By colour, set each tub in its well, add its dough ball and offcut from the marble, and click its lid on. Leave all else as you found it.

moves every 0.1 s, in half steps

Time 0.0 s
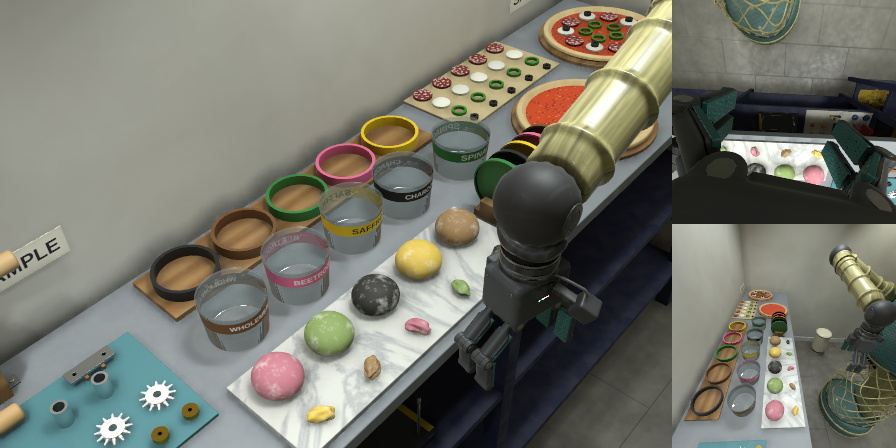C540 R541677398500600501415501447112e628594479

hold
B504500504
B514500513
B526501526
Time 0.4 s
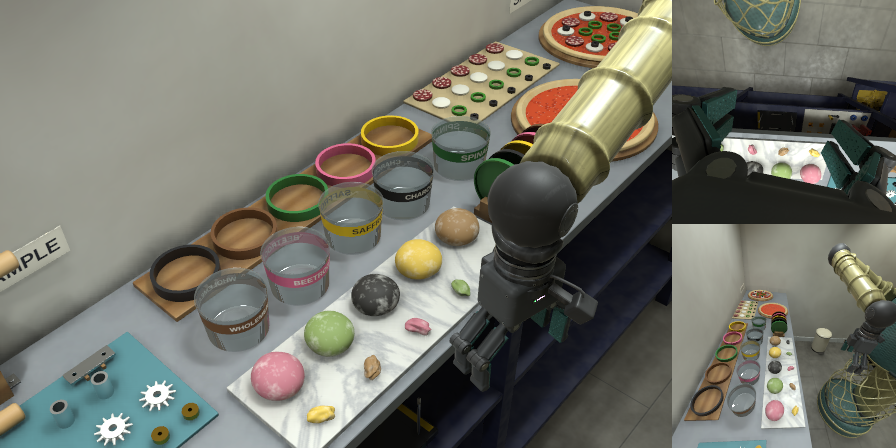C540 R539676398500600501417501445112e624594480

R494504503 B538501538
B548502546
B556503554
B559503557
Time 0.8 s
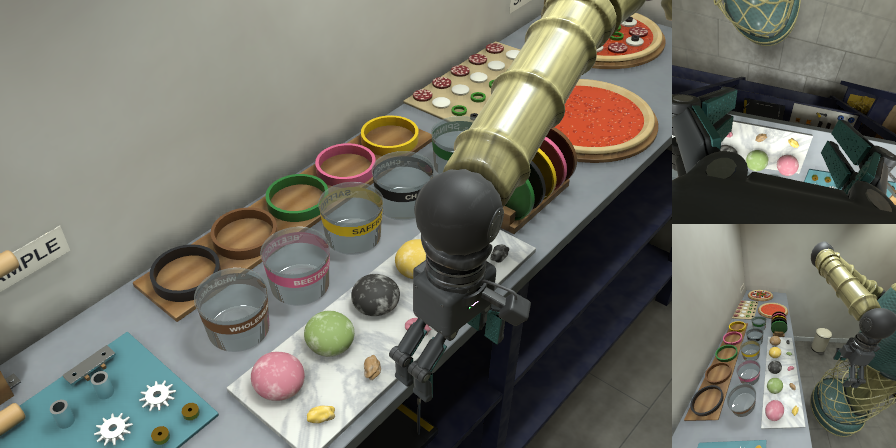C540 R519676396500600501426501433112e594594489

B559503556
B556503553
B550502547
B540502538
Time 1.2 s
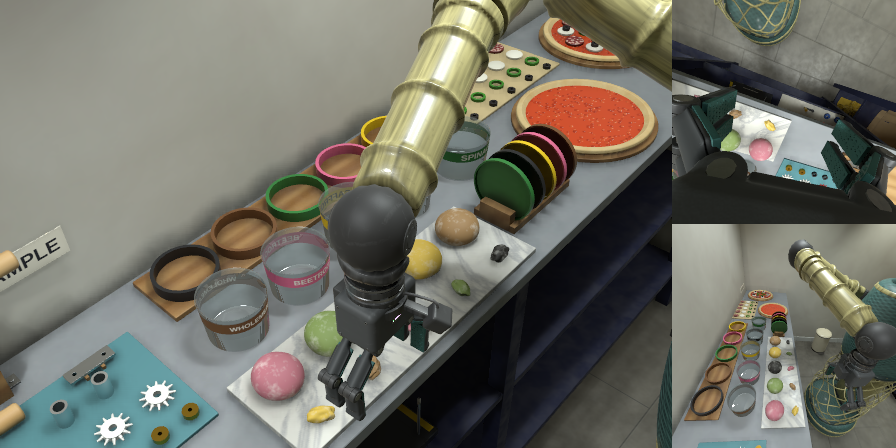C540 R498677392500600501437501423112e558594495

B528501528
B515501514
R504496501
R506496501
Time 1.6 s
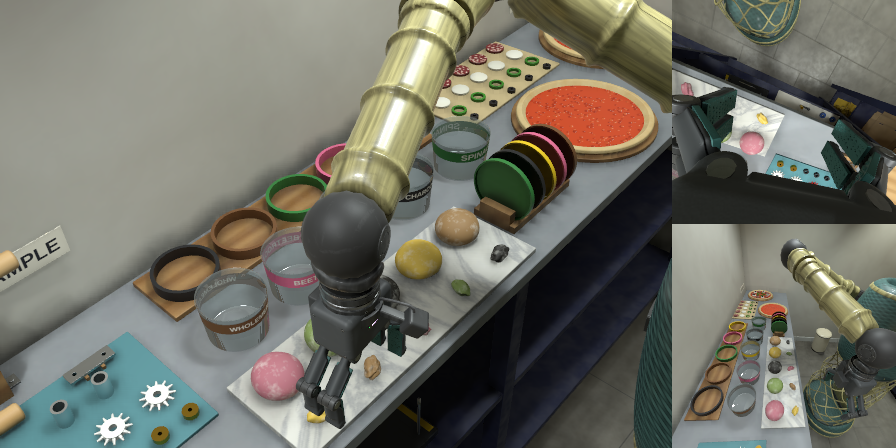C540 R494676390500600501440501420112e546594496

hold
hold
hold
hold
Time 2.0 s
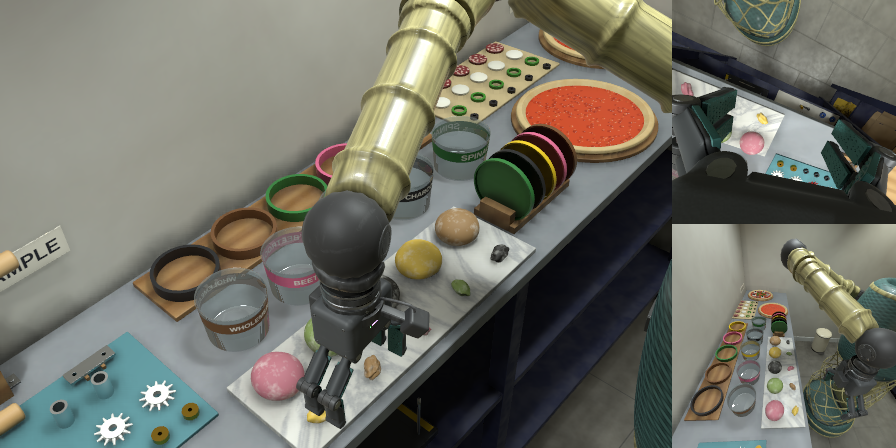C540 R494677390500600501440501420112e546594496

hold
hold
R498500502500502500460 B500500500
R495502509500508500460
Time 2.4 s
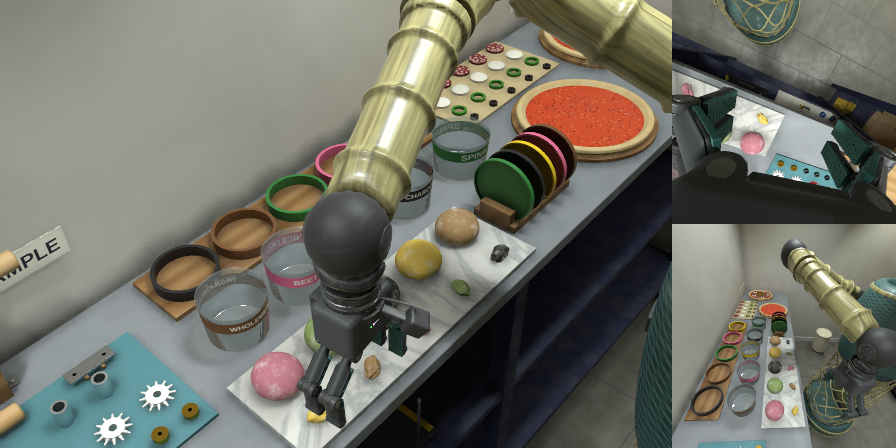C540 R494677390500600501439501421107e546594496

R487506520500516500460
R477510531500524502460
R472512541500532502462
R472514544500536502500
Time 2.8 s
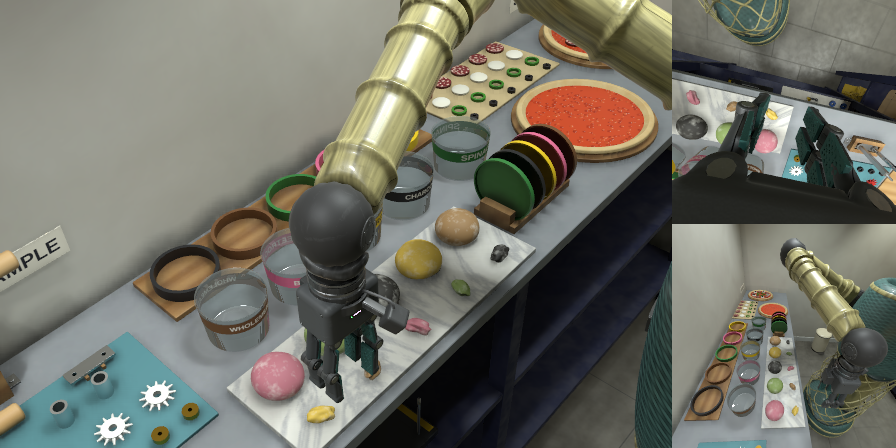C540 R489679398499600501424500435037e548594499

R469514546500536502500
R467514546500536502500
R470514544500534502500
R470514544502534502500
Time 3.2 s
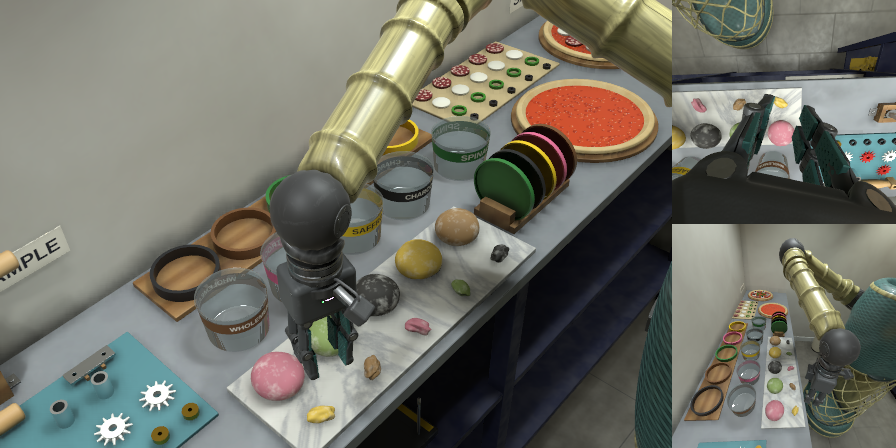C540 R482682408498600501410499457036e550594503

R470512544502536502500
R469512546499536504500
R470514544499536504500
R469514546500536502500
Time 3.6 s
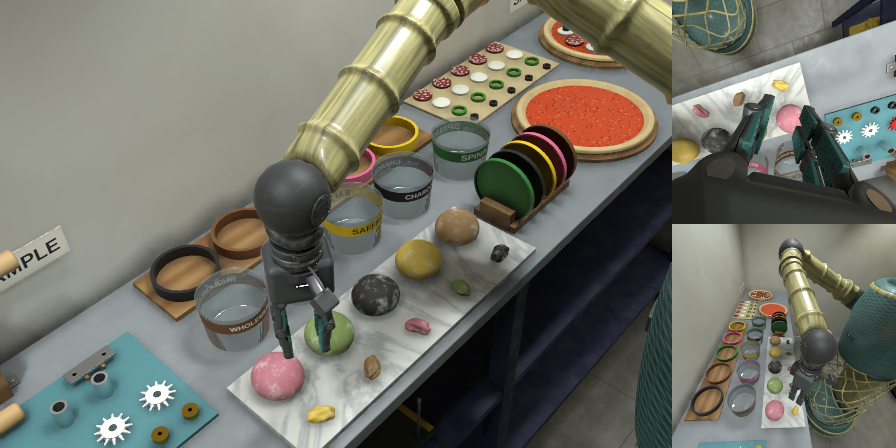C540 R475685418496600502401497483036e552594506

R470512544500536502500
R470514544500536502500
R469514546500536502500
R469514546502536502500
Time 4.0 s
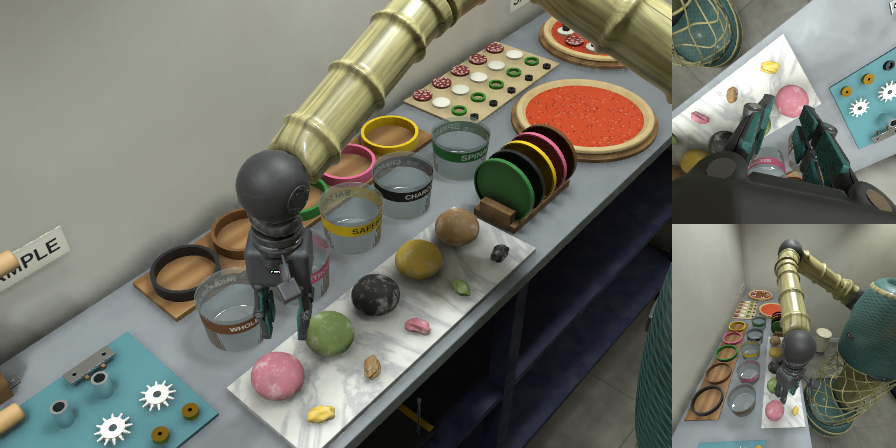C540 R468688428495600502401495511036e553595508

R469514546502536502500
R470512542500534502500
R470514544500534502500
R469514546499536504500e500496498
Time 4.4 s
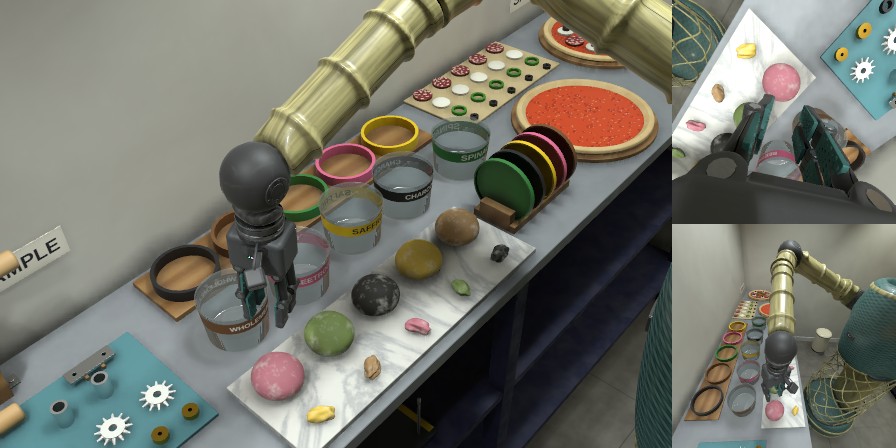C540 R461691438495600503407494536036e553596509

R469514546501536504500e500496498
R470512544502536502500e498502500
R470516544500536502500e496508499
R470520544500534502500
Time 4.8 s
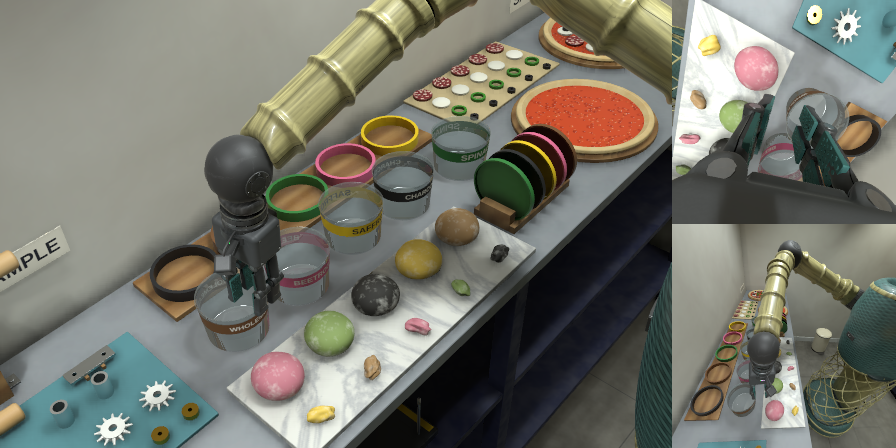C540 R455694448494600505420492560036e553596509

R474524539500530502500
R483530522500520502500
R495536507
R500524502502502500500
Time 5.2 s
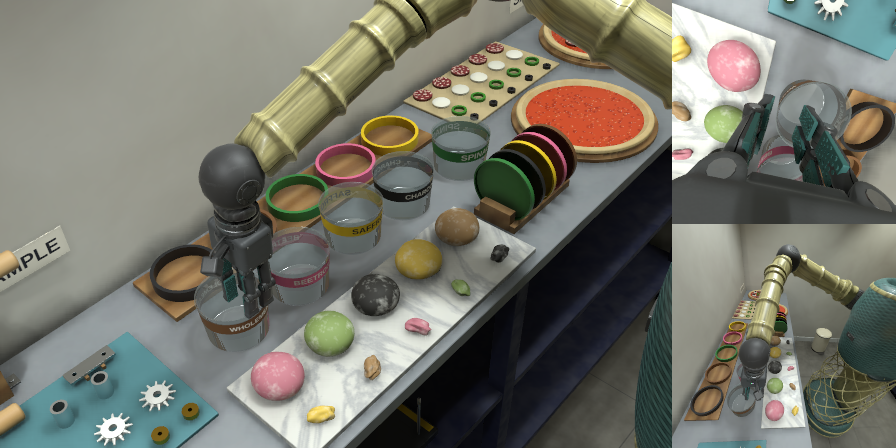C540 R452701452494600506428492569036e551600509

R500508500
hold
hold
R500518500
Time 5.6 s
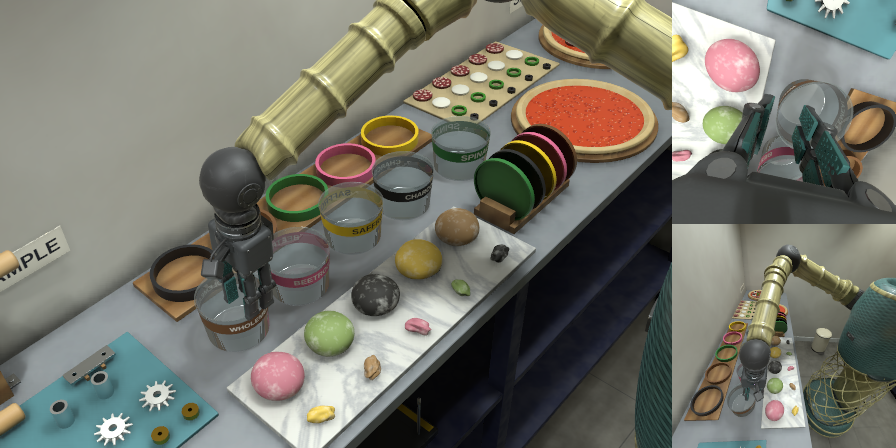C540 R452701452494600506429491570036e551600508

R502536502
R502548500
R502546500
R502534500
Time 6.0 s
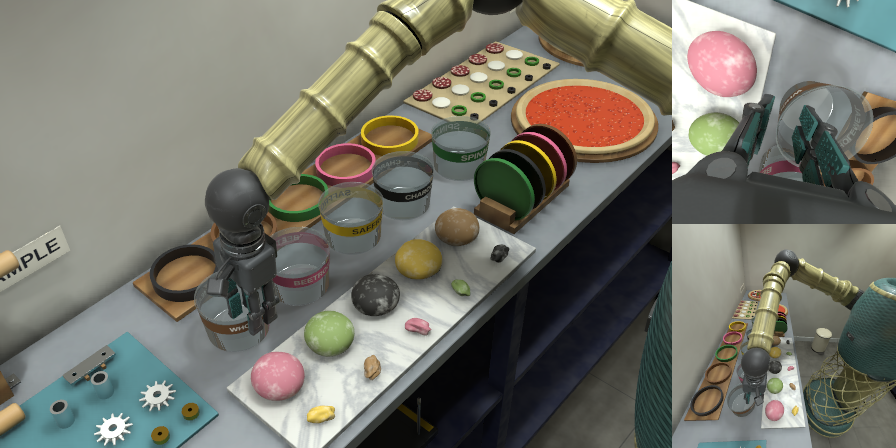C540 R452711452494600506429492569036e549604509

R502520500
R500510500
hold
hold
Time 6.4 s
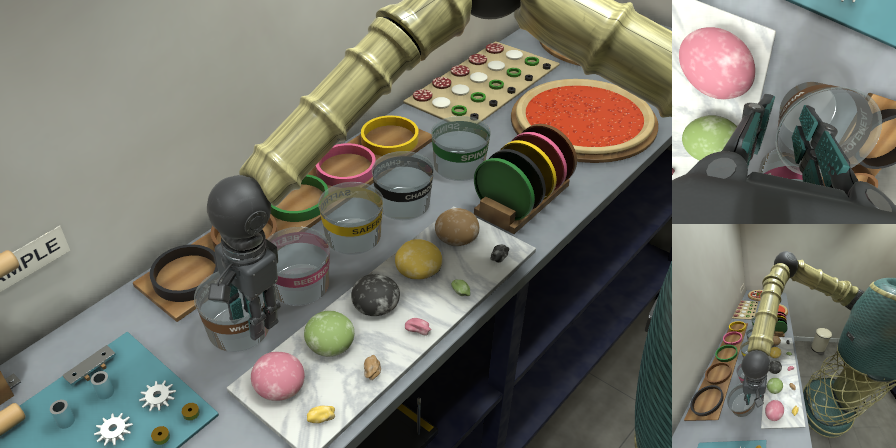C540 R452713453494600506429491569036e548606509

R500498498500500502472
hold
R502498500500500500500
hold
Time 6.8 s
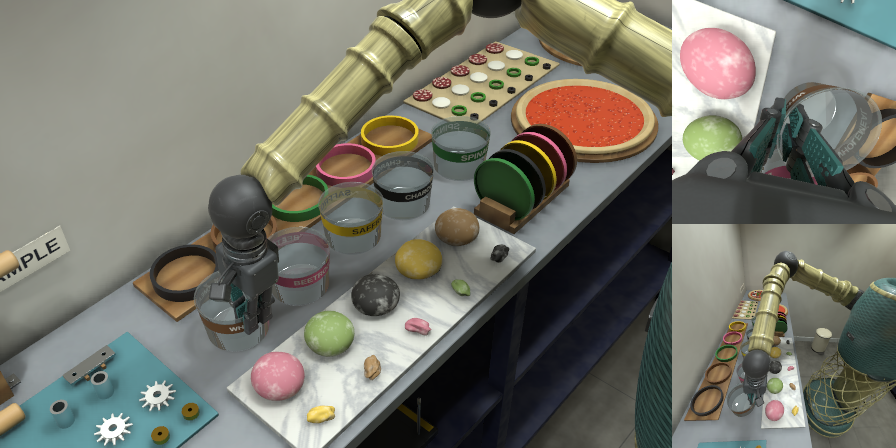C540 R452713453493600506429491569009e548606509

R500500500
hold
R500496500500500500497
R500476500500500500507
R500450500
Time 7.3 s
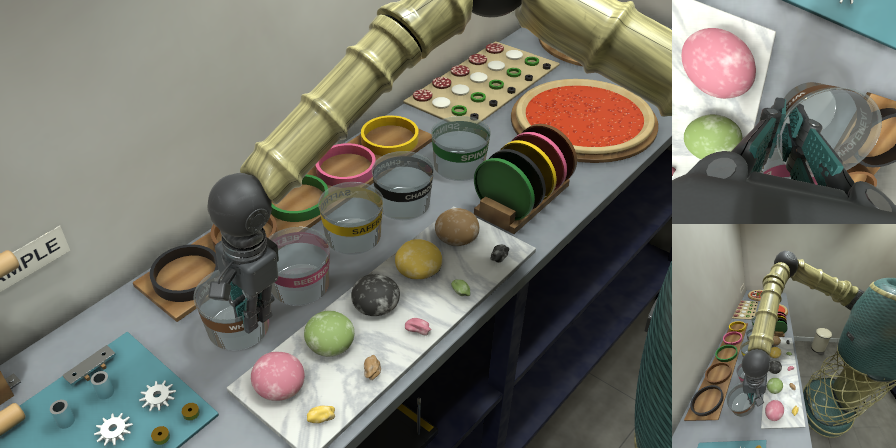C540 R452711453494600506429491569008e549605509

R501420508
R499404520
R498408546
R497424568
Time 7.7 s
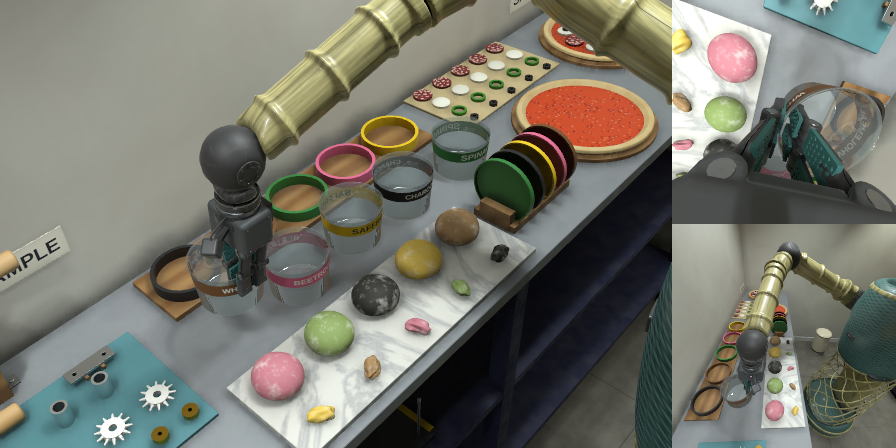C540 R452693457493600506429491569008e555597512

R495452590
R496478602
R497498607
R497510609
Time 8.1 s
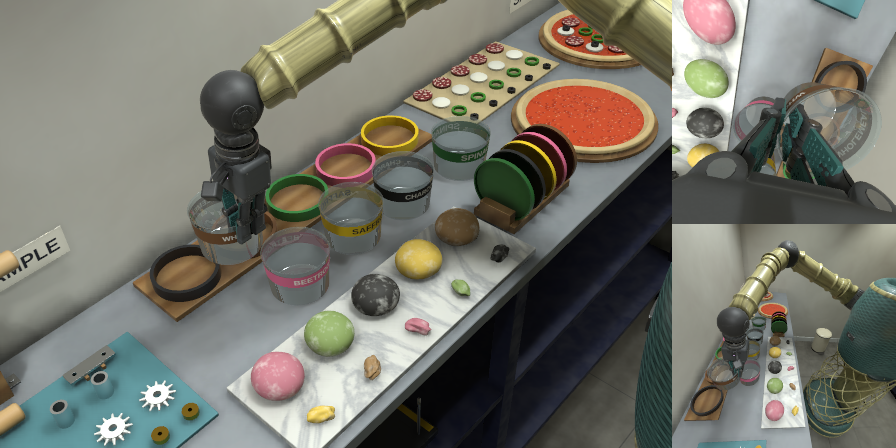C540 R451686478494600505428492569008e562597521

R497514609e524516534
R496518604
R495534592
R498558574
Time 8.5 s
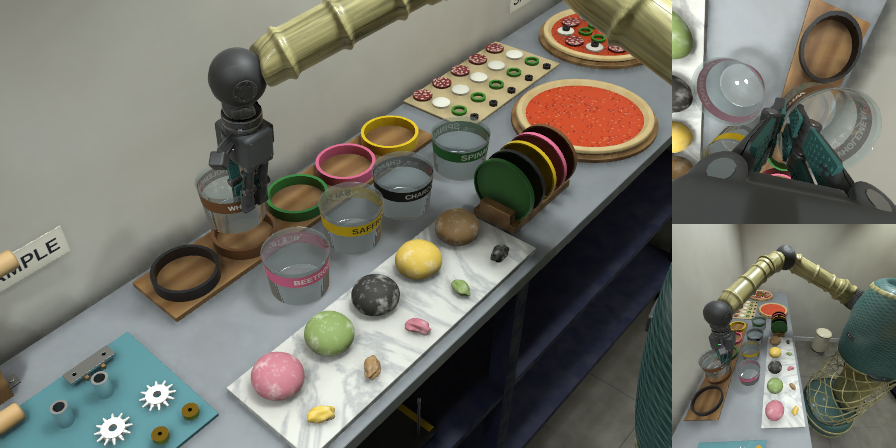C540 R450691501494600505428492569008e567603528

R500562544
R500552514
R500528500
hold
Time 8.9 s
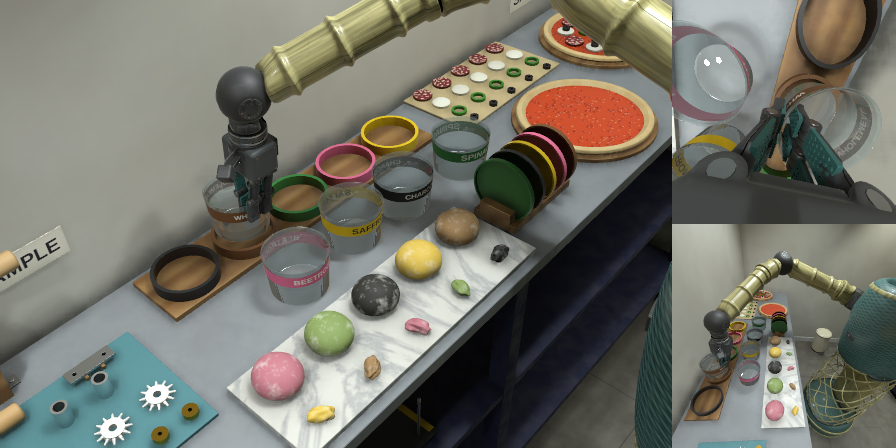C540 R450702507494600506429491569008e566609530

hold
R500514498
R500528498
R500536498
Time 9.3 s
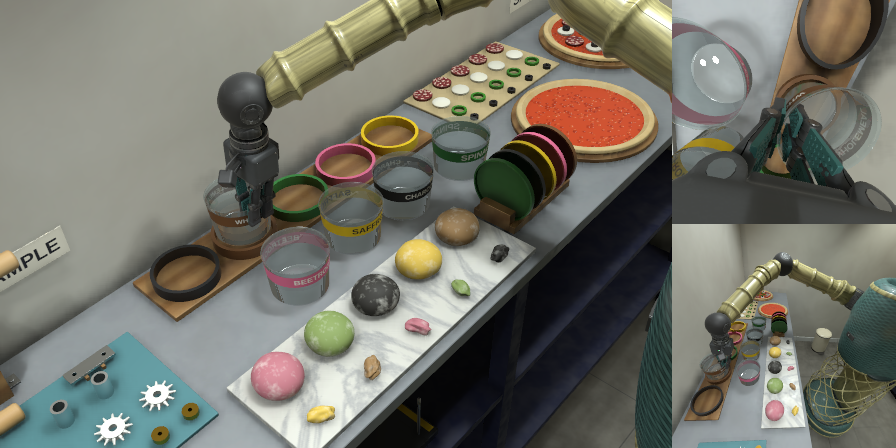C540 R450705507494600506429491569008e566610530

R500534498
R500526498
R500516498
hold
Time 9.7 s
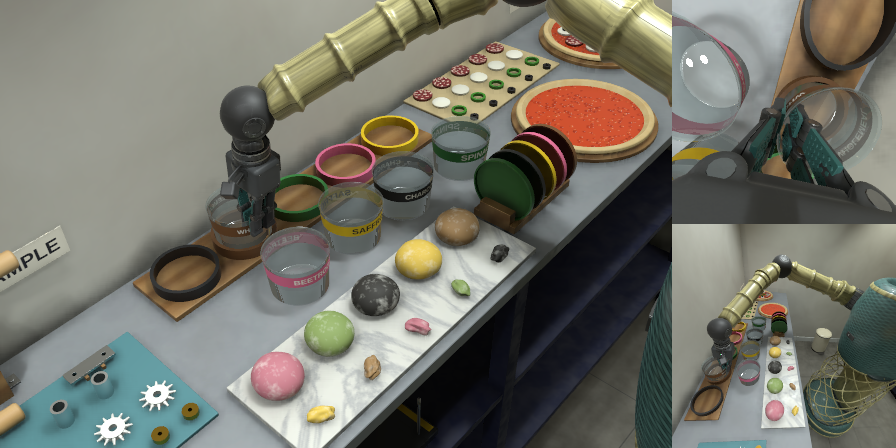C540 R450710507493600506429491569009e565613531

R500512498
hold
hold
R500512500500500500517
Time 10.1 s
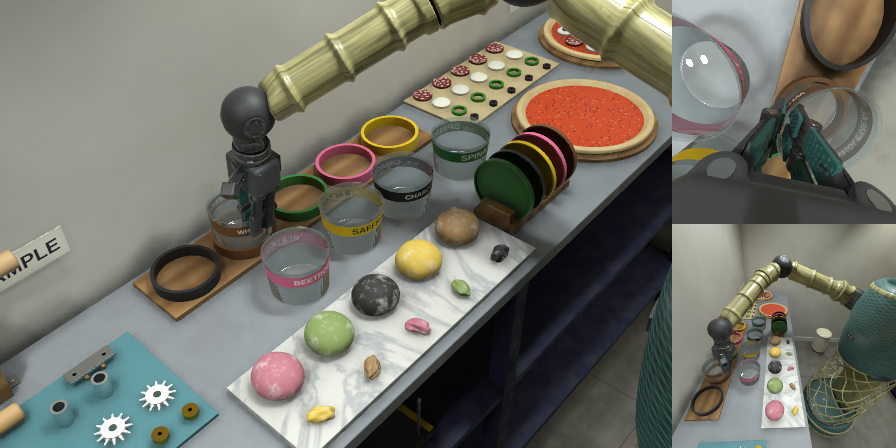C540 R450710507493600506429491569009e565613530

hold
hold
hold
R502482498
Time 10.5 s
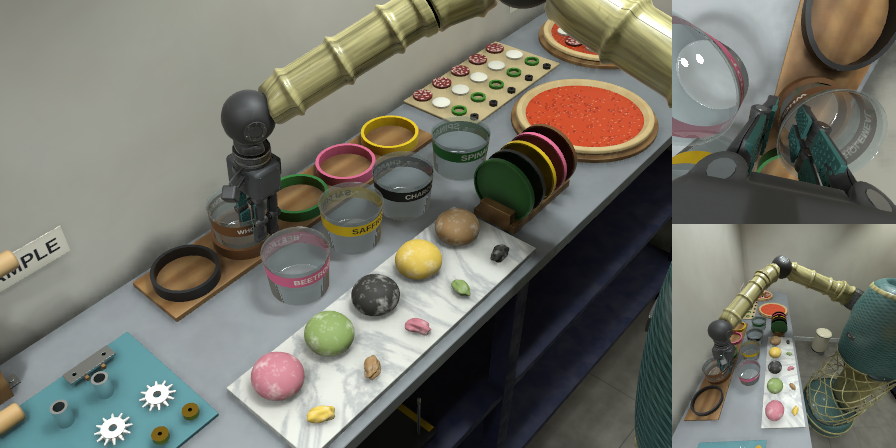C540 R450711507493600506429491569026e564613531

R500460498
R505438493
R517422480
R536432461
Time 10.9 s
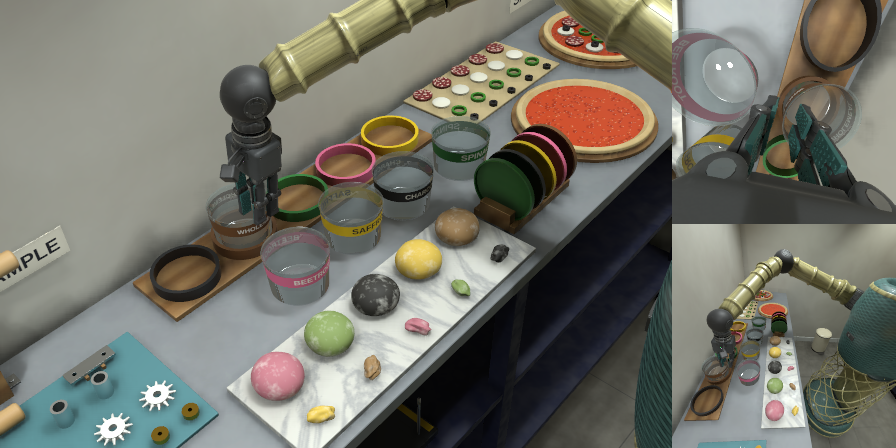C540 R453697504493600506429490569026e568607531

R556462435
R570488421500500498510
R572494415
R572494415
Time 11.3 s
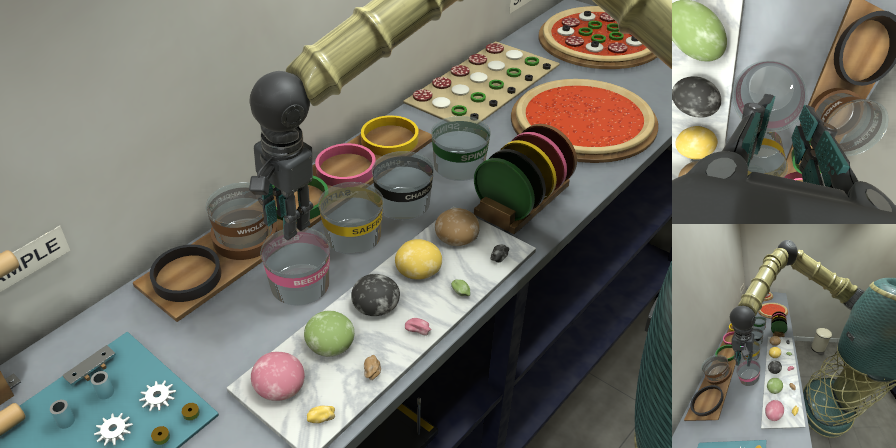C540 R467694487493600507429490569036e574597531

R572498417
R556510435
R529530468
R507536491
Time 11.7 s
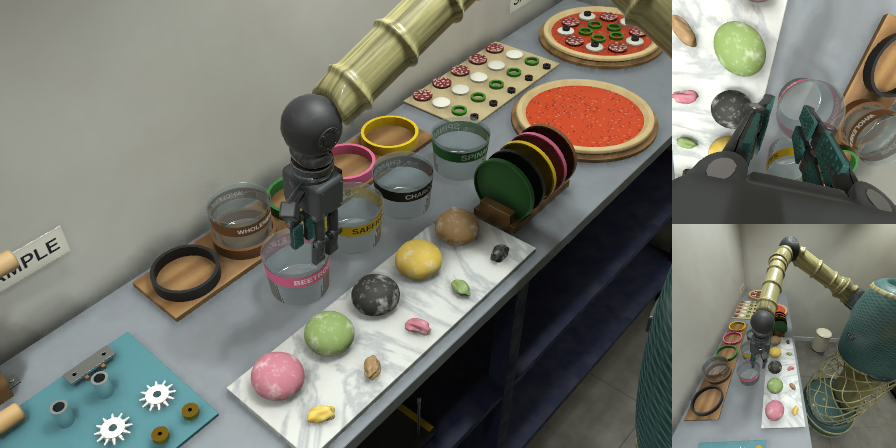C540 R477698476493600507429490569036e576593530

hold
R500504498498500500500
hold
hold
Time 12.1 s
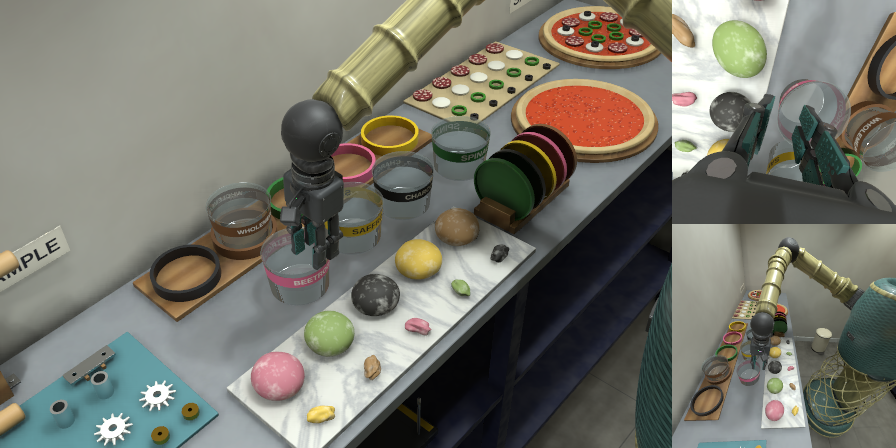C540 R477699476493600506429491569036e575594530

R500520502
R500538500
R500548498
R500546498
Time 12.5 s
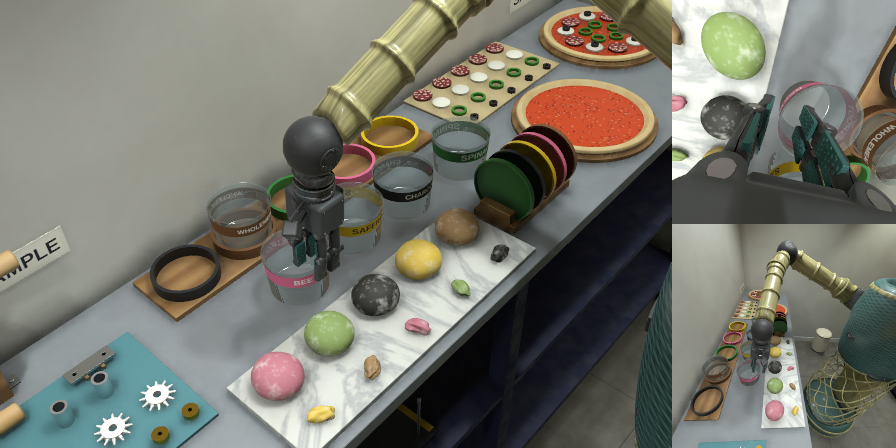C540 R477707476494600506429491569036e573597531

R500536500
R500522500
R500508500
hold
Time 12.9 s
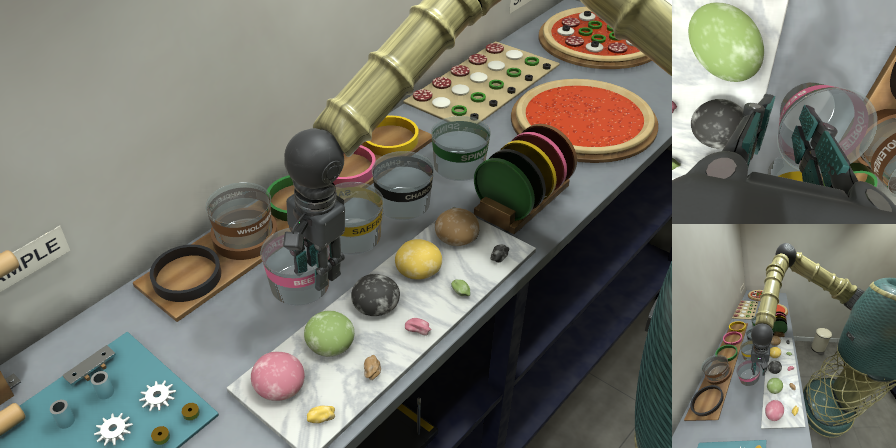C540 R477711476494600506429491569036e572600531

R500500498500500500472
hold
hold
R500498500
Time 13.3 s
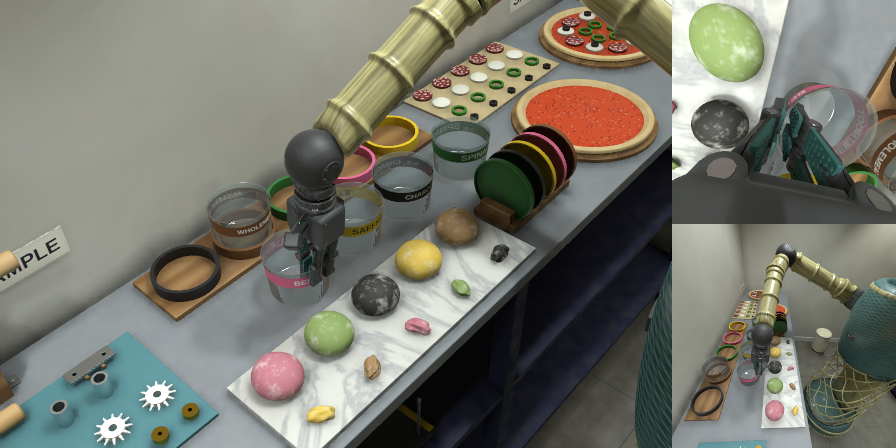C540 R477712476494600506429491569009e572600531

R500496500
R500478500
R500454502
R503426508
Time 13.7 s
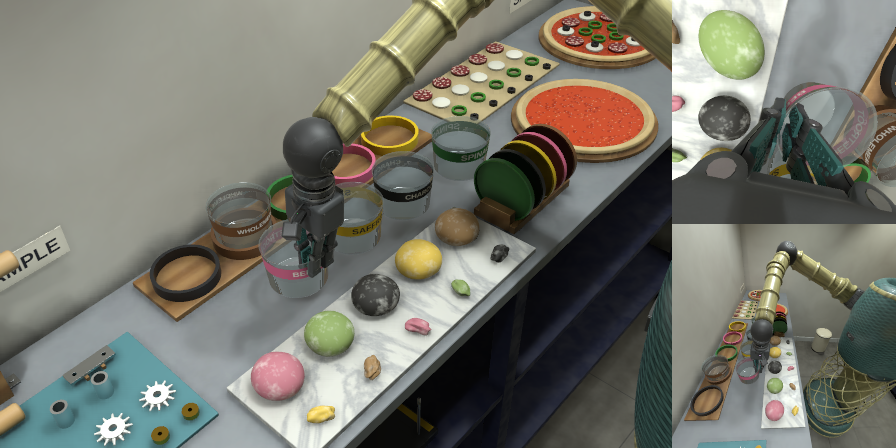C540 R477705476494600506429491569009e573598531

R506410517
R511410540
R516428561
R521450582
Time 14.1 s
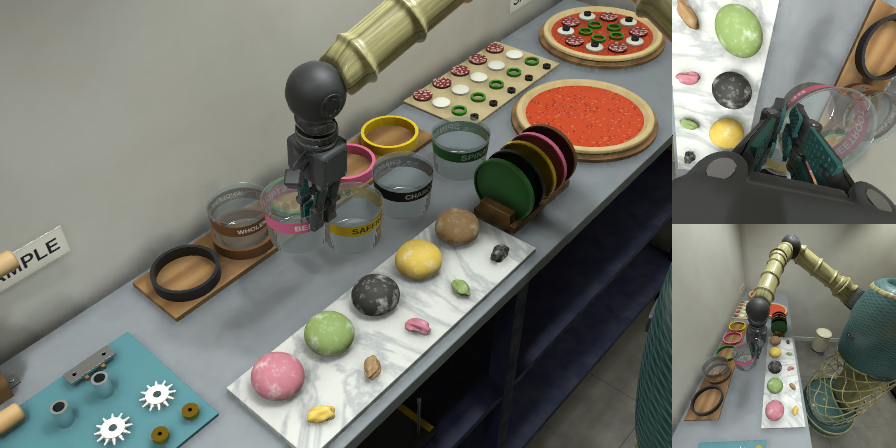C540 R480687486494600506429491569009e583591534

R523472592
R525488596
R526496601
R526500601
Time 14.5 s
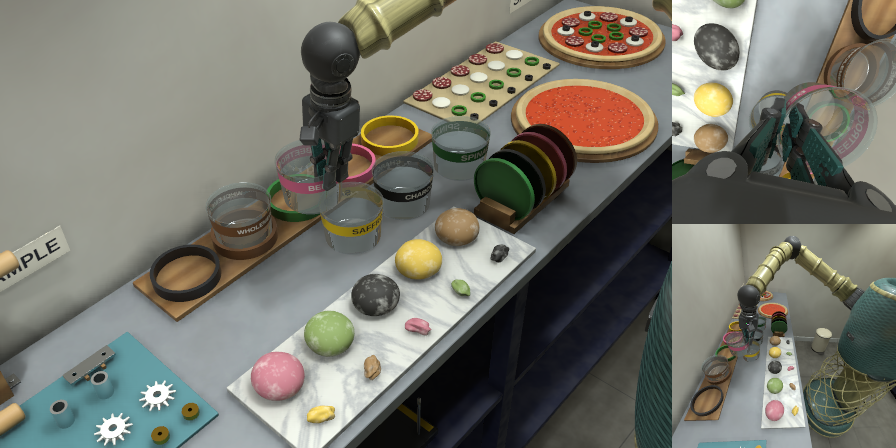C540 R485685508494600505429492569009e597592543

R527500599
R527498599
R527498599
R527500597
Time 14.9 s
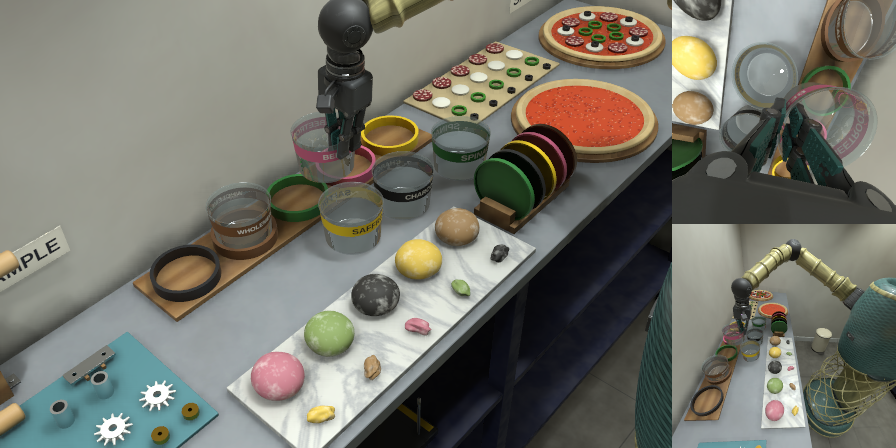C540 R491685530494600505428492569008e608596549

R525500598
R525504596
R525516592
R522542576
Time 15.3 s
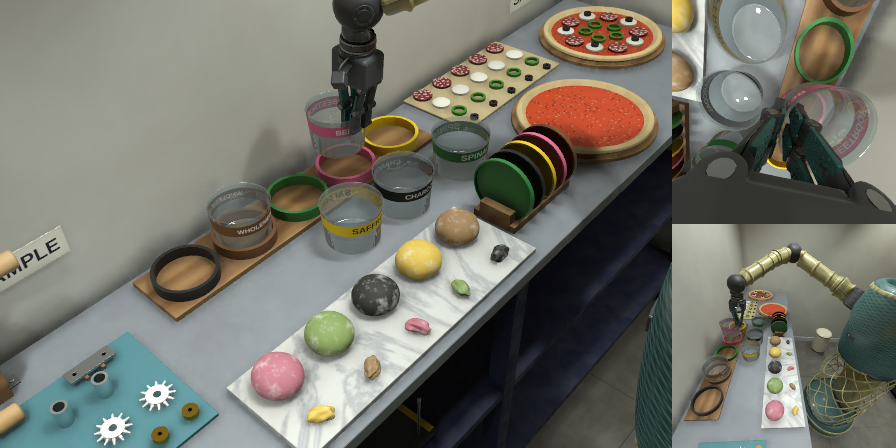C540 R497687550494600505429492569008e617601554

R515566555
R506568529
R501550508
R500526498
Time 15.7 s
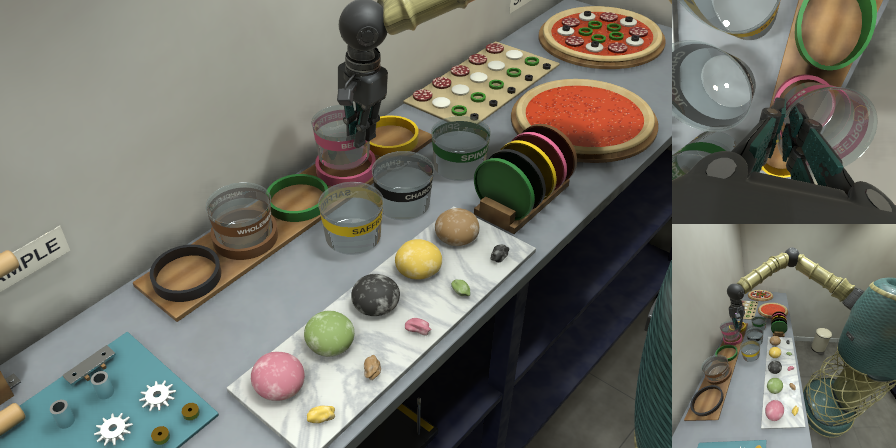C540 R498700556494600505428492569008e617607557

hold
hold
hold
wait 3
R498496498
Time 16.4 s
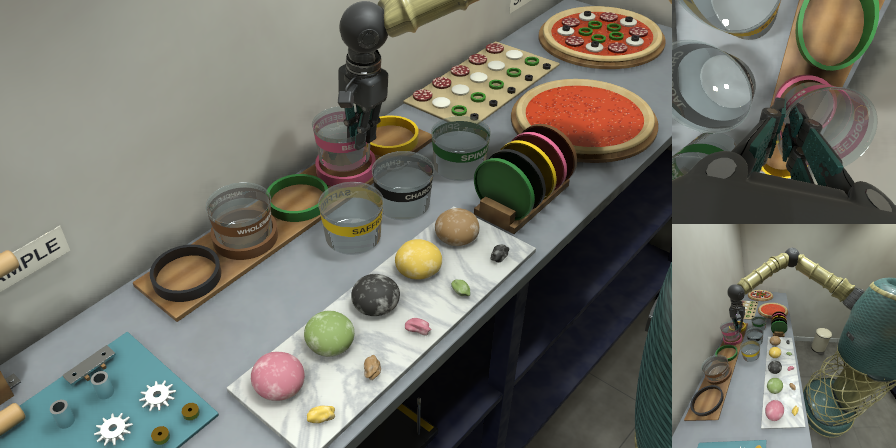C540 R498700556494600506429492569008e617607557

hold
R500498498
hold
hold
R502512500
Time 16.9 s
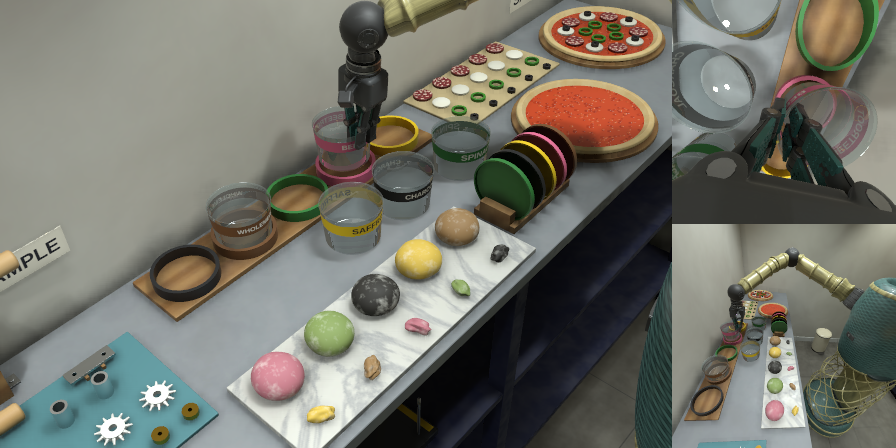C540 R498700556494600506428491569008e617607557

R504526501
R502532498
R500530498
R500524498
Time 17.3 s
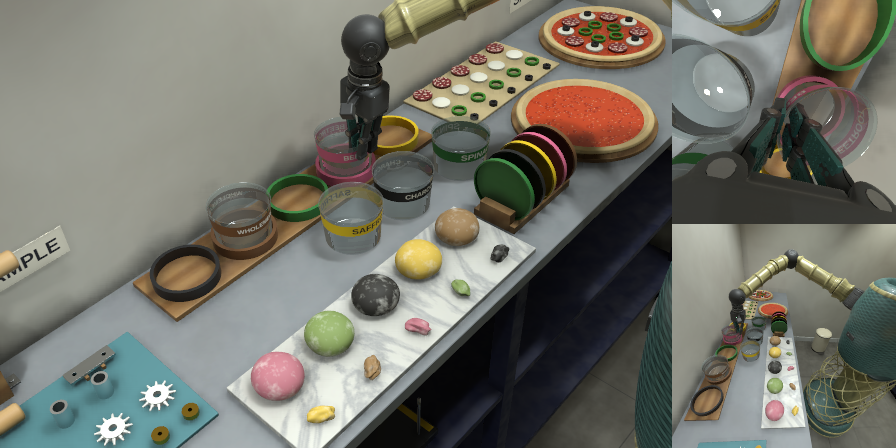C540 R499707556494600506429492569008e616610557

R500516498
hold
R500502500
hold
hold
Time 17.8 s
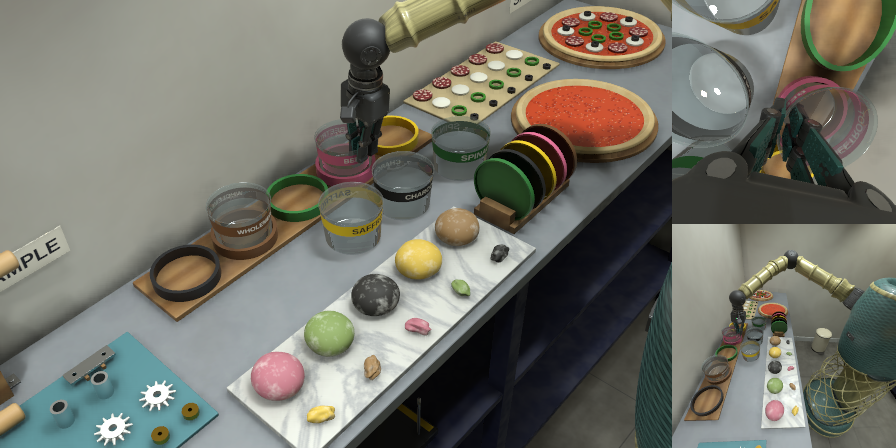C540 R499708556494600506428491569009e616611558

R500502500500500500517
hold
hold
hold
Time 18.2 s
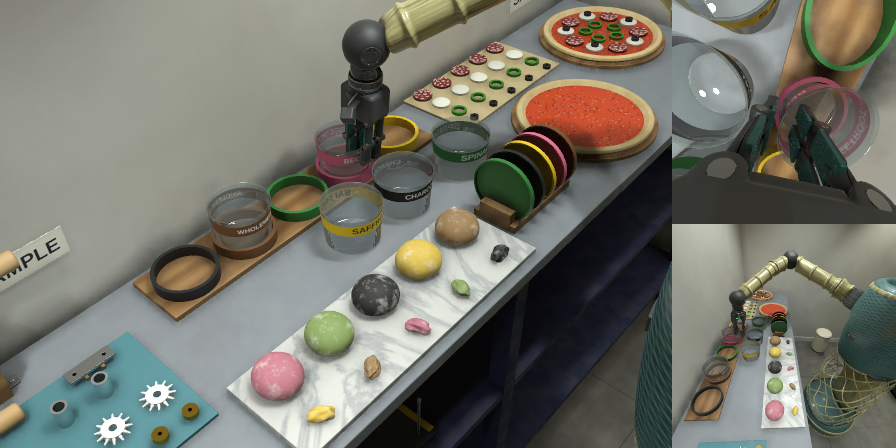C540 R499709556494600506428491569026e616611558

R500486498
R498466498
R500446488
R502438468
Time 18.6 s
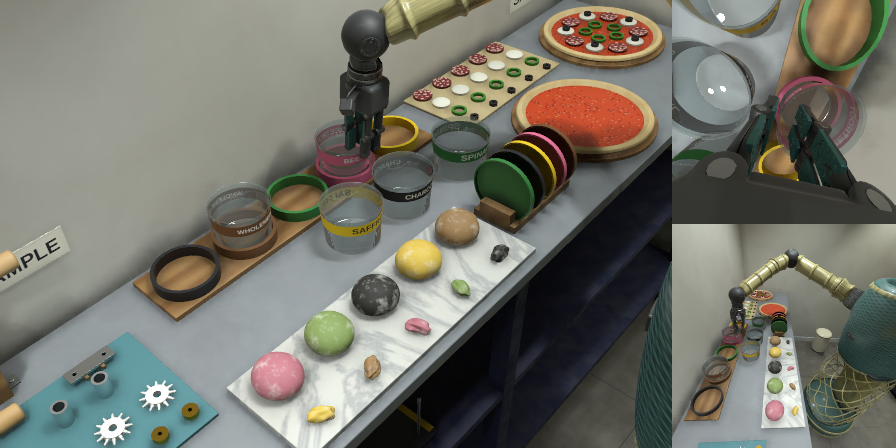C540 R499702555493600506429491569026e617608557

R502448440
R504470412
R504490398500500498510
R505494394
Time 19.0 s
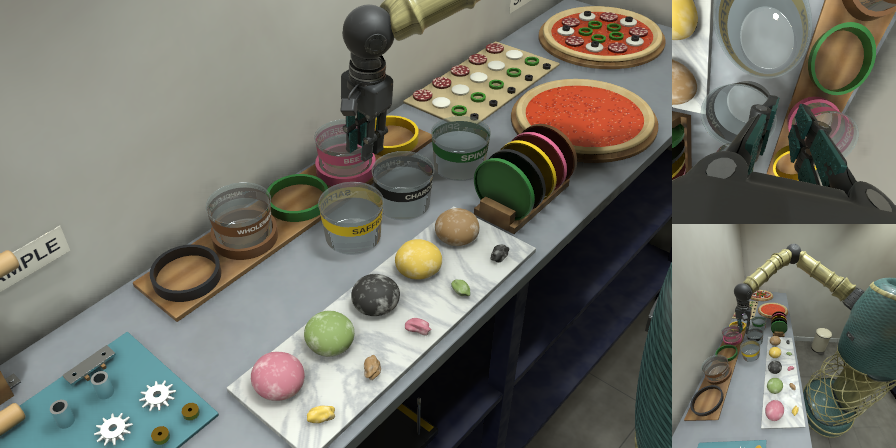C540 R500695538494600506429491569026e617601554

R507494394
R506492396
R506496400
R505502404
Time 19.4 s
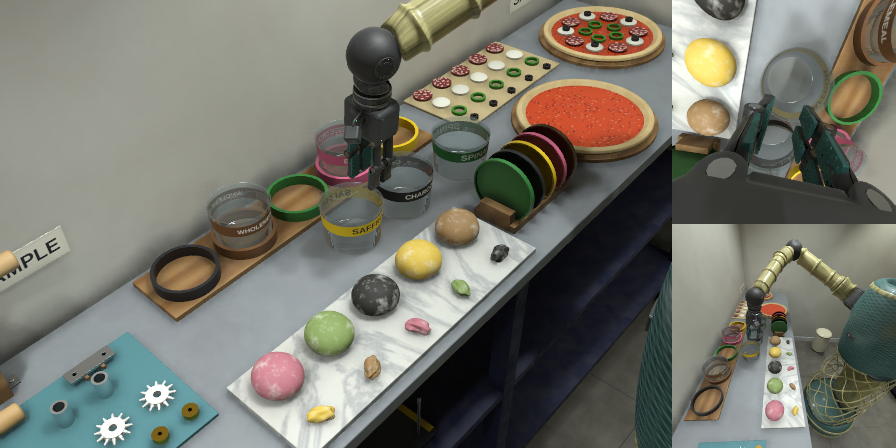C540 R501694516494600507429491569036e611596550

R504514428
R501528464
R499530490
R500518500
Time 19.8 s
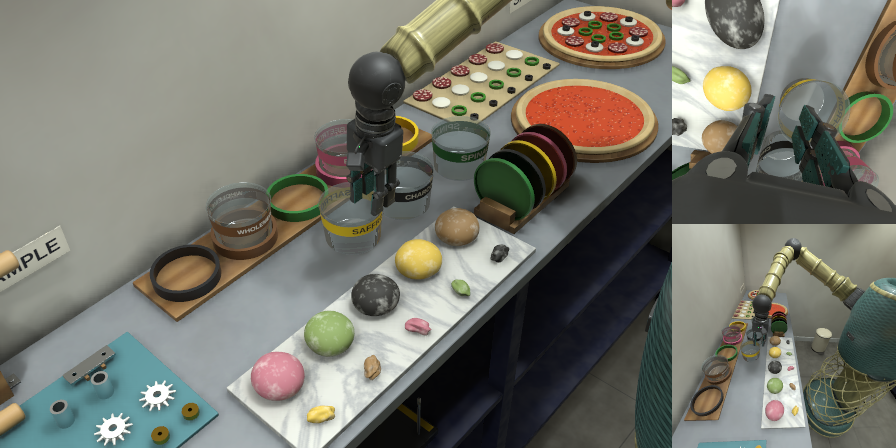C540 R502699506494600506429491569036e607595548

hold
hold
hold
R498518502
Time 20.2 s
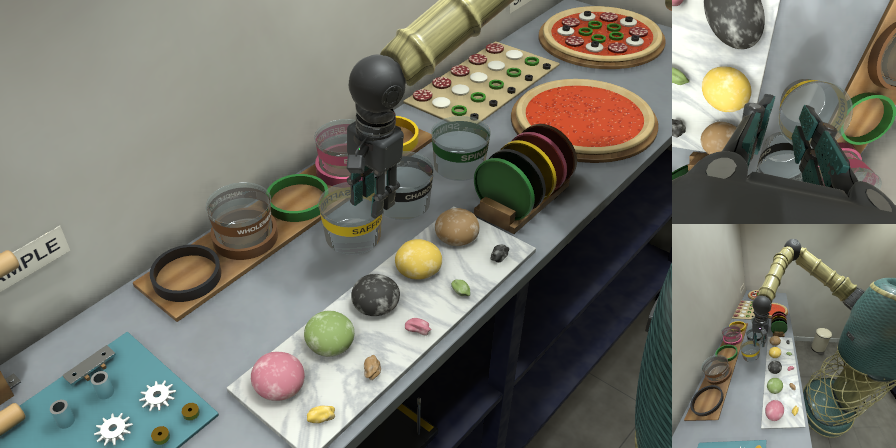C540 R502700506494600506429491569036e607596549

R498536502
R500548500
R500546500
R500534498
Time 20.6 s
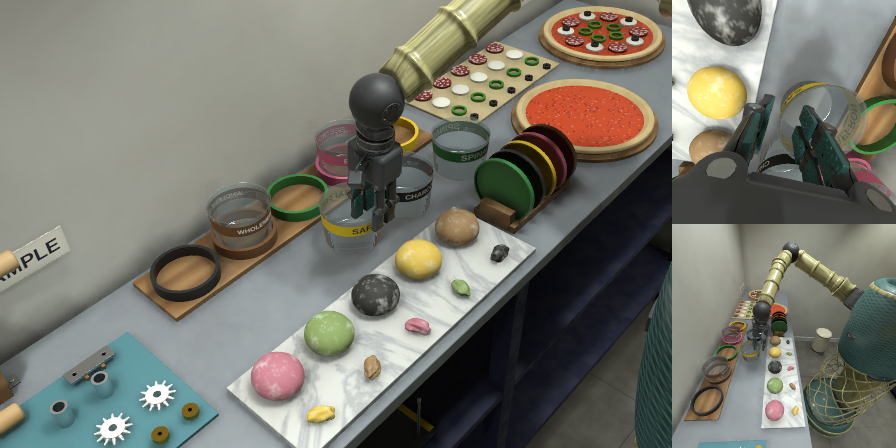C540 R501709506494600506428492569036e604600549

R498520500
R500508500
hold
hold
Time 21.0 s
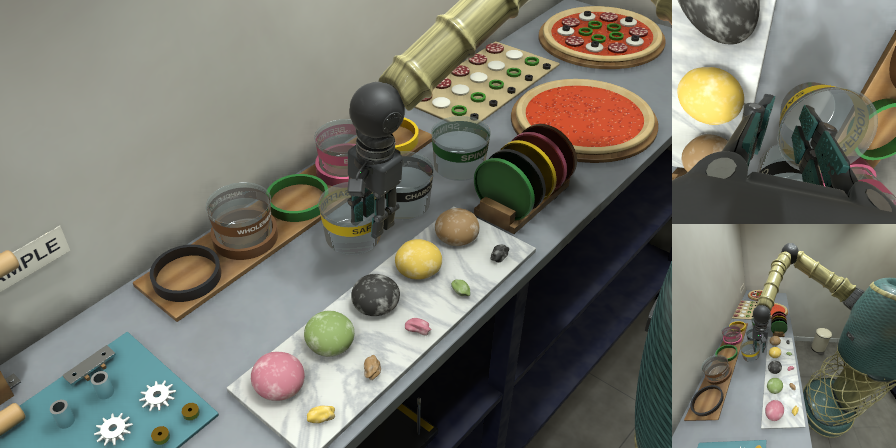C540 R501711507494600506428491569036e603601550

R500500500500500500472
hold
hold
hold
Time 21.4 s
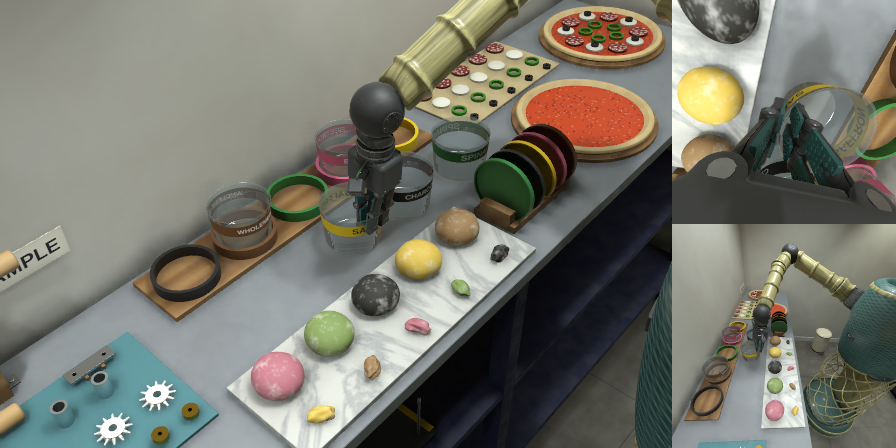C540 R501711507494600506429491569008e603601550

R500496498
R500476498
R500450500
R500422500
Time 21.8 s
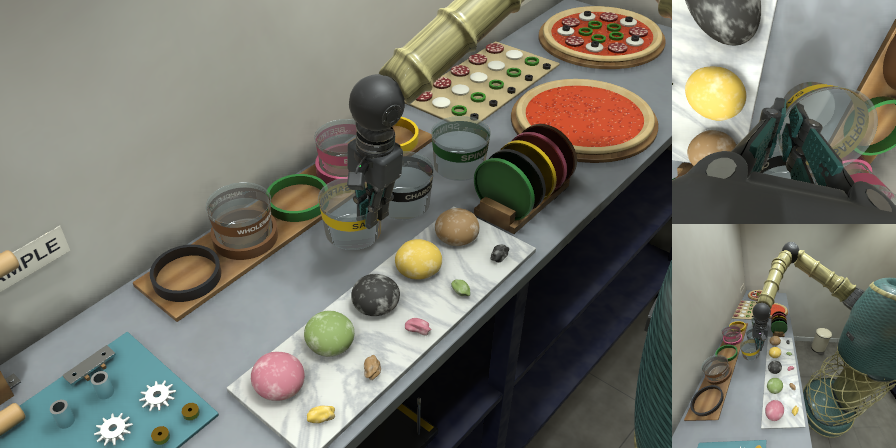C540 R501707507494600506429492569008e604599549

R500404502
R504400517
R507408533
R517438563
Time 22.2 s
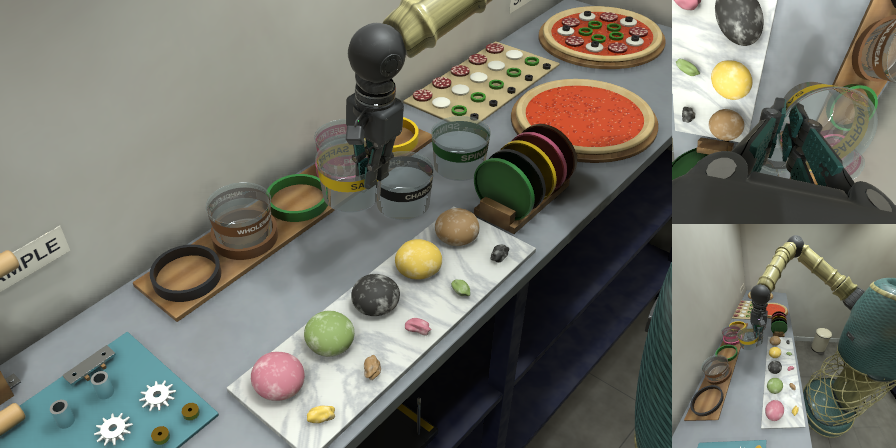C540 R502686510494600506429491569008e613591548

R526472588
R528494603
R528502603
R528504601502500500500
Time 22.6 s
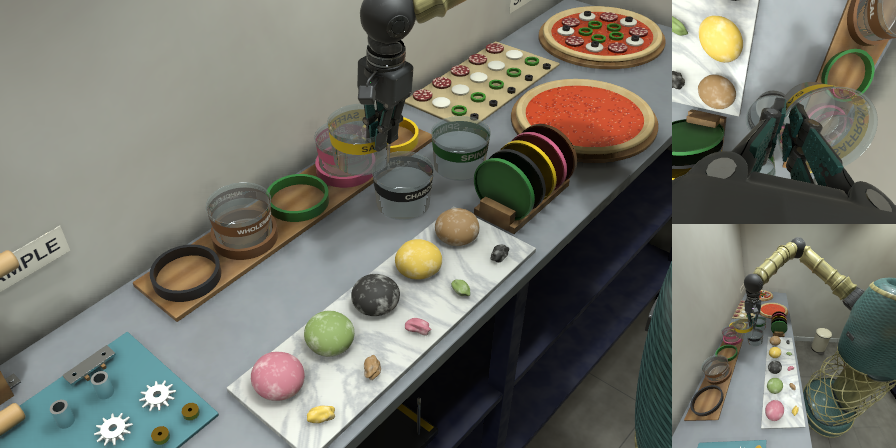C540 R508682531494600505429492569008e625594553

R529504599
R530504601
R530506603
R528506603
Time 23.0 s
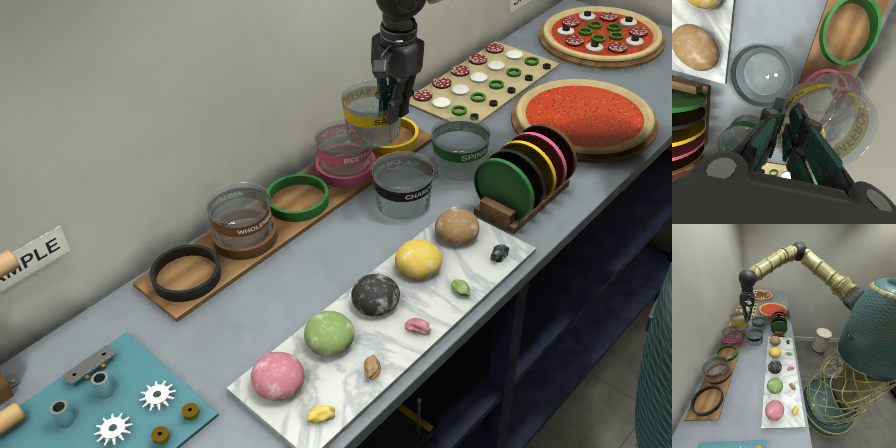C540 R515683553494600506428492569008e636599557

R528504601
R529504599
R527512595
R521542570
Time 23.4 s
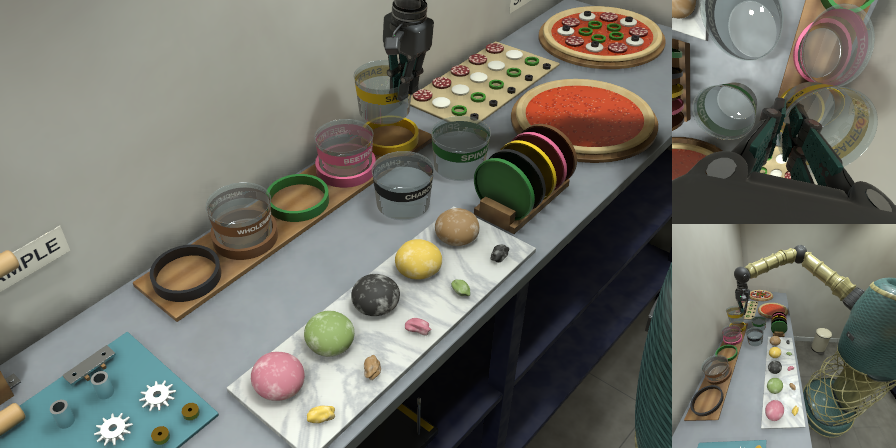C540 R521685575494600505428492569008e642604559

R512570542
R504574517
R500554502
R501526496
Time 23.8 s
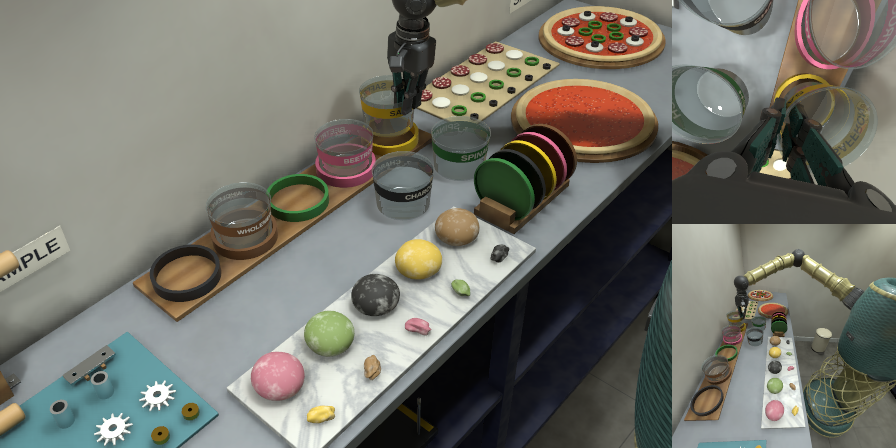C540 R523699581494600506428492569008e641610561

hold
R498498498
hold
hold
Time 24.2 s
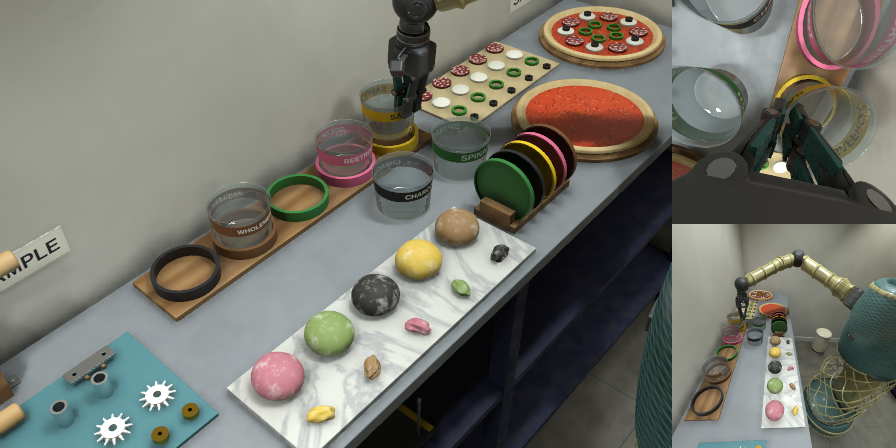C540 R523700581494600506428491569008e641610561

hold
R502512498
R502526498
R500532498
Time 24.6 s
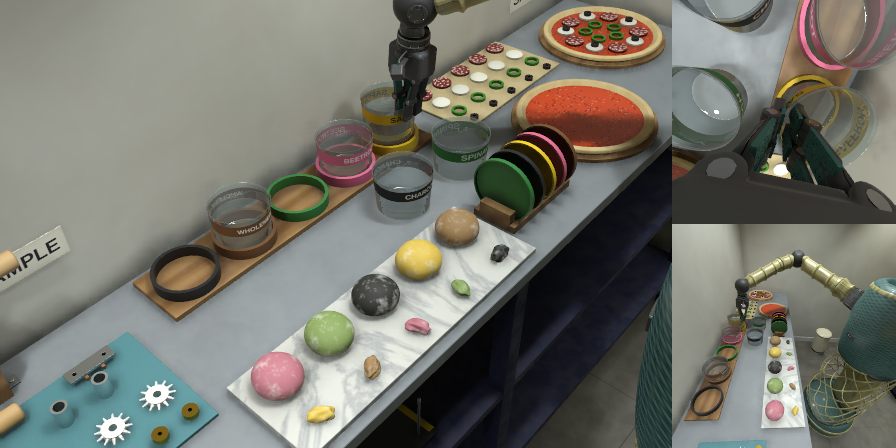C540 R523703581494600506428491569008e641611562

R500530498
R500522498
R500514498
hold
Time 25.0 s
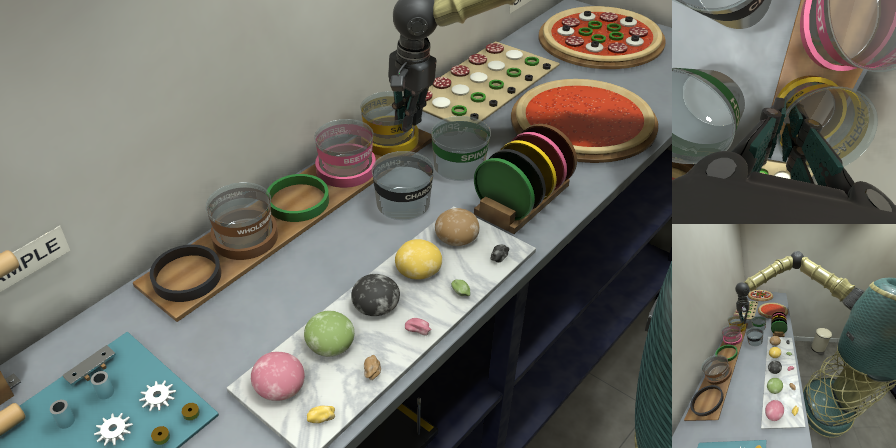C540 R523708581494600506428491569008e640613562

hold
R500504498500500500518
hold
hold
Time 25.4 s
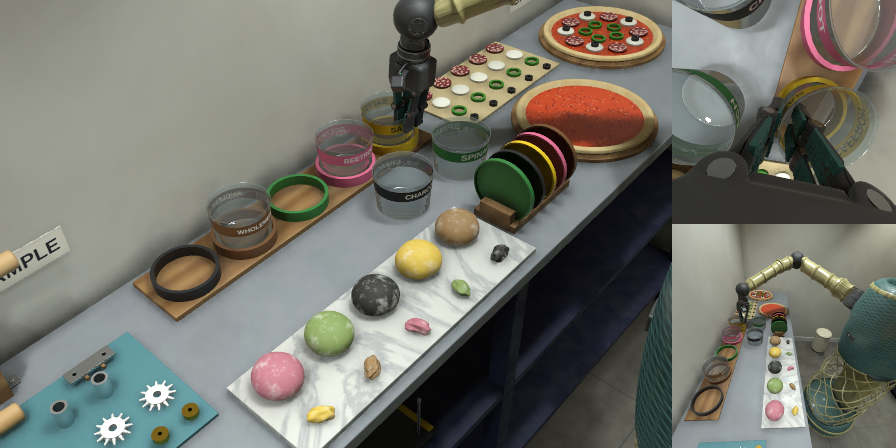C540 R523709581494600506428491569024e640613562

hold
R500484500
R500460500e508494499
R510444489500506500500
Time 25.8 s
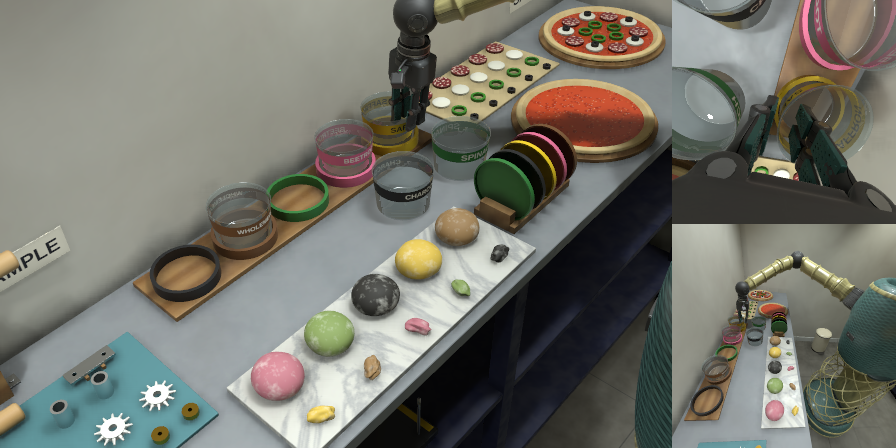C540 R523705581494600506428491569027e641613562

R528438472500514500500
R547450452500524500500
R563470438500532500500
R570488433500538498509
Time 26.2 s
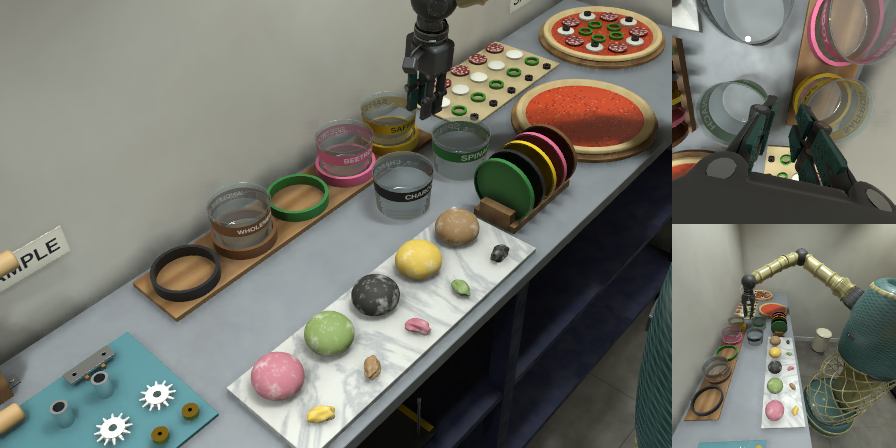C540 R532695572494600508441490580027e652608561

R572494431498540498500
R572494429498538500500
R572498429498536500500
R556510445498528498500
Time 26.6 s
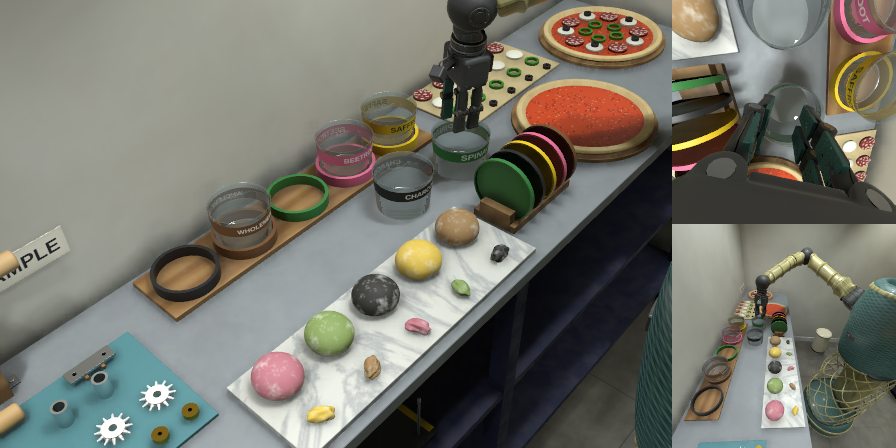C540 R548694557496600509466490594036e667607559

R528532472498516498500
R505534491
R500520498
hold
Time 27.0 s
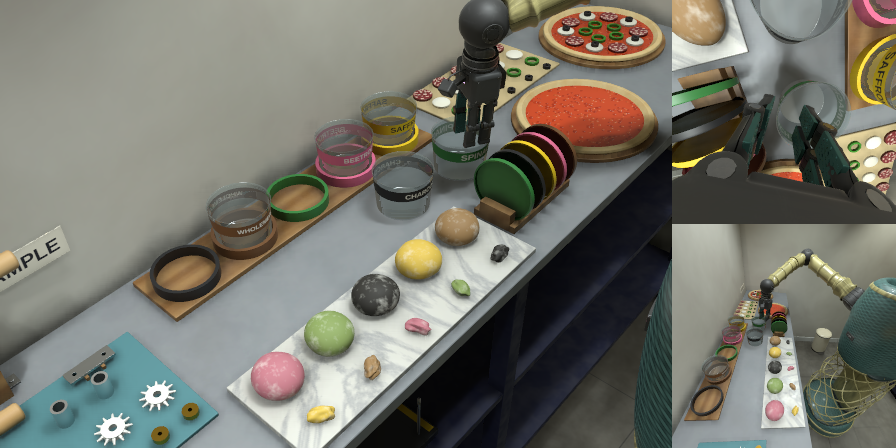C540 R551700554498600508473491596036e669609559

hold
hold
R498518500
R500538500
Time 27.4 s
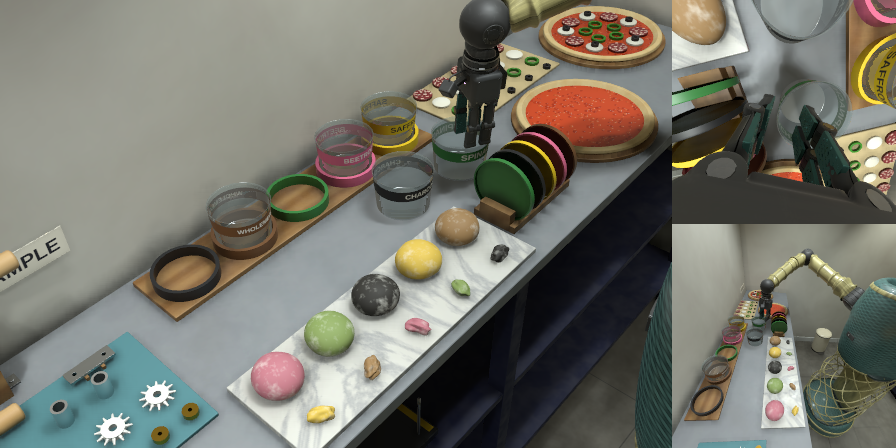C540 R552701554498600508473491596036e668609560

R502548498
R502546498
R500532498
R500518498
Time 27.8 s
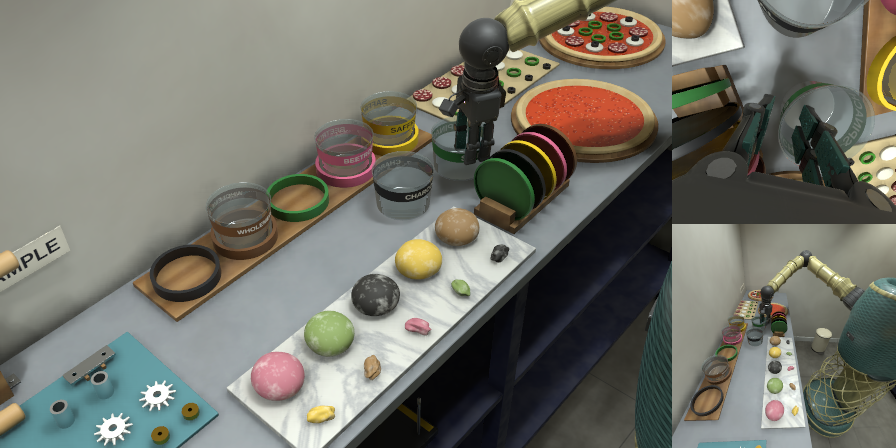C540 R552710554498600508473492596036e666611561

R500508500
hold
hold
R500498498500502500472
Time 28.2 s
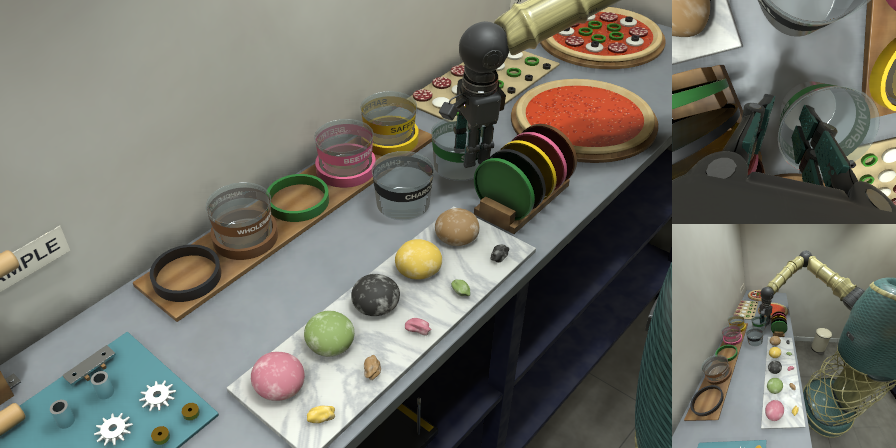C540 R552712554498600508472491596036e666612561

hold
hold
hold
R498496500
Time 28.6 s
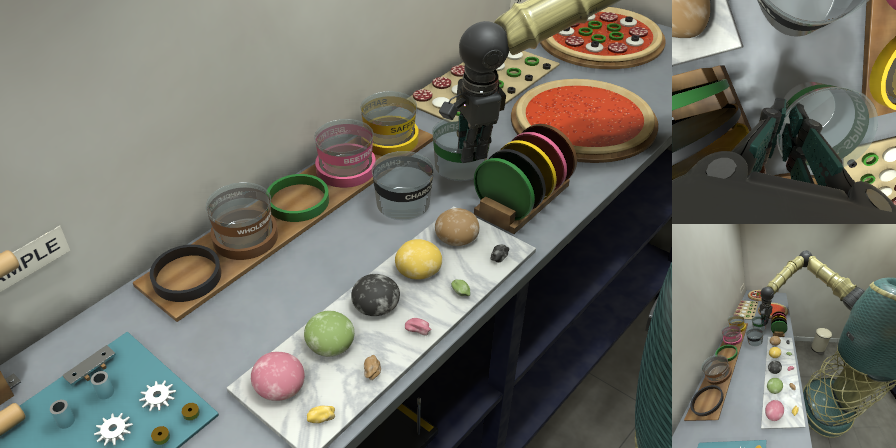C540 R552711554498600508473491596008e666612561

R498478500e506500499
R498454498
R492428497502498500500
R481410493502496500500
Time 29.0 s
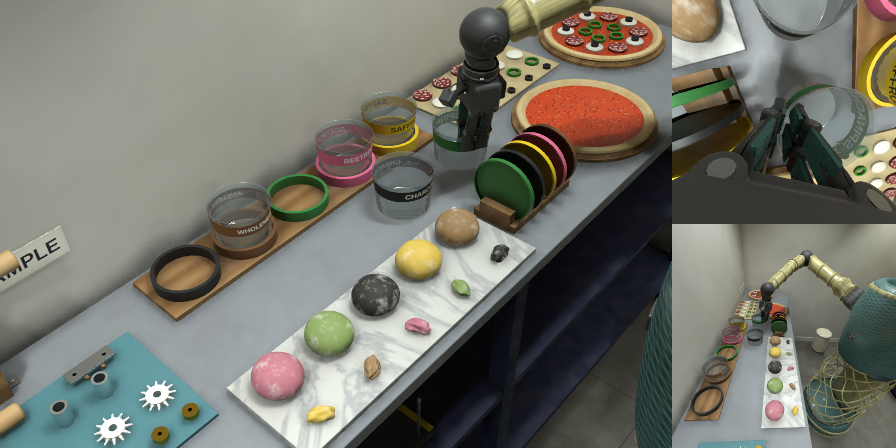C540 R552703554497600508473491596008e668610560

R460410486500492500500
R440424482500488498500
R420444479500484498500
R409466473500482500500
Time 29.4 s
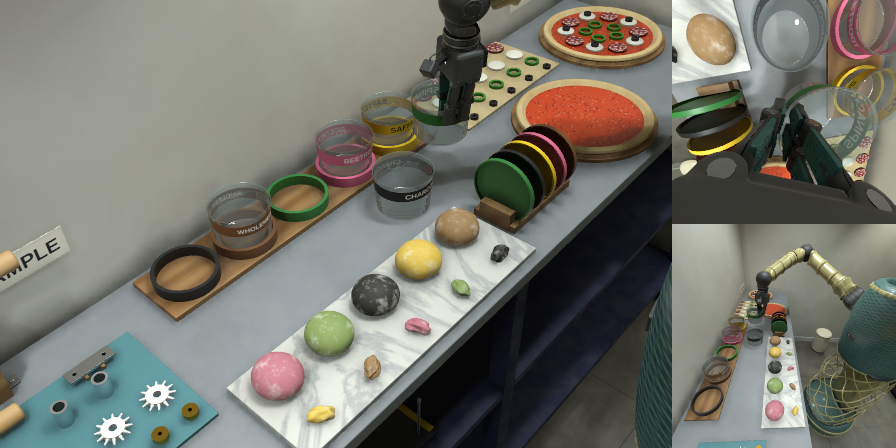C540 R540686550497600508465491593008e658600558

R403482470500482500500e406480495
R403490470500482500500
R401494470500480502500
R399496470500480502500
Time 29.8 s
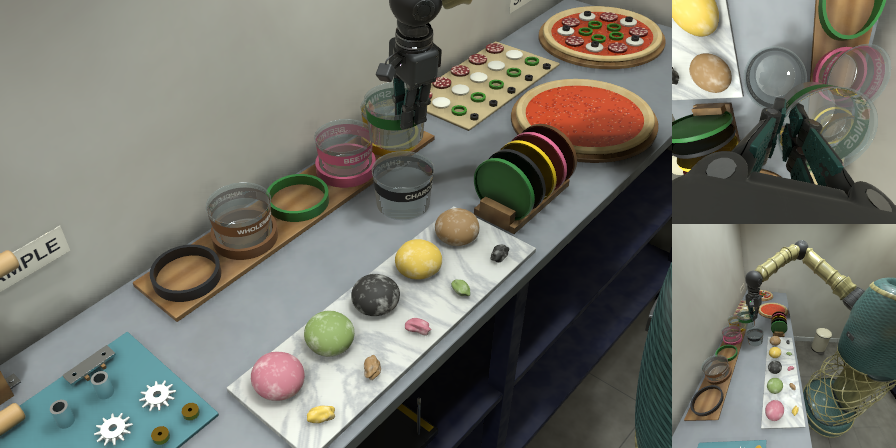C540 R519683544497600507452492587008e637596556

R399494470502480502500
R399494470502480502500
R401496470500482502500
R403498472500482502500
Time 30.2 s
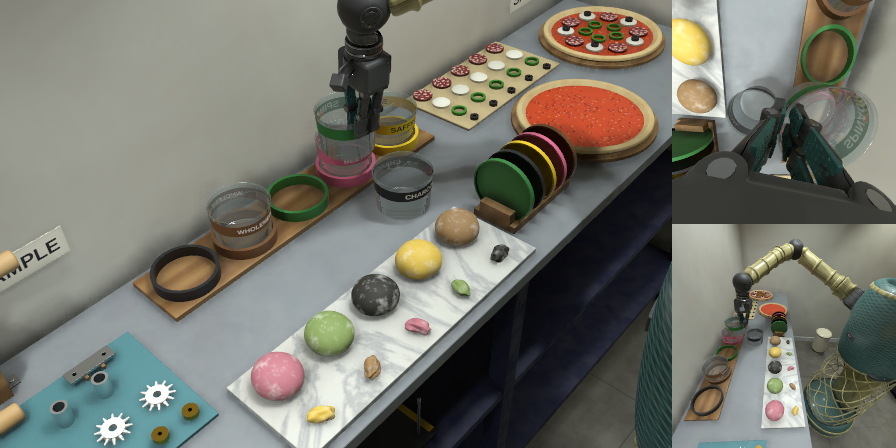C540 R497682537495600507440492579008e615596551

R405512473502482500500
R411530473502482500500
R430556480500486502500
R455576490500490502500
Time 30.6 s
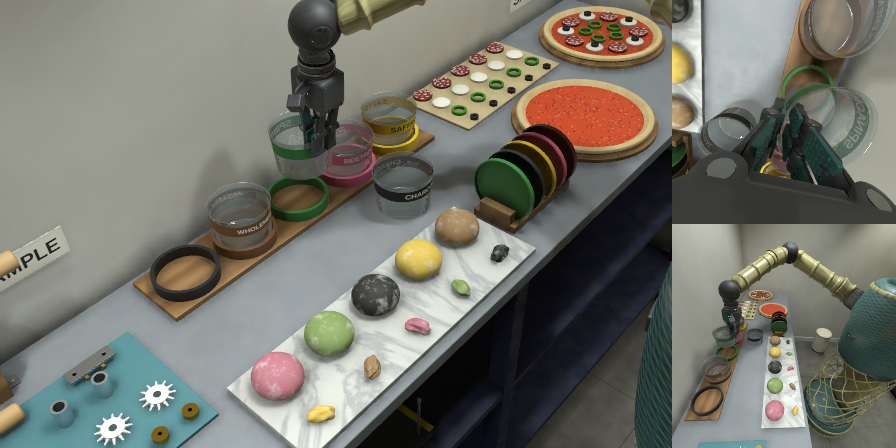C540 R478688532495600506430492571008e597600547

R480574497
R496554499
R502528498
R502508498
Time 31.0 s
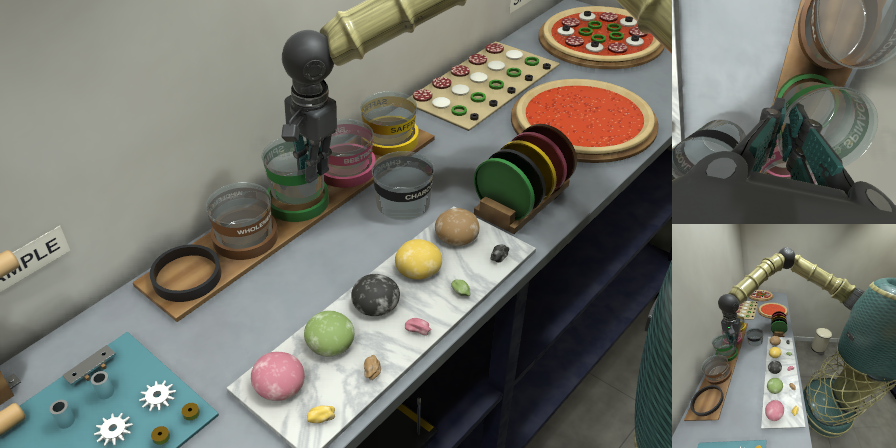C540 R475700531495600506429492570008e592606547

hold
hold
hold
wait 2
R502500502
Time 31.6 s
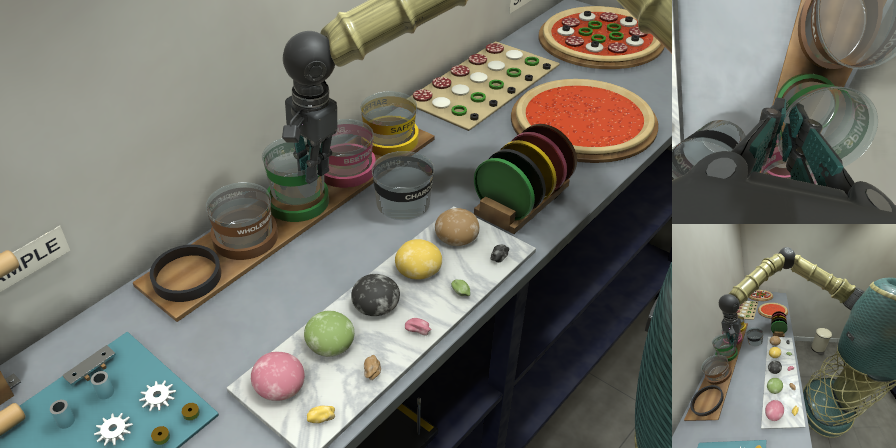C540 R475700531494600506429492570008e592606547

hold
R500500500
hold
hold
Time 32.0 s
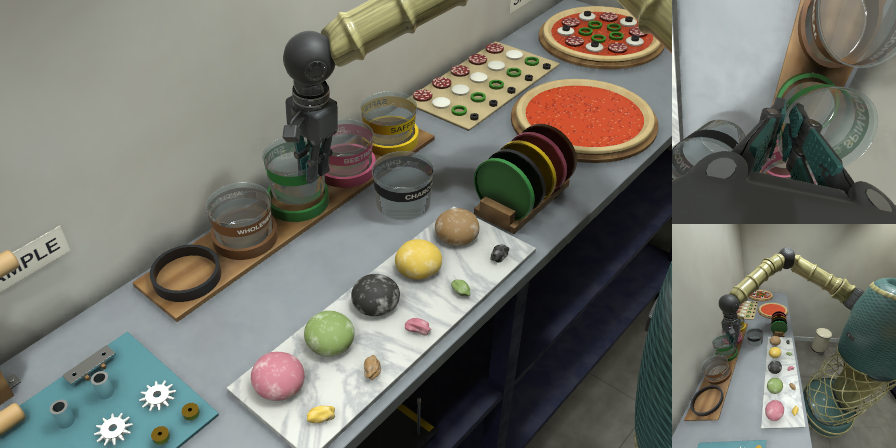C540 R475700531494600506429492570008e592606547

R498512500
R496524501
R496532499
R496530497
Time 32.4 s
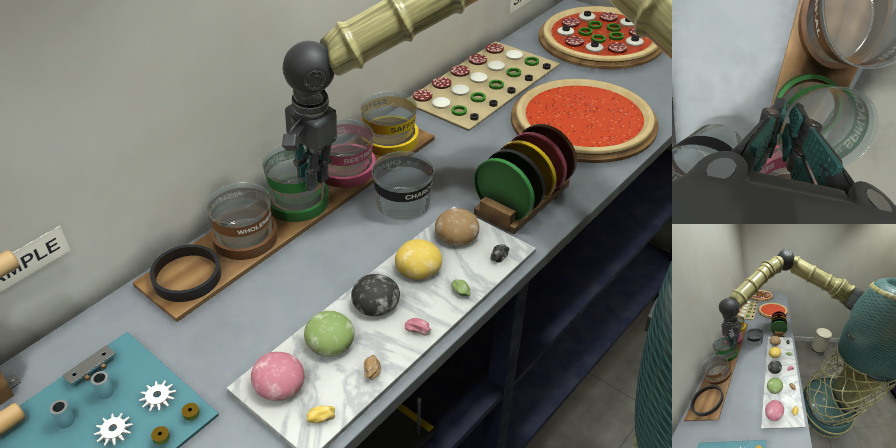C540 R475706532494600506429492570008e591608547

R500524498
R500516500
R500508500
hold
hold
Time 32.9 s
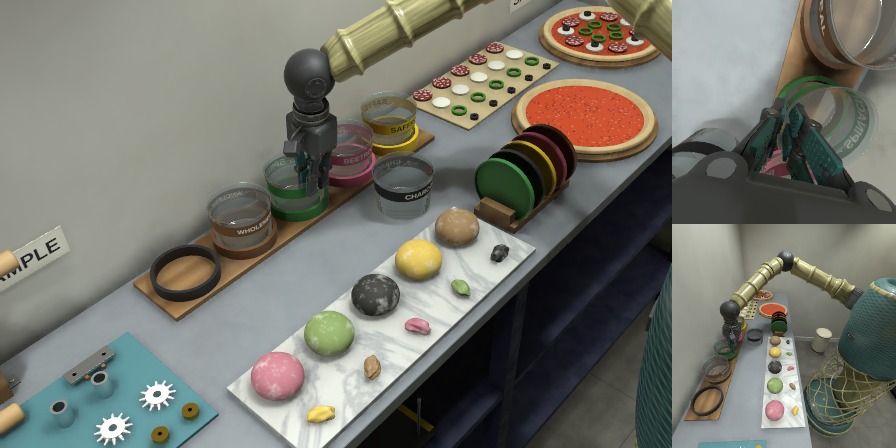C540 R475708532494600506429491570008e590610547

R500504500500500500518
hold
hold
hold
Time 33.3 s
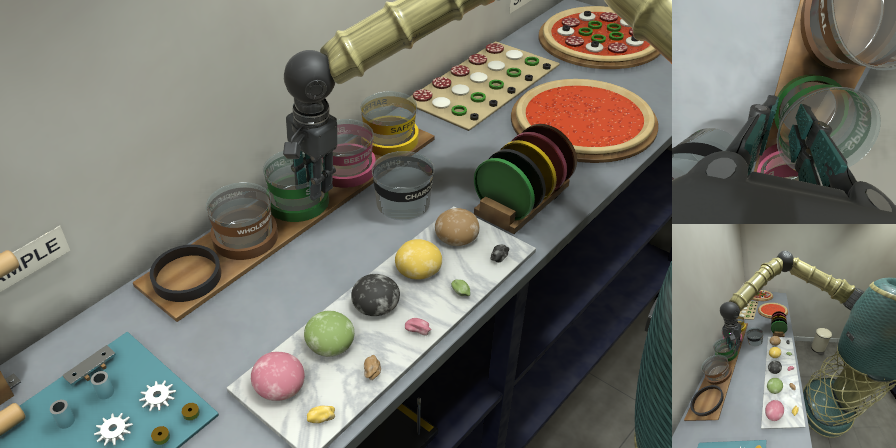C540 R475709532494600506429492570027e590610547

R500486498
R500464498
R510444499
R533434498
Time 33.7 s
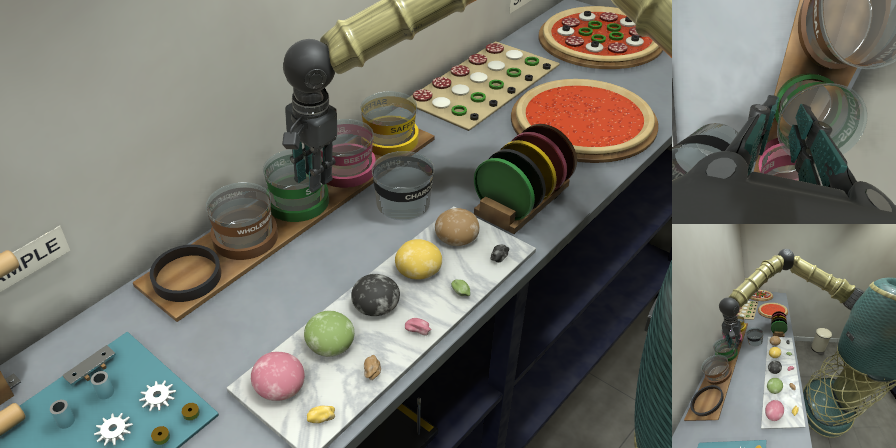C540 R475702532494600506429491570027e592607547

R561444496
R588470494
R604492494500500500509
R610496495
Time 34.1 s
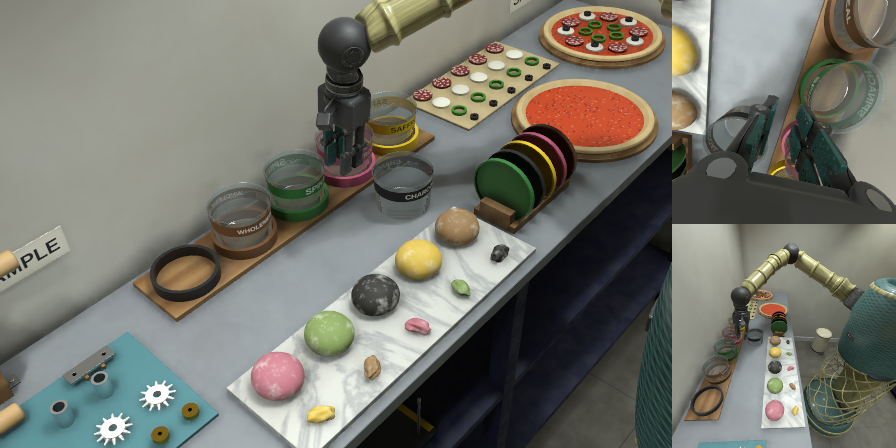C540 R492695531493600507429491569031e609601552

R610496495
R608496493
R606498493
R604502494
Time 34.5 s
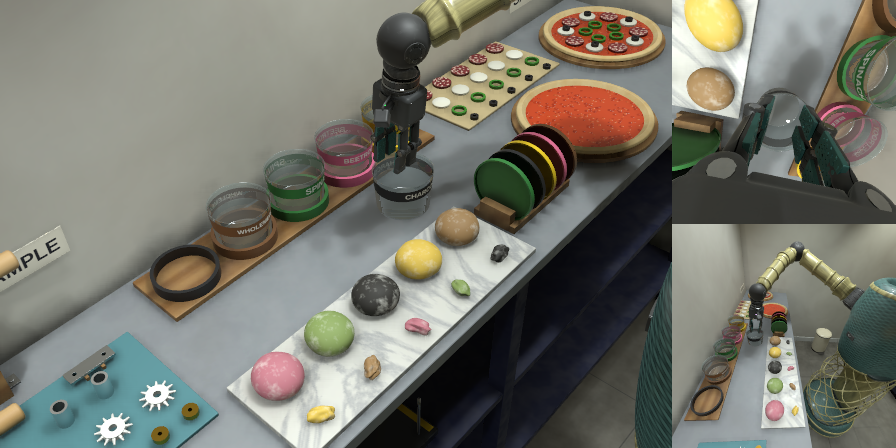C540 R516694530493600507429490569036e630599556

R579514495
R541532498
R510534499
R498520498
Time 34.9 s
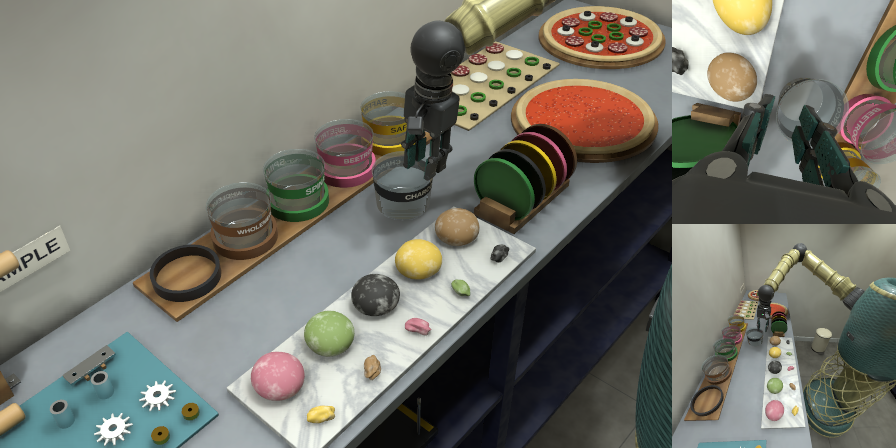C540 R526699529493600506429491569036e639601558

R500504498
hold
hold
R498520500
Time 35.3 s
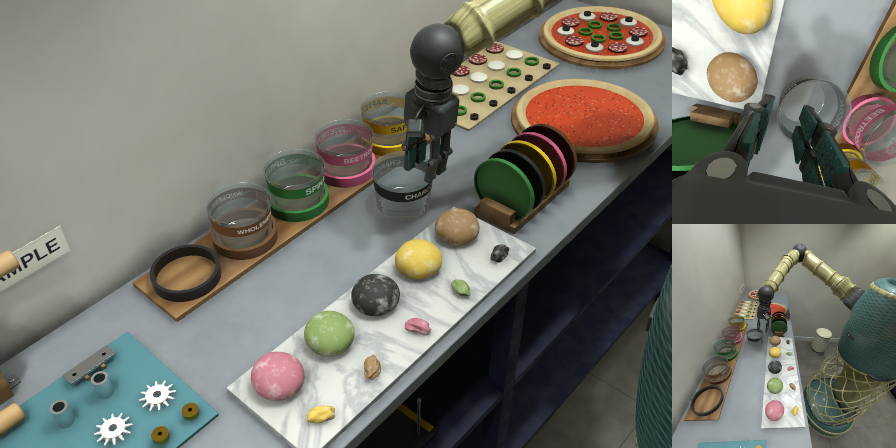C540 R527700529494600506429491570036e639601558

R500538498e491520507
R502546498e491526509
R500544498
R500534498
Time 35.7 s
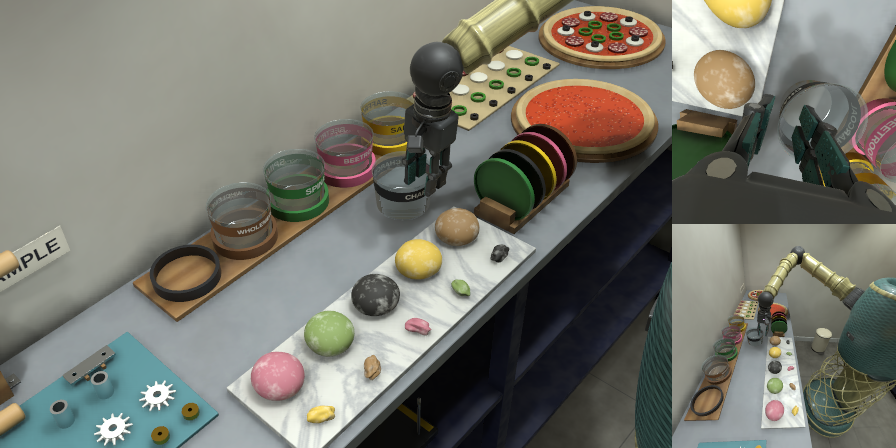C540 R527709529494600506429491570036e636606560

R501520496
R500508498
hold
hold
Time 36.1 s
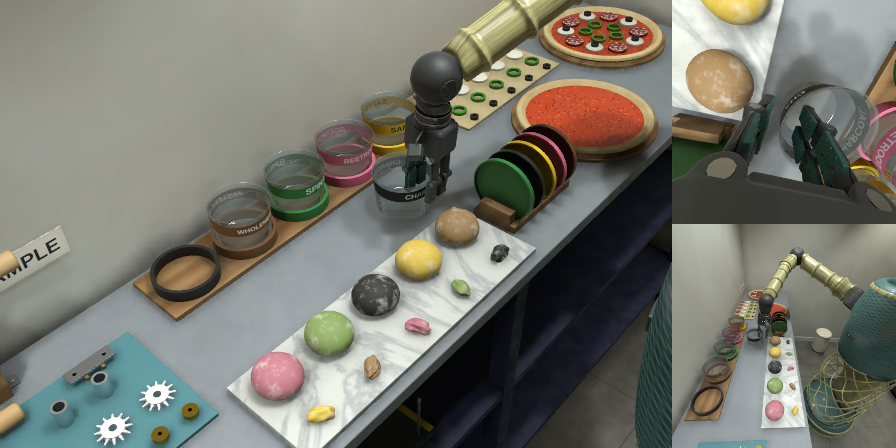C540 R527712529494600506429491570036e636607560

R498500498500500502472
hold
hold
hold
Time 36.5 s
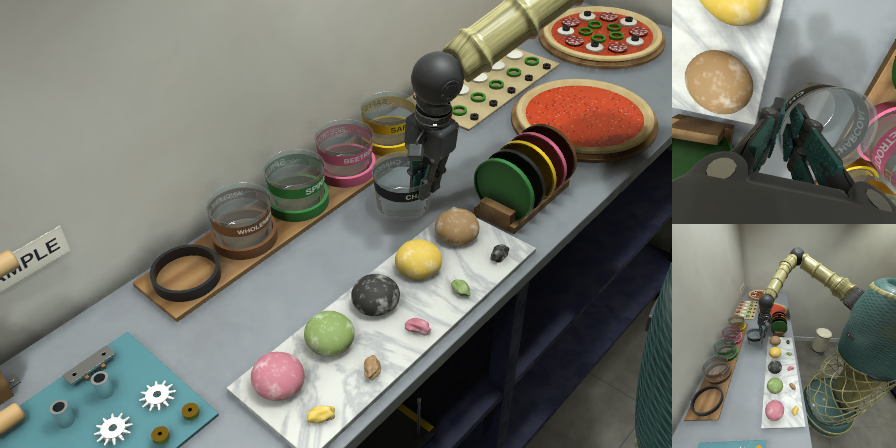C540 R527712529493600506429491570008e636607560

R500494500
R500474500
R498450498
R491424495
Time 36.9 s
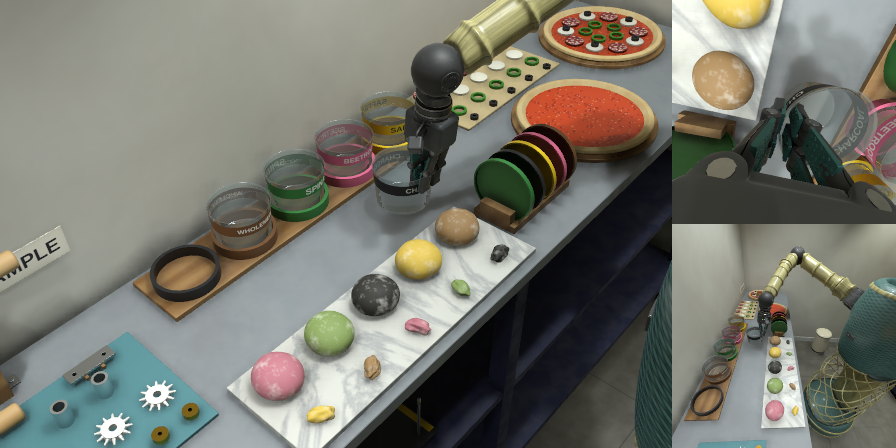C540 R527706529493600506429491570008e638605559

R479406489
R456410480
R434426469500500498500
R417452460
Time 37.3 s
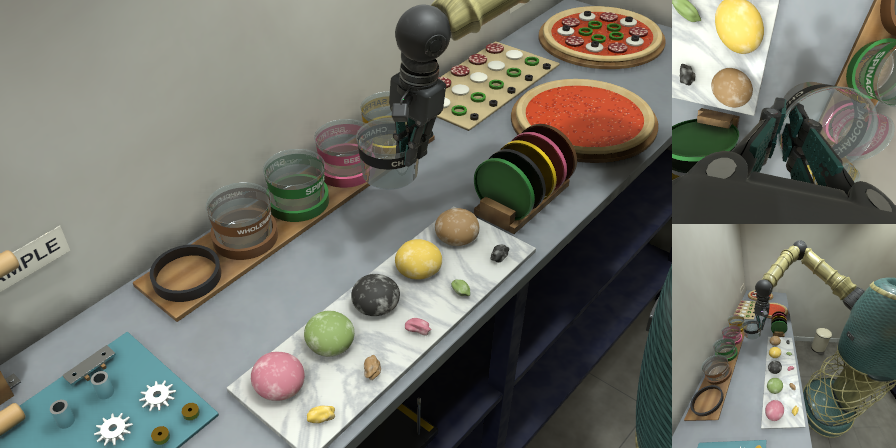C540 R518688525493600506429491570008e632596555

R405472456
R401486454
R402492452
R402496452
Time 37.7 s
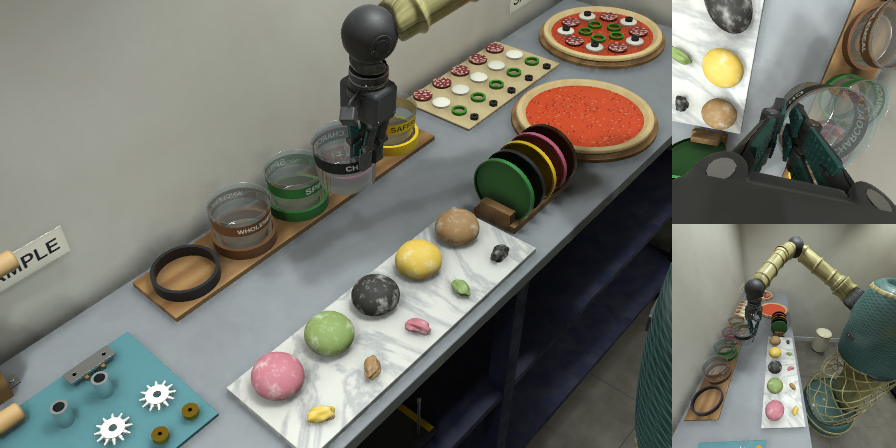C540 R497684515494600506429492570008e610592548

R399496454
R401496454
R401496454
R403496454
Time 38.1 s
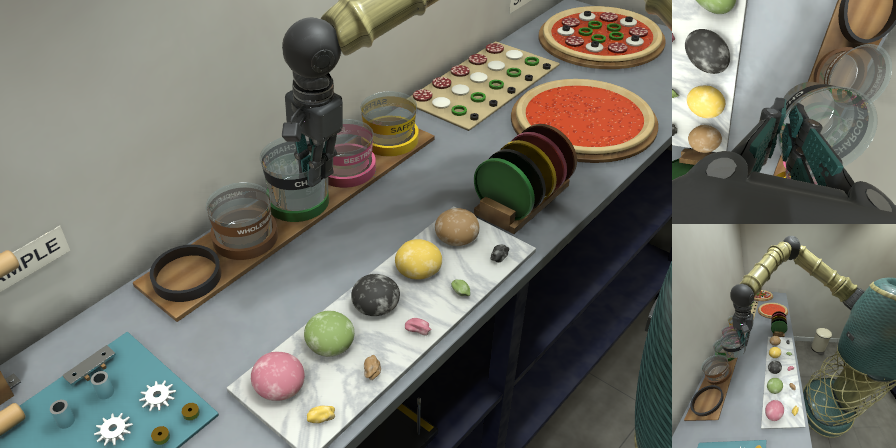C540 R476683505494600506429492570008e589593539

R401496454
R401496454
R401496454
R401498456
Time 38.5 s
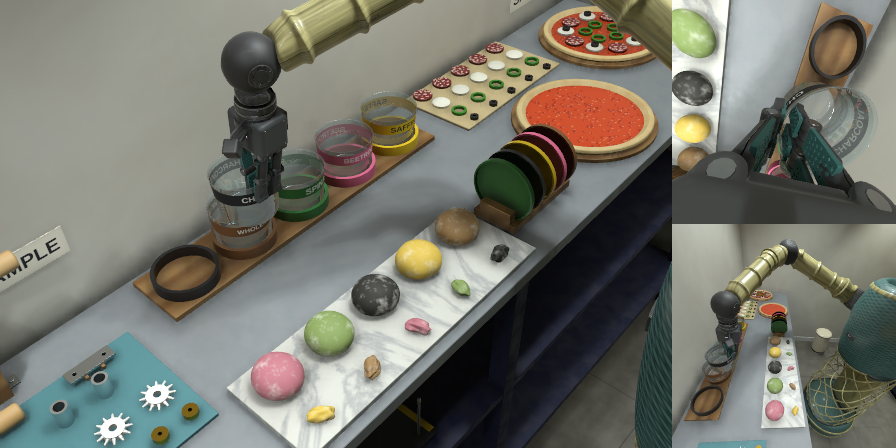C540 R454682494494600506429492570008e570596527

R401498456
R403510456
R409526459
R428556468
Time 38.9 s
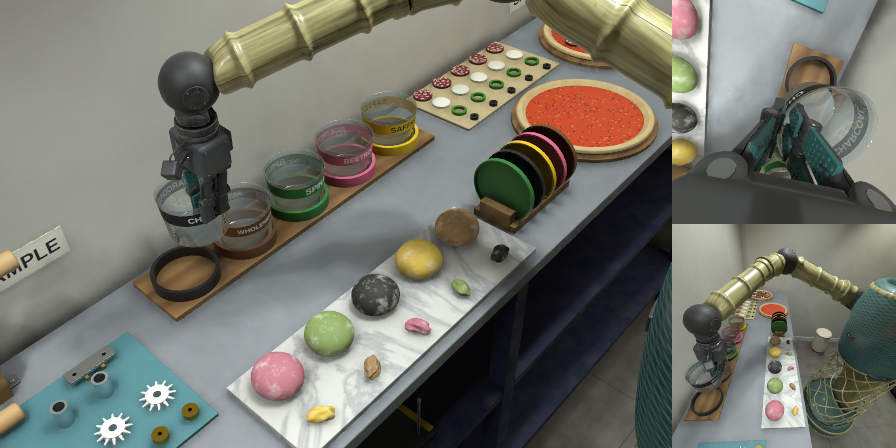C540 R434684485494600506428492569008e552604513

R450578479
R475578490
R492560499
R501532504
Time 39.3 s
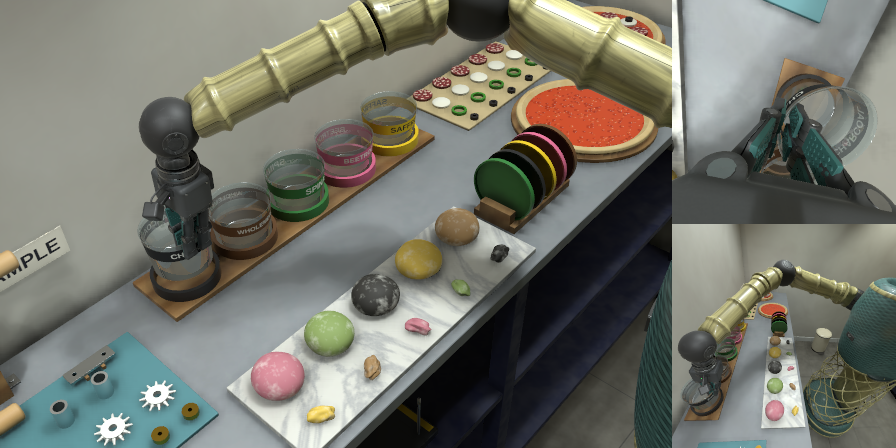C540 R427699481494600506428492569008e544615508

R502508502
hold
hold
R500514500
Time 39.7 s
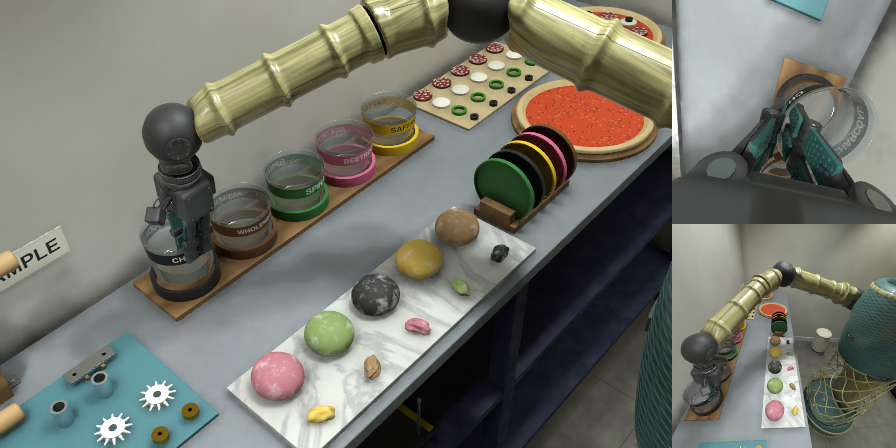C540 R427700482493600506429491569008e544615508

R500526500
R500532500
R498530500
R498522498
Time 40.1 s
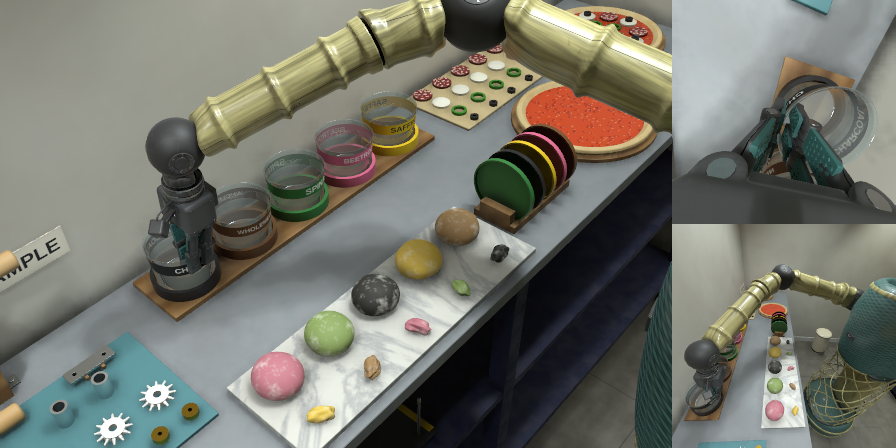C540 R426707482494600506429491569008e543619508

R500514498
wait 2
R500502500
hold
R500502500500500500518
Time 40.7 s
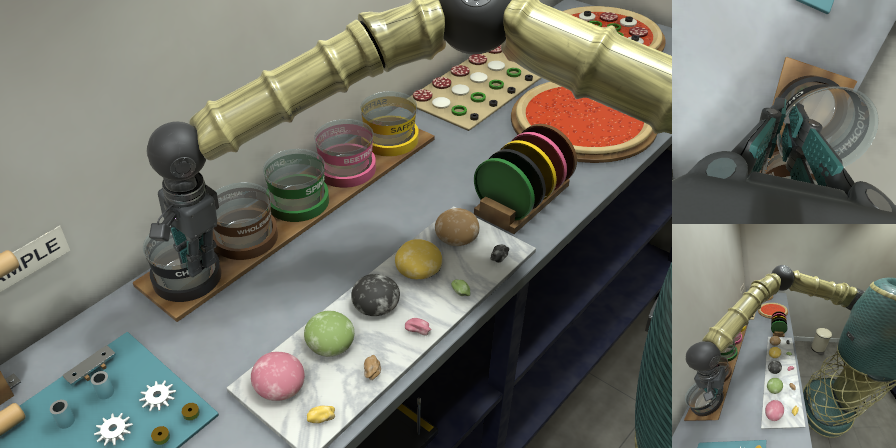C540 R426708481493600506429491569008e543619508

hold
hold
hold
R500496500
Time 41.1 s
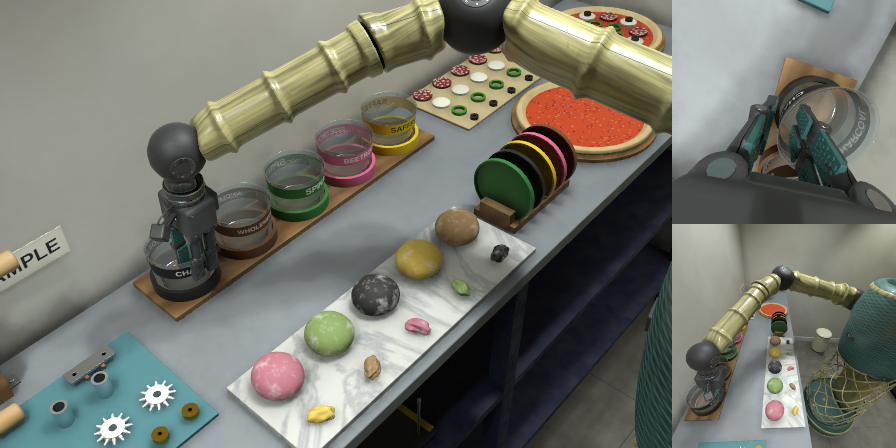C540 R426709482493600506429491569027e543620508

R500476500
R503456496
R513444480500494498500
R528448459500486498500
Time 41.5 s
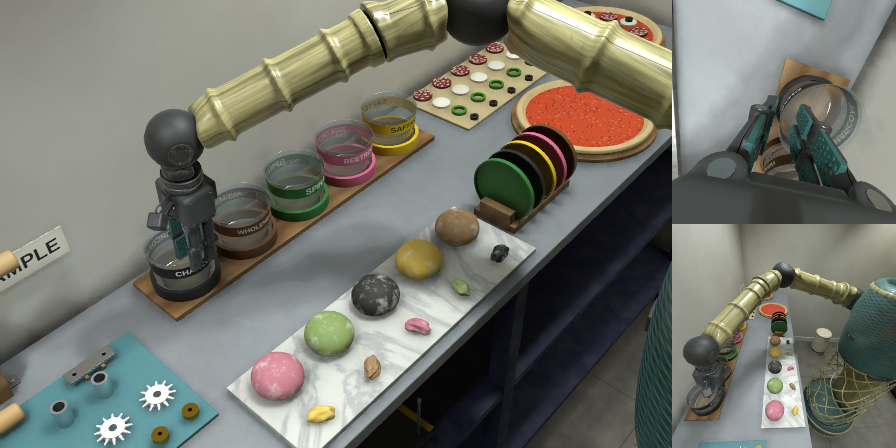C540 R428701480494600506427491568027e544615508

R543472437498478498500
R555498423497472495540
R559512413497468495540
R559514411499468496540
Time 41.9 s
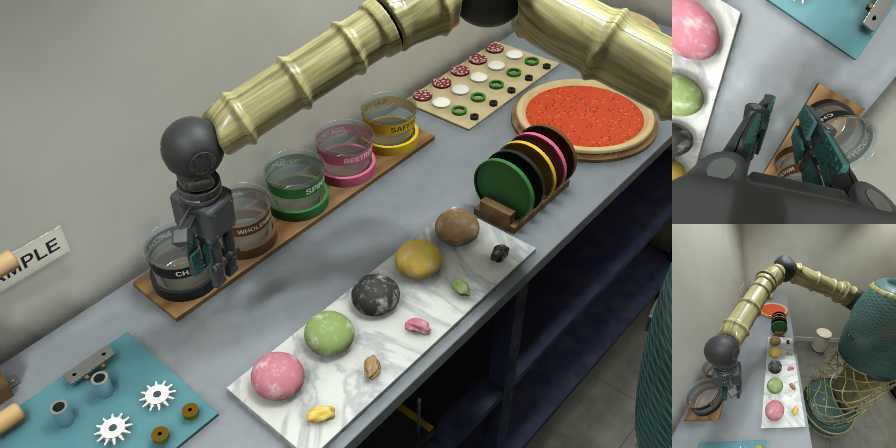C540 R438699464495600504415494553045e548610510

R561512412499470496540
R563512410497470494531e501488494
R561512414497468494500e497492492
R559516413497468495500e493496489
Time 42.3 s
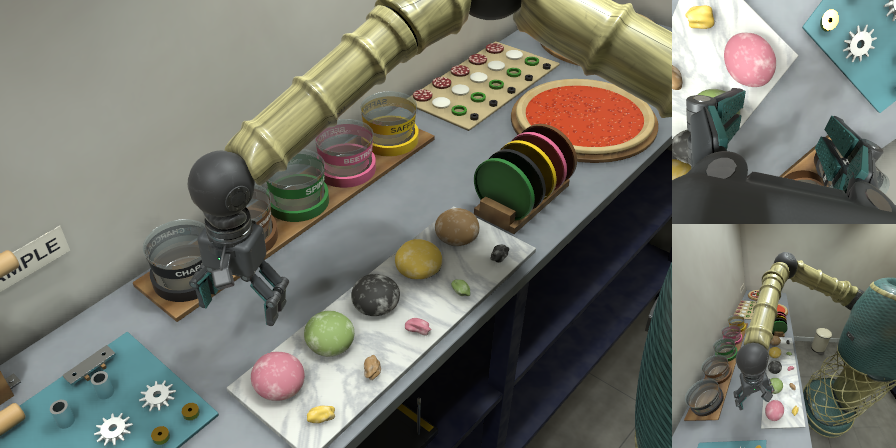C540 R451702446497600502405497532099e548607509

R556518417497472495500
R551522426497476495500
R533532454498484498500
R512536484498494498500
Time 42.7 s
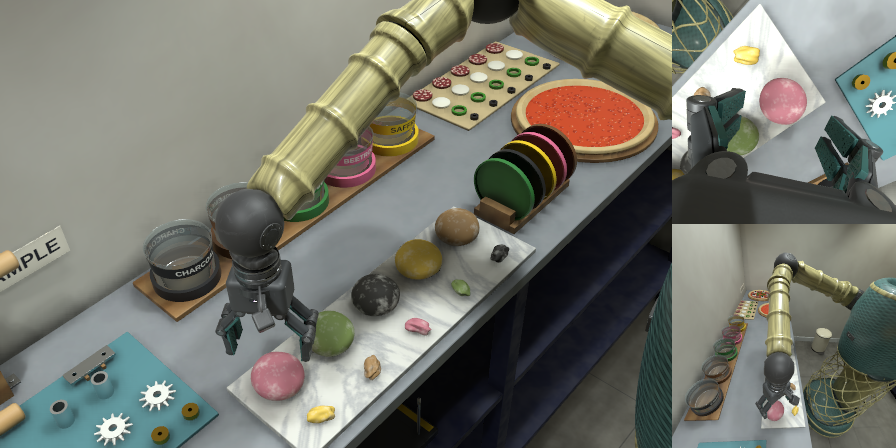C540 R462707431499600501401499515099e546608507

R500526498
hold
R500498500500500500500
hold
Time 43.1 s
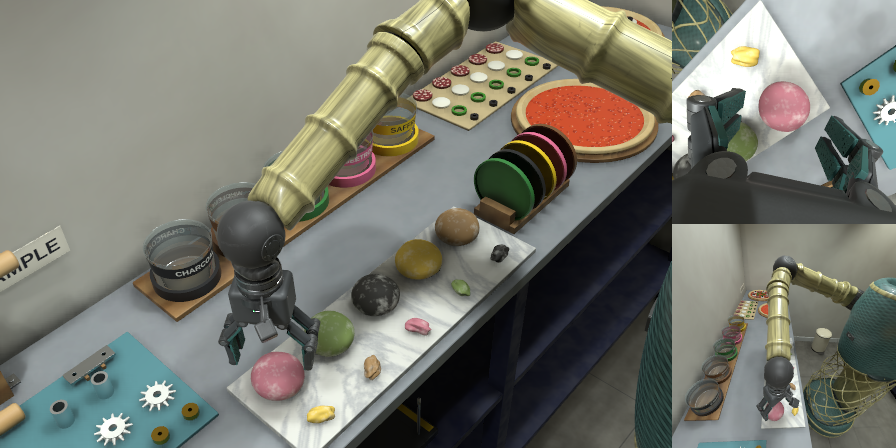C540 R462710431500600500401500514099e545610507

R500502500
R500520500
R498538498
R498550498
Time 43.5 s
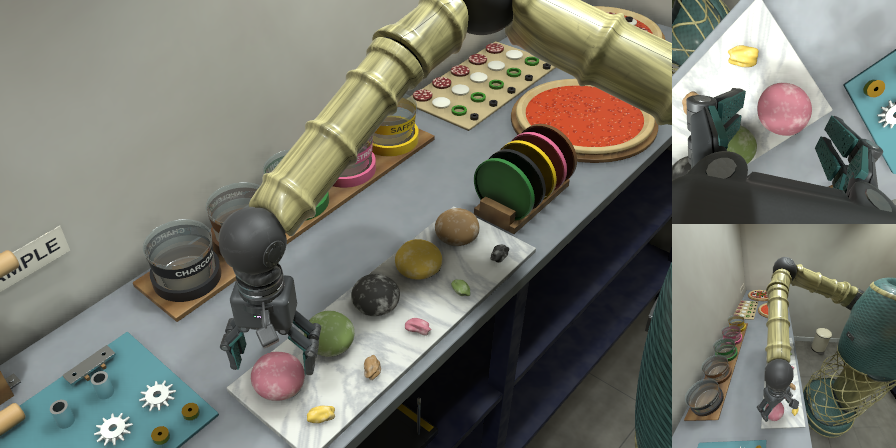C540 R462714431500600500401500514099e544612507

R498552500
R500538498
R500522498
hold
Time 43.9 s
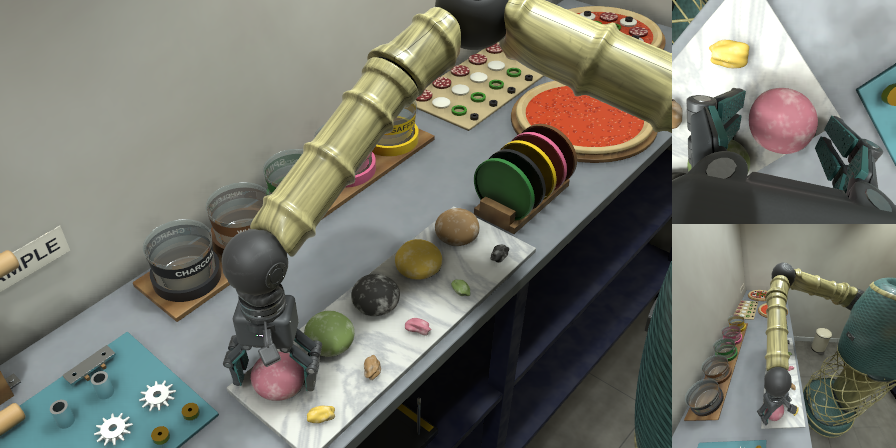C540 R461723430500600500401500514099e542617506

R500502500
R500500500500500502462
hold
hold
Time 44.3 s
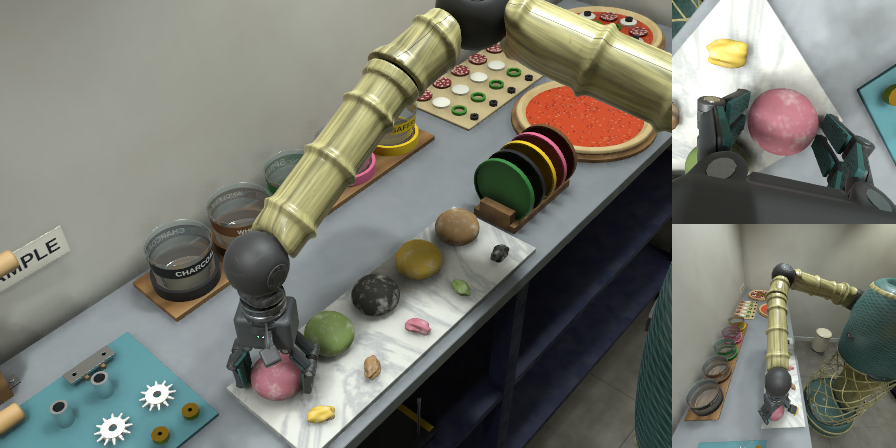C540 R461723430500600500401500514079e542617506

hold
R500498500
R500478500
R501452504
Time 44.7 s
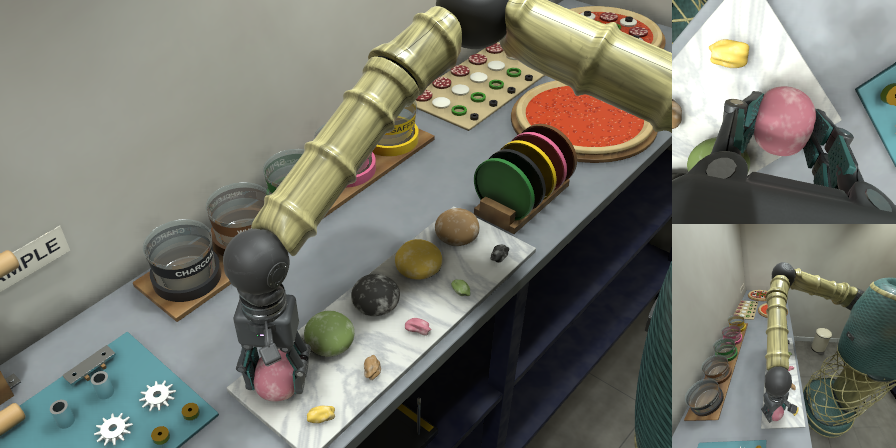C540 R461721430500600500401500514062e543616506

R505426521500504500500
R510414542500508500500
R514434573500514500500
R519464596500518498500
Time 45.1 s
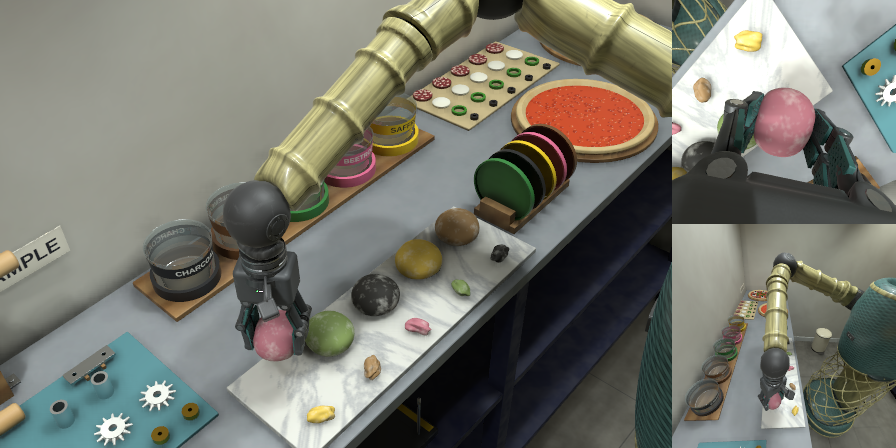C540 R463706439499600500402499520062e551607513

R524482606500520498500
R523486608500522500500
R523484608500522500500
R523484608500520498500e558486548
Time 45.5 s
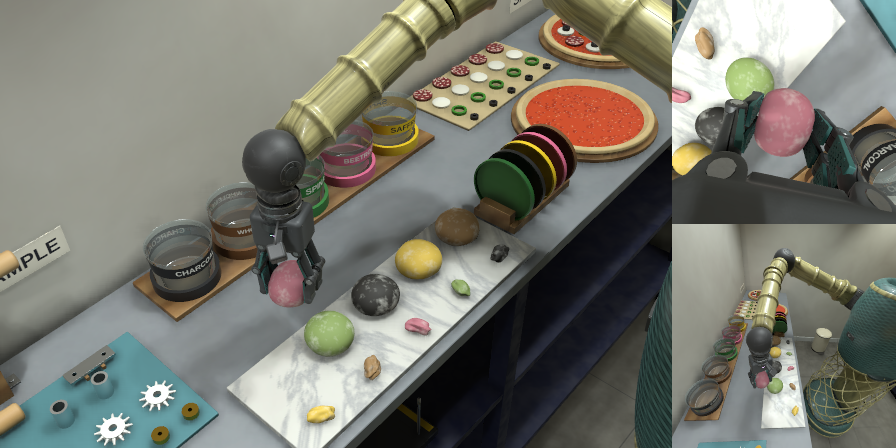C540 R468702463499600500406499535061e564605526

R521488608502520498500
R521488608502522500500
R524486606500522500500
R523484608500520498500
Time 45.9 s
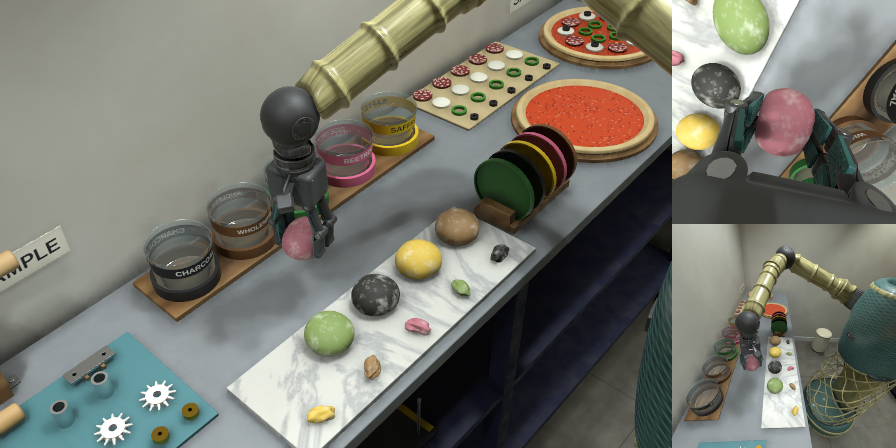C540 R473700487499600500413500550061e577603536

R522484606500520498500
R522486606502522500500
R524486606502522500500
R523486608500520500500
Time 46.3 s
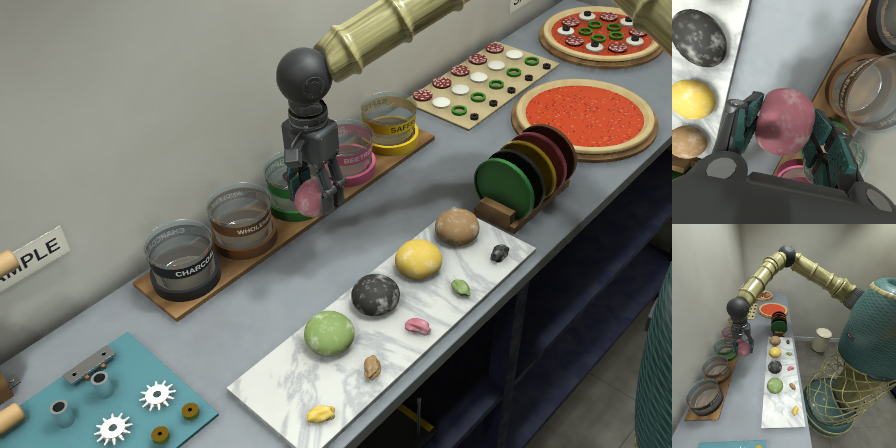C540 R478697510500600500422500563061e589603544

R521486608500520500500
R521486608502520498500
R522484604502520498500
R522484604502522500500
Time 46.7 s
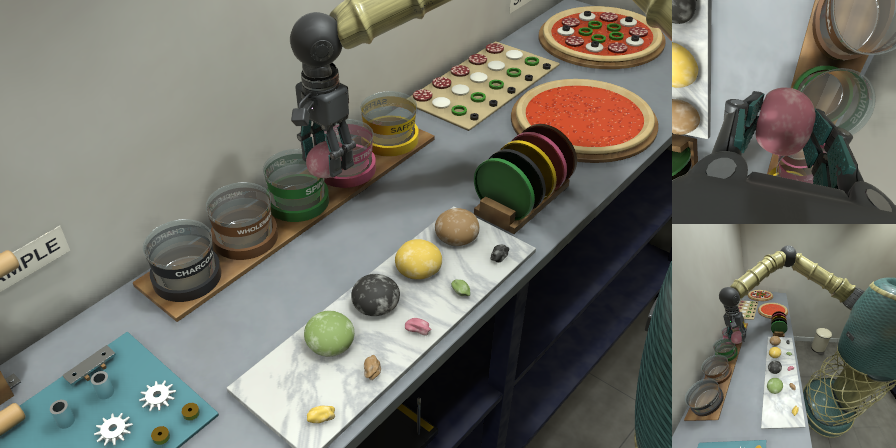C540 R483694534500600500433500574061e598604549

R524486606502522500500
R523488608500520500500
R522498604500520500500
R519512594502518500500
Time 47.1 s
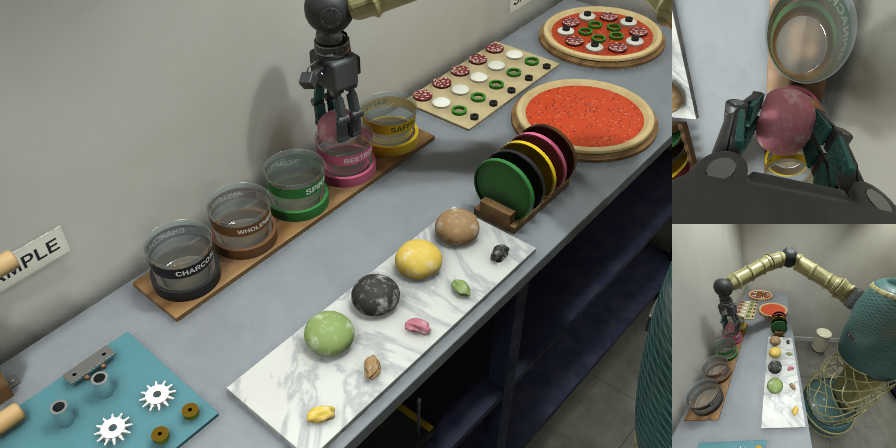C540 R488692557500600499445500584061e605607553

R512536558502512500500
R505560523
R500568502
R499560496
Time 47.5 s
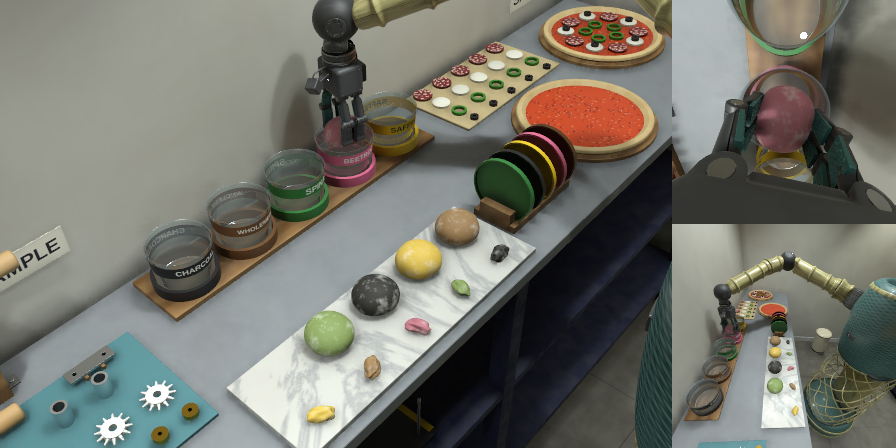C540 R489703565500600500450500587061e605613555

R501542496
R500526498
hold
R500502498
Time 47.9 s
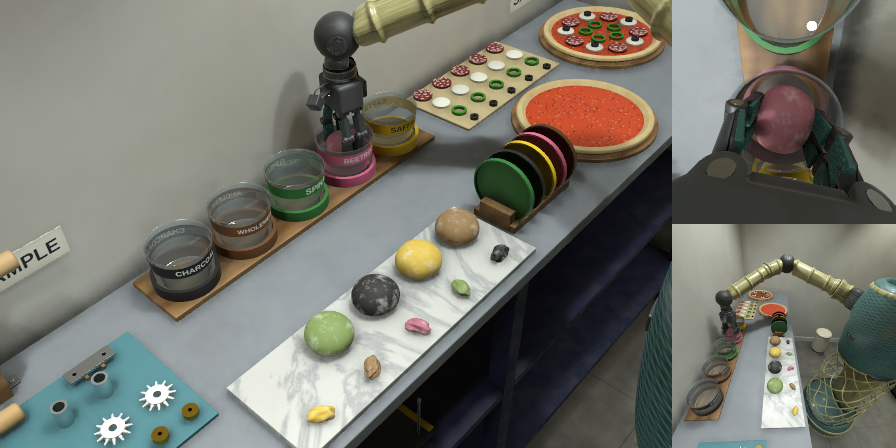C540 R489710565500600500450500587061e604616555

hold
hold
R500498498500500500508
hold
hold
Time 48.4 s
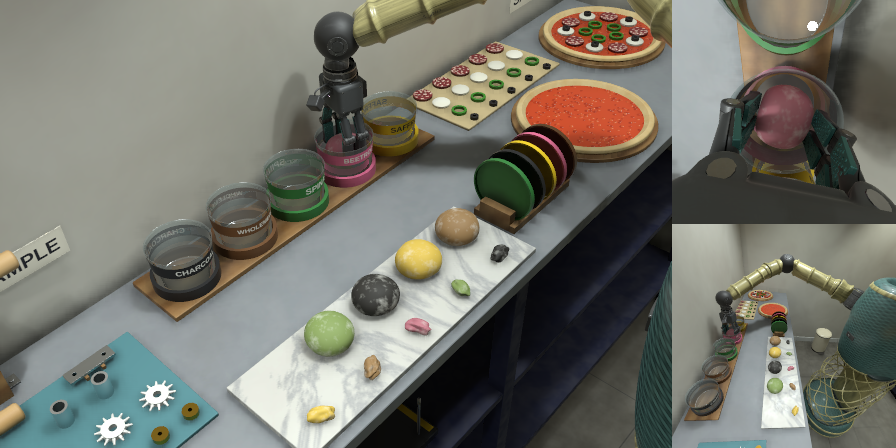C540 R489710565500600500450500587069e604616555

hold
R500486500
R500464500
R502442486500504500477
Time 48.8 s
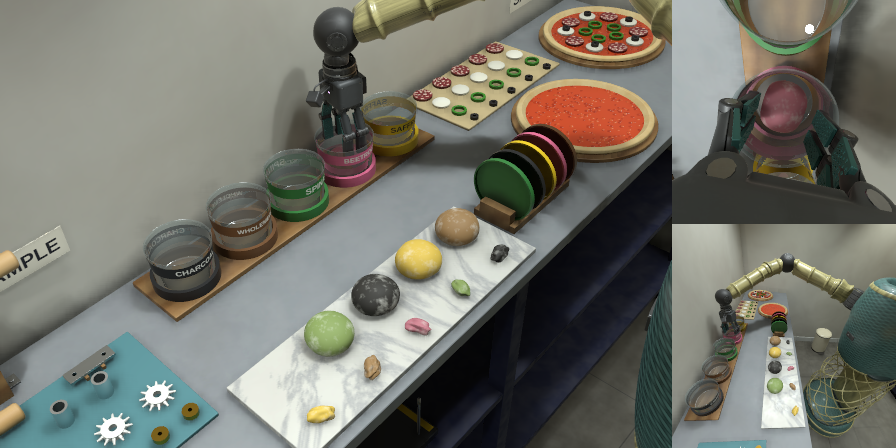C540 R489707565500600500450500587069e605614555

R507434465500508500500
R515448439500512498500
R520478412500520498500
R525500394500524500500
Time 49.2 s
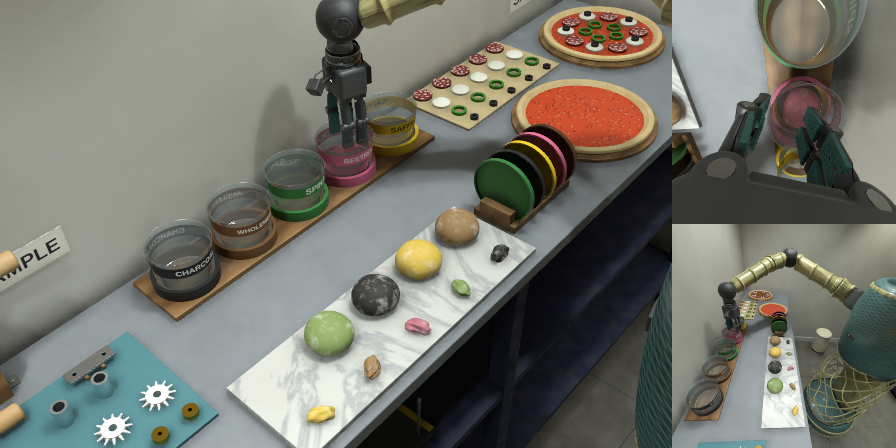C540 R492697553500600500459500591046e608606554

R527508391500524500500
R528506389498524500500
R526506388498524500500
R526506388498524500500
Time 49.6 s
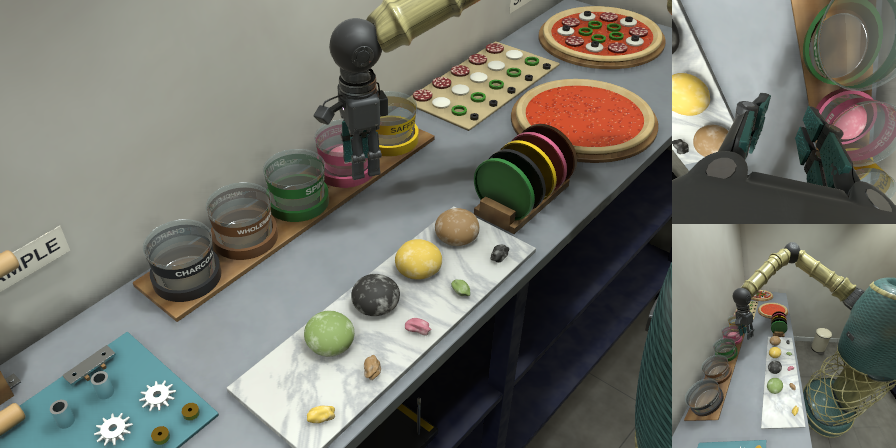C540 R498698529499600501476499597046e610599551

R526508388498524498500
R525508390498524498500
R525508390498526500500
R527506391498524500500
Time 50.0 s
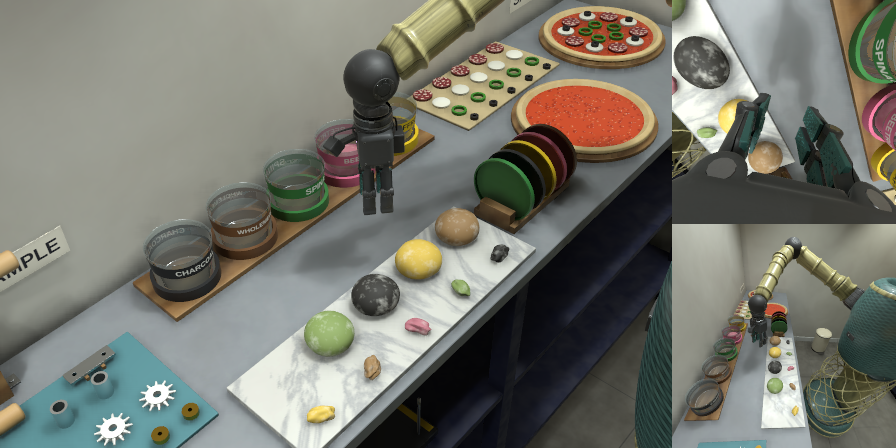C540 R504701506500600501495499600046e605592547

R527506391498524500500
R525508390498524500500
R525506392498524498500
R525506390498524498500
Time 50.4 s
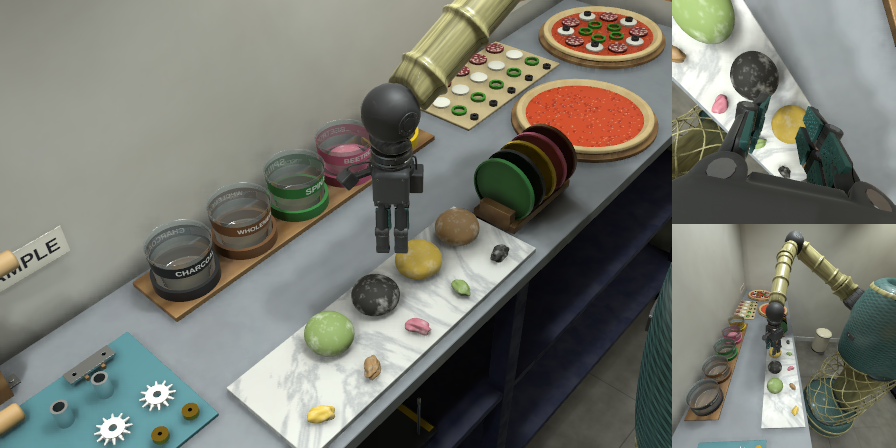C540 R510702482500600500513500599046e598585539

R528506389498524500500
R527508393500524500500
R524510398500522500500
R519522420498518500500
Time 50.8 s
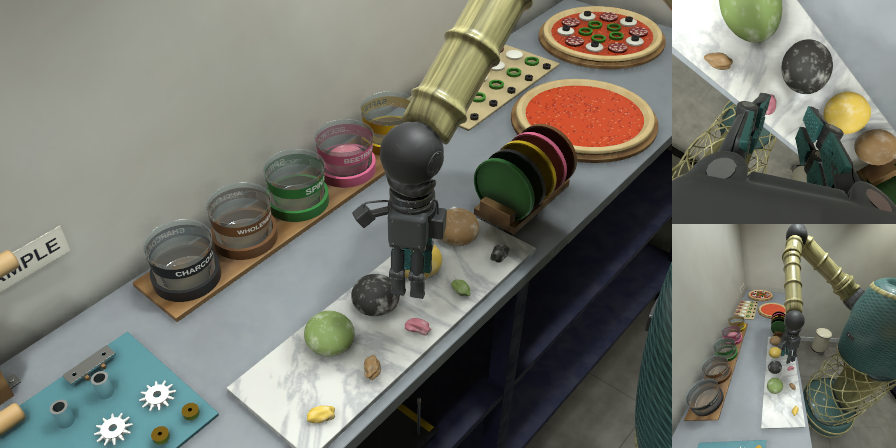C540 R516704459500600501530499595046e586578528

R509536461
R503534490
R500518500
hold
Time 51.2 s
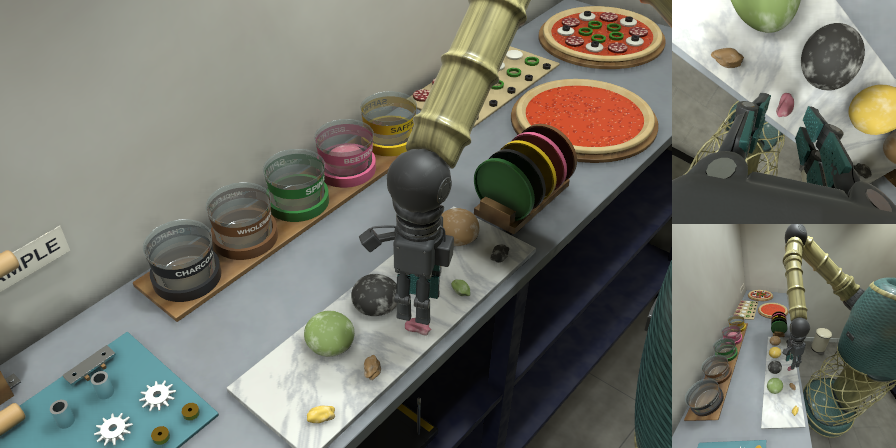C540 R517710454500600500534500594046e581579525

hold
hold
hold
hold
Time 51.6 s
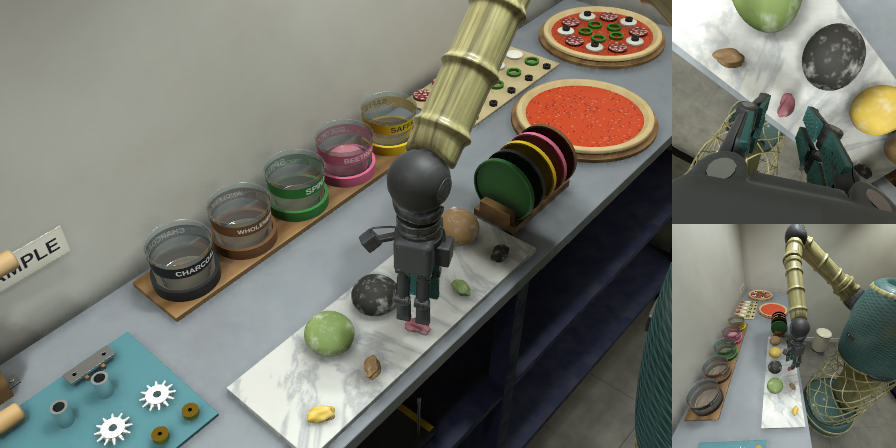C540 R517710454500600500534500594046e581579525

R498500502
hold
hold
hold
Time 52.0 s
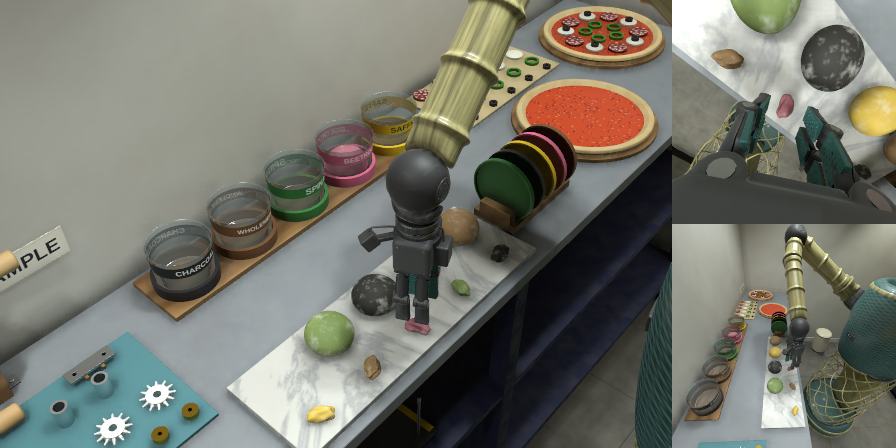C540 R516710454500600500534500594046e581580525

hold
R500518500
R500538502500502500500
R498550502
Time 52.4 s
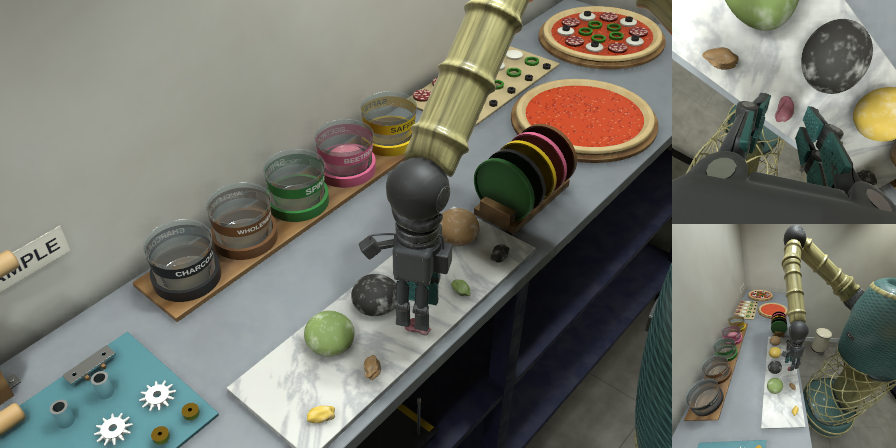C540 R516716455500600500535500594046e579581525

R498548502
R500536500
R500520500
hold
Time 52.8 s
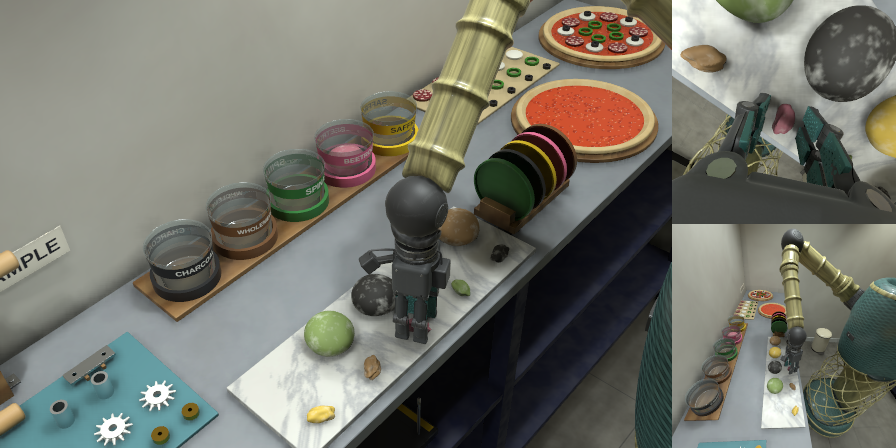C540 R516722455500600500535500594046e575585524

R500502500
R500500500
R500500500500500500470
hold
hold
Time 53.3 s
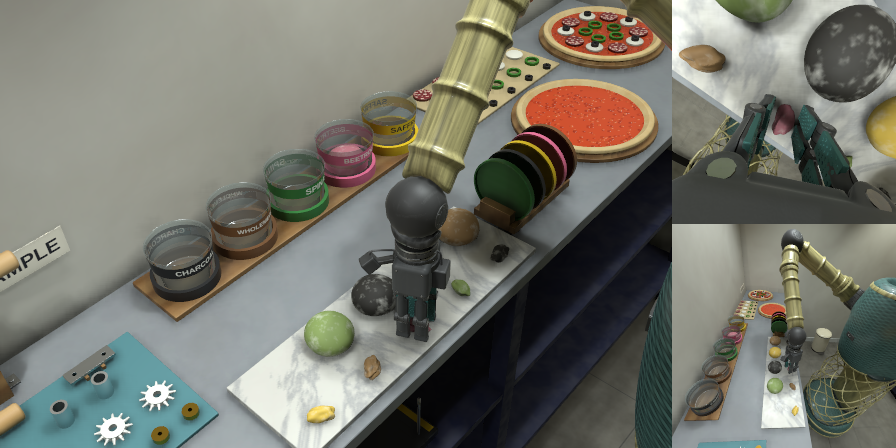C540 R516723455500600500535500594023e575586524

hold
hold
hold
R500488500
R500466500
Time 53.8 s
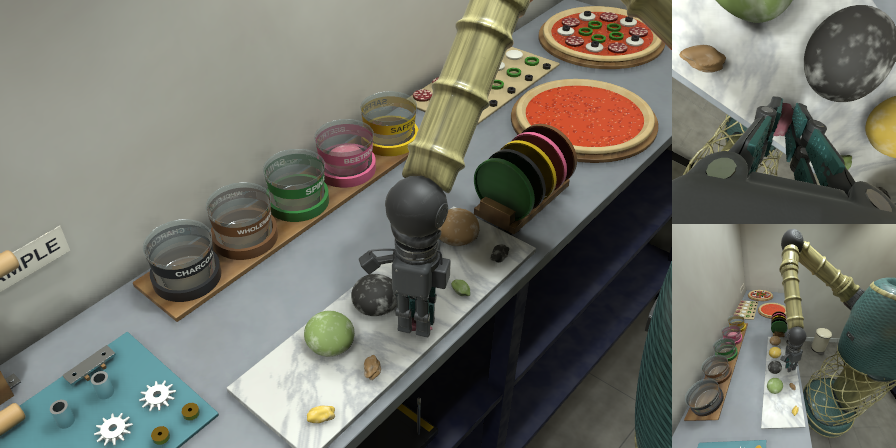C540 R516722455500600500535500594017e575585524

R499438504
R496416516500498500500
R490422541500494500500
R482454574500490500500
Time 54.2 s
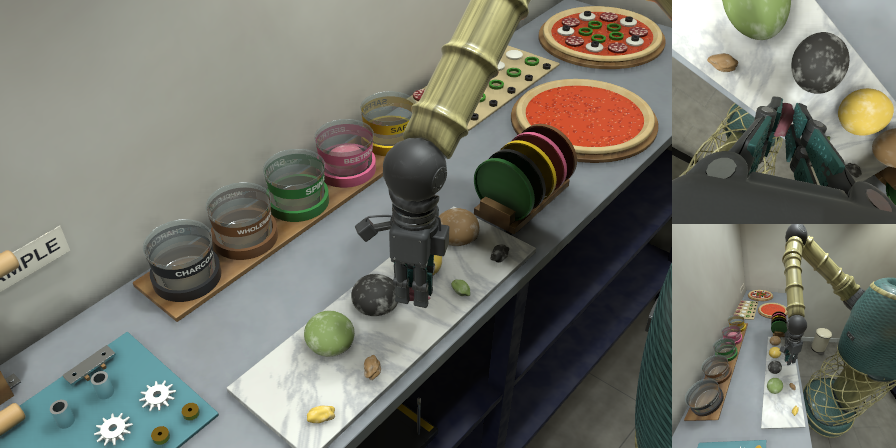C540 R515706459500600500533500594016e586579528

R476480598500488498500
R473490607500488498500
R473490603500488500500
R473490603502488502500
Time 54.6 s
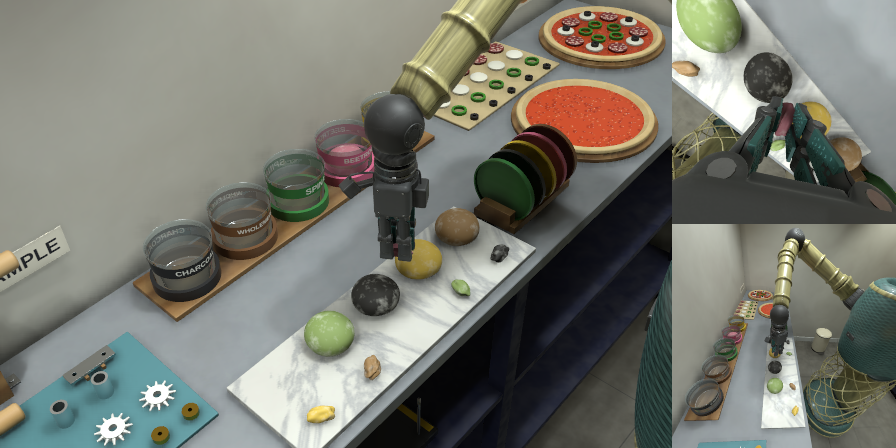C540 R510703481501600499524501597016e597584538

R473490603502486500500
R473492605502486500500
R473492603502488500500
R474490601502488500500
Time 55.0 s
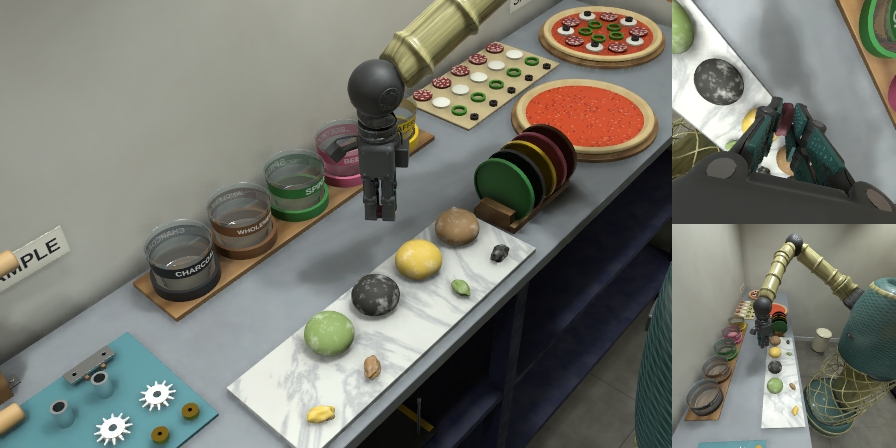C540 R504701504500600499514500599016e604590545

R473488603502488500500
R473490603502488500500
R473492603502488500500
R473490603502486500500
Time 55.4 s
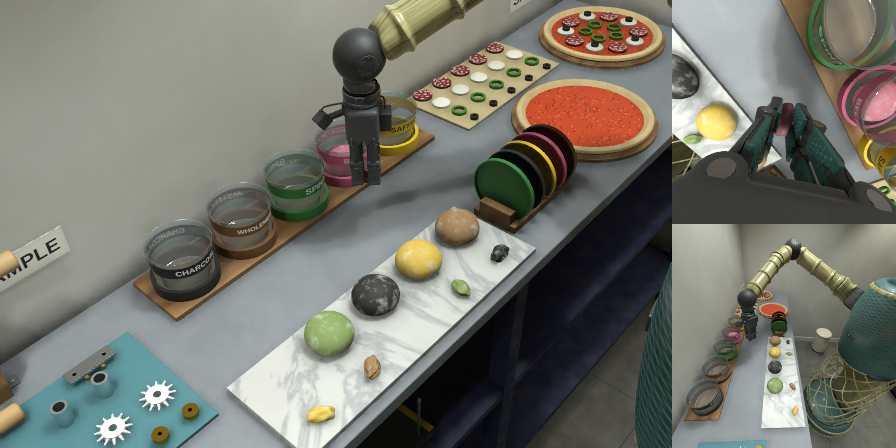C540 R499698526501600500505500600016e608596549

R475490604502486500500
R475490604502488502500
R473490603502488502500
R473490603502488500500
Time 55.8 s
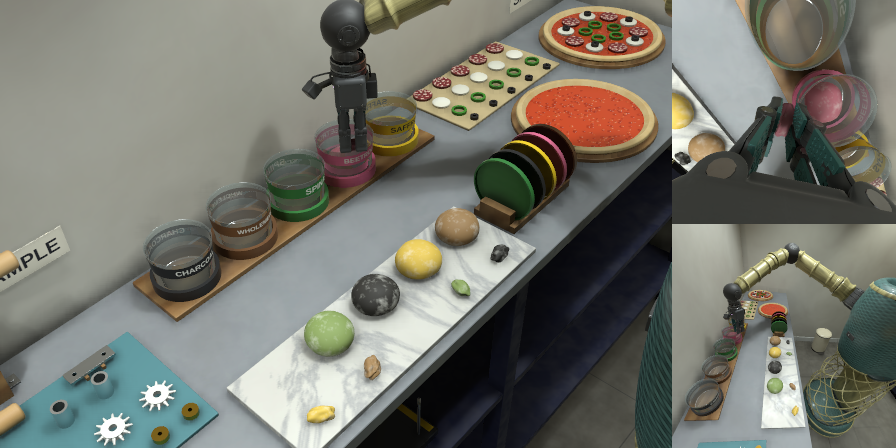C540 R493696549500600500495500600016e608602552

R475504591502488500500
R480530568502492500500
R488548541502496500500
R496558516
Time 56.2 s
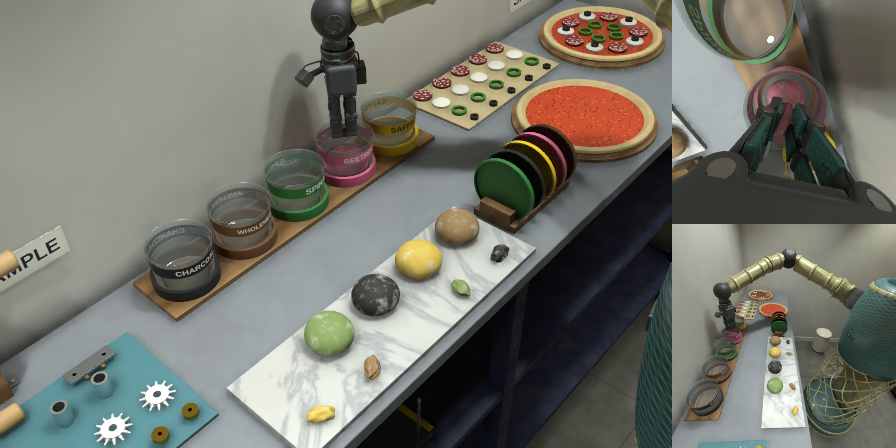C540 R489701565501600500489500599016e604609553

R498550500
R499534496
R498514498
R500506498
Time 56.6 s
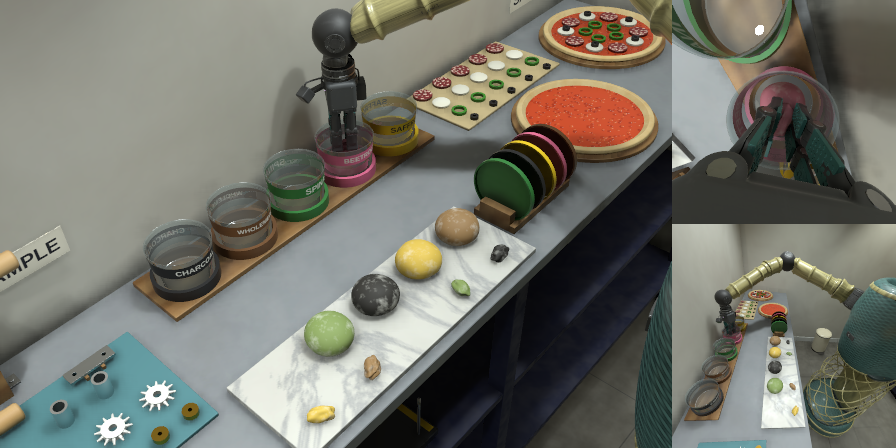C540 R489709565500600500489500599016e603612554

hold
hold
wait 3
R501498496
hold
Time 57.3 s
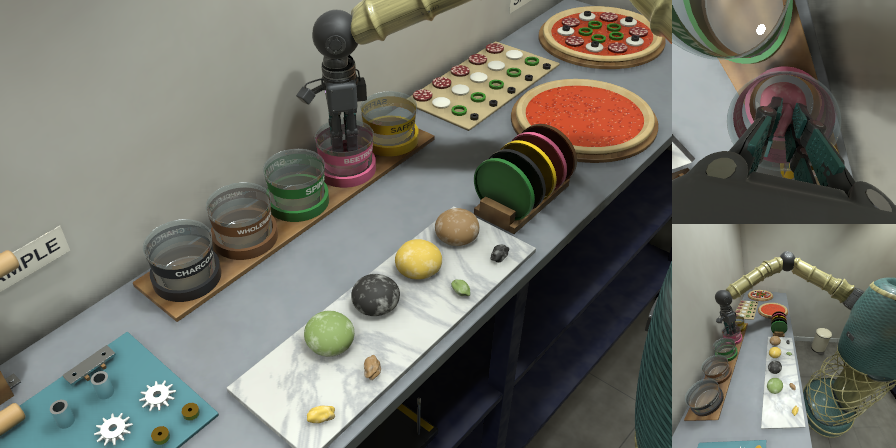C540 R489709565500600500489500599016e603612554

hold
hold
R500500500500498500519
hold
hold
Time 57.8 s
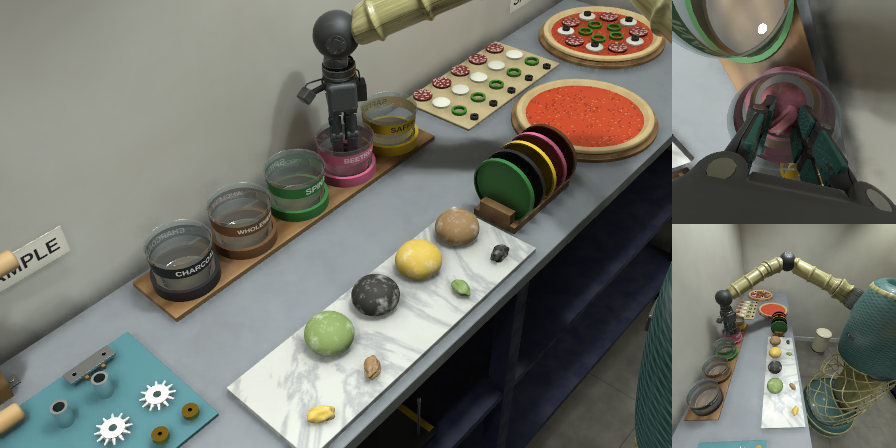C540 R489709565500600500488500599036e603612554

hold
R500486498
R500464498
R508444489500498500500
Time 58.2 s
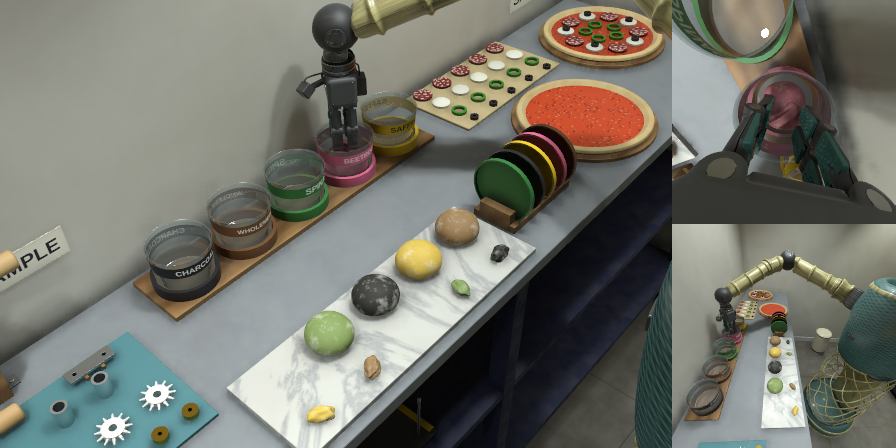C540 R489704565500600500488500599035e604611554

R522436475500492500500
R541450453500484500500
R560480434500476500500
R572502421498472500500
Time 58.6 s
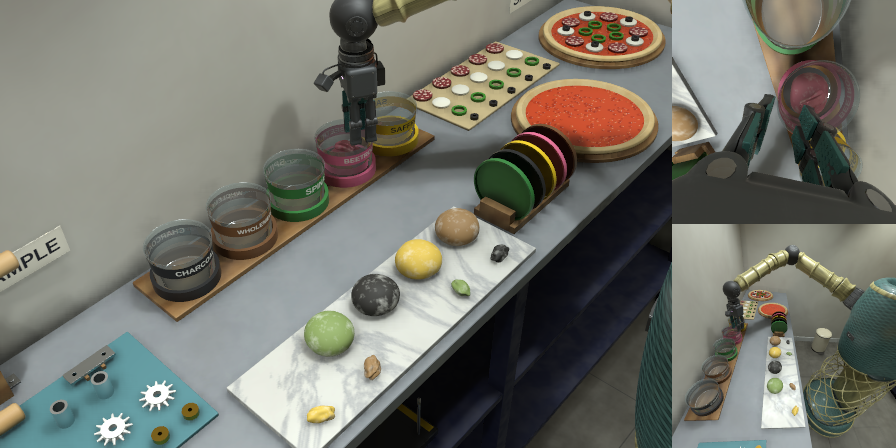C540 R500696553500600501474499597035e613604554

R574508417498470500500
R572506417498470498540
R572506417498470498540
R574506417498470500540
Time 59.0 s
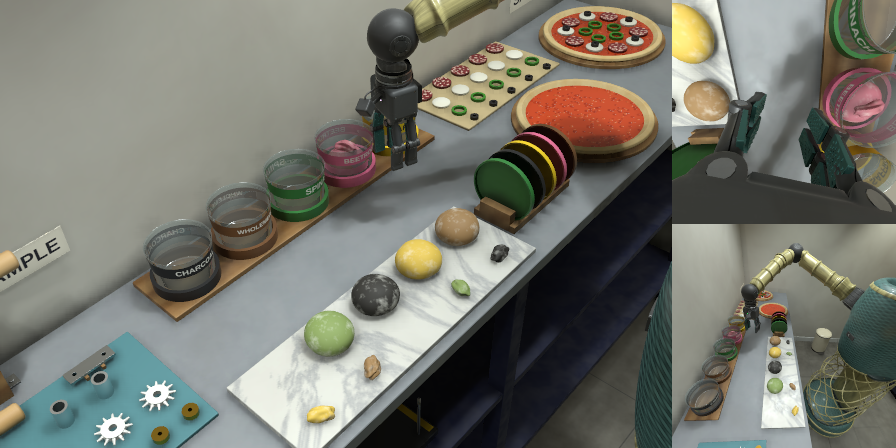C540 R515698536500600501454499589069e626601556

R574508417498472500540
R574506417498472500521
R574508417500470498500
R570516421500472498500
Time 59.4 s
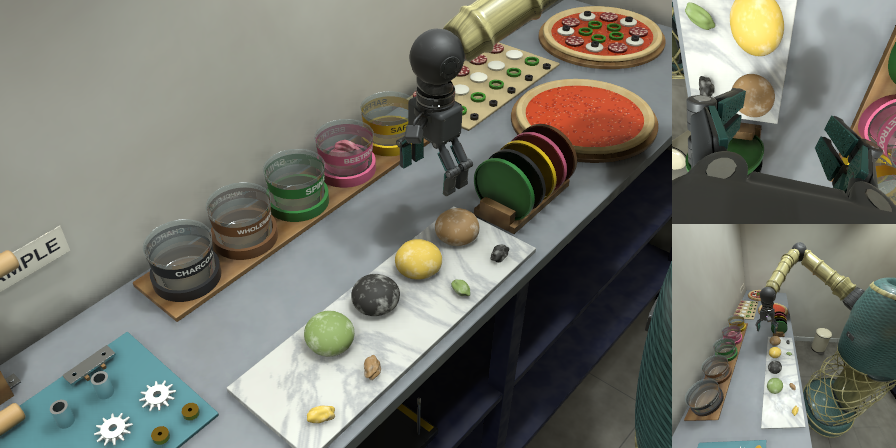C540 R531700519499600501436499577099e637600557

R562530430498476498500
R545542450498482498500
R522548475
R505536493498498500500
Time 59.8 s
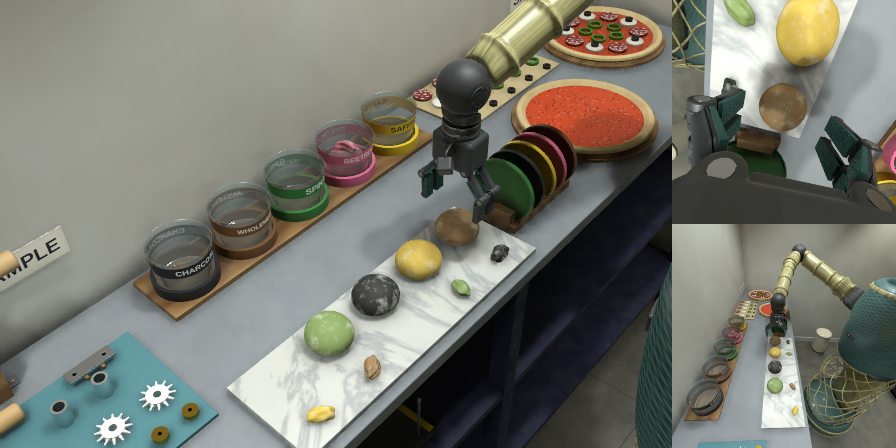C540 R539709510500600501428500570099e638602558

R500518500
R500502500
hold
hold
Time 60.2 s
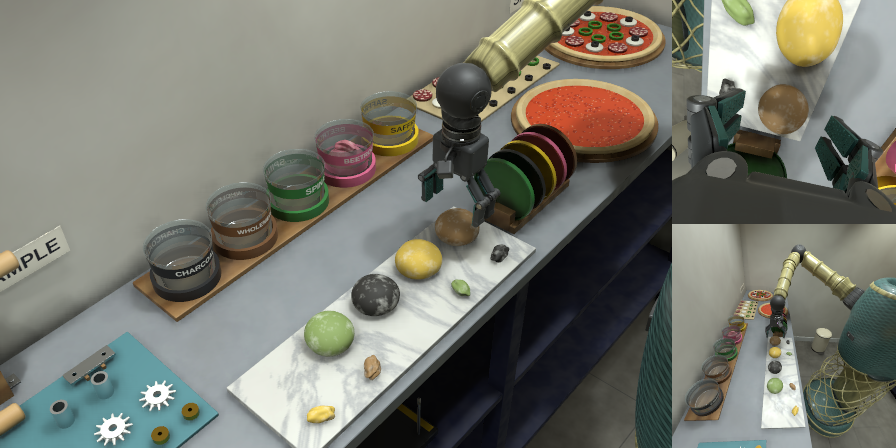C540 R539710510500600500428500570099e638603559

R502518502e499516506
R507538505
R505550505
R502552500
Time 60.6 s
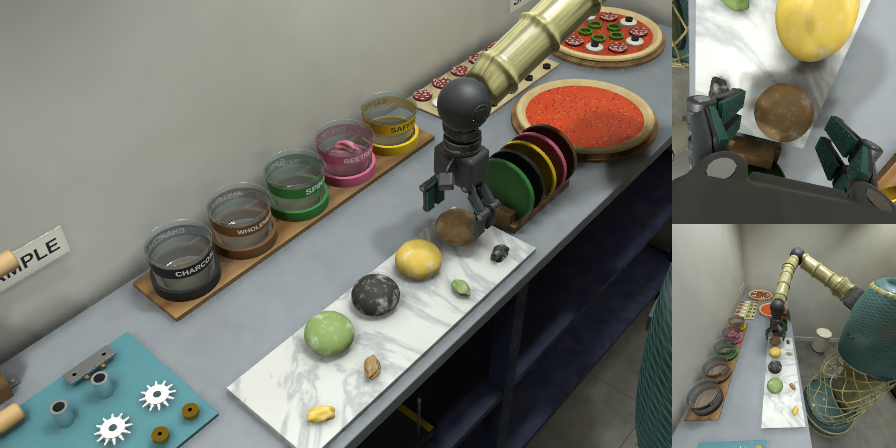C540 R540718511500600500428500570099e637607560

R500540498
R498522498
R500508498
hold
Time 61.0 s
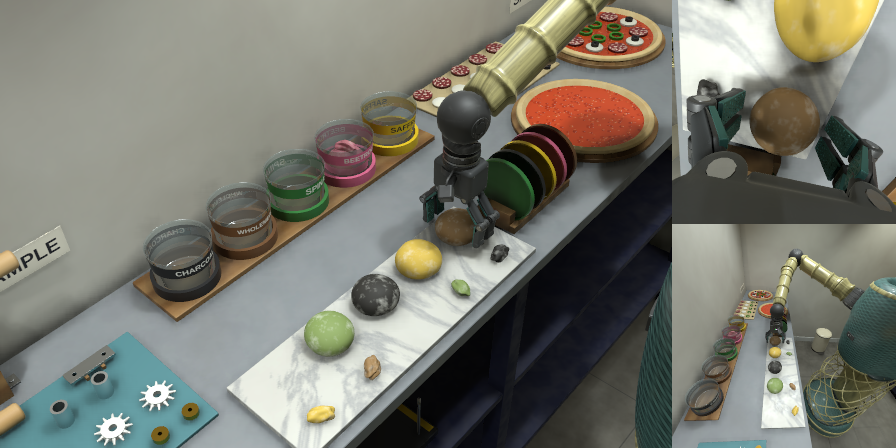C540 R540723511500600500428500570099e635609561

R500500500
R498500500500500500462
hold
hold
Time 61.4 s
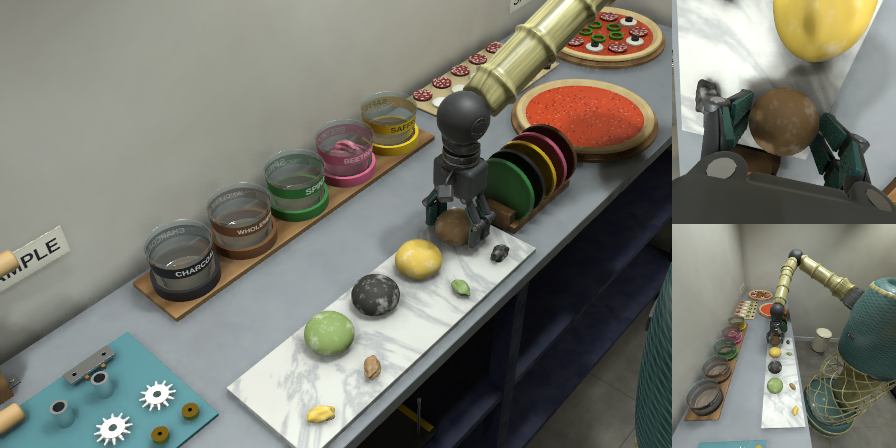C540 R540723511500600500428500570072e634609561

hold
hold
hold
R500496500
R500476500
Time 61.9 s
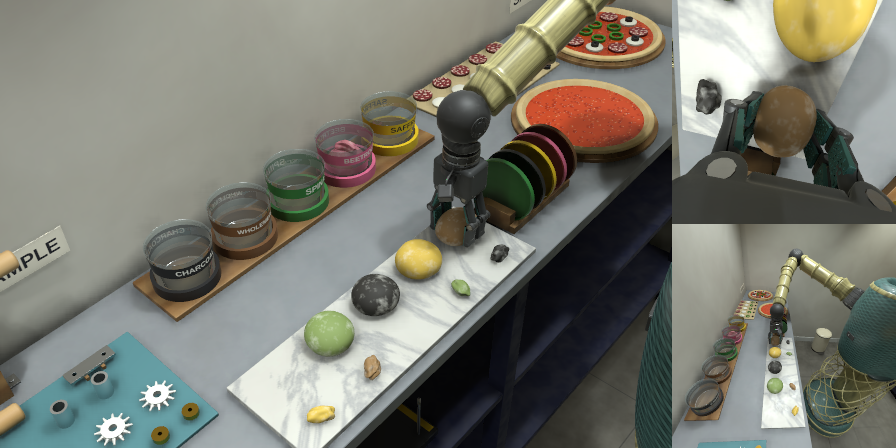C540 R540722511500600500428500570062e635609561

R494456499
R466444499
R431444502
R405454503500498498500
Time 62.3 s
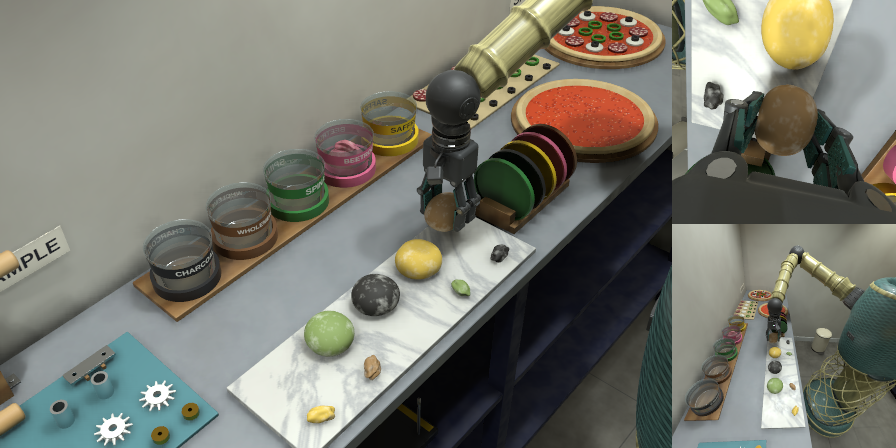C540 R533712512500600500428500570061e632604558

R395466503
R395470503500498500500
R394470505500496502500e422500479
R392470505e420504477
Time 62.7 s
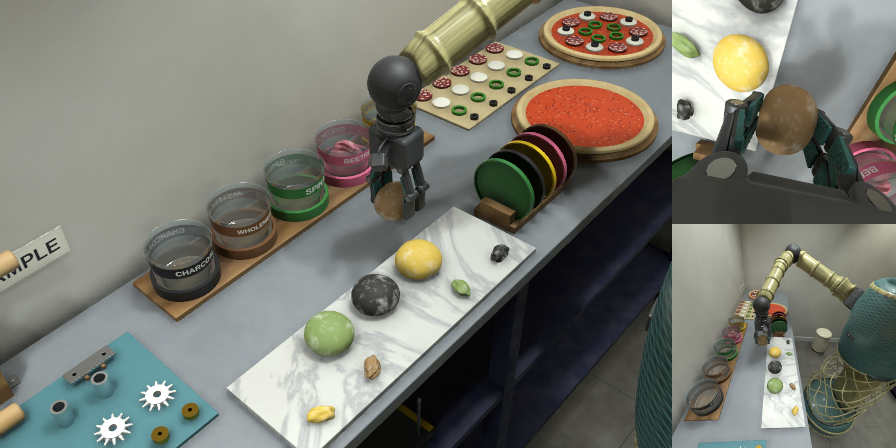C540 R510705513501600499427501568061e613602554

R394470505502498500500e421502473
R395470503
R395470503502498502500
R392468505
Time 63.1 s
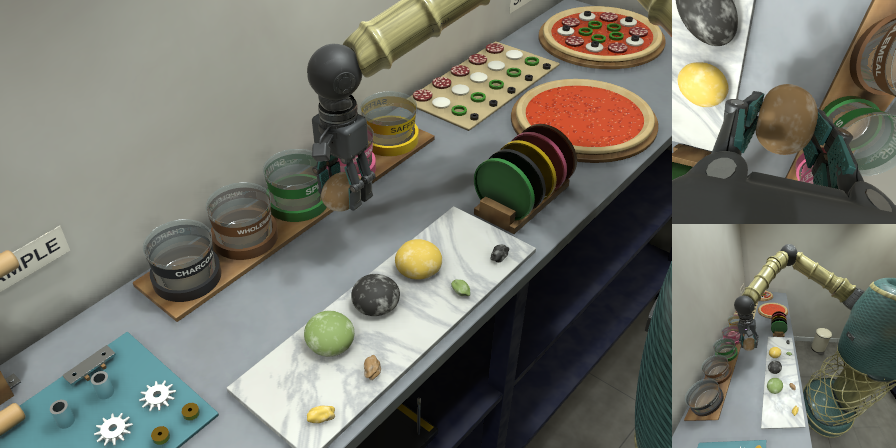C540 R487699513501600500426501567061e596602547

R394472505500498502500
R394472505
R394472505502498500500
R392470505
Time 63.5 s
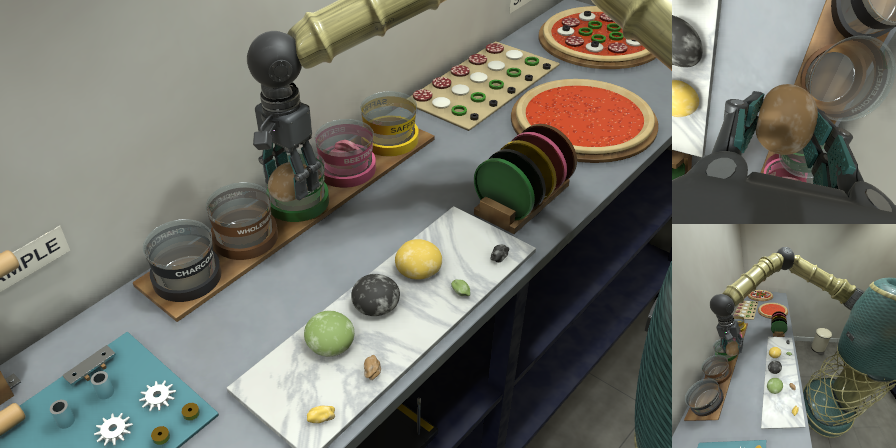C540 R464693515501600499425501566061e578606538

R396474506502498502500
R404500507502498502500
R417528505502498502500
R451556503
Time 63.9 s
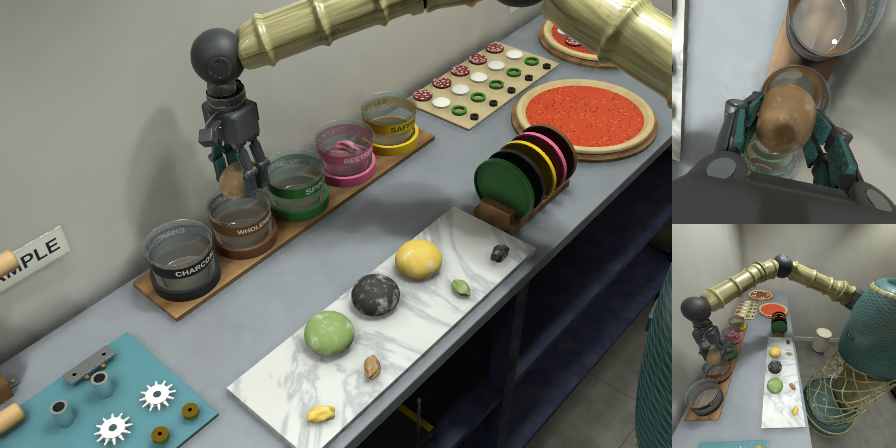C540 R443692515501600499424501565061e561613527

R482568501
R501566504
R504560503
R500544500
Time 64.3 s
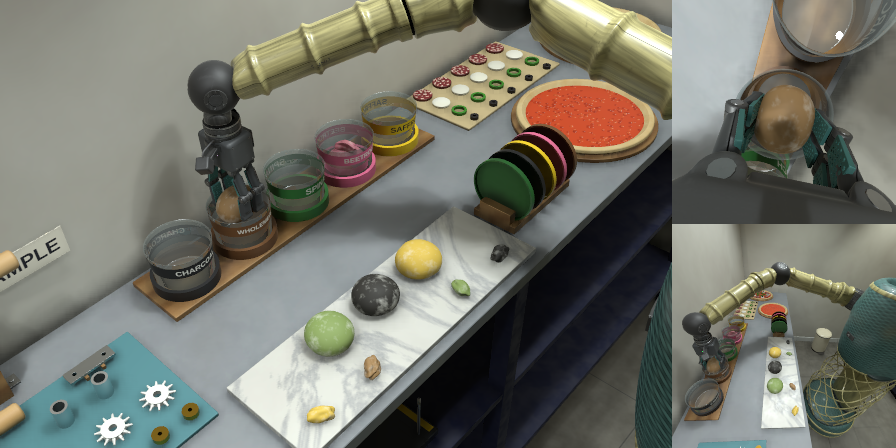C540 R441706516500600500424500565061e557621526

R500526498
R500508498
hold
hold
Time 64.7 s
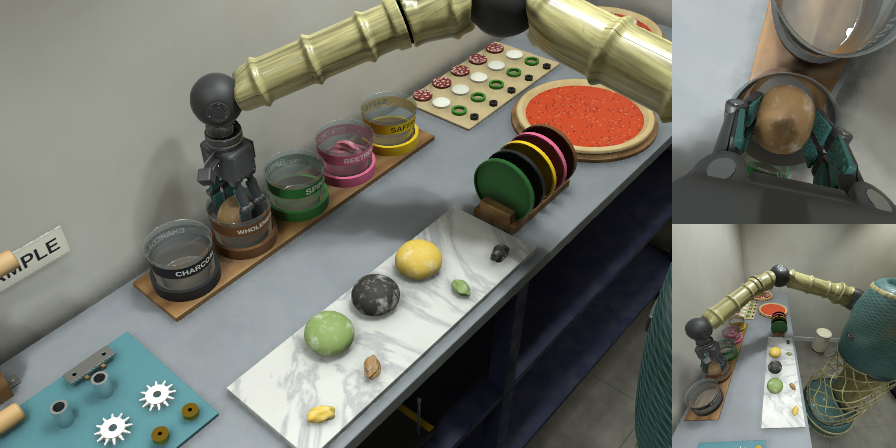C540 R440710515500600500424500564061e557623526

hold
R502498500500500500508
R502498500
hold
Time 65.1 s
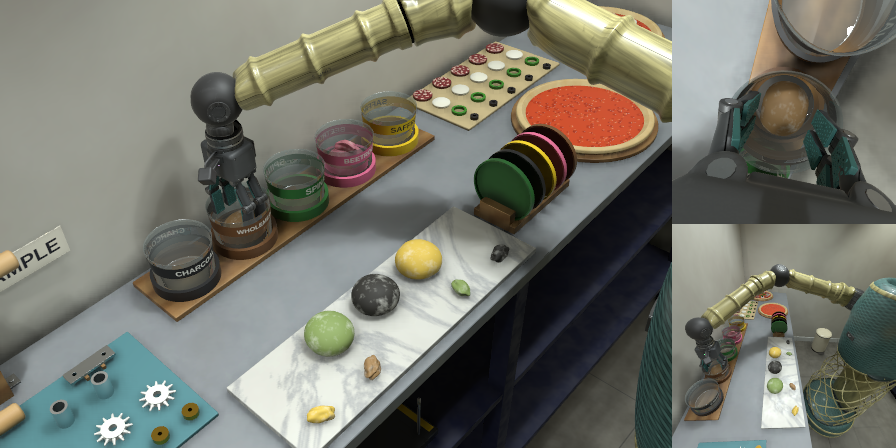C540 R441710516500600500424500564069e557623527

hold
R500488500
R500464500
R505442491500498500477
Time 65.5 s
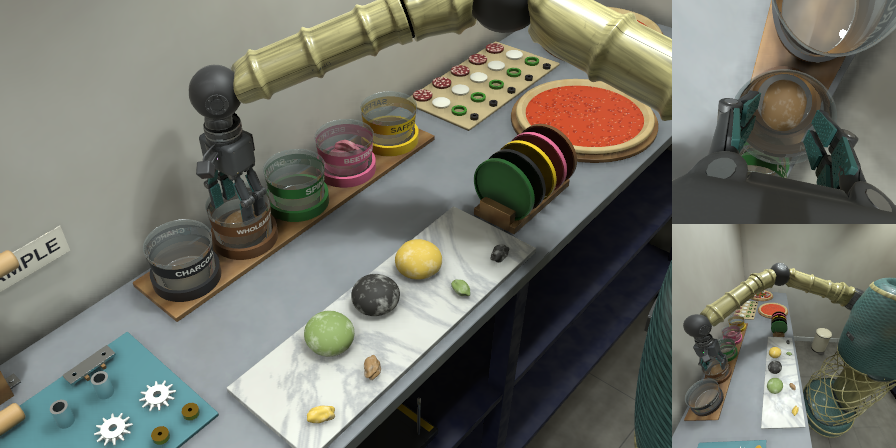C540 R441705516500600500423500564069e558621527

R518434474500492500500
R535450450500484500500
R550478428500478500500
R560502416500474500500e528466514
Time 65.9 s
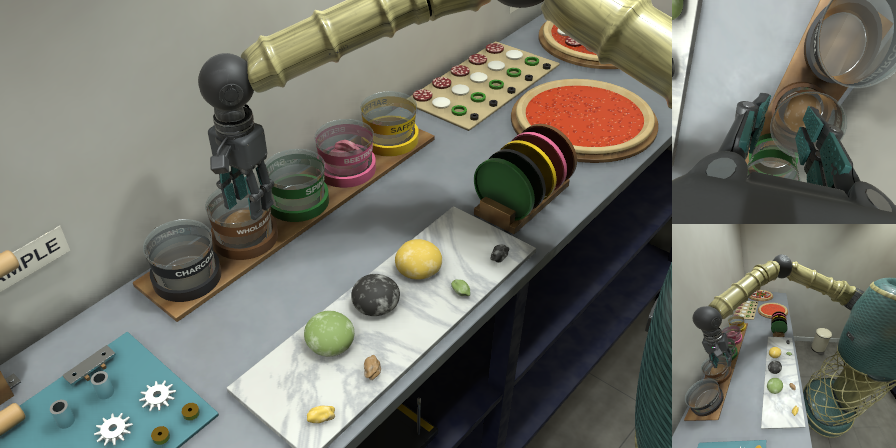C540 R449697504500600501416499554046e563612529

R563508410498472500500
R565508408498472498500
R565510408498472498500
R563510412498472500500
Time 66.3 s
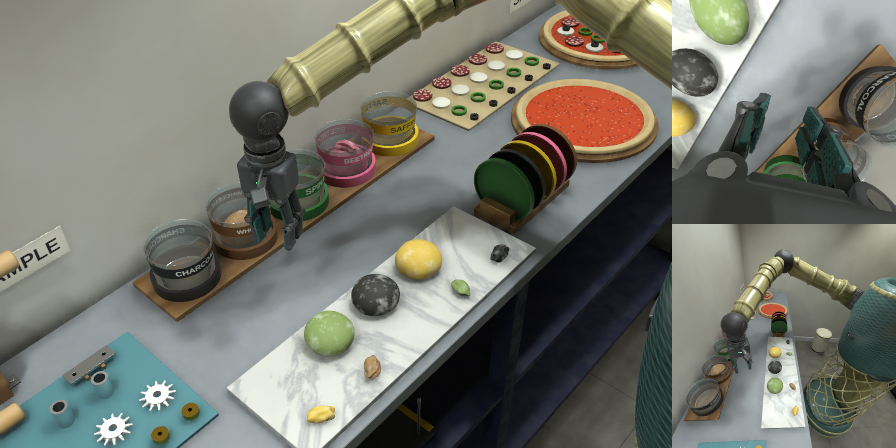C540 R463699484500600500406500535046e568607531

R565508410498472500500
R565506410500472498500
R563508410500472498500
R561510408498472500500
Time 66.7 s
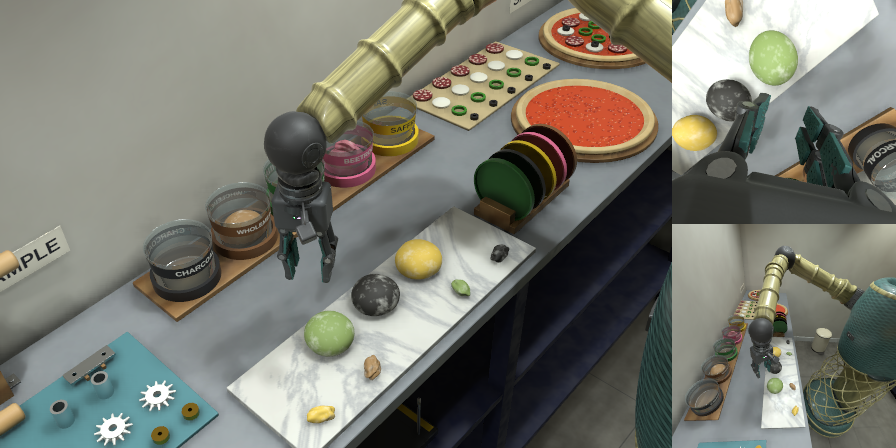C540 R477701465500600501401500515046e570603531

R563510410498472500500
R565508412498472500500
R565506410498472498500
R563510410498474498500
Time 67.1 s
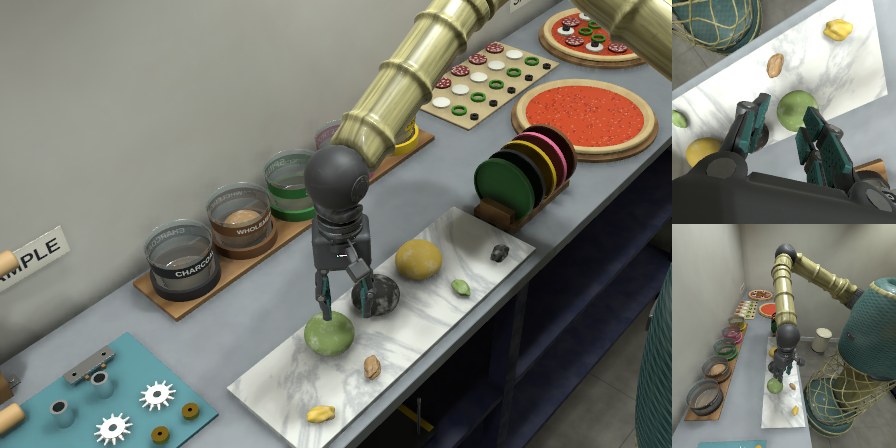C540 R491703446500600500400500494046e568600528

R558514417500476500500
R545524438500480500500
R523534467
R505534491498496498500
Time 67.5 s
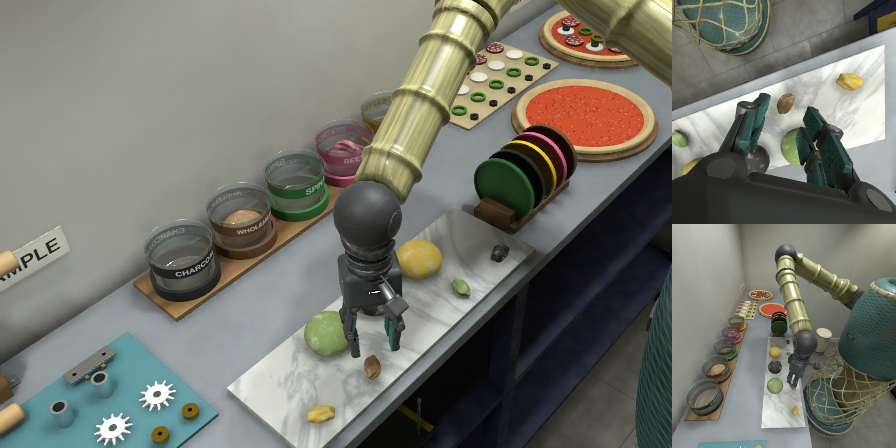C540 R498709435500600501401500483046e563601524

R500518500
hold
hold
hold
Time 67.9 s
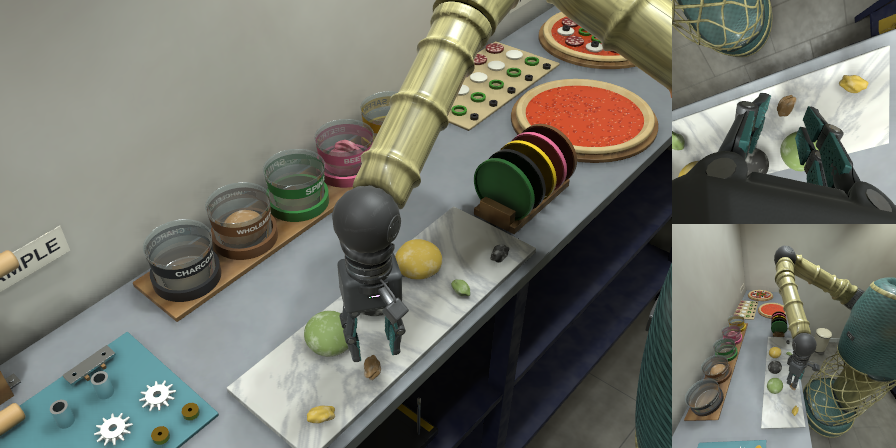C540 R498710435500600500402500482046e563602524

R498520500
R498540498
R499550496
R499548496
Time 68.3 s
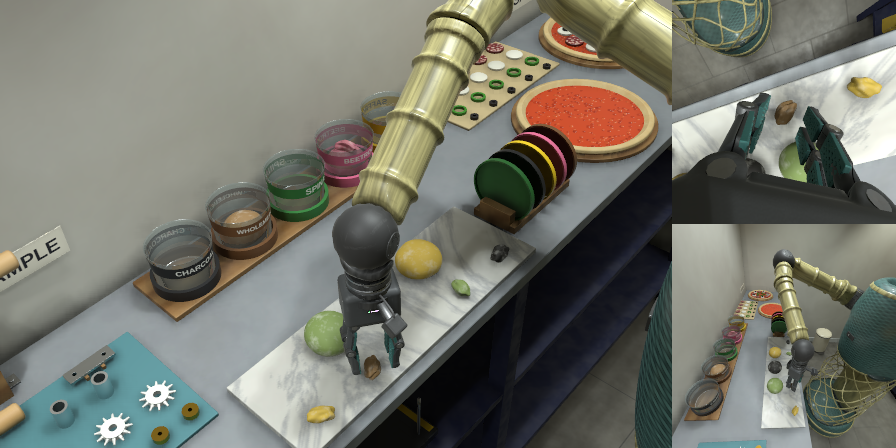C540 R498718434501600500402501482046e560606523

R500536498
R500520498
R500508500
hold
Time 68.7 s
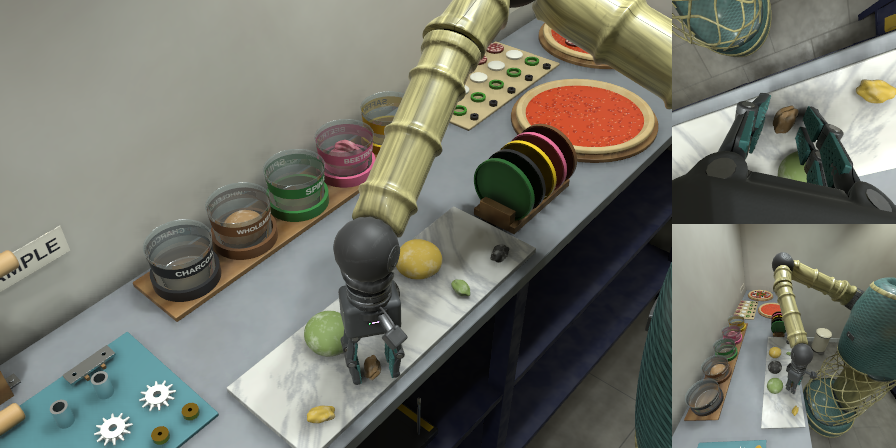C540 R498723434500600500402500482046e558609523

hold
R500500500500502500470
hold
hold
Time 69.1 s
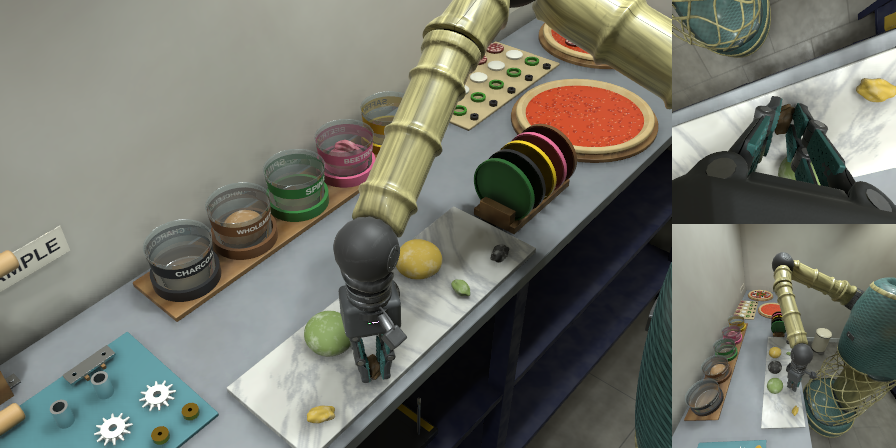C540 R498723434500600500401500483016e558609523

hold
R500496500
R500476500
R498452502
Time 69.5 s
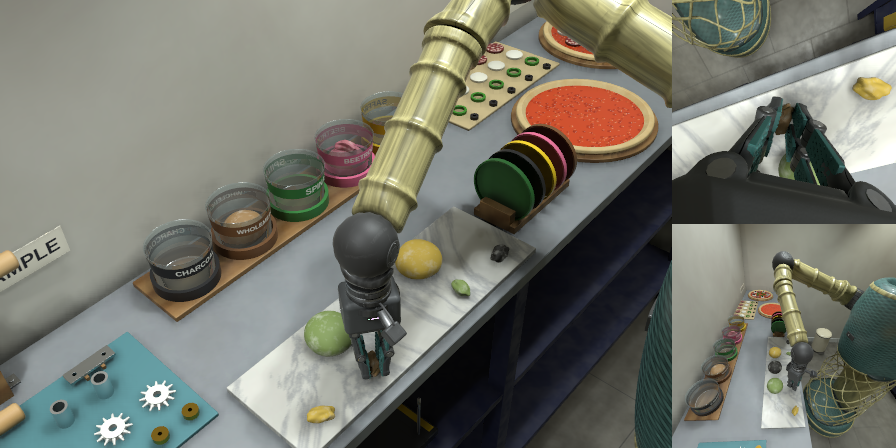C540 R498719435500600500401500483016e559608523

R490428515
R477420531500502500500
R460432555500504500500
R447448573500506500500
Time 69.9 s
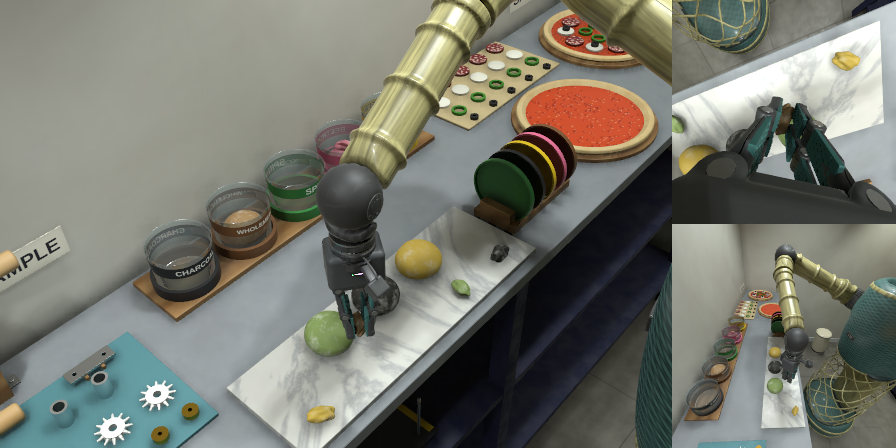C540 R492704443500600500401500485016e565601526

R442456583500508500500
R442456583500508500500
R442456581500508500500
R442456581502506500500
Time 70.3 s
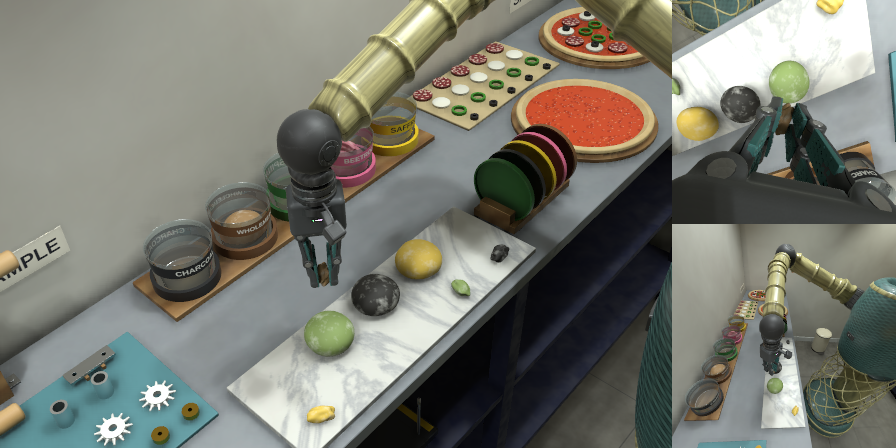C540 R479694461500600499400500491016e571601531

R442458581502506500500
R442458581502508500500
R444456581500508500500
R442456581502508500500
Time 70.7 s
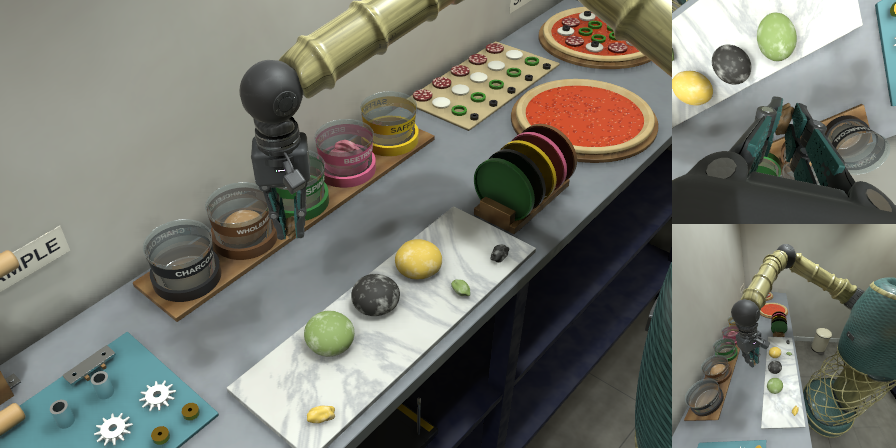C540 R467684479501600499400501496016e572601532

R442456581502508502500
R442456581502506502500
R444458581502506500500
R442458581502508500500
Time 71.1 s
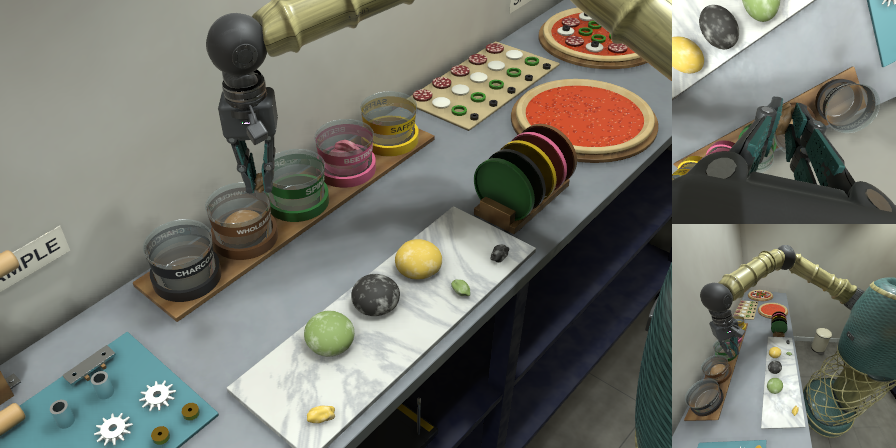C540 R455675497500600499400500501016e570602531

R440462581502508500500
R442476581502506500500
R450516570502506500500
R460560555502506502500
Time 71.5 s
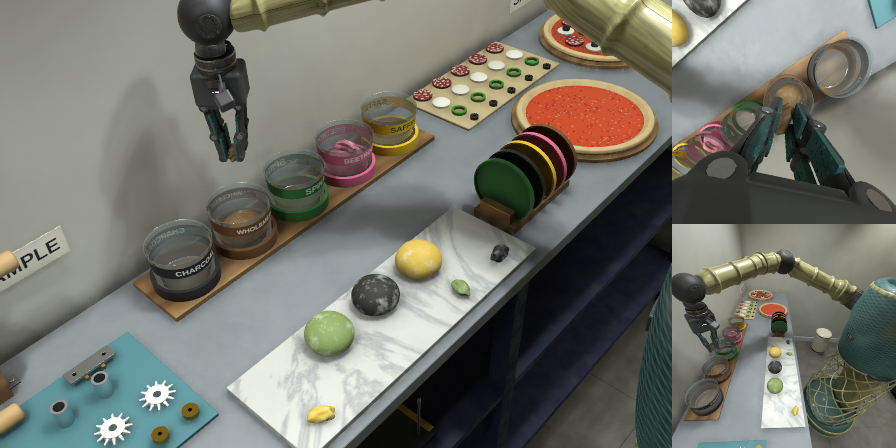C540 R443674513501600499400501507016e563607527

R475592531
R490606511
R500606498
R501598496
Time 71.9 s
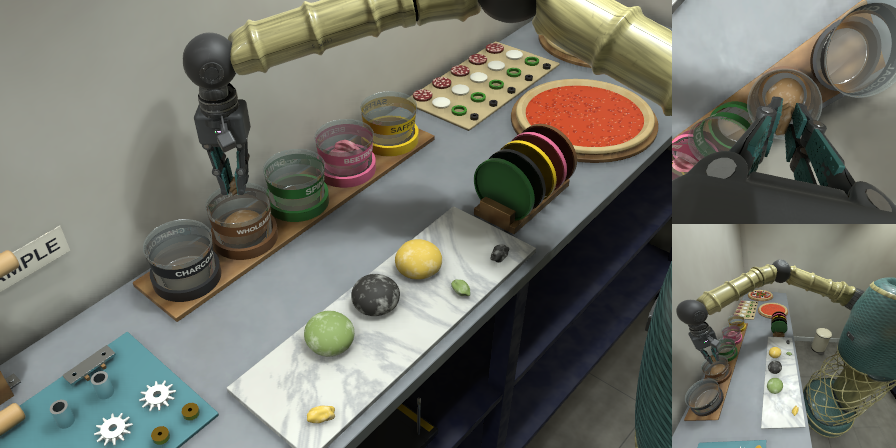C540 R441695516500600500400500507016e560618528

R500584498500500500500
R500566500
R500544498
R502524498
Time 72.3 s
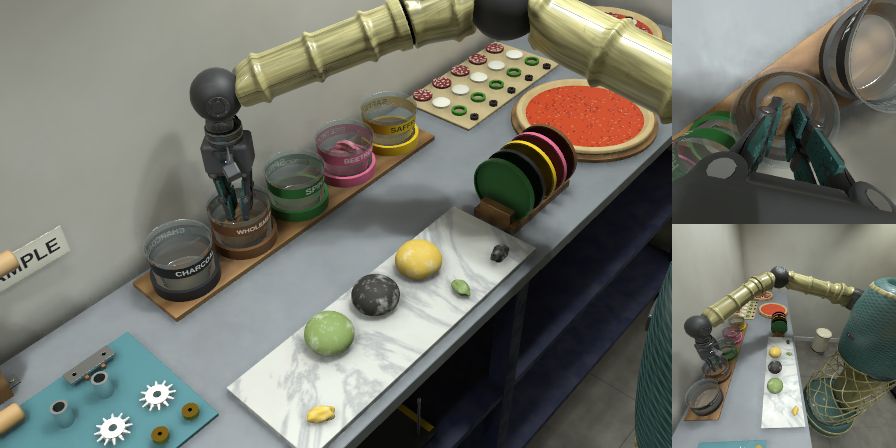C540 R441708515500600500400500507016e558625529

R500508498
hold
hold
R500500500
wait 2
R500498500500500500519
hold
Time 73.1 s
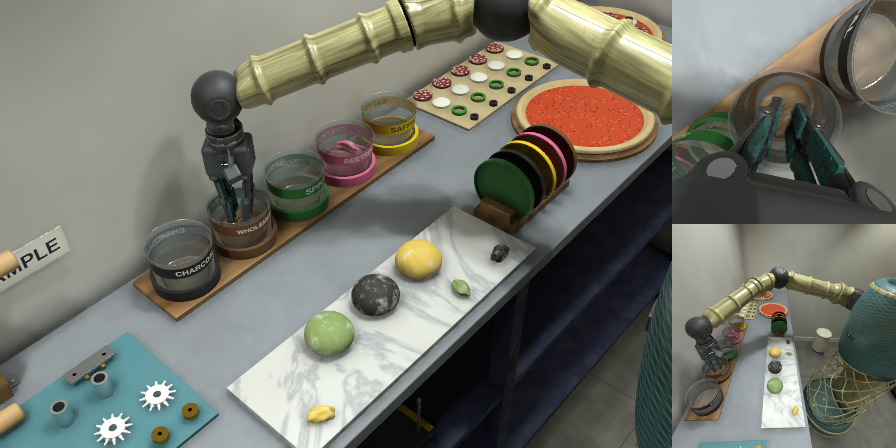C540 R441709516500600500400500507016e558626529

hold
hold
hold
hold
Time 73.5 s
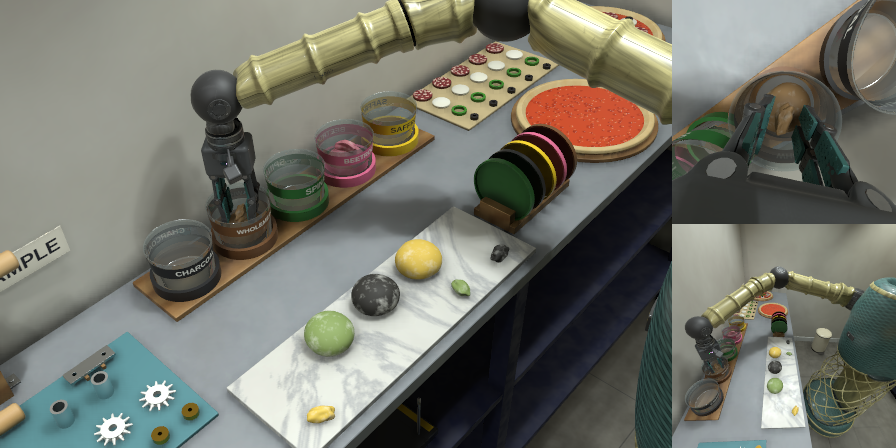C540 R441709516500600500400500507035e558626529

R500488498
R500464500
R511444491500504500500
R529438478500510500500
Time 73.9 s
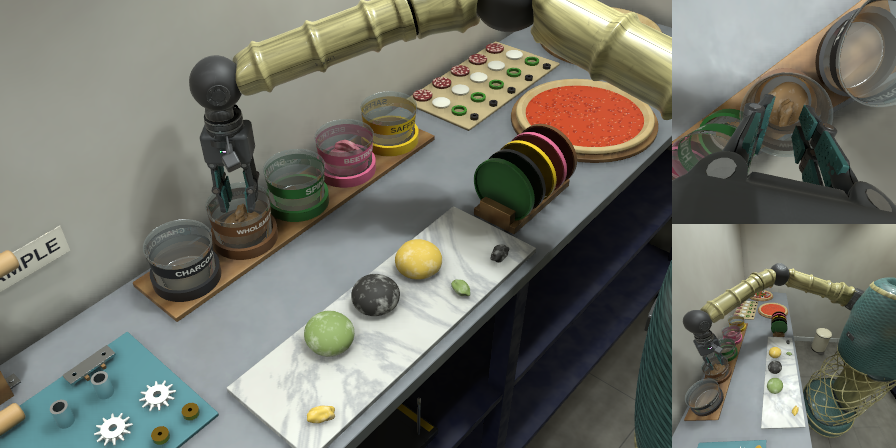C540 R443701514500600500400500510035e560622529

R552454461500516500500e540442518
R572480445500522500500e549446525
R586500435500528500500
R590506434498530498500
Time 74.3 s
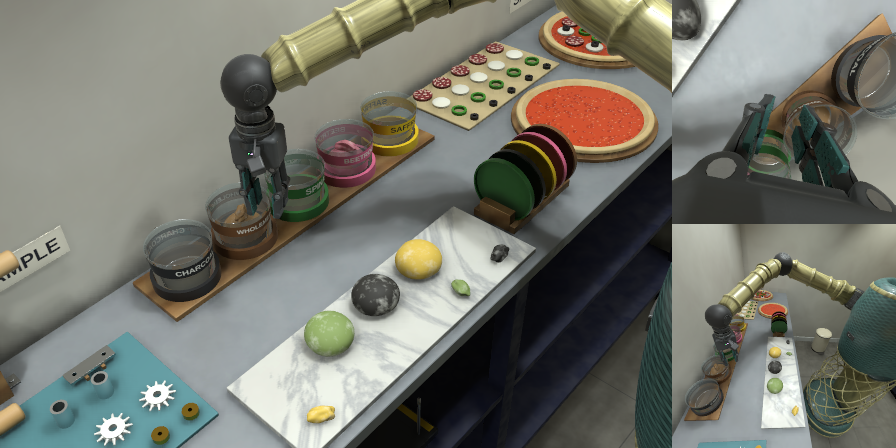C540 R458697503499600501404499527035e570611534

R590506434498530498540
R588506432498530498540
R590506432498530498540
R590508432498530498540
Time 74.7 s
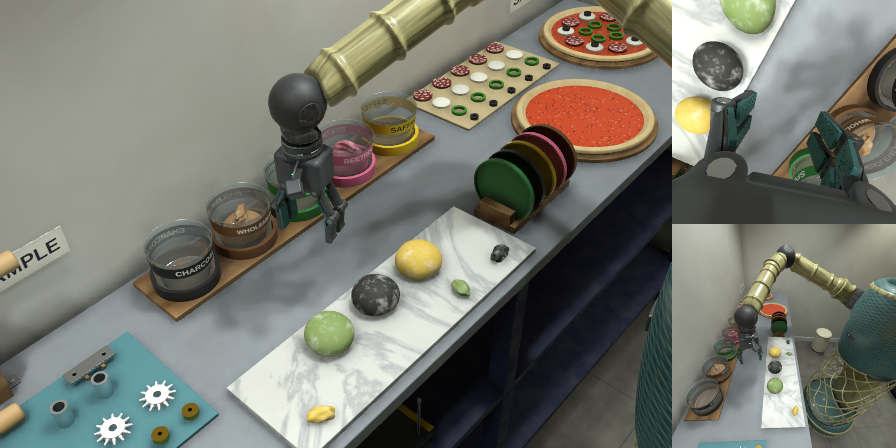C540 R478699489500600500412499548083e579603538

R590506434498530500500
R590506434498530498500
R586516435498528498500
R575530442498524498500
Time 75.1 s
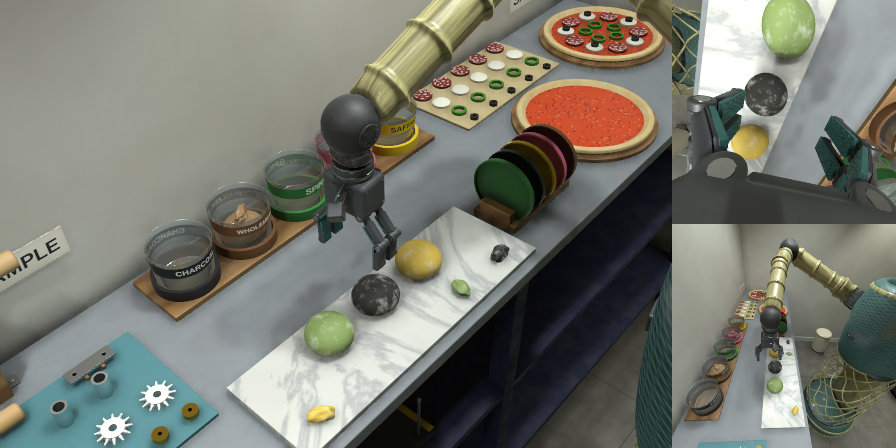C540 R496701475499600500424499565098e586595539

R554542459500518498500
R525546479
R507538493
hold
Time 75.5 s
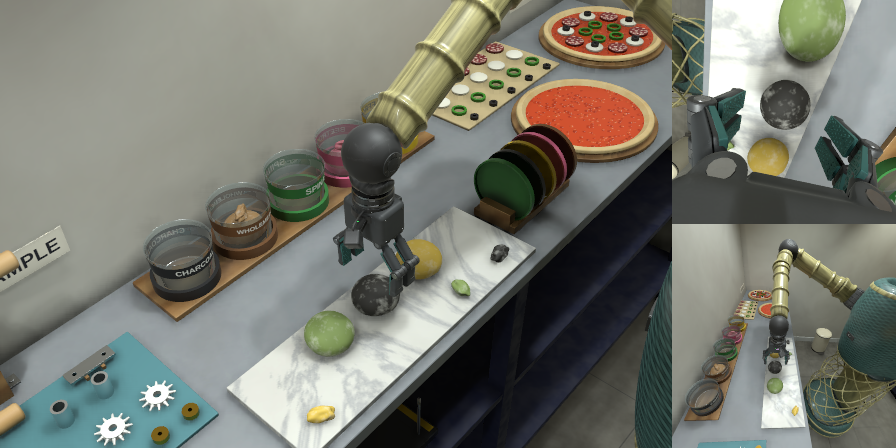C540 R501710471500600501428499570098e585596538

R500504500498500500500
hold
hold
R498520500
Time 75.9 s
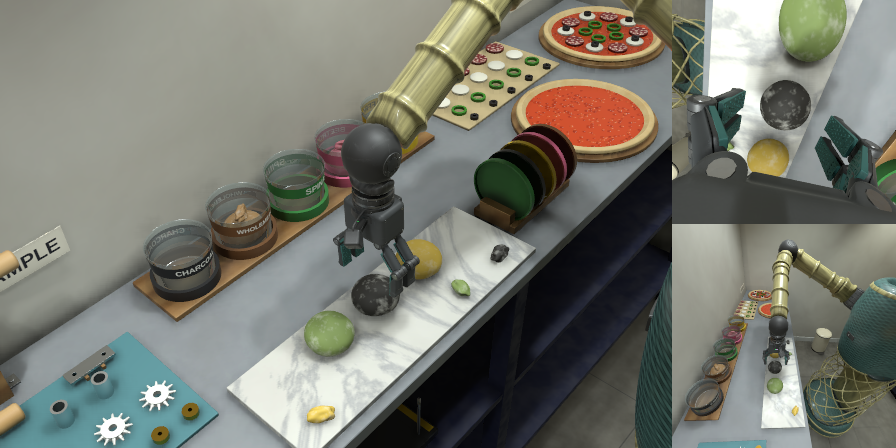C540 R501710471500600500428500570098e585597538

R498540498
R496550497
R496548497
R498538498
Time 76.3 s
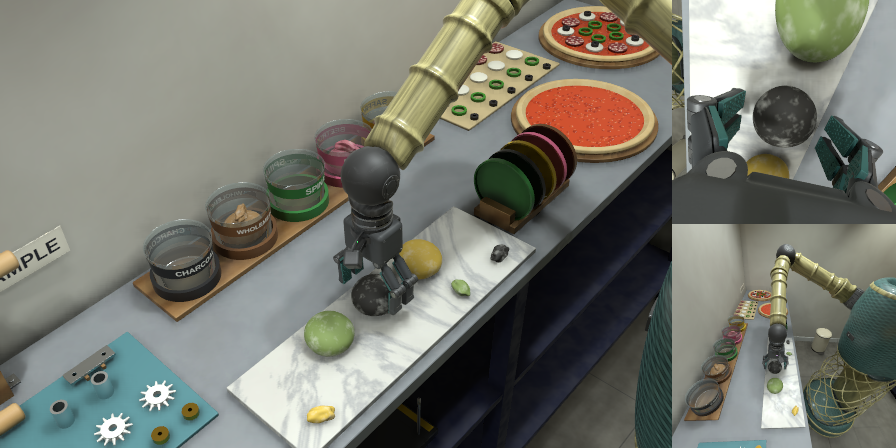C540 R501721471500600500428500570098e580602538

R498522500
R500510500
hold
hold
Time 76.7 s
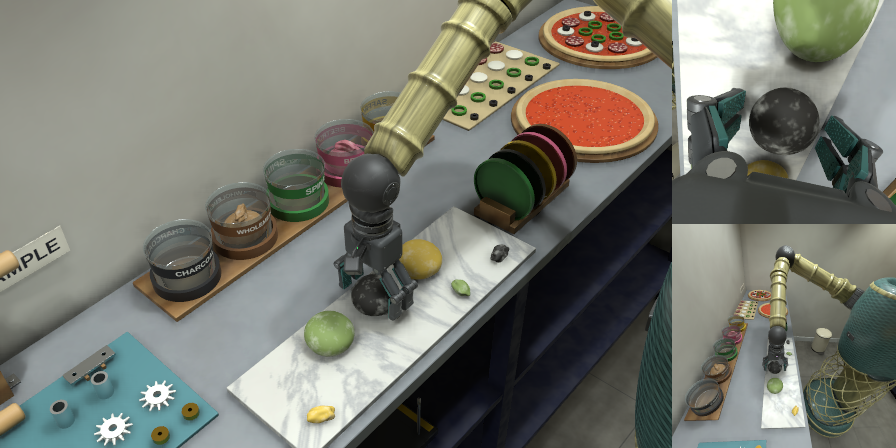C540 R501723471500600500428500570098e579603538

R500498500500500500462
hold
hold
R500500498
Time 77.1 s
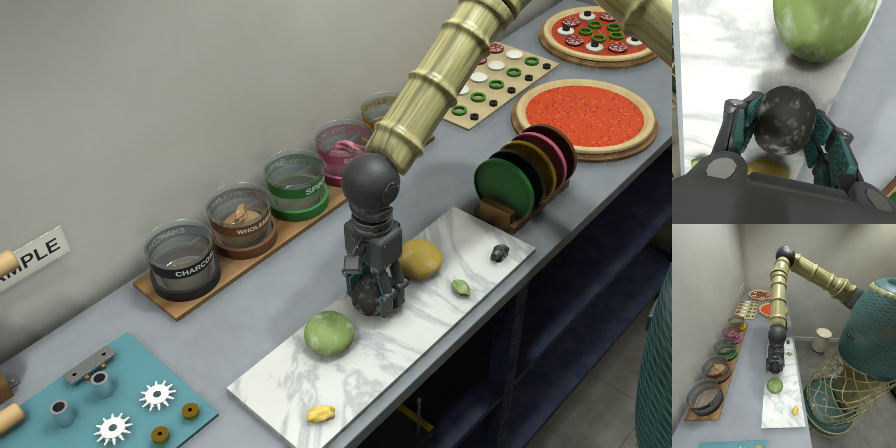C540 R501723471500600500428500570062e579603538

R500498498
R500478500
R494456501
R467442507
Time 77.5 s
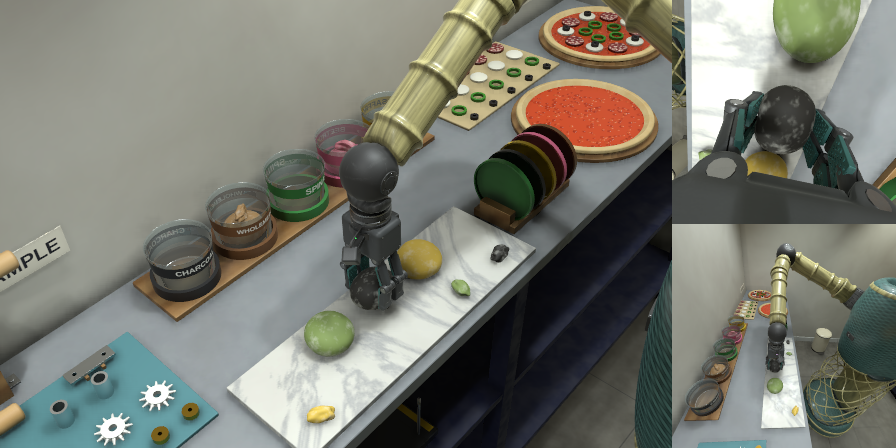C540 R499716471500600500428500570062e581601538

R435442515
R410452520
R400464522
R400468524
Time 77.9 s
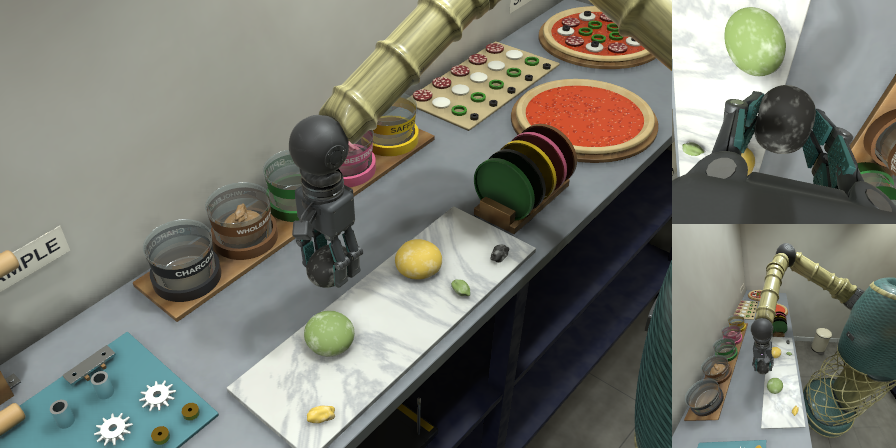C540 R480707476501600499428501570061e576601534

R400466524
R398466524
R396468524
R398468524
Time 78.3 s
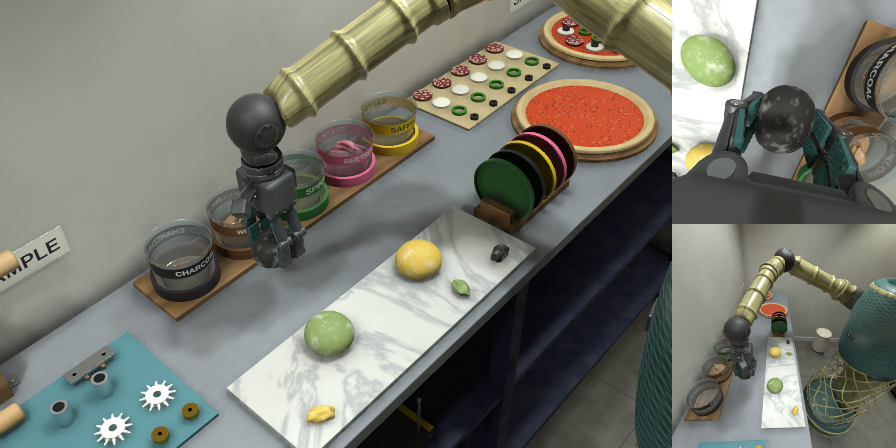C540 R458700481501600499428501569061e565605527

R398468524
R400466524
R398466524
R398468524
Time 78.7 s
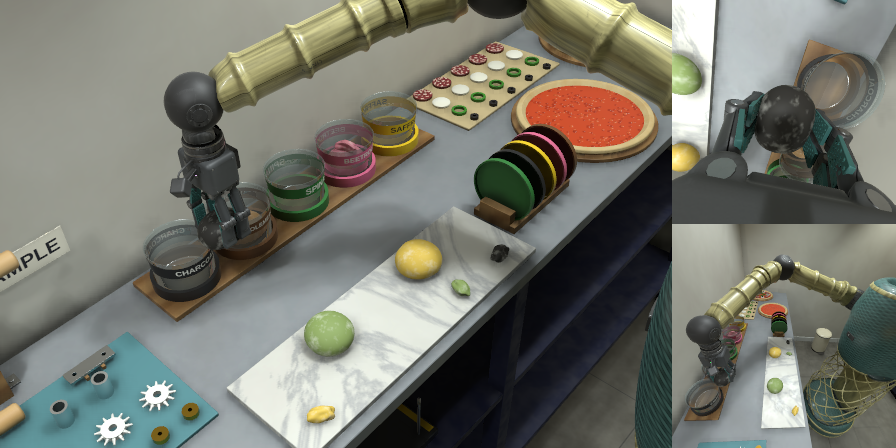C540 R436692486501600499428501569061e553610517

R398472524
R408500523
R421528519
R452554511
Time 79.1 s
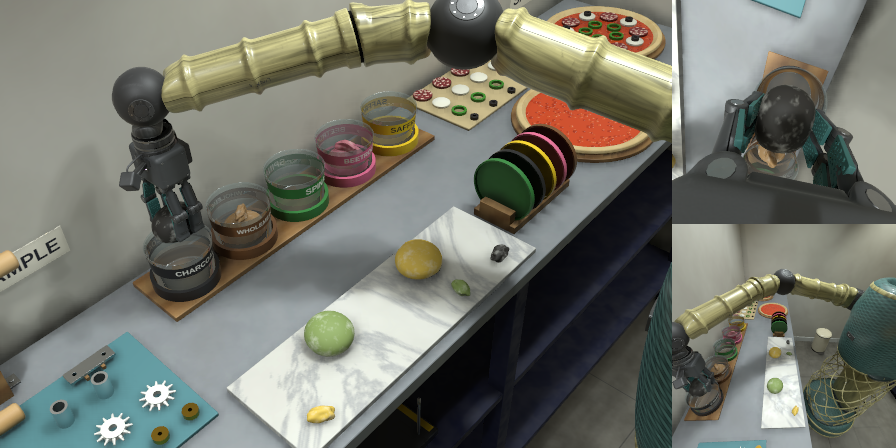C540 R418694490501600498428502569061e538622502

R481566503
R500568500
R502558500502502500500
R500544500
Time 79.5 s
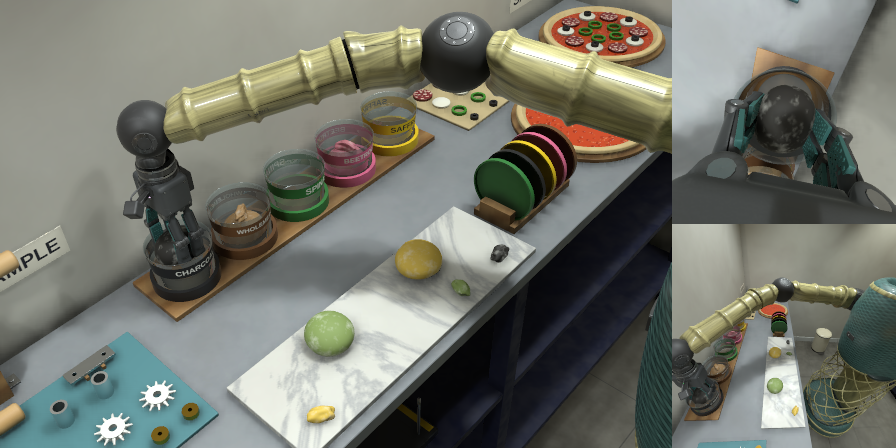C540 R417708491501600499429501570061e536631500

R500526498
R502510498
R502500500
hold
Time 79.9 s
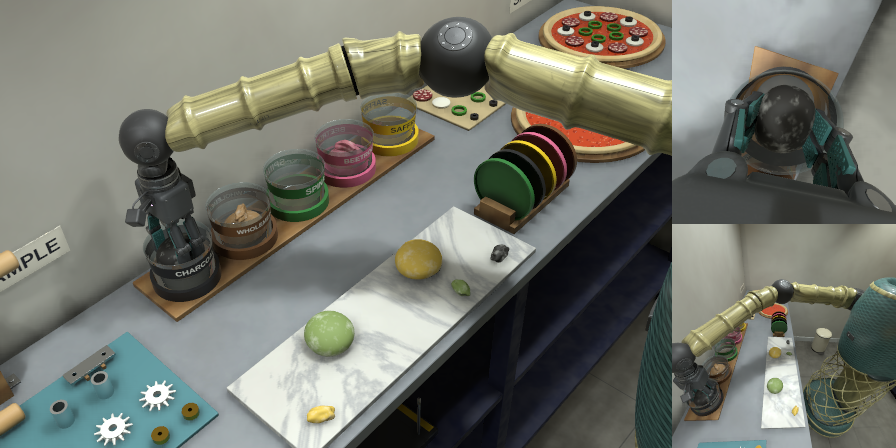C540 R417710491500600500429500570061e535632500

hold
R500498500500500500508
hold
hold
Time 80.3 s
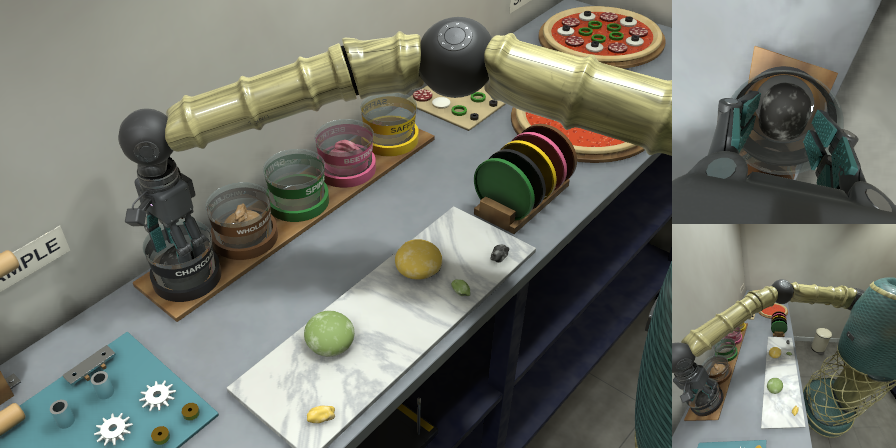C540 R417710491500600500429501570069e535632500

hold
R500496498
R500476500
R504452501500500500477
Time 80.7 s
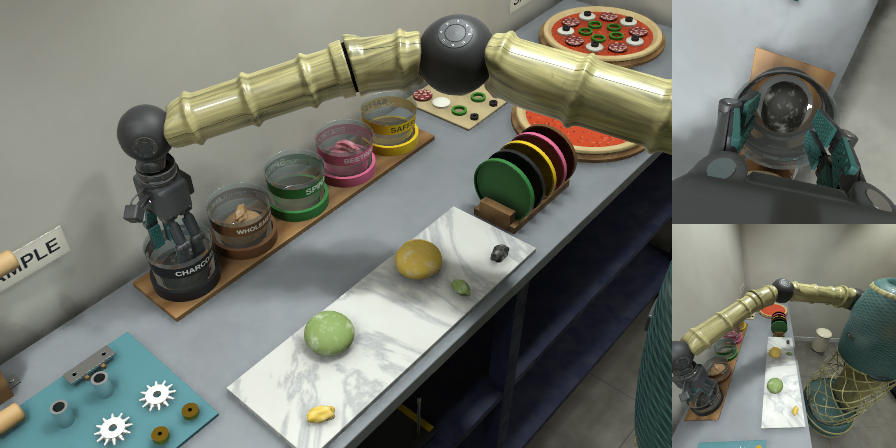C540 R417707491500600500429500570069e535631500

R522436499
R546436500e543430542
R578460503
R605488502500500500500
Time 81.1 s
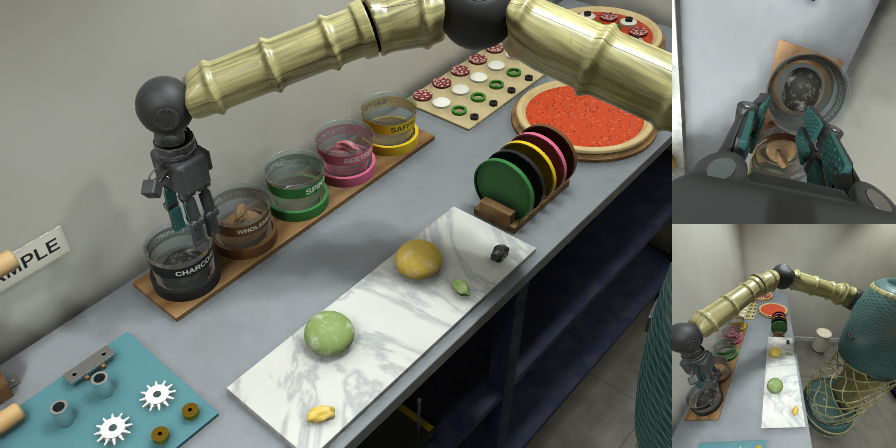C540 R429697491500600500429500570046e544618509

R613504502
R615506502
R615506500
R617506502
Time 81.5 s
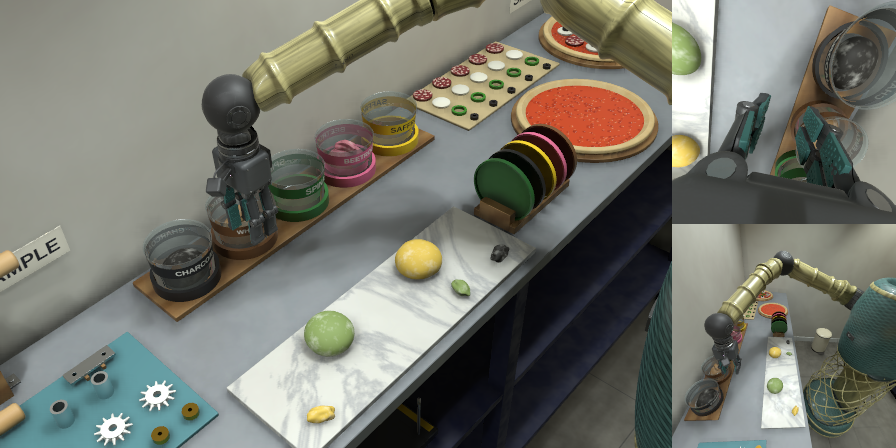C540 R453698492499600501429499570046e562608526

R615506502498498498500
R613506502
R615508502498500498500
R615506502
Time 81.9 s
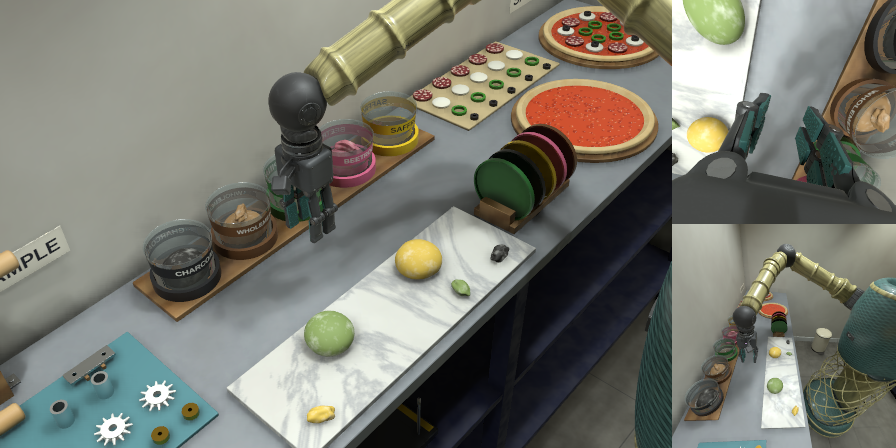C540 R478700492499600500428499570046e580601537

R615506502
R613506502
R613508502
R613506500
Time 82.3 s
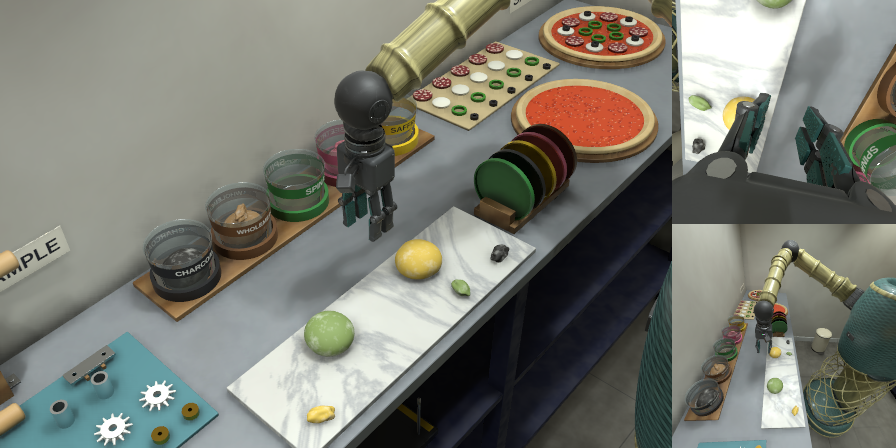C540 R502701493499600500428499570046e598597546

R615506502
R615508502
R615508502
R615506502
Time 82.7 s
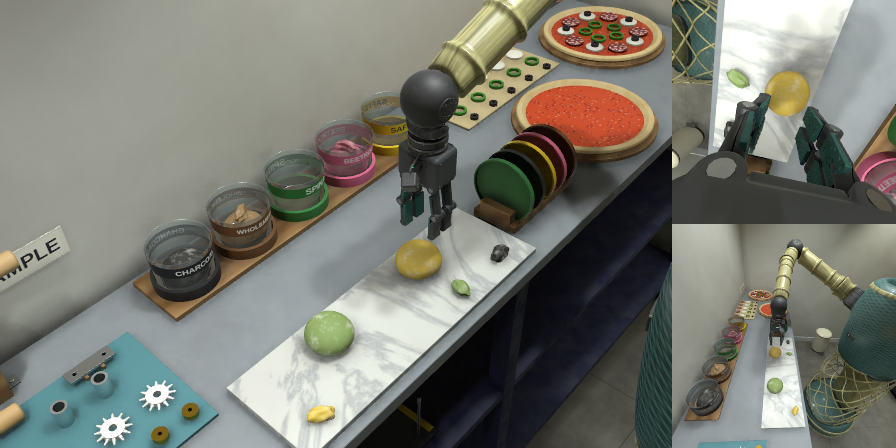C540 R527702494499600500428499570046e617596552

R615506502
R613508502
R609510501
R599514502
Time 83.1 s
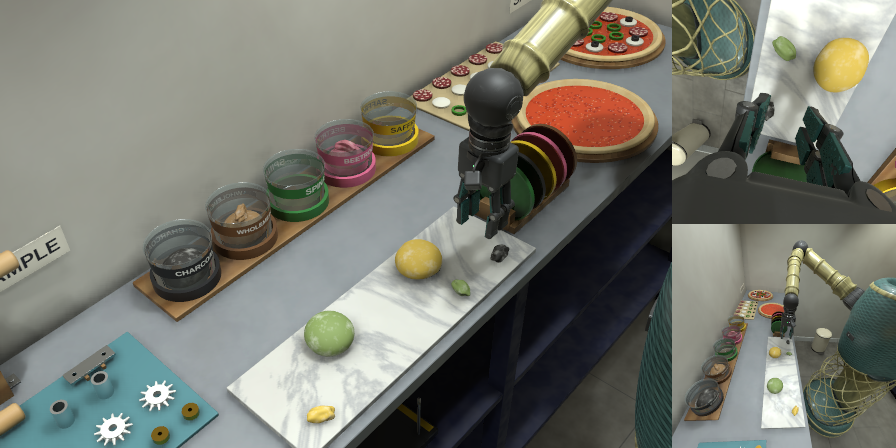C540 R550704494499600500428500570046e639597556

R564528501
R526538500500500498500
R502530498
hold
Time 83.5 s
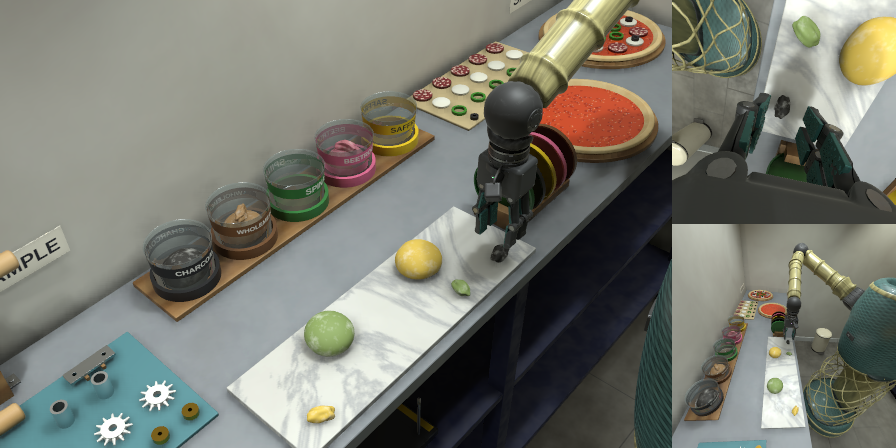C540 R556710495500600500428500570046e644601558

R502500498
hold
hold
hold
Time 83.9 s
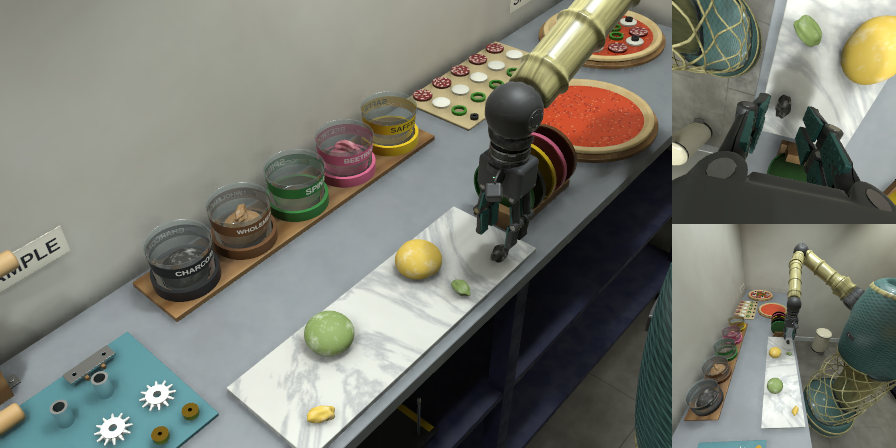C540 R556710495500600500428500570046e644601558

R498500500
R498500500
hold
hold
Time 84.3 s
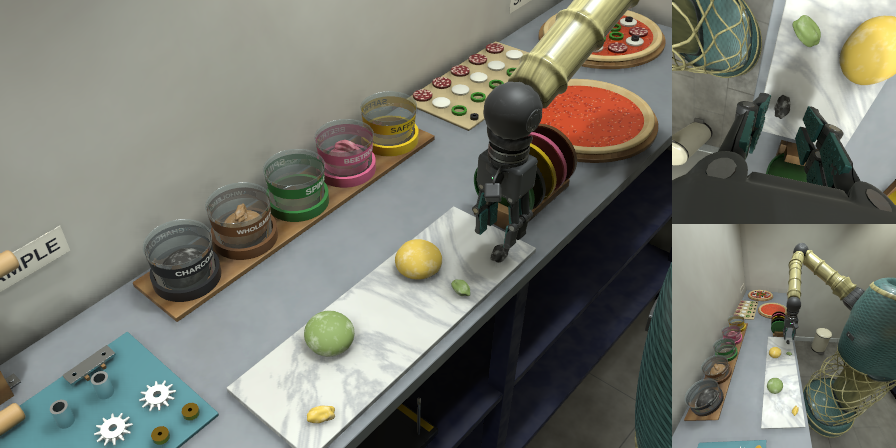C540 R556710495500600500428500570046e644601558

hold
R500518498
R500538498
R500548498
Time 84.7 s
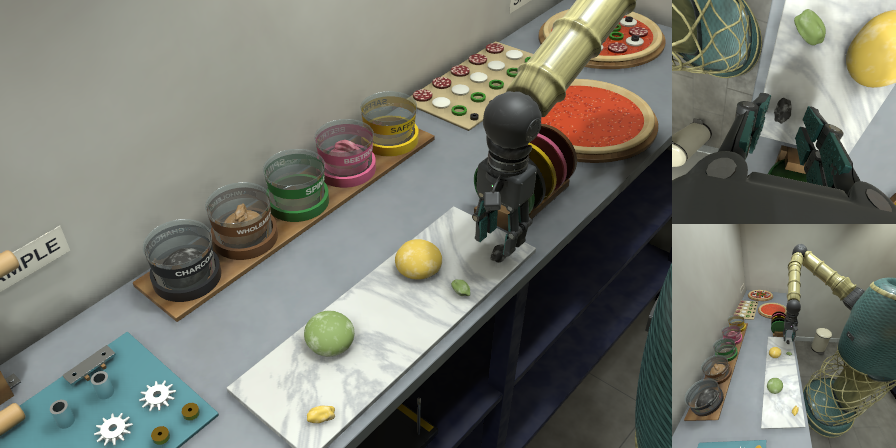C540 R556716495500600500428500570046e642602559

R500546500
R502536498
R500522498
hold
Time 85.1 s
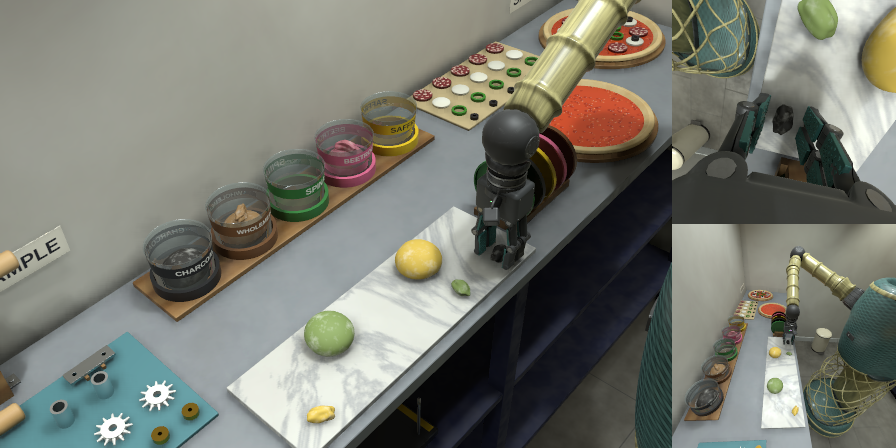C540 R556723495500600500428500570046e638605560

hold
R500498500500500502470
hold
R500500500500500500500
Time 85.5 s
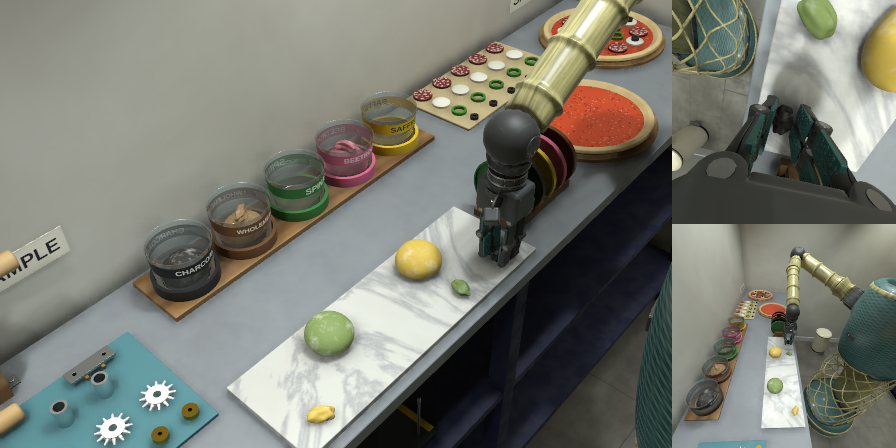C540 R556723495500600500428500570017e638606560

hold
hold
R500500498
R500496498
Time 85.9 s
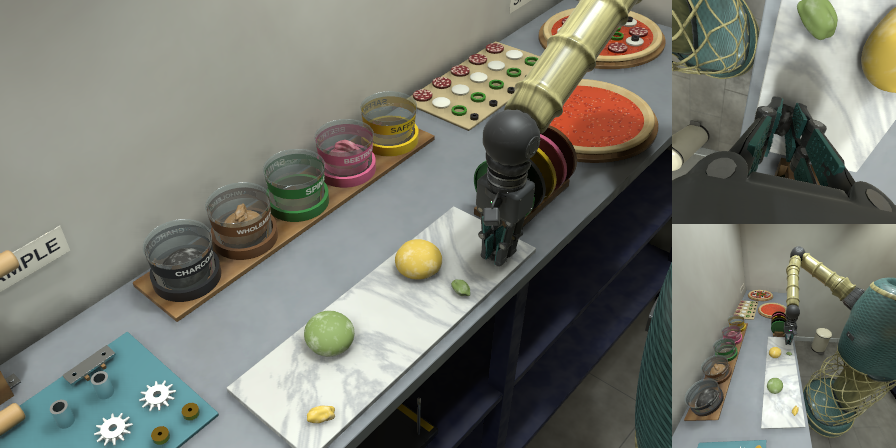C540 R556723495500600500428500570016e638606560

R500476500
R494454499e517484494
R468442498e497476492
R438444497
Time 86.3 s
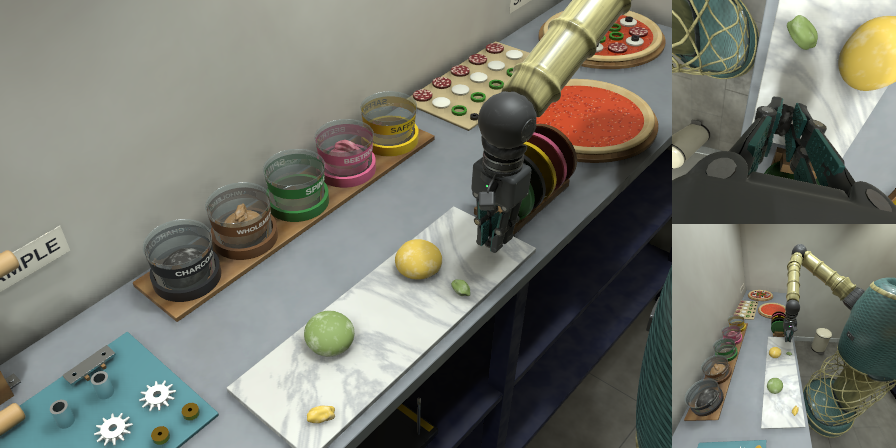C540 R552713494499600500428500570016e640602559

R409450497
R400460496
R397464498
R399466498
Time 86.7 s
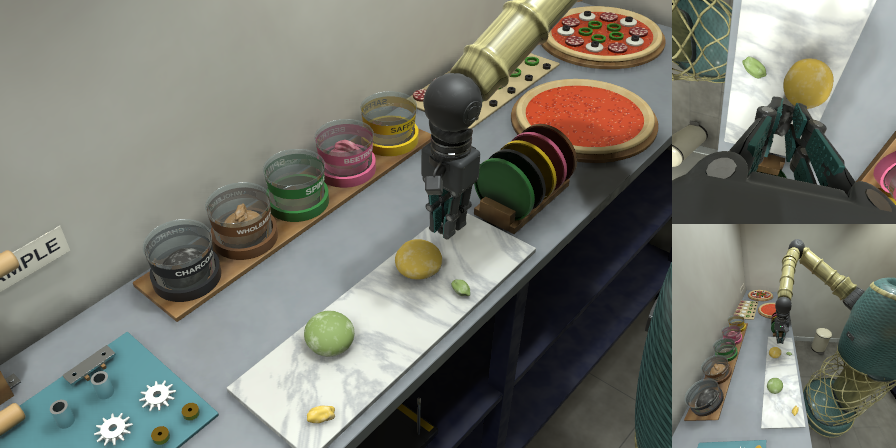C540 R530704494500600500428500570016e624596554

R395464498
R395466498
R397466498
R399466498
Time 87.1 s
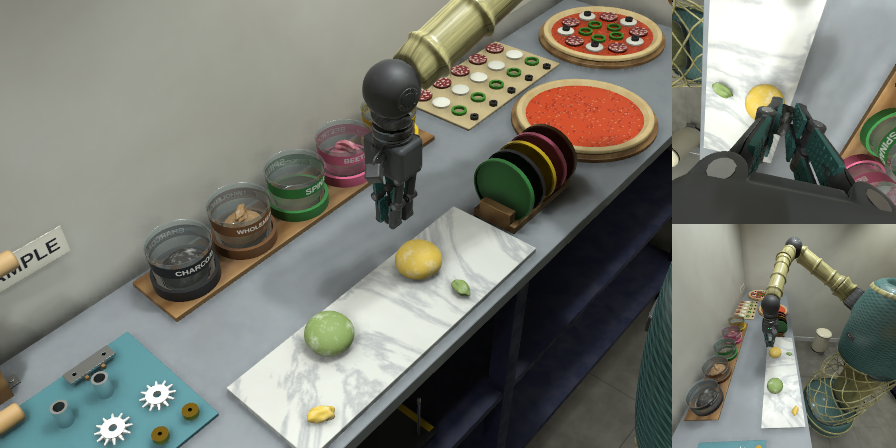C540 R508696493500600500428500570016e608593548

R397464498
R397464498
R397466498
R397464498
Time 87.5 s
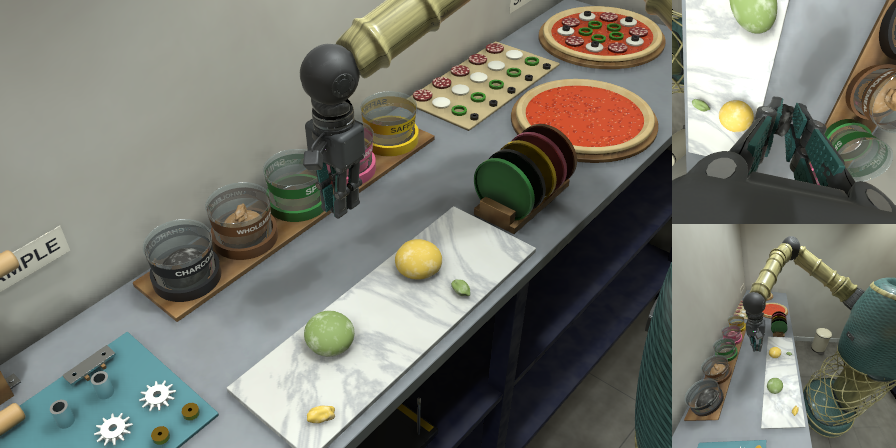C540 R485688493500600500428501570016e592593541

R397464498
R397466498
R397466498
R397466498
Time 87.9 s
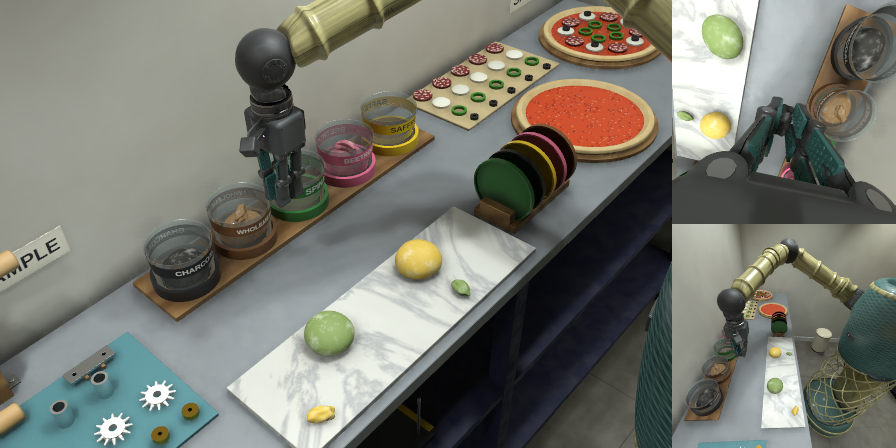C540 R463680492500600499428501570016e576595532

R397466498502500500500
R397466498
R395464498
R395466498
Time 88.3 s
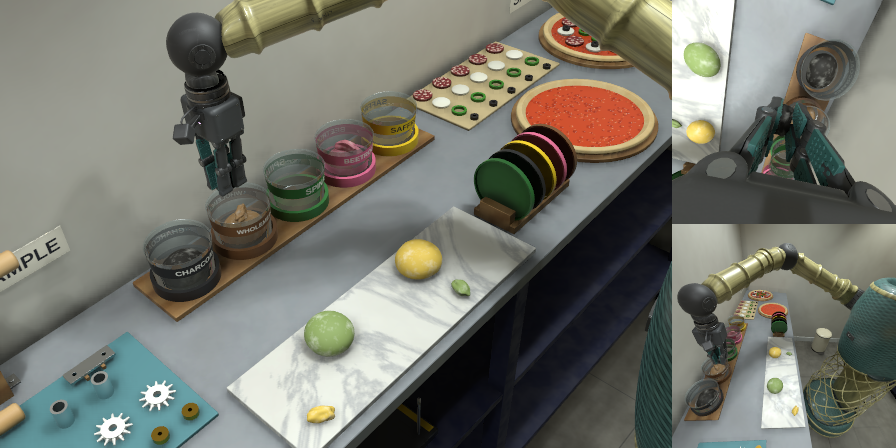C540 R441672491501600499428501569016e559599519

R395474499
R397488500
R411526500
R432566499
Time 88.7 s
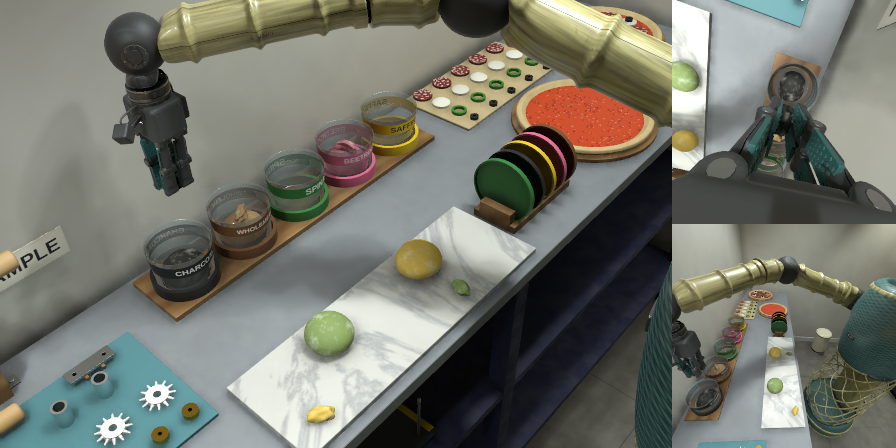C540 R420674490501600499428501569016e542610502

R462596501
R486606502
R499606504
R502598502
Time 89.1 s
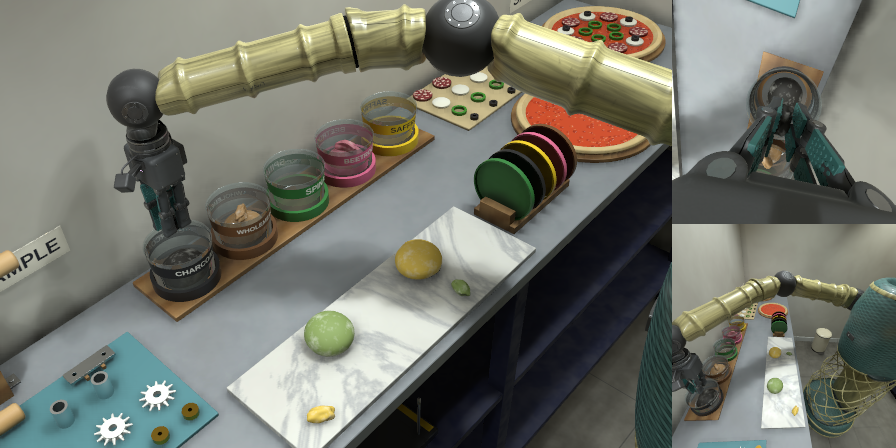C540 R417696491500600500428500569016e536623499

R502584500
R502566498
R502542500
R502524500
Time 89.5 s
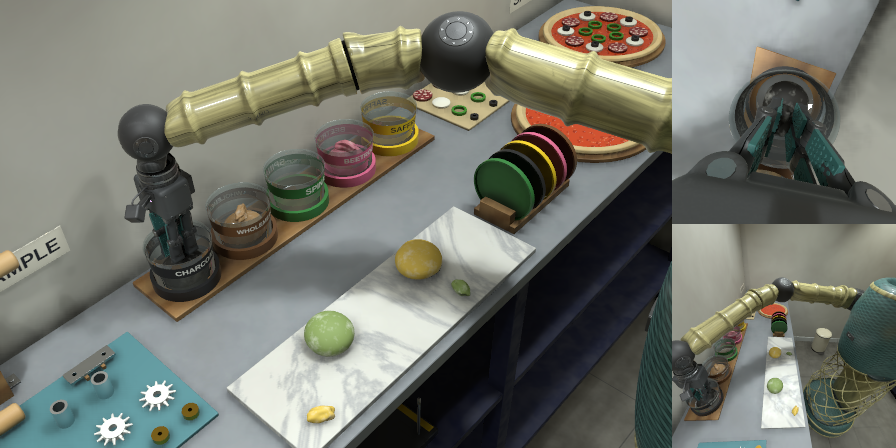C540 R417708491500600500428500569016e536630500

R500510500
hold
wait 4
R502498500
hold
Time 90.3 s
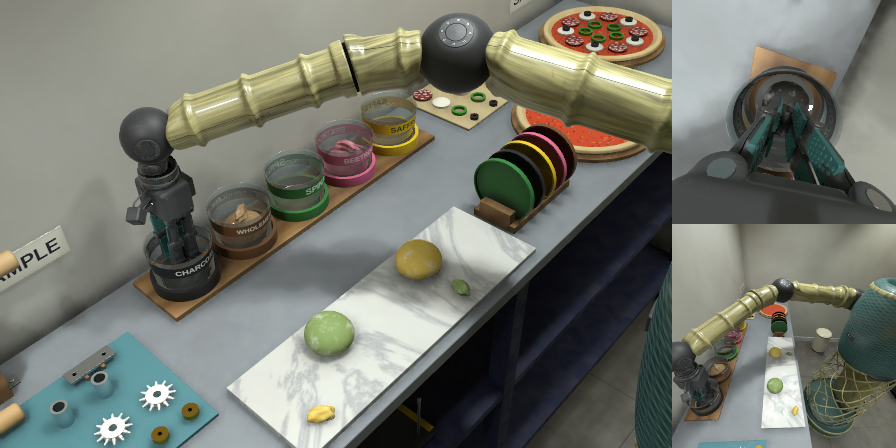C540 R417709491500600500428500569016e536631501

hold
hold
R500500498500500500519
hold
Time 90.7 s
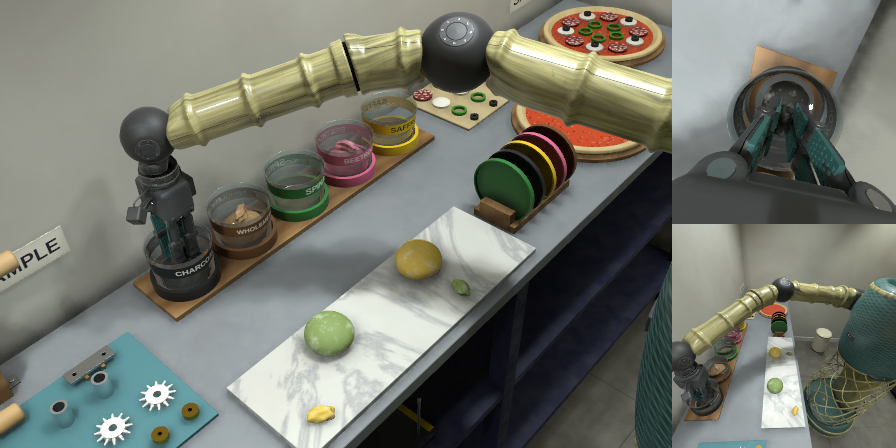C540 R417709491500600500428500569026e536631501

hold
hold
R500496500
R500476500
R504454499
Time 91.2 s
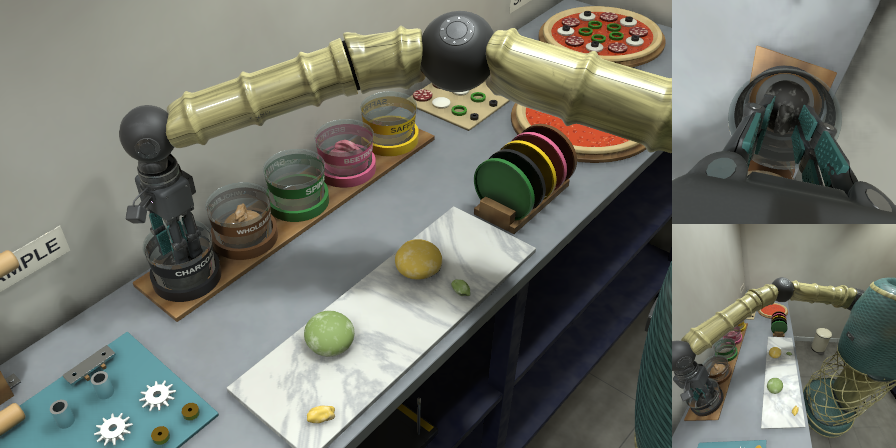C540 R417707491500600500428500569035e536630501

R520440487
R540442473e532436529
R564466458e545432543
R584494447
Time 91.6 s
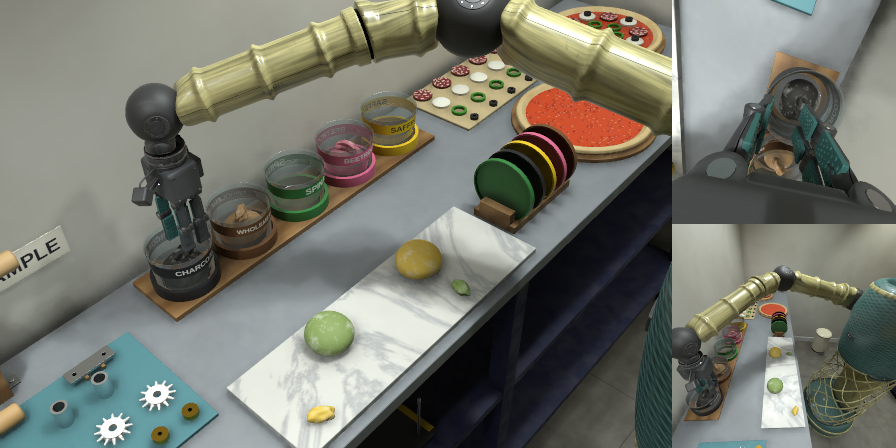C540 R425697486499600500428499569035e542617507

R593510442
R593510442498500498540
R593510442498500498540
R595510441498500498540
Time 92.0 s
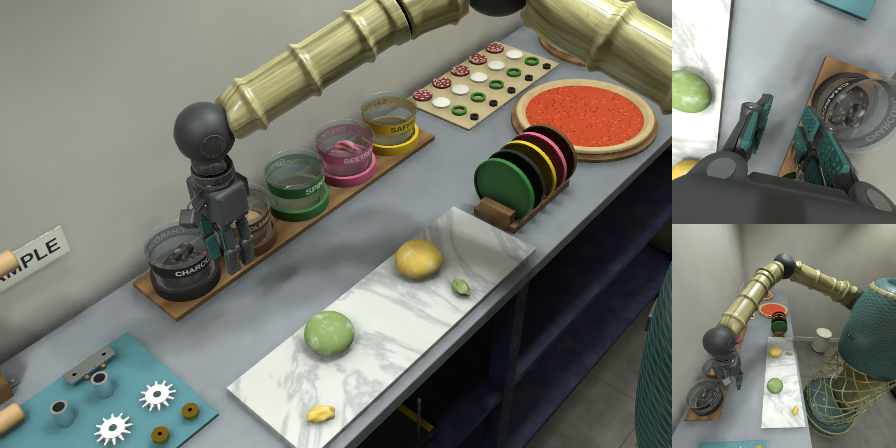C540 R445699473499600501428499569049e553607516

R595512441498500500540
R593512442498500500525e534462517
R593512440
R593510440
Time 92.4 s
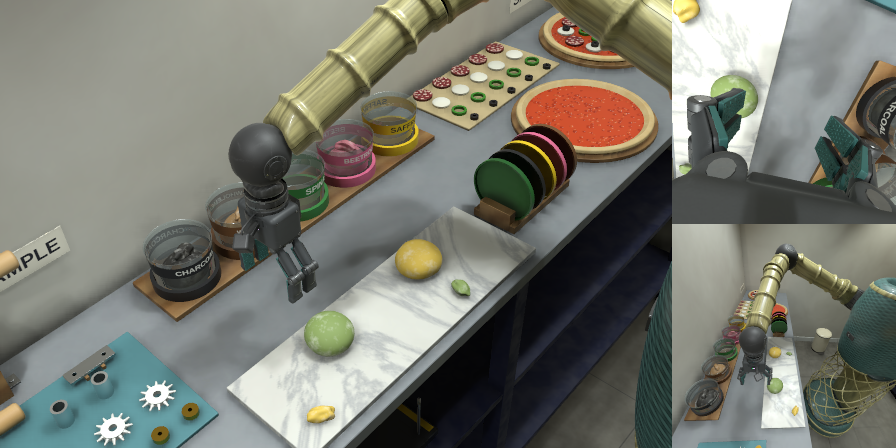C540 R465702461499600500428499569098e561599520

R589516444
R579520453
R551532469
R518538486
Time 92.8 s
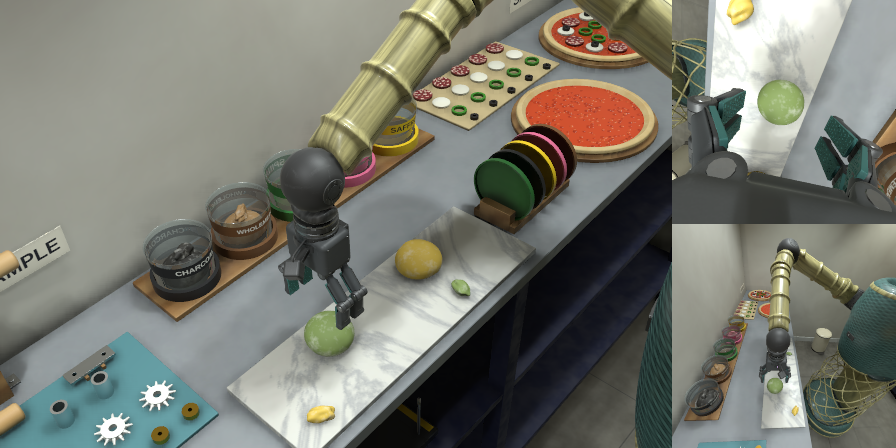C540 R481706451499600500428499569098e564595521

R503528496
hold
hold
hold
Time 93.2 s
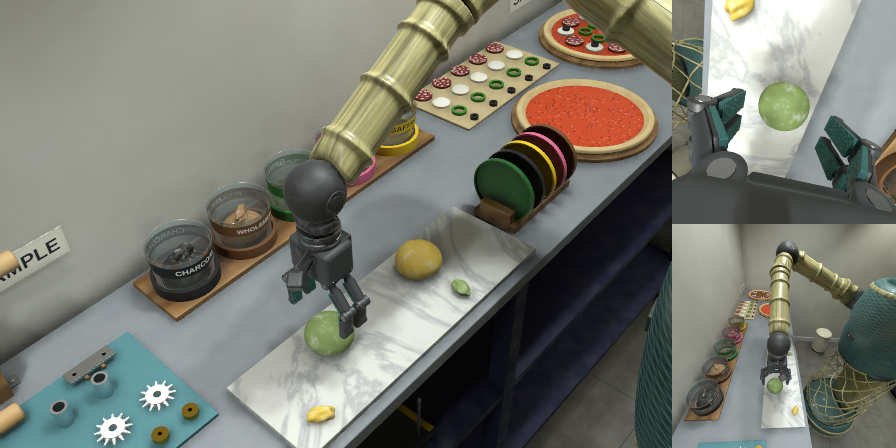C540 R481710451500600500428500569098e563597521

R498520500
R498542500
R500552498
R500550498
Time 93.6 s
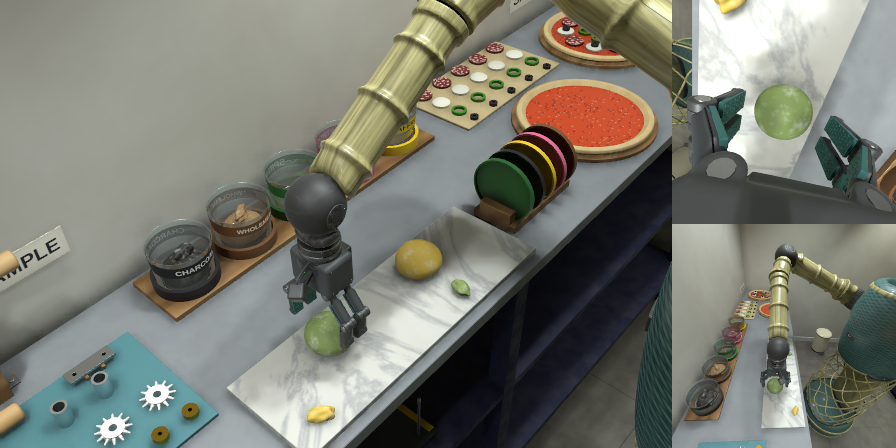C540 R481717451500600500428500570098e560601521

R500538498
R500522500
R500508500
hold
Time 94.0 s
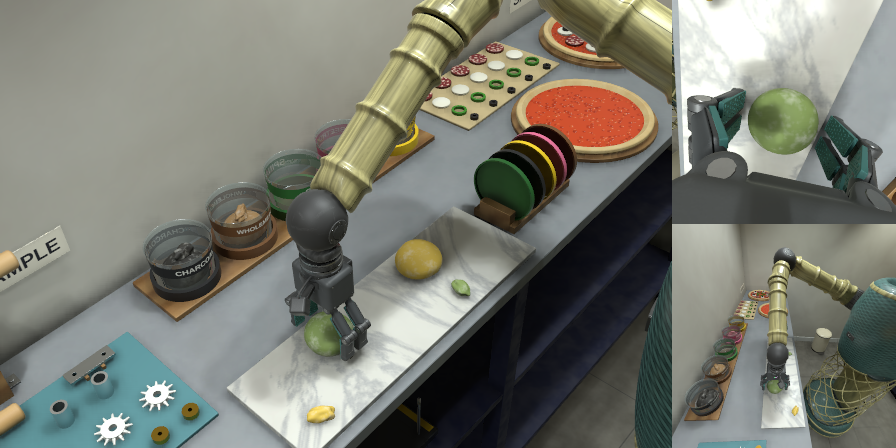C540 R481723451500600500428500569098e558604520

hold
R500500500500500498462
hold
hold
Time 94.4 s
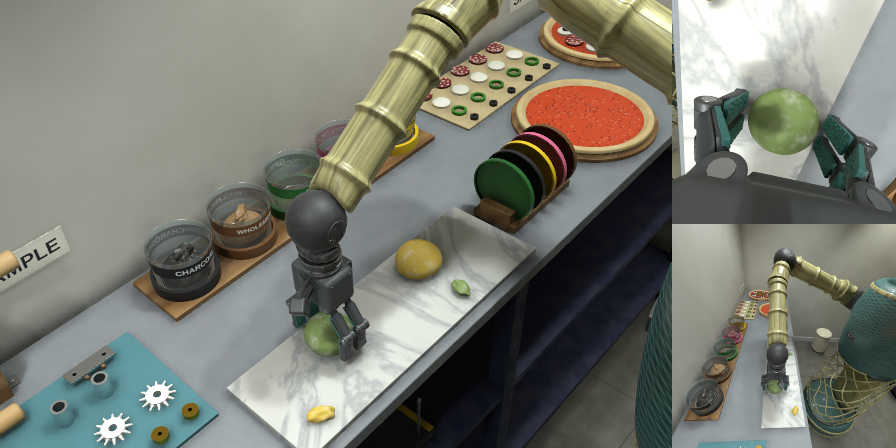C540 R481723451501600500428500569083e558604520

hold
hold
hold
R500488500
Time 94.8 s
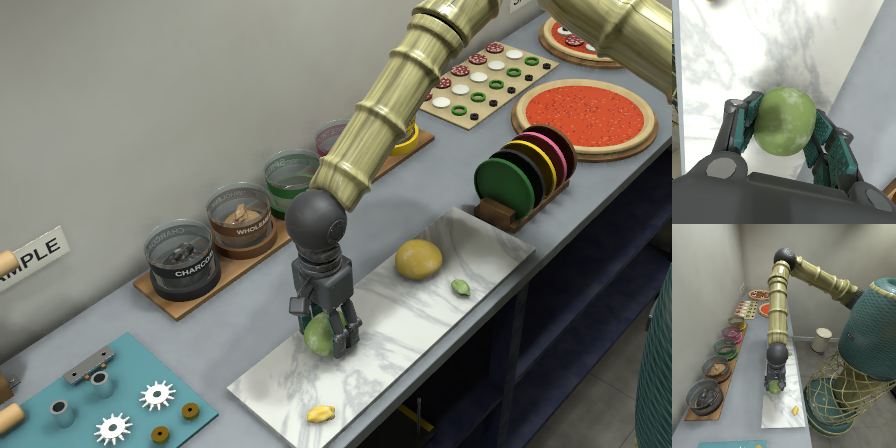C540 R481723451501600500428500569062e558604520

R500464500
R498448518
R491444551500496502500
R486450583500494500500
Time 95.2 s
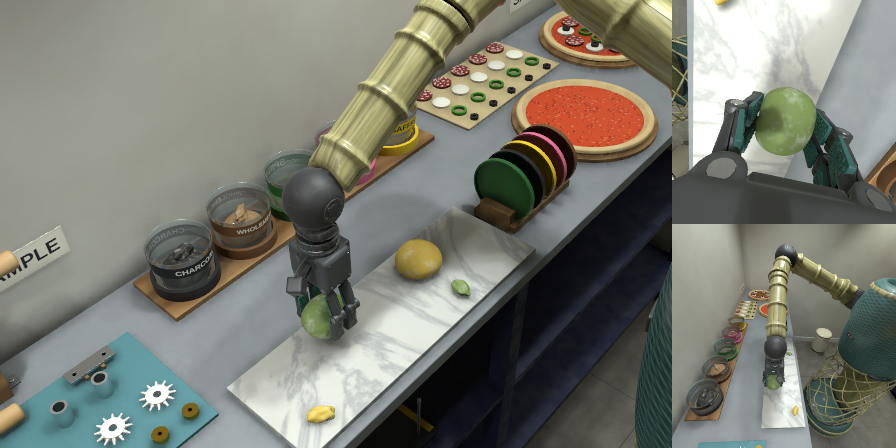C540 R480714456500600500427500569061e563600523

R482460602500494500500
R479470606500492500500
R481474604500492500500
R481472604502492500500
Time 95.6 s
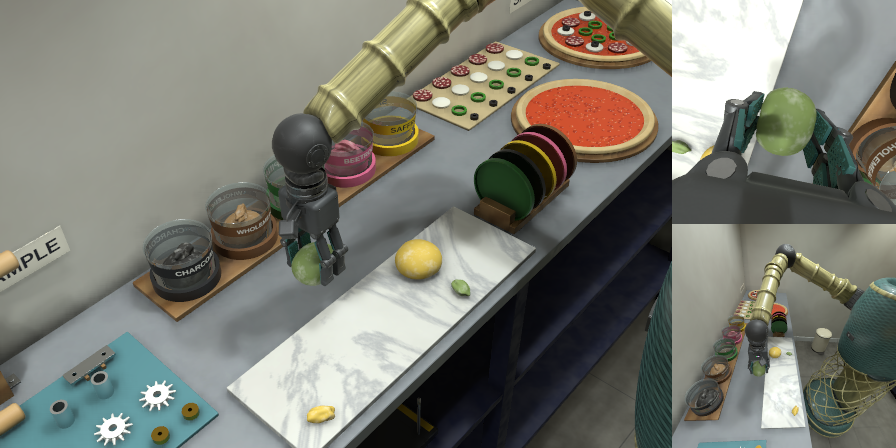C540 R476706478500600499424501564061e573601533

R481472606502492500500
R481472606502494500500
R481472606502494500500
R481472604502492500500
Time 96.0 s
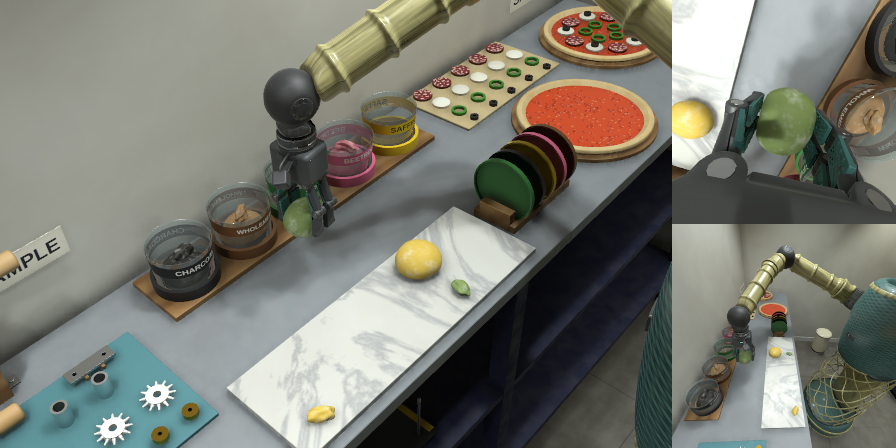C540 R472700501500600500420500560061e580604539

R481472604500492500500
R481472604500492500500
R479472606502492500500
R479478604502492500500
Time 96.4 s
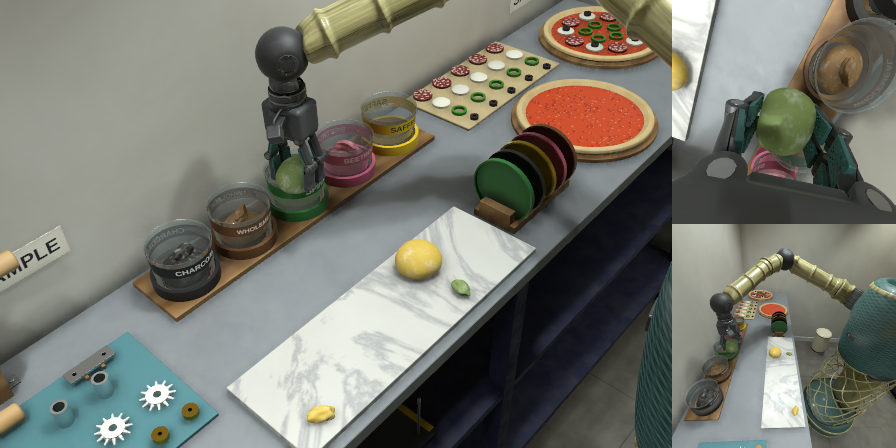C540 R468694524500600499417501555061e584607542

R482488600502494500500
R487514579502496500500
R492546539
R497566510
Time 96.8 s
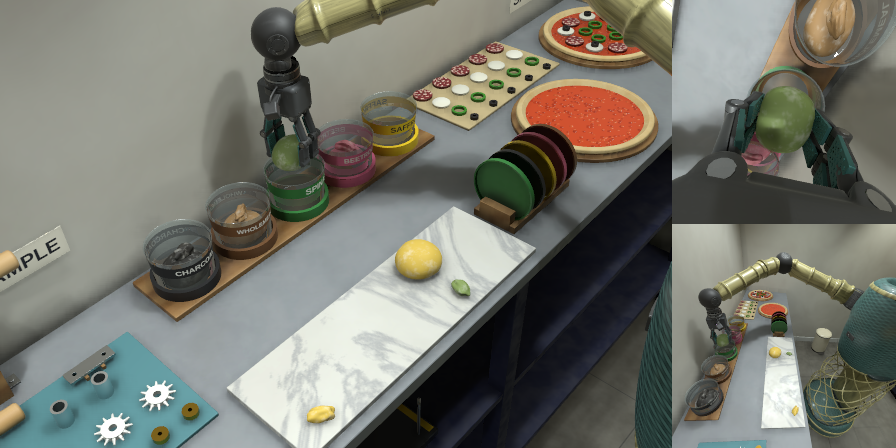C540 R465697541501600499415501552061e583613544

R498566498
R501552496
R503534496
R500516498
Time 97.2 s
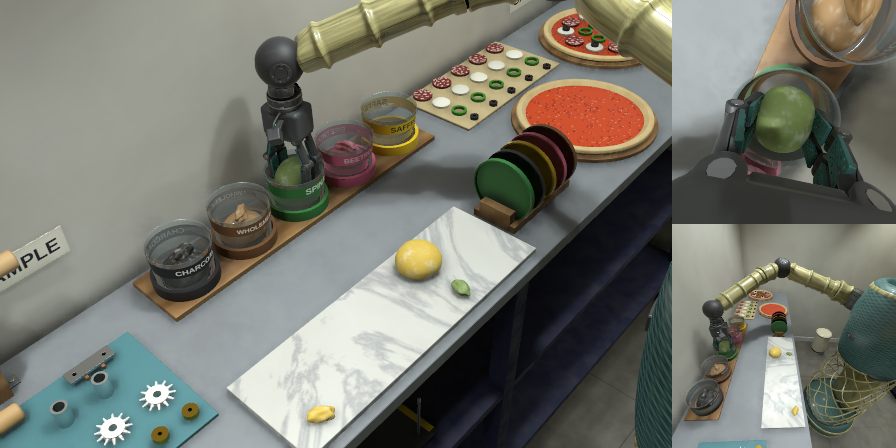C540 R465709541501600500415500552061e581618545

hold
R500500498
hold
hold
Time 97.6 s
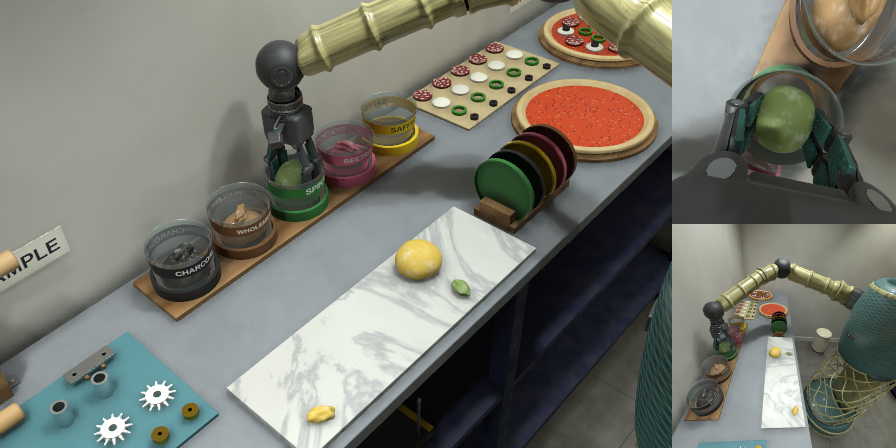C540 R465710541500600500415500552061e581619545

R500498500500498500508
hold
R500498498
hold
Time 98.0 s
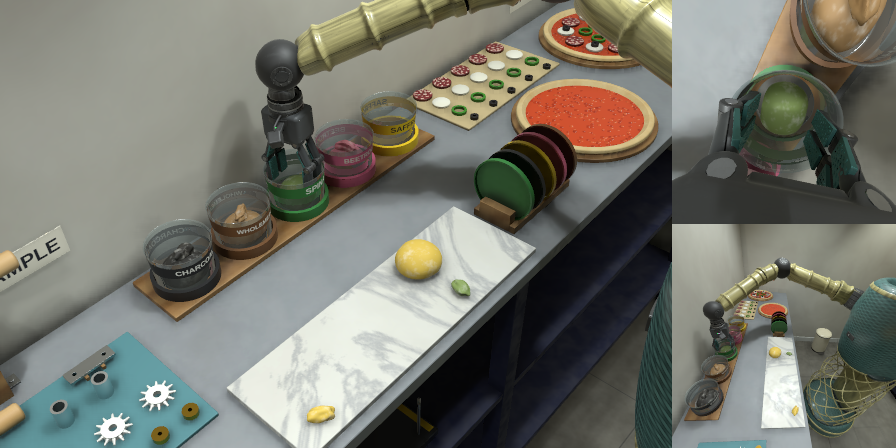C540 R465710541500600500414500551069e581619545

R500488500
R500466500
R507444493500498500477
R521434479500494500500
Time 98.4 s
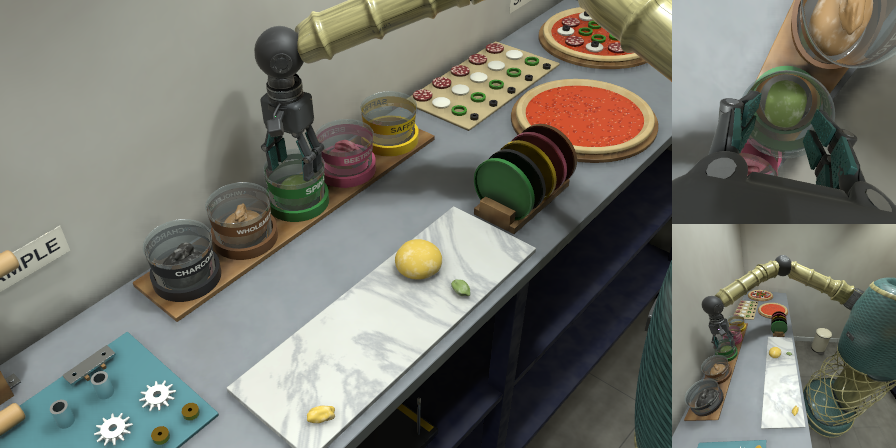C540 R466702540500600500414500550061e582615545

R540446461500486500500e539454508
R561478442500478500500
R574500430500474500500
R579508426498472500500
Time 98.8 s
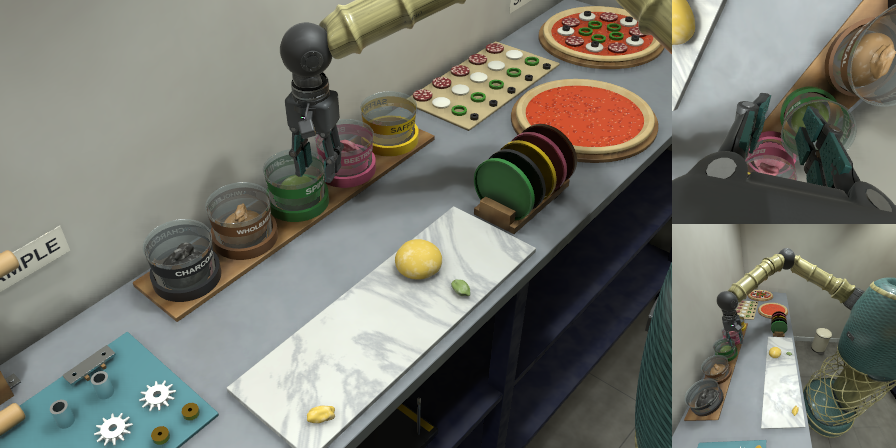C540 R480697527500600501407499536046e593607548

R581508424498472500500
R579508426498472500500
R579510424498472498500
R579510426498472498500
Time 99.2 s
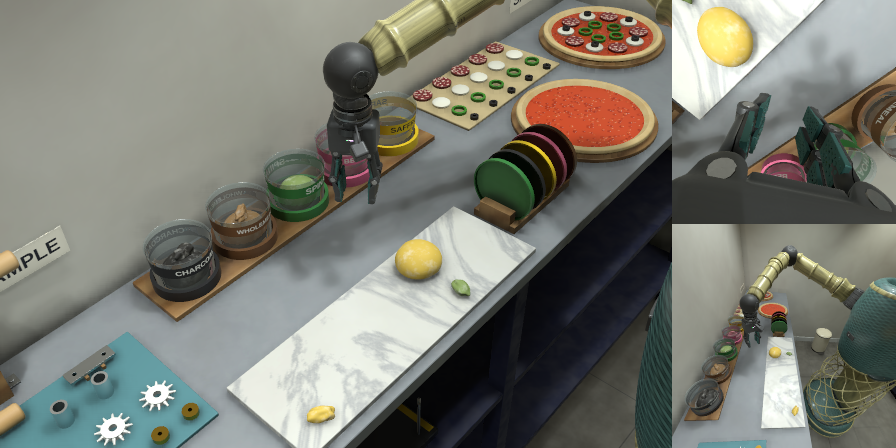C540 R497699511500600501401500516046e604604551

R579510426498472498500
R579508424498472500500
R579508424500472500500
R581508424500472498500
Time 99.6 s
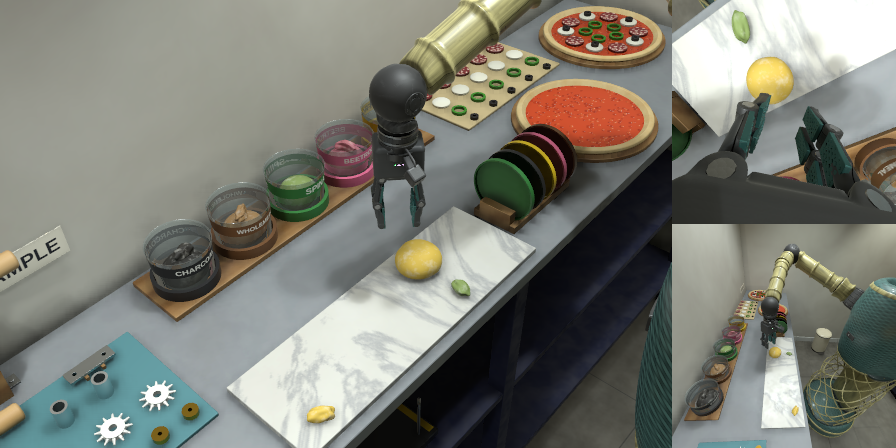C540 R514701496499600501400499495046e611602553

R579510424498472498500
R579510426498470500500
R577510428498472500500
R572514431498474498500
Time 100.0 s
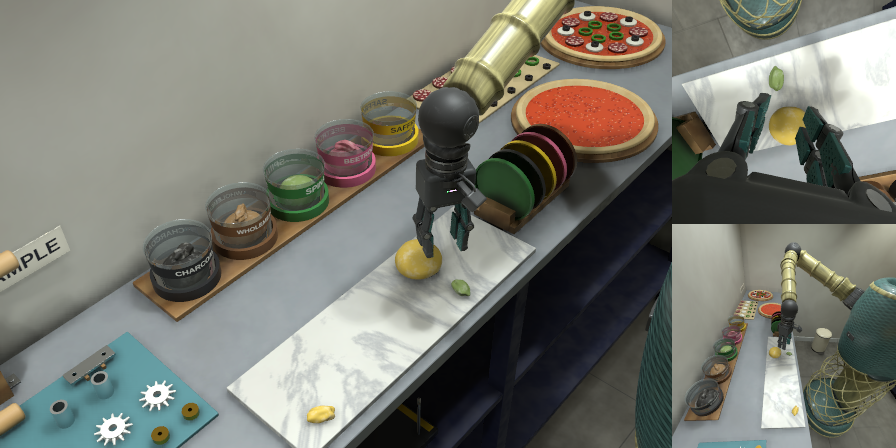C540 R531704480499600500403499474046e615600554

R556524447498480498500e497510504
R528536472e489522505
R507532493
R500516500
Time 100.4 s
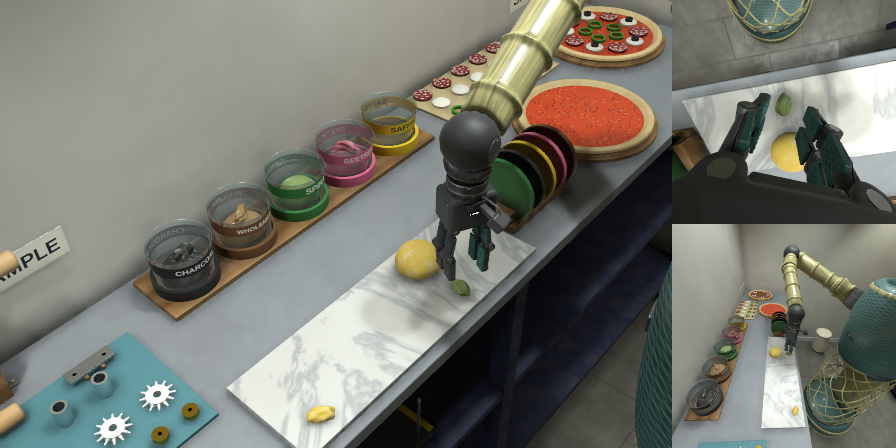C540 R537710475500600500405500468046e613603554

hold
R500500498
hold
hold
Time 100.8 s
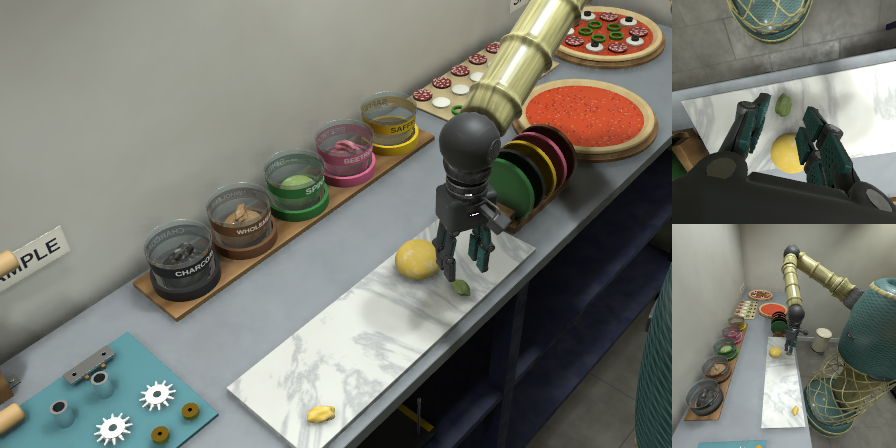C540 R537710475500600500405500468046e613603554

R500518498
R500538498
R500548498
R500548498
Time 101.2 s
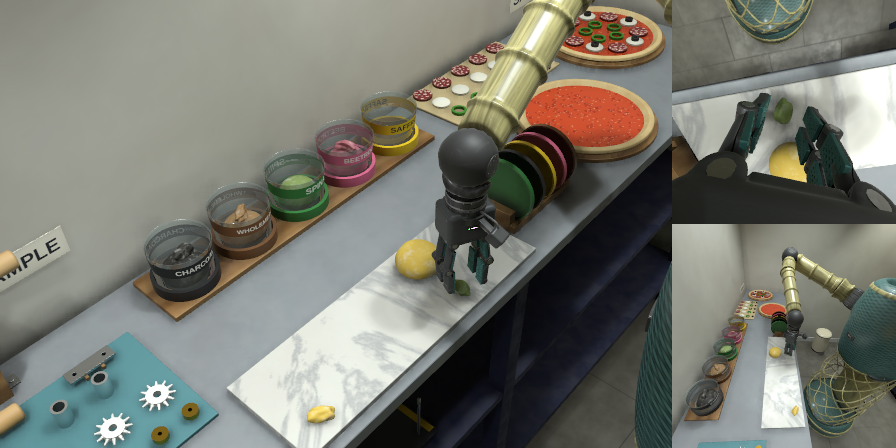C540 R537718475500600500405500468046e610607554

R502536498
R502522498
hold
hold
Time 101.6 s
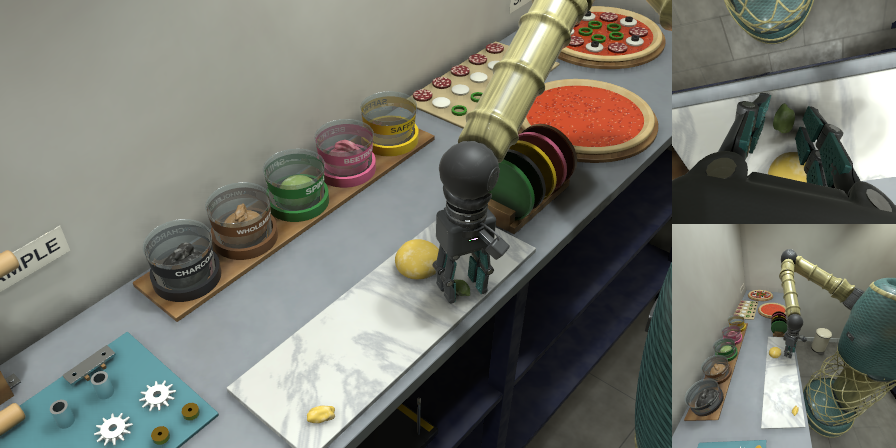C540 R537723475500600500405500468046e608609555

hold
R500500500500500500470
hold
hold
hold
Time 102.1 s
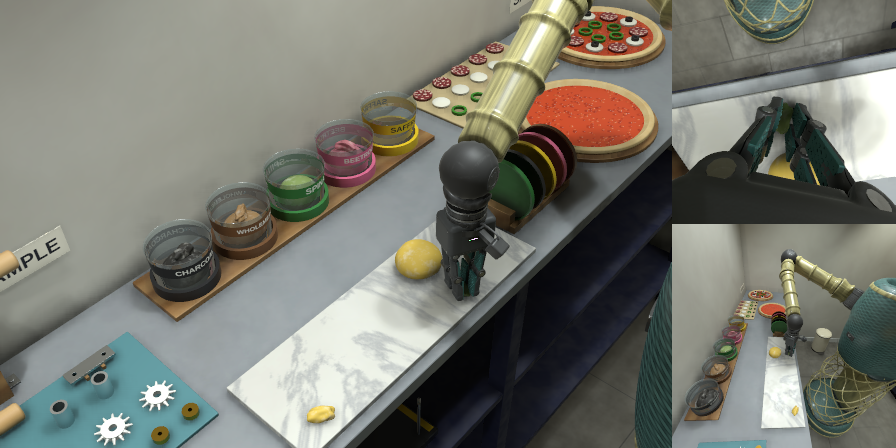C540 R537723475500600500405500468016e608609555

hold
hold
R498488500
R498464500
R493440505
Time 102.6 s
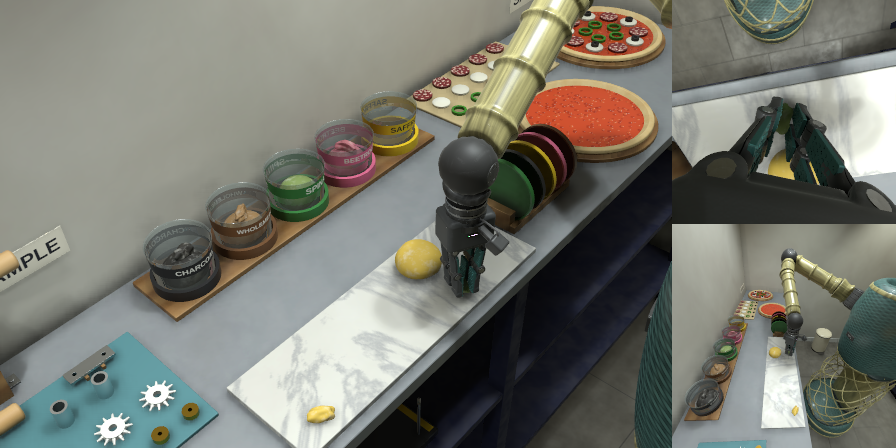C540 R537719475500600500405500468016e610607555

R481424518502502500500e529466498
R461424535502506500500e525474497
R440440554500510500500
R428454565500512498500
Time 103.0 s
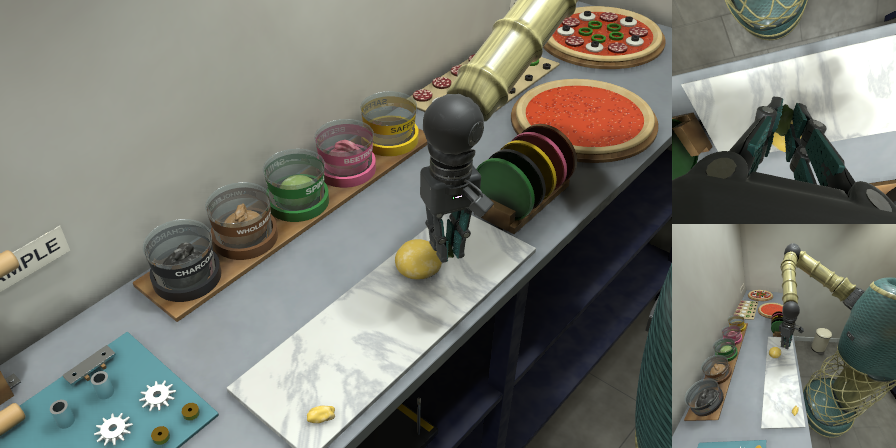C540 R529704482500600500404500472016e615602554

R428456567500512498500
R426454564500510500500
R428456565500510502500
R426456566502512500500
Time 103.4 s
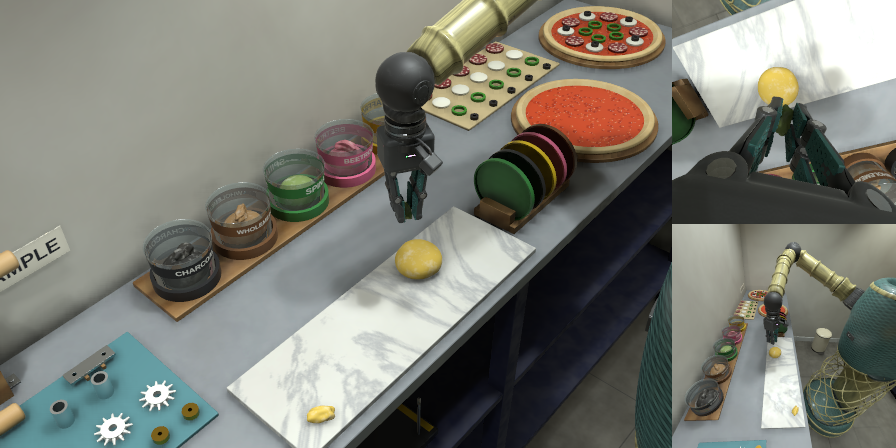C540 R513694496500600499402500480016e614600553

R428458569502512500500
R426456566502512500500
R428456565502512500500
R426456566502512500500
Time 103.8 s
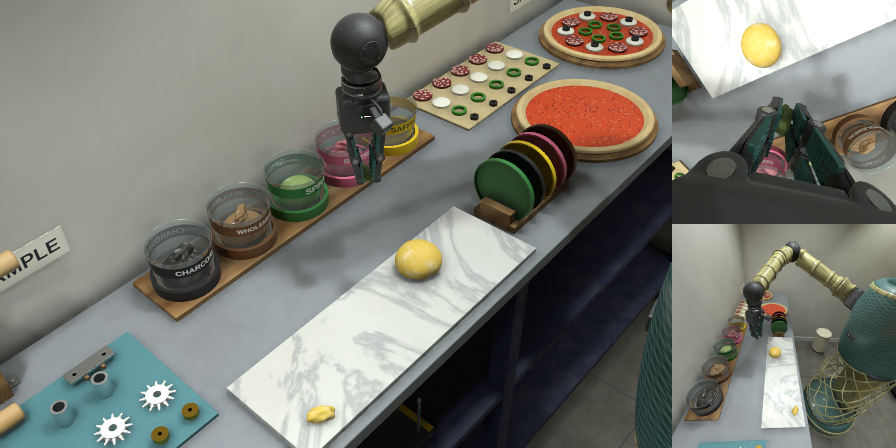C540 R498684511501600500401501489016e608598550

R426458564502512502500
R428458565502512502500
R428454567502512500500
R426460566502512500500
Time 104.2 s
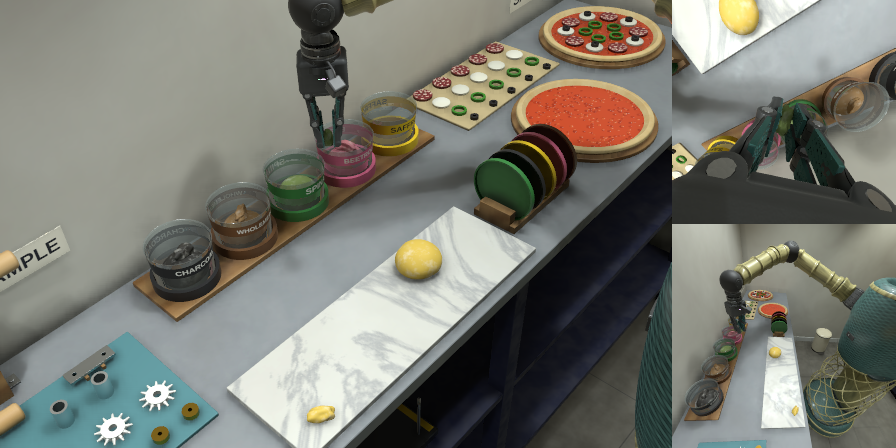C540 R482675525501600500400501498016e599598547

R424468568502512500500
R431498563502510500500
R442540551502508502500
R461578533502506502500
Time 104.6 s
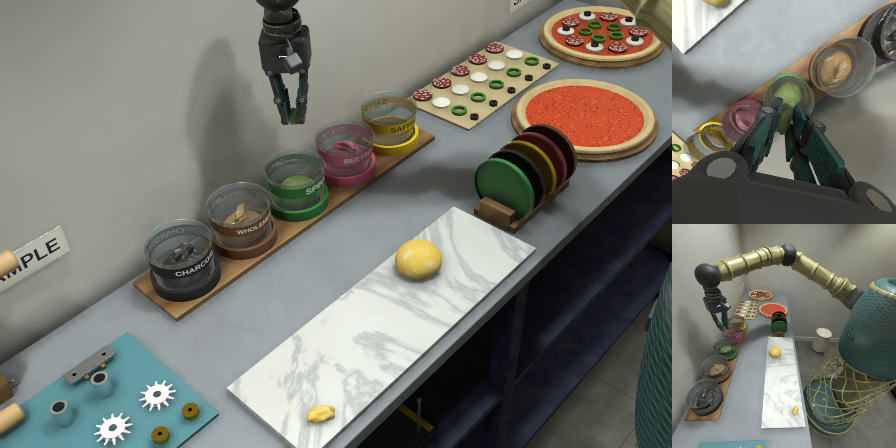C540 R467674538501600499400501505016e587603543

R482600516
R497606504
R502604498
R502590498
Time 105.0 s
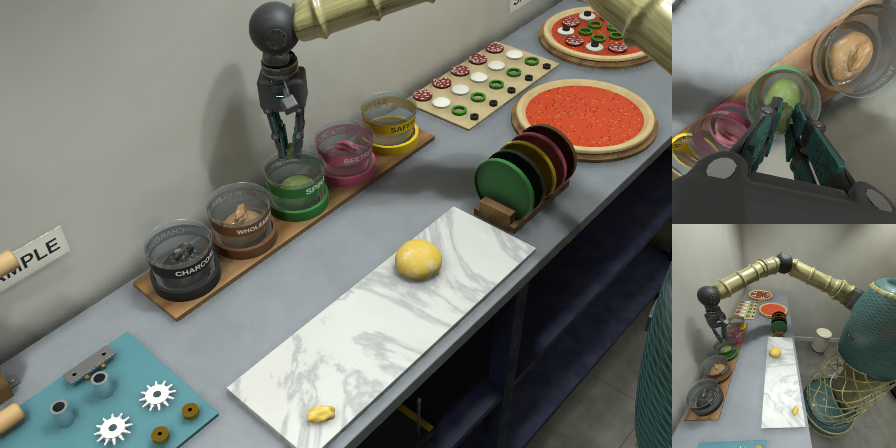C540 R465695541500600500400500507016e583613544

R502576498
R500554498
R500534498
R500516498
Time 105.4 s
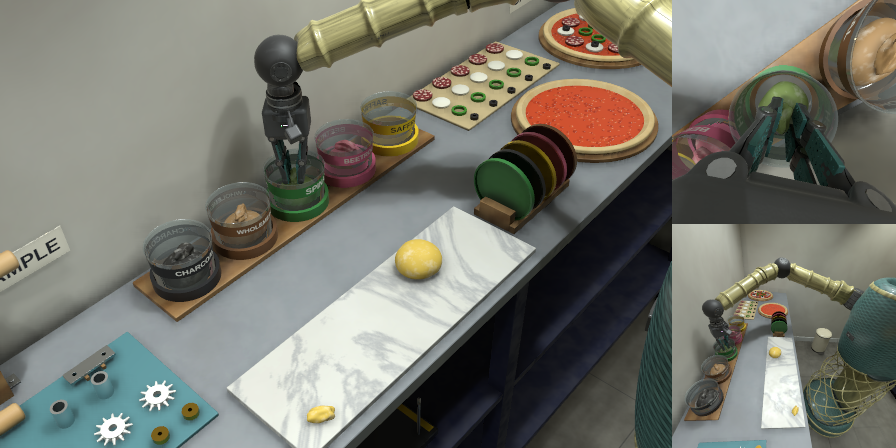C540 R465708541500600500400500507016e581619545

hold
hold
hold
R500500500500500500519
hold
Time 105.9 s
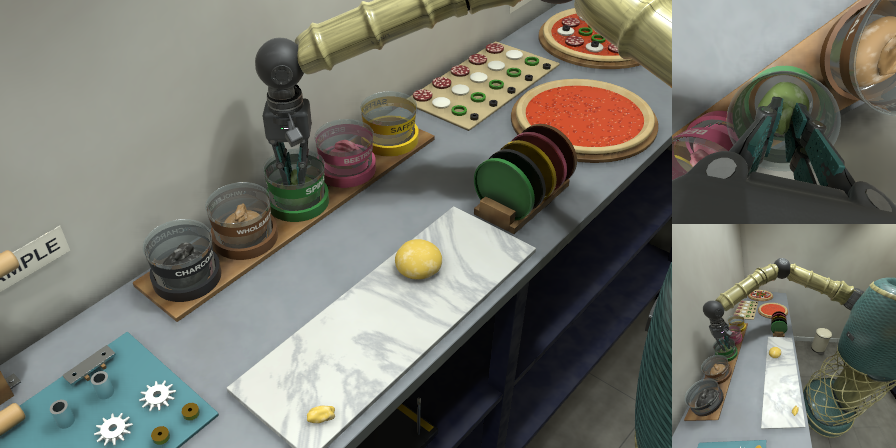C540 R465709541500600500400500507019e581619545

hold
hold
R500486498
R500462498
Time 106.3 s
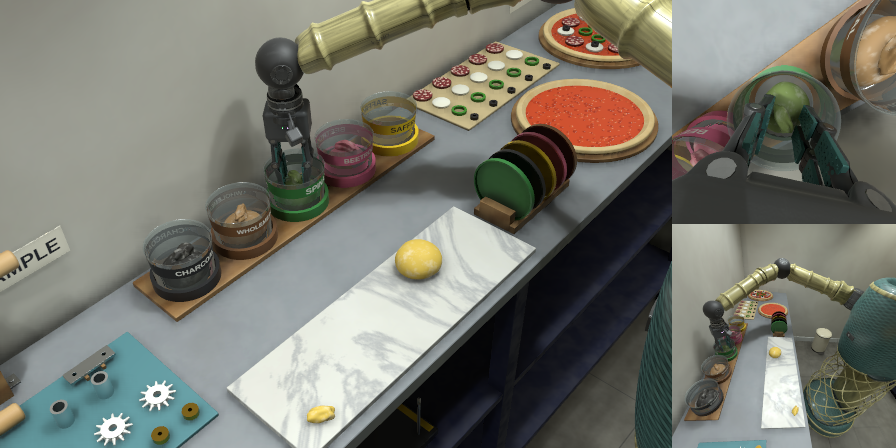C540 R465708541500600500400500507035e582619545

R509444491500504500500
R526438475500510500500
R546452458500516500500
R565480438500524500500
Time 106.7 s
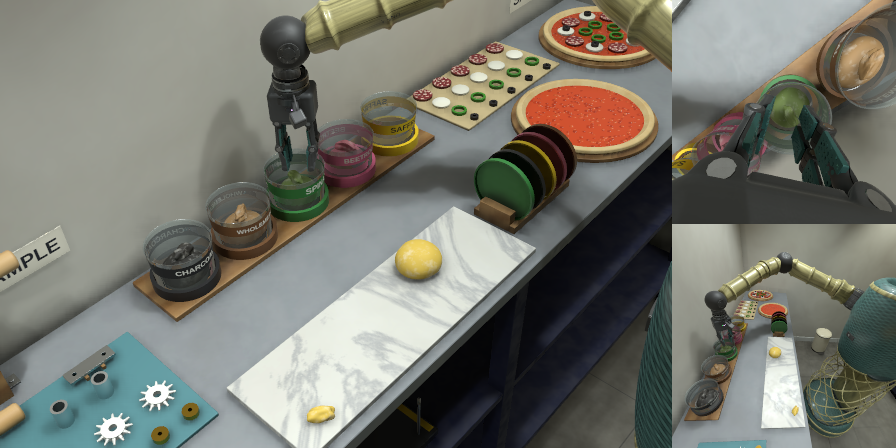C540 R470697536500600500401499514035e588611546

R577502428498528498500
R581506424498530498500
R581506426498530500540
R583506423498530500540
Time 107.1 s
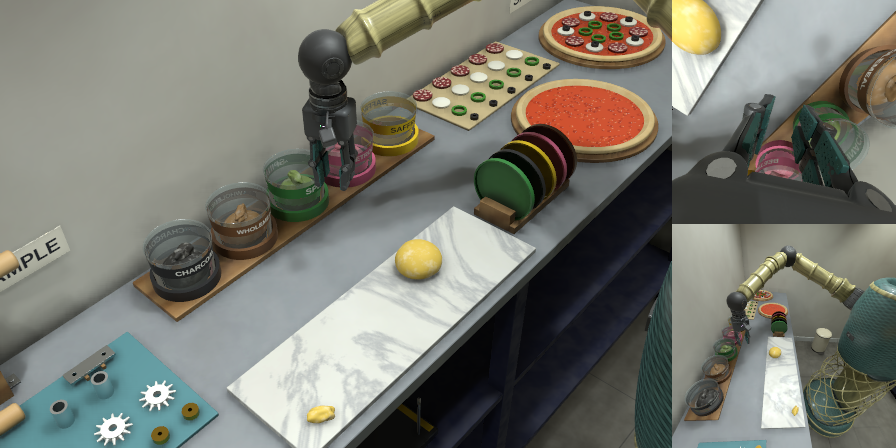C540 R487698520499600500406499535039e599603549

R583506425498530498540
R581508424498530498538
R581508424498530498500
R581506424498530498500
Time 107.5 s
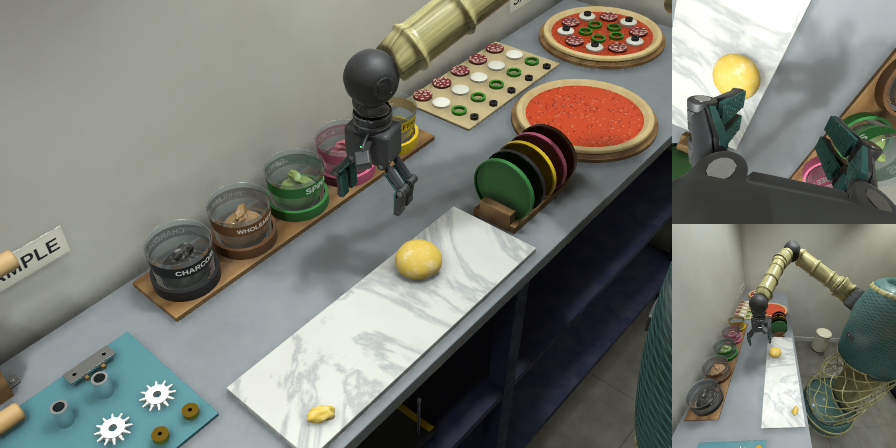C540 R505699504499600500416499555099e608597550

R576516430498528498500
R567530437498524498500
R549542454500518498500
R523546477
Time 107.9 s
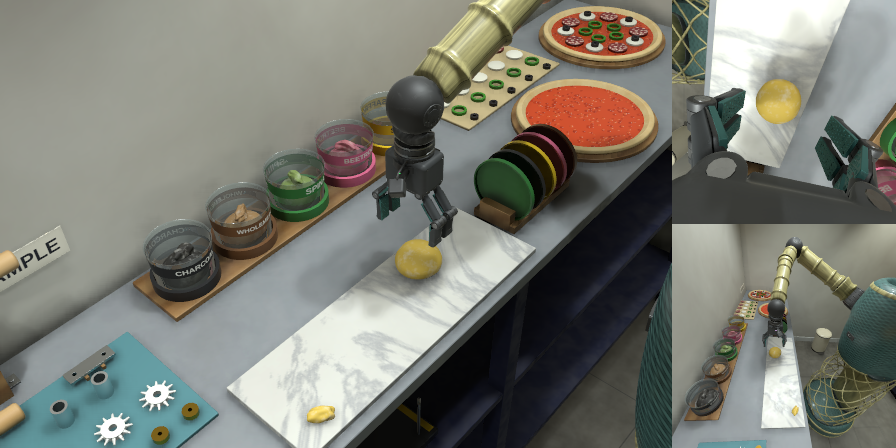C540 R519705492500600501428499569099e610593549

R505538493498502500500
R500518500
R500502500
hold
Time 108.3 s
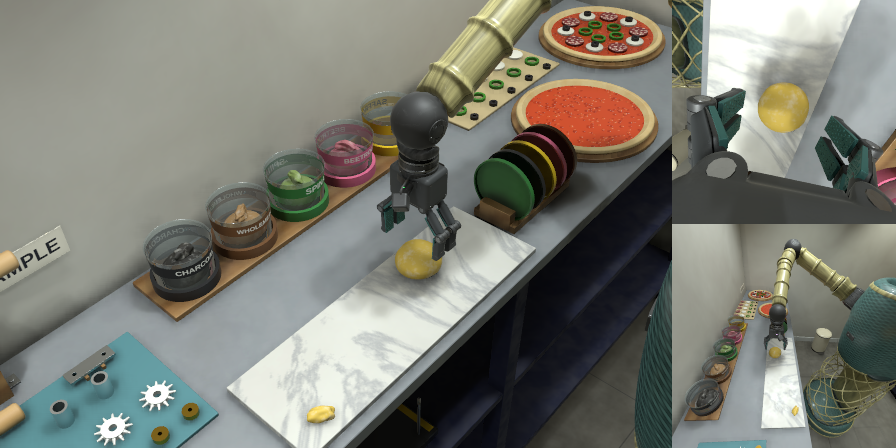C540 R520710491500600500428500570099e609596550

hold
hold
R500520500
R500540498
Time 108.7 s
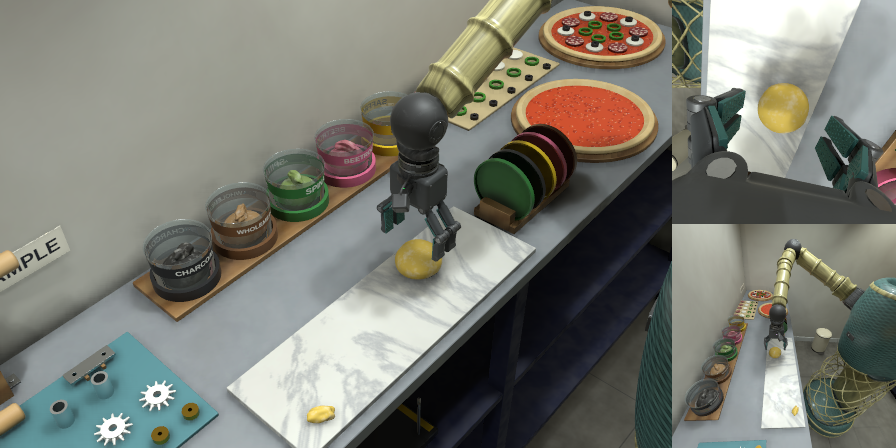C540 R520711491500600500428500570099e608596550

R500552498
R500550498
R502538498
R502522498
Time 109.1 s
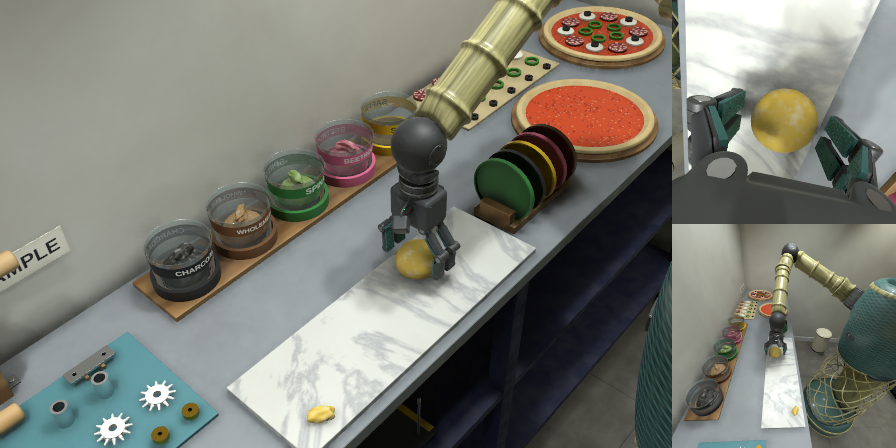C540 R520722491500600500428500570099e604601550

R500508500
hold
R500500498500500500462
R500500498
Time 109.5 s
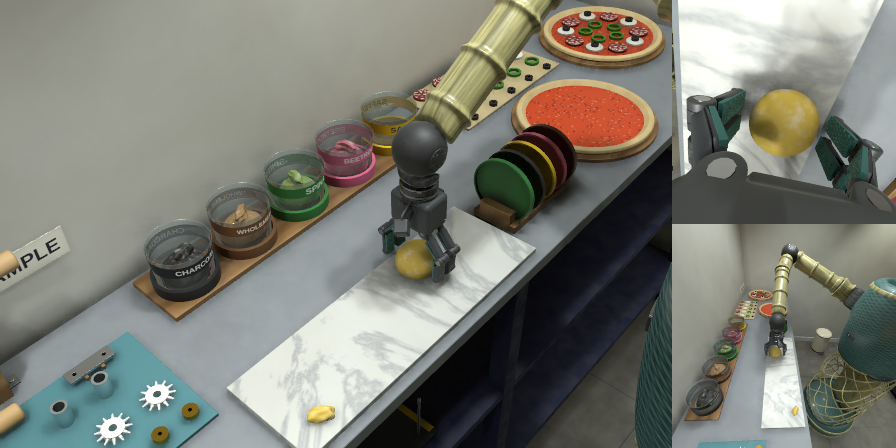C540 R520723491500600500428500570099e604602550

hold
hold
hold
hold
R500498500
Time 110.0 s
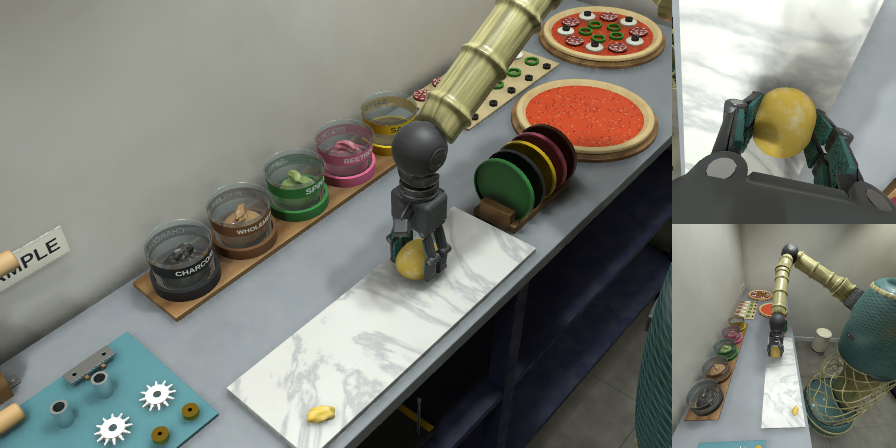C540 R520723491500600500428500570062e604601550

R500478500
R499456504
R497444534
R495446566
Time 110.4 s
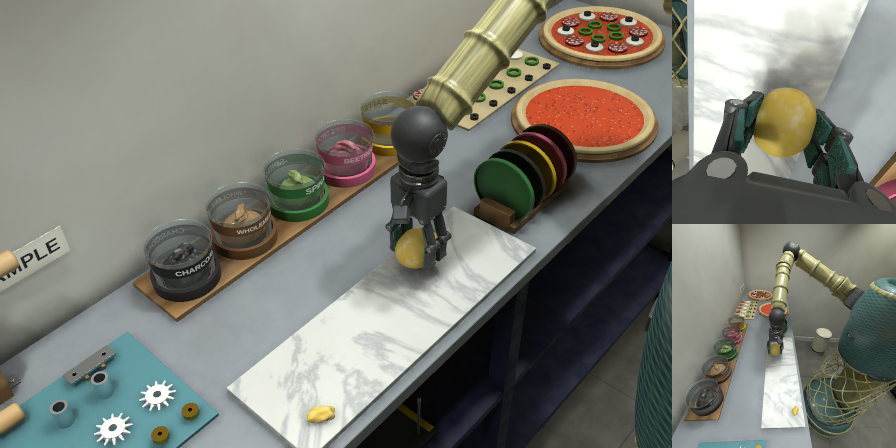C540 R520715494500600500428500570062e608598551

R493458592
R492470602
R492474604
R492474604
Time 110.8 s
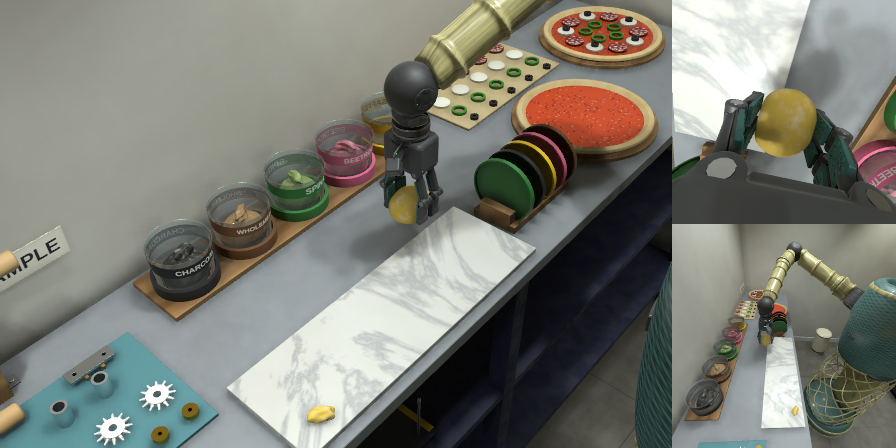C540 R518708515500600499428501570061e620599554

R494474604
R492474604
R491474606
R492474604
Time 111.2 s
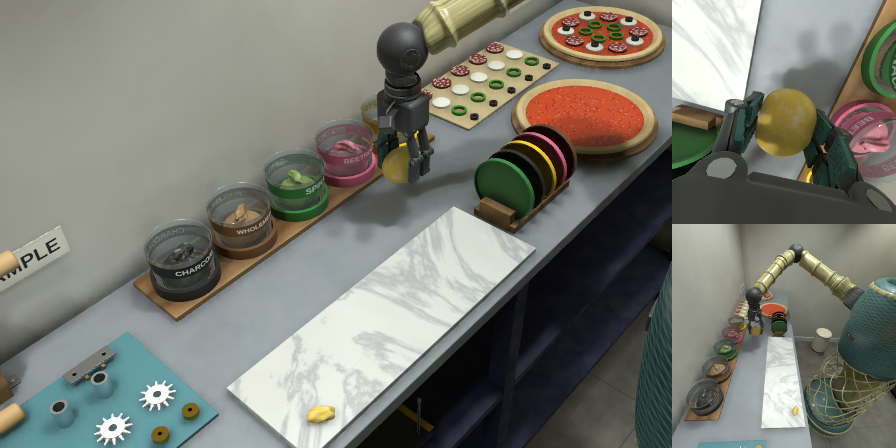C540 R517702537500600499428501570061e628602557

R492474604
R492474604
R492474604
R492476604
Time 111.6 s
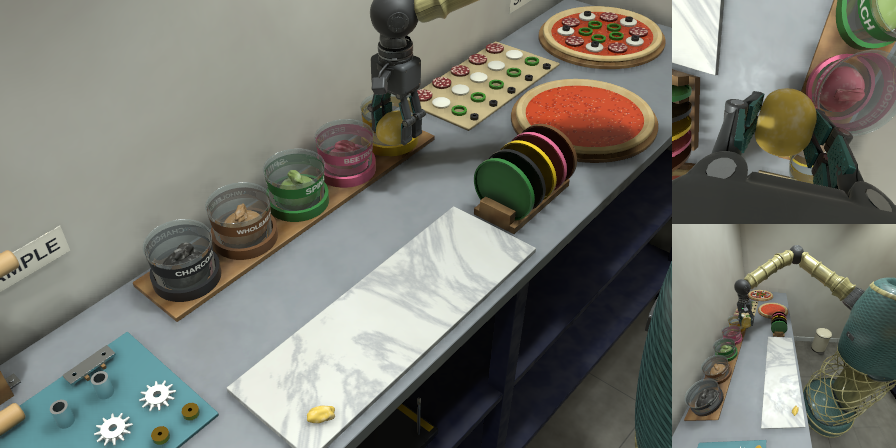C540 R515697560500600499428501570061e631604558

R492476602
R492476602
R492488600
R494508588
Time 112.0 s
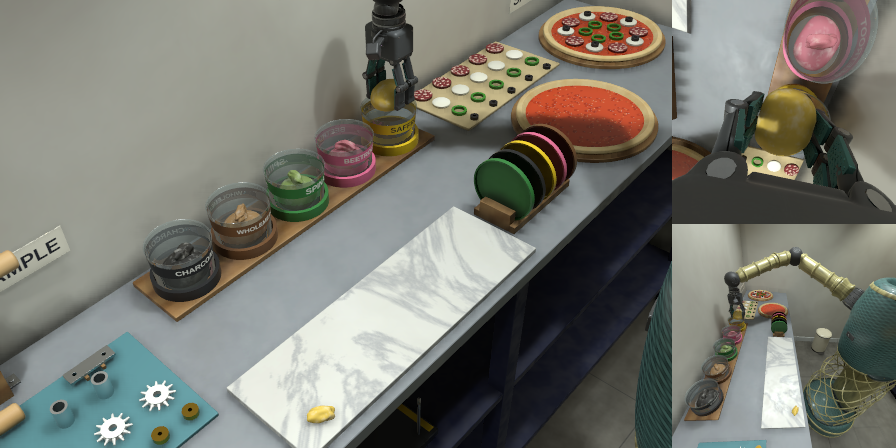C540 R514692583500600499428501570061e629607559

R496536554
R498556518
R500564498504500499500
R501558494
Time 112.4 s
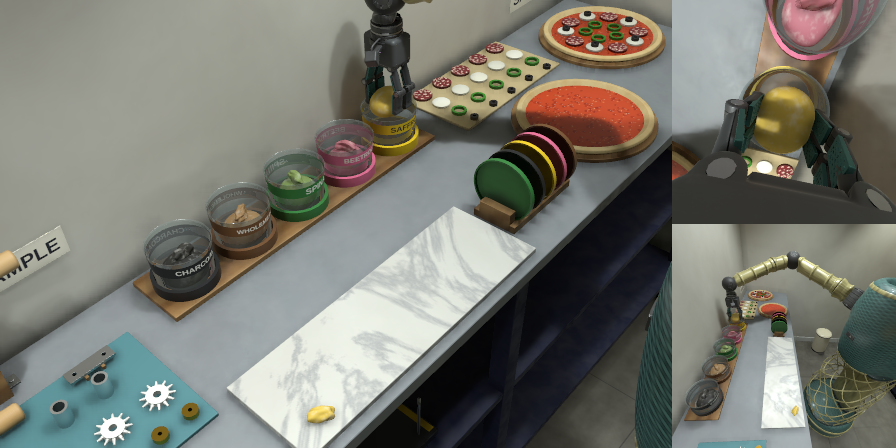C540 R513703590500600499428501570061e625613560

R499542496
R498524498
R500508498
hold
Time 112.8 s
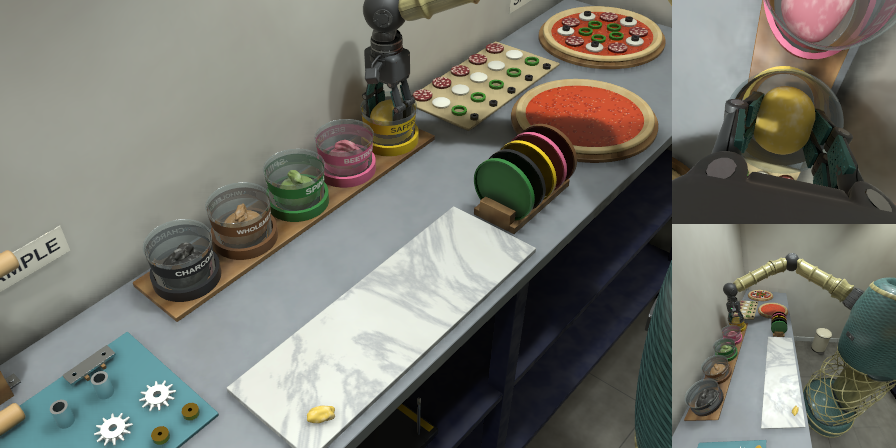C540 R513710590501600500428500570061e624615561

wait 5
R498496498
hold
hold
hold
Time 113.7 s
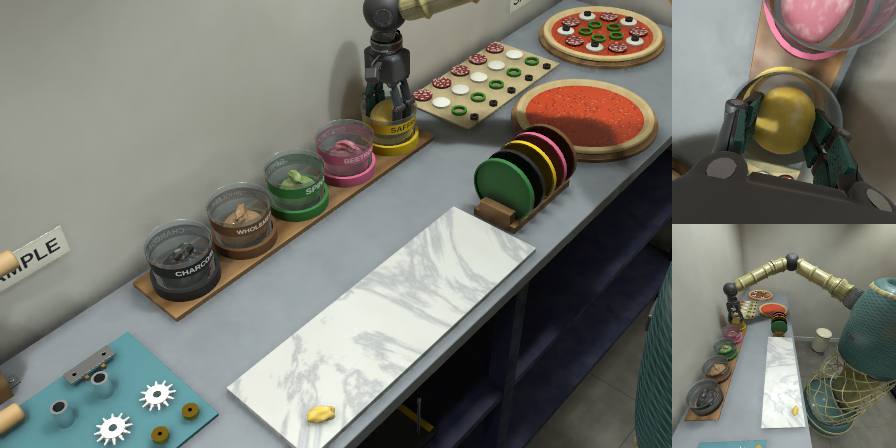C540 R513710590500600500428500570061e624615561

R500498498500500500508
hold
hold
hold
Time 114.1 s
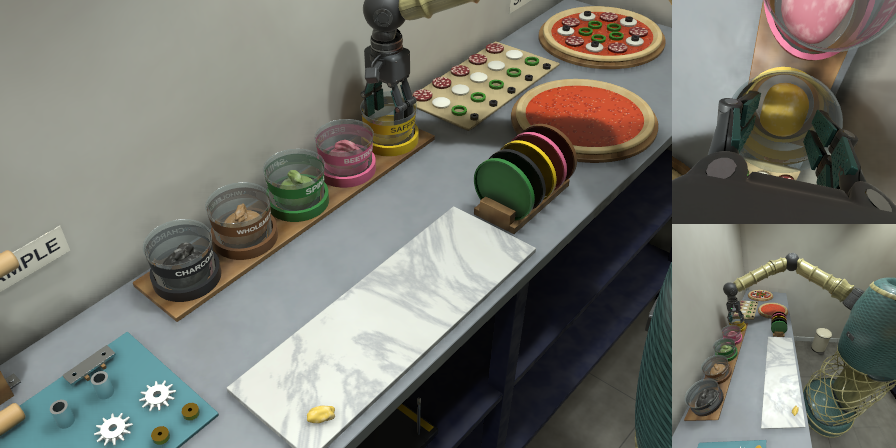C540 R513710590500600500428500570069e624615561

R500488498
R500466498
R497444490500500500477
R494432471500502500500
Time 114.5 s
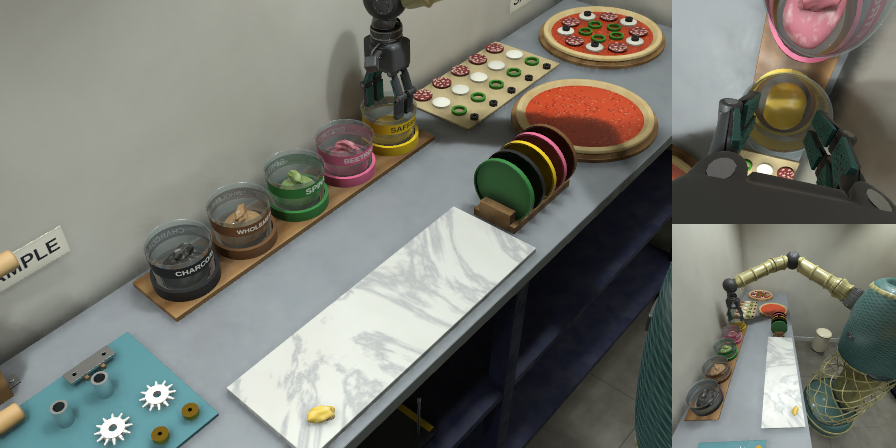C540 R513701588500600500428500570063e625612560

R488444444500506500500
R482476415500510500500
R478498398500512500500
R478504394500512500500
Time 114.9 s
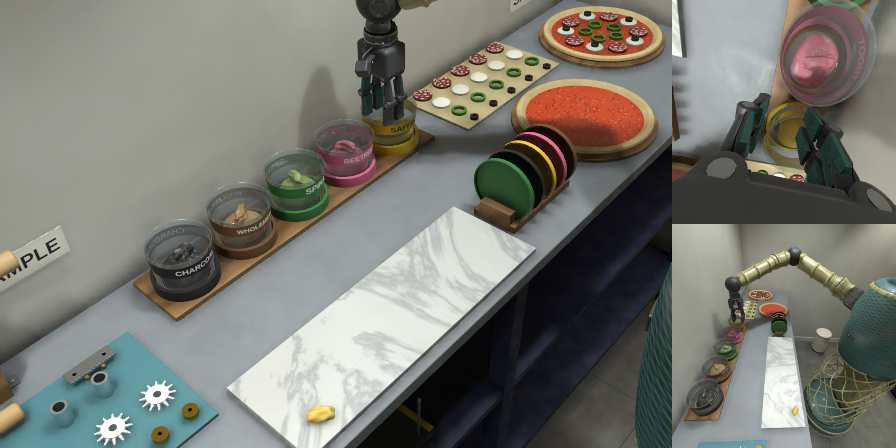C540 R509697570500600501434500575046e625606558

R480502394498512500500
R479504392498512500500
R478504394498512500500
R478504394498510500500
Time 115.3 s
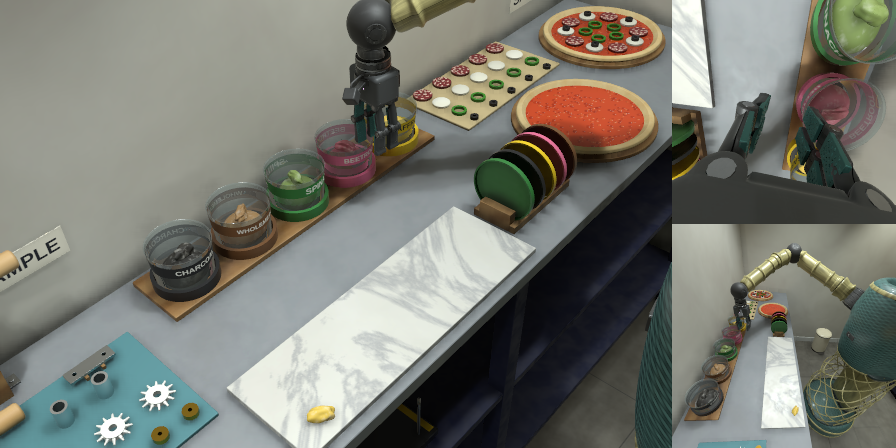C540 R505698547500600500441500581046e619601555

R478504394500510500500
R479504392500512500500
R478504394498512500500
R478504394498512500500
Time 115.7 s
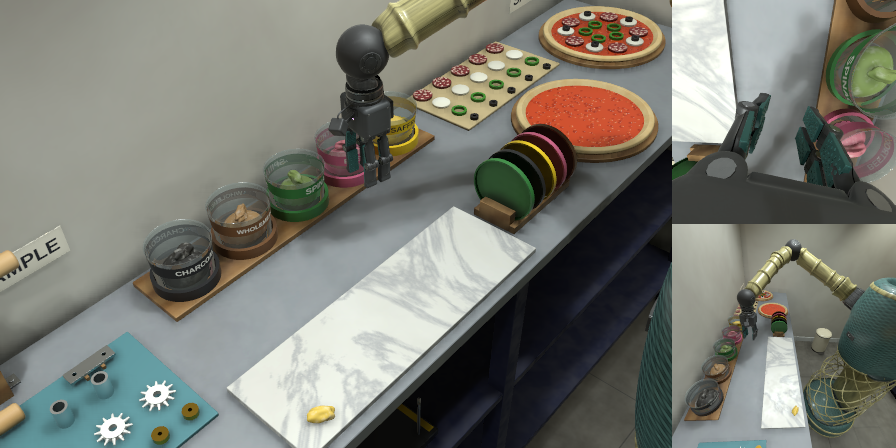C540 R500699524500600500448500585046e610596550

R480504394498512500500
R480502394500512500500
R478502394500510500500
R478504394498510500500
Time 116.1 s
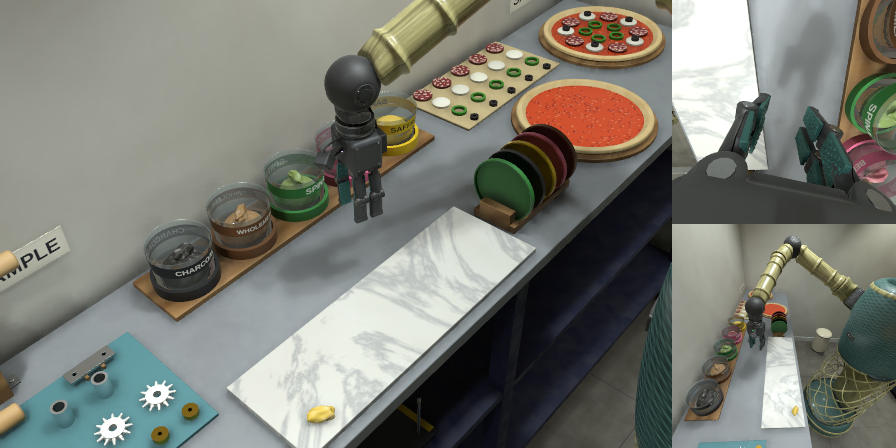C540 R495700501500600501456500590046e598592543

R478504394498512502500
R480504394500512502500
R478504394500512500500
R478504394498512500500
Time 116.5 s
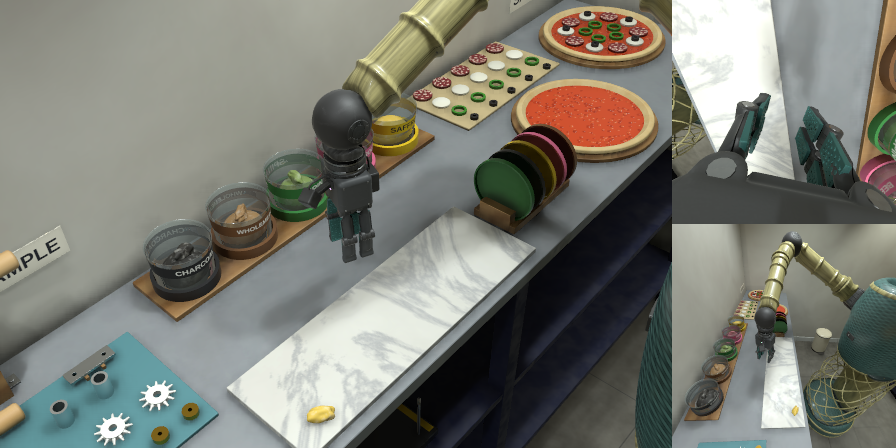C540 R491701478500600501464499593046e585588533

R478504396498512500500
R480504396498510500500
R480502394500510500500
R479504392500512500500
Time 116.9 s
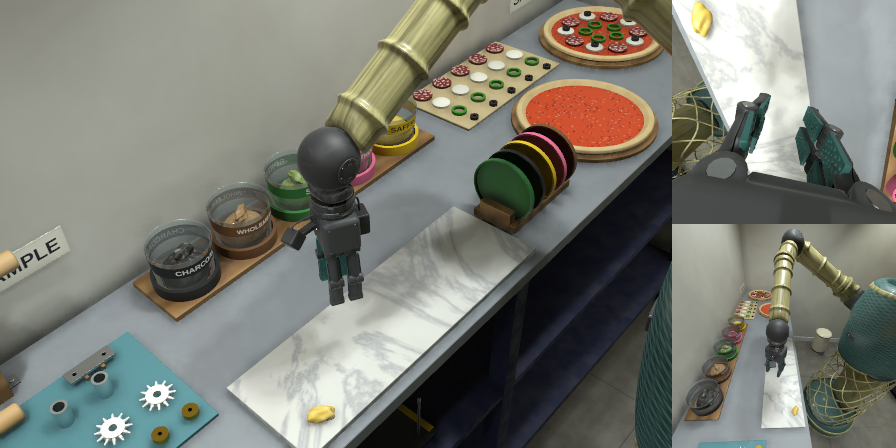C540 R486702455500600501472500596046e571585521

R479504392500512500500
R478504394498512502500
R480504396498512502500
R480504396500512500500e448494424
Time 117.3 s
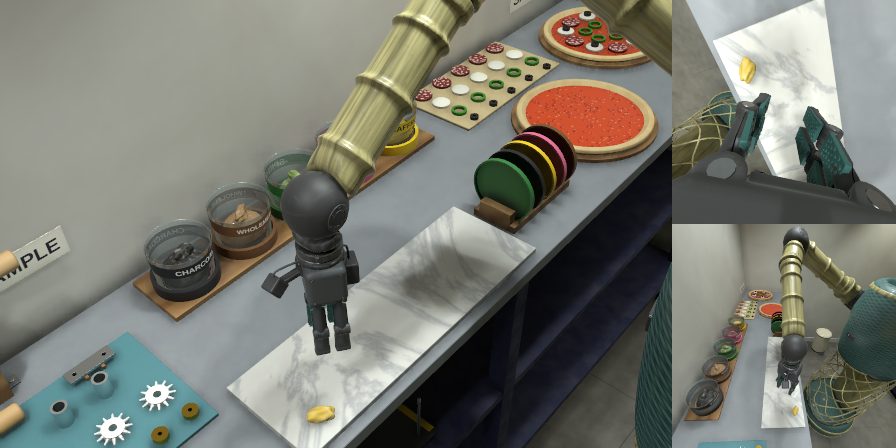C540 R482703432500600500481500598046e558584506

R480506398500510500500e450496422
R479510402500510500500e454502427
R486520427498508500500e461510444
R493534463e474516470
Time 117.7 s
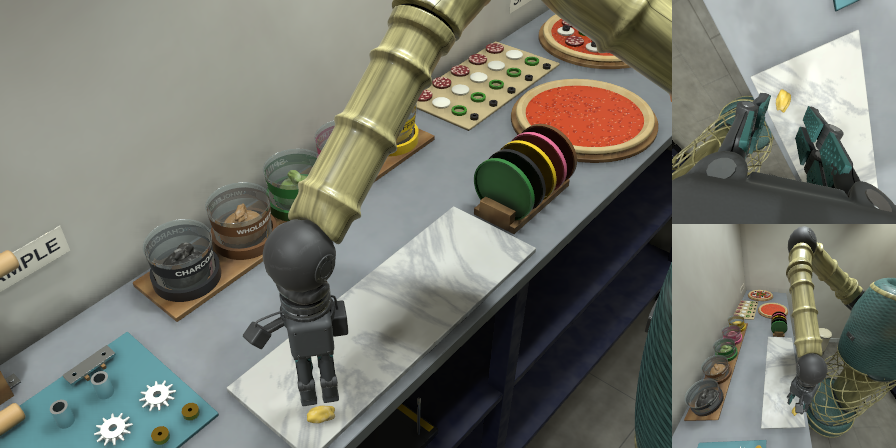C540 R478707414501600500488500599046e548584490

R499532492e485514490
R500516500500500502500e494508499
hold
R502500500
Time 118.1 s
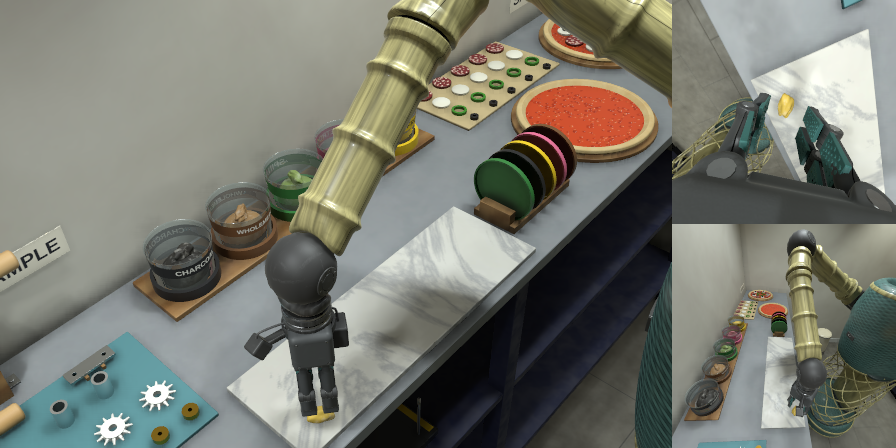C540 R478710414500600500488500599046e546586489

hold
hold
hold
R500500502
hold
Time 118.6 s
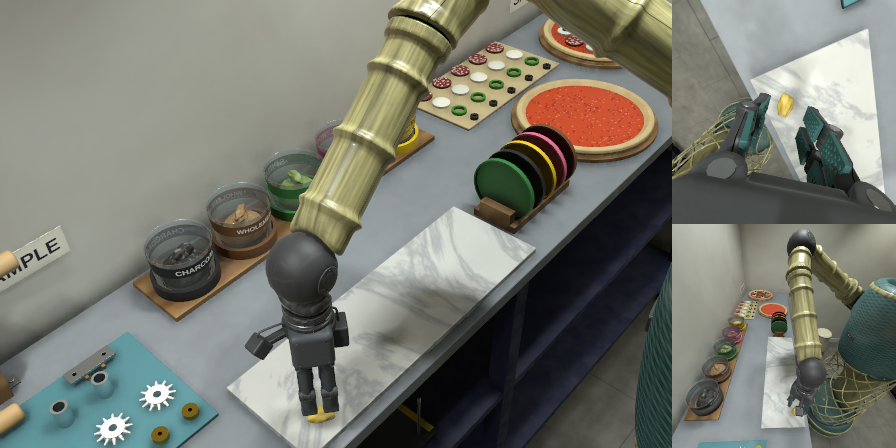C540 R478710414500600500488500599046e546586489

hold
hold
hold
R500520500
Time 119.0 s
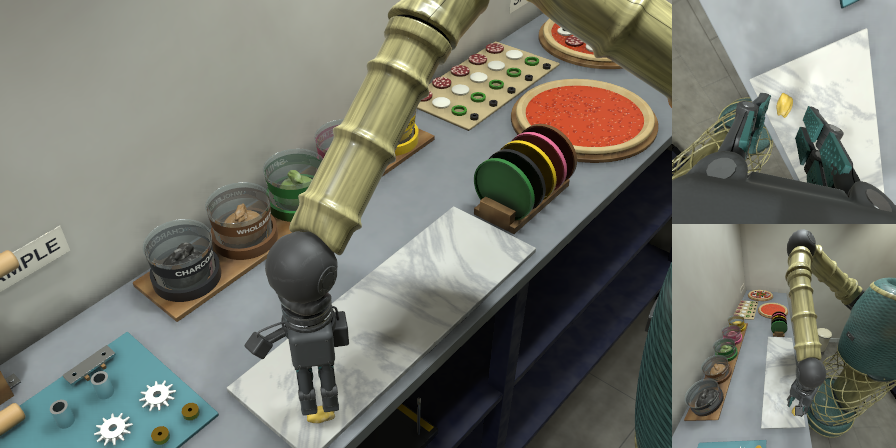C540 R478710414500600500488500599046e546586489

R500540500
R498550500
R496546499
R498534500
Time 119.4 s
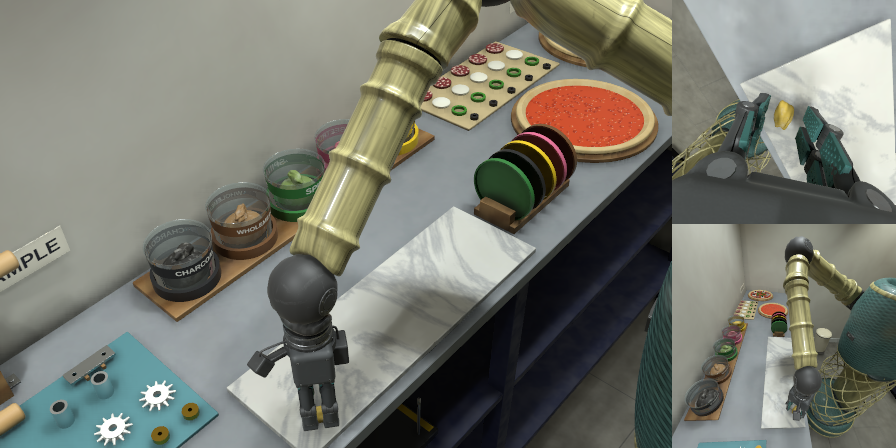C540 R478721415500600500488500599046e543592488

R500522500
R500510500
hold
hold
R500498500500500500470
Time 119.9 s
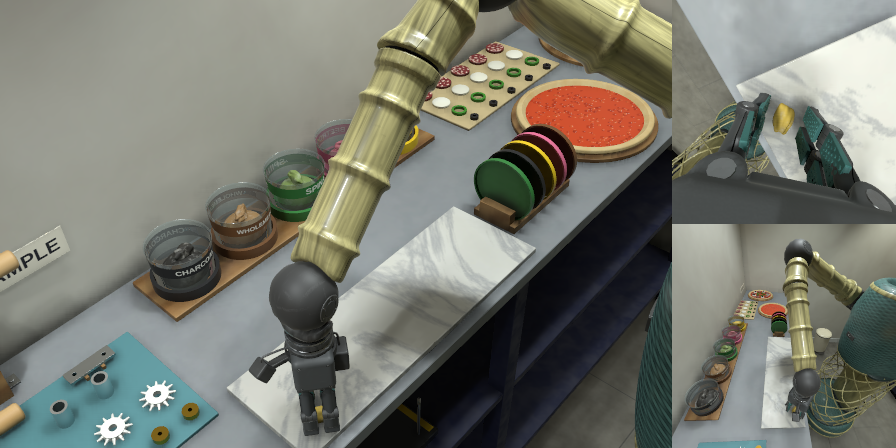C540 R477723415500600500488500599046e541593488

hold
hold
hold
hold
hold
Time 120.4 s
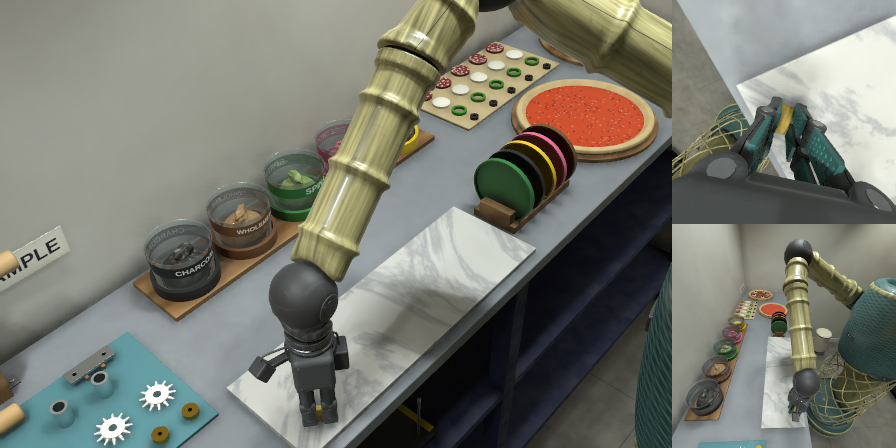C540 R477723415500600500488500599017e542593488

R500496498
R500476498
R500450502
R502424514
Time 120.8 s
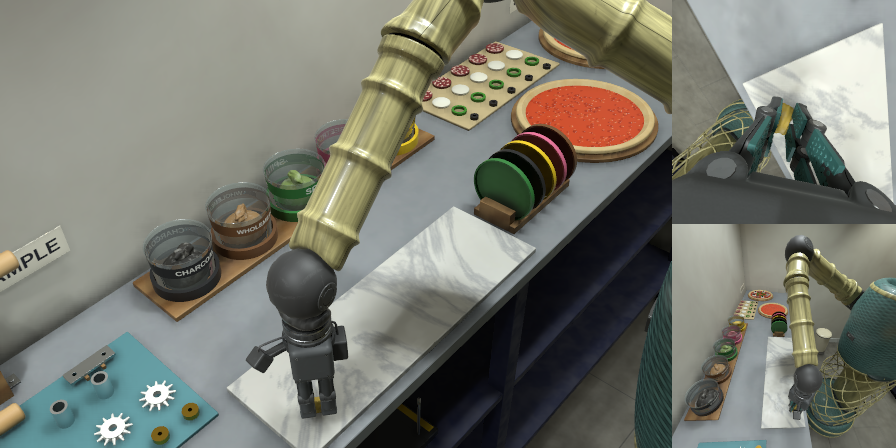C540 R477715415500600500488500599016e543591489

R507416533e544454530
R513438564e552462550
R520472592e551482568
R521492608e554494576
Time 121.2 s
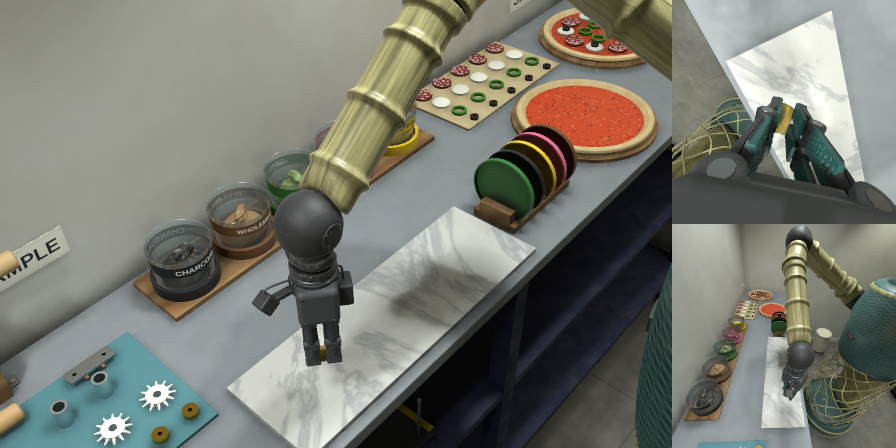C540 R481704430500600500488500599016e554583499

R521496610
R523494610
R523492608
R523494608500500500497
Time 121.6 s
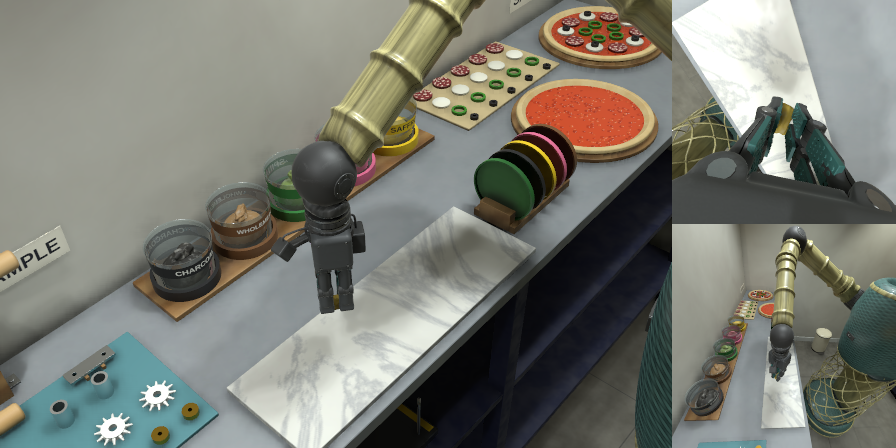C540 R486703454500600499488500599016e567583515

R521494608500500500496
R522494606502500498509
R522494606
R521492608
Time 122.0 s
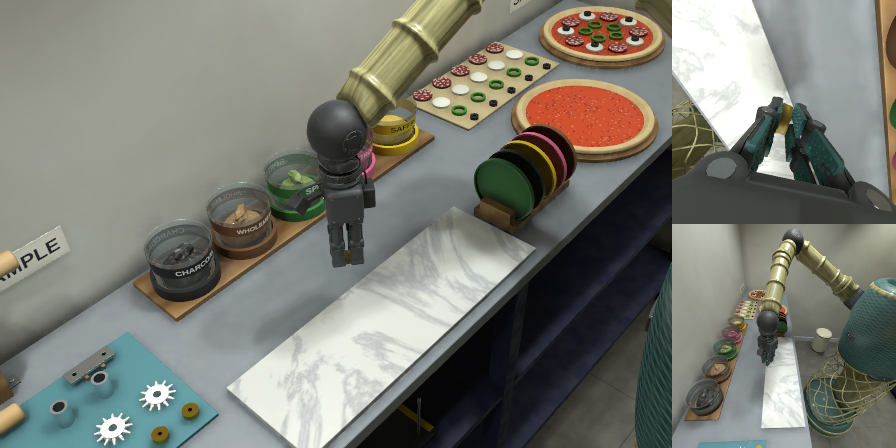C540 R490701478500600500488500599016e580585528

R521492608
R521494610
R521494608e559508539
R522494606
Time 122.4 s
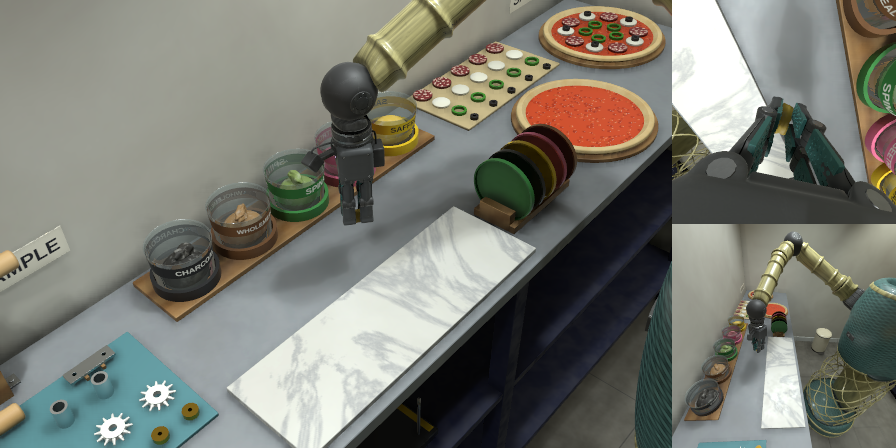C540 R495700502500600500488500599016e594588539

R522492606
R521492608
R521494608
R521494608
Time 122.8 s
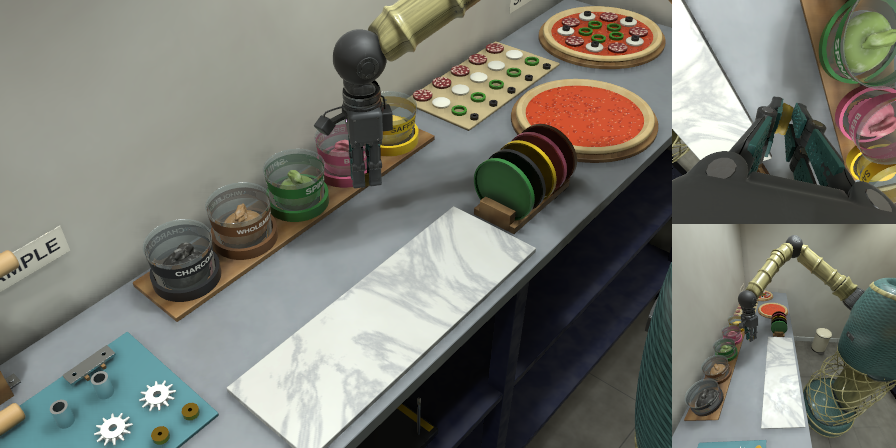C540 R500698525500600500488500599016e606591546

R521492608
R521492608
R521494608
R522496606
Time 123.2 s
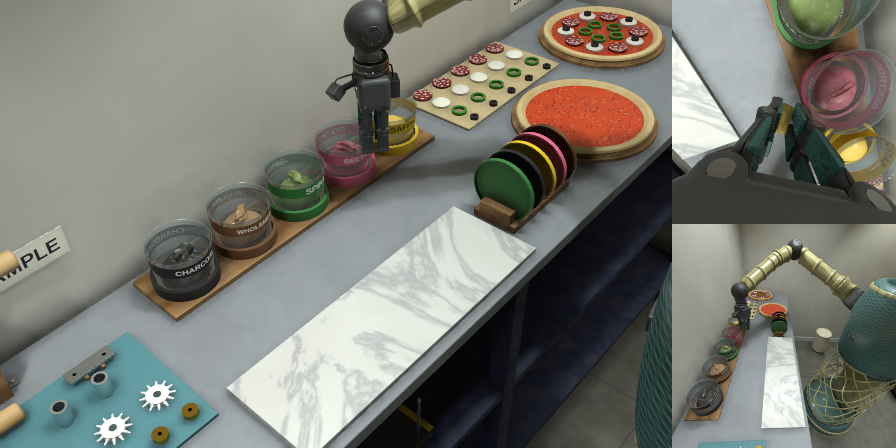C540 R505697549500600499488501599016e616596552

R522494606
R521492608
R521492608
R521492608
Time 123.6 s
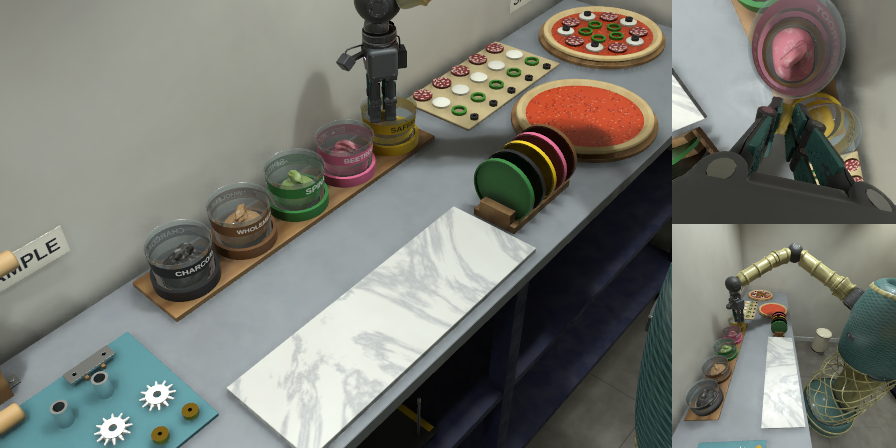C540 R509695573500600499487501599016e623601556

R520498602
R518518587
R512538562
R505552533
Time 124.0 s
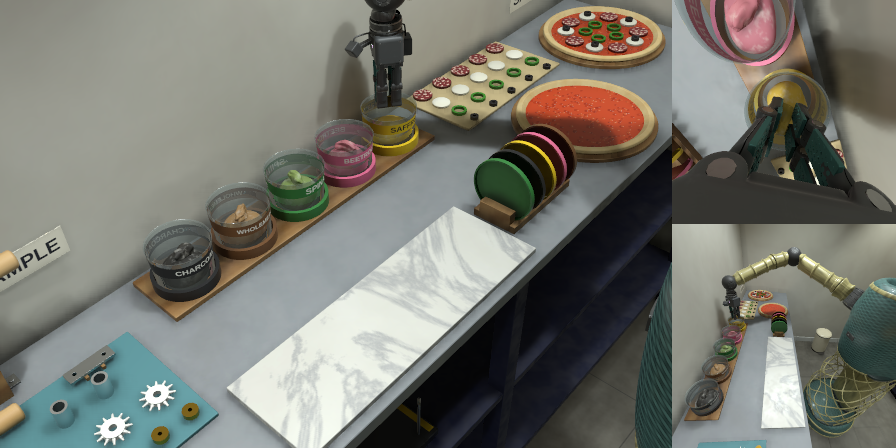C540 R513700590500600499488501599016e624607558

R501556508
R499544496
R499526496
R500510498
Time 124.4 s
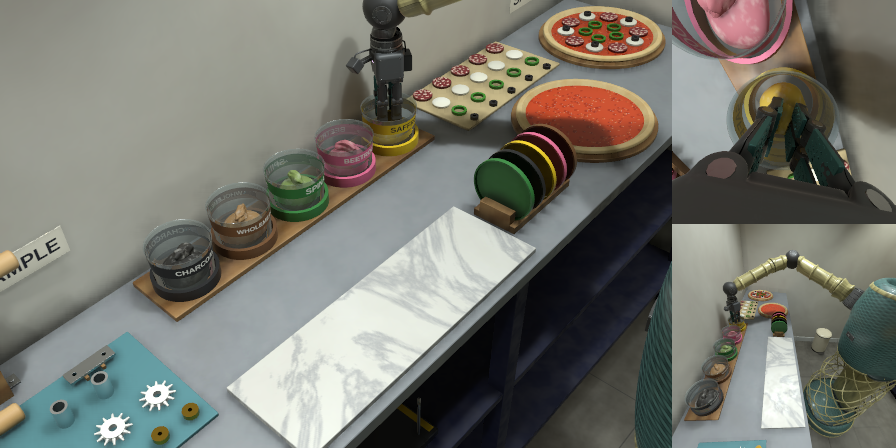C540 R513709590500600500487500599016e622611559

hold
R500500498
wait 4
R499498496
hold
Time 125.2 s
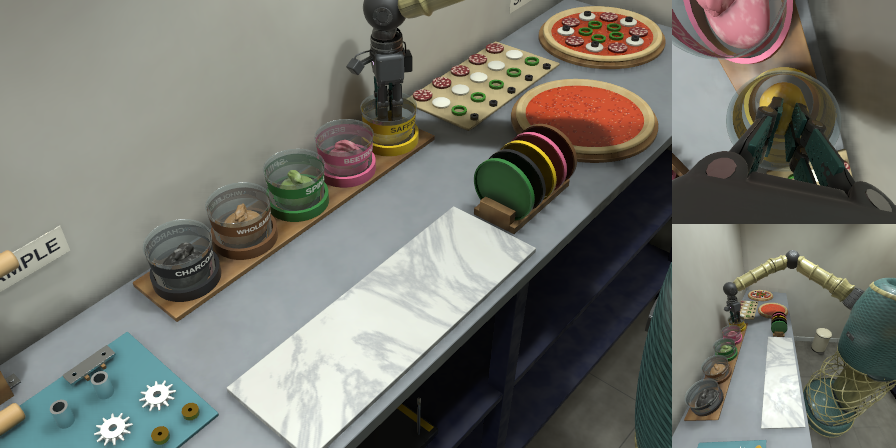C540 R513709590500600500488500599016e622611559

hold
hold
R500498498500502500519
hold
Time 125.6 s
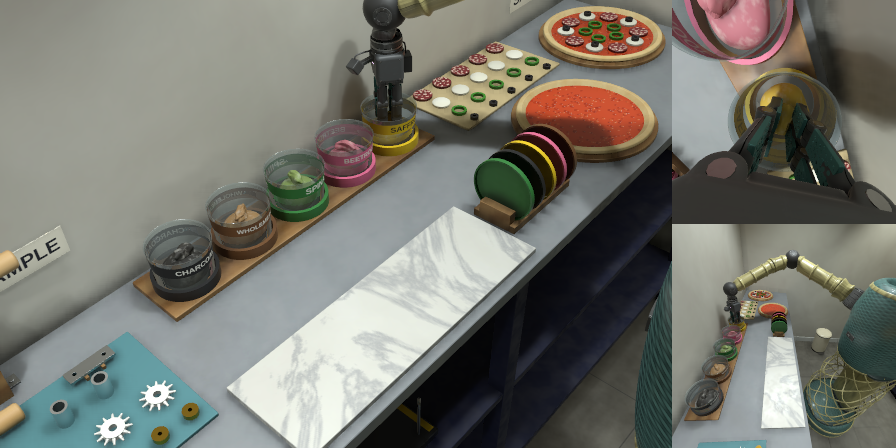C540 R513709590500600500488500599024e622611559

hold
R500500500
R500488500
R500466500
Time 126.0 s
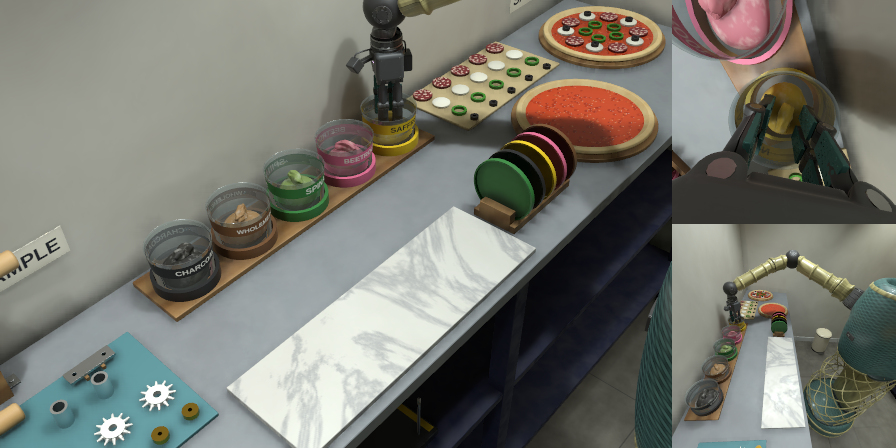C540 R513707590500600500488500599035e622611559

R505444491500502500500
R515430480500508500500
R534436460500516500500
R553460439500524500500
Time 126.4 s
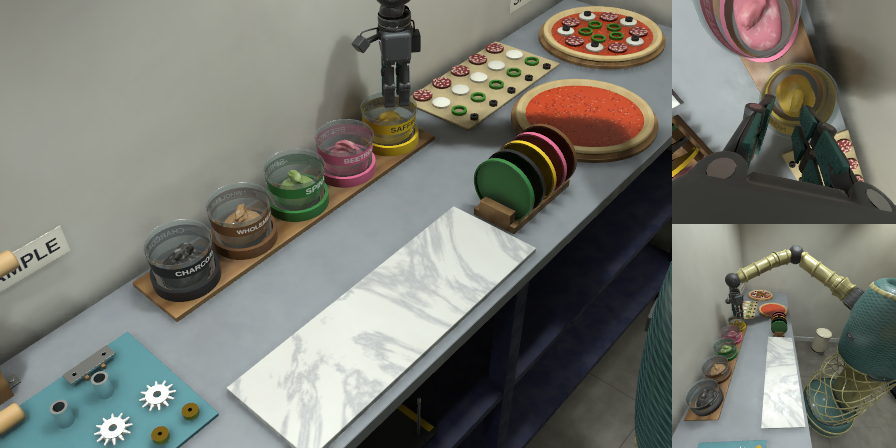C540 R518694584500600500497500600035e629604558

R567478427500530500500
R569482425500532500500e574464492
R569482423498532500491
R568482421498532498500
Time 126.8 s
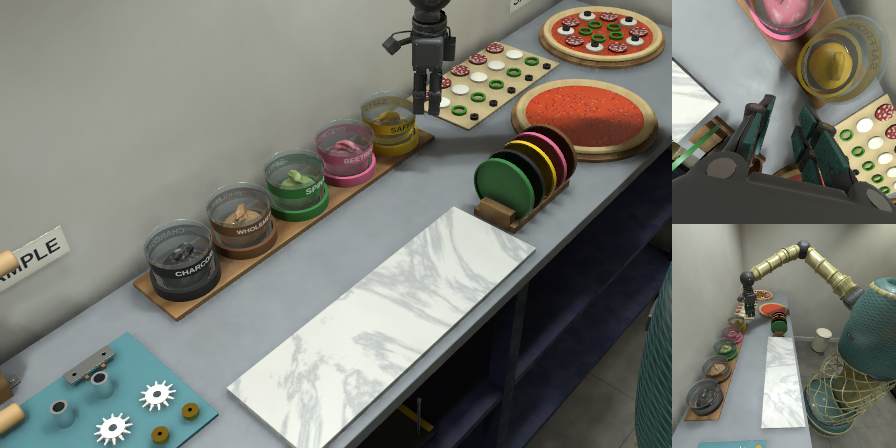C540 R533691568499600501521500598029e646596556

R570484421498532498500
R570484421498534500500
R569482423498534500500
R569482423498532498500
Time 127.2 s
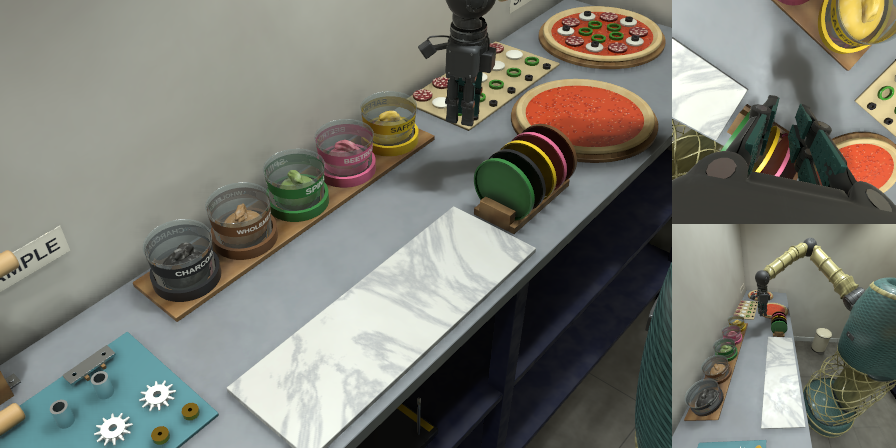C540 R549687551499600501544500590026e662592554

R569482423498532498500
R567482423498532498500
R567486425498532498500
R565492428498530498500
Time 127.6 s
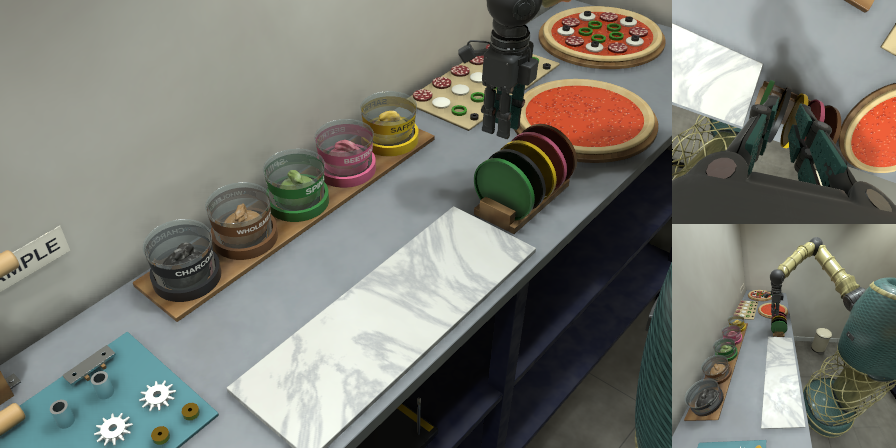C540 R563684535499600501564500577026e676590550

R548506446498522498500
R524526473498512498500
R505530491
R498518498
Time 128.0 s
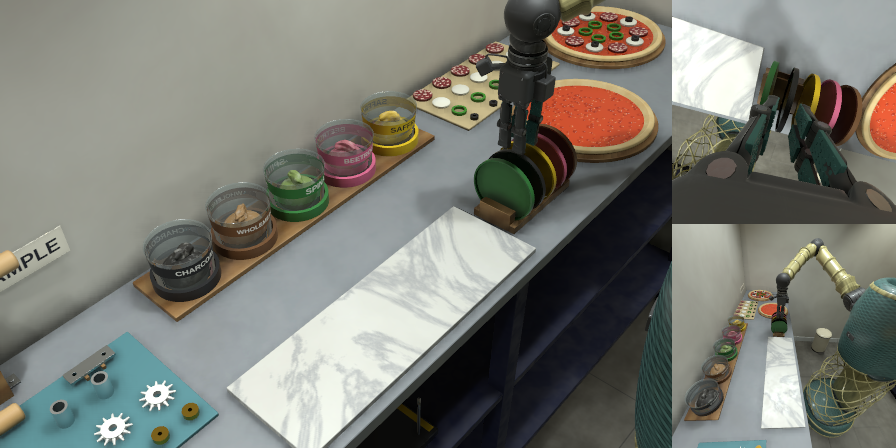C540 R568689530500600500570500572026e680591550

R500504498500500500500
R500498498
hold
R498510500
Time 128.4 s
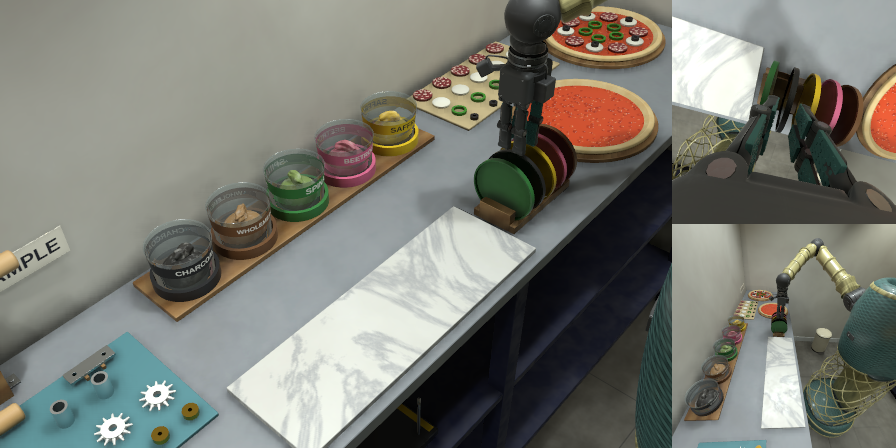C540 R568689530500600500570500572026e680591550

R500530500
R502538500
R502530500
R502518500
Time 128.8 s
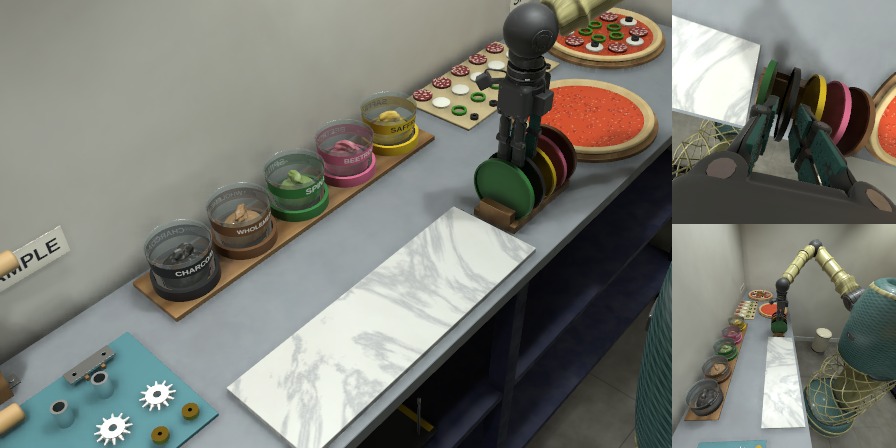C540 R568696530500600500570500572026e678593551

hold
hold
R498498500500500500481
hold
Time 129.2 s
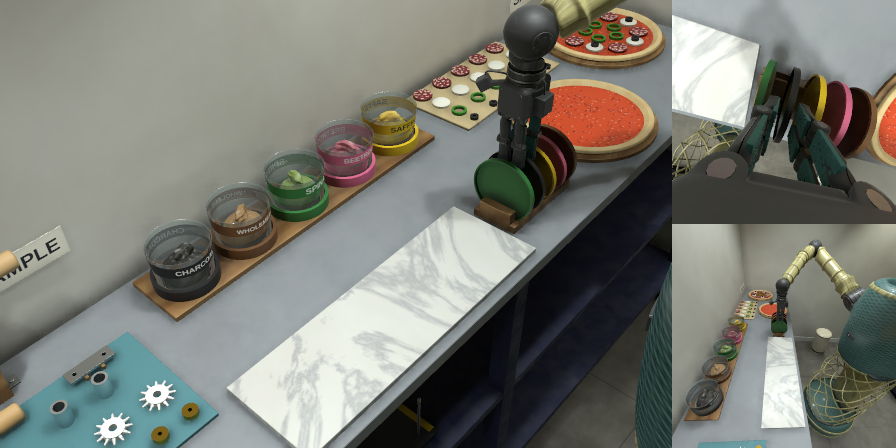C540 R568696530500600500570500572016e678593551

hold
R500500498
R500496500
R493478505
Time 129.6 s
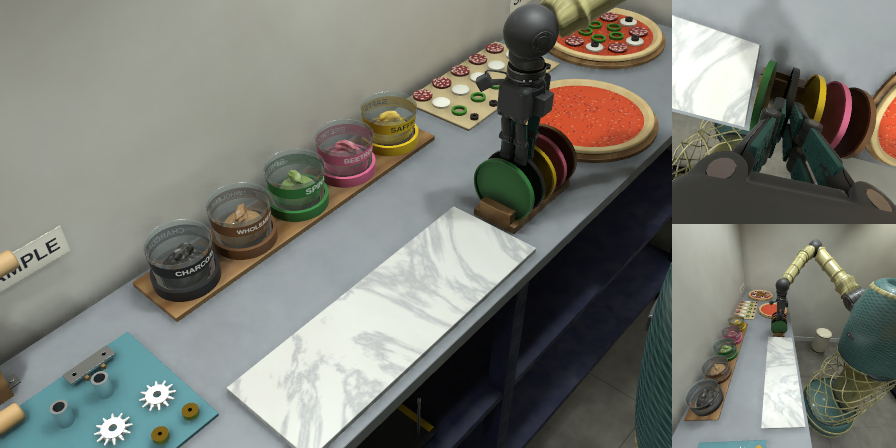C540 R568696531500600500570500572009e678593551

R486454512
R479428519
R472408524
R464400523502498500500
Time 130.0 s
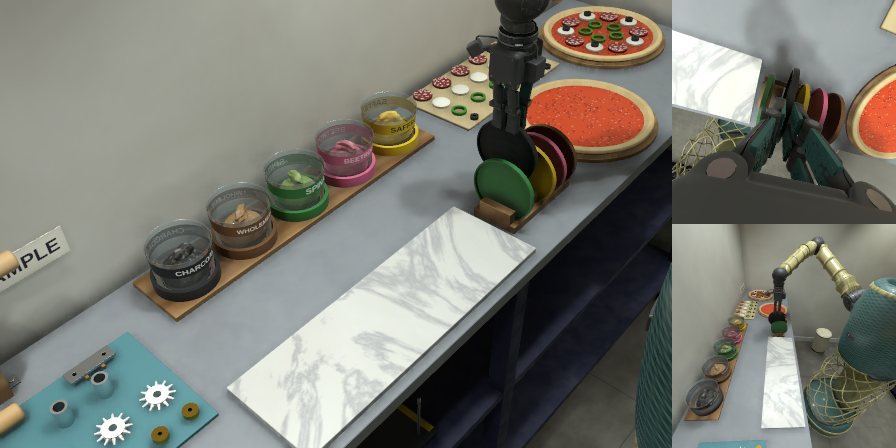C540 R564679535500600500570500572009e679589549

R455406520506496501500e474460484
R437428505514488500500e442448482
R419456489522482499500
R409486471526478500500
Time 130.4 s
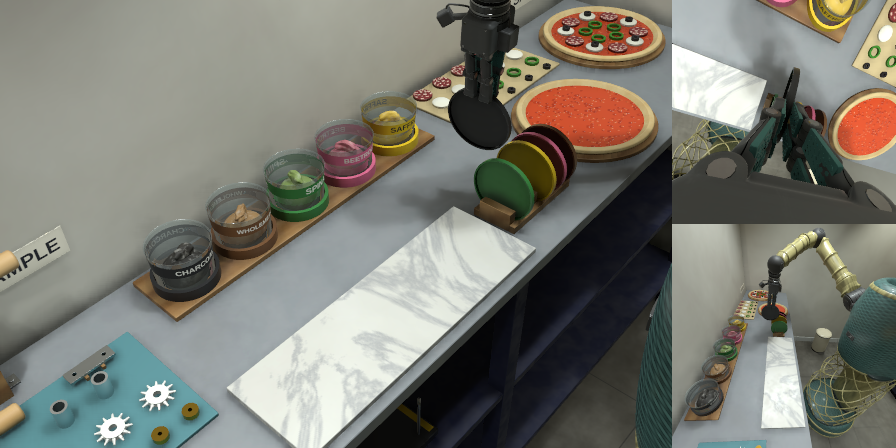C540 R549665535499599512562491578009e667577544

R410506461528476502500
R415518460530474502500
R416520462530474502500
R415522460528476502500
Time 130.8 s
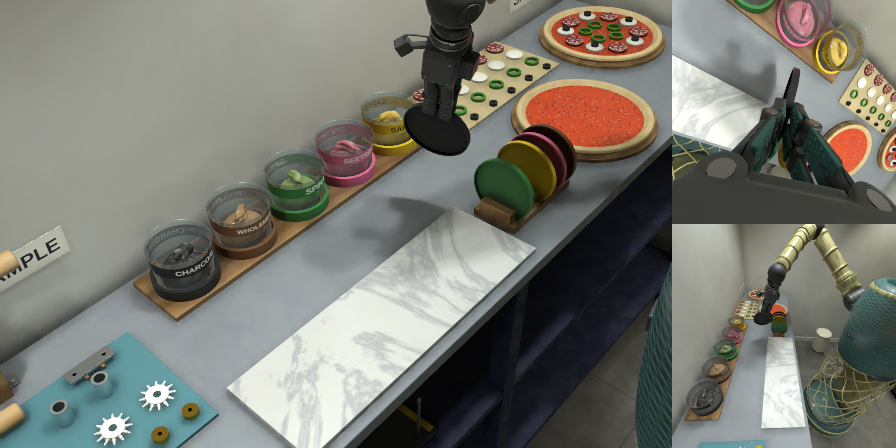C540 R530669527495594532547474584009e642565537

R413520458528476502500
R415518458528474502500
R417520460528474502500
R415520460530474502500e390488448
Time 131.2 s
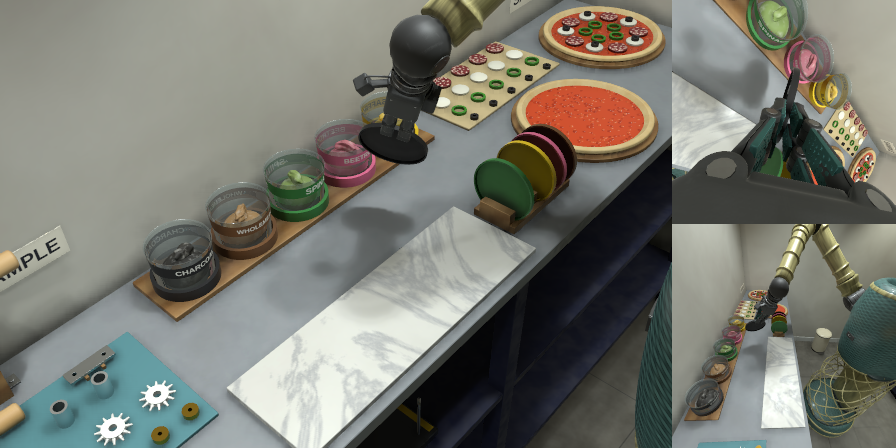C540 R512673519487586550532456584009e617559527

R413520460530474502500
R412520462528476502500
R415520460528476502500
R417518460528474502500
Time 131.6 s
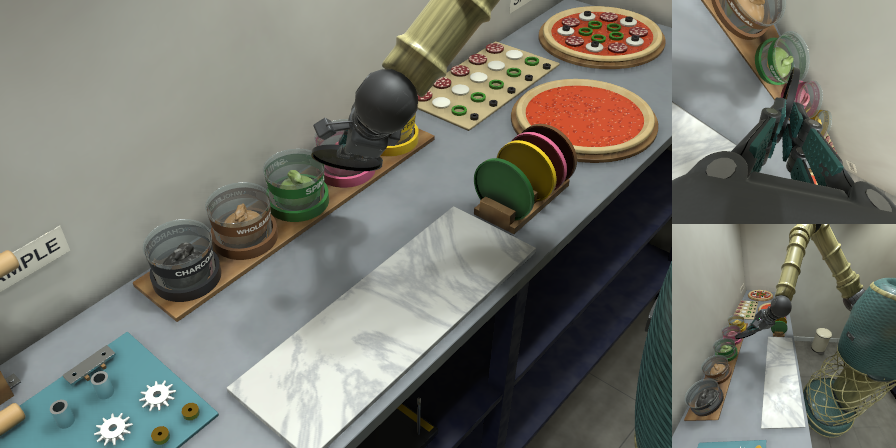C540 R493677510477573564517438577009e594559514

R415518460530474502500
R414518462530474502500
R415520460528474502500
R415520460528474502500
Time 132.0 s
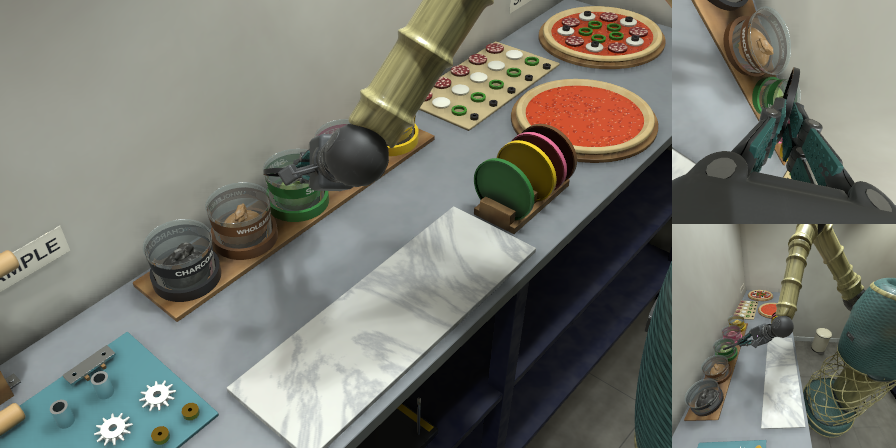C540 R474681501464559572504423564009e574562499

R415520460530474502500
R414518462530474502500
R414518462528474502500
R414518462528474502500
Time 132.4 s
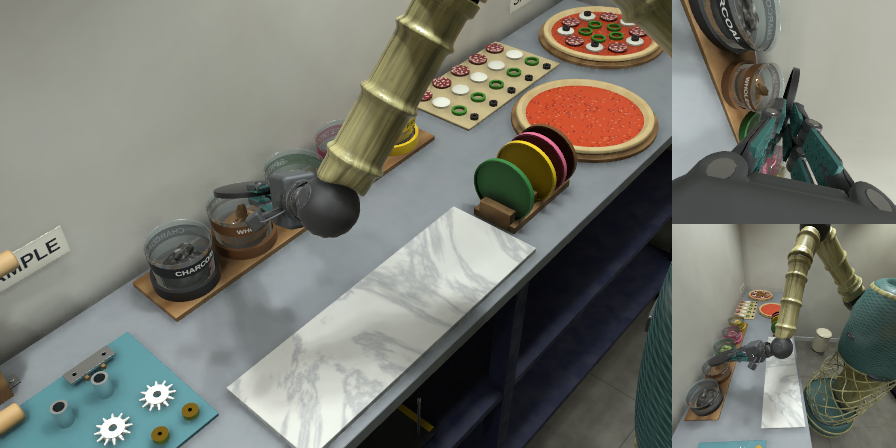C540 R455685493450542575494411546009e557568485

R415520460530474502500
R415520460530474502500e441554459
R415520460528474502500e449566491
R416520462528474502500e456574512
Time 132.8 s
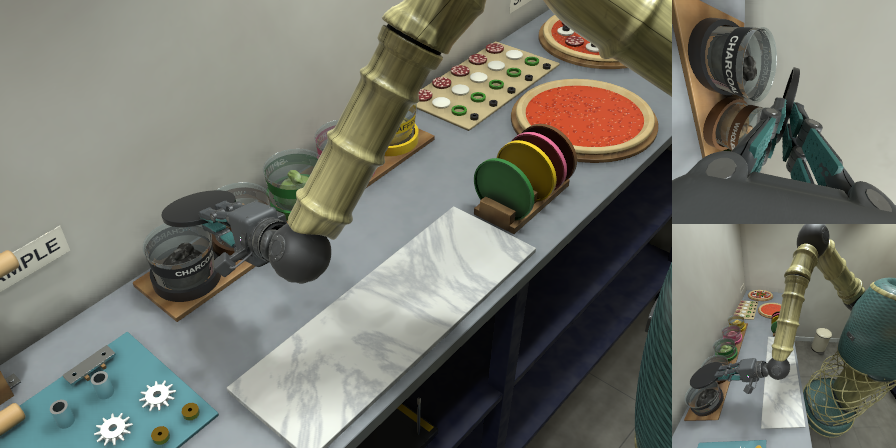C540 R436689484436526572488404524009e545580477

R426522467526478502500e461578521
R452532479518486502500e472572530
R481538491508492501500e482554526
R500528502
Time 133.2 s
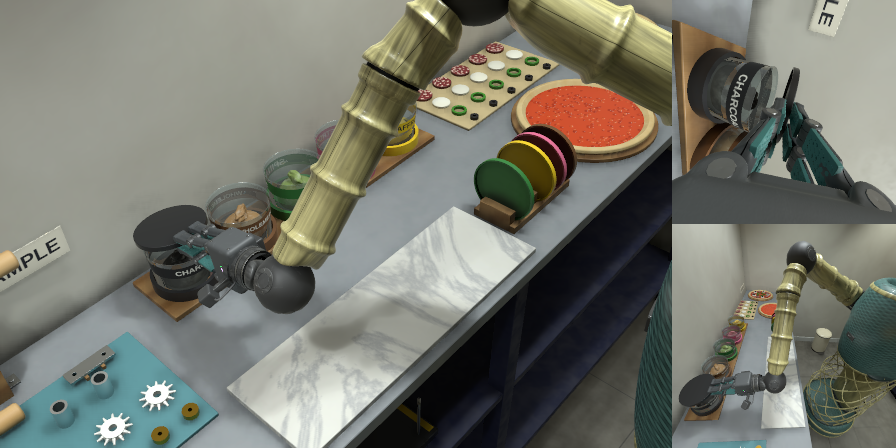C540 R428695479430519569486402513009e538595481

hold
hold
R500500500
hold
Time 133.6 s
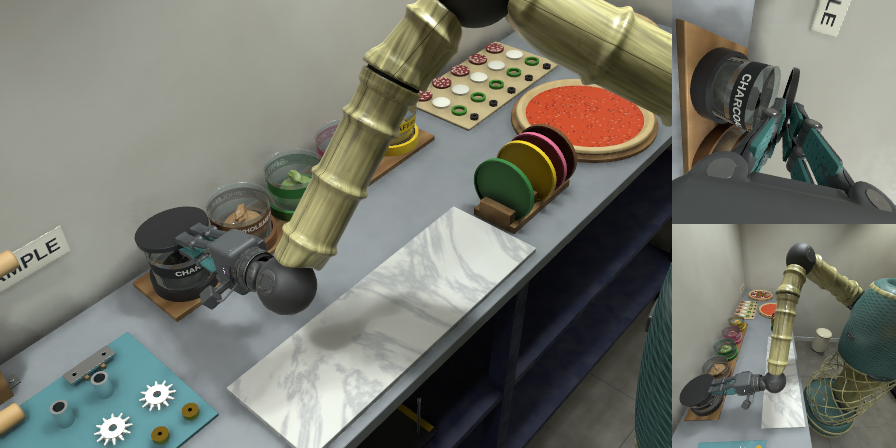C540 R428696480429519568487402513009e538596481

hold
R500498502
R500500502
R502500502
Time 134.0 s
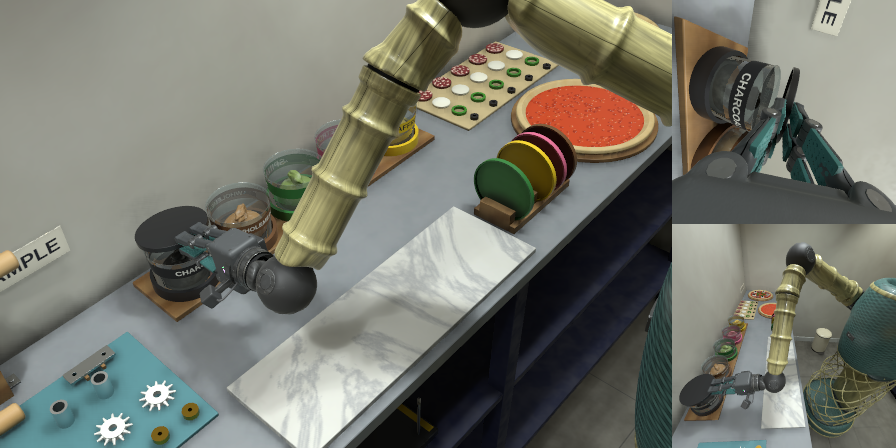C540 R428696480429519568487402513009e538596482

hold
hold
hold
R500512498
R500524498
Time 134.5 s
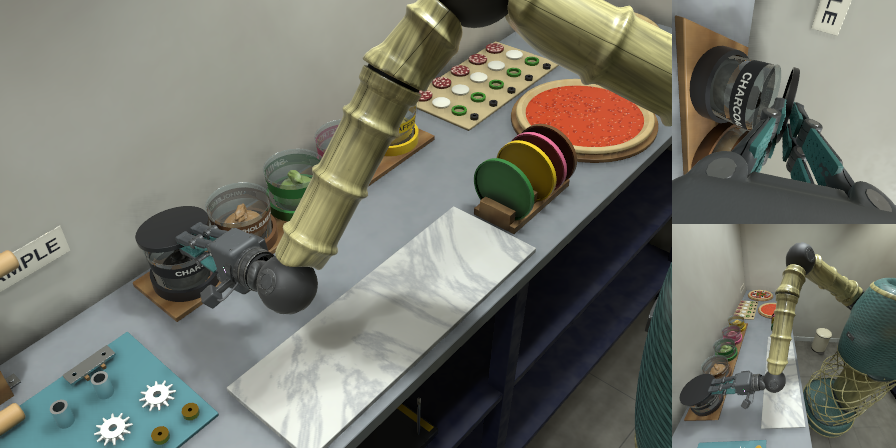C540 R428697480429519568487402513009e538596482

R500524498
R502516500
R502508500
hold
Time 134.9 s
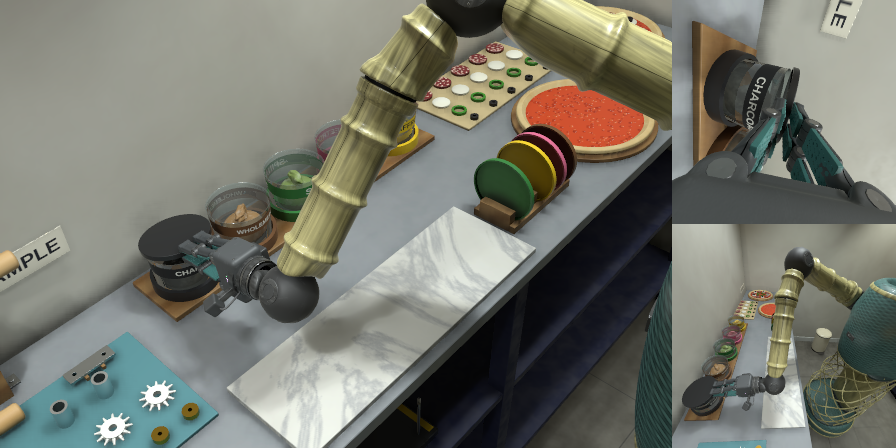C540 R428701480429518568487402513009e536599482

hold
hold
hold
R500500498
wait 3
R500500498500500500506
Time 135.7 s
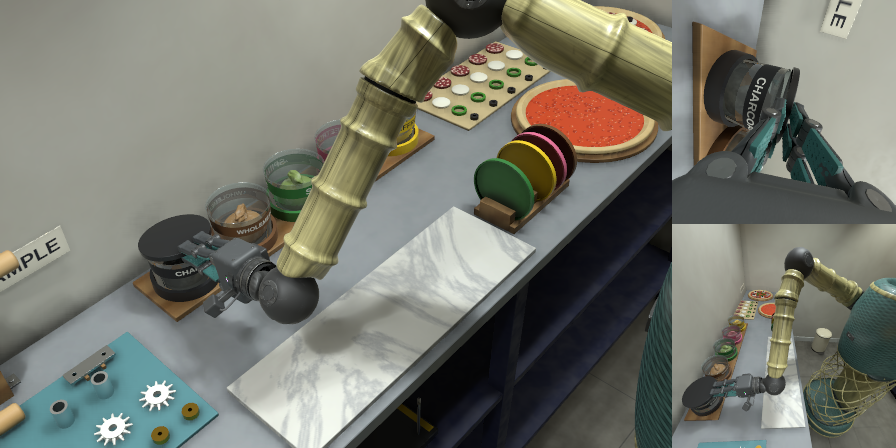C540 R428701480429518568487402513009e536599481

hold
hold
hold
R505502495
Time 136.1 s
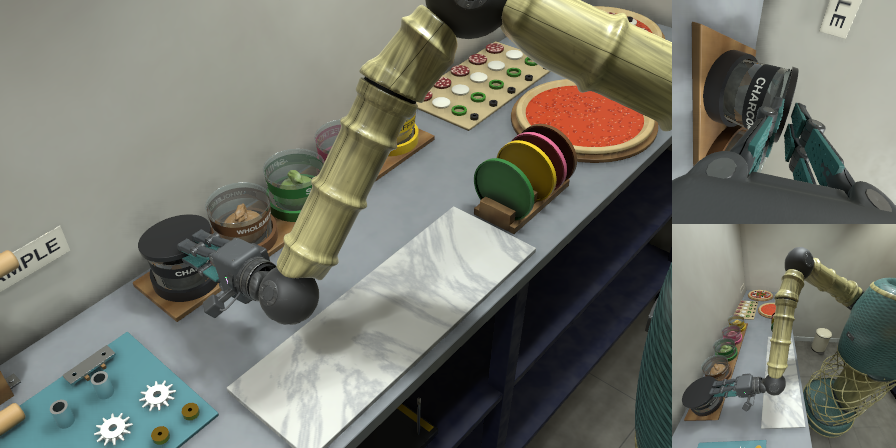C540 R428701480429518569487402512014e536599481

R516500486
R523500477
R528500474
R538498485494504499500
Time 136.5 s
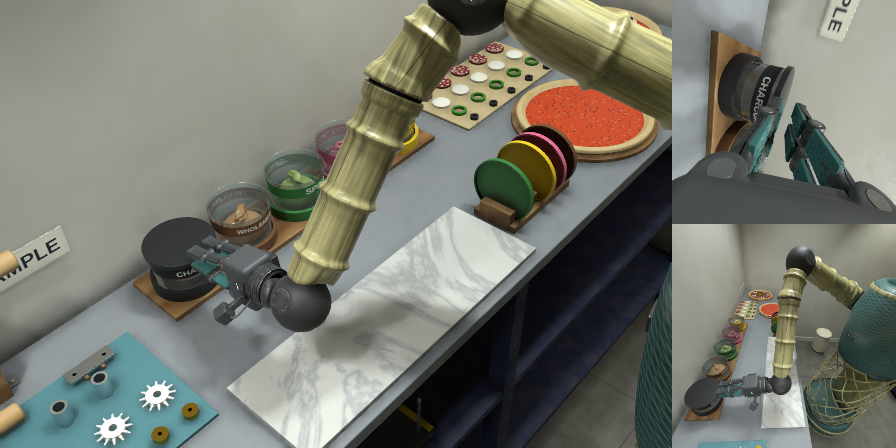C540 R434701475430518569487402513015e536598480

R560494504488510500500
R579490525480516499500
R591488541476522499500
R594488549474524500500
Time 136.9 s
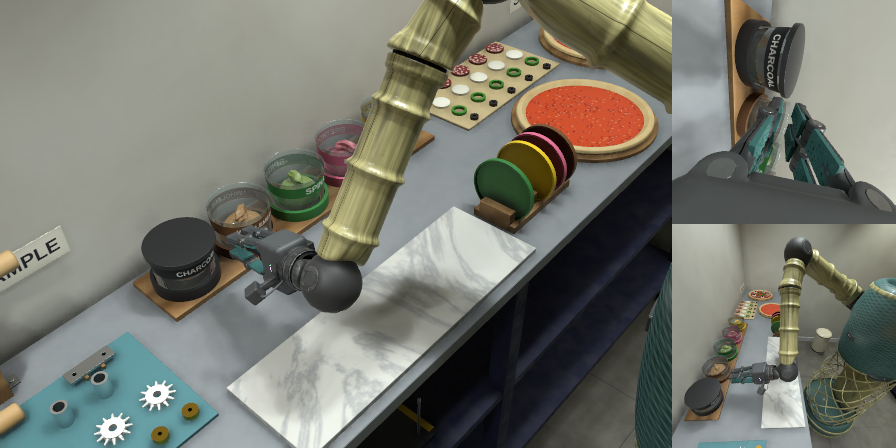C540 R451699481439530573489405529015e544592490

R596488550472524500500
R596488552472526498510
R596488550472526498500
R596488550472524498500e575474573
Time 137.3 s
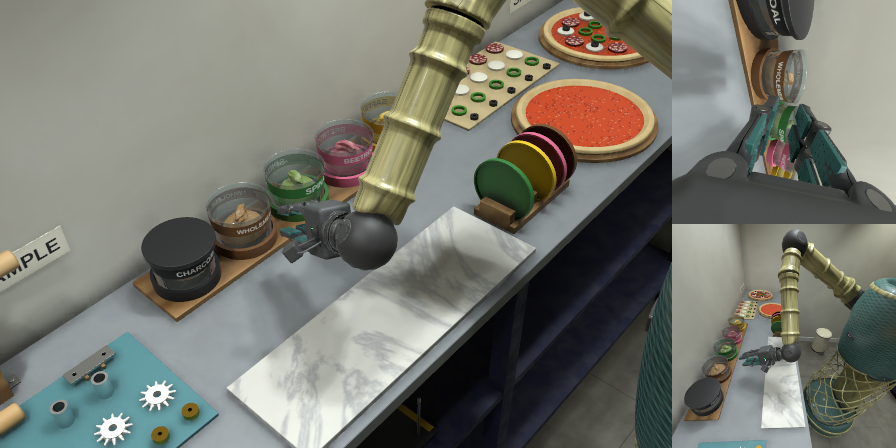C540 R472697492452546575496413550025e558586507

R596488550472524500500
R596488550474526500500
R598490550474526498500
R596488550472524498500
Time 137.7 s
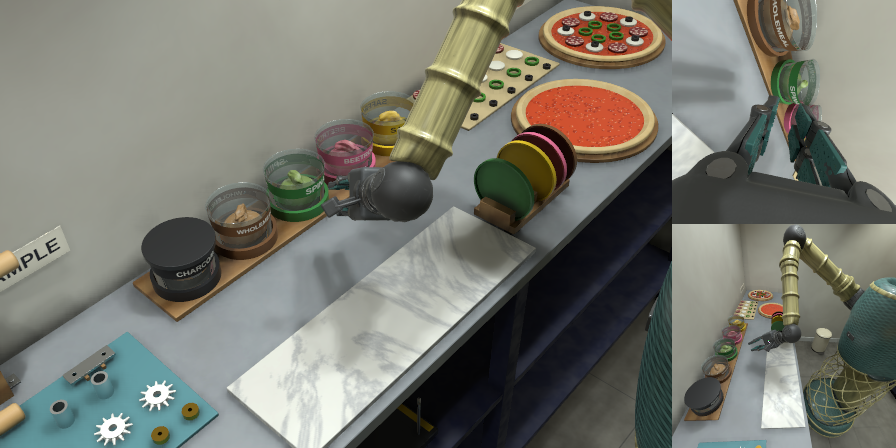C540 R493694503465560572506425566025e576582523

R596488550472524498500
R598488550472526498500
R598488550472526498500
R596488548472524498500
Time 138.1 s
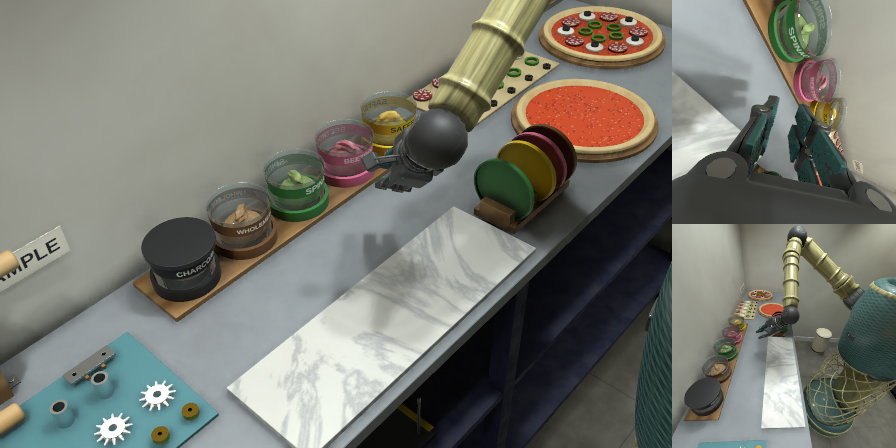C540 R514692513477575563519440578025e601580538

R596488548472524498500
R596488548472526498500e640522556
R596488550472526498500
R598490550472524498500
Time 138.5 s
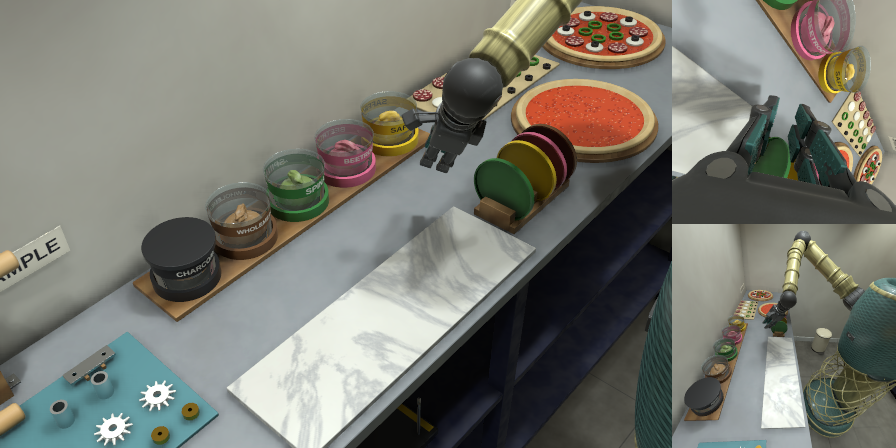C540 R534689523487586549533457584025e630584549

R596488550472524498500
R596486548472524498500
R596488548472526498500
R596490548474526498500
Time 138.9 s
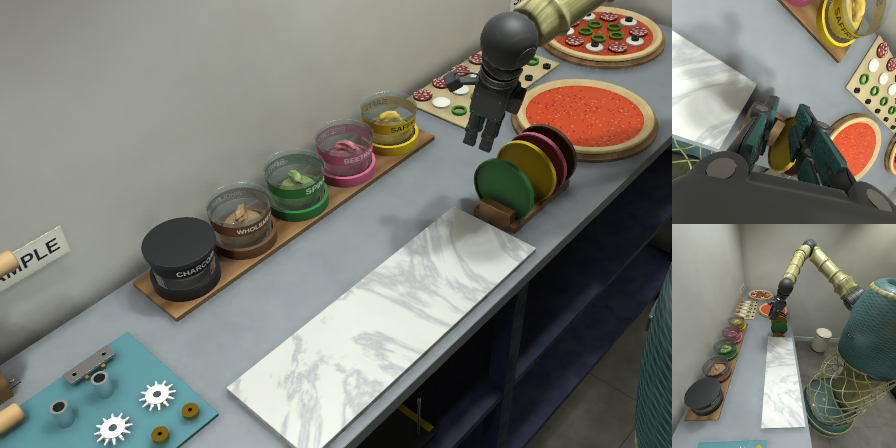C540 R555687534494595531548475584025e662594554

R596488548472524498500e643578506
R594488547472524498500e637588499
R596488550472524498500e629592490
R594492547474524496500e617598486
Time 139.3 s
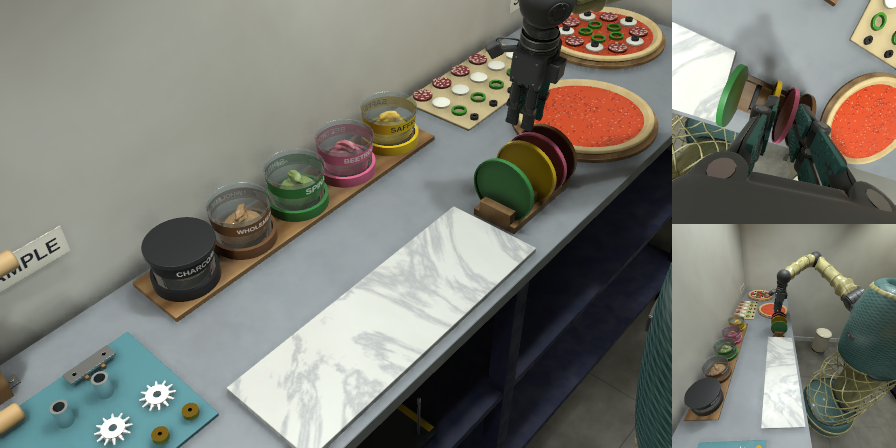C540 R576684544498599511562492578025e693612554

R589494543476522497500
R566508533480518497500
R534528517
R509532505
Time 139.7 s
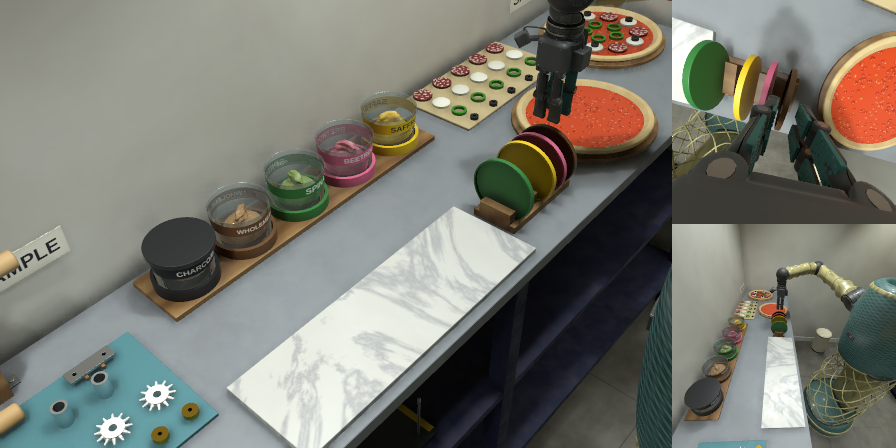C540 R588688550499600500569501572025e708630551

R498516500
hold
hold
hold
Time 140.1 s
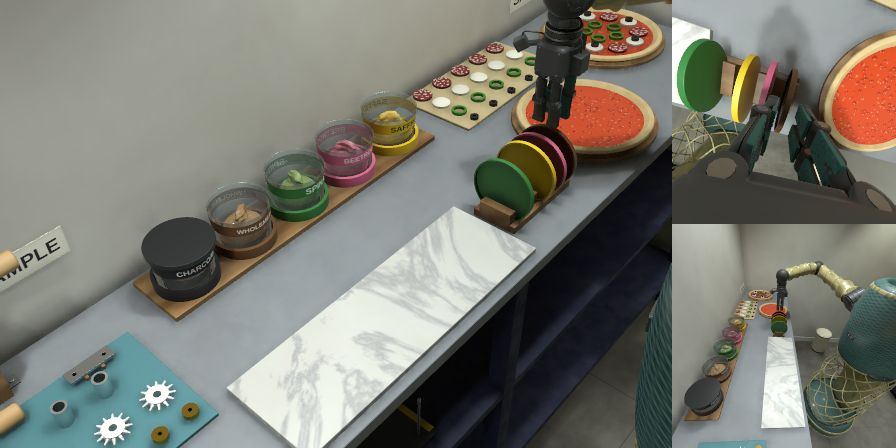C540 R587689549500600500569500572025e708630551

R500514500
R498526498
R499528496
R499524496
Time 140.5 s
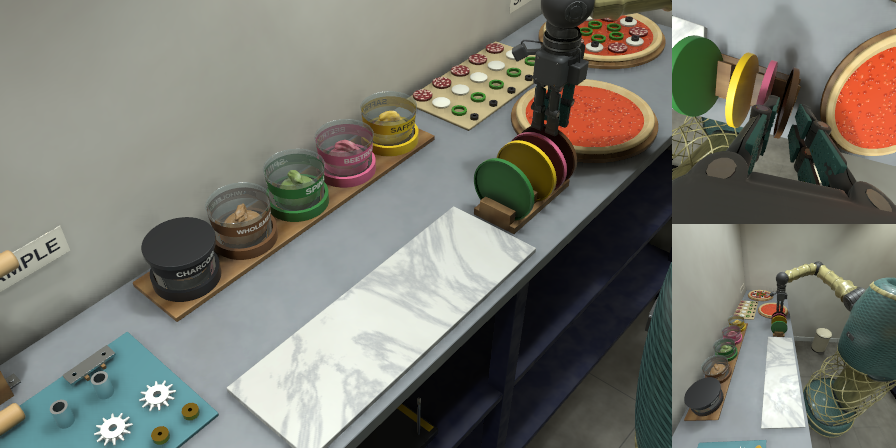C540 R587694549500600500569500572025e708630552

R499520496
R500514498
R500506498
hold
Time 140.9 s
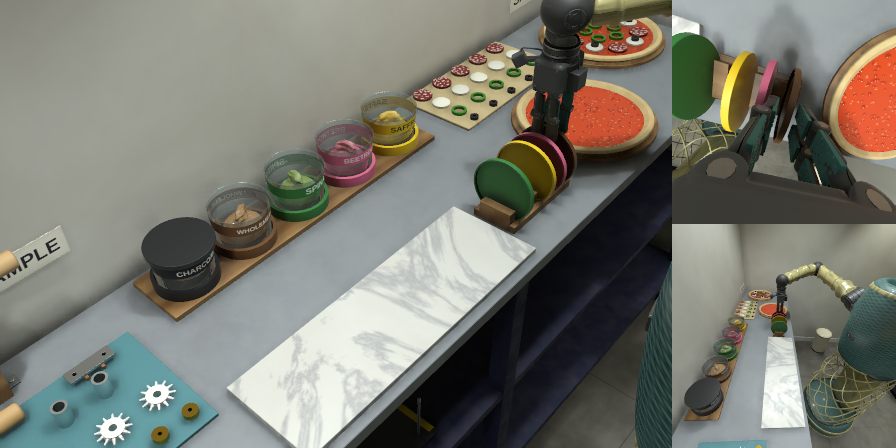C540 R587696549500600500569500572025e708631552

R498498498500502500482
hold
hold
hold
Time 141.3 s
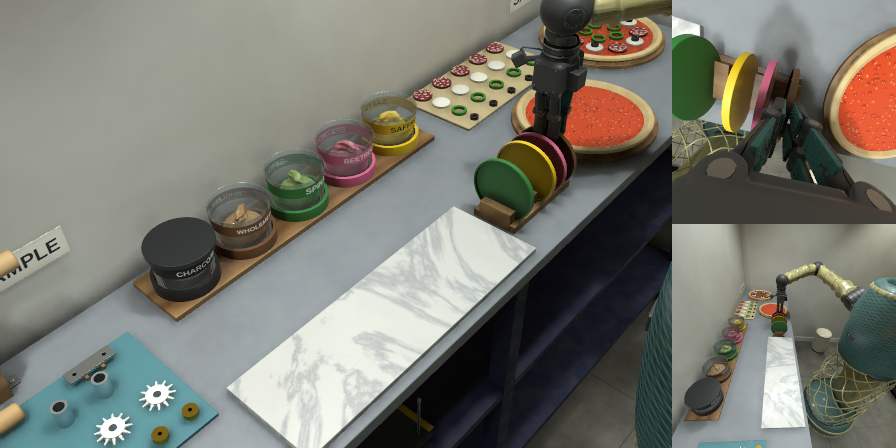C540 R587696549500600500570500571009e708631552

R498496500
R489482509
R477462519
R463442531500498500500
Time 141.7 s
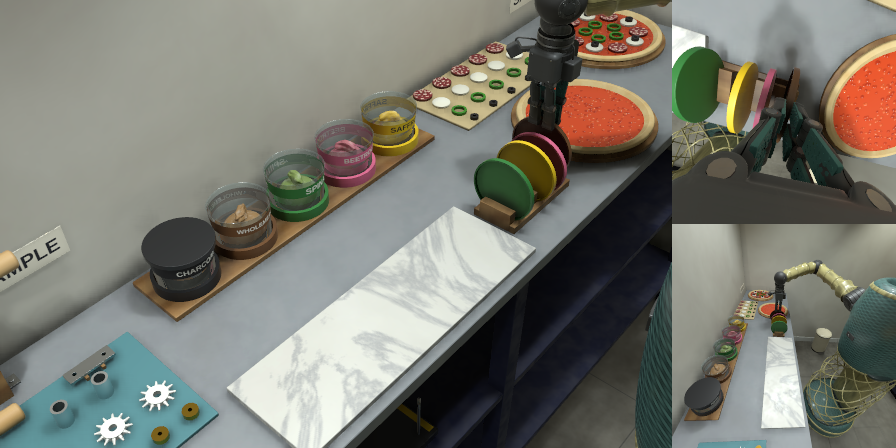C540 R584691552500600500570500571009e705627552

R450426537502496500500
R436424536506494501500
R427428528510492499500
R417438517516488500500
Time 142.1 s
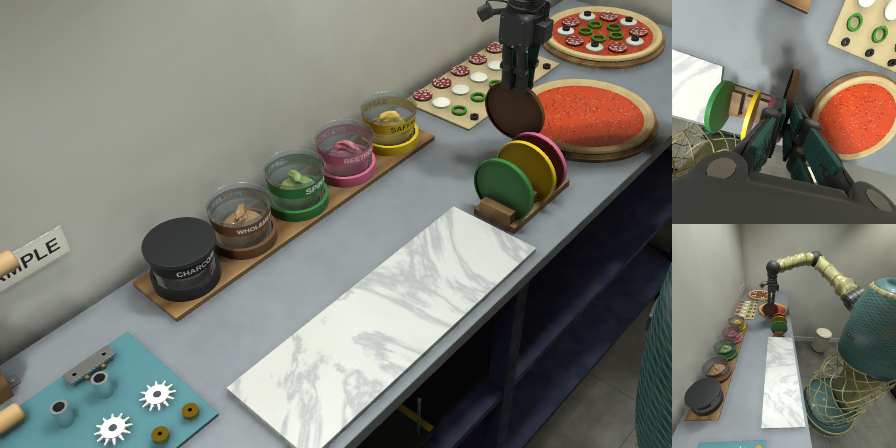C540 R570675559500600505566496575009e692611554

R408450505522482501500
R406466491526478502500e409432499
R406480481528476502500e409442497
R413494472528476502500e412448494
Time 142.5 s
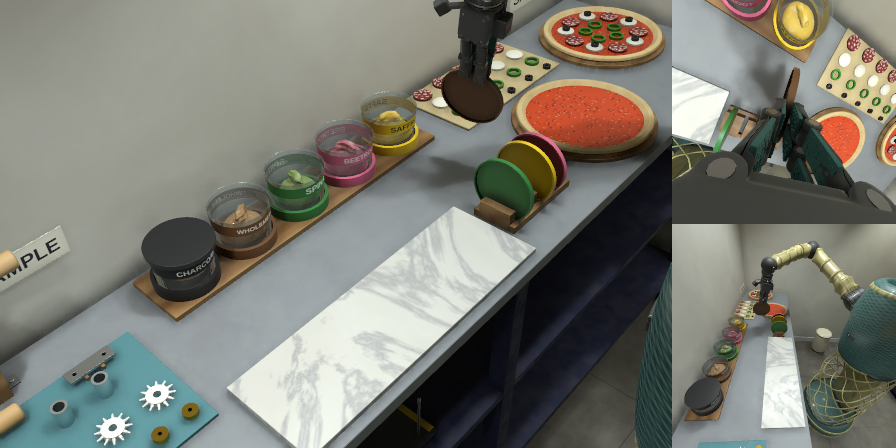C540 R550669557498597524553481582009e673596554

R418502466530476502500e414454492
R422510463530476502500
R425516459528476502500
R427518460528476502500
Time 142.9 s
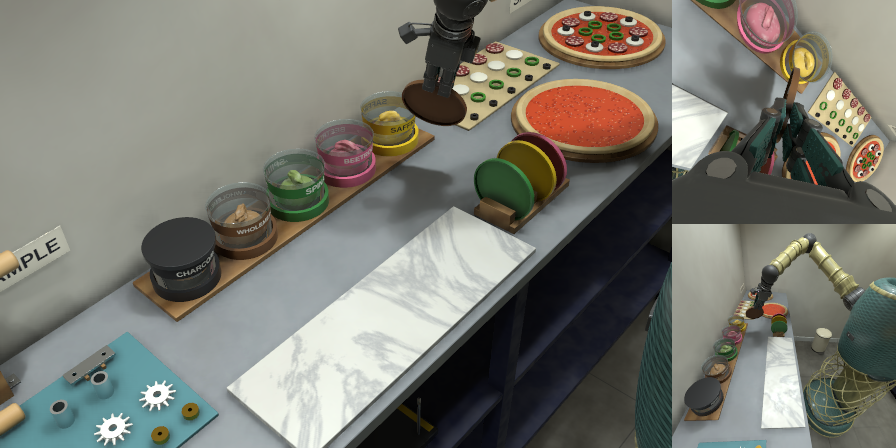C540 R533671550491590543539463585009e653586551

R427518460528476502500
R427520458528474502500
R427520458528474502500
R427518458528476502500
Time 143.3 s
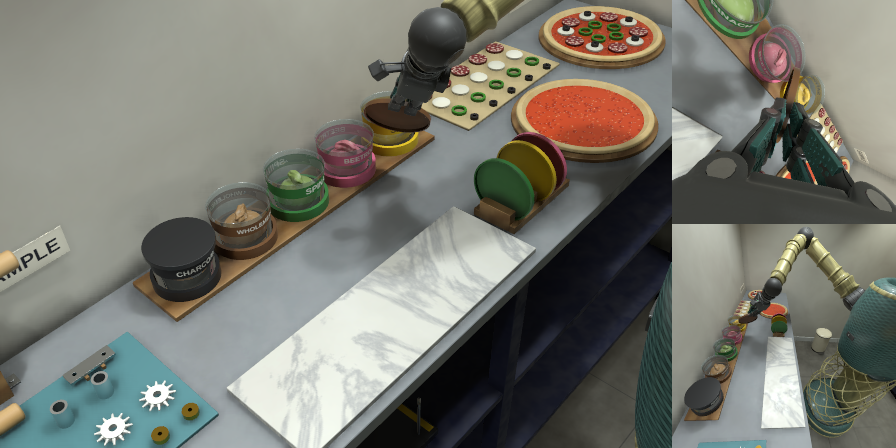C540 R517675541482579558523446581009e632580547

R427518458528476502500
R427518458528474502500e407494471
R427520458528474502500e407500471
R427520460528476502500
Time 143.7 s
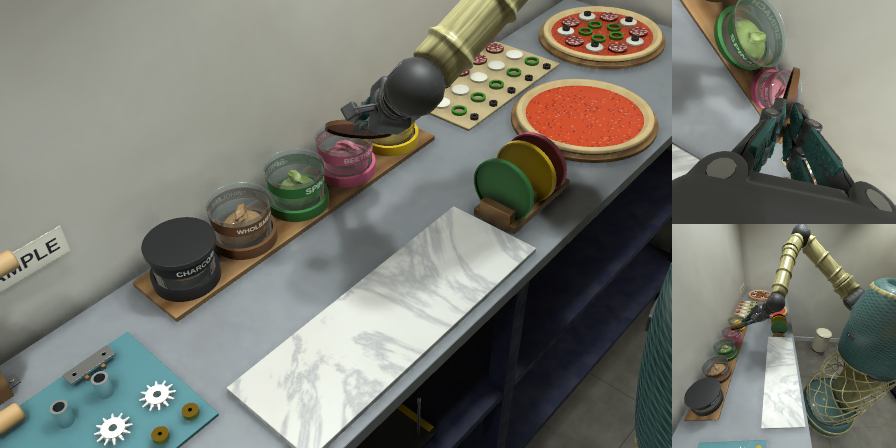C540 R500679532470566569510430571009e611577540

R427520460528476502500
R427518458530474502500
R427518458530474502500
R427518458528476502500
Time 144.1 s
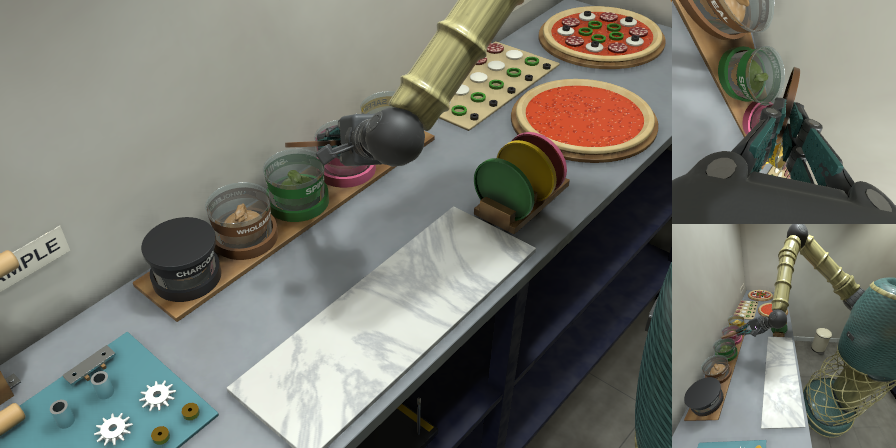C540 R484683523456550575499416555009e591578531

R427518458528476502500
R427518460528476502500
R427518458528474502500
R427518458528474502500
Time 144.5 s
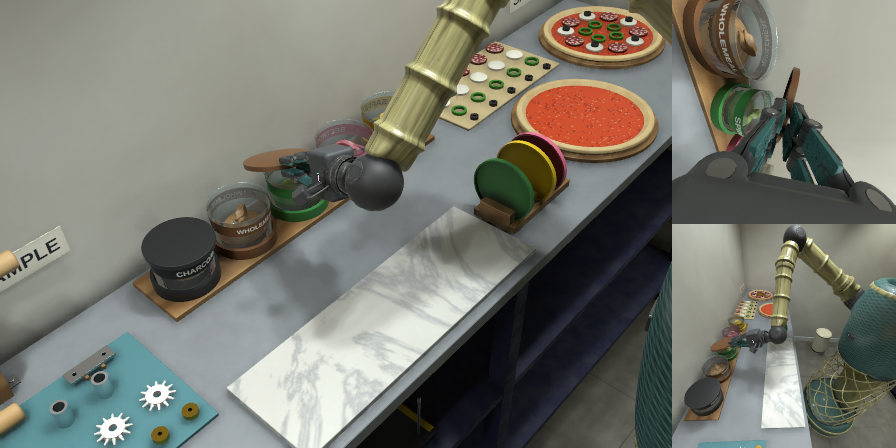C540 R468687514443534574491407535009e573581520

R429518458528476500500
R429520460528476500500
R435522463526478502500
R459534476518484502500
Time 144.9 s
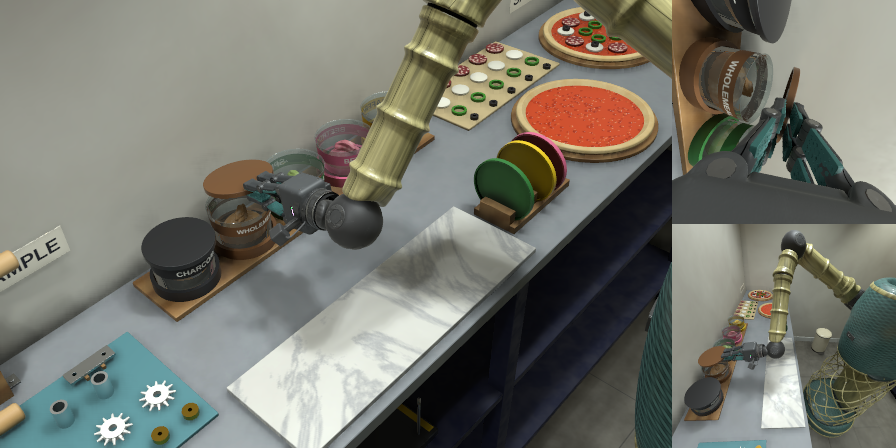C540 R453691505431520569487402515009e559587509

R483538490
R498526500
R502508502
hold
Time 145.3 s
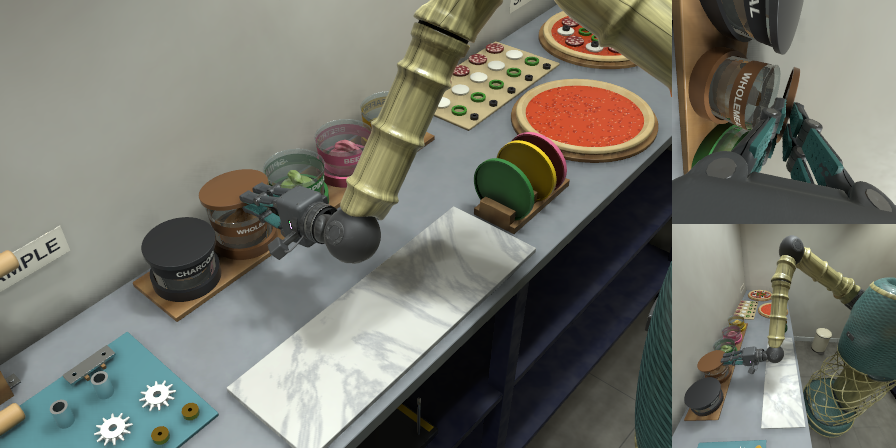C540 R452696505430518569487402513009e555592508

hold
R500512500
R502524500
R502526498
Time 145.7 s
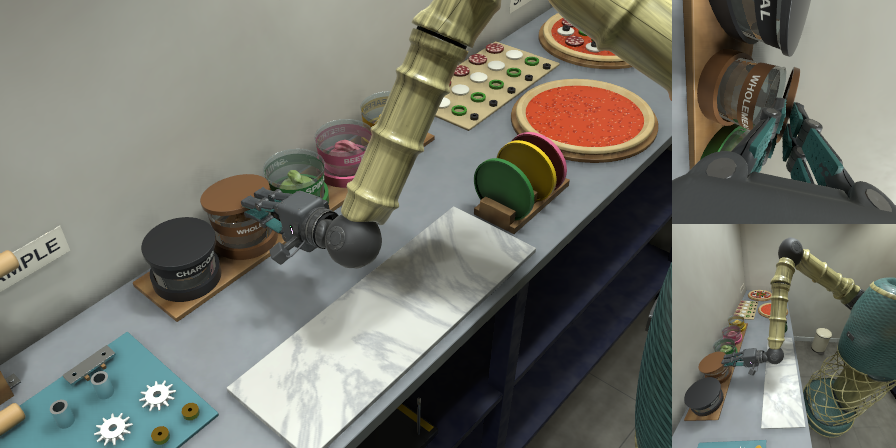C540 R452699505430519569487402513009e554594508

R500516498
R500508498
hold
hold
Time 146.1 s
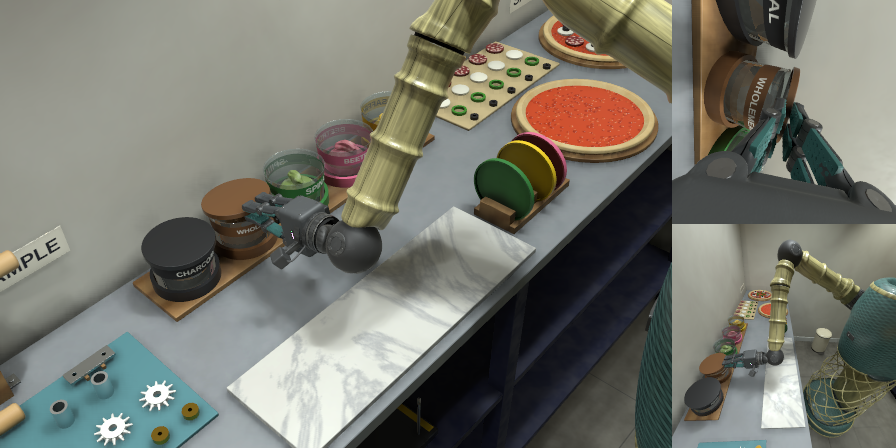C540 R452701505429518569488402513009e553595508

R500500500500500498506
hold
hold
hold
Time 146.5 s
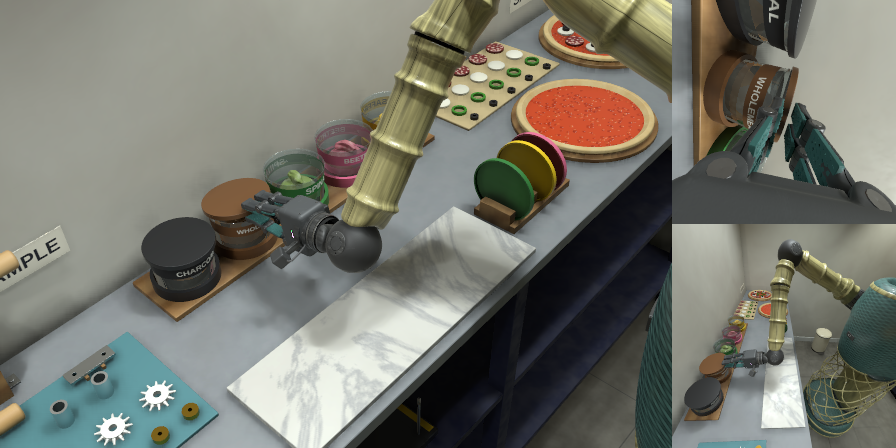C540 R452701505430518569487402513014e553595508

R502502498
R510502489
R521502481
R528500474
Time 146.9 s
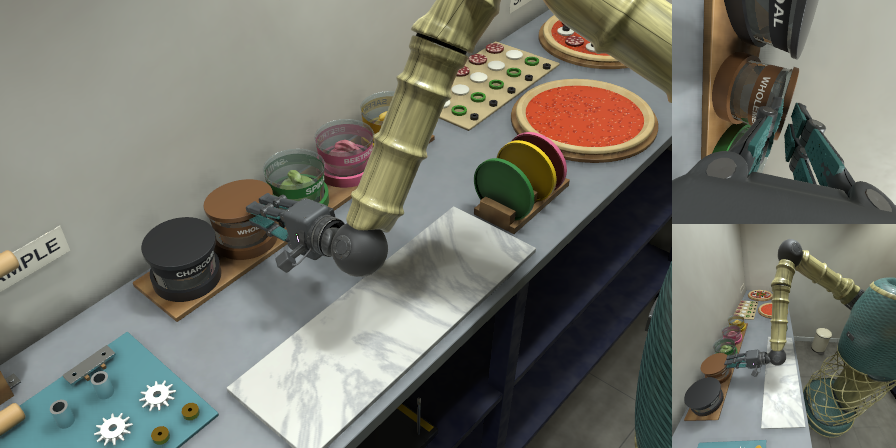C540 R455701502430519569487402513015e553595508

R532498476498502502500
R544494486490508501500
R557490498480516499500
R567486511474522498500
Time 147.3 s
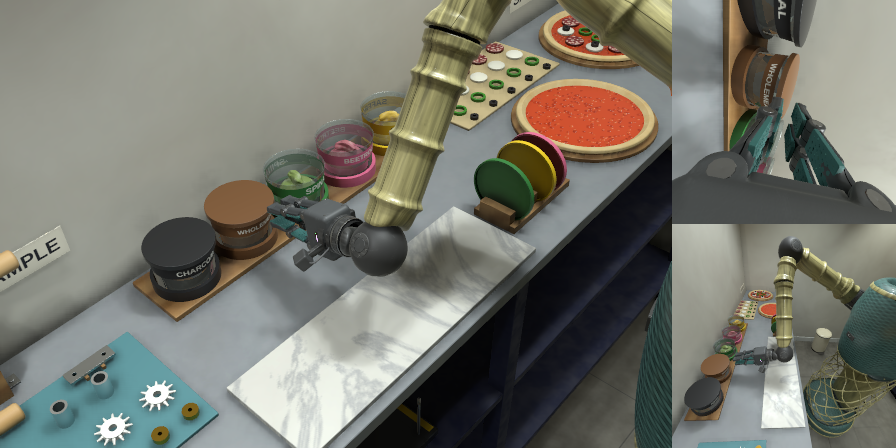C540 R466700500435526572488404524015e556592511

R568488516472524500510
R568488518472526500500
R568488520472526498500
R568486520472526498500
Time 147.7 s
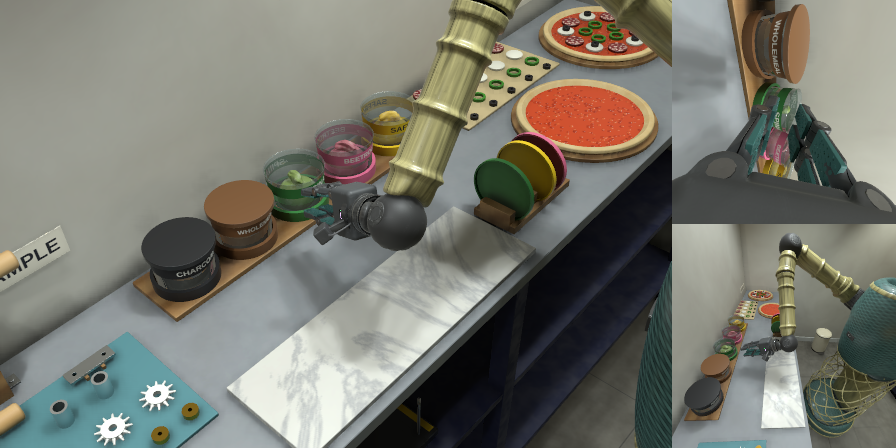C540 R481697504449541575494411545025e568589521

R568486520470526500500
R570488520470526500500
R570488518470526498500
R568488518470526498500
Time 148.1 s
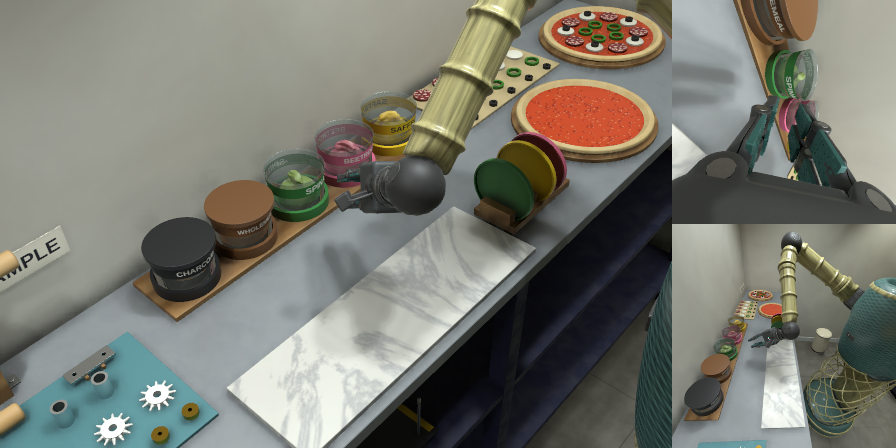C540 R496695508463558572504423564025e583588532

R568486518472526498500
R568488518472526498500
R568488518470526500500
R568488518470526500500
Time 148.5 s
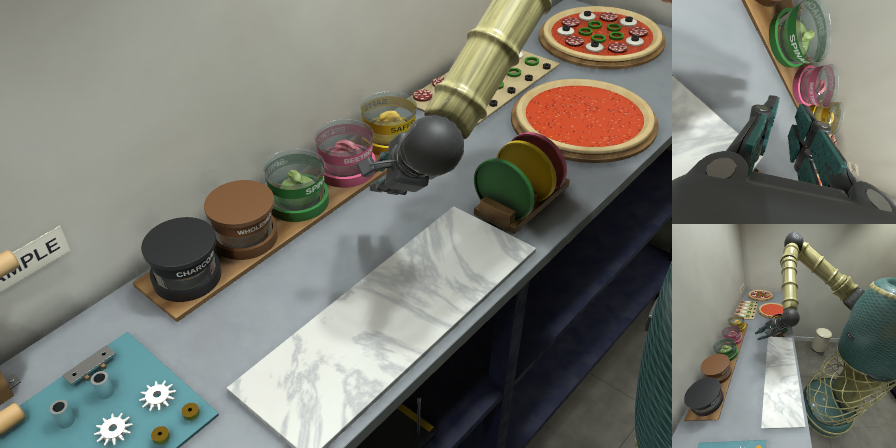C540 R511692511476573564517439577025e599587541

R570486518470526498500
R568486518470526498500
R568488518470526498500
R568488516470524500500
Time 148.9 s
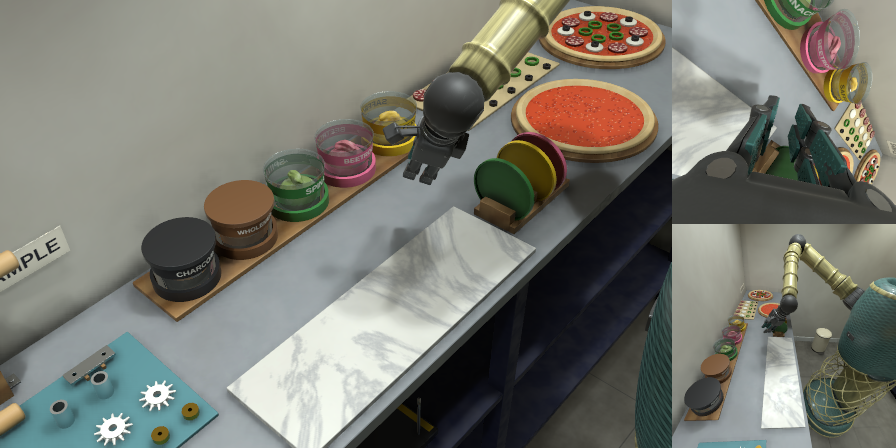C540 R525690515487586550532456584025e619589550

R568486516470526500500
R570486518472526498500
R568488518472526498500e601534526
R568488516470526498500
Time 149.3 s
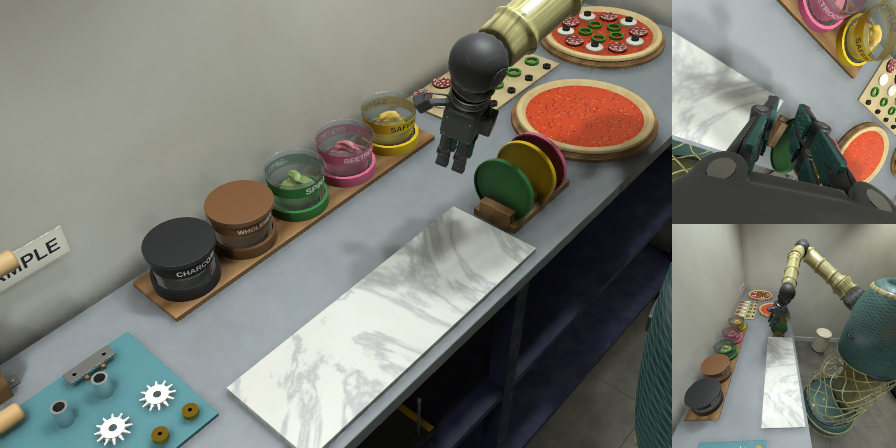C540 R540687518494595532548475584025e641595556

R568488516470524498500
R568486516470524498500
R567486515470526498500
R565490515472526498500
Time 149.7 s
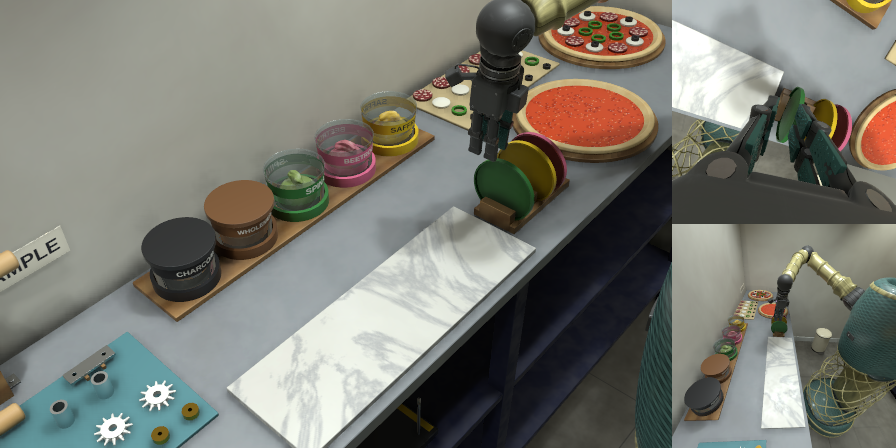C540 R555684521499599510563493577025e664604559

R559498514474522498500
R539516509484514498500
R516532504492506499500
R502526498
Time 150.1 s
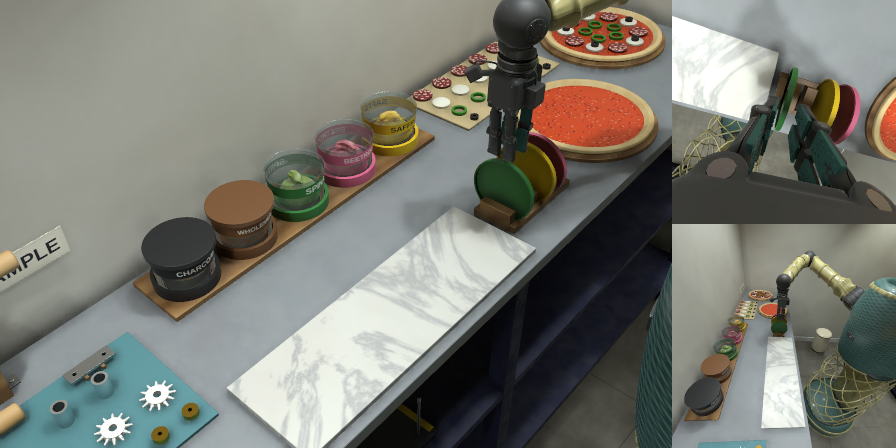C540 R562689523500600499569501572025e676612559

R498510498
hold
hold
R498518500
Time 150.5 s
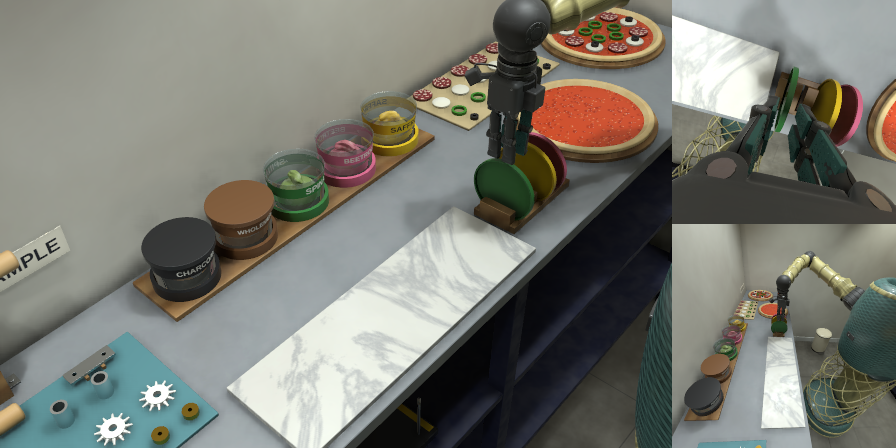C540 R562689523499600500569501572025e676612559

R500536500
R500536500e493516505
R500524500e495512503
R500512500e496506501
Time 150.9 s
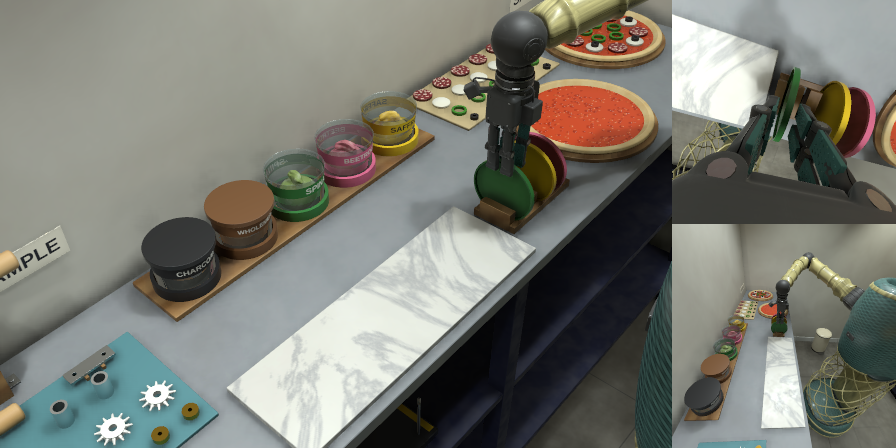C540 R562696524500600500569500572025e675615560

Re498502500
hold
R500500500500502500482
hold
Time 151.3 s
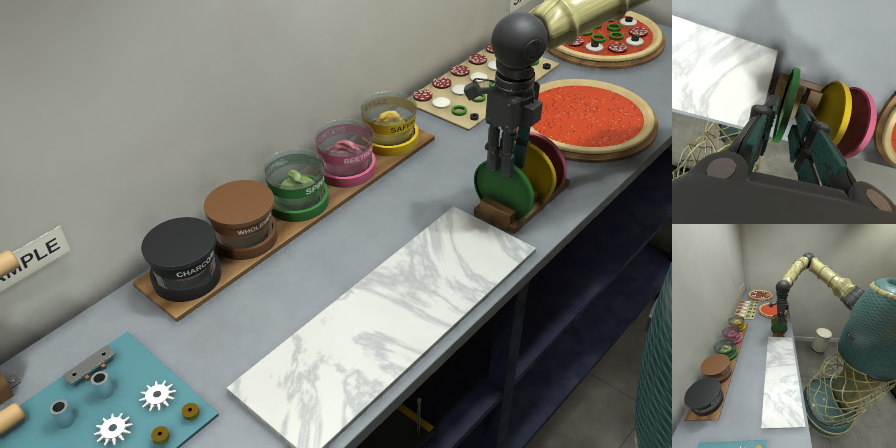C540 R562696524500600500570500572022e675615560

hold
hold
R498494498
R500474498
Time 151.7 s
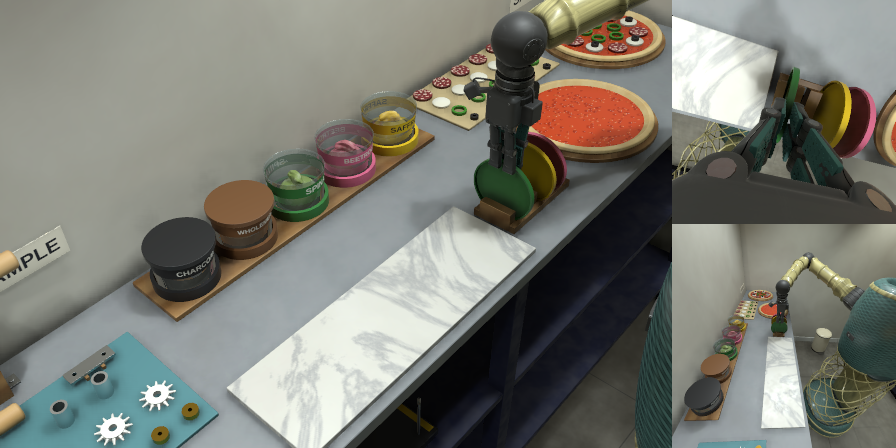C540 R562695524500600500570500571009e675615560

R496454499502498498500
R480448501510490499500
R459456502520482501500
R447476503526478500500
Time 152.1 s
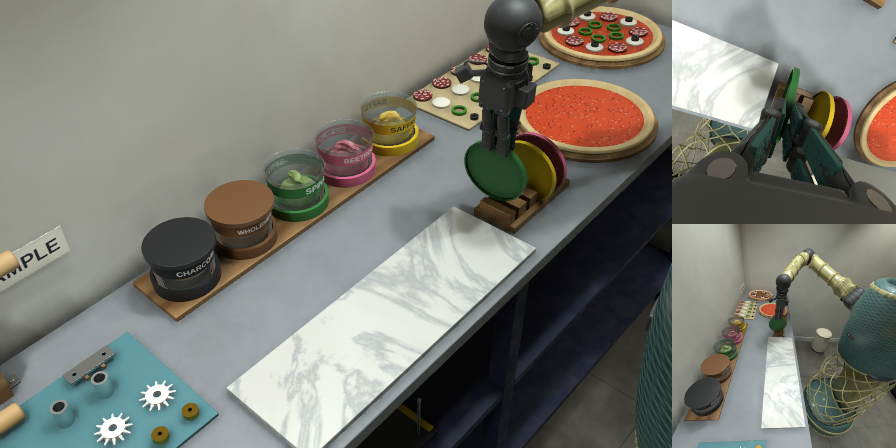C540 R557686524499600510563493577009e671608559

R443490502530476500500e424460497
R443496504530476502500
R443496504530476502500
R443496504530474500500
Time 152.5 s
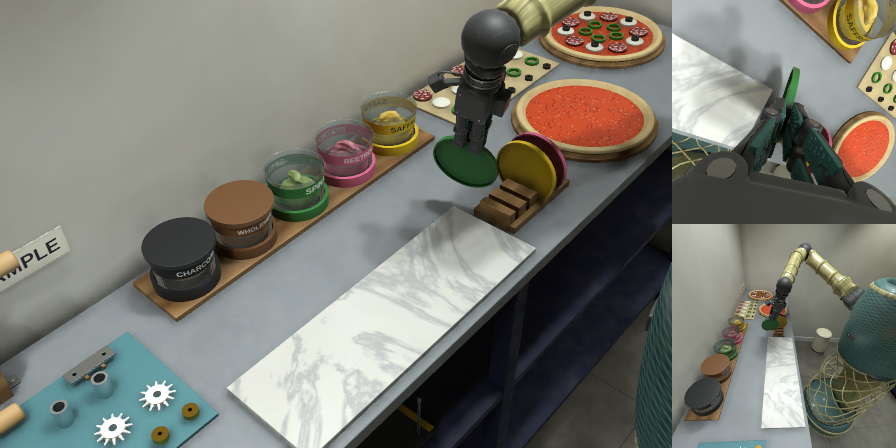C540 R544685525495595531548475584009e654600558

R441496504530474500500
R443496504530474502500
R443496504530474502500
R443494504530476502500
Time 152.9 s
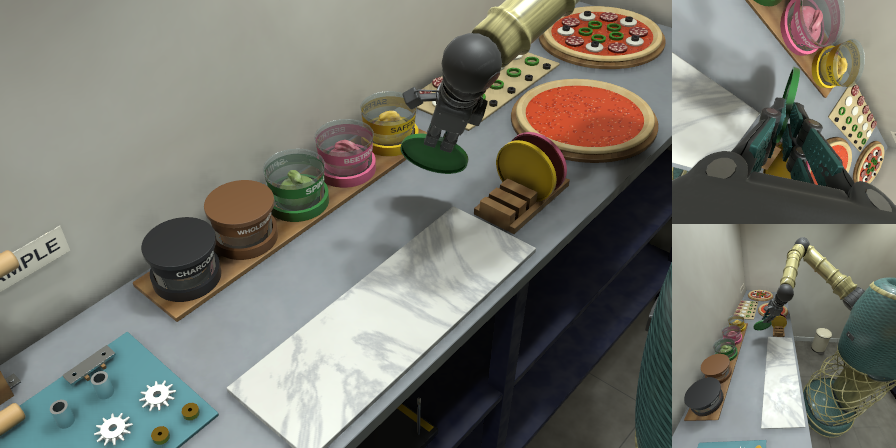C540 R532684527488586550532456584009e639593554

R443494504530476502500
R443496504530474502500
R443496504530474500500
R443496504530474500500e442490482
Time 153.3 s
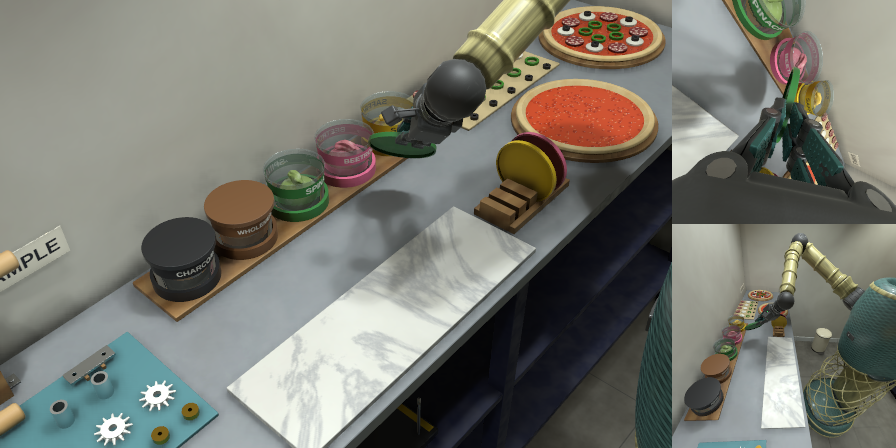C540 R519683528476573564517438577009e625588550

R441496502528474502500
R443496502528474502500
R443494504530476502500
R443494504530476502500
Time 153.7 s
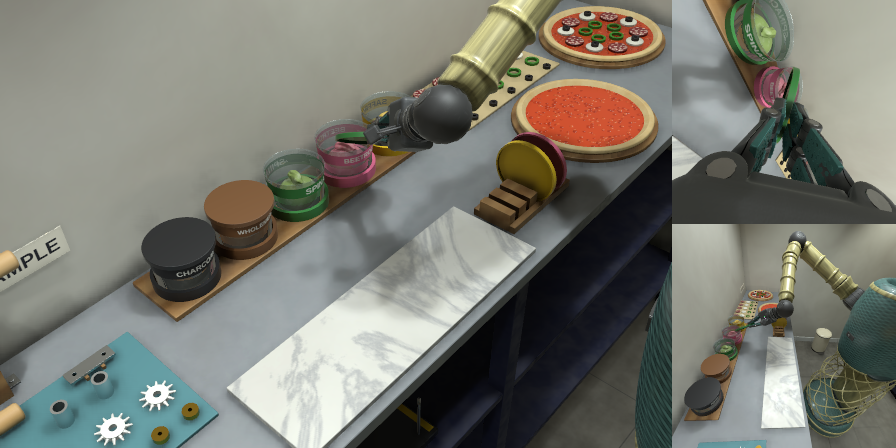C540 R506682529463558573504423563009e613586546

R441496502530474502500
R443496502530474500500
R445496504530474500500
R443496504530474502500
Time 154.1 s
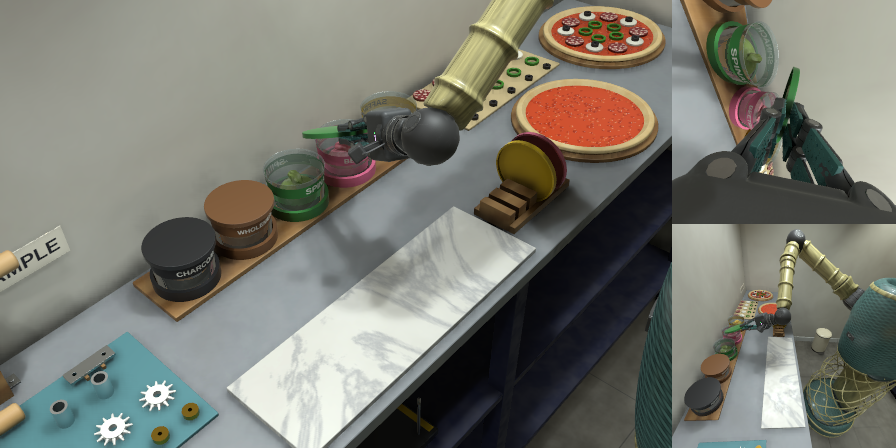C540 R494681529449541576494411544009e603585541

R443498502530474502500
R443506502530474502500
R443514502528474502500
R449540503526476500500
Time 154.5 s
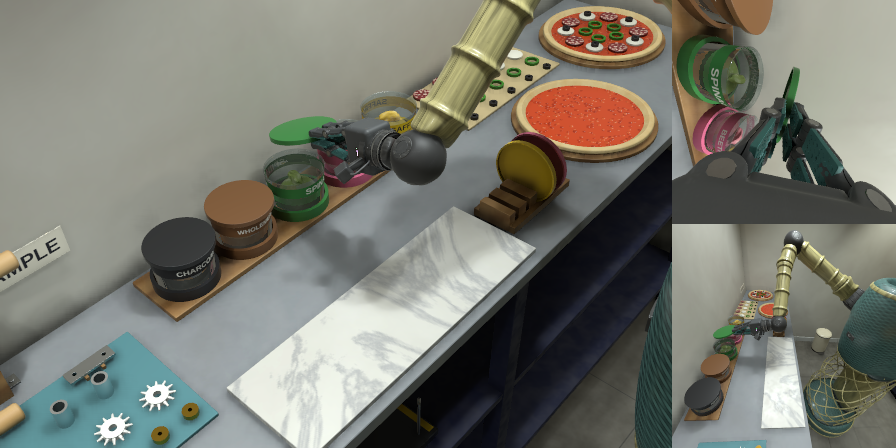C540 R481683530435524572488403522009e594586538

R457562504524480501500
R473566502514488502500
R492556501
R502530500
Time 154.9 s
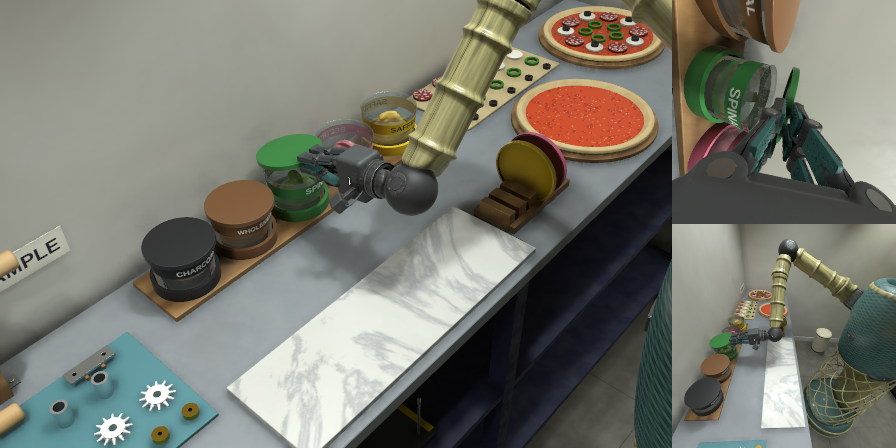C540 R476696530429518568487402513009e584595537

hold
R500500500
hold
R500502500
R502512498
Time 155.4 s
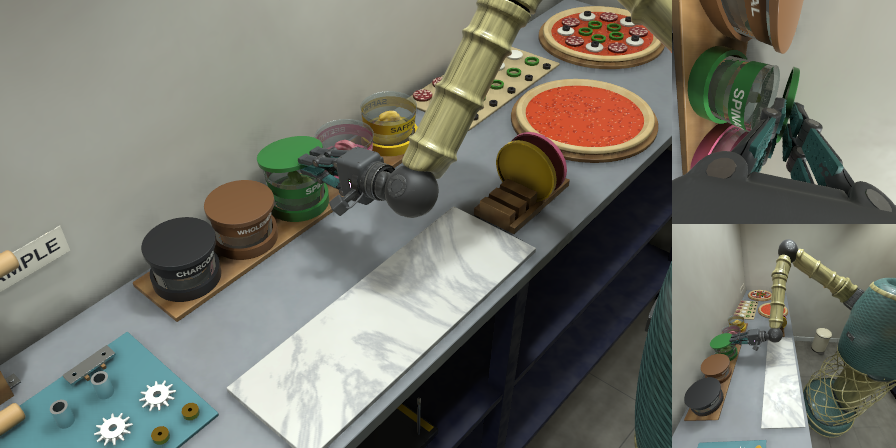C540 R476696530429518568487402513009e583596537

R502524498
R500526500
R500518500
R502510498
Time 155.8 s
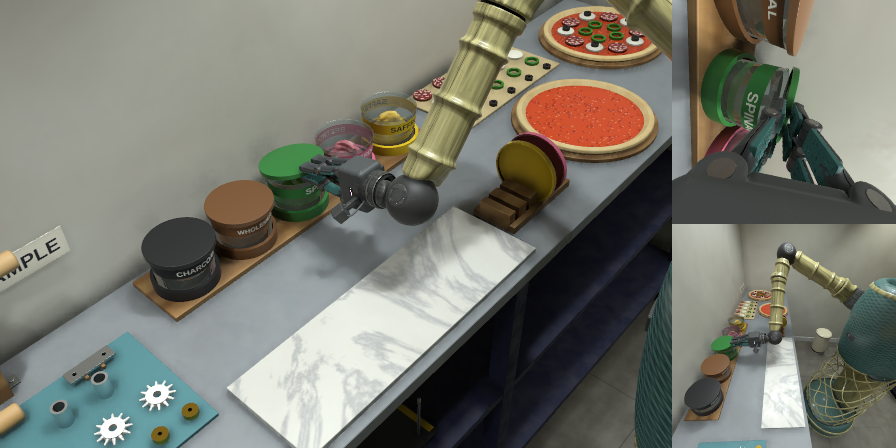C540 R477701530429518568487402513009e581600538

hold
hold
hold
R500500500500500498506
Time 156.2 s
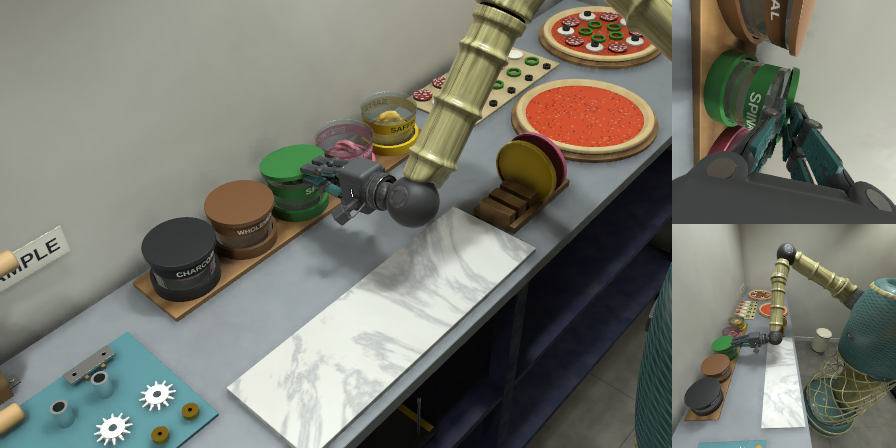C540 R477701530429518569488402513009e581600538

hold
hold
hold
R505502495
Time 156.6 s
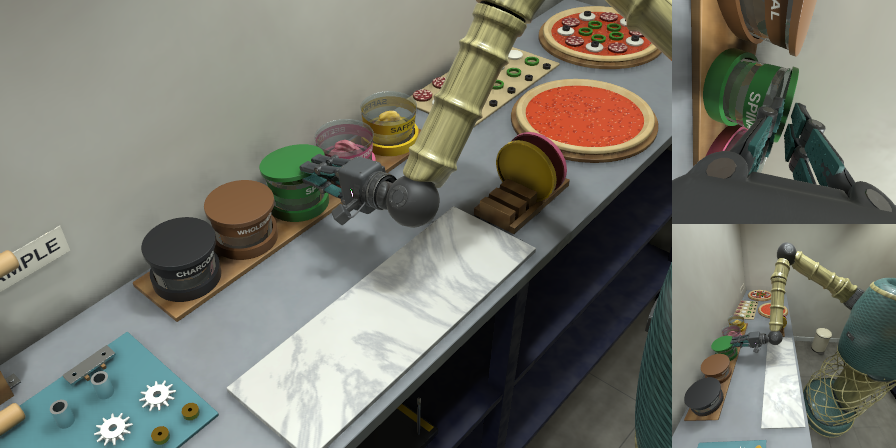C540 R477701530429518569487402512014e581600538

R514500484
R524500475
R528500474
R537496479494504501500
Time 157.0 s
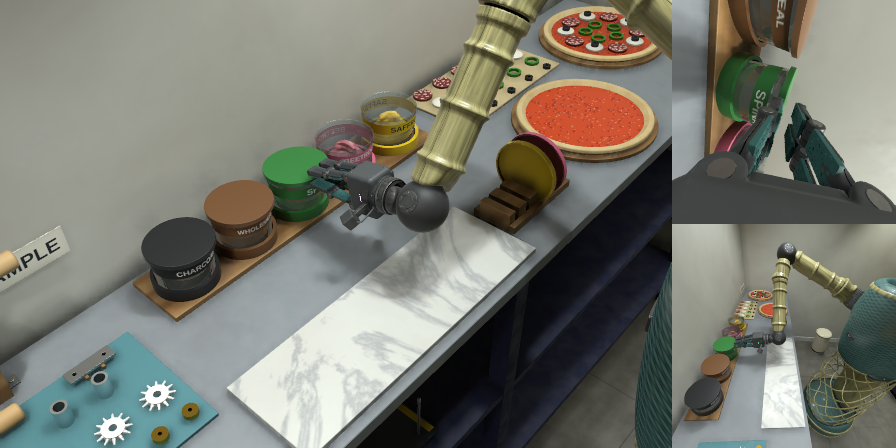C540 R481701526429518568487402513015e581599537

R550492491484514500500
R560490502478520499500
R565488511474524498500
R565486513472524500510
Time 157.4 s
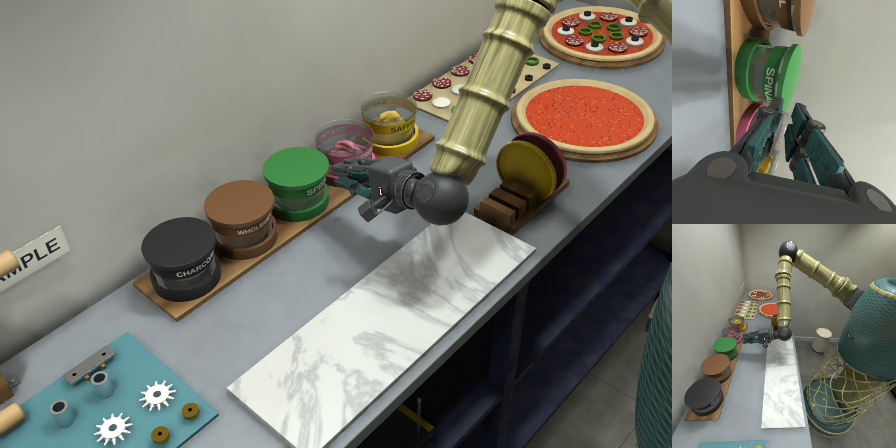C540 R494700526439529573489405529015e590598542

R565486515470526500500
R565488515470526500500
R565488515472526498500
R565488513472526498500
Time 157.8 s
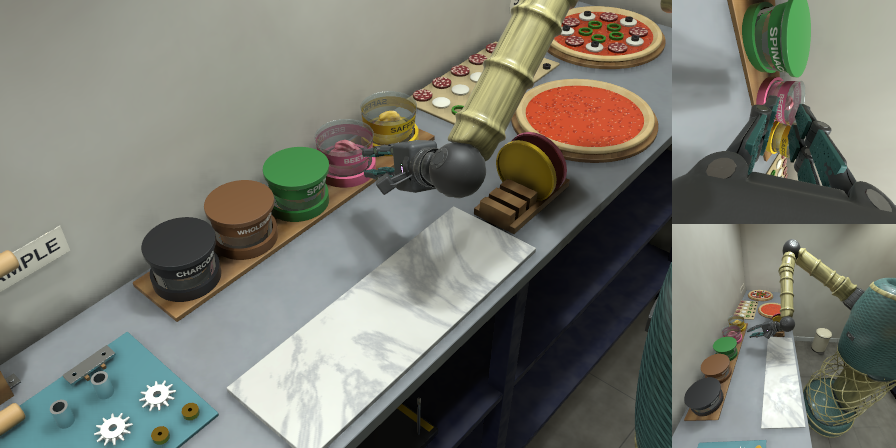C540 R508697529453546575497414550025e606596548

R563486513470524500500
R565486515470524500500
R565486515472526498500
R565488513472526498500
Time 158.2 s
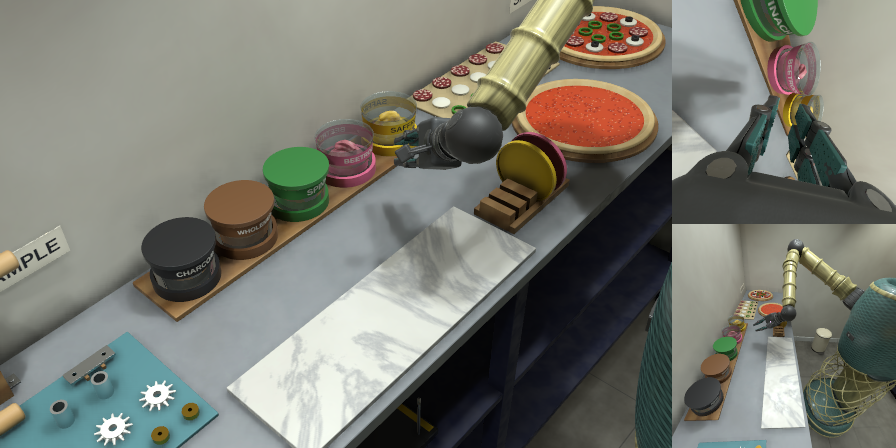C540 R522694532466562571507427568025e623596553

R563488513470526498500
R565488513470526498500
R565488515472526498500e590518519
R563488513472524498500
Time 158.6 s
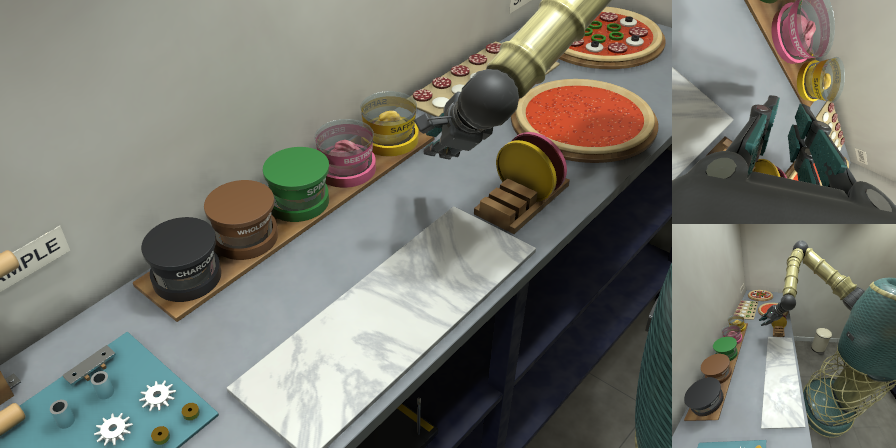C540 R536692534479577561521443579025e642598557

R563488513470524500500
R565486513470526500500
R565486513472526498500
R563486513472526498500
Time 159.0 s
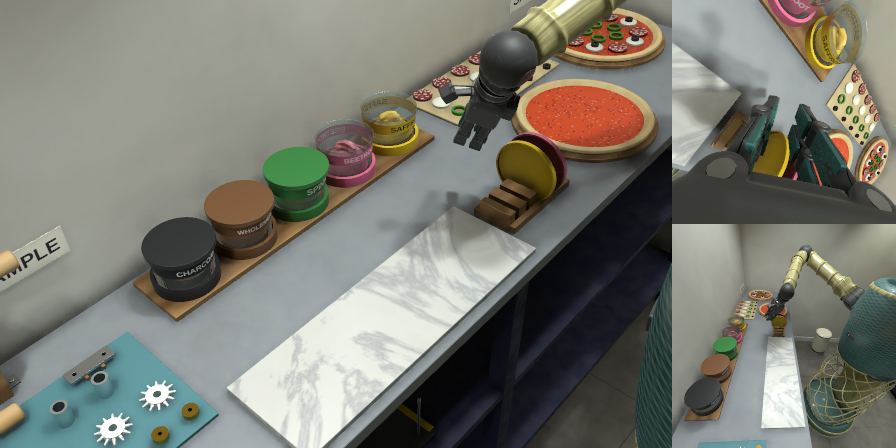C540 R550689537489588545536461585025e662603559

R563488513472526498500
R563488513472524498500
R563488513470524498500
R563486513470526498500
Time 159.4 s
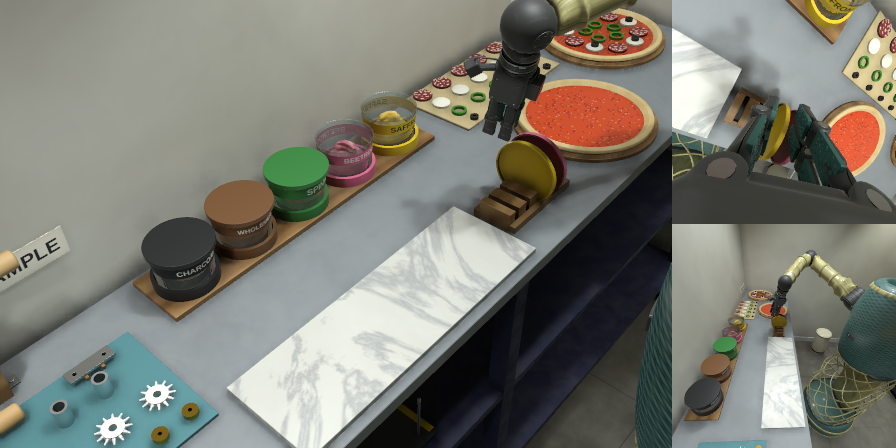C540 R564686540496596526551480583025e681612558

R563486513470526498500
R561488513472524498500
R561492513472524498500
R547506509478518497500
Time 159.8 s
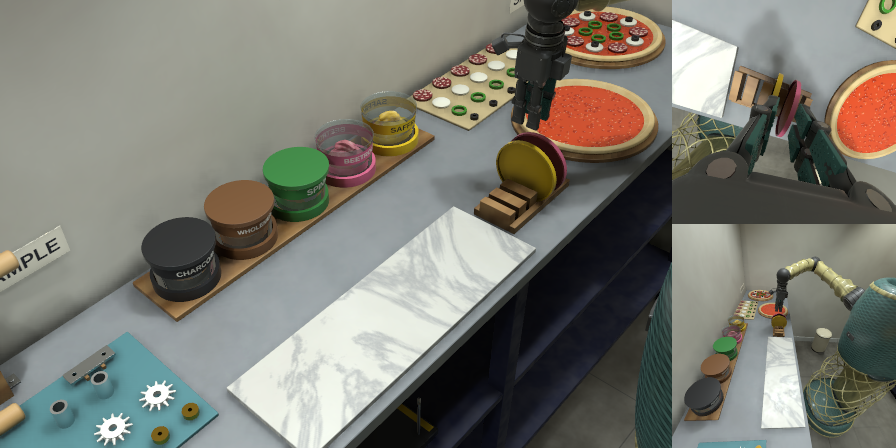C540 R578684542499600505566497575025e698623555

R525528506490510497500
R508532501498504498500
hold
R498502498500500500500
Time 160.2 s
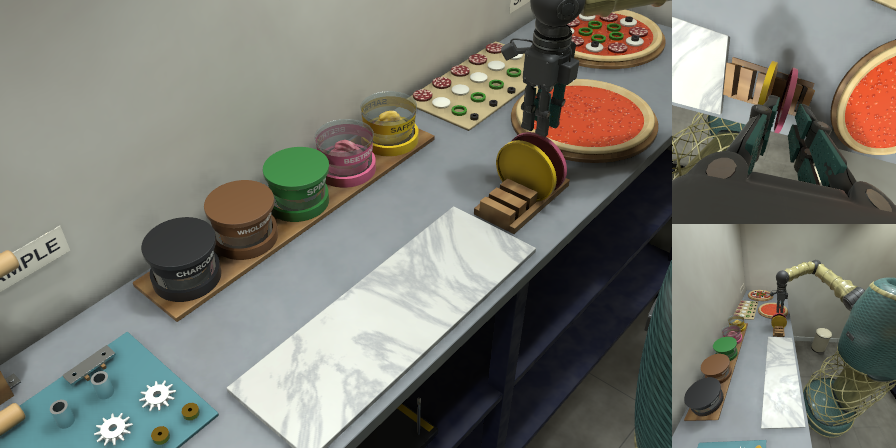C540 R581689543500600500569500572025e701627554

hold
hold
hold
hold
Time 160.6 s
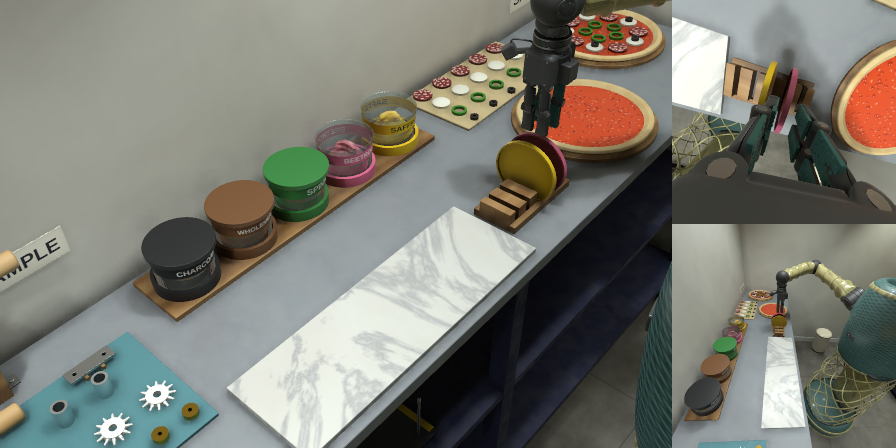C540 R581689543500600500569500572025e701627554

R498498498
hold
hold
hold
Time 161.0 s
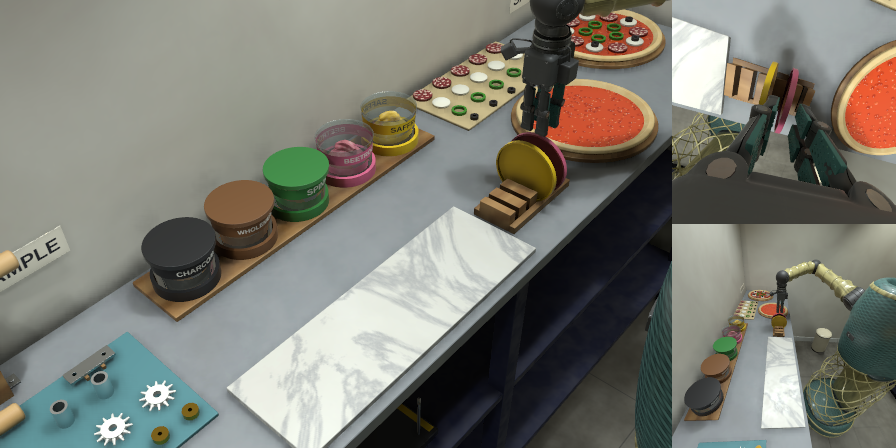C540 R581689543500600500569500572025e701627554

R500518498
R500538498
R500538498
R500524500
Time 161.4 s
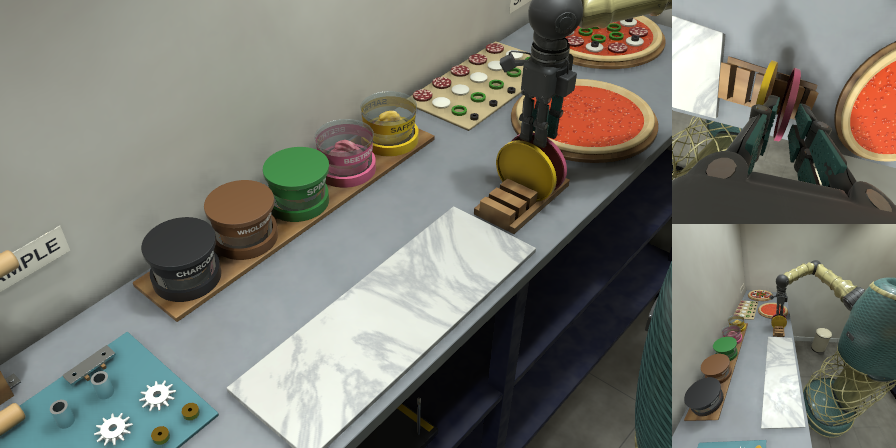C540 R581695543500600500569500572025e701628555

R500510498
R500502498
hold
R500500500500500500482
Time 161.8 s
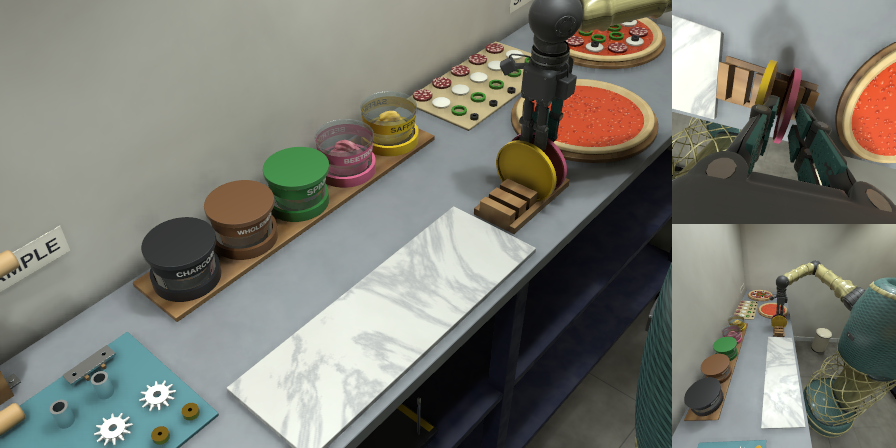C540 R581696543500600500569500572024e701629555

hold
hold
hold
R498494500
R491476505
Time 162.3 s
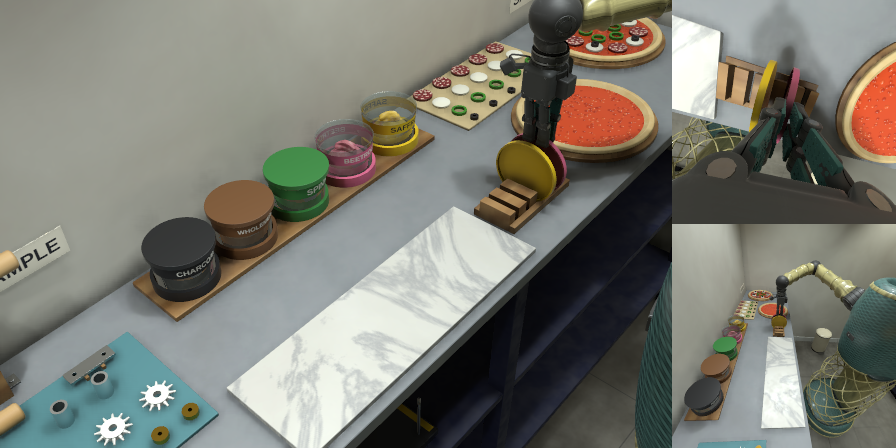C540 R581696543500600500569500572009e701629555

R484456510
R468442516508494499500e467468507
R453442518518486499500e452450509
R446462513524480499500e440448510
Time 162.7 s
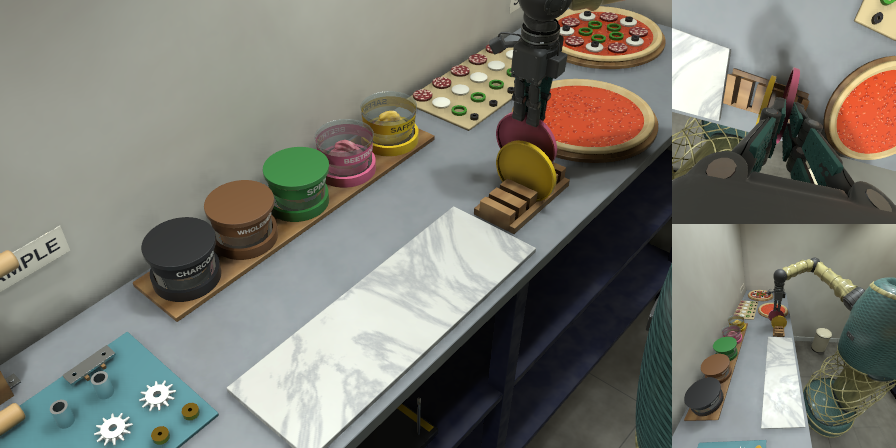C540 R575685547500600506566495575009e694621556

R447484507528476500500
R449496505530476500500
R447498505530474500500
R447498505530474502500
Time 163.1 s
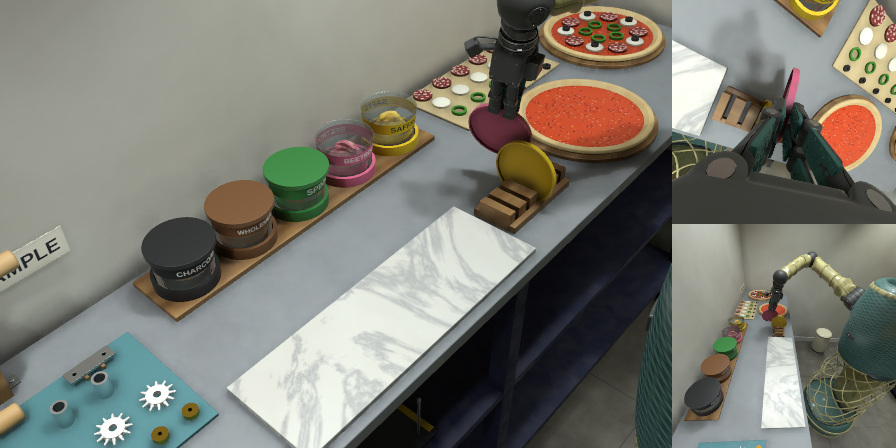C540 R563683548498596527551478583009e681612558

R447496505530476502500
R449496503530476500500
R447498503530476500500
R447498503530476500500
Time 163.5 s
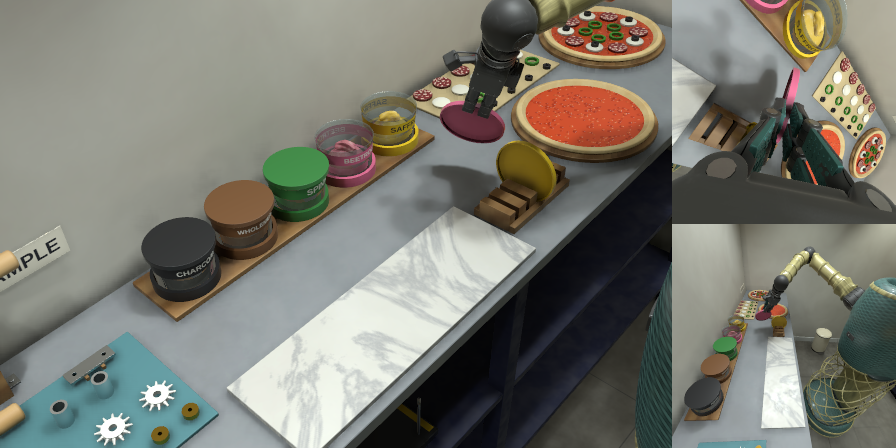C540 R552682549491588547536459584009e669604558

R449498503530474500500
R449496505530474502500
R447496505530476502500
R447498503530476500500
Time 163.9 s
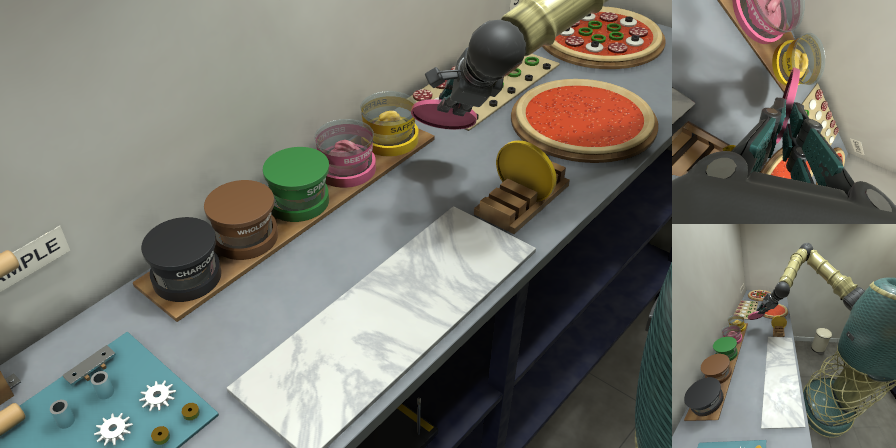C540 R540682551481575563521441578009e657599557

R447498503528476500500
R447496503528474500500e456496498
R449496503530474500500
R449498505530476502500
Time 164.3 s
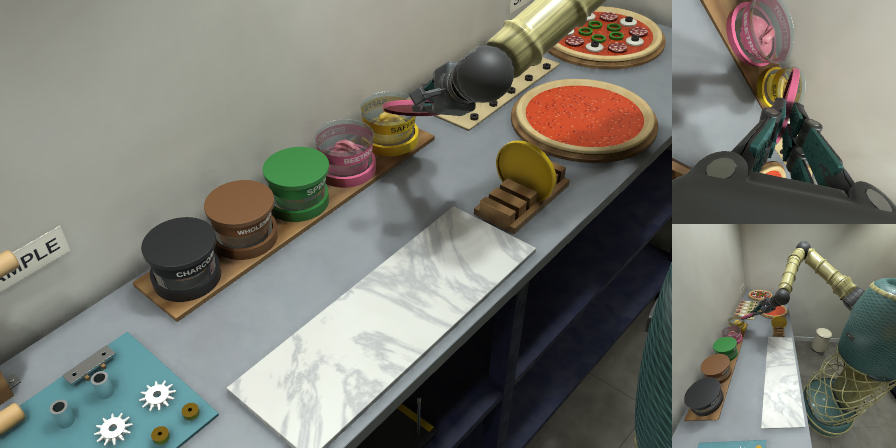C540 R529681551469561573507425566009e646597557

R449496505530476502500
R449496503530474500500
R449496503530474500500
R447498503530476500500
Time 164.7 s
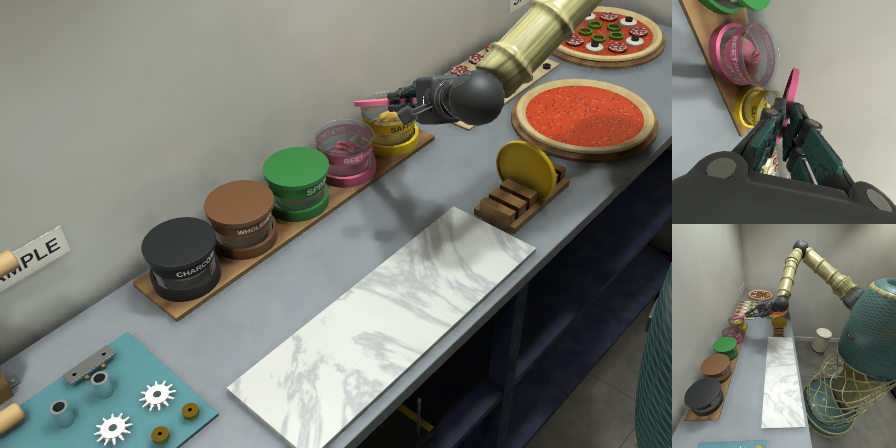C540 R517680552454544577496412547009e637596556

R447502503530476500500
R447508503530474500500
R449516503528474500500
R455540504526478502500
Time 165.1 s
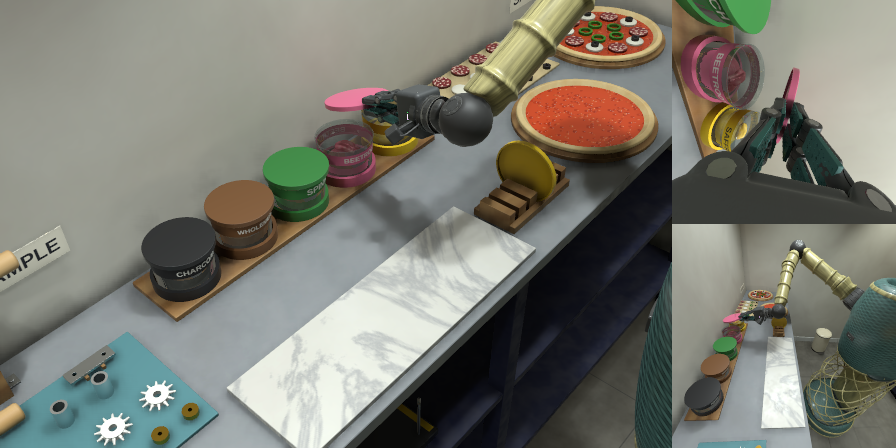C540 R506682553440527576489404526009e627597555

R461562503524480501500
R475568503514488500500
R492554501
R502528498502498500500
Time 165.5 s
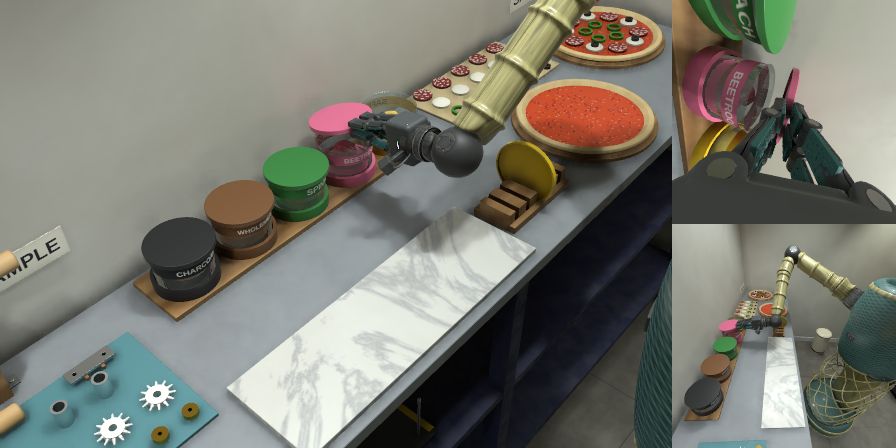C540 R500695554434519572487402514009e618605556

R502508498
R500500500500500500500
hold
R500502498
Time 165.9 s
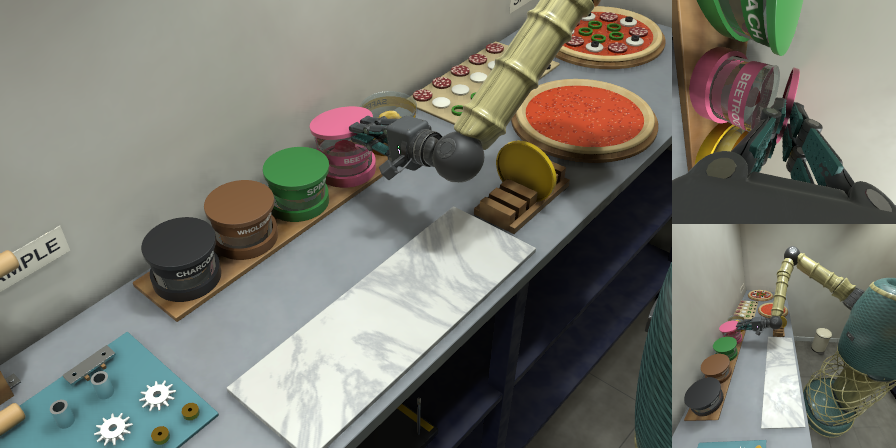C540 R500696554433519572487402513009e617606556

R500512498
R500524498
R500524500
R500520500
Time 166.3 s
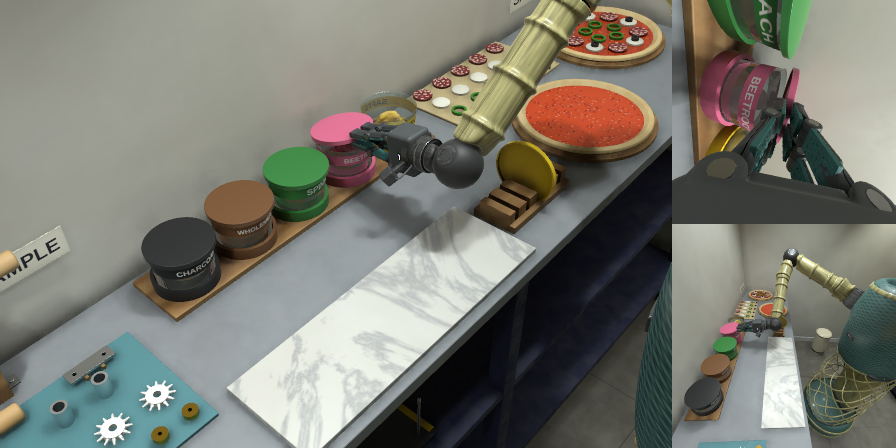C540 R500700554433519572487402513009e616608557

hold
R500502498
hold
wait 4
R502500500
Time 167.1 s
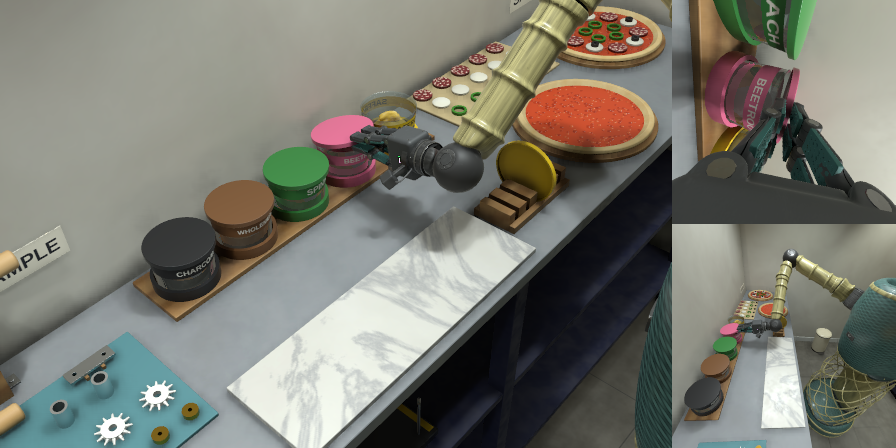C540 R500701554433518572487402513009e615609557

hold
hold
hold
R498500498500500500506
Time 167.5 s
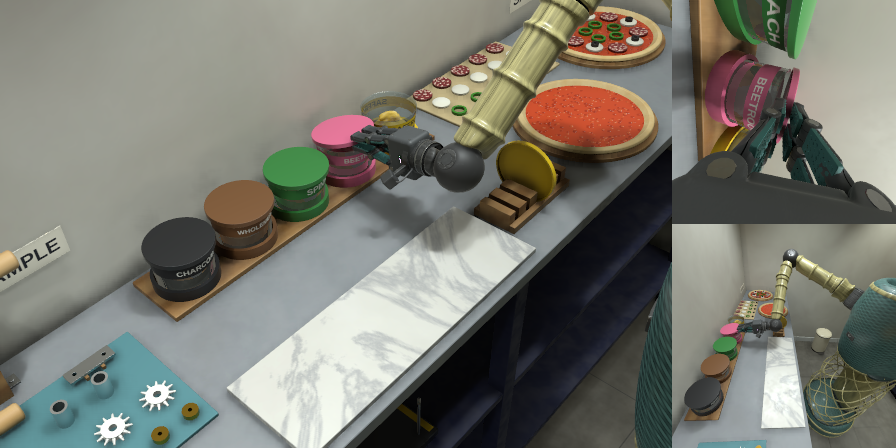C540 R501701554433518572487402513009e615609557

hold
hold
R500502500
R505502495
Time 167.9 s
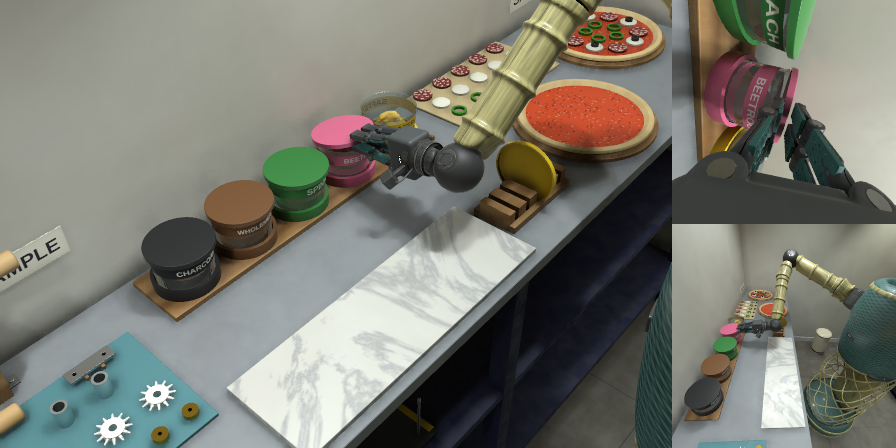C540 R501701554433518572488402513014e615609557

R514500484
R524500475
R526500471
R530496474494506499500
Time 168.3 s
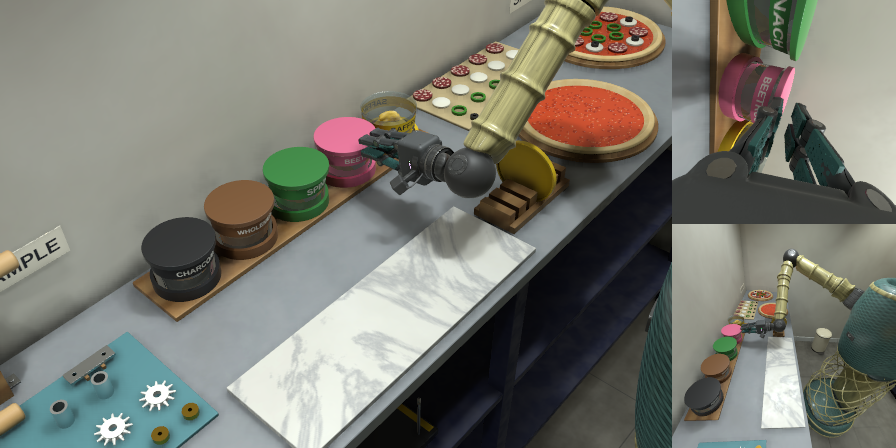C540 R505701549433519572487402514015e616609557

R539492479484514500500
R546490486478518501500
R548488491474522500500
R546488492472524500500
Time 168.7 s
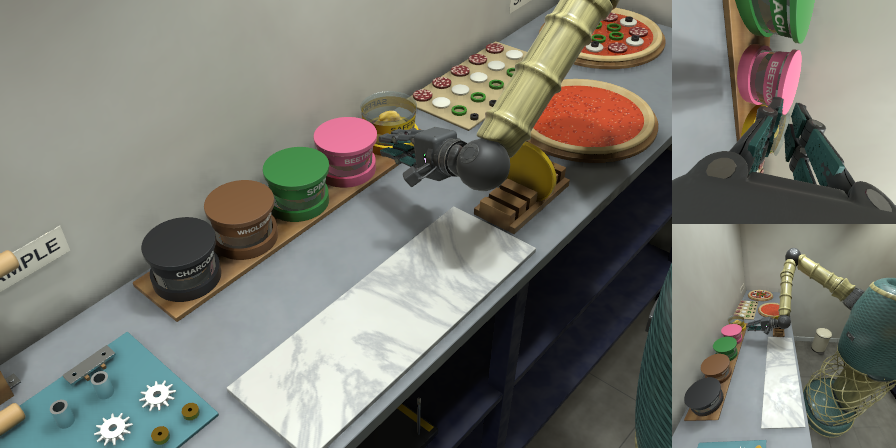C540 R515699546444531577491406532015e623608558

R543486494472526500500
R543486494472524500510
R545488494470524500500
R545488494470524500500
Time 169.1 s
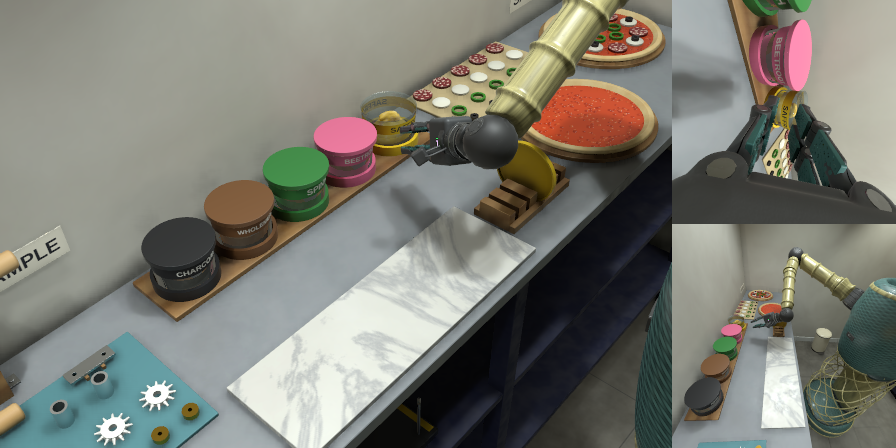C540 R525697544458548577499415553025e633607559

R543486494472524498500e546502506
R543488494472524498500
R543488494472524500500
R545488494472526500500
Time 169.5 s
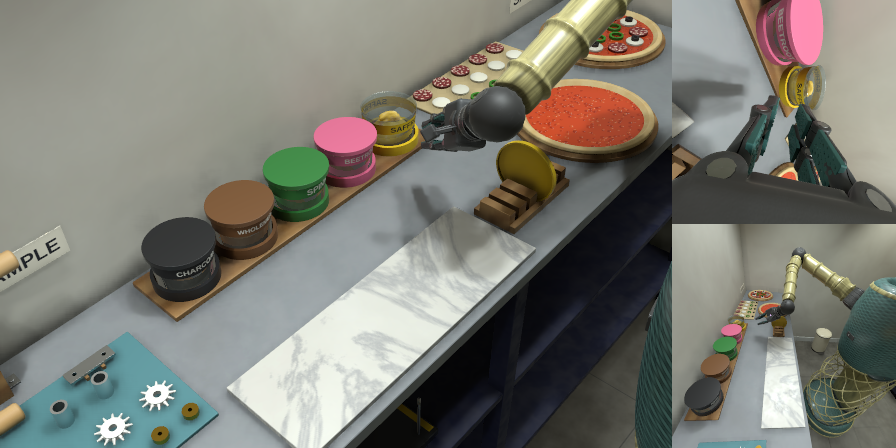C540 R535694543471564571510428569025e643607561

R545486494472526500500
R543486494470524500500
R544488492472524500500
R545488494472524500500
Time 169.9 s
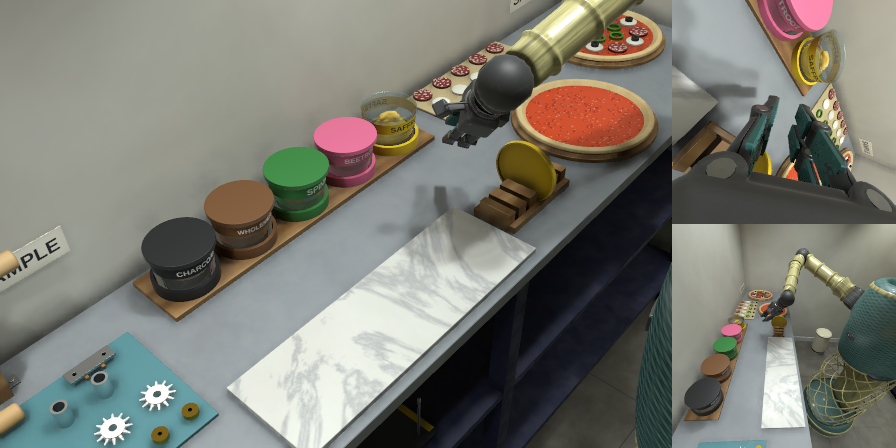C540 R545692541483578560524445580025e655608561

R543488494472524498500
R543486494470524498500
R544486492470524500500
R544486492472524500500
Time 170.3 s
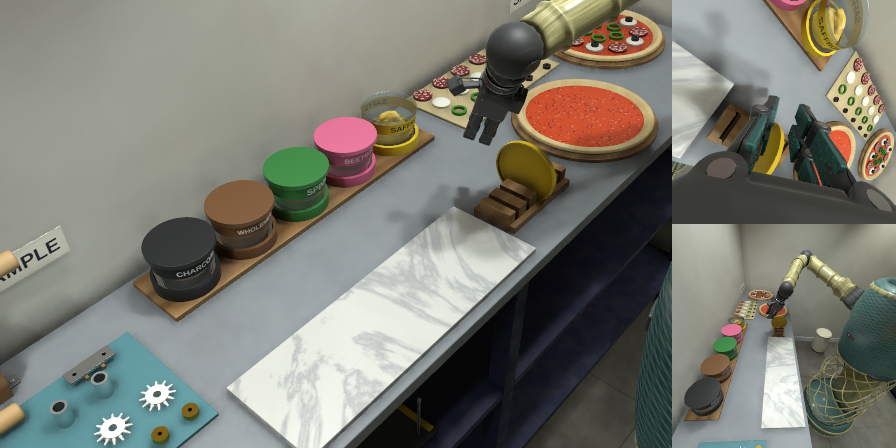C540 R555689540491590543539463585025e667611560

R543488494472524498500
R543488494472524498500
R544486492472524500500
R544486492472524500500
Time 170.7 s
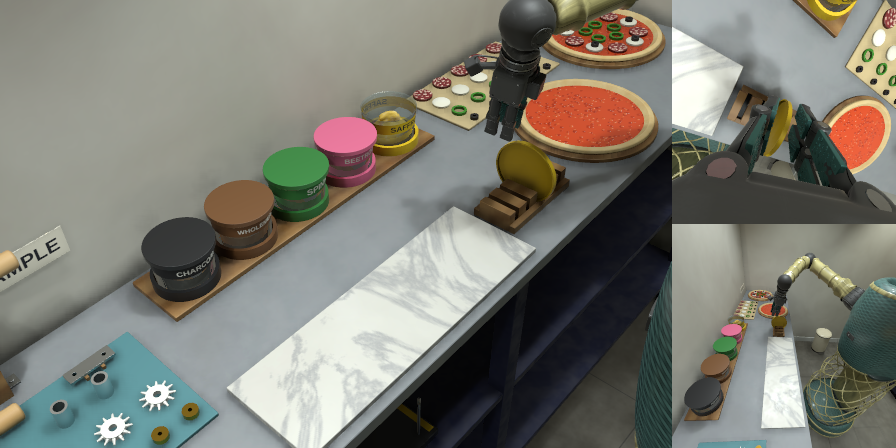C540 R564686538497597524554481582025e679615559

R544486492470526500500
R543490494472524498500
R541494494472522498500
R531506492478518499500
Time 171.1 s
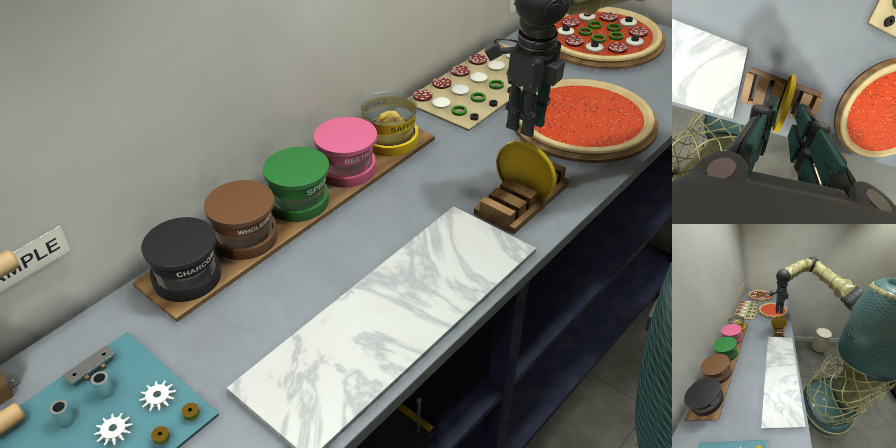C540 R573684537500600503568498574025e691622557

R517526496488510500500
R504530499496504499500e510520501
R500516498
R500504498
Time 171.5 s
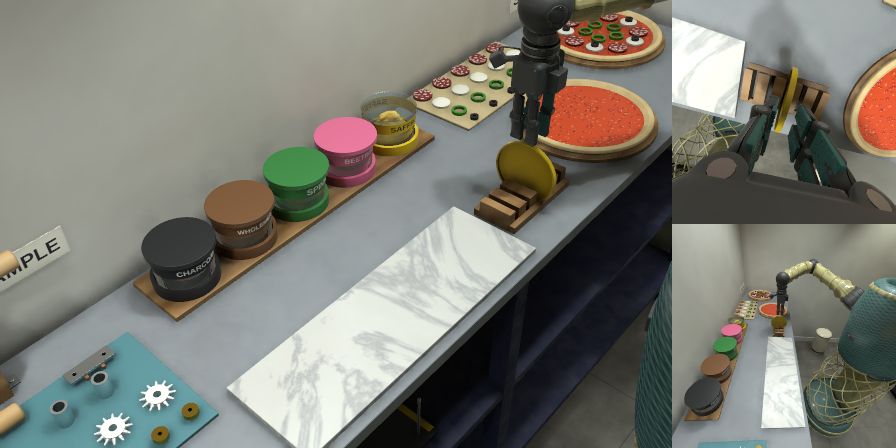C540 R575689537500600500570500572025e694626557

hold
hold
R500518500
R500538500
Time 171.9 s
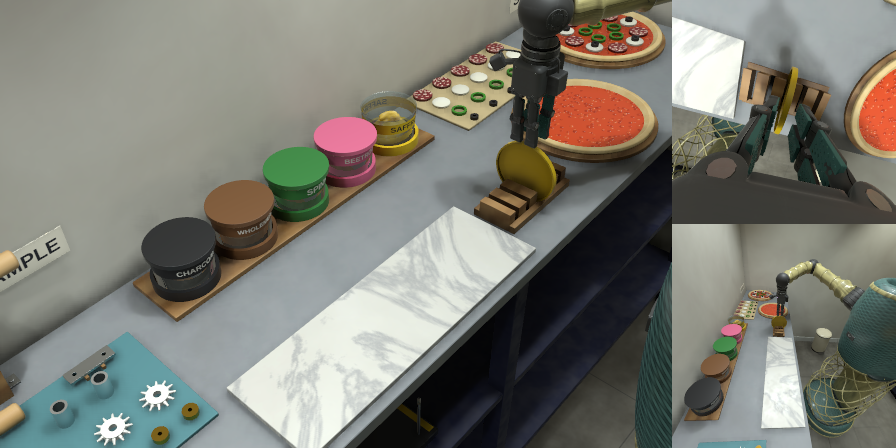C540 R575692537500600500570500572025e694626557

R500538500
R498524498
R498510498
hold
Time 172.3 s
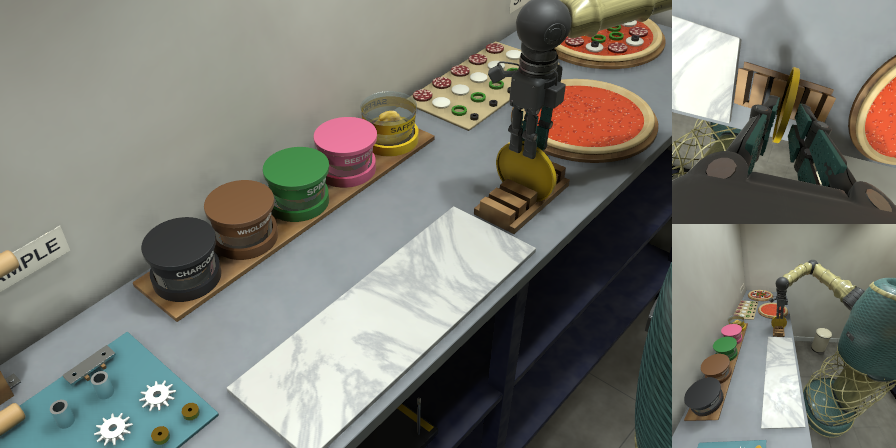C540 R575696537500600500570500572025e693628558

hold
R500500500500500500482
hold
hold
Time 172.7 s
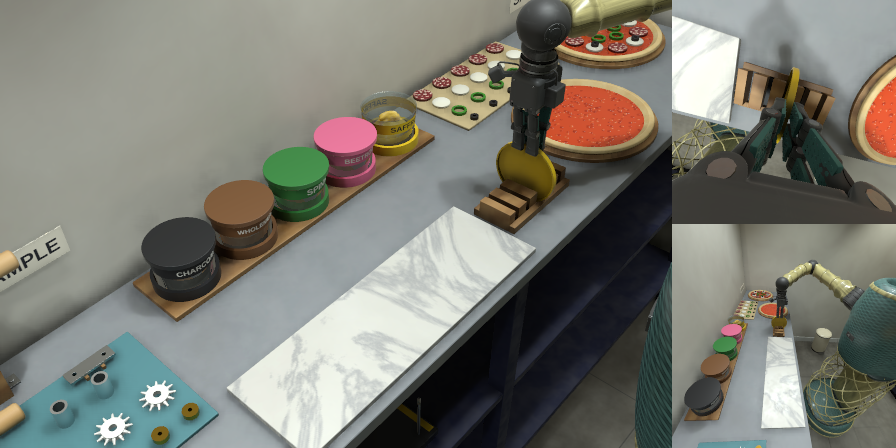C540 R575696537500600500570500572009e693628558

R500498498
R496486501
R489464509
R477448517506496499500
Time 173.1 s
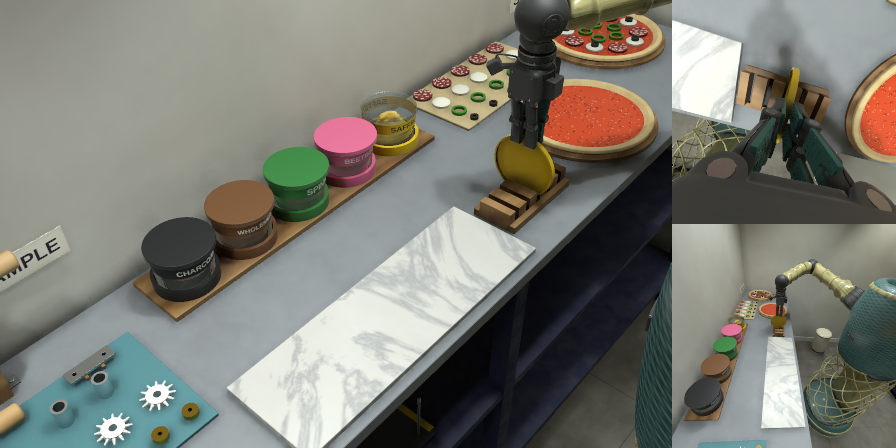C540 R573691538500600500570500572009e693626558

R466442528514488498500
R459454531522482499500
R461476531529480498500
R464494529533478496500
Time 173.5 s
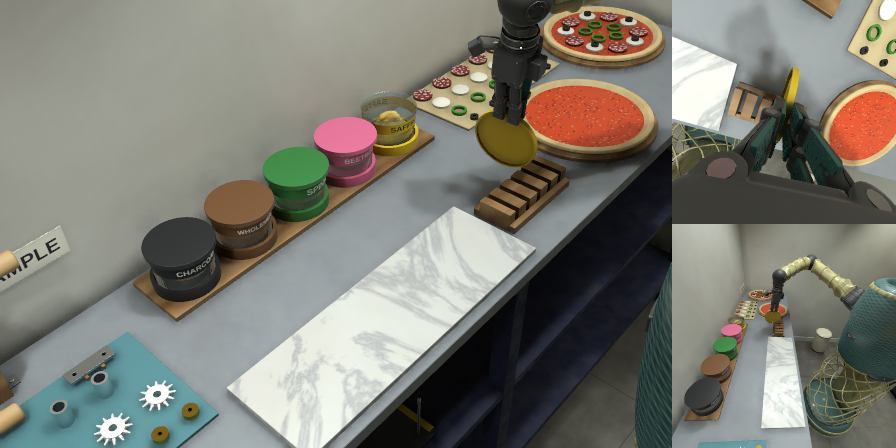C540 R565684545501598517560486579009e684618559

R464500527533476496500e456480508
R464500525533476498500
R464500525531476498500
R466500526531476498500
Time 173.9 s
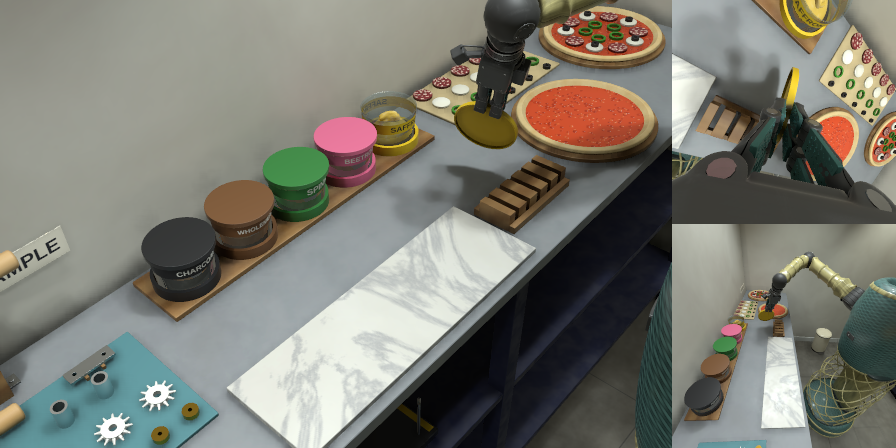C540 R558684551498592539544466583009e675614560

R464502525533476498500
R464502525533476498500
R464500525531476498500
R464500525531476498500
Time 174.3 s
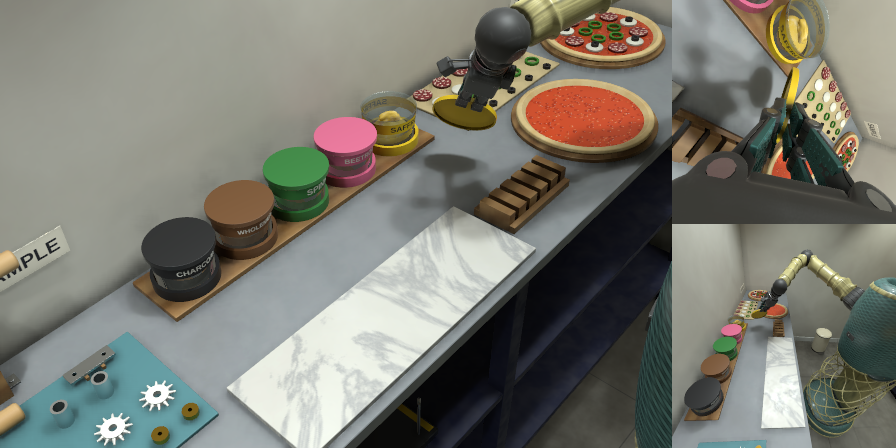C540 R550684557490581558529446579009e668610560

R464500523533476496500
R464500523533476496500
R464500523533476498500
R464500525531476498500
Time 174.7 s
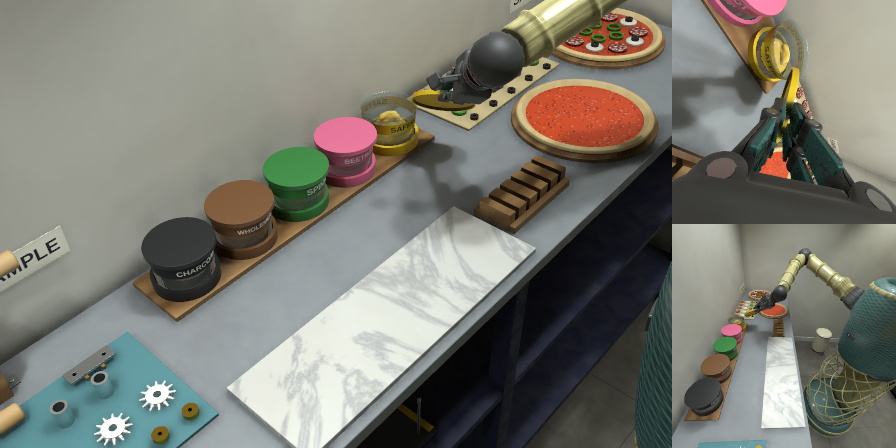C540 R542684563481565573515428568009e661608560

R466502526531474498500
R464500523533474498500
R464500523533476498500
R464500523531476498500e485512504
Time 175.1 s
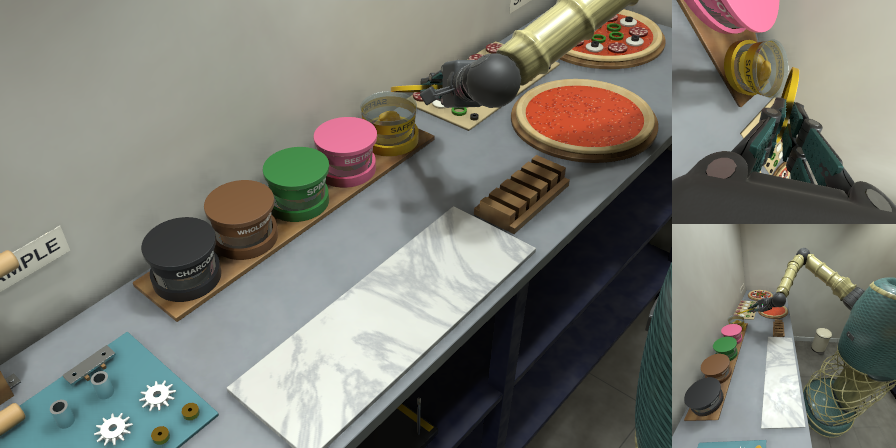C540 R534683569468548582502414551009e657608561

R464502523531476498500e487512504
R466504524533476498500
R464506523533476498500
R465520521531476498500
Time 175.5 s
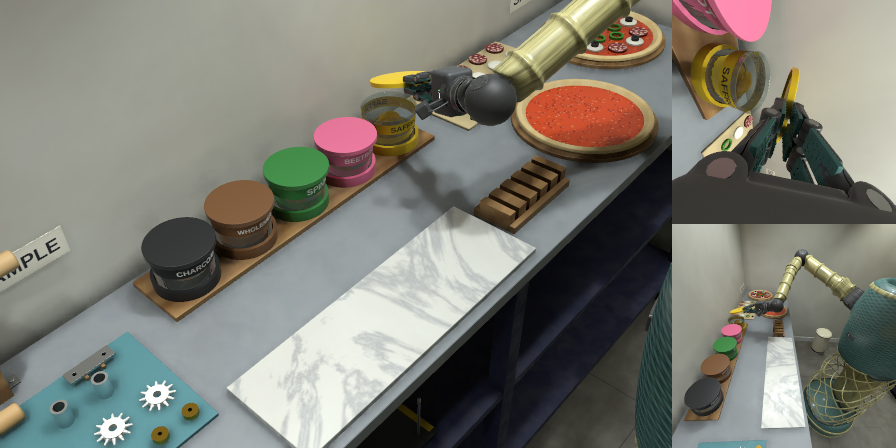C540 R527684574454529584494405529009e653609561

R467538522529476498500
R475550517522482499500
R489556509512490500500
R498542502
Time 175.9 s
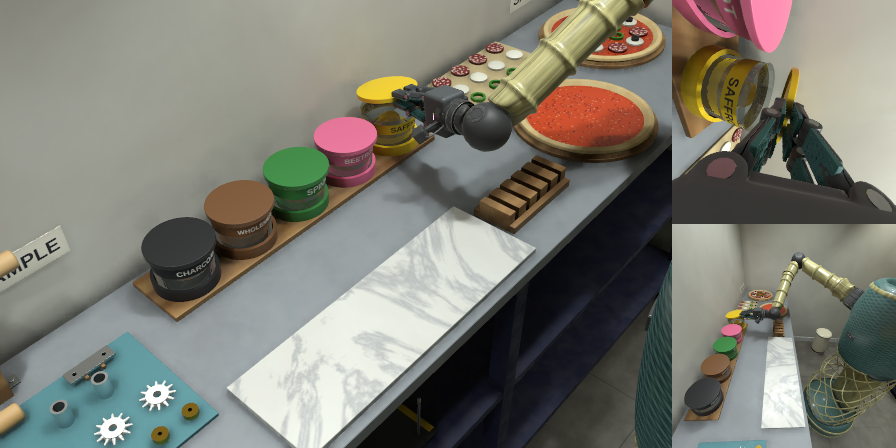C540 R522695577445518582490402516009e647615563

R500518498
hold
hold
hold
R500512498
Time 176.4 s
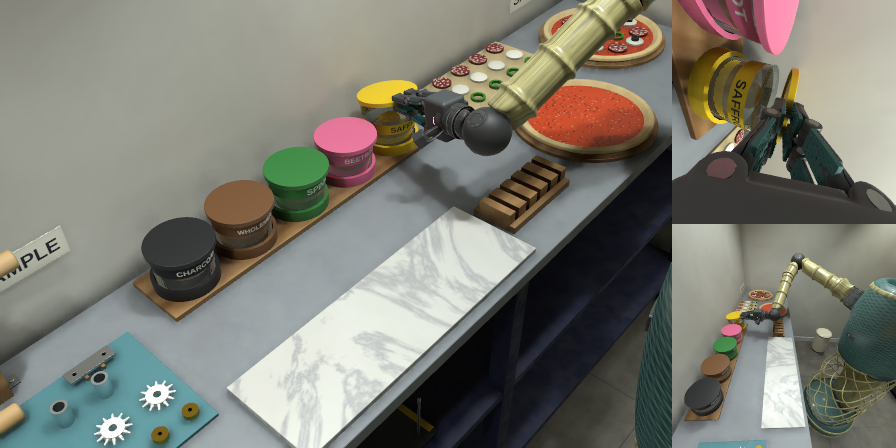C540 R522696577445518582490402516009e646616563

R500522498
R500524498
R500518498
hold
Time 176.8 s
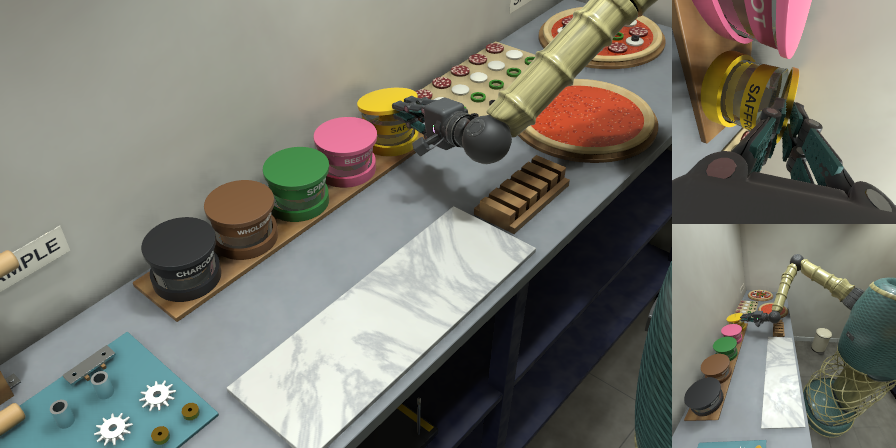C540 R522701577445518582490402516009e644618564

R500500500
hold
hold
R500500498500500500506
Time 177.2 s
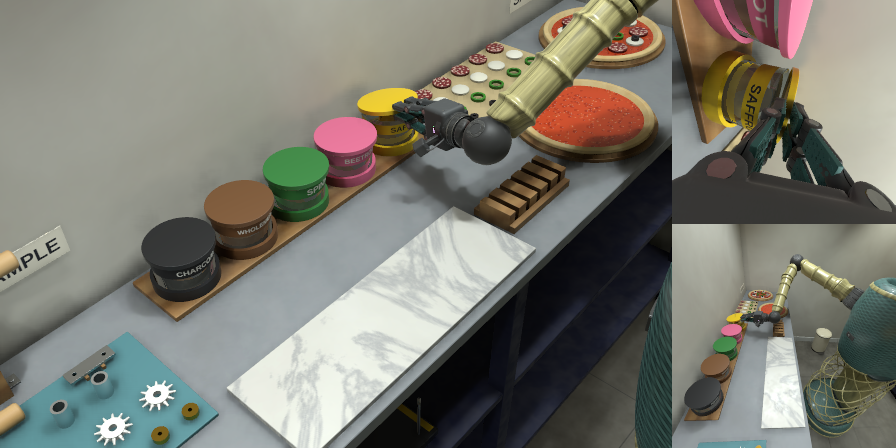C540 R522701577445518582490402515009e644618564

hold
hold
hold
R500498498
R506498489
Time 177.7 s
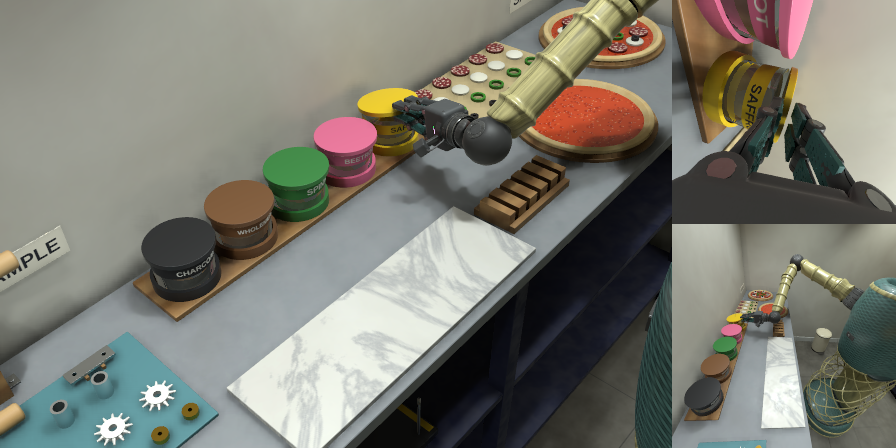C540 R523701577445518582490402515015e644618564

R515498476
R521498469
R519498468498500498500
R513496476489500492500
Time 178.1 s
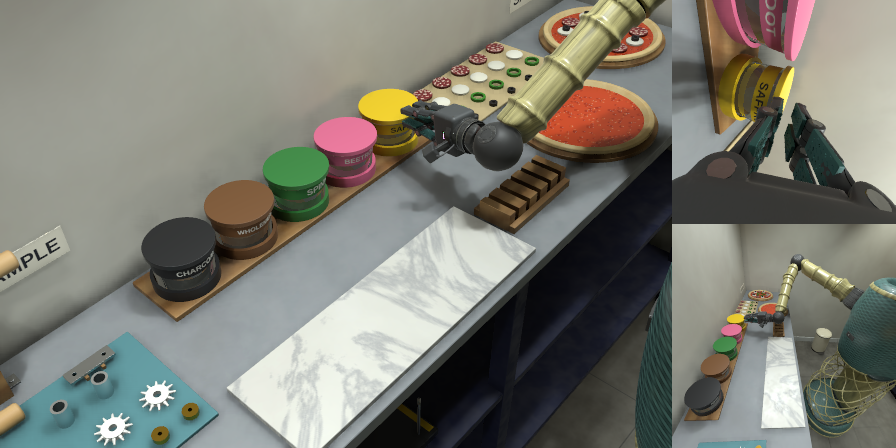C540 R527701570445520581489402517015e646618564

R508492485480500485500
R500488498474500480500e529470492
R491488509471500480500
R485488518469500479500
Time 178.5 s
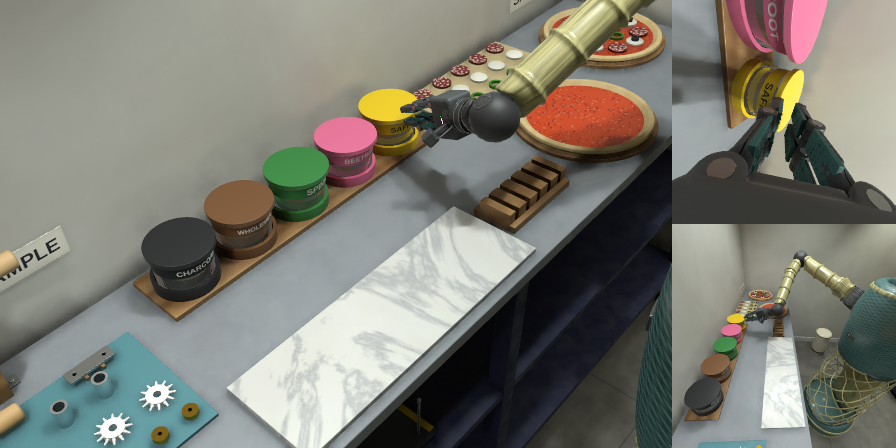C540 R526699571450543575476410536015e651612562

R483488522469500477485
R483486522469500477500
R485488520469500479500
R485488520467500479500
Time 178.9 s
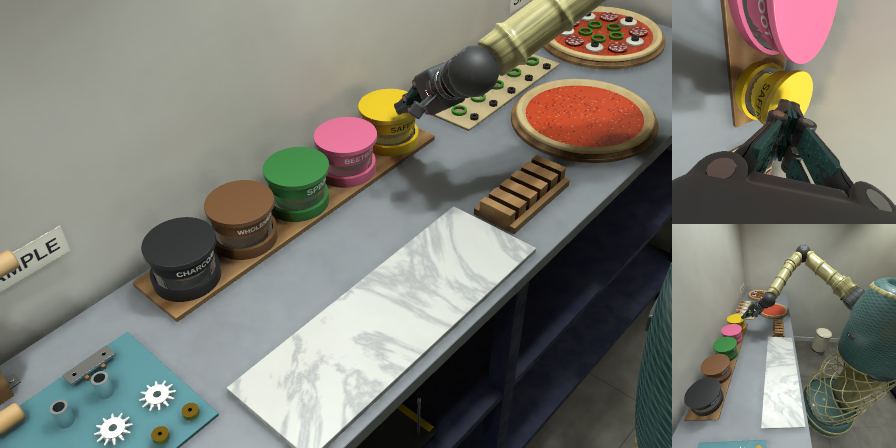C540 R523696576459567562463425555000e652602559

R485488522469500477500
R483486522469500477500e478470487
R483486520469500479500
R485486520469500479500
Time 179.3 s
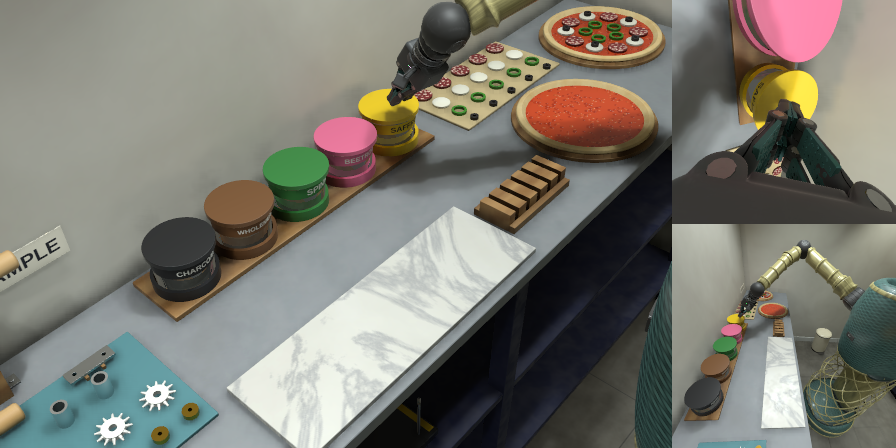C540 R519693581470585544453447570000e647596556

R487486522469500477500
R485488522469500477500
R485488520469500479500
R485490520469500479500
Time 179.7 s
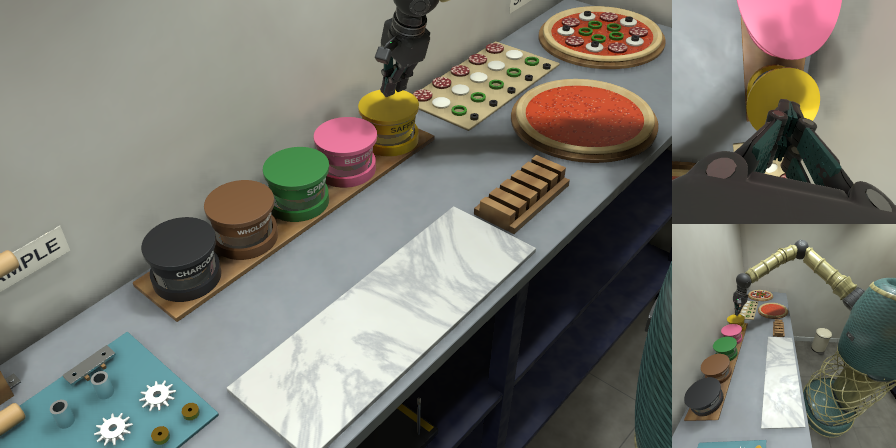C540 R516690586485596523446473580000e639596556

R487492520469500479500
R485504520471500480500
R485518518474500480500
R492532511484500488500
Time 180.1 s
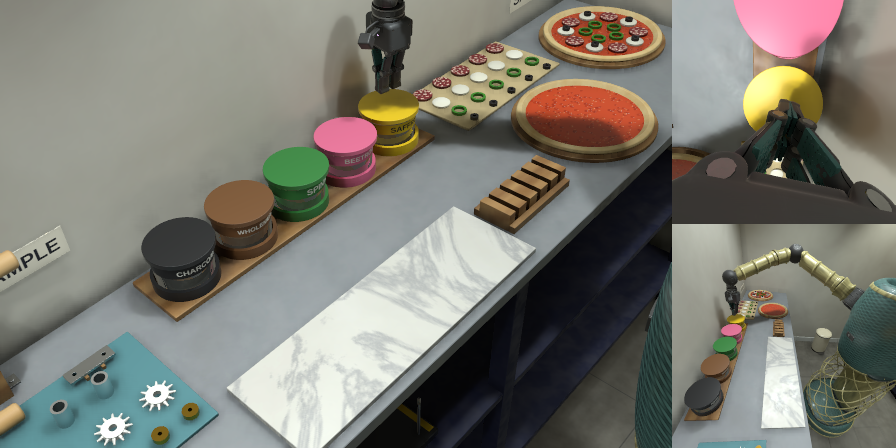C540 R513692590499600502444498583000e627602557

R498538502493500495500
R502524498
R500506498
hold
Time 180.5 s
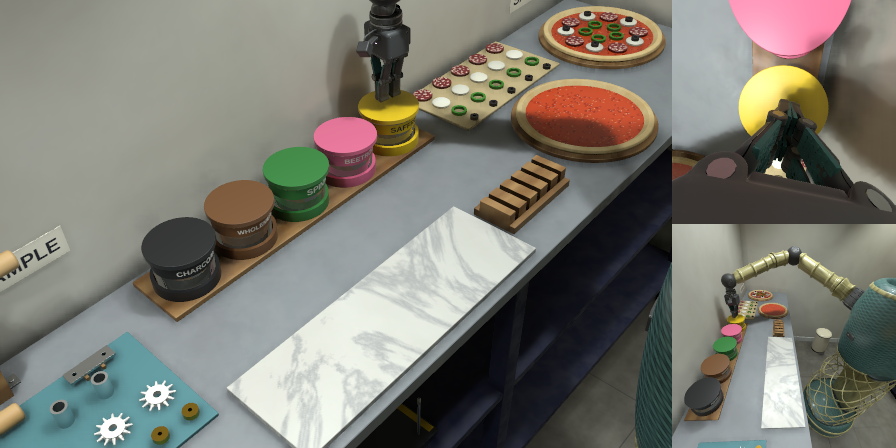C540 R513697590500600500444500583000e624605558

hold
R500512498
R500524498
R500530500
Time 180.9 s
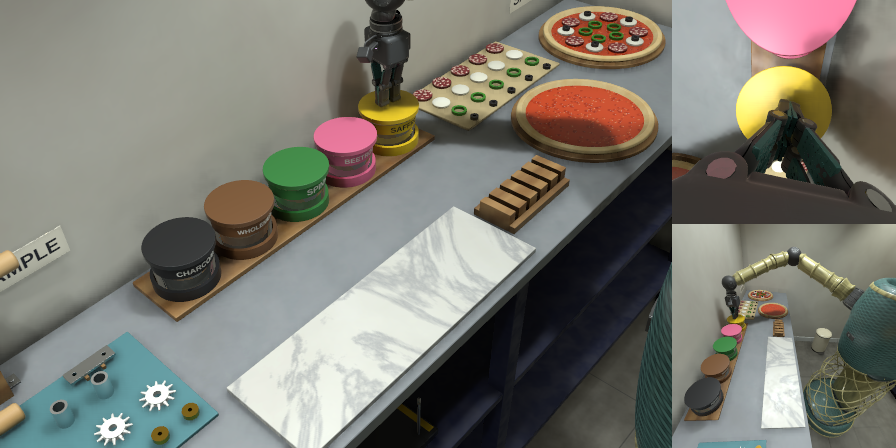C540 R513700590500600500444500583000e624606558

R500526500
R500524498
R500534498
R500544498
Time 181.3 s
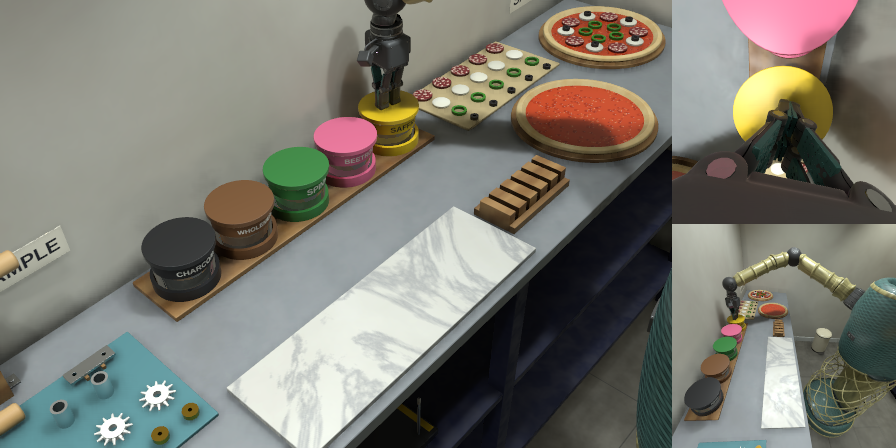C540 R513701590499600501444499583000e623607558

R500554498
R502556498
hold
hold
R502534498
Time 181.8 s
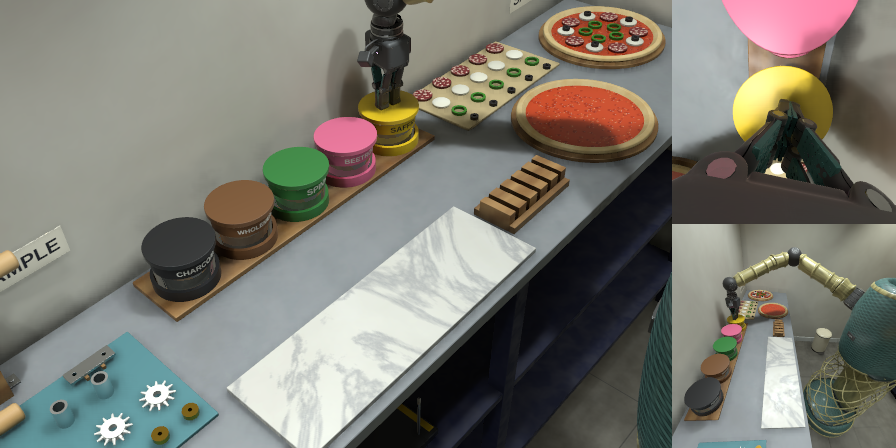C540 R513701590499600502444498583000e623607558

R498510498
R488482486
R472458468
R453458445
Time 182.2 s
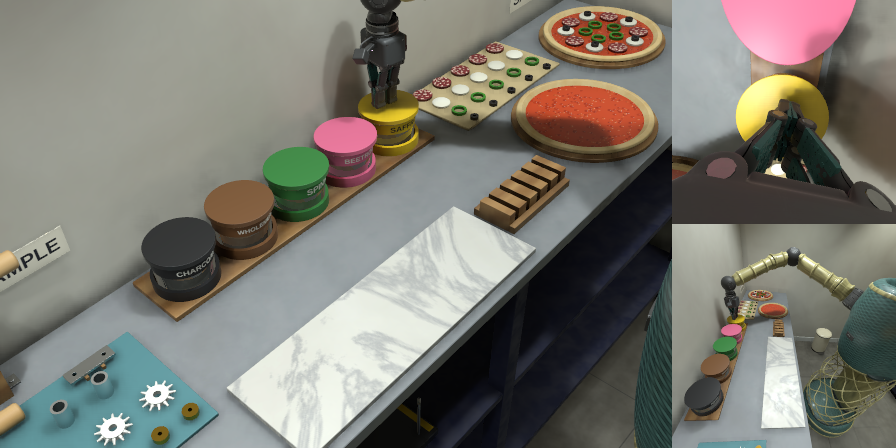C540 R510698587500600500444500583000e622605557

R438480427
R430500422
R430506426
R442512435
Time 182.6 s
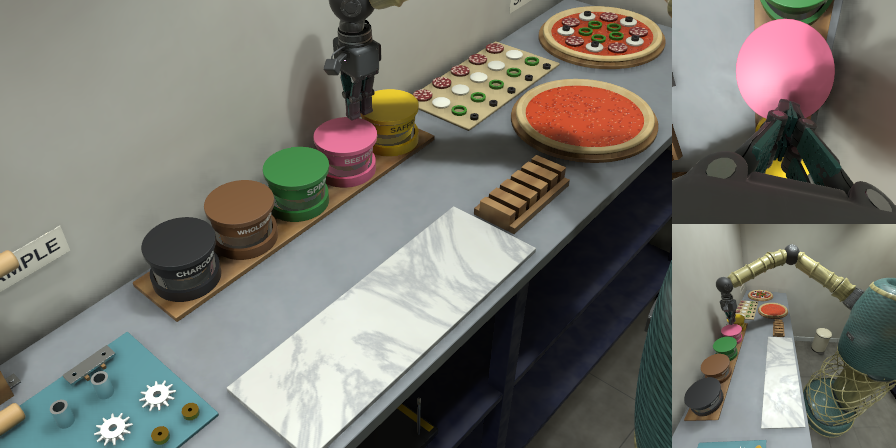C540 R496696571500600500444500583000e610603553

R457520448
R474528468
R491532491
R500532500
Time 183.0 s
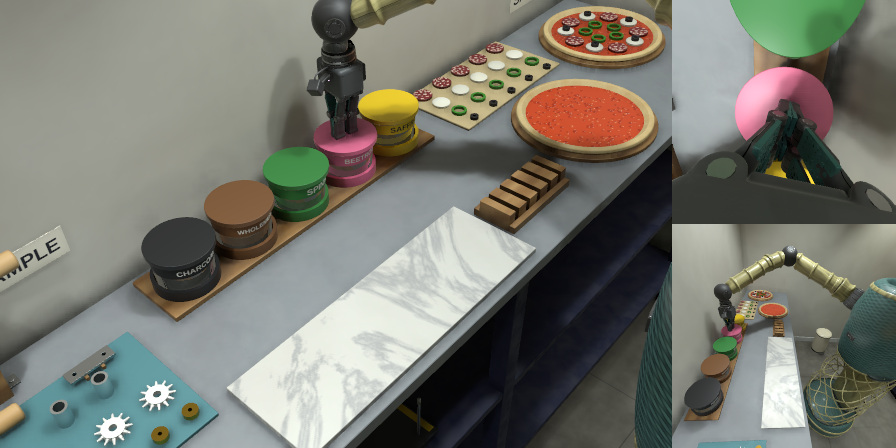C540 R490701564500600500444500583000e603605551

R502532500
R502544500
R504554499
R504556499
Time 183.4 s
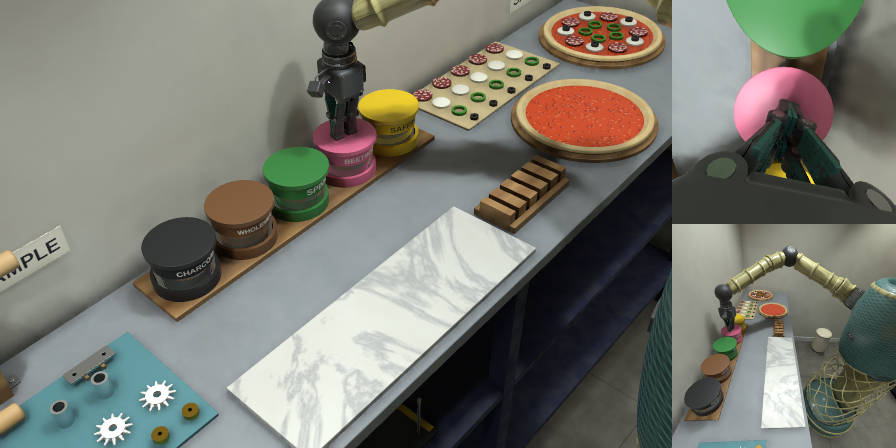C540 R489701564499600502444498583000e603605551

hold
hold
R504534499
R503510496
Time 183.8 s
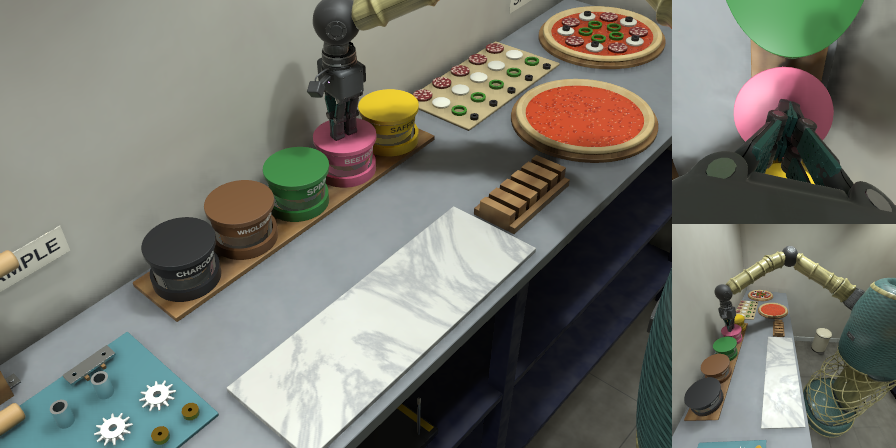C540 R489701564499600501444499583000e603605551

R492482487
R476458470
R451458447
R435482430
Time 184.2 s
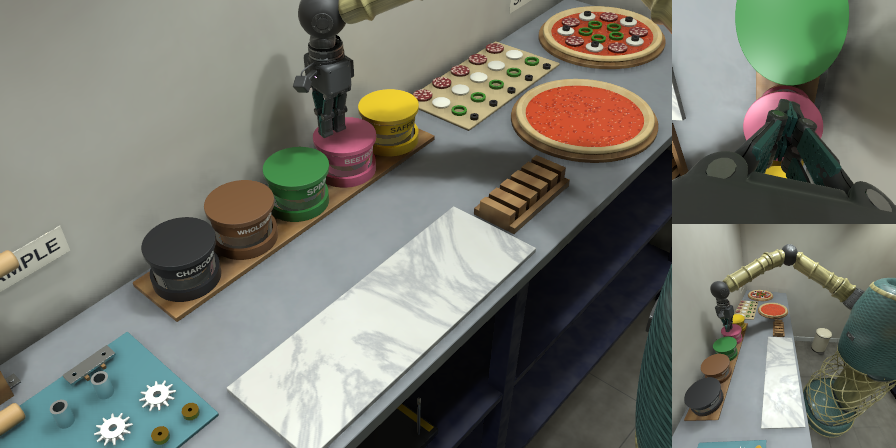C540 R482695556500600500444500583000e599602548

R428502425e428494464
R429506430
R440512437
R453524447
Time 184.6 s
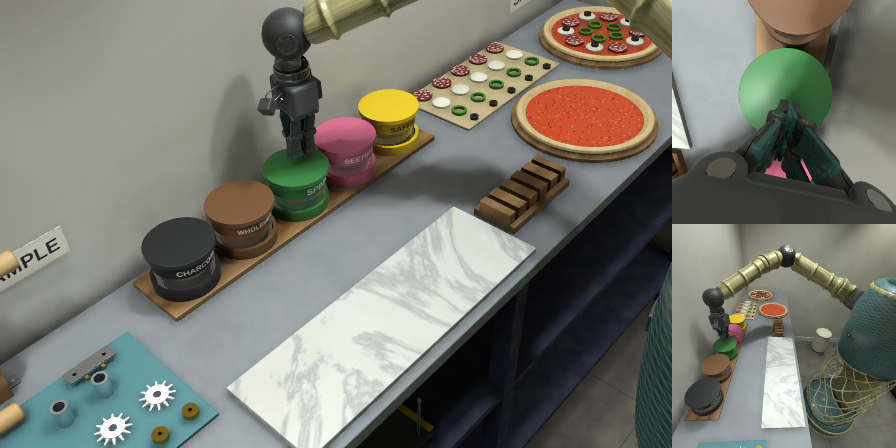C540 R468697542500600500444500583000e584602541

R474530472
R491532493
R502532500
R502532500
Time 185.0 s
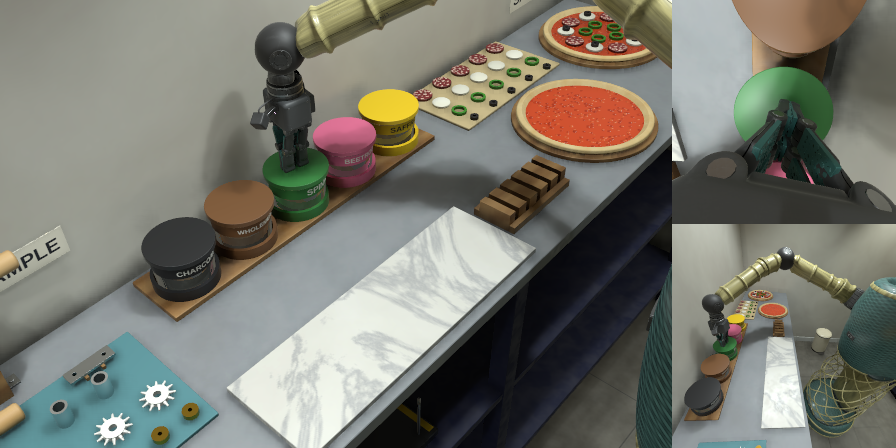C540 R466701540499600501444499583000e580605539

R502544498
R504554499
R505556497
hold
hold
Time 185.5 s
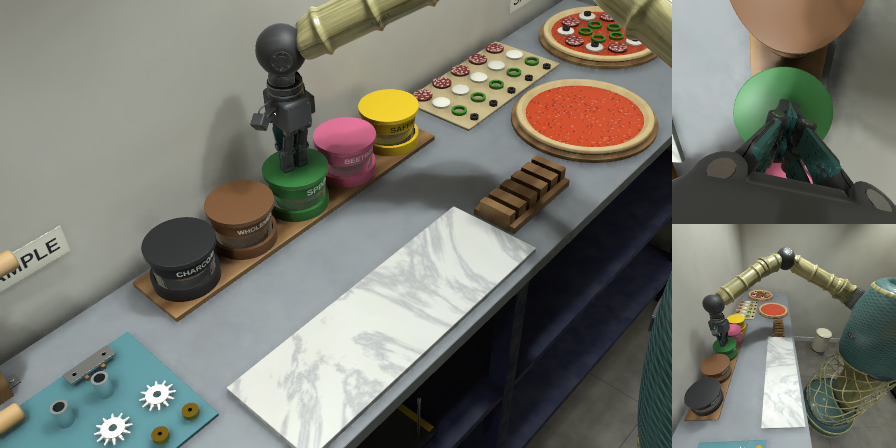C540 R465701540499600502444498583000e580606539

R504534499
R503510496
R492482485
R476458468
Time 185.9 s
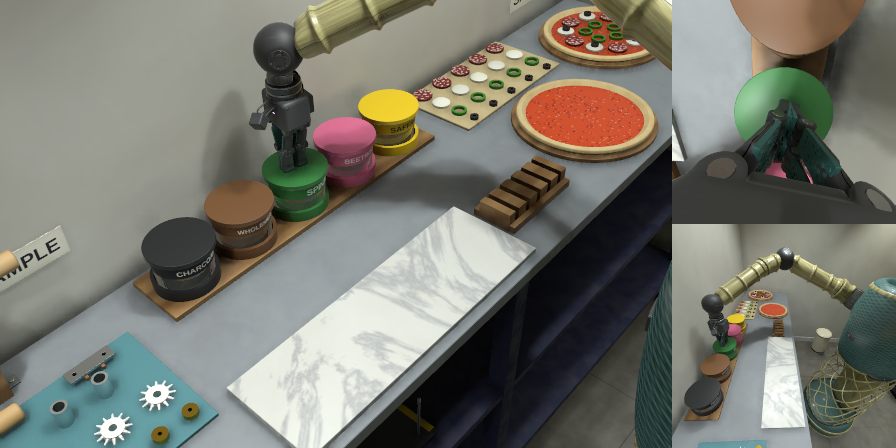C540 R465701539500600500444500583000e579605539

R451458447
R433482432e436498451
R424504425e427508443
R427508429
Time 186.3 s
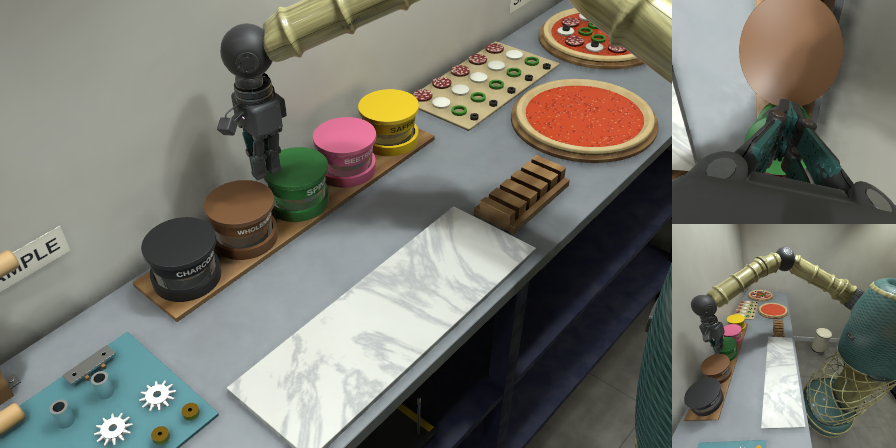C540 R452696526500600500444500583000e568604529

R438512437
R453520449
R474530472
R491532493
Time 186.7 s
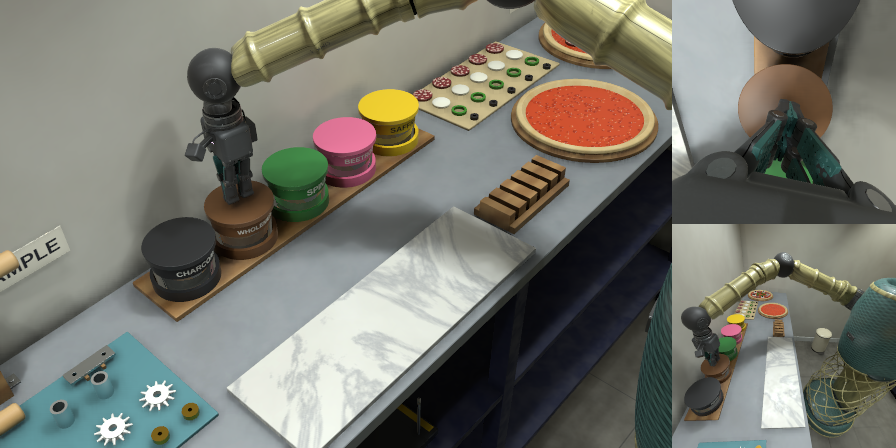C540 R441700515500600500444500583000e557609522

R502532500
R502532500
R502546498
R502554498498500498500
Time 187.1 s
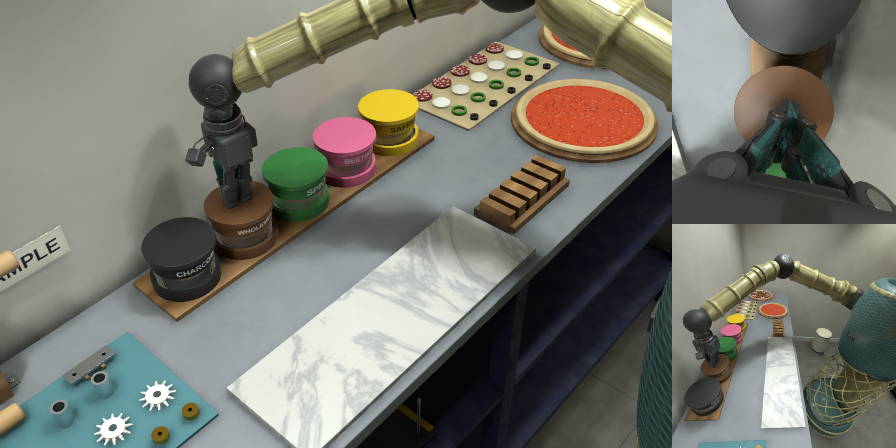C540 R441701515499600501444499583000e557611522

R505556497
hold
hold
R503534496
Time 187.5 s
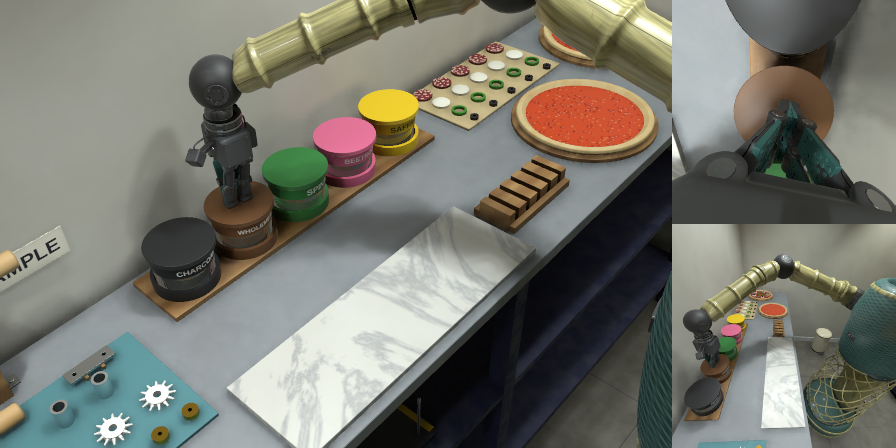C540 R441701515499600501444498583000e557611522

R501512494
R490484484
R476460468
R453458449e462490452
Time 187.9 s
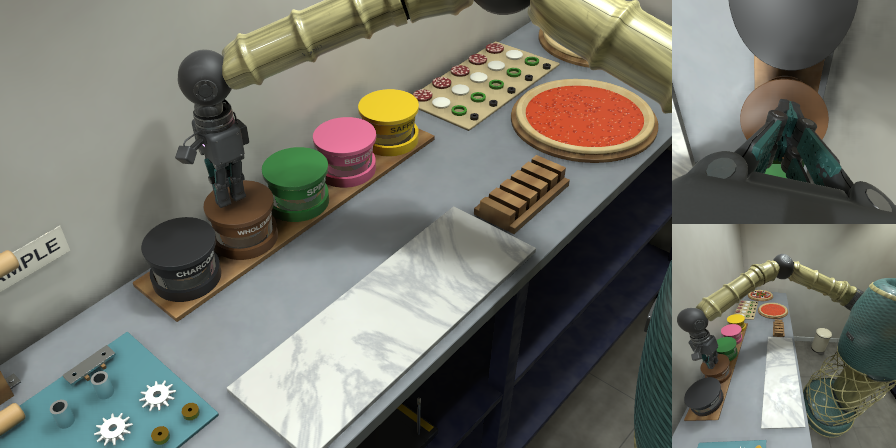C540 R437696511500600500444500583000e555610520

R435480430e443508433
R428504425
R427508427
R440514437
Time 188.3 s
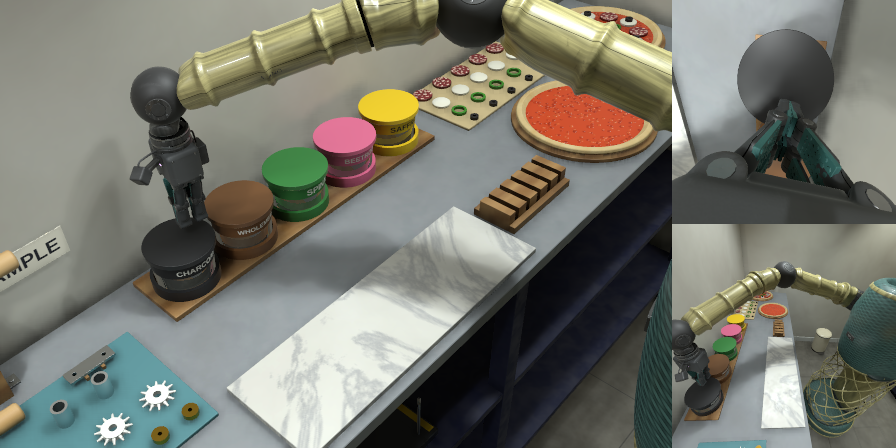C540 R422696495501600499444501583000e542615504

R457522450
R476530472
R491532493
R500532502
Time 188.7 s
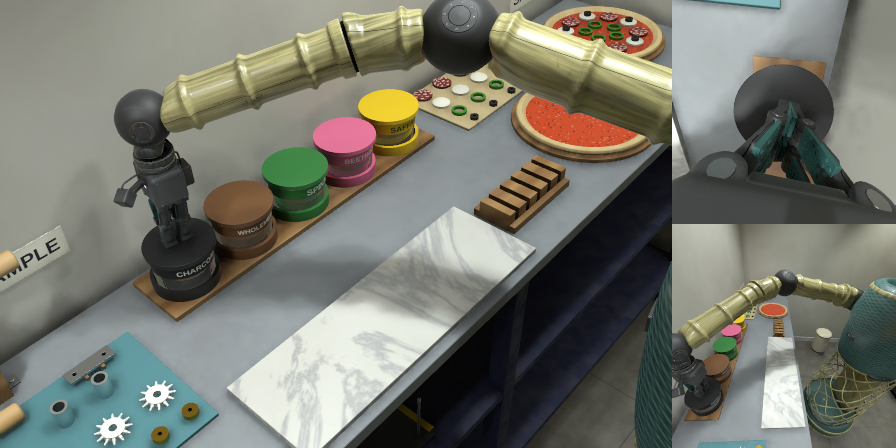C540 R417701490500600500444500583000e536621497

R502534500
R502546498
R503556496
R503558496
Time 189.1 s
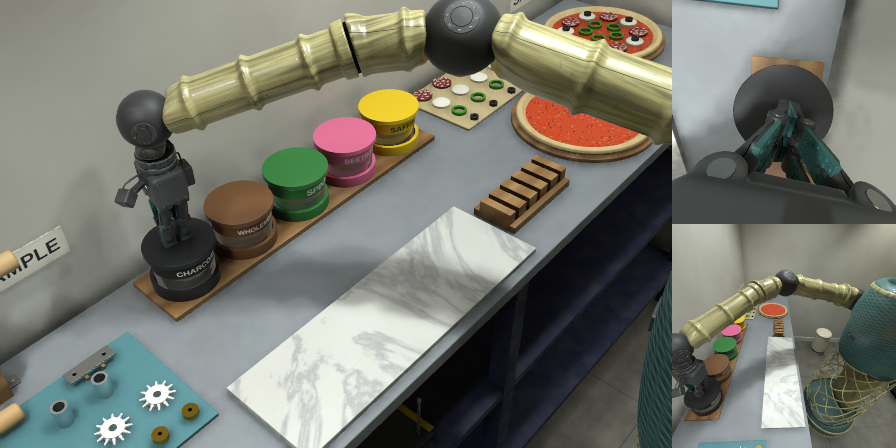C540 R417701490499600501444498583000e536622497

hold
hold
R503538496
R505514495
R512482488498500498500
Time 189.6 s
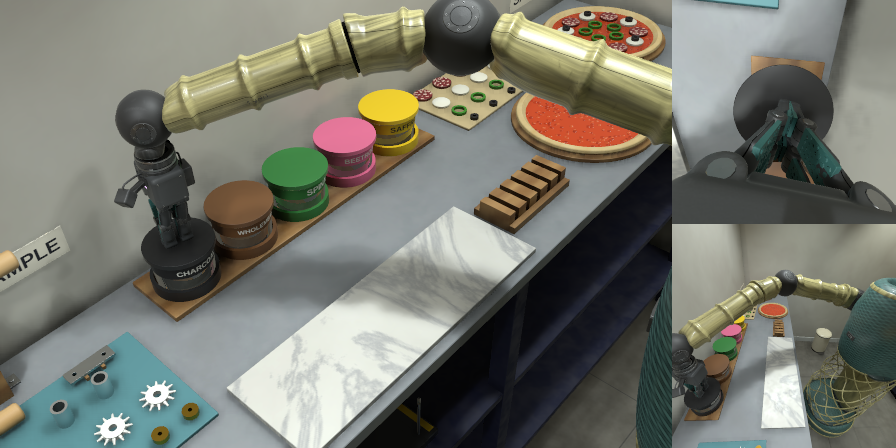C540 R417701490499600501444499583000e536621498

R523450477e519448509
R544438458e532424517
R563452440500500500540e541420524
R570470433500500500540e541428524
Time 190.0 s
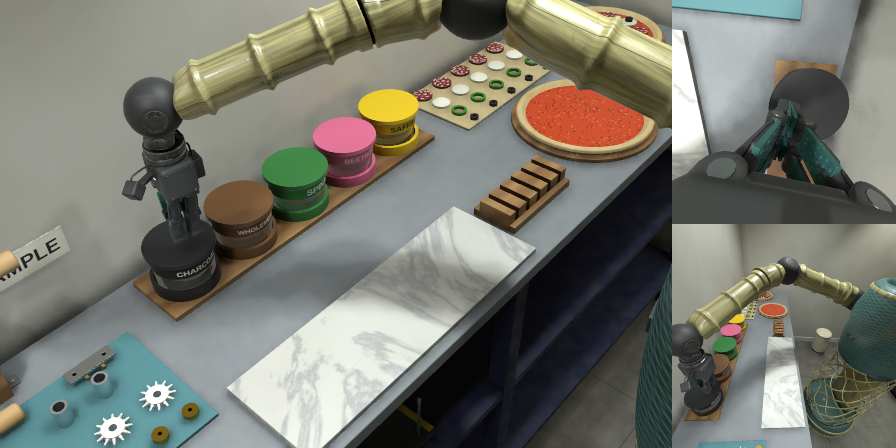C540 R426692482499600501444499583004e542608501

R568472433498500498540e540434518
R568470433498500498540
R570470431498500500540
R570472431498500500540
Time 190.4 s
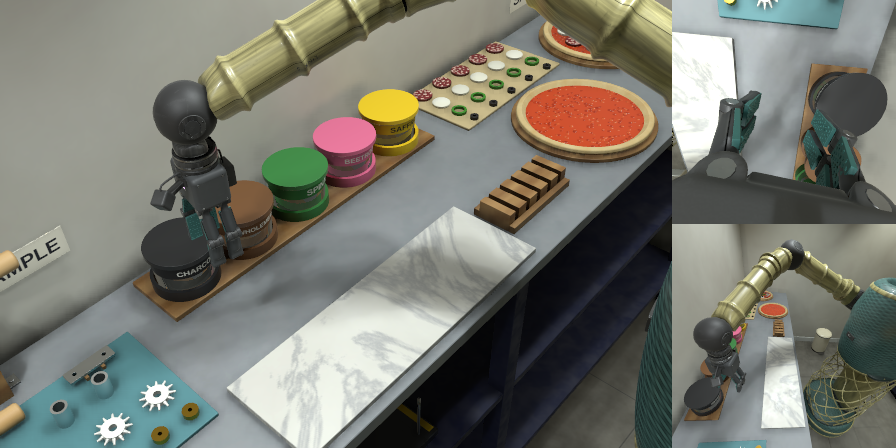C540 R441686467499600500444499583081e551594504

R567472437498500498520
R554478449
R540484461e517468494
R521492481
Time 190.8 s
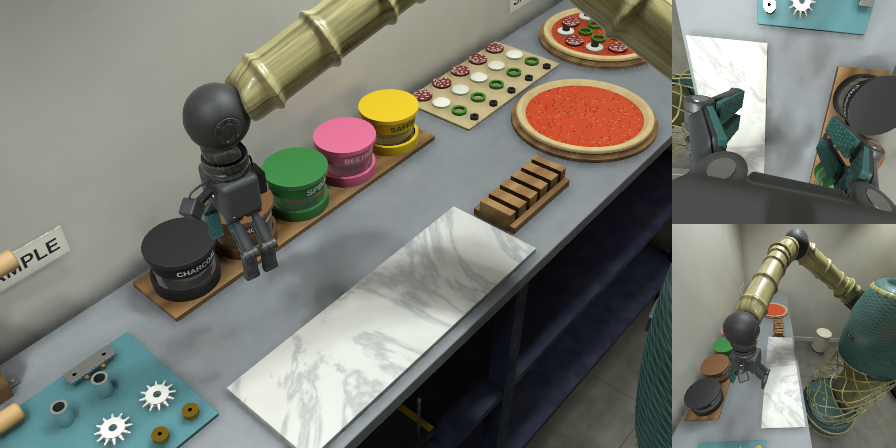C540 R453681456500600500444500583100e557584504

hold
hold
hold
R500500498
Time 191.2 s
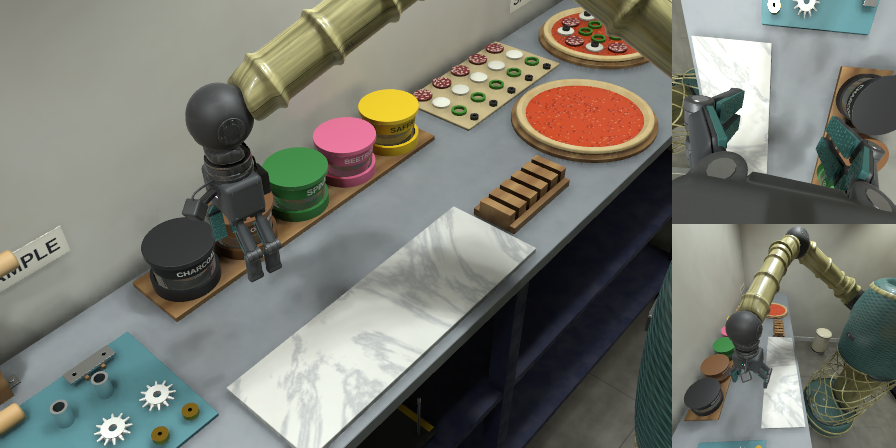C540 R453681455500600500444500583100e557584504

hold
hold
R500500500
hold
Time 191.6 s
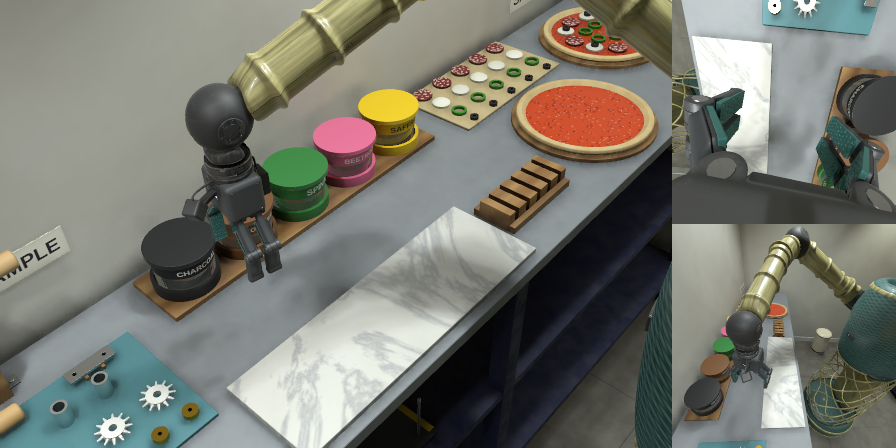C540 R453681455500600500444500583100e557584504

hold
hold
hold
hold
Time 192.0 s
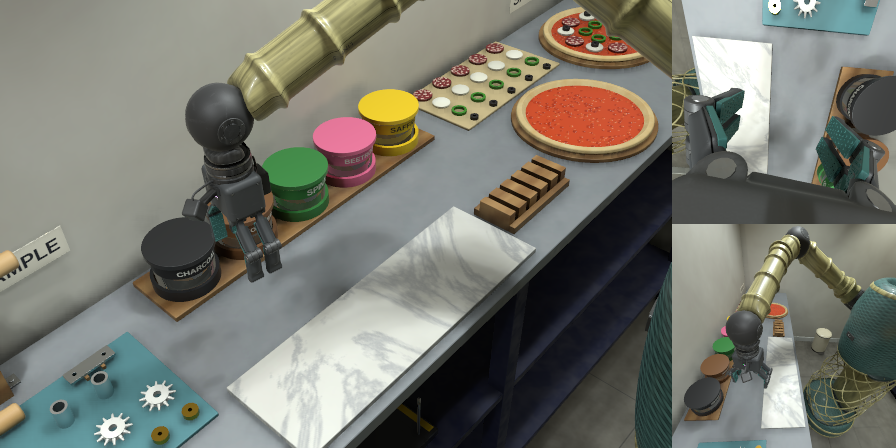C540 R453681455500600500444500583100e557584504

done
